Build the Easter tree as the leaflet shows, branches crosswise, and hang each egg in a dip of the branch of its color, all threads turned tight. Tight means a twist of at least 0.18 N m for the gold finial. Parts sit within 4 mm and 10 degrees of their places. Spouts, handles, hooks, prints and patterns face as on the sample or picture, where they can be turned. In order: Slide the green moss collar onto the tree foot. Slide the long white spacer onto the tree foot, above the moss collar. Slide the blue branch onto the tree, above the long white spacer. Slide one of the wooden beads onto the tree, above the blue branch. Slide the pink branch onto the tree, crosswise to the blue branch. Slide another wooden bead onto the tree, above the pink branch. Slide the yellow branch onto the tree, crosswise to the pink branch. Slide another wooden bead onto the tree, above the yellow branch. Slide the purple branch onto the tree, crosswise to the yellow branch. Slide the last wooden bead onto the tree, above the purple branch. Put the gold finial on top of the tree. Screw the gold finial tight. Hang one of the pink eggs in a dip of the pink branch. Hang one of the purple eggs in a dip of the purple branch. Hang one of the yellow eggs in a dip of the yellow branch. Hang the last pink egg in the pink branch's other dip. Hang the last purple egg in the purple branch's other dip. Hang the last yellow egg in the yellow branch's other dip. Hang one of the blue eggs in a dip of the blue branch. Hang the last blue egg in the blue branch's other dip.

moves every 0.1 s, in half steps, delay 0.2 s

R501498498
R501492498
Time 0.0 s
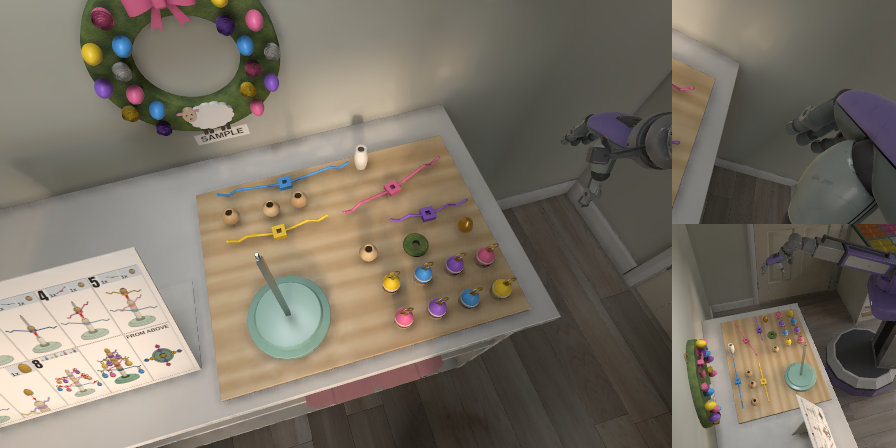C562 R587625343500600500506500600093t515490622i521603619m504605623r487605619l472601598e591583291

R503480499e500480500
R503462497e500464500
R503448497e502452501
R501442498e497446501
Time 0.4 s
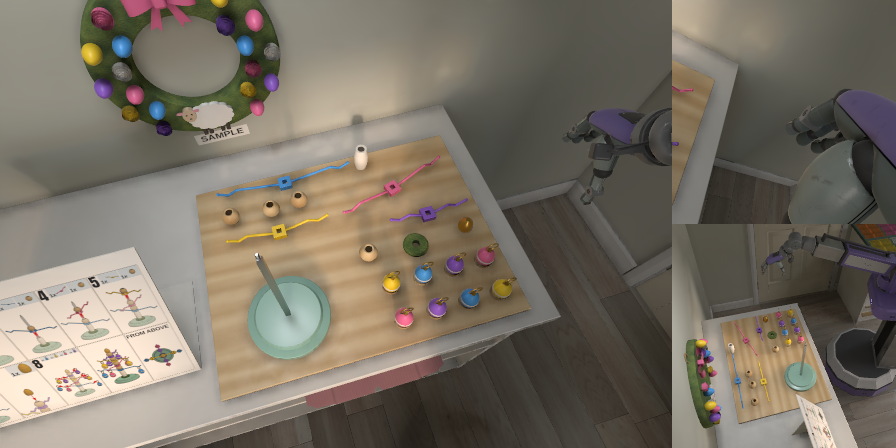C562 R587621343500600500506500600093t515490622i521603619m504605623r487605619l472601598e591579291

R501446498e500448500
R501450498e500452500
R503458497e500460500
R503468499e502468501
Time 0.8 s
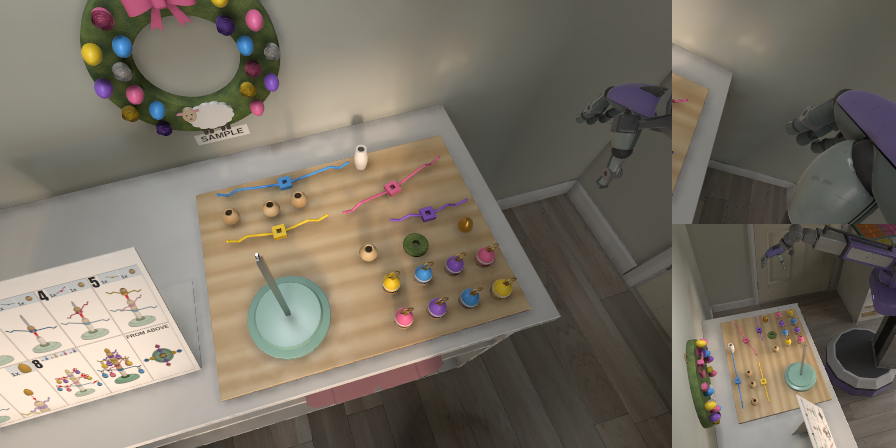C562 R587612343500600500506500600093t515490622i521603619m504605623r487605619l472601598e591570291

hold
R501496498
hold
hold
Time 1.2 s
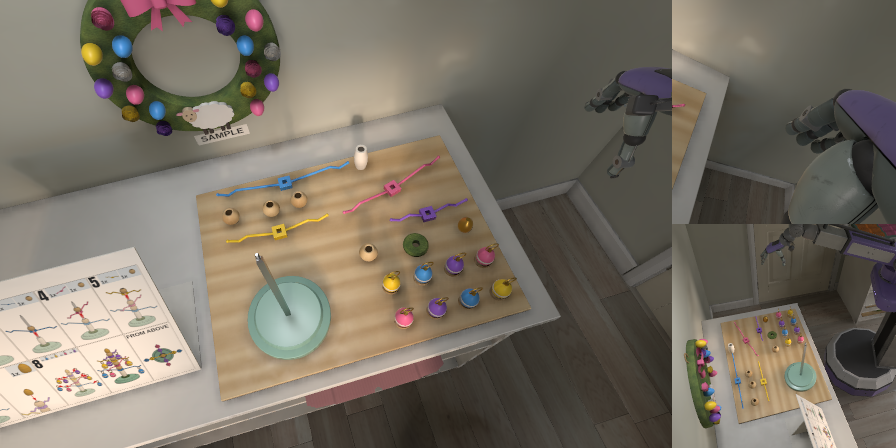C562 R587607343500600500506500600093t515490622i521603619m504605623r487605619l472601598e591564291

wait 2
Rm500499500
Ri498500500m500485501r500493502l500498501
Ri496500500m500461494r500464501l501481507
Ri495500500m501442477r501441485l504457503
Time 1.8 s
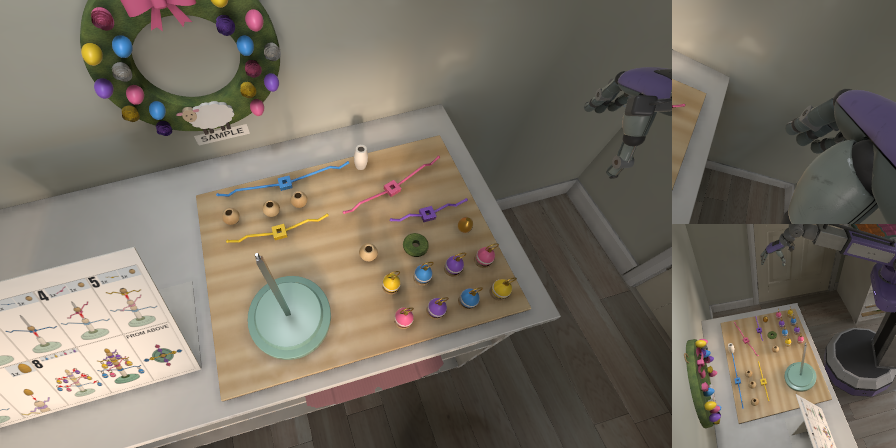C562 R587607343500600500506500600093t515490622i521603619m504602623r487604620l472601599e591564291

Rm502447465r503438464l509439482
Rm502468470r505459461l509450468
Ri499500500r503483471
Rm501497493r501497489l503492483
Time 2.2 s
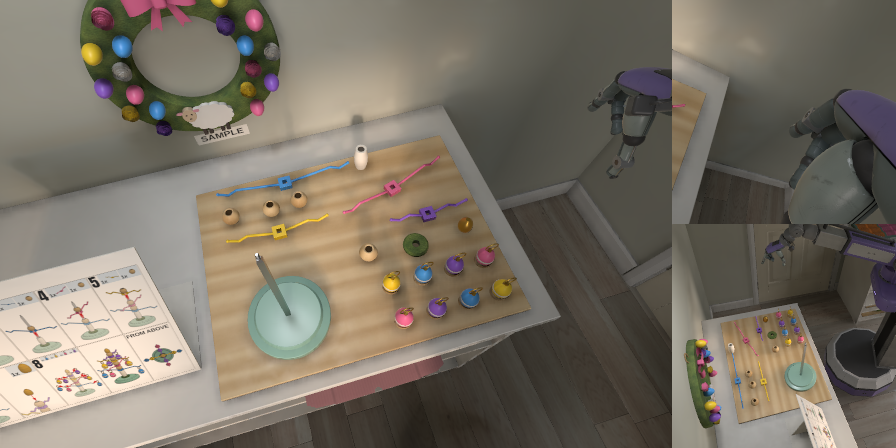C562 R587607343500600500506500600068t515490622i516603619m505543598r490541600l477549597e591564291

Rr500499495l502498494
R496508498501496503500t500504500i500497501r500499497l501499497
R486526498500488504500t500508500i500494502r500499497
R471550501500478509500t500510500i499491503
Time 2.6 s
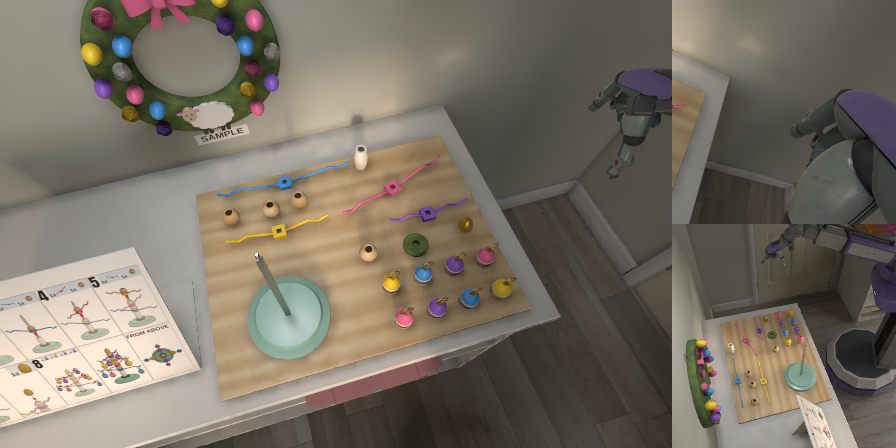C562 R587607343500600500506500600064t515491622i516603619m506537587r491532580l482533572e591564291

R460568502499470513500t500511500i499490503
R453580503500466515500t500506500i500495501r500500499l501500499
R451584502499464517500t501521499i501481502m500498497r500499496l501500497
R451586502497462516500t500501500i500499500m500499500r500500499l501500500
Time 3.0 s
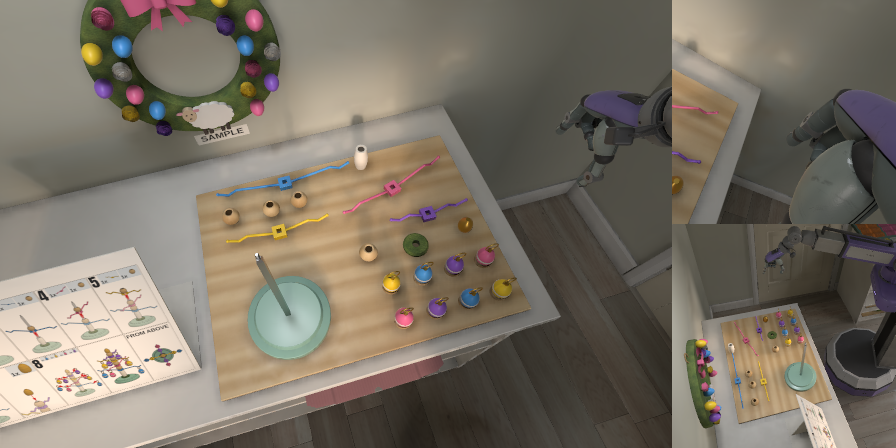C562 R580618344494600499489500599048t515502622i515593621m506537587r491532579l481532571e592572292

R451584502495464515500t500504500i500495501
R450584504495464515500t499494500i499505499m500501502
R450584504493464516500t500496500i500503500
R450584504493464516500
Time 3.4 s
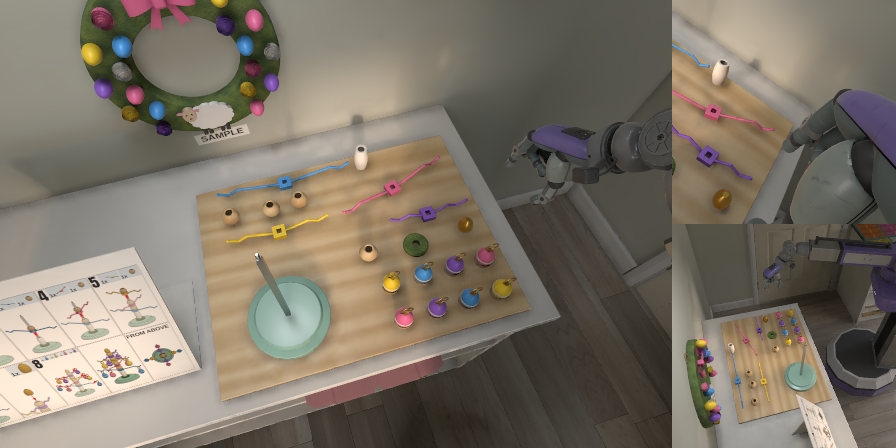C562 R567638345483598493461500592038t515508622i515587623m506536587r491532578l482532570e592592299

R450584504494464515500t500498500
R450584504492464514500
R449584506490462513500
R447586505488462512500
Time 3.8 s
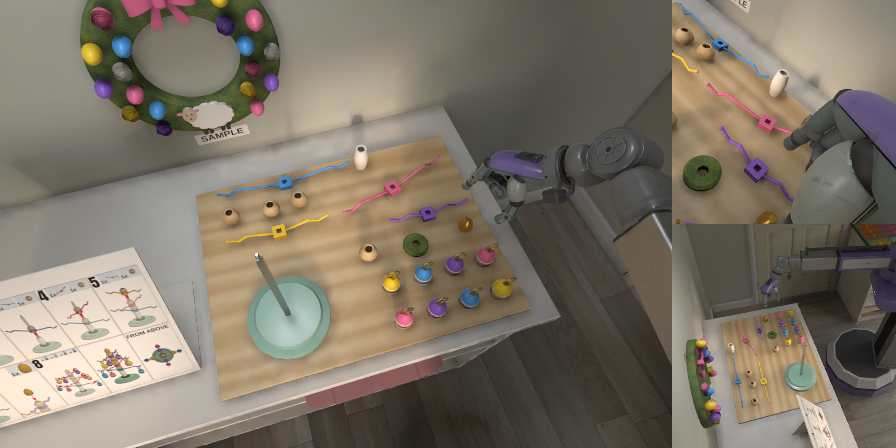C562 R556656346477596482439500579043t515505622i515590622m506536587r491532578l482532570e590608310

R447582505489464510500
R455572504492470509500
R468554503492478508500
R482530501496486505500
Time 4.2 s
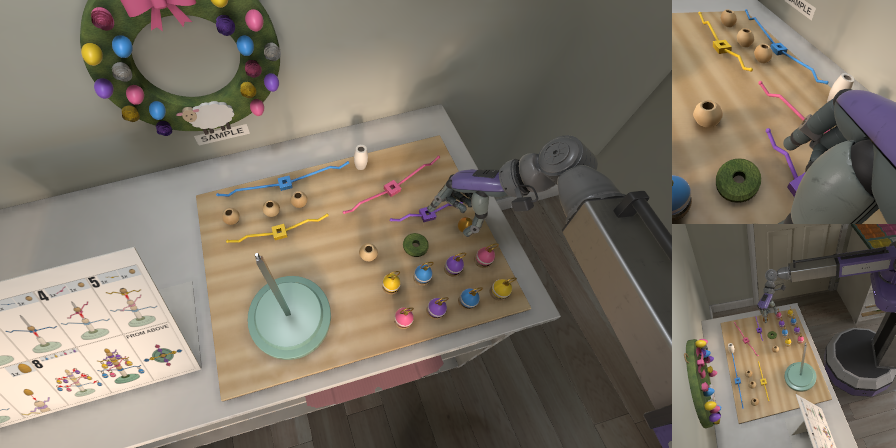C562 R545673347476592469421500561043t515505622i515590622m506536587r491532578l482532570e584625323

R494510499
hold
R502496496
hold
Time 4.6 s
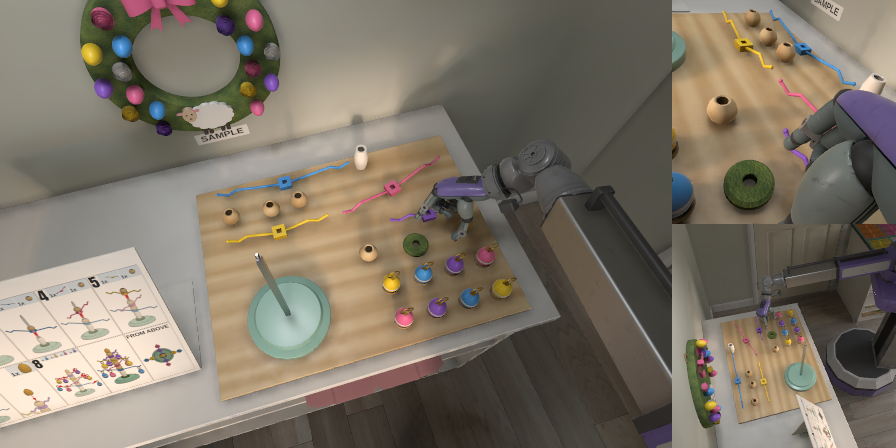C562 R543678347476591465417500556043t515505622i515590622m506536587r491532578l482532570e583629327

hold
hold
R503496497
R503494497
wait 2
R501500498
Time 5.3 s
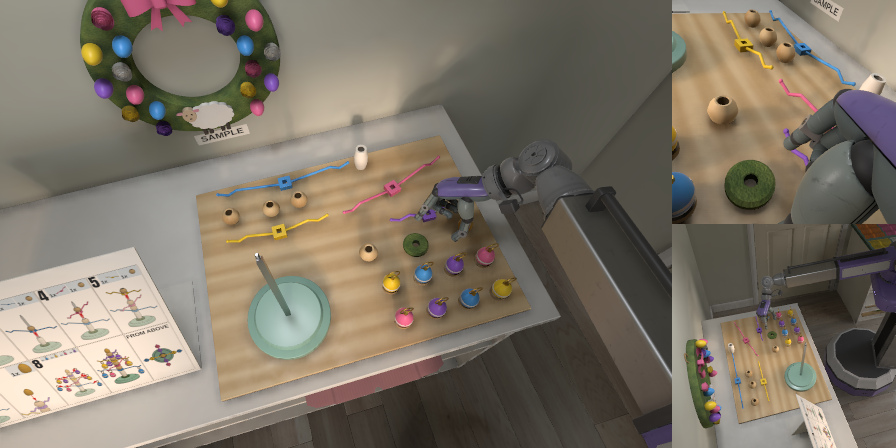C562 R543677347476591465417500556043t515505622i515590622m506536587r491532578l482532570e583629326

R493508495
R481520494
R471534492
R466544492
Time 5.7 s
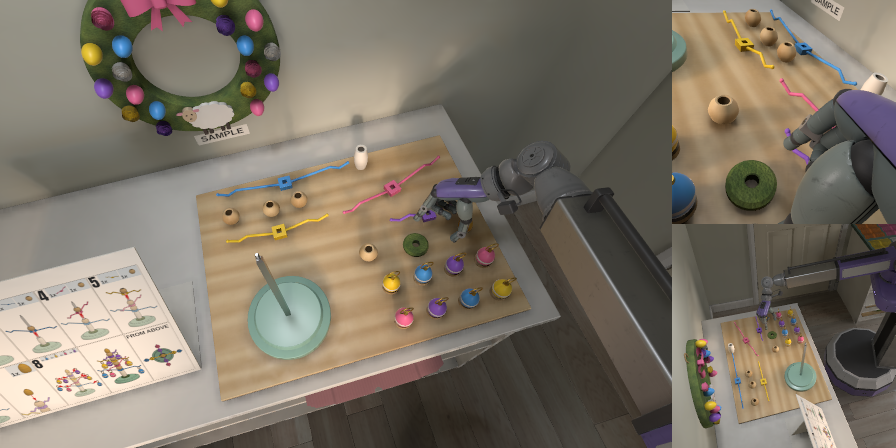C562 R542679346476591465417500556043t515505622i515590622m506536587r491532578l482532570e582630326

R473548492
R481544494t500502500i500498500
R489538495t500506500i500495501
R497530497t500509500i500492501
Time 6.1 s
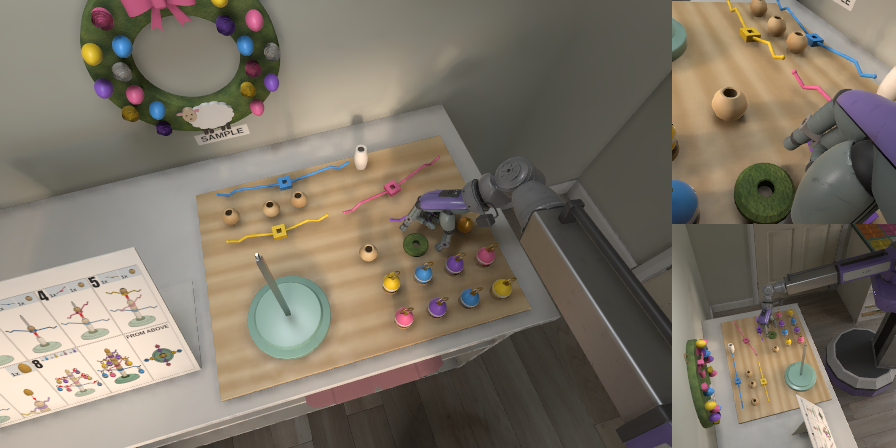C562 R536688345476591465417500556043t515505622i515590622m506536587r491532578l482532570e577637326

R501516498500500500500t500510500i500490501
Ri500494500
Ri499498500
Rt499506500i499503500
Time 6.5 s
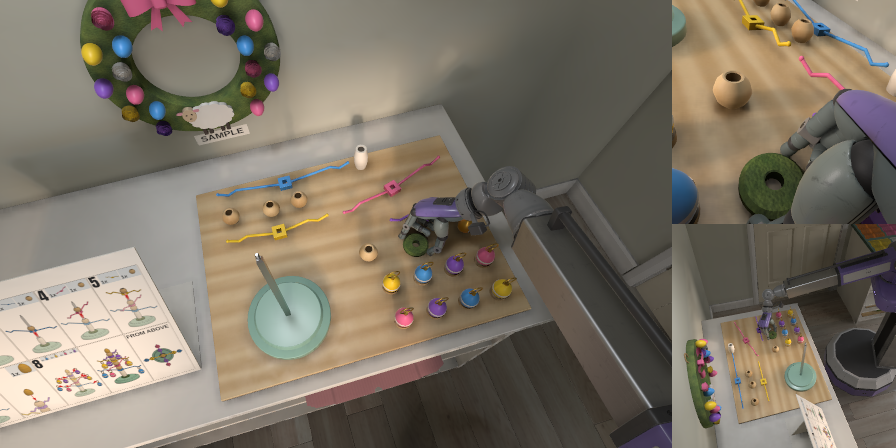C562 R534694345476591465417500556031t516512622i516580623m506536587r491532578l482532570e575643325

R501500498t499502499i500496500m500499498r500499499l500500499
Rt500512498i501484499m500498496r500499496l501499497
Rt500519496i502476498m500498496l502499496
Rt501520496i502480498m500498496r500499496
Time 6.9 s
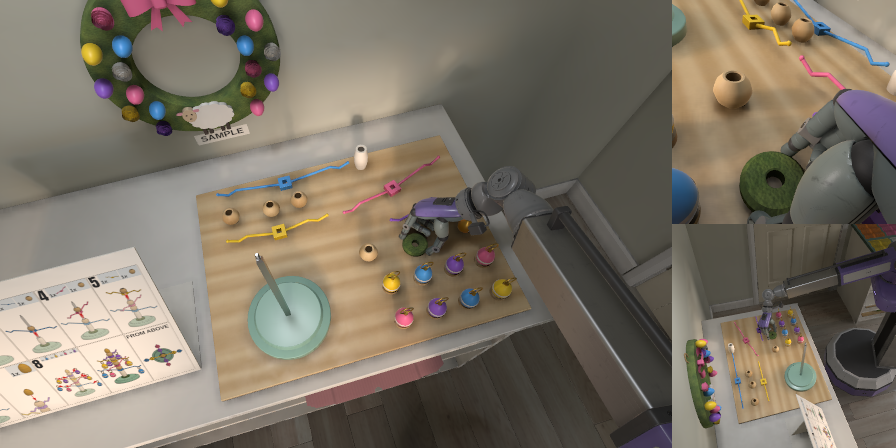C562 R534694345477591465417500556028t516514622i515578623m507536586r491531577l482532569e575643326

R503498499499500502500t501524495i502478496m500498496r500499496l502500496
Rt500518497i501484498m500498496r500499496l501499496
Rt500514498i501488499m500499496r500499496
R501488498t499511498i501491499m500499496r500499496l501499496
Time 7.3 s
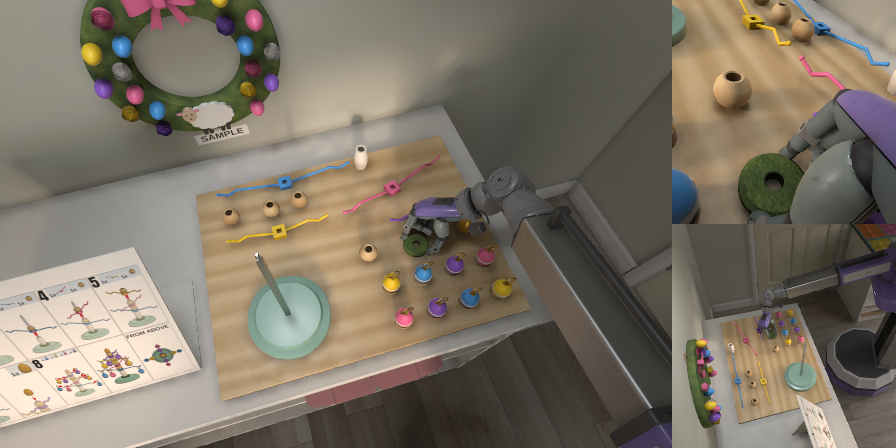C562 R534694345476590464417500556026t516514622i514576623m507533581r492530573l483531564e575643326

R501468498t499510499i501492500m500499496r500499496l501500497
R493446495502502501500t500508499i501493500r500499496l501501499
R479428493502506501500t501513498i501487499m500501498r500500497l500501500
R462416488500512500500t502520496i502479497m500501498
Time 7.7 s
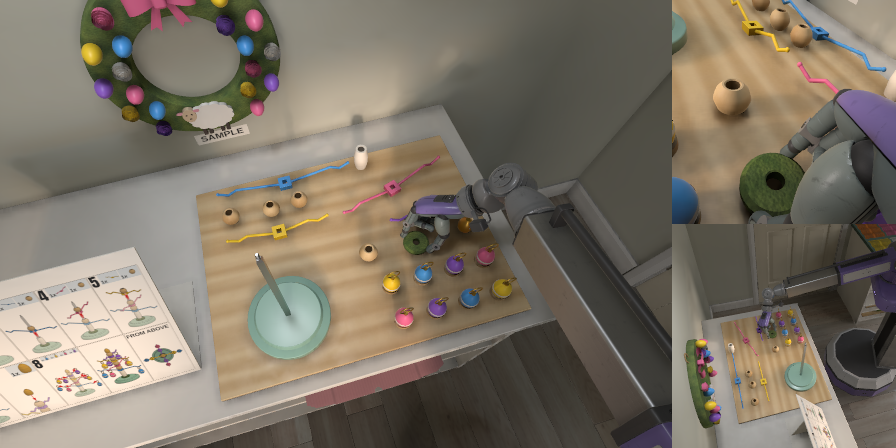C562 R534688345476590465417500556026t515514622i515578623m507532576r492529569l484530560e575639325

R447410481500516500500t502525495i503475496m500501498r500500497l500501499
R439408475500520500500t502525494m500500497r500500496
R440408472500522500500t501520496i502481497m500500496l501500498
R440408467500522500500t502518497i502483498r500500497
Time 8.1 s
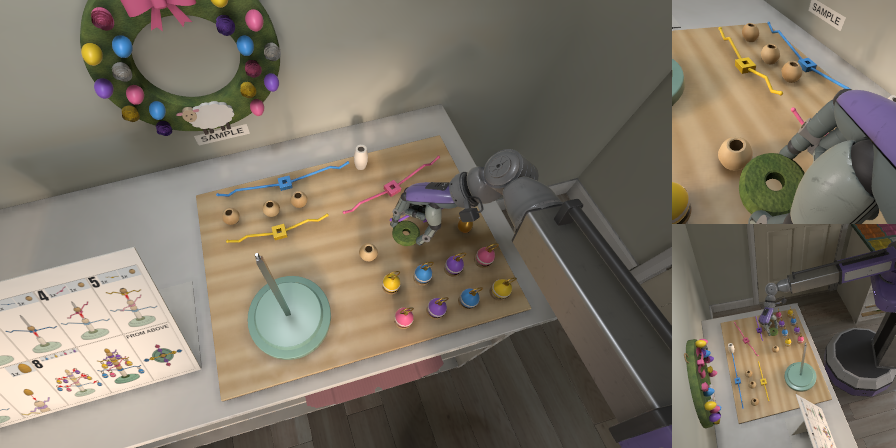C562 R523671342473591468424500565025t515515622i515577623m507533574r492529567l483531559e566623318

R440408463502520501500t501516497i501484498r500500497
R443410462501520503500t502517497
R444410458499522502500t502519496i502482498
R442410453499522502500m500500499
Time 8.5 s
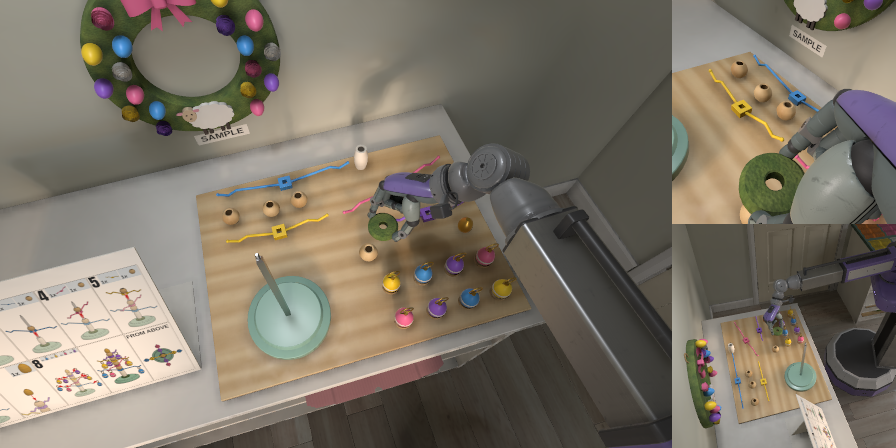C562 R512655336469591472433500575026t515514622i515577623m507533571r492529565l483531557e558611309

R443412451500522500500t501518497
R444414449500522500500t501520496i502480498
R443416446500522500500t501522495i502478497
R443418446501522503500t501524494i502477496
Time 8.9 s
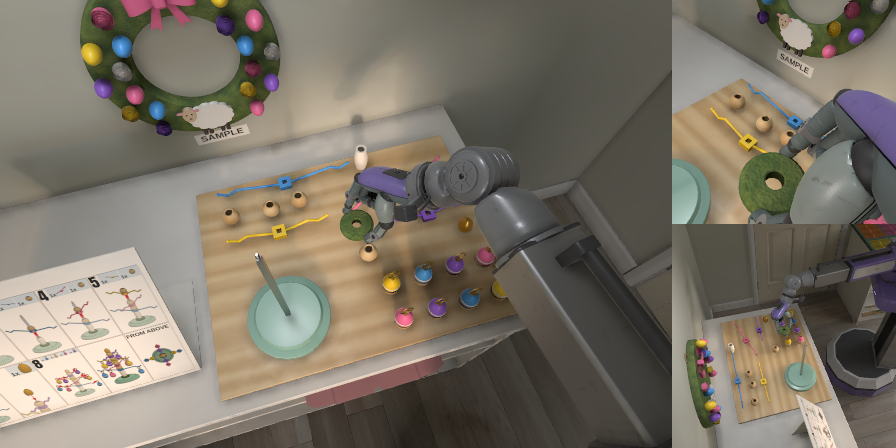C562 R500636327465591477446500584025t516515622i515577623m507533570r492529564l483531557e547596296

R442418444501522503500t502524494i503476496
R439422445500522500500i503476496
R436428446500522500500t501519496i502480497
R443442455499518502500i501481497
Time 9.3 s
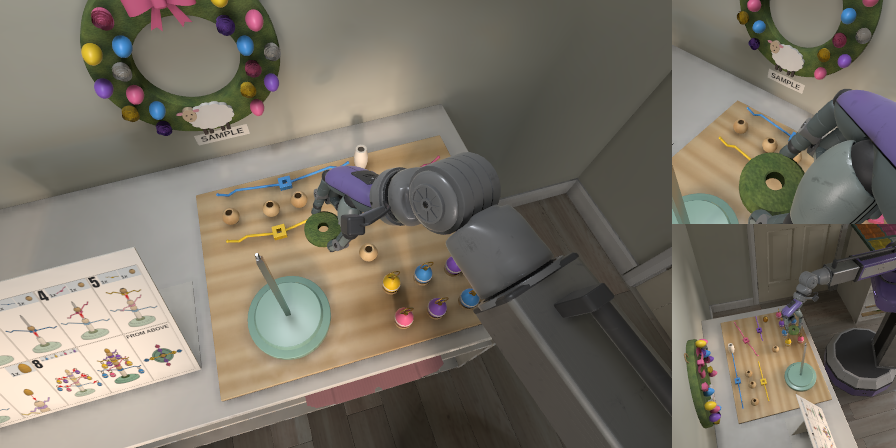C562 R486618315461591485463500593025t516515622i516577623m507533570r492529564l483531557e532578277

R456456465499514502500
R474474480t502518497i502482498
R489488491500502500500
Rt501517497i502483498
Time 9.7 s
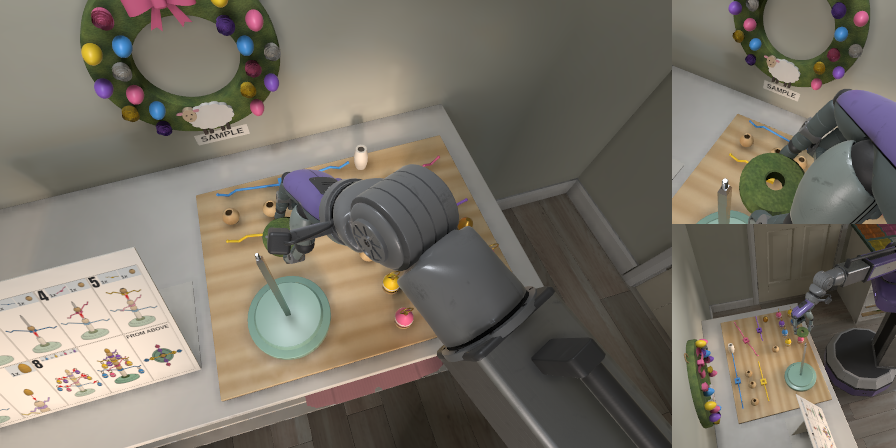C562 R476609308459591489472500596025t516515622i514577623m507533570r492529564l483531557e523571269

hold
Ri502482498
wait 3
R503500499
hold
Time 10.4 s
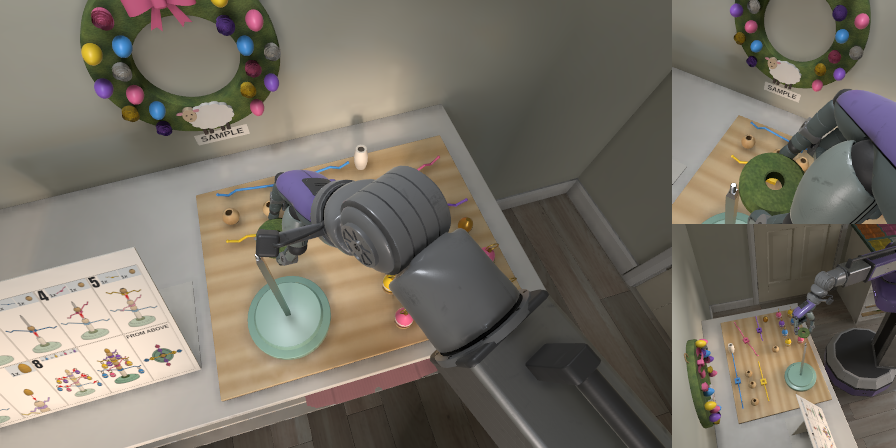C562 R475608308459591488472500596025t516515622i515577623m507533570r492529564l483531557e522570269

Rt501518497
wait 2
R487502494497500501500
R472508490t501519496i502481498
R462512488497500501500
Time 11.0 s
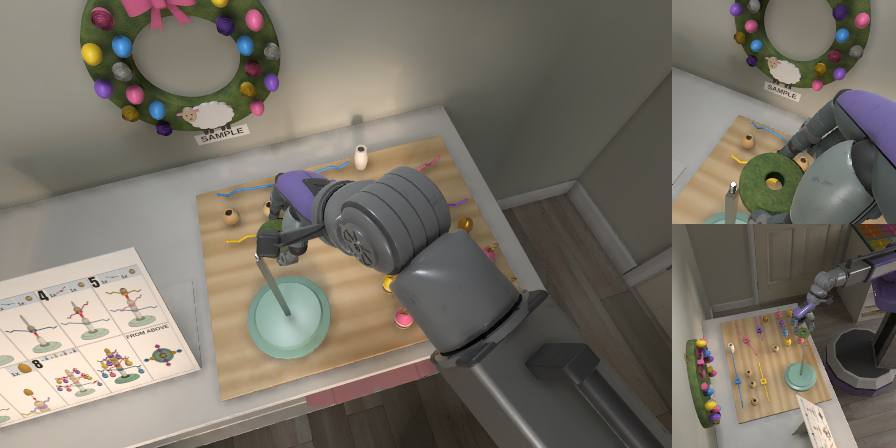C562 R475609308459591488472500596025t516515622i515577623m507533570r492529564l483531557e522571269

R466514487497500501500
R479520493t501517497i502483498
R493526497t500513498i501487499
R501526498t500510498i501490499
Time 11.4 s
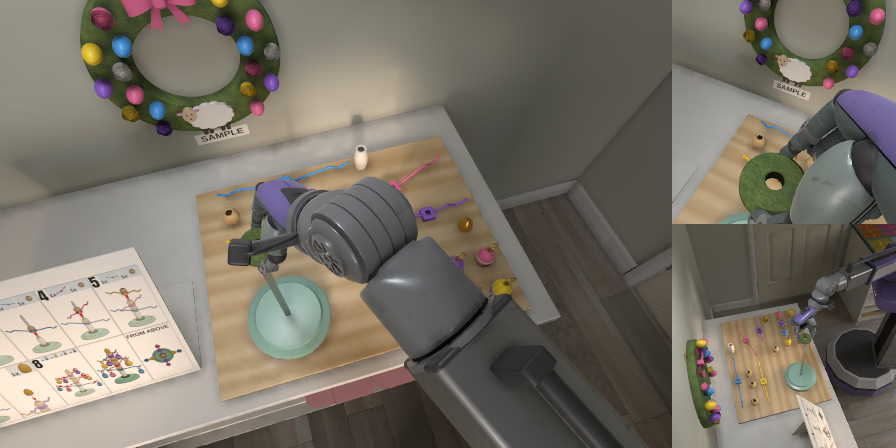C562 R468612306459590486472502596025t516515622i515577623m507533570r492529564l483531557e516574268

R503524497t500509499i501491500m500500502r499501499l500500502
R503526499
R501532498t501516497i502484498m500500503r499501500l500500503
R503544499t501523495i502476496l501500502
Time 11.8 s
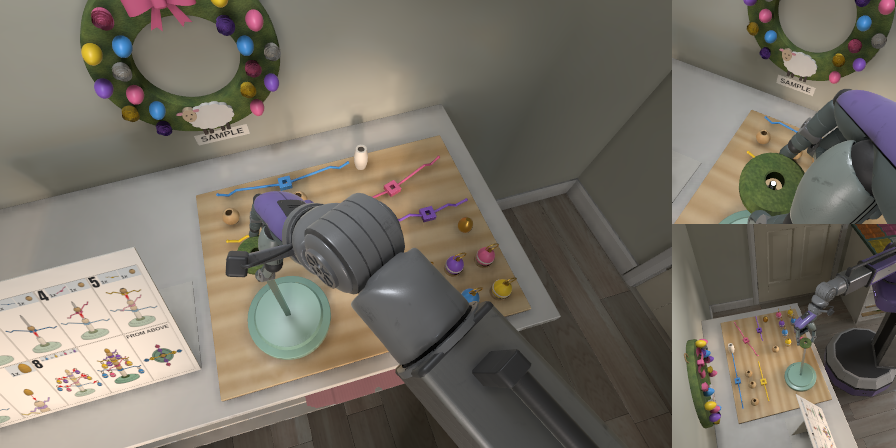C562 R467617305459590486472502596026t516514622i515578623m507533570r492529565l483531557e516577268

R503558499t501525494i502476496m500500499r500500498l501500501
R503578499t501521496i502480497l501500499
R503592499t501519497i502483498
R503602499t501516497i502485498m500500499
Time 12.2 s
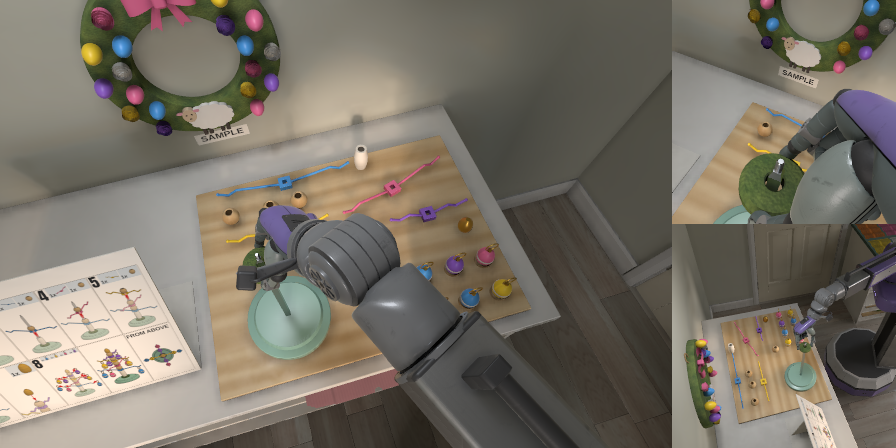C562 R467628305459590486472502596025t515514622i514576623m507533572r492529565l483531558e516589268

R503606499t501515498i502487499m500500499
R501610498t501513498i502488499
R501608498t501515498i502486499
R503608499t501519496i501482498
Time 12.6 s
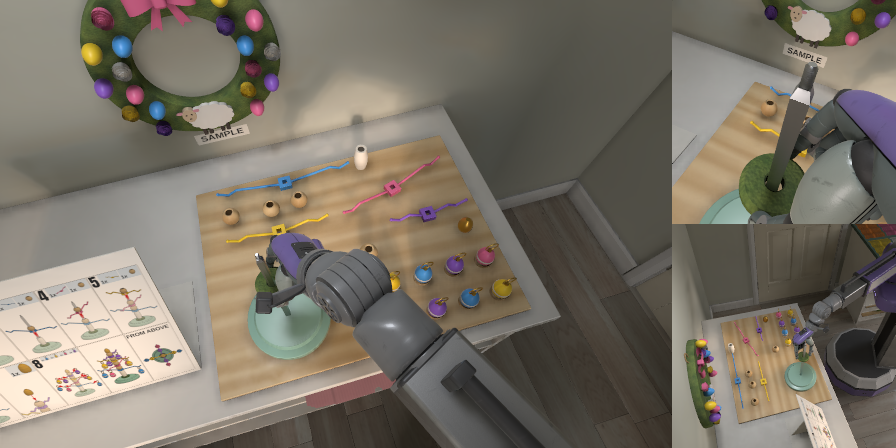C562 R467650305459590486472502596026t515514622i515577623m507533570r492529564l483531557e516608268

R503606499t502522495i502479497
R503600499t502523495i502478497
R503588499t501519496i502481497
R503566499t501517497i501483498
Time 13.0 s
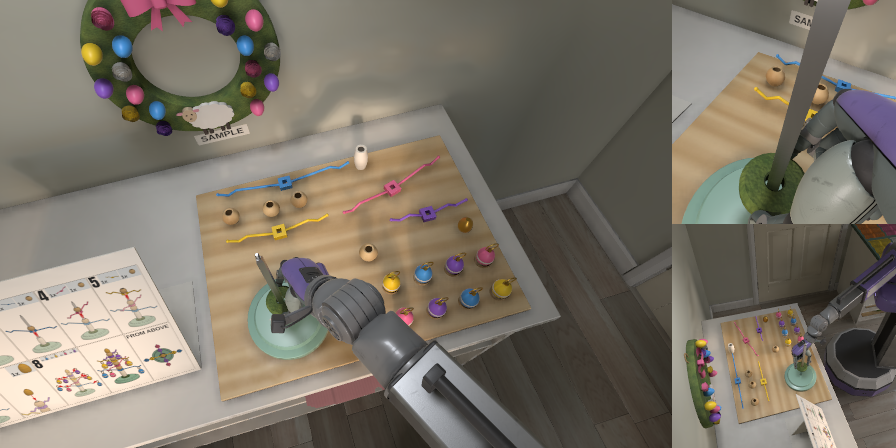C562 R467673305459590486472502596025t515515622i515577623m507533570r492529564l483531557e515627268

R503542499t501515497i501485498
R503518499
R503504499t501516497
Rt501518496i502483498
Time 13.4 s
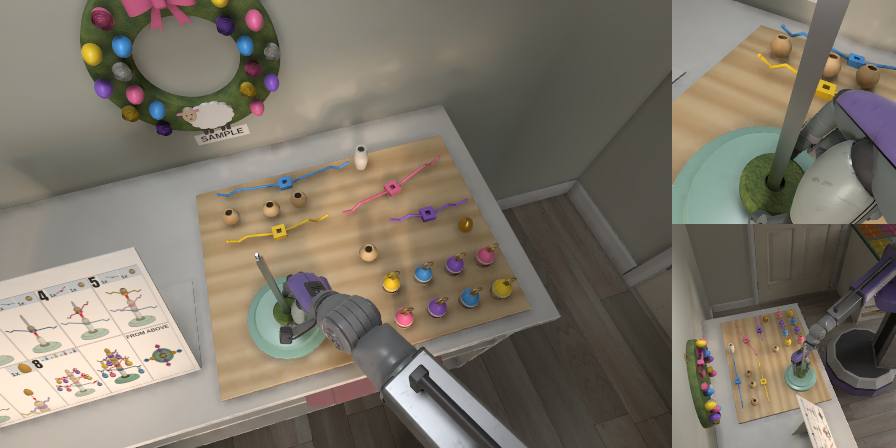C562 R467686305459590486472502596025t515514622i514577623m507533570r492529564l483531557e515636268

Rt501519496i503482498
hold
Rt500510499i501491500r500500499
R500498500499500502500t500499500i499500500r500500501l499500500
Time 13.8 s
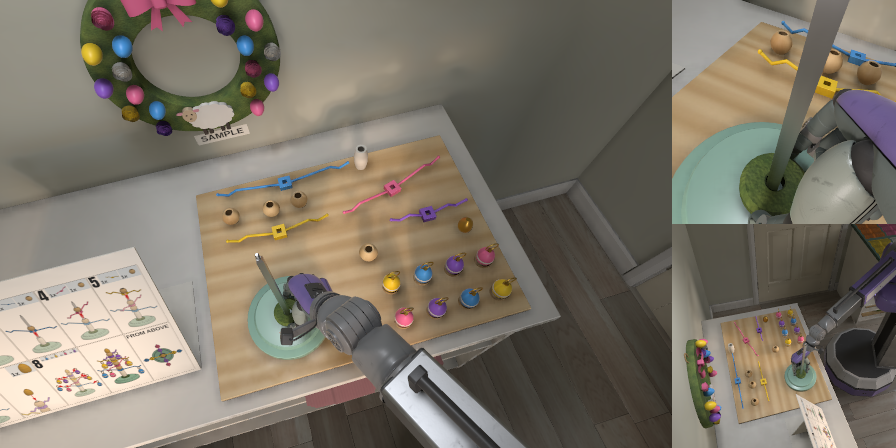C562 R467686305459590486472502596025t516515622i515577623m507533570r492529564l483531557e515636268

Ri499500500r499500500l499500500
R503498499t500499500i499500500r499500500l501500500
R506488501t500499500i500501500r500500499l501500500
R514472502t500499500
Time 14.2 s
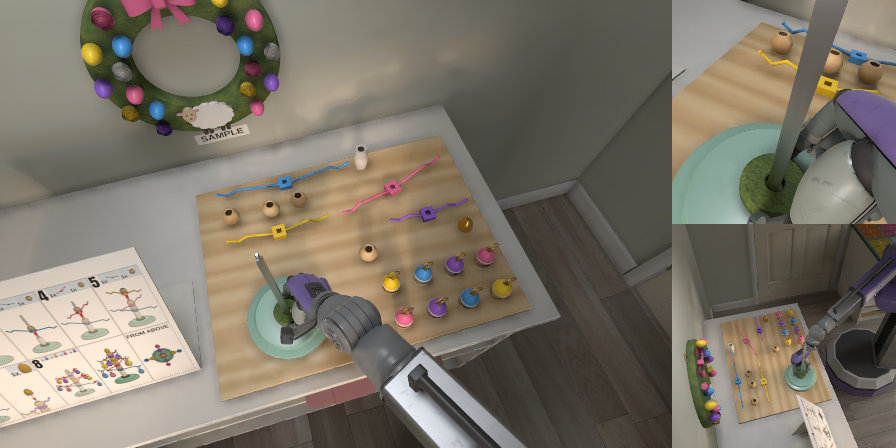C562 R467686305458590486472502596028t515513622i514579623m507533570r492529565l482531557e515636268

R531456509t500495500i500505500m500500501r500500501l500500501
R551448514501500498500t500493500i501509500m500500503r500500505l500501505
R565452526t500505500i501498500m499504517r499502513l500502514
R572466540t500509499i502494500m499504515
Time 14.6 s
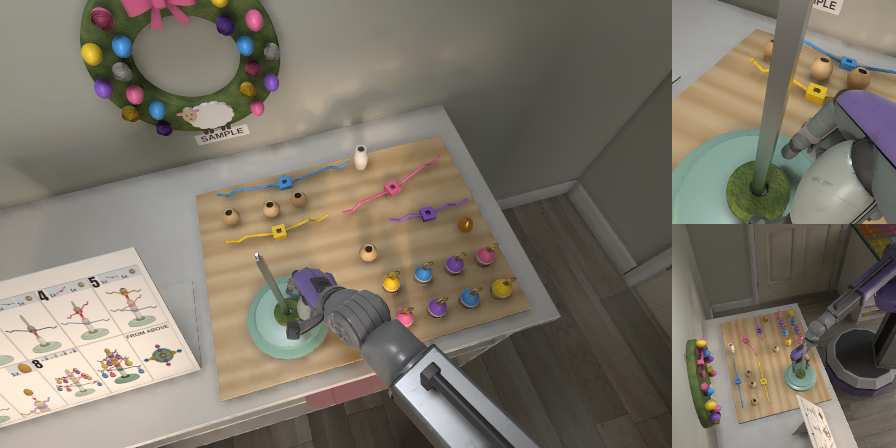C562 R473679307459590486472502596034t515509622i514584623m507532571r492529566l482531558e521629269

R577478558t500502500i501499500m499504512
R578488567t499500500i500501500
R581490575t499500500i499499500
R583492576t500502500m500500501
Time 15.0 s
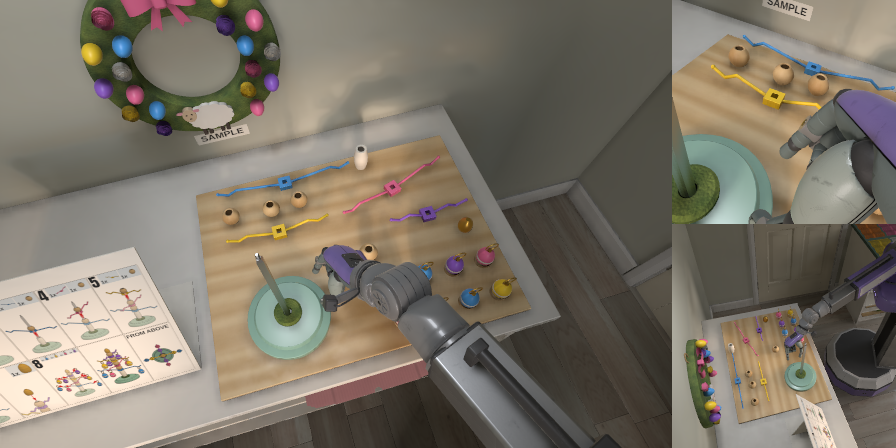C562 R486674316459590486472502596030t515514622i516581623m506536586r491531578l482532570e530625275

R583492576
R581490575503500499500t501510499i501489500m500499498r500500497l500500499
R579490574t500500499i500499500m501500500r500500499l500500501
R580490572t500500499i500499500
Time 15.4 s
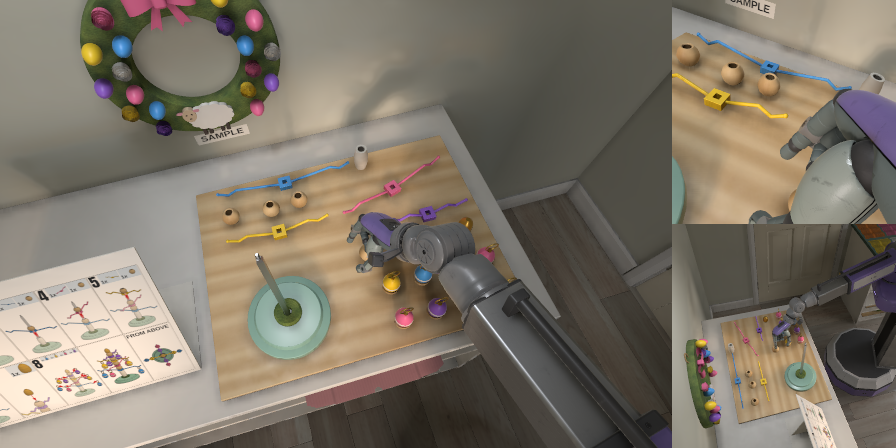C562 R503673332459590486472502596028t515515622i515579623m506536587r491531578l482532570e544624289

R582490573t500497500i500505500m500500501r500500501
R582490573503502499500i500503500
R583490576
R581490575
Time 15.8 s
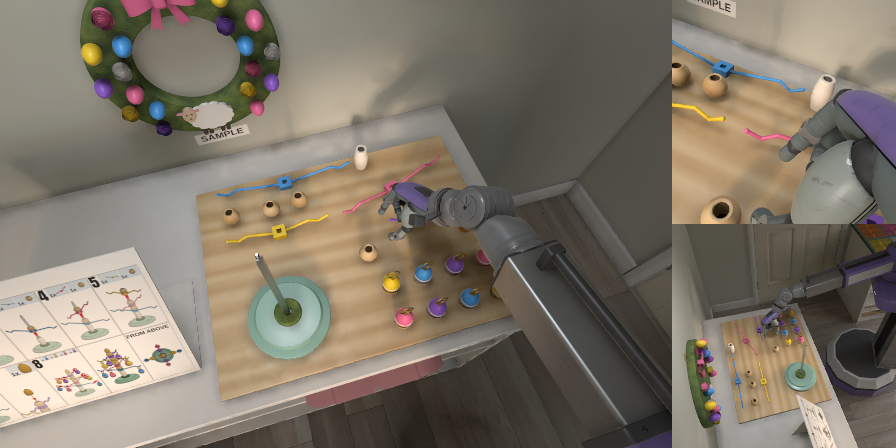C562 R519671348459590487472502596025t515516621i515577623m507536587r491531578l482532570e557623303

R580490572
R579490570502500501500
R565492557
R549494543
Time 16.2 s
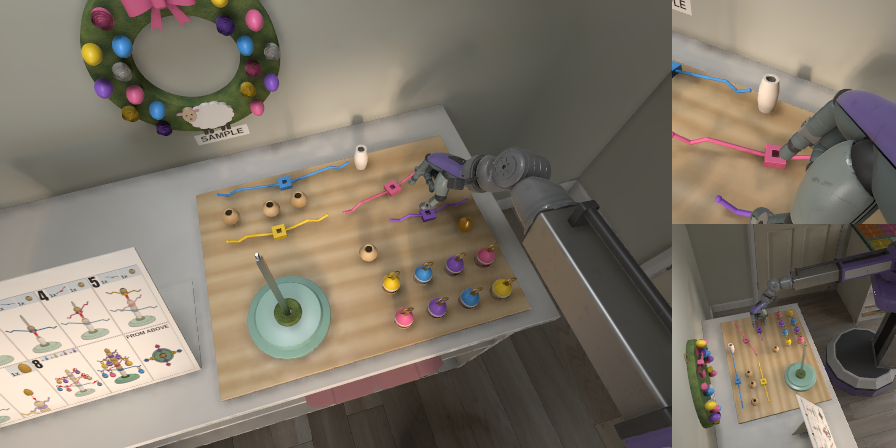C562 R538669365459590488473501596026t515517622i515578623m506536587r491531579l482532570e574622321

R530496526
R515496511
hold
R502496496
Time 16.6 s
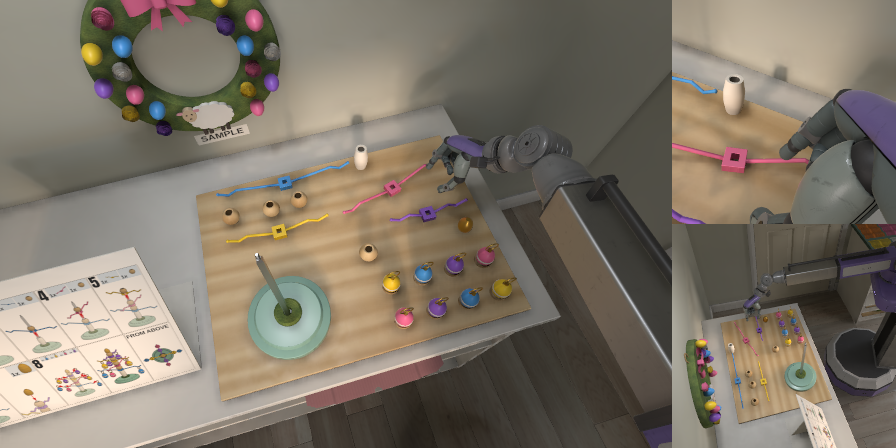C562 R545669372459590488472500596026t515517622i515578623m506536587r491531579l482532570e580622327

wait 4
R502496496
hold
hold
hold
B502503500
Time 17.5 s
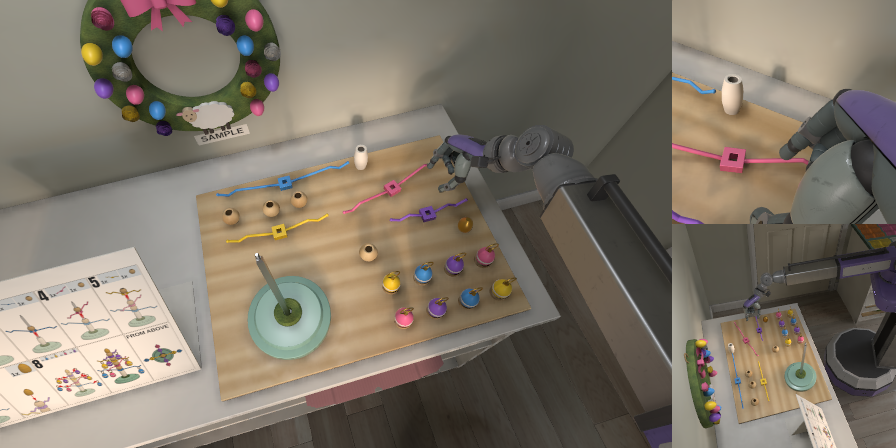C562 R544669372459590488473500596026t515517622i515578623m506536587r491531579l482532570e580622327

B508512500
B517524500
B525536499
B531543499
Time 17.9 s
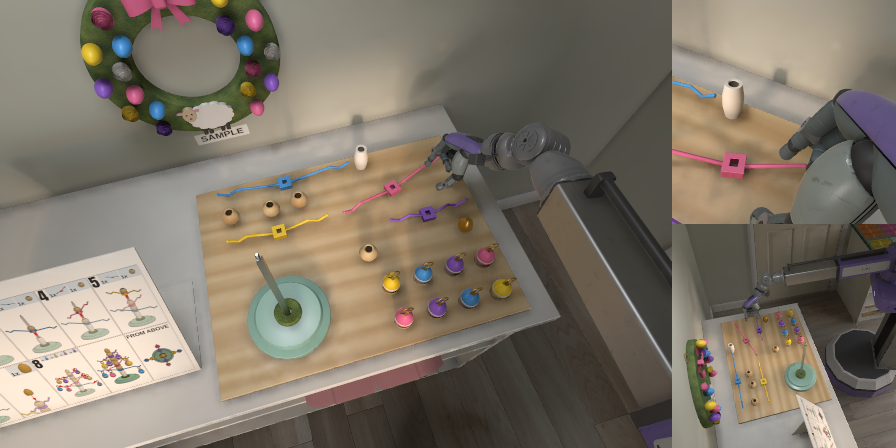C562 R540668375459590488473500596026t515517622i515578623m506536587r491531579l482532570e575622331

B532546499
B531545499
B527539499
B521530500
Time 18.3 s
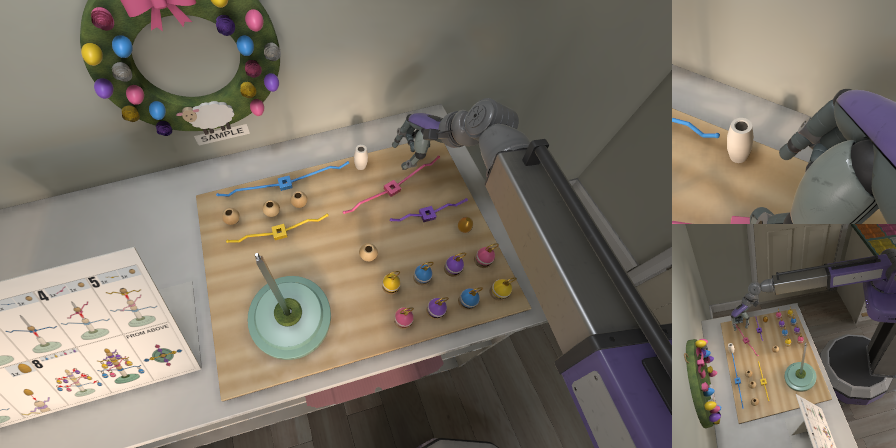C562 R522669391459590488473500596026t515517622i515578623m506536587r491531579l482532570e557622345

B513518500
hold
hold
hold
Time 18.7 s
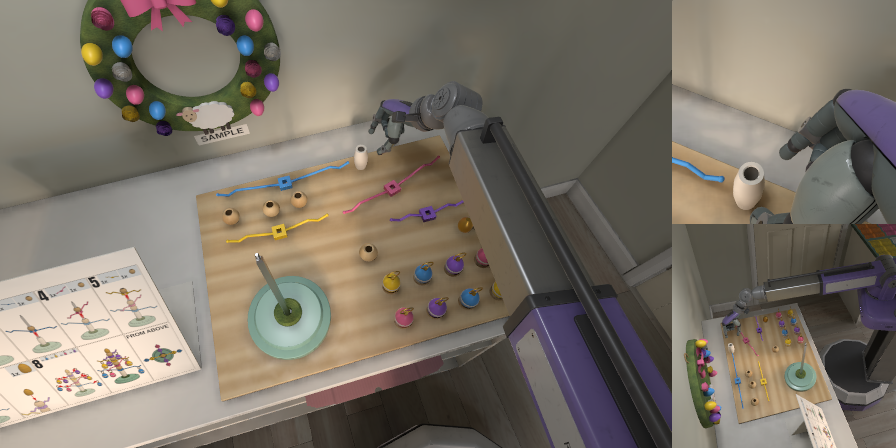C562 R514669397459591488473500596026t515517622i515578623m506536587r491531579l482532570e549621352

hold
hold
hold
hold
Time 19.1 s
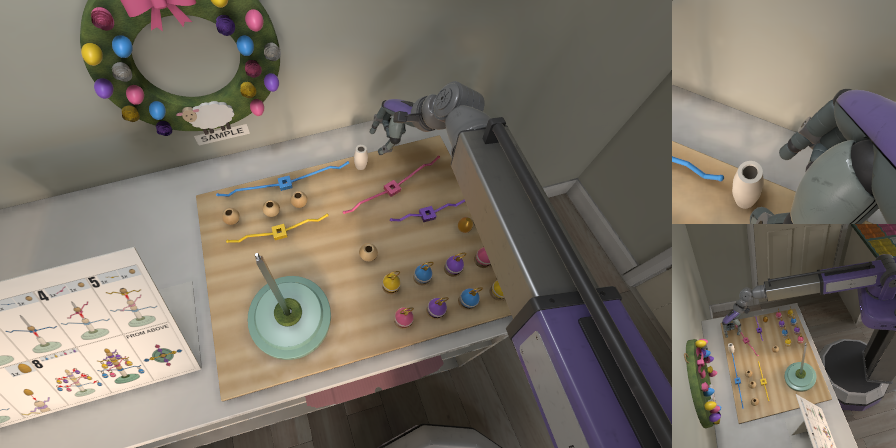C562 R514669397459590488473500596026t515517622i515578623m506536587r491531579l482532570e549622352

R493506501
R482518505
R471532511
R468540514
R471542511
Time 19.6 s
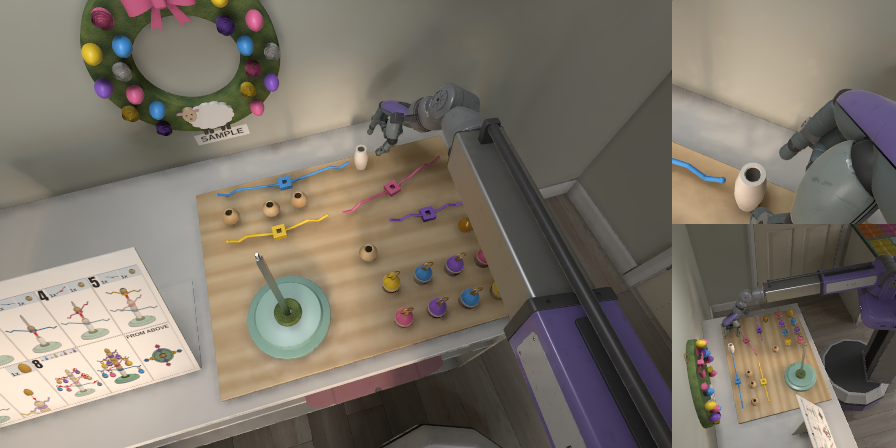C562 R512671398459590488473500596026t515517622i515578623m506536587r491531579l482532570e548623353

R482542507t500501500i500499500
R490536502t500505500i500496500
R497528501t500508500i500492500
R501514498t500510501i500490500
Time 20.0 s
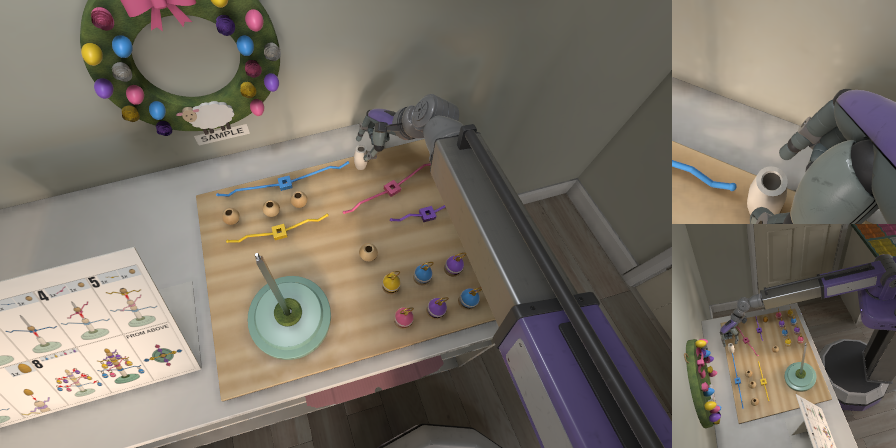C562 R507680401459590488473500596026t515517622i515578623m506536587r491531579l482532570e542631356

Rt500509500i500494500
Rt500502500i500494499
Rt500501499i500495499r500500499
Rt500508497i501487498m500499497r500499496l501500498
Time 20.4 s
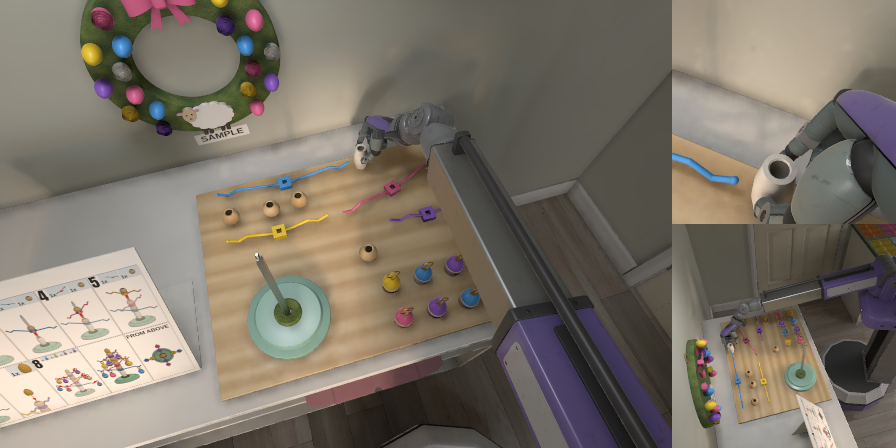C562 R506684401459590488473500596012t515525622i515570623m506536587r491531579l482532570e542635356

Rt501518494i502482496m500498496l502499496
Rt502520494i503481496m500498496r500499496
R502486496t502520494m500498496r500499496l502499496
R502468496t502519494i503481495m500498496r500499496l501499496
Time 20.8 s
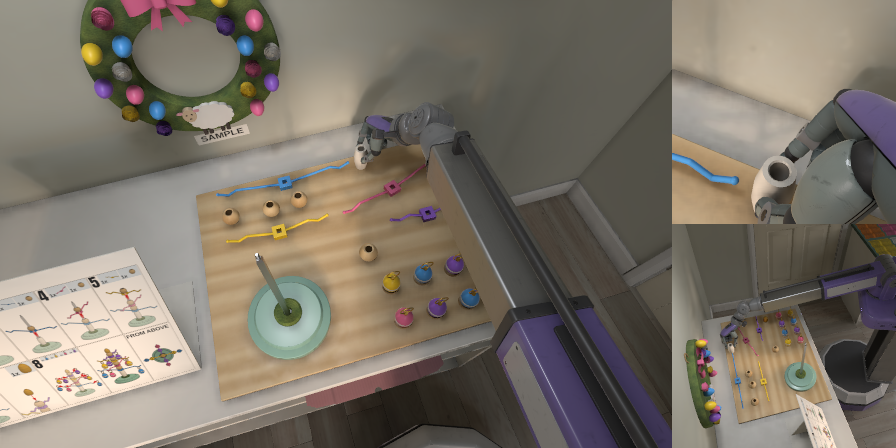C562 R506684401459590488473500596010t515526621i515567623m506535584r491531576l483531567e542635356

R498448488500498500500m500499496r500499496l501499496
R491440474500494500500m501499496r500499496l501499496
R483432453500492500500m501499496r500499496l501500497
R476430435500490500500m500499496r500499496
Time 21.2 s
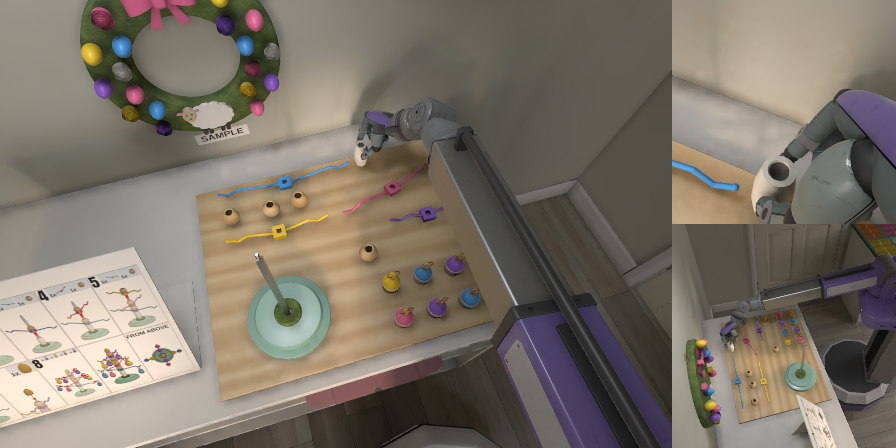C562 R506679400459590488473500596009t515526622i515566623m506533580r492530573l483530563e542630356

R472426424502488501500m500499496r500499496l500501498
R471426422500486500500m500499496r500499496
R470422419500486500500
R470420419499486502500m500500497r500500496l500501498
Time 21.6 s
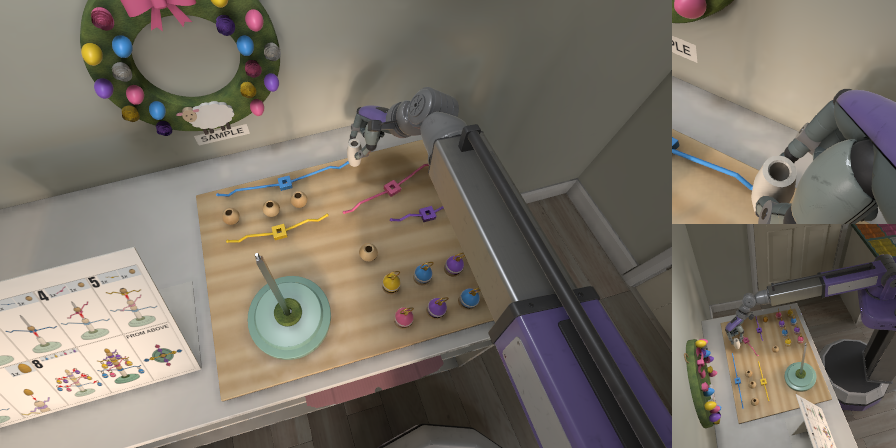C562 R500663386460591486465499594008t515526622i515566623m507532575r492528568l483530559e538615342

R472420420499488502500
R471420422499488502500
R471422422500486500500m500501498r500501498
R471422422498486499500
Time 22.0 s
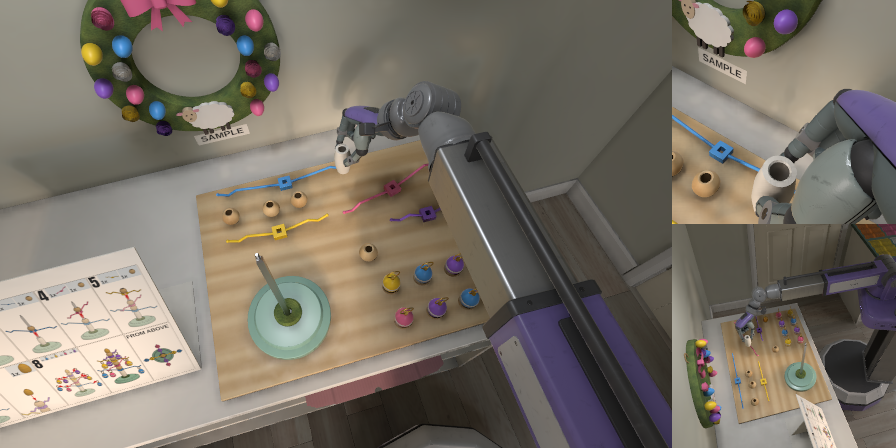C562 R494647370462591482457499590008t515526622i515566623m507532572r492528565l483531556e534601329

R469422421497486501500
R471422422499486502500
R470424419499486502500
R470426419500486500500
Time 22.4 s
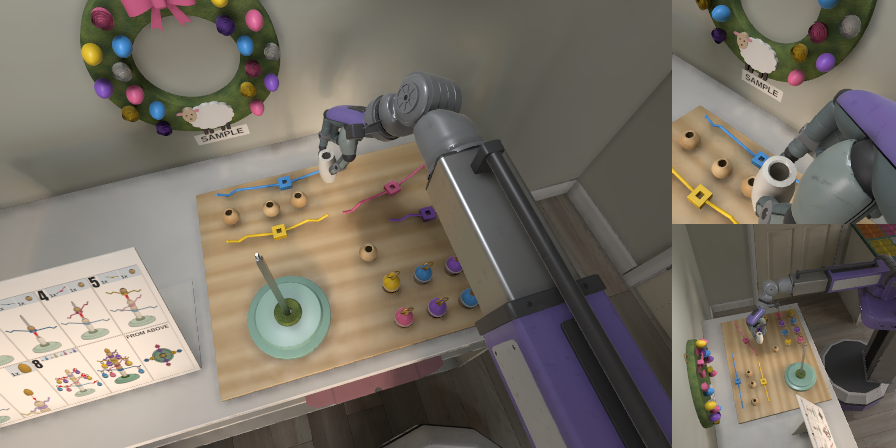C562 R487631354464591479449500586009t515526622i515566623m507533570r492529564l483531556e530588317

R468428418500486500500
R469430417497486501500
R468434414497486501500
R467436411499484502500
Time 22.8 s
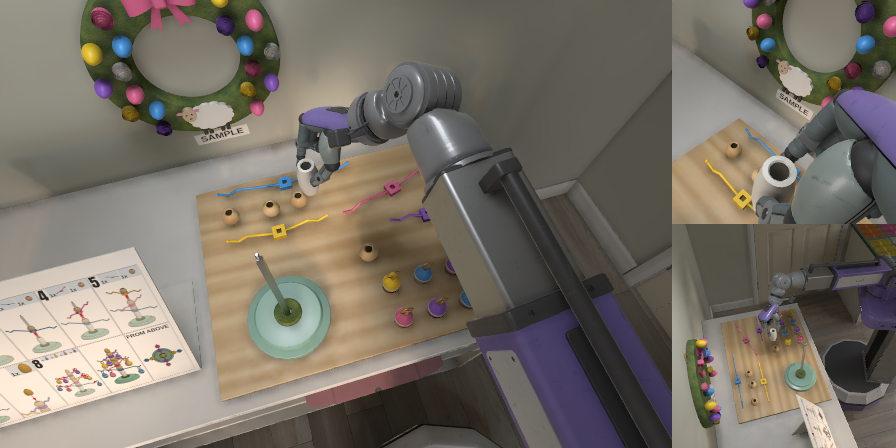C562 R480617337466591476441499581009t515526622i515566623m507533570r492529564l483531556e525576304

R465440411499484502500
R467448411497486501500
R470460424497488501500
R479472443499490502500
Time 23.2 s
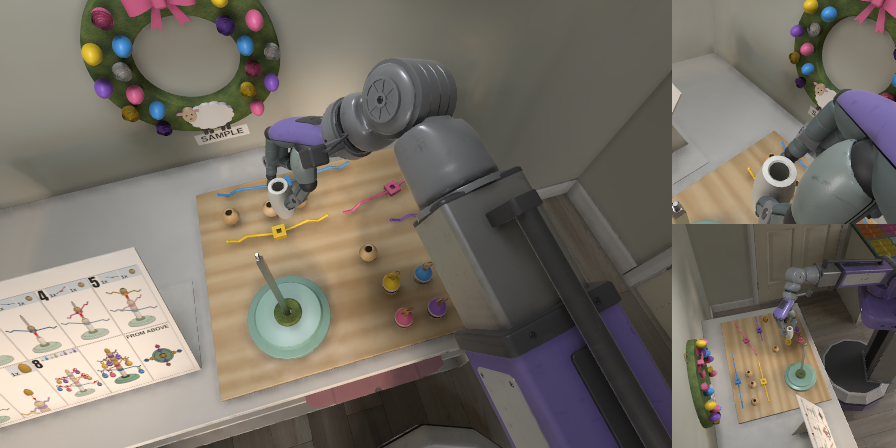C562 R473604319469591472433500574009t515526622i515566623m507533570r492529564l483531556e520567291

R487482464500492500500
hold
hold
R502498501499500502500
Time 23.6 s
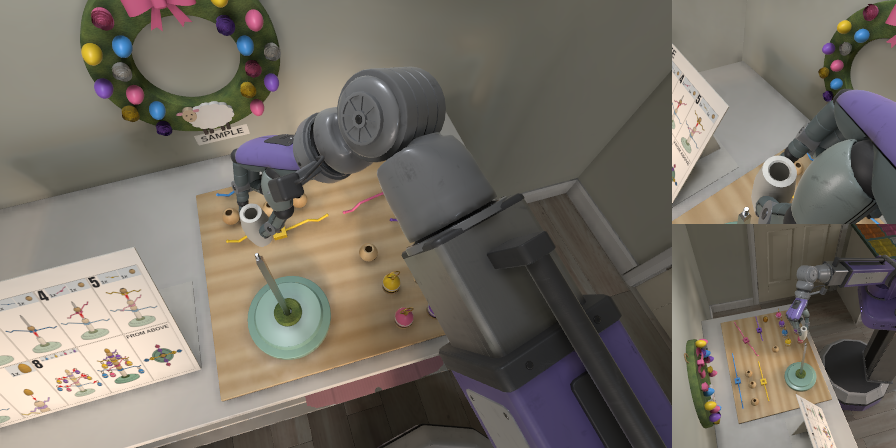C562 R469599308471591470428500570009t515526622i515566623m507533570r492529564l483531556e518564285

hold
R501500498
R496510489500500504500
R490520483501500507500t503519494r500500498
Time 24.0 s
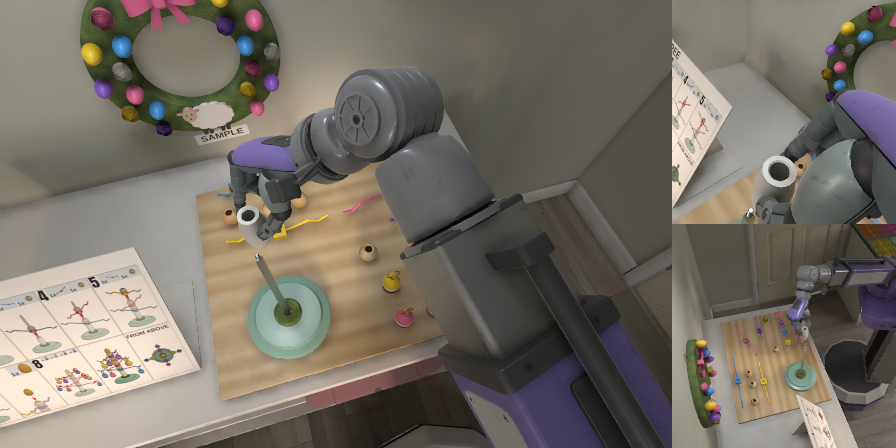C562 R469599308471591470428500569009t515526622i515566623m507533570r492529564l483531556e518564286

R490526483
R495526491501500503500
R501526498
R503526499
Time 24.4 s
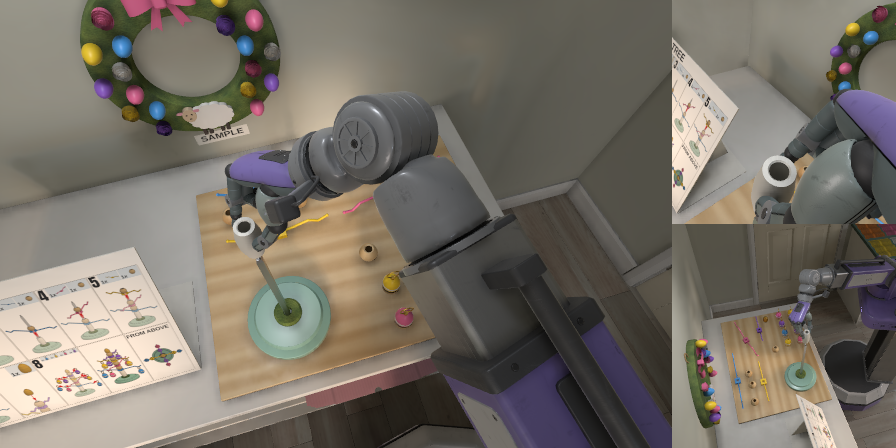C562 R467603306468590470428497569009t516526622i515566623m507533570r492529564l483531556e518568283

R503528499
R503528499
R503536499
R503546499
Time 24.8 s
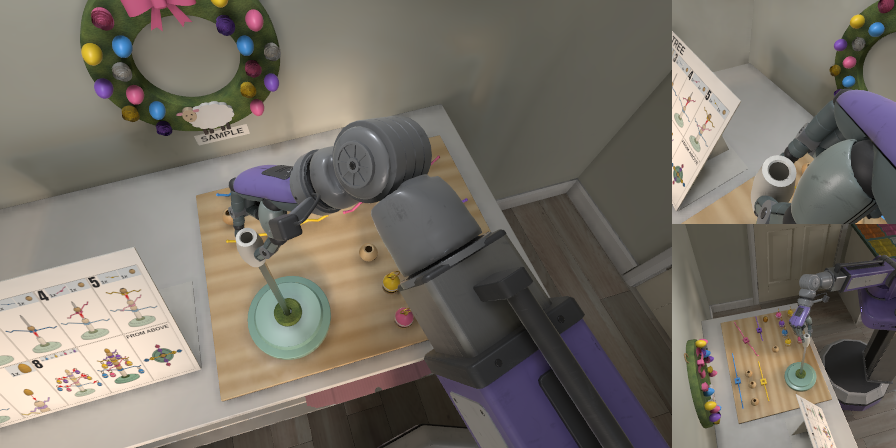C562 R466610305467590470428497569009t516526622i515566623m507533570r492529564l483531556e518574283

R503568499
R503584499
R503600499
R503606499
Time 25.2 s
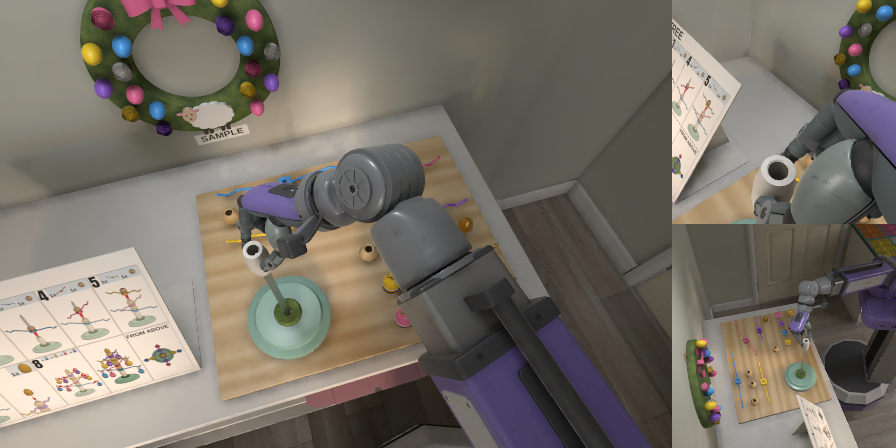C562 R467621305467590470428497569009t516526622i515566623m507533570r492529564l483531556e518585282

R501606498
R501606498
R503608499
R503604499
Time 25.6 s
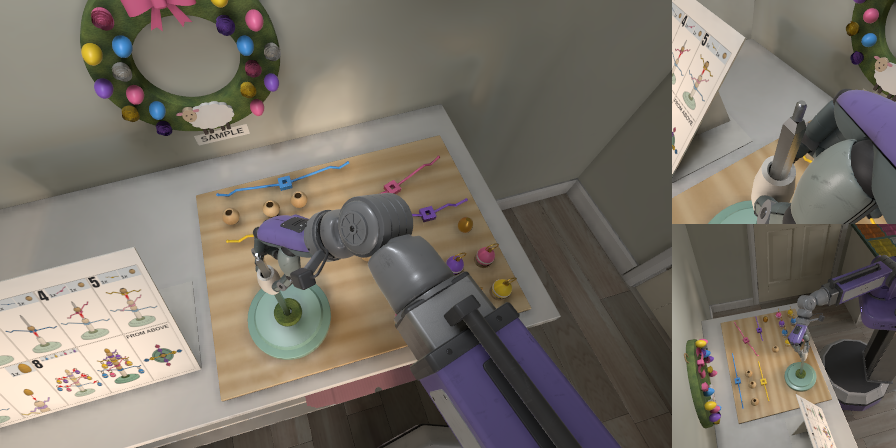C562 R466641305467590470428497569009t516526622i515566623m507533570r492529564l483531556e518599282

R501600498
R501590498
R503566499
R503542499
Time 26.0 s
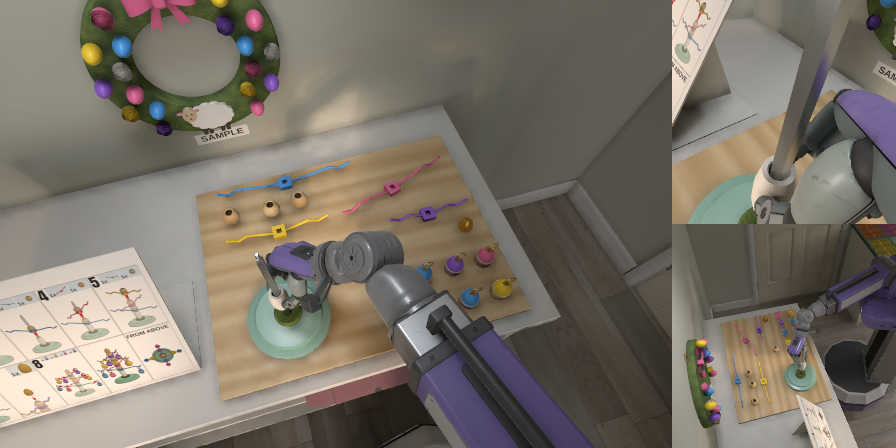C562 R466663305467590470428497569009t516526622i515566623m507533570r492529564l483531556e518617282

R501518498
hold
hold
Rt500515495i502486497r500500499
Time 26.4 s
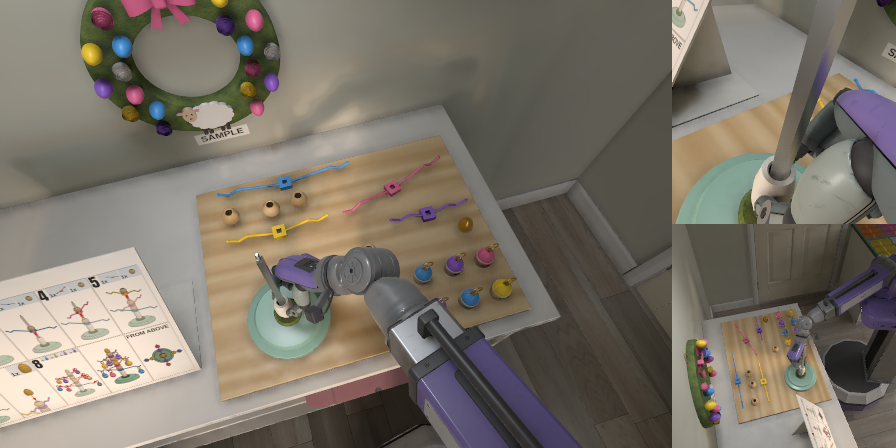C562 R466674305467590470428497569009t516526622i515566623m507533570r492529564l483531556e518625282

R502498501499500502500t500505499i501495499
Rt500499500i500501500r499500500
R502496501r499500500
R507482503t500499500i500501500r500500499
R515466511i500501500r501500500
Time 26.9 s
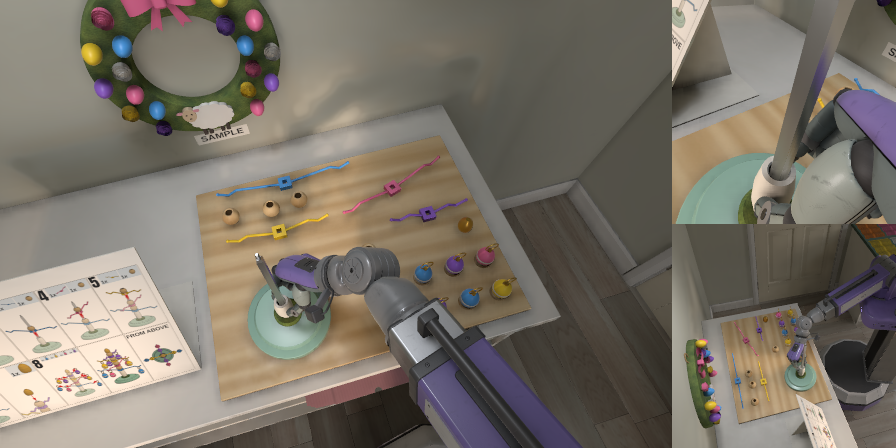C562 R466674305467589470428497569011t516524622i515568623m507533570r492529564l483531556e518625283

R529454524t500497500i500503500m500500501l500500501
R536452537503502499500t500498500m500502505r500501507l500499505
R533464549501504498500t500495500i500507500m499501510r499501506l500500509
R521482557500506500500t500495500i500507500m499502512l500501510
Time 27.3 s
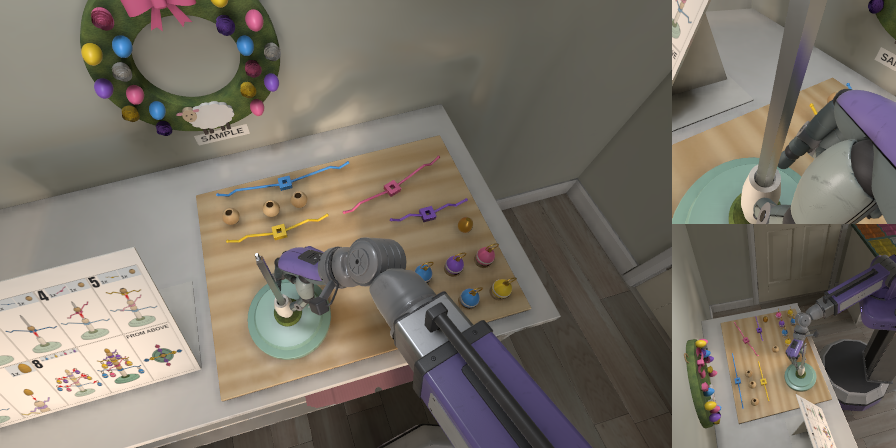C562 R470667309467590470428497569013t516523622i515569623m507533570r493529564l483531557e522619286

R508502571500512500500m499501507r499502507l500501509
R499514582501518498500m500502505r499501507l500501506
R492520593501522498500m500501503r500501504
R491522596500522500500m500501503r500500502l500501502
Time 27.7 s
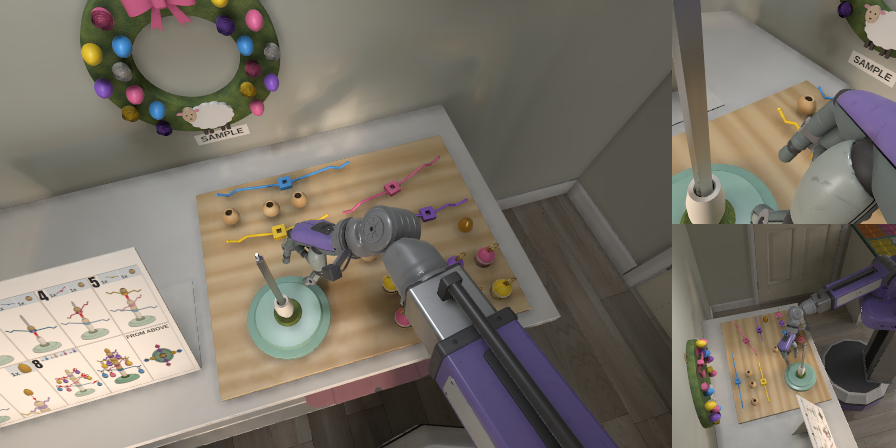C562 R474664322466590472433497574023t516518622i515577623m506535582r492531574l482531567e522618297

R491522601500522500500m500501503l500501502
R491522601501524498500
R489522600501524498500m500501502
R489524600501524498500
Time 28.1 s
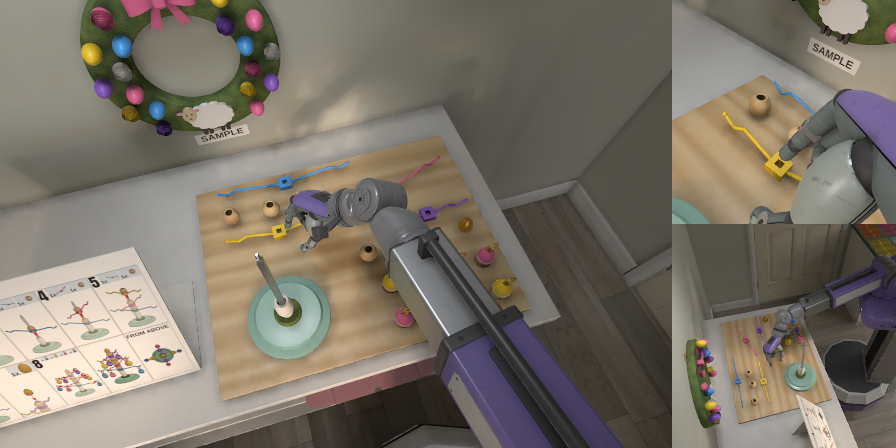C562 R471669343463590477445498583024t516517622i515577623m506536585r492531578l482532570e518623312

R491524601501524498500
R492522599501524498500
R492520594500522500500
R492518588500522500500
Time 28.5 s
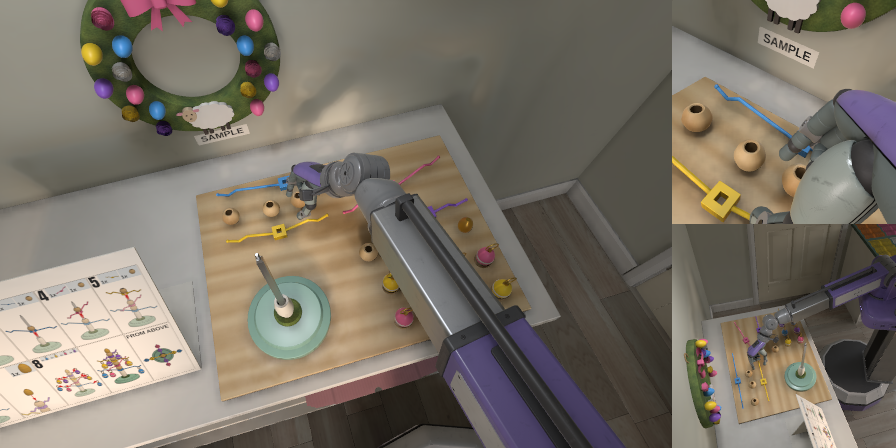C562 R469674362461590482457499590025t516517622i515577623m506537586r492531578l482532570e514626324

R494514569501518498500
R495508546501512498500
R497502523
hold
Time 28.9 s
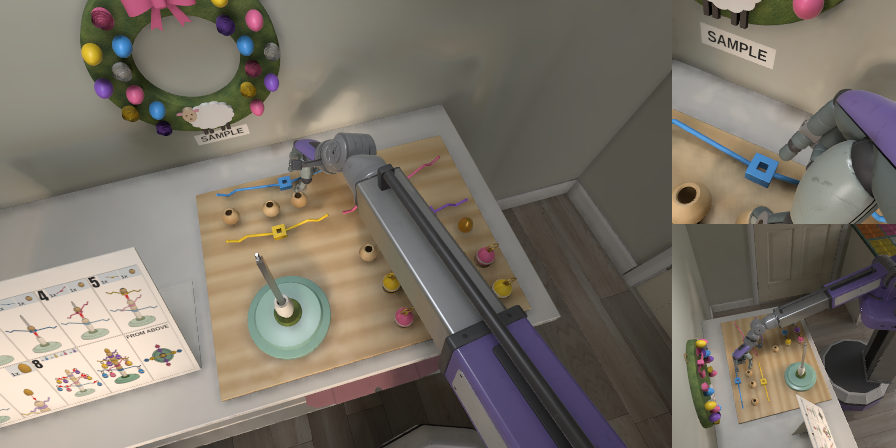C562 R467678380459590487471500596025t516517622i515577623m506537586r492531578l482532570e509629338

hold
hold
R493508501t500503500i500498500
R483520508t500505499i500494500m500499500r500500499
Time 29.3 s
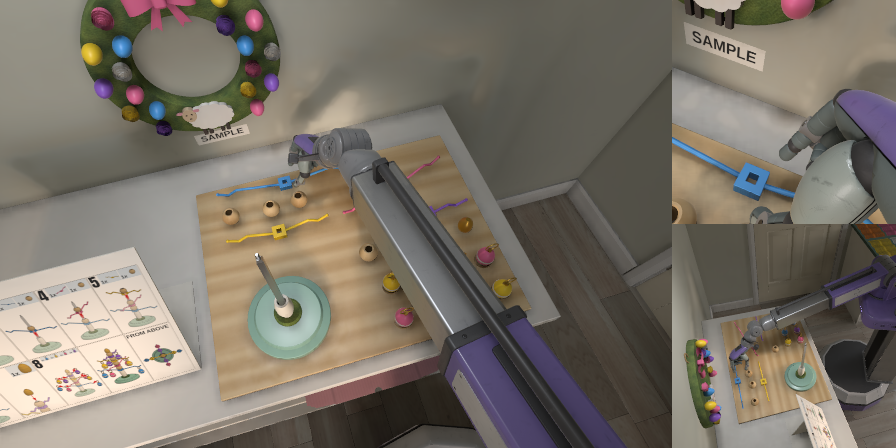C562 R467679383459591488473500596025t516517622i515577623m506537586r492531578l482532570e508630340

R474532515t500501500i500499500m500500501r500501500
R471538516t500502500i500498500m499500500
R475542513t500509498i501492499m500499497r500499497l501500498
R483540510t500501500i499500500m500500499r500500499l500500501
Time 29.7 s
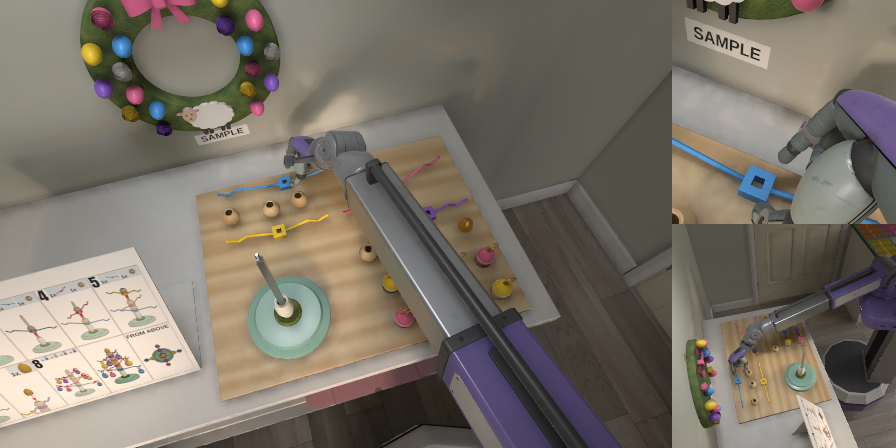C562 R464683385459591488473500596019t516520621i515573623m506536587r492531578l482532570e505634342

R491534505t499498500i499502500m500500501l500500501
R498526499t499498501i499504500m500501502r500500501
R501512498t500503501i500498501
R501504498i500494500
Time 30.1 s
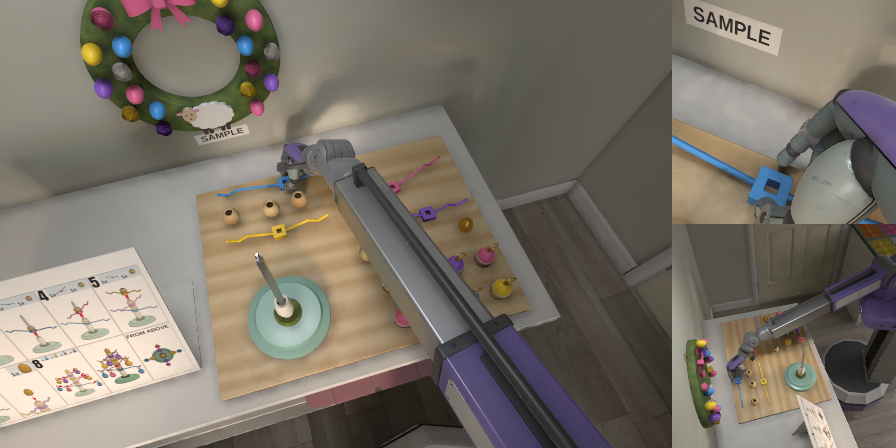C562 R459692387459591488473500596018t515522621i515573623m506536586r492532578l482532570e501643345

Rt500505500i500494500
Rt500505500
Ri500496500
Rt500503499i500498500
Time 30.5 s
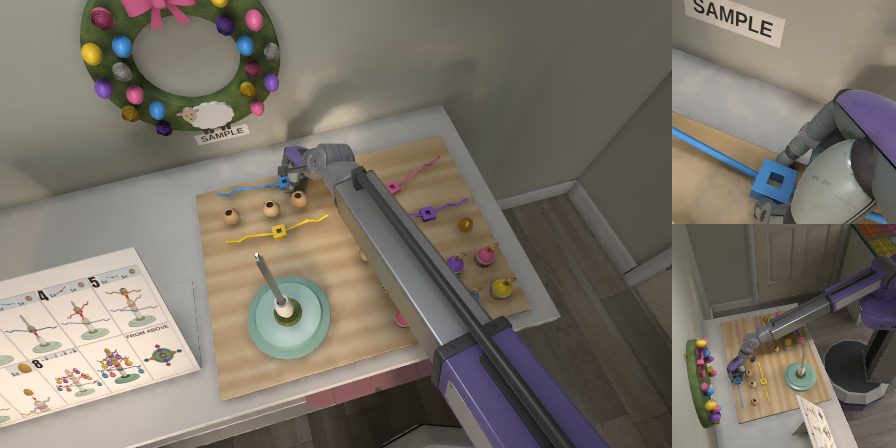C562 R459694387459591488473500596013t515525622i515568623m506537587r492531578l482532571e501643345

Rt500510497i501490499m500499497r500499497l501500498
Rt501518494i502483496m500498496r500499496l502499496
R501498498501500503500t501514496i502488498m500498496r500499496
R501488498t501512497i502491498m500498496r500499496l502499496
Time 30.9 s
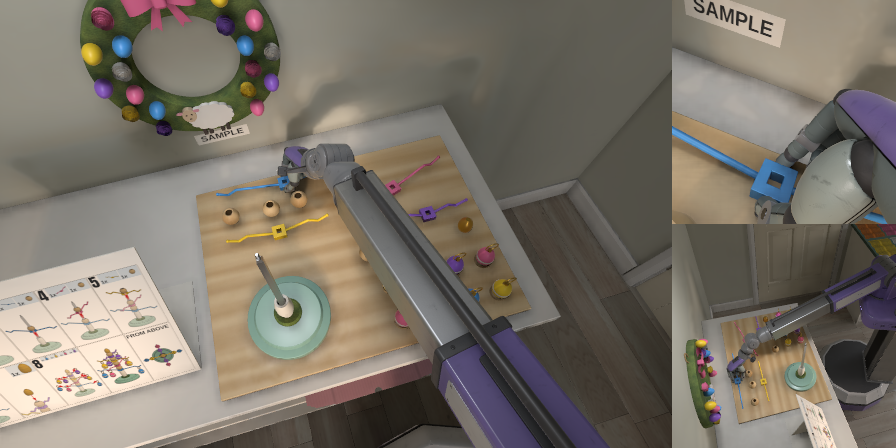C562 R459694387459591488473500596010t515526622i515566623m506536585r492531576l482532569e501643345

R503466497t501508498i501494499m500498496r500499496l502499496
R503442488m500498496r500499496
R504422471501500498500m500499496r500499496l501499496
R506412452i501492499m501499496r500499496l501500497
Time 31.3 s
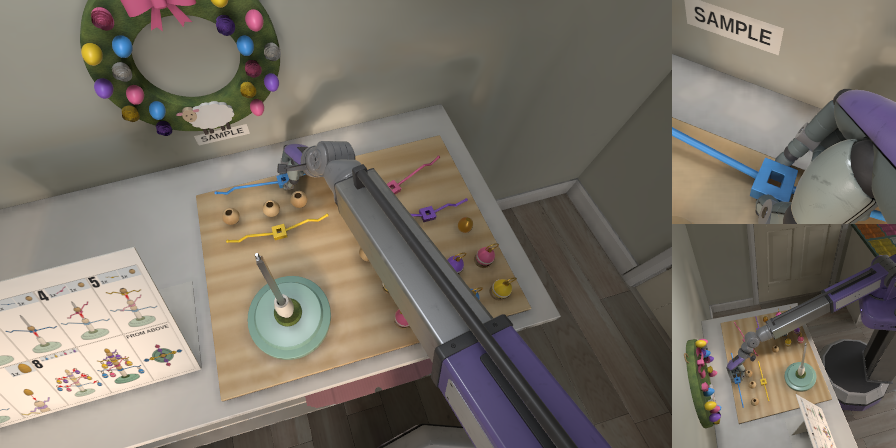C562 R459688387459590489473500596009t515527622i515567623m506533580r492530572l484530564e502639344

R507406438t501508498i501491499m501499496r500499496l500500497
R511404429t501510497i502489498m500499496r500499496l500500498
R510404426t501512496i502487497m500499496r500499496l500500498
R510404428t501515496i502485497m500500496r500500496
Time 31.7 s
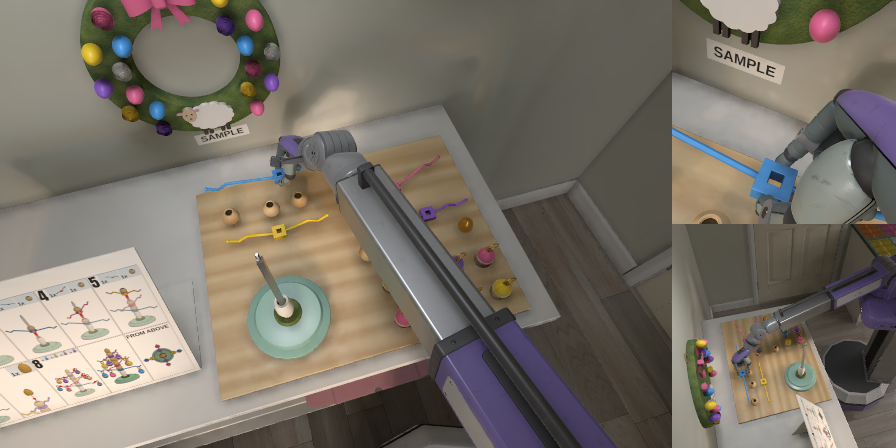C562 R460672377459591489473500596008t515527622i515567623m507532576r492529569l484530560e502627336

R508408431t502517495i502484496l500501499
R508422440t502518494i502482495m500500497l500501499
R507442455m500500498r499500497
R503464473
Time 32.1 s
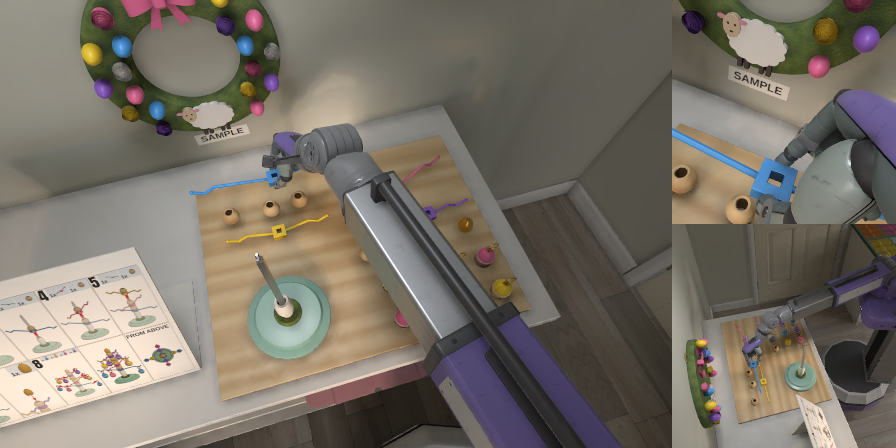C562 R462652361459591489473499596007t515527622i516567623m507532572r492528566l483531557e505607319

R501482487r500501498
hold
Rt501515495i502485497l501500500
Rt501509498i501491499m500500499r500500498
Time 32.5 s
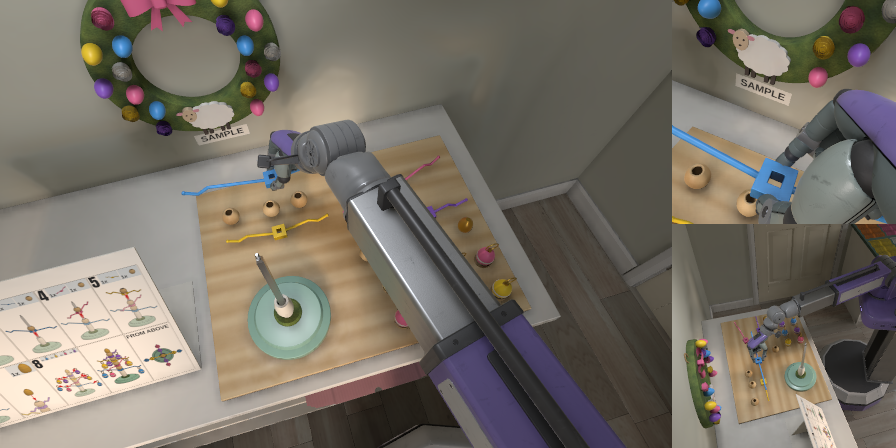C562 R462647358459591489473500596007t515527622i515566622m507532570r492529564l483531557e506603315

Rt501507498i501493499 B499500500
B491497500
B476492500
B462488501
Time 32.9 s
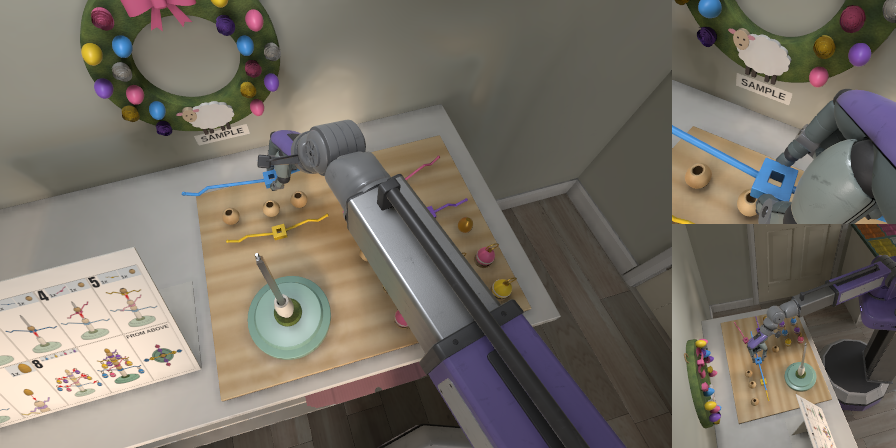C562 R462648357459591488473500596008t516527622i515567623m507532570r492529564l483531556e506603314

B456486501
B459487501
B470491500
B486496500
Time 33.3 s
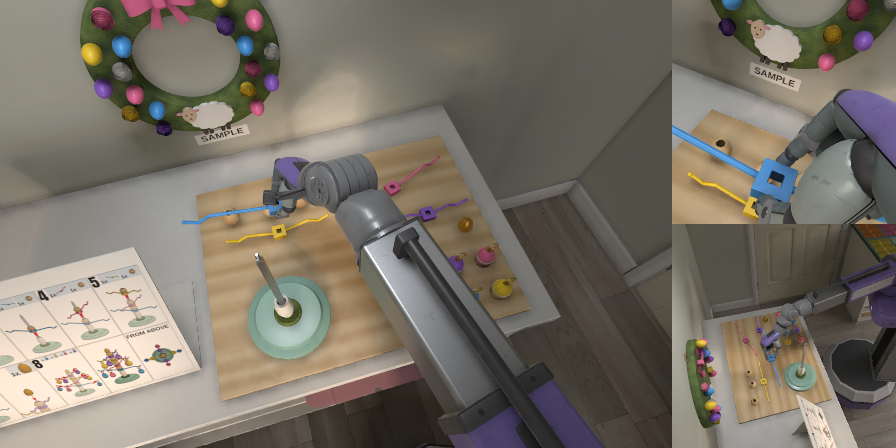C562 R467647338459591489473500596008t516527622i515567623m507532570r492529564l483531556e510603296

hold
hold
hold
hold
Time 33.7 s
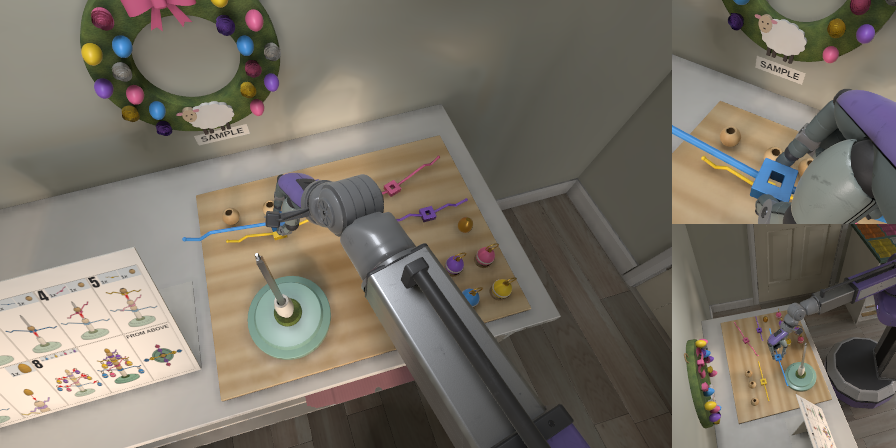C562 R467648336459591489473500596008t516527622i515567623m507532570r492529564l483531556e511603293

hold
hold
hold
R503480493
R505460485
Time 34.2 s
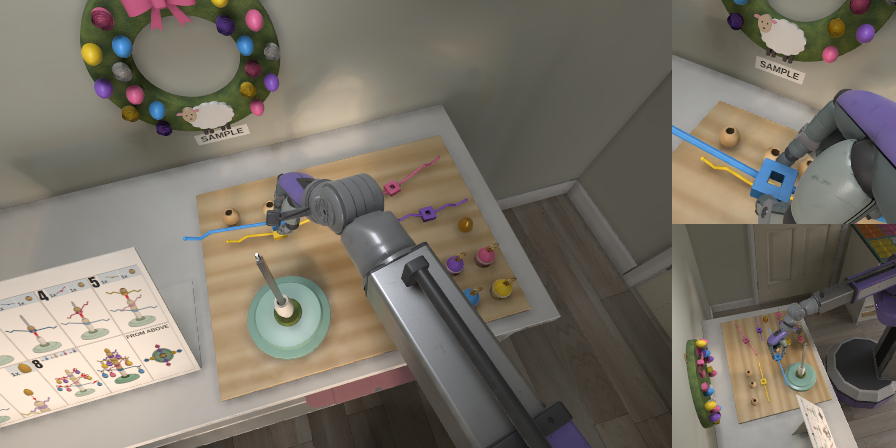C562 R467647335459591489473500596008t516527622i515567623m507532570r492529564l483531556e511603293

R505434474
R506414466
R508402458
R508402451t500509498i501490498r499500499
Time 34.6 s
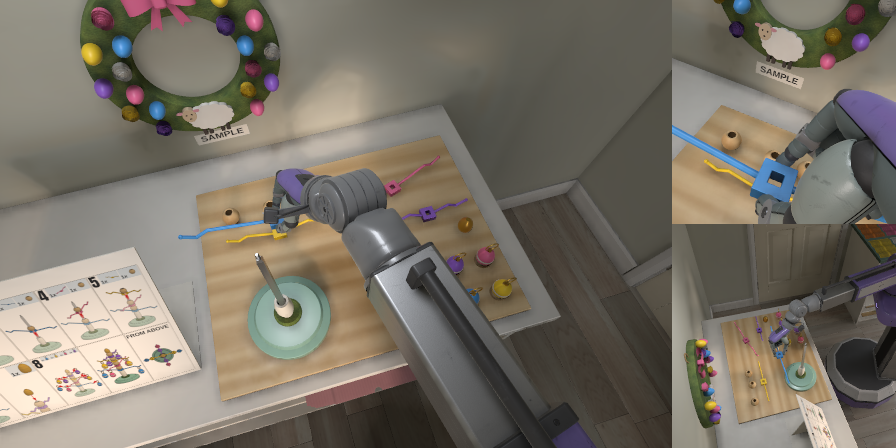C562 R468638332459591489473500596008t516527622i515567623m507532570r492529564l483531556e512593288

R509406445t501511497i502488497
R509414440t501513496i502486497
R509430434t501515495i502484496
R511450430t502517495i503483496
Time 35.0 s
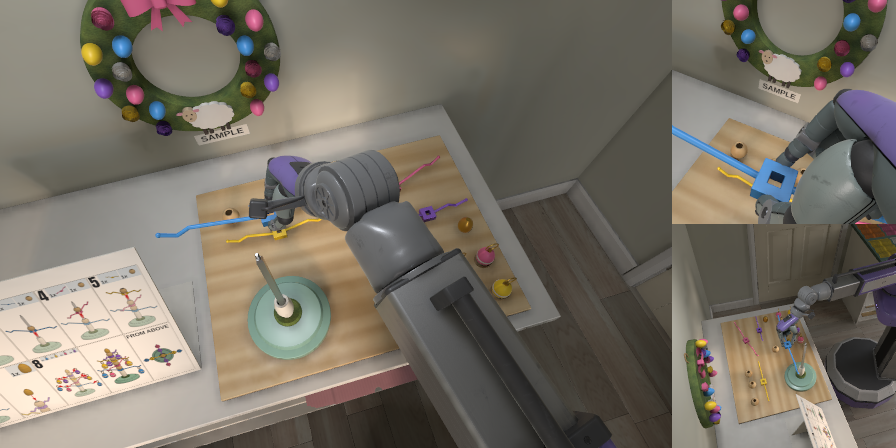C562 R469621323459591489473499596008t515526622i515567623m507532570r492529564l483531556e513581281

R509468439t502518494i503482495
R507482453
R504492476
R504496491t502515496i502485497
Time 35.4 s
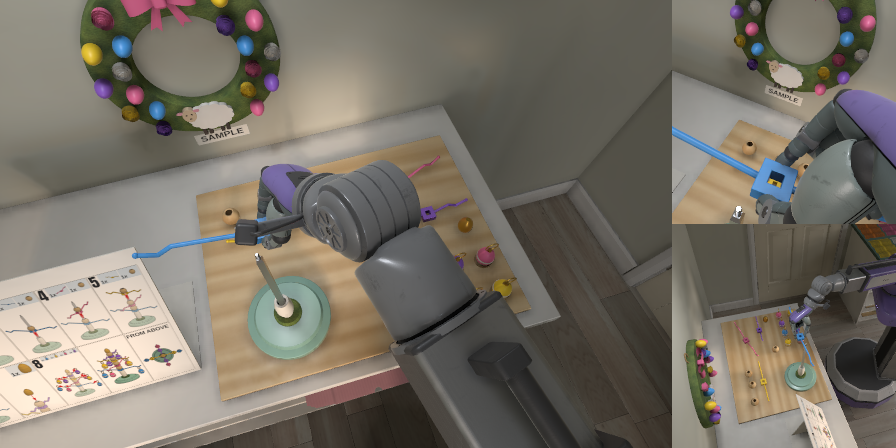C562 R471609310459591489473499596007t516527622i516567623m507532570r492529564l483531556e515572269

Rt501509498i501491499
R503498499500498500500t501507498i501493499
hold
hold
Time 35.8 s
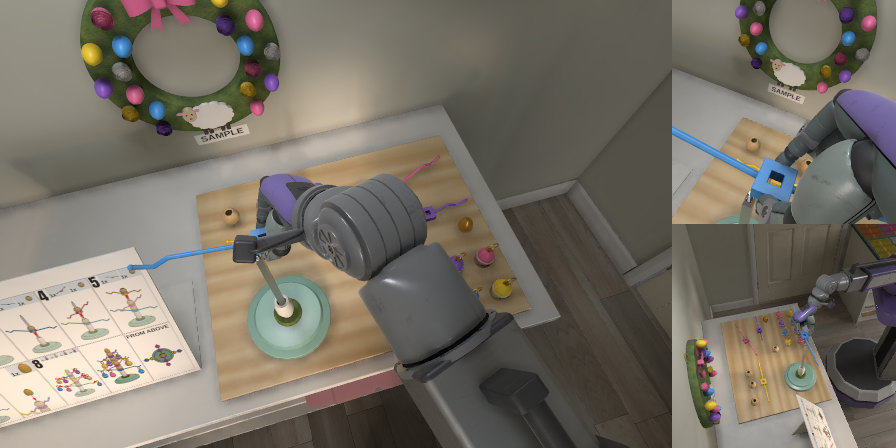C562 R471609307459591489473500596008t516527622i516567623m507532569r492529564l483531556e516571266

R492506494500502500500
R481516488
R481522488
R488524493
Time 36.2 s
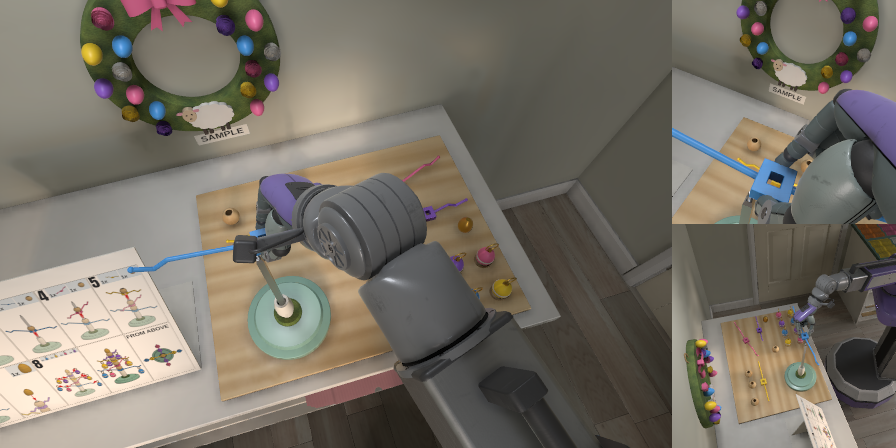C562 R470610306460591489473500596008t516526622i516566623m507532569r492529564l483531556e514573265

R497526497502502501500
R501526498
R503526499
R503526499
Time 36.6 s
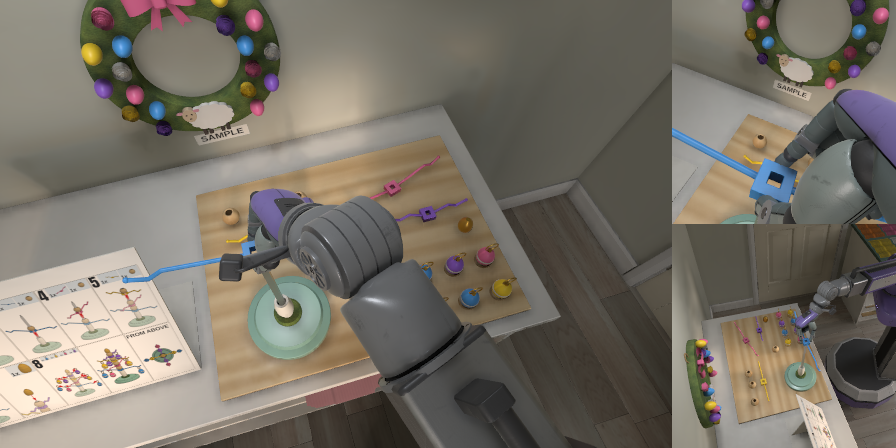C562 R467615305459591490474499596008t516526622i516566623m507532569r492529564l483531556e513578264

R503528499
R503536499
R503556499
R503572499
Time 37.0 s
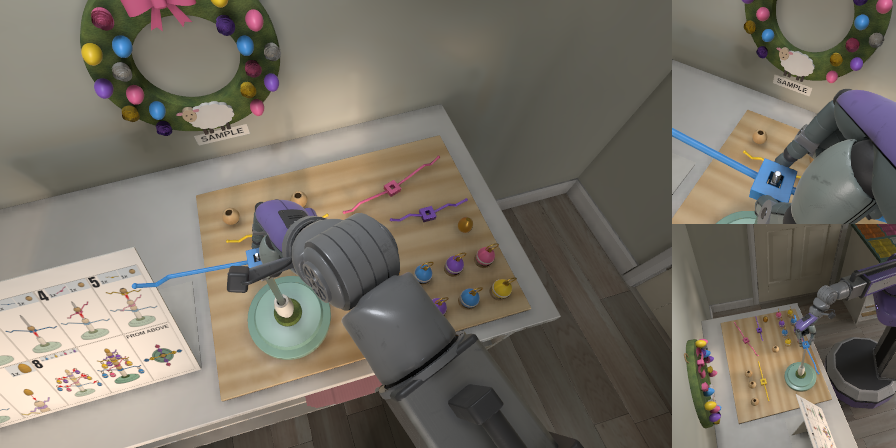C562 R467622305459591490474499596008t516526622i516566623m507532569r492529564l483531556e513583264

R503588499
R503598499t501510498i501491498m500500501
R503604499t501512497i501489498
R501602498500500500500t501514496i501487497
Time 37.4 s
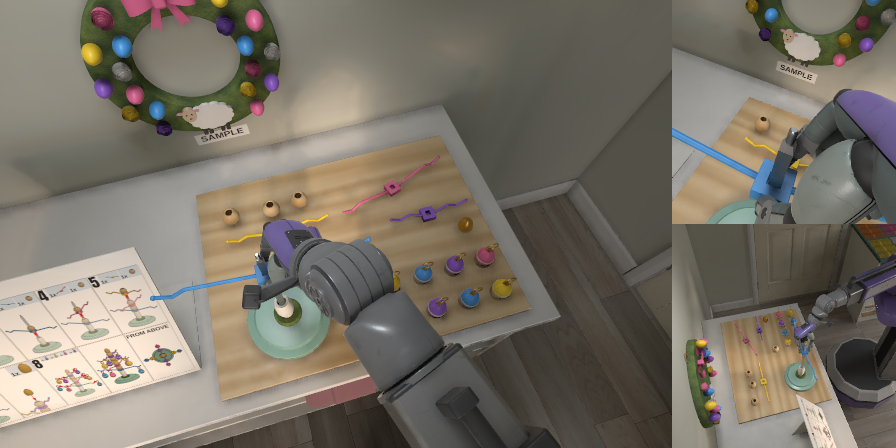C562 R467638305459591490474499596008t516526622i516566623m507532569r492529564l483531556e513598264

R503594497t502516495i502485496
R503582497t502517495i503482496
R503558499t502518494i503482495m500500499
R501540498
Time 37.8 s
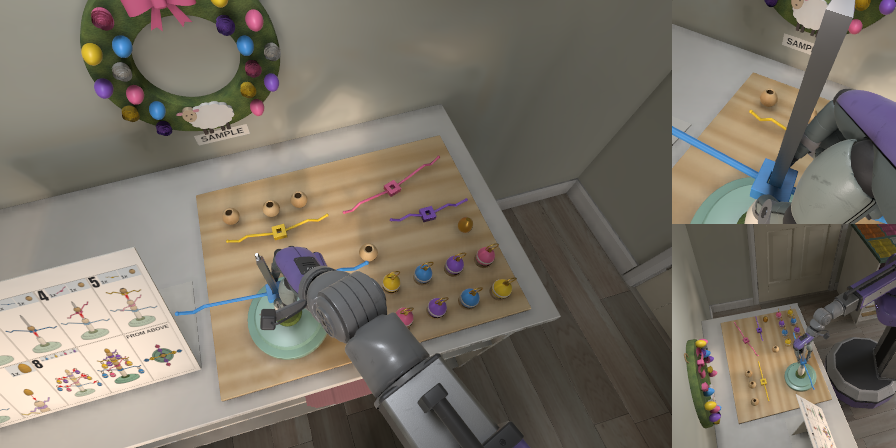C562 R467657305459591490473499596008t516527622i515566623m507532570r492529564l483531556e513611264

R503518499t501515495i501485496
Rt501509498i501491499
Rt501507499i501493499
Rt501506499
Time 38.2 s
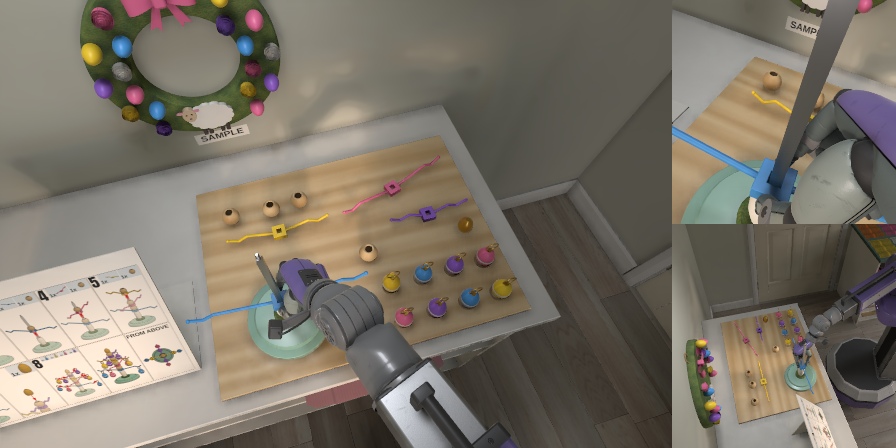C562 R467667305459591490474499596007t516527622i515566622m507532570r492529564l483531556e513619264

hold
R501498498500498500500t501508498m500500501
R501498498500496500500
Rt500504499i500497499
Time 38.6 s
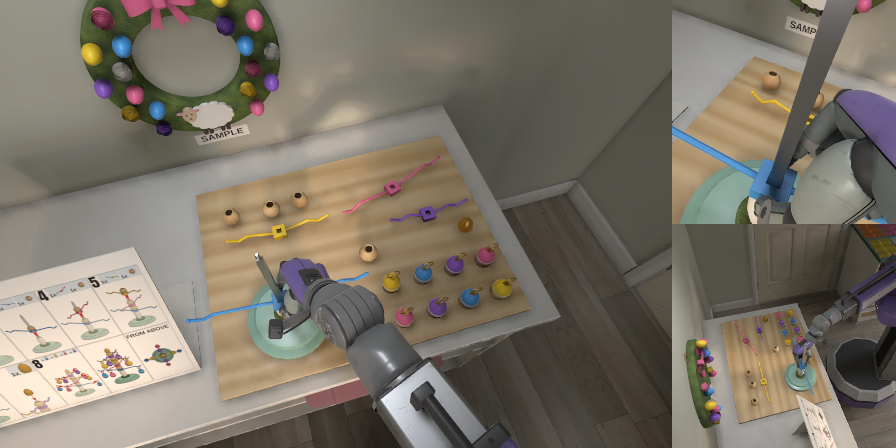C562 R467666305459591490473499596008t516526622i516566623m507532569r492529564l483531556e513619264

R503498499499498502500t500499500i500499500m500500499r500500499l499500500
Ri500501500m500500499r500500501l500500501
Rt500499500r500500501l501500500
Rt500499500i500501500r500501500l501500500
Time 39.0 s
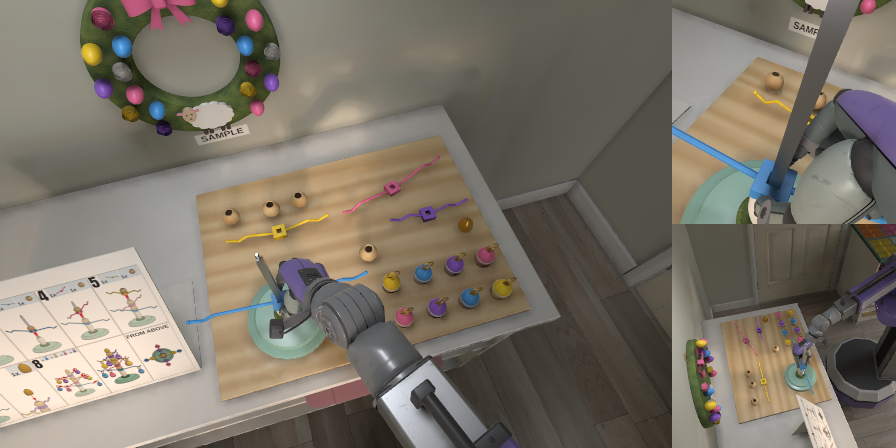C562 R467666305459590488471499596010t516525622i515567623m507532570r492529563l482531556e513619264

Rt500499500i500501500r500500499
R506490501t500495500i500505500m500500501r499500500l500500501
R513474501t500493500i500510500m500500503r499501504l500500502
R525460507t500493500m499502510r500501506l500501507
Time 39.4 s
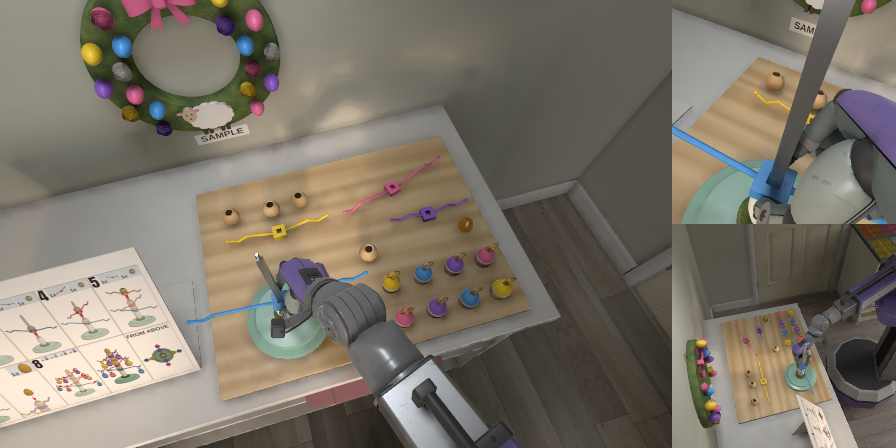C562 R467666305459590488471499596013t516523622i515569623m507532570r492529564l483531556e514619265

R541450511t500496500m499501507l500501511
R547452518501500498500t499503500i499498500m499503511r500499507l500501507
R536456527t499500500i499500500r500500506
R515460540500498500500t500497500i500503500m500502507l500501502
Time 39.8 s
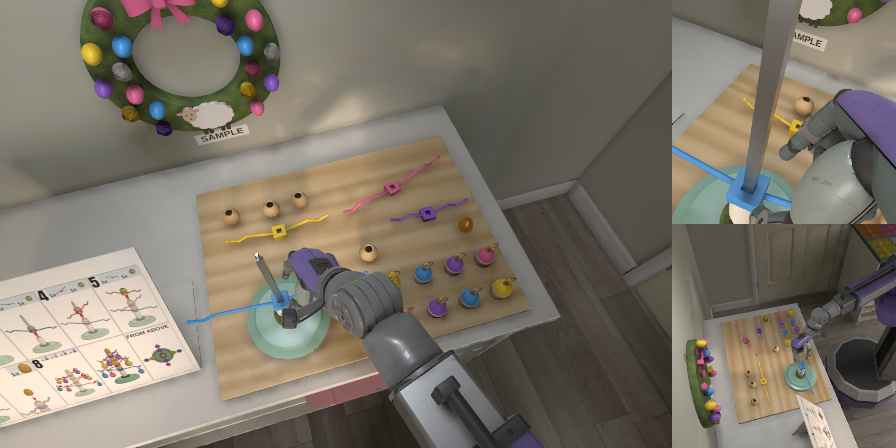C562 R473658307459590488472499596024t516517622i515578623m506533577r492530570l482531564e517613265

R491454555t500494500i500506500m500501503l500501502
R468454563500494500500m500501503r499502503l500501505
R448454564500490500500
R435462554500488500500
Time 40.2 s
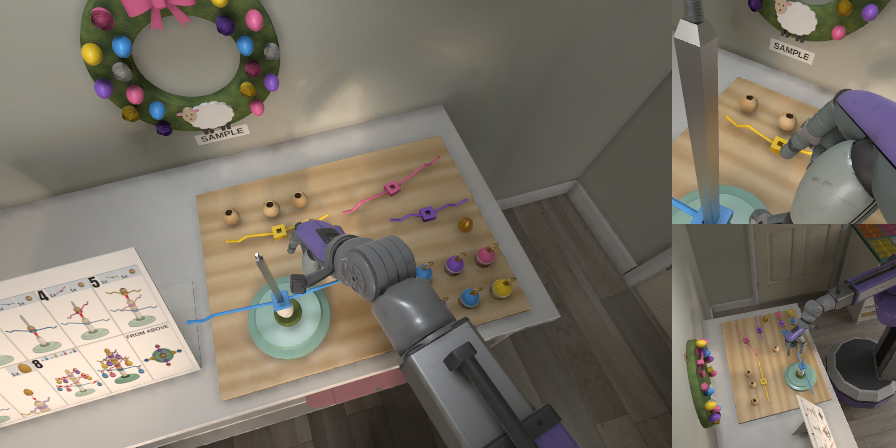C562 R474649316460591488470500595028t515515622i515581623m506535585r492530576l482532567e520606273

R425474541500488500500
R432484527501492503500
R447490516501494503500
R469494506
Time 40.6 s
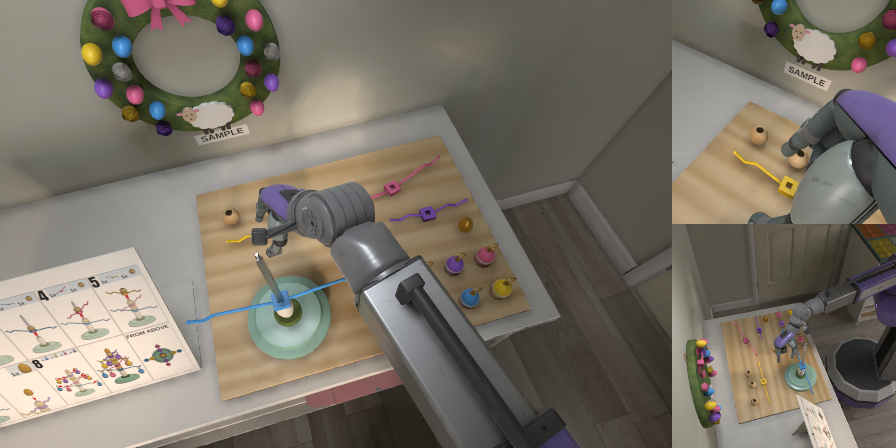C562 R460643327462591484462500593031t515513622i515583623m506536586r491531578l482533570e508600287

R487498501
R498498499
hold
hold
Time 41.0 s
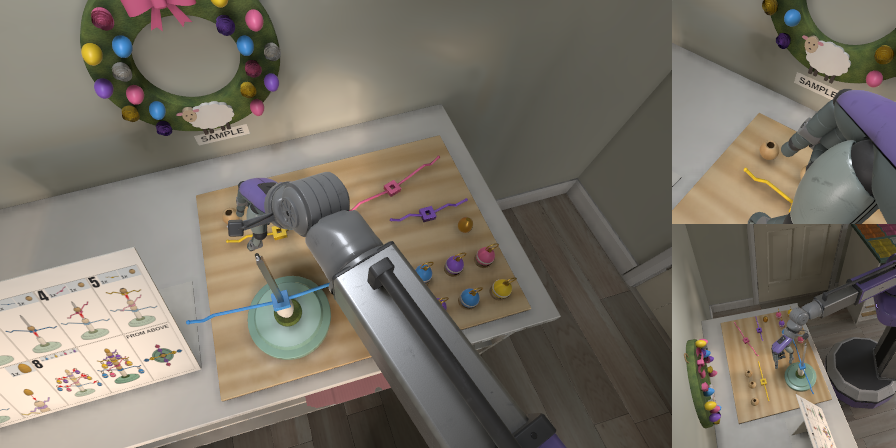C562 R454643328461591484461500592031t515513622i515583623m506536586r491531578l482533570e502599291

B504501500
B515505500
B529510500
B539514499
B542515499
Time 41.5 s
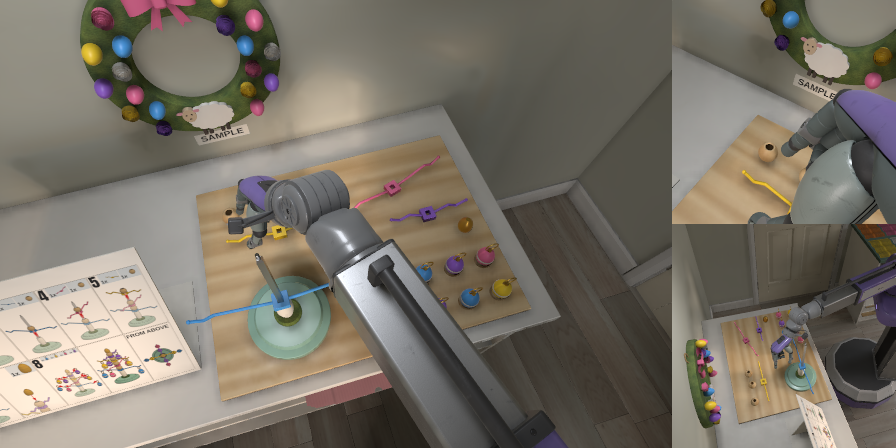C562 R454642330461591484461499592031t515513622i515583623m506536586r491531578l482533570e501599294

B538514499
B529510500
B514505500
hold
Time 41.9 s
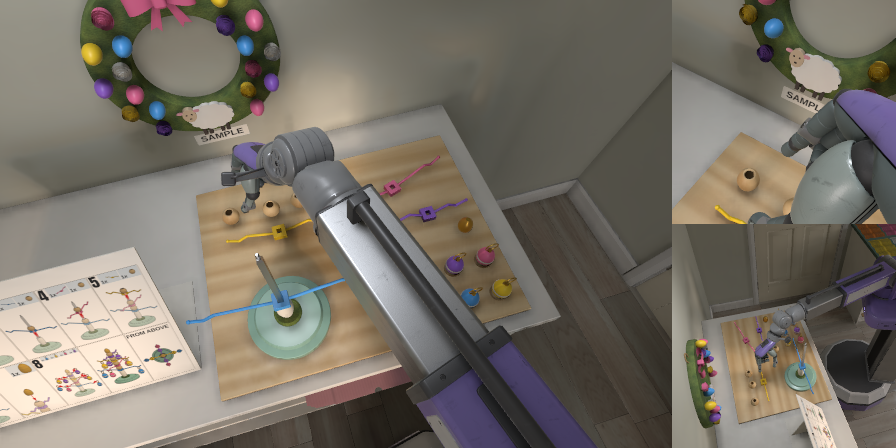C562 R449643351461591484461500592031t515513622i515583623m506536586r491531578l482533570e496599314

hold
hold
hold
hold
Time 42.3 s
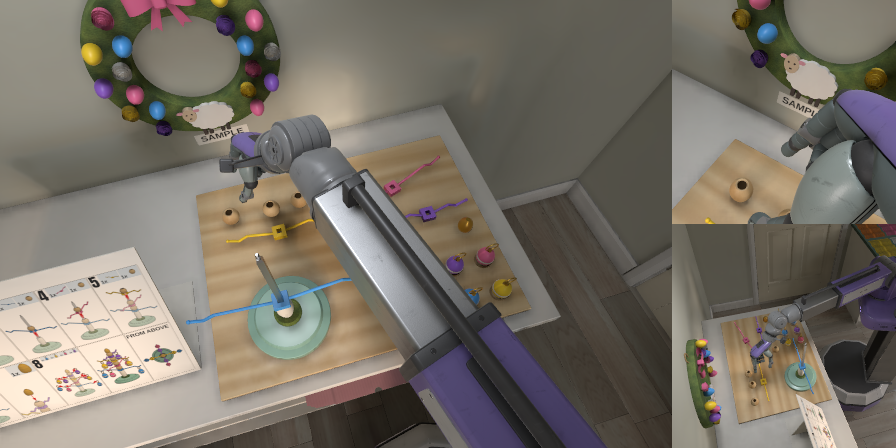C562 R448642352461591484461499592031t515513622i515583623m506536586r491531578l482533570e496599314

hold
hold
R497512501
R492530508500498500500
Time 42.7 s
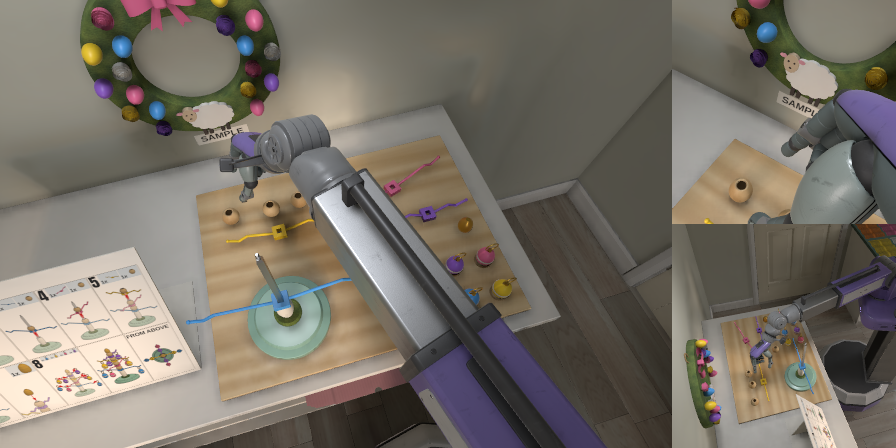C562 R448643352461591484461500592031t515513622i515583623m506536586r491531578l482533570e495599315

R484554513
R479572517500498500500
R476584520500496500500
R476586520500496500500
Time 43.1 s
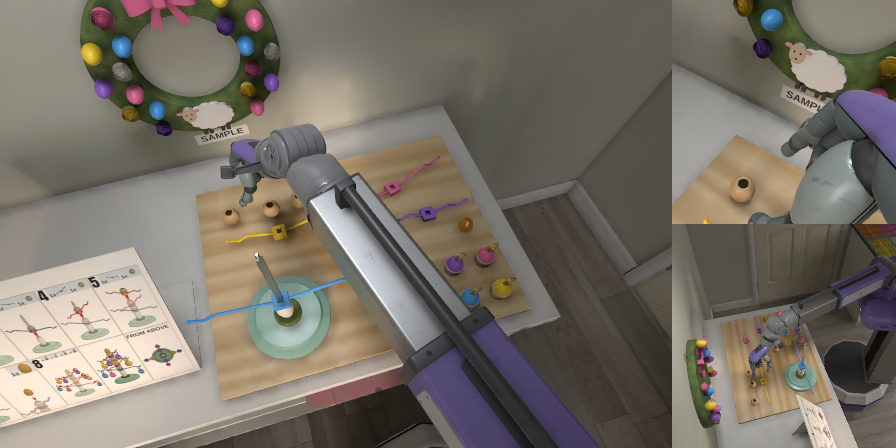C562 R445653355461591483460500591031t515513622i515583623m506536586r491531578l482533570e492608318

R476584520500496500500
R477574518
R483558514
R490538509502498501500
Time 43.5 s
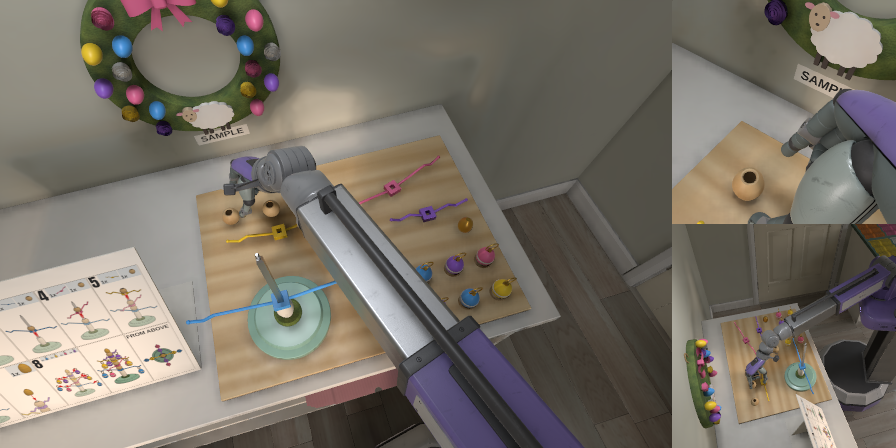C562 R440669359462591482457500590031t515513622i515583623m506536586r491531578l482533570e489620322

R497518503
R500504500500500500500
hold
hold
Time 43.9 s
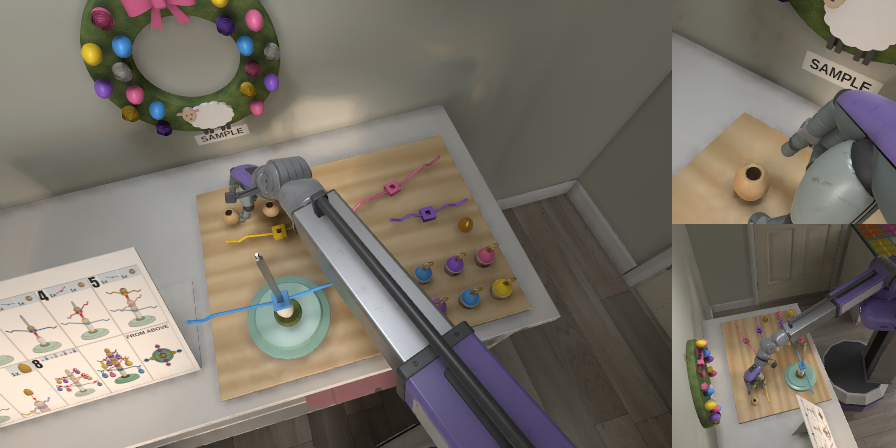C562 R438677361462591482456500590031t515513622i515583623m506536586r491531578l482533570e486628325

R493506501
R482518505
R473530508
R467538510
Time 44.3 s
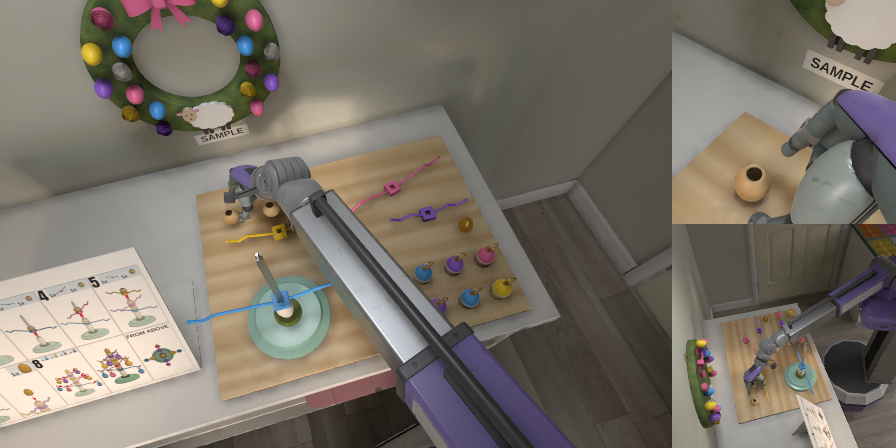C562 R436678361462591481456500590031t515513622i515583623m506536586r491531578l482533570e484630326

R473542508
R480542506t500503500i500501500
R490536502t500506500i500497500
R497528501t500510500i500494500
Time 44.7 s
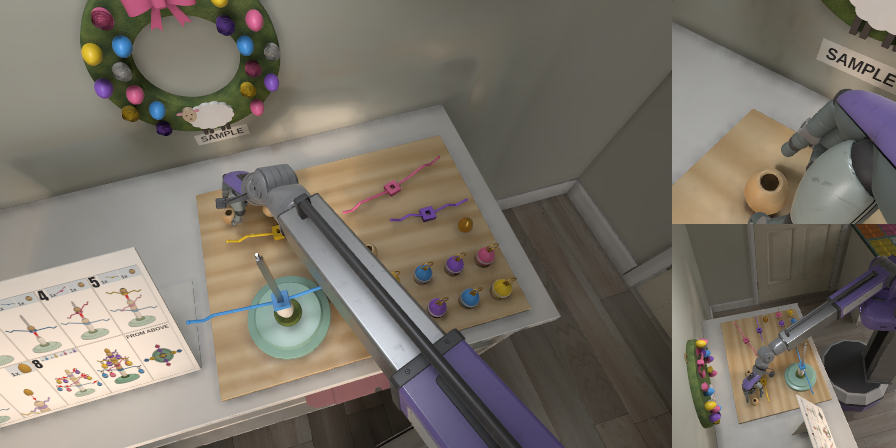C562 R430686363462591481456500590031t515513622i515583623m506536586r491531578l482533570e479636328

R503514499t500510500i500490500
Ri500490500
Rt500499499i500497500r500500499
R501498498t501505497i501492499m500499497r500499496l501499498
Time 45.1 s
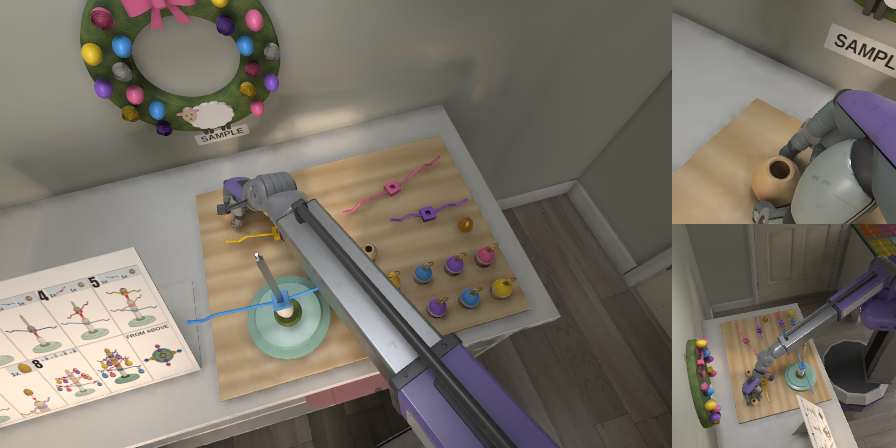C562 R429691363462591481456500590018t515523623i515575623m506536586r491531578l482533570e478641329

R501498498t501513496i502486498m500498496l501499496
Rm500498496r500499496l502499496
Rt501517496i501485497m500498496r500499496l502500496
R503486499m500498496r500499496l502500496
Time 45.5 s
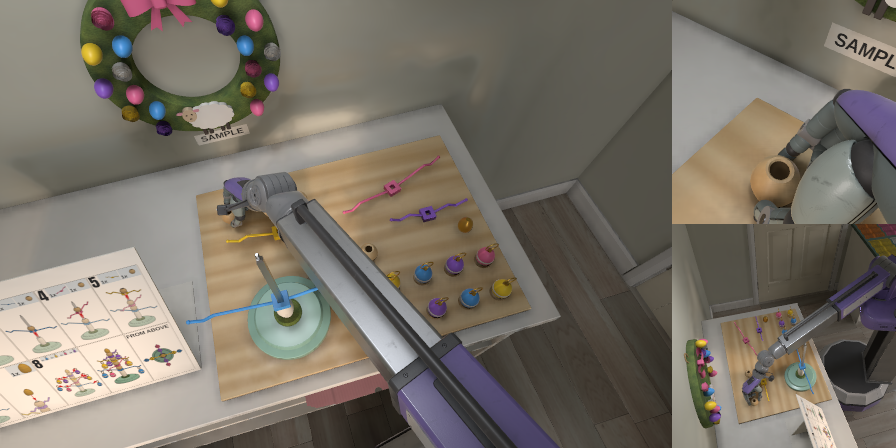C562 R429692363462591481456500590016t515523621i516572623m506534583r491531575l482532567e478641329

R503466499t502517496i501484498m500499496r500499496l501499496
R508446491i502485498m500499496r500499496l501499496
R518430479500498500500m500499496r500499496l500499496
R530418467500496500500i502483497m500499496r500499496
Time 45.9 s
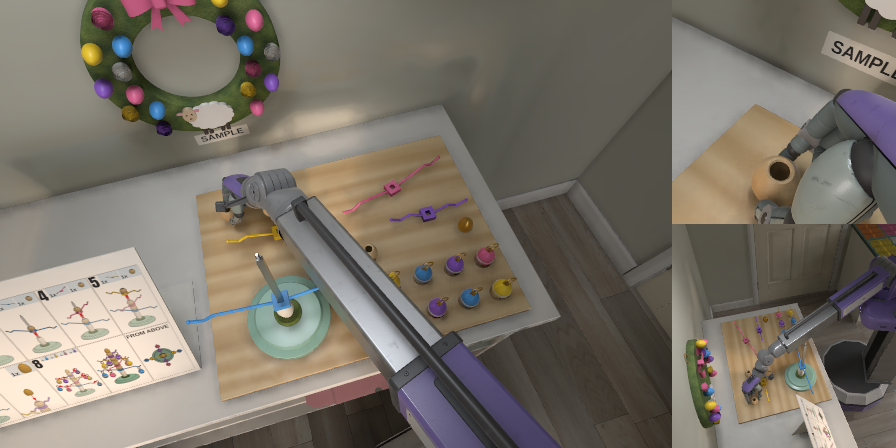C562 R430686363462591482456500590014t515524622i515573623m507533578r491529572l484531562e478636328

R539412456500494500500t502514496i502484497m500499496r500499496l500500498
R544410449500492500500i502485497m500499496r500500496l500501498
R544408449500490500500t502516496m500500497r500500496
R543406451500490500500
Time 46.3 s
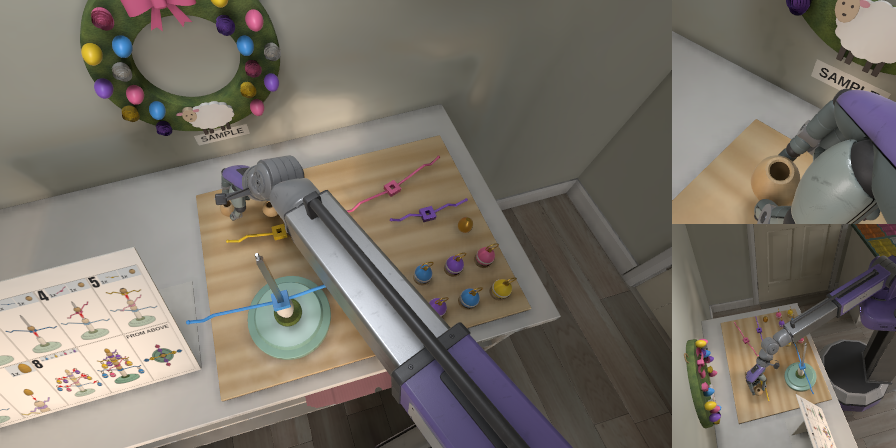C562 R437669355463591480453500588014t515523622i515572623m507532574r492528567l483531558e486621321

R544404449500488500500t502517495i502485497m500501498r500500497
R544406449499488502500
R542408448499486502500
R543406447498486499500
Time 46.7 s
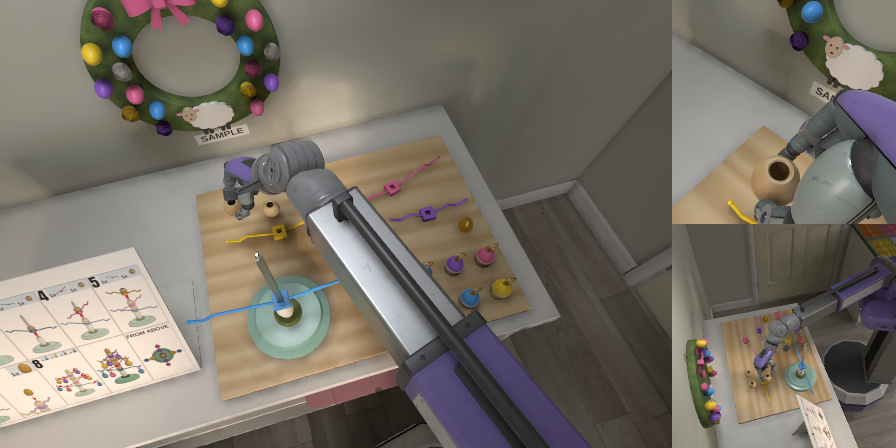C562 R445652346464591479448499585014t515523622i515572623m507532571r492528565l483531556e493609314

R543406447498486499500
R544408445498486499500
R544410443500484500500
R543414440500484500500
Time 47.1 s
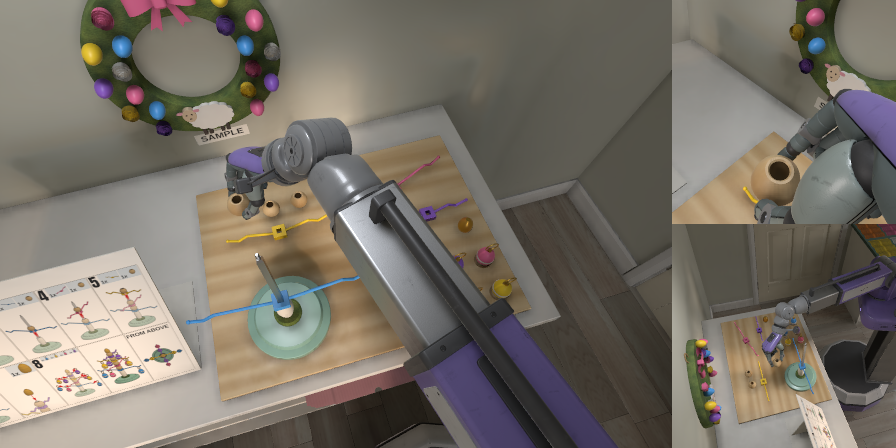C562 R455631333467591475439500579014t515523622i516572623m507532571r492528565l483531556e504589305

R542416438497486501500
R543424431497488501500
R543434427498488499500
R536450433500490500500
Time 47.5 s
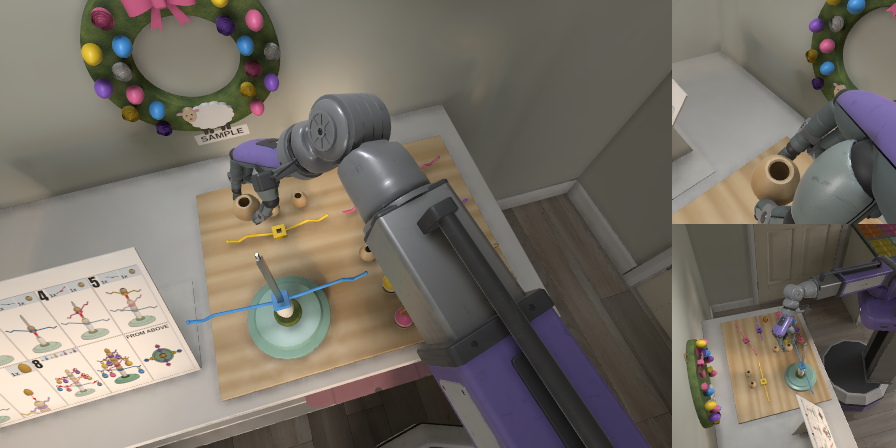C562 R462616322469591472433500574014t515524622i516572623m507532571r492528565l483531556e511578298

R526468446
R515484465
R507492483498498499500
hold
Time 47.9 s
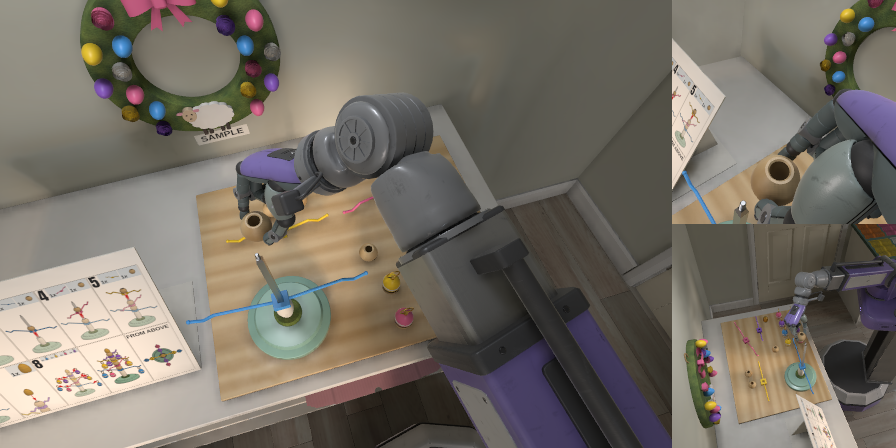C562 R469607309470591471429499570014t515524622i516572623m507532571r492528565l483531556e518570286

Rt503516496m500500499r500500498
hold
hold
hold
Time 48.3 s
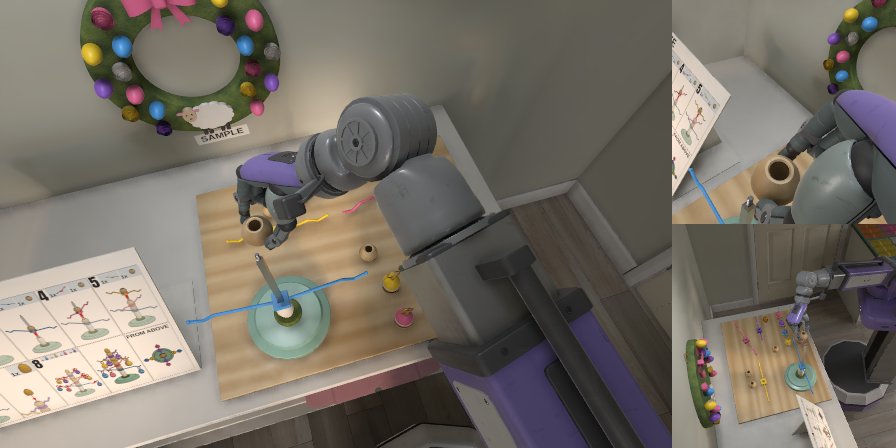C562 R469606309471591470428500570014t516523622i516572623m507532570r492528565l483531556e518570286

hold
R504500500
hold
R503498499
hold
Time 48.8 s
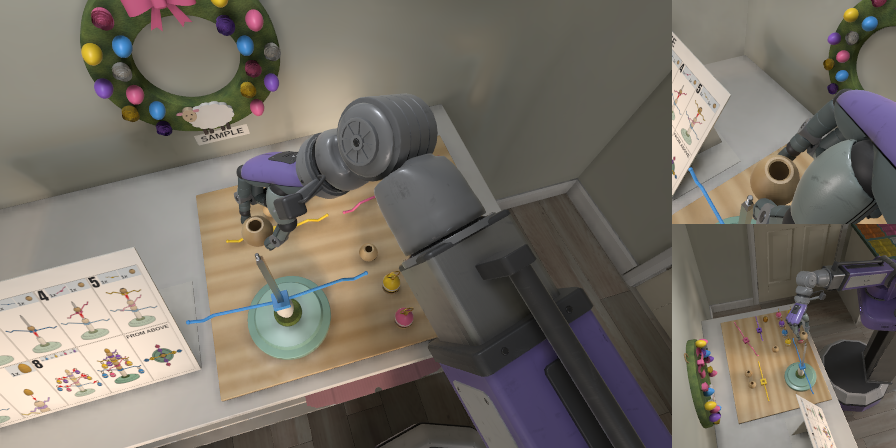C562 R469607309471591470428500570014t516523622i516572623m507532570r492528565l483531556e518570286

hold
R496508489498500499500
R488516482
R489524480499500497500
R493526486499500497500
R499526493498500499500
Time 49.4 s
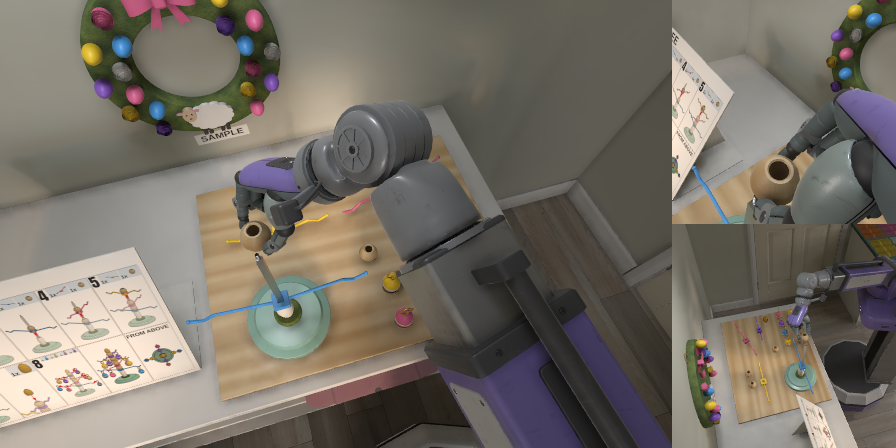C562 R468608307471591469428501570014t516523622i516572623m507532570r492528565l483531556e517571285

R501524498
R503524499
R503526499
R503528499
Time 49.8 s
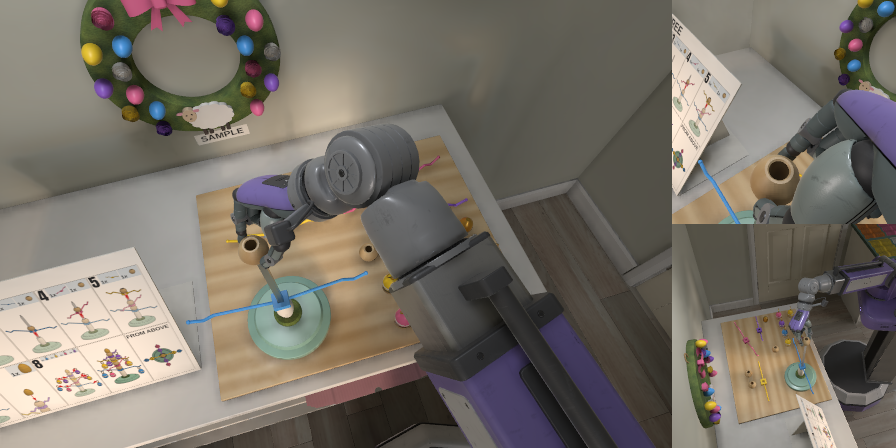C562 R467615305472591468428502570014t516523622i516572623m507532570r492528565l483531556e516577283

R502532501
R502548501
R503564499
R501582498
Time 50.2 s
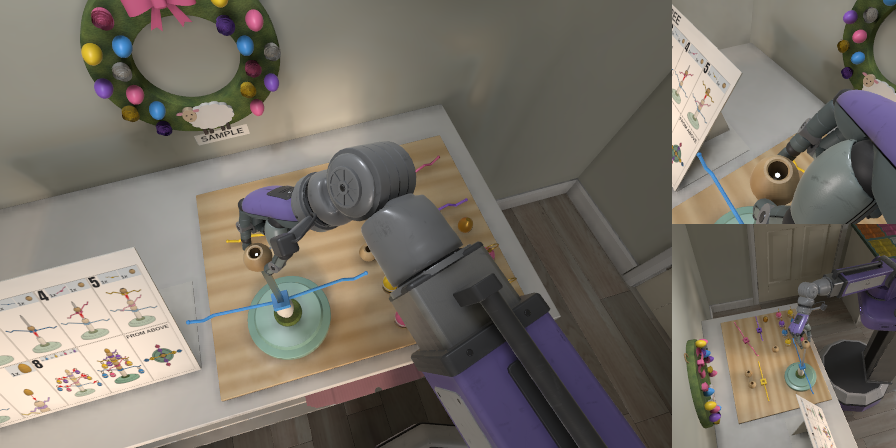C562 R467622305472591468428502570014t516523622i516572623m507532570r492528565l483531556e516583283

R501594498
R503600499
R502600501
R502590501
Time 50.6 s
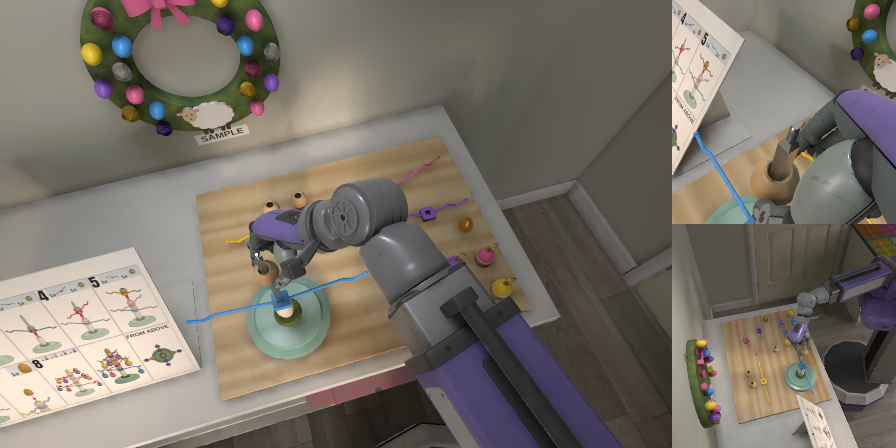C562 R467639305472591468428502570014t516523622i516572623m507532570r492528565l483531556e516598283

R503576499
R503558499
R501538498
R503518499
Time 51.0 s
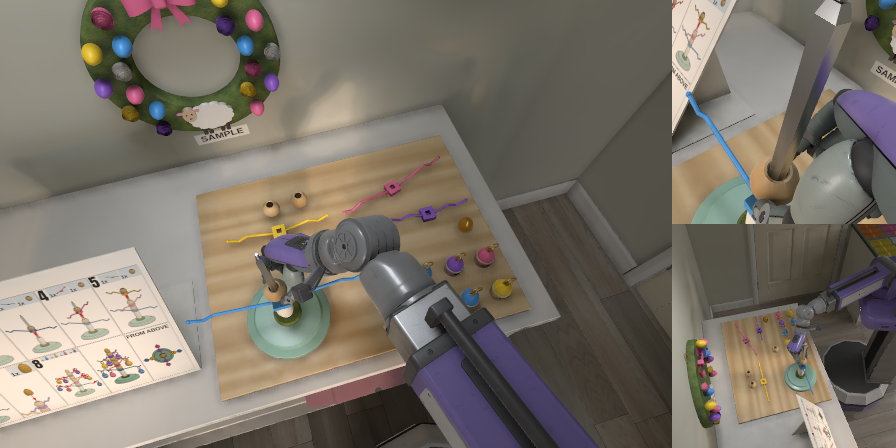C562 R467658305472590468428502570014t516523622i516572623m507532570r492528565l483531556e516612283

hold
hold
hold
Rt500509498i500492499r500500499
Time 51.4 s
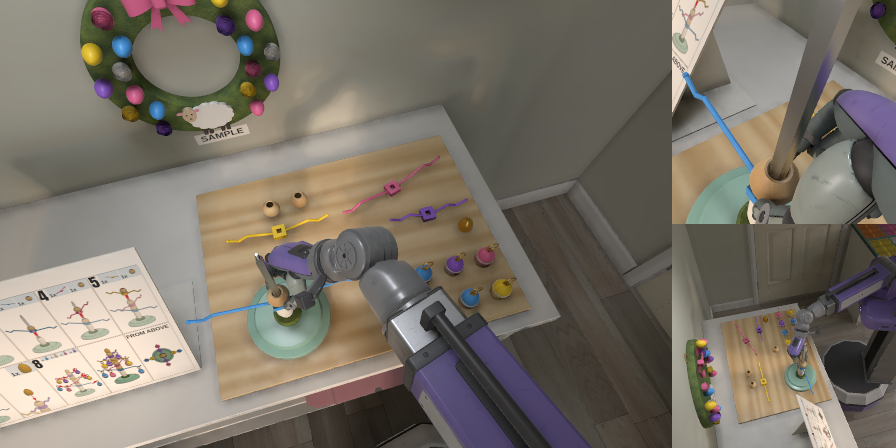C562 R467661305472591468428502570014t516523622i516572623m507532570r492528565l483531556e516614283

R501498498499500502500t501500500i500501500r500500499l499500500
Rt500499500r499500500l500500499
R502496501r499500500l501500500
R508482508t500499500i501500500r500500501l501500500
R515464515501500498500t500499500i500501500r501500500
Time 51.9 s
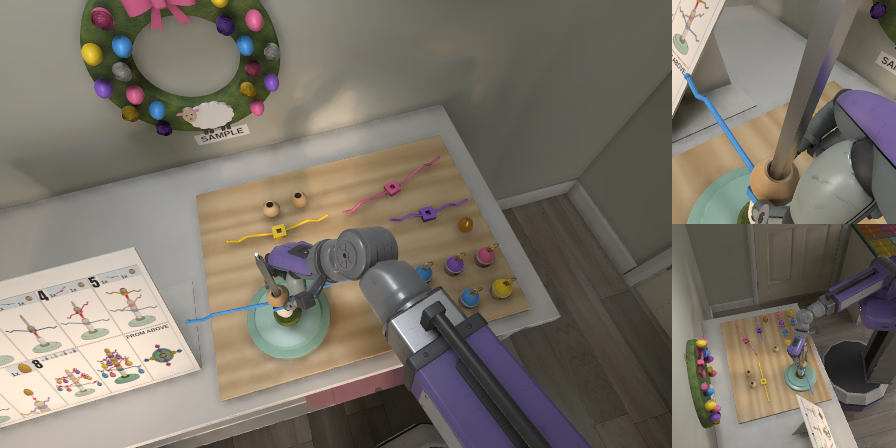C562 R467661305472590468428502570017t516521622i515574623m507532570r491528565l482531556e517614283

R531450529t500495500i500505501m500500501l500500501
R544450543t499497500i499503500m500501508r500500503l500500506
R553470554500502500500i499502500m500501511r499502506l500500509
R555496559500504500500m500503512r499502509l499500510
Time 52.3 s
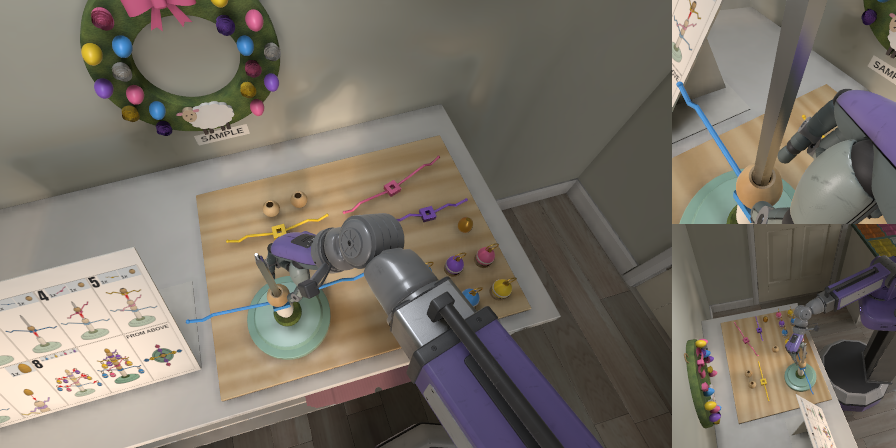C562 R471654310472591468428502570021t516519622i516577623m507532570r492528565l483531556e521607288

R563518567500506500500m500503509l500500505
R568528575502506501500m499503506r500500505l500500505
R572534579502508501500r500501503l500500504
R572534579502508501500m500501502r500501503
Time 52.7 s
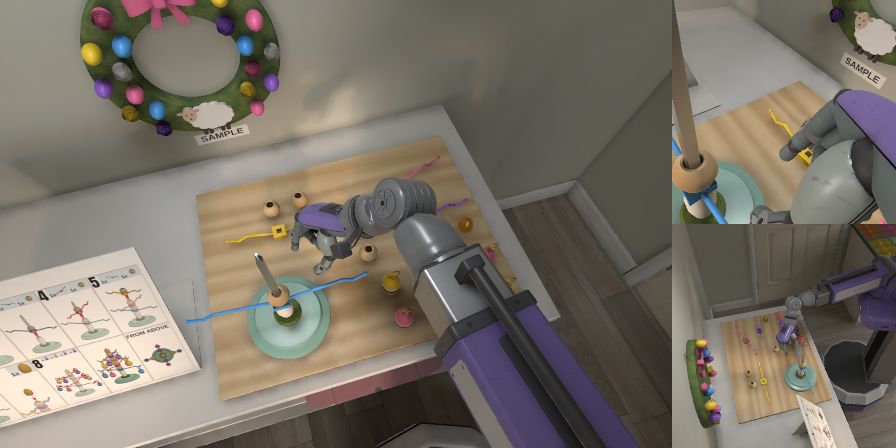C562 R483654323471591469431502572023t516518622i515577623m507535584r491530574l482531565e530609299

R572534579502508501500l500501502
R572534581502508501500m500500501l500501502
R572534579500508500500
R572532579501508498500
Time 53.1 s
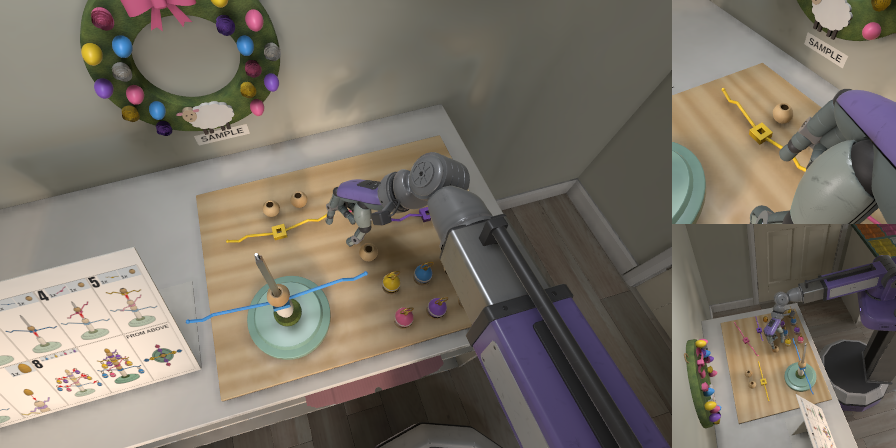C562 R497661340468590471434501576024t516518622i515577623m507536586r491531578l482531569e542616313

R572532579503508499500l500501501
R571532577502508501500
R573532578502508501500
R572532579503508499500
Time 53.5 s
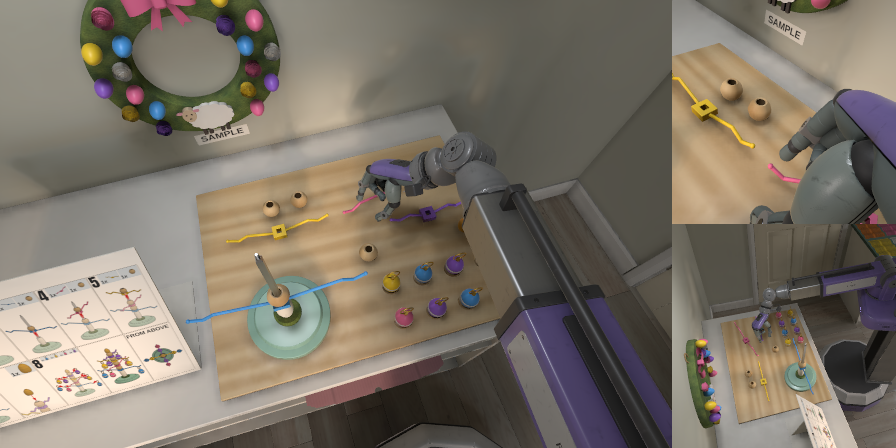C562 R512669357467590473439501579024t516518622i515577623m506536587r491531578l482532570e553622328

R570532579503508499500
R567530573500508500500
R552522555500506500500
R536514537503504499500
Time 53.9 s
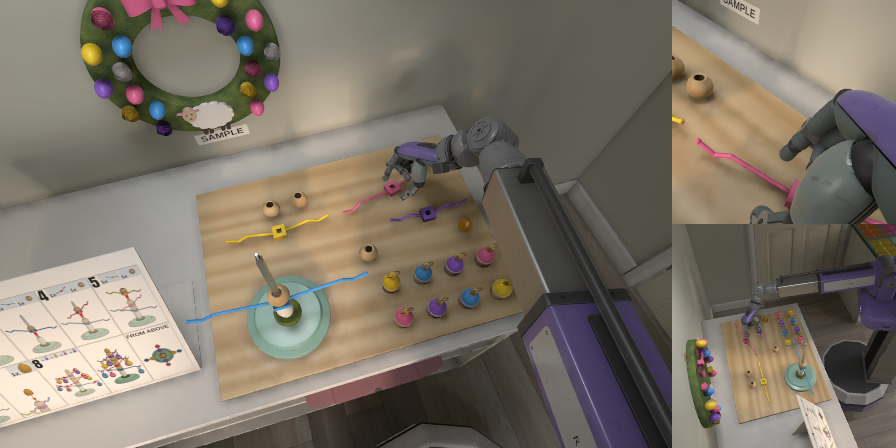C562 R525675372465590475442500582024t516518622i515577623m506536587r491531578l482532570e562627338

R519506517503502499500
hold
hold
R501498498
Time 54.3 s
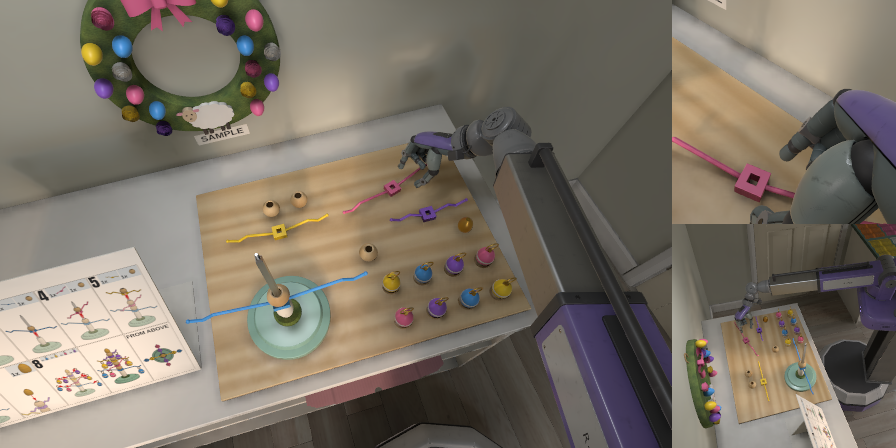C562 R533679381464591477445500583024t516518622i515577623m506536587r491531578l482532570e569630346

hold
R496504498
R487512501
R477524503
R467534505
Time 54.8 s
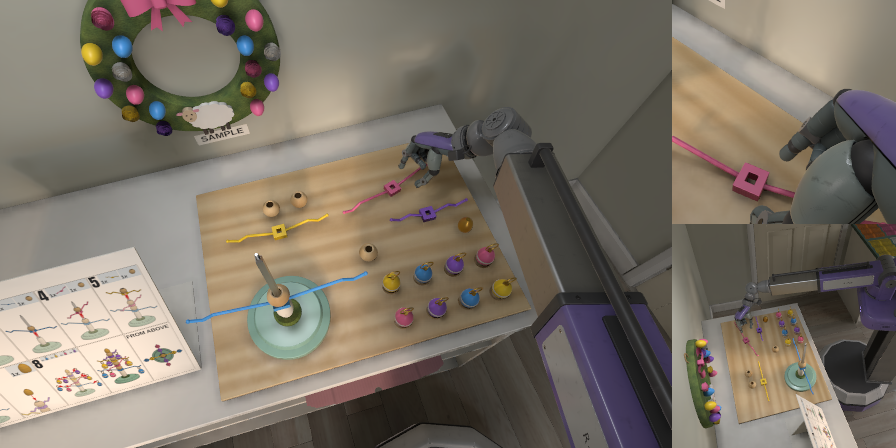C562 R532680381465591477445500584024t516518622i515577623m506536587r491531578l482532570e568632346

R465540505
R472542503
R487540501t499503500i500496500
R496532500t499507500i500493500
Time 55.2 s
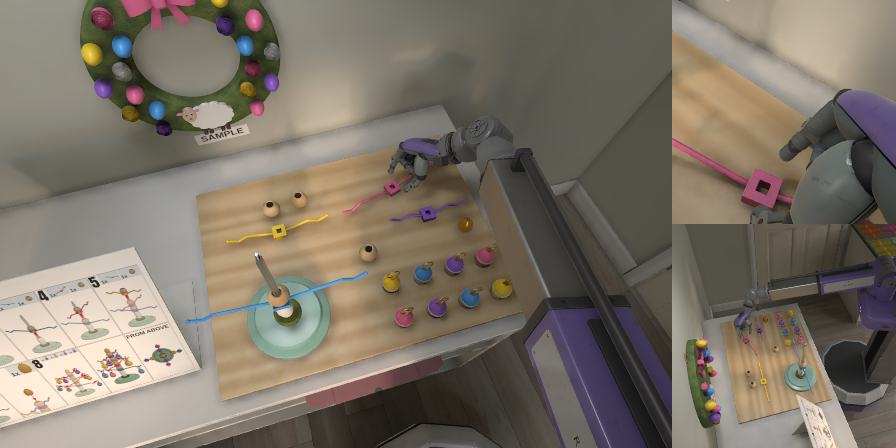C562 R525688382465591477445500583024t516518622i515577623m506536587r491531578l482532570e562639348

R498522499t499510500i500490500
Rt500501500i500496500
Rt501507498i501494499m500500499r500500498l501500499
Rt501515496i502487498m500498496r500499496l501499496
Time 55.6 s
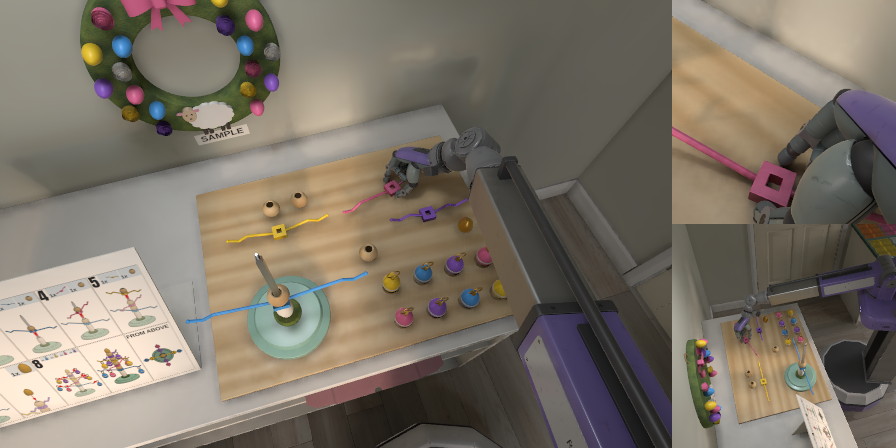C562 R524694383465591477445500584016t515522622i515571623m506536586r491531578l482532570e561643349

Rt502522493i503480495l502499496
Rt501520494m500498496r500499496l502499496
Rm500498496r500499496l502500496
R501496498m501498496r500499496l501499496
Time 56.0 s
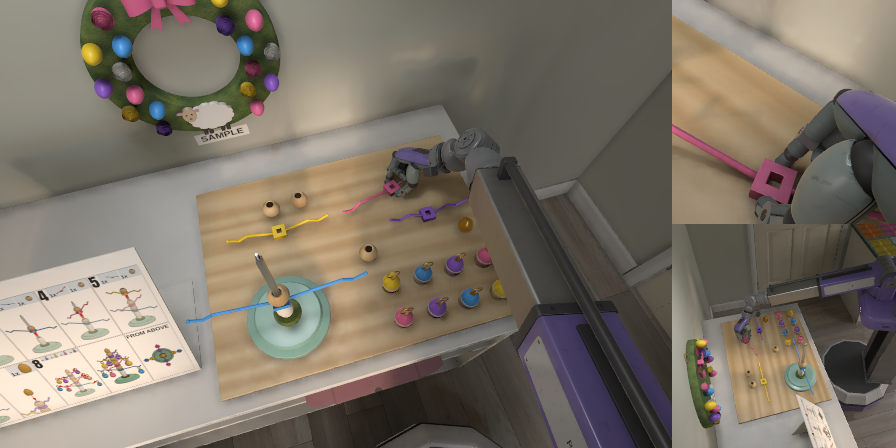C562 R524694383465591477445500584009t516526621i516565623m506535583r491530575l483531566e561643349

R501478498m501499496r500499496l501499496
R498456495500502500500t501516496i502486497m500499496r500499496l500499496
R490440483500510500500t501510498i501492499m500499496r500499496
R479434467500518500500t501508499i500494499m500499496r500499496l500500497
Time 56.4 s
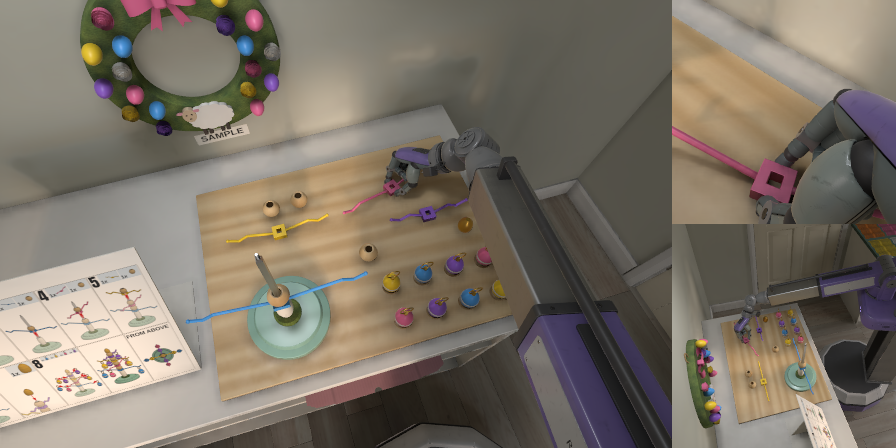C562 R524691383465591477445500584008t515526621i516566623m507533579r492529571l484530562e561640348

R466428453500528500500t501506499i501492499m500499496r500499496
R459430443500536500500t501508498i501489498m500500496r500500496l500501498
R457428438502540501500t502511497i502487498
R459428434502540501500t502514496i502486497m500500497r500500497
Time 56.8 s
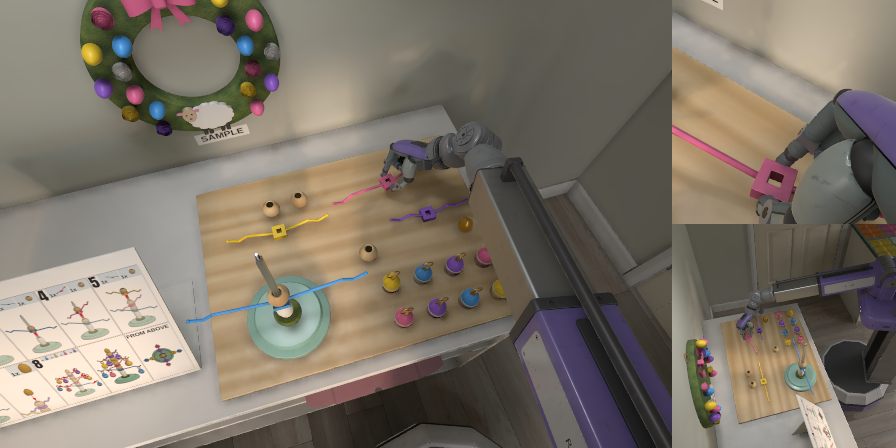C562 R518678376462591482459500591008t515526622i515567623m507532574r492528567l483530558e553627333

R461426435500538500500t502516495i502484496m500500497r500500497
R461428435499538502500t501518494i502483496
R460428437499540502500t502519493i503482495r500501498
R461428435499540502500t502519494
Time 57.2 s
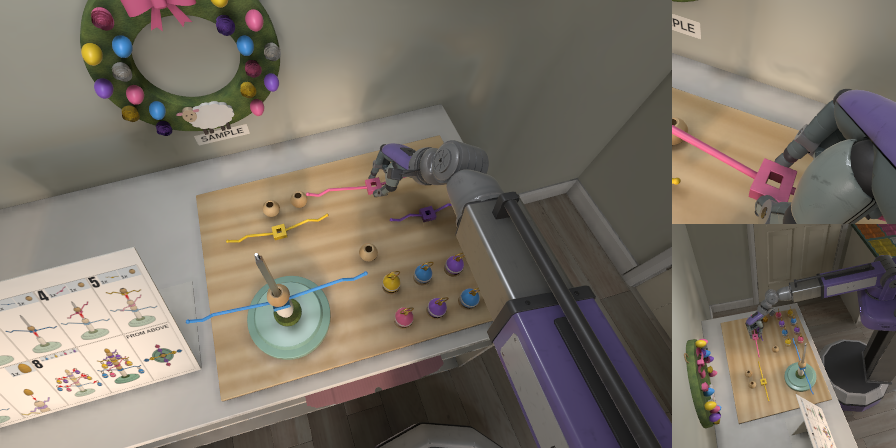C562 R510663363459591494486500599008t516526622i515566623m507532570r492528565l483531556e542615312

R463430436500540500500t502518494
R464430437500540500500
R464430437500540500500
R466432437499538502500
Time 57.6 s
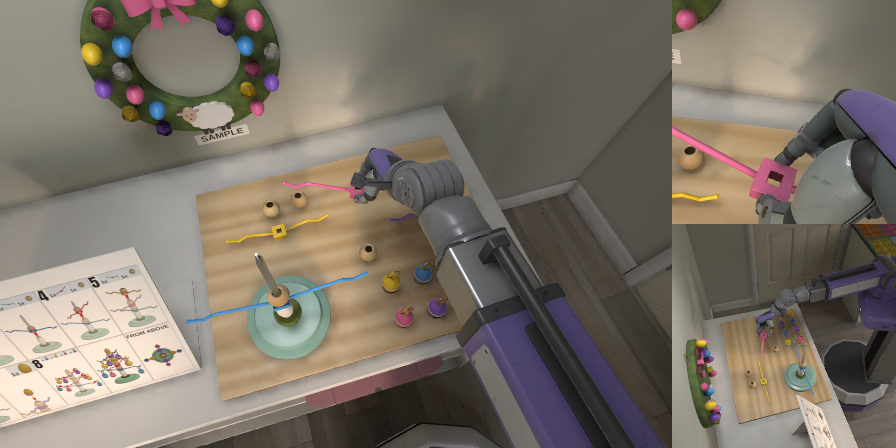C562 R501649350458591506514500599007t515527622i517566623m507532570r492529564l483531556e529603294

R465432435499538502500
R465434435500538500500
R465436435498540499500
R466440437497540501500
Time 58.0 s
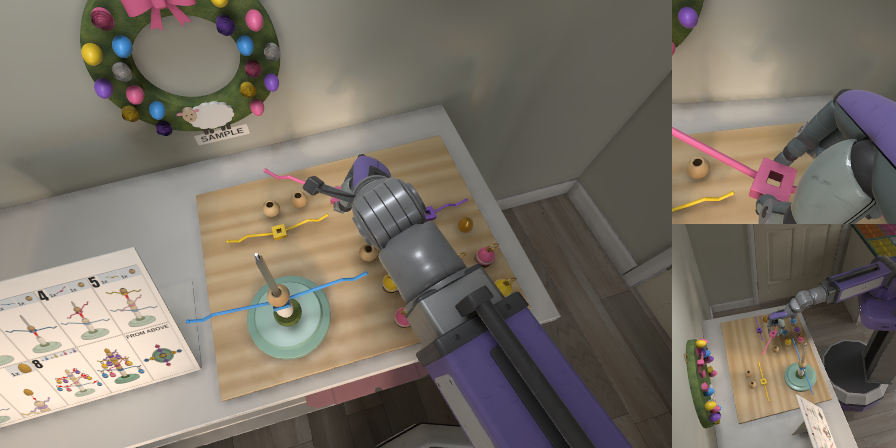C562 R494635338461590518541499591007t515527622i517566623m507532570r492529564l483531556e516592279

R466440437497540501500
R464442437498540499500
R464446438498540499500
R462450438498540499500
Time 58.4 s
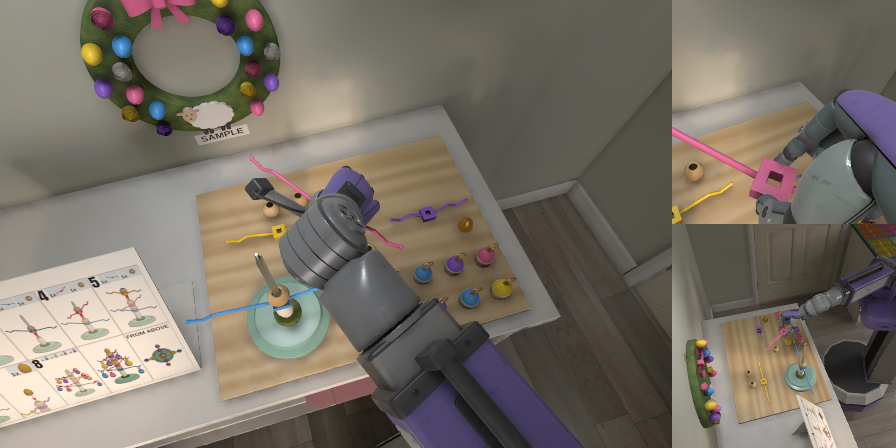C562 R487622325468590528565500576007t515527622i517566623m507532570r492529564l483531556e502582268

R462456438498538499500
R459462439497538501500
R456472441497540501500
R454482445498538499500
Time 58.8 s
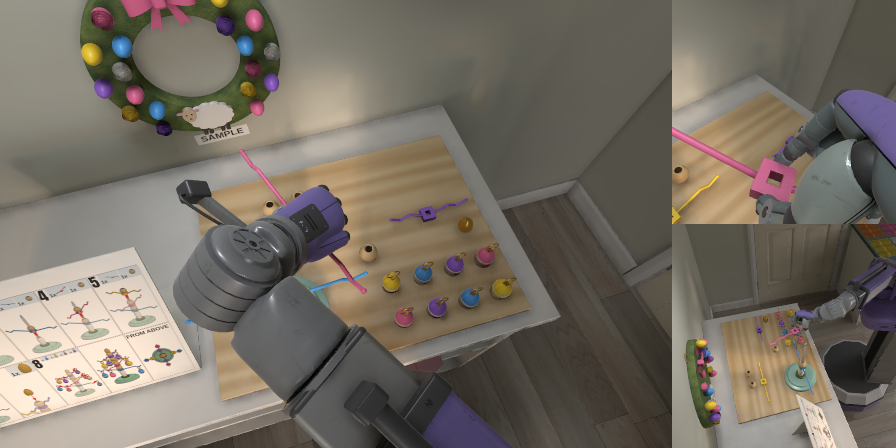C562 R479612312477590536583499555007t515527622i517566623m507532570r492529564l483531556e487574260

R455490452498534499500t503518494i501482495
R464498463496526500500
R481500479496516500500
hold
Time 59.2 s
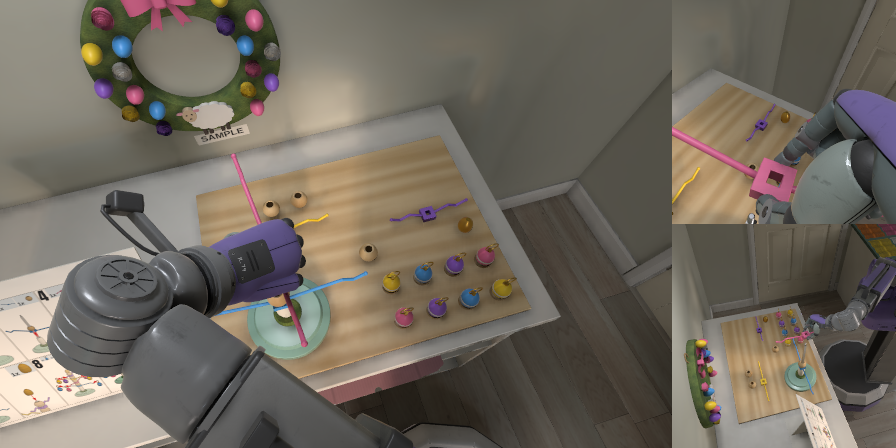C562 R470608302486590542595500532007t516527622i516566623m507532570r492529564l483531556e472571256

Rt502515495i502485496
Rt501509498i501491499
R500500500t501507498i501493499
Rt500507498
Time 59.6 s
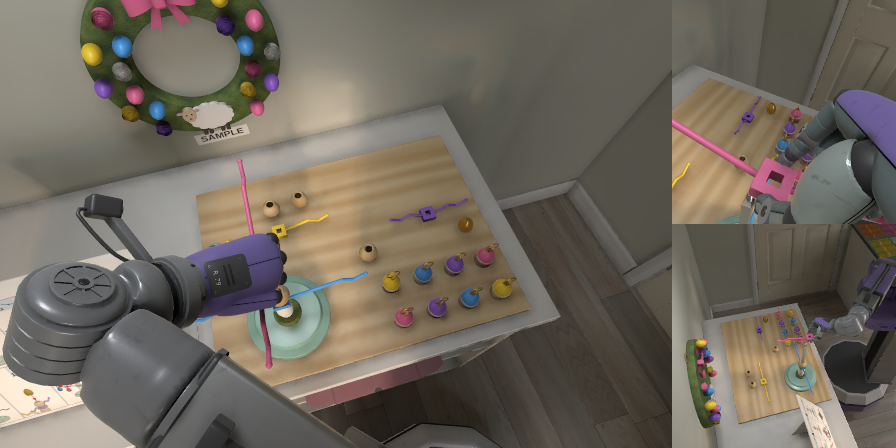C562 R469609300488590541596500527007t517527622i515566622m507532570r492529564l483531556e470571256

hold
R502500501
hold
R502500501
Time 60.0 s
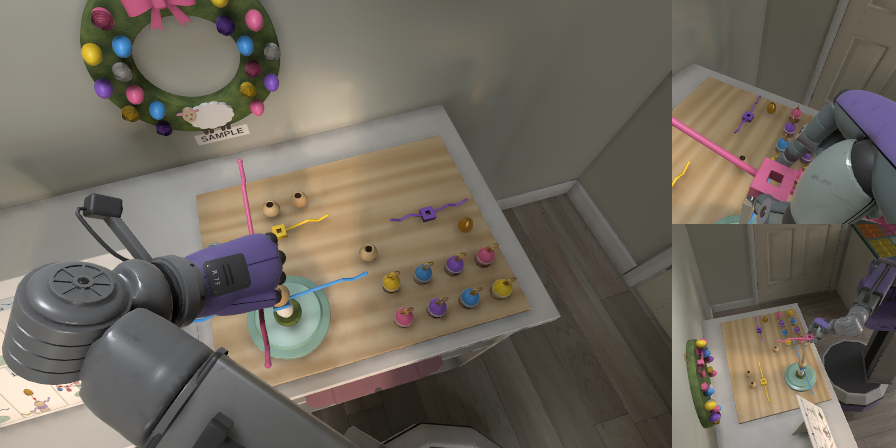C562 R468609300488591541596500527008t517526622i515567623m507532569r492529564l483531556e470571256

hold
hold
R498506510503494499500
R493516521503490497500
R494524519503492497500
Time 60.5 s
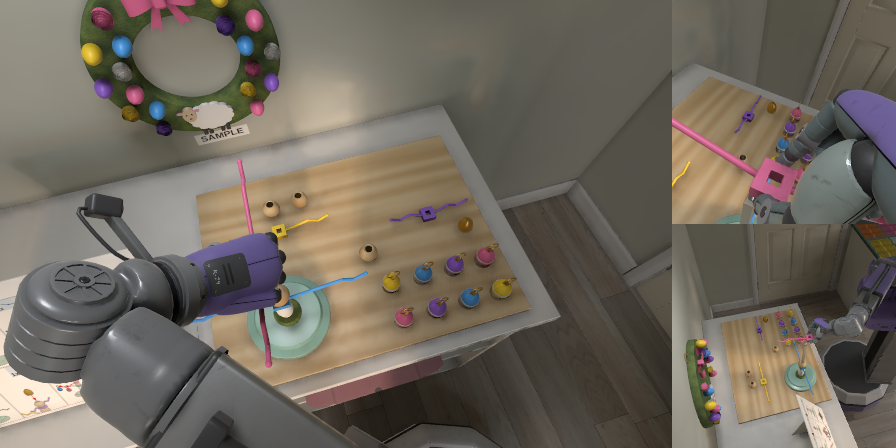C562 R468610301488590541596500529008t517526622i515567623m507532569r492529564l483531556e470572257

R497526512t499507498m500500501
R501524503502498501500
R502524501
R503524499
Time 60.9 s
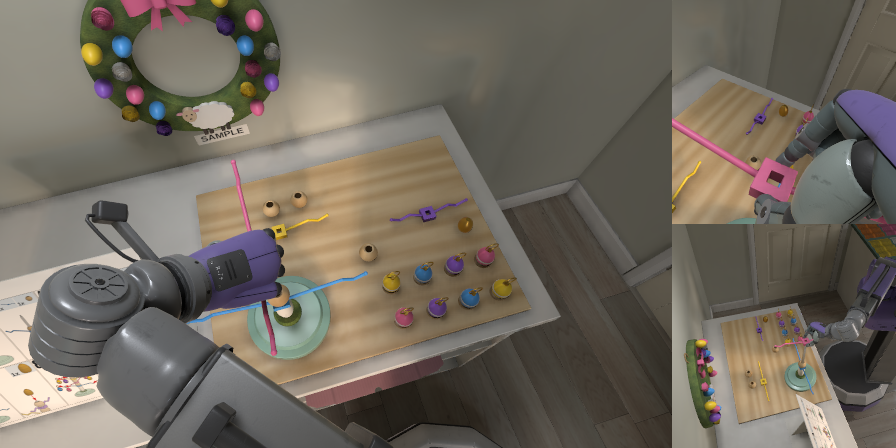C562 R467615304487590542595498533008t516526622i515567623m507532570r492529564l483531556e469577258

R503526499
R503530499
R503536499
R502550501
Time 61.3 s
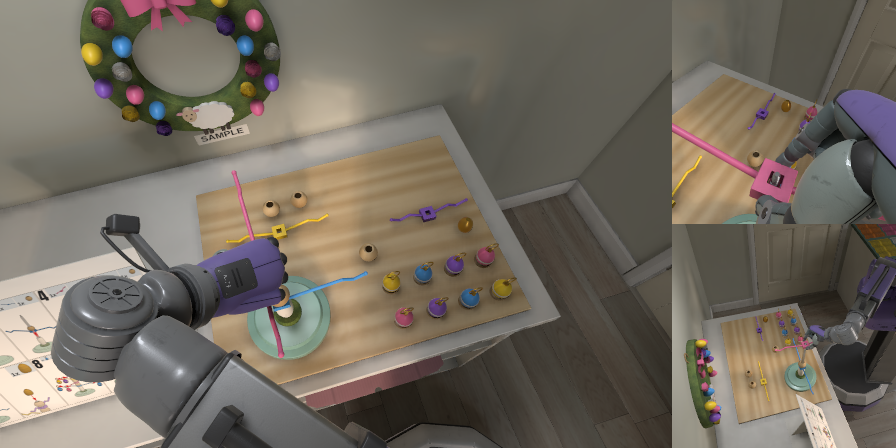C562 R467621304487590542594498533008t515526622i515567623m507532570r492529564l483531556e470582257

R502570501
R503586499t500508498i501491498
R503592499t501511497i502489498
R503590499t501513496i502487497
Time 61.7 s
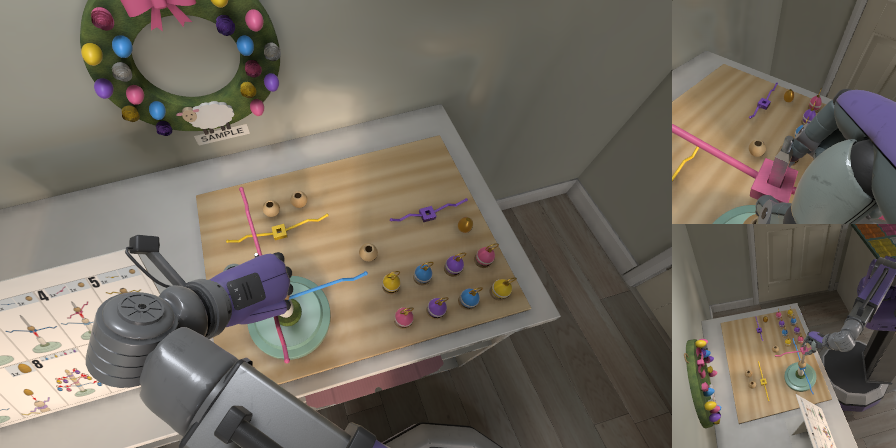C562 R467635304487590542594498533008t515526622i515567623m507532570r492529564l483531556e470594257

R503578499t501515496i502485497
R501558498t501516495i502483496
R501538498t502518494i503481495
R503518499m500500499
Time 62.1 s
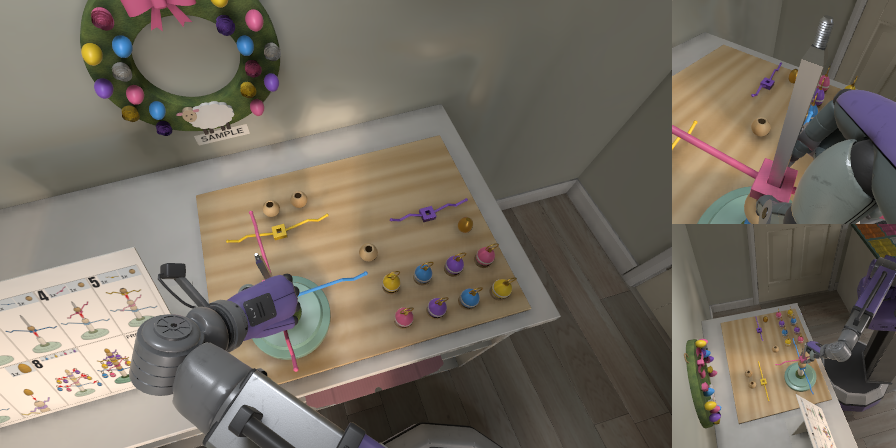C562 R467652304487590542594498533007t515527621i515567623m507532570r492529564l483531556e470608257

Rt501512497i502487497
Rt500507499i500493499
hold
hold
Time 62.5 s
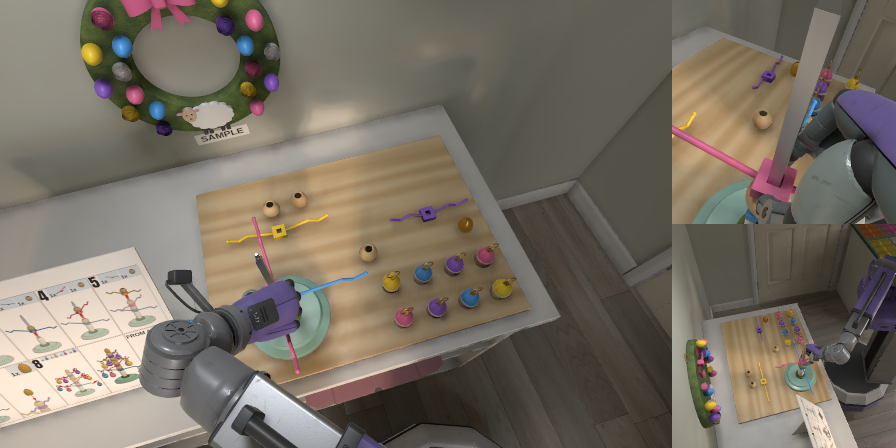C562 R467654304487590542594498533008t515527621i516566623m507532570r492529564l483531556e470610257

R500500500500506500500t500507498
R500500500500510500500t500506498i501494499
R500500500500508500500t500502500i500498500r500500499
R502500501502504501500t500499500i500501500r500500501
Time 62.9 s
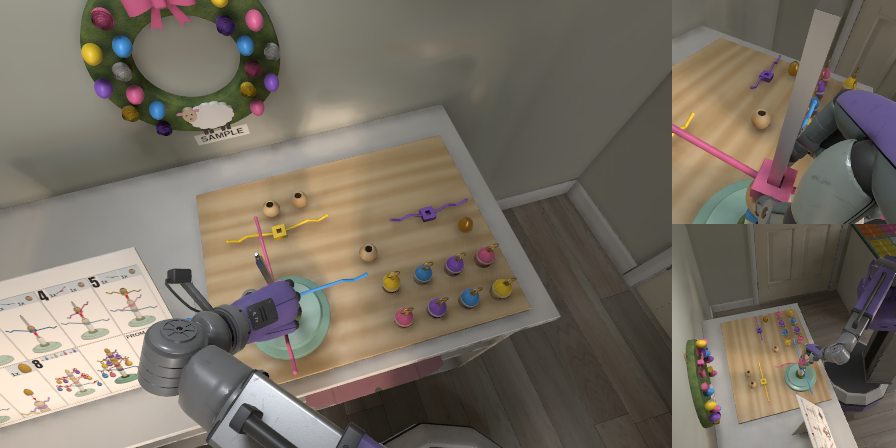C562 R467654304488590543595498530008t515526622i515567623m507532569r492529564l483531556e469610257

Rr499500500
Rt500499500i500501500r500500499
Rt500499500i500501500r500500499
R503496497t500497500i500503500
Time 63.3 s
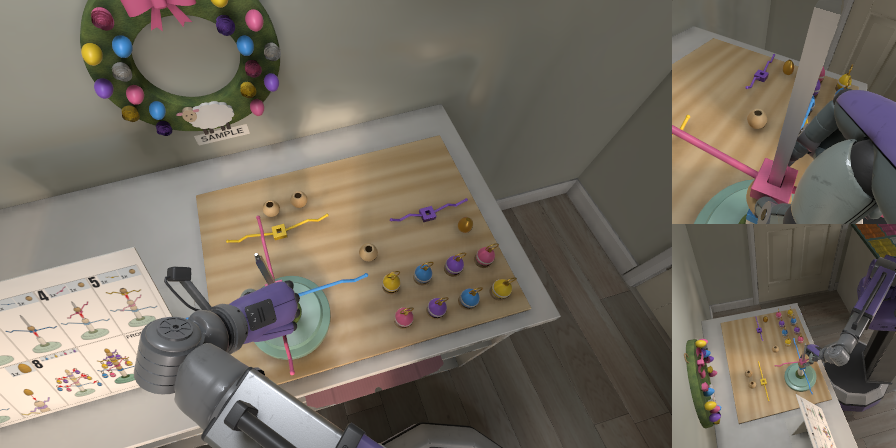C562 R467654304489589544596498528011t515525622i515569623m507532569r492529565l483531557e468610258

R505480489t500494500i500507500m500500504r500500503l500500504
R507462479498500499500t500492500i500509500m500501506r499501507l500500505
R513448460t500495500m499502512r499501505l500500505
R517440446498498499500t500502500i500499500m499502510l500501508
R522432450498492499500t500501500i499500500m500501504r500501503l500500504
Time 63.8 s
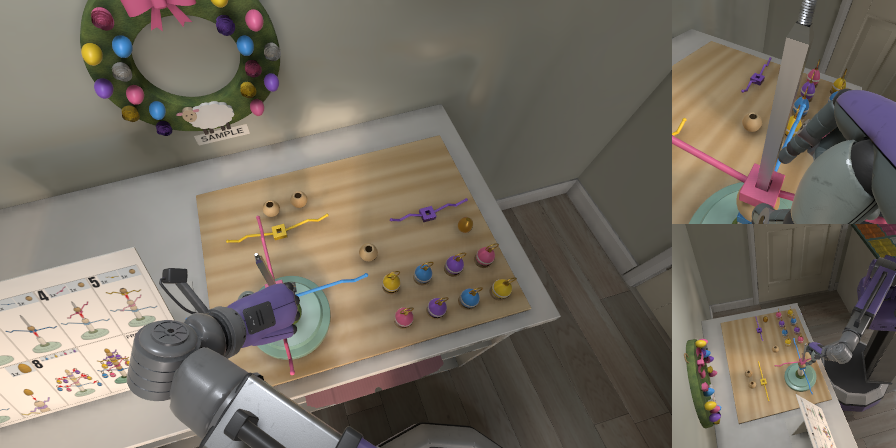C562 R468648299489590543596498528022t515518622i515577623m507533576r492529570l483531561e469604254

R520424469498484499500t500497500i500503500m500501503r500501503l500500503
R516410487498474499500t500493500i500507500m500501503r500501503l500501502
R513400499498468499500m500501504r500501503l500501502
R508400512498462499500m500501503r500501503l500501502
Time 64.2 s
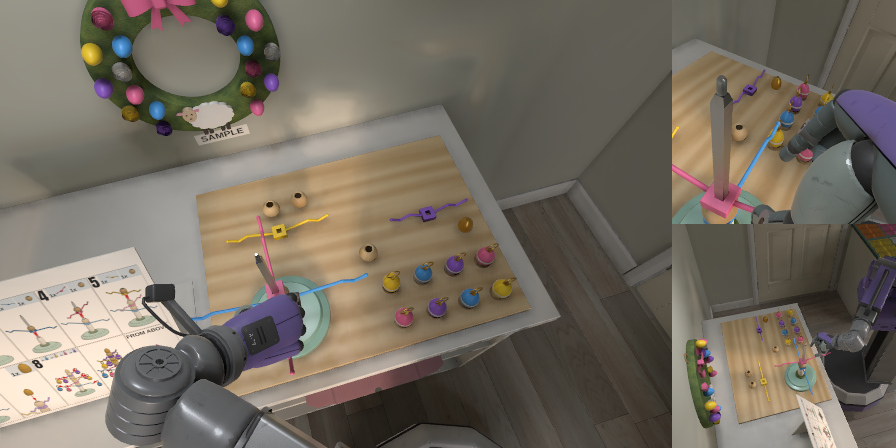C562 R471632292485590540592498538026t515516622i515579623m507534582r492531574l482531565e476591246

R501410522498460499500m500501503l500501502
R493428532498460499500m500501502r500500502l500500504
R487442540500460500500m500501502l500500504
R484456547500460500500l500500502
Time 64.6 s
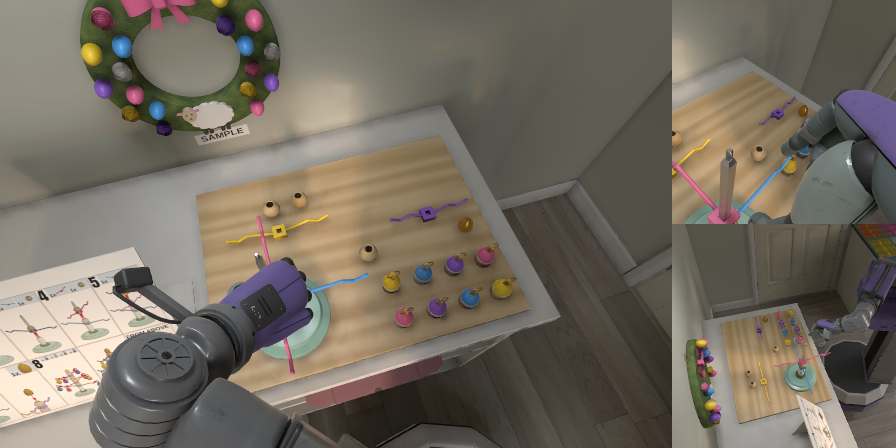C562 R471614295476591533579499561031t515513622i515583623m507535586r492532577l482532568e484576247

R479468552502460501500l500500502
R477482558502460501500
R475492563501460503500
R473504567499460502500
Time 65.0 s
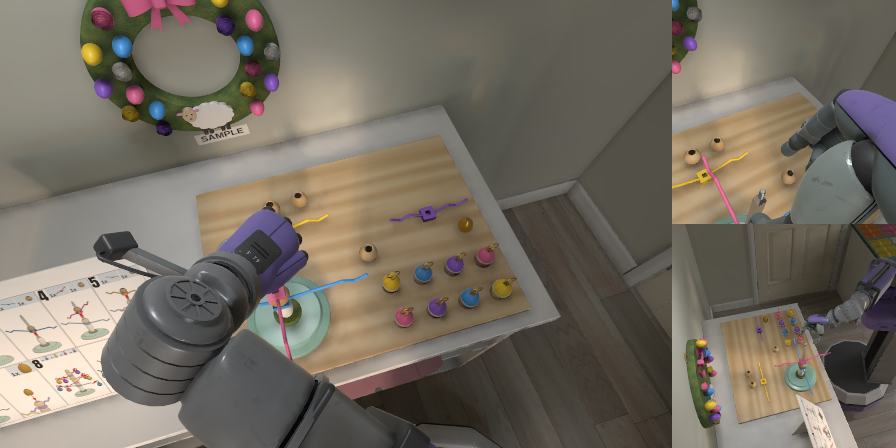C562 R466608305468592525558498581032t515513622i515583623m507536587r492531578l482532570e488571254

R472514569499460502500
R473524573501460503500
R472532575501460503500
R474542576501460503500
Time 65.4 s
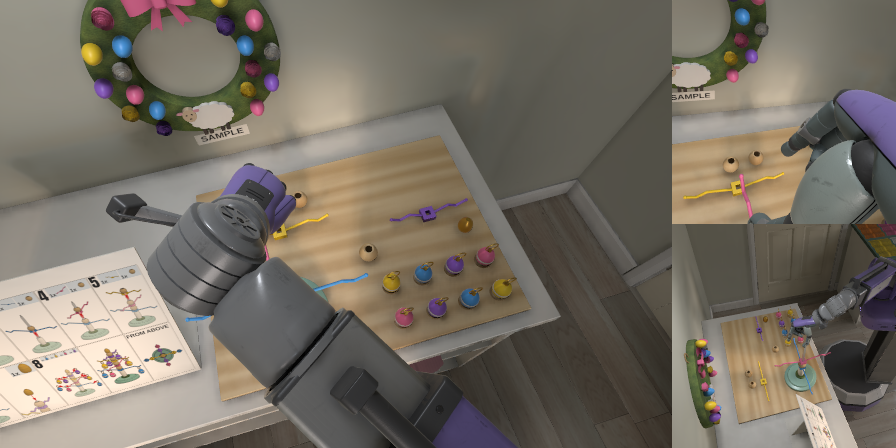C562 R461609317463592515537499593032t515513622i515583623m507536587r492531578l482532571e490571264

R475550577501460503500
R478556576501462503500
R481562574501462503500
R485570574501460503500
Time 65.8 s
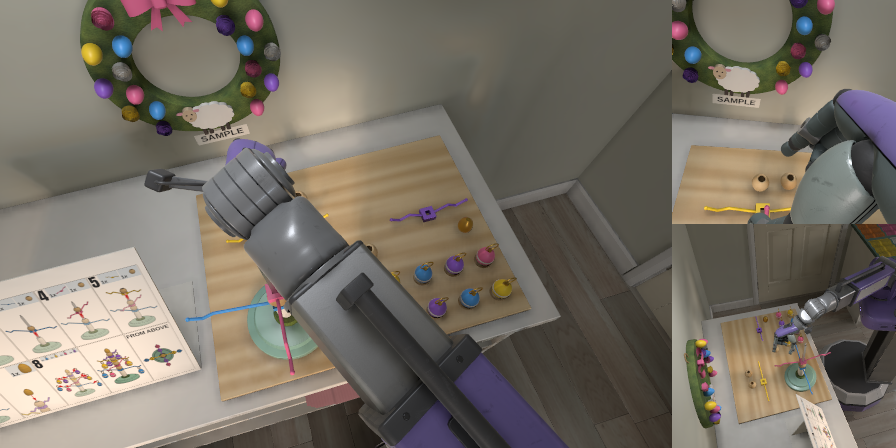C562 R454620334459591503506500600032t515513622i515583623m507536587r492531578l482532571e493580286

R491576570501460503500
R496582570499460502500
R499584567499462502500
R507590564499462502500
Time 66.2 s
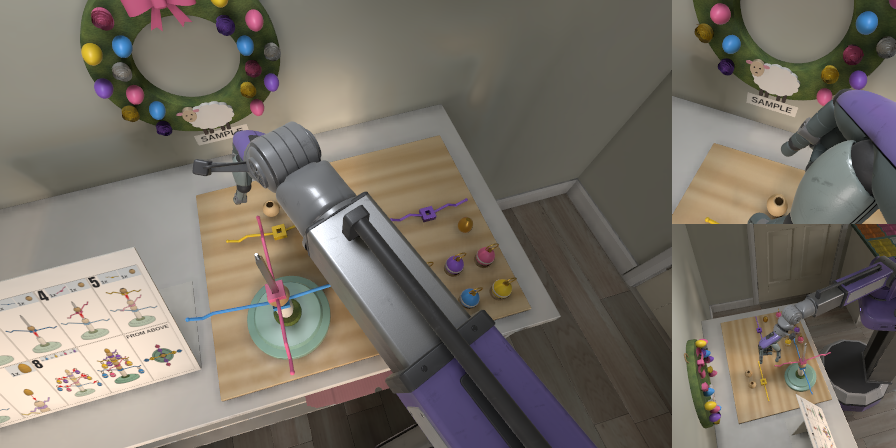C562 R451633346459591492481499598032t515513622i515583623m507536587r492531578l482532571e495589300

R513592560501462503500
R520598554499460502500
R524598550500460500500
R530596541500464500500
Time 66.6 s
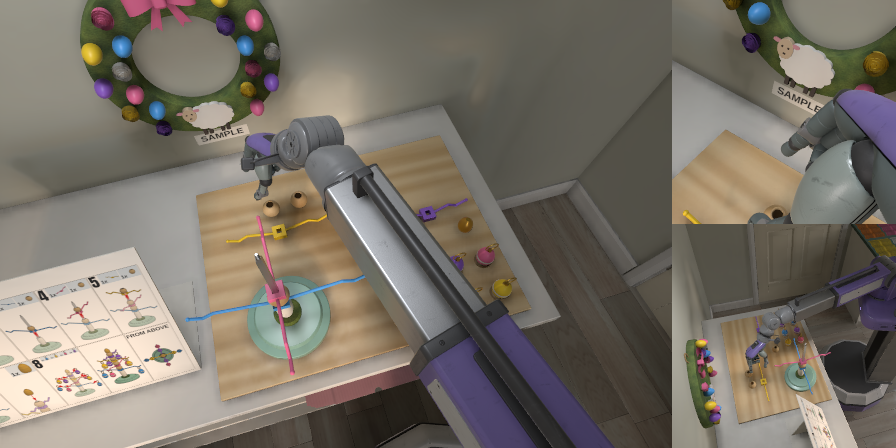C562 R453652359462591481454500589032t515513622i515583623m507536587r492531578l482532571e499605321

R535592535500466500500
R531572524500472500500
R524548515500480500500
R515522506
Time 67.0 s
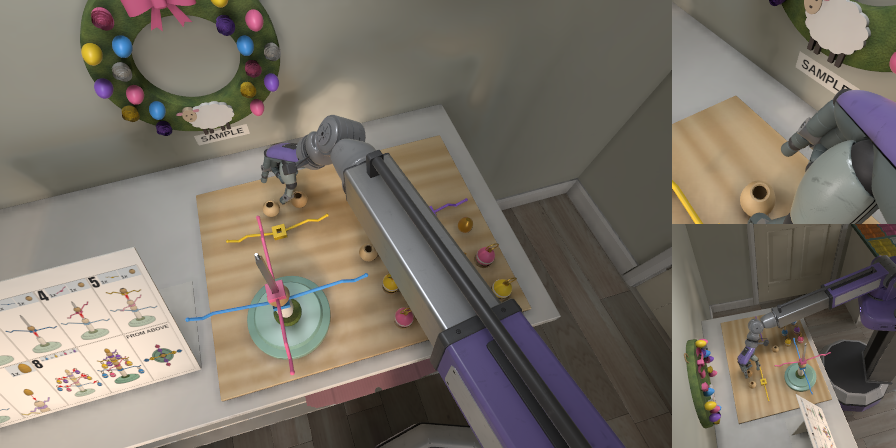C562 R459674368469591471431500573032t515513622i515583623m507536587r492531578l482532571e506626341

hold
R501498498
hold
hold
hold
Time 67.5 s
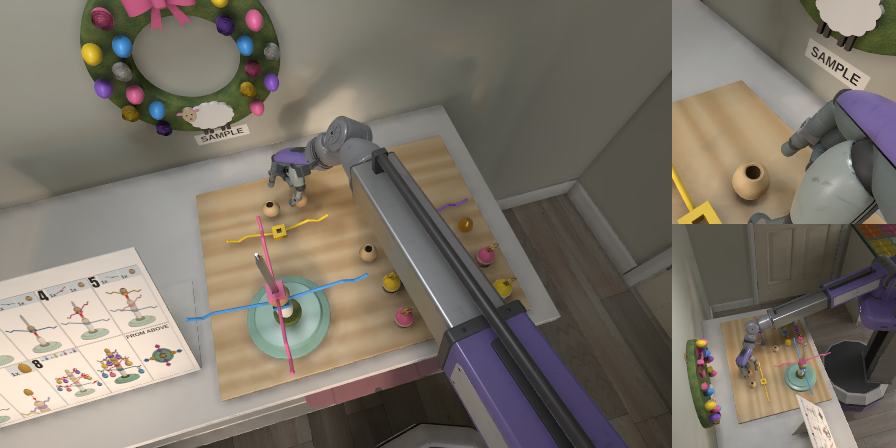C562 R461677369471591469428500570032t515513622i515583623m507536587r492531578l482532571e508629344

hold
R503494497
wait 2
R501496498
hold
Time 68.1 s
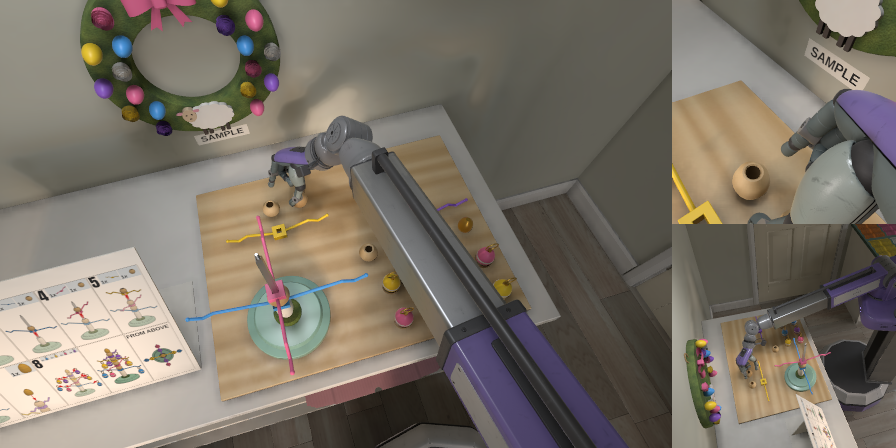C562 R461677369471591469428500570032t515513622i515583623m507536587r492531578l482532571e508628344

hold
R493508497
R481518498
R469530497
R464538497
R470542498
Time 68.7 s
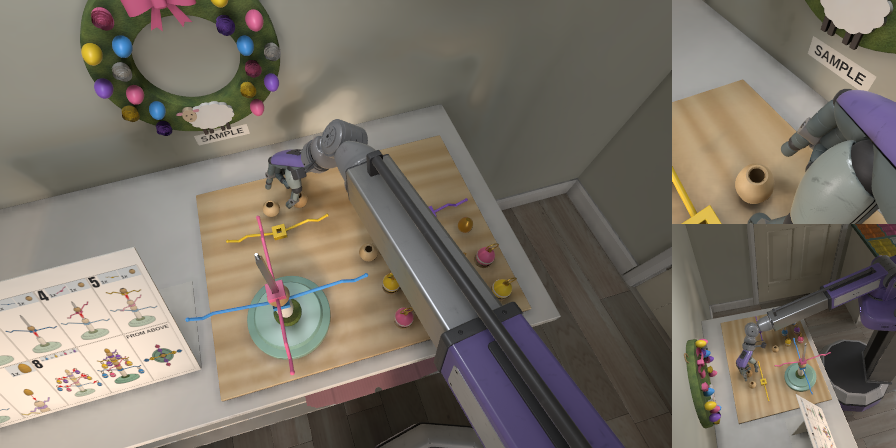C562 R457680368471591469428500570032t515513622i515583623m507536587r492531578l482532571e504632344

R481542498502500501500t500501500
R490534498t500505500i500497500
R495528496t500508500i500494500
R499514497t500511500i500491500
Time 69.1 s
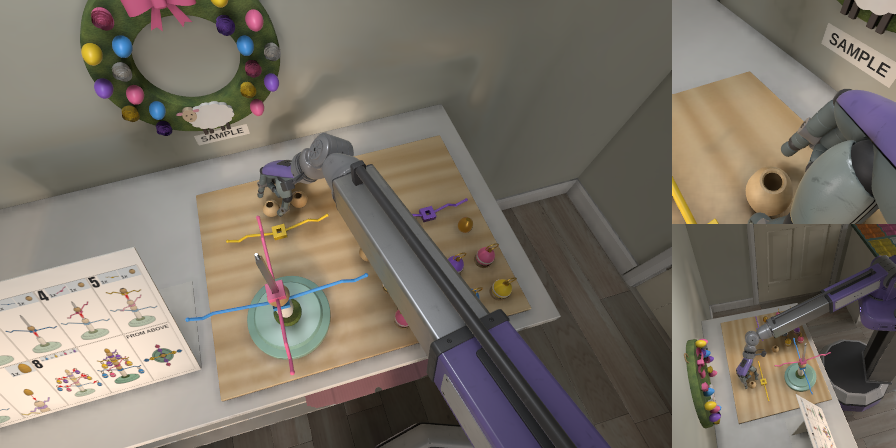C562 R453688368471591470428500570031t515513622i515583623m507536587r492531578l482532571e501638344

R501502498i500490500
Ri500497500
Rt500494500i500495500
Rt500501499i501489499m500499497r500499497l501500498
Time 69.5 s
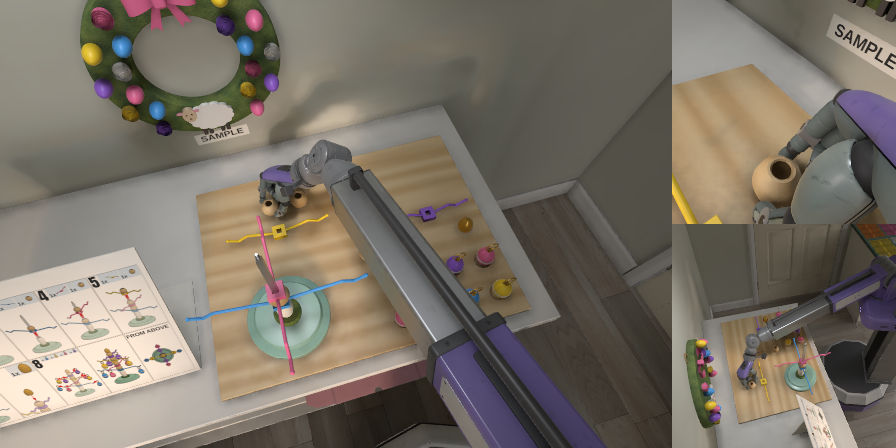C562 R452691368471591470428500570018t515522622i515575623m507536587r492531578l482532571e500641344

Rt501508497i502483497m500498496r500499496l502499496
Rt502515496i502485497m500498496
Rt502521494i502485497m500498496r500499496l502499496
R503498499499500502500t502521495m500498496r500499496l502500496
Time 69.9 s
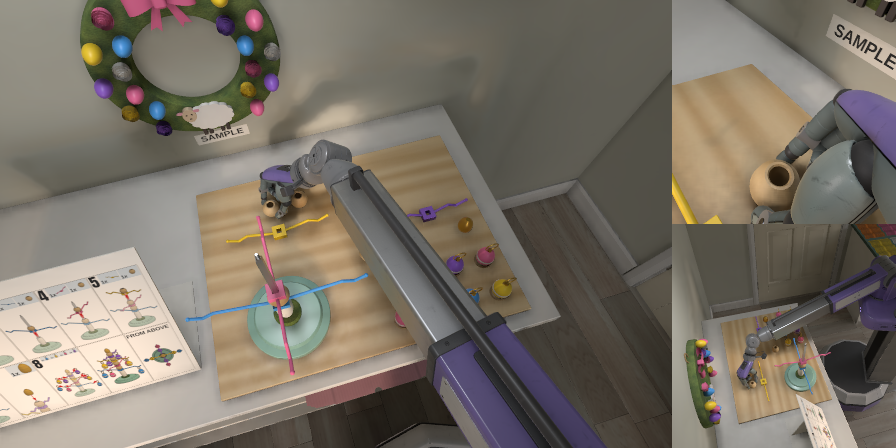C562 R452691368471591470428500570018t515518622i516568623m507534584r492531575l483531567e500641344

R503488499t501519495i501484497m500498496r500499496l501499496
R501468498t502517496m500499496r500499496l501499496
R496448489t502511498i501487498m500499496r500499496l501499496
R485436478501500498500t501507499i501492499m500499496r500499496l501500497
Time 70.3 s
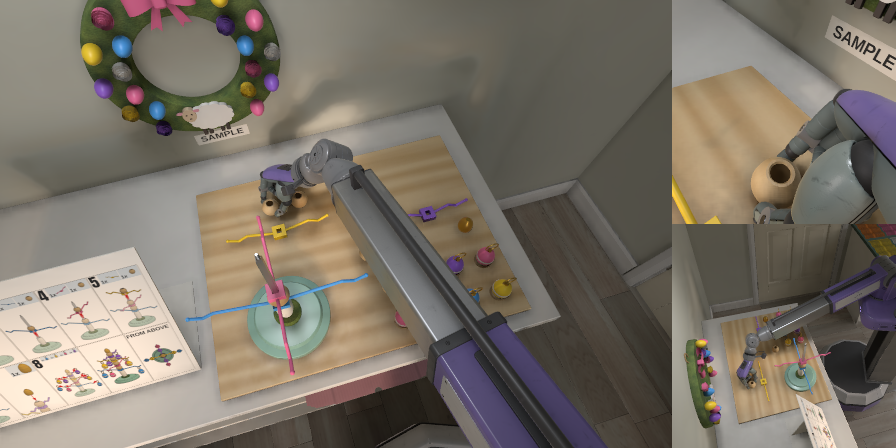C562 R452689368470590470428500570015t515521621i515570623m507532579r492529571l483530562e500640344

R472430464m500499496r500499496
R461424450m500500497r500500496l500501500
R456422440t501509498i501491499l500501500
R456418435t501511498i501489499m500500498r500500497l500501499
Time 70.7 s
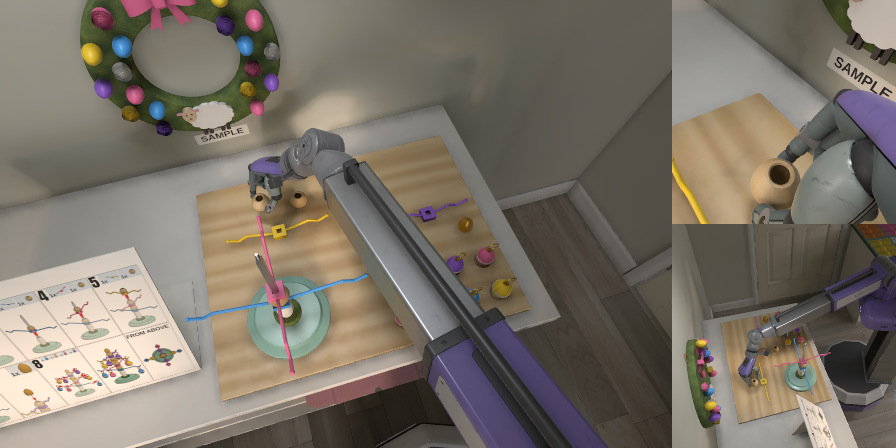C562 R448677363471591470428500570016t515520622i515570623m507532575r492528568l484530559e497631340

R457416433t502513497i502488498m500500497r500500497
R462416431t501515497i502486498r500500497
R467418431t501513497i502486498m500501498r500500497l500500499
R470418428t502517496i502484497m500501498
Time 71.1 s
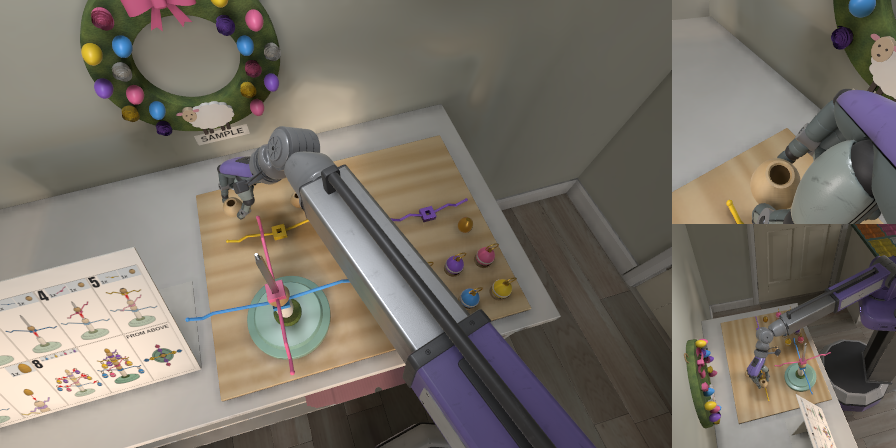C562 R438659349471591470428500570016t515520622i515570623m507532572r492529566l483531558e488613325

R474418425
R479420419t502513497i502487498
R485426419t501511497i501488498
R489430419t502515497i502487498
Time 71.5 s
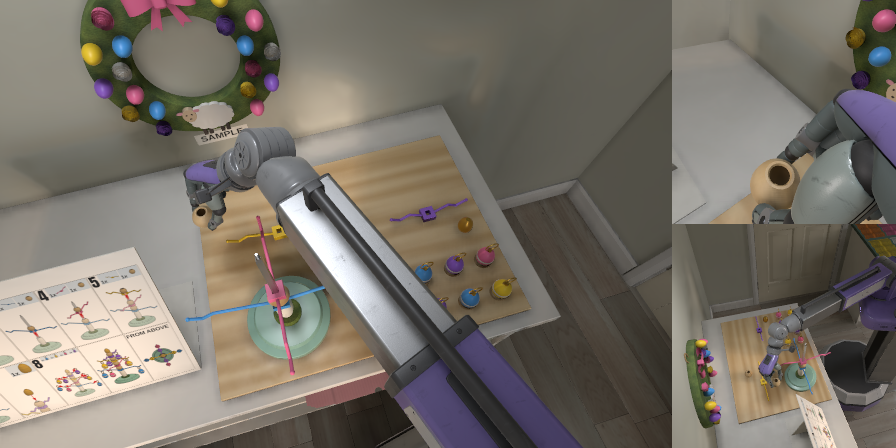C562 R432644335471591470429500570016t515520622i515569623m507533570r492529564l483531556e485602315

R492444429t502516496i502486497
R496458444t502519496i502483497
R499474467t502517496
R502490486t502519495
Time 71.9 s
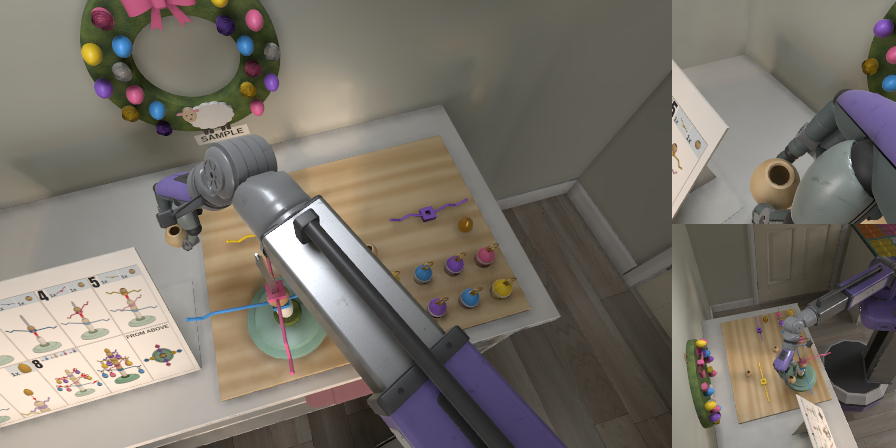C562 R430631319471591470429500570016t515520622i515569623m507533570r492528564l483531556e483589297

Rt501515496
Rt501512497i502487498
Rt501510498i502490498
Rt501509499i501491499
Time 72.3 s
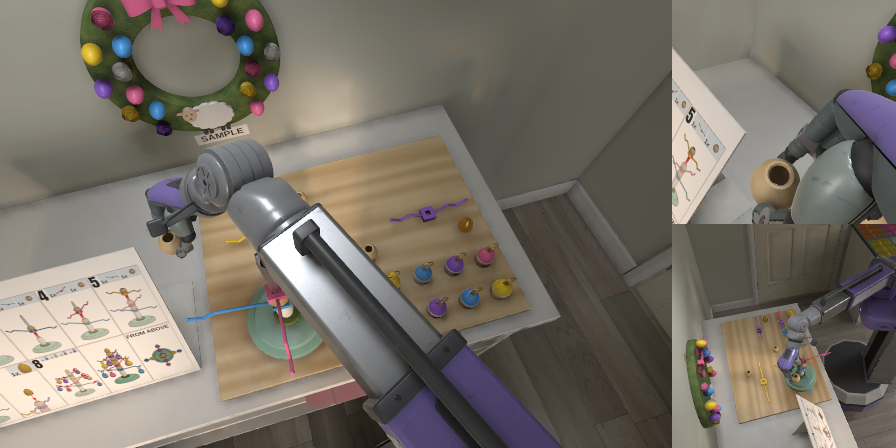C562 R430630317471591470428500570016t515519622i515569623m507533570r492528564l483531556e483588296

Rm500500501r499501499l501500501
Rt501516496i501488498l501500502
Rt502517496i502485498
Rt502514497i502488498l501500501
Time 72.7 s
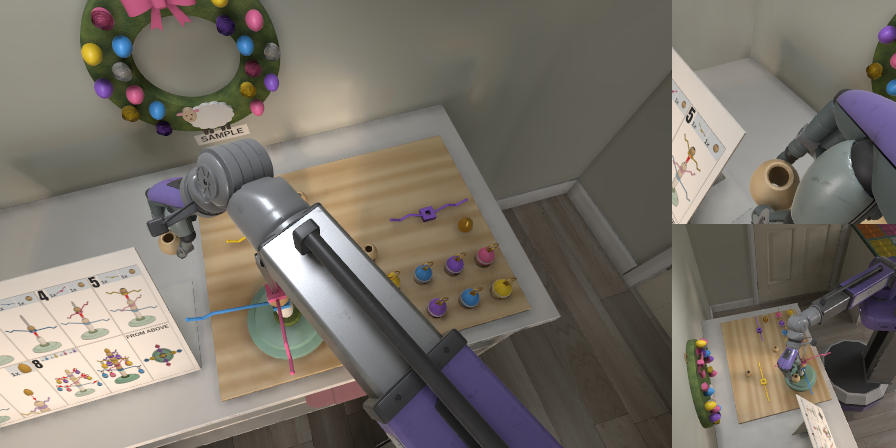C562 R430630317471591470428500570017t515519622i515568623m507533570r492529564l483531556e483588296

Rt501511498i501489499m500500499
Rt501510498i501491499r500500498
Rt501508499i501492499m500500501r500500499
Rt501507499i501494499m500500502l501500502 B500499500
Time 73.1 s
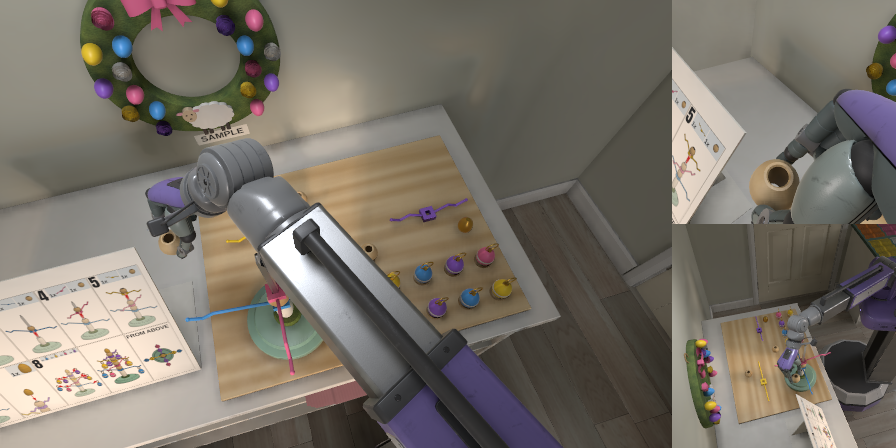C562 R430630317471591470428500570017t515519622i515568623m507533570r492529565l483531557e483588296

Rm500500504r500500501l501500504 B502493500
Rm500500504r499500502 B507481500
Rl500501504 B512468500
B516456499
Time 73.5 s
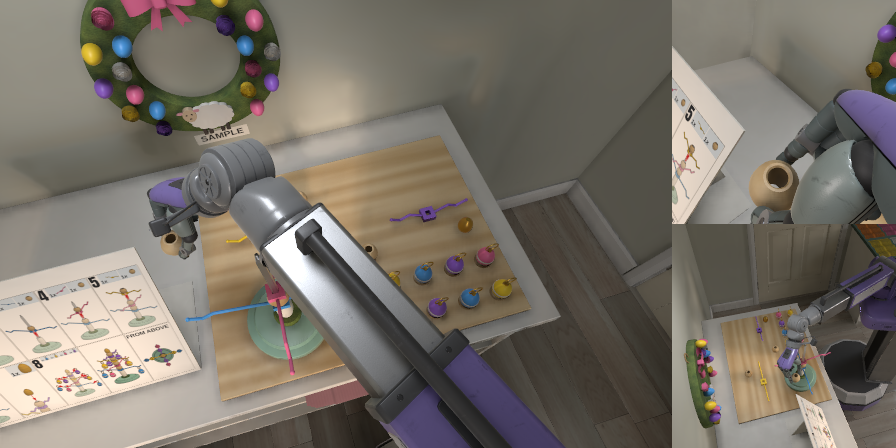C562 R432630318471591470428500570017t515518622i515568623m507533574r492529567l483530559e487588297

B518449499
B520444500
B520444500
B519446499
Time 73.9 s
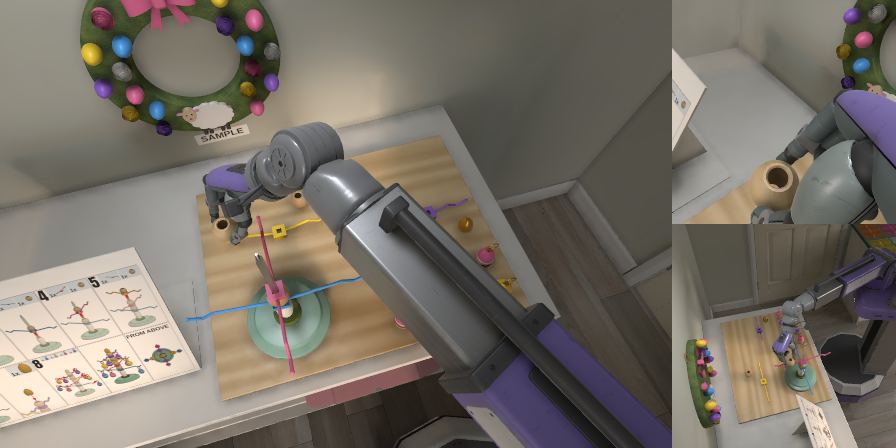C562 R455630324470591470428500570017t515518622i515568623m507533575r492529568l482531561e509588303

B516453499
B513463500
B509475500
B505488500
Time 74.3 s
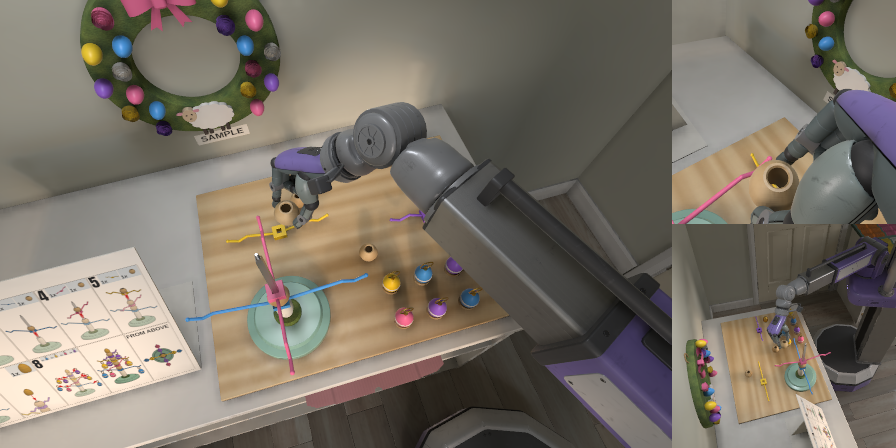C562 R476630330470591470429500570017t515518622i515568623m507533575r492529568l482531561e529588309

hold
hold
hold
hold
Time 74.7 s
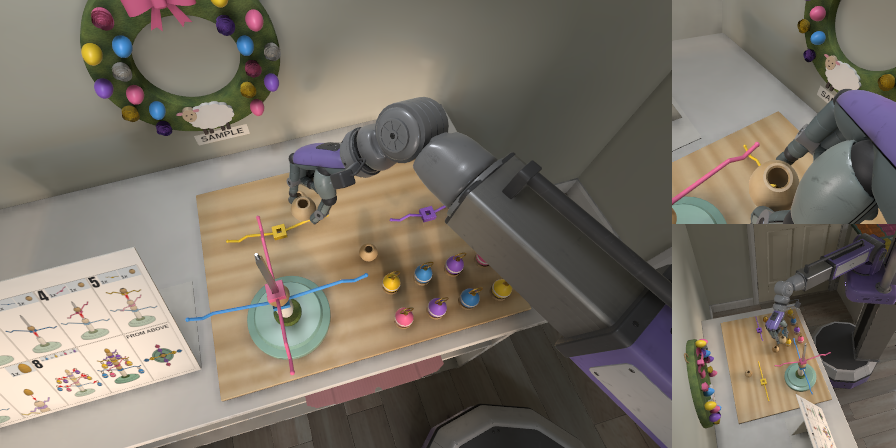C562 R479630331471591470429500570017t515518622i515568623m507533575r492529568l482531561e533588310

R500486489
R494474478
R487456464
R483442453
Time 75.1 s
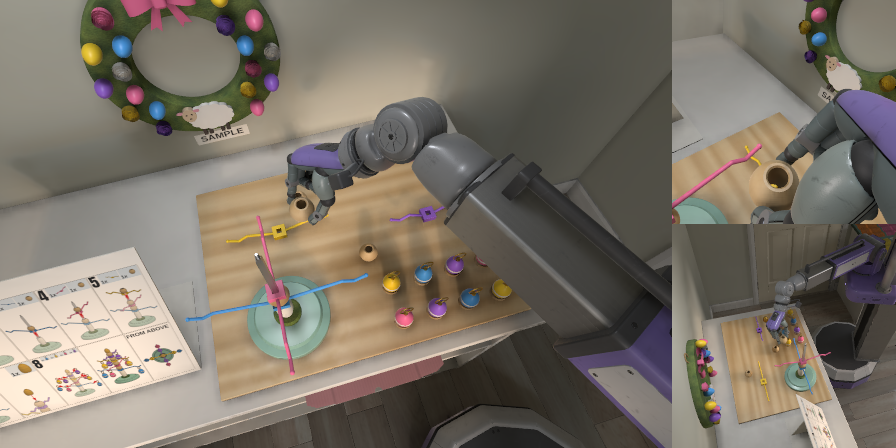C562 R478628329470591470429500570017t515518622i515568623m507533575r492529568l482531561e532586308

R479432447
R477432442
R478436440
R477446442
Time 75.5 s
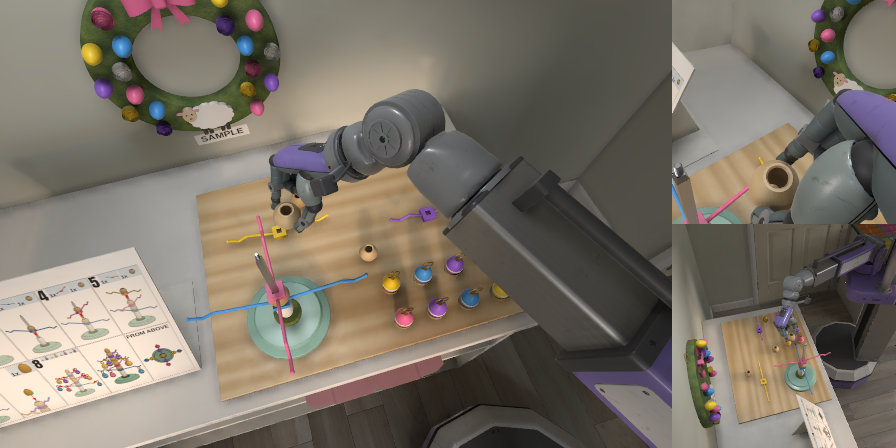C562 R474615319471591470429500570017t515518622i515568623m507533575r492529568l482531561e529576299

R483462453
R488476467
R495488482
hold
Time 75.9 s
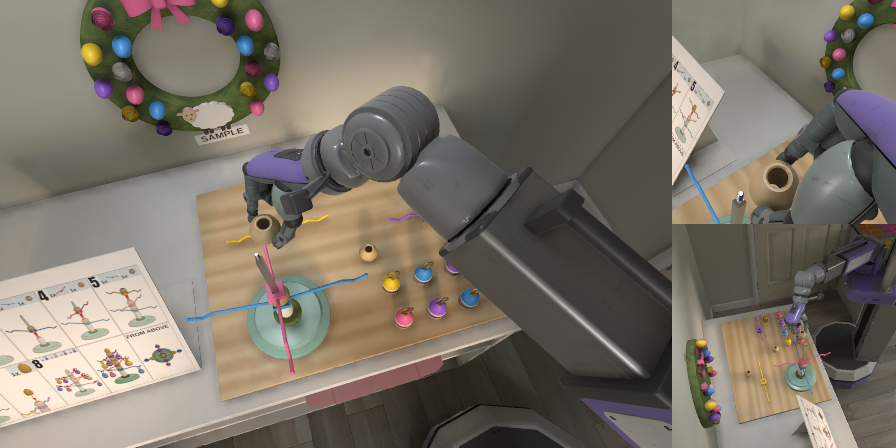C562 R470607309471591470429500570017t515518622i515568623m507533575r492529568l482531561e525569291

hold
hold
R492506492495498496500
R482516486489498491500
R481524488489500491500
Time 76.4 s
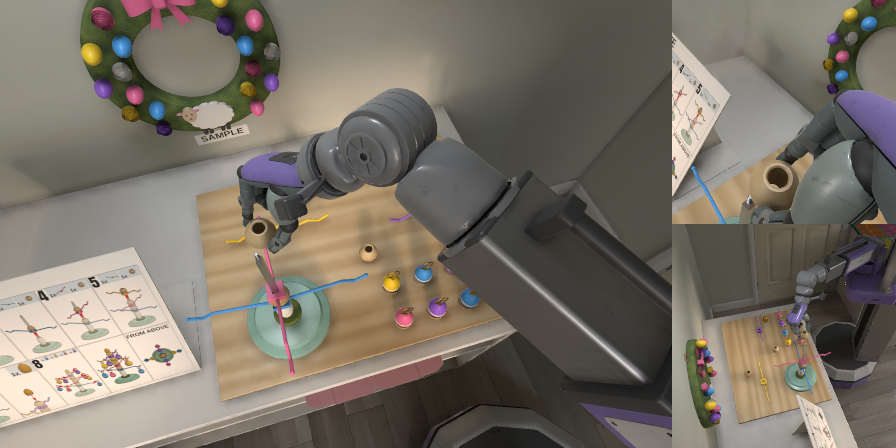C562 R469607308471591470428500570017t515518622i515568623m507533575r492529568l482531561e524569291

R489526491492500492500
R497524497
R501524498t502508498m500501501r500500499
R503524499
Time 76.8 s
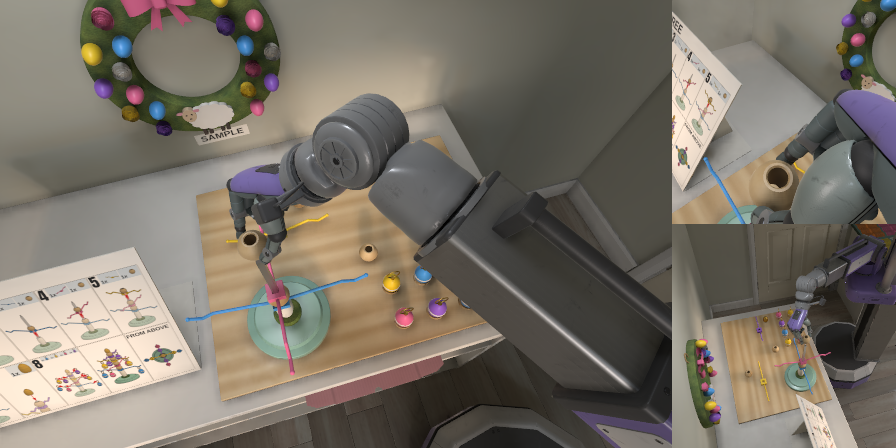C562 R466611306476590464428509569017t515518622i515568623m507533575r492529568l482531561e520571292

R503524499t502507499i500495500l501500502
R503526499t501508499m500500501r500501500
R502530501t501509499
R502544501i501494499
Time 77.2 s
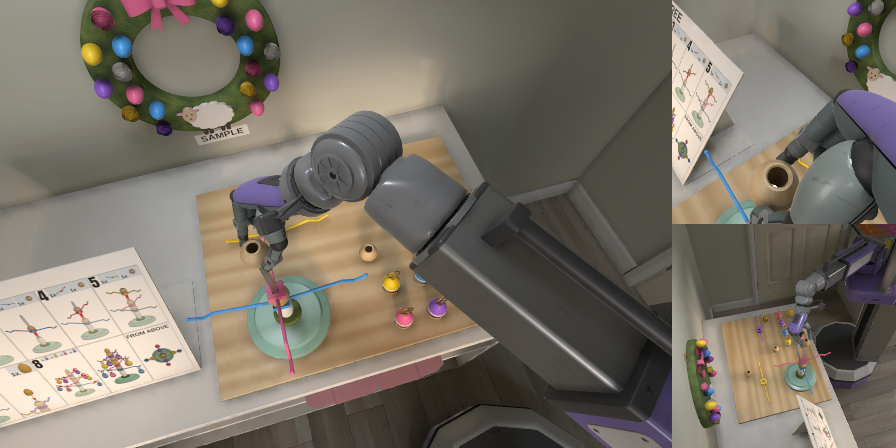C562 R466617306477590463428510569018t516518622i515568623m507534576r492529568l482531561e519576292

R503560499r500500499
R503576499i501494499
R503586499t501510498i501493499
R502584501t501512498i501492499m500500498r500499497l501500500
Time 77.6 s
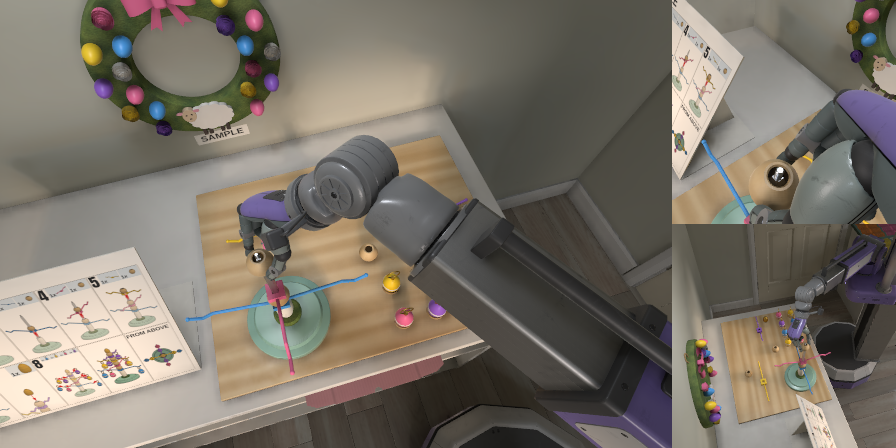C562 R466626306477590463428509569018t516518622i515569623m507533577r492530569l483531562e520583292

R502576501t500514497i501490499m500499496r500499496l501500498
R503556499t500516496i501488498m500499496l501500497
R503538499t501518496i501487498m500499496r500500496l501500497
R501516498t502513497i502488498m500500497r500500496
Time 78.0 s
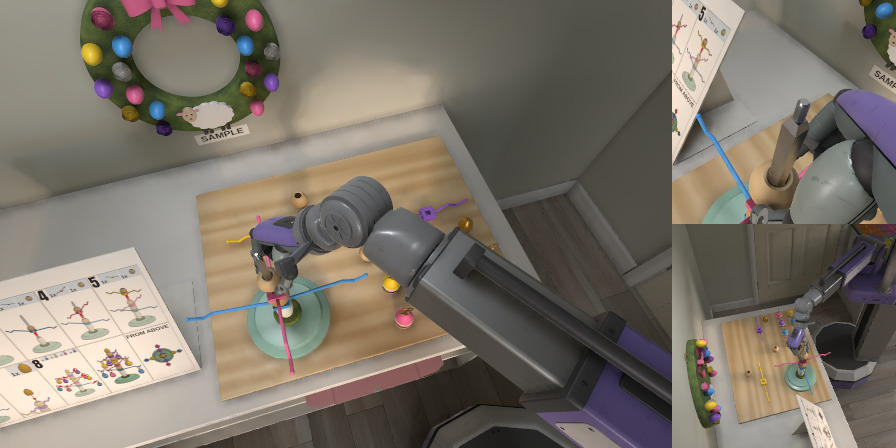C562 R466643306477590463428510569017t516519622i515569623m507533575r492529568l483531561e520598292

R502504501t502511498i502489499
Rt501510498i501491499
Rt501509498i500493499
Rt501508498i500494499m500500502r499501500l501500502
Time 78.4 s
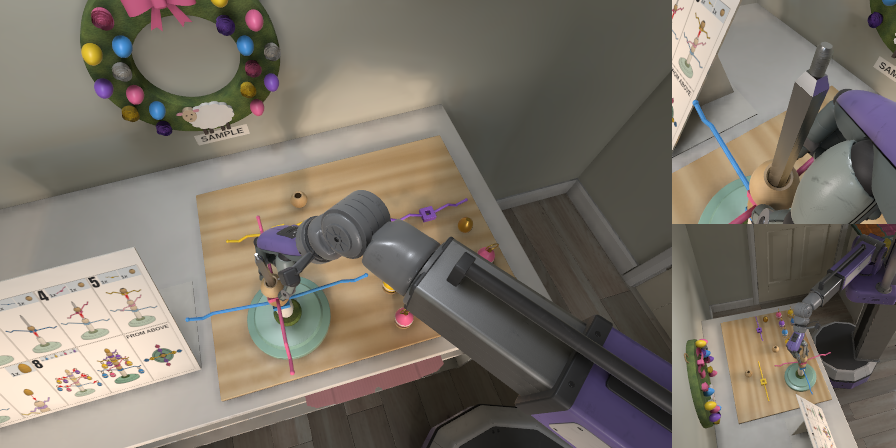C562 R466649306477590463428509569016t515519622i516568623m507533571r492529564l483531557e520602291

R501498498t501507499i501495499m500500504r499501501l501500503
R501500498t501508499i501494499r499500502l501500504
R503502499500498500500t501512498i501493499
R503500499500494500500t501513498i501491499m500500499r500500499l501500501
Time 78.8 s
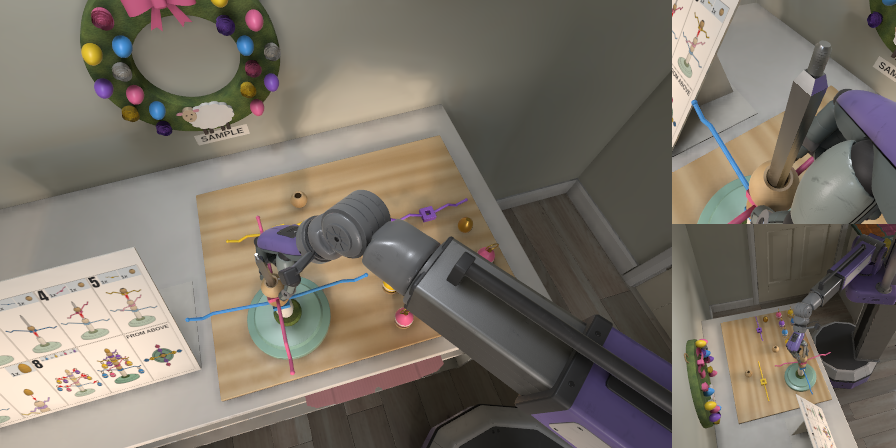C562 R466649306477590463428509569017t515518622i515568623m507533572r492529565l483531558e520602291

R502500501500492500500t501517496i501489498m500500498r500500497l501500499
R500500500500492500500t501518496i502486498m500500497
R500500500500494500500t501515497m500500497r500500496l500500498
R500500500499496502500i502487498
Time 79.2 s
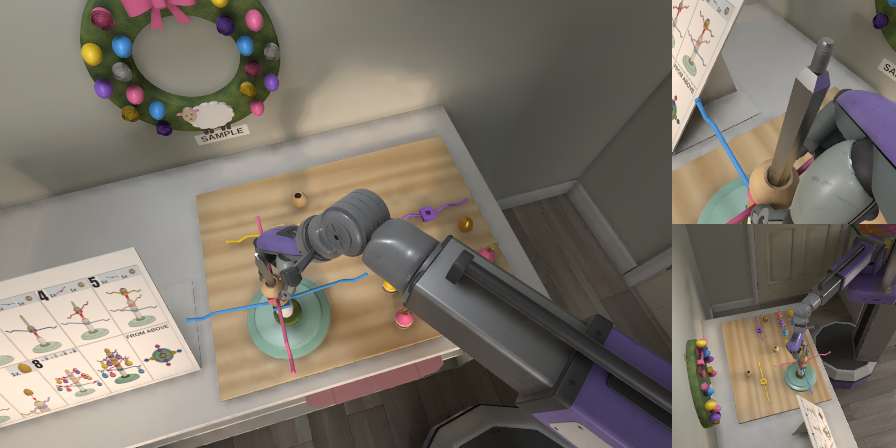C562 R466649306478590463426509566016t516519622i515568623m507533573r492529566l483530559e519602293

Rt500508498i500494499m500500499r500500499
Rt500501500i500501500m500500502r500500502l500500501
Rt500501500i500502500r500500502
Rt500501500i500502500
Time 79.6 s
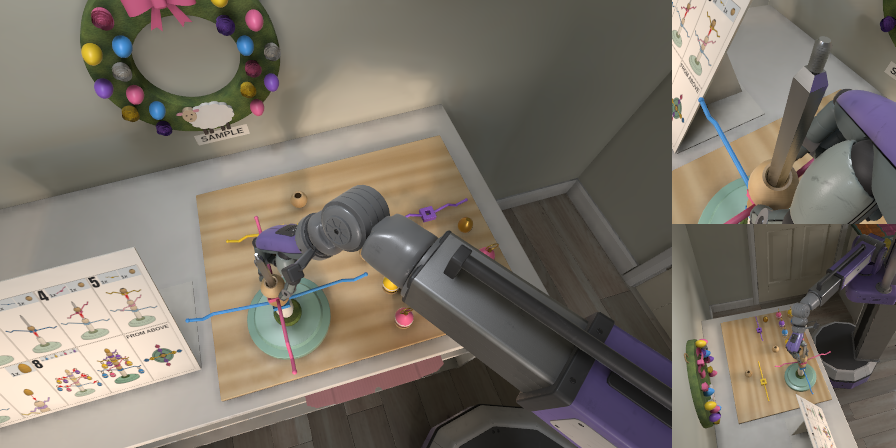C562 R466649306479590462424509564017t516518622i515568623m507533571r492529564l482530557e519603294

R506488502t500500499i500502500
R510472511
R520456524t500496500i500505500m500500501l501500501
R531450539t500493500i500511500m499502504r500500504l500500506
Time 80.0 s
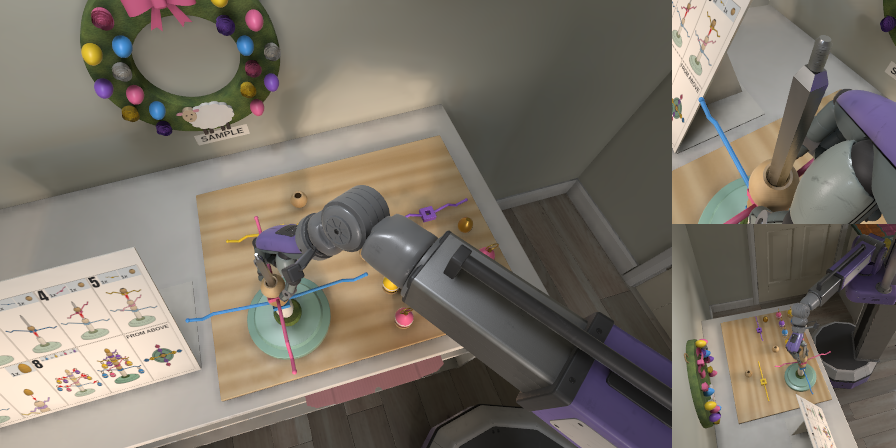C562 R466648306479590462424509564019t516517622i515570623m507533573r492529566l482530558e520601294

R536462548502504501500t499498501i500505500m499502506r500499506l500501505
R532488551502510501500t499500500i500503500m499502506r499500506l500500507
R524520556501518503500t499503500m500500508r499500505l500502507
R518550564500528504500t500503500m500501506r499503506l500501507
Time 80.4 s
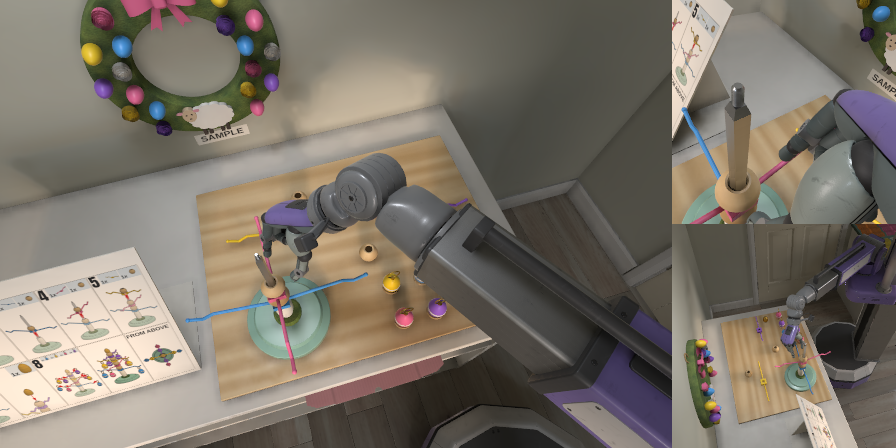C562 R472640315478590463425509566028t516513622i515578623m507534577r492529571l482531563e525595301

R511568570501534507500t500503500m500501506l500502505
R501578572503536508500r500501502
R491582570504536506500m500501503r500500501
R484586567504536506500
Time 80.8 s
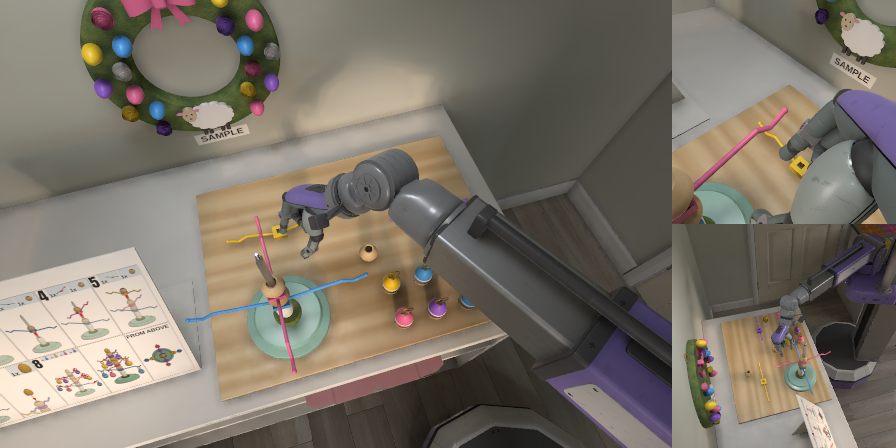C562 R474651329467589468439506579025t515516622i515578623m507535585r491531578l482532570e528607307

R478586562504534506500
R474584556504532506500
R476572546505528504500r500500499
R481552533506520502500
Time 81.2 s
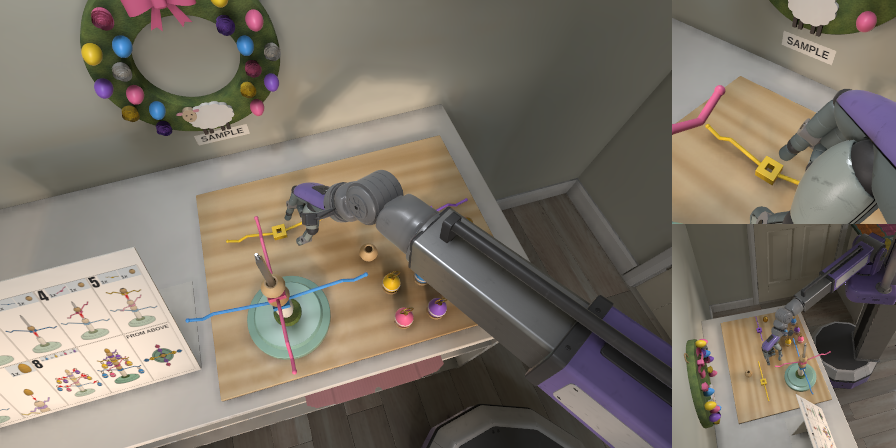C562 R471666341458588477457503590025t515517622i515578623m507536587r491531579l482532570e524620311

R489530519504514502500
R497512507
R500502500
hold
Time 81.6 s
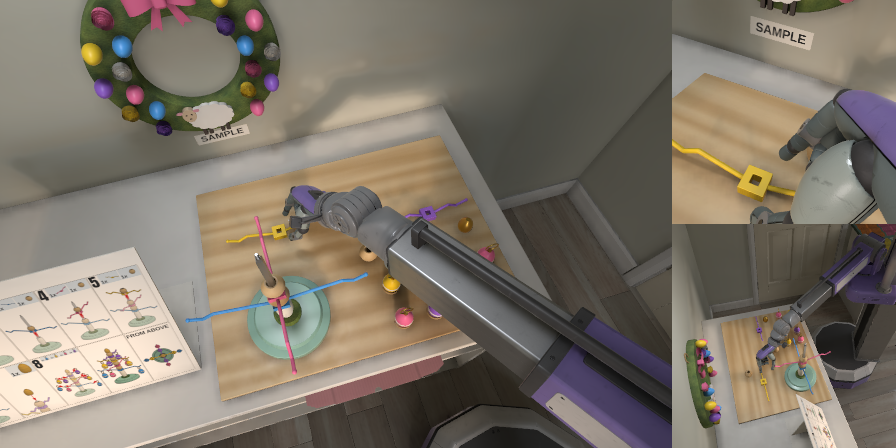C562 R466679350453587486472500596024t515517622i515578623m507536587r491531578l482532570e518631313

hold
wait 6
R494506504
R483518508
R474532515
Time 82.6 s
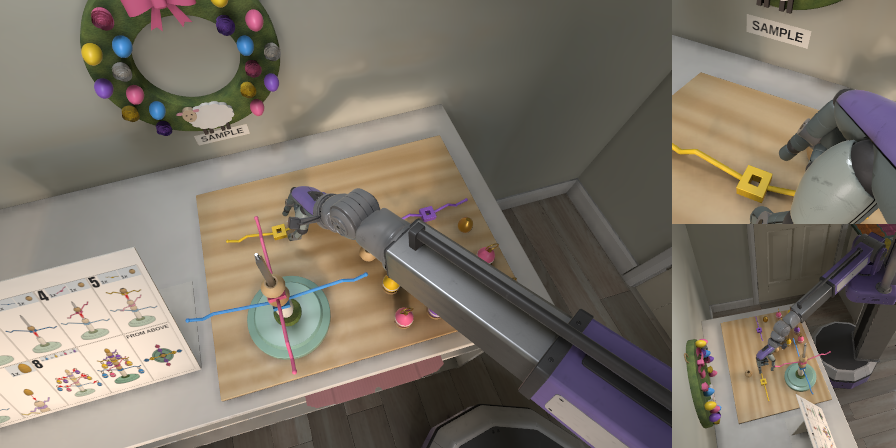C562 R466679350453587487472500596024t515517622i515578623m507536587r491531578l482532570e517632313

R469540517
R475544513
R483542510t500501500i500504500
R491534505t500505500i499500500
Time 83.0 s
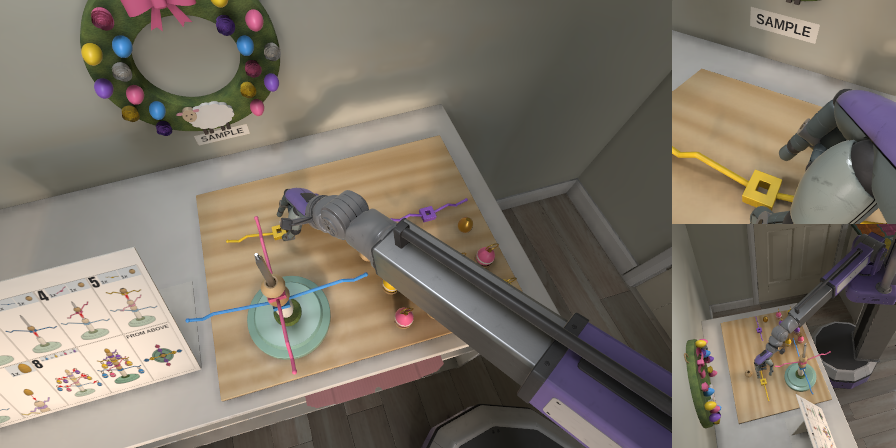C562 R460686353454588487472500596024t515517622i515578623m507536587r491531578l482532570e511639317

R497528501t500508500i500496500
R501516498t500510500i500493500
Rt499509500
Rt500503500i500495500
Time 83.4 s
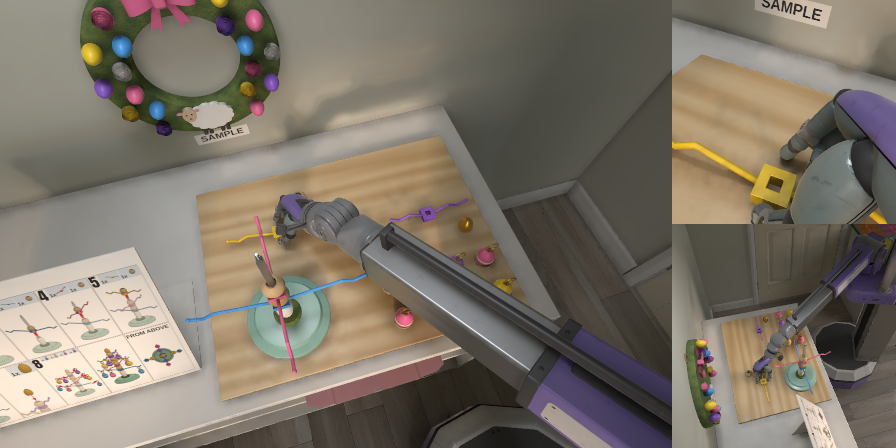C562 R458693354453587487472500596019t515523622i515577623m507536587r491531578l482532570e510645317

Rt499504500i500493500
Rt499502499
Rt500509497i501489498m500500498r500500498l501500499
Rt501517495i502483497m500498496r500499496l501499496
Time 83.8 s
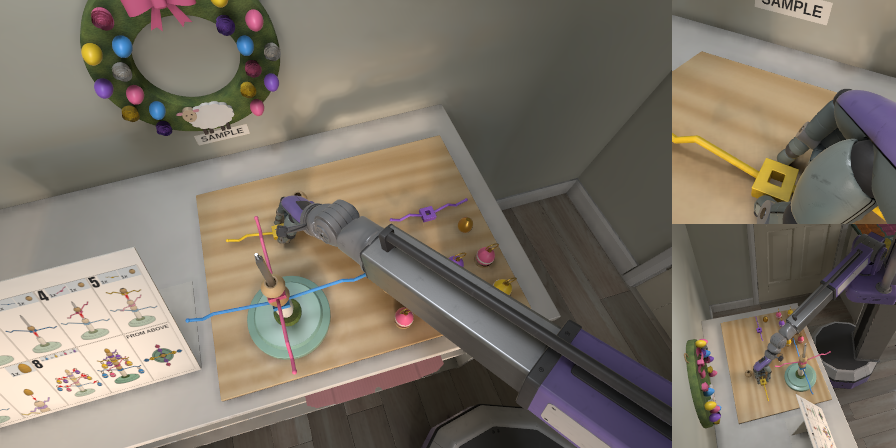C562 R458694354453587487472500596012t516526623i515570623m507536587r491531578l482532570e510645317

Rt501522492i503479495m500498496
R502498501499500502500m500498496r500499496l502499496
R502488501t501519494i503483496m500498496r500499496l502500496
R502470501t500512497i501489498m500498496r500499496l502500496
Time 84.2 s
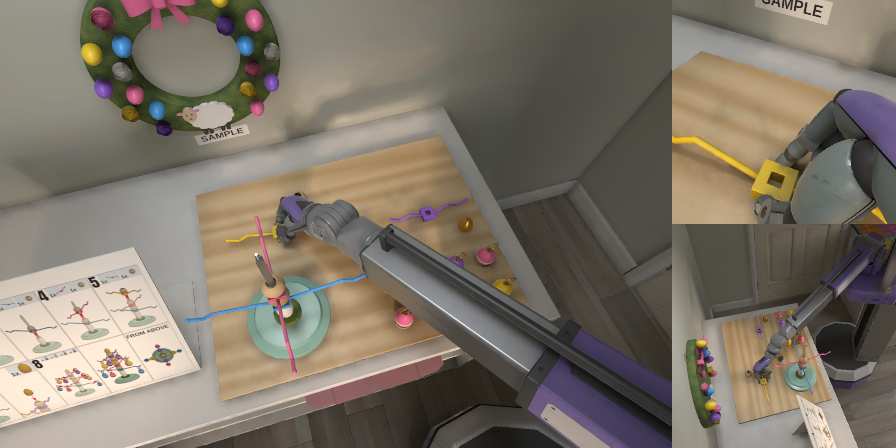C562 R458694354453587487472500596008t516527622i515566623m507534583r492530575l482531566e510645318

R503446499t500510498i501491499m500499496r500499496l501499496
R507426499503500499500m500499496r500499496l500499496
R512412498501498498500t501510497m500499496r500499496
R515400496m500499496r500499496l500500498
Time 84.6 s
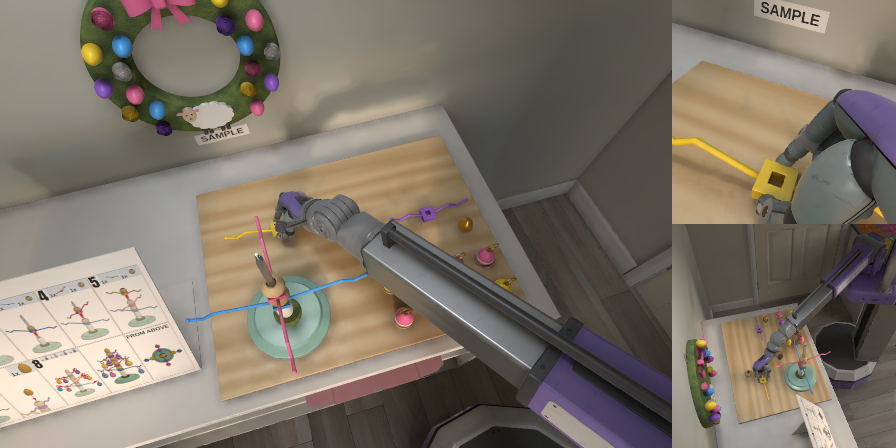C562 R458687354453587486472500596008t515527622i515567623m507533579r492529571l484531561e511637317

R517392492i501492499m500499496r500499496l500501498
R516390487t502512497i501490499r500500496
R518390484t502515496i502488498m500500497
R520390478t502517495i502485497
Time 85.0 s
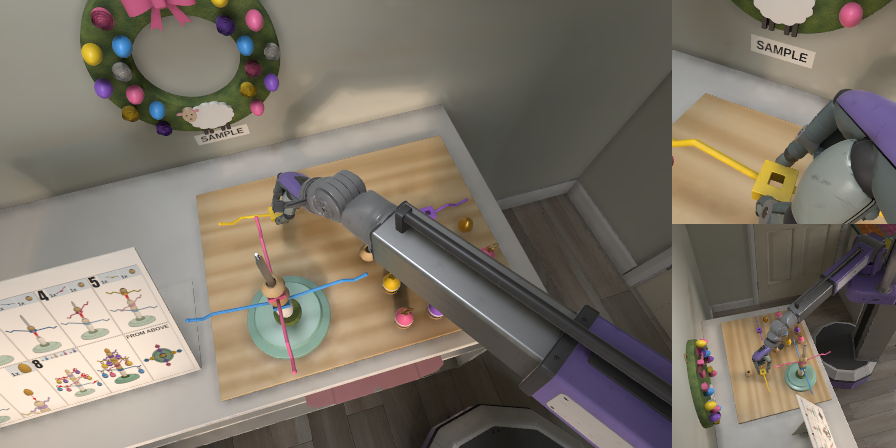C562 R461669353454588486472500596008t515526622i515567623m507532575r492528568l483531558e513623317

R519394471t502519494i502484496m500501498r500501497
R518396464t502521493i502482496m500501498
R519398456
R520400448t502521493i503480495l501500500
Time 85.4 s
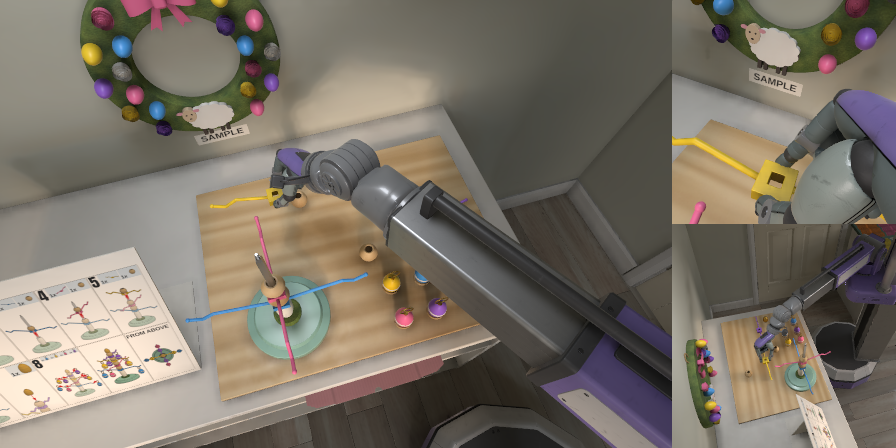C562 R465644348454588486472500596007t515527622i515566623m507532572r492529565l483531557e518600310

R519408441500502500500t502520493i503481495m500500499
R517414431t502519494i503482496
R515422419
R515432410t502521493i503480495
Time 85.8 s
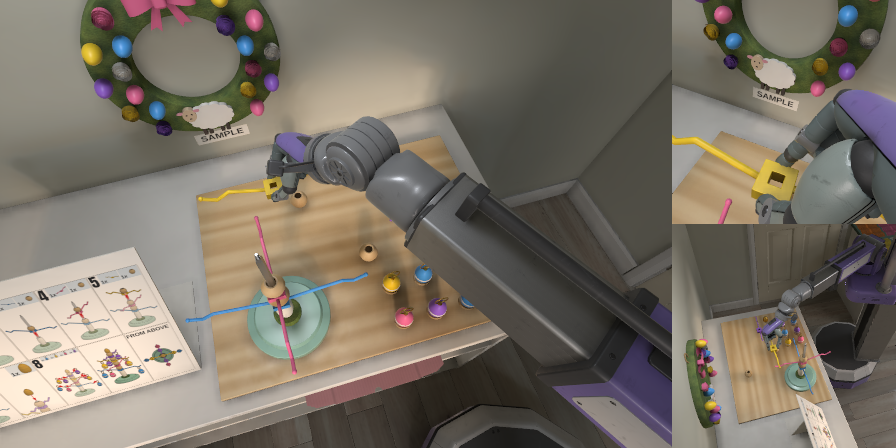C562 R469625337454588487473500596007t516527622i515567623m507533570r492529564l483531556e522584299

R513446405
R509460404t502519493i502481495
R504472415
R502482435t502520493i503480495
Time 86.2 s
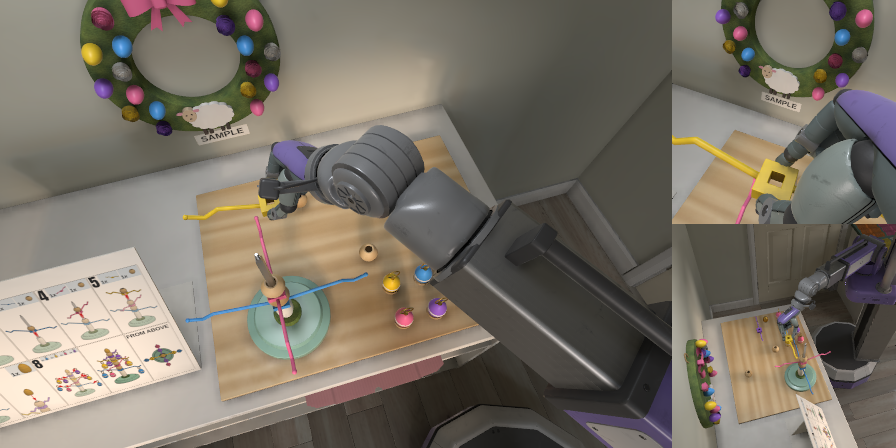C562 R471612319454588487473500596007t516527622i515567623m507533570r492529564l483531556e525574282

R501490461
R503496484t502514496i502485497
R502498496t501509498i501490499
hold
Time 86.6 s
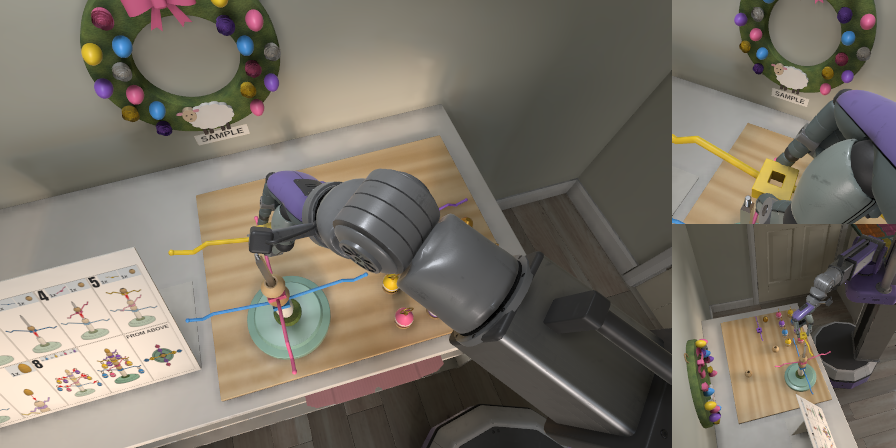C562 R471609307454588487473500596007t516528622i515567623m507533570r492529564l483531556e526573274

Rl500500501
R501500498i501491498
R490506493501498503500
R481512489503498503500i501493499m500500501
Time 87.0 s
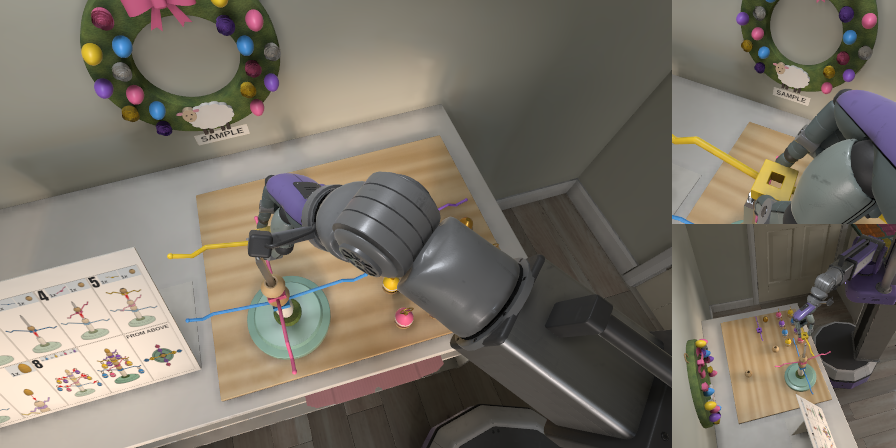C562 R471609307454588487473500596008t516526622i515566623m507533570r492529564l483531556e526573274

R481520489504498502500m500500502l501500502
R488524493504498502500t501510497
R495524496m500500502r499500500
R501526498
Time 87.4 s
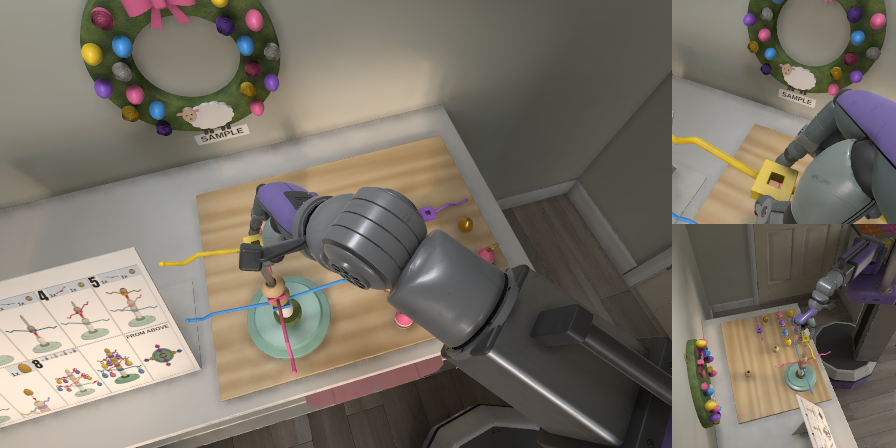C562 R467612305453587488471498596008t516526622i515567623m507533571r492529564l483531557e523577272

R503524499
R503524499
R503526499t501511497i501492499m500500499r500500498
R503532499
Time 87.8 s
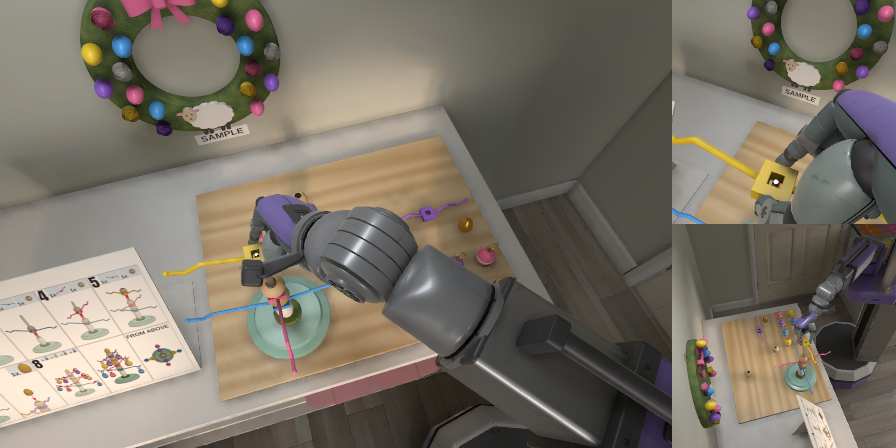C562 R467618305452587488471497596008t516526622i515567623m507533572r492529565l483531558e523582272

R502548501
R503564499m500500499l501500500
R503570499
R503570499m500500499r500500498
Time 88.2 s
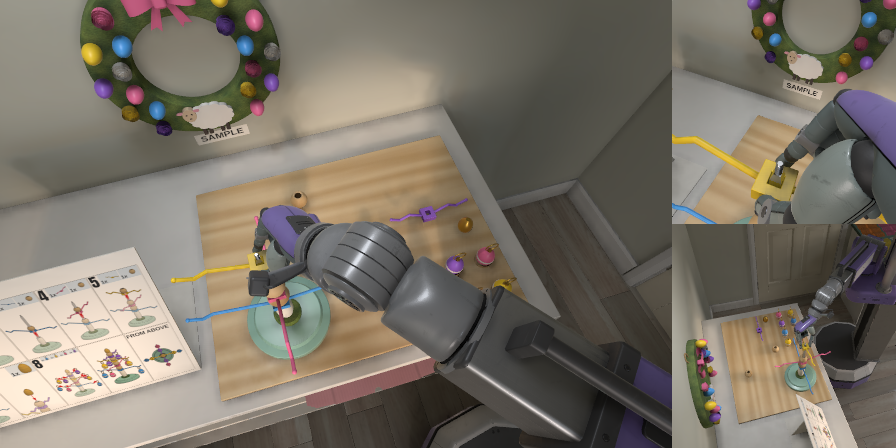C562 R467627305452587488471497596008t516526622i515567623m507533571r492529565l483531558e523590272

R503558499t501513496i501489498
R503538499t502515496i502487498
R503516499t502517495i502485497m500500499
Rt501510497i501491498
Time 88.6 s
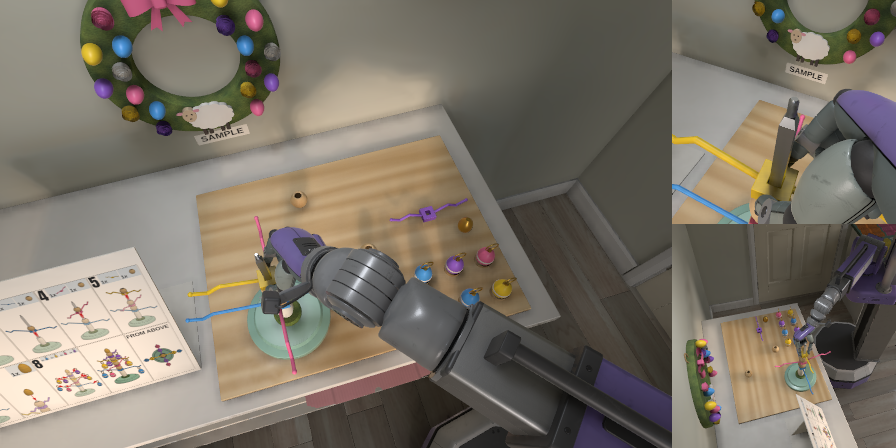C562 R467639305452587488471497596008t516527622i515567623m507533571r492529565l483531557e524599272

hold
R502498501
R502498501
hold
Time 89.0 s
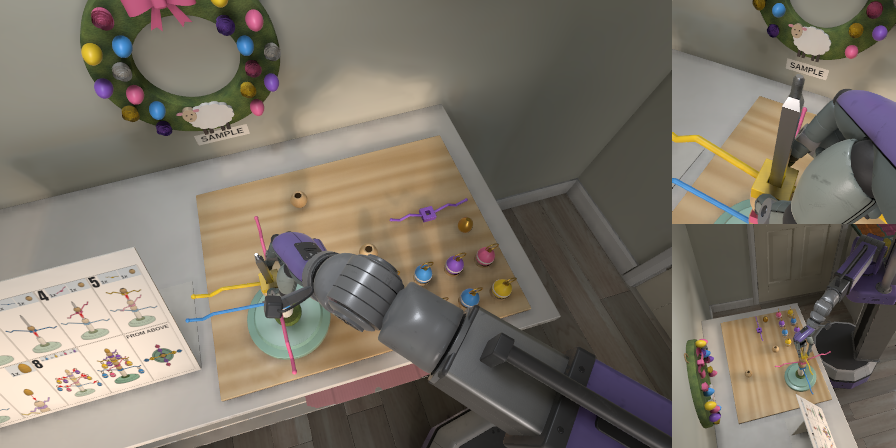C562 R467641305452587488471497596008t516527622i515567623m507533570r492529565l483531557e523600271

Rt500507498i501493499
R503498499499500502500t500502500i500498500r500500499l500500501
Rt500499500i500501500r500500501l500500501
Rr499500500l501500500
Rt500499500r500500499l501500500
Rt500499500i500501500r500500499
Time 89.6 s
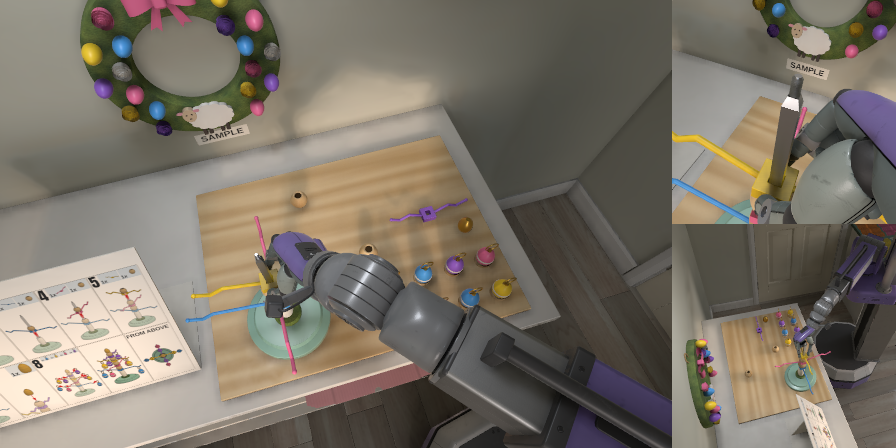C562 R467642305452587488471497596010t516526622i515569623m507533570r492529565l483531557e524601272

R504494502t500497500i500503500
R512482503t500492499i500508500m500500504r500500503l500500503
R522468505t500492500i500508500m500501507r499501506l500500505
R537456510t499494500m499502512l499501510
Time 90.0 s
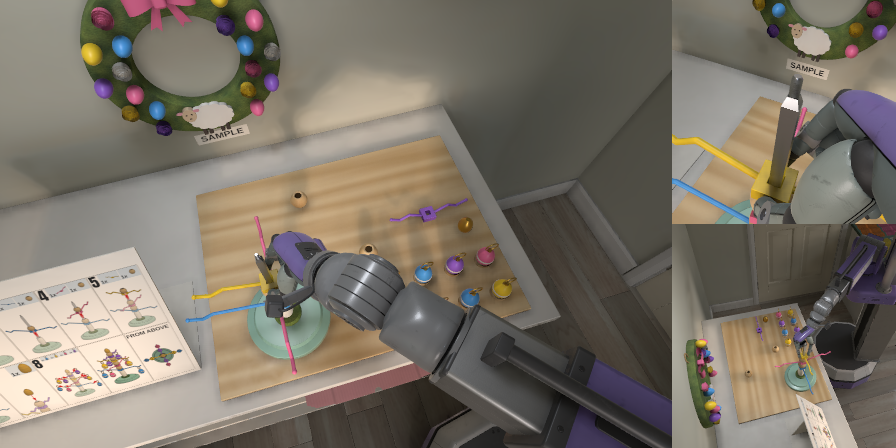C562 R467641305452587488471497596013t516524622i515571623m507533570r492529565l483531557e524600272

R550452515501500498500t499499500i500501500m499502508l500500506
R544458525t499497500i500503500m500502506r500501503
R526470535501502498500t500495500i500505500m500501503r500501503l500501502
R505484554m500501503r500501503l500501502
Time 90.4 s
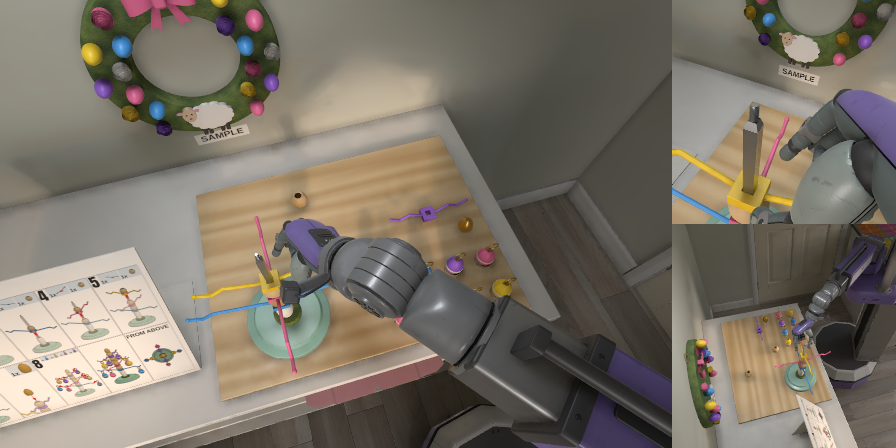C562 R474633307452587488471497596024t515517622i515578623m506534580r492530572l482531564e530594273

R492498569499502497500t500497500m500501503r500501503l500501502
R490518585499502497500m500501503r500501503l500501502
R496534590500500496500m500501503r500501503l500501505
R502548592
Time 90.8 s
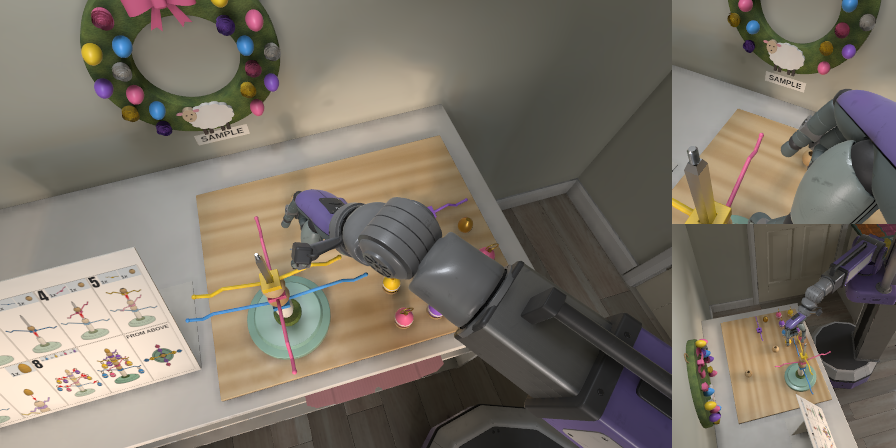C562 R475630319454588488472498596031t515513622i515582623m506535584r492531575l482532566e529591286

R504556587501500498500l500500503
R506564583502500496500
R507566579
R508570577501500498500
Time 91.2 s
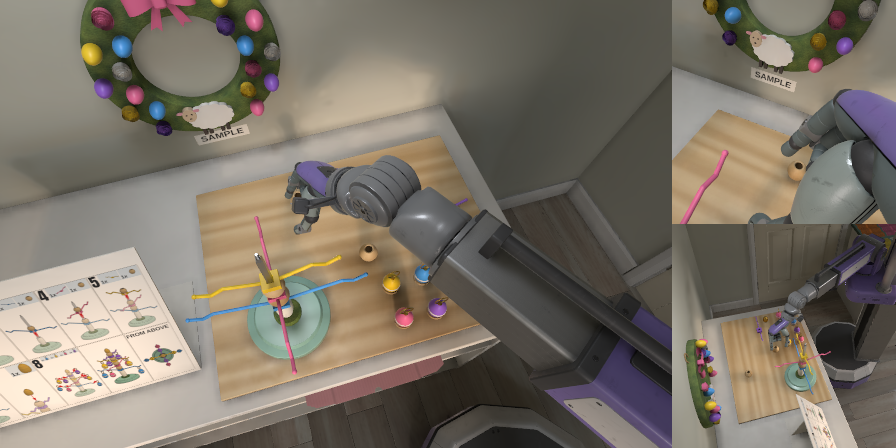C562 R475641338456589487471499596032t515513622i515582623m506536586r492532578l482532571e526600303

R506572572501500498500
R506576572
R505578570501500498500
R504576561501502498500
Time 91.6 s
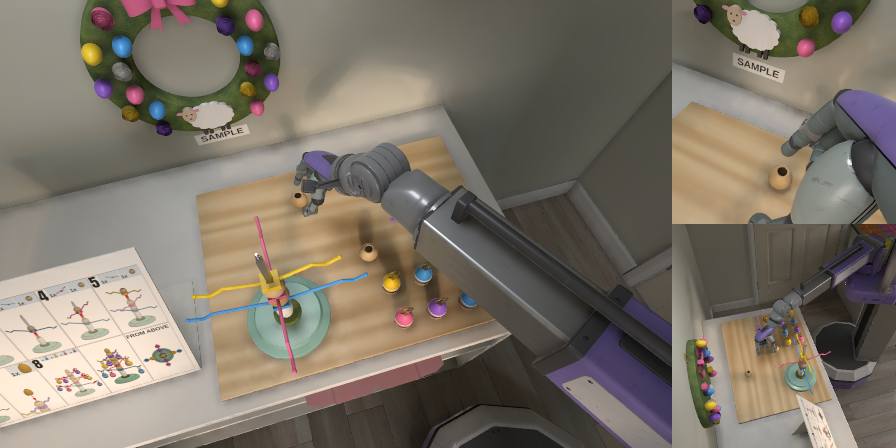C562 R476656354457590487471500596032t515513622i515582623m506536586r492532578l482532571e526613318

R503574554502502496500
R502556540
R502538527501502498500
R501518513
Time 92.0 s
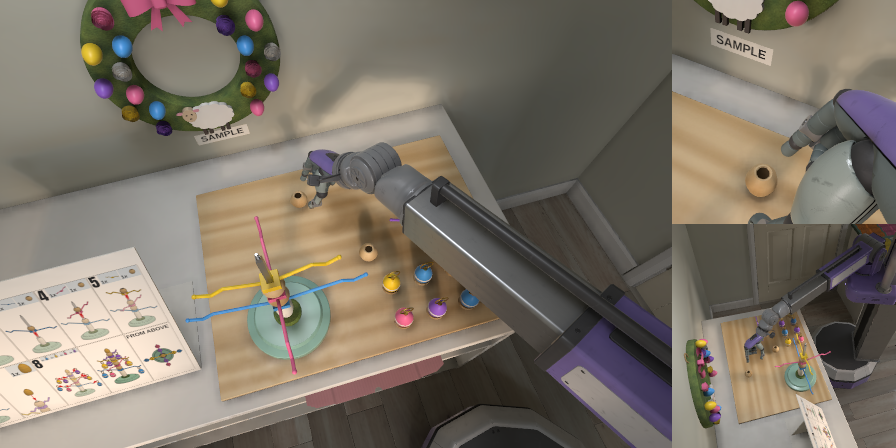C562 R477673367459590488471500596032t515513622i515582623m506536586r492532578l482532571e524626329

R501504503
hold
hold
hold
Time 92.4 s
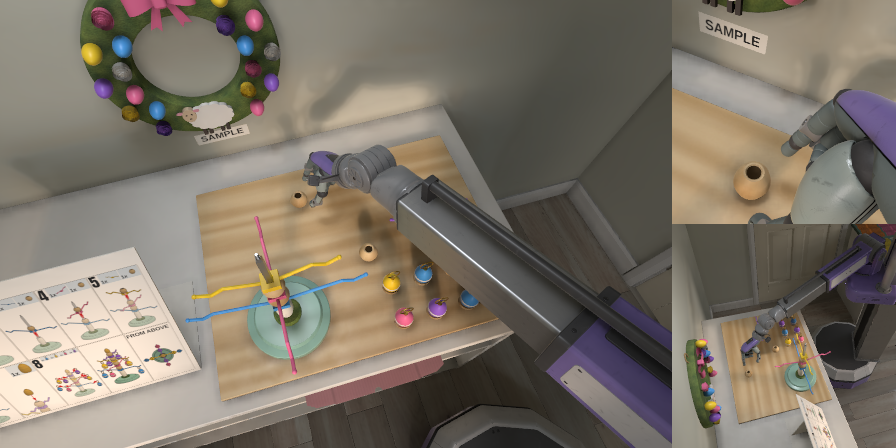C562 R476677370459591488472500596032t515513622i515582623m506536586r492532578l482532571e524628330

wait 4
R492506503
R483518510
R474530515
R471538518
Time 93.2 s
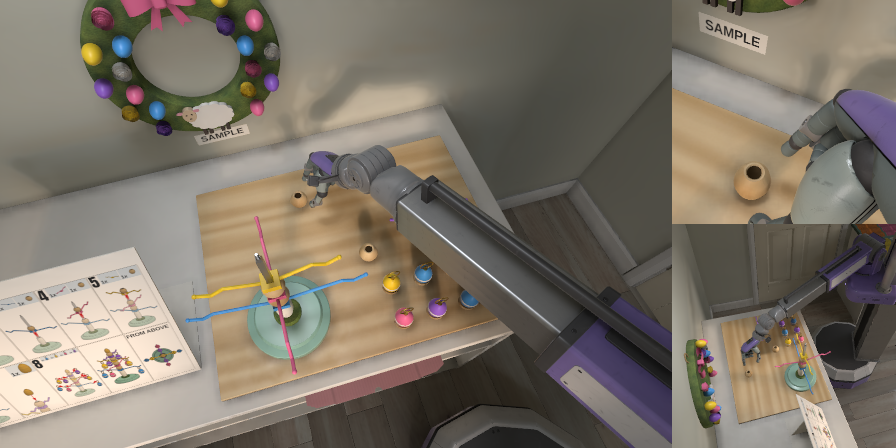C562 R476677370459591488472500596032t515513622i515582623m506536586r492532578l482532571e523629330

R474544515
R481544509t500501500i500496500
R490534502t500505500i500493500
R497526501t500508500i500493500
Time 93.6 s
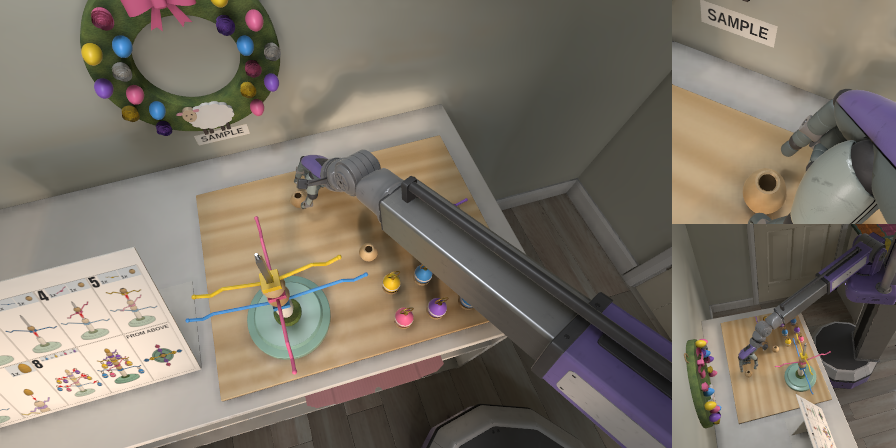C562 R469686374460591488472500596032t515513622i515582623m506536586r492532578l482532571e516638335

R503514499t500511500i500494500
R503504499i500495500
hold
Rt500494500i500499500
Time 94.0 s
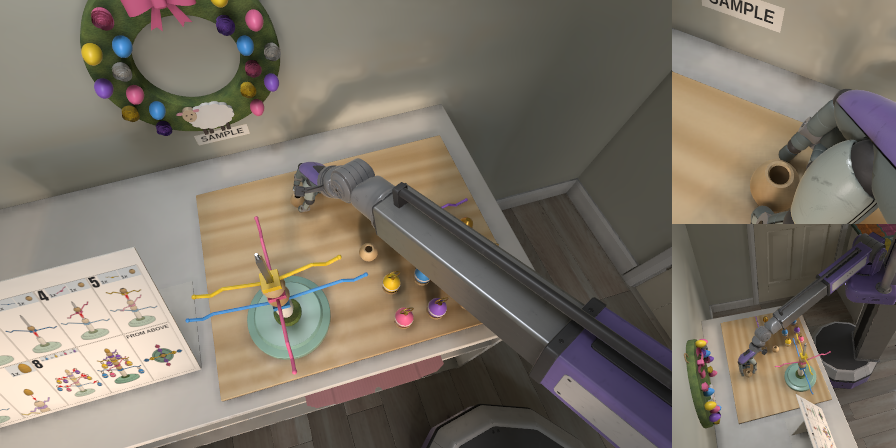C562 R469691374459591488472500596019t515521622i515575623m506536586r492532578l482532571e516641335

Rt501500498i501492499m500499498r500499497l501500498
Rt501508497i501486498m500498496r500499496l501499496
Rt501516496i502481497m500498496l502499496
Rm500498496r500499496l502499496
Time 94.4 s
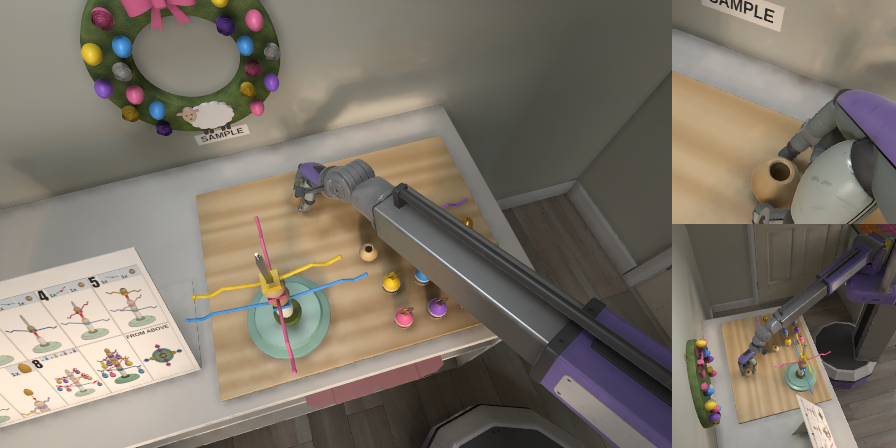C562 R469691374459591488472500596019t515520622i516571623m506536586r492531577l482532570e516641335

R503496499499500502500t501516496m500498496r500499496l502500496
R501486498m500499496r500499496l501499496
R501468498m500499496r500499496l501499496
R500446489m500499496r500499496l500499496
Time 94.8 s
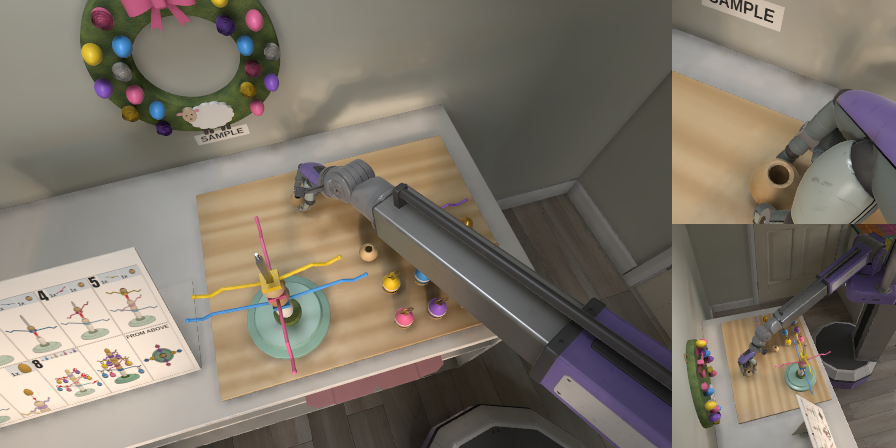C562 R469691374459590488472500596016t515520621i516569623m507533580r492530573l484531564e516641335

R498428475m500499496r500499496
R497418457t502516497m500499496r500499496l500500498
R497412442501500498500m500499496r500499496l501501498
R498406434
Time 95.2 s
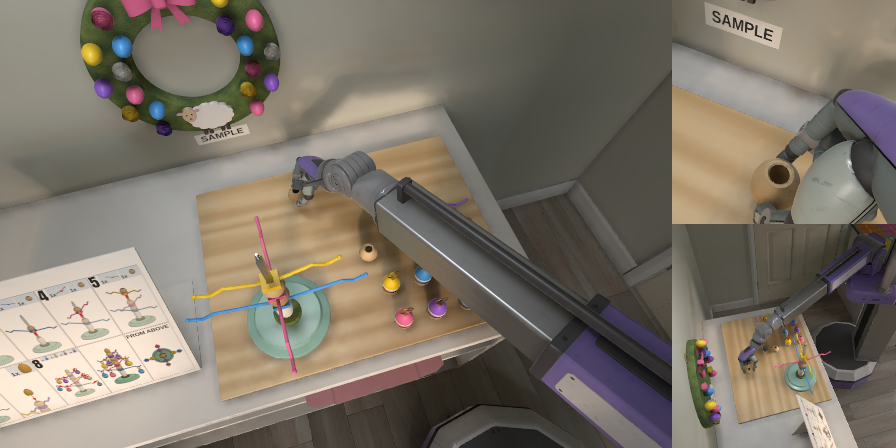C562 R468680371459590488472500596015t515521621i516569623m507532576r492529569l483530560e516629331

R499408432500500500500m500500497r500500496l500501499
R503406432
R505408433
R508406431m500501498r499500498
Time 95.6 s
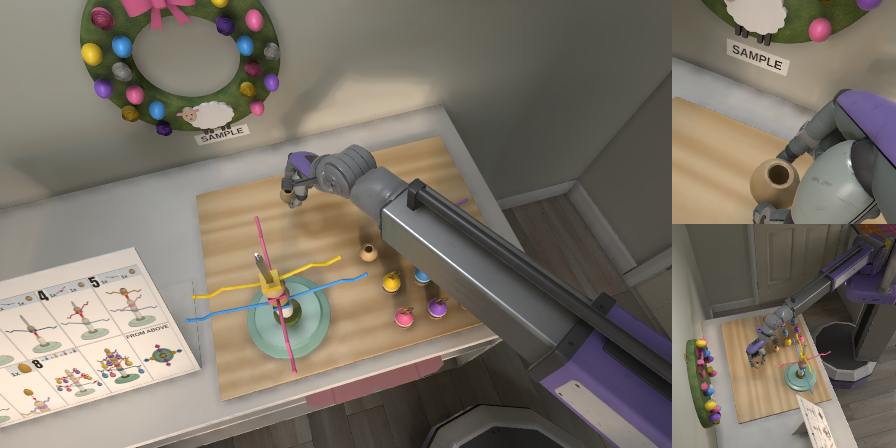C562 R467663359459591489473500596015t515521622i516569623m507531572r492528566l484531557e516617321

R510408432
R510408432
R512408431
R513410429
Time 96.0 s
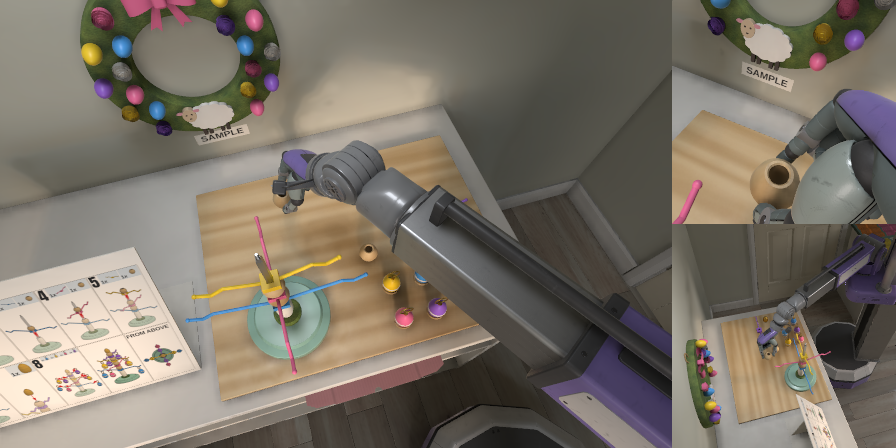C562 R469642344459591489473500596015t515521622i516569623m507533570r492528565l483531557e519597304

R513412429
R509414428
R510416426
R506422420
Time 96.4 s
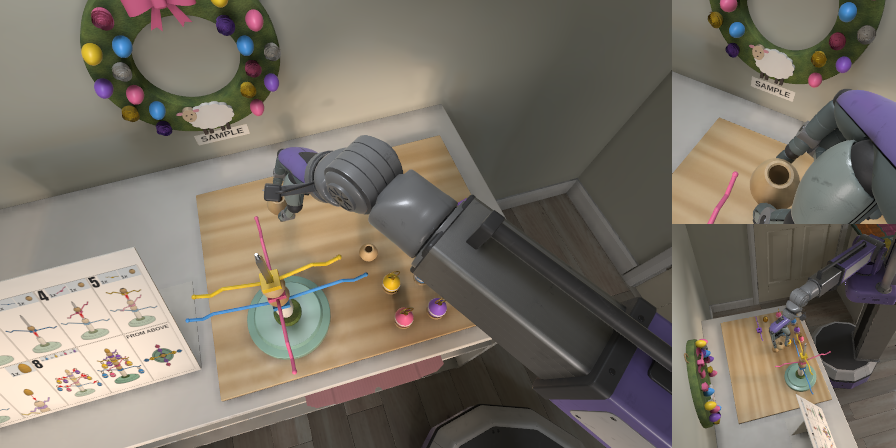C562 R471624329459591489473500596015t515521622i516569623m507533570r492528565l483531557e522582291

R502434420
R498450429
R496468444t503516496l501500500
R496484463
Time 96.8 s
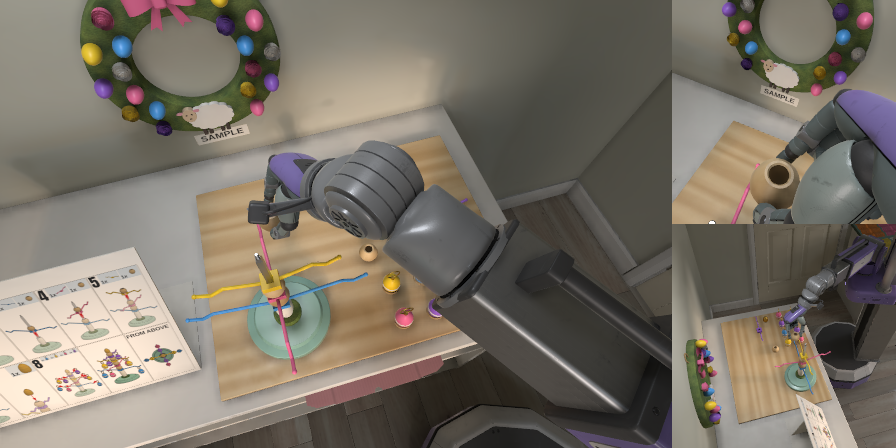C562 R472611315459591489473500596015t515521622i516569623m507533570r492528565l483531557e523573280

R498492484
hold
hold
R503500499
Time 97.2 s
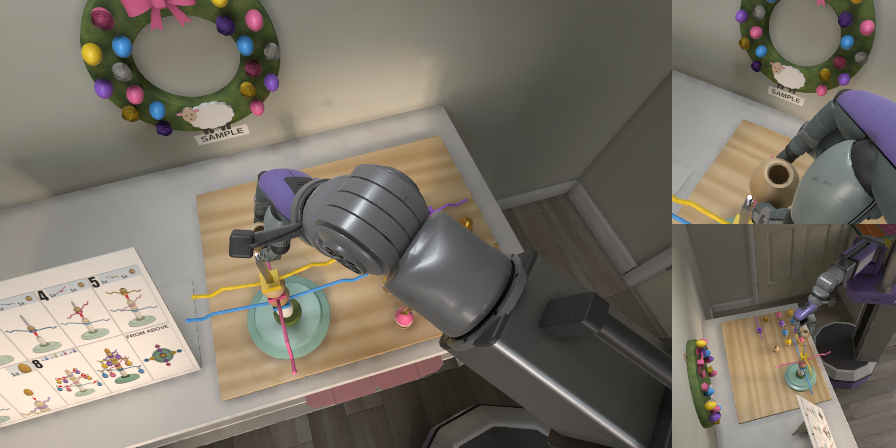C562 R471606307459591489473500596015t516521622i516569623m507533570r492528564l483531556e523569273

hold
hold
hold
R502500501
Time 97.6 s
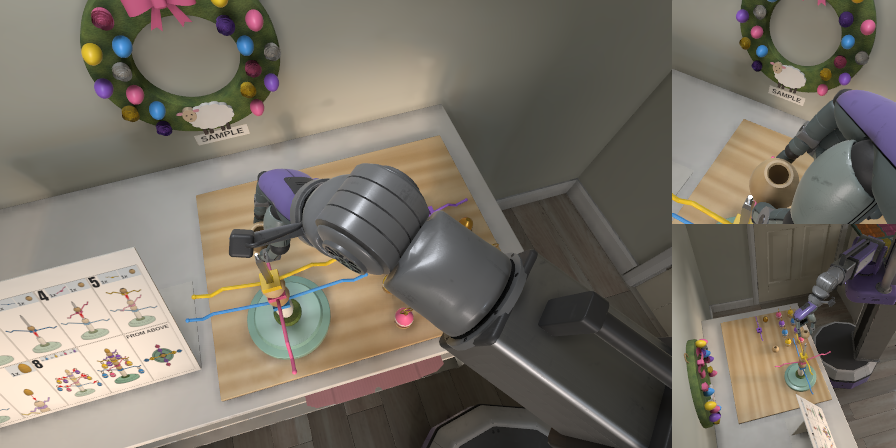C562 R471606307459591488472500596015t516520622i516569623m507533570r492528564l483531556e523569273

hold
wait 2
R491508496
R479518493498500499500
R479526493
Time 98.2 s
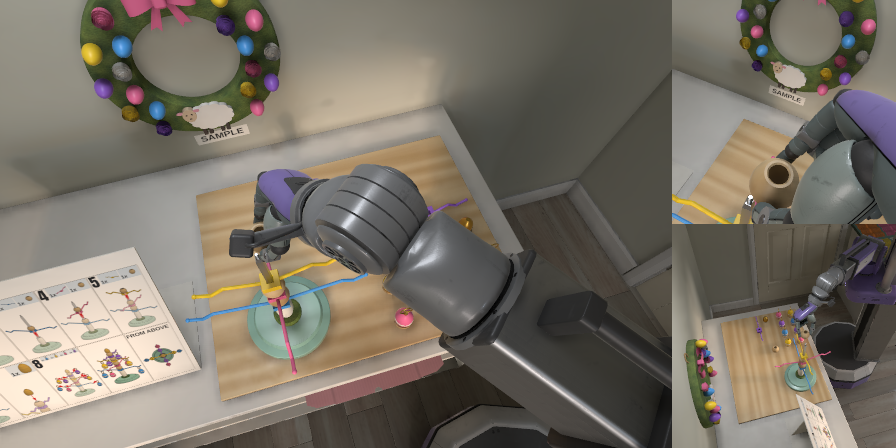C562 R470607307459591488472500596015t516520622i516569623m507533570r492528564l483531556e522570273

R488526497498500499500
R498528499
R501526498
R503526499
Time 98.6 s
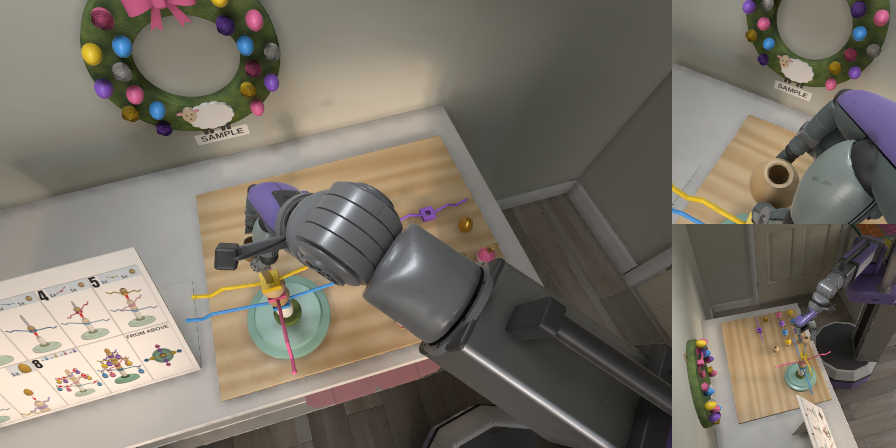C562 R467613306460591487472502596015t516520622i516569623m507533570r492528564l483531556e519574273

R503530499
R502536501
R502544501
R502562501
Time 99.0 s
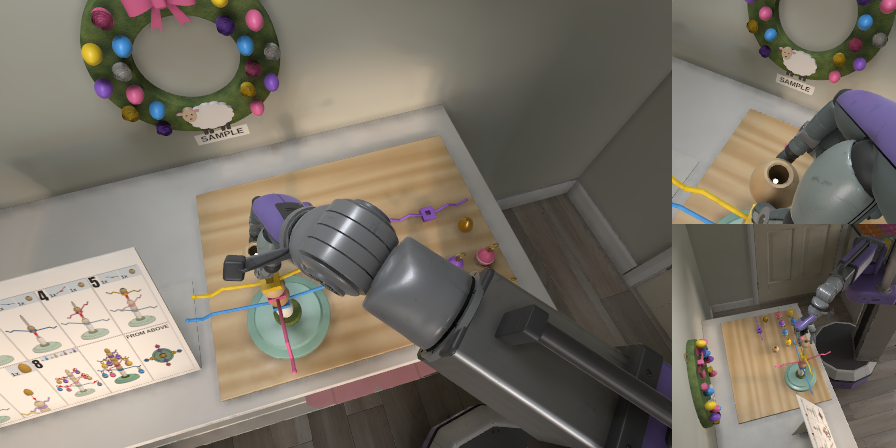C562 R467619306460591487472501596015t516520622i516569623m507533570r492528564l483531556e519578273

R502570501
R503562499
R503544499
R502520501
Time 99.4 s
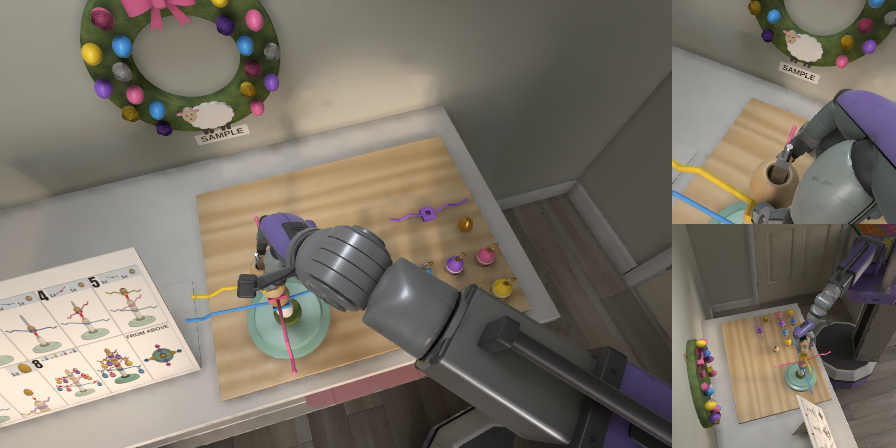C562 R467632306460591487472502596015t516520622i516569623m507533570r492528564l483531556e519588273

R502506501
hold
hold
Rt500512497i501489498
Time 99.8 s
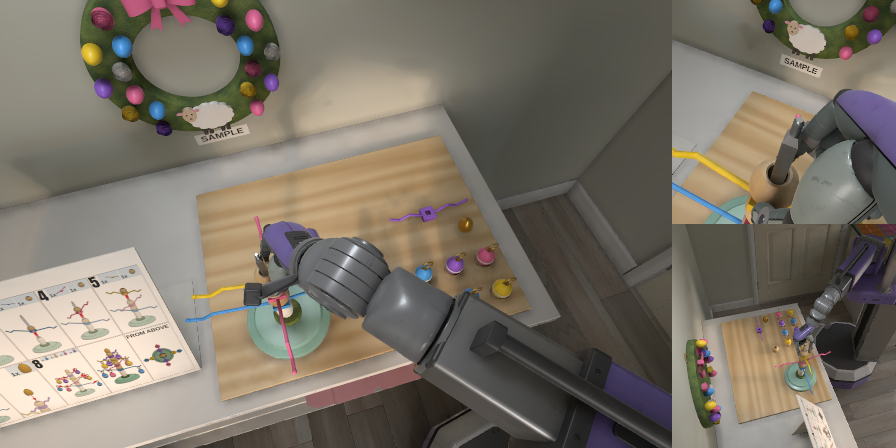C562 R467636306460591487472501596015t516520622i516569623m507533570r492528564l483531556e519594273

R502498501499500502500t500504499i500496499r500500499
Rt500499500i500501500r500499500l499500500
R504496500r499500500l499500500
R512480503i500501500r500501500l501500500
R524462506501500498500t500499500i500501500r500501500l501500500
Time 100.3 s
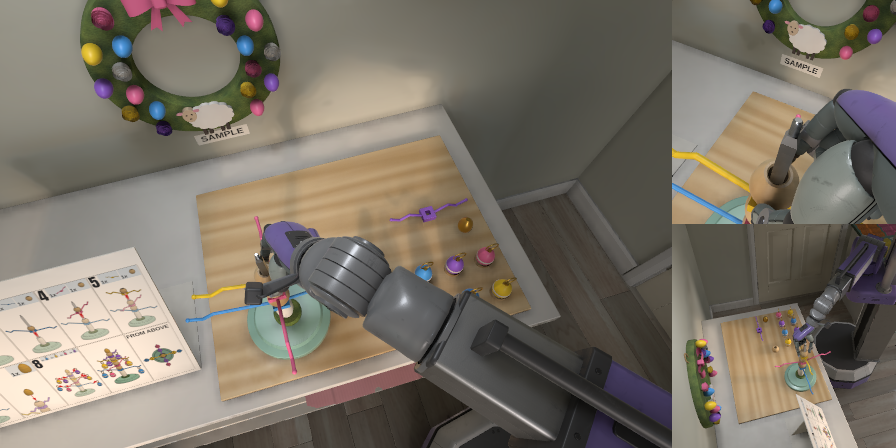C562 R467636306459590487472502596018t516519622i515570623m507533570r492528564l482531556e520593273

R543448512t500497500i500503500m500500501r500500501l501500501
R559450521t500499500i500504500m500502505r500500505l500499505
R564464539t500499500i500505500m500501510r500499506l500501509
R564484554m500500510r500502509l500500507
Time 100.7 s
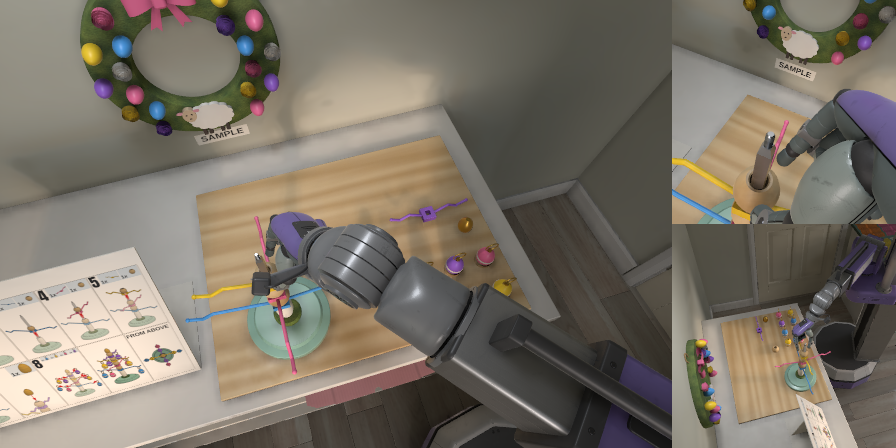C562 R473628308460591487472501596020t516517622i516572623m507533570r492528565l483531557e526586275

R568506569t499500500i499503500m499502509l500500506
R574520576r500502505l500500505
R580532576502500501500t499501500m500503505r499502504l500502506
R584540569
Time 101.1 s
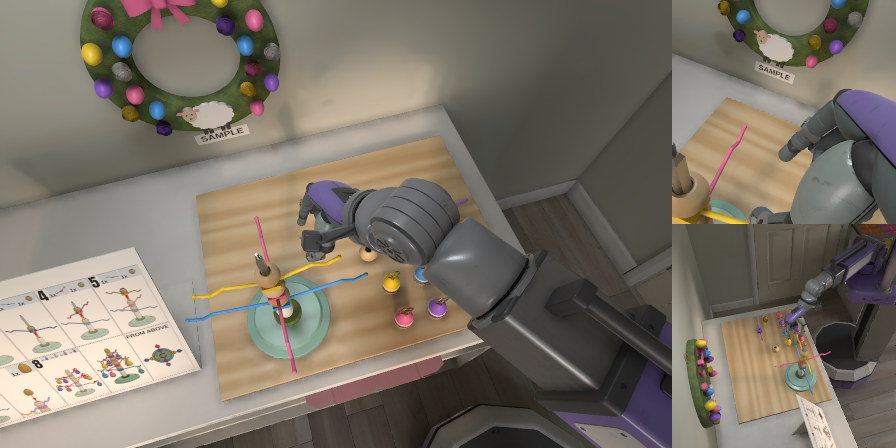C562 R486627319460591487472502596024t515517622i515577623m506534582r492530574l482530565e538586285

R584550562l500501502
R583556555m500500502l500501502
R583560551
R583562549502502501500
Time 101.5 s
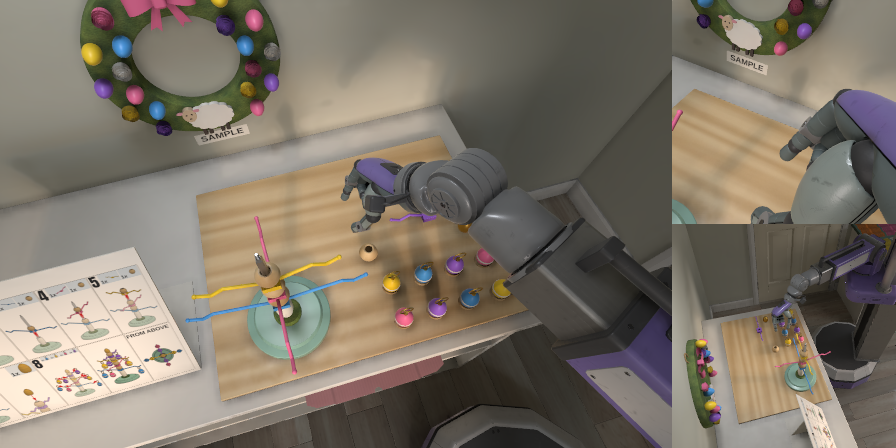C562 R503636334459590487472501596024t515518622i515578623m507536585r491532578l482532570e552595296

R584566547
R582568542
R581568539501502498500
R581570539
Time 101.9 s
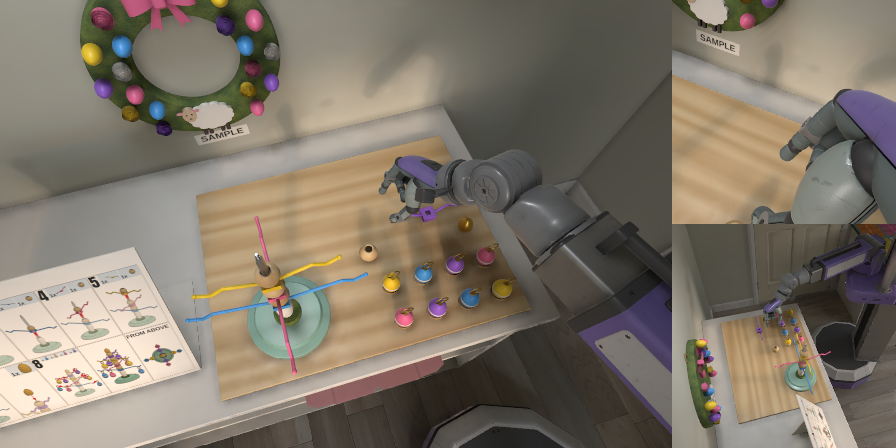C562 R520650344459590488472500596024t515518622i515578623m507536587r491532579l482532570e566607303

R581572539
R581572539
R579570539
R573566534
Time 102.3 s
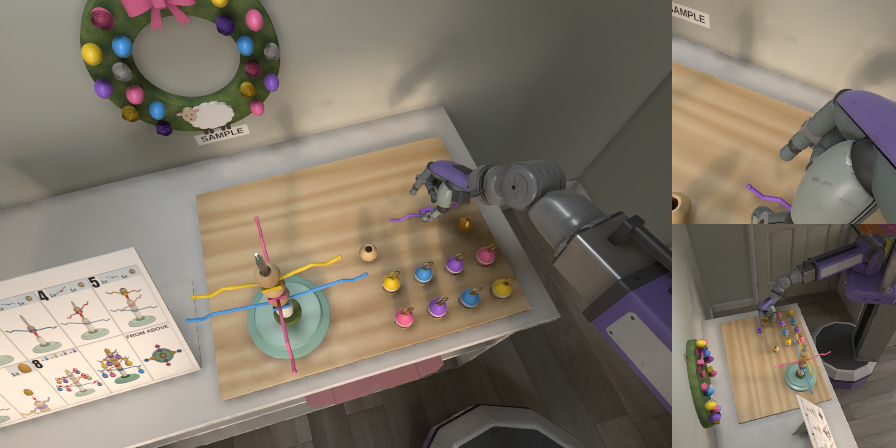C562 R536665352459590488473500596024t515518622i515578623m507536587r491532579l482532570e579619310

R559552525
R540534517
R522516510
hold
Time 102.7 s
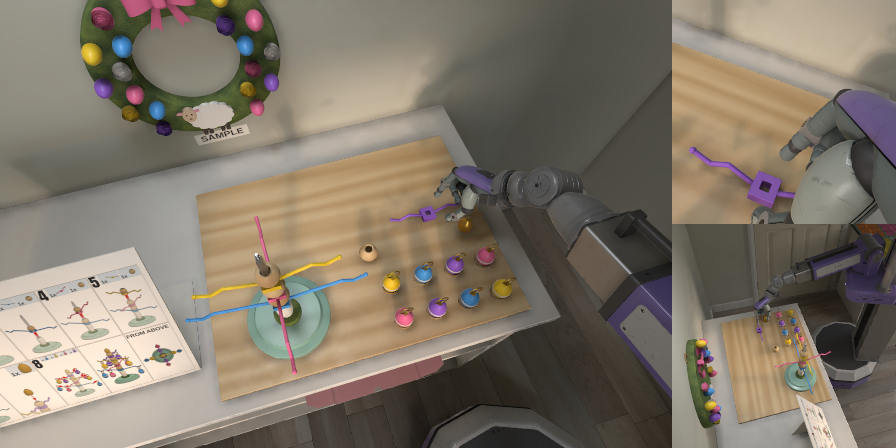C562 R550677359459590488473500596024t515518622i515578623m507536587r491532579l482532570e588628316

hold
hold
R501498498
hold
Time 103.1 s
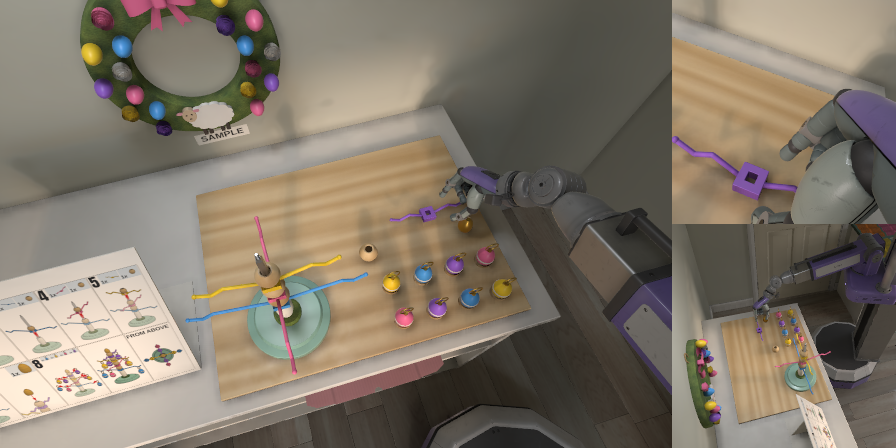C562 R551679360459591488473500596024t515518622i515578623m507536587r491532579l482532570e589629316

R501498498
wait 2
R493506501
R483518508502498501500
R474532515
R471540518
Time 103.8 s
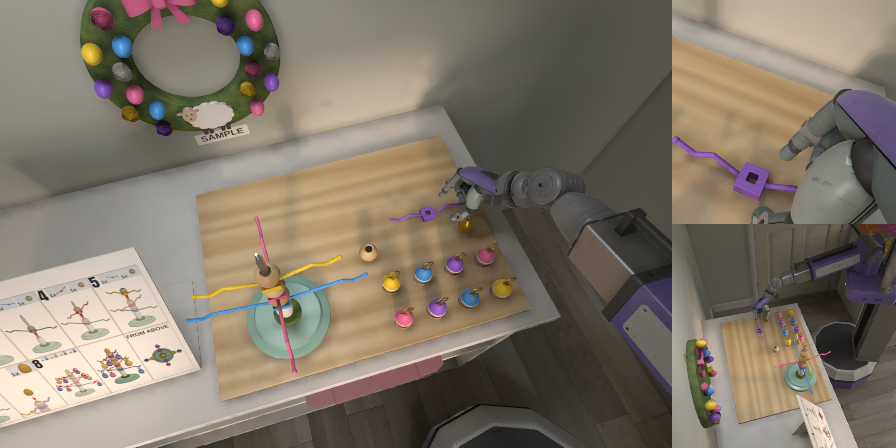C562 R550680360459591488473500596024t515518622i515578623m507536587r491532579l482532570e587631317

R474542515
R481542509t500501500i500498500
R492536503t500505500i500494500
R497526501t500508500i500491500
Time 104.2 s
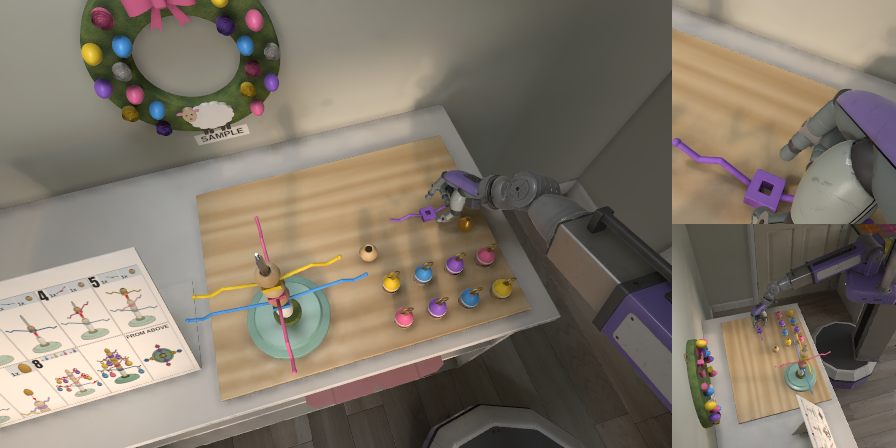C562 R544689364459591489472500596024t515518622i515578623m507536587r491532579l482532570e583638321

R501514498t500510500i500489500
Rt500502500i500497500
R503500499t501509498i502492499m500499498r501499497l501499498
Rt501516495i502485497m500498496r501499496l501499496
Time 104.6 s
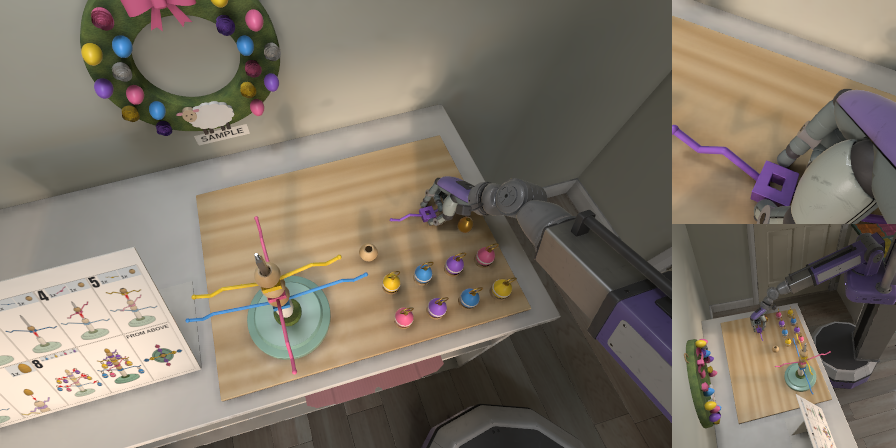C562 R543693364459591489473500596013t515524622i515568623m507536587r491532579l482532570e582642321

Rt502520493i503481495m500498496l502499496
Rt501519494m500498496r500499496l502499496
Rt501516495i502485496m500498496r500499496l502500496
R501486498t500508498i501493499m500498496r500499496l501499496
R501466498m500499496r500499496l501499496
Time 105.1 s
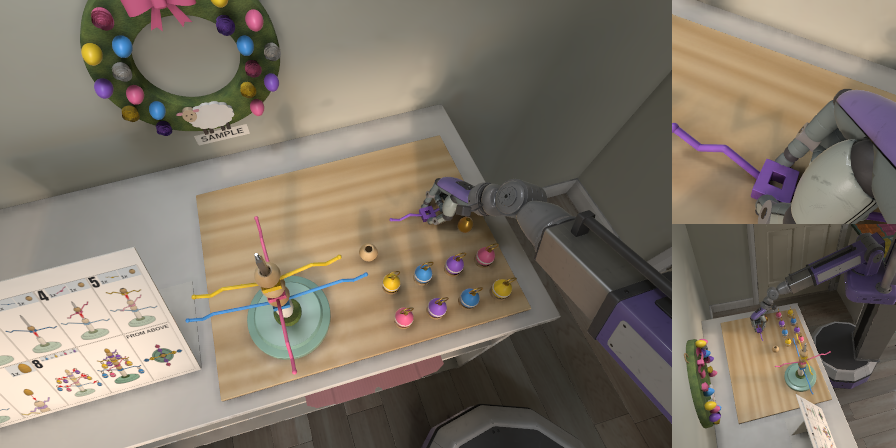C562 R543694364459591489473500596008t516526621i516566623m507534582r492531574l483531565e582642321

R492446494500494500500m500499496r500499496l500499496
R476432490499486502500m500499496r500499496
R458424482499476502500m500499496r500499496
R443420475500468500500t501510498i501489498m500499496r500499496l500501499
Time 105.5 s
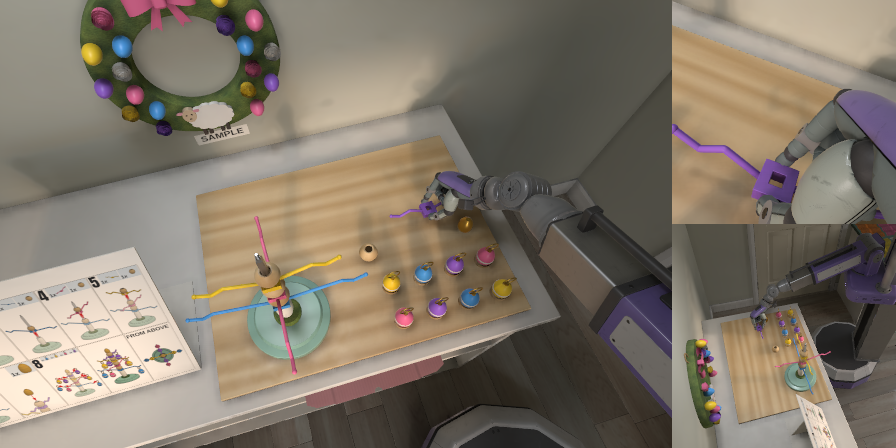C562 R542686363460591487470500595008t515526621i516567623m507532577r492529570l484530560e582637321

R433418469500462500500t501512497i501487497m500500497r500500496l500501499
R431418468499460502500t502514497i502485497m500500497r500500496l500501499
R430416465499460502500t502516495i503484496
R433416464499460502500t502518494i503483496m500501498r500500497
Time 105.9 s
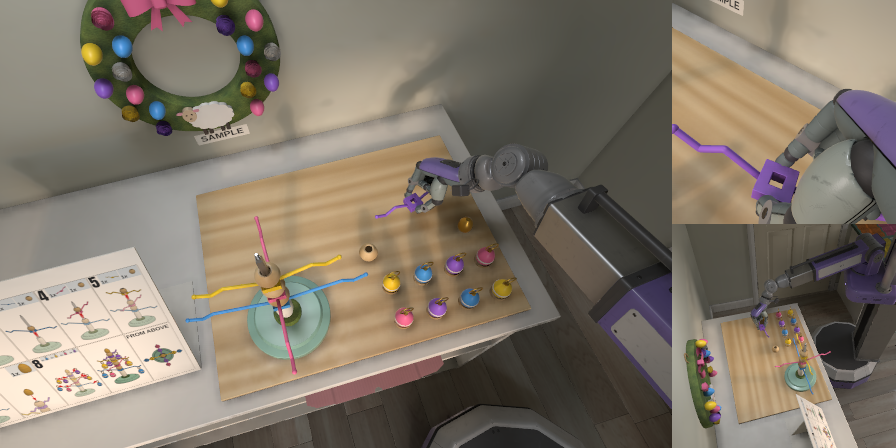C562 R530670358464591479449500586008t515526622i515566623m507531573r492529566l483531558e575624323

R432416460499460502500t502519494i503481495m500501498l501500500
R433416458499460502500i502481495
R430416455499460502500
R430418455499460502500
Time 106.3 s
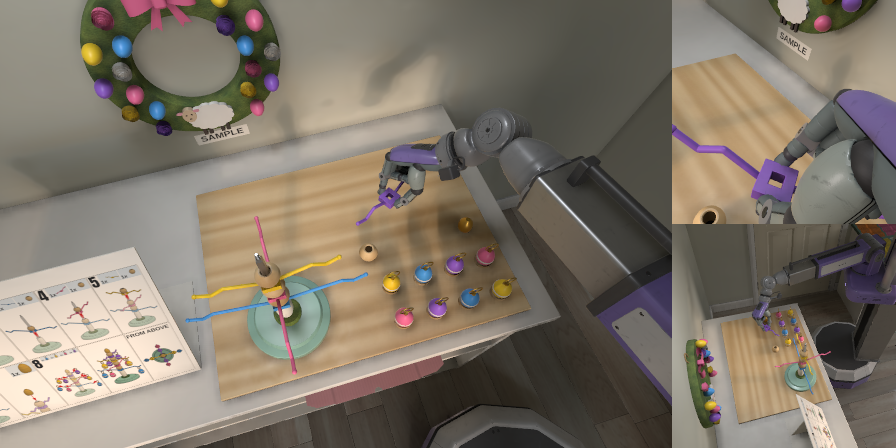C562 R514651349473591468424500565007t515527622i516566623m507532570r492529564l483531557e562606326

R429420452499460502500
R432424451499460502500
R433426447499460502500
R432428445500460500500
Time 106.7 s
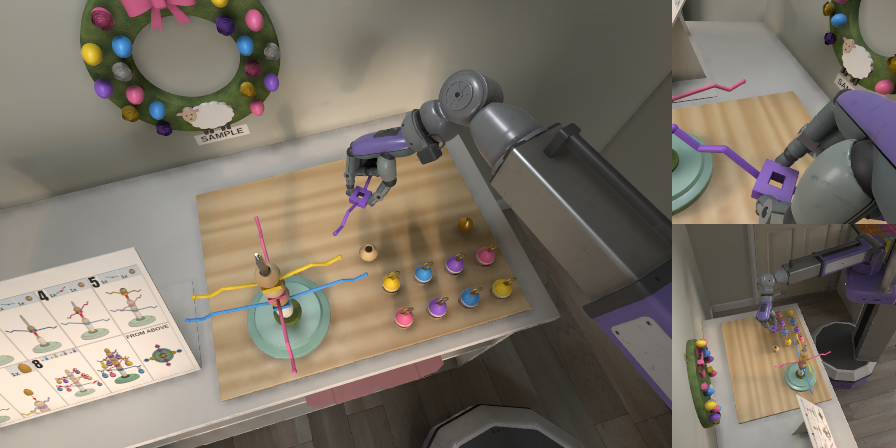C562 R501637340481591463411500545008t515527622i516566623m507533570r492529564l483531556e552596328

R432434445500462500500
R431438442497460501500
R432444440497460501500
R432448440499462502500
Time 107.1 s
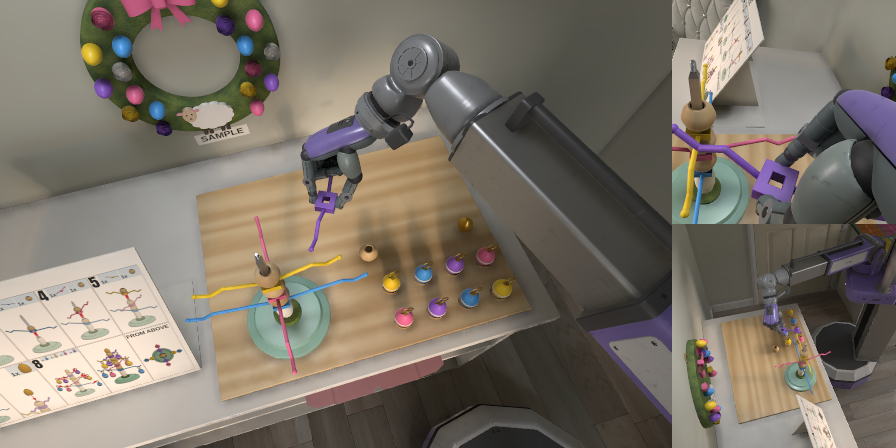C562 R485621327494591459401500514008t515527622i516566623m507533570r492529564l483531556e531581327

R432454440499462502500t502516495i502485496
R430458439500460500500t502514496i502487497
R439466445500464500500t502512497i501489498
R451474457499472502500t501507498i500493499
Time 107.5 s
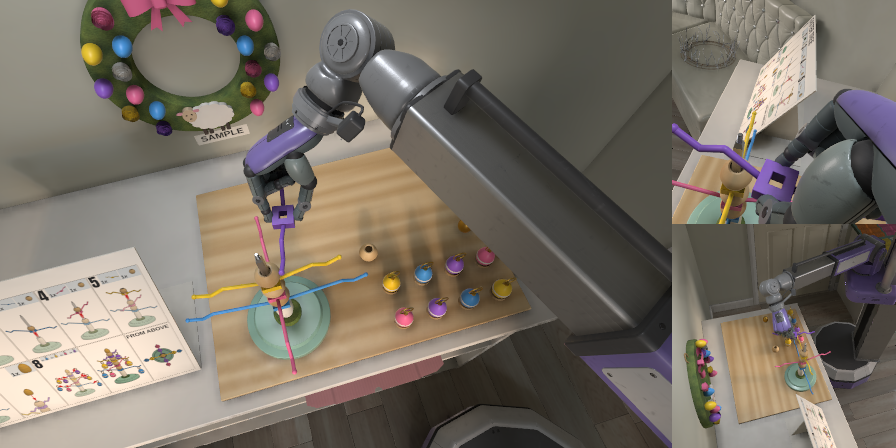C562 R471612315506591459401500486008t515527622i516566623m507533570r492529564l483531556e513572325

R472484473497484501500t501508498i501491499
Rt501507498
hold
Ri501492499l500500501
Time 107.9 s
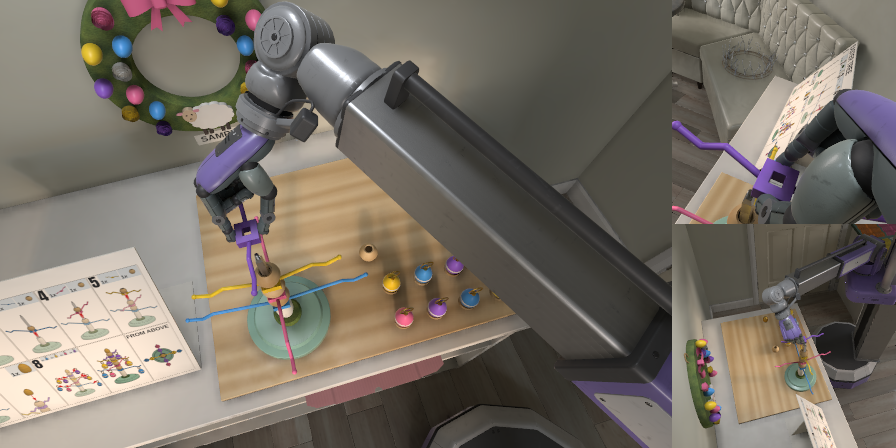C562 R464609309512591459404500472008t516526622i515567623m507533570r492529564l483531556e502569323

hold
hold
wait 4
R508506486500500504500
R511516474501500507500
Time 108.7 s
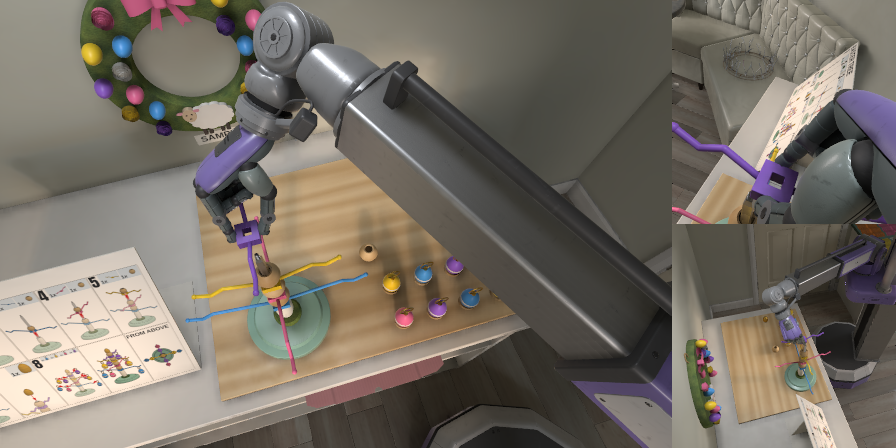C562 R464609309511591459404500473009t516526622i516566623m507533570r492529564l483531557e503569323

R511524474501500507500
R507528483
R505528493
R503526499
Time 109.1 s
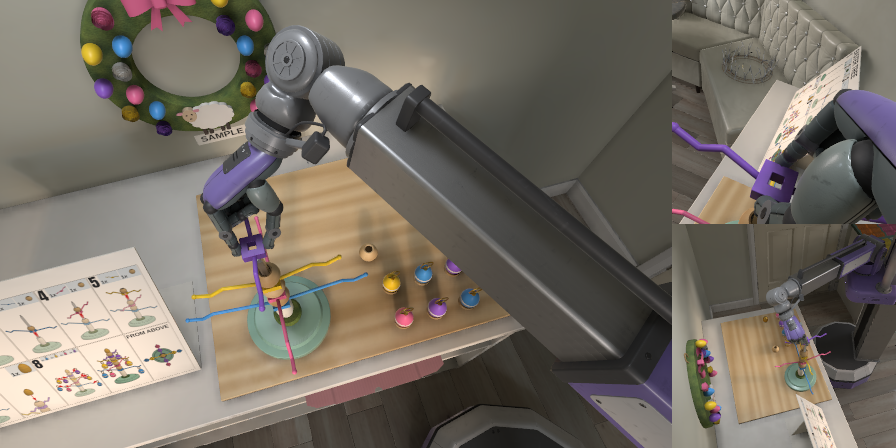C562 R466613305508591460404496473009t516526622i516566623m507533570r492529564l483531557e506574319

R503526499
R503528499
R501534498
R501540498
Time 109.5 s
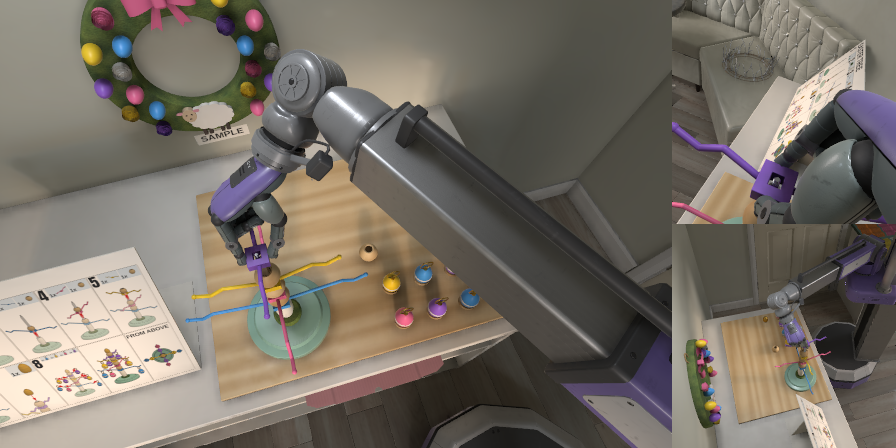C562 R466620305508591460404496473009t516526622i516566623m507533570r492529564l483531557e506580319

R503540499
R503534499
R503520499
hold
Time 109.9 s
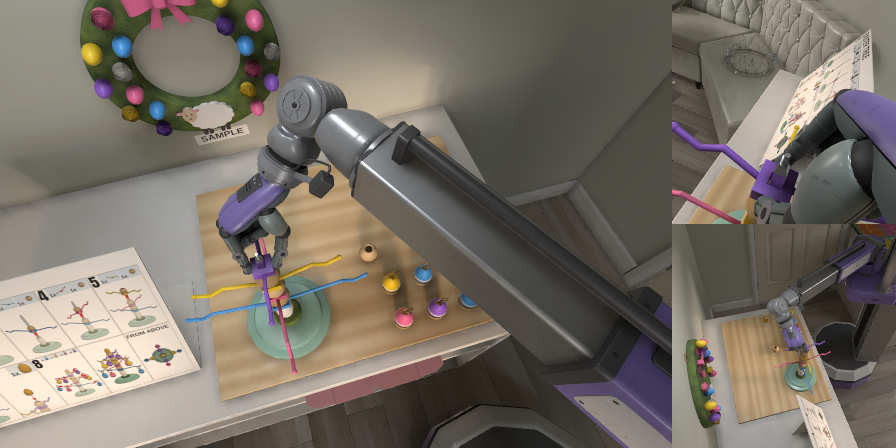C562 R466628305508591460404496473009t516525622i516566623m507533570r492529564l483531557e506587319

hold
hold
Rt500505499i500497499r500500499
R500498500498498499500t500501500i500501500r500500501
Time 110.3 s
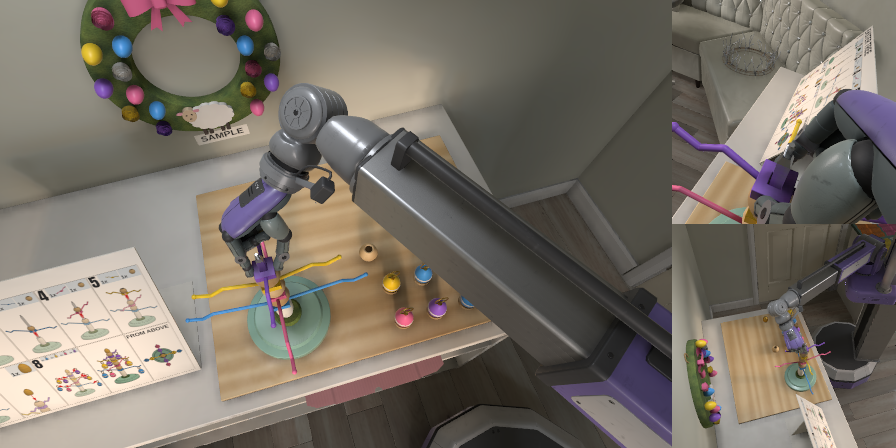C562 R466629305508591460404496473009t516525622i516566623m507533570r492529564l483531557e506588318

Rt500499500r499500500
R503498499r500500499
Rt500499500i500501500r500500499
R502494501t500499500
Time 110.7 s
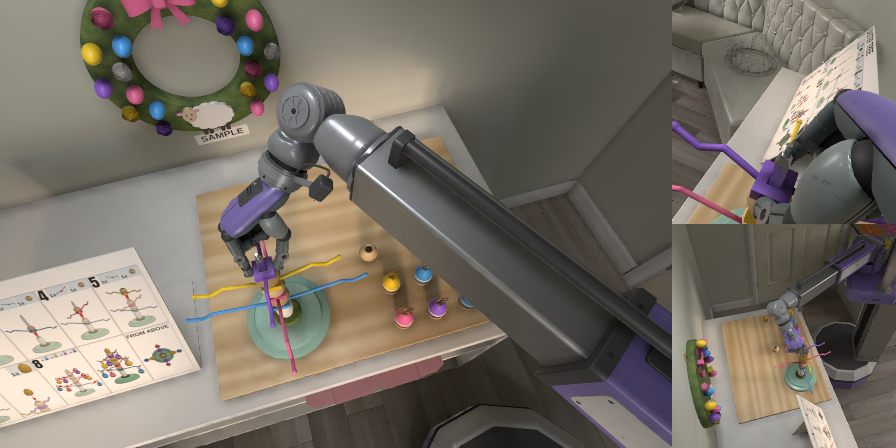C562 R466629305509591459404496472011t516524622i516567623m507533570r492529565l483531557e506588319

R501478509t500495500i500506500m500500501r500500501
R498462519502502501500t500492500i500510500m500502505r499501505l500500502
R493450536t499493500m500502510r499501506l500500509
R493448551t499502500i499499500m500500510l500500506
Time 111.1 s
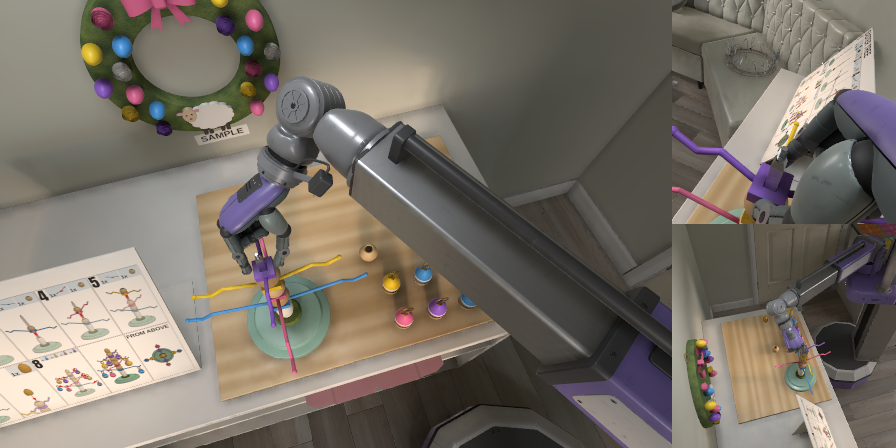C562 R465627306508591459404496472015t516521622i516570623m507533570r492529565l483531557e505587320

R508456551500506500500t499502500i499499500m499502509r500502508l500501509
R530470546500514500500t500498500i500502500r500502506l500501506
R560486543500524500500t500492500i500508500m499503504r500501504
R581504550500530500500t500493500i500508500m500501503r499501502
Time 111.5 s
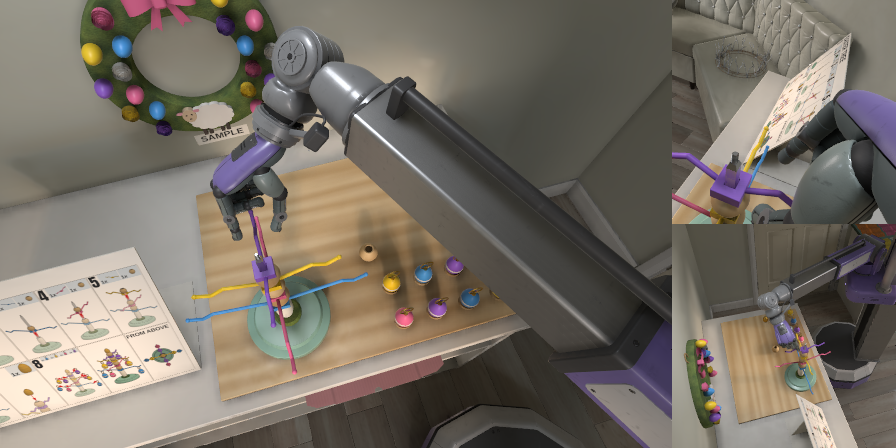C562 R467617317506591459403496477021t515519622i515575623m506535583r492531575l483531567e507577329

R584530552501532498500t500496500l500501502
R580554552499530497500r500500501l500501502
R571570548499526497500m500500501l500501502
R565580546501522498500m500500501
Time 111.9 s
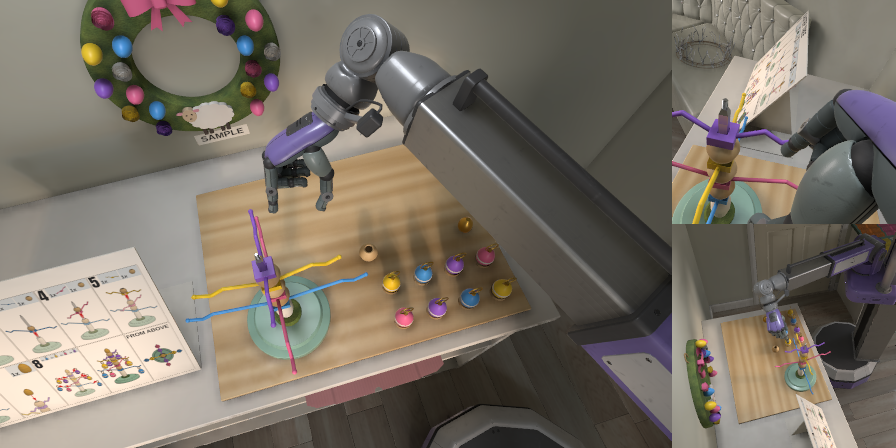C562 R482623328498591458400497499032t515512622i515582623m506536586r491532578l482532569e526582332

R560586539501518498500
R557590534501514498500
R557594529501512498500
R558596527501512498500
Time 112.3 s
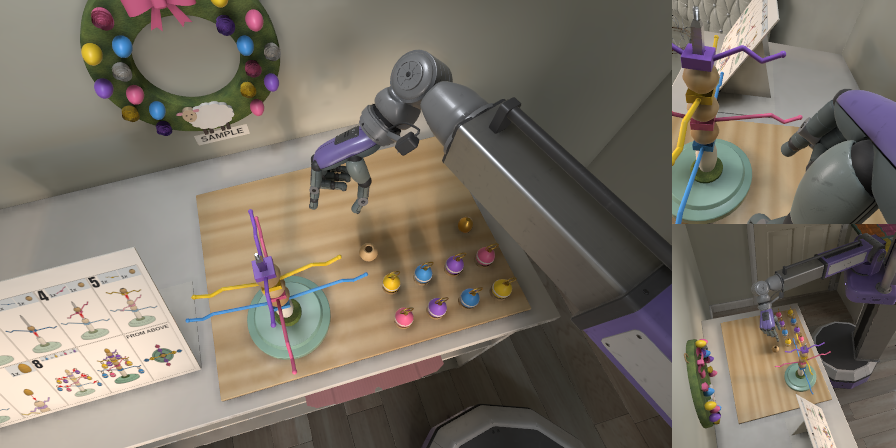C562 R493638336494591458401498511032t515512622i515583623m506536587r492531578l482532570e537594335

R556594522501512498500
R555594519501510498500
R556590516501508498500
R554584512501506498500
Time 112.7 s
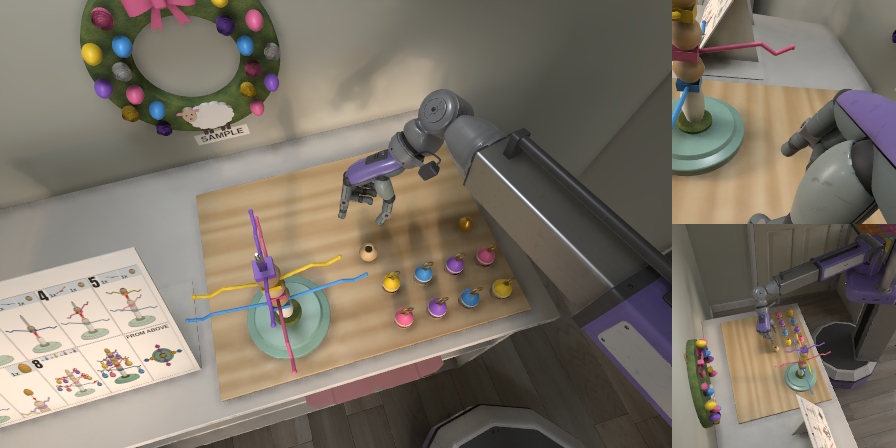C562 R506661342490590459402499521032t515512622i515583623m506536587r492531578l482532570e551615338

R544566510
R530544506500504500500
R517522501
hold
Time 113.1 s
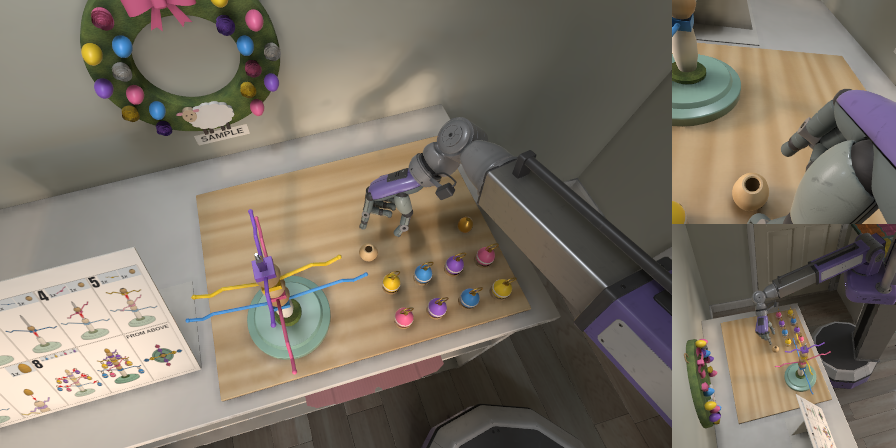C562 R515676344489590459403500524032t515512622i515583623m506536587r492531578l482532570e559627339

R501498498
hold
hold
R492506492
R483518488
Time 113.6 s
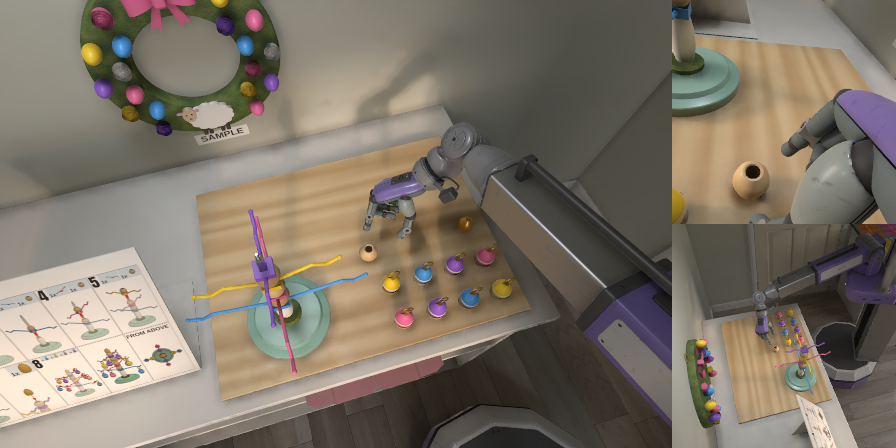C562 R515677344489590459403500525032t515512622i515583623m506536587r492531578l482532570e559628339

R475532483
R471540481
R473542482503500499500
R482542486t500502500
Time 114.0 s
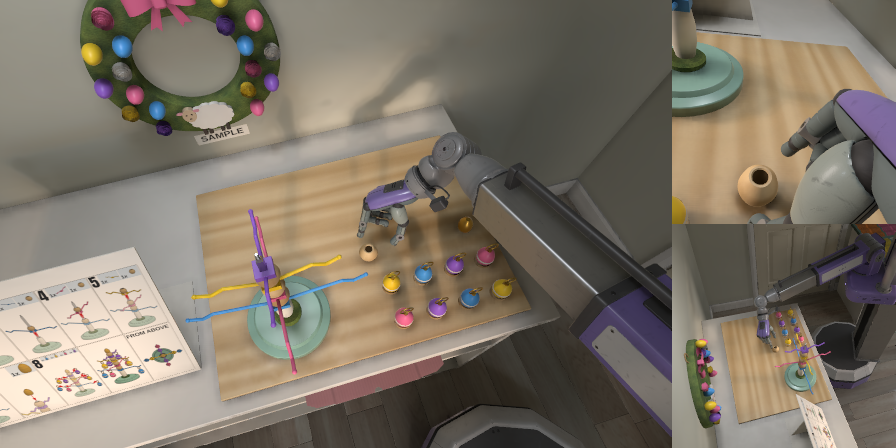C562 R510683341489590459403500525032t515512622i515583623m506536587r492531578l482532570e555633336

R492536492t500505500i500497500
R497528497t500509500i500494500
R499516497t500511500i500491500
Rt500508500i500490500
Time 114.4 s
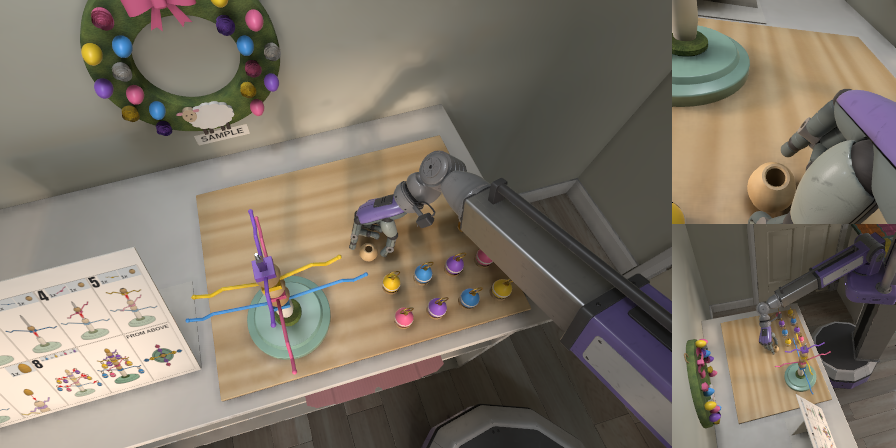C562 R508691340490591459403500524027t515516622i515580623m506536587r492531578l482532570e552640335

Ri500497500
Rt500494500i500495500
Rt500501498i501489499m500499498r500499497l500500499
Rt501508497i502483497m500498496r500499496l501499496
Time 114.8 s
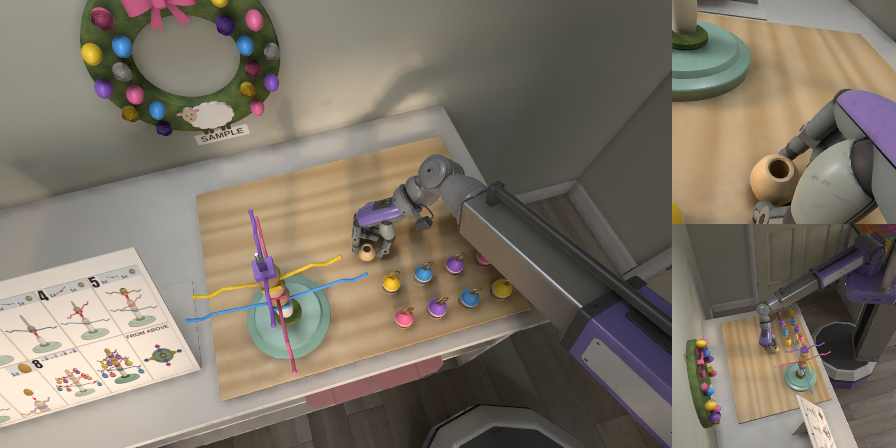C562 R507692340490591460403500525019t515522623i515575623m506536587r492531578l482532570e552641335

Rt502515496m500498496r500499496
R503486499t502521495i502484497m500498496r500499496l502499496
R501466498m500498496r500499496l502500496
R492444494m500498496r500499496l501500496
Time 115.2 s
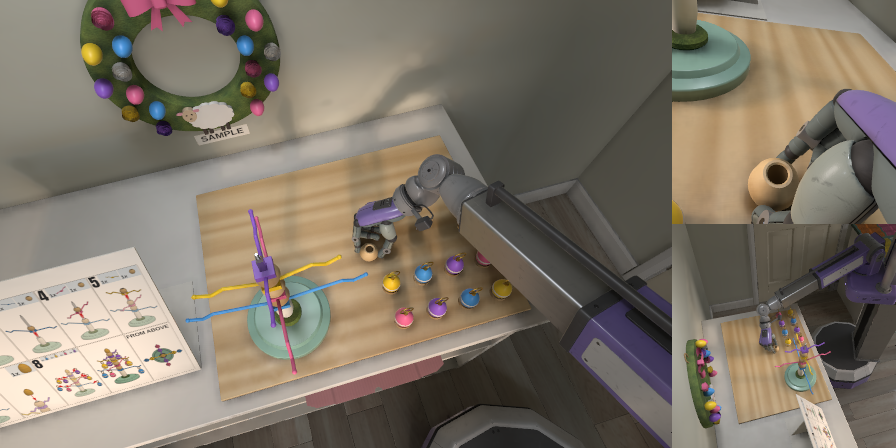C562 R507692340490591460403500525017t515519622i516568623m506534583r492530575l483531566e552641335

R478430486t502517496i502482497m500499496r500499496l501499496
R464418478m500499496r500499496l500499496
R454410471499498502500t502515497m500499496r500499496l500500496
R449406467t502513497i501487498m501499496r500499496
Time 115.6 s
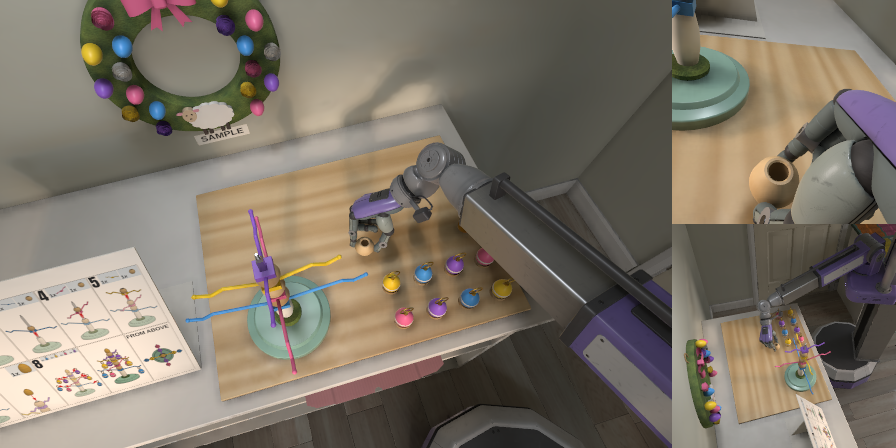C562 R504680338490591460403500525015t515521622i515569623m506533578r492529571l484531561e550632333

R449402467t502511498i501490499m501499496r500499496
R451398468t501509498i500493499r500500496l500500499
R454398471t501507499i500495499m500501498l501500500
R458398471t501507499m499501500r500501499l501500502
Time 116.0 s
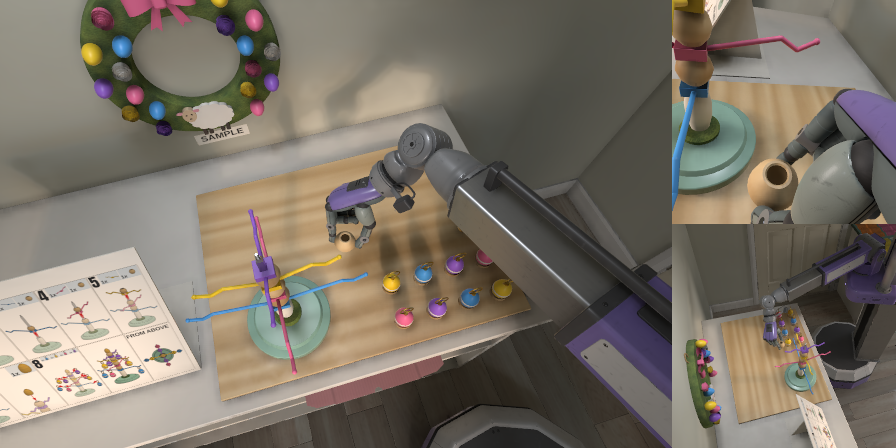C562 R492658331490591460403500524016t515518622i515568623m507531573r492528566l483531558e540612327

R461396470m499501501l501500503
R461394470t501511498i501494499l500500503
R461396470t501512498i501493499m500501500r499501498l500500501
R460396465t501513498i501491499m500500498
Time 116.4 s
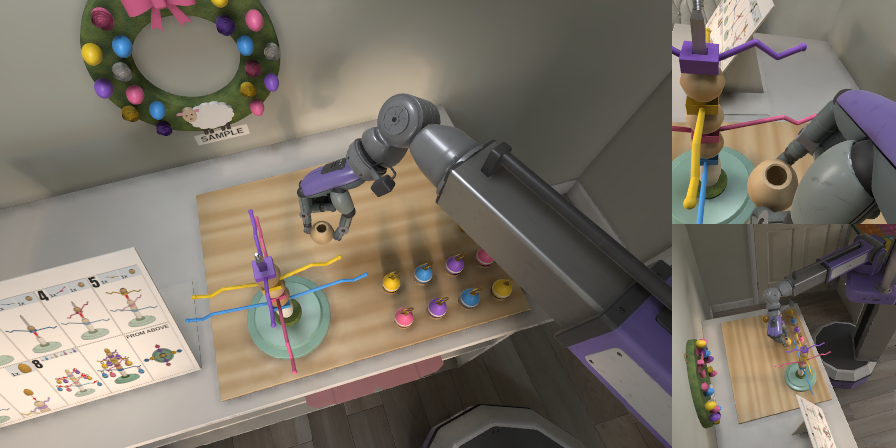C562 R483637325490591460403500524018t515518622i515568623m507532573r492529567l483531559e532594322

R461400464t502517496i502487498r500500497l501500499
R457404458t501519495i502484497m500500498r500500497
R455418452t501514497i502486498m500500498
R457436453t501511497i502488498
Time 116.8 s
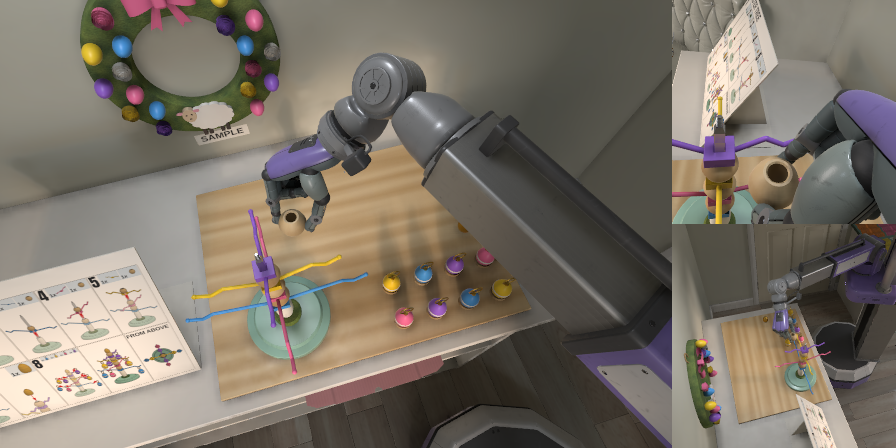C562 R475616318490591460403500524016t515520622i515569623m507533572r492529565l483531557e524576316

R467460460t501509498i501490498
R479476473i501491499
Rt501509499
R501496498i501492499
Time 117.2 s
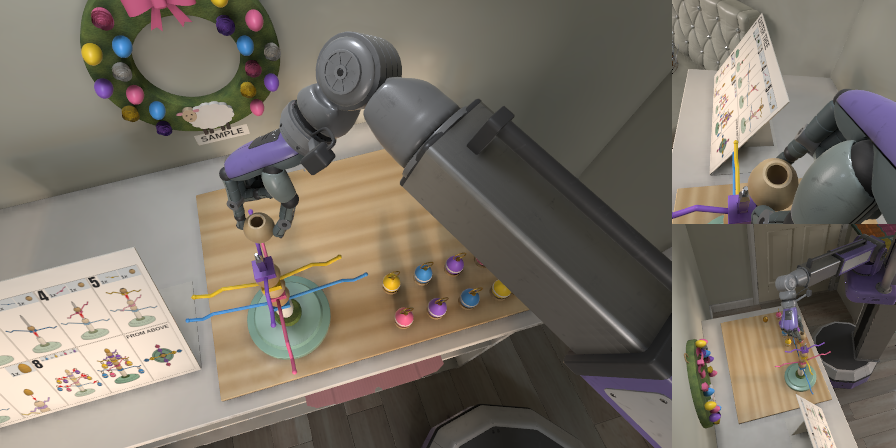C562 R467607310490591460403500524017t515518622i515568623m507533570r492529565l483531557e518568309

Rt501510498
R503498499
R502500496498502499500i501493499
R497508488498502495500
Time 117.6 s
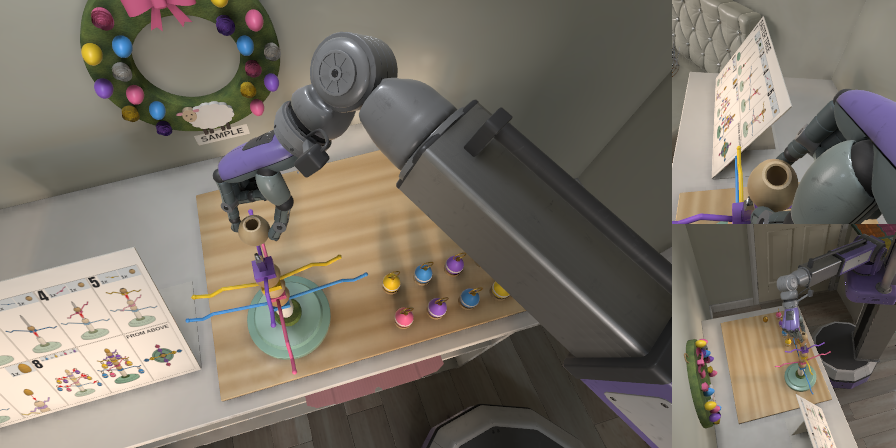C562 R467606309490591459403499524017t515518622i515568623m507533570r492529565l483531557e518568309

R491516481499500493500
R491522481499500493500t502512498i501492499
R497524488
R500526496
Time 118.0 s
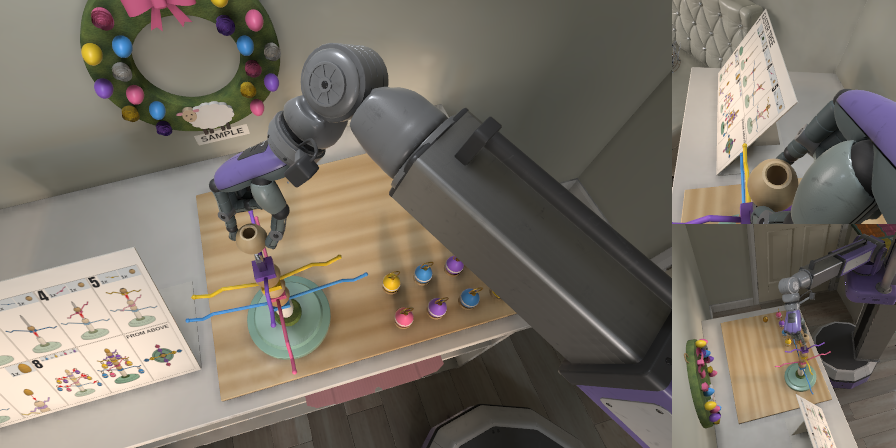C562 R465610306493591458403504524017t515518622i516568623m507533570r492529565l483531557e515570307

R503526499t501511498
R503524499
R503524499500500500500
R503526499
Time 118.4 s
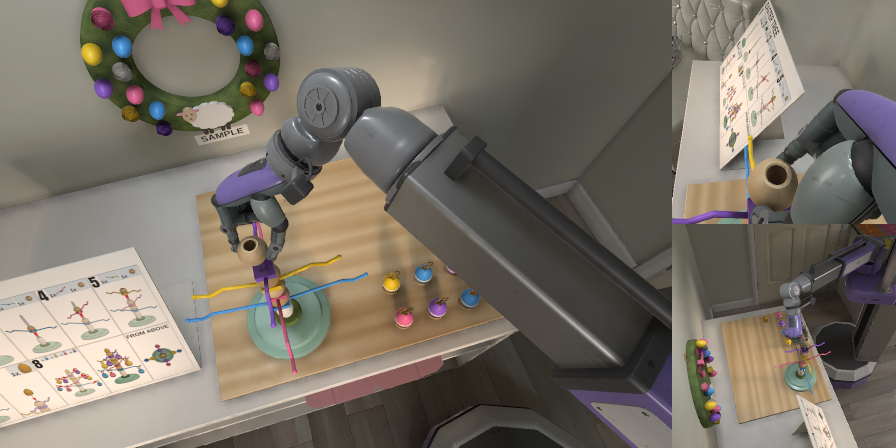C562 R465615306493591458403504525017t515518622i516568623m507533570r492529565l483531557e515575306

R503528499
R502526501
R502526501t501509499i500494499
R503516499t501508499m500500501l500500501
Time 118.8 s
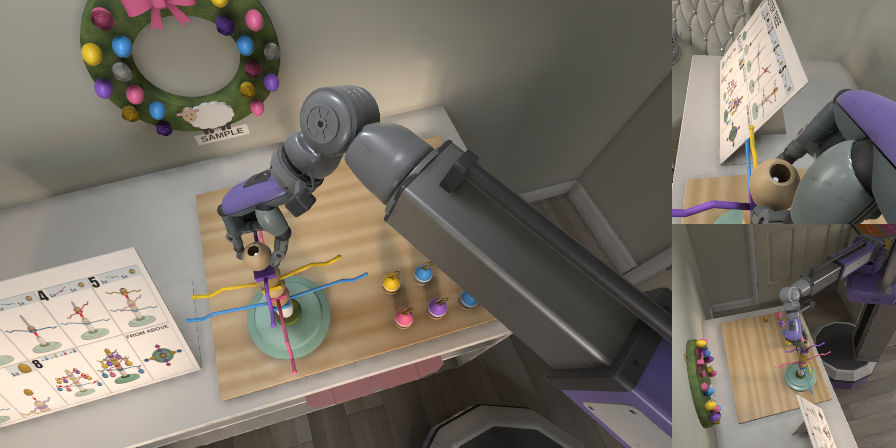C562 R465621306494590458403505524016t515518622i516567623m507533570r492529565l483531557e515580306

R501506498i500496499m500500502
Rt500507499m500500503r499500500l500500503
Rt500506499i500497500m500500504r500500501l501500504
Rt501512497i501494499r500500502
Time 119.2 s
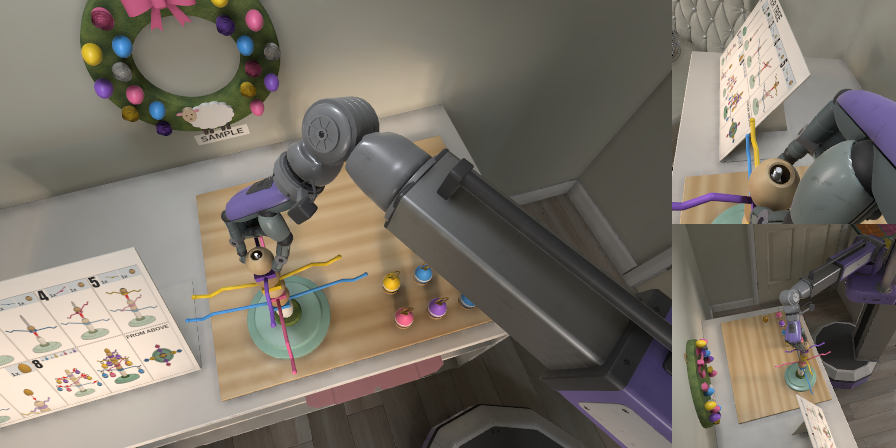C562 R465624306494590458403505524016t516518622i515566623m507533571r492529565l483531557e515582306

R503500499500498500500t502520495i502489498m500500501r500501500l501500502
R502504501t502521495i502487498m500500498r500500497l501500500
R500504500500494500500t502521495m500500497l501501498
R500502500500490500500m500500497r500500496
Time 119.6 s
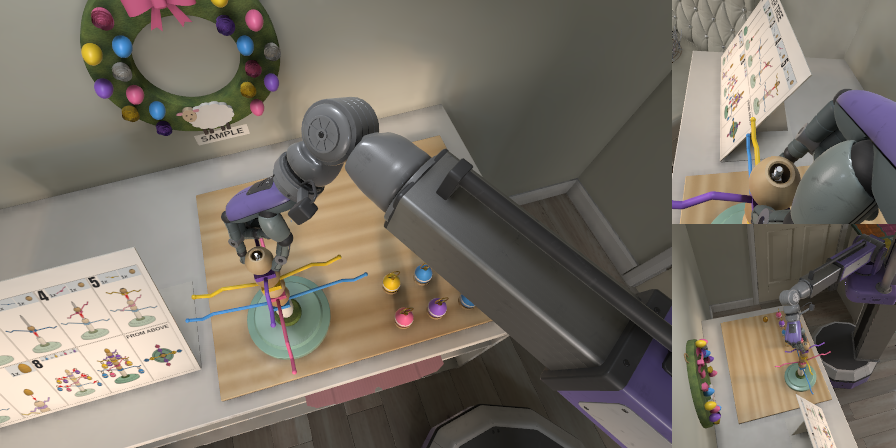C562 R465624306494590458403505524015t516520622i516566623m507533574r492529568l483530560e515582306

R501498498500486500500t501512497i501491498m500500497
R501498498500486500500t501509498i500494499
R501498498500488500500t501506499i500496499m500500499
R501498498500492500500t501505499i500498499m500500502r499500499l500500502
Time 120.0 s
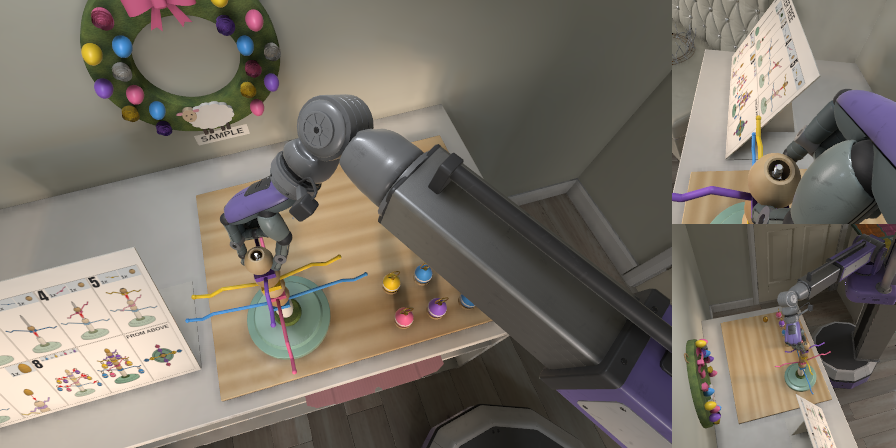C562 R465625306498591458401505515013t516520622i516565623m507533570r492529565l483531557e513583309

Rt500503500i500499500m500500501l500500501
R503498499497500501500t500501500i500499500m500500499r501500500l501500500
Rt499500500i501500500m500500499r501500500l501500500
R502498501t500500499i500501500
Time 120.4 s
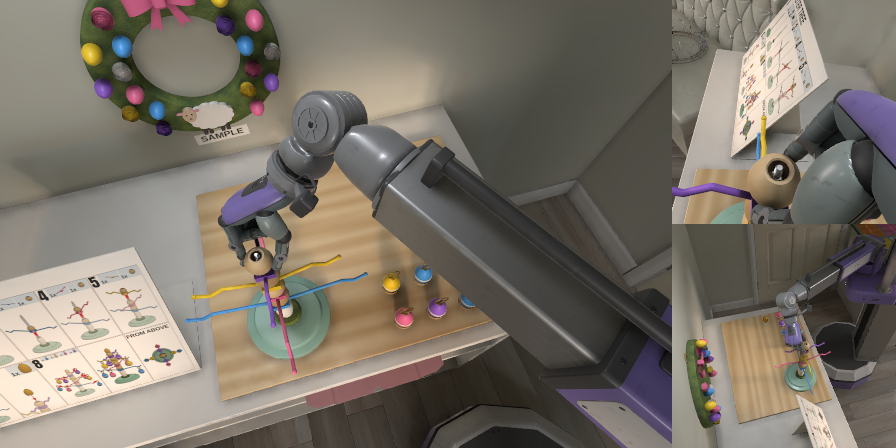C562 R465625306499590457401505512015t516519622i515565623m507533571r492529565l483531557e512583310

R501490503t500500499
R502476510t500499500i499501500
R503462523503500499500t500496500i499505500m500500501r499500500l500500501
R505452539t500492500i500512500m500502505r499500506l499500502
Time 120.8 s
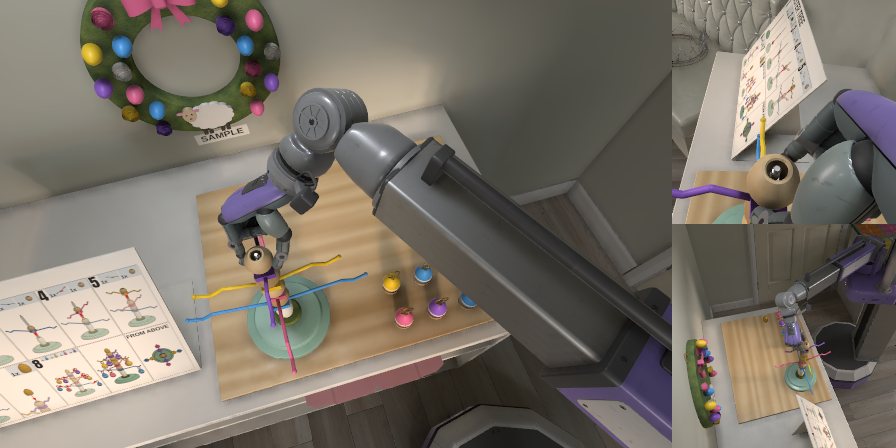C562 R465623307499590456401505512017t515517622i515566623m507533571r493529565l483531557e512581311

R506446551t500491500i500515500m500501510r499501507l499500508
R509444556t500494500i500512500m500500509r499501505l500500506
R509450550t500499500m499502509r499502507l500501509
R508460538m499502507r499500505l500501507
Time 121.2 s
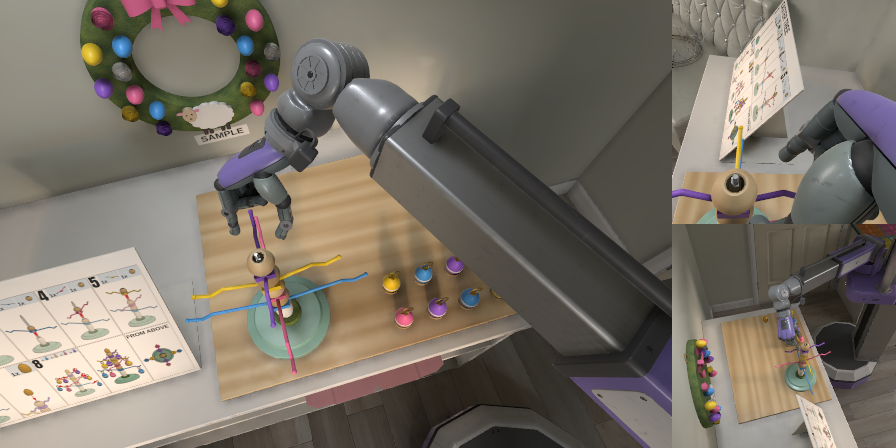C562 R466613316499590457401505512033t515509622i515580623m507534579r492530571l482531563e512572320

R506474522t500503500r500501505
Rm500501503
R503496499t500502500m500501502l500501502
hold
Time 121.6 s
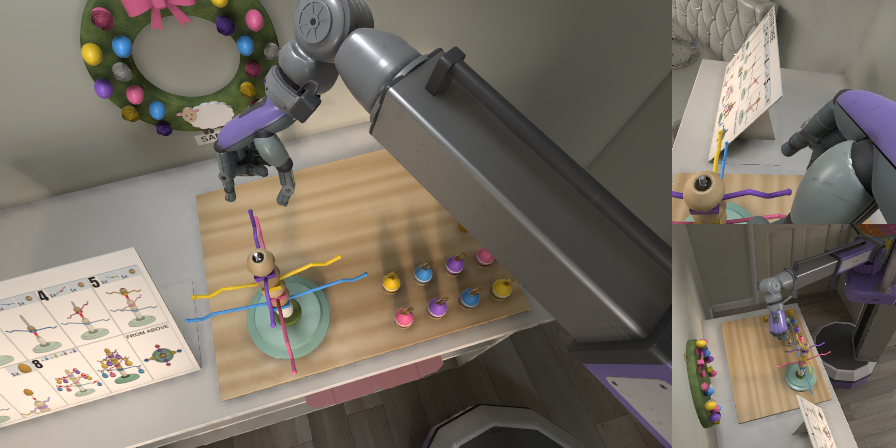C562 R466607322499590457401505512033t515511622i515583623m506535585r491531578l482532569e512567325

hold
Ri500501500
Rt500495501i502506499m499506511
Rt499487501i505513498m498520526
Rt500481500i504518496m498547534
Rt500483500i506515497m501556526
Rt500489499i505509498m502547512
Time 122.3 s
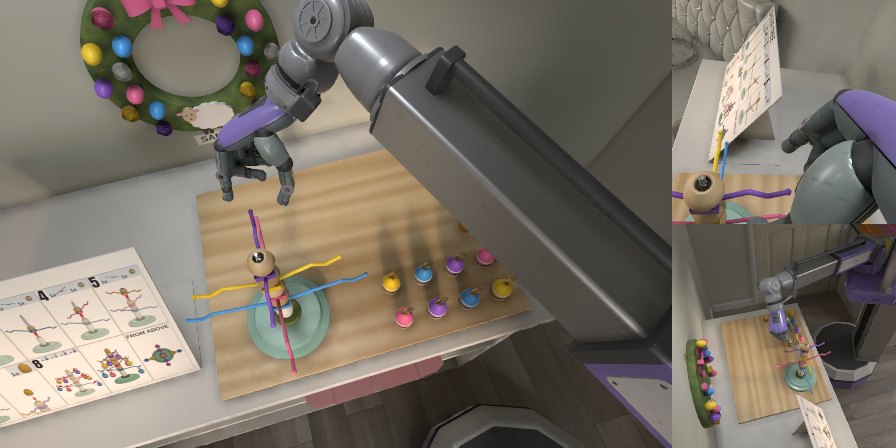C562 R466607322499590457401505512050t515504623i518591622m505547604r492531578l482532570e512567325

Rm502529501
Rm501513499
hold
R510504502t500503500i500497501m500495500
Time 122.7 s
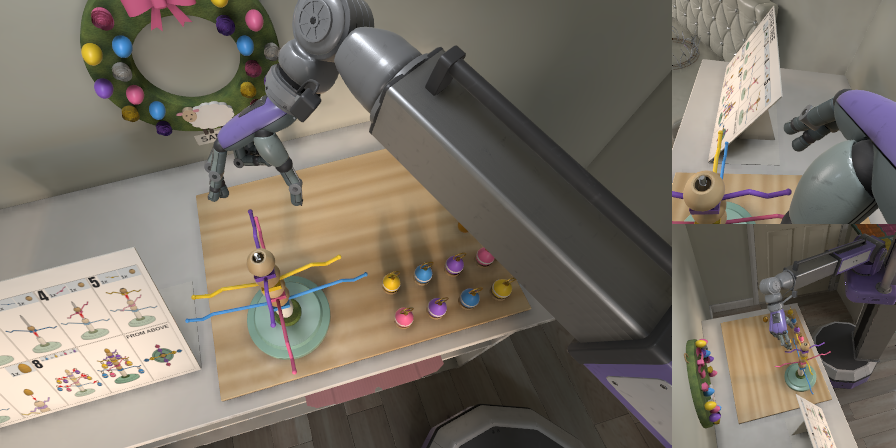C562 R466607322499590457401505512093t515490622i524603619m506602623r492531578l482532570e512567325

R527514507504500502500t500507500i500494502m500491500
R550530515506498501500t500510500i500491503m500488500
R573544523509498499500t500511500i500490503m500489500
R587552531511498500500t500511500i500489502m500489500
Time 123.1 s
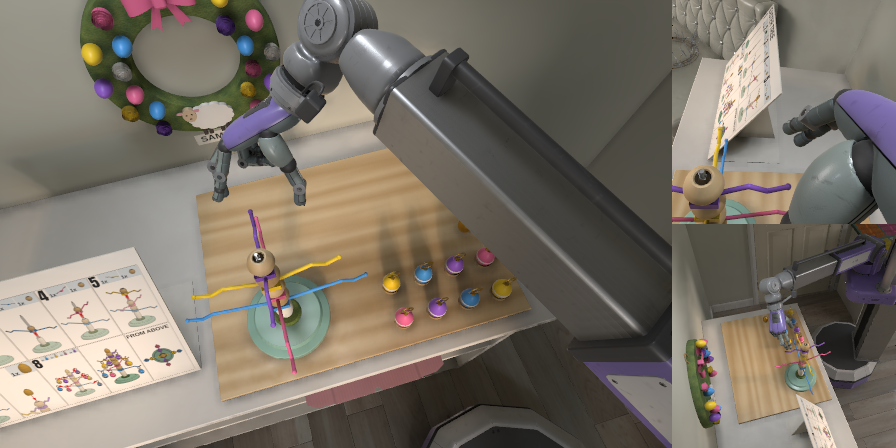C562 R470610323499591459401504512089t515495622i524600620m506598623r492531578l482532570e517570326

R593556531511498500500t500511500i500489501m500489500
R593558531512498498500t500510500i500489501m500489500
R592560533512498498500t500508500i500494500m500495500
R594560534513498499500t500507500i500495500m500496500
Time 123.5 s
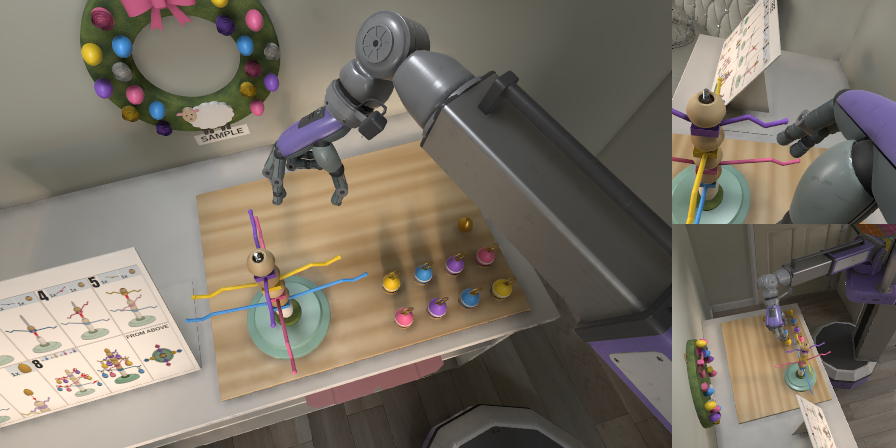C562 R487621330499594465401503511062t515508622i524586623m506584623r492531578l482532570e533579328

R595560532513498499500
R596560530512498498500t500497500i500499500m500497500
R593558531511498500500t500502499i500496500m500495499r500499498l501500499
R594560534512498498500t500498500i500499500m500500499r499500500l500500501
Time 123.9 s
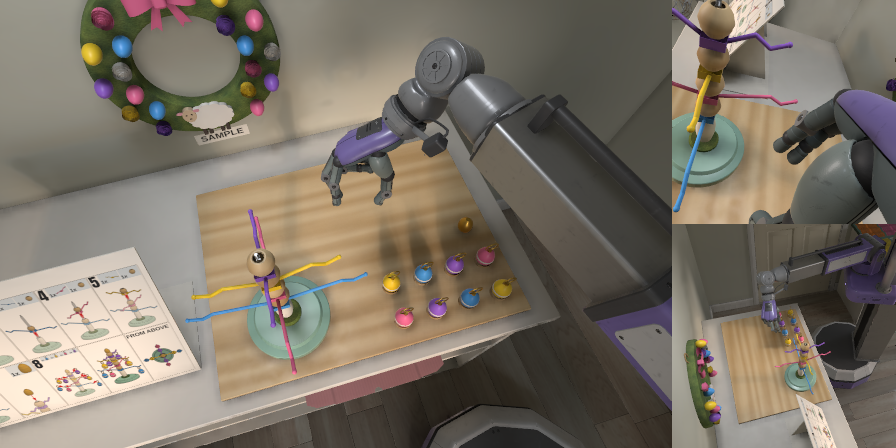C562 R504633336500596473401503510049t515515622i524580623m506579623r492531578l482532570e546587329

R595560532513498499500t500502500m500501500l500500501
R593558531513500499500t500505500i500497500m500499500r500500499l501500500
R593558531512500498500t500501500i500501500m500501501r500500499l500500501
R591558531512498498500t500501500i500501500m500501500r500500499
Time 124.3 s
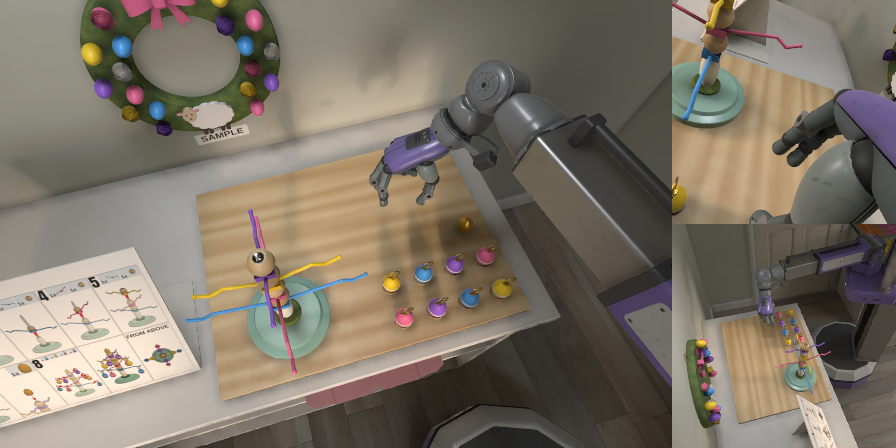C562 R526647344500598482400501509048t515515622i524578623m506578623r491531578l482532570e566600332

R593558531511498500500i500502500
R593558531511498500500
R593560531512500498500
R593560531513500499500
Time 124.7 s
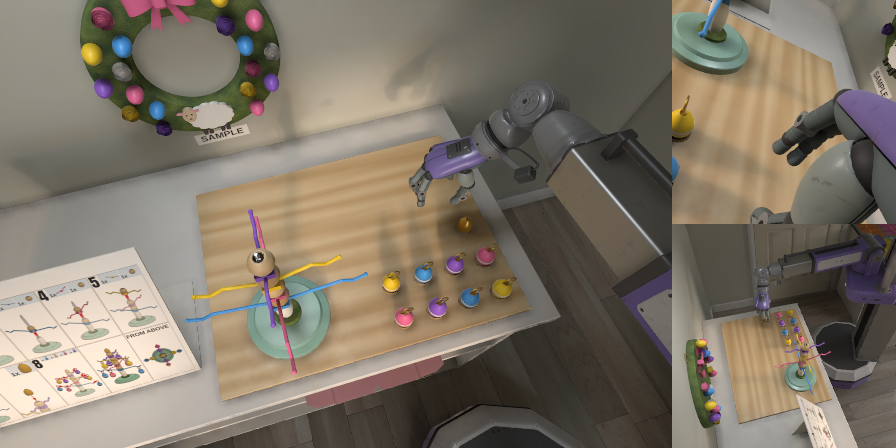C562 R545660351499599489400500508047t515517622i524579623m506579623r491532578l481532571e582610335

R589556530513498499500
R578548527512498498500
R559534519
R536520511504500500500
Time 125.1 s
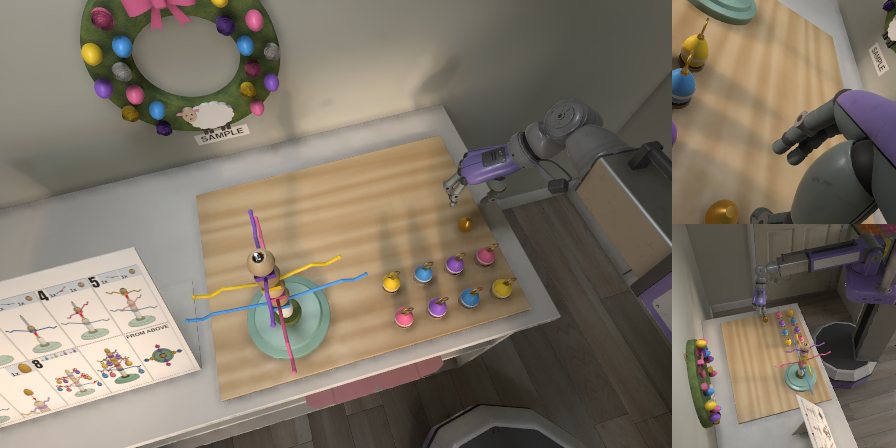C562 R561671358499600497400500508047t515517622i524579623m506579623r491532578l481532571e594618336

hold
hold
R501498498
hold
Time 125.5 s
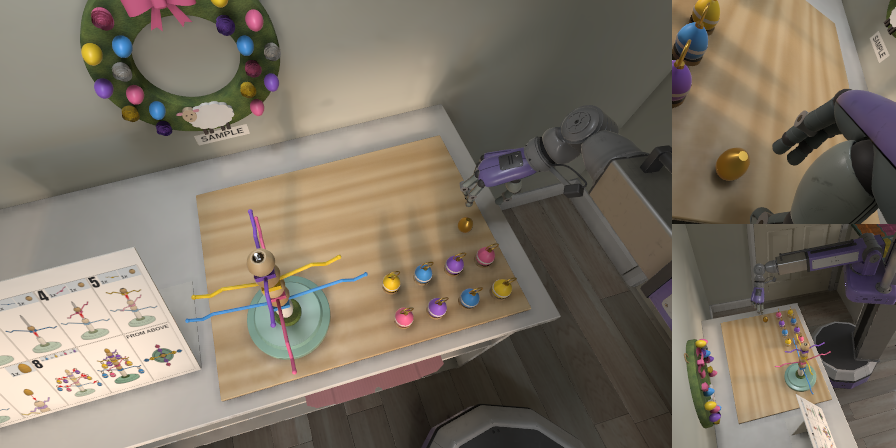C562 R569676361500600500400499507047t515517622i524579623m506579623r491532578l481532571e601622338

R501500498
R495508491
R487518486
R477530477
R472538475
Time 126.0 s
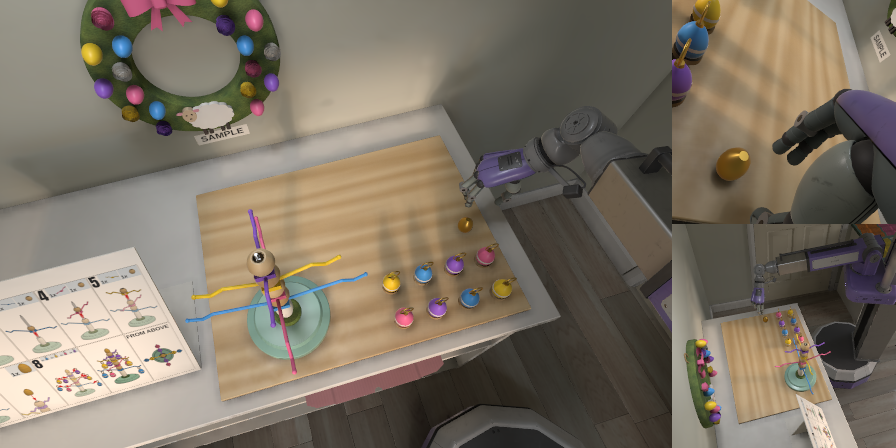C562 R568678360500600500400500507047t515517622i524579623m506579623r491532578l481532571e600624337

R476542479
R483542484500500500500t500502500i500498500m500499500
R491536490t500505500i500495500m500495500
R498528495t500509500i500491500m500492500
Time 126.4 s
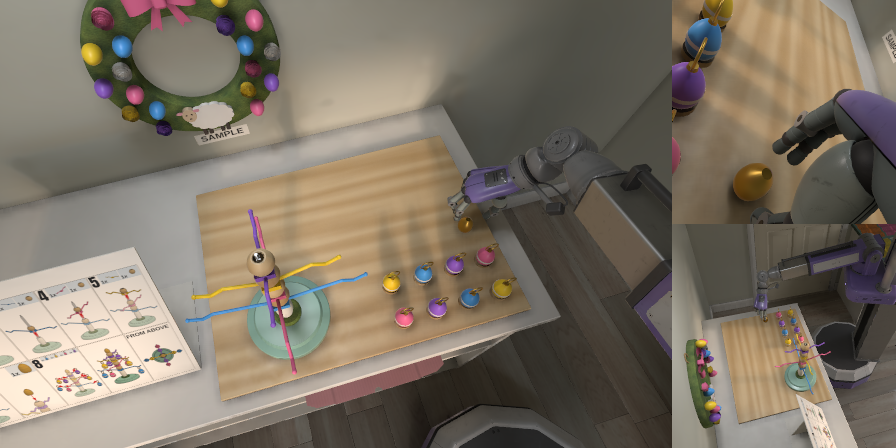C562 R563686356500600500400500507047t515517622i524579623m506579623r491532578l481532571e595631333

R501516498t500511500i500489500m500489500
Rt500510500i500491500m500489500
Rt500503500m500495500
Rt500499500i500498500m501500500
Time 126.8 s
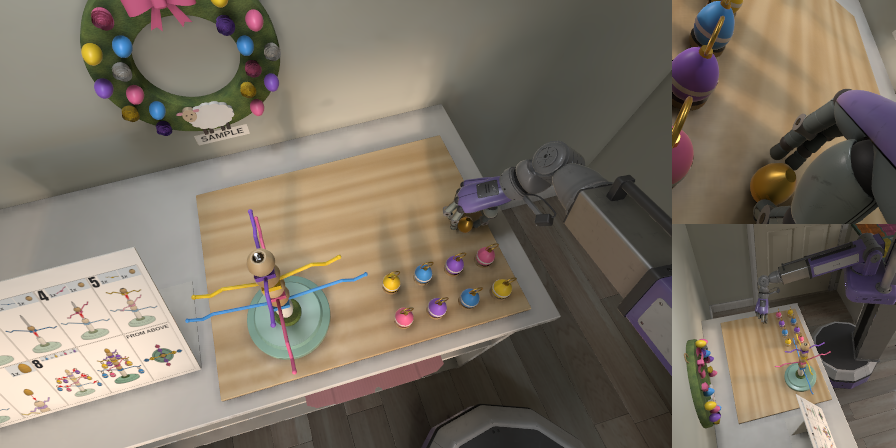C562 R562692355500600500400500507028t515526622i524569623m506569623r491532578l481532571e595635333

Rt501510496i499494498m500496498r500499498l501500499
Rt502521492i499489497m499491496r500499496l502500497
Rt503528489i498486496m499487495l502500496
R503488499t503525490r500499496l502500496
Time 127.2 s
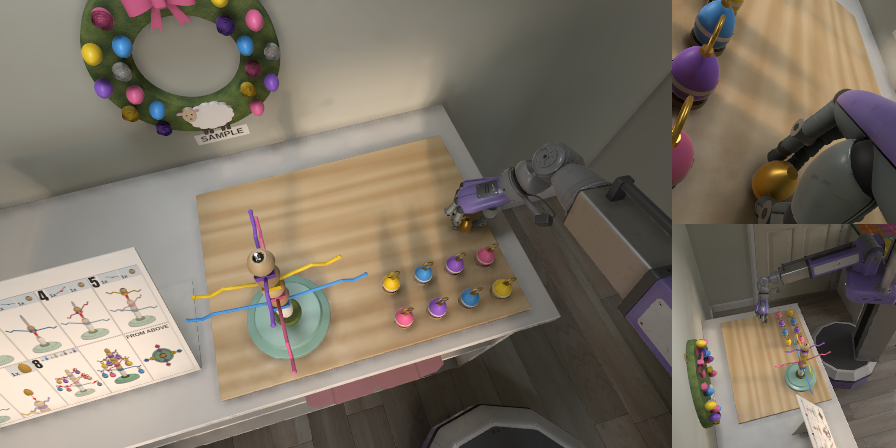C562 R562692355500600500400500507024t515527622i524567623m507567623r491531577l481532570e595635333

R503470499i498485496r500499496l502500496
R493452495r500499496l501499496
R479444489r500499496l501499496
R460440481500498500500r500499496l501499496
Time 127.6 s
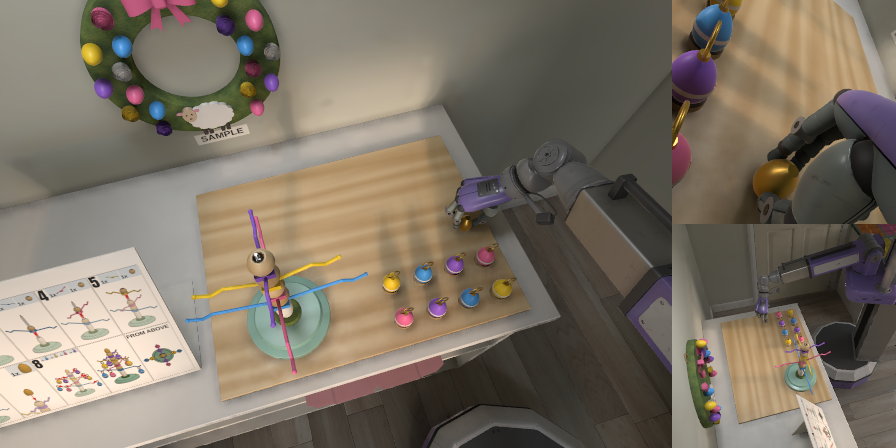C562 R562688355500600500400500507022t515529621i524566623m506566622r491530573l483531565e594631332

R441440475r500499496l501500496
R428438469500498500500r500499496l501500497
R423436467500498500500r500500496l501500498
R421434466499498502500r500500496l500501498
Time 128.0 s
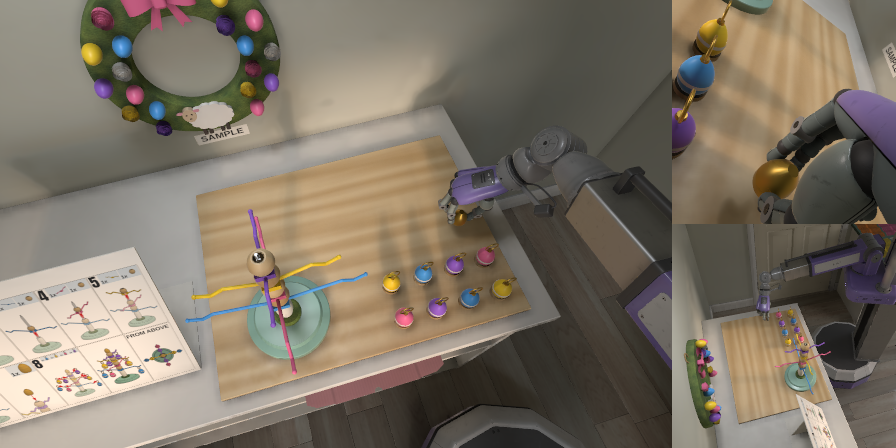C562 R552676351500600500400500506022t515529621i525566623m506566622r492529569l483530560e585620328

R420434468499498502500
R420432468r500500496
R420432468499498502500
R421432466499496502500
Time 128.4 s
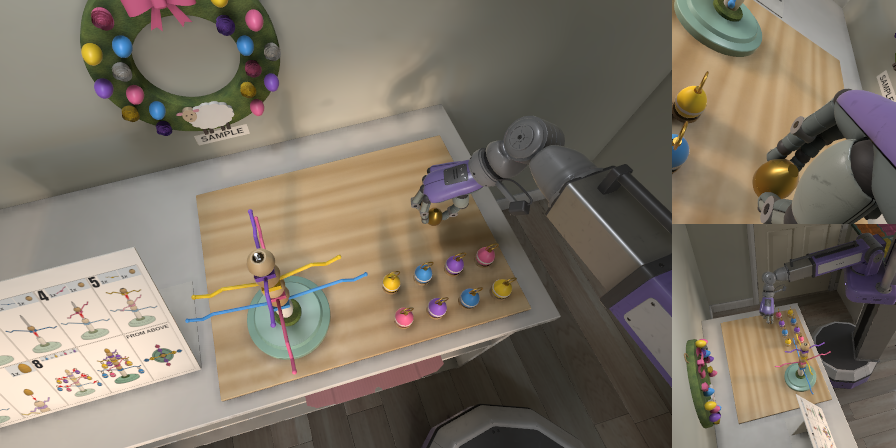C562 R536663345501600500400501505022t515529621i525566623m506566622r492529566l483531557e571609323

R422434469
R420432468
R423432467499498502500
R423432467501496503500
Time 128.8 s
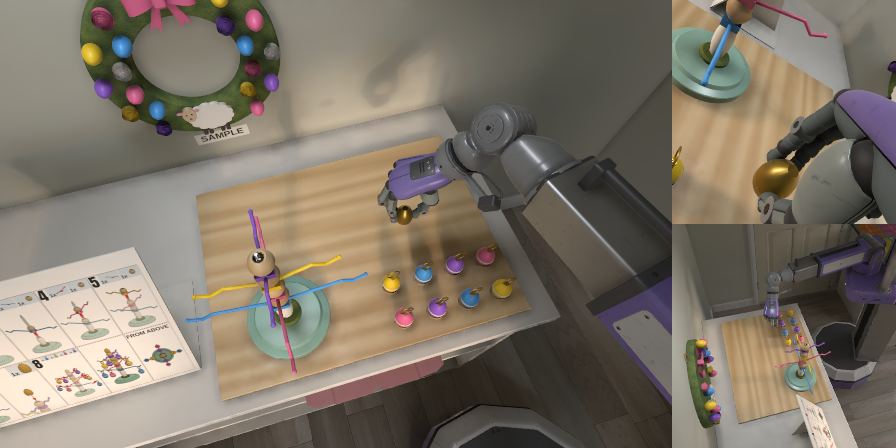C562 R519649338501600500400501503022t515529621i525566623m506566622r492529564l483531556e557597318

R423430467502494501500
R423432467500494500500
R422434464
R422434464499494502500
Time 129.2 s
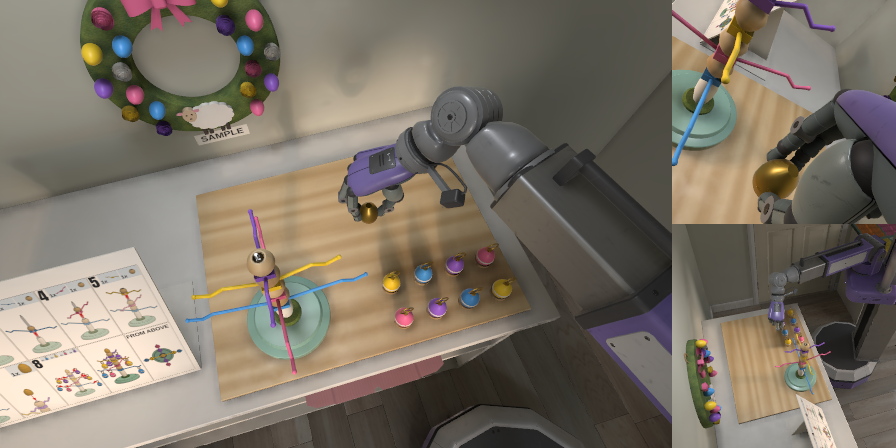C562 R502635331501600501400501500022t515529621i525566623m506566622r492529564l483531556e543586314

R423436462499492502500
R422438460499490502500
R421440455499490502500
R424444454499488502500
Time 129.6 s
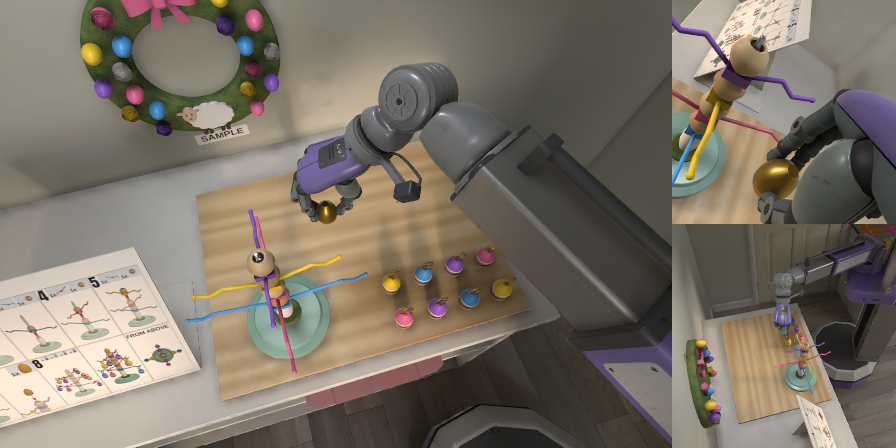C562 R487623325501600500400501496022t515529621i525566623m506566622r492529564l483531556e531577311

R427452451499486502500
R437462455499484502500
R452472464500488500500
R475484478500492500500
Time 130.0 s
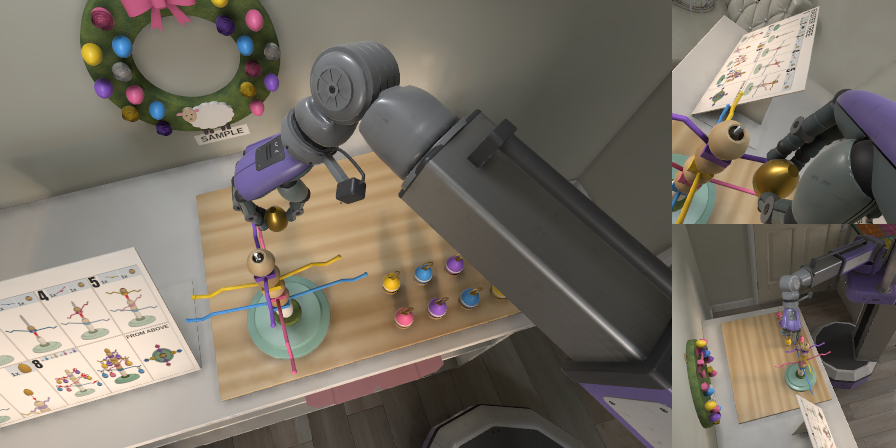C562 R471612316501600500401500488022t515529621i525566623m506566622r492529564l483531556e516568306

R491492490t504524490i497484496
hold
hold
R510502487501500503500
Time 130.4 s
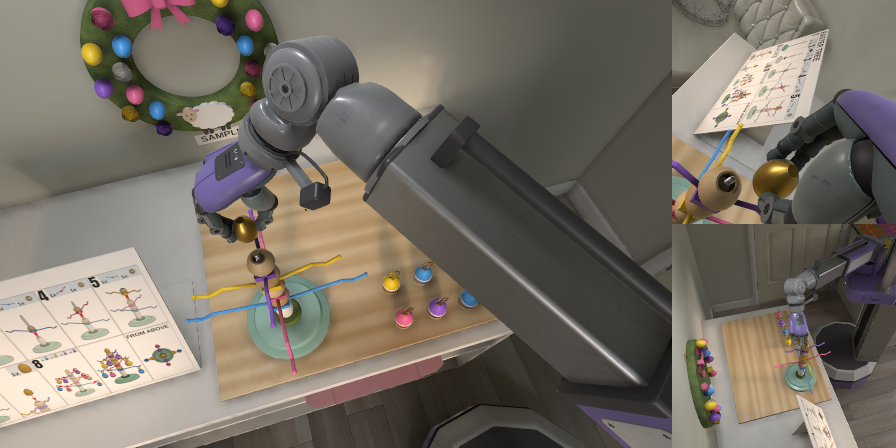C562 R464608310501600500402501481022t515529621i525566623m506566622r492529564l483531556e509564303

R516508474
R517512470
R512514477499500502500
R508512486
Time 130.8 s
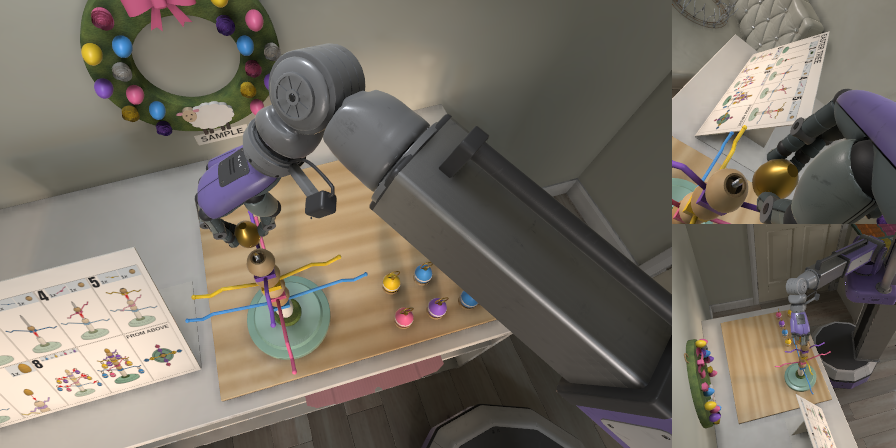C562 R466610307499600501402500481022t516529621i524566623m506566622r492529564l483531556e512566299

R504512495
R503510499
R502510501
hold
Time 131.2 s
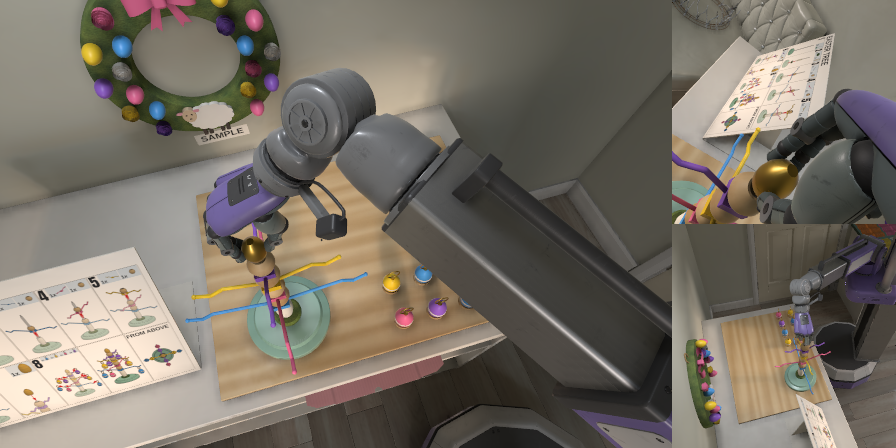C562 R467613305499600500402499481022t516529621i524566623m506566622r492529564l483531556e513569298

R503500499
hold
hold
R503502499500548500500
R504504500501594498500
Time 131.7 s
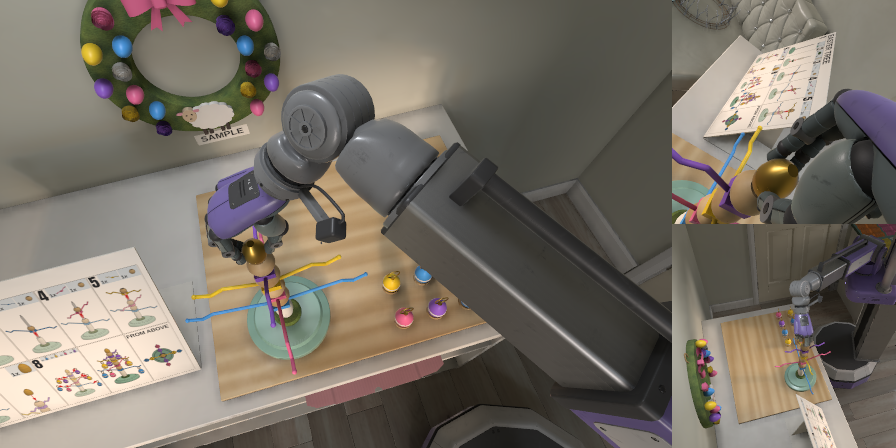C562 R466614305499600500402499481022t516529621i524567623m506566622r492529564l483531556e513569298

R505504498501618498500
R503504497502620501500
R503504497502620501500
R503504497503620499500
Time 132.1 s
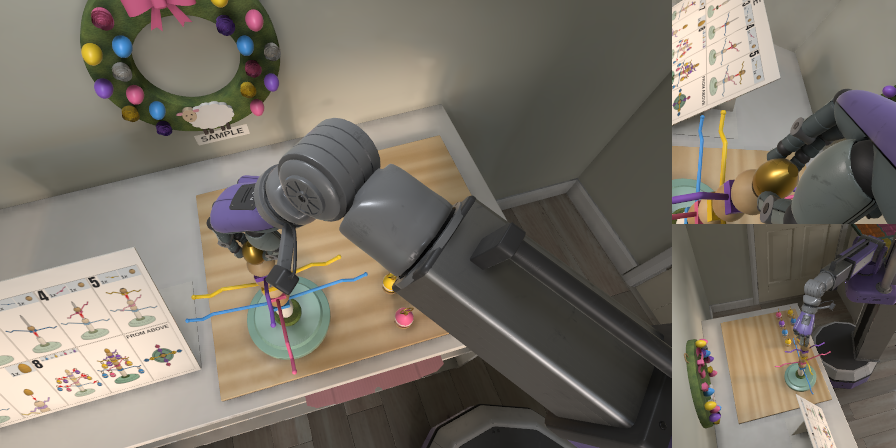C562 R467614305500600500414500552022t516529621i524567623m506566622r492529564l483531556e513570280

R503504499501620498500t503523491i497483495m500488495
R503502499501620498500
R503502499501622498500
R503500499501622498500
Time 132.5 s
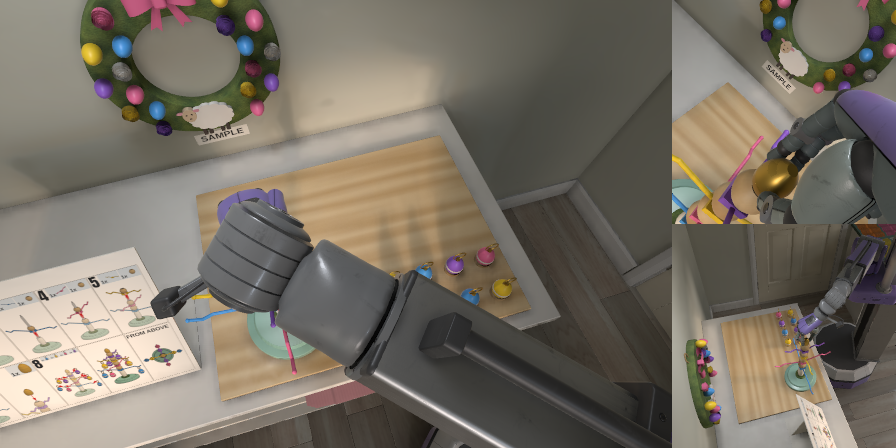C562 R467614304500600500482500598022t516529621i524566623m507566622r492529564l483531556e498569267

R503500499501622498500
R503500499501612498500
R503500499502572496500
R503500499499530497500
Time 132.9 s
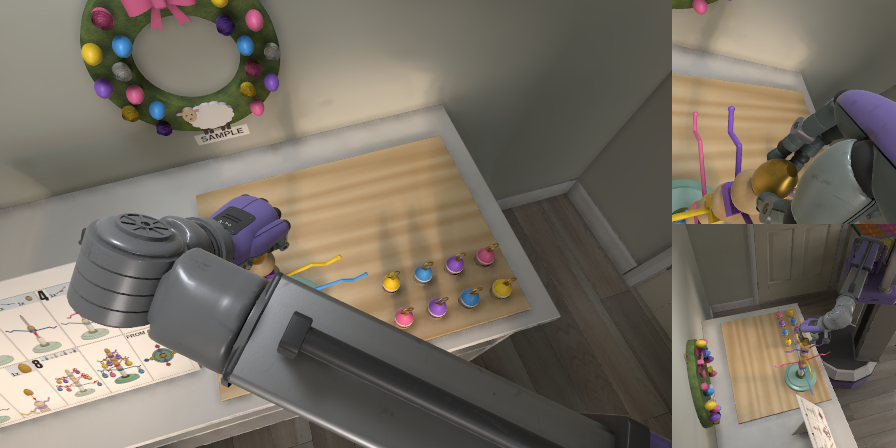C562 R466614304500600501561500579022t516529621i524566623m507565622r492529564l483531556e476569270

hold
hold
Rt502518494i498488497m499492497
Rt500506498i499496499m500497499r500500499
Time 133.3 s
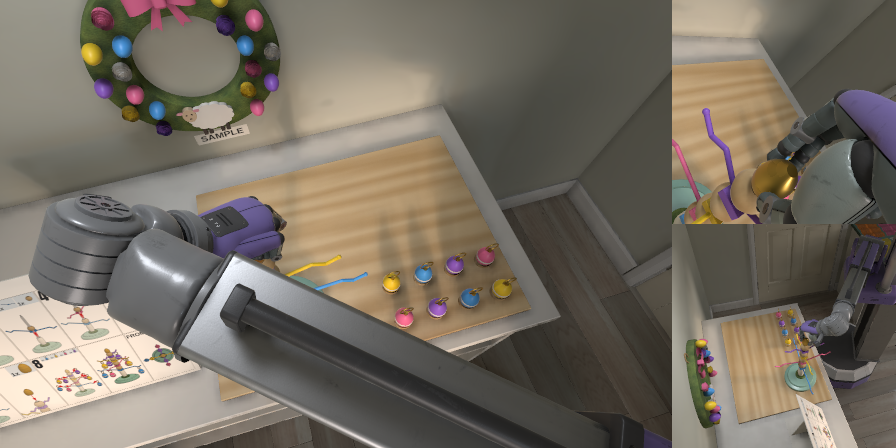C562 R466614304501600500571499571022t516529621i524566623m506566622r492529564l483531556e472569272

Rt500499500i500501500m500501500r500500501
Rr499500500
Rt500499500i500501500m500501500r500500499
Rm500501500r500500499
Rt500497500i500503500m500503500r501500500
Rt500493500i499507500m500507500r500500503l500500502
Rt499491500i499509500m500508500l500500508
Rt499494500i499505500r499502509l500500510
Rl500500506
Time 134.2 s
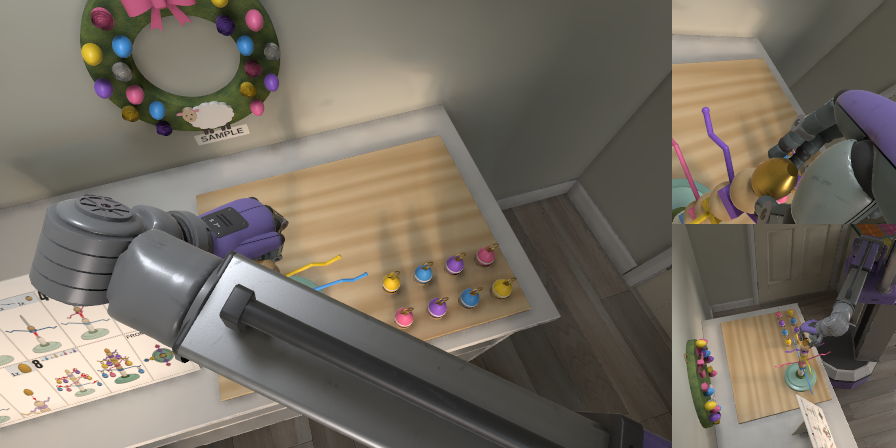C562 R467614304501600500571499571031t516524622i525571623m507570622r492529565l483531557e472569272

Rt500500501r500501504l500501507
R502498501502494501500m500500501r500501503l500501506
R502498501500456500500t500501500r500501503l500500504
R504498500500416500500r499501503l500501502
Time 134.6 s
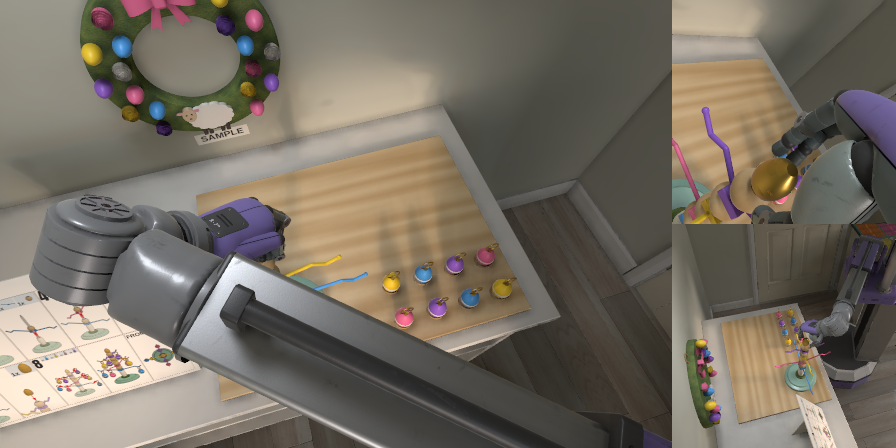C562 R467614304501600500570499571043t515518622i524576623m507576622r492530574l482531566e473569272

R504496500500394500500l500501502
R504498500501390503500
R504498502499390502500
R504498500499390502500
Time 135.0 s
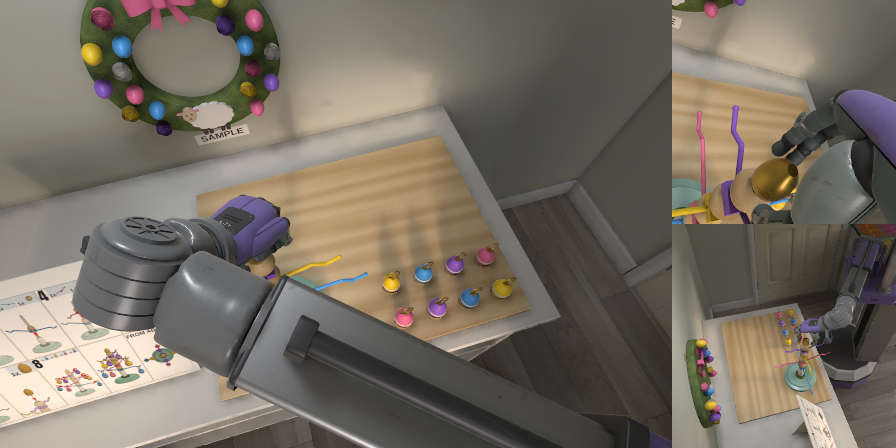C562 R467614304501600500520499598042t515519622i524576623m507576623r491531578l482532570e490569266

R503496499501388503500
R502498501501390503500
R503498503499390502500
R503498503499390502500
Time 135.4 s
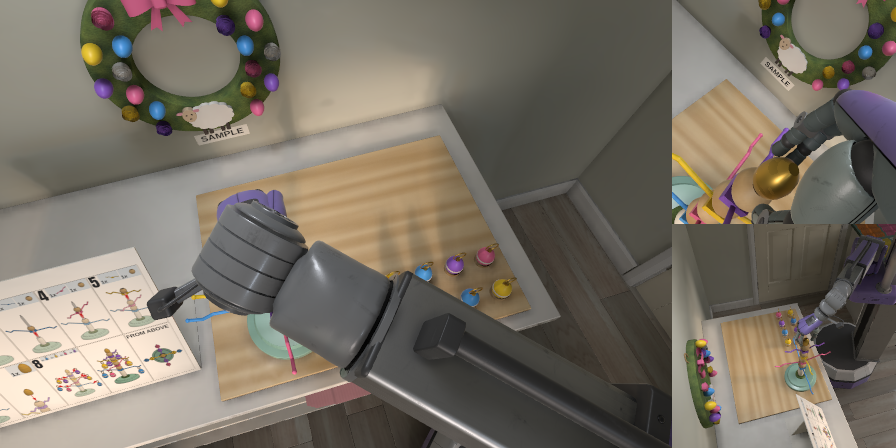C562 R467614304501600501445500584042t515519622i524576623m507576623r491531579l482532570e508570273

R504496502498390504500
R502496501497388503500t500501500i500498500m500497500
R501496503497390501500t500505500i500495500m500494500
R501498503499396502500t500508500i500491500m500491500
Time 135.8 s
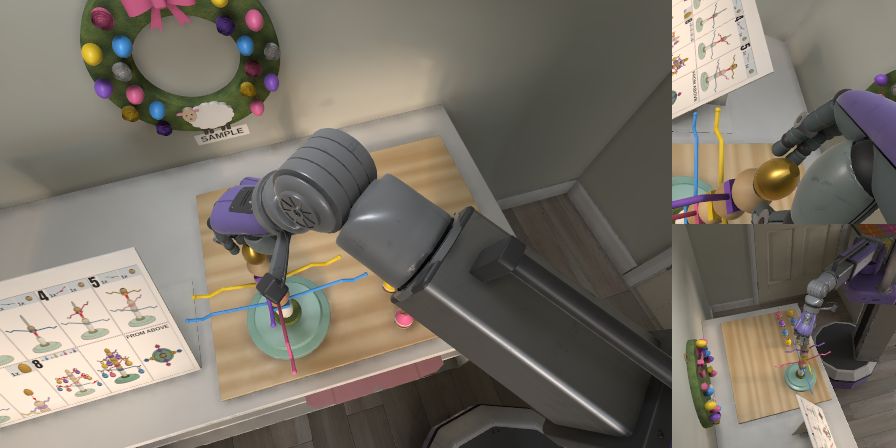C562 R467614304501600501405501531042t515519622i524576623m507576623r491531579l482532570e514570285

R502498501499434502500t500511500i500489500m500494500
R502496501497474501500i500494500m500494500
R503496499498494499500t500503500i500500499m500500499
R503498499498506499500t500503499i499493499m499495499r500500499
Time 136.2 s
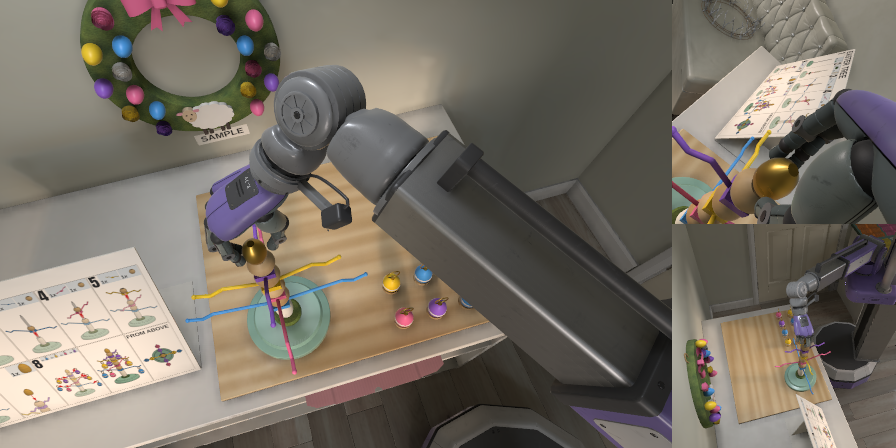C562 R466614305500600501407500464026t515528622i524569624m507569624r491531579l482532570e510569302

R503500497500544500500t501513495i499488498m499490496r500499496l501499497
R503498497500584500500t502521492i498483497m499486495l502499496
R505498498500606500500t503523491m500487495r500499496
R505498498502610501500t504524490i497484496m500486494r500499496l502500496
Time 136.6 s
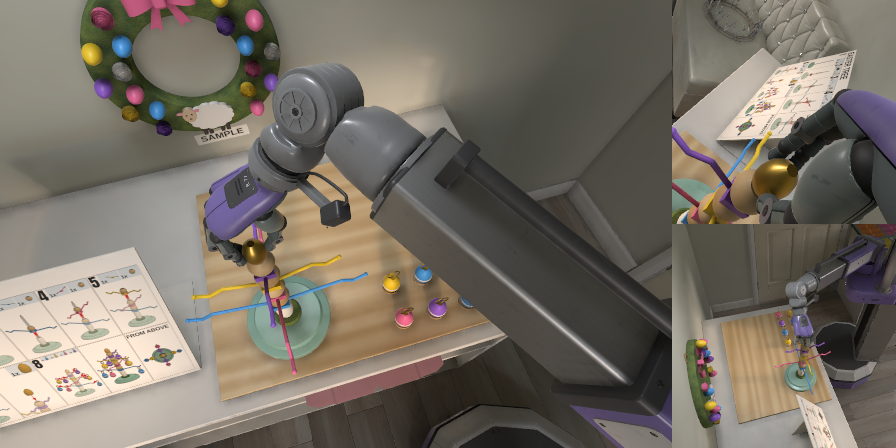C562 R466614305500600500402500482023t514529622i524567623m506567623r491531577l482532569e513569295

R503498497502612501500r500499496l501499496
R503500497502612501500r500499496
R503500497501612498500t505523490r500499496l501499496
R503498497501612498500r500499496l501500496
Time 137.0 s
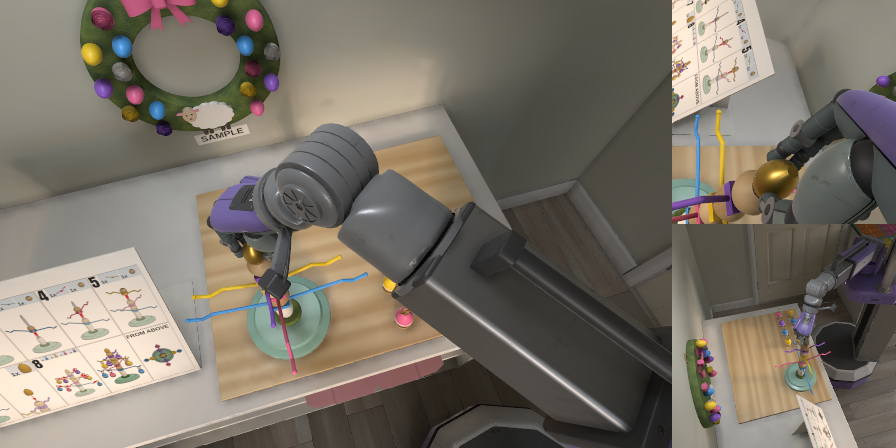C562 R467614305500600499417500556022t514530621i524567623m507567623r491530573l483531563e512570277

R503500499503610499500
R503498499503612499500m499486495r500499496l500500498
R501498498501612498500r500500496l500500498
R501498498499612497500
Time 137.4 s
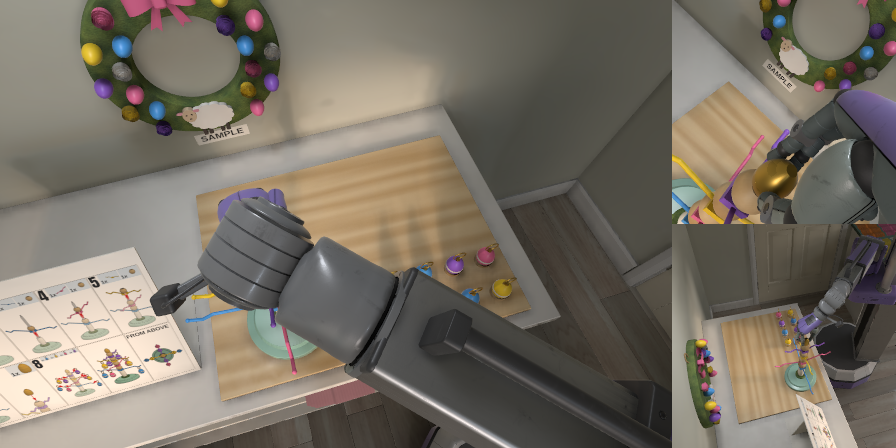C562 R467614304499600500481500598022t516529621i524567623m507566623r491529569l484530559e496569267

R501498498499612497500m499488495r500500496l500501499
R501498498501604498500t502518493i498488497m500491496
R501498498501568498500t500507498i499496499m500497499r500499500l500500501
R503498499498528499500t500499500i500501500m500501500r500500502
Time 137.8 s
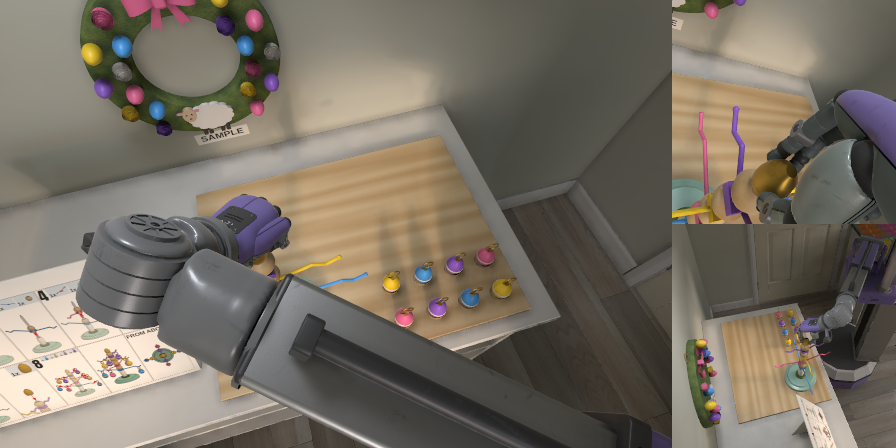C562 R466614304499600500557500582022t516529621i524567623m506565623r492529566l483531557e475569270

Rl500499501
Ri500501500m500501500
Rt500499500m500501500
Rt500498500i500503500m500503500
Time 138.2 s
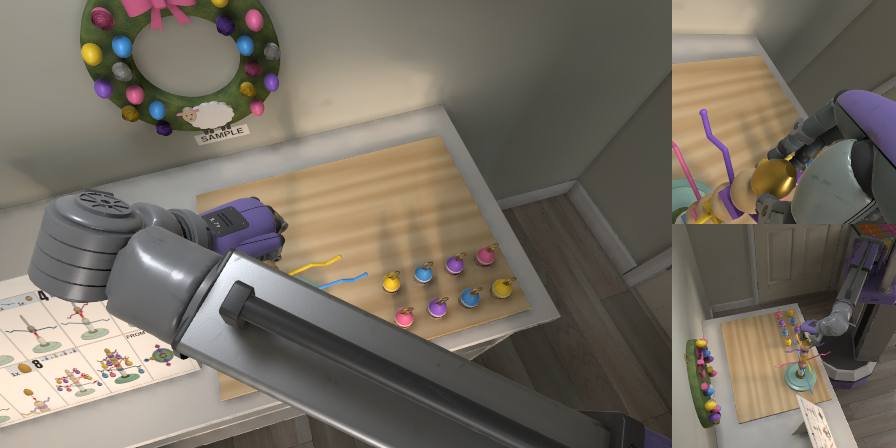C562 R466614304500600500573500568026t516527622i524569623m506567623r492528567l483530558e472568273

Rt499493500i499507500m500506500r500501503l500500502
R502498501t499492500i499508499m500508500r500501506l500500505
Rt499494500i499505499r500502508l500502510
Ri500502500r500502507l500502510
hold
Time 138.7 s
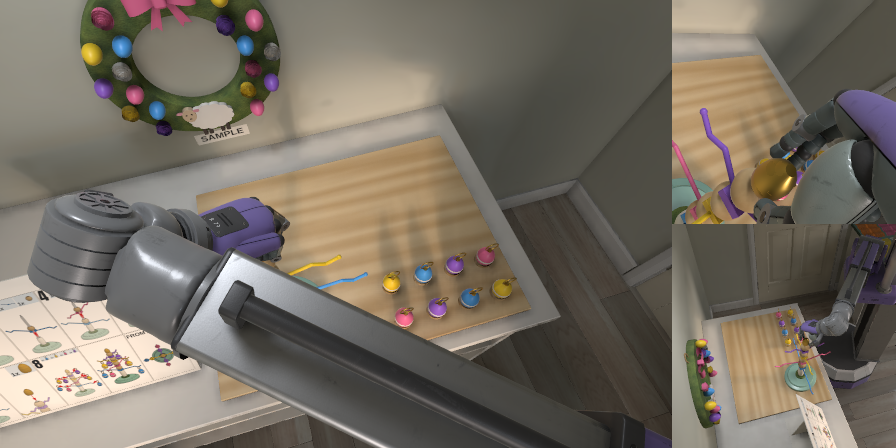C562 R466614304500600500573500569039t515521622i524576623m506574623r492529571l483530561e472568273

Ri500499500l500501502
R502498501500498500500i500499500r500500501l500501502
R503498499500464500500l500501502
R504498500500422500500
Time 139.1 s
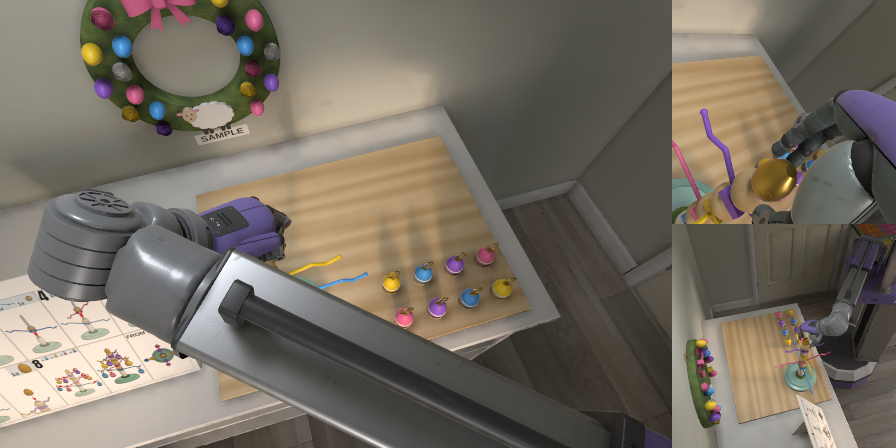C562 R466614304500600500572500569042t515519622i524576623m506576623r492531578l483532568e472568273

R505498498500396500500
R504498500502390501500
R504500500501390503500l500500501
R504498500499388502500
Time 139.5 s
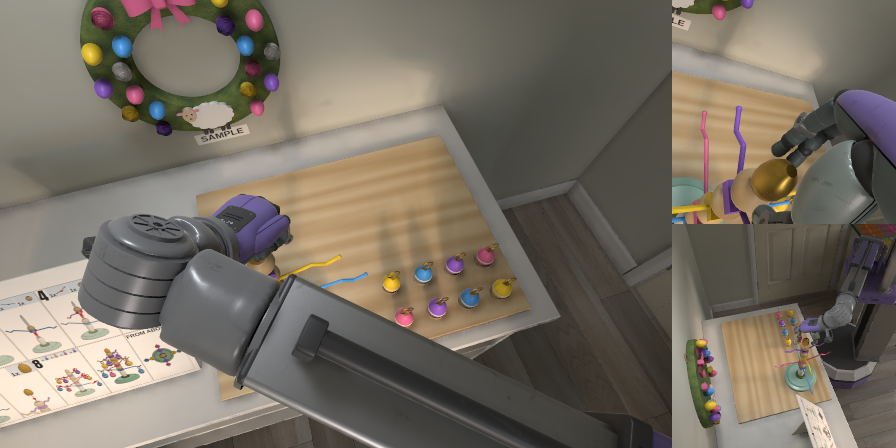C562 R467614304501600500517500598042t515519622i524576623m506576623r492531578l482532570e488569267

R503498499499388502500
R504498502501386503500
R504498502501388503500
R504496502501388503500
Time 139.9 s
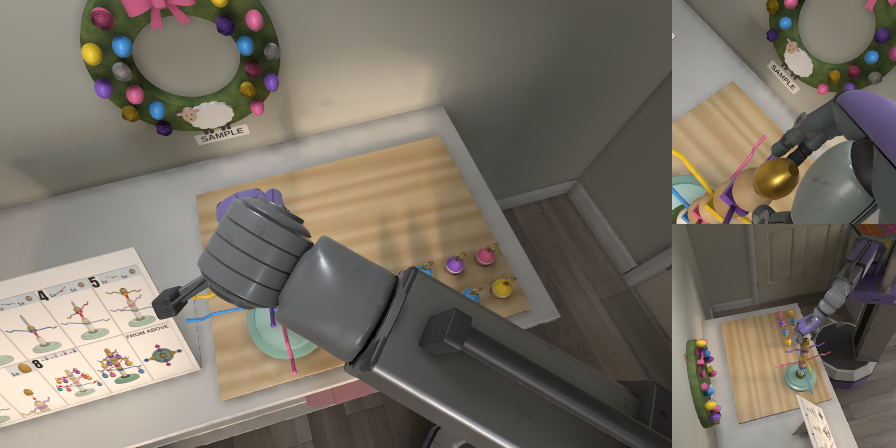C562 R467614304501600499450501587042t515519622i524576623m506576623r492531579l482532570e503569270

R501498503499390502500
R501498503498388504500i500498500m500499500
R501498503497388503500t500504501i500494500m500495500
R502496501497390501500t500507501i500491500m500492500
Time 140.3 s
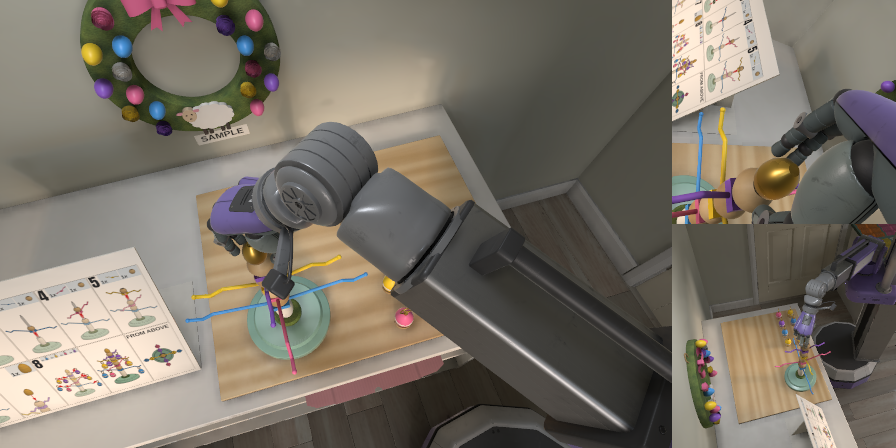C562 R467614305501600501401501516042t515519622i524576623m506576623r492531579l482532570e514569289

R502496501499422502500t500510500i500494500m500490500
R502496501499466502500t500510500i500493500m500495500
Rt500505500i500498500m500495500
R503498499498502499500t500499500i500497500m500498500
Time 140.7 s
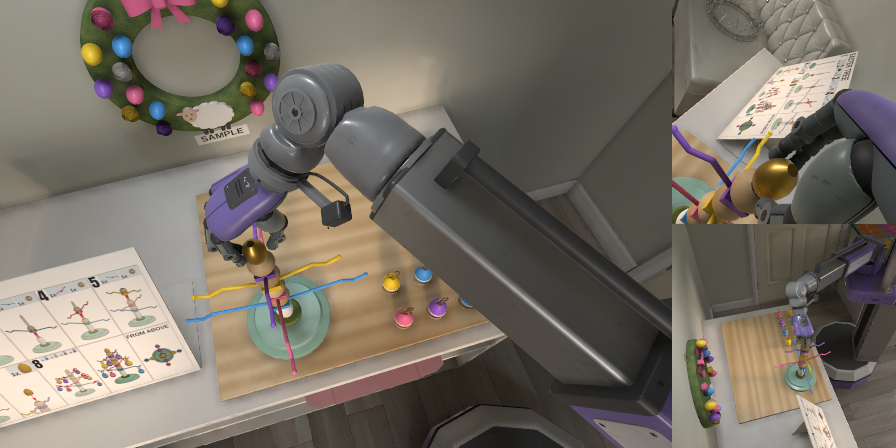C562 R466614305500600501407500463026t515528622i524569623m506568623r492531579l482532570e510569302

R503500497498536499500t501507497i499492498m500494498r500500498l500500499
R503500497500578500500t502518493i498487497m500489495r500499496l501499497
R505498498500604500500t503526490i498484496m500485494l501499496
R505498498502610501500t504525490r500499496l502499496
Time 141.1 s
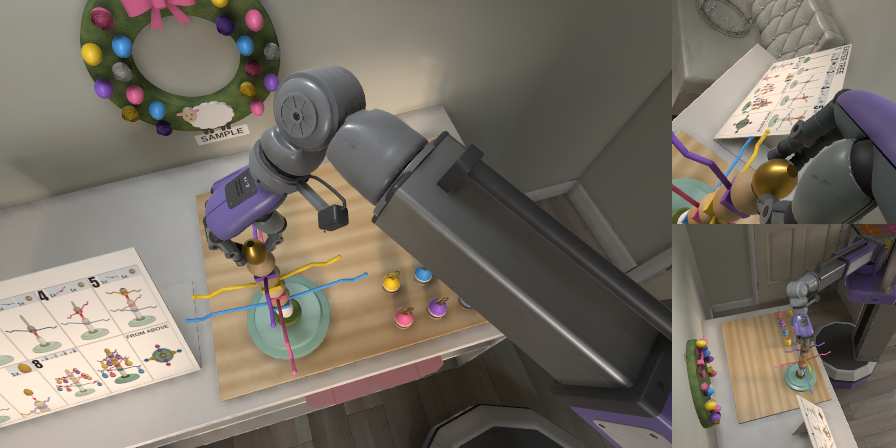C562 R466614305501600500401501488023t514529622i524567623m506567623r492531577l482532569e513569296

R503498497502610501500r500499496l502499496
R503498497502612501500i497484496m499485494r500499496l501499496
R503498497502612501500r500499496l501499496
R502498496503610499500r500499496l501499496
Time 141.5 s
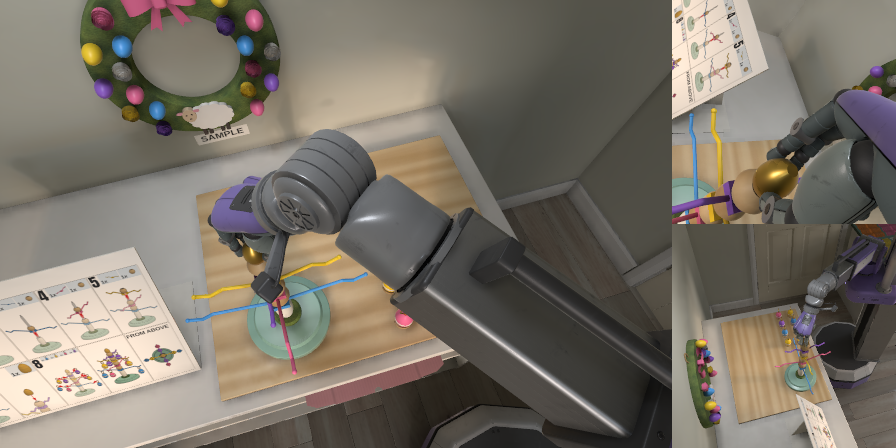C562 R467614305500600499415501553022t514530621i525567623m507567623r492530574l484531564e514570282

R501498498503612499500r500499496
R503498499501612498500t504523490r500499496l500500498
R503498499500614500500m500486494r500499496
R501498498501610498500
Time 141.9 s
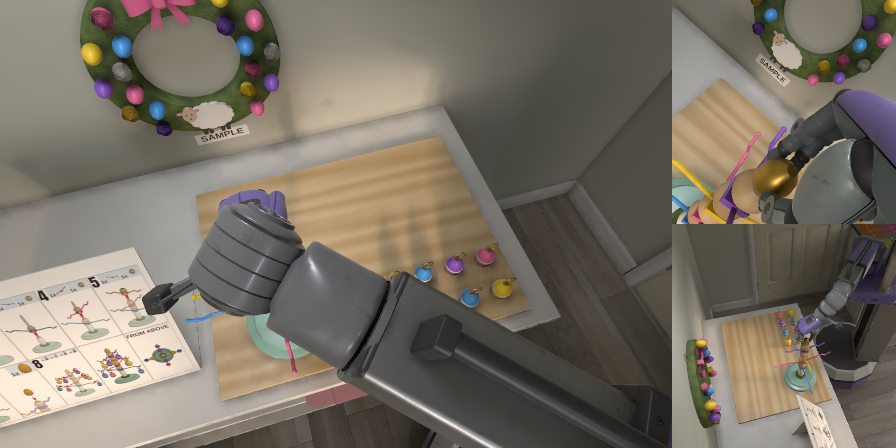C562 R467614304500600499477500597022t515530621i524567623m506566623r492528569l484530560e502569269

R500498500501608498500m499487495r500500496l500501499
R500498500501608498500t503521492i498487497m499489496r500500498
R500498500501576498500t501509497i499495499m500496498r500500499
R502498501499534497500t501500500i500501500m501501500r500500501l500499501
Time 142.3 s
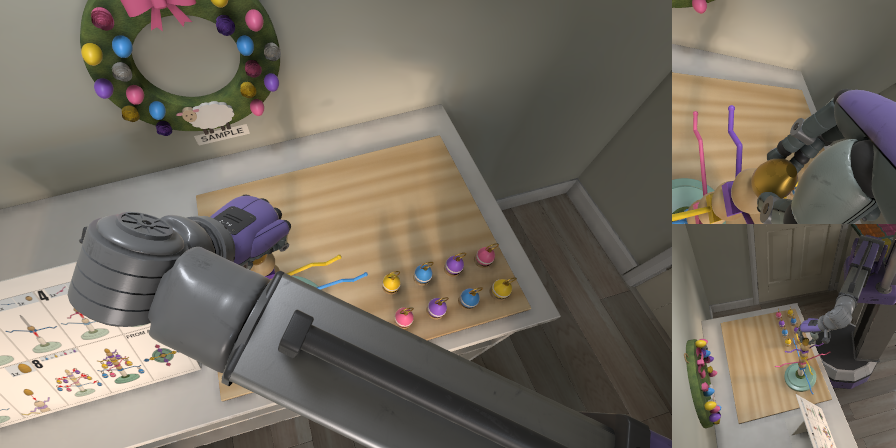C562 R466614304499600500562500579022t515529621i524567623m506565623r492528566l483530557e476569270

R502498501498508499500t501500500
Rt501500500i500501500m500501500r500500501
R502498501t501500500i500501500m500501500
Rt500498500i500502500m500502500
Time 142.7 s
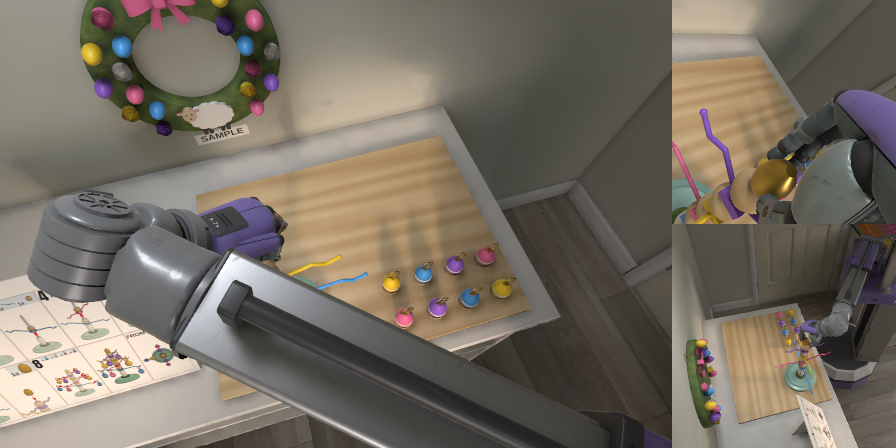C562 R466614304500600500573500568027t515527622i525569623m506568623r492528568l483529558e472569273

Rt500494500i499506500m500506500r500501502l500500502
Rt500490500i499508500m500508500r499502505l499502506
Rt500493500i499506500r499501505l500501506
Rt500497500l500501505
Rr500501503l500500505
Rr500501503
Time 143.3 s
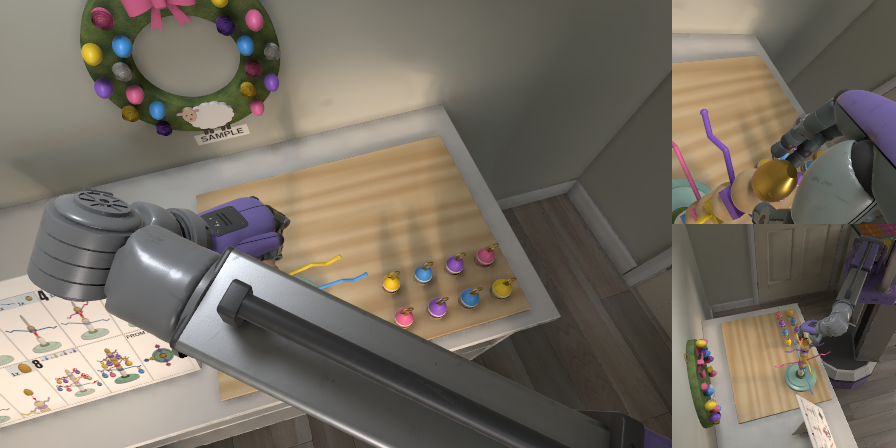C562 R466614304500600500573500569042t515519622i524577623m507576623r491529573l483530564e472569273

R503498499500468500500i500499500r500501503l500500504
R503498499500426500500r500501503l500501502
R505498498499398502500l500501502
R505498498499390502500
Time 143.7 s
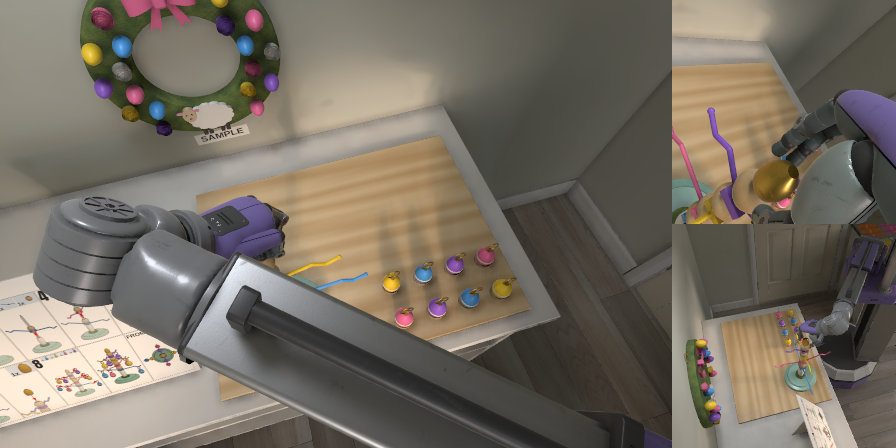C562 R466614304501600500554500584042t515519622i523576623m507576623r491530577l482530568e477569270

R504500500501388503500l500501502
R504498502501388503500l500501502
R504498502501388503500
R504498502501388503500
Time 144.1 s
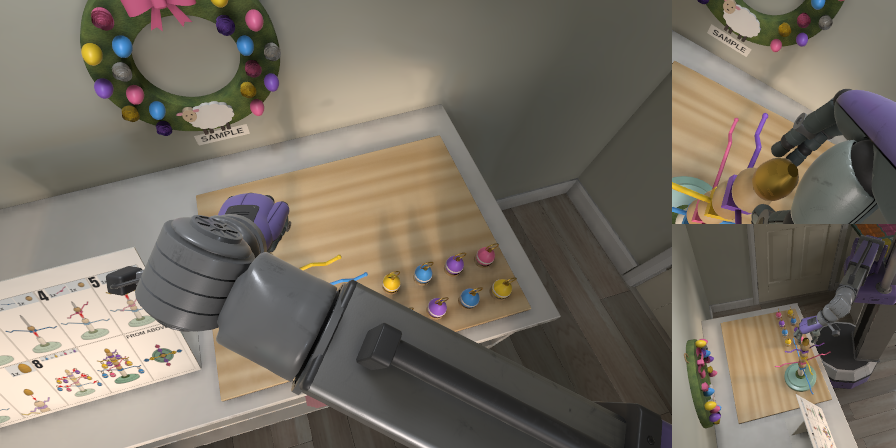C562 R467614304501600499479501598042t515519622i523576623m507576623r492531578l482532570e498569268

R504498500501390503500
R504496502499390502500
R502498501499388502500
R501498503499390502500i500496500m500499500
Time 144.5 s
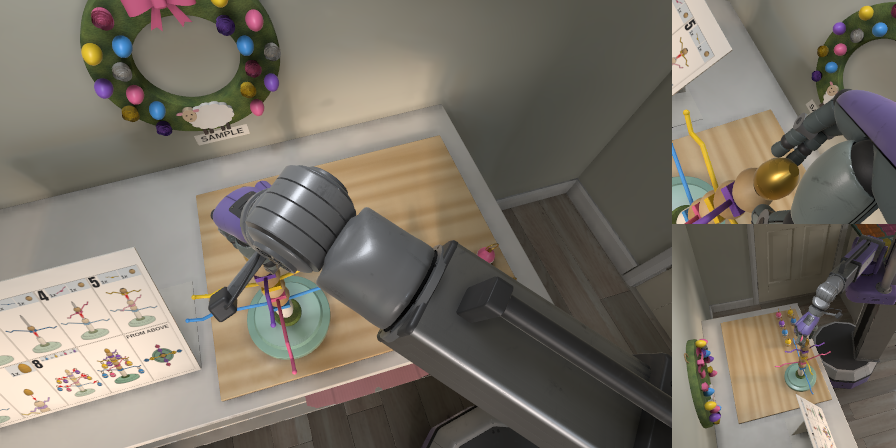C562 R467614304501600500422501562042t515519622i523576623m507576623r492531578l482532570e510570275

R502498501498388504500t500504500i500492500m500496500
R502496501497388503500t500507500i500492500m500492500
R502496501499418502500t500510500i500492500m500490500
R501496503499462502500t500501500i500496500m500500499
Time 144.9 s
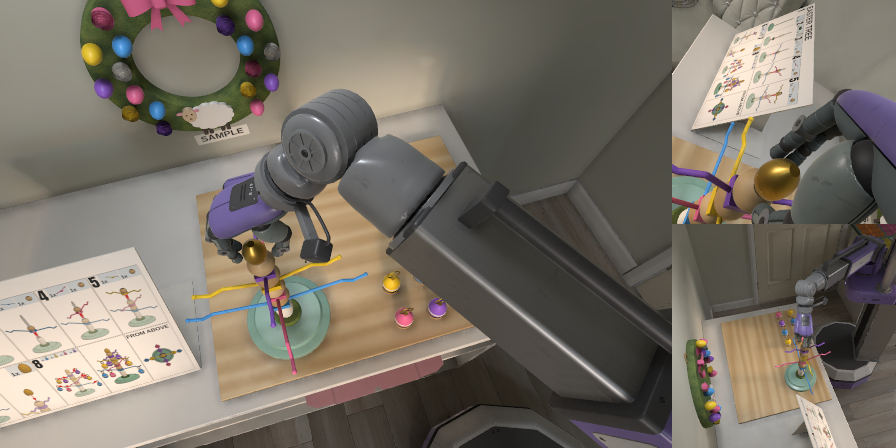C562 R467614305500600501402501479034t515522622i524570623m507572623r492531578l482532570e512569298

R503498499t501505498i499493498m500499498r500500497l501500499
Rt501513495i499489497m499495497r500499496l501499497
R503498499498532499500t502521492i498485496m499490497r500499496l502499496
R503498499498574499500t502520493i498485496m499491497r500499496l502499496
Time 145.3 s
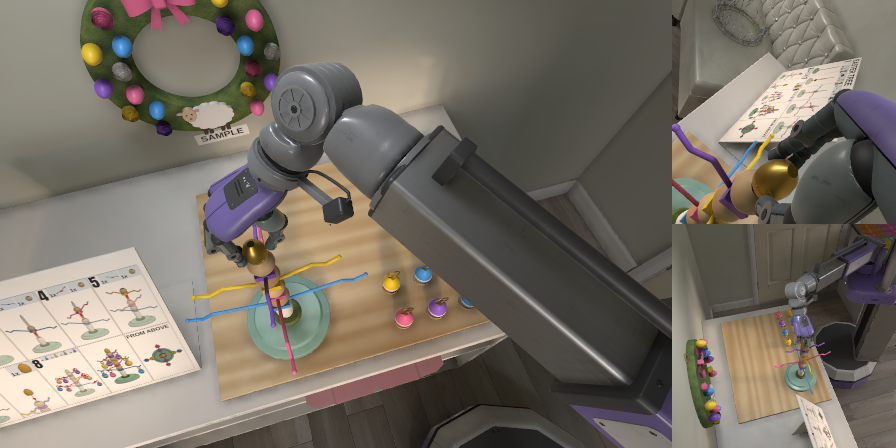C562 R467614305500600500407500463025t516528621i524567623m506568621r492531577l482532569e510569302

R505498498500602500500t502515495i498487497m500495498r500499496l502500496
R504498500502608501500t503519493i498484496m500491497r500499496l501499496
R503498499503610499500t503520492i497482496m500490497r500499496l501499496
R503498499503610499500r500499496l501499496
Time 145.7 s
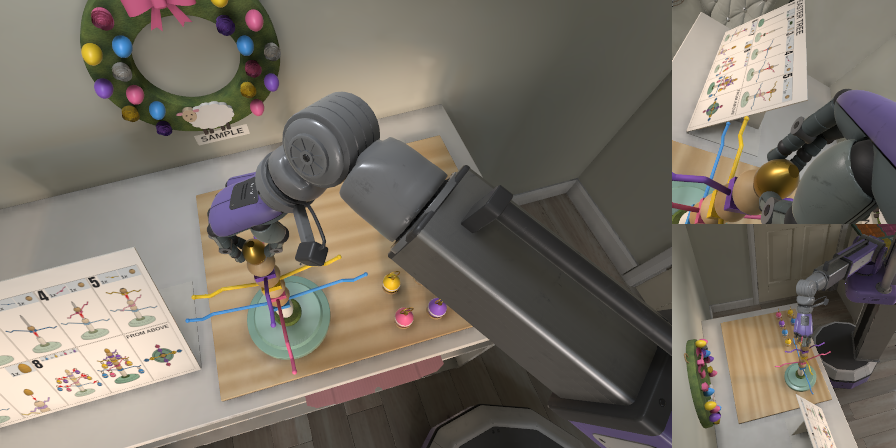C562 R467614305500600499403500525022t515530620i525567623m506567621r492530573l484531564e515570287

R503500497502612501500r500499496
R503500497502610501500r500499496
R503500499501612498500r500499496l500501499
R503500499501612498500
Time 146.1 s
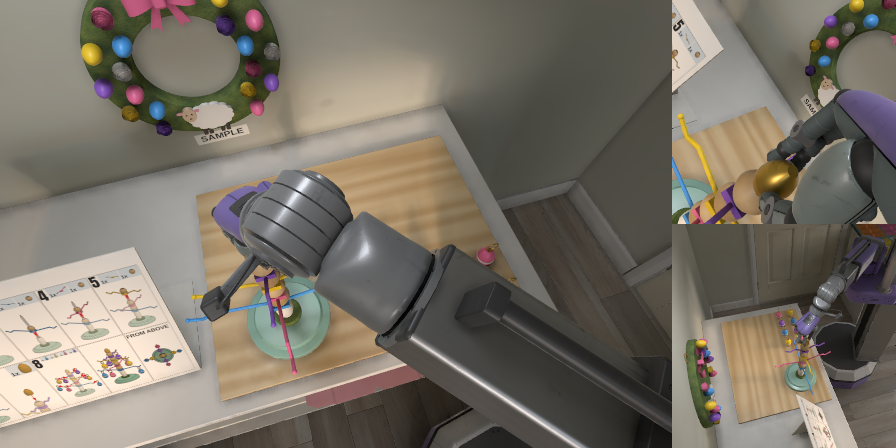C562 R467614304499600499449500586022t515530620i524566623m506566622r492528569l484530559e507570271

R503500499501612498500
R503500499499610497500t503521492r500500497l500501499
R503500499499610497500
R503500499499610497500t503519493i498485496m500492497
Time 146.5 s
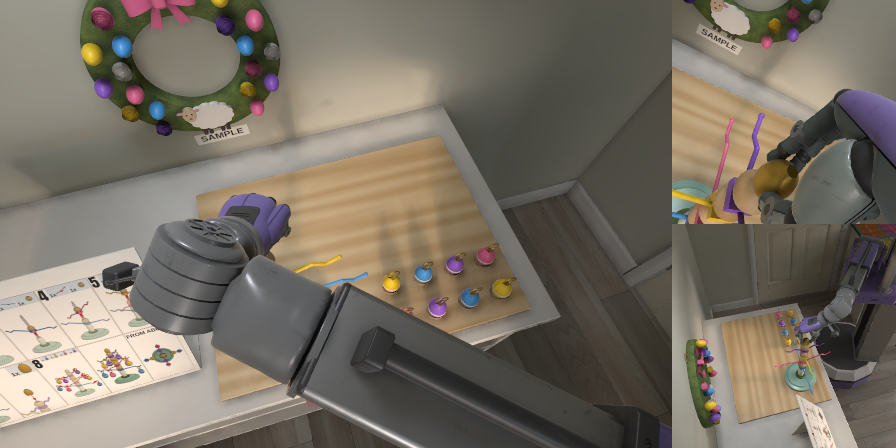C562 R466614304499600500524500597022t515529621i524566623m506566621r492528567l483531558e487569267

R503500499499580497500t501509498i499493499m500497499r499500500
R503498499499538497500t499500500i500501500m500501500r500500501l500499501
R503498499
Rt500500499i499501500m500501500
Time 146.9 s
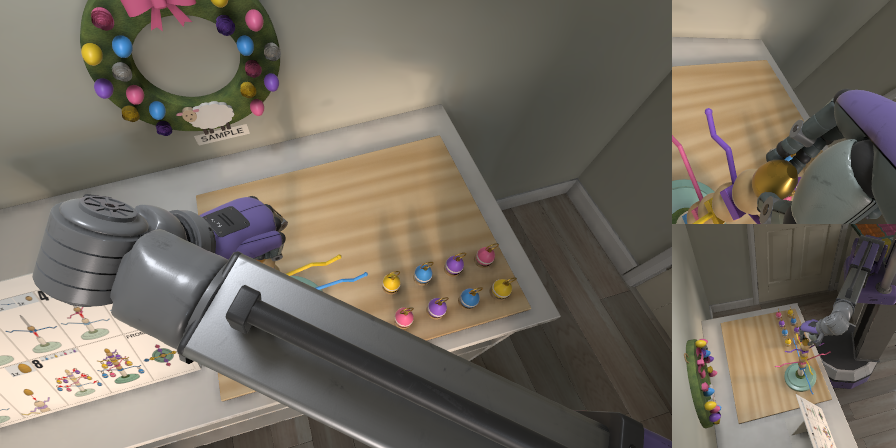C562 R466614304500600500573500569023t516528621i525567623m506566622r492528566l483531557e472568272

R503500499500500500500t500500499i499501500m500501500
Rt500499500i499502500m500502500
Rt500495500i500506499m500506500r500500502l500500502
R502498501t499491501i500513499m500509501r499502505l500501505
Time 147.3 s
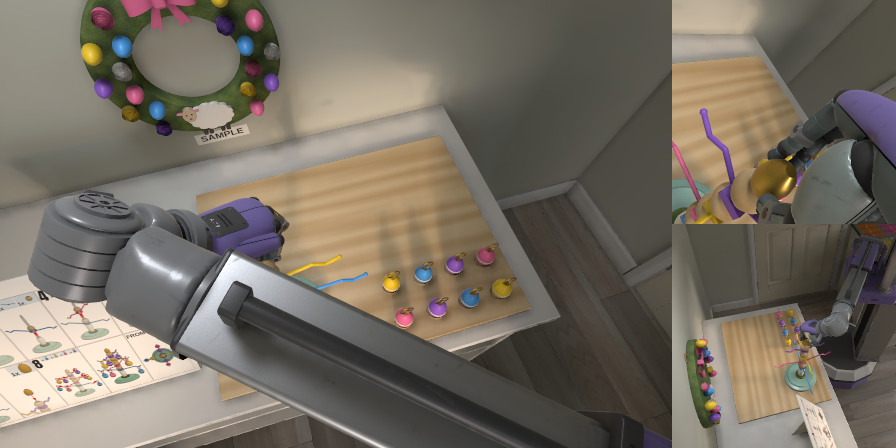C562 R467614304500600500573500568027t516527621i524569624m506568622r492528567l483530558e472569272

Ri500508499r499501505l500501510
Rt500496501i500503500m500503501
Ri500498500r500501503l500501505
R502498501499498502500i500498500r500501503l500502504
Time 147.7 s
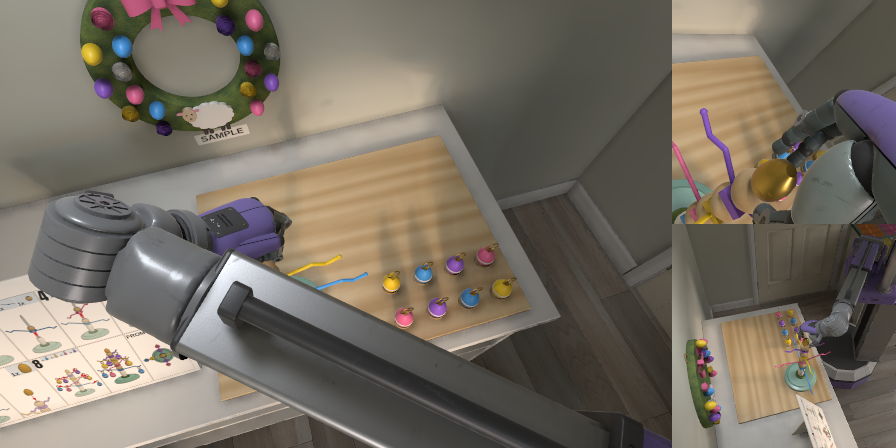C562 R466614304500600500573500568044t515519622i524578623m506576623r492529573l483531565e472569273

R502498501499468502500r500501503l500502504
R503498499500426500500m500501500r500501503l500501502
R505498498500398500500l500501502
R505498498500390500500l500500502
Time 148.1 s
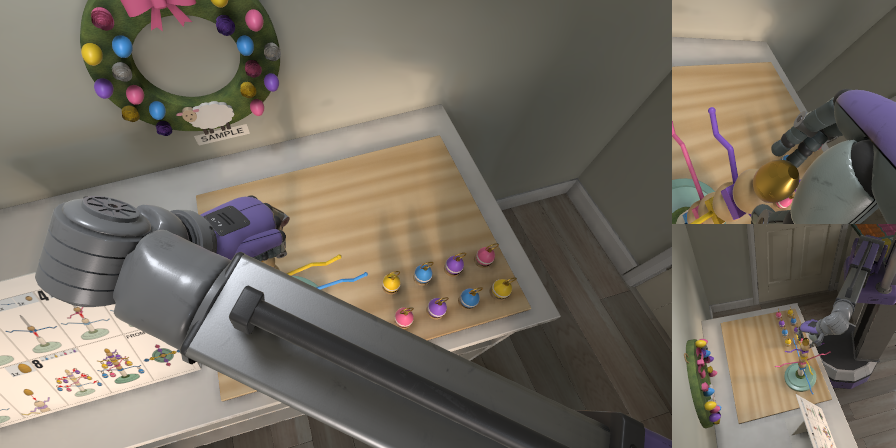C562 R466614304500600500562500579042t515519622i524576623m506576623r492530577l482532568e474569272

R504498500502388501500
R504498500501388503500
R504498500499390502500
R504498502499388502500
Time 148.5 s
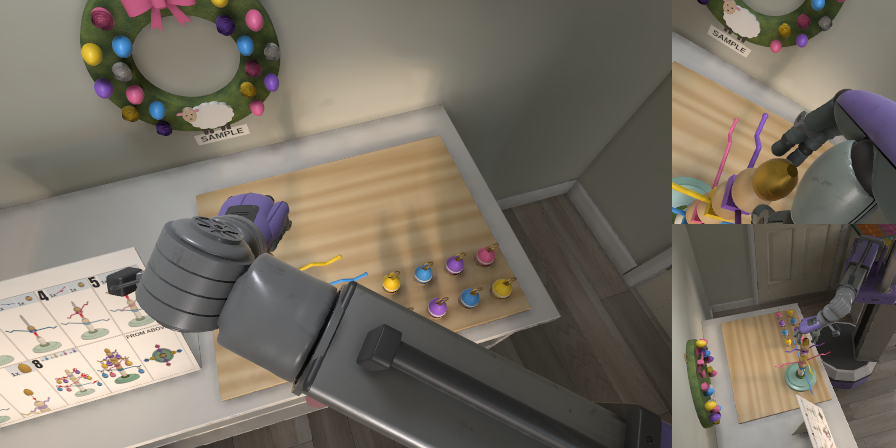C562 R467614304501600500480501598043t515519622i524576623m506576623r492531578l482532570e498569267

R502498501501388503500
R504498502501390503500
R503498503499388502500
R501498503498388504500
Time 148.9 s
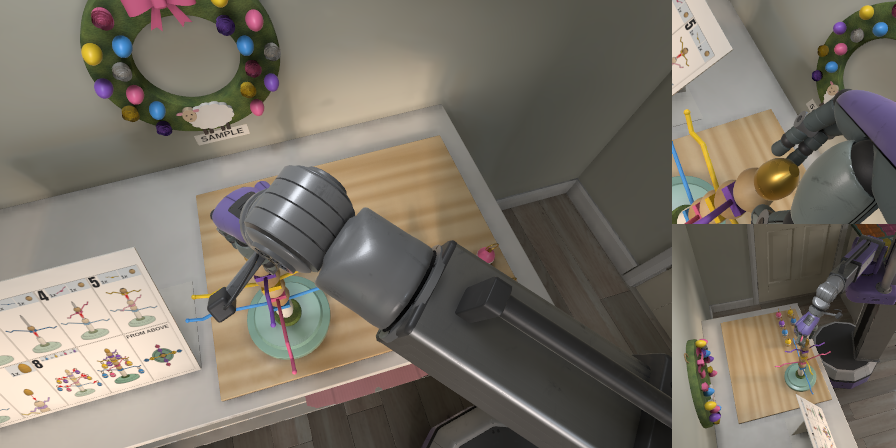C562 R467614304501600500416501554043t515519622i524576623m506577623r492531578l482532570e512570279

R501498503498388504500t500504500i500496500m500496500
R502498501497390501500t500507500i500493500m500493500
R502496501497420501500t500510500i500490500m500490500
R502496501497462501500t500502500i500495500m500498500
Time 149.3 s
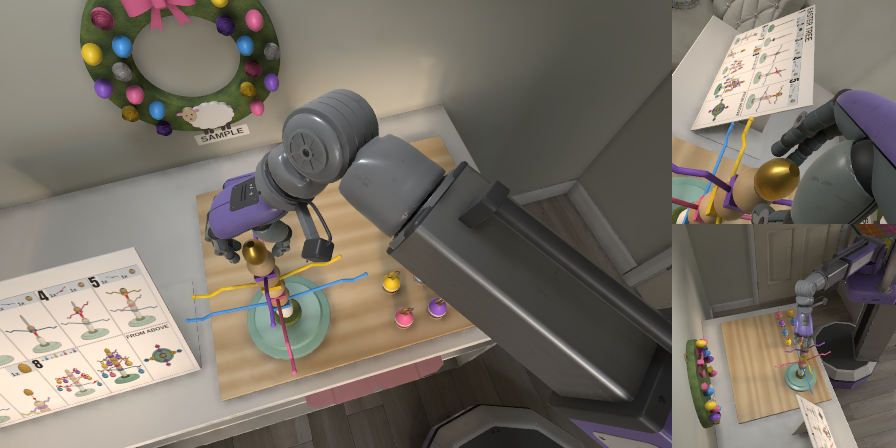C562 R467614305501600501402501479036t515522622i524573623m506573623r492531578l482532570e512569298

R503498499499490502500t500508498i499496499m500496499r500500498l501500499
R503498499t501515495i499493498m500493497r500499496l501499497
R503498499500530500500t503524490i498488497m500488495l502499496
R503498499498574499500t502518494i499490498m500491497r500499496l502499496
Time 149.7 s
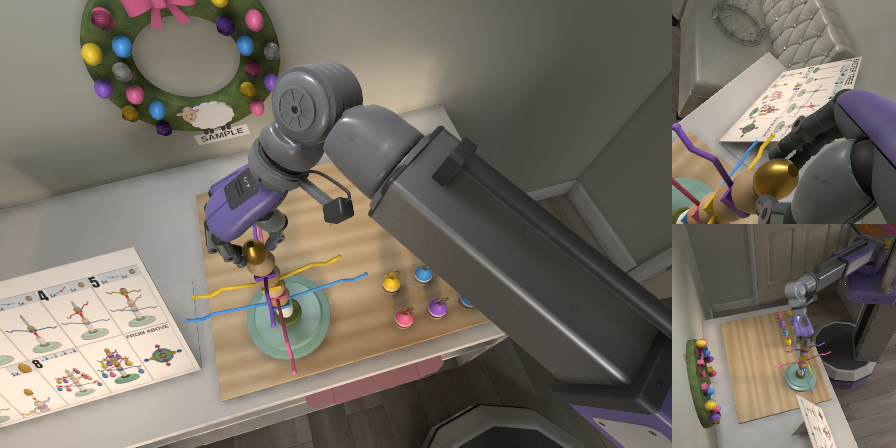C562 R467614305500600500407500463026t515528621i524569623m506569623r492531578l482532570e510569302

R503498497500602500500t502519493i498488498m500490497r500499496l502500496
R503498497500610500500t502521492i498487497m500489496r500499496l501499496
R502498496502610501500i498486497r500499496l501499496
R501498498502612501500t504521492r500499496l500499496
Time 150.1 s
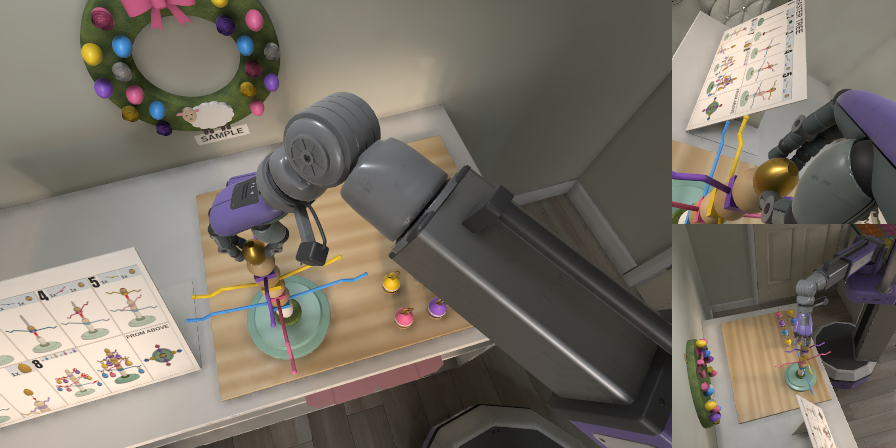C562 R467614305500600499403501524022t515531621i524568623m506567622r492530573l484531564e515570288

R501498498503612499500t504522491r500499496
R503500499501610498500r500499496l500500498
R501500498503612499500r500499496l501501498
R501498498503612499500
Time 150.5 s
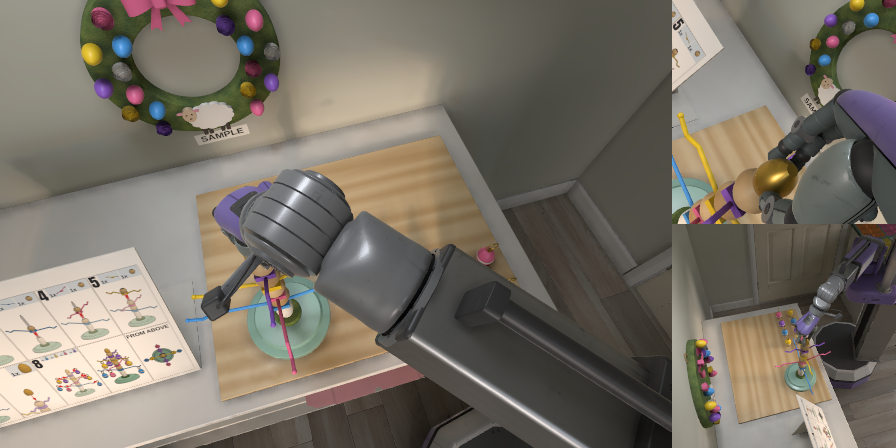C562 R467614304500600499440501580022t515530621i524567623m506567622r492528569l483530560e510570274

R500498500501612498500
R502498501501610498500r500500497l500501499
R502498501501610498500
R502498501501610498500t503520492i498488497m499491497r500500498
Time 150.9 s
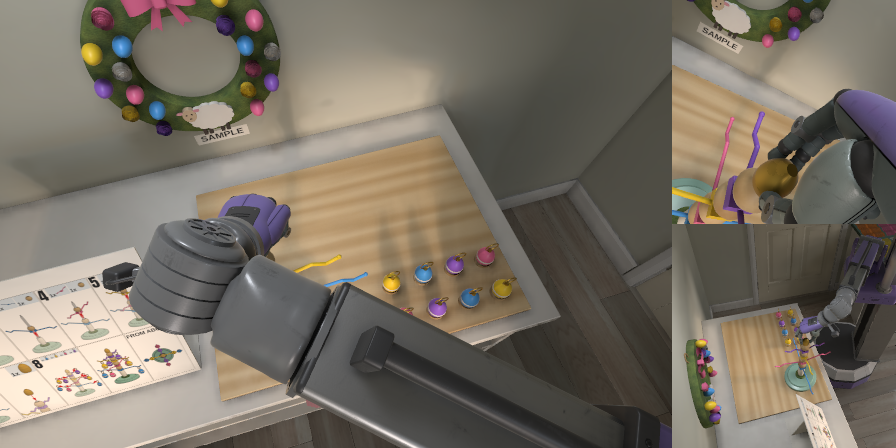C562 R466614304499600500525500597022t515530621i524567623m506566622r492528566l484531557e487569267

R502498501499582497500t501509497i499495499m500496499r499500500
R502498501499542497500t499500500i500501500m500501500r500500501l500499501
Rt500499500
Ri500501500m500501500
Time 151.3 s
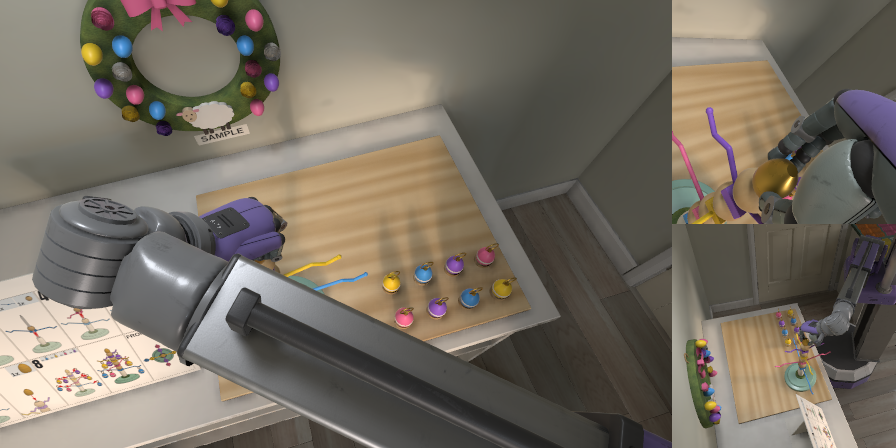C562 R466614304500600501572500569023t514529621i524568623m506567622r492528566l483531557e472569272

Rt501500500i500501500m500501500
Rt500499500i500502500m500502500
Rt500494500i500506500m500506500r500500502l500500502
Rt500490500i500507500m500507500r499502505l500500506
Ri500505500r499501506l500500505
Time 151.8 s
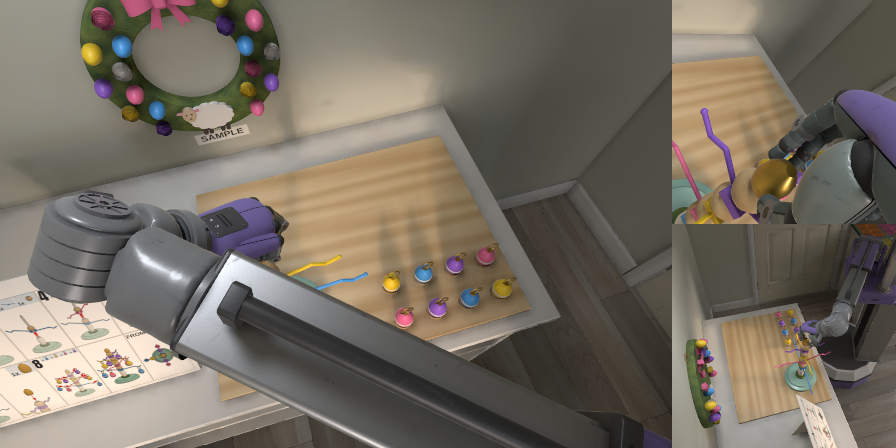C562 R466614304500600500573500568029t515526621i524571623m506570622r492528567l483530558e472569273

Rt500496501m500503501r500501504l499501509
Rr500501503
R503498499500498500500r500501503l500501504
R503498499500464500500r499501503l500501502
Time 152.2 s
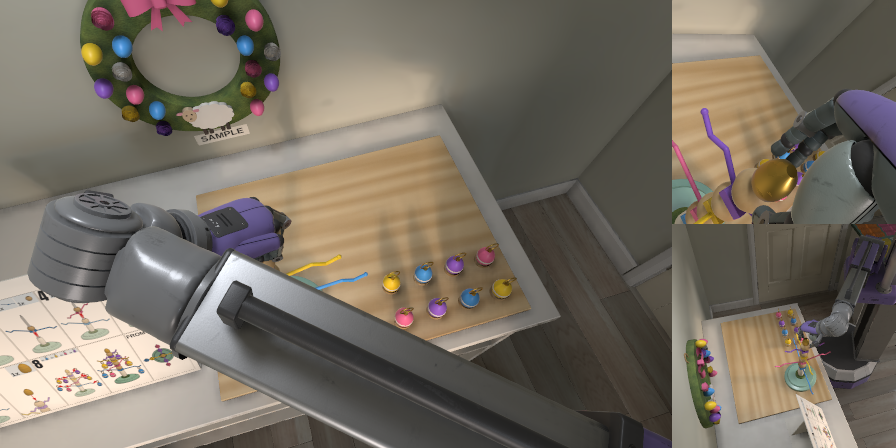C562 R466614304500600500573500568042t514519622i524576623m506576623r492529573l482531566e472569273

R504498500499422502500r499501503l500501502
R504498500499396502500l500501502
R504498500500390500500r500501502l500501502
R504500500502388501500l500501502
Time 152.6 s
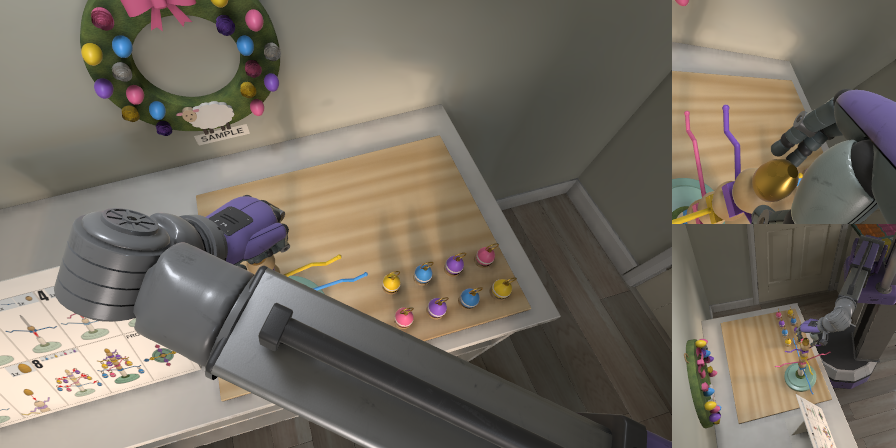C562 R466614304500600499536501593042t514519622i524576623m506576623r491531577l482532568e483569268

R504498500501388503500
R504498500501388503500
R504498502499386502500
R504498502499388502500
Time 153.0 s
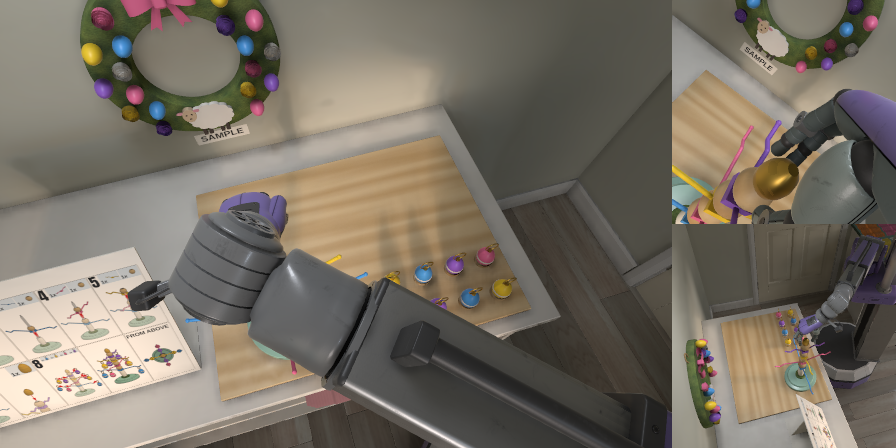C562 R467614304501600500459501591042t514519622i524576623m506576623r491531578l481533570e503570269

R503496503499388502500
R502498501498388504500
R502498501498388504500t501502500i499499500m500499500
R501498503499390502500t501505500i499496500m500495500
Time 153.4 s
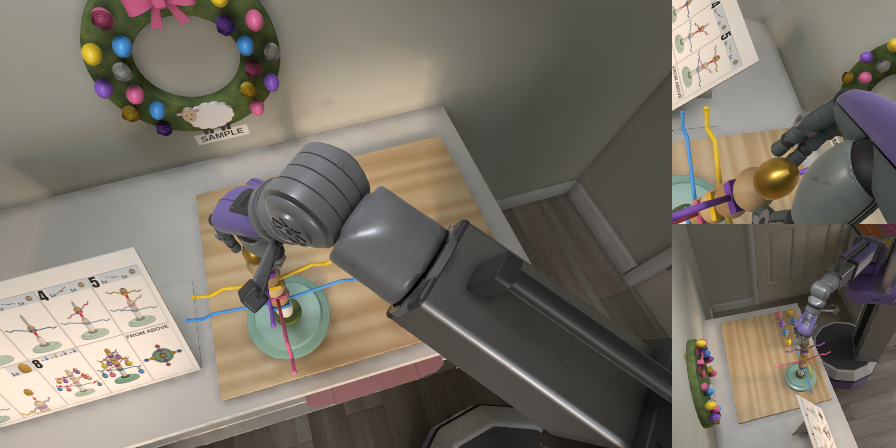C562 R467614304501600500406501535042t514519622i524576623m506576623r491531578l481533570e514570284

R501496503499392502500t500509500i500492500m500492500
R502496501497424503500t500511500i500490500m500489500
R502496501497464501500t500505500i500495500m500495500
Rt500504500i499500500m500499500
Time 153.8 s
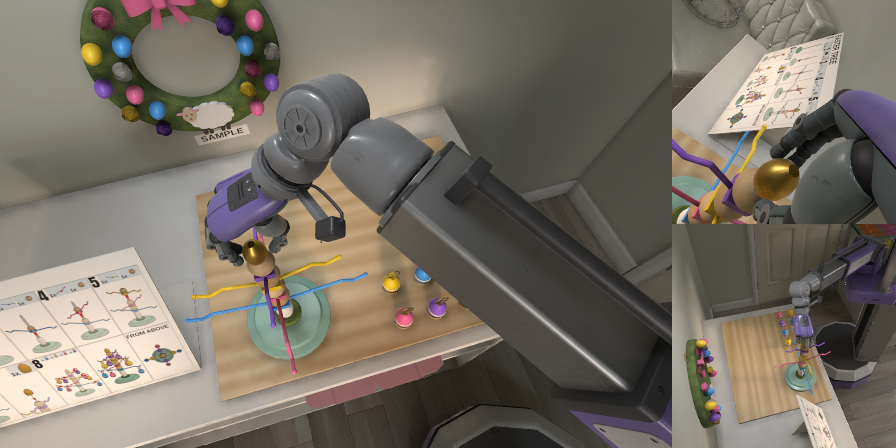C562 R467614305500600501404501471031t515525622i524571623m506570623r491531578l481533570e512569298

R503498497500502500500t501507497i499495499m500495498r500500499l501500500
R503500497500536500500t502517493i499489498m500490496r500499496l501499497
R503500497500576500500t503525489i499484496m499485494l502499496
R503498497500602500500t503525489r500499496
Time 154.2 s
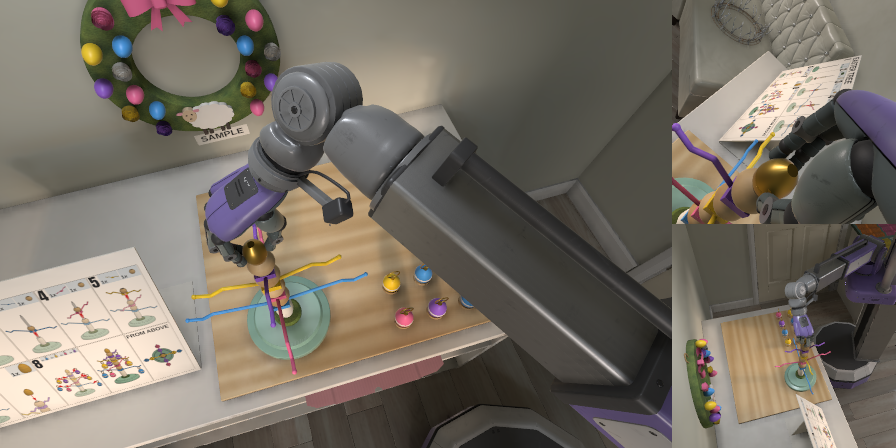C562 R467614305500600500404500472024t515529622i524568623m506567623r491531578l482532569e511569300

R503498497500610500500m499485494r500499496l502500496
R503498497502610501500t504524490r500499496l501499496
R503498497502612501500r500499496
R502498496502612501500i497485496r500499496l501499496
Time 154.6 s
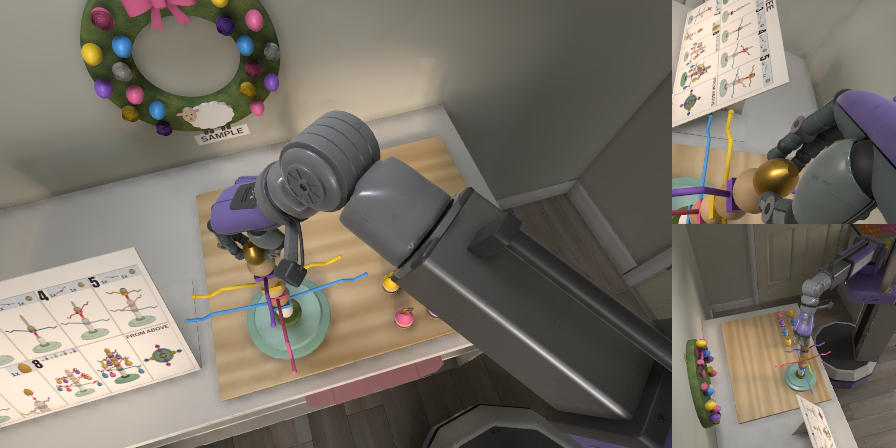C562 R467614305501600499406501535022t514530621i525567623m505566623r492530574l483532565e514570287

R501498498502612501500r500499496l501500496
R501498498503612499500
R501498498501612498500m501487495r500499496l500500498
R500498500501610498500
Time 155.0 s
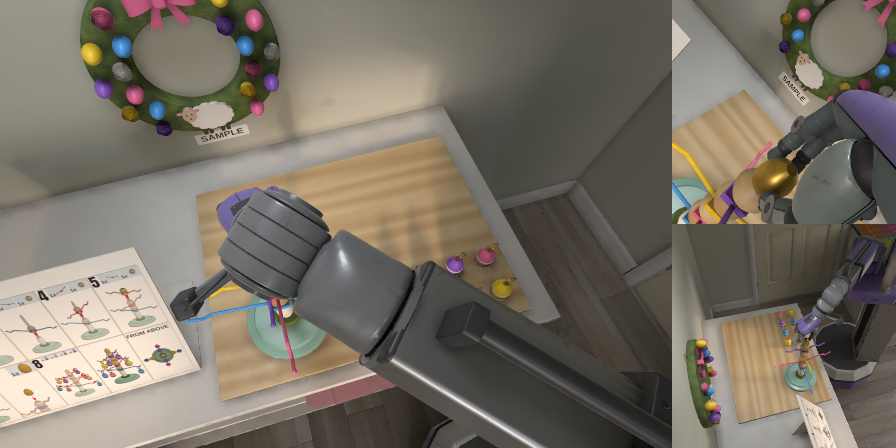C562 R467614304499600499469500595021t515530621i524567623m505565622r492529569l484531559e502570268

R500498500501612498500r500500496l500500498
R500498500501612498500
R500498500501610498500t502522492i498487497m500489496
R500498500501578498500t501509497i499495499m500496498r500499500l500500501
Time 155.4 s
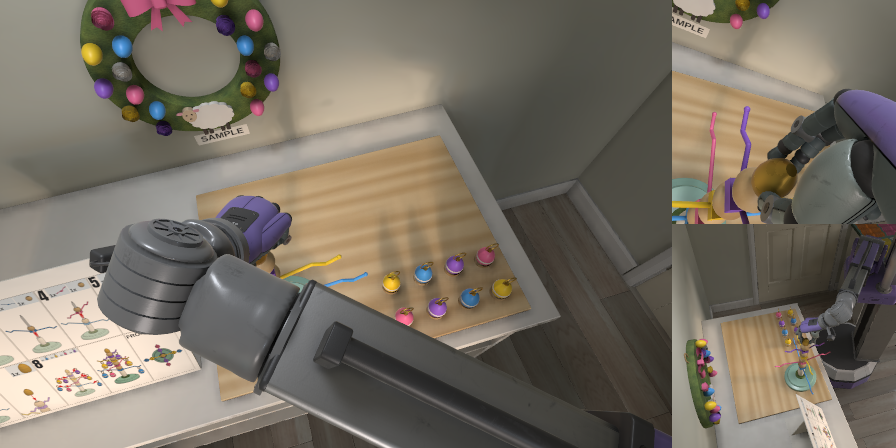C562 R467614304499600500545500589022t515530621i524567623m506565622r492528566l483531557e481569268

R502498501501536498500t500499500i500501500m499500500r500500501
Rm500501500
R502498501498502499500i500501500r500500501
Rt501500500i500501500m500501500
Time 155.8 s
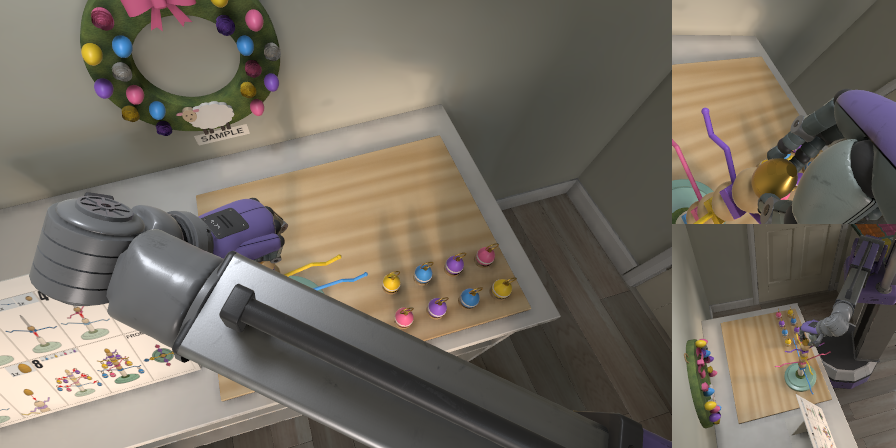C562 R466614304500600501573499569025t515527622i525569623m506567623r492528567l483531557e472569272

Rt501498500i500502500m500502500
Rt501493500i499506500m500506500r500501502l500500502
Rt500490500i499508500m500509500r500502505l500500506
Rt500493500i499506500m500507500r500501505l500500505
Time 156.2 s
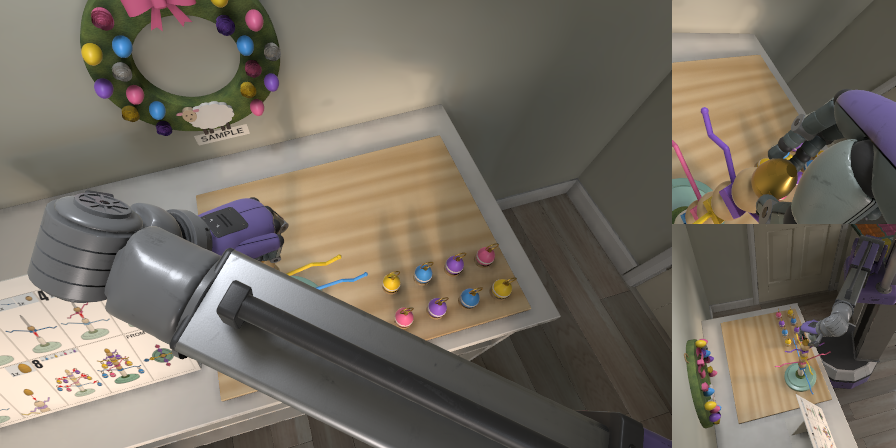C562 R466614304500600500573500568030t515525622i525571623m506570623r492528568l483531558e472569273

Ri500502500m500503500r500500505l499501509
Rr500500504
R503498499500498500500i500499500l500501504
R504498500500468500500t500501500r499501502l500501502
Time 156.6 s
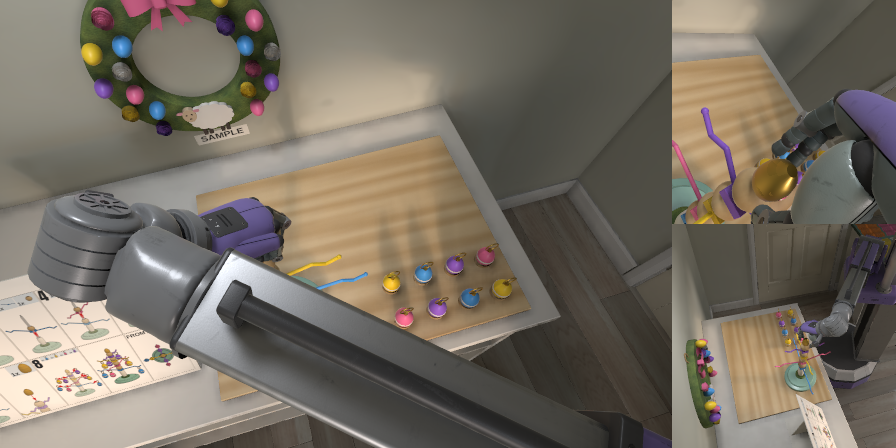C562 R466614304500600500573500568043t515518622i524576623m506576623r492529574l482531566e472569273

R504498500499426502500l500501502
R504498500499398502500r499501501
R504498500502390501500r500501501l500501502
R504498500502388501500r500501501
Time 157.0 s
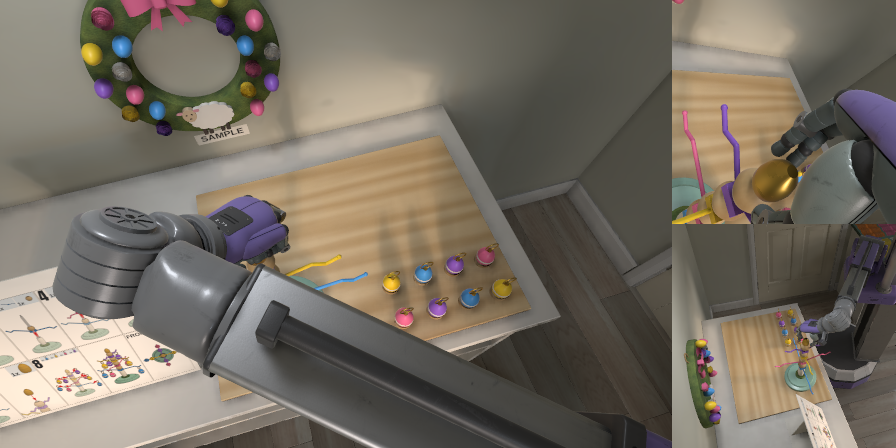C562 R466614304500600499538501593042t515519622i524576623m506576623r491530577l482532568e483569268

R504498500501390503500l500500502
R503498499499388502500
R504498502499388502500
R504498502501390503500
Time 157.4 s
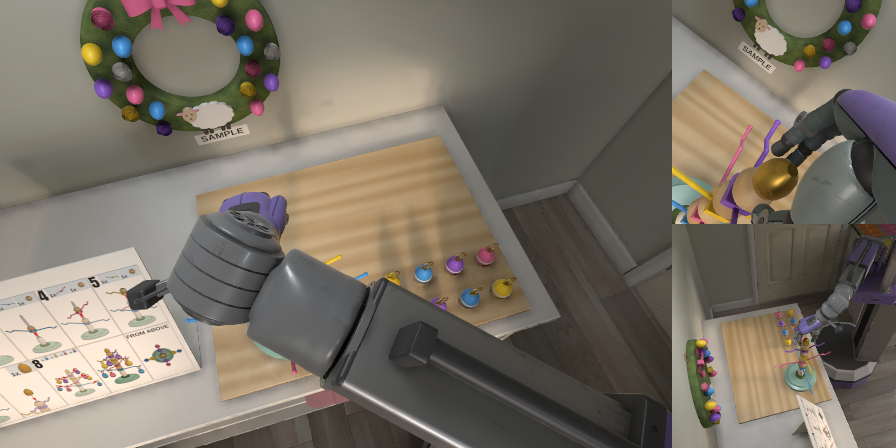C562 R467614304501600499460501592042t515519622i524576623m506576623r491531578l481532570e503570269

R504498502500390504500
R502498501499388502500
R501498503499388502500
R501498503499388502500t500504500i500496500m500496500
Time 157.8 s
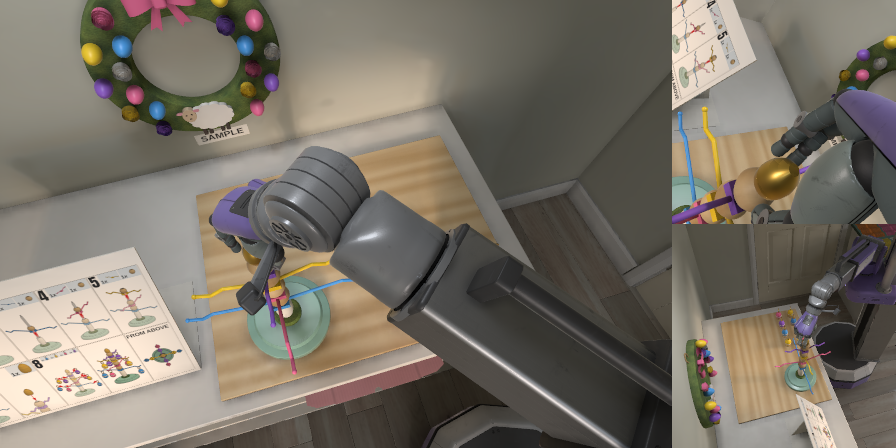C562 R467614304501600500407501537042t515519622i524576623m506576623r491531578l481532570e514570283

R501498503497388501500t500507500i500493500m500492500
R502496501497418501500t500510500i500490500m500490500
R502496501497462503500t500501500i500497500m500499500
Rt500508498i499496499m500497499r500500498l501500499
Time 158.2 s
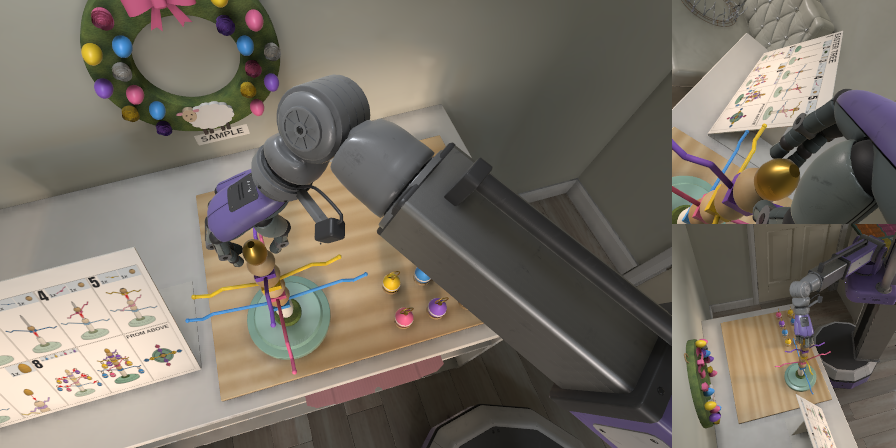C562 R467614305500600501406501467029t516525622i524570623m506569623r491531578l481532570e511569301

Rt501515495i499492498m500493497r500499496l502499496
R503498499500532500500t502525490i498487497m500487495
R503498499501574498500t502522491r500499496l502500496
R503498497501602498500t502522491i498486497m500488496r500499496l502500496
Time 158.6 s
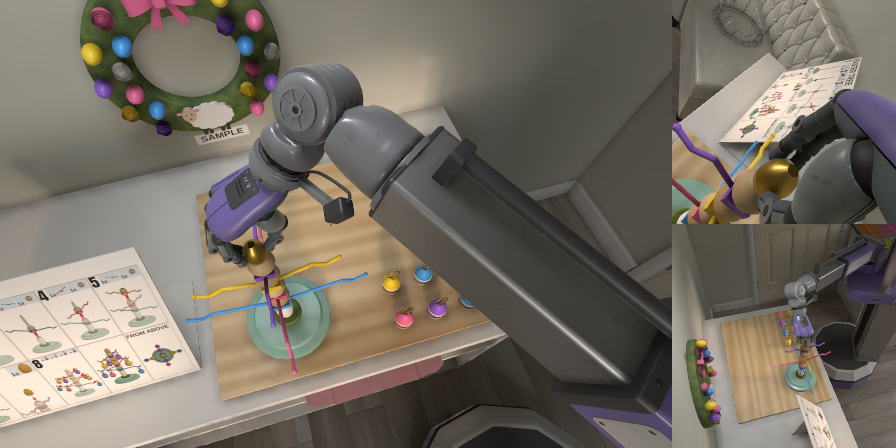C562 R467614305500600500405500470022t515530621i524568623m506567622r491531575l482531567e511570301

R503498497500608500500r500499496l501500496
R503498497502610501500t503521492r500499496l501499496
R503500499502612501500r500499496l501499496
R501500498502612501500t504522491m499487495r500499496l501500496
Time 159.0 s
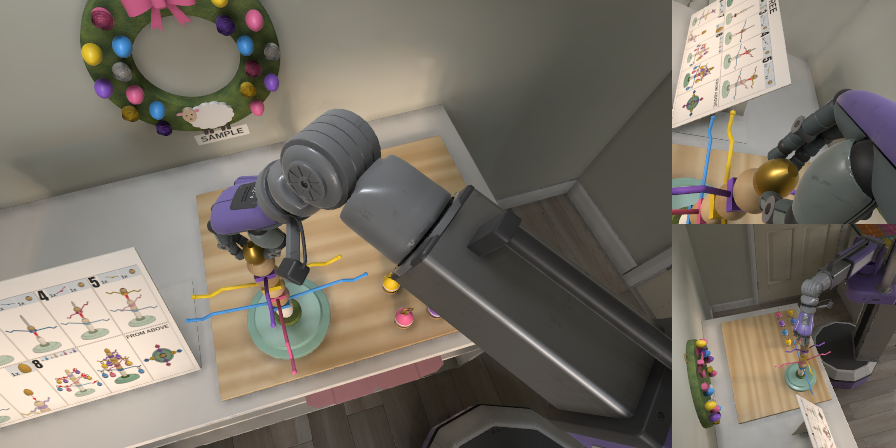C562 R467614305500600499409501542022t514531621i524567623m507567622r492529572l483531562e514570283

R501500498503612499500
R501500498501610498500t504522491r500499496
R503500499501612498500m499488496r500500496l500500498
R502500501501612498500
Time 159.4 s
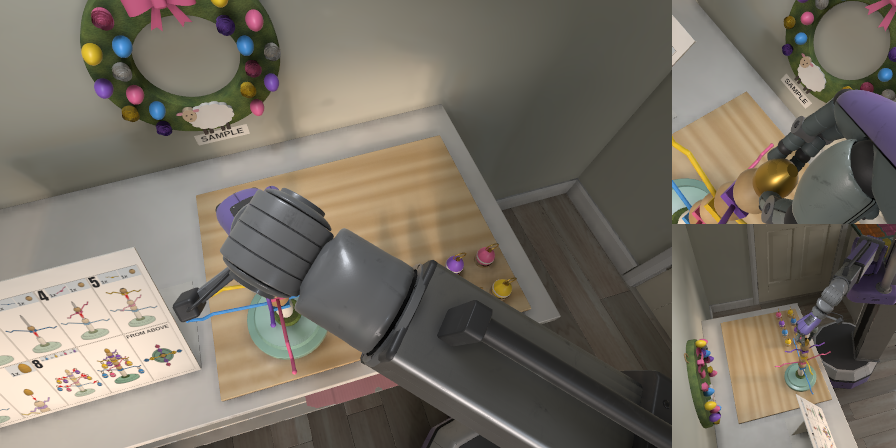C562 R467614304500600499457500590022t515530621i524567623m506567622r492528568l484531558e506570271

R500498500501612498500
R500498500501612498500m500490496r500500497
R502500501499610497500t503521492i498488497m500491496r500500498
R502500501499580497500t501510497i499495499m500496498r500500499
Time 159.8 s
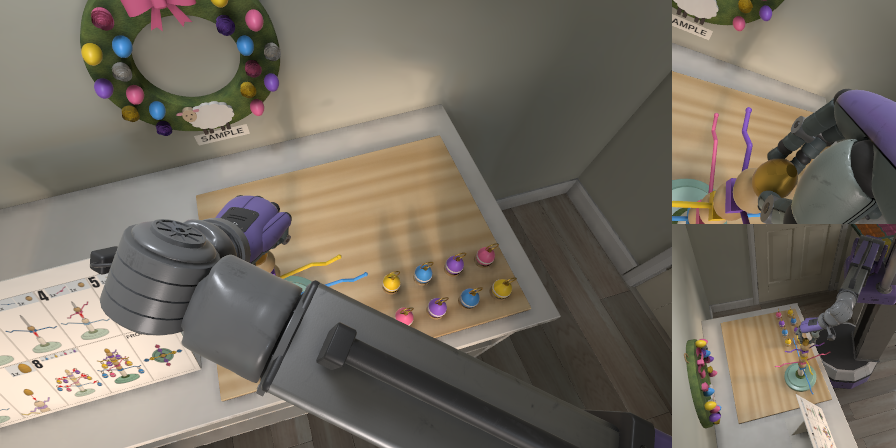C562 R466614304499600500543500590021t515530621i524567623m505566622r492528565l483531556e482569268

R502498501499540497500t500499500i500501500m500501500r500500501
hold
Ri500501500m500501500
Rt501500500i500501500
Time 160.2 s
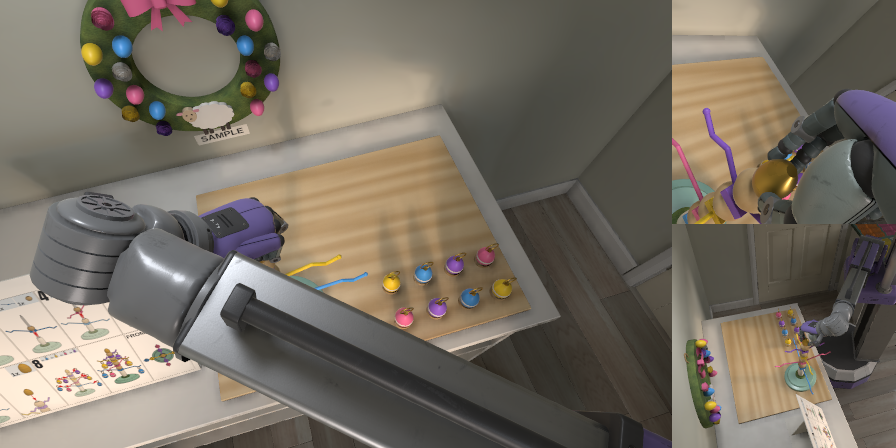C562 R466614304500600500573500569025t515528621i524568623m505567622r492528566l483531556e472569272

Rt500499500i500502500m500502500
Rt500494500i500505500m500505500r500500502l500500502
Rt500490500i500507500m500508500r500500503l499500505
Rt500492500m501507500r499502506l499501510
Rt500496501i499503500m501504501r499502506l499501507
Rr500502506
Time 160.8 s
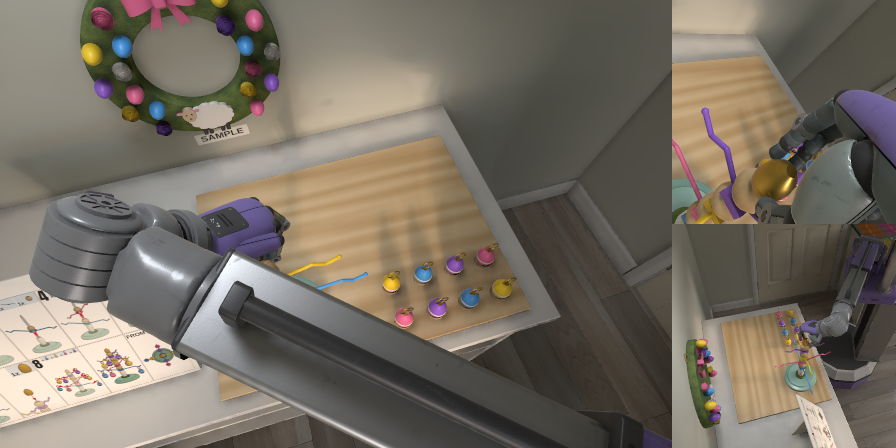C562 R466614304500600500573500569038t515521621i524574623m505573622r492528569l483530559e472569273

Rr500501503l500501502
R503498499500474500500r500501503l500501502
R504500500500432500500r500501503l500501505
R504498500500400500500
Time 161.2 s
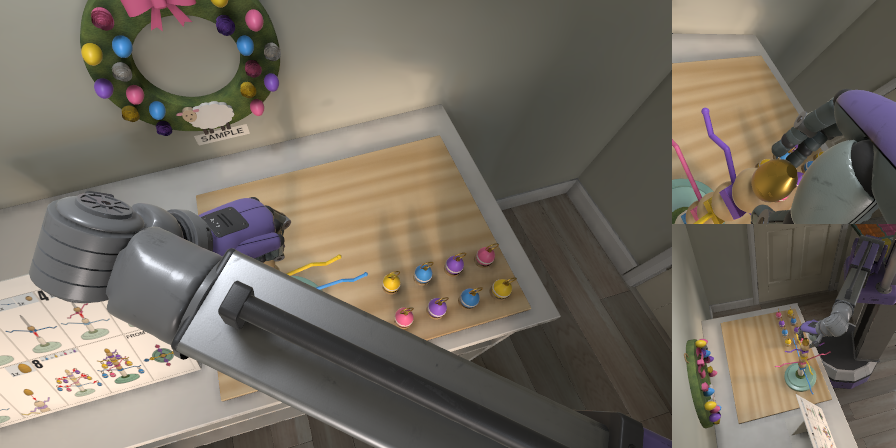C562 R466614304500600500573500569042t515519622i523576623m506576623r492530575l482531565e472569273

R504498500499390502500l500500504
R504498500499388502500
R504498500501390503500
R503498499501386503500
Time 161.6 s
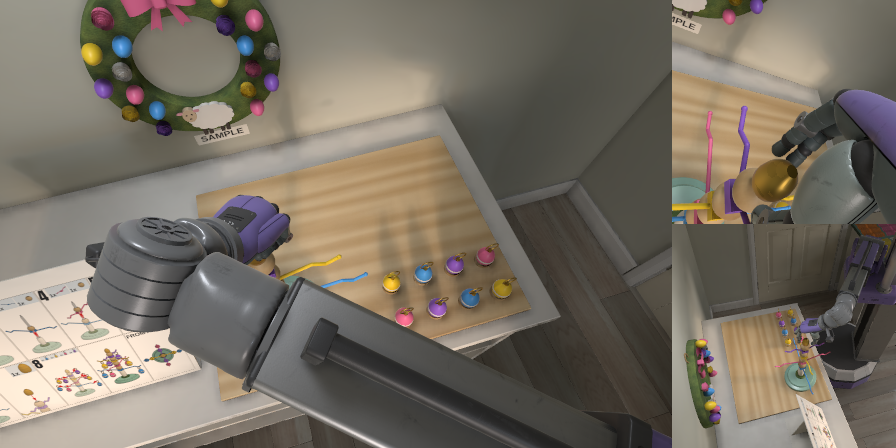C562 R467614304501600499511501599042t515519622i523576623m506576623r492531578l482532570e492569267

R504498502501386503500
R504498502501390503500
R504498502499388502500
R502498501499388502500
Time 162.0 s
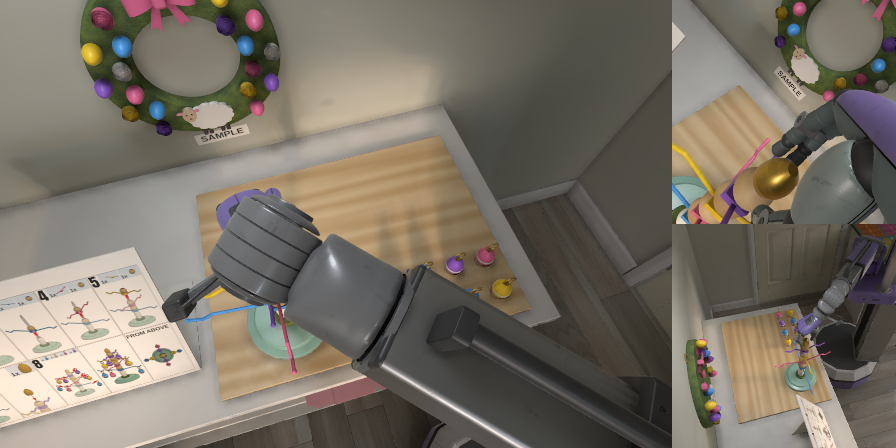C562 R467614304501600500437501578042t515519622i523576623m506576623r492531578l482532570e510570275

R501498503498390504500t500501500m500499500
R501498503498390504500t500504500i500497500m500495500
R501496503497388501500t500508500i500493500m500492500
R502496501497414501500t500510500i500490500m500490500
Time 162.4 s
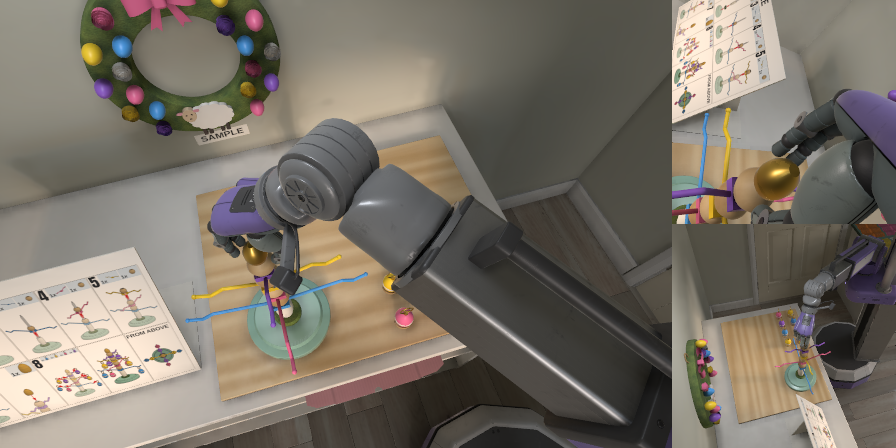C562 R467615305501600501402501520042t515519622i523576623m506576623r492531578l482532570e514570288

R502496501497458501500t500505500i500490500m500494500
Rt500504500i500497500m500499500
Rt500501499m500498499
R503500497500528500500t501512496i499493498m500492497r500499497l501500499
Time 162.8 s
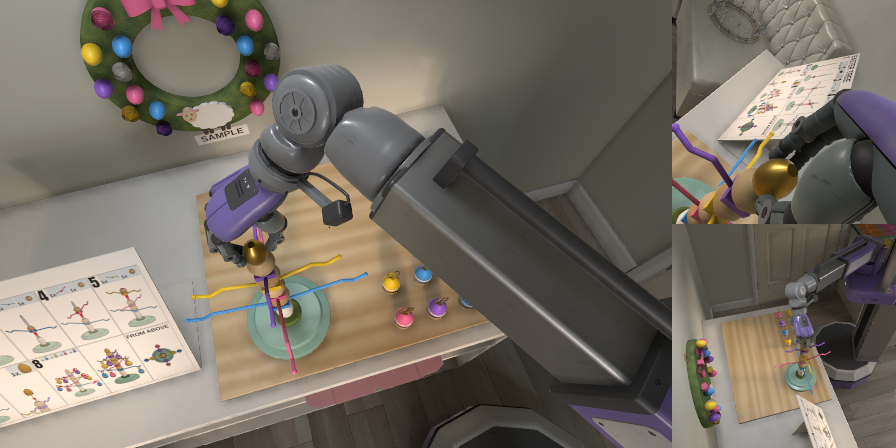C562 R466614305500600501407500464026t515527622i524569623m506568624r492531578l482532570e510569302

R503500497500570500500t502521492i499487497m500486495r500499496l501499496
R503498497500598500500t503526489i498484496m499484493l502499496
R503498497500610500500t504525490m499484494r500499496l502499496
R503498497502612501500r500499496l502500496
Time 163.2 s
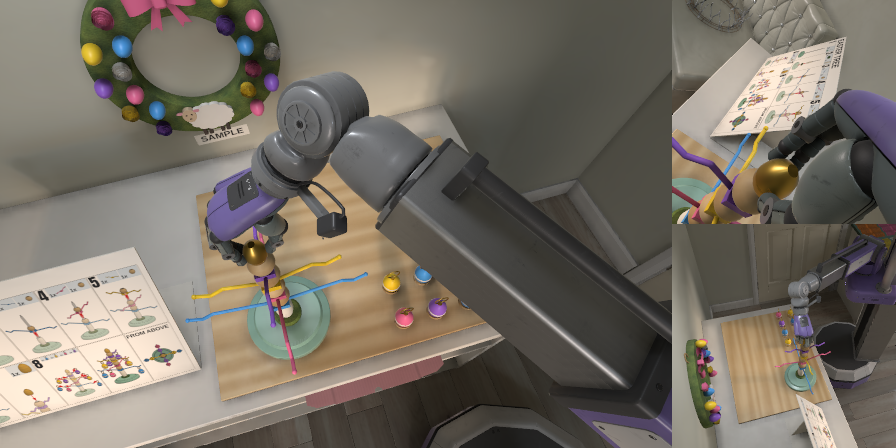C562 R467614305500600500400500493023t514529621i524567623m506567623r492531576l482531568e514570293

R503498497502612501500m500485494r500499496l501499496
R503498497502610501500r500499496l501499496
R503498497502612501500r500499496l501499496
R501498498503612499500
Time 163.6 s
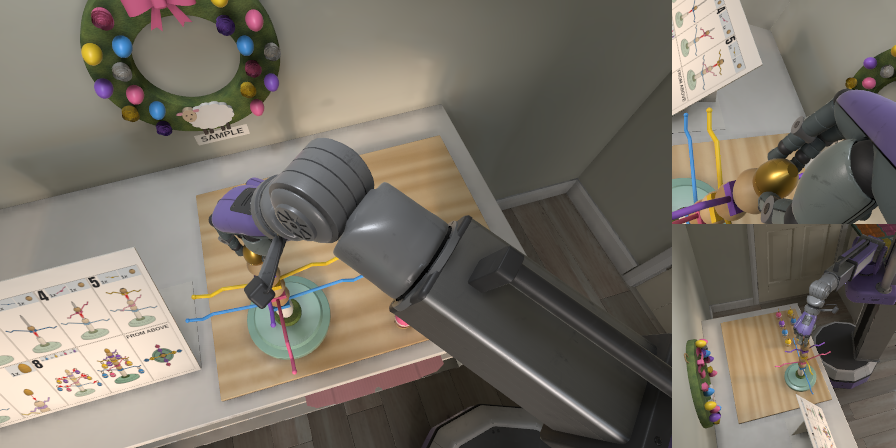C562 R467614305500600499424501566022t515530621i524567623m506566623r492530572l484530563e510570275

R501498498501612498500r500499496
R501498498501612498500
R501498498501612498500r500499496l500501499
R500498500501612498500
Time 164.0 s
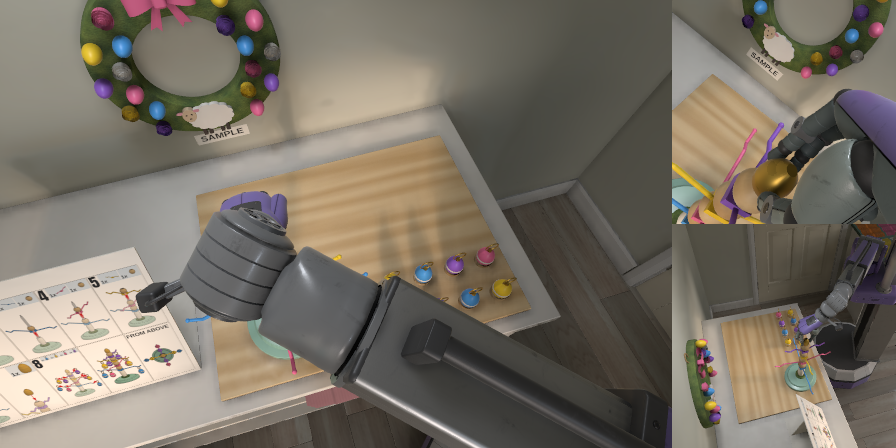C562 R467614304500600499484500599022t516530621i524567623m506566623r492529569l484530559e498570267

R500498500501610498500t502523491i498486497m499487495
R500498500501584498500t501512497i499494499m500494498r500500499
R502498501501544498500t501500500i500501500m500501500r500500501l500499501
R503498499498514499500t501499500
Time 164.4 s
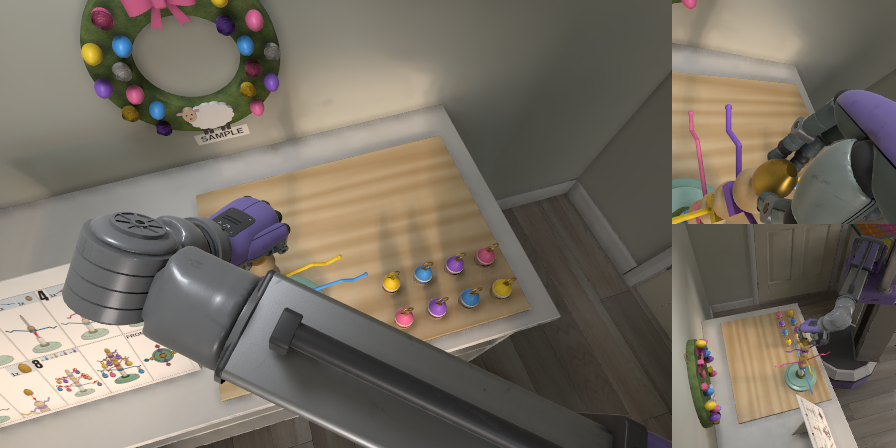C562 R466614304499600500558500582022t516529622i524567623m506566623r492528566l484530558e477569270

Ri500501500m500501500
R502498501t500500499i500501500
Rt500499500i500501500m500501500
Rt500494500i500505500m500506500r500501501l500500502
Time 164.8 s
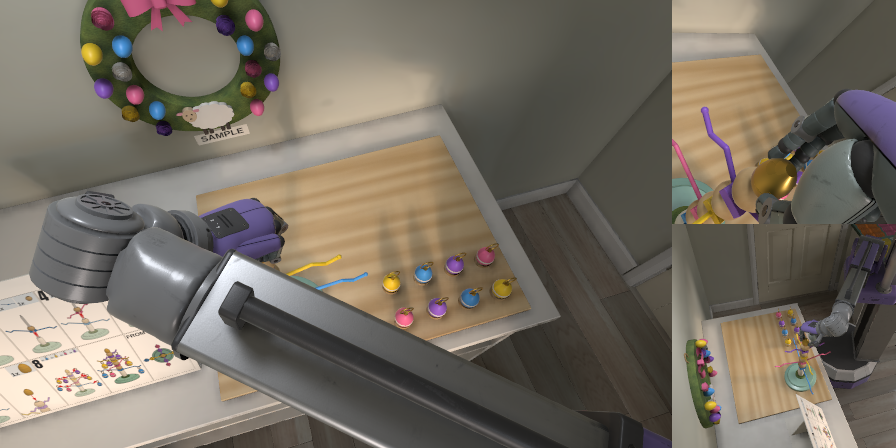C562 R466614304500600500573500568026t516527622i524569623m506568623r492528568l483529558e472569273

Rt500490500i499508500m500509500r500500503
Rt500492500i499506500m500507500r499503506l499502506
Rt500496500r499502506l500501506
Rr499503507l500501507
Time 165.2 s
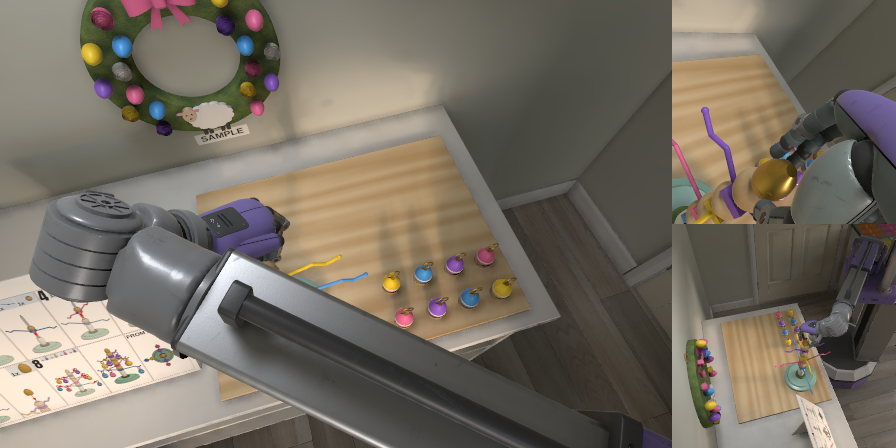C562 R466614304500600500573500568041t515519622i524576623m506575623r492528571l483530561e472569273

Rr500501503l500502506
Rr500501503
Rl499502504
R503498499500472500500
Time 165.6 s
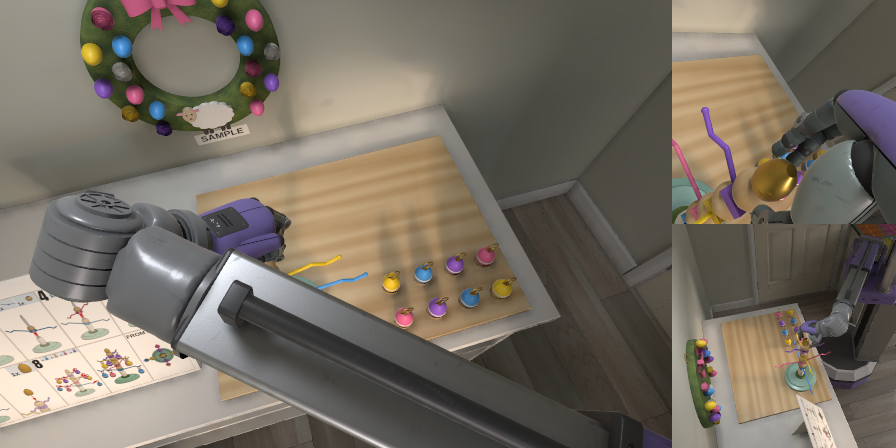C562 R466614304500600500573500568043t515519622i523576623m506576623r492531577l482532568e472569273

R504498500500430500500
R504498500502400501500
R504498500501390503500
R504500500499388502500
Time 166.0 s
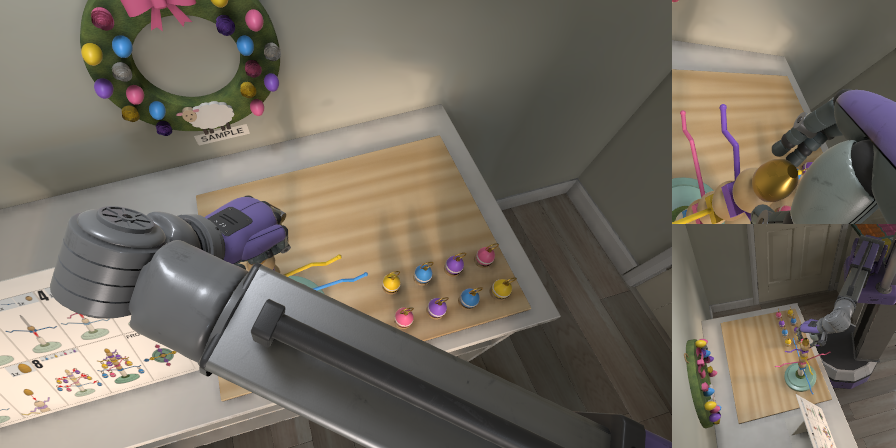C562 R466614304501600500549500587043t515519622i523576623m506576623r492531578l482533570e477569270

R504500500500388500500
R503498499501388503500
R504496502501390503500
R504496502499388502500
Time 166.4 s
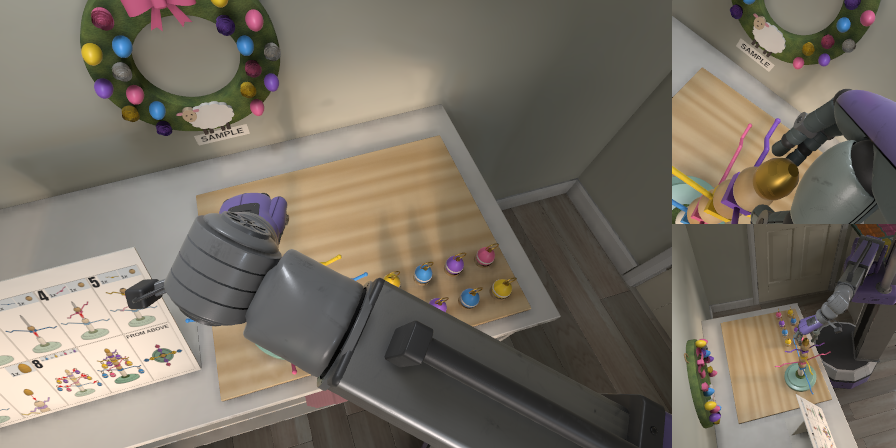C562 R467615304501600500463501593043t515519622i523576623m506576623r492531578l482533571e502570269

R504498502499386502500
R504498502498388504500
R501498503498388504500i500499500m500499500
R501498503499388502500t499503500i500495500m500495500
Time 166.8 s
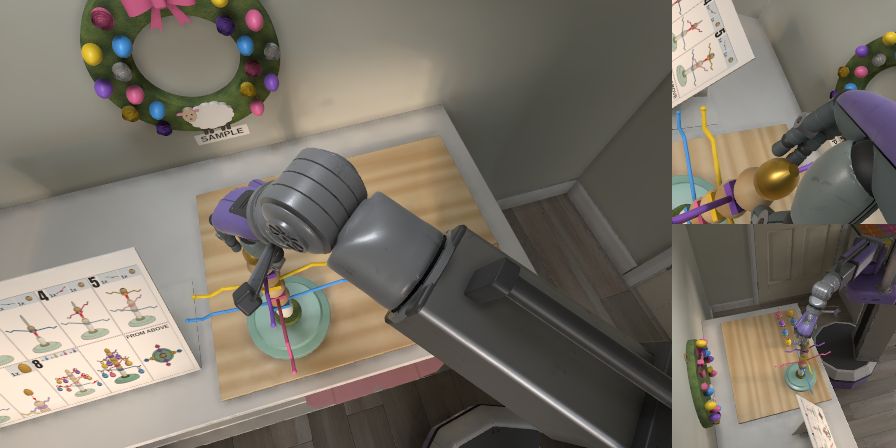C562 R467614304501600500408501539043t516519622i523576623m506576623r492531578l482533571e514570283

R501498503499388502500t499507500i500492500m500492500
R502496501497414501500t500510500i500490500m500490500
R502496501497458501500t500510501m500494500
Rt500503500i500498499
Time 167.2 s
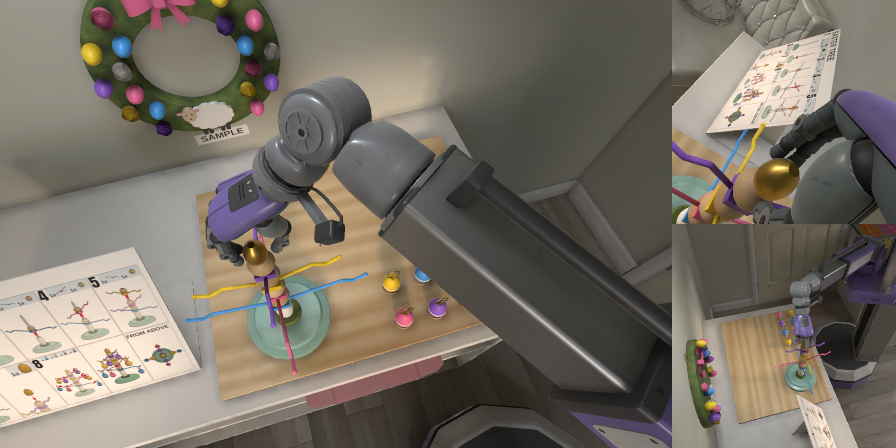C562 R467614305500600501405501468030t515524622i524570623m506569623r492531578l481533571e511569301

Ri500499499m500500499
R503500497498528499500t501508496i499490498m500492497r500499498l501500499
R503500497500570500500t502519493i498485497m500487495r500499496l501499496
R503498497500598500500t503525490i498482496m499483494l502499496
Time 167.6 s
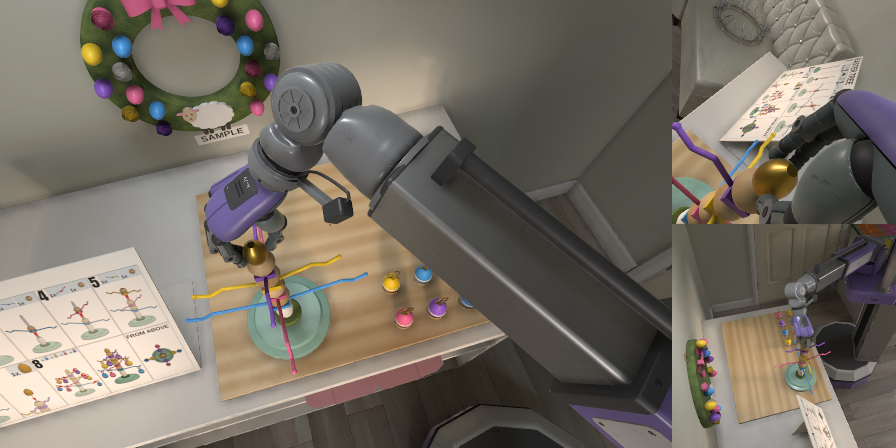C562 R467614305500600500405500469025t515528622i524568623m506568623r492531578l482533570e511570301

R505498498502610501500r500499496l502499496
R505498498502614501500m499485494r500499496l502500496
R503498497502612501500t505524490r500499496l501499496
R503500497502610501500r500499496l501499496
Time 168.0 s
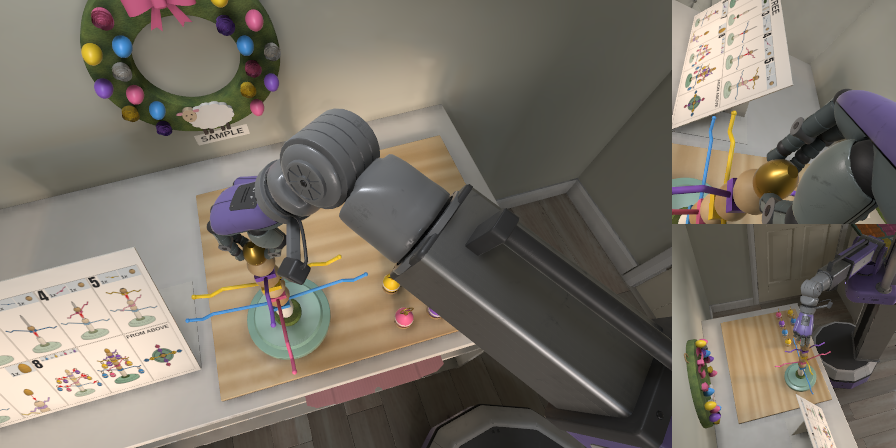C562 R467614305500600499409501541021t514530621i525566623m506566623r492530574l483531565e514570283

R503500497502612501500r500499496l501499496
R501498498501610498500
R501498498501612498500t504523491i497483496r500499496l500500497
R501498498501612498500
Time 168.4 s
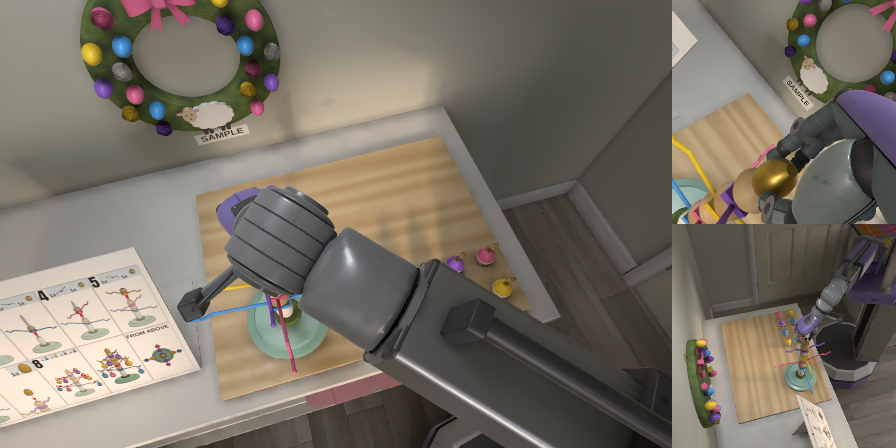C562 R467614304500600499464501593021t515530621i525567623m506565623r492529570l484530560e503570269

R501498498501612498500m500487495r500499496
R501498498501612498500r500500496l500501498
R500500500501612498500t503522492i497485496m500489496r500500497l500501499
R500498500501584498500t501511497i498493499m500495498r500500499
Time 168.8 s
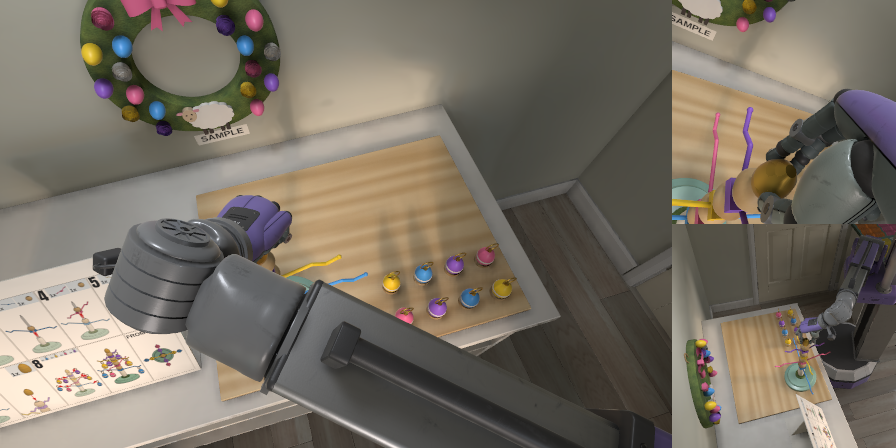C562 R467614304499600500542500591021t515529621i525566623m506565623r492528566l483530558e482569268

R500498500499544497500t500501500i500501500m499500500r500500502l500500501
R503500499498514499500t501500500m500501500
Rt501499500i500501500
Ri500501500m500501500l500499501
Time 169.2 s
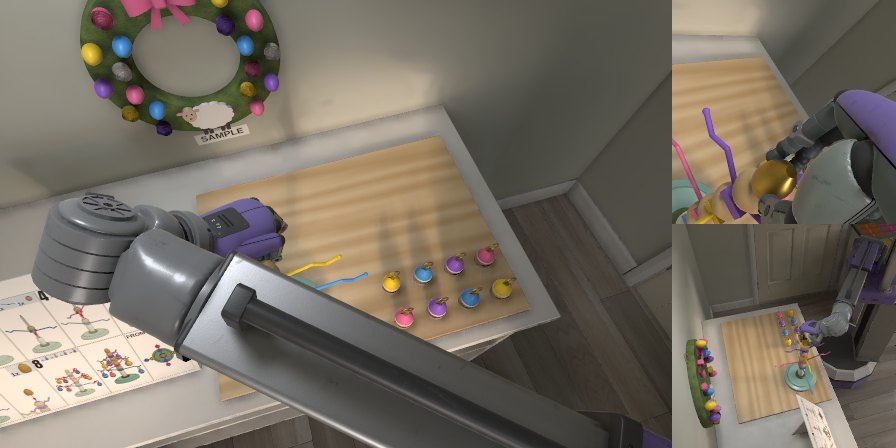C562 R466614304500600500572500569024t514528622i525567623m506566623r492528566l483531557e472569272

R502498501t501499500i500501500
Rt501495499i500506499m500505499r500500501l500500502
Rt501491500i499508500m500509500r500500503l500500505
Rt500492500l500501508
Rt500496501i499503500r499502506l500501506
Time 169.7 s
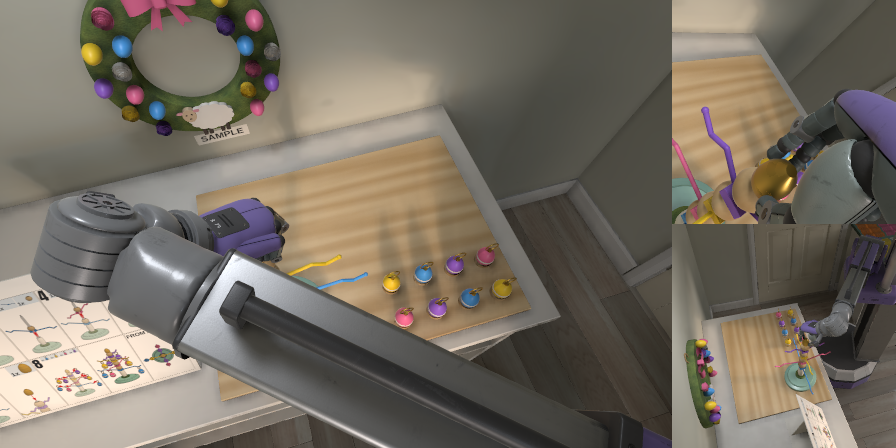C562 R466615304500600500573500569034t516523621i525573623m506571623r492528568l483530560e472569273

Ri499501500m501502500r499502505
Rr499502505l500501502
Rr500501503l500501502
R503498499500474500500r500501503l500501502
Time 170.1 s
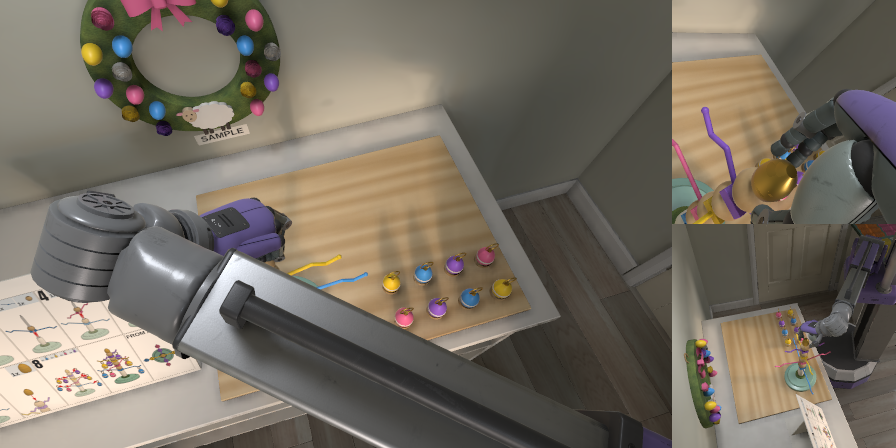C562 R466614304500600500573500569042t515519622i524576623m506576623r491530574l482531565e472569273

R503498499500430500500l500501505
R504498500500400500500
R504498500502390501500
R504500500501388503500
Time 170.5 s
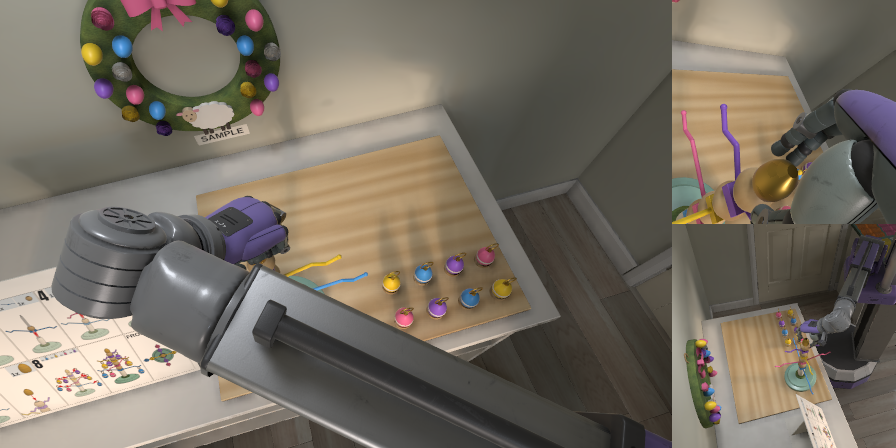C562 R466614304500600499548500588043t515519622i524577623m507576623r491531578l482532569e477569270

R504498500499388502500
R503498499499388502500
R504498502501388503500
R504498502501388503500
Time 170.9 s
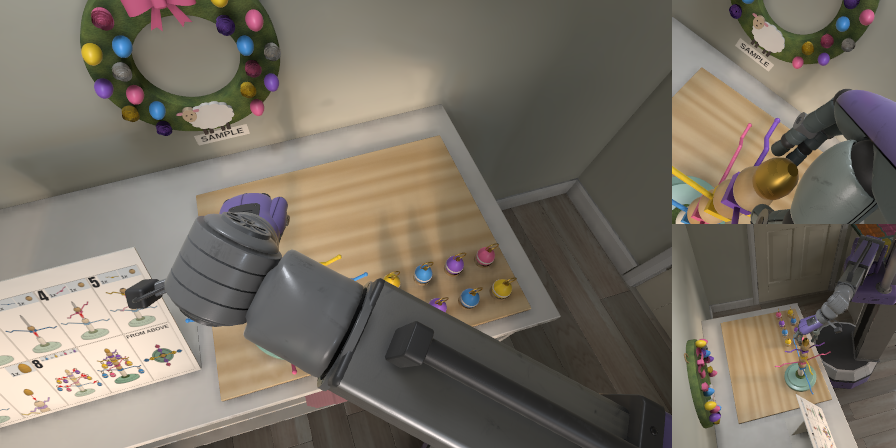C562 R467615304501600499463501593042t515519622i524577623m507576623r491531579l482532570e502570269

R504498502499388502500
R501498503499388502500
R501498503498390504500t500501500i500496500
R501498503497390503500t500504500i500492500m500496500
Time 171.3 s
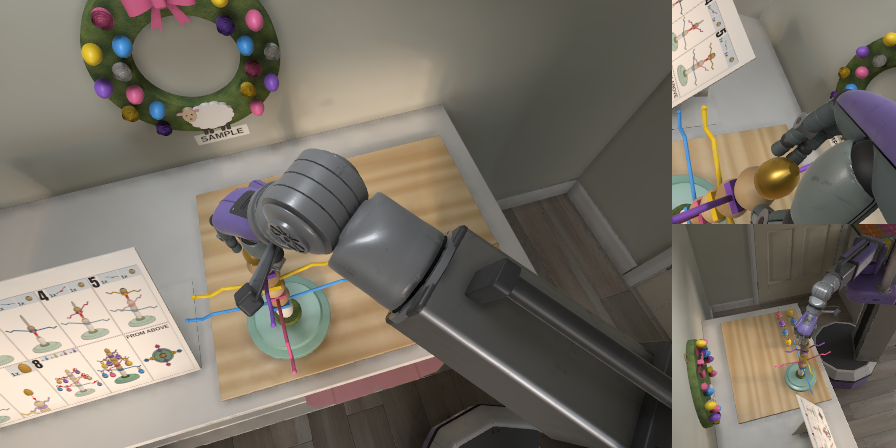C562 R467615304502600500412501547042t515519622i524577623m507576623r491531579l482532570e512570279

R502496501497388501500t499508500i500491500m500493500
R502496501499414502500t499510500i500491500m500490500
R502496501499458502500t500501500i500496500m500499500
R503498499497488501500t501505498i499493499m499499499r500500497l500500499
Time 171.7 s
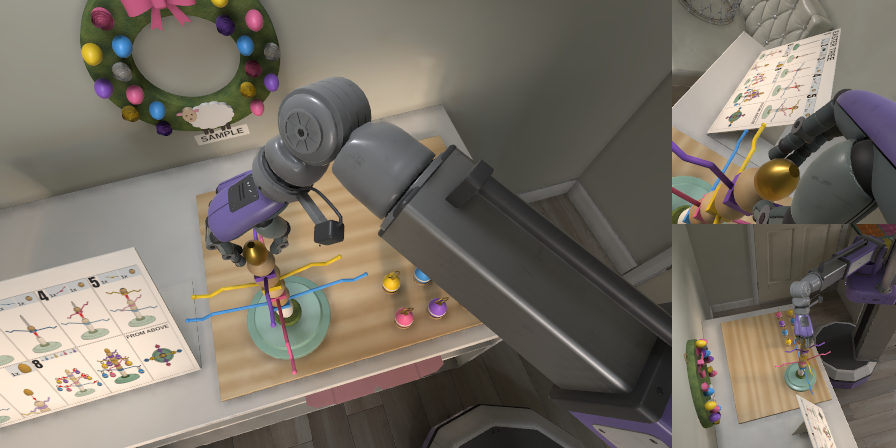C562 R467615305500600501405501468029t515526622i524569624m507570623r491531579l482532570e511570301

Rt502513495i498489498m499496498r500499496l501499496
R503500499498530499500t502517494i498488497m499492497r500499496
R503500499500578500500t502517493i498487496m500492497r500499496l502499496
R503498499500612500500t501512496i498489497m500496499r500499496l502500496
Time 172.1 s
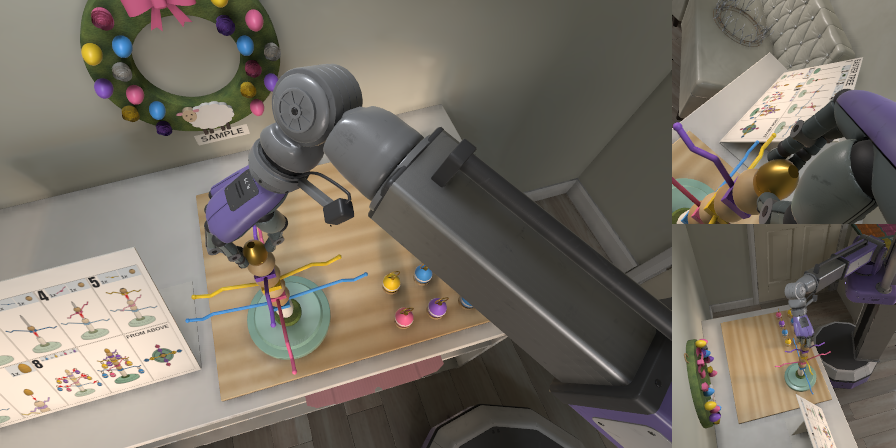C562 R467615305500600500405500470023t515529621i524567623m506567622r491531576l482532567e511570301

R503498499500622500500t502514495i498488497r500499496l501500496
R503498499502624501500t502516495i498486497m500494498r500499496l501499496
R503498499503624499500t503519493i498485496m500493497r500499496l500499496
R503498499503624499500m500492497r500499496l500500496
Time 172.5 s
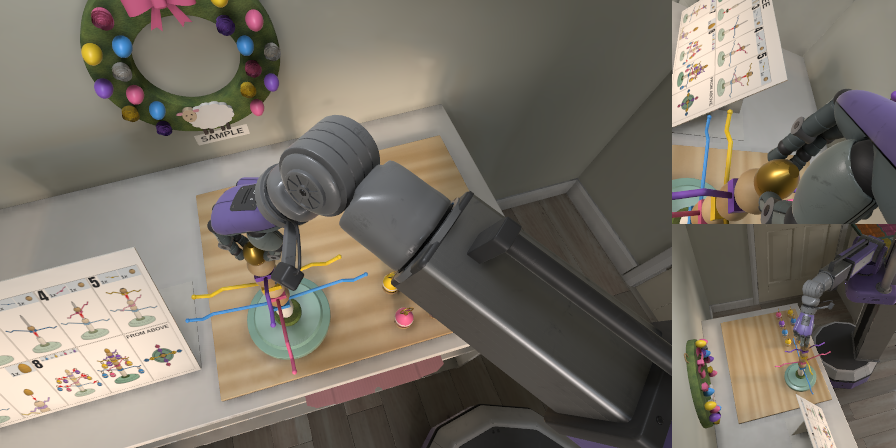C562 R467615304500600499413501548023t515530621i524567623m506568622r492529572l484531562e513570281

R503498499503624499500r500499496
R503498499503624499500r500499496l500500498
R503498499501626498500r500500496
R502498501501624498500
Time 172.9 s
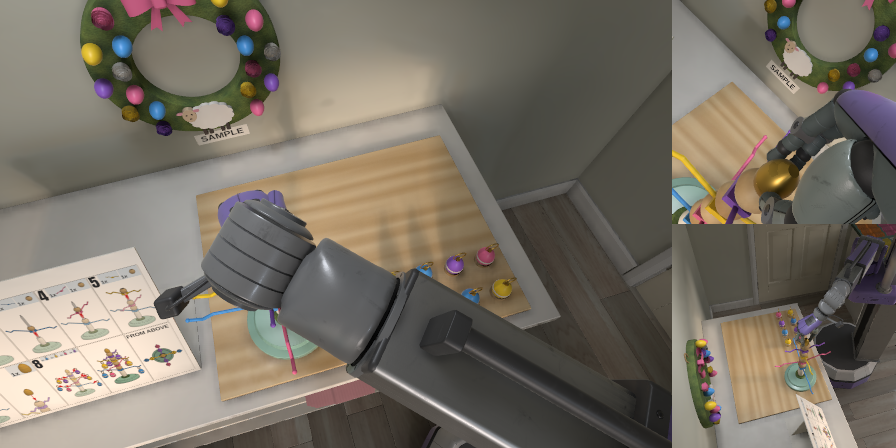C562 R467615304500600499482501598022t514530621i525566623m506567621r492528567l483531558e498570267

R502498501501622498500
R501498498501594498500t503509497i498494499m500496499r500500499
R503498499501548498500t501500500i500501500m500501500r500500501
Rt502499500
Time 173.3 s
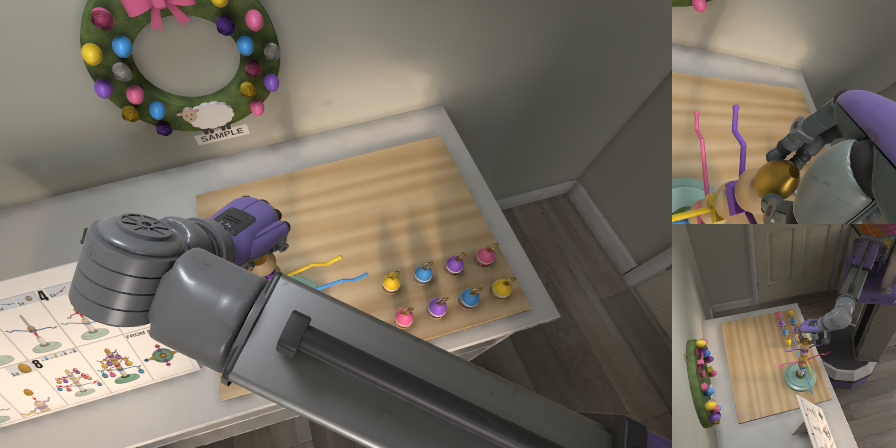C562 R466615304500600500559500581022t512530621i525566623m506567621r492528566l483531557e477569270

Ri500501500
Rt502500500i500501500m500502500
Rt501499500i500501500m500502500
Rt501494500i500506500m500506500r500500501l500500502
Rt501491501i499508500m500507501r500500503
Ri499506500l499501506
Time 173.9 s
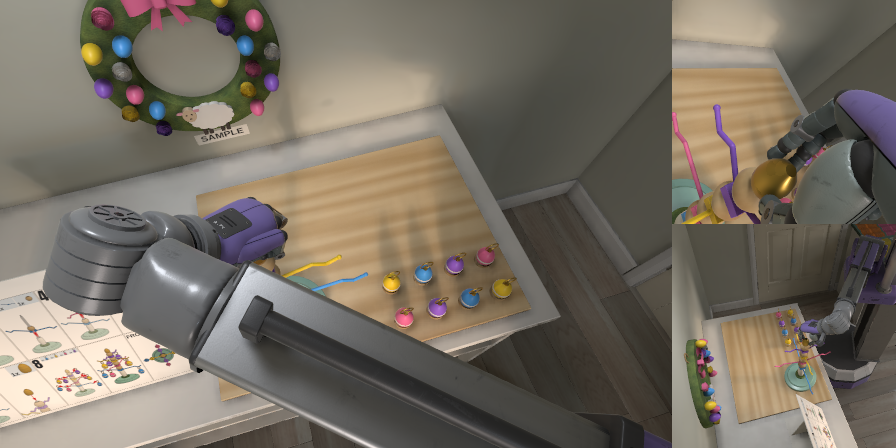C562 R466615304500600500563500578027t514527621i525569623m506570621r492528567l483530557e475569271

Rt501496501i499503500r499502506l500500506
Rr500501505l499502510
Rr500501503
R502498501499478502500r500501503
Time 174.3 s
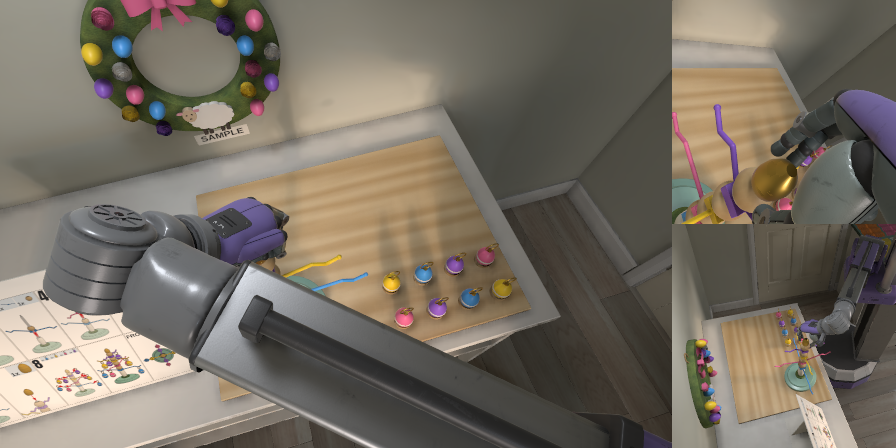C562 R466615304500600500563500578042t515519622i524576623m506576622r492529571l482531562e475569271

R502498501499432502500r500501502l500501503
R504498500500394500500r500501502
R507498499500380500500r500501502
R504498500501378503500
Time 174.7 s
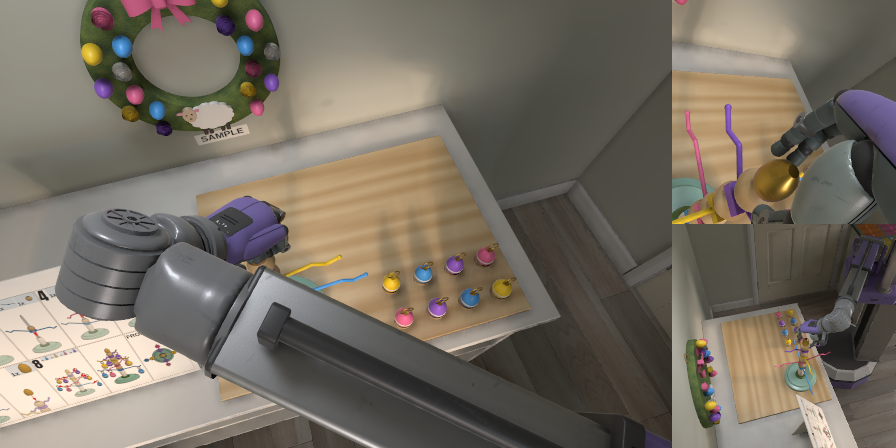C562 R466615304500600499536501593042t515519622i524576623m506576622r492530576l482532569e486569267

R504498502501376503500l501500501
R504498502501376503500
R504498502501378503500
R504498502499378502500
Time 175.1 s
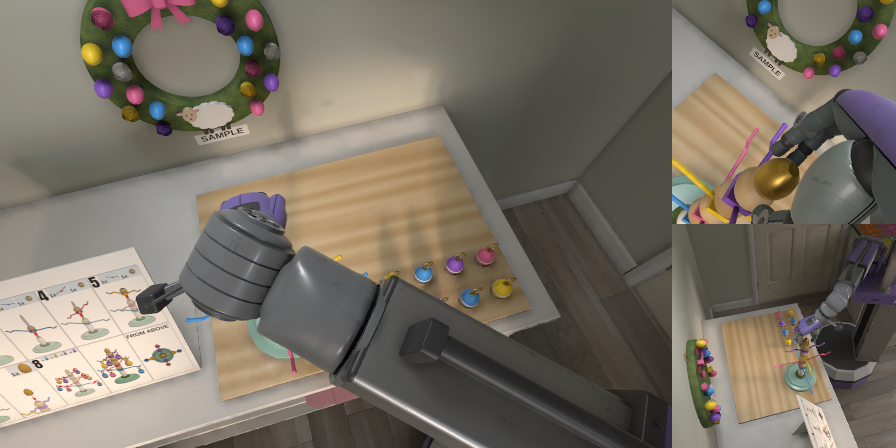C562 R467615304501600500452501588042t515519622i524576623m506576622r492531578l482532570e507570272

R503496503498378504500
R501496503498376504500t500503500i500496500m500498501
R501496503498376504500t500507500i500493500m500494501
R501496503499398502500t500510500i500490500m500491500
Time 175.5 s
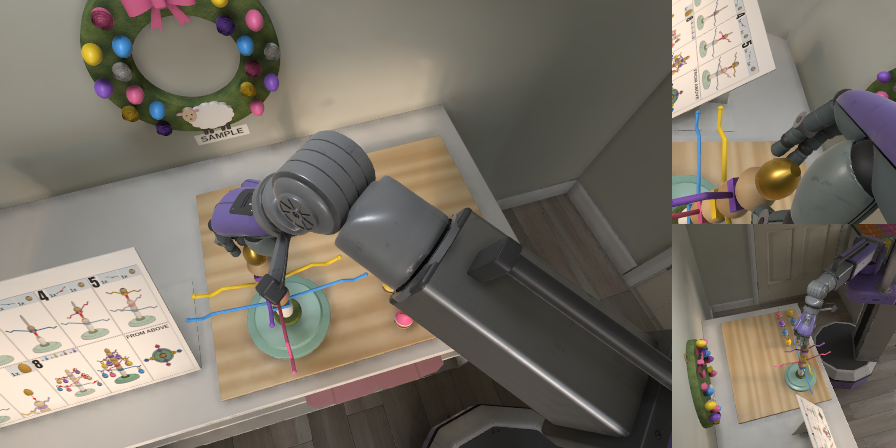C562 R467615305501600500402501519042t515519622i524576623m506576622r492531578l482532570e514570291

R501496503497444501500t500511500i500491500m500489500
R503498499497482501500t500504500m500494500
Rt500499500i499498500m500499500
R503500499500512500500t501512495i498491498m500494497r500500498l500500499
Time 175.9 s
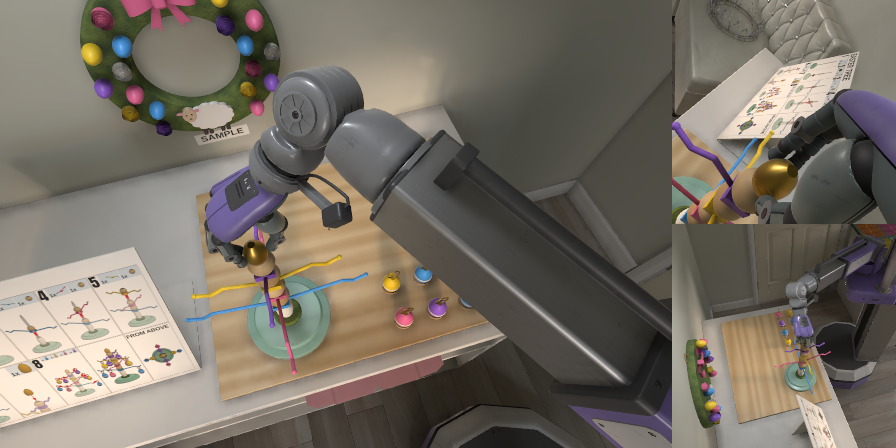C562 R466614305500600501407500463025t515528622i524568624m506567623r492531578l482532570e510570302

R503502499500536500500t503527489i497484496m500487494r500499496l501499496
R503504497500554500500t505537481i497477493m499481491
R504504500500562500500t506535482r500499496l502499496
R504506502500564500500t509535482i497480493m499481491r500499496l502500496
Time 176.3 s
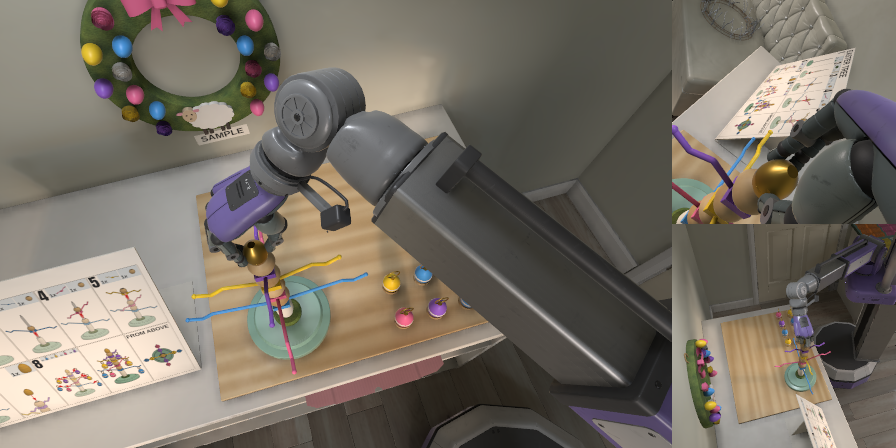C562 R466615305500600500404500473022t514529621i524567623m506567623r492531577l482532569e512570300

R504506502500564500500t511534483i496480494m499480491r500499496l502500496
R502506501501564498500t512533483r500499496l501499496
R502504501501564498500t514533483i495480494r500499496l500499496
R502504501500554500500t514532485i495481494m500481492r500499496l500499496
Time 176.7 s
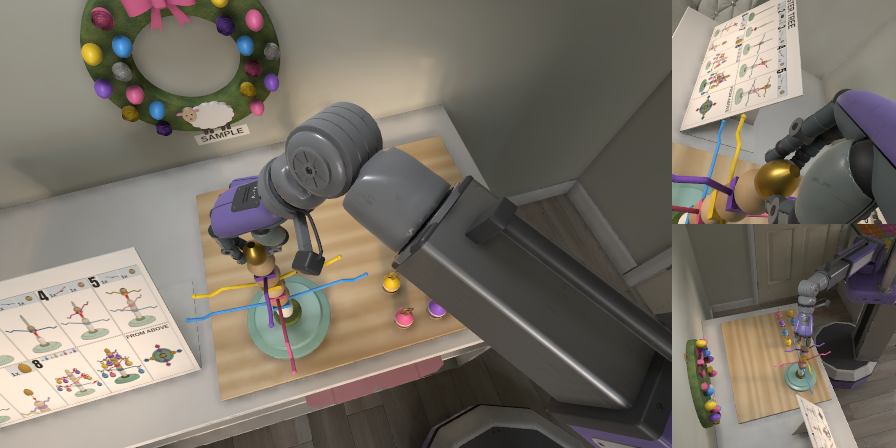C562 R467615304499600500401500516020t509531621i526565623m506567623r492530573l484531564e515571289

R504504502500530500500t514530485m500482492r500499496
Rt514529487i495483495m500483493r500499496l500500498
Rt515527487m500484493r500500496
Rt515526488i495484495m500485494l500501499
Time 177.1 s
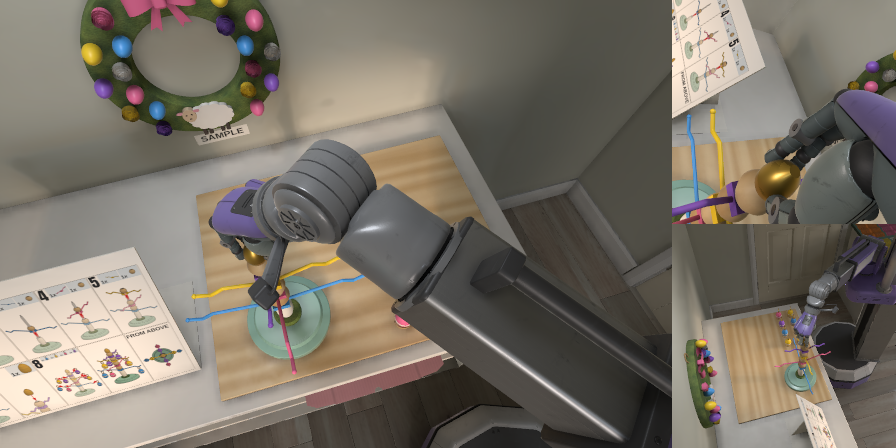C562 R467615304499600500413500549020t510531621i526565623m505567622r492528568l483530559e514571281

R504506502500504500500t515525489r500500497
R504506502500518500500r500500497
R504506502501534498500t514527488i496482495
R504504502501544498500t513533484i496479494m500481492
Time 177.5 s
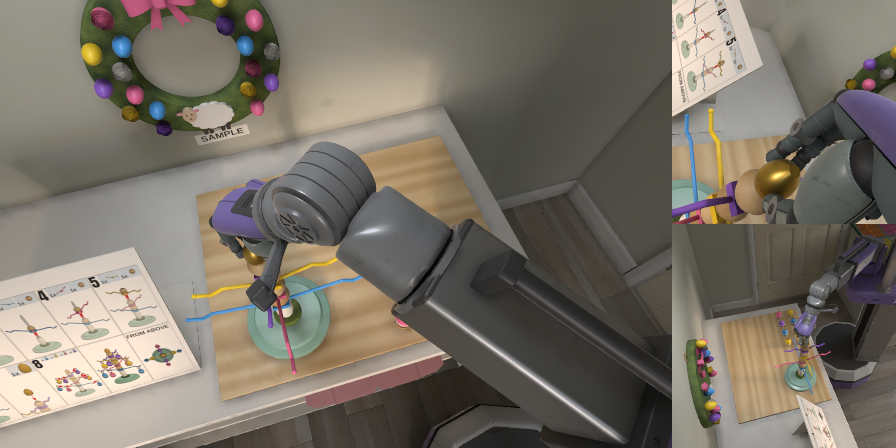C562 R467615304499600500415499552021t512530621i525566623m505567623r492528565l483531557e513571280

R502504501501544498500t512534483i496477493
R504506502500530500500t512534482m500481491
hold
Rt514534482
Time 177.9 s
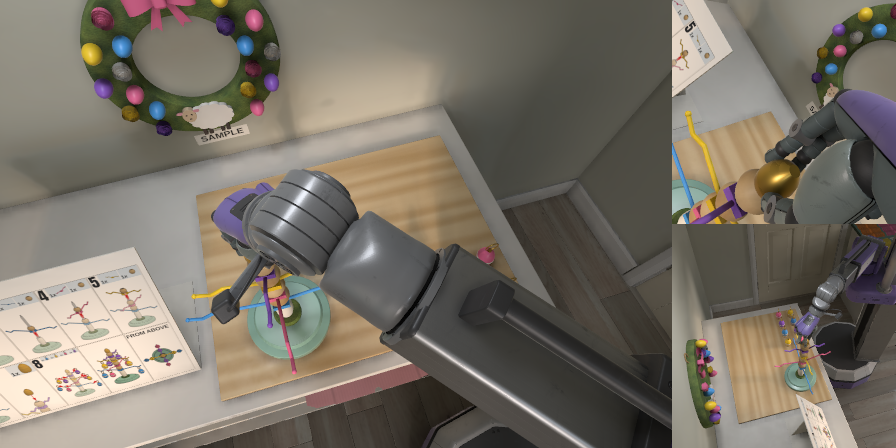C562 R466615304499600500431499572020t512531621i527564623m504566622r492528564l483531557e510571274

hold
Rt514534482i493477492m502482492
Rt509520492i495487496m501490496r500500499
R504504502498504499500t501502500i500499500m500499500r500500499
Rt500499500i501500500m499500500r499500500
R504506502498502499500m499501500r499500500
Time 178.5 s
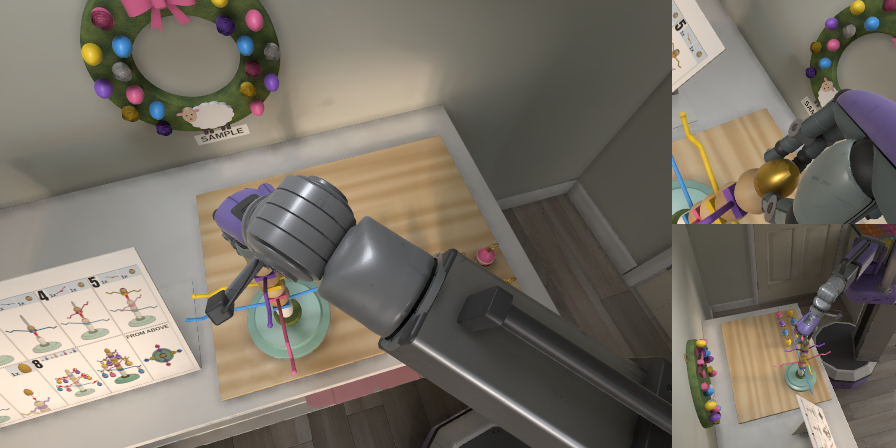C562 R467615304499600500432499573020t512531621i527565623m504566622r492528564l483531557e510571274

R502504501t500499500i499500500r500500499
Ri499500500m500501500r500500499
R503490499t501497500i500503500m500505500
R504472500t502491500i499509499m501511500r500500504l500500506
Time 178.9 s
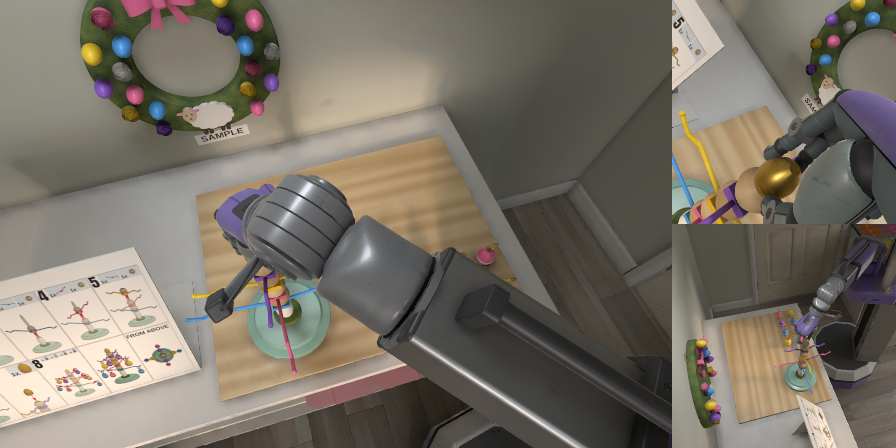C562 R467615305499600499433500574025t512528621i528568623m503567622r492528564l483531557e510571274

R507456505t503488500i497512499m502513500r499502509l500500505
R514452513498502504500t502489500m503511500l500501509
R528464525495504507500i497505500m502505500r499501504l500500504
R549486538491506511500r500501506l499501505
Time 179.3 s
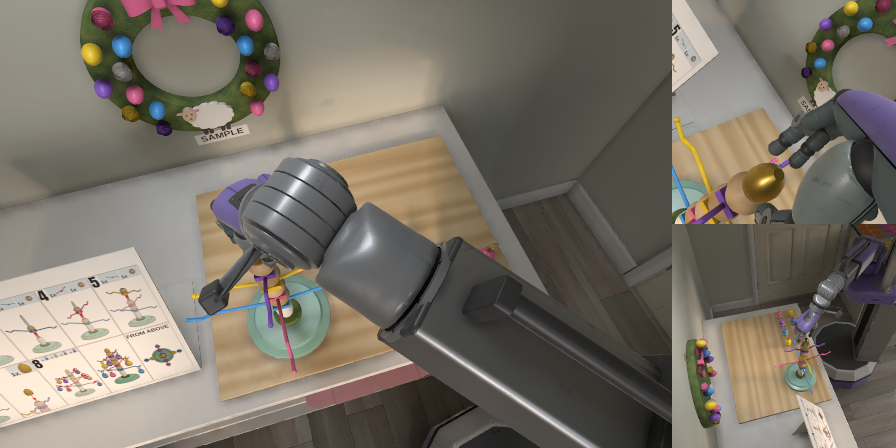C562 R468608306499600499433500574047t514517621i525579623m505580622r492530572l483531562e511565275

R567504551487506514500t500500501m501499501r500501503l499501504
R585518556486508518500r500501503
R595526556486510518500m500498500r500501502l500501504
R604532551486510518500m500499500
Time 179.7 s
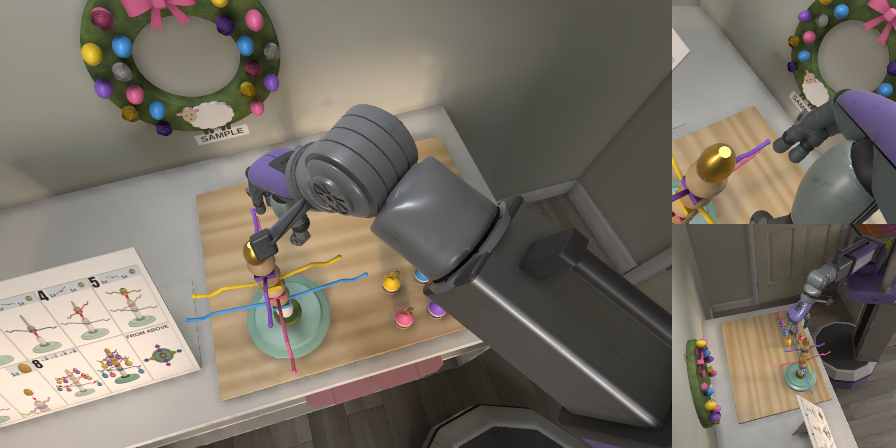C562 R480608315489599491437500577051t515515622i524580623m506581623r491531576l481532568e525566285

R605538545487508516500
R604542541489508515500
R603544538490508513500
R602548535490506513500
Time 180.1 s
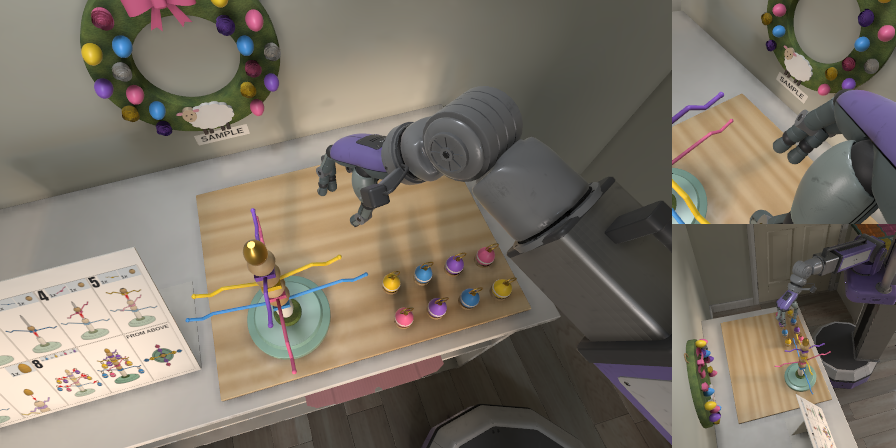C562 R500616324476596483441500581050t514515622i524580623m506580623r491531578l482532570e548575294

R604550532492506514500
R601552528492504514500
R600556526493504512500
R598560525491504511500
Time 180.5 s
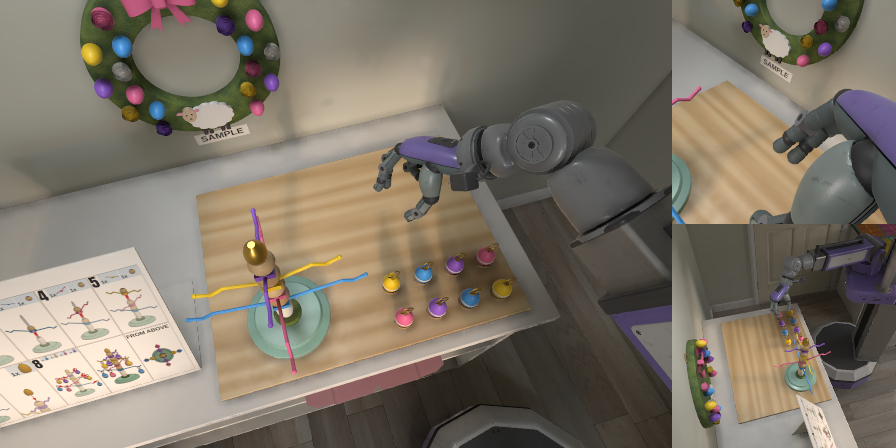C562 R521626331465591478445499583050t514515622i524580623m506580623r491531578l482532570e569586299

R597560522491502511500
R596562520493502512500
R595566517493500512500
R593568516493500512500
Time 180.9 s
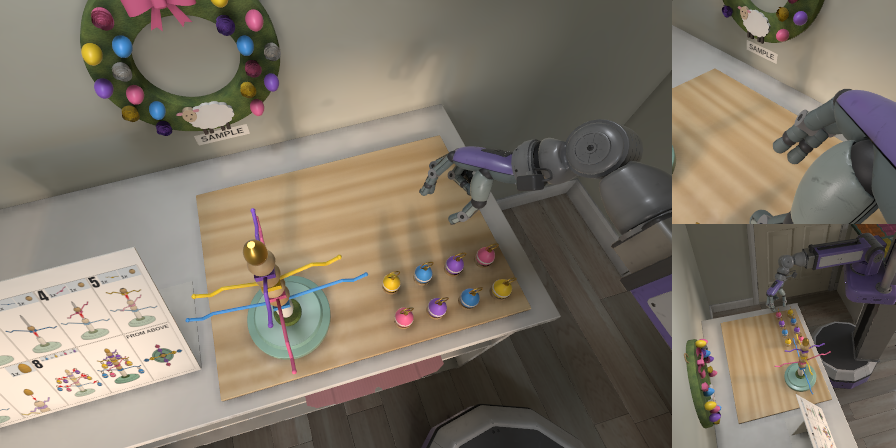C562 R541639336457586473446500584050t514515622i524580623m506580623r491531578l482532570e588599304

R591570515492500509500
R590574513492498509500
R587578511493496510500
R585580510493496512500
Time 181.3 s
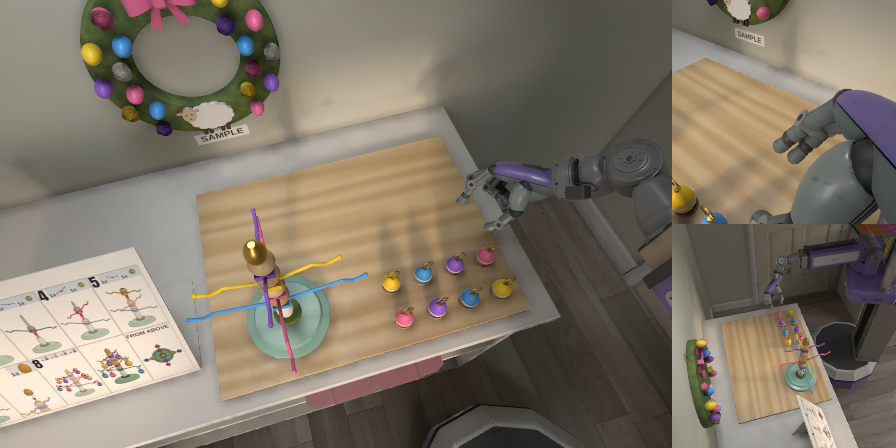C562 R557652339450581469446500584050t514515622i524580623m506580623r491531578l482532570e601609307

R581580509492496509500
R576582507492494509500
R564572504494494508500
R549554502495494507500
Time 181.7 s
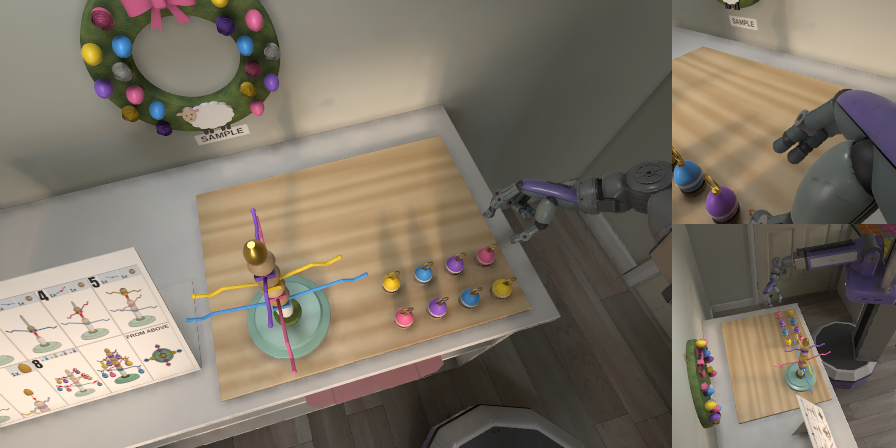C562 R575671341444574462443499582050t514515622i524580623m506580623r491531578l482532570e621630314

R530534500497496503500
hold
hold
R501498498
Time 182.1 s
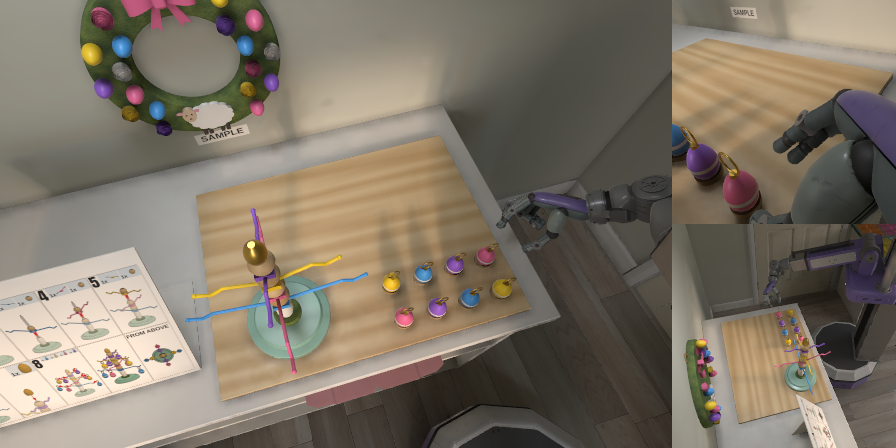C562 R582679341442570459441499581050t514515622i524580623m506580623r491531578l482532570e627638317

hold
hold
R493506497
R483518495
R474530491
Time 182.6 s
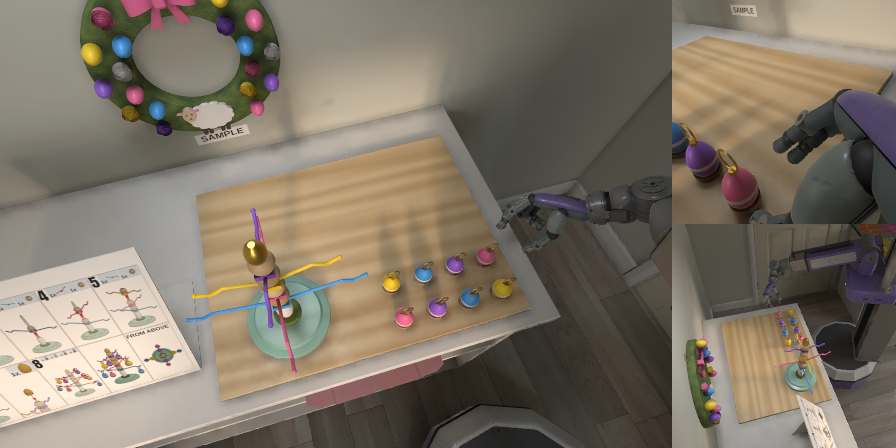C562 R582680341443571458441500581050t514515622i524580623m506580623r491531578l482532570e627639317

R466536488
R466534483
R469528482500502500500
R473520482
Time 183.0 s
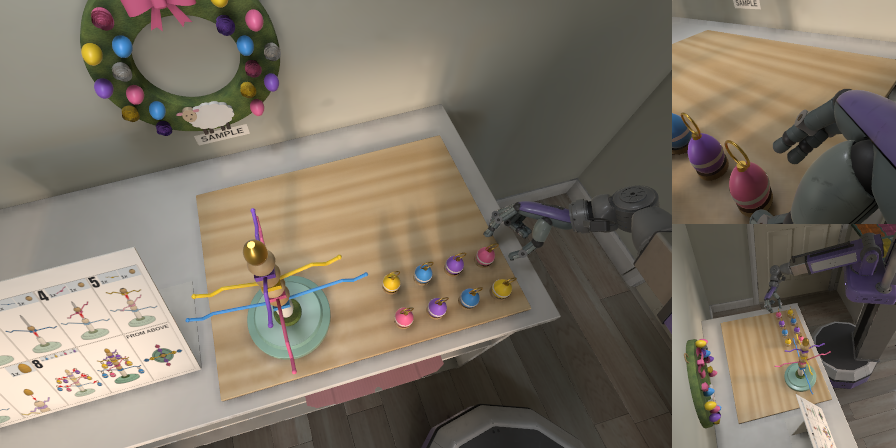C562 R575687339443571458441500581050t514515622i524580623m506580623r491531578l482532570e622644315

R480512485i500498500m500498500
R490506489t501504500i500495500m500495500
R498502495t501507500i500491500m500492500
R501500498t500510500i500489500m500490500
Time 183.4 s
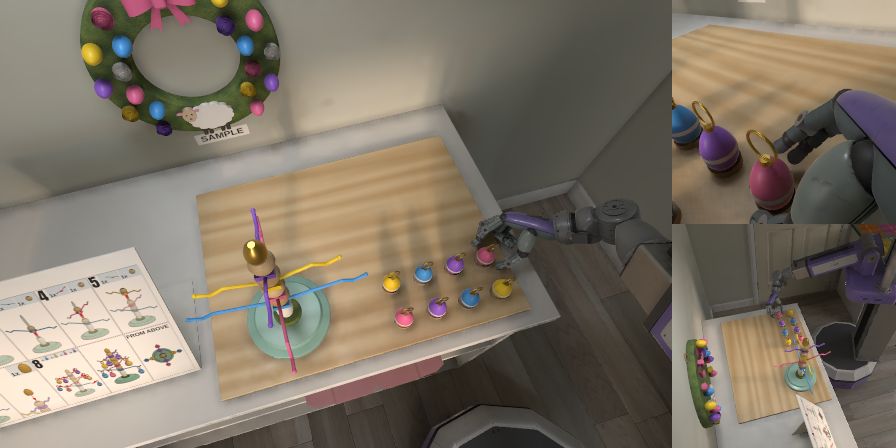C562 R571690336443571459442500581047t515516622i524578623m506578623r491531578l482532570e618647312

Rt500509500i500495500m500495500
Rt500503500i500496500m500495500
Rt500501499m500499500
Rt501507497i499494499m500495498r500499497l501500499
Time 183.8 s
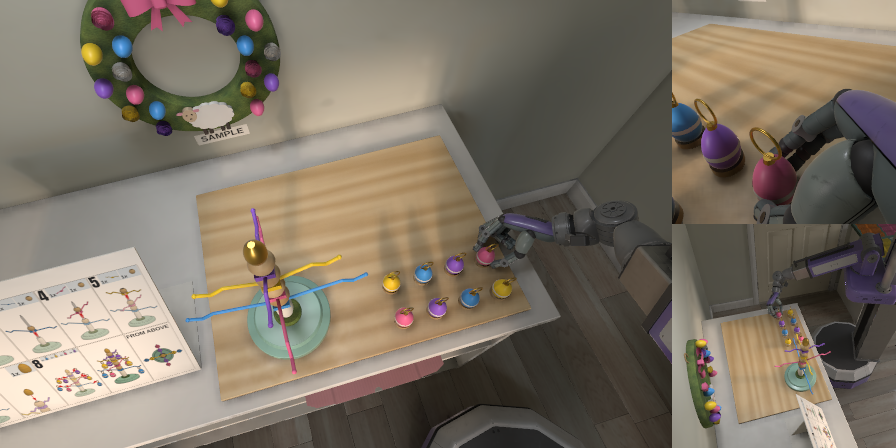C562 R571690336443571459442500581032t515524623i524570623m506570623r491531578l482532570e618647312

R500490500t501515495i499492498m500493497r500499496l501499496
R500470500t502517495i499491498m500492497l502499496
R496452505t502518495i499491498m500492498r500499496l502499496
R483440514r500499496l502500496
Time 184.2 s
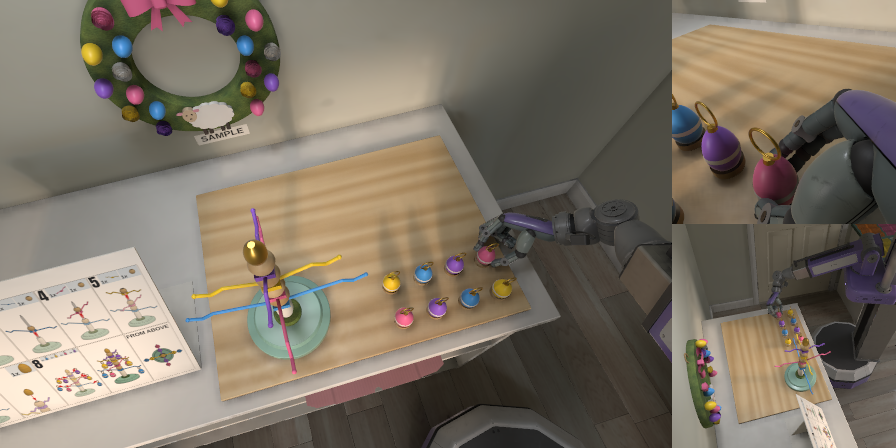C562 R570689336443571459442500581029t515524621i524568623m506568622r492531576l482532568e618647312

R465432526r500499496l501499496
R445428537500498500500r500499496l501499496
R431432540r500499496l500499496
R418436539
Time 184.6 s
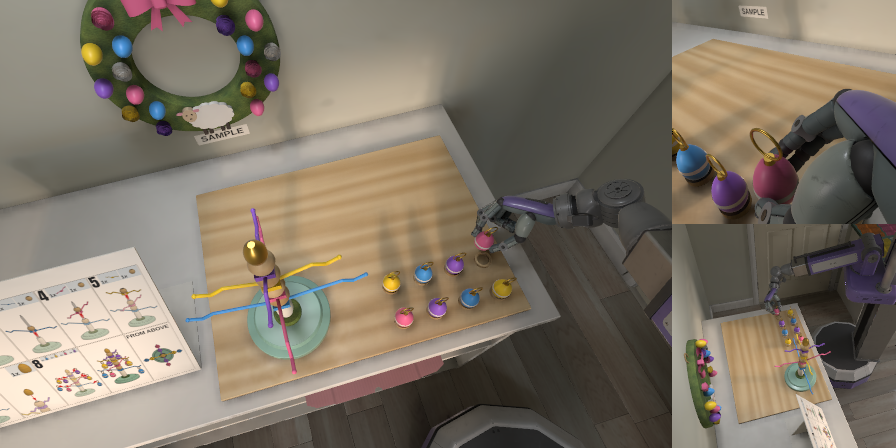C562 R564675341443571458441500581028t515525622i524568623m507568623r492529571l484531562e612634317

R410442533r500499496l500500498
R403448528501502503500r500499496l500501498
R400456520
R395462516m499491497r500500496
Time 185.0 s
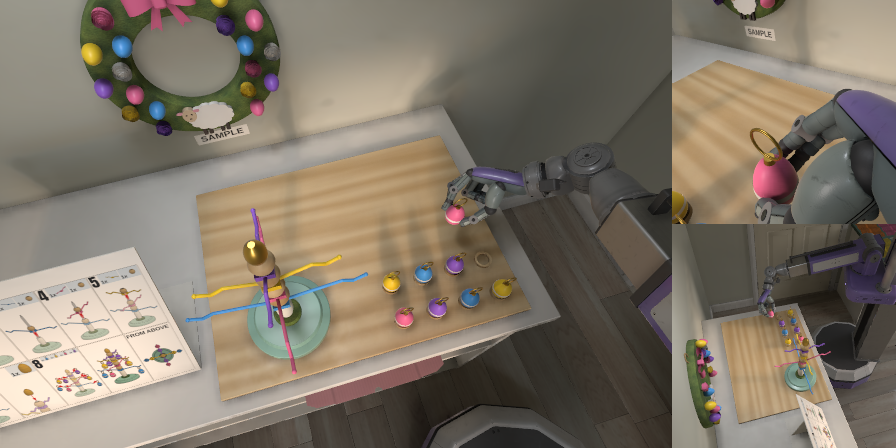C562 R548664348444571458441501580028t515525622i524568623m507568623r492528568l483530559e601627323

R393470510
R393476506499504502500
R391482501
R390486498
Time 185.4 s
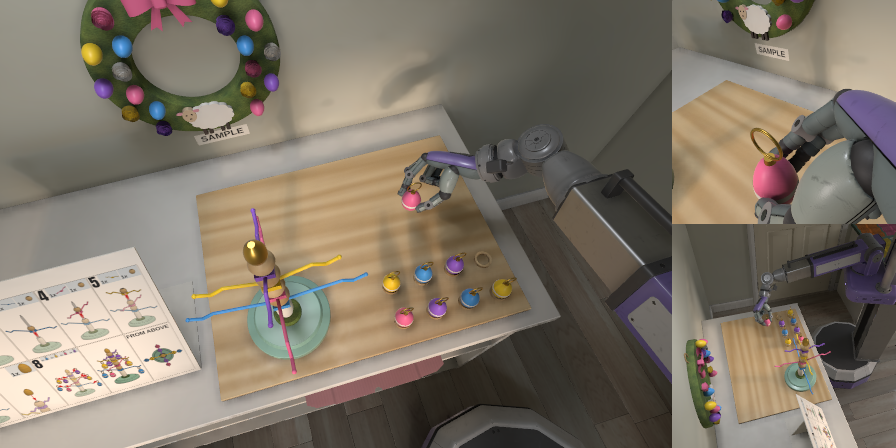C562 R523657351443571458441501581028t515525622i524568623m506568623r492528565l483531557e578620327

R389492494502502501500
R388496491
R387500488
R388504487
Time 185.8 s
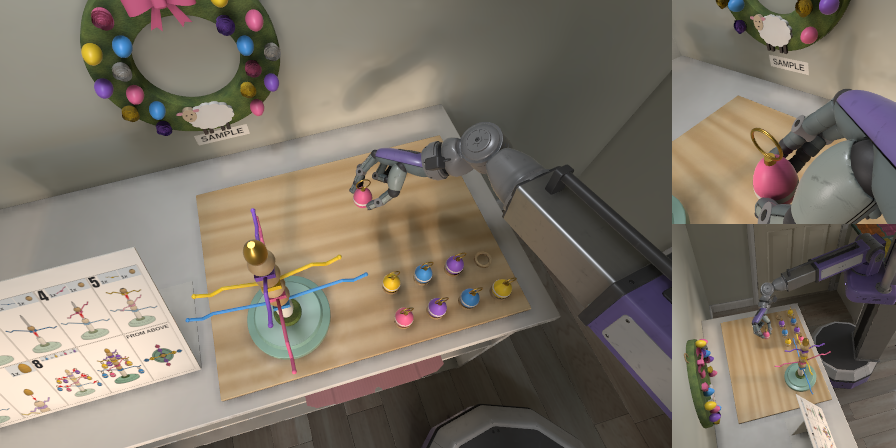C562 R499655351443571459442501582028t515525622i524568623m506568623r492528565l483531557e558618328

R391508486
R389512485
R391514486501498503500
R395516485501496503500
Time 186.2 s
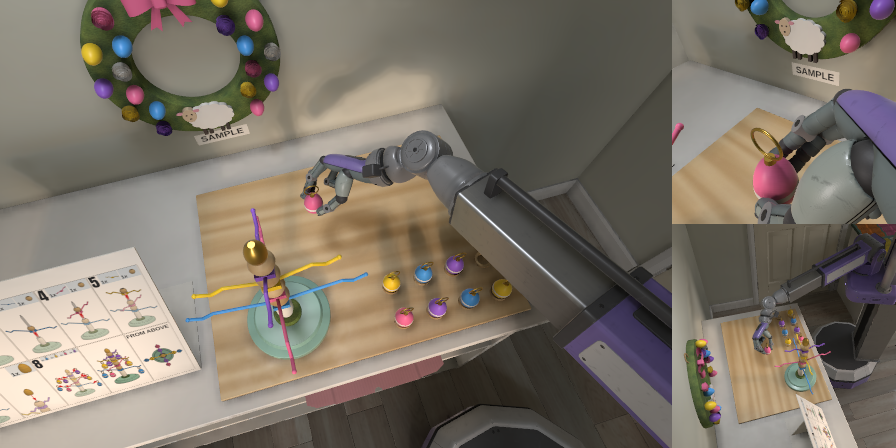C562 R476656348443571459442501582028t515525622i524568623m506568623r492528565l483531557e537620327

R410514487500494500500
R430512490500494500500
R459506495
R484502497
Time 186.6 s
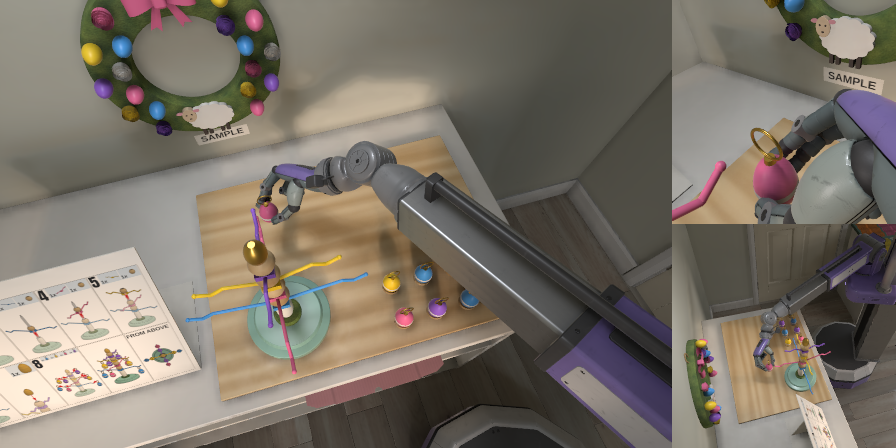C562 R458659346444571457440500580028t515525622i524568623m506568623r492528565l483531557e523622327

hold
R503498499
hold
R503498499
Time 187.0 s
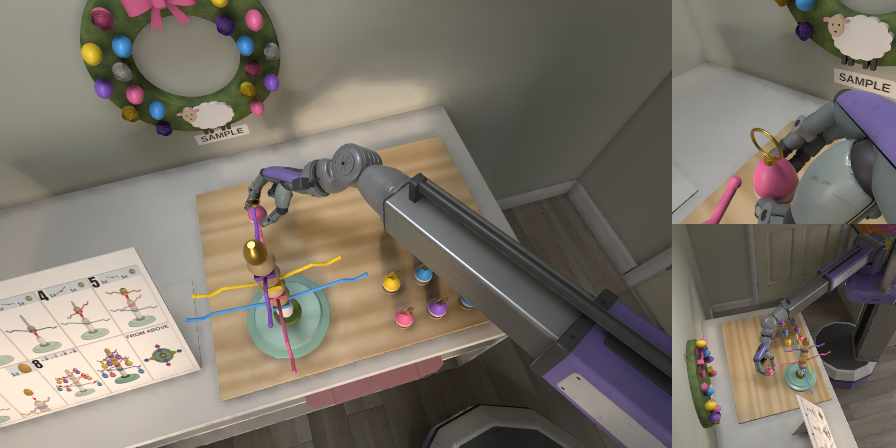C562 R454660346444571457439500579028t515525622i524568623m506568623r492528565l483531557e518623328

R506500487
R511502474501500498500
R514504467t501517495i499491498r500501498l501500500
R512504466
R512508468
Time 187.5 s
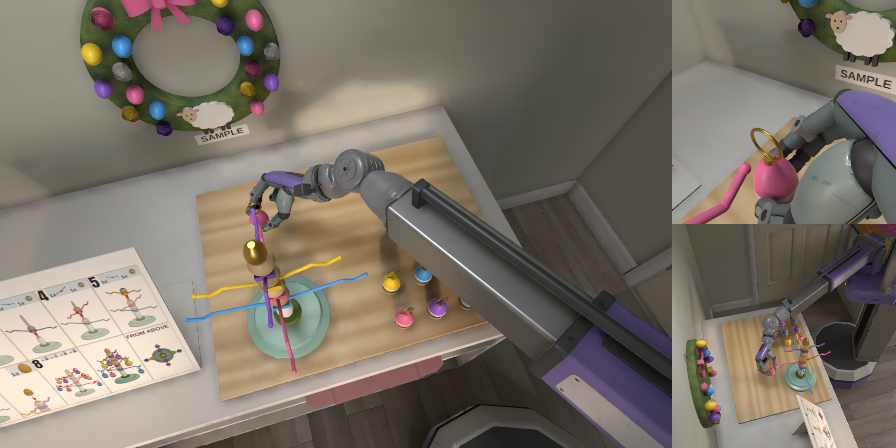C562 R456661342445571457439500579028t515525622i524568623m506568623r492528565l483531557e519624324

R511510470
R511512474500498500500
R510514478
R507516483
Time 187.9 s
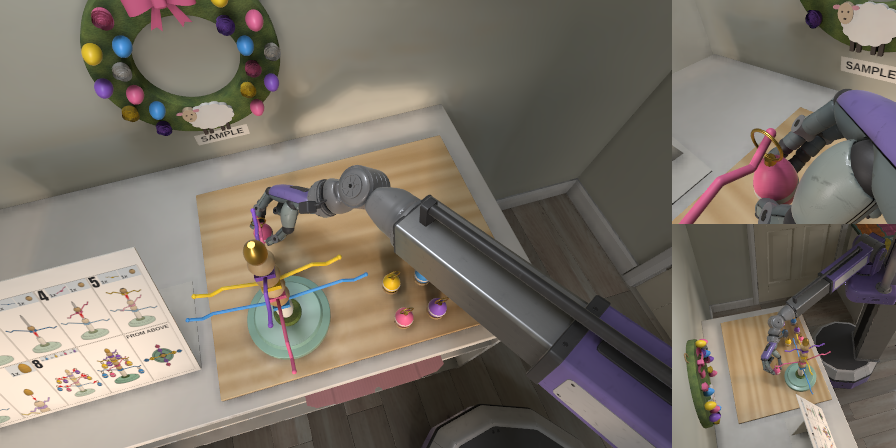C562 R457663336445571457439500579028t515525622i524568623m506568623r492529564l483531556e521625319

R505514489
R503508493
hold
hold
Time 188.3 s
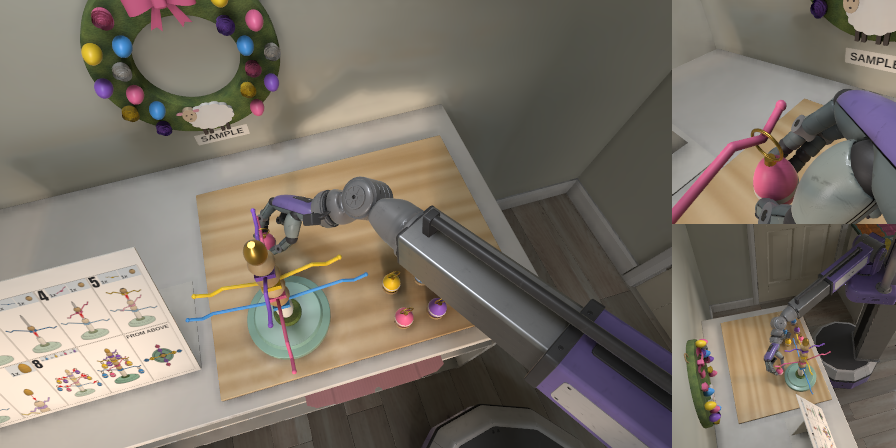C562 R458666333445571457438500579028t515525622i524568623m506568623r492529564l483531556e522628316

hold
Rt501509498i499495500m500495499
R502498501497500501500t500501500i500499500m500499500r500500499
Rt500499500i500501500m500501500r500499500
Rr499500500
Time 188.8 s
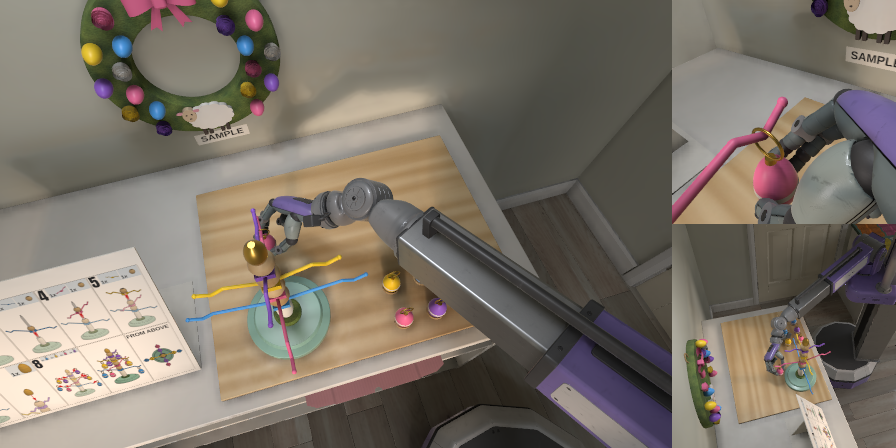C562 R458666333445571456438501579029t515524622i524568623m506569623r492529564l483531556e522628316

Rt500500499i500501500m500501500r500501500
R504498500t500499500i500501500m500501500r500501500
R516492509t500496500i500505500m500505500
R531484520503500499500t500492500i500509500m500510500r499500503l500500506
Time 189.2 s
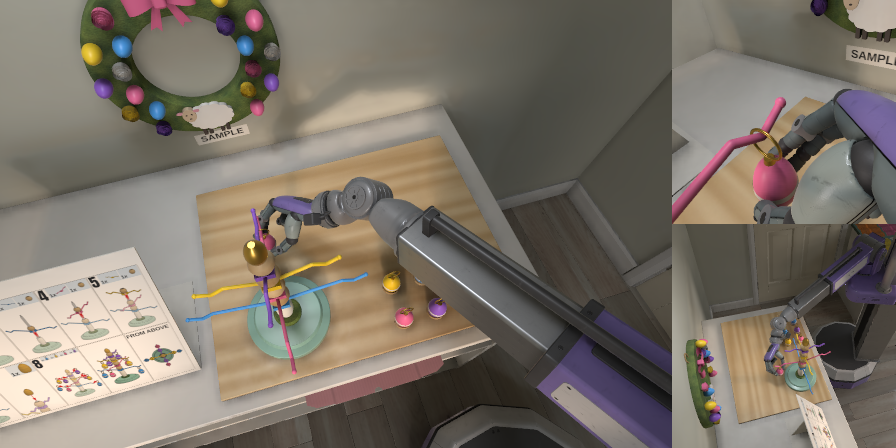C562 R459666333445571456438501579032t515522622i524570623m506570623r493529565l483531557e522628317

R541476531t500493500i500509500r499501506l499500505
R548472536l499501509
R555470539i499503500l500500504
R562470538r500501503l500500506
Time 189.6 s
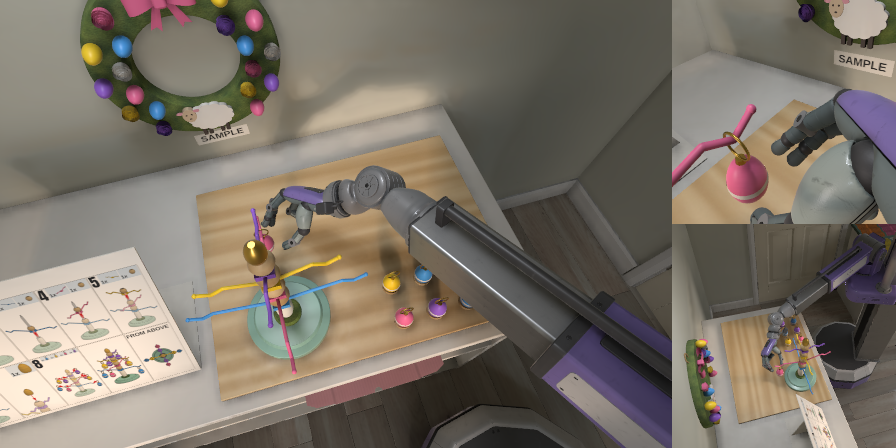C562 R466662339445571457438500579049t515515622i524579623m506579623r492530570l482531562e529625321

R569482527r500501503l500501506
R571500511r500501503
R583516499r500501503l500501503
R600522495500498500500l500501502
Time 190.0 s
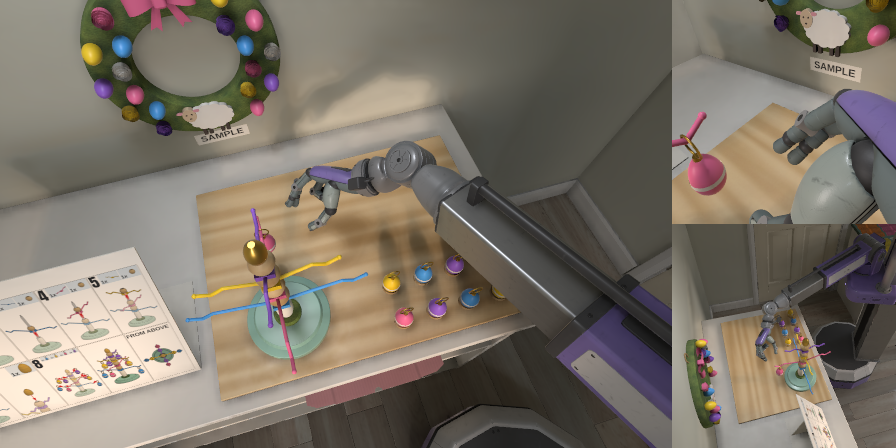C562 R479659345445571457438500579050t515515622i523580623m506580623r492531575l482532568e541622325

R612518494500496500500r500500502
R617512496500496500500l500500502
R618506499500494500500
R617502501500494500500
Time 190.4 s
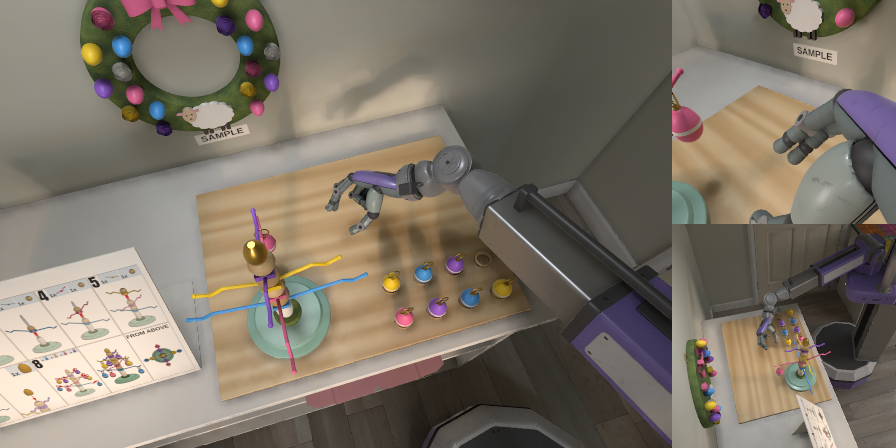C562 R501663344445571456437500578050t515515622i523580623m506580623r492532578l482532570e560626324

R617500502498494499500
R618500503498492499500
R617504501500492500500
R619510497500492500500
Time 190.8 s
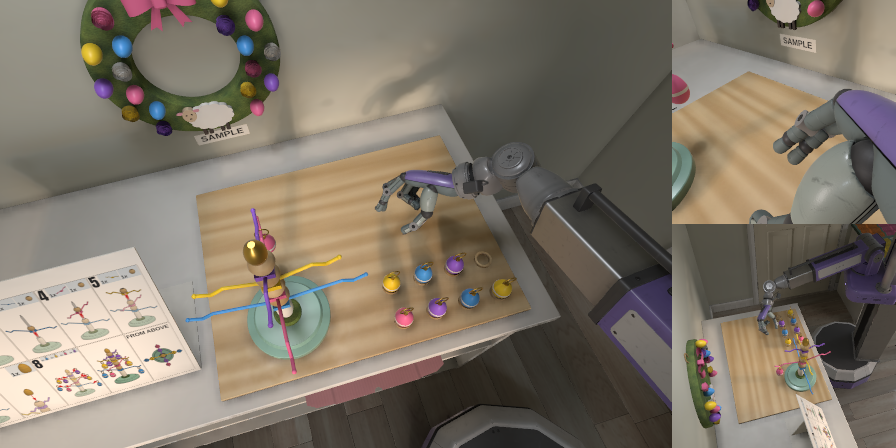C562 R525664345447571453434500575050t515515622i523580623m506580623r492532578l481532571e580626325

R612520492500492500500
R608532488500492500500
R600546480501492498500
R589554475499492497500
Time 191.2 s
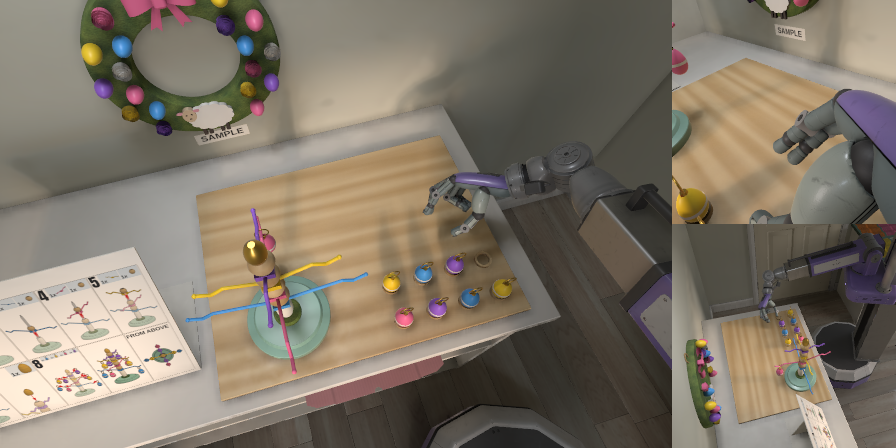C562 R549668343449570451431499572050t515515622i523580623m506580623r492532578l481532571e600630325

R566550478
R544538484
R522520490500498500500
hold
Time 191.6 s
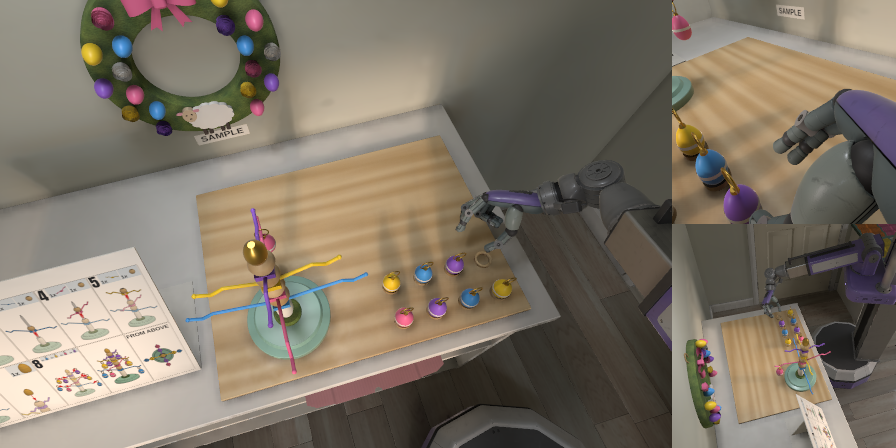C562 R562677339450571449428500570050t515515622i523580623m506580623r492532578l481532571e610636323

hold
hold
R493508495
R484520491
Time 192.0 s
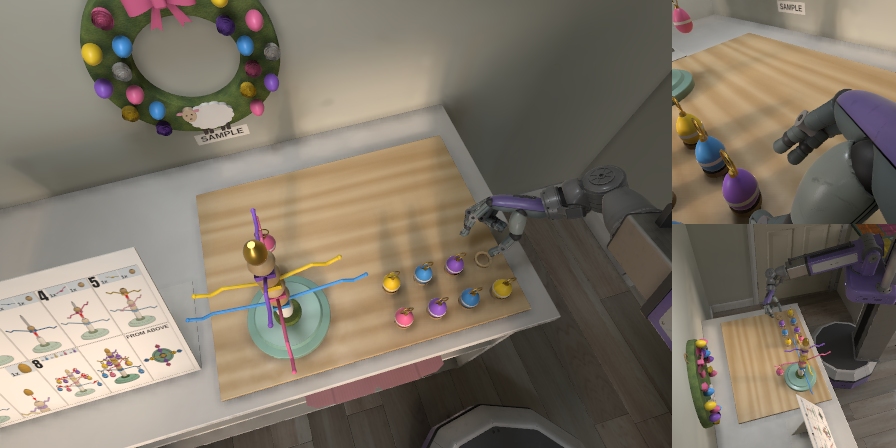C562 R564679339451571449428500569050t515515622i523580623m506580623r492532578l481532571e612639323

R476532485
R471536481
R471532477
R474526476
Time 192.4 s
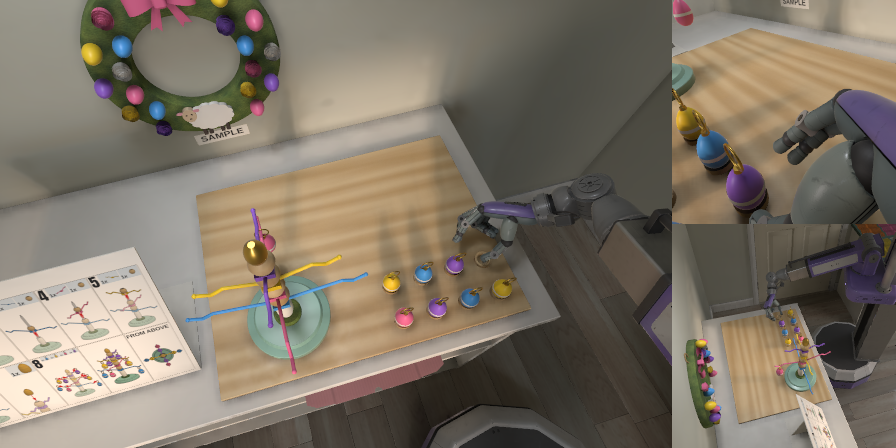C562 R559685336451570449428500569050t515515622i523580623m506580623r492532578l481532571e608644321

R479518478
R482512481t500501500i500498500m500498500
R491506490t500504500i500495500m500495500
Rt500508500i500491500m500491500
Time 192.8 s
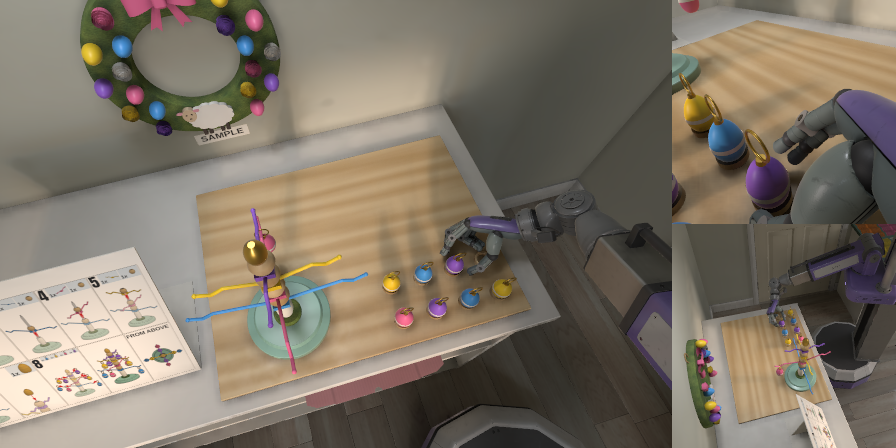C562 R554690332451570449428500569050t515515622i523580623m506580623r492532578l481532571e604647317

R503500499t500510500i500489500m500490500
Rt500509500i500495500m500495500
Rt500503500i500496500m500496500
Rt500500499m500499499
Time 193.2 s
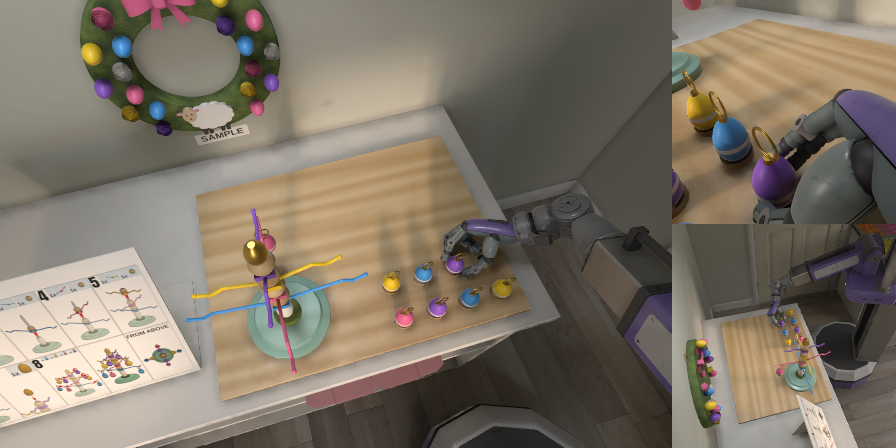C562 R554690331451571449428500569032t515523622i523570623m506570623r492532578l481532571e603648316

Rt501506498i500495499m500496498r500499497l501500497
R500488500t501513496i499492498m500493497r500499496l502499496
R501470498t501515496m500493498r500499496
R495448502t501516496i499492499m500492499r500499496l502500496
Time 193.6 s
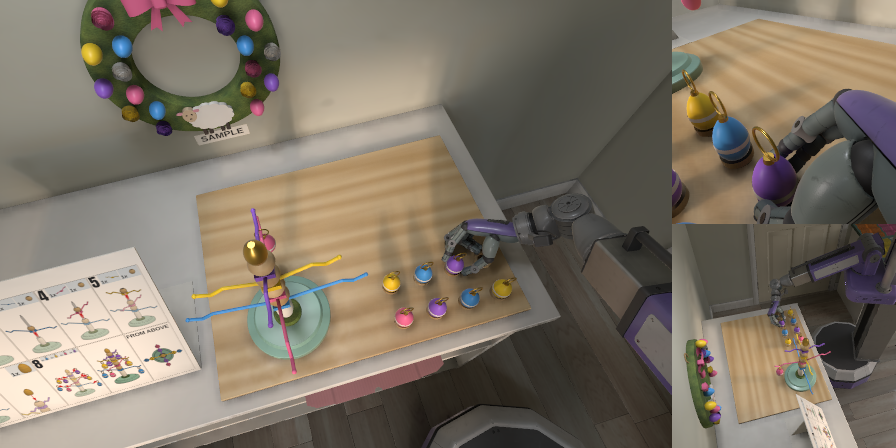C562 R554690331451571449428500569030t515523621i524568623m506568622r492531577l482532569e603648316

R483432510i499492499m500492498r500499496l502500496
R466422518500500500500t502516496i499491499r500499496
R451420522t502517495i499490498m500491497r500499496l501499496
R437422525500502500500r500499496l500499496
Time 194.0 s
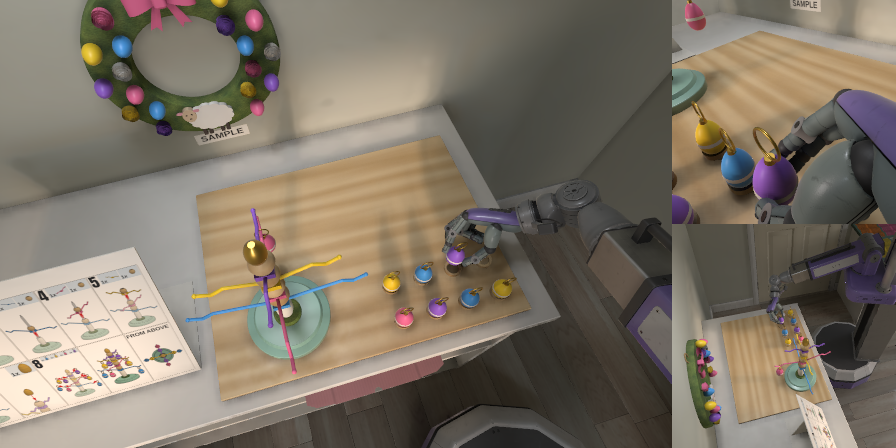C562 R550677333451571449428500569028t515524621i524568623m506567623r492530572l484531564e600636318

R427424523i499491498r500499496
R420430518r500499496l500500497
R416436512r500499496
R412442508
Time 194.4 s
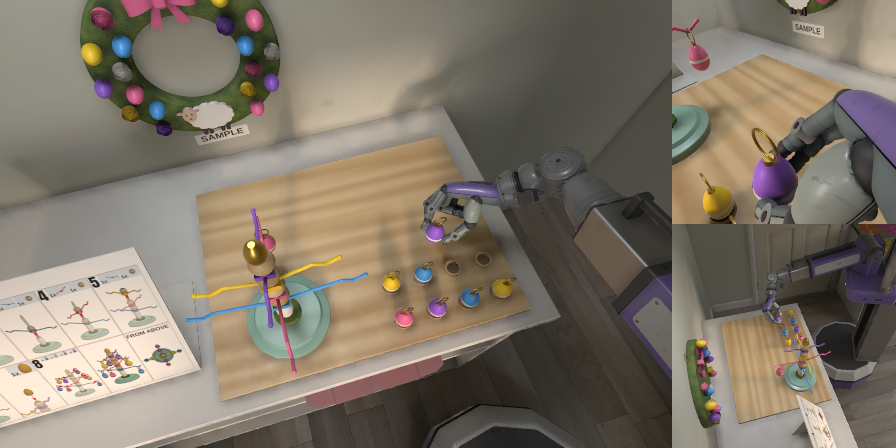C562 R535662338452571449428501570028t515524621i524567623m506567623r492529568l483530559e588624322

R406446505501502503500r500500497l501501499
R405452503
R404458500499502502500
R401460497r499501498
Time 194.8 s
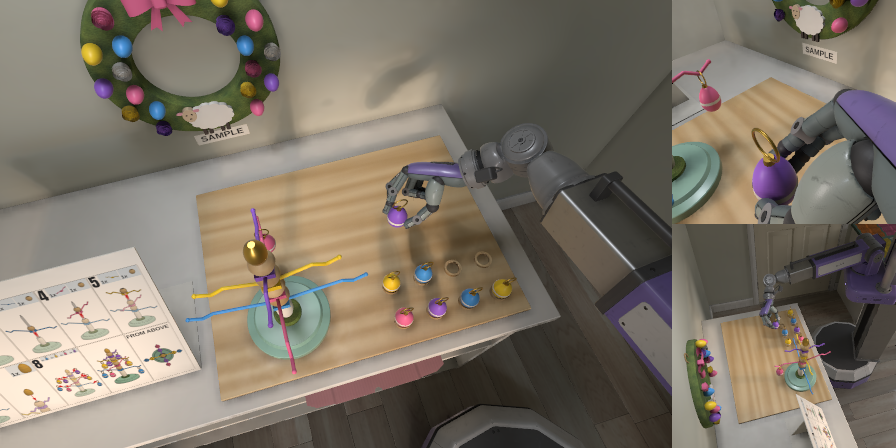C562 R518652340451571450429500570028t515524621i524567623m506567623r492528566l483531557e576617324

R400464494
R399466491
R400470489
R396470488
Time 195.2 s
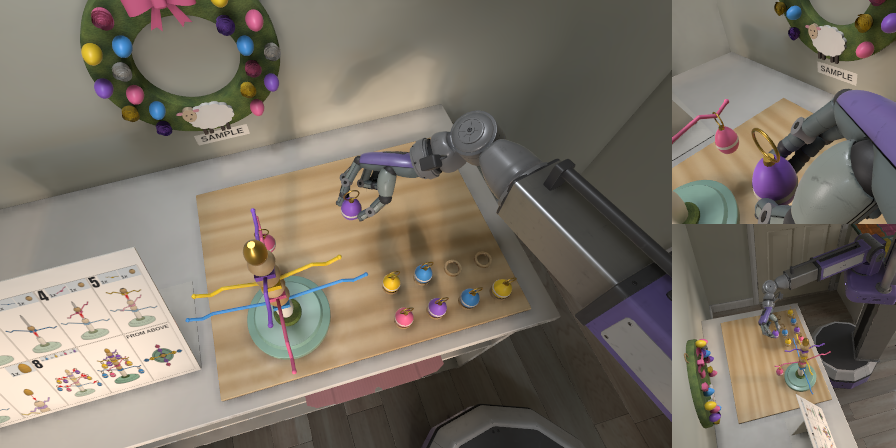C562 R494644339451571449429501570028t515524621i524567623m506567623r492529565l483531557e553609325

R397472486
R402474486
R407476484
R419478487
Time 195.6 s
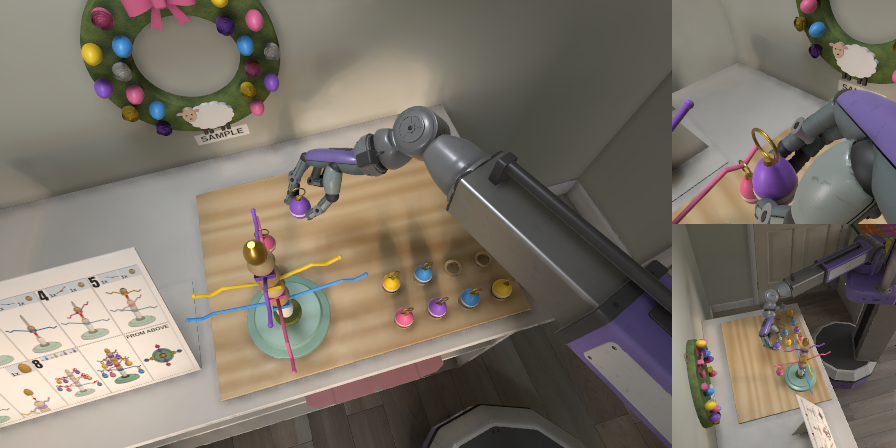C562 R473638337451571449429501570028t515524621i524567623m506567623r492529565l483531557e534604324

R439482489
R465488491502498501500
hold
hold
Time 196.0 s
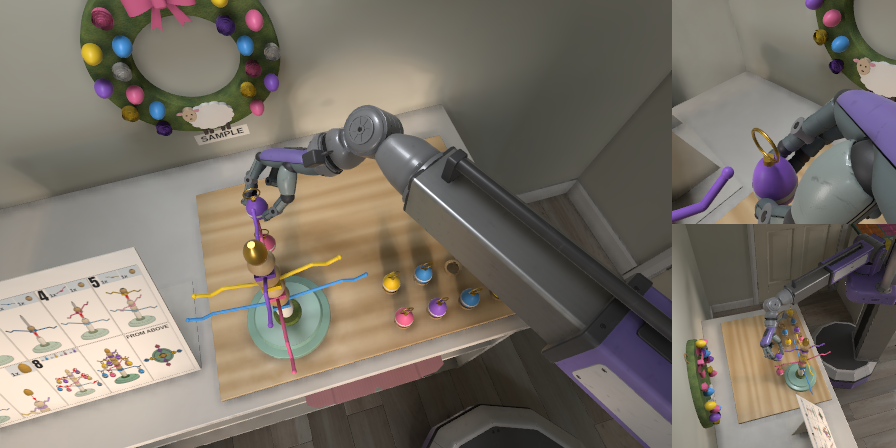C562 R459635334451571449428500570028t515524621i524567623m506567623r492529565l483531557e522602323

R503498499499502502500
hold
hold
R509502489500504500500t503517495i498491498r500500498
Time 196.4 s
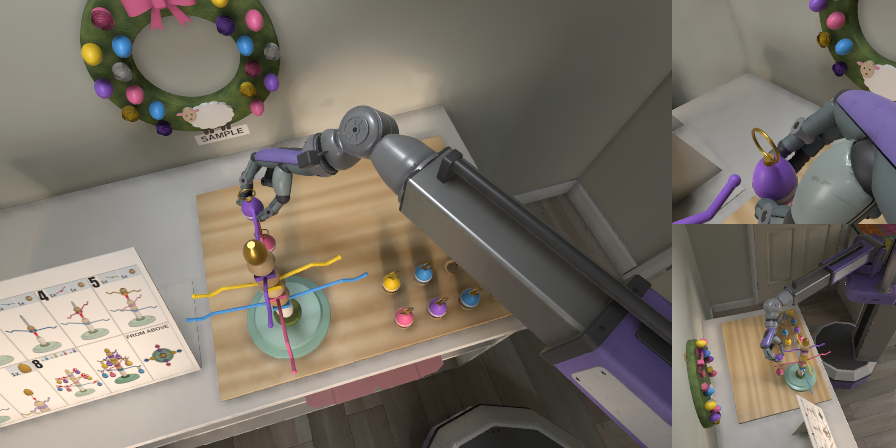C562 R459635334450571450429500570028t515524621i524567623m506567623r492529565l483531557e522602323

R515506476500508500500
R517506466
R515506465500504500500
R512508468
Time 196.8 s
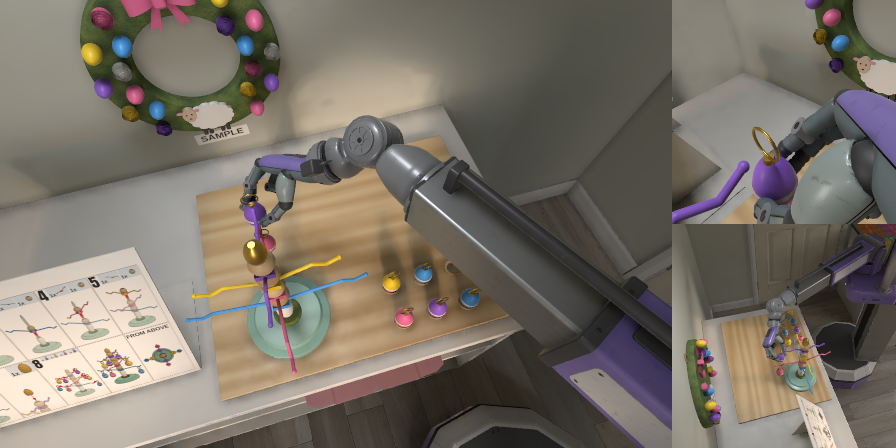C562 R460636331449571451431500572028t516524621i524567623m506567623r492529564l483531557e523603320

R509510474
R508512475
R507512479
R505514483
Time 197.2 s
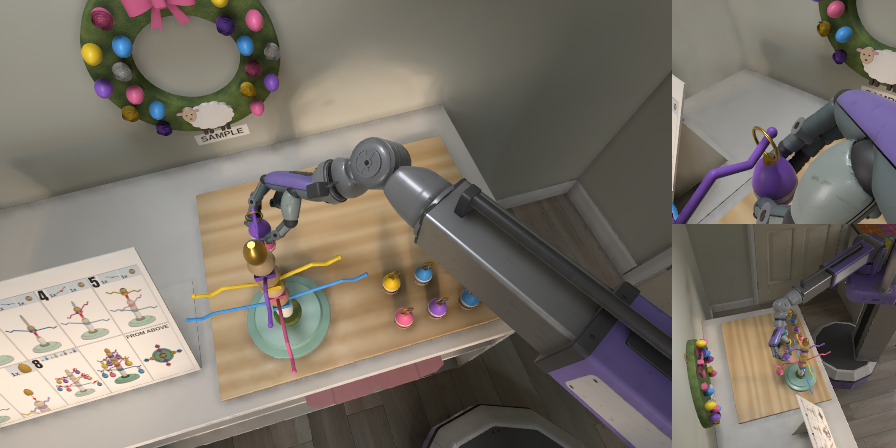C562 R462639325448571452432500573028t516524621i524567623m506567623r492529564l483531557e526605312

R503514488
R503510493
hold
hold
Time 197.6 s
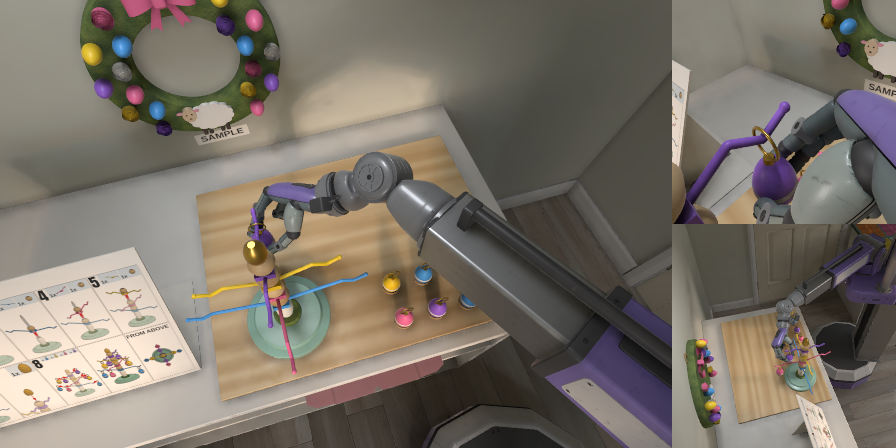C562 R463642322448571452432500573028t516524621i524567623m506567623r492529564l483531557e527607309

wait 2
Rt500509498i499495499m500496499r500500499l500500501
R502498501499500502500t500501500i500501500m500501500r500500501l500500501
Rt500499500r499500500l501500500
Rm500501500r500500499l501500500
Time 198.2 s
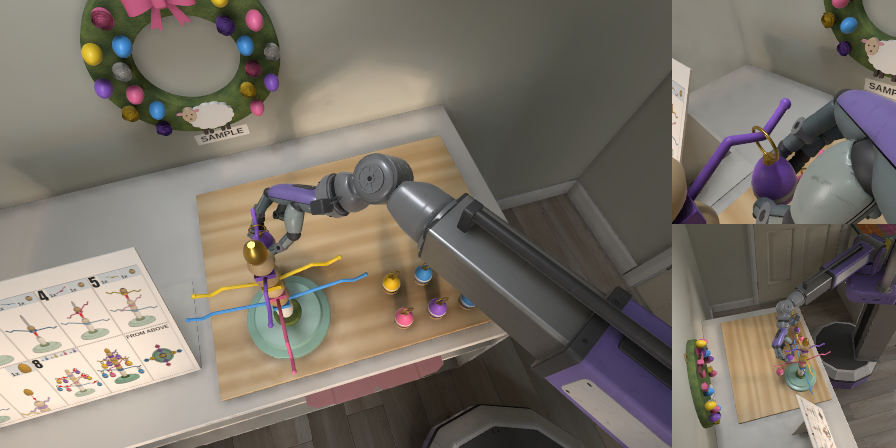C562 R463642322448570452432500573029t516523622i524568623m506567623r492529565l483531557e527608309

Rt500499500i500501500m500501500r500500499
R504498500t500499500
R513492510t500495500i500505500m500505500r500500501l500500501
R525486522t499492500i500510500m500510500r500500503l499500505
R537478531501500498500i500510500m500510500r499502509
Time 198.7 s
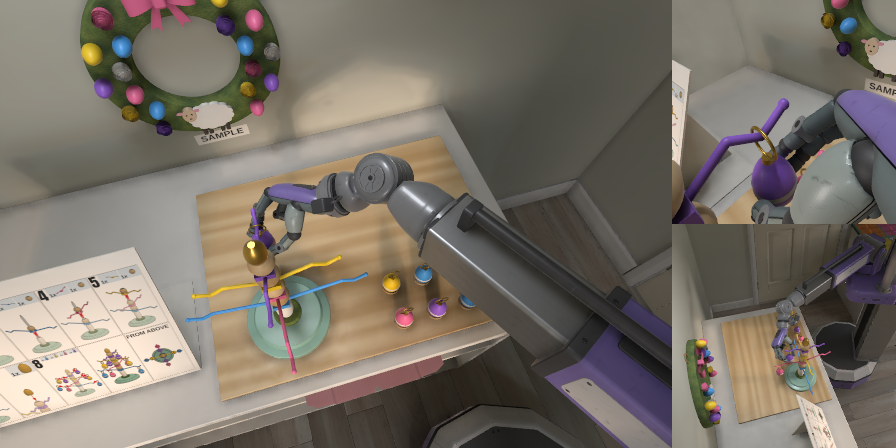C562 R463642323448570452432500573033t517522622i524570623m506569623r492529565l483531557e527608310

R545476537t499496500l500501509
R551470544t499500500r499501506l500500505
R556468548r500501505l500501507
R562478544500502500500r500501503l499501504
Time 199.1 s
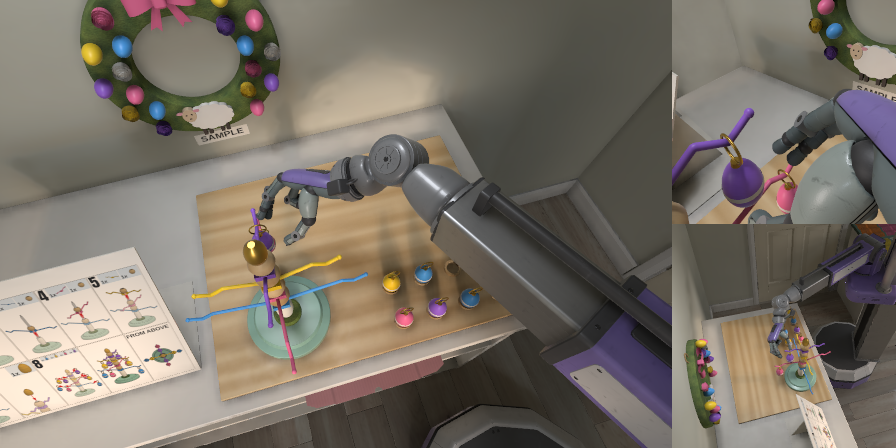C562 R471638330448571452432500573050t516514622i524580623m506579623r492530573l483531564e535603316

R569496536499504502500r500501503
R582512533499506502500l500501502
R595524532499508502500l500500503
R601530533497510503500
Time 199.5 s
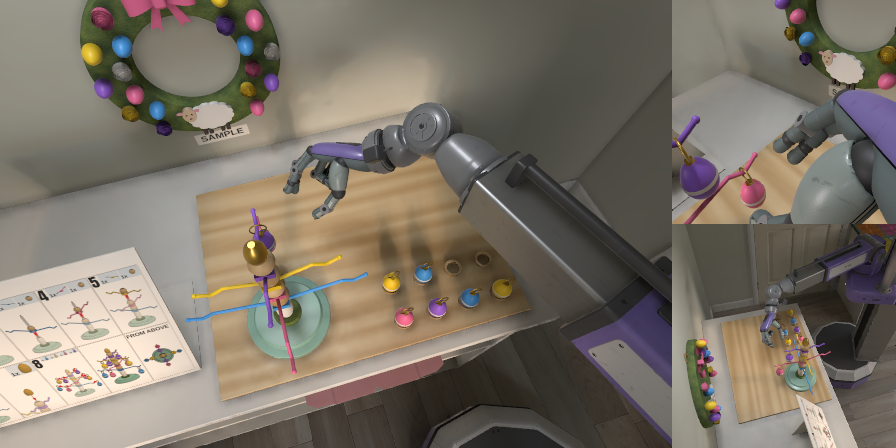C562 R484635339447570453433500575050t515515622i524580623m506580623r492531577l482532568e547603322

R601530533497508503500
R600530535499508502500
R602532535499510502500
R605530534499510502500
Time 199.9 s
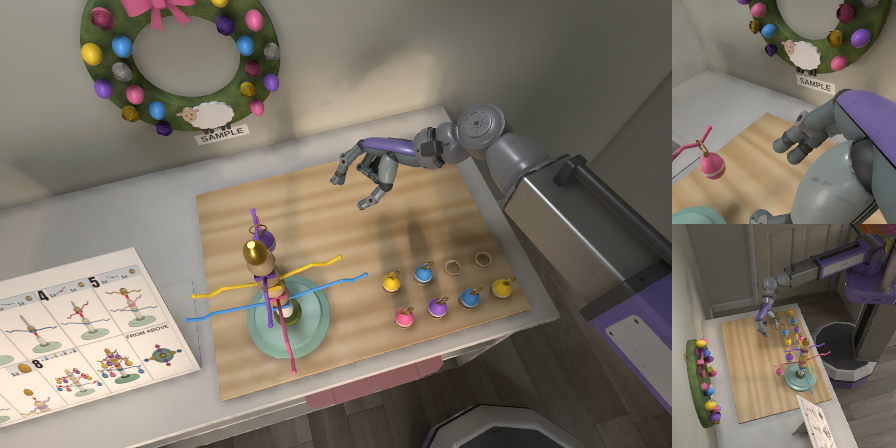C562 R501640345443568454438500578050t515515622i524580623m506580623r492531578l481532571e561607325

R603532534497508501500
R603530534497508501500
R602532535497510503500
R602530535498510504500
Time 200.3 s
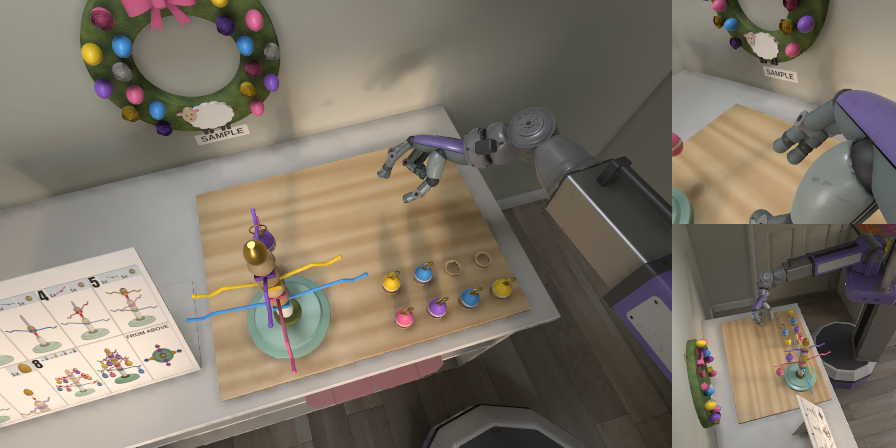C562 R525648353438567458444500583050t515515622i524580623m506580623r492531578l481532571e583615329

R601530533499508502500
R603532534499508502500
R603530534499510502500
R601530533499510502500
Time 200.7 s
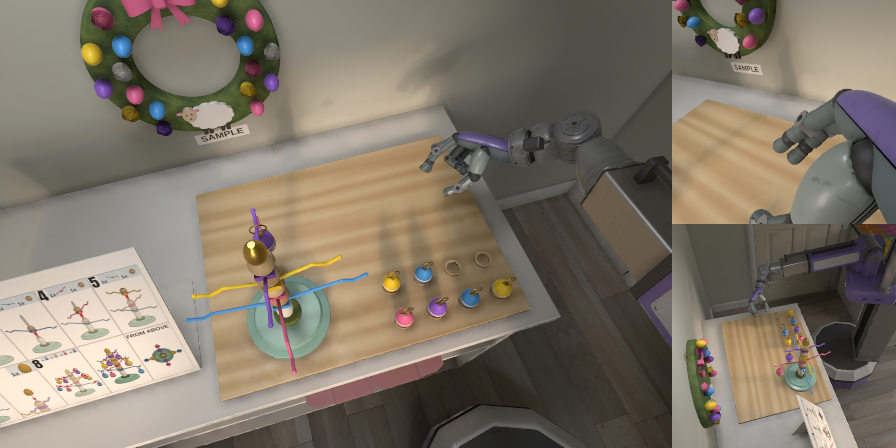C562 R546655361434564461449500586050t515515622i524580623m506580623r492531578l481532571e601622333

R601530533499508502500
R600532535499508502500
R602532535497510501500
R603530534497510503500
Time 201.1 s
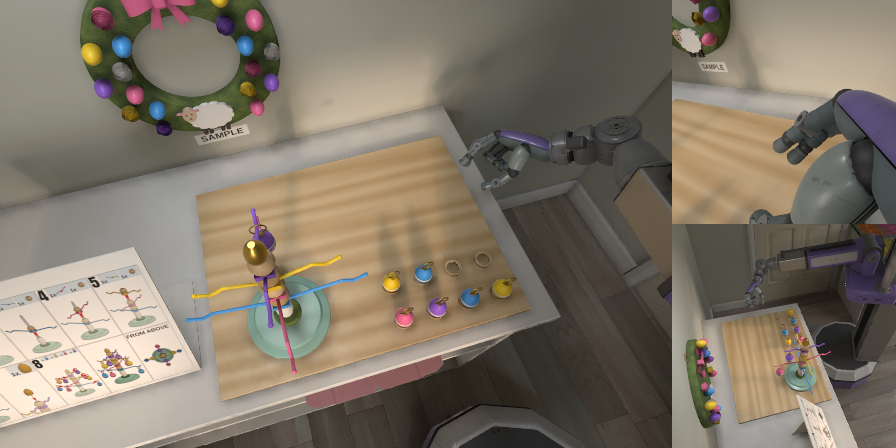C562 R567661368430563465455500589050t515515622i524580623m506580623r492531578l481532571e619629338

R603530534498508504500
R601530533499508502500
R603530534499510502500
R603532534499510502500
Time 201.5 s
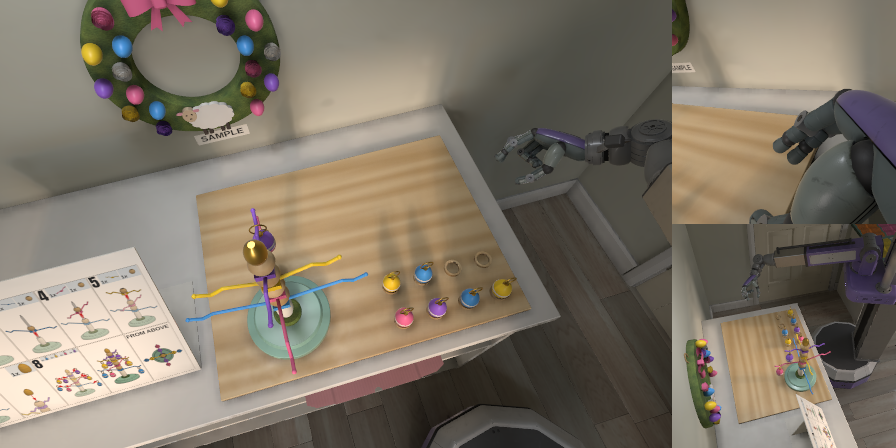C562 R588668376426560469461500592050t515515622i524580623m506580623r492531578l481532571e637635343

R603532534499510502500
R597530533499508502500
R589526530499508502500
R571520522499508502500
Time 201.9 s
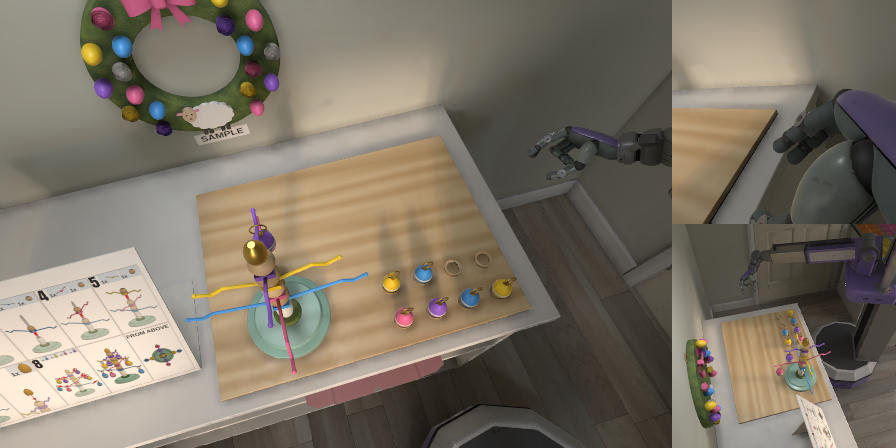C562 R606674383424559473467500594050t515515622i524580623m506580623r492531578l481532571e650641347

R548514514
R525506507
hold
R501498498
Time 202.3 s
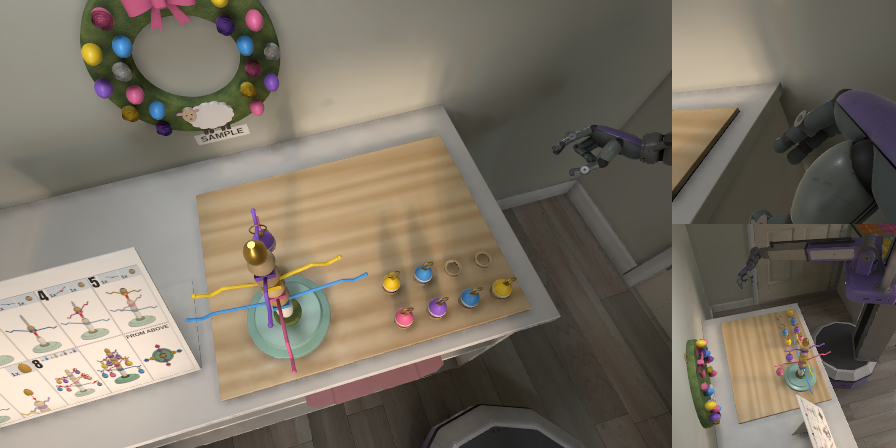C562 R622679388422557477472500596050t515515622i524580623m506580623r492531578l481532571e664646351

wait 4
R499498497
hold
R499496497
hold
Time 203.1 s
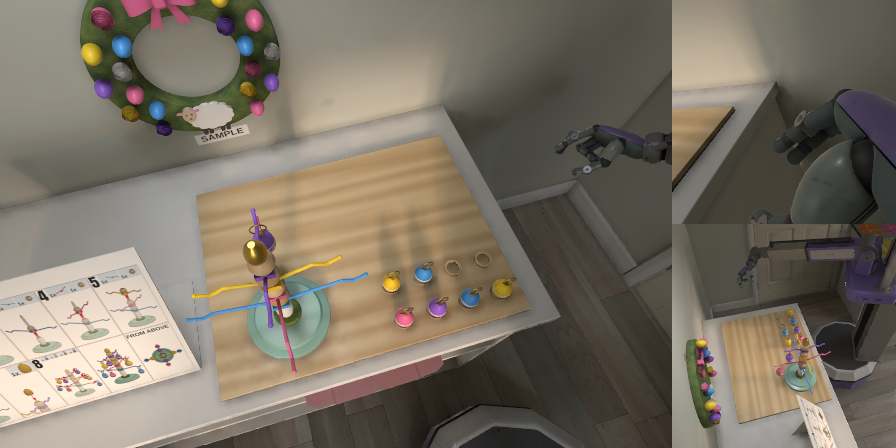C562 R622679388422558477472500596050t515515622i524580623m506580623r492531578l481532571e664646351

hold
hold
B498501500
B490504500
B479509500
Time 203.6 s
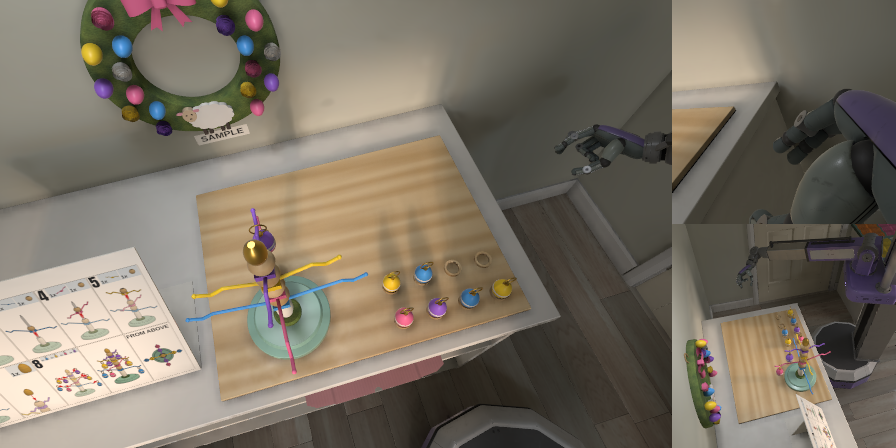C562 R622679388422558477472500596050t515515622i524580623m506580623r492531578l481532571e664646351

B468513499
B459517499
R499498497 B451520499
B445523499
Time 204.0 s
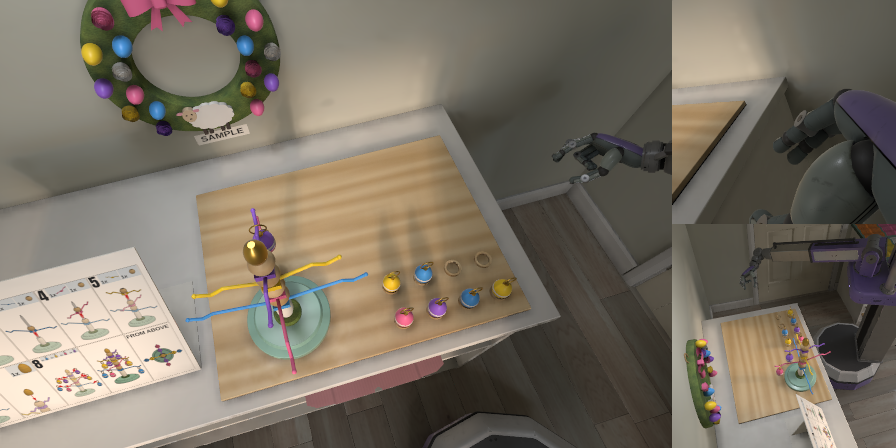C562 R617679378422558477472500596050t515515622i524580623m506580623r492531578l481532571e658645338

B441525499
B439526499
B439525499
B442524499
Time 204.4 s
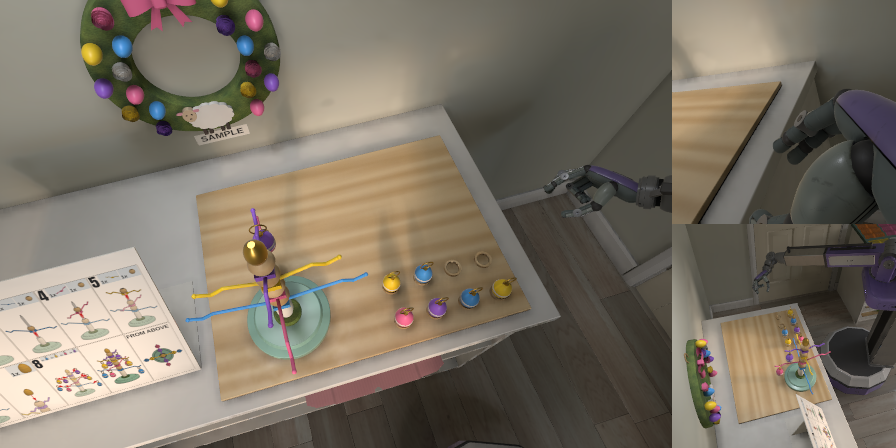C562 R606679355422558477472500596050t515515622i524580623m506580623r492531578l481532571e646646314

B446522499
B453520499
B460517500
B470512500
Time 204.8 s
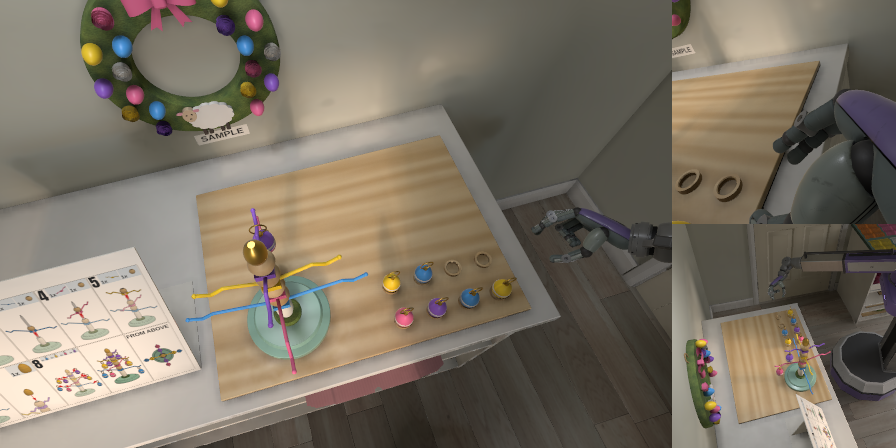C562 R594679331422558477472500596050t515515622i524580623m506580623r492531578l481532571e635646291

B481508500
hold
hold
hold
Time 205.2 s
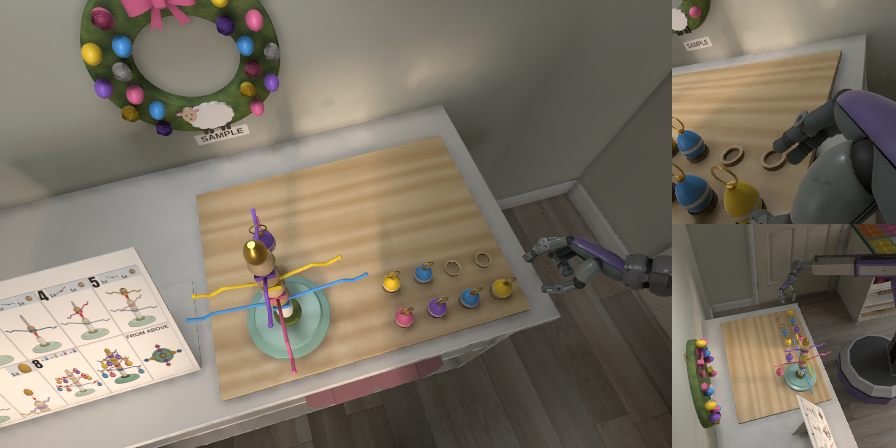C562 R589679320422558477472500596050t515515622i524580623m506580623r492531578l481532571e630646282

hold
hold
R491508496
R479520493
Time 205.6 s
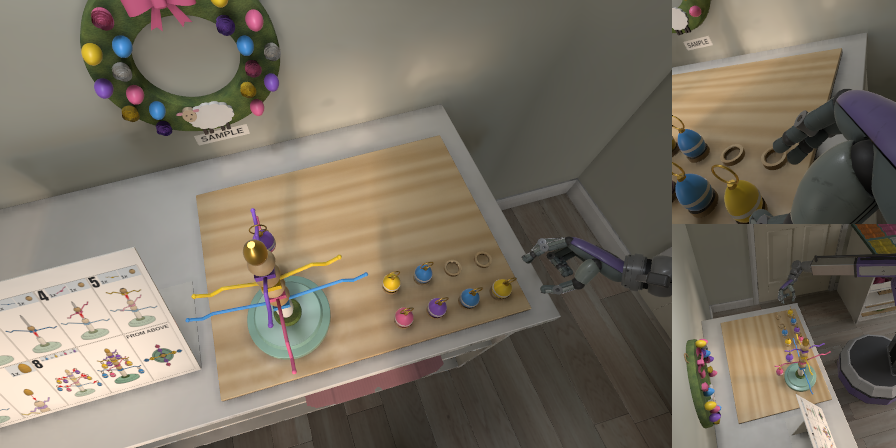C562 R589679321422558477472500596050t515515622i524580623m506580623r492531578l481532571e630646283

R467530490
R461534490500502500500
R461532490
R466526488
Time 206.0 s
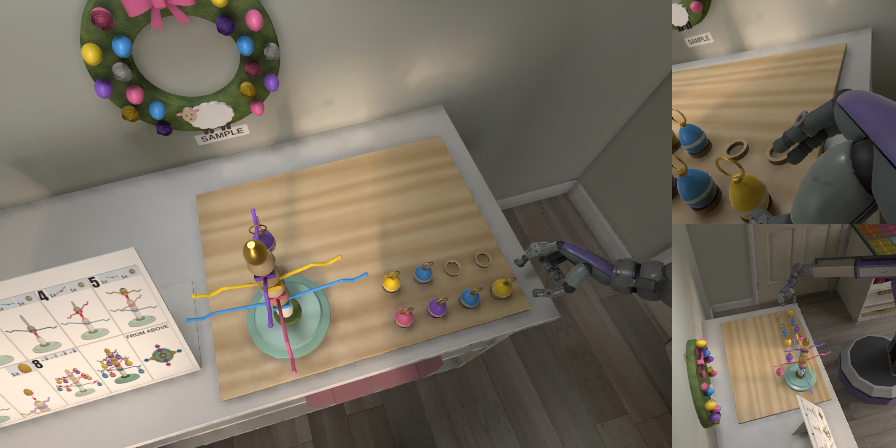C562 R584684320422558477472500596050t515515622i524580623m506580623r492531578l481532571e625651281

R470518489502500501500
R475512492t500501500m500498500
R487506495t500505500i500496500m500495500
R497502497t500508500i500493500m500491500
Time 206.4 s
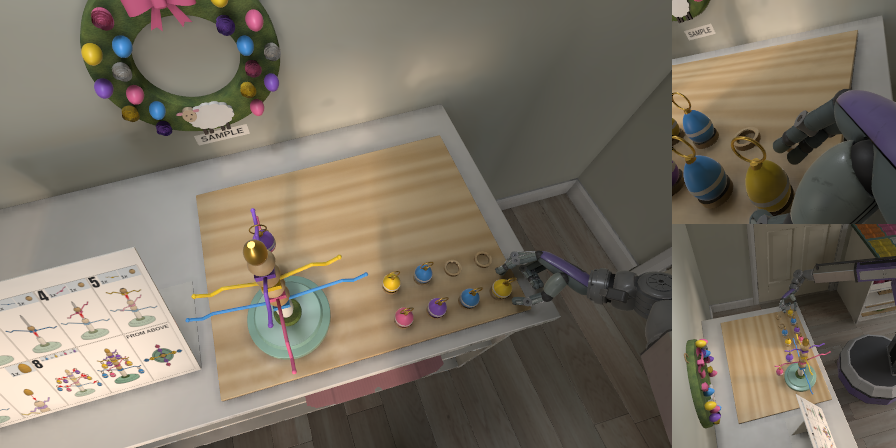C562 R578689318421558478473500596050t515515622i524580623m506580623r492531578l481532571e621654280

R501500498t500510500i500490500m500490500
Rt500508500i500494500m500495500
Rt500502500i500494500m500496500
Rt500501499i500497499m500498499r500500499l501500499
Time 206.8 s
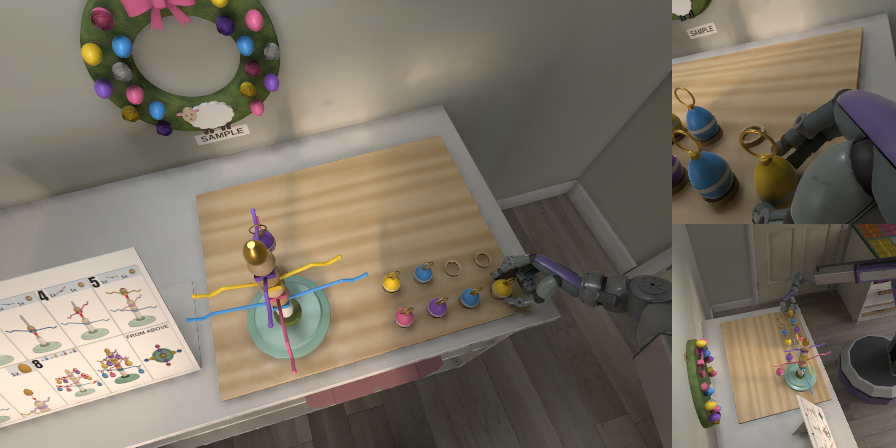C562 R576690317421557478473500596034t515523622i524572623m506570623r492531578l481532571e619656279

Rt501508497i499495499m500495498r500499496l501500497
Rt501516495i499493498m500492497l502499496
R501488498t501513496i499495499m500494498r500499496l502499496
R501468498t500513497i499493499m500492498r500499496l502500496
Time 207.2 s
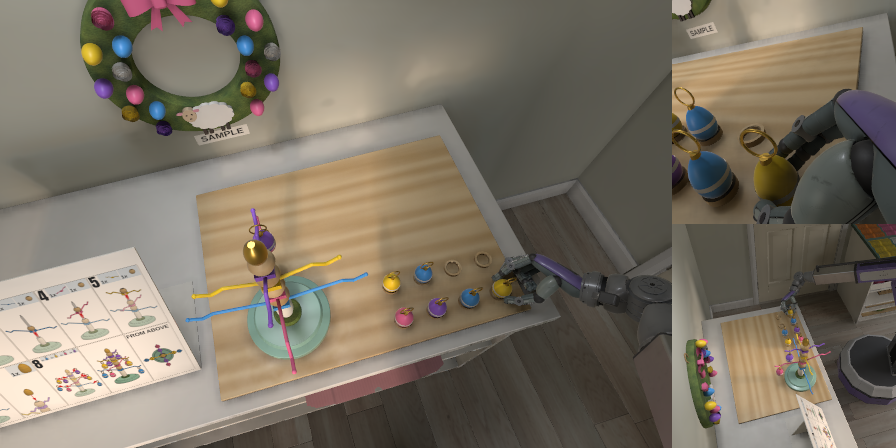C562 R576690317421558478473500596030t516524621i523568623m506569622r492531576l482532569e619656279

R492444503500502500500t501513497r500499496l502500496
R478426510500506500500t501514497i499492499m499491498r500499496l501499496
R463414517500512500500m499491497r500499496l501499496
R448408519500514500500t501515496r500499496l500499496
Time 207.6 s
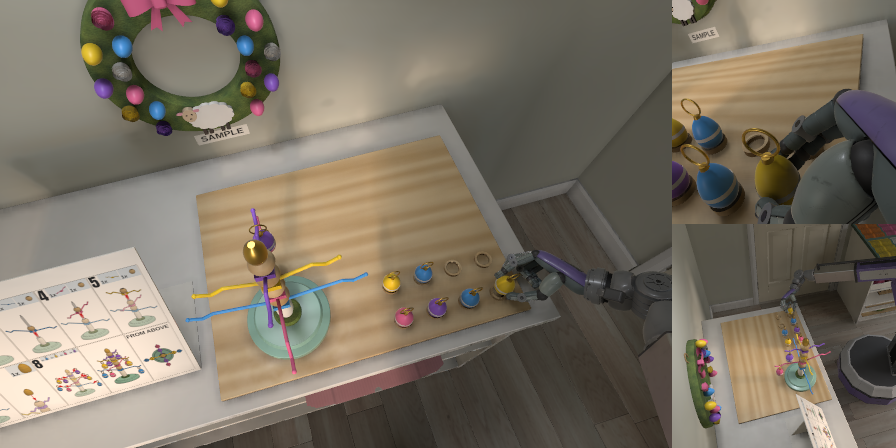C562 R575683318421558479474500597029t515524621i523567623m507569623r492530572l483531564e617647279

R441406521500516500500r500499496
R438406519500518500500t501517495m500491497r500499496l500500498
R435404514502520501500r500500496l501501498
R433406509502520501500
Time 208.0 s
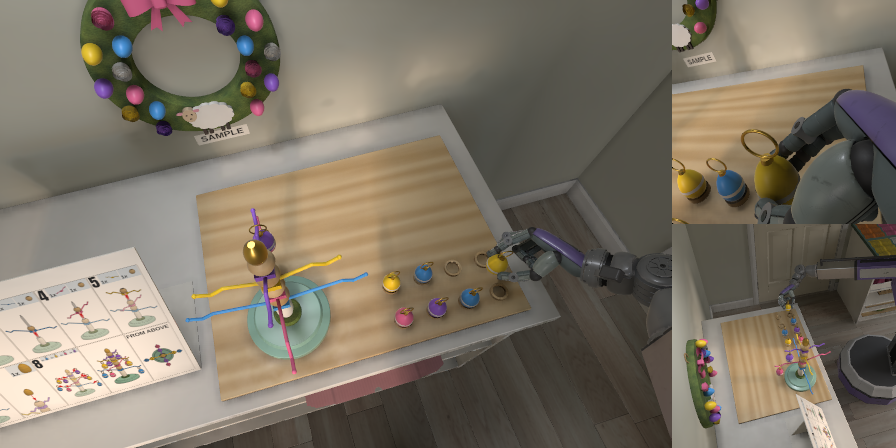C562 R564664323420558487484501599028t515524622i523567623m506568623r492528568l483530559e605630278

R429406503502520501500
R429410498501520503500r500500497l500501500
R425412492501522503500
R424416485499522502500
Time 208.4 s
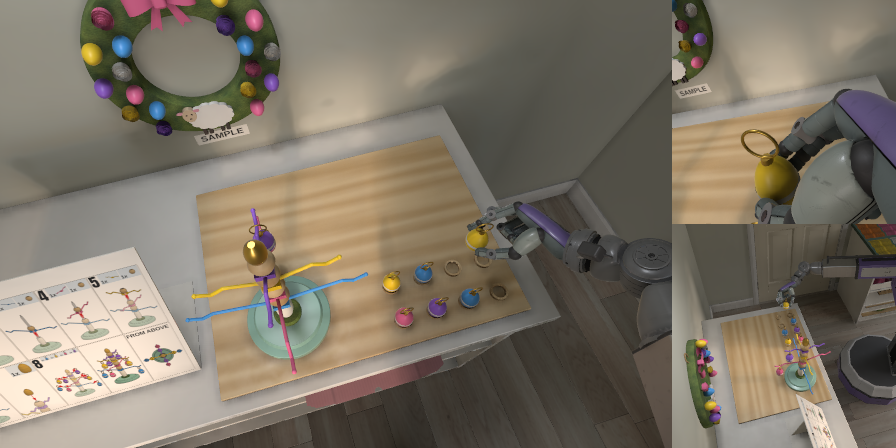C562 R550645325419559498498500600028t515524622i523567623m506568623r492529566l484531557e590614272

R421418477499522502500
R418422472501522503500
R417426465502524501500
R418432459502524501500
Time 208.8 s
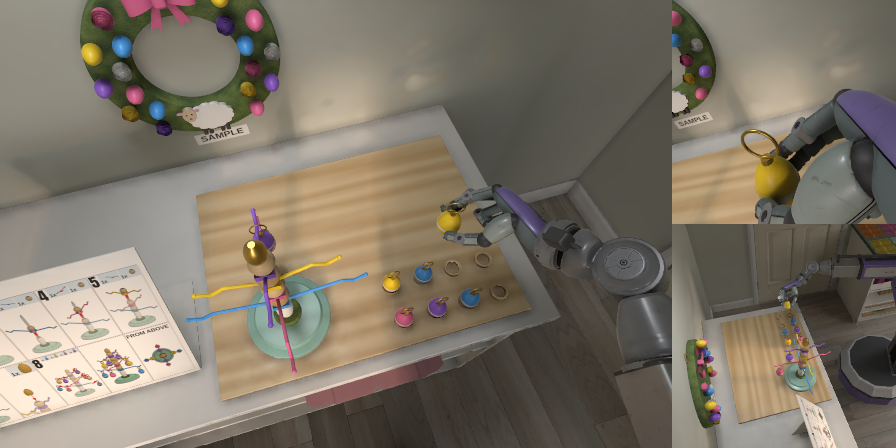C562 R533628323419558511514501599028t515524622i523567623m506568623r492528564l483531557e572600263

R414440453501524503500
R412446446501524503500
R412452441501524503500
R412462437501526503500
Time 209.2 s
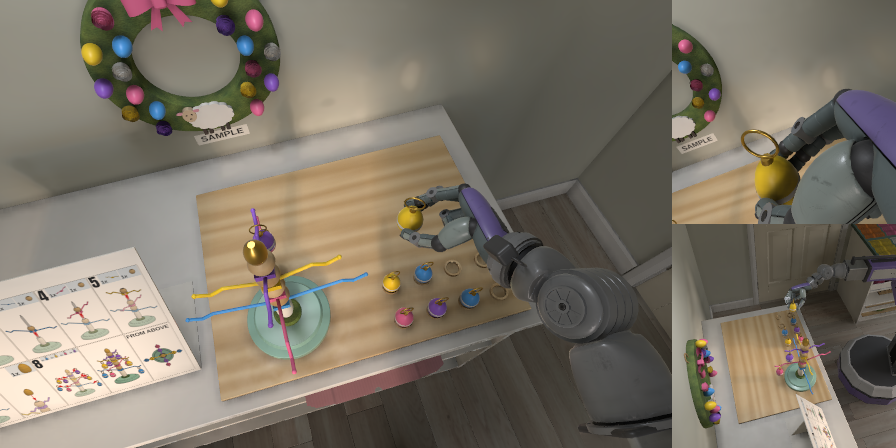C562 R515615315422558525531500595028t515524622i523567623m506568623r492528564l483531557e552590249

R410470431501526503500
R410480430501526503500
R411488428501526503500
R409498427501528503500
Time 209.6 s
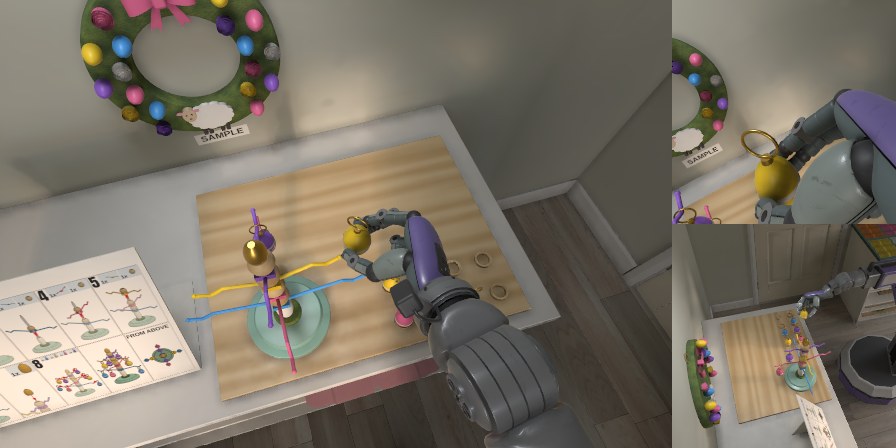C562 R496608302427557539547500588028t515524622i523567623m506568623r492528564l483531557e531586233

R409508429501528503500
R409518433501528503500
R410528440501528503500
R410540447500530500500
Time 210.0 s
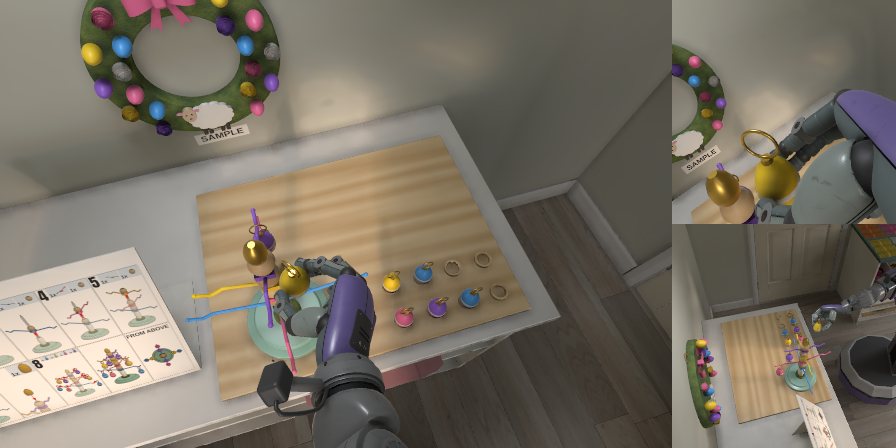C562 R477608288436555553564500577028t515524622i523567623m506568623r492528564l483531557e508588218

R409552459500530500500
R410562473500532500500
R414570492497532501500
R420576510497530501500
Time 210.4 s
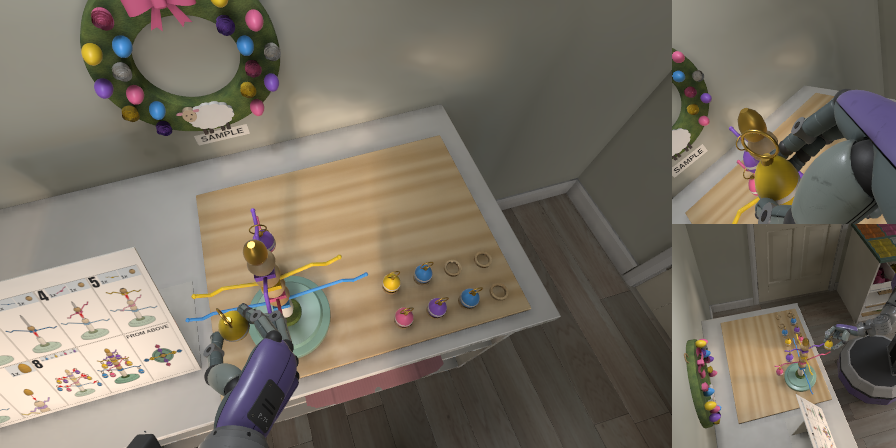C562 R458618278449554567579499561028t515524622i523567623m506568623r492528564l483531557e481596211

R430576527498528499500
R438574539496526498500
R449566548496522498500
R459556550496518498500
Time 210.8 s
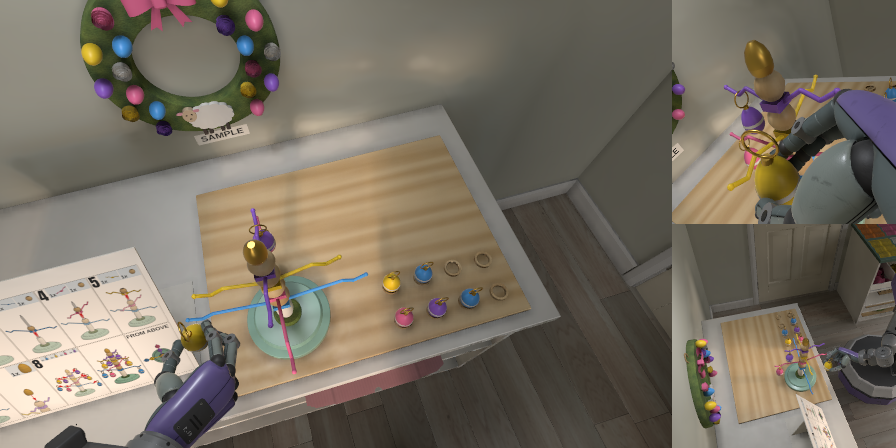C562 R443634281465555576590500543028t515524622i523567623m506568623r492528564l483531557e456609218

R471544544498514499500
R480532537497510501500
R487520525497506501500
R495508511
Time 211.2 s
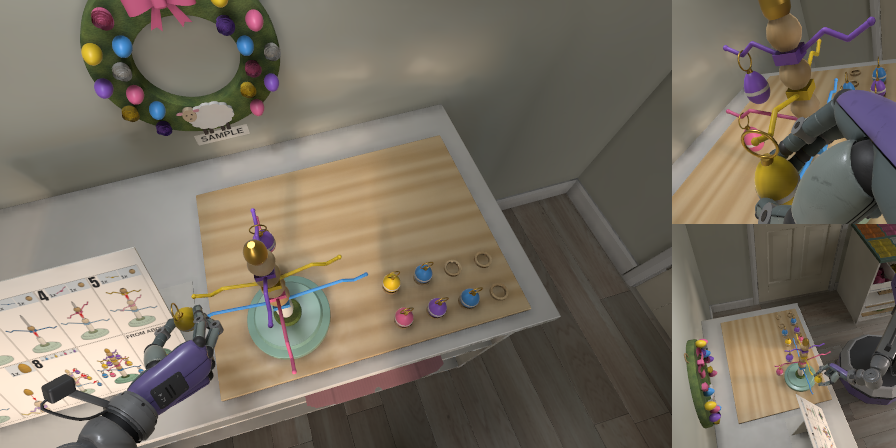C562 R434645291475557579595500531028t515524622i523567623m506568623r492528564l483531557e442618229

hold
R503498499500500500500
hold
hold
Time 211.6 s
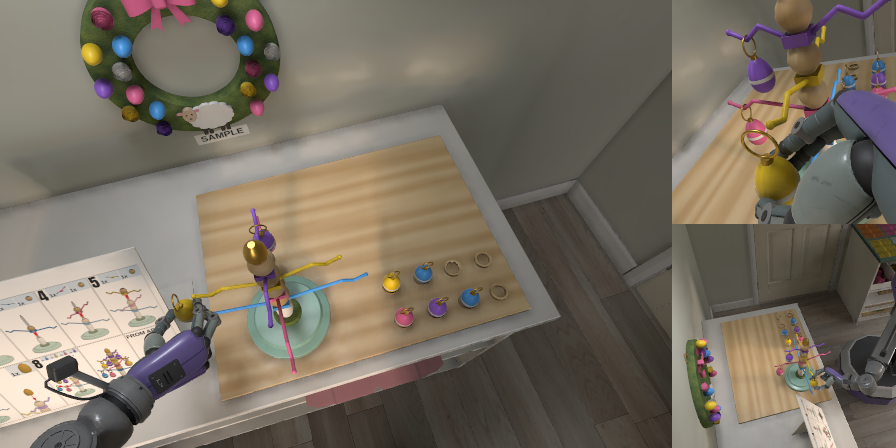C562 R433647294476557578596500529028t515524622i523567623m506568623r492528564l483531557e441619231

hold
R503496499
hold
hold
R503498499t501516496i499492498
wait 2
R513502505498502499500
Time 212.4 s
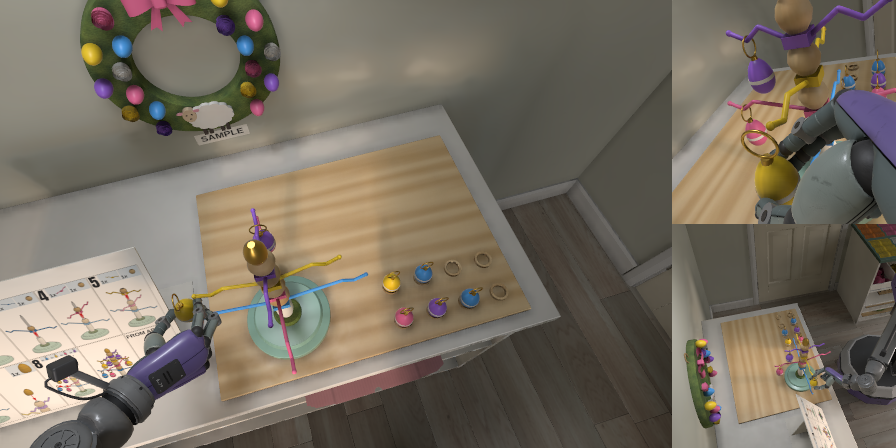C562 R433647294476557578596500529028t515524622i523567623m506568623r492528564l483531557e441619231

R524504510
R532506511497502501500
R533506510
R531508509
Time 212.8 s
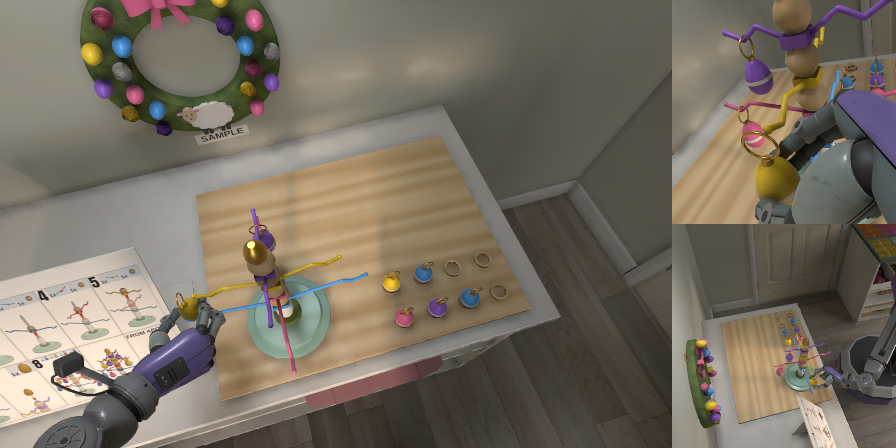C562 R436648295477558578596500528028t514524622i523566623m506568623r492528564l483531557e444619233

R526510506
R524512506
R522512505
R516512504
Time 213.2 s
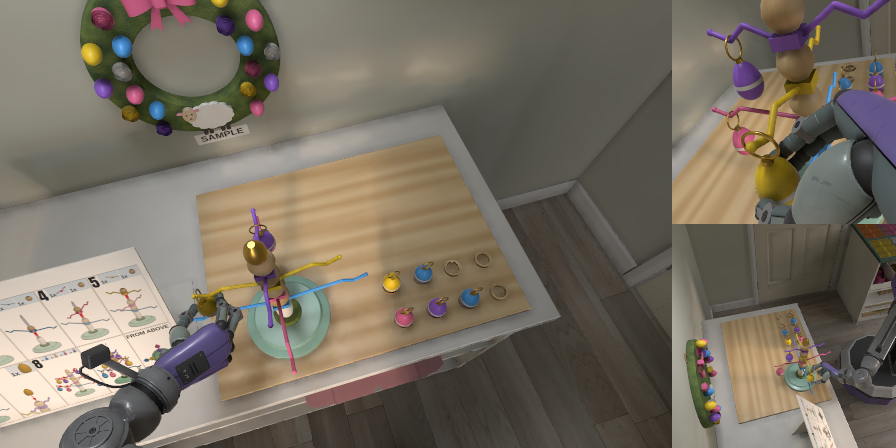C562 R442651297477559578596501528028t514524622i523566623m506568623r492528564l483531557e449621234

R510514502
R506508500
R504502500
hold
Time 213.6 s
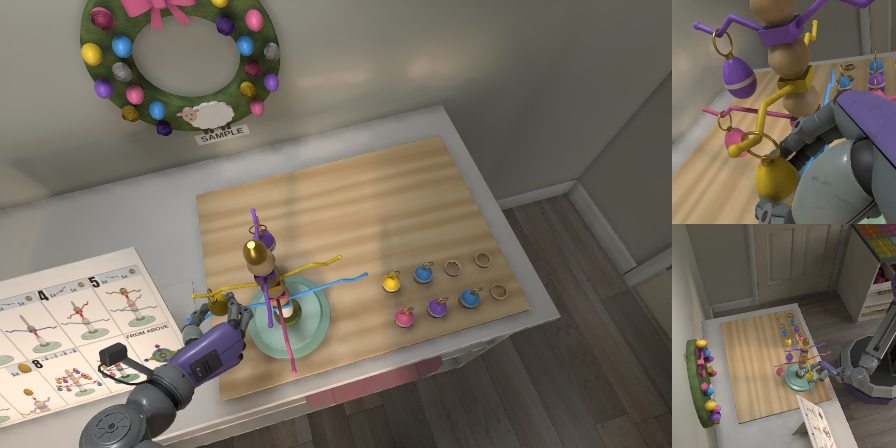C562 R445654297477559578596501528028t515524622i523567623m506568623r492528564l483531557e451624234

hold
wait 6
Rt502514497i500494499m500492498
R503498499502500501500t501506499i500497500m500497499r500500499
Rt500499500i499500500m500501500r500500501
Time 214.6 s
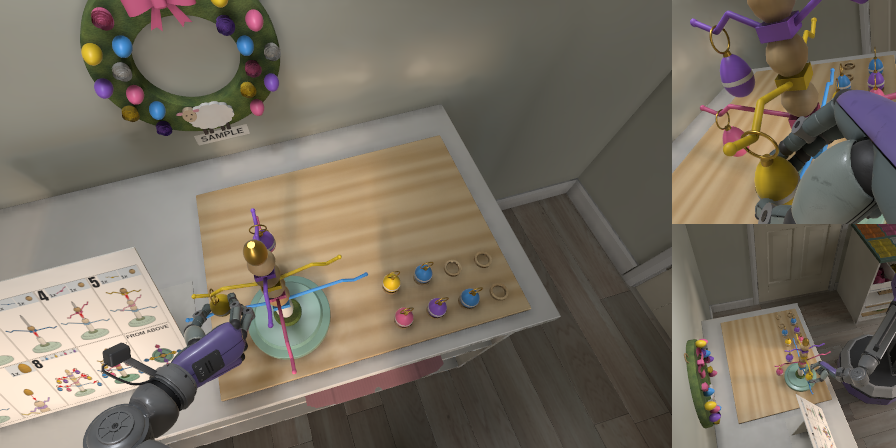C562 R445654298477559578596501528028t515524622i523567623m506568623r492528564l483531557e451624235

Ri499501500r499500500
Rt500499500m500501500r500500499
R502498496i500501500m500501500r500500499
R506492481t500498500i500502500m500502500
R511488463t500494500i500507500m500507500r500500503l500500502
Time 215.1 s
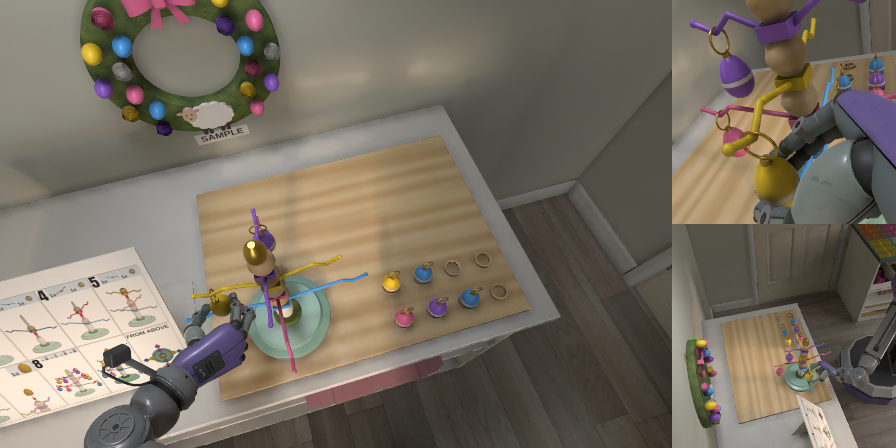C562 R445654297477558578596501528032t515522622i523568623m506570623r492528565l483531557e451624234

R517482451t500492500i501510500m500509500r499501506l500500504
R518478442498502499500t500494500i501509500m500508500l500500509
R522472433r499503506l499500505
R526466433r500502505l499501508
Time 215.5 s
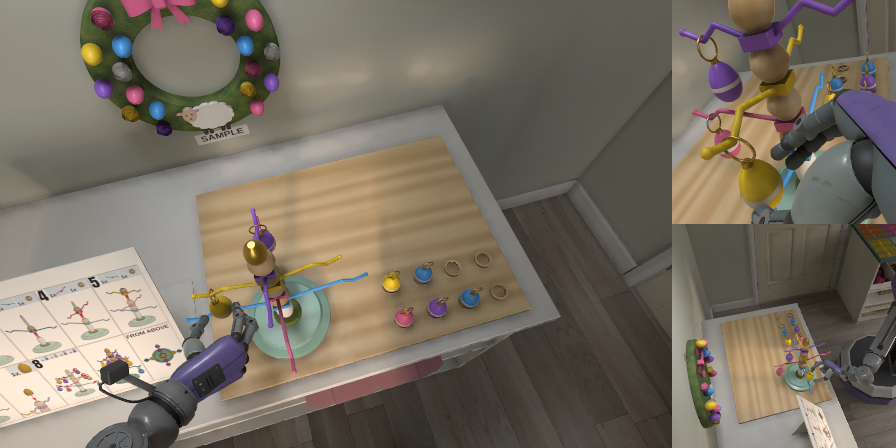C562 R447651290477558578596501528046t515516622i523576623m506577623r492529569l483531559e454621226

R537462448498504499500i500501500r500502504
R550460469496510498500l500501505
R573460487496516498500r500500502l500501504
R593464496494518498500t500501500l500501502
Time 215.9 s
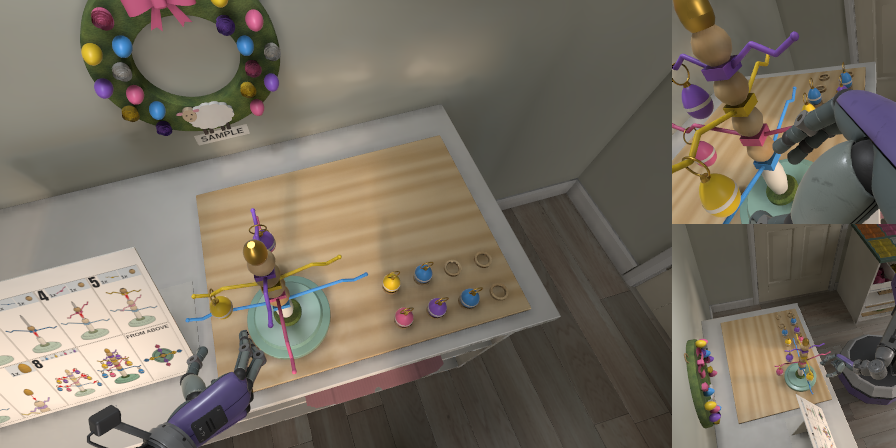C562 R453645278479559578597500525050t515514622i524579623m506580623r492531575l482532568e460614217

R608476500492514499500r500500501
R613492504492508499500r500500501l501500501
R612512506494502500500
R611532510494498498500
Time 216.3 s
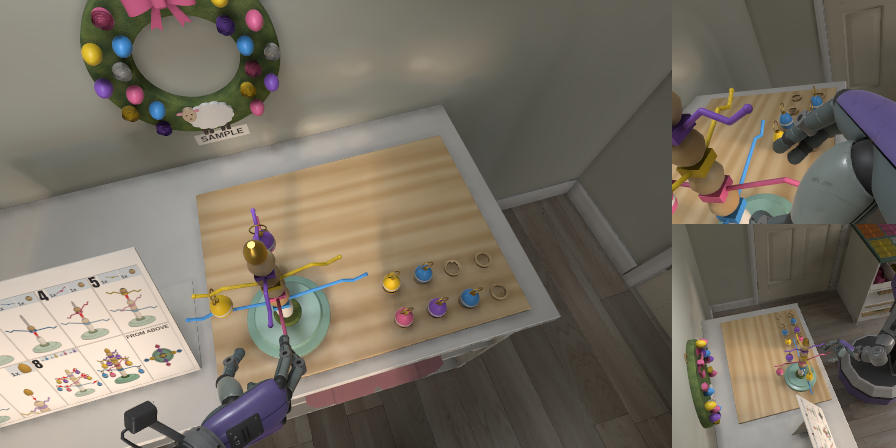C562 R473639277488563577599501516050t515515622i524580623m506580623r492532577l481533570e475608218

R603548513494496498500
R599560518494494498500
R592568519494494500500
R587572521494492498500
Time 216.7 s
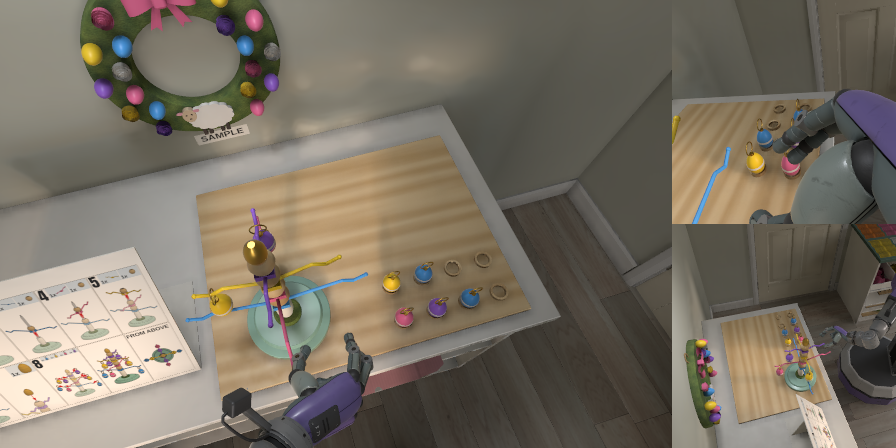C562 R492645279487566574599500517050t515515622i524580623m506580623r492532578l482532570e491612219

R582576522496492498500
R579578523496492498500
R575580523496494500500
R569578521496494500500
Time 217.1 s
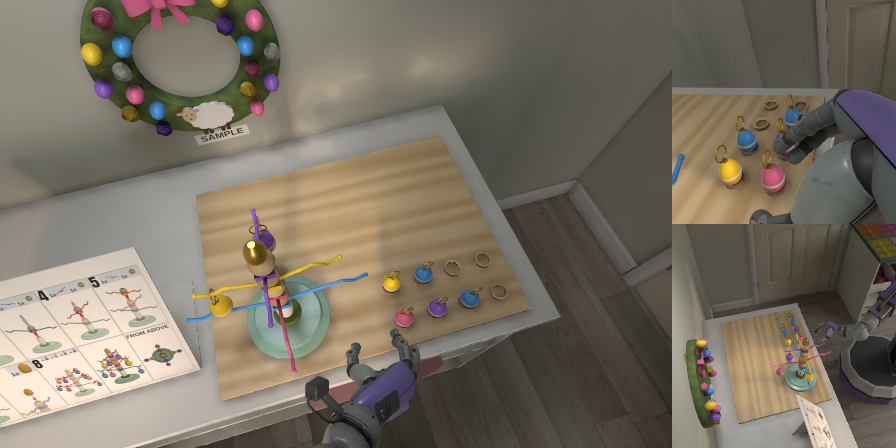C562 R512663284483569571597500523050t515515622i524580623m506580623r492532578l482532570e513627222

R554560516498496499500
R537540511498496499500
R519520506498498499500
hold
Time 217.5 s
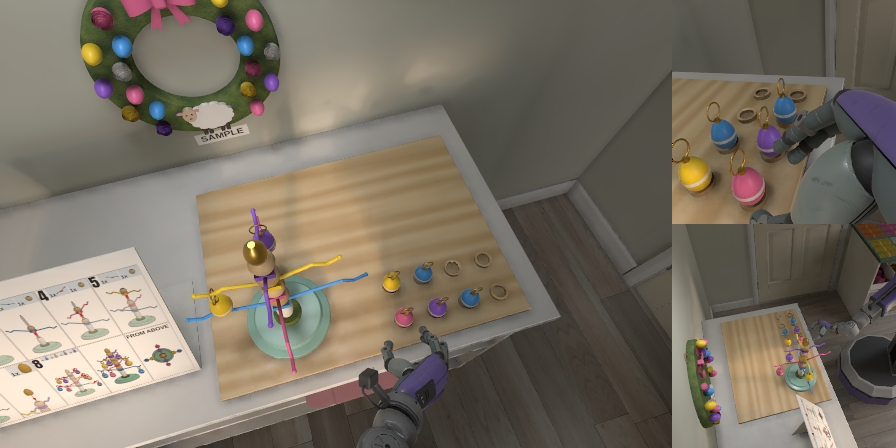C562 R524676288480570569596500527050t515515622i524580623m506580623r492532578l482532570e522636224

R503498499
hold
hold
R502508510
R502520520
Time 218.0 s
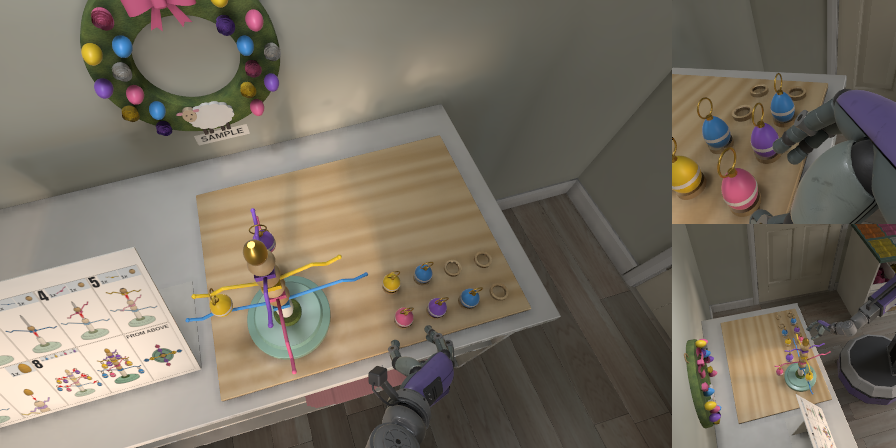C562 R526679289480571568596500528050t515515622i524580623m506580623r492532578l482532570e524638225

R502532531
R502536536
R500532537
R496526535
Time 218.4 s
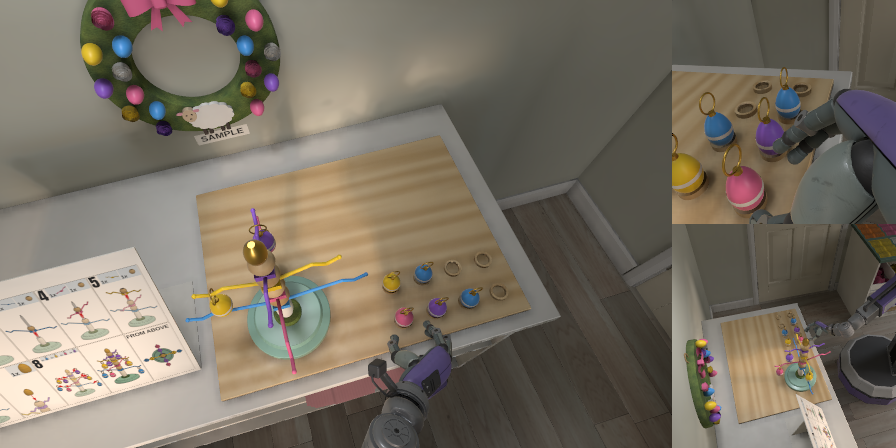C562 R526684294480571568596500528050t515515622i524580623m506580623r492532578l482532570e524643231

R495518528
R495512522t500501500i500498500m500498500
R499506513t500504500i500495500m500494500
R500504504t500508500i500491500m500491500
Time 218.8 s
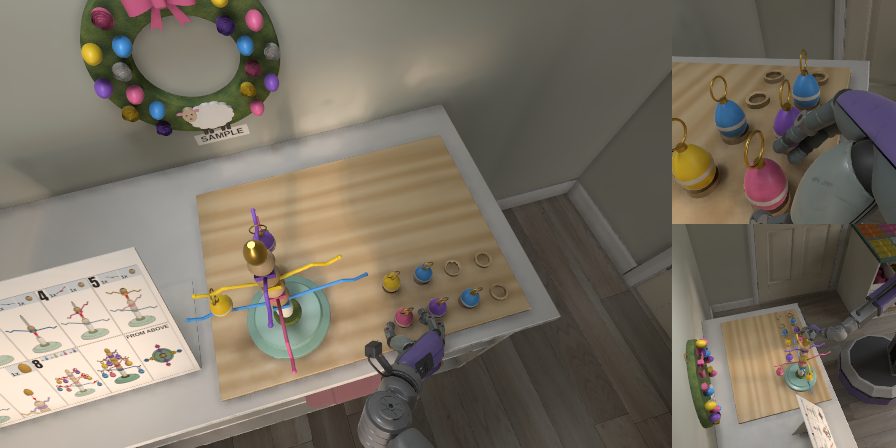C562 R525689300480571568596500528050t515515622i524580623m506580623r492532578l482532570e522647237

Rt500510500i500490500m500490500
R501498498t500508500i500495500m500495500
Rt500502500i500496500m500496500
Rt500502499m500498499
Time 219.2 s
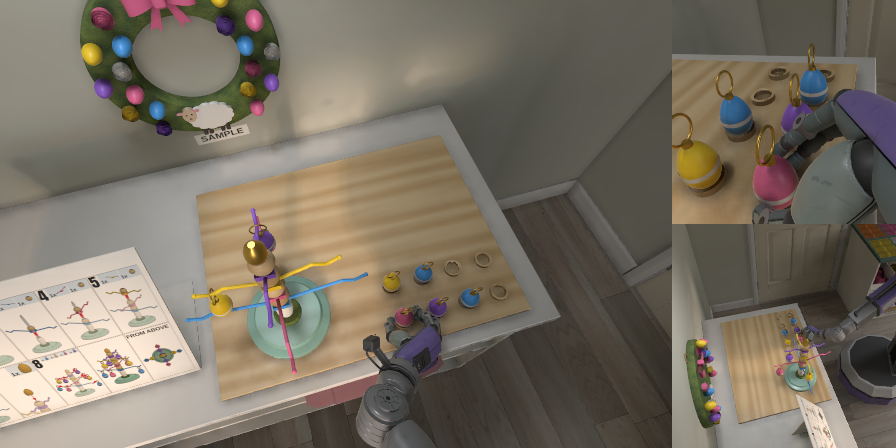C562 R525690302480571568596500528035t515522622i524572623m506572623r492532578l482532570e522648238

Rt501508497i499494499m500494498r500499496l501500497
R501488498t502516495i499492498m500492497l501499496
R501470498t502516495i499492498r500499496l502499496
R495456491t501518495i499490498m500491497r500499496l502499496
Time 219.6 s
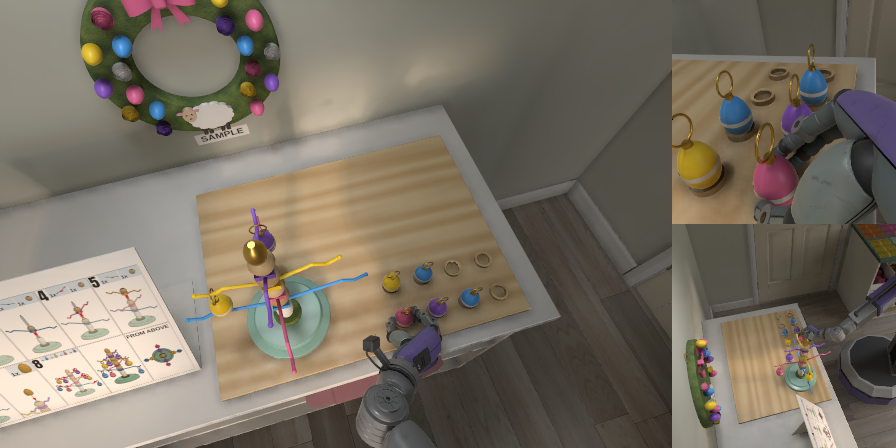C562 R525690302480571568596500528029t515524622i524568623m506568623r492531577l482532569e522647238

R485452483t501517495r500499496l502500496
R468454469r500499496l501499496
R450460453r500499496l501499496
R436462440r500499496l500499496
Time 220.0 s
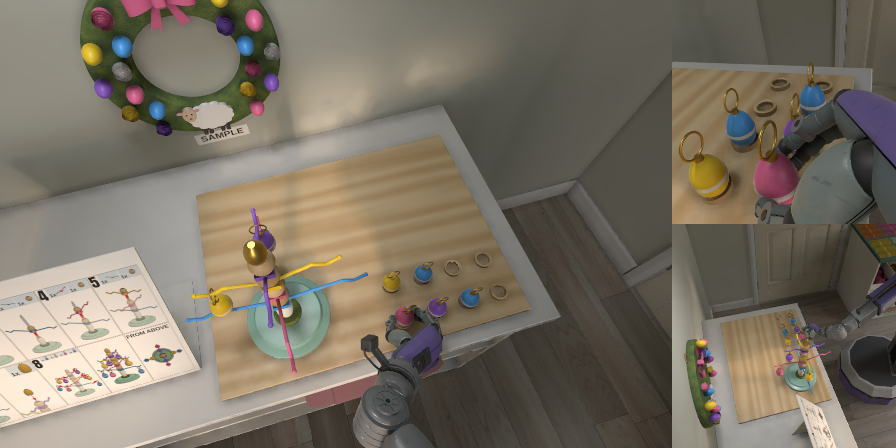C562 R522682299480571568596500528028t515525621i524568623m506568622r492530572l484531564e519640234

R431462436500498500500
R428458433r500499496
R427458430500498500500r500499496l500501498
R425460431
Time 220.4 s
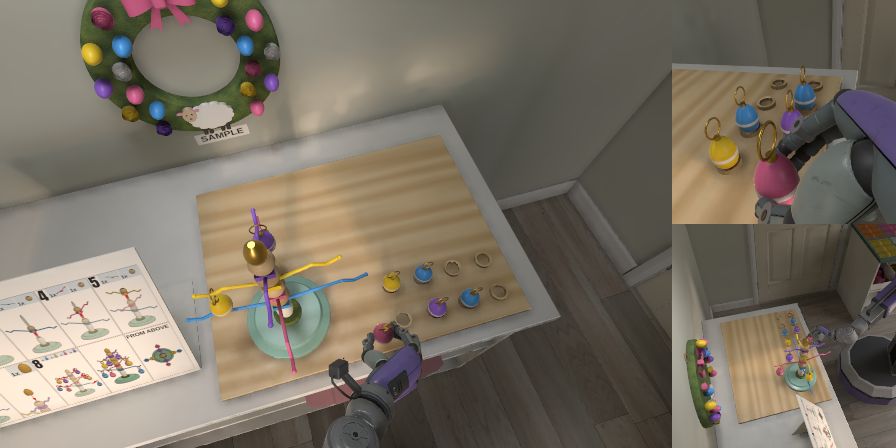C562 R509674287480571568596500528028t515525621i524568623m506568622r492529569l483530559e508633223

R424460433500498500500
R425460436r500500497
R426462443499496502500
R436470456
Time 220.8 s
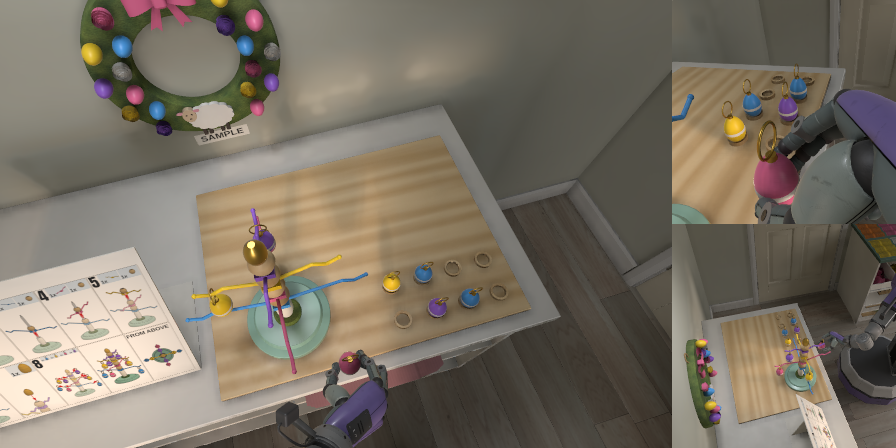C562 R493666273480571568596499529028t515525621i524568623m506568622r492528566l483531557e495626212

R450476468
R468484482
hold
R498498499
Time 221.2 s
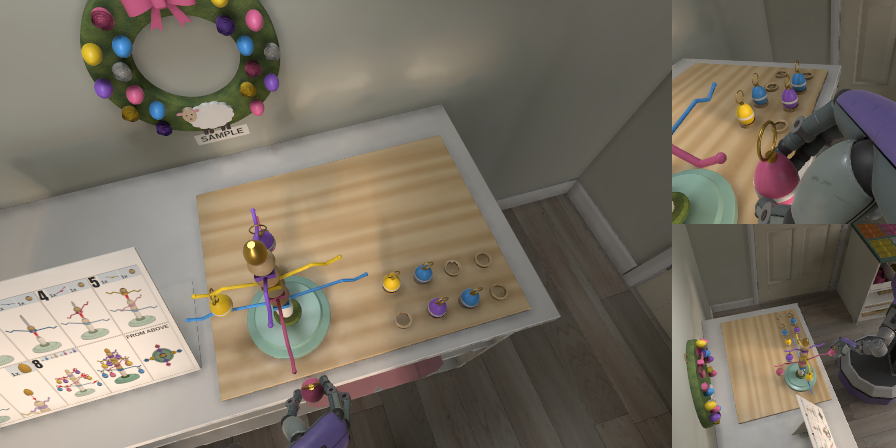C562 R481660265479571567595500531028t515525621i524568623m506568622r492528564l483531557e487622206

hold
hold
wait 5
R495504511504498495500
R490508524506498492500
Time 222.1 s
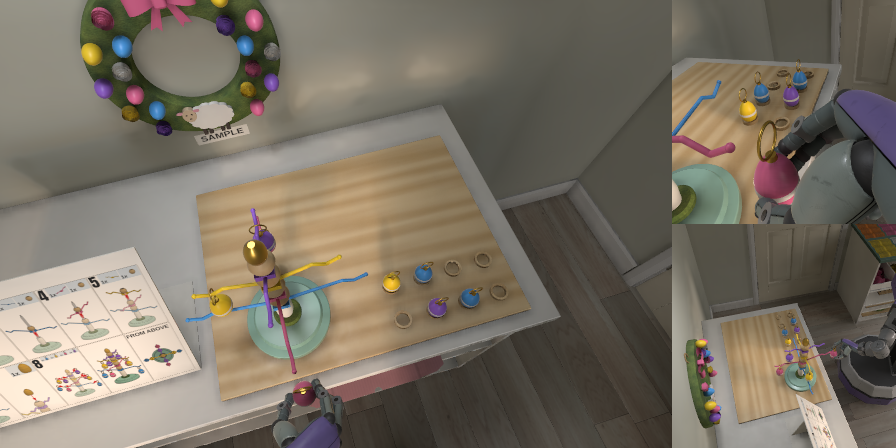C562 R480660264478571567595500531028t515525621i524568623m506568622r492528564l483531557e486622206

R487510531506498492500
R489508530
R490510528
R494510526
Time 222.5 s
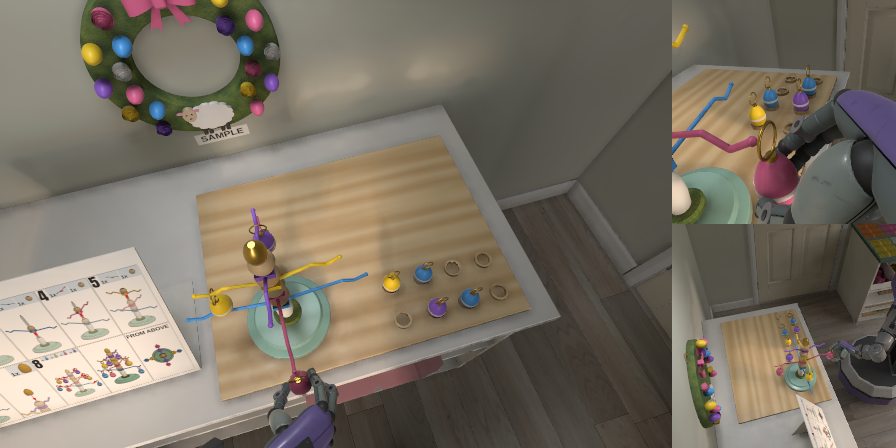C562 R477662270481570569595494532028t515525621i524568623m506568622r492528564l483531557e483626210

R494512524
R496514520
R496516516
R499514508
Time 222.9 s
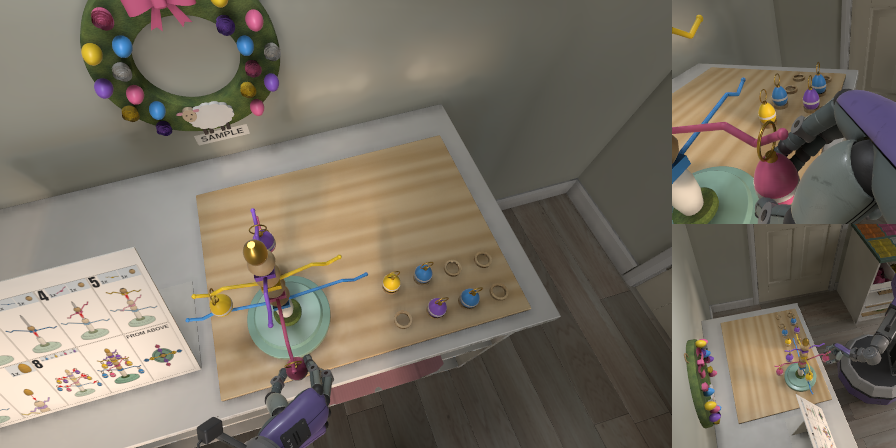C562 R476665275481570569595494532028t515525621i524568623m506568622r492528564l483531557e481628215

R501508503
R502502501
hold
hold
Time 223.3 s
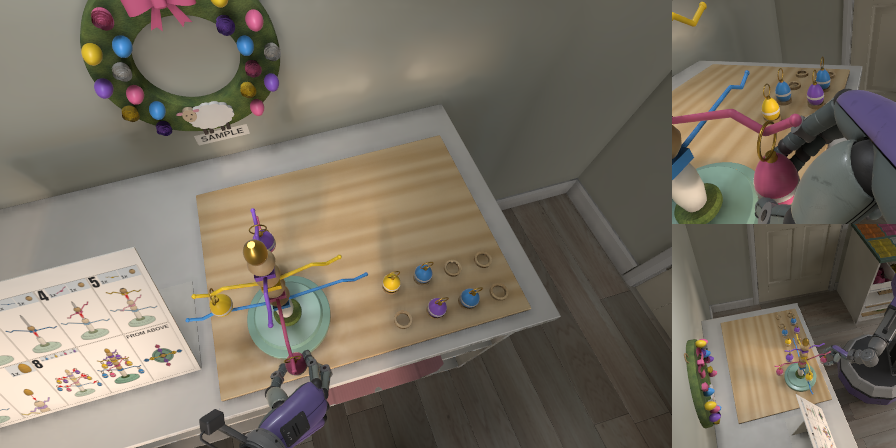C562 R475667276481570569595494532028t515525621i524568623m506568622r492528564l483531557e480630216

hold
R503498499502500501500t501508498i499495499m500496499
Rt500499500i499500500m500499500r500500501
Ri500501500m500501500r500500501
Rm500501500r500500499
Rt500500499i500501500m500502500r500500499
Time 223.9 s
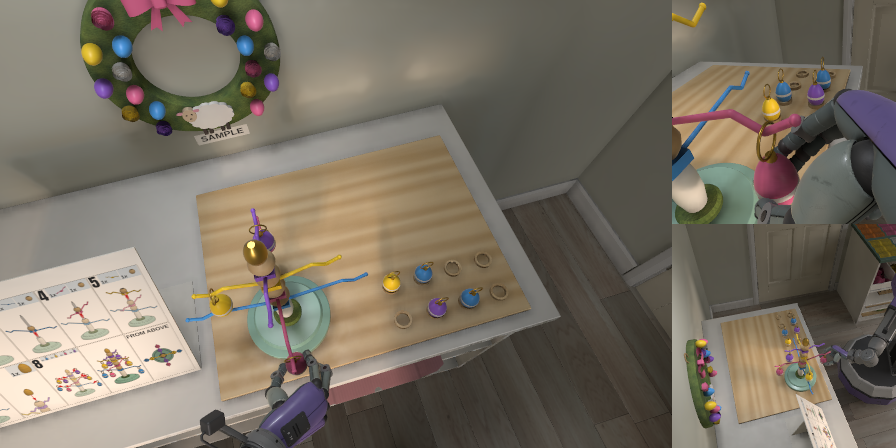C562 R475667276481569570595494532030t515523622i524568623m506568623r492528565l483531557e480631216

R502498496t500499500i500501500
R507492483t500495500i500506500m500505500r500500501
R512486466t500492500i500510500m500509500r499501505l500500502
R518480453t500493500m500509500r499501505l500500509
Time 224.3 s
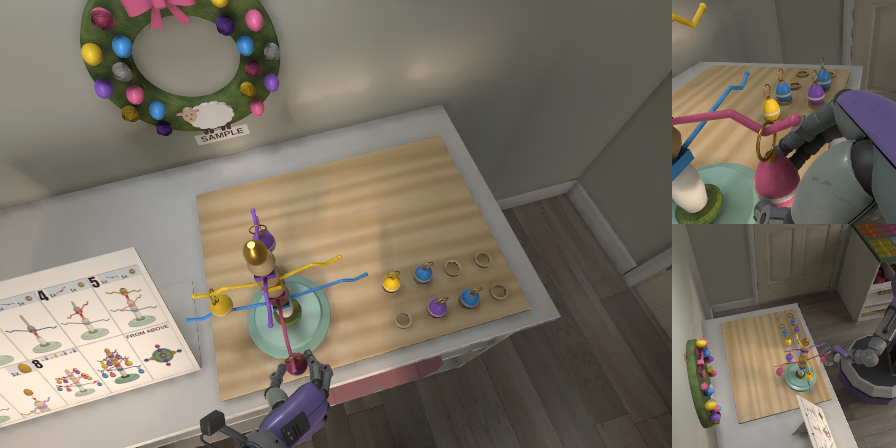C562 R475667276481569570595494532033t515522621i524570623m506570623r493528565l483531557e481630215

R520476448r499503507l500500506
R520472441498500499500r500502507l499501509
R523470440r500502506
R529478456l500501505
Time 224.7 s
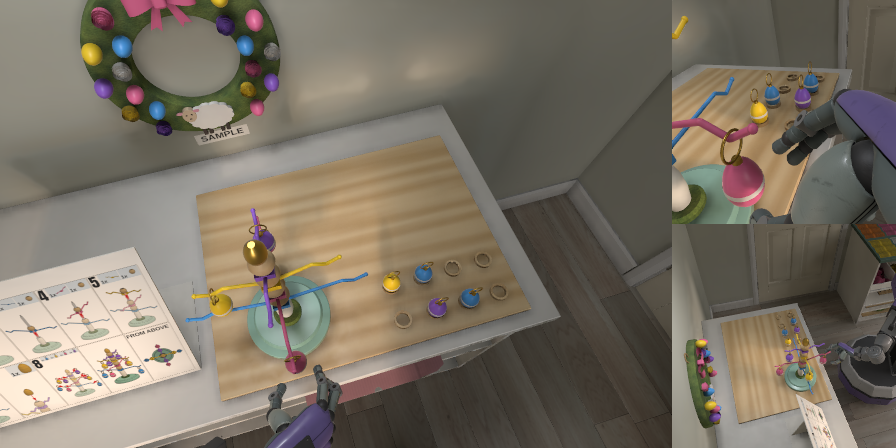C562 R479663266480569570595494532049t515515621i524579623m506580623r492530572l483531563e485626205

R537490479r499500502
R553506509l500501502
R567516532499502502500r500500501l500501502
R580524547
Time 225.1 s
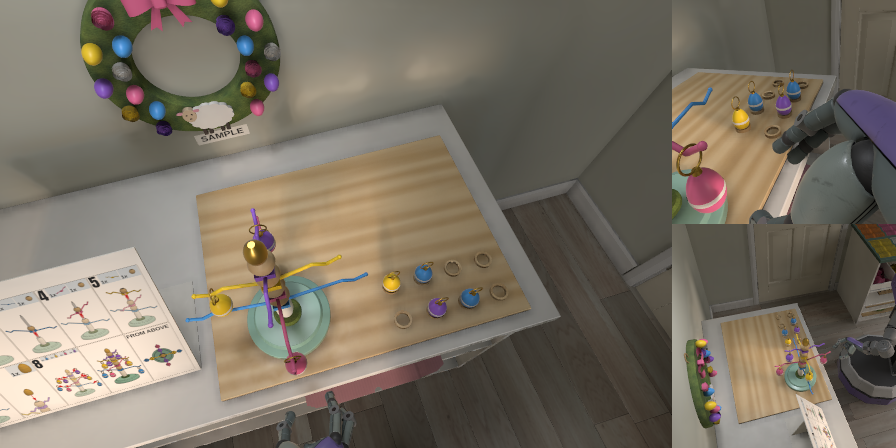C562 R485659259481570569595494532050t515515621i524579623m506580623r491531577l482532569e492624200

R589528553499502502500
R592530554499502502500
R596530556498502504500
R594530555
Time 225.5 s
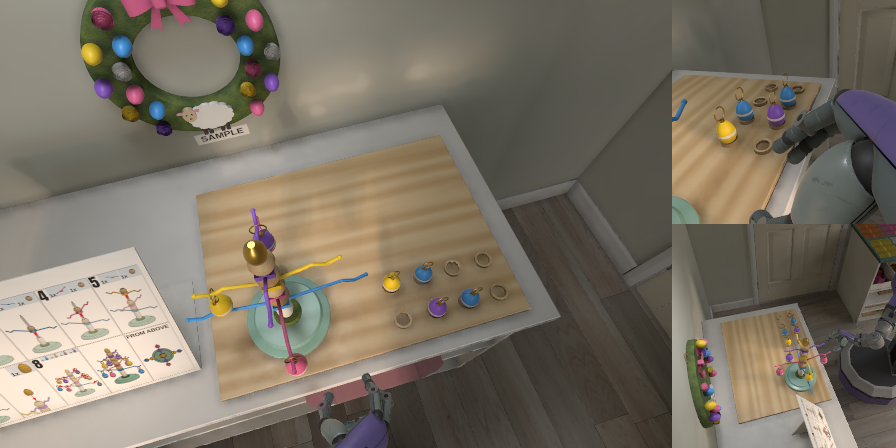C562 R502665269480570569595496531050t515515621i524579623m506580623r492531578l482532570e507628209

R594530555499504502500
R596530556
R594530555499504502500
R592530554
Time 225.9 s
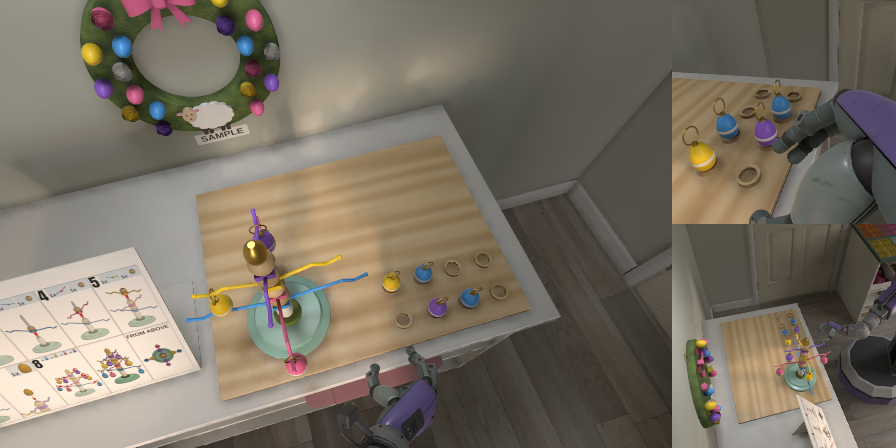C562 R518671279480570569595498530050t515515621i524579623m506580623r492531578l482532570e519631216

R586528549499502502500
R568520540499502502500
R547512527
R525506513
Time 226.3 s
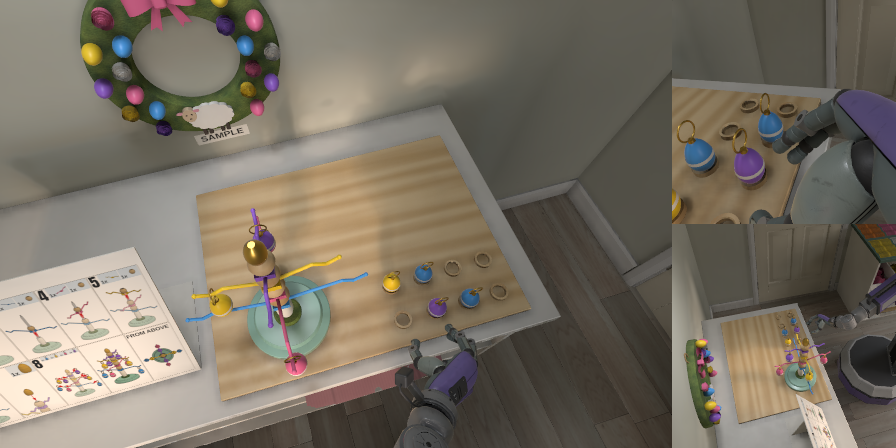C562 R538678291480570568596500529050t515515621i524579623m506580623r492531578l482532570e536637226

R509502504
hold
hold
hold
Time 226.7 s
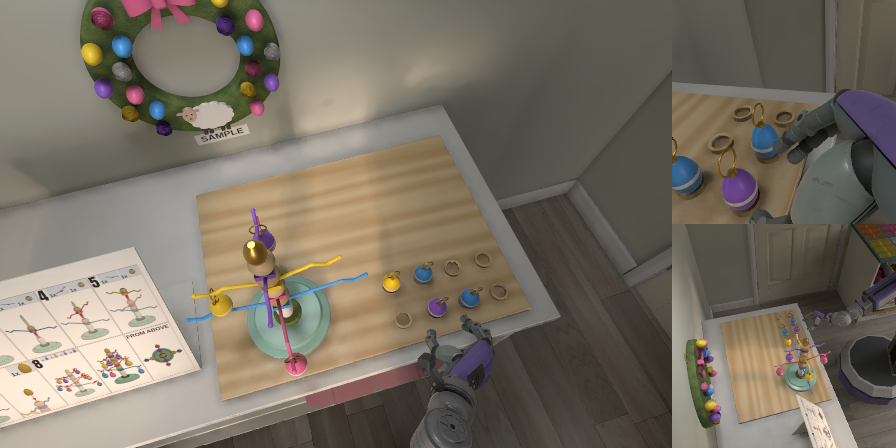C562 R543679294480570568596500528050t515515621i524579623m506580623r492531578l482532570e538638228

R503508508
R503520519
R502532531
R500534537
R499534539
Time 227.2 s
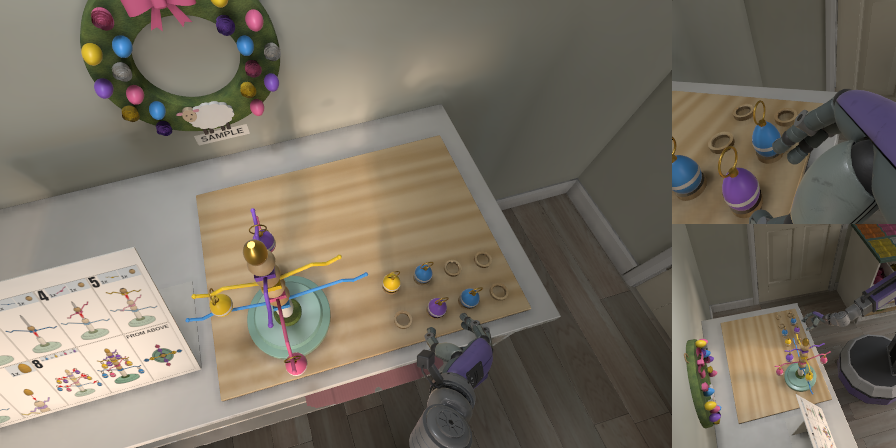C562 R543681295480570568596500528050t515515621i524579623m506580623r492531578l482532570e538640230

R498528536
R496518529
R495510522i500498500m500499500
R497506512t500503500i500494500m500495500
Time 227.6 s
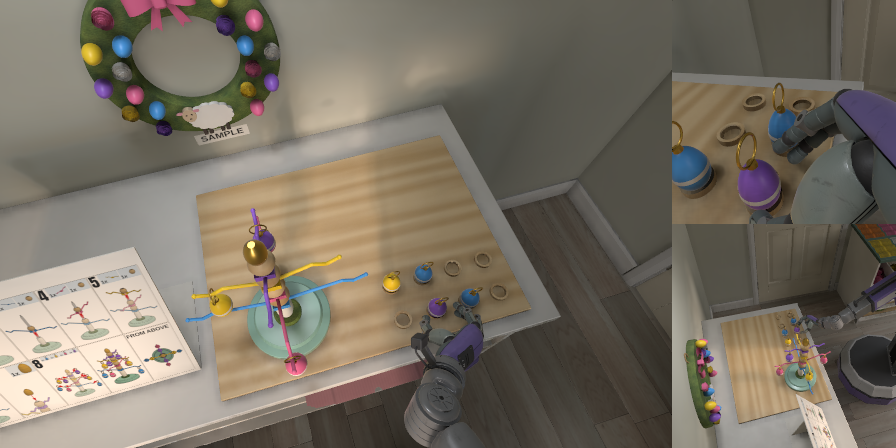C562 R542689304480570568596500528050t515515621i524579623m506580623r492531578l482532570e536647239

Rt500507500i500491500m500492500
Rt500510500i500492500m500489500
R501498498t500509500m500495500
Rt500507500i500496500m500495500
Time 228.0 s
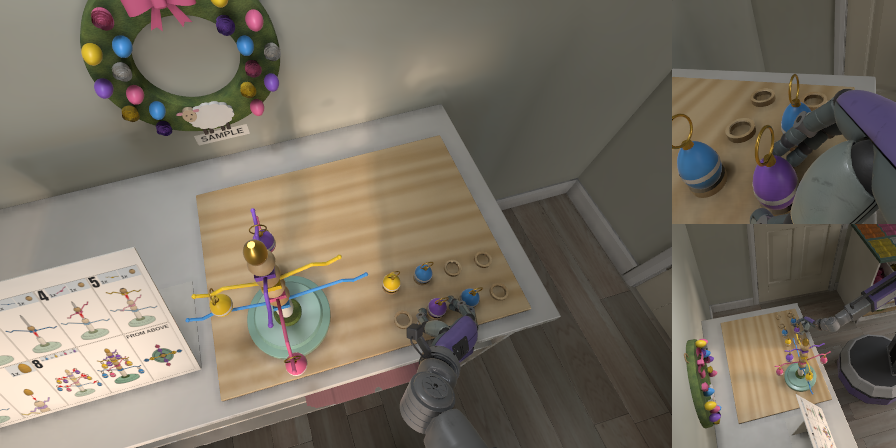C562 R542690306480570568596500528043t515517621i524574623m506576623r492531578l482532570e536648241

Rt500499500i499499500m500499500
Rt500505498i499496499m500495498r500499497l501500498
Rt501512496i499493498m500493497r500499496l501499496
Rt501515495i499492498m500492497l502499496
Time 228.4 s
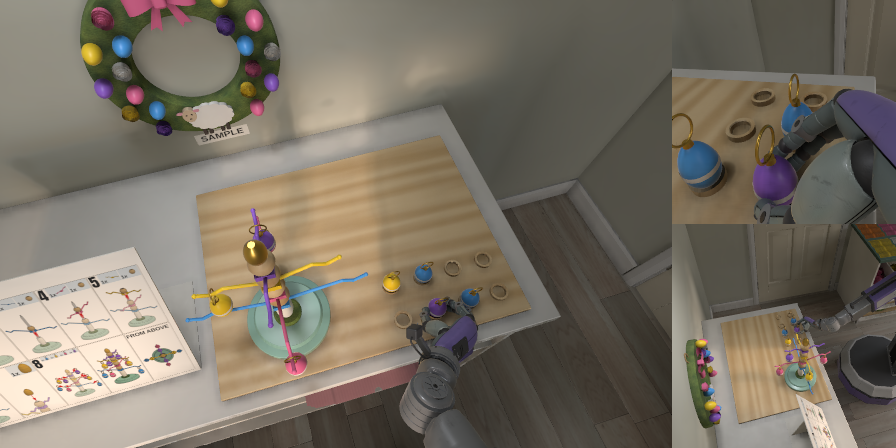C562 R542690306480570568596500528031t515523622i524569623m506570623r492531578l482532570e536648241

Rt501516496i499491499m499491498r500499496l502499496
R501484498r500499496l501499496
R501466498r500499496l501499496
R490450493r500499496l501499496
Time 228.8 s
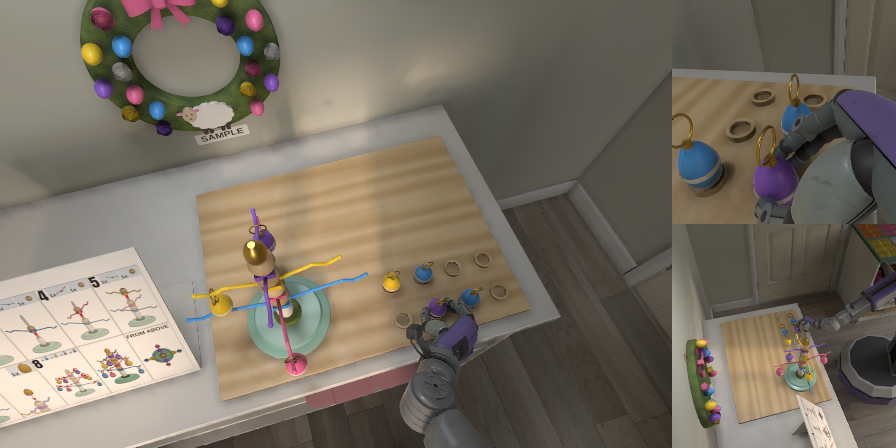C562 R541690306480570568596500528028t515525621i523568623m506568622r492530574l484531565e536647241

R475442487500502500500m500492497r500499496l501500496
R456438477
R439438470r500499496l500500498
R426434464
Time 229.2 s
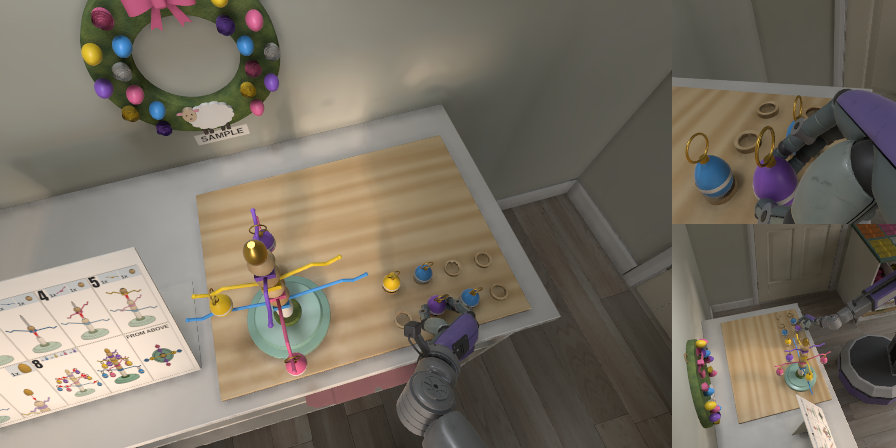C562 R539681305481570568596500528028t515524621i523567623m506567623r492529570l484530560e534640240

R424430464500502500500r500500496l500500498
R424428464
R424428464
R426430464499500502500r500500497l500501500
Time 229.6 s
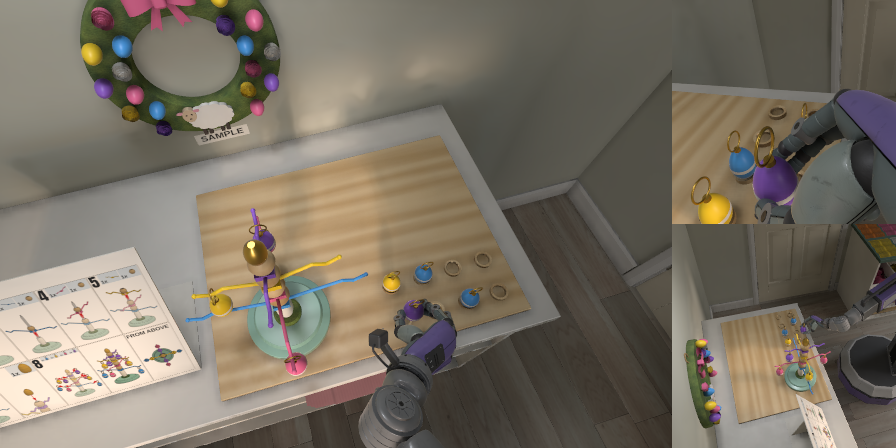C562 R523666297482571568597499526028t515524621i523567623m506567623r492528567l484530557e518626232

R422428465
R422430465500502500500
R420432462
R419438461
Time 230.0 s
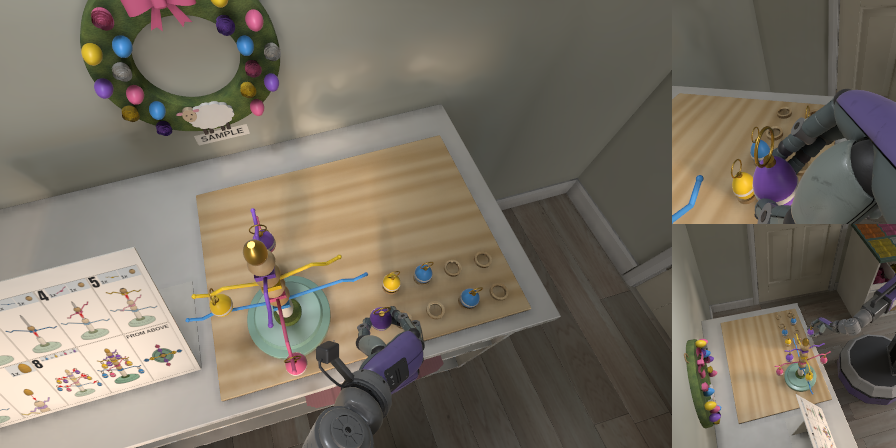C562 R506651290482571568597500526028t515524621i523567623m506567623r492528565l483531556e504614227

R415442460
R412452461502502501500
R414462462
R430476466
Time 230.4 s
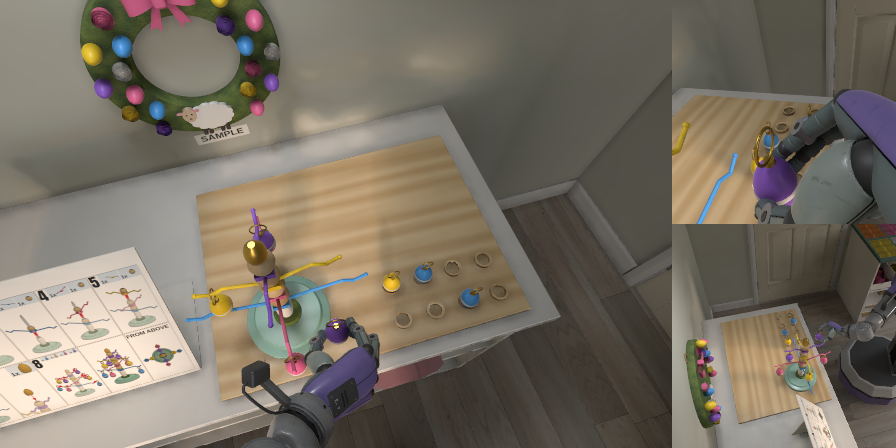C562 R489639282483571568597500525028t515524621i523567623m506567623r492528564l483531556e488605221

R448484474499500502500
R471494486
hold
hold
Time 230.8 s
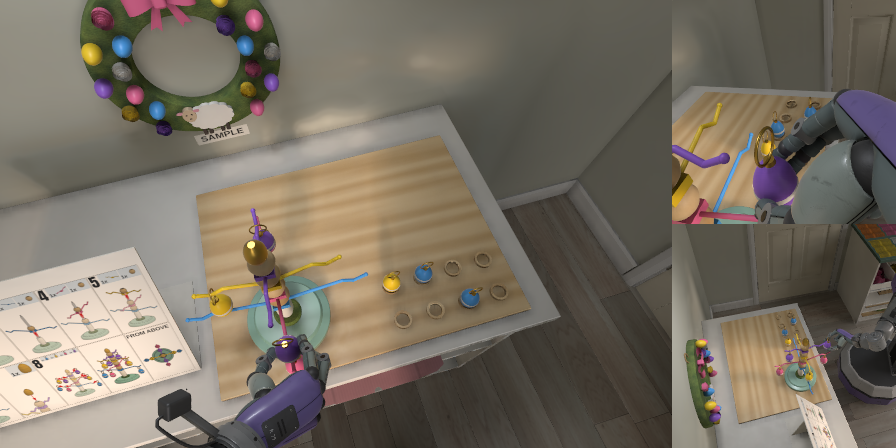C562 R476635276484571569597500523028t515524621i523567623m506567623r492528564l483531556e479602218

R503498499
hold
hold
R497502512
R494506526499500502500
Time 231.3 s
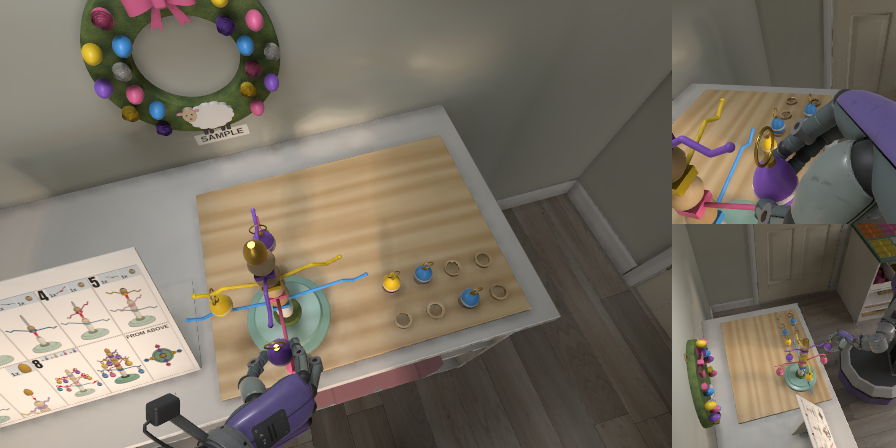C562 R474635275483571569597500524028t515524621i523567623m506567623r492528564l483531556e477602217

R492508534
R493506532501498503500
R495508528
R495510526
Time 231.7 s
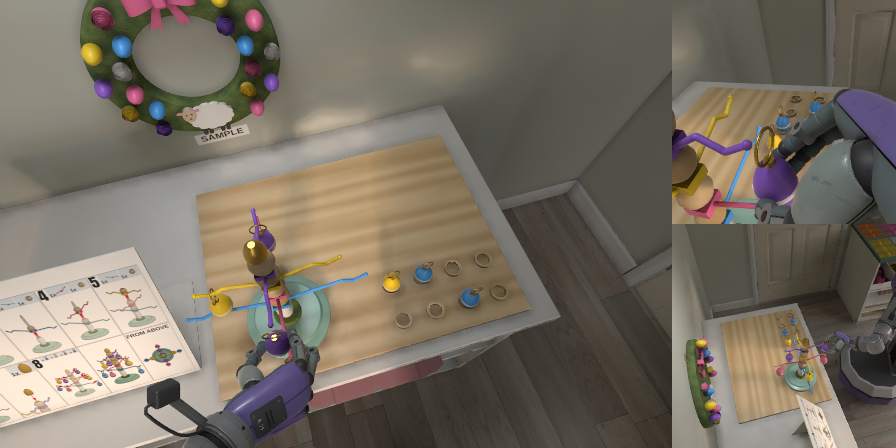C562 R473636280483571568597501524028t515524621i523567623m506567623r492528564l483531556e476603222

R497512523
R498512521
R498514514500500500500
R501514509
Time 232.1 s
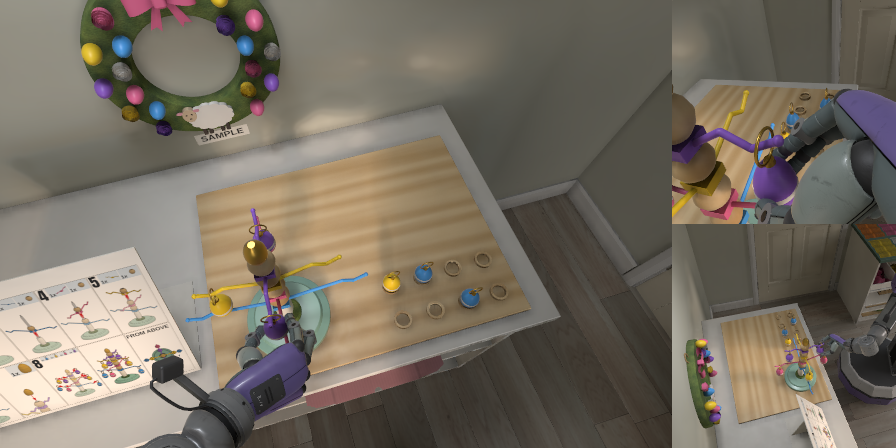C562 R471639286482570569597501524028t515524621i523567623m506567623r492528564l483531556e474605227

hold
R502502501t500516495
hold
hold
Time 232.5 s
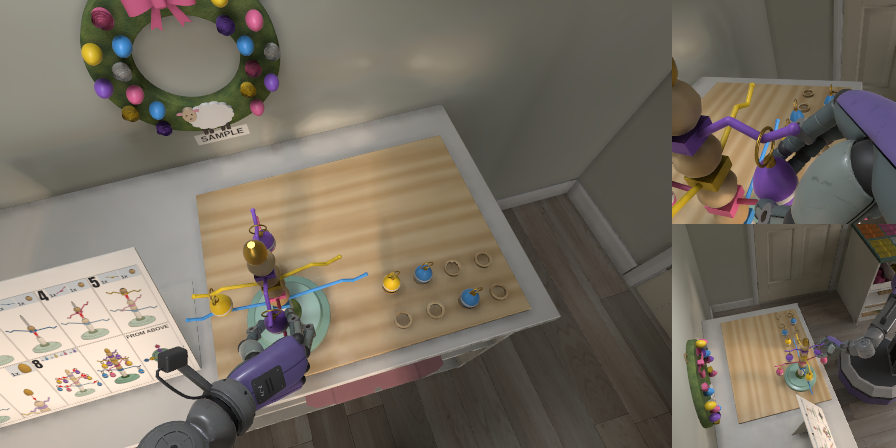C562 R471641287482570569597501524028t515524621i523567623m506567623r492528564l483531556e474607228

R503498499
hold
hold
hold
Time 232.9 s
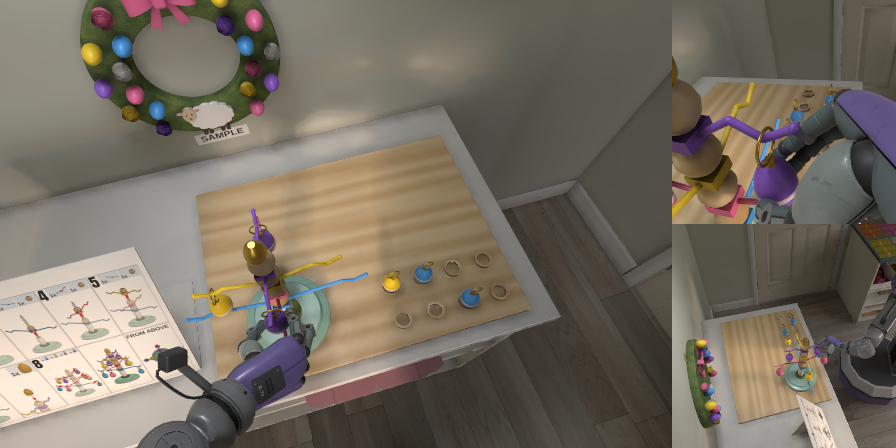C562 R471641287482570569597501524028t515524621i523567623m506568623r492528564l483531556e474607228

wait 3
R501498498500516500500
R499498497500530500500t501512497i500494499m500494498
R498500499500524500500t500504499i500498499m500498499r500500499
R500500500502508501500t500499500i500501500m500501500r500499500
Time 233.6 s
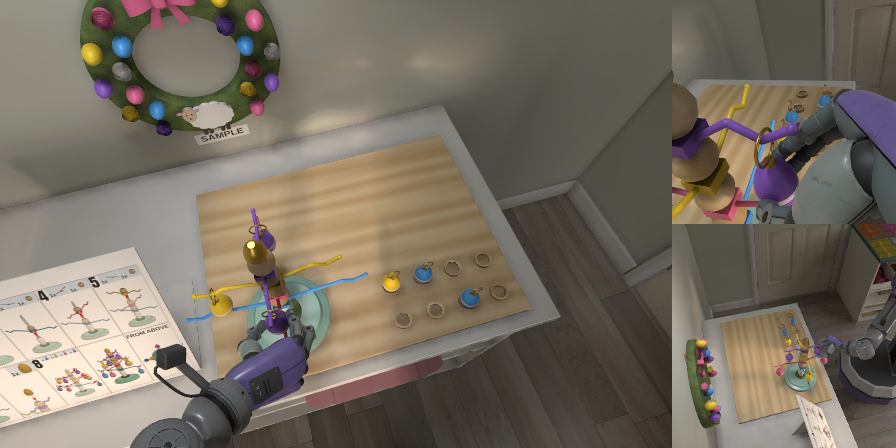C562 R471641287489570570599501514028t514524621i524567623m506568623r492528564l483531556e470607230

Rr499500500
Rt500499500i499501500m500501500r500500499
Rt500499500i500501500m500501500r500501500
R502498496t500497500i500503500m500503500
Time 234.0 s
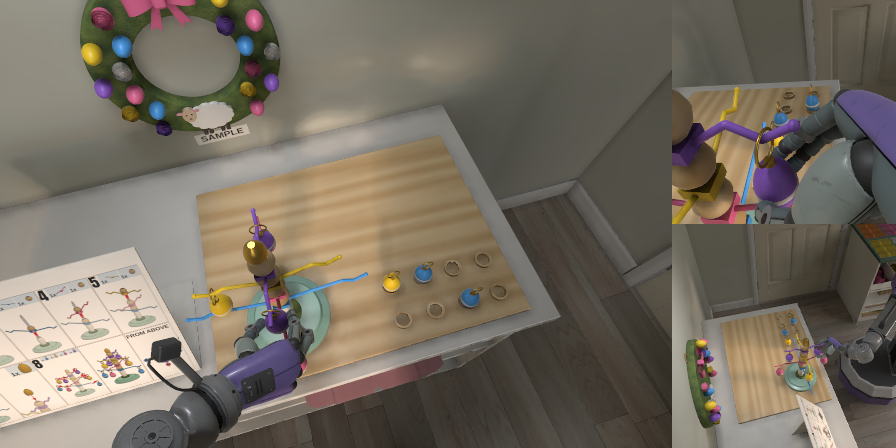C562 R471641287491570571599502511032t514522621i523569623m506569623r492528565l483531556e468607231

R503492482t500493500i500508500m500507500r500500503l500499504
R507484464t500492500i500511500m500510500r500500503l499500505
R508478449t501494500i500508500r499502509l499500506
R509474443498502499500t501498501r499502507l500500506
R508470436r499502508l500501508
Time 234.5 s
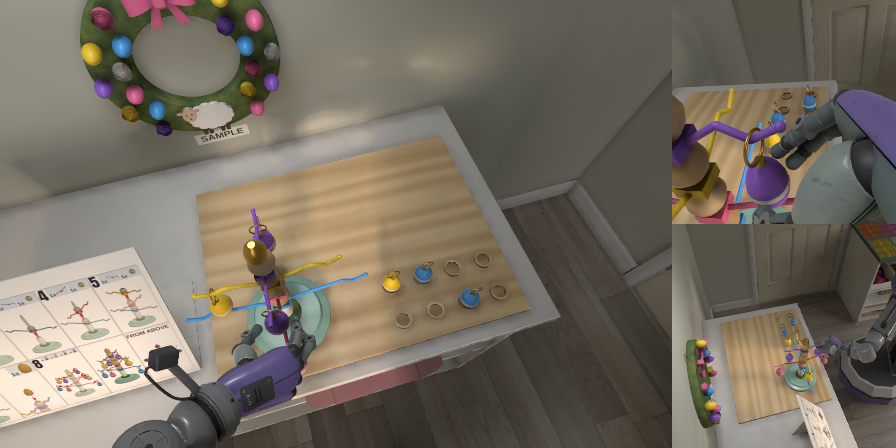C562 R471640282491570571599502511047t514516621i524578623m506578623r492528568l482531560e469605225

R508468434498498499500l500501508
R511474448500494500500t500501500r500501503l500501502
R513484469501490498500l500501502
R514492487501486498500l500501502
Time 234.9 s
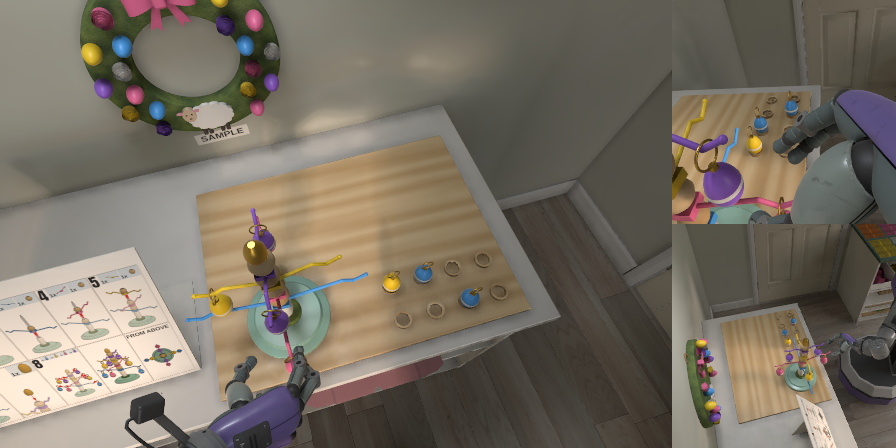C562 R473634269491571570599501512050t515515622i524580623m506580623r491531577l482531569e472600214

R514496497499482497500
R511498500
R506498500500496500500
hold
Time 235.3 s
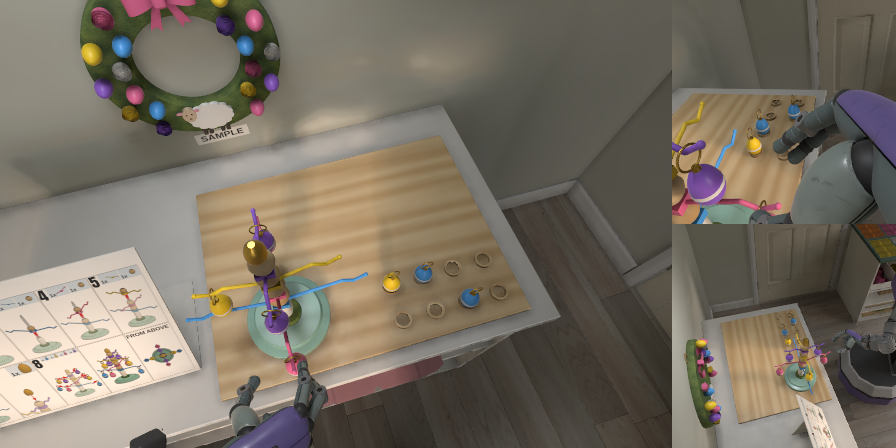C562 R475632267485571569598500522050t515515622i524580623m506580623r491531578l482532570e478600210

hold
R500506515
R498514532
R494520541
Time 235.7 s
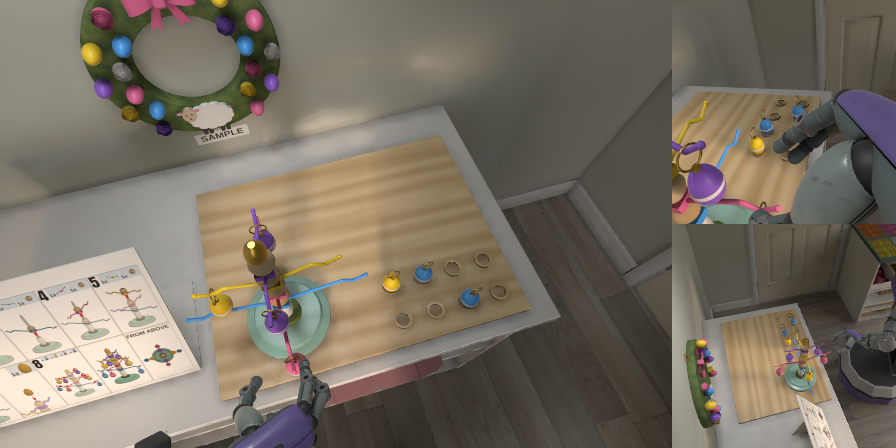C562 R475633268484571569597500522050t515515622i524580623m506580623r491531578l482532570e478600211

R493520543
R493520543
R493516543
R492514540
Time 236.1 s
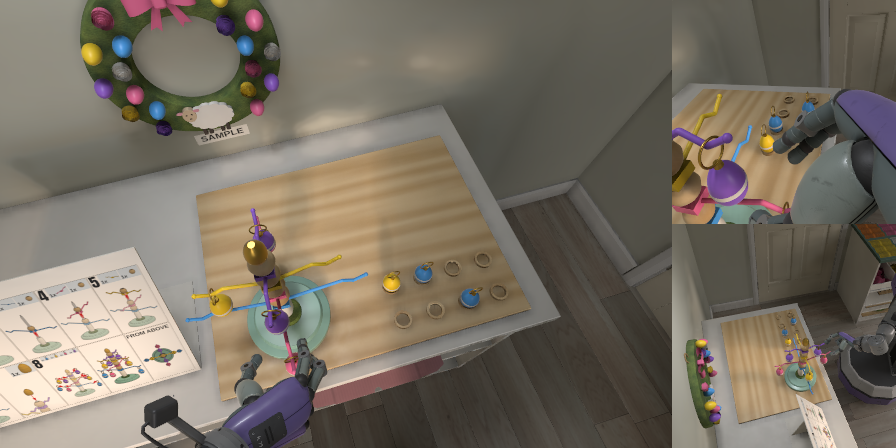C562 R474637276485571569598500522050t515515622i524580623m506580623r491531578l482532570e476603217

R493512536
R497510533
R496508531t500501500i500499500m500498500
R497504518t500505500i500495500m500495500
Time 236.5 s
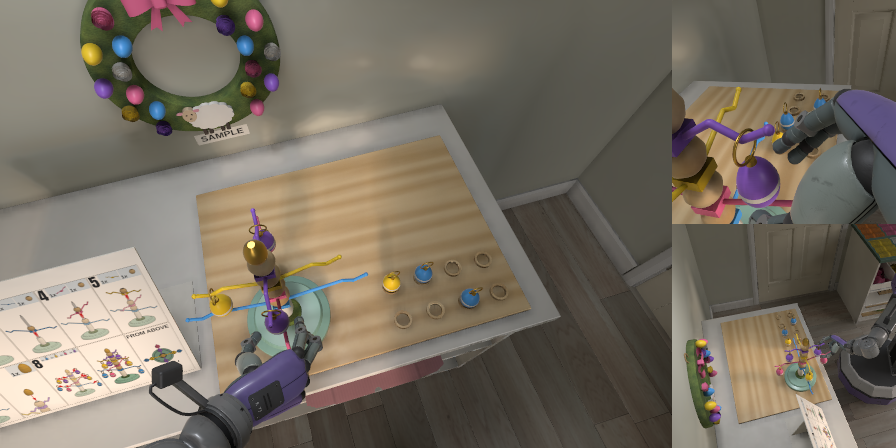C562 R472640285485571569598500522050t515515622i524580623m506580623r491531578l482532570e473607226

R500502506t500508500i500492500m500492500
R503500499t500510500i500490500m500490500
Rt500508500i500495500m500495500
Rt500502500i500495500m500495500
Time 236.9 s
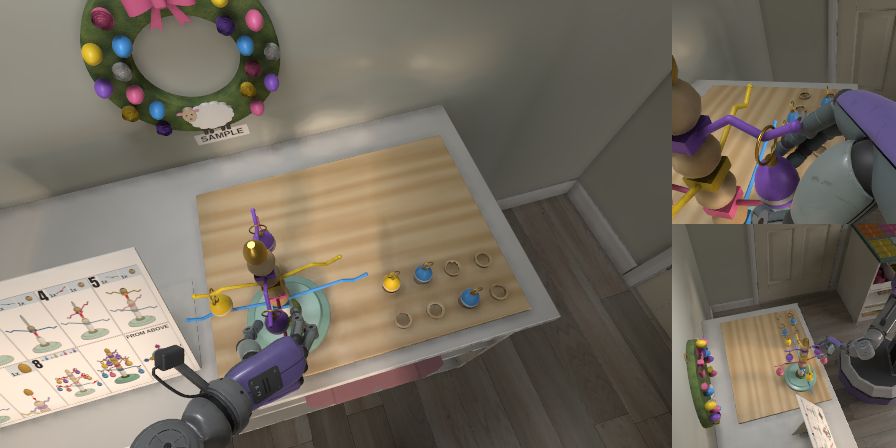C562 R471641287484571569598500522036t515522622i524572623m506573623r491531578l482532570e472607229

Ri500498500m500499500
Rt500505498i500494499m500496499r500499498l500500499
Rt501510497m500496499r500499496l501499496
Rt500508498i499496499m500497499
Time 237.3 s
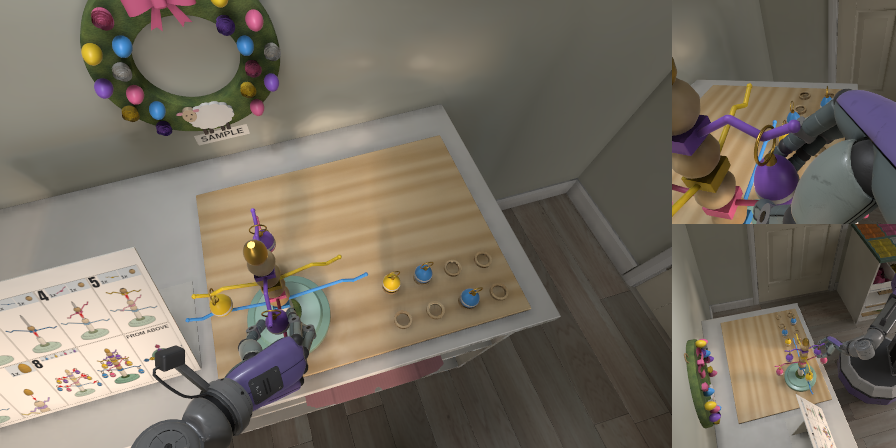C562 R471641287484571569598500522031t515523622i524569623m506570623r491531578l482532570e473607229

Rt501509498m500496499r500499496l502499496
Rt501510497i499495499m500495498r500499496l502500496
Rt501511497i499494499r500499496l501500496
Rt501513497i499492499m500493498r500499496l501499496
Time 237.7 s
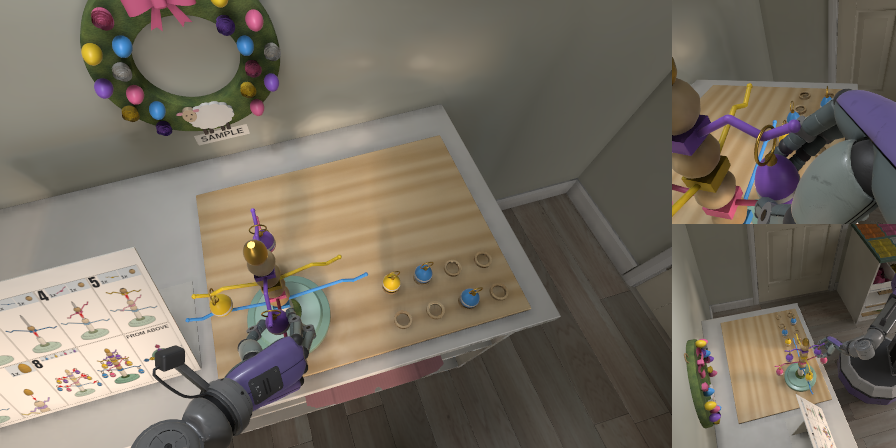C562 R471641287484571569598500522029t515525622i524568623m506569623r492530574l483531565e473607229

R503498499500498500500r500499496l500499496
R503498499500492504500t501513496r500499496l500500496
R501498498500488506500t501514496r500499496
R501498498500486506500r500499496
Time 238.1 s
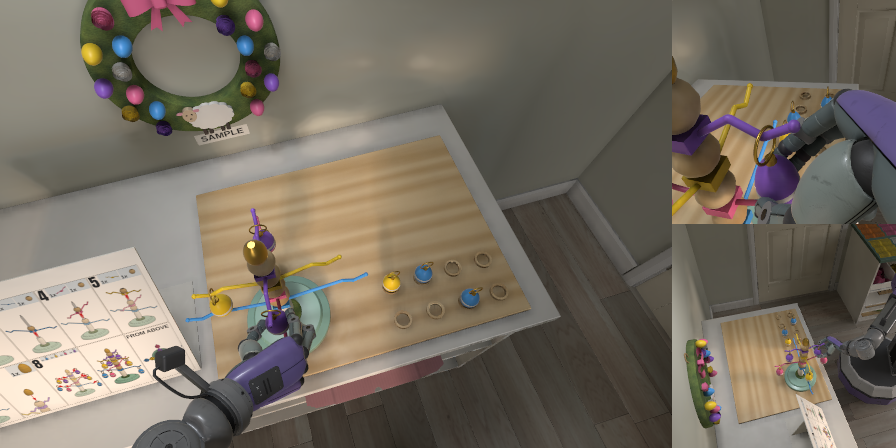C562 R471641287484571569597500523028t515525622i524567623m506568623r492529570l483530560e473607228

R500498500500488506500r500500496l501500499
R503498499500492504500
R503498499
hold
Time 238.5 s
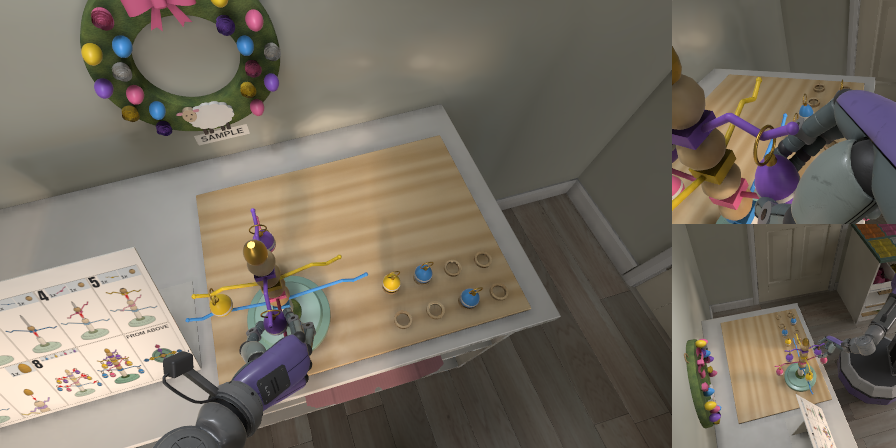C562 R470641287474570567595505532028t515525622i524567623m506568623r492528566l484531557e478607227

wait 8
Rt500509498i500495499m500495499
R503498499502500501500t500502500i500499500m500499500r500500499
Rt500499500i500501500m500501500r500500501
Rr499500500
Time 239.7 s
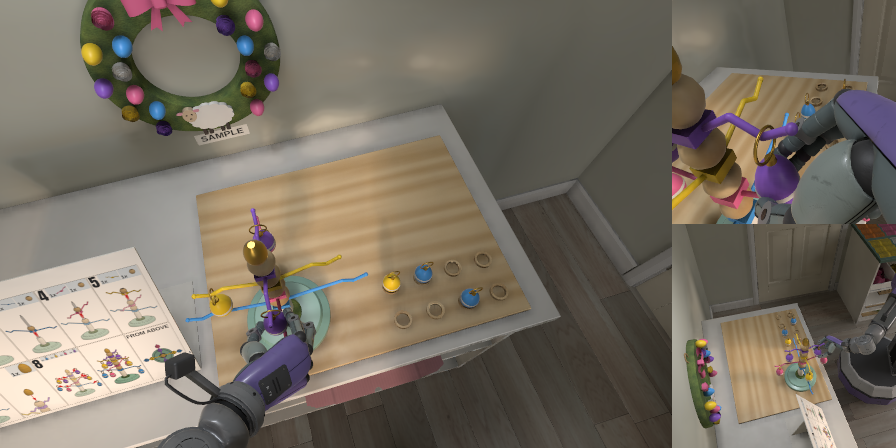C562 R470641287474570567594505532028t515525622i524567623m506568623r492528566l484531557e478607227

Rt500499500i500501500m500501500r500500499
R503498497i500501500m500501500r500500499
R507492483t500496500i500504500m500504500
R514486467t500493500i500509500m500507500r500500503l499500502
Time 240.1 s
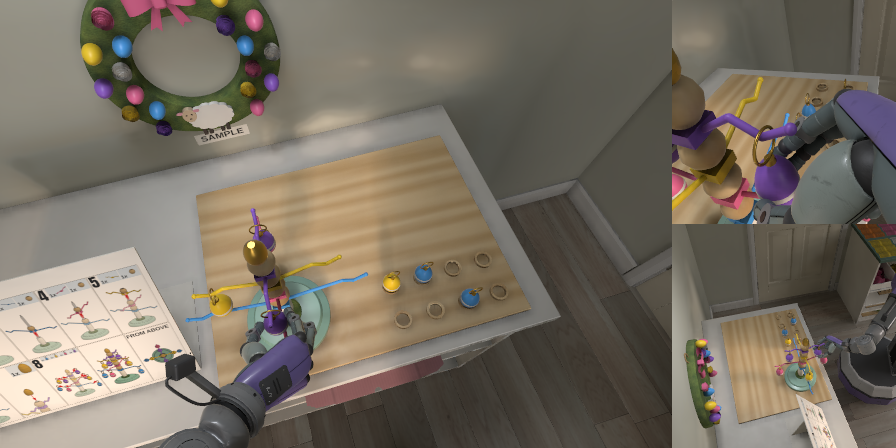C562 R470641287474569567594505532032t515523622i524569623m506570623r492528566l484531557e478607226

R519480454t500492500i500510500m500509500r500501506l499500508
R521476446t500495500l499500506
R521470439498500499500r499501504l499501510
R526470439r499501503
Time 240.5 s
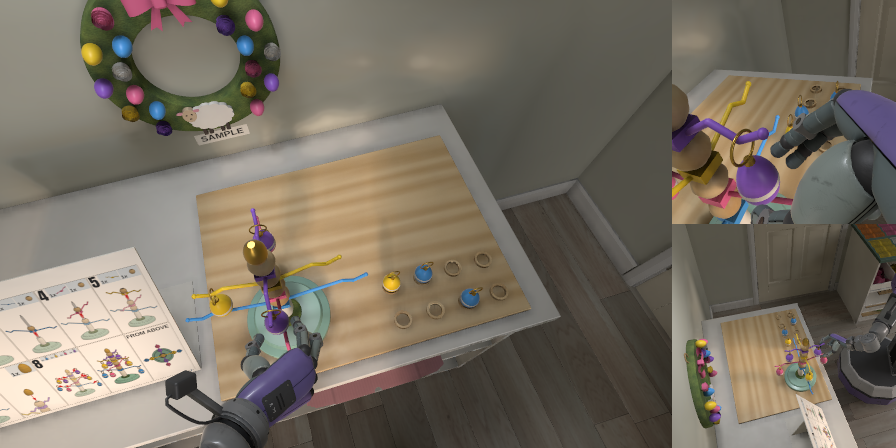C562 R473639281473569567594505532044t515517622i524577623m506576623r492528569l483531559e481605221

R529480458r500501503
R531494483r500501503
R539514515500502500500r500501503l501501502
R549534538l501501502
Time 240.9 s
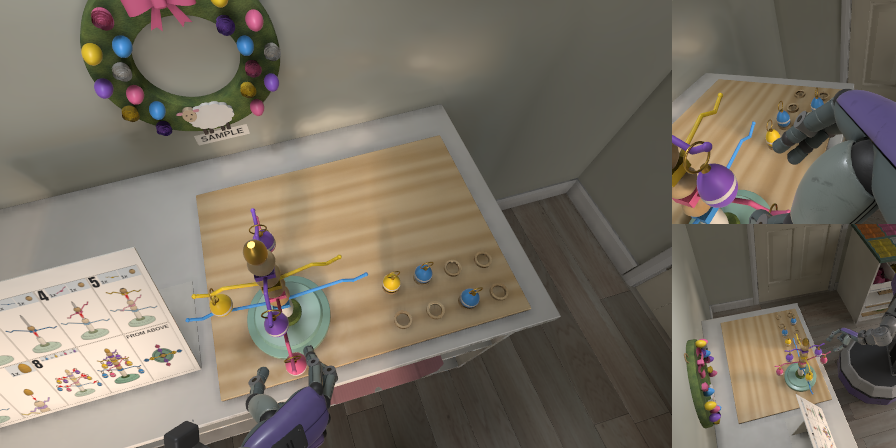C562 R478634270474570567594505533050t515515622i524580623m506580623r492530575l482531568e488601210

R558550553501502498500
R566560558499502497500
R568568559499502497500
R568570559501502498500
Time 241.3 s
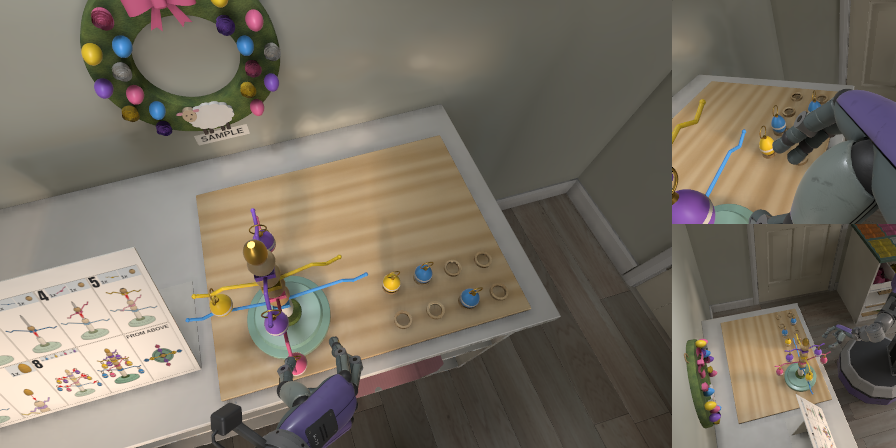C562 R487640276475570567595504532050t515515622i524580623m506580623r492531578l482532570e494606216

R566572558501502498500
R565572556501504498500
R565574556502504496500
R564574555
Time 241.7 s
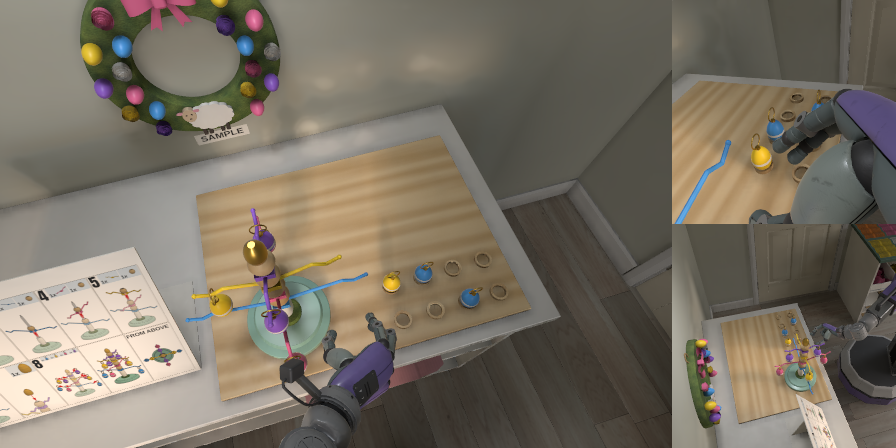C562 R502657290477570567595503530050t515515622i524580623m506580623r492531578l482532570e506622229

R564572555499502497500
R559566551
R548550540501502498500
R534534527501502498500
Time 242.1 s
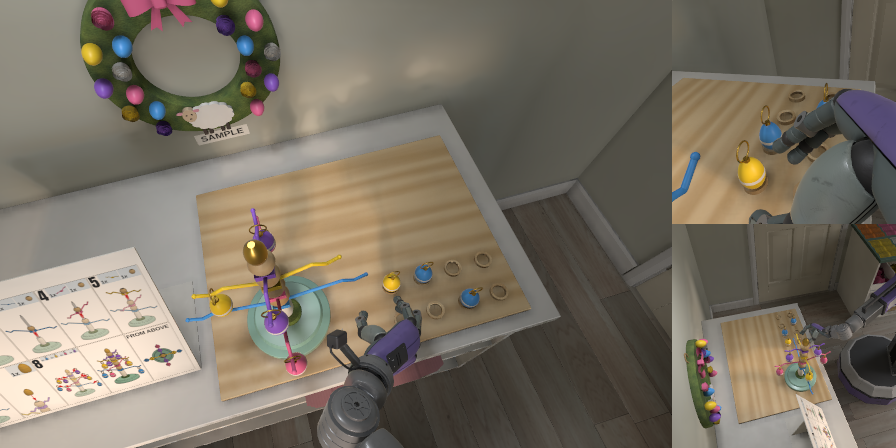C562 R515672302479571568596501529050t515515622i524580623m506580623r492531578l482532570e515634239

R516516513
R507504503
R503498499
hold
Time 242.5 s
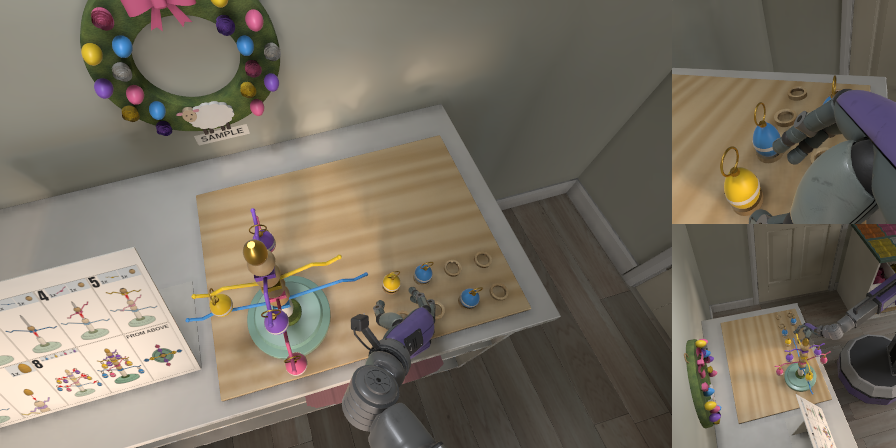C562 R520679307480571568596500528050t515515622i524580623m506580623r492531578l482532570e518639243

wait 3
R501496498
hold
R501498498
hold
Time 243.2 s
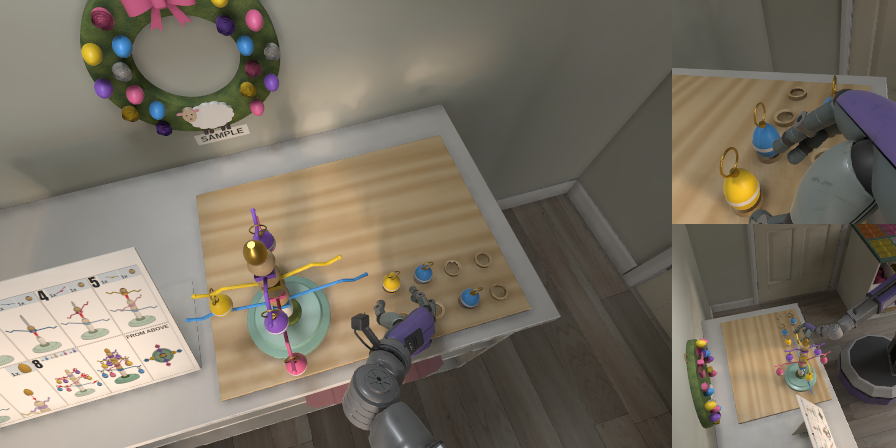C562 R520679307480571568596500528050t515515622i524580623m506580623r492531578l482532570e518639243

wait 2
R503508508
R503520519
R503532529
R503536534
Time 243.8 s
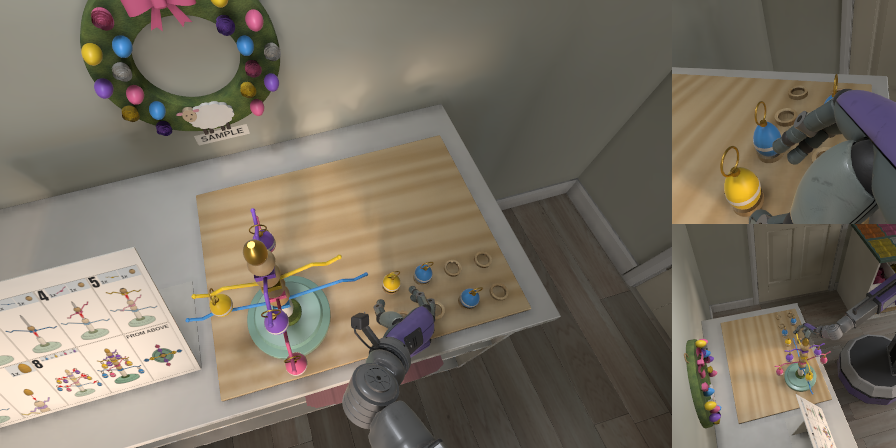C562 R521681309480571568596500528050t515515622i524580623m506580623r492531578l482532570e518641245

R502532536
R499526534
R496518529
R495512522t500501500i500502500m500498500
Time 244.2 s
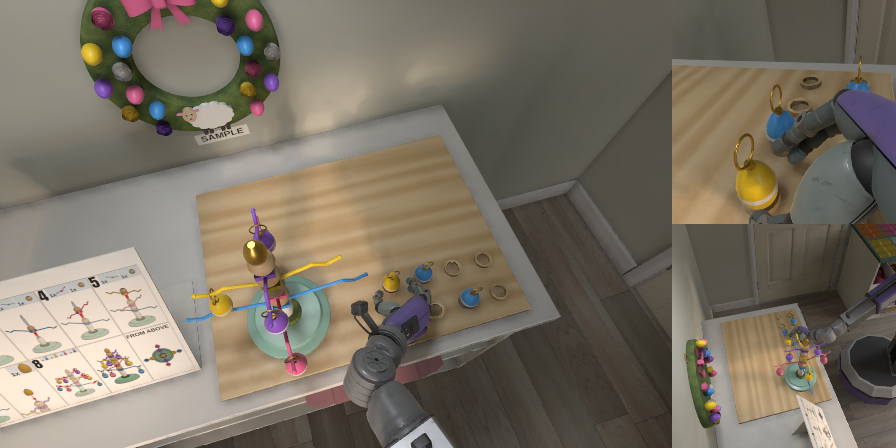C562 R520688317480571568596500528050t515515622i524580623m506580623r492531578l482532570e517647252

R497506512t500505500i500498500m500495500
Rt500508500i500495500m500491500
Rt500511500i500492500m500489500
R501498498i500492500m500495500
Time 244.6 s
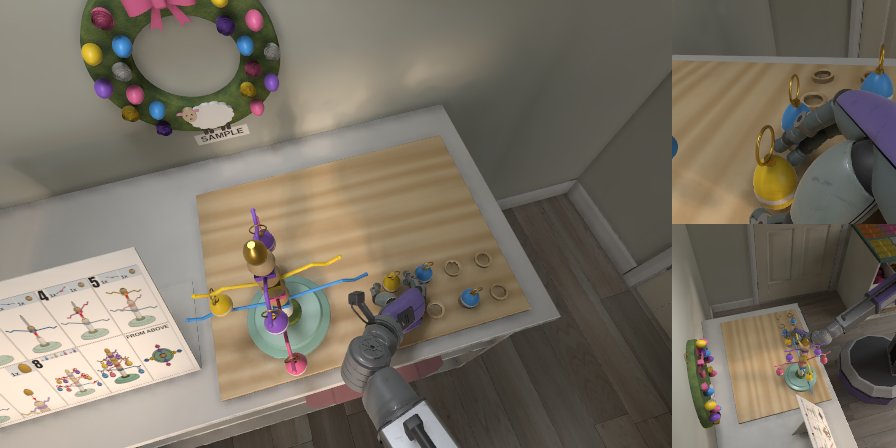C562 R520690320481571568596500528046t515517622i524580623m506577623r492531578l482532570e516649255

Rt500502500i500492500m500496500
Rt500501499i499496499m500498499
Rt500508497i499495499m500494498r500499497l501500498
Rt501515495i499493498m500491497r500499496l501499496
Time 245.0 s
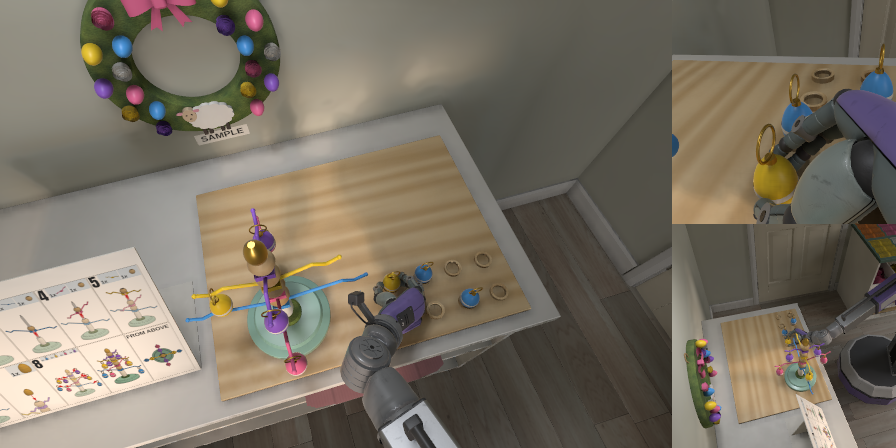C562 R519690320480571568596500528031t515523622i524570623m506570623r492531578l482532570e516649255

Rt501516495i499493499r500499496l502499496
R503496499t501514496i499493499m500491497r500499496l502499496
R503478499t500510497i500494499m500492498r500499496l502500496
R503458497500498500500r500499496l501499496
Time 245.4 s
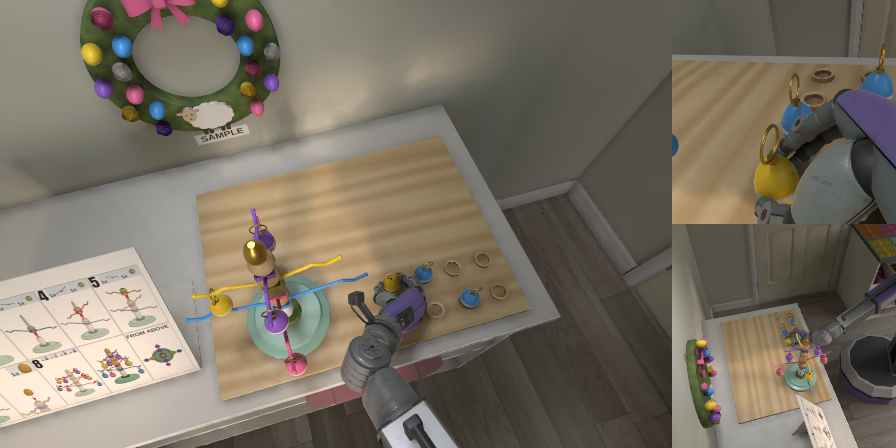C562 R519690320480571568596500528028t516525621i523569623m506569623r492530574l483531566e516649255

R505442493500488500500r500499496l501499496
R507438488500476500500t500512497i499496499m500493498r500499496l500499496
R511440485500468500500
R513446486500464500500r500499496
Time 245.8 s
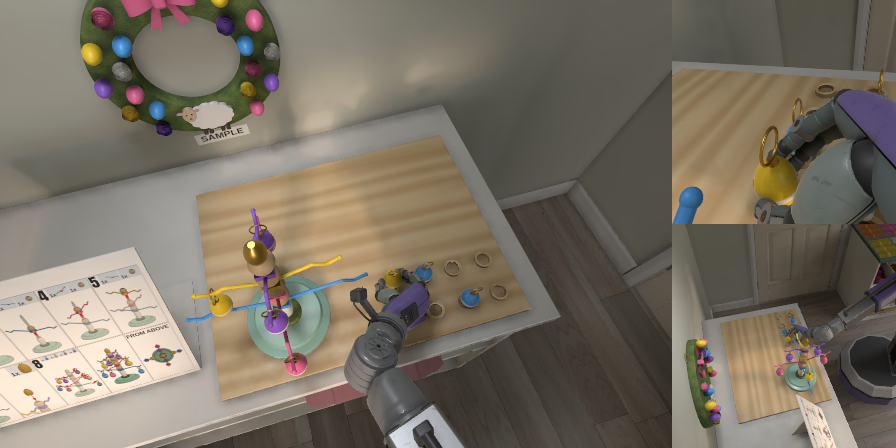C562 R520680319475571566593500536028t515524621i524567622m507568623r492529570l484530560e520640252

R509454489502462501500t501513497m499493498r500499496l500501499
R508454492502460501500t501512497r500500496
R504456495500462500500t501514496i499495499l500501499
R503458497499462502500t501515496i499494499m500491497
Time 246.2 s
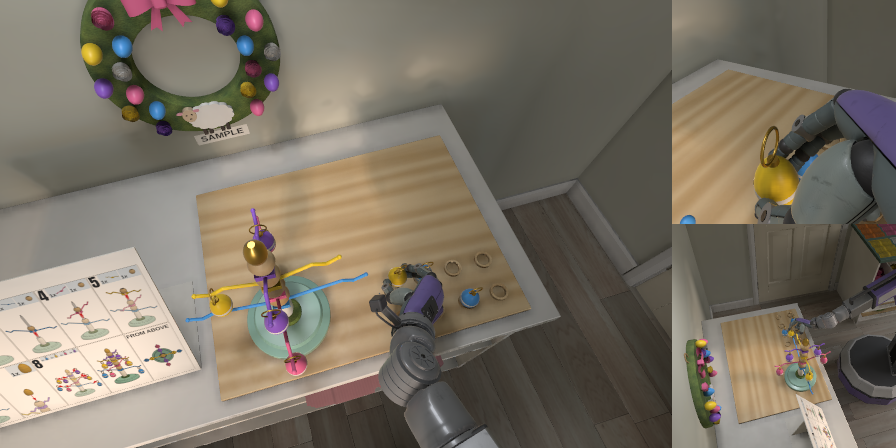C562 R521670316458571557581500559028t515525621i524568622m506568623r492528567l483530558e532631247

R499458497499462502500t501513496i499495499m500492497r500501497
R496460498502462501500t501512497
R493464501502462501500t501514496i500494499
R490466502500460500500t501516496m500491497
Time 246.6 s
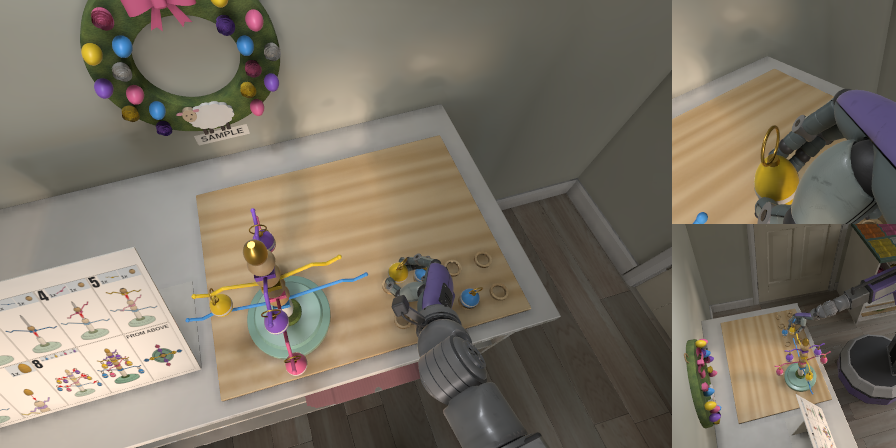C562 R520662315445571544562500578028t515525621i523568622m506568623r492529565l483531557e542624247

R490468504500460500500t501517495i499493499
R485470505500462500500m500490497
R481474503500462500500
R480476502500460500500
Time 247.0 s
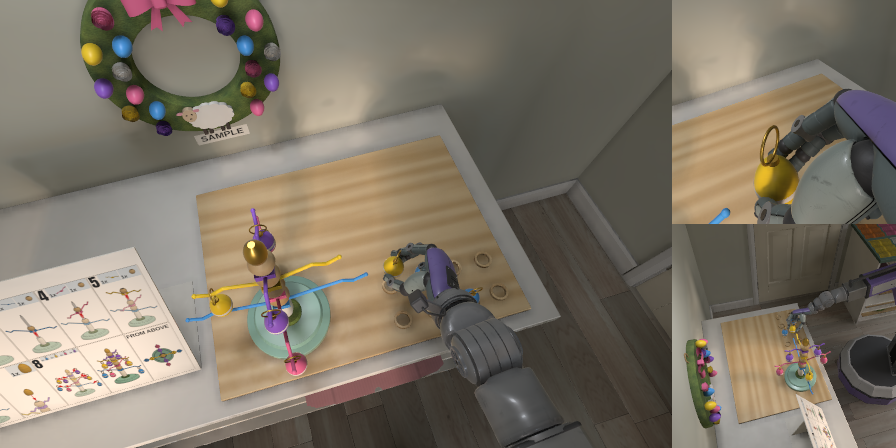C562 R517656316435571527539500592028t516525621i524567623m506568623r492529564l483531557e549619252

R475476502501460503500
R473478502501460503500
R471480501500460500500
R470482500500460500500
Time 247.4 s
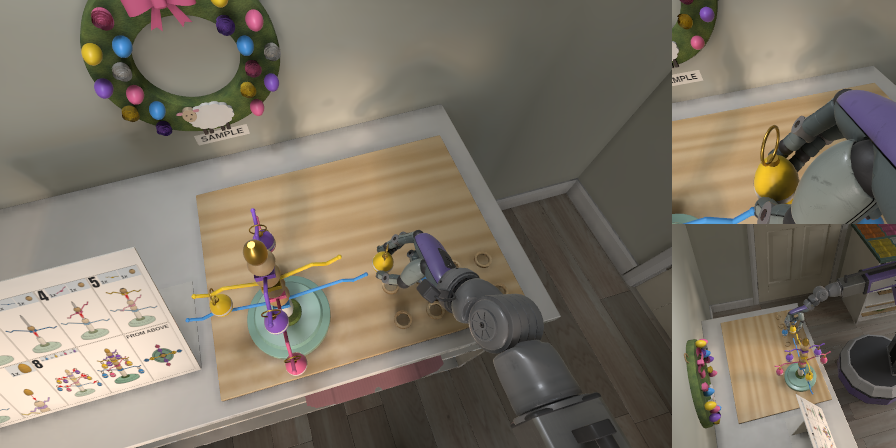C562 R511651316430571509512500599028t516525621i524567623m506568623r492529564l483531557e552616260

R467484501499462502500
R467486501499462502500
R471488501500466500500
R478488500500472500500
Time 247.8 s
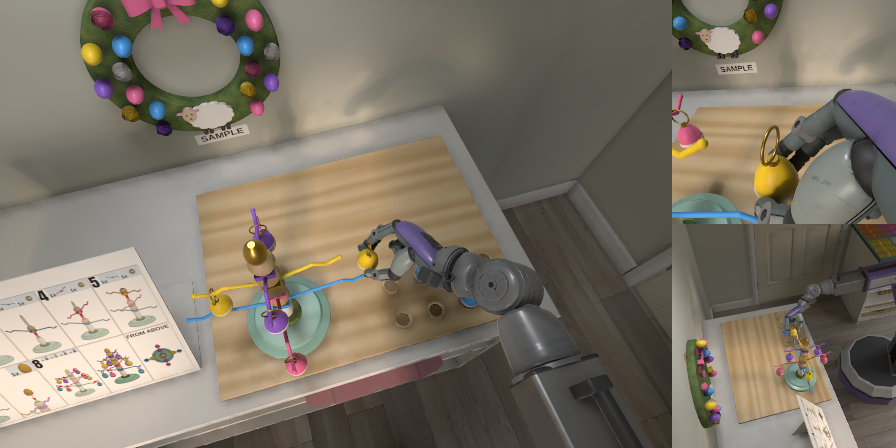C562 R504648316430571489485500599028t516525621i524567623m506568623r492529564l483531557e552613270

R488492497t500514496i500495499m500491497
R497496497499494502500t499511497i500496499m500493497
hold
hold
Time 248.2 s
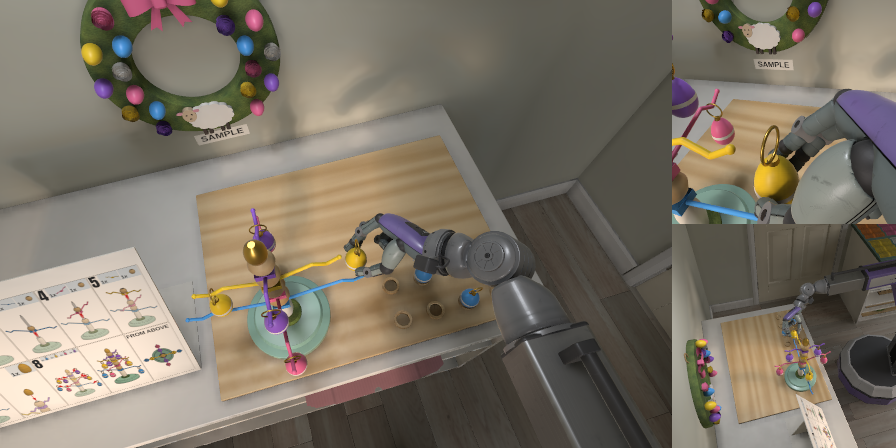C562 R501647316432571481472500596028t516525621i524567623m506568623r492529564l483531557e552612275

hold
R490500493500498494500
R478504486501496487500
R470506483501496487500
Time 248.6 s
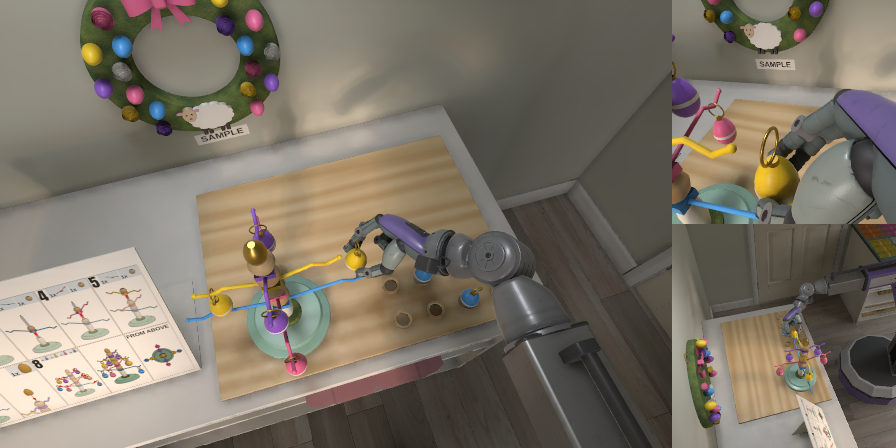C562 R500647315433571480471500596028t515525621i524567622m506568623r492529564l483531557e551612275

R471506486
R472506488501498498500
R476510490
R478512491
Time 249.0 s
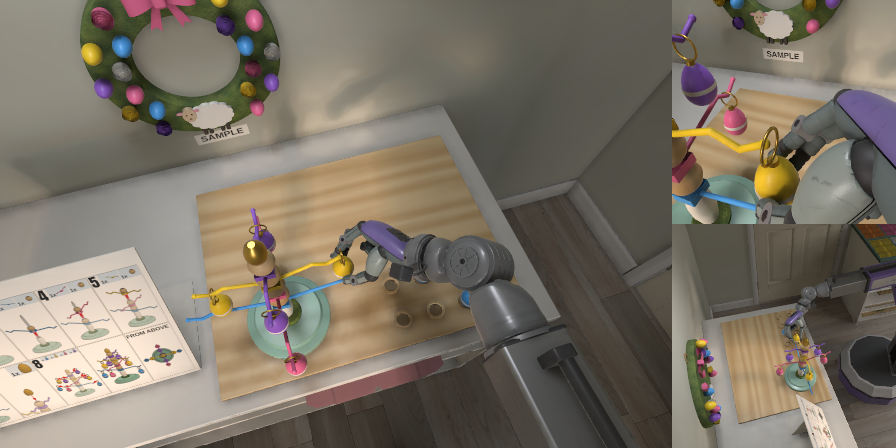C562 R494649313438575479469502595028t515525621i524567622m506568623r492529564l483531557e544611273

R482512492t501511498i499497500
R487512495
R493514497
hold
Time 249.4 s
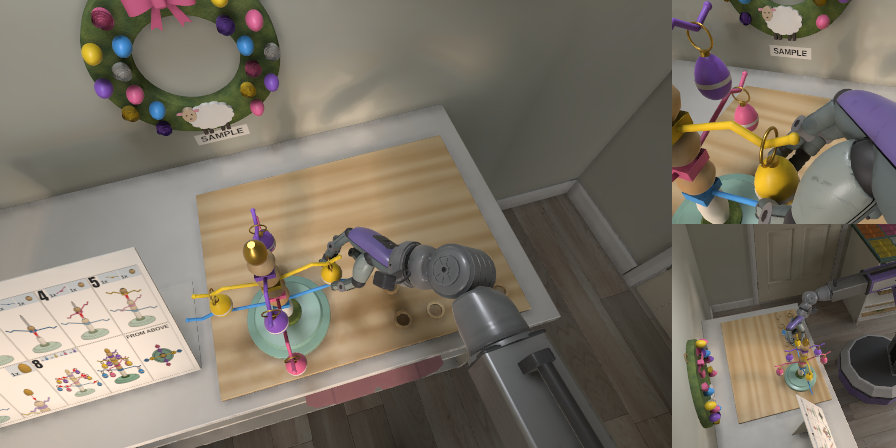C562 R490652311438575479469502595028t515525622i524568623m506568623r492529564l483531557e541613273

R501502498
hold
hold
hold
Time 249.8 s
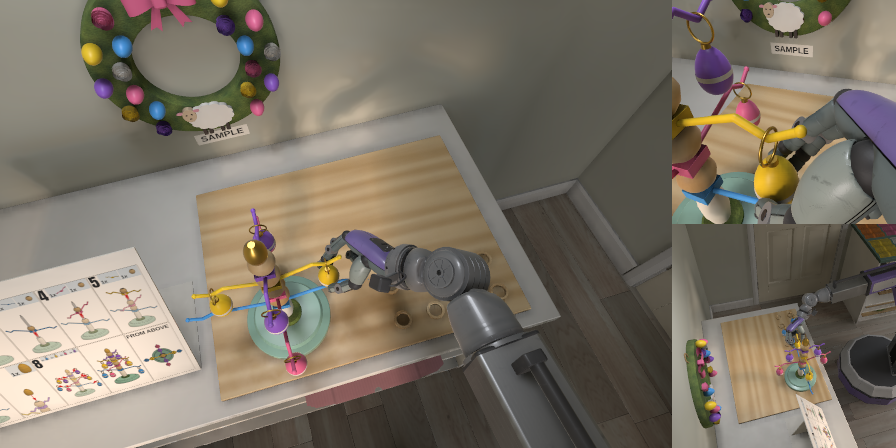C562 R489654311438575479469502595028t515525622i524568623m506568623r492529564l483531557e540615273

R502498496500516500500
R502498494500530500500t501509497m500494498
R503498493500524500500t500503500i500499500m500498500r500500499
Rt500499500i500501500m500501500r500500501
Rr499500500
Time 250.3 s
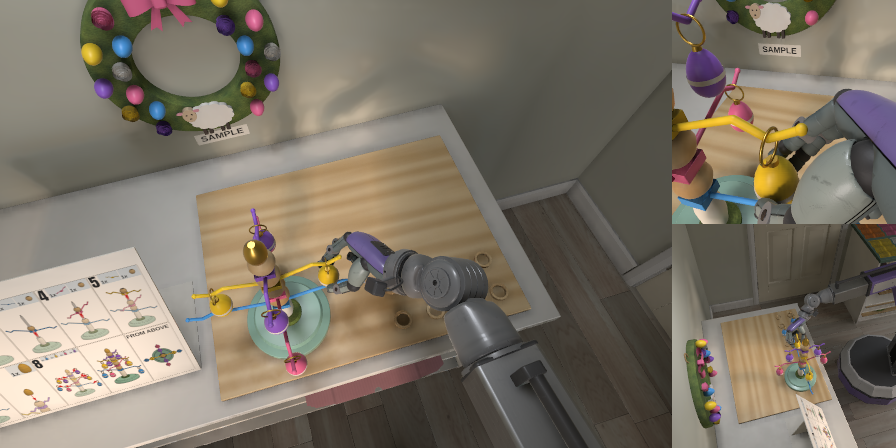C562 R489654311436575486481502598029t516524622i524568623m506568623r492529564l483531557e538615267

Rt500499500i500501500m500501500r500500499
Ri500501500m500501500r500500499
R504496500t500497500i500503500m500503500
R519490501t499494500i500508500m500507500r500500503l500500503
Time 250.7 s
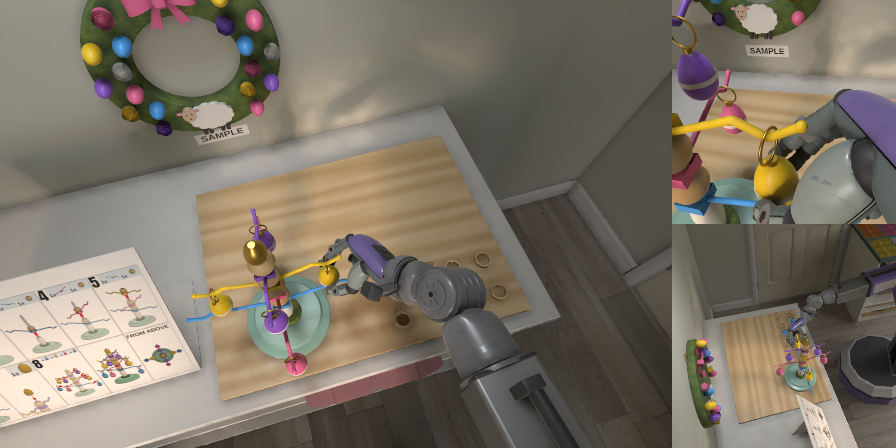C562 R490654311435575488483502599032t516523622i524569623m506570623r492529565l483531557e538615267

R535482504t499492500i500510500m500509500r499501506l500500505
R550476506l499501510
R557474509t500497500l499501507
R565470510r500501503l500500503
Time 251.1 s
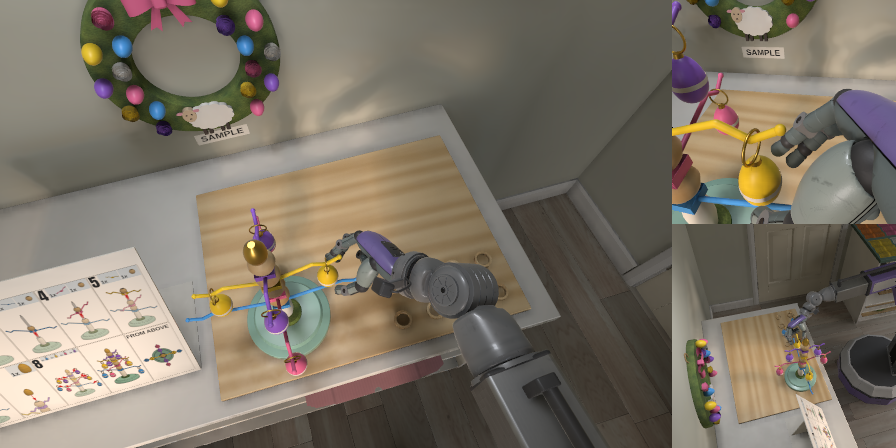C562 R494652312435575488483502599046t515517622i524578623m506577623r492529569l483531560e541614267

R565466510r500501503l500501502
R552474511501496503500r500501503l500501502
R533484510500492504500r500501503
R517492511501488509500r500501503l500501502
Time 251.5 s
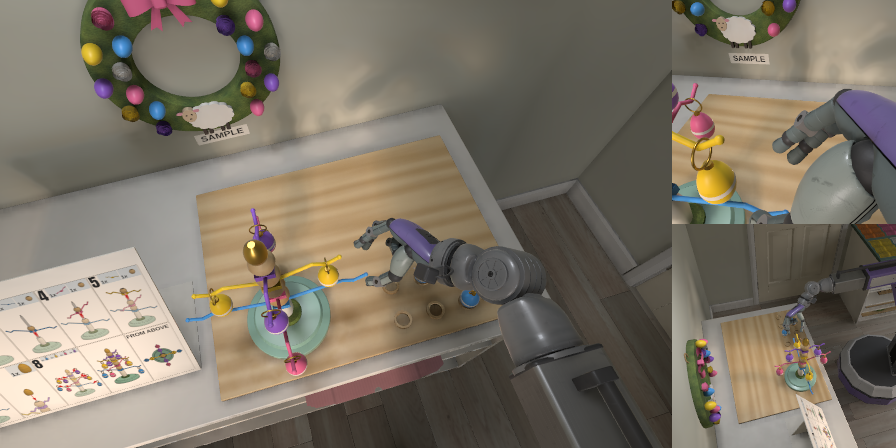C562 R507646314435575487483502598050t515515622i524580623m506580623r492530573l482531565e552609269

R508496512500484511500r500501503l501500504
R503500508501488509500
hold
hold
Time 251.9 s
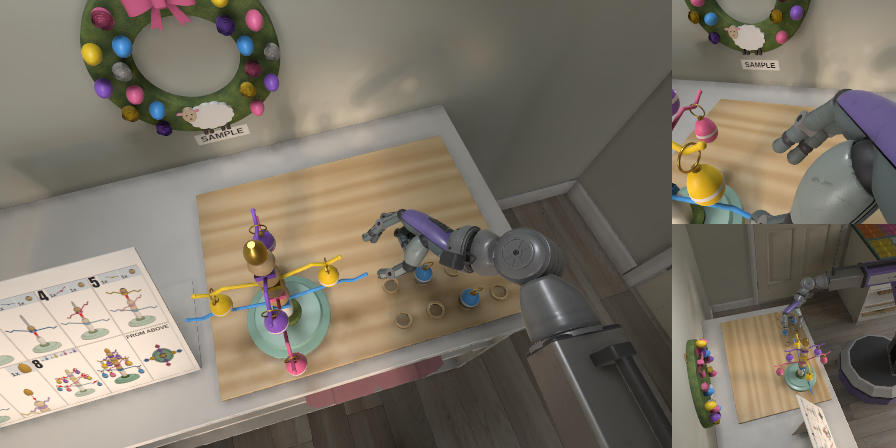C562 R509645317432571481473500596050t515515622i524580623m506580623r492532578l482532569e558610275

hold
hold
hold
R503498497
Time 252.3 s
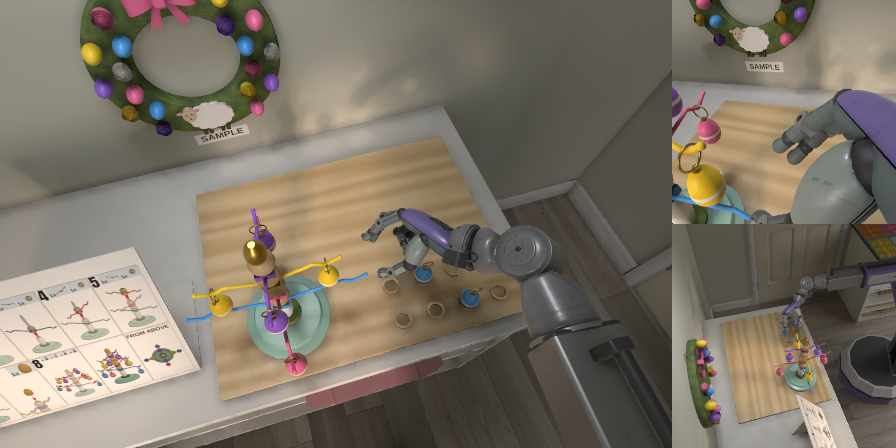C562 R510645317432571481473500596050t515515622i524580623m506580623r492532578l482532570e559610275

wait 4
R517508505500496500500
R536522513500492500500
R560534523500484500500
R577542528500480500500
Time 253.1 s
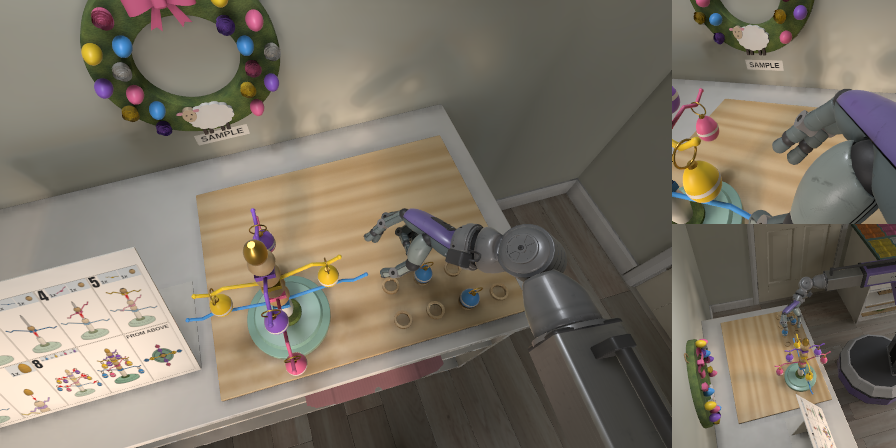C562 R512646318432571480471500596050t515515622i524580623m506580623r492532578l482532570e560611276

R590548534500476500500
R592554534500476500500
R586558534500478500500
R583568531500478500500
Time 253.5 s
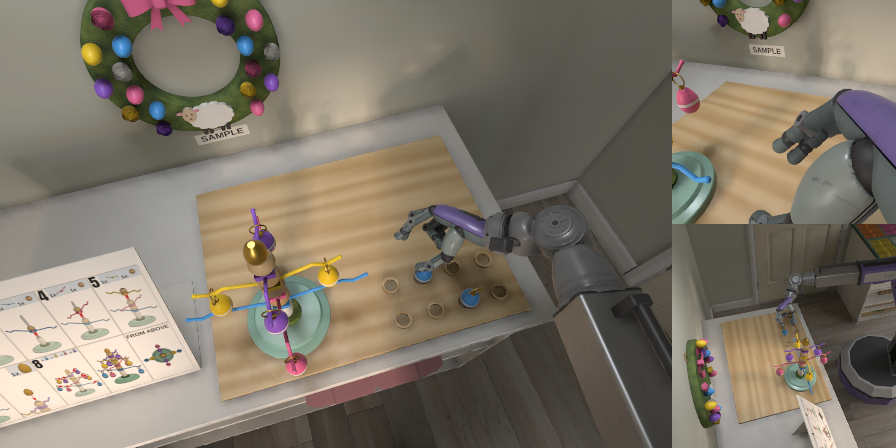C562 R528656324436571470458500591050t515515622i524580623m506580623r492532578l482532570e573619287

R572574526500480500500
R561576521501484498500
R543562516501490498500
R527542509500494500500
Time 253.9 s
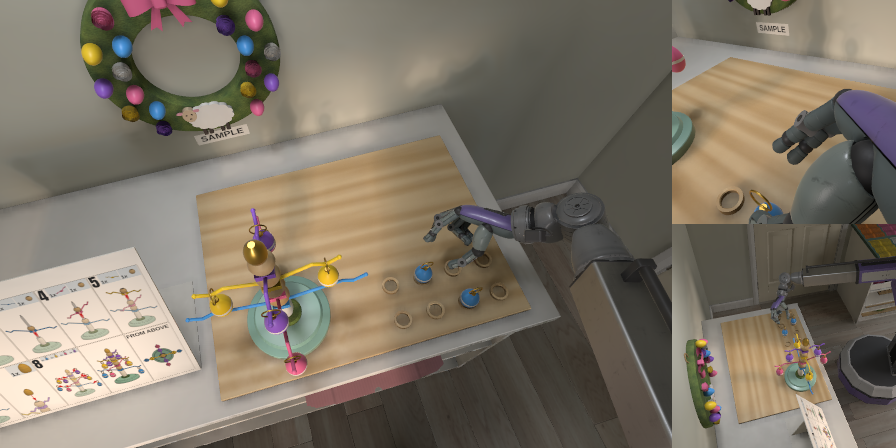C562 R543671330441570461445500583050t515515622i524580623m506580623r492532578l482532570e589632301

R512520503500496500500
hold
hold
hold
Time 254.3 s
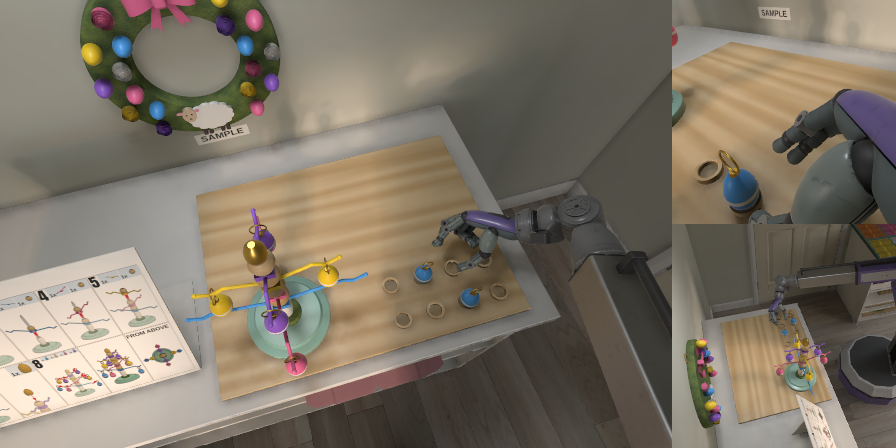C562 R548679332443571458441500581050t515515622i524580623m506580623r492532578l482532570e594641307

hold
hold
hold
R501496498
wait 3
R493508495
R482520492
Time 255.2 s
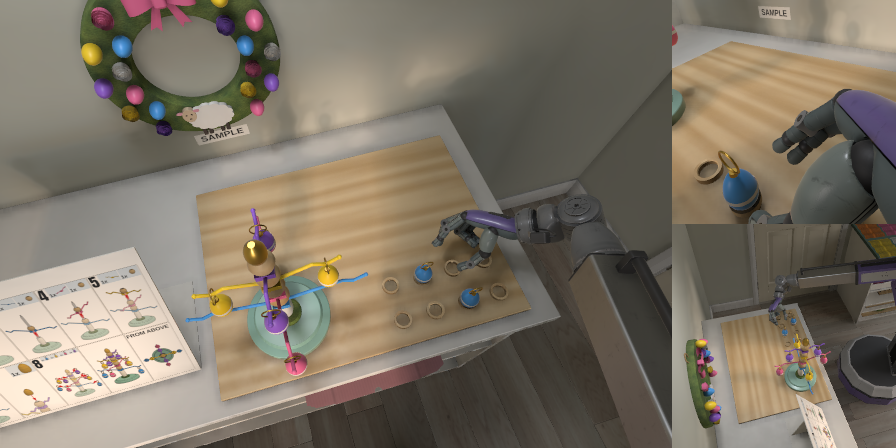C562 R548679332443571458441500581050t515515622i524580623m506580623r492532578l482532570e594640307

R471530488
R467534486
R466532483
R469526480
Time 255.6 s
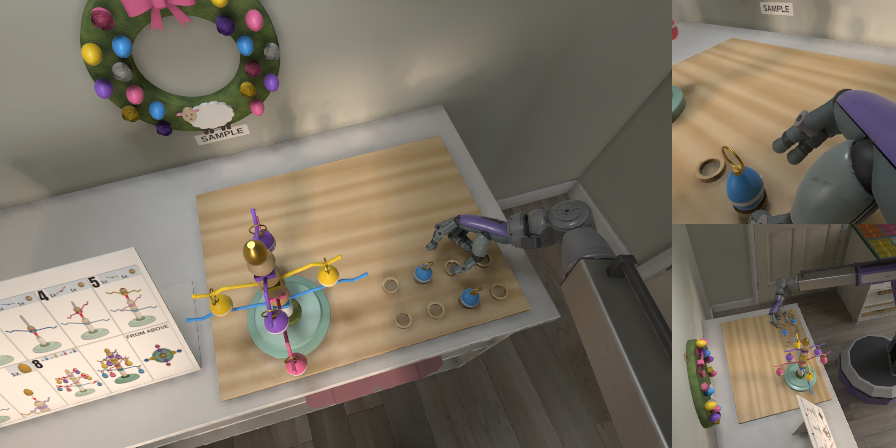C562 R544684330443571458441500581050t515515622i524580623m506580623r492532578l482532570e589646305

R475516481
R481512483t500502500m500498500
R491506490t500505500i500496500m500495500
R498502495t500508500i500493500m500491500
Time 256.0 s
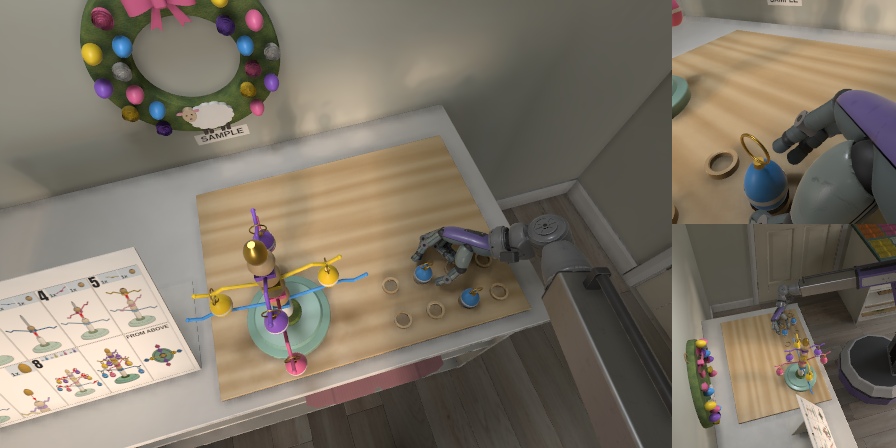C562 R538689327443571458441500581050t515515622i524580623m506580623r492532578l482532570e585649302

Rt500510500i500490500m500490500
Rt500508500i500494500m500495500
Rt500503500i500494500m500496500
Rt500501499i499497500
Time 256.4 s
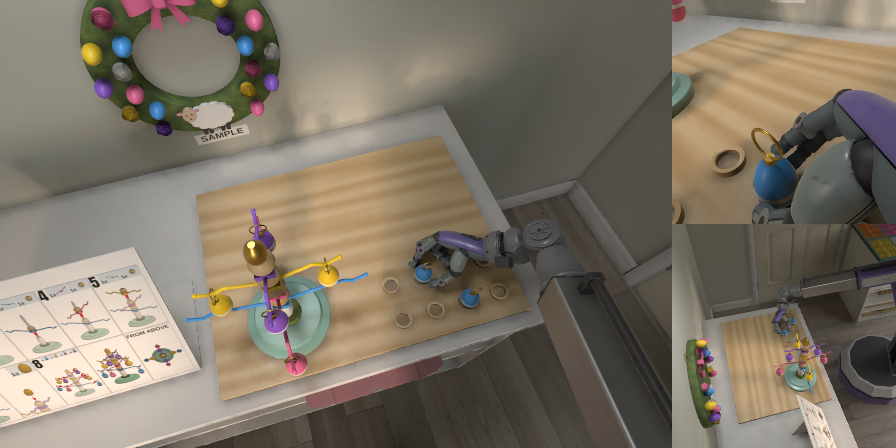C562 R537690326443571458441500581033t515523622i524572623m506570623r492532578l482532570e584650302

Rt501508497i499495499m500494498r500499497l500500498
R501498498t501516495i499492498m500492497r500499496l501499496
Rt501517495i499492498m500491497
R501494498t500512497i499494499m500493498r500499496l502499496
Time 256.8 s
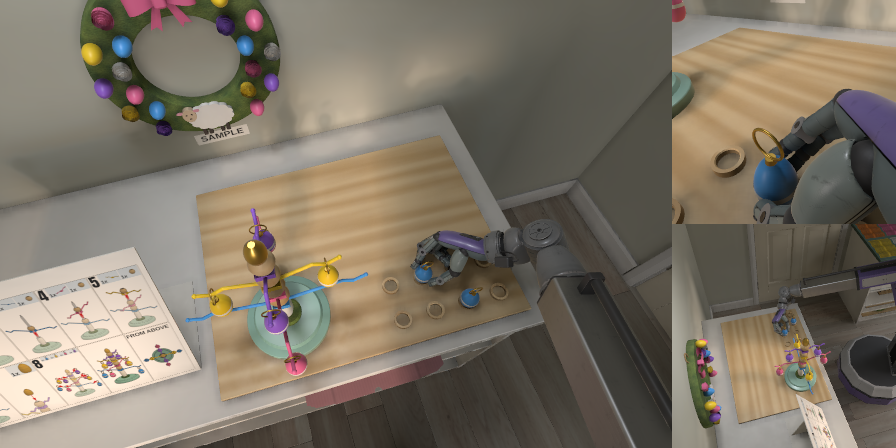C562 R537690326443571458441500581030t515524622i524569623m506569623r492532578l482532570e584650302

R501476498500502500500r500499496l502500496
R501458498500504500500r500499496l501500496
R498454495500512500500r500499496l501499496
R492460492500520500500r500499496l500499496
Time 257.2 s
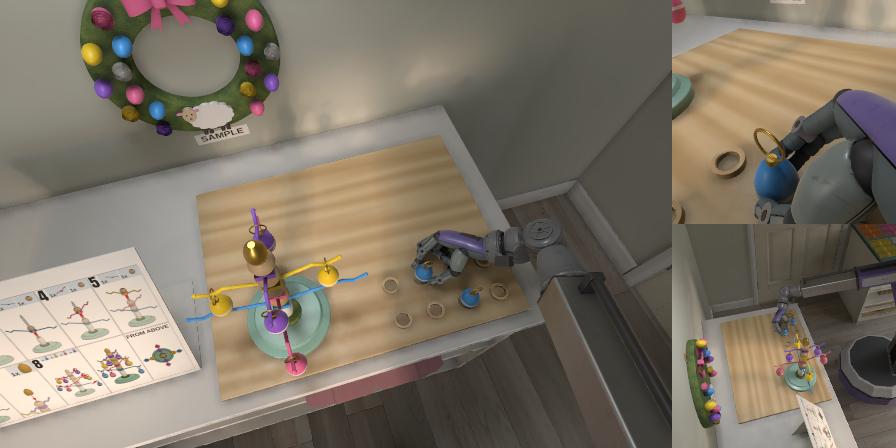C562 R537689326443571459441500581028t515525622i523568623m507568623r492530573l483531564e584649302

R486470487500530500500r500499496
R484478487500536500500r500499496l500500498
R482482486500538500500t501513496r500499496l500501498
R482480486500540500500t501513497r500500496
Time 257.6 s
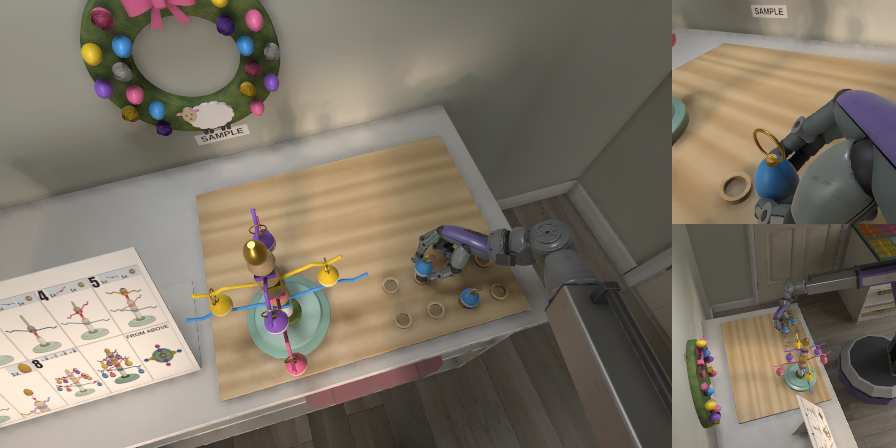C562 R535681326438571467453500588028t515524622i523567623m507568623r492529569l484530559e582641295

R482478486500540500500t501514496i500494499m499492498
R481476483502540501500t501513497r500500497
R482478486502538501500t501512497m499493498
R480478485500538500500t501513496m500492497
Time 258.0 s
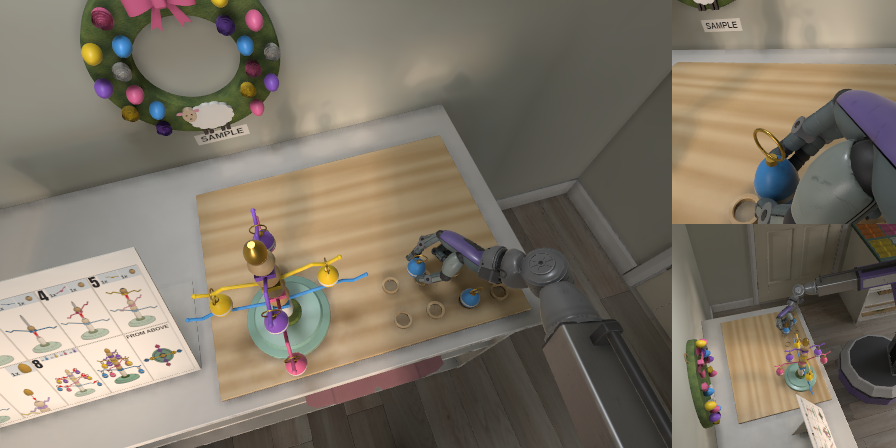C562 R530677324431571487482501598028t515525622i524567623m506568623r492529565l483531557e573637277

R482478486500538500500t501512497i499495499m500493498
R480478485500540500500t501513496
R480480485500540500500t501513497
R481482488500540500500t501514496m500492497
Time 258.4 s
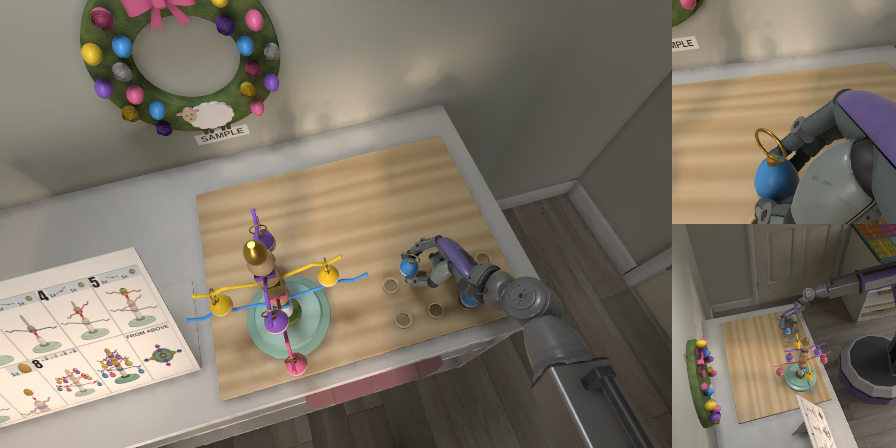C562 R526672322430571507510500599028t515524622i524567623m506568623r492528564l483531557e564633265

R481484488500538500500t501516496i499493499m500491497
R479486487500538500500t501514496i499494499m500492497
R479490487500538500500t501516496i499493499m500491497
R479494487500540500500t501513496i499495499m500492497
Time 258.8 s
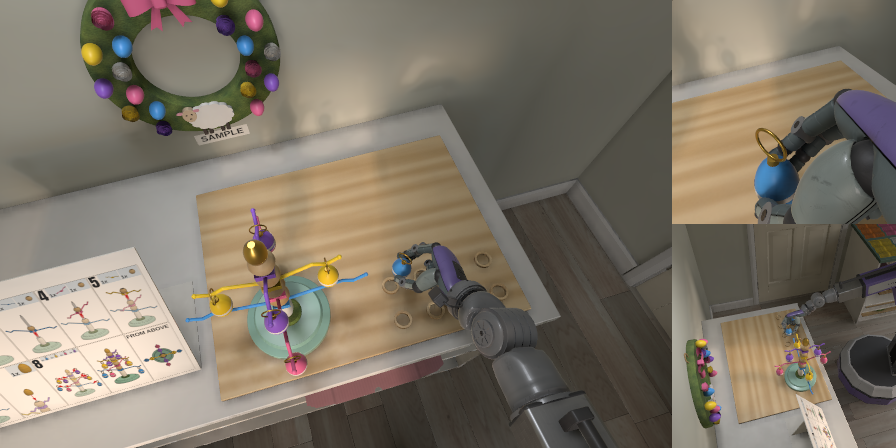C562 R522670320434571524534501594028t515525622i524567623m506568623r492528564l483531557e555631258

R479498487500540500500t501514496i499494499
R479502489502540501500
R481506490502540501500
R481510490500540500500
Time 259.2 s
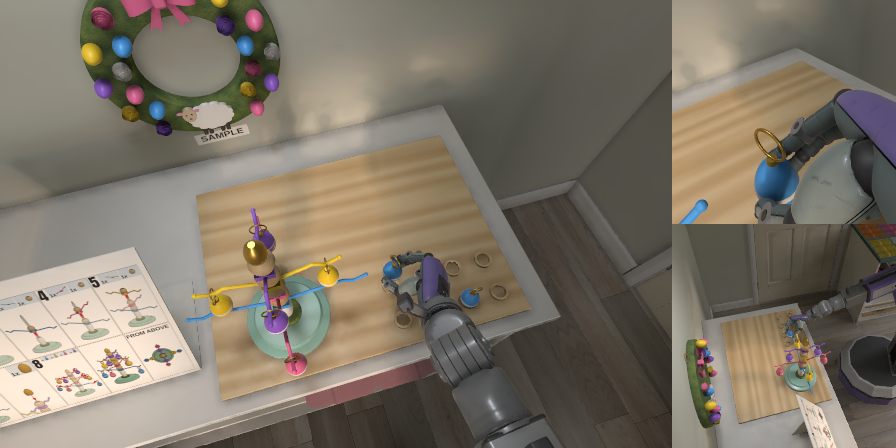C562 R517669318444571542561501579028t515525622i524567623m506568623r492528564l483531557e538630250

R482512490501536498500i499495499
R487510495503528499500
R493506495t500511497i499496499m500494498
Rt500509498i499497499
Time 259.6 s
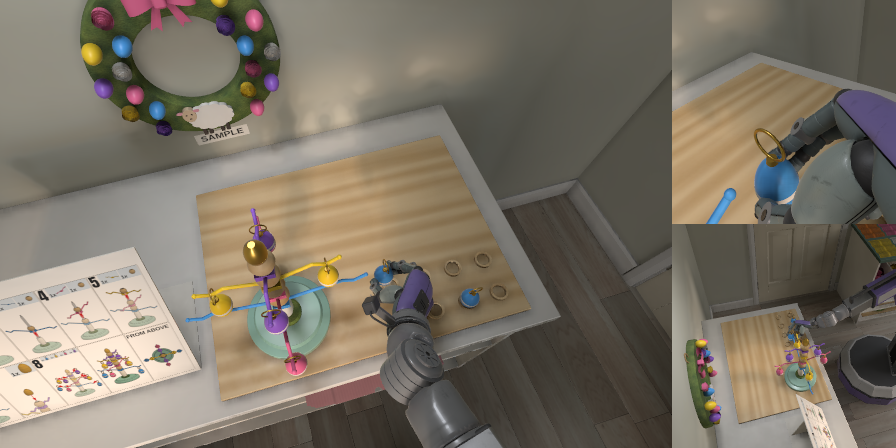C562 R514671317457571556579500561028t515525622i524567623m506568623r492528564l483531557e525633248

hold
Rt500510497i499496499
Rt500512497m500493498
hold
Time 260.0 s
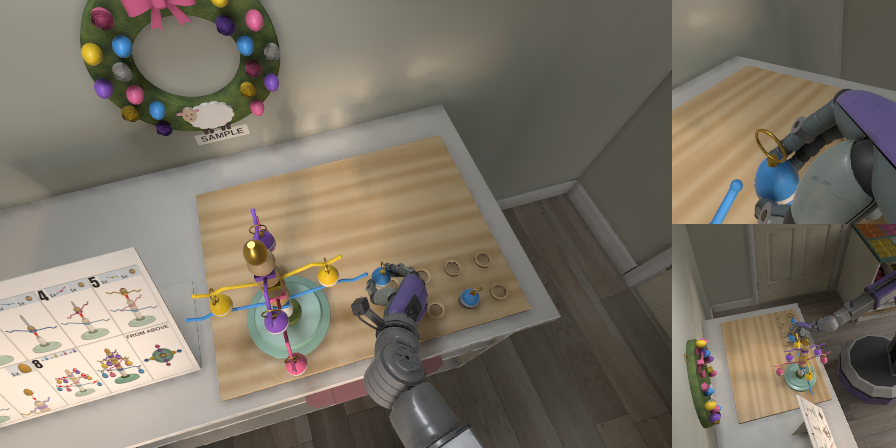C562 R513672316459570558582499558028t515524622i524567623m506568623r492528564l483531557e524633248

hold
R502500501t501512497
hold
hold
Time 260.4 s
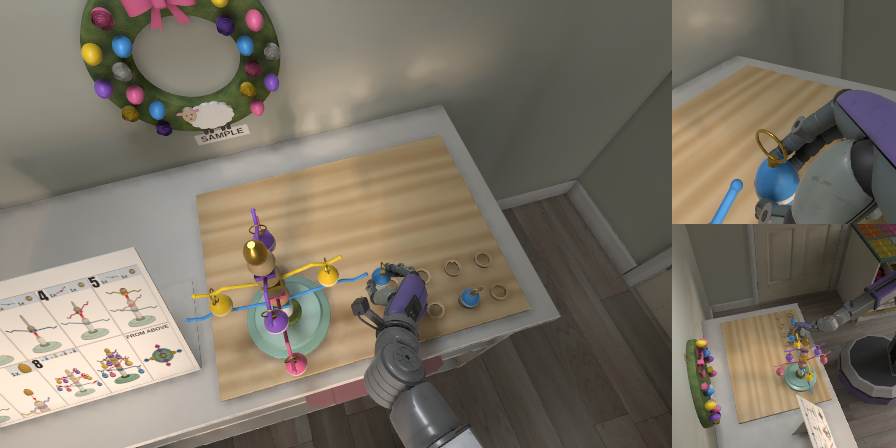C562 R513672316459571558581499558028t515524622i524567623m506568623r492528564l483531557e525633248

hold
R490500493494498498500
R477502488489496495500
R469504487491496496500
R468504489494498498500
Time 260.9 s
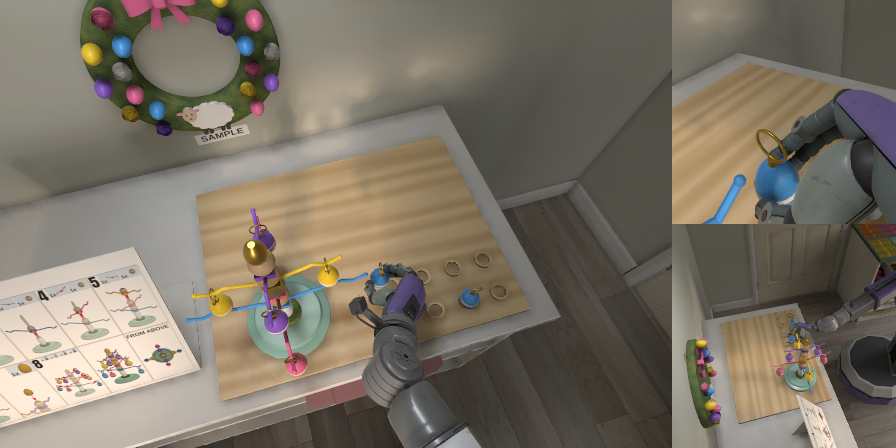C562 R511673316460573555581500559028t515524622i524567623m506568623r492528564l483531557e523632248

R470506489
R472508490498498499500
R477512492
R481514494500500500500
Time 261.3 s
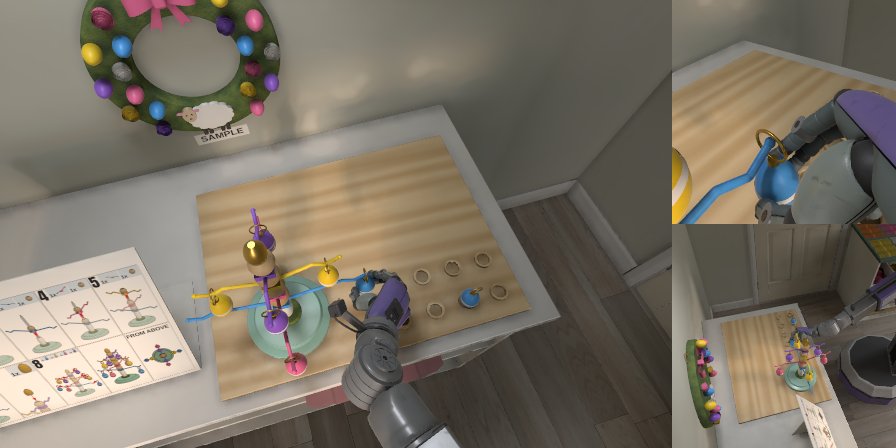C562 R504675313460575552580501560028t515524622i524567623m506568623r492528564l483531557e517633248

R485516494
R491514496
R497508497
R501502498
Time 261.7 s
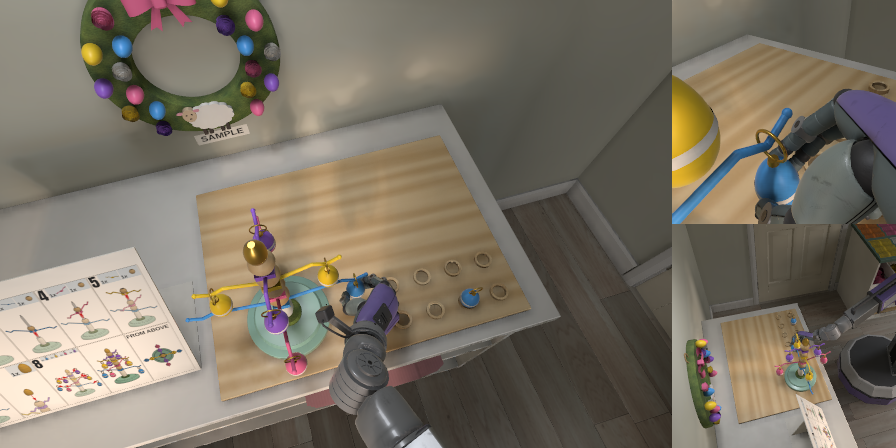C562 R500678313460575552580501560028t515524622i524567623m506568623r492528564l483531557e514636247

hold
hold
hold
hold
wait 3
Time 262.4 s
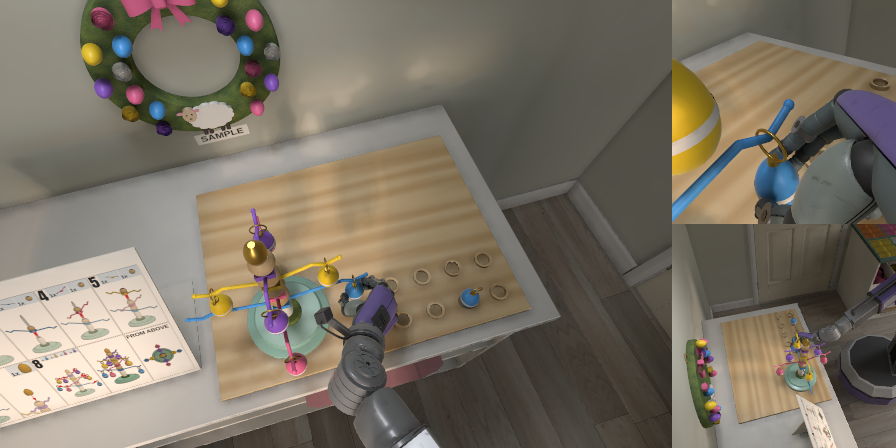C562 R500679312460575552580501560028t515524622i524567623m506568623r492528564l483531557e514636247

hold
hold
Rm500492497
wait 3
Rt500511498m499493498
R503498499502500501500t500505499i500498500m500497499r500500499
Rt500499500i500501500m501500500r500500499
Rm501501500r499500500
Rt500499500i500501500m500501500r499500500
R503496497i500501500m500501500r500500499
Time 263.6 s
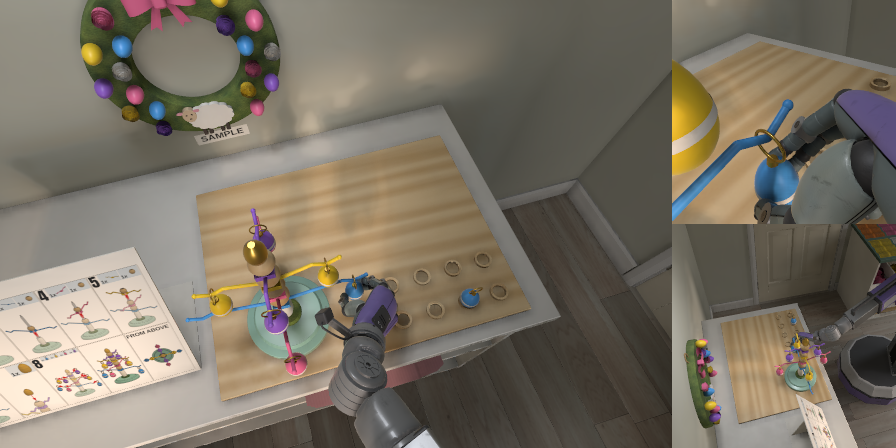C562 R500679312460575553580500560030t515523622i524568623m507569623r493528564l483531557e514637247

R511490485t500498500i500502500m500502500r500500499
R521484472t500495500i500506500m500506500r500500502l500500502
R530478460t500492500i500510500m500510500r500500503
R537474455t500494500i500509500r499502509l500500509
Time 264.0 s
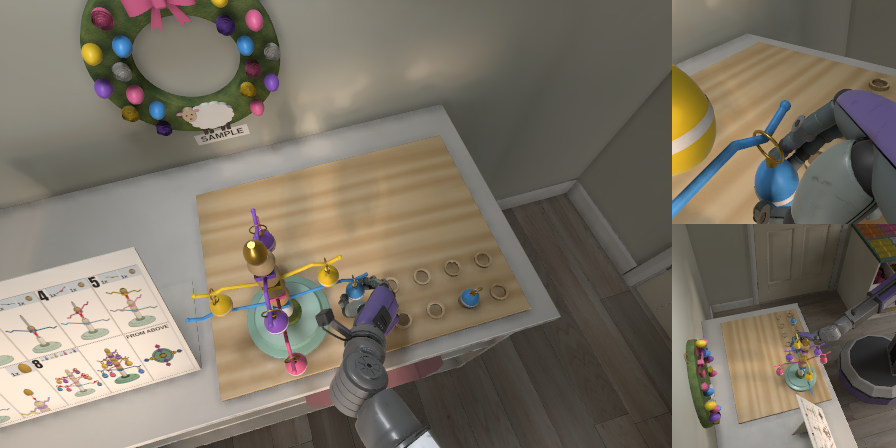C562 R502678311460575553580500560033t515522622i524570623m507571623r492528565l483531557e516635244

R541470450498500499500l500500506
R545464450498498499500r499501505l500501509
R546462467500494500500i500501500r500501503
R548462490502488501500r500501503l500501505
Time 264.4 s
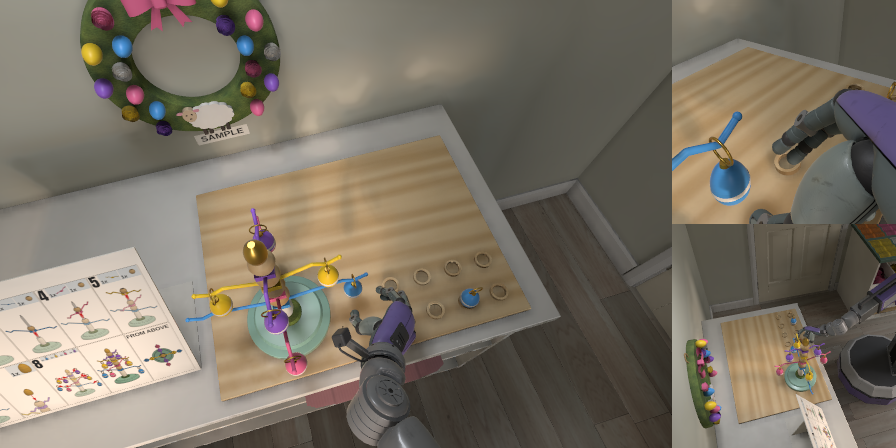C562 R509672301460575552580501560049t515515622i524579623m507580623r492530573l483531564e524630234

R557456520503478503500r500501503
R570450540503470503500
R580450553505466504500l500501502
R586452558506466507500
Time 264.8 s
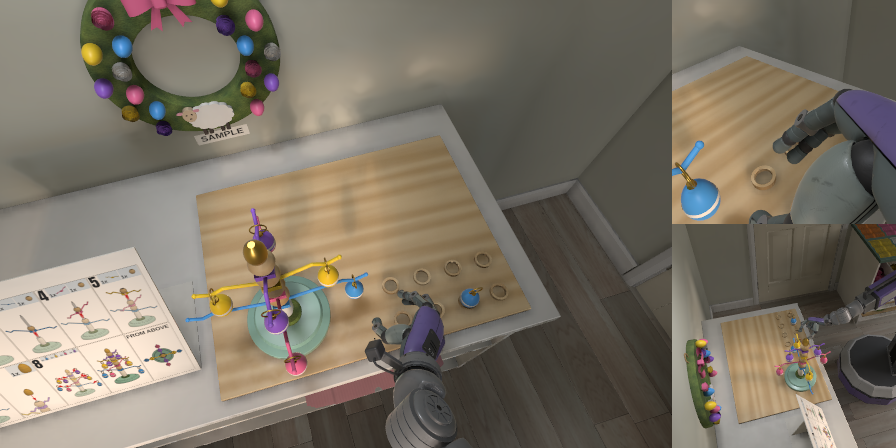C562 R519664301453574548572501569050t515515622i524580623m507580623r491531578l482531569e539623235

R592460560506466507500
R596468560506464507500
R600484555506464507500
R603498550505464509500
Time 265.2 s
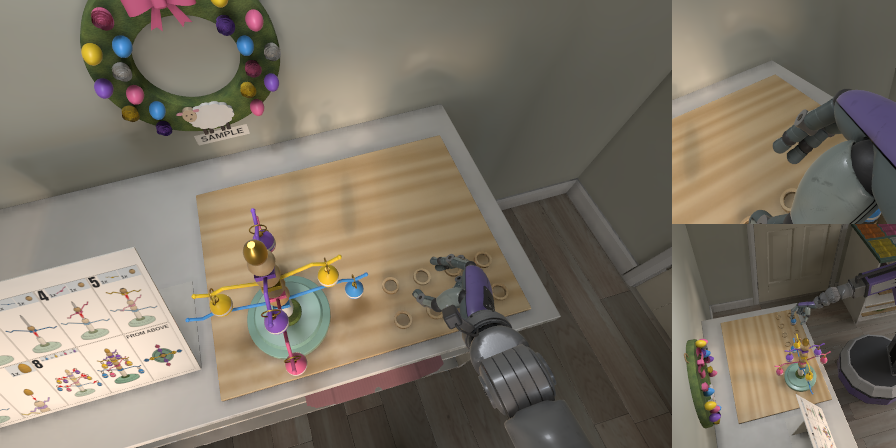C562 R537655313440571537553501585050t515515622i524580623m507580623r491531578l482532570e563618247

R604512542505464509500
R604524535505464509500
R606534525505464509500
R603538519503464508500
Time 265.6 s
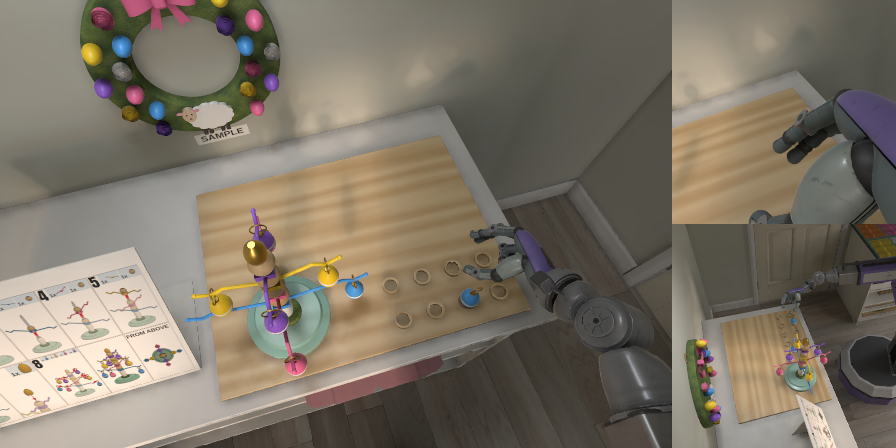C562 R555655322430567524533501594050t515515622i524580623m507580623r491531578l482532570e583620258

R601542512503462508500
R599548507501462507500
R598548505500462506500
R594548503498462504500
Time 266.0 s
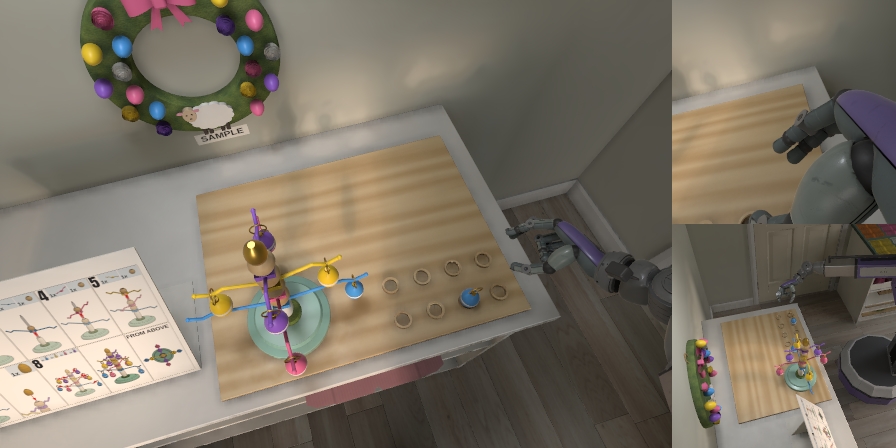C562 R578665326421561503504500600050t515515622i524580623m507580623r491531578l482532570e617633274

R590546499498464504500
R584544496498464504500
R567534496499470502500
R546522498499480502500
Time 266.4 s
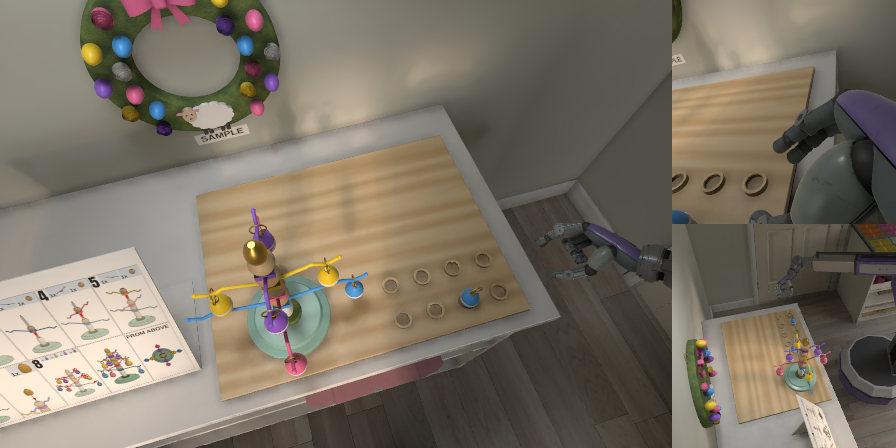C562 R598675325421558482478500598050t515515622i524580623m507580623r491531578l482532570e640643287

R523510497500490500500
R507502499500496500500
hold
hold
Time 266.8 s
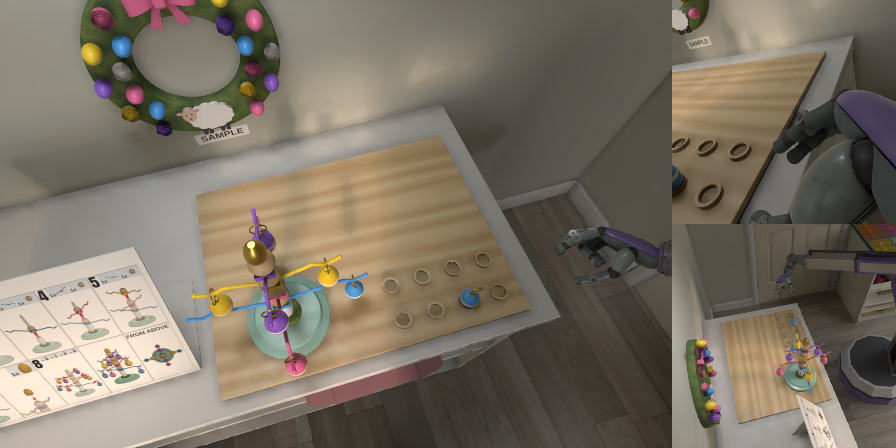C562 R606679325423557472466500594050t515515622i524580623m507580623r491531578l482532570e647647291

hold
hold
R499496497
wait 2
R498498499
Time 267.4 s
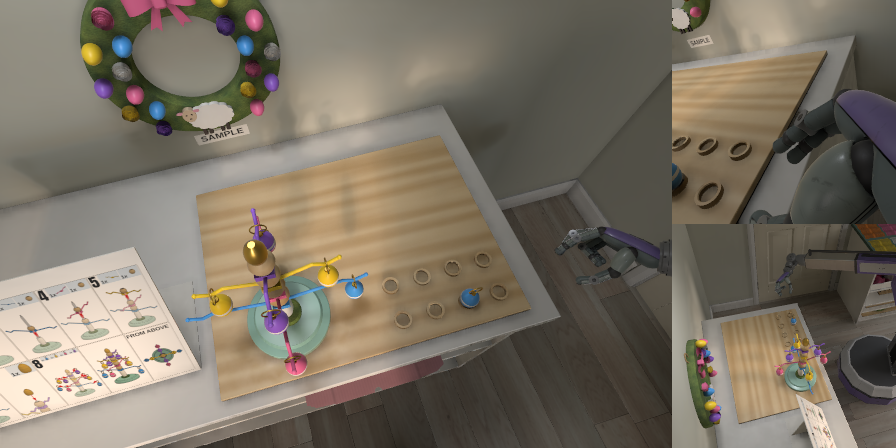C562 R606679325423557472466500594050t515515622i524580623m507580623r491531578l482532570e647646291

hold
hold
B499503500
B495513500
B489528500
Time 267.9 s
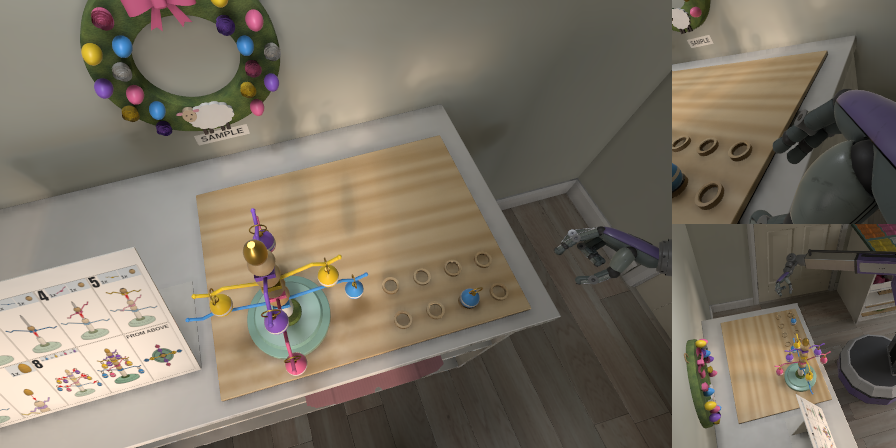C562 R606679325423557472466500594050t515515622i524580623m507580623r491531578l482532570e646647291

B484540500
B481547500
B481548500
B482545500
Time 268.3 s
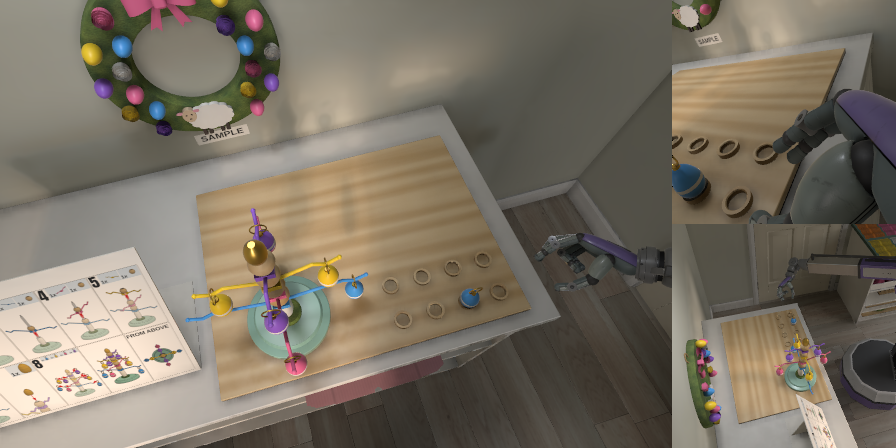C562 R592679321423557472465500594050t515515622i524580623m507580623r491531578l482532570e636646288

B485538501
B490526501
B496512500
hold
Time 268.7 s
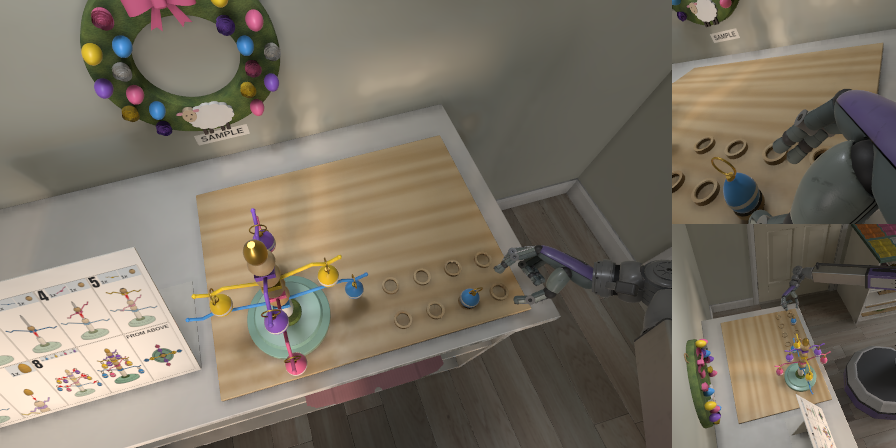C562 R572679315423558472465500594050t515515622i524580623m507580623r491531578l482532570e613647281

hold
hold
hold
hold
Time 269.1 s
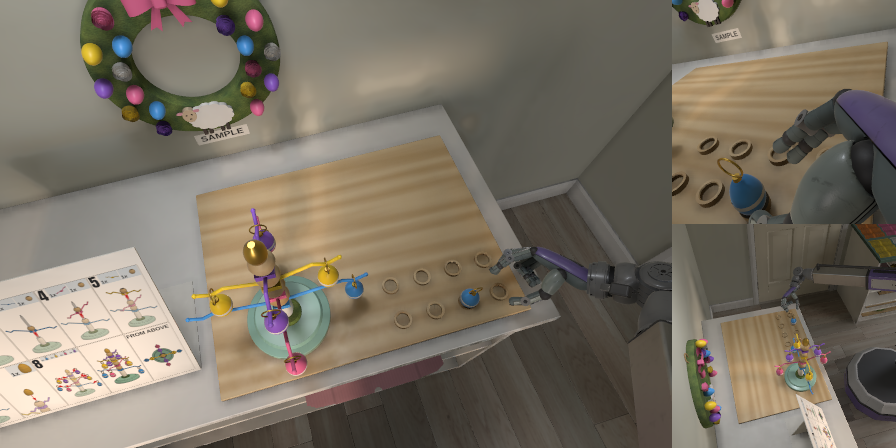C562 R572679315423557472465500594050t515515622i524580623m507580623r491531578l482532570e613647281

hold
R490508498
R479520498
R468530497
R462536497500502500500
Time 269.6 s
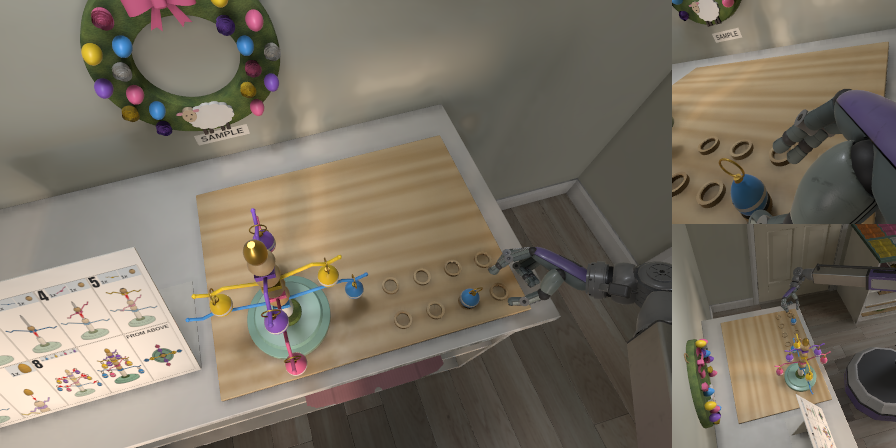C562 R571680315423557472465500594050t515515622i524580623m507580623r491531578l482532570e611648281

R460534492
R463528491
R470518489
R476512490t500501500i500498500m500498500
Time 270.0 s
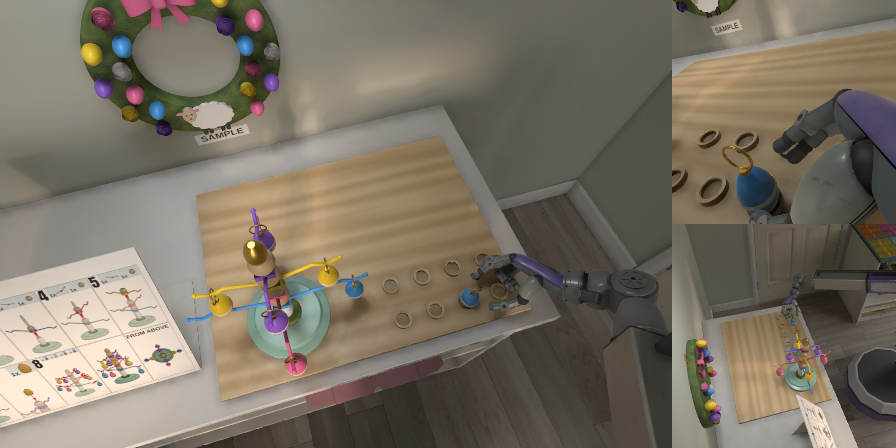C562 R563687314423557472466500594050t515515622i524580623m507580623r491531578l482532570e604654280

R486506492t500505500i500494500m500495500
R495502496t500508500i500491500m500491500
Rt500511500i500490500m500489500
Ri500496500m500495500
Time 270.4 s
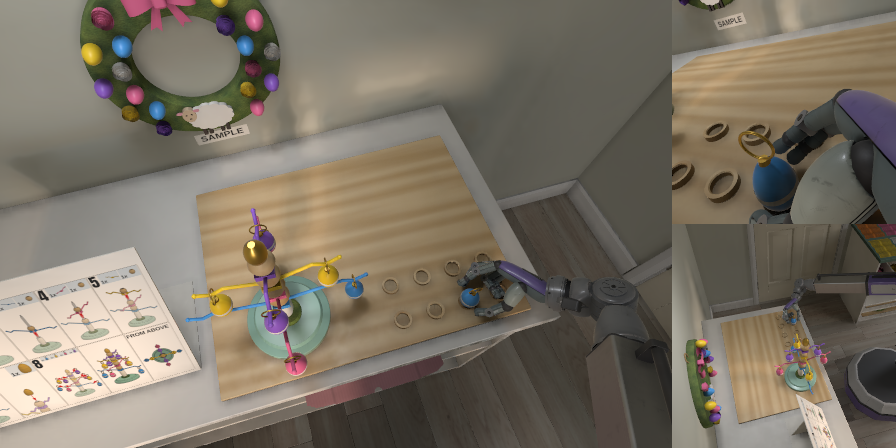C562 R559690313423557472466500594045t515517622i524576623m507577623r491531578l482532570e601656279

Rt500498500i500496500m500496500
Rt500502499i499500500m499498499r500500499
Rt501509497i499496499m499494498r500499496l501500497
R500488500t501517495i499493499m499492497l501499496
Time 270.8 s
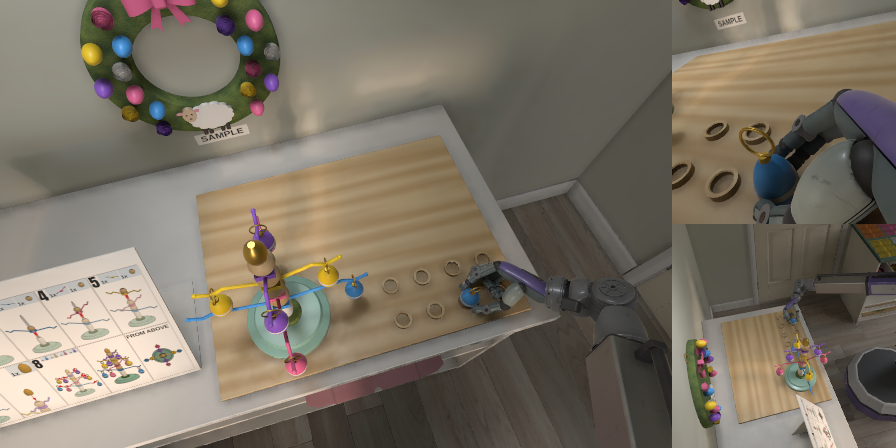C562 R559690313423557472466500594033t515522622i524569623m507570623r491531578l482532570e601656279

R498466499r500499496l502499496
R489448495501502498500t501517495i499491498m500490497r500499496l502499496
R473438493501506498500i499491498m500489497r500499496l501500496
R451434488501512498500r500499496l501499496
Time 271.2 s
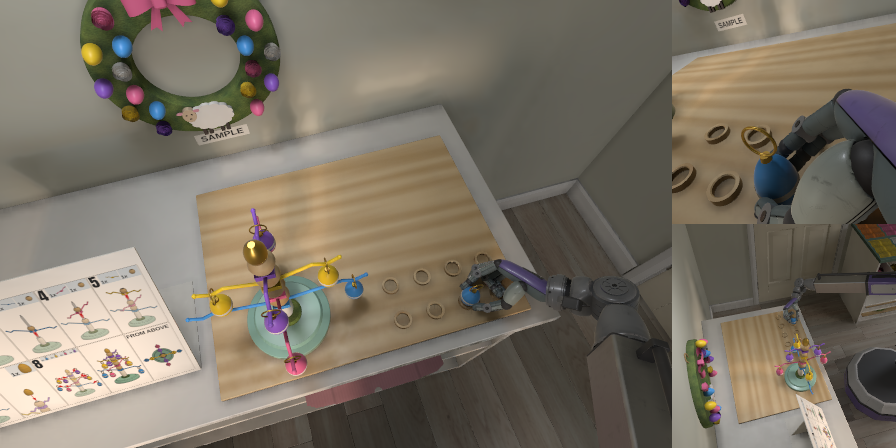C562 R559686313423557472466500594029t515524621i523568623m506569623r492530575l483531566e600651278

R430428486502518496500r500499496l501499496
R416426482502520494500t501517495r500499496l501500496
R413424480502522494500
R413426480502522496500r500499496
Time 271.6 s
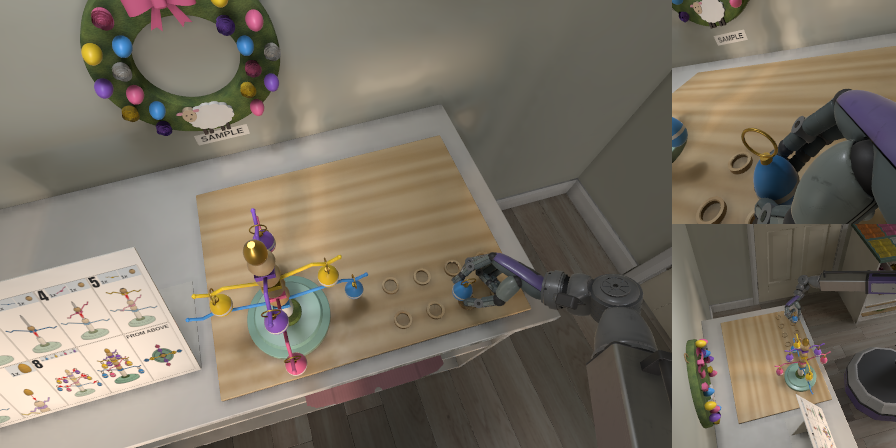C562 R547673311422560480476500597028t515524621i523567623m506568623r492529570l484530561e586637270

R412424478502522496500r500500496l500500498
R410422477502522496500
R412424476500522496500
R415424475500522496500r500500497
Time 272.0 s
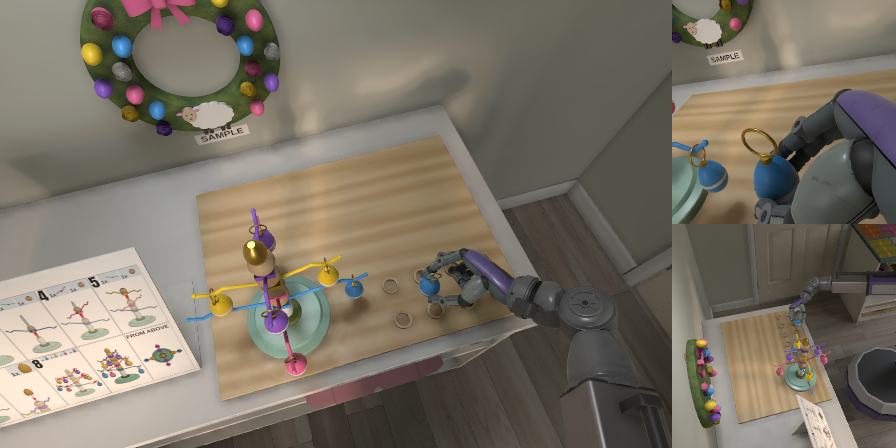C562 R529658308423563493491500600028t515524622i523567623m506568623r492528567l484531557e566623258

R413422474500522496500
R414424472500522496500
R415422470500524496500
R417424469500524496500
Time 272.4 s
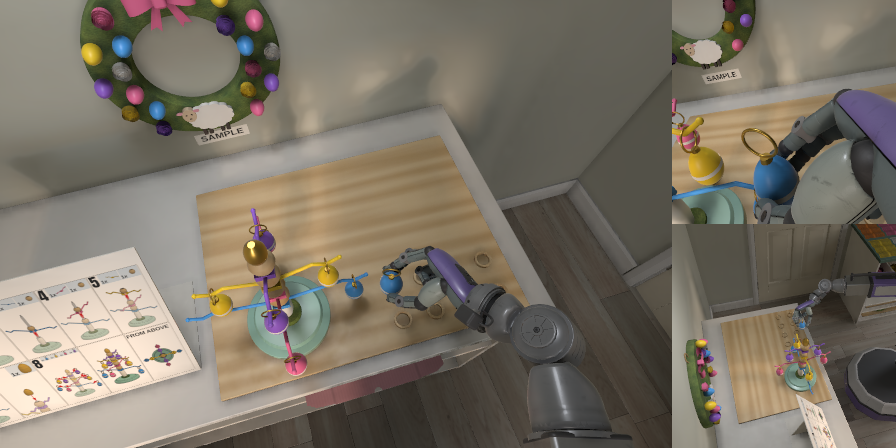C562 R511642303425566505507501600028t515524622i523567623m506568623r492528565l484531556e546608247

R416424469500524496500
R415426466499524497500
R416426462499524497500
R415428460499526497500
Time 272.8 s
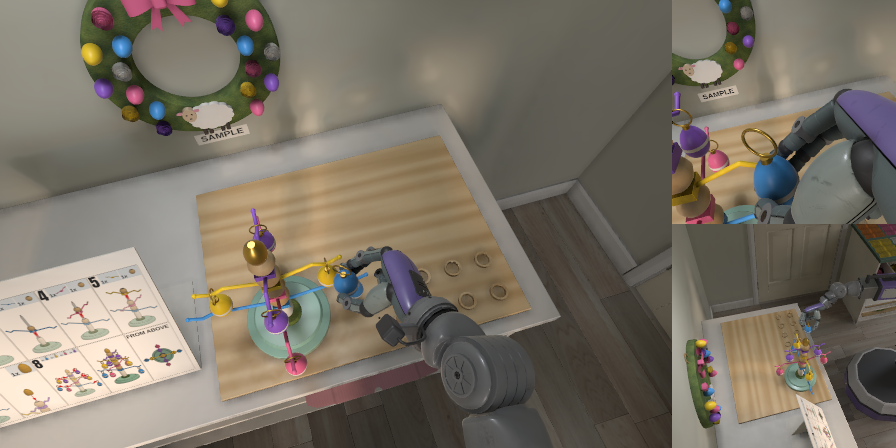C562 R493627298430569517524501597028t515524622i523567623m506568623r492528565l483531556e526594236

R414432457497528497500
R413440454498530495500
R411448449496532494500
R412468447495534496500
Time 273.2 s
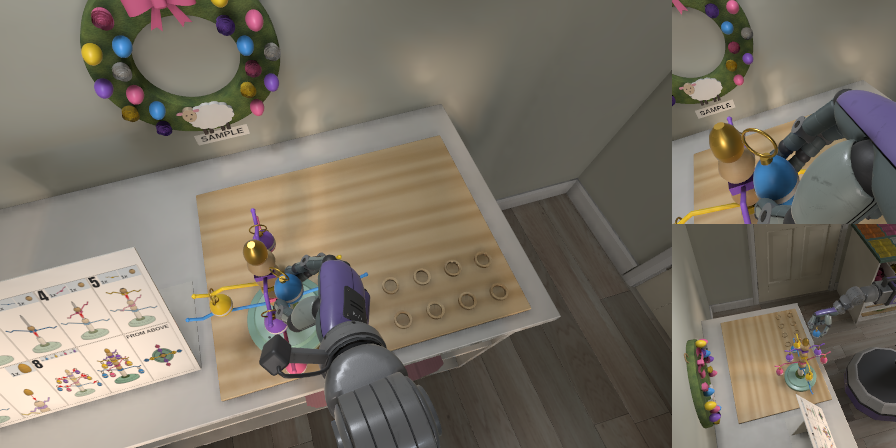C562 R475613290436571529542501591028t515524622i523567623m506568623r492528565l483531556e505582225

R414492451495536496500
R423528461494536493500
R430558475494536493500
R436582486492534494500
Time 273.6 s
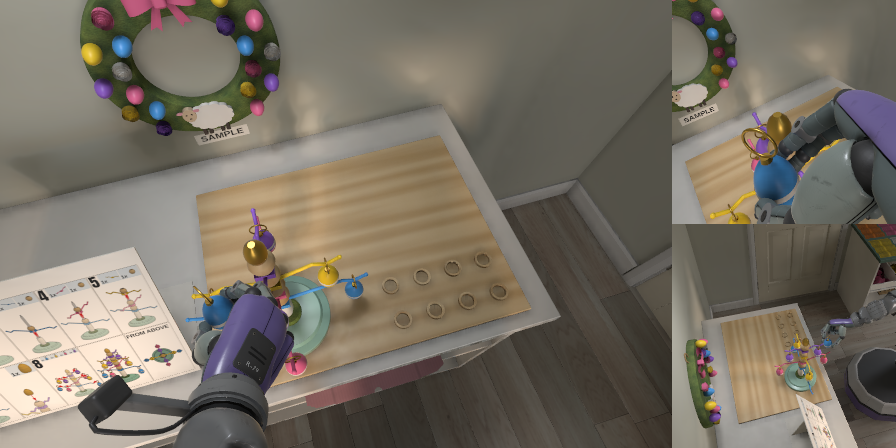C562 R459608281446574540561501580028t515524622i523567623m506568623r492528565l483531556e486578218

R444596498492530494500
R451602508491526496500
R455604514491524496500
R456602516491524496500
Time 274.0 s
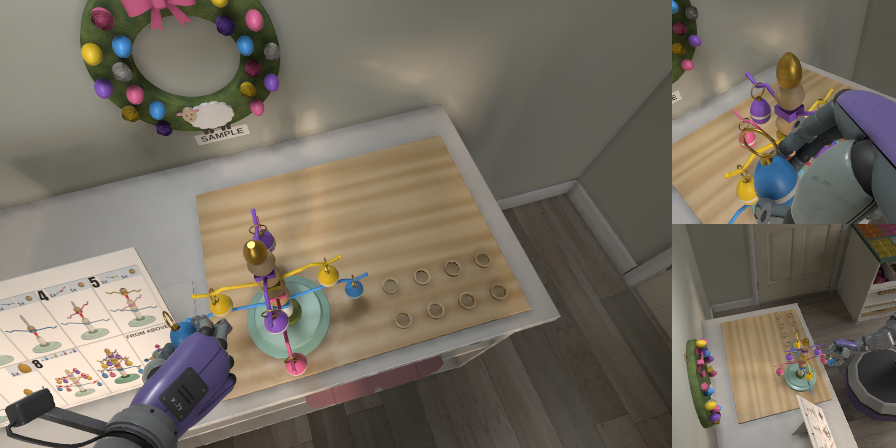C562 R445623278461579547578501562028t515524622i523567623m506568623r492528565l483531556e464588217

R456600521491522496500
R458600523493520497500
R461594525493518497500
R465584522493516497500
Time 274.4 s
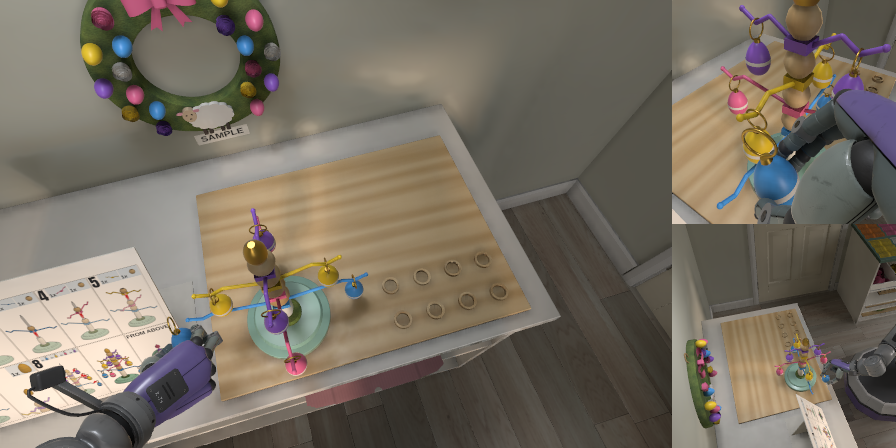C562 R436645281471582549588502548028t515524622i523567623m506568623r492528565l483531556e447605224

R469572522493514497500
R475558518494512498500t500517495
R479546515496510500500
R487530510497506501500
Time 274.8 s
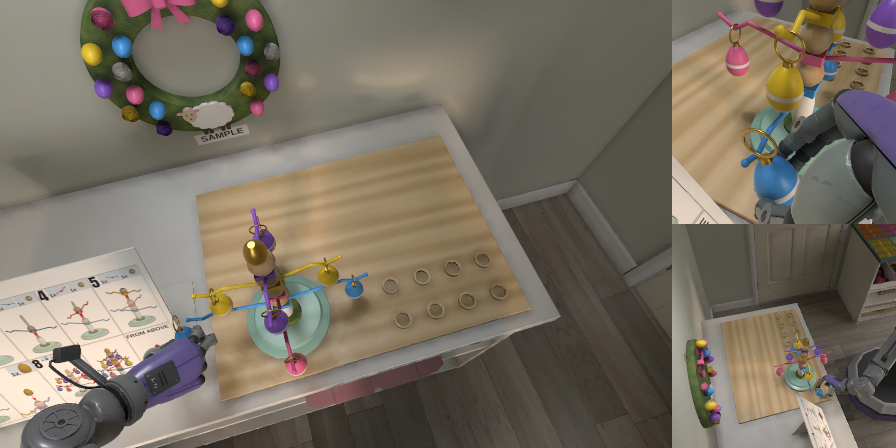C562 R428664287479585548593502537028t515524622i523567623m506568623r492528565l483531556e434619233

R494512504
R500500500
hold
hold
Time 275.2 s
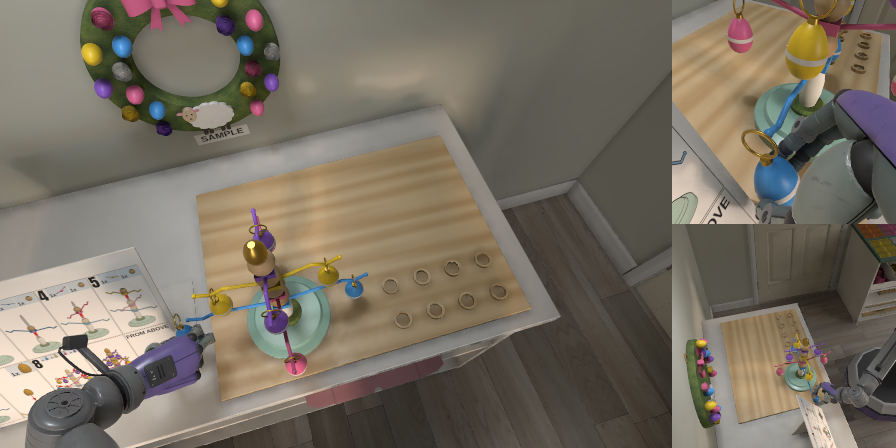C562 R425671289482586547595503532028t514524621i523567623m506568623r492528565l483531556e428625237

hold
hold
R504496500
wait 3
R511504500494500498500
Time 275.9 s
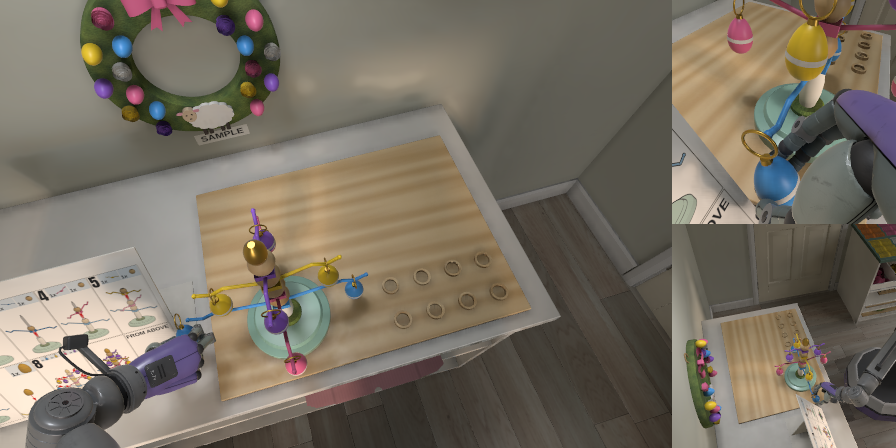C562 R425671289482586547595503532028t514524621i523567623m506568623r492528565l483531556e429625237

R521508502493498497500
R527510507502498501500
R528512510516500504500
R526516511527500507500
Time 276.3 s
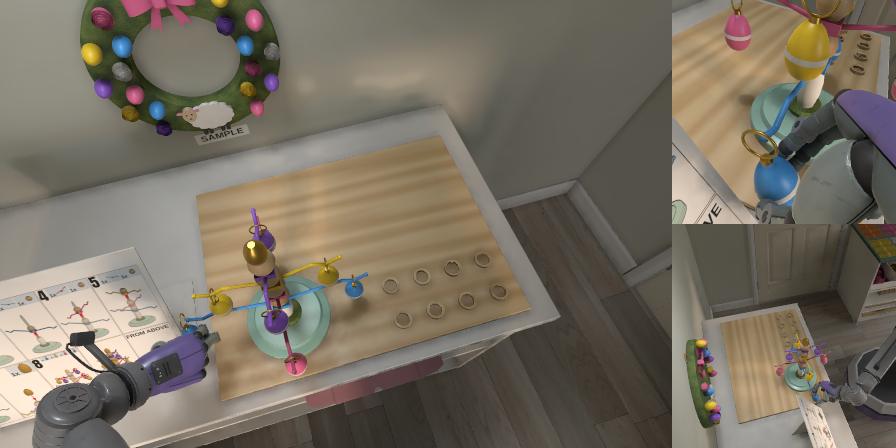C562 R429673290482587545594502533028t514524621i523567623m506568623r492528565l483531556e431626238

R521518511535500510500
R518518510537500511500t502517496i499491498
R514520508535500509500
R508516508531500509500
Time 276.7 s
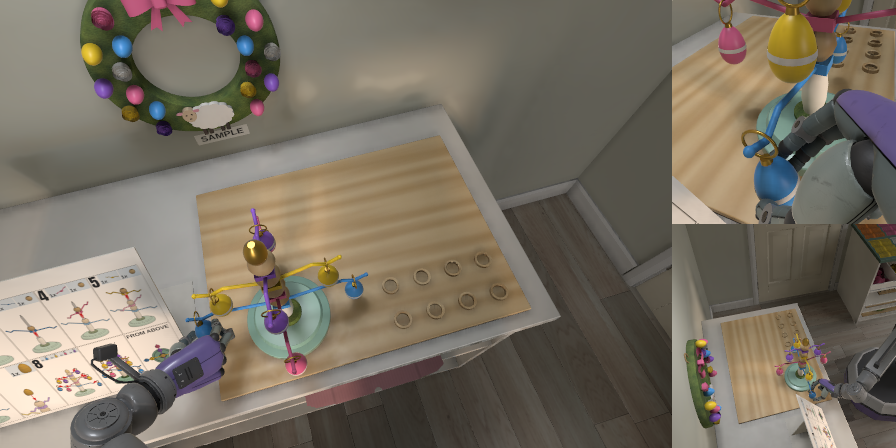C562 R433676293477574563594501533028t514524622i523567623m506568623r492528565l483531556e438635233

R504512506525500508500
R504508502514500504500
hold
hold
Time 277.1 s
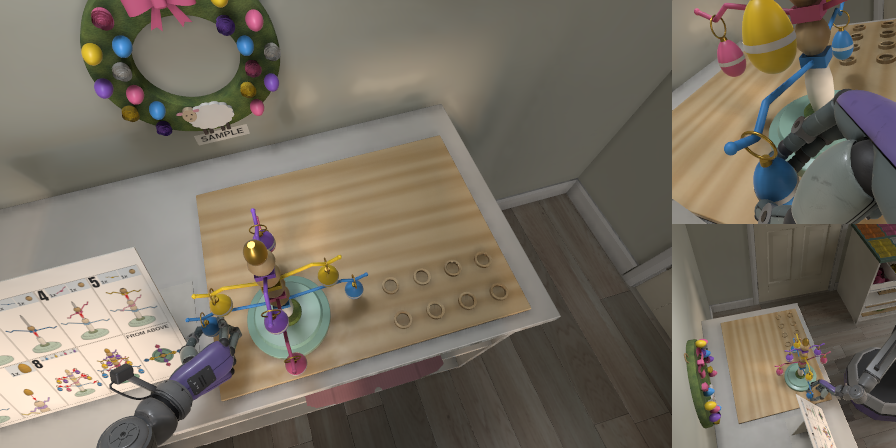C562 R433679295474561575594500534028t515524622i524566622m506567623r492528565l483531556e440644230

hold
hold
R502498501
R502500501
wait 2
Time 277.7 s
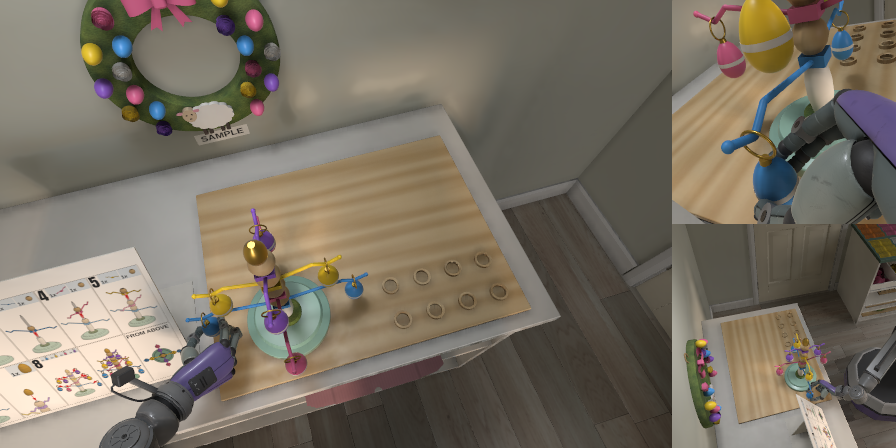C562 R433679295474561575594499534028t515524622i524566622m506567623r492528565l483531556e440644230

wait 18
R503498499502500501500t500516496i498493499m500492497
Rt500507499i499497500m500496499r500500499
R502500501502500501500t500499500i501500500m500501500r499500500
Ri501501500r499500500
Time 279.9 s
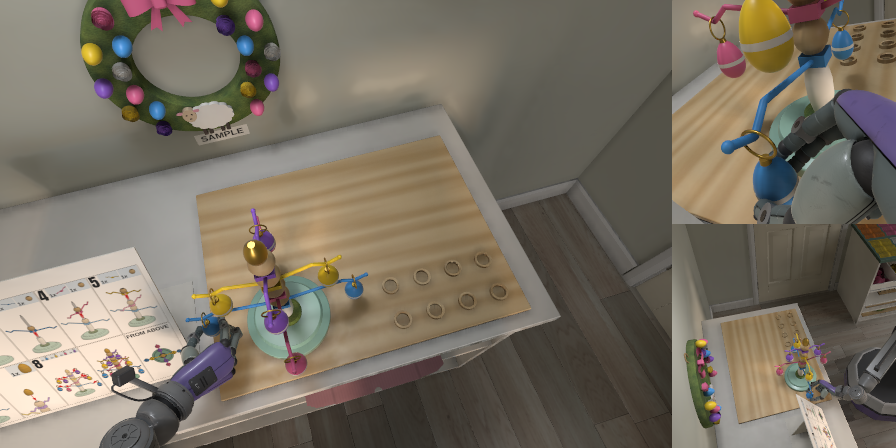C562 R434679295474560575594499534028t515523622i523566623m506567623r492528565l483531556e440644230

Rm500501500r500500499
R502496496t500499500i500501500m500501500r500500499
R507492483t500498500i499502500m500502500
R512488471t500495500i499506500m500506500r500500502l500500502
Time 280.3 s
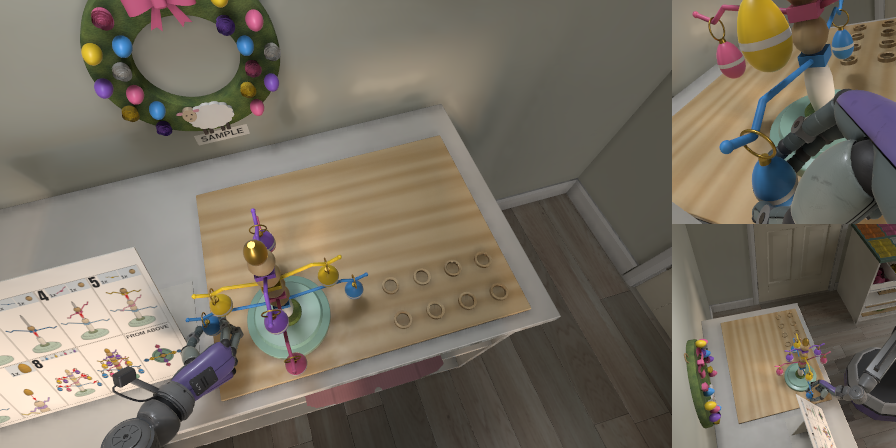C562 R434679295473560576594500533032t515522622i524568623m506569623r492528565l483531556e440645230

R515484459t500493500i500510500m500510500r500500503l499500505
R518482451t500495500i500509500m500509500r500502506l499501510
R522478444498500499500i500506500r500502506l499501507
R521474441t500502500i500501500m500500499r500501505
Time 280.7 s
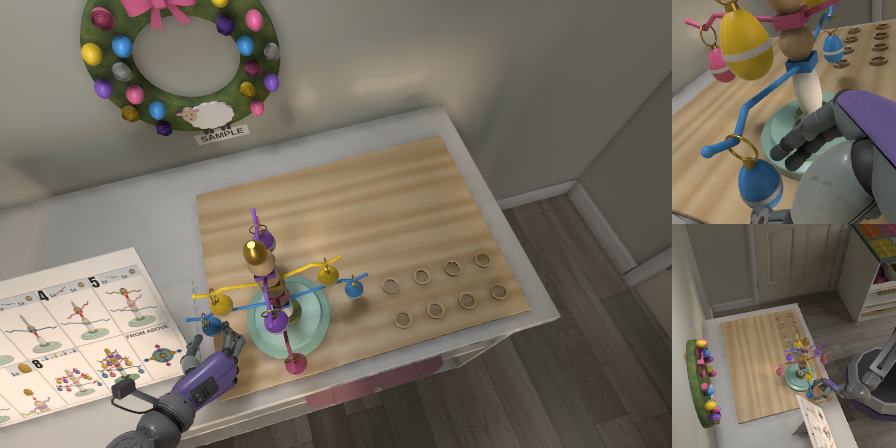C562 R436677289473560576594499534044t515516622i524575623m506576623r492528568l483530559e443642222

R515472439t500499500i500503500m500502500r499501503l500500505
R506474440t500495500i500506500m500505500r499501505l500501506
R486484446t500491500i500509500m500509500r500501503l500500504
R470492453t500489499i500511499m500511500r500501503l500501502
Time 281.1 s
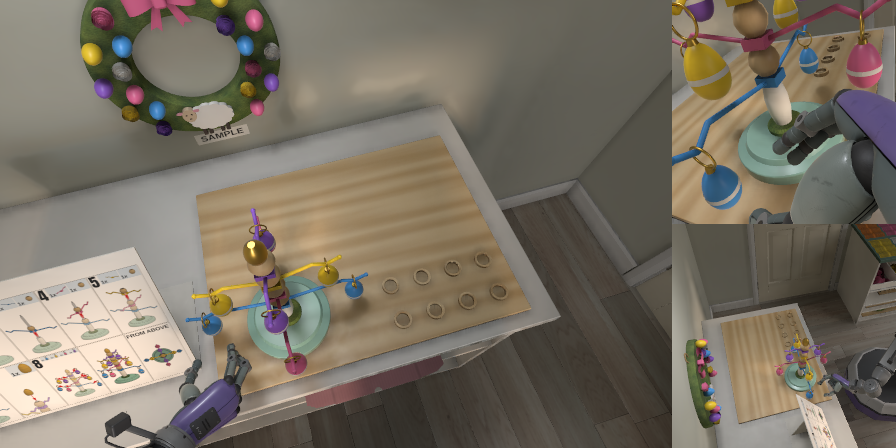C562 R439672276474561575594499534049t515516622i524580623m506580623r492530574l482531566e447637211

R467498460t500488500i500511499m500512500l500501502
R474498469t500488500i500511498m500512500
R485498483t500488500i500510498m500511500
Rt500489500i500509497m500510500
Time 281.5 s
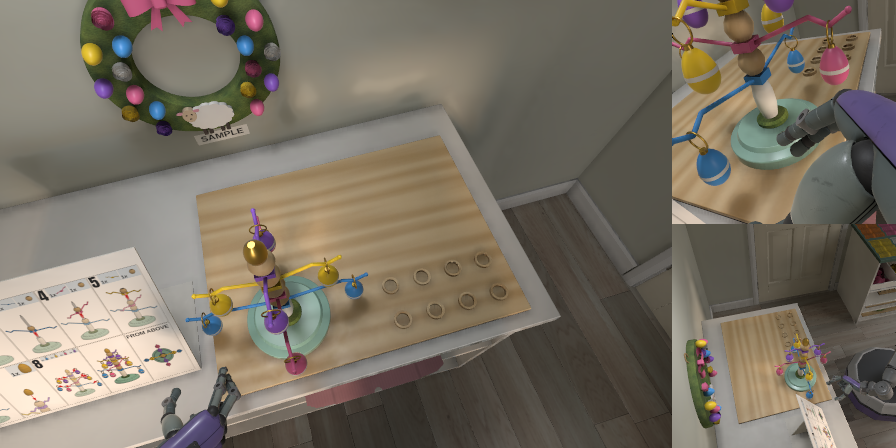C562 R434671267474561575594499533075t515503622i524593622m506593623r491531578l482532570e442637204

Rm500507500
hold
hold
hold
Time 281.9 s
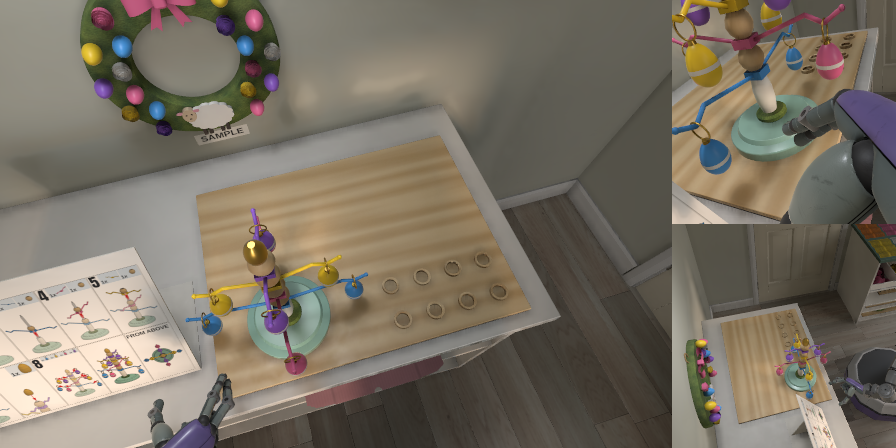C562 R432671265474561575594499534093t515491622i524602620m506604623r491532579l481532571e441637203

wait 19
R509500508t500504500i500497501m500497500
R517500516502500501500t500507500i500494502m500493500
R524500521504502502500t500510500i500491503m500490500
R523498523t500510500i500490503m500489500
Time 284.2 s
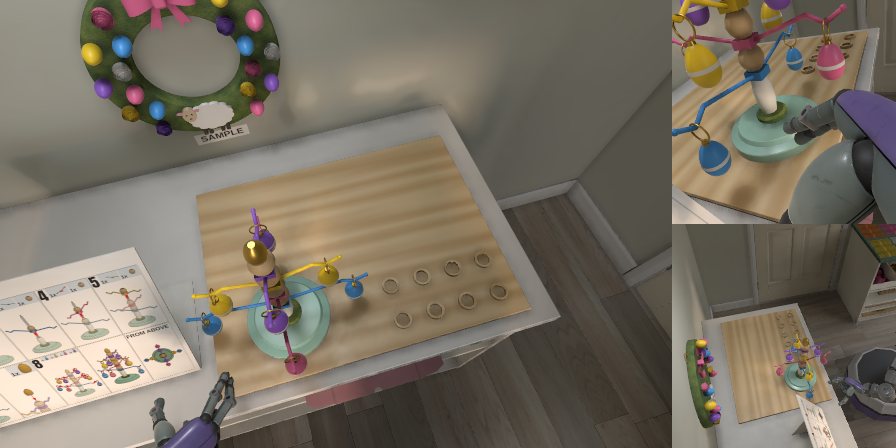C562 R433671267474561575594499534093t515492622i524602620m506604623r491532579l481532571e441637204

R523498523503500503500t500510500i500489502m500489500
R521498522t500511500i500489501m500489500
R522500520504500502500t500510500i500493501m500489500
R520500519t500508500i500495500m500495500
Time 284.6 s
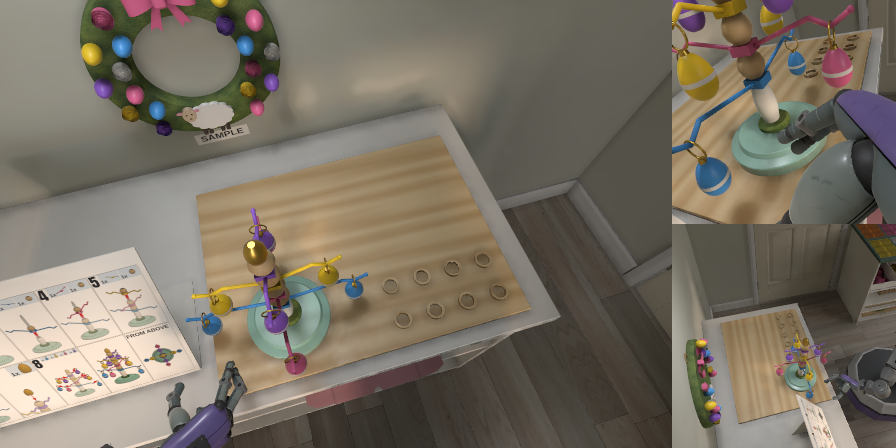C562 R438671271473559576594500533071t515504622i524589623m506590623r491532579l481532571e445637207

R513498510t500506500i500496500m500495500
R506498502i500498500
Rt500499500i500497500
Rt500500499
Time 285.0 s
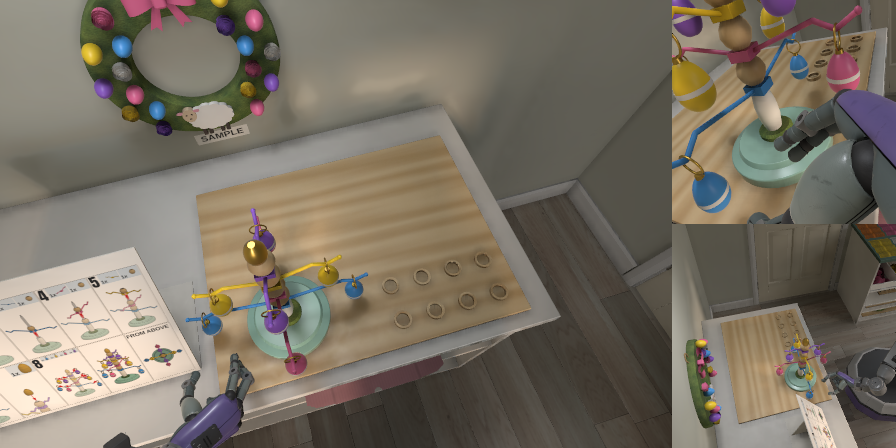C562 R441671275473558577594500533053t515514622i523582623m506582623r491532579l481532571e448638210

Ri500501500m500498500r500500499
R499502508t499500500i500501500m500499500
R495510522t500501500i500501500m500498500
R489516537t500508499i500496500m500496499r500499497l501500498
R486520544t500501500i500499500m500501500r500499500l501500500
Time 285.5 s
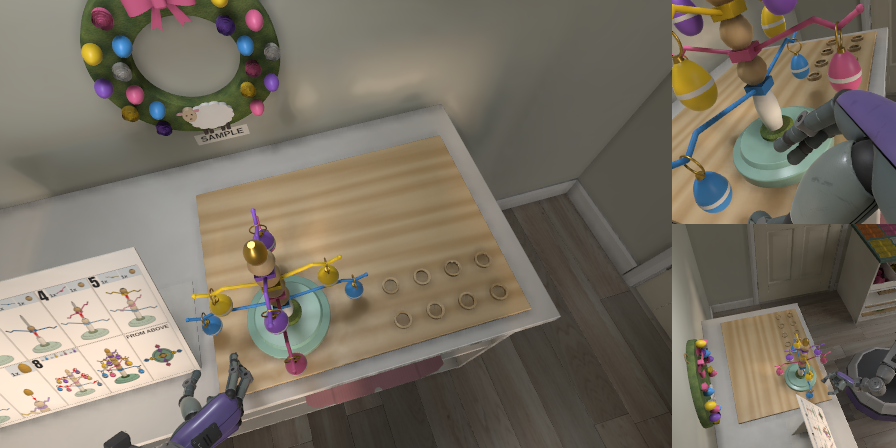C562 R440672277473557577594500533052t515514622i524581623m506579623r491532578l481532571e447639212

R485520546t500504500m500499500r500500499
R487516542t500497501i500501500m500503501r500500501
R488512538t500498500m500502500
R488510538
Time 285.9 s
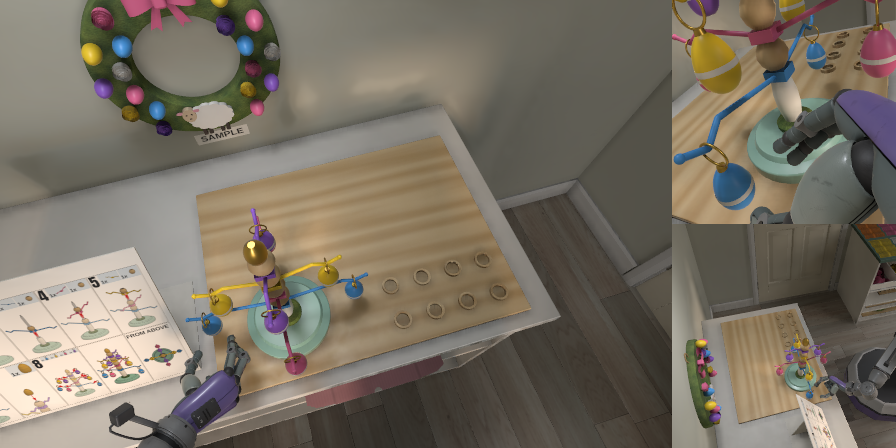C562 R437676286473558577594500533047t515517622i524580623m506578623r491531578l482532570e443643220

R489508537
R490506535
R494502524t500503500i500499500m500496500
R498502510t500507500i500495500m500492500
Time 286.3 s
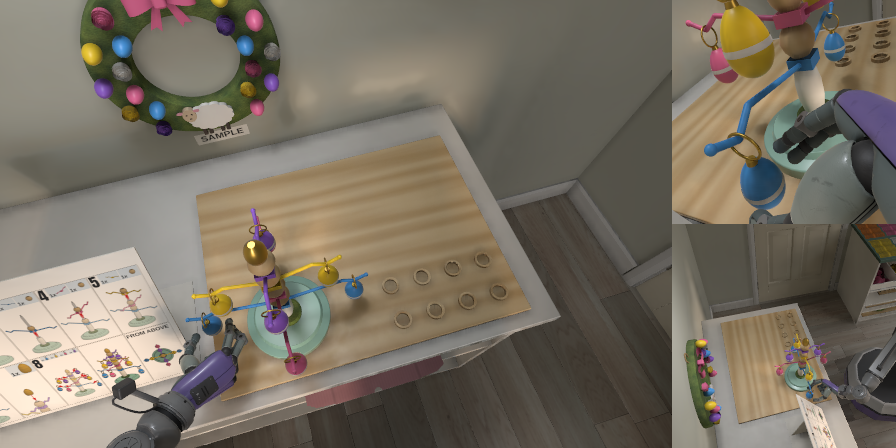C562 R434678294473558577594500533050t515515622i524580623m506580623r491531578l482532570e440645228

Rt500510500i500492500m500490500
Rt500509500i500491500m500495500
Rt500506500i500493500m500495500
Rt500502500i500494500m500496500
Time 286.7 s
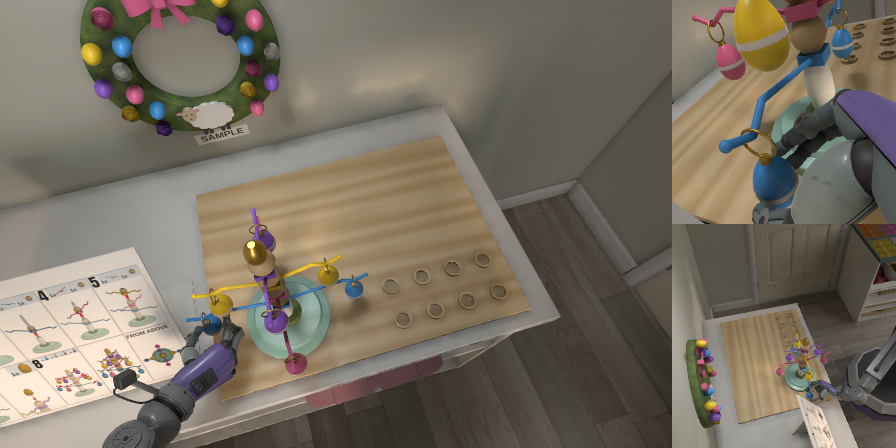C562 R433679295473558577594500533036t515522622i524575623m506572623r491531578l482532570e440646229

Rt500500499m500498499r500500499
Rt500508497i500494499m500496498r500499497l501500498
Rt501516495i499492498m500493497r500499496l501499496
Rt501518495i499492498m500493498r500499496l502499496
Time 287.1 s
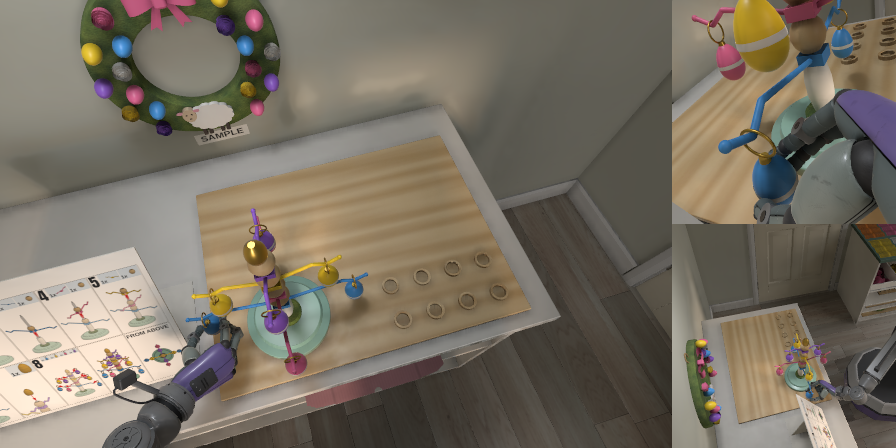C562 R433679295473557577594500533030t515524622i524569623m506570623r492531578l482532570e440646229

Rt502518495i499490498m500491498r500499496l502499496
Rr500499496l502500496
Rr500499496l501499496
Rr500499496l501499496
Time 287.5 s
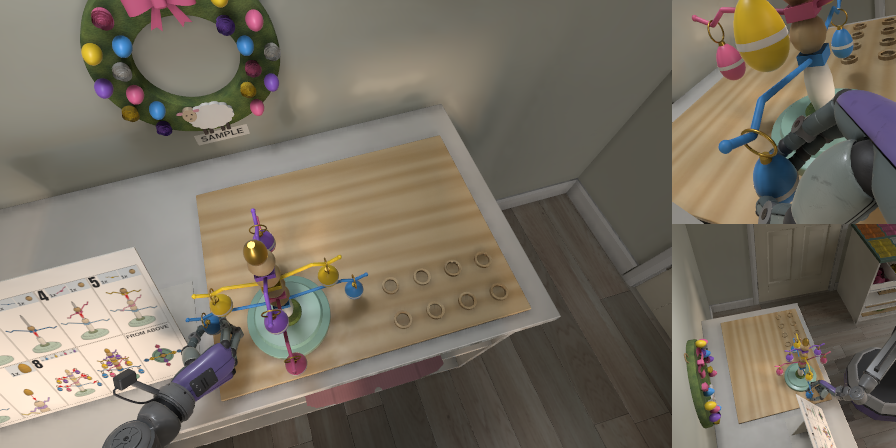C562 R433679295473557577594500533028t515526621i524568623m506569623r492530574l484531564e440646229

R501498498497500501500r500499496l500499496
R500496496493500501500
R500496496488500502500i498490498r500499496
R502496496488500502500r500499496l500501499
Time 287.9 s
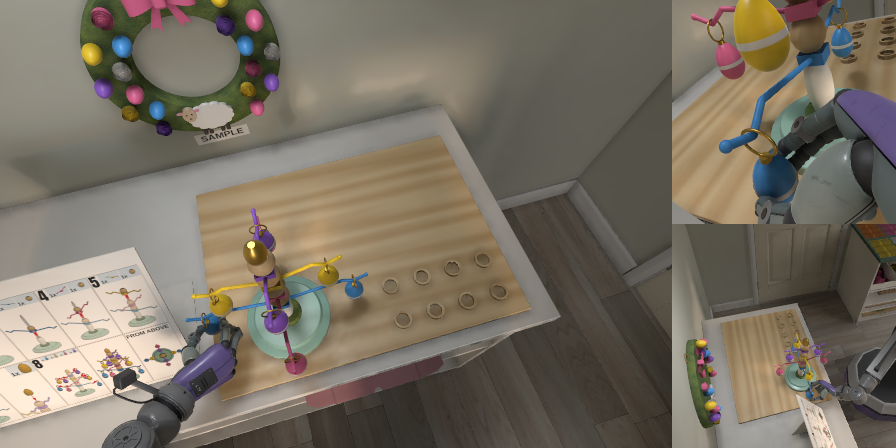C562 R433679295473559576594501533028t516526621i524568623m506569623r492529569l484530559e440645229

R502496496491500501500
hold
Rr500500497l500501499
hold
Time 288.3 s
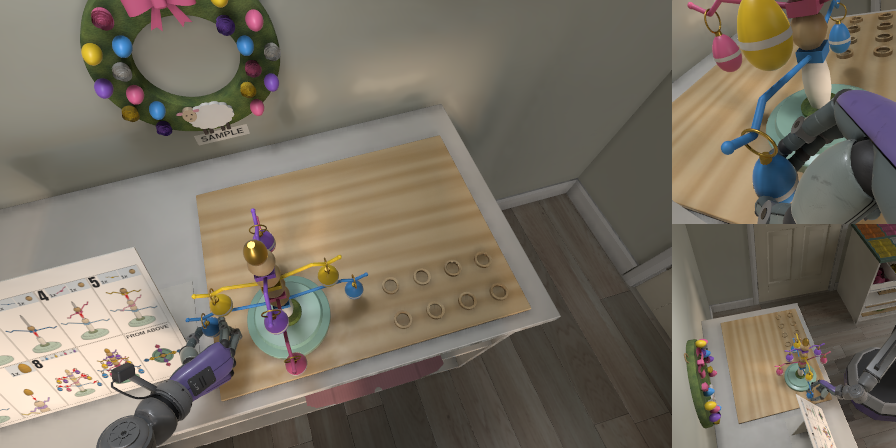C562 R433679294472564572594504533028t516526622i524568623m506569623r492528567l483531558e440642230

hold
hold
hold
Rr500501498
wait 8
R503498499502500501500t501515495i499491498m500493497
Rt500507498i499496499m500497499
Rt500499500i500501500m500501500r500500501
Rr500499500
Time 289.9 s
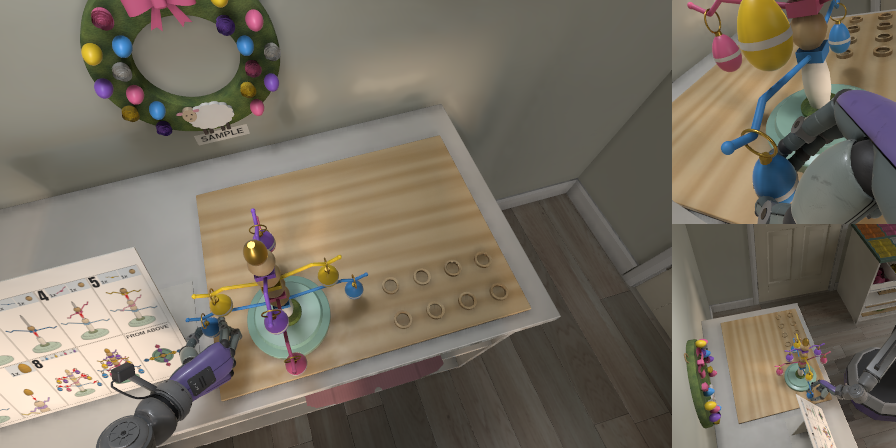C562 R433679294472563573594504533029t516525622i524568623m507569623r492529564l483531556e440642230

Ri500501500m500501500r500500499
R503498497t500499500i500501500m500501500r500500499
R506494485t500498500i500502500m500502500r500501500
R512488471t500494500i500507500m500506500r500500503l500500502
R515482459t500492500i500509500m500509500r499501505l500500504
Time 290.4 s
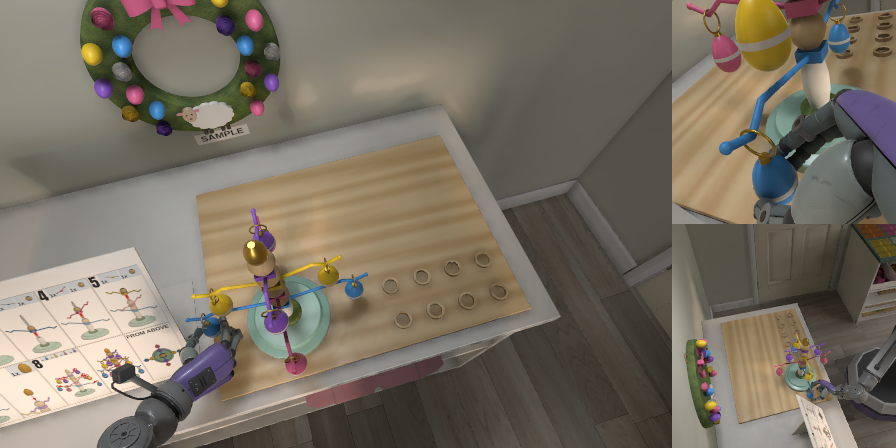C562 R434679293472563573594504533033t516523622i524571623m507571623r492528564l483531557e440642229

R518480451i500508500r499501505l500500509
R521478446r499503507l500499508
R521474441498500499500i500501500m500501500r500502507l500501508
R515472439t500496500i500503500m500503500r500501506l499501504
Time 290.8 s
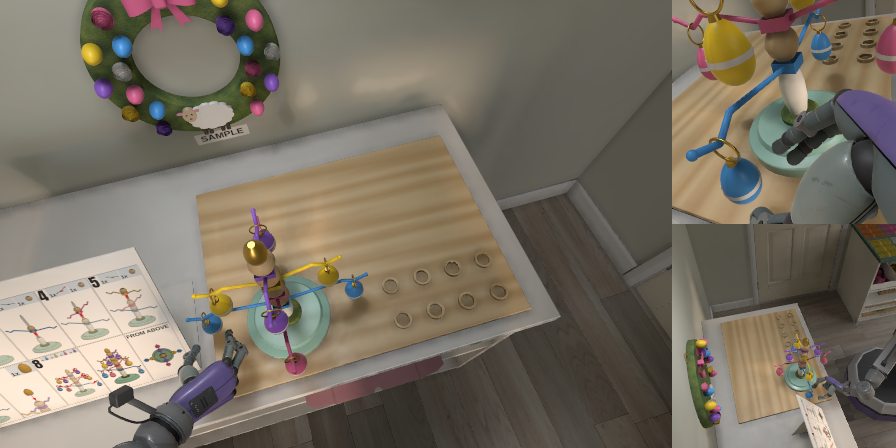C562 R437675283472563573594504533049t515516622i524580623m507580623r492530571l483531563e444639220

R505476441t499493500i500507500m500507500l500502504
R486484446t499490500i500510500m500510500
R471492451t500489500i500511499m500511500l500500503
R467498460t500489500i500510498m500511500
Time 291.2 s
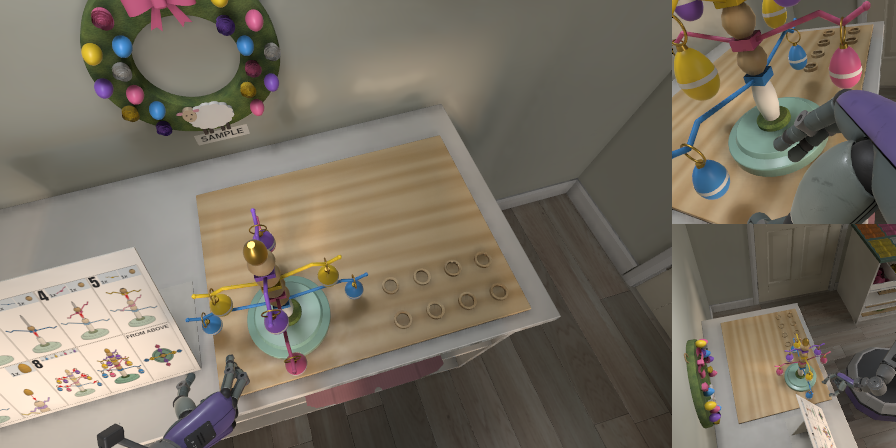C562 R438670271472564572594504533062t515509622i524586623m507586623r492531577l482532569e446634209

R474500469t500489500i500510498m500511500
R485498483t500489500i500510497m500511500
Rt500491500i500508498m500509500
R503498499
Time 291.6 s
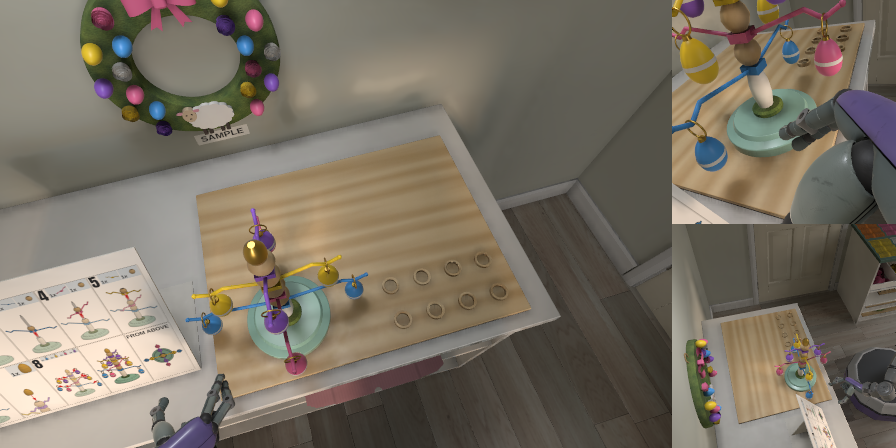C562 R432670265473564572594503533088t515496622i524599621m507599623r492531578l482532570e441634204

Rt500497500
hold
R505498504502500501500t500504500i500497501m500497500
R511500511t500508500i500493502m500493500
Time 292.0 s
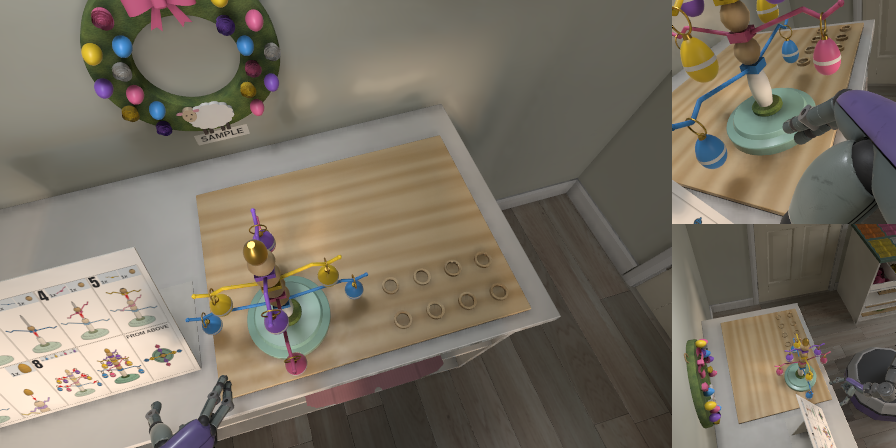C562 R432670265473564572594504533093t515490622i524603619m507605623r492531578l482532570e441634204

R515500515504500500500t500511500i500491503m500490500
R516500518504500500500t500512500i500490503m500489500
R518500519504500500500t500512500i500491502m500489500
R518500519504500500500t500511500i500491501m500489500
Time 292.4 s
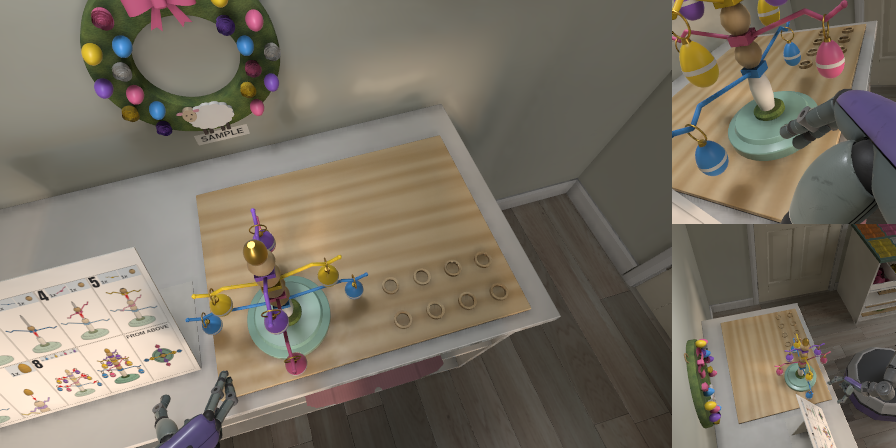C562 R434671268473562574594503533079t515501622i524594622m507595623r492531578l482532570e443635206

R518500519504500500500t500510500i500490501m500488500
R516500520504500500500i500496500m500495500
R515500521504500500500t500504500i500496500m500495500
R515502521504500500500t500498500
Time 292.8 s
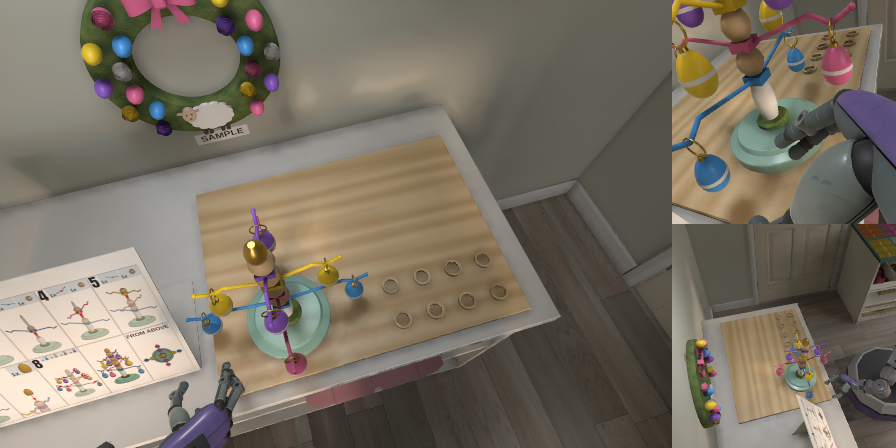C562 R437671272473560575594501533055t515513622i524583623m507582623r492531578l482532570e446637208

R511504524504500500500t500499500i500497500
R507508525t500501500
R502510527m500498500
R497510527t500507499i499497500m500496499r500500497l501500498
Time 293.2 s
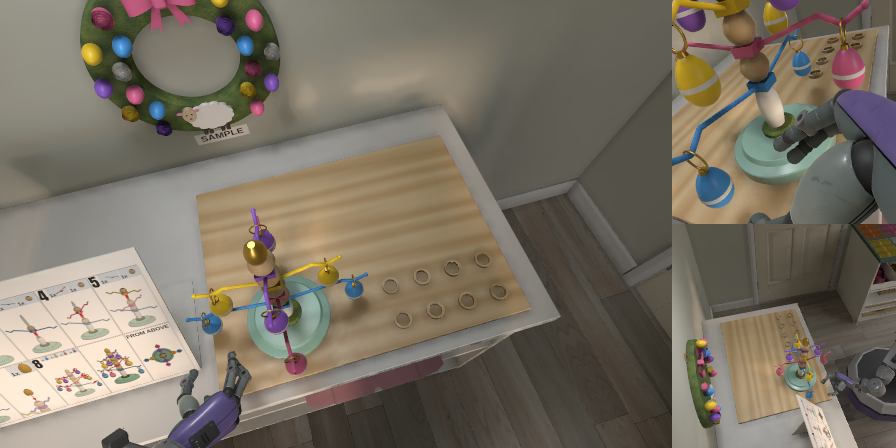C562 R439672277473558577594500533052t515513622i524581623m507580623r492531578l482532570e447639212

R494510525t500499500i500501500m500500499r499500500l500501501
R492512525t500499500i499500500m500502500
R491512527502500501500t500498500i500501500r500500501
R493510527l501500501
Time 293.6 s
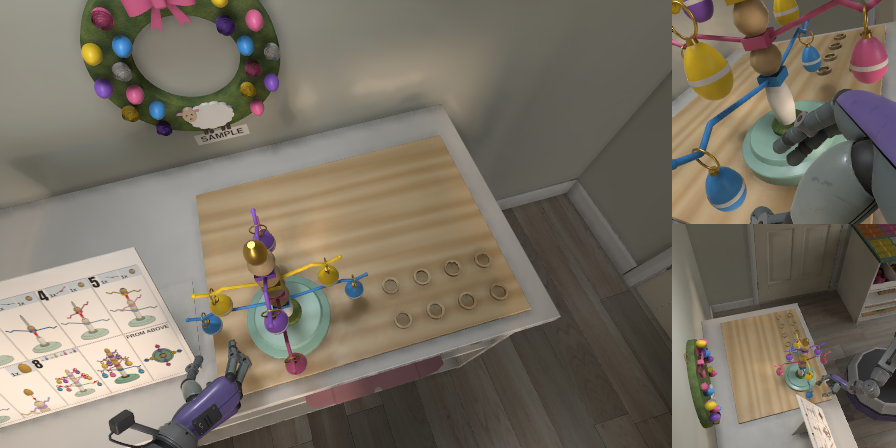C562 R438675283473558577594500533049t515515622i524580623m507579622r491531578l481532570e445641218

R493508527
R493506527
R492506529
R492506529
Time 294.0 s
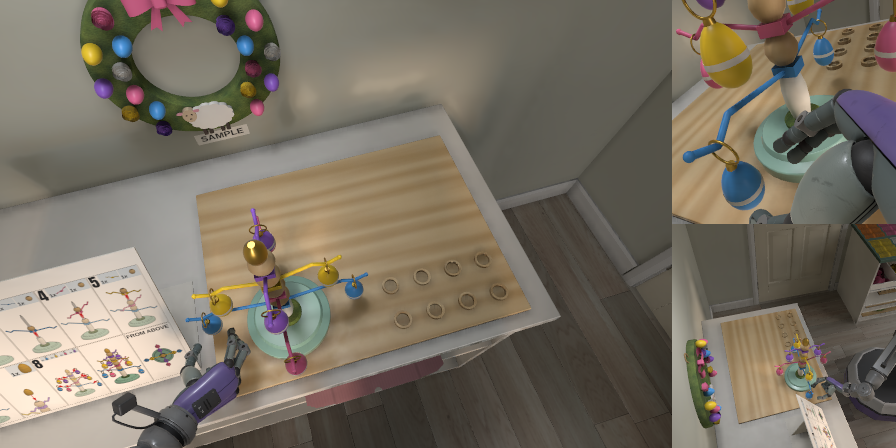C562 R436677289473557577594500533050t515515622i524580623m507580623r492531578l482532571e443644223

R491506527
R492506525500500500500
R494504519
hold
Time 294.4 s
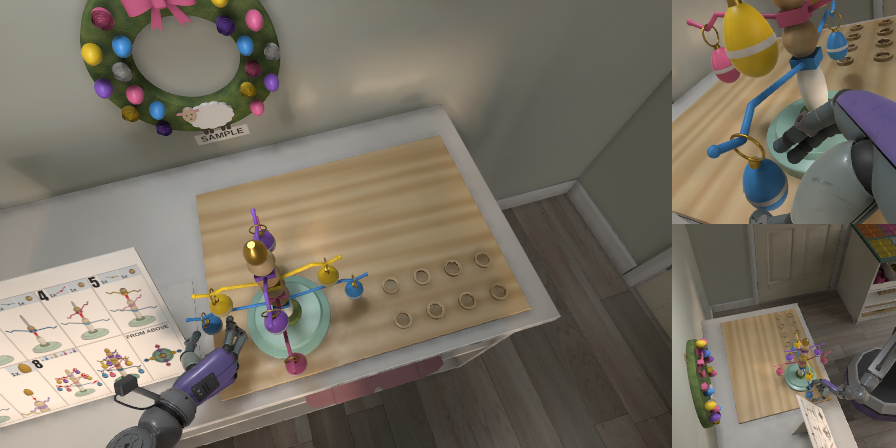C562 R434679294473557577594500533050t515515622i524580623m507580623r492531578l482532571e440646229

R502498501
Rt500501500m500498500
Rt500505500i500496500m500494500
Rt500508500i500493500m500491500
Rt500510500i500490500m500495500
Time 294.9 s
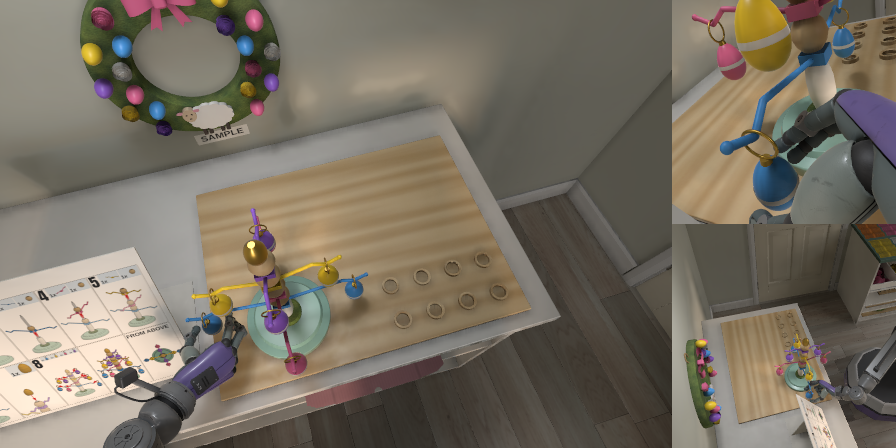C562 R434679296473557577594500533049t515516622i524580623m507580623r492531578l482532571e440646230

Ri500495500m500495500
Rt500501500i500496500
Rt500499499i500495499m500494499r500500499l500500499
Rt500504498i500493499m499492498r500499496l501499497
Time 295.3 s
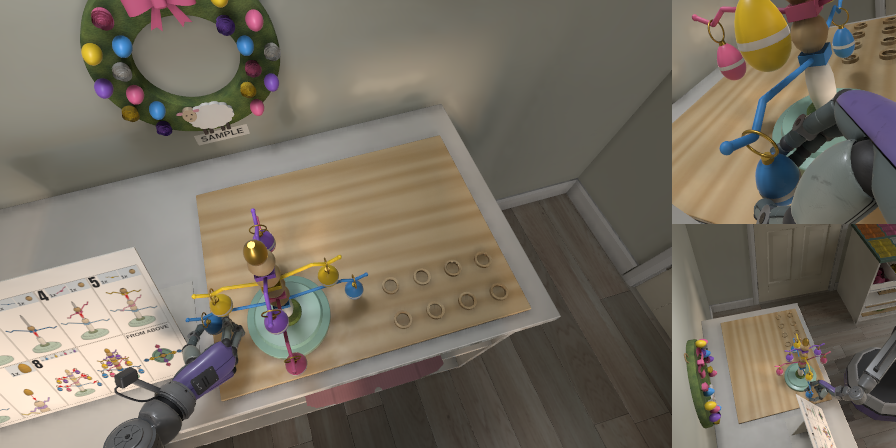C562 R434679296473557577594500533032t515525622i524572623m507572623r492531578l482532571e440646230

Rt501509497i499492499l502499496
Rt501510498i499495500r500499496
Rt500511497i499495499m500495499r500499496l502500496
R503498499502500501500t500512498i500494499m500494499r500499496l501499496
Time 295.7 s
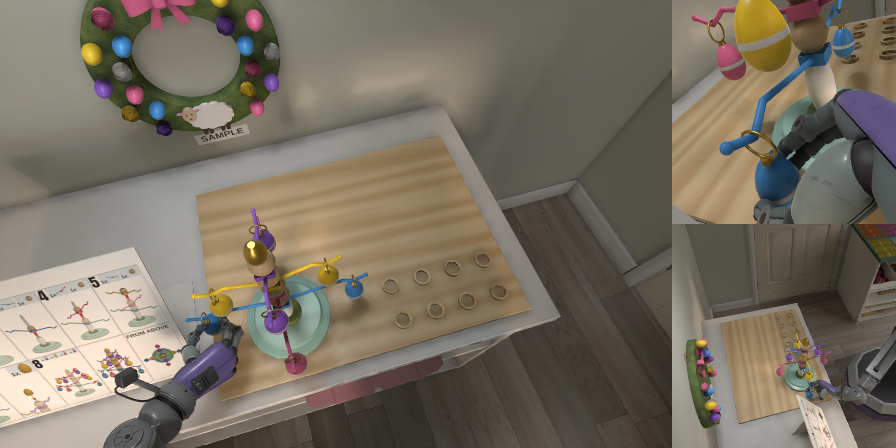C562 R434679296473557577594500533030t516523621i524567623m506569623r492530575l483531567e440646230

Rr500499496
R501498498496500498500m500493498r500499496l501499496
R502496496490500498500t500509498r500499496l501500496
R502496496488500497500t500507498i499495499m500495498r500499496
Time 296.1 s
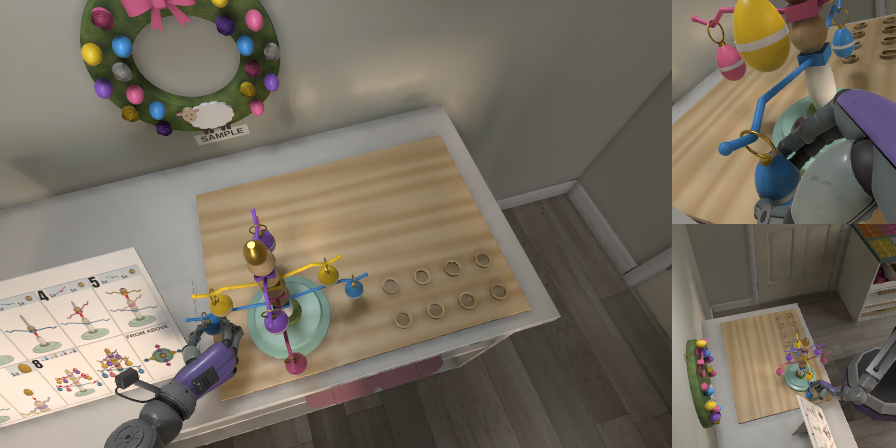C562 R434679296473557578594500533029t515524622i524567623m506569623r492529571l483530563e440646230

R502496496491500496500t500504499i499496499m500496499r500499496
R502498496494500498500t500503499r500500497l500501500
Rt499505499r499501499l500501501
Rt499509498i499495500m500495499r499501499
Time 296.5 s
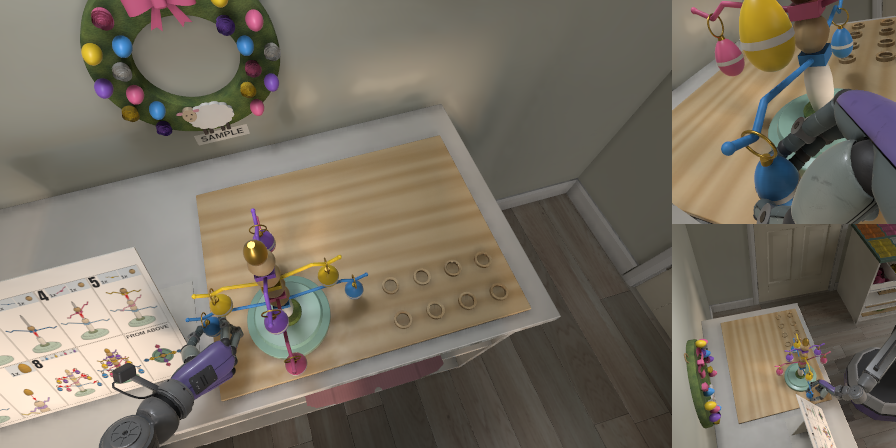C562 R434679295474562574594500533030t516523622i524567623m506568623r492528568l483530559e440644231

R502498501t499512497i499495499r500501498l501500500
Rt500513497i499494499m500495498r500500497l501500499
Rt499509498m500494498r500500496l501500498
Rt499506499i500495499m500495499l501500500
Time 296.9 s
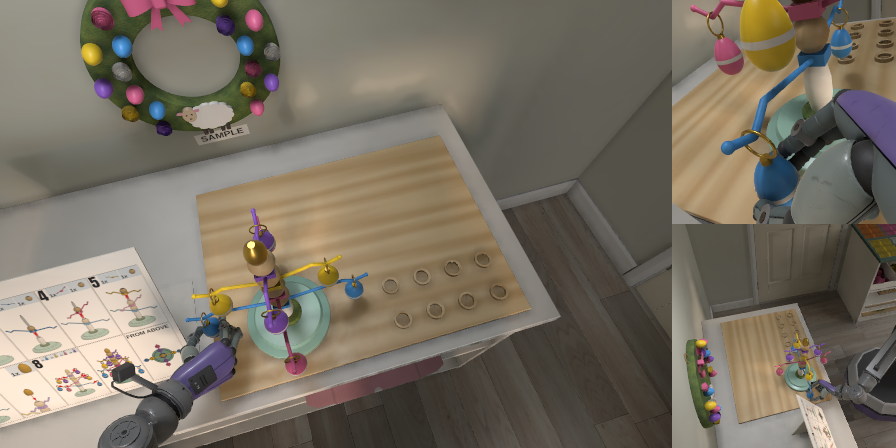C562 R434679295474563573594500533029t515523622i523567623m506568623r492529567l483531559e440643231

Rt499505499i500496499r500501499l500500502
Rt499504499m500496499r499501501l500500504
Rt499503500r499501503l500500505
Ri499497500r499500503l501501505
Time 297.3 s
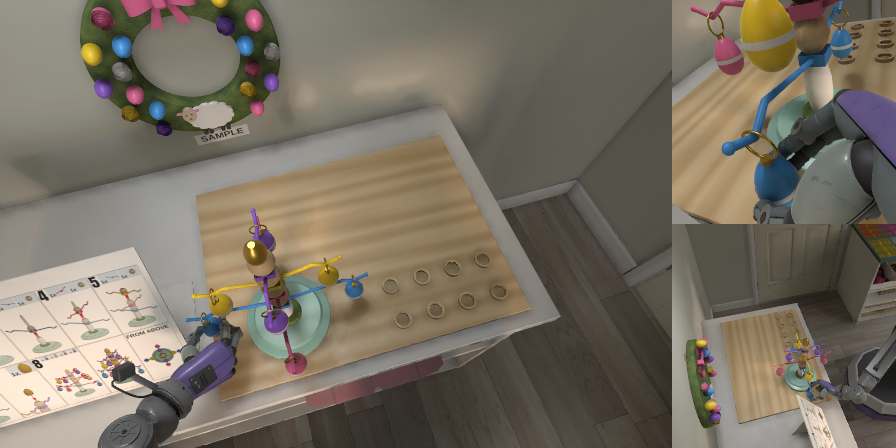C562 R434679295474563573594500533030t515523622i524566623m506568624r492529566l483531558e440643231

Rt499506499i499496500r500500503
Rr500499500
Rt499505499r500500499
Rt499504499i500497499r500500499
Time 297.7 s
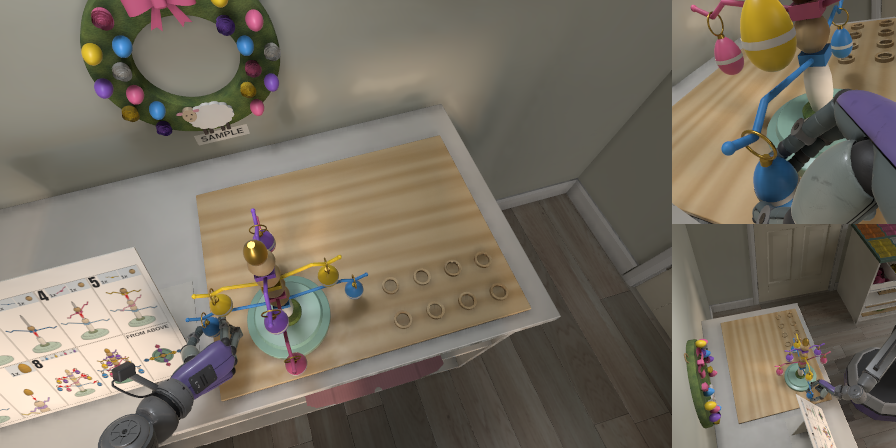C562 R434679295474563573594500533030t515522622i523566623m506567623r492530570l483531562e440643231

Rt499503499m500497499r500501500l500500502
Rt500502500i500499500m500499500
R503498499502500501500t500501500i499500500m500499500r500500499l501500500
Rt500500501m500501500r500499499l500500499
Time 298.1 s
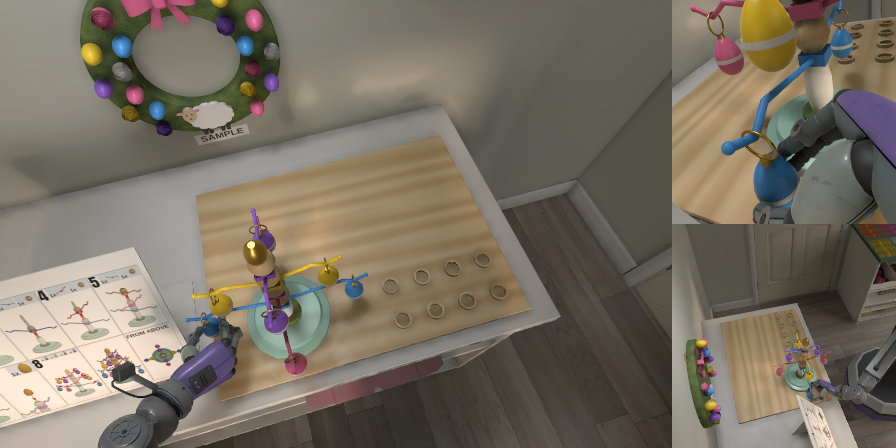C562 R434679295474563573594500533030t515521622i524566623m506567623r492530571l483531563e440643231

Rt500499500i500501500
Rm500502500
Rt500499499i500502500
Rt500496500i500504500m500504500
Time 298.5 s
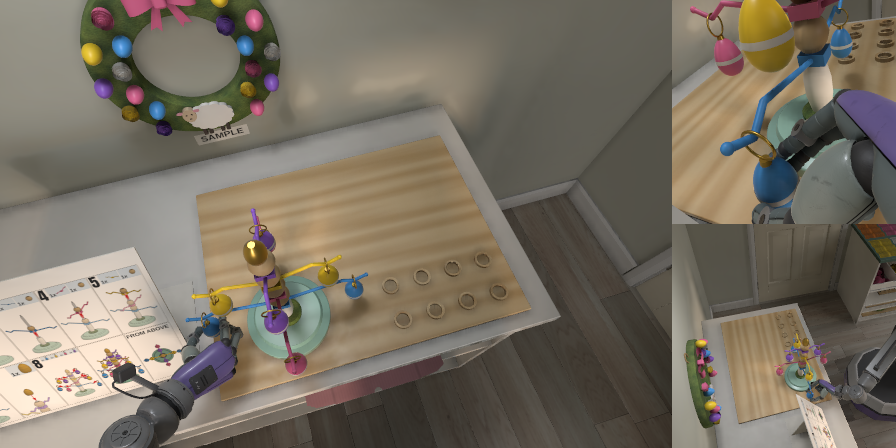C562 R434679295474563574594500533032t515520623i523567623m506568623r492530571l482531562e440643231

Rt500494500i500510500m500509500r500501503l500500504
Rt500492500i500512500m500510500l500501506
Rt500496500r499501506
Rt500499500r499501503l500501504
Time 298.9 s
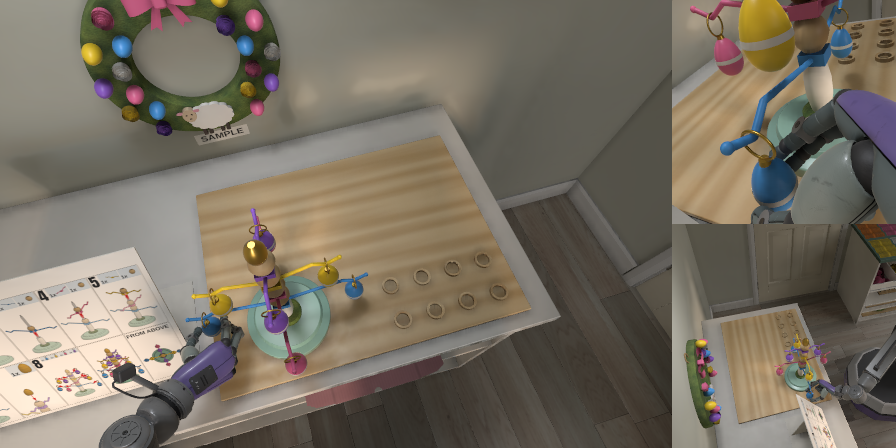C562 R434679295474563574594500533043t515516622i523574623m506575624r492530572l482531564e440643231

Rt500502500i500501500r499501503
R501498498l500501502
R505494487l500501502
R511490474
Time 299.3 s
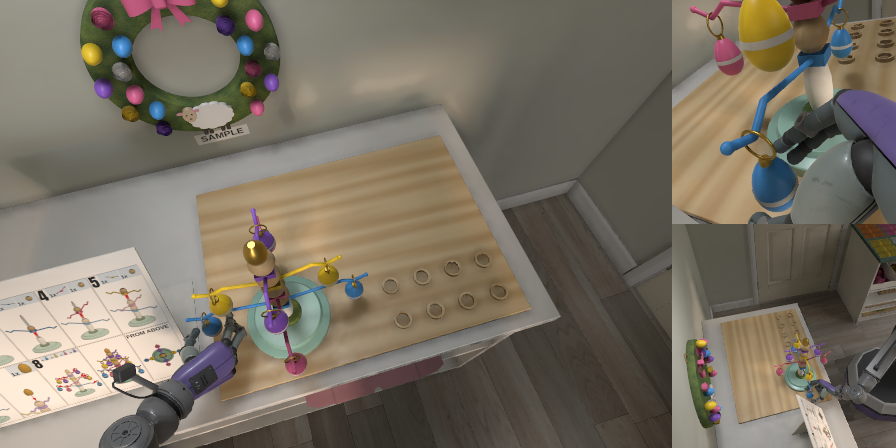C562 R434679295474563574594500533051t515514622i523580623m506580624r491531577l482532569e440643231

R515484461
R518482451
R519478445
R521474441t500498500i500502500m500503500
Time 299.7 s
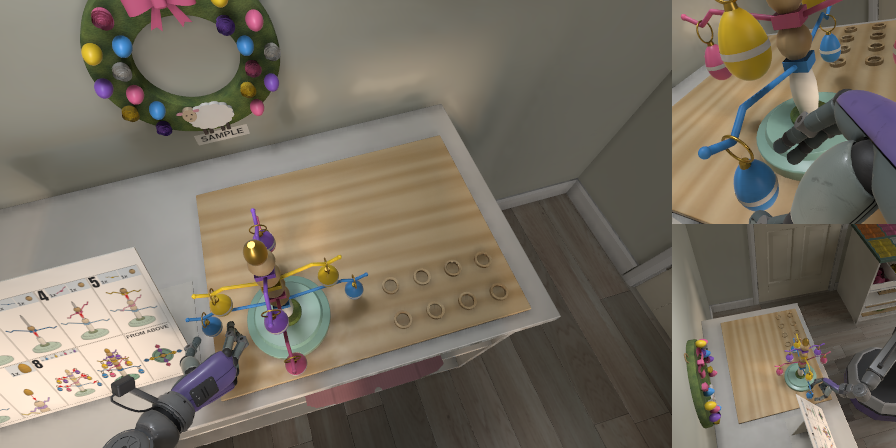C562 R436677288474563574594500533050t515515622i523580623m506580624r491531578l482533570e443641224

R517472440t500495500i500506500m500506500
R508474440t500491500i500509500m500509500
R489482443t500489500i500510499m500511499
R474492450t500488500i500510498m500511499
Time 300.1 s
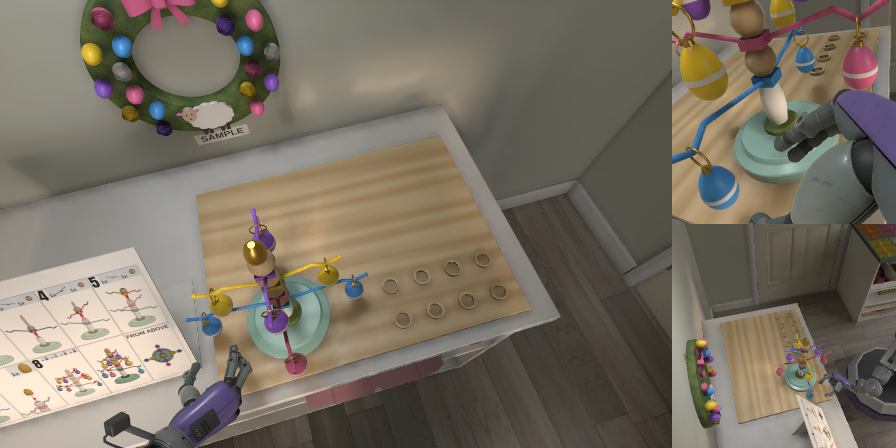C562 R439672275474562574594500533060t515510622i523586623m506585624r491531578l482533570e446636212

R466498457t500488500i500510498m500511500
R472498469t500489500i500510497m500511500
R484498480t500490500i500509498m500510500
hold
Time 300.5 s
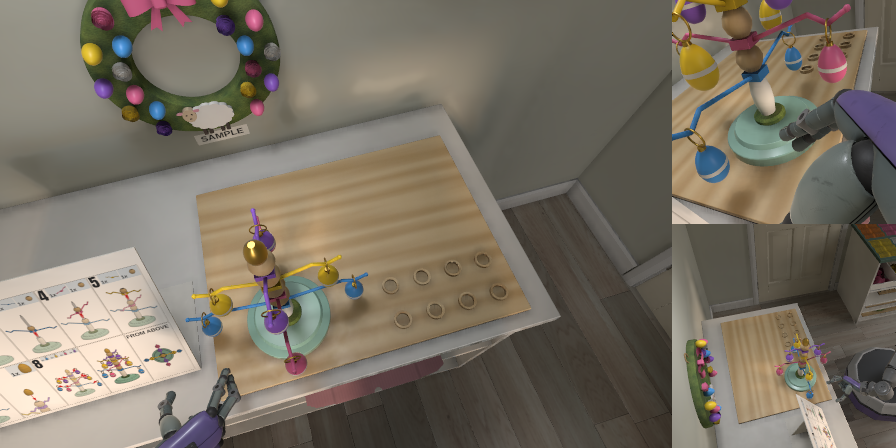C562 R433671266474562574594500533087t515496622i523598621m506599623r491531578l482533570e441636205

hold
hold
hold
hold
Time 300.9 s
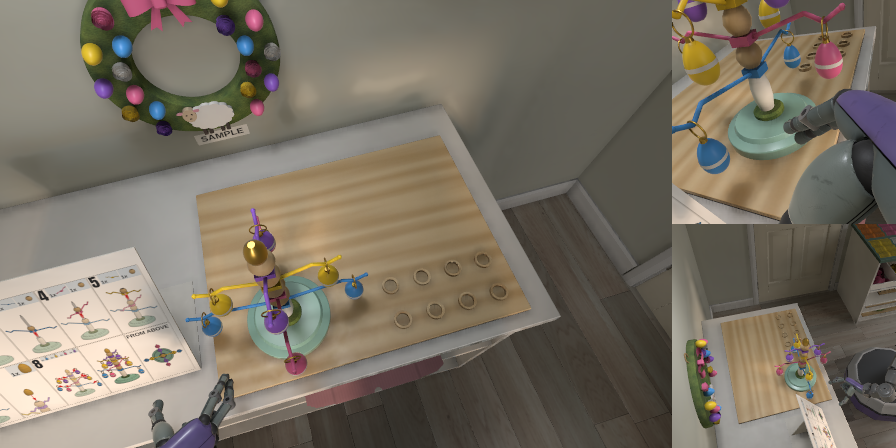C562 R432671266474563574594500533093t515490622i523603619m506605623r491531578l482533570e441636204

hold
hold
hold
hold
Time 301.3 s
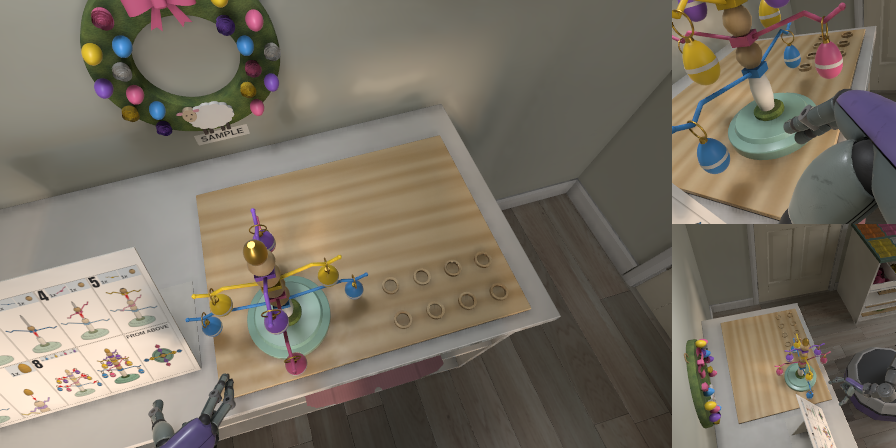C562 R432671266474563574594500533093t515490622i523604619m506605623r491531578l482533570e441636204

hold
hold
hold
hold
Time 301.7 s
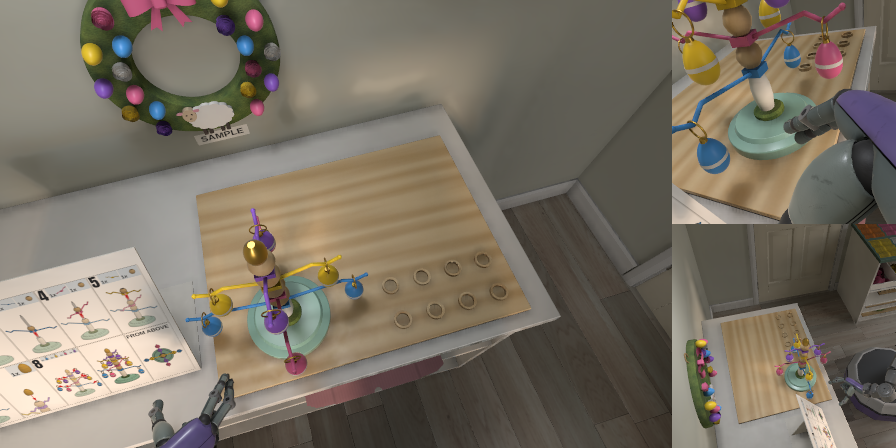C562 R432671266474563574594500533093t515490622i523604619m506605623r491531578l482533570e441636204

done
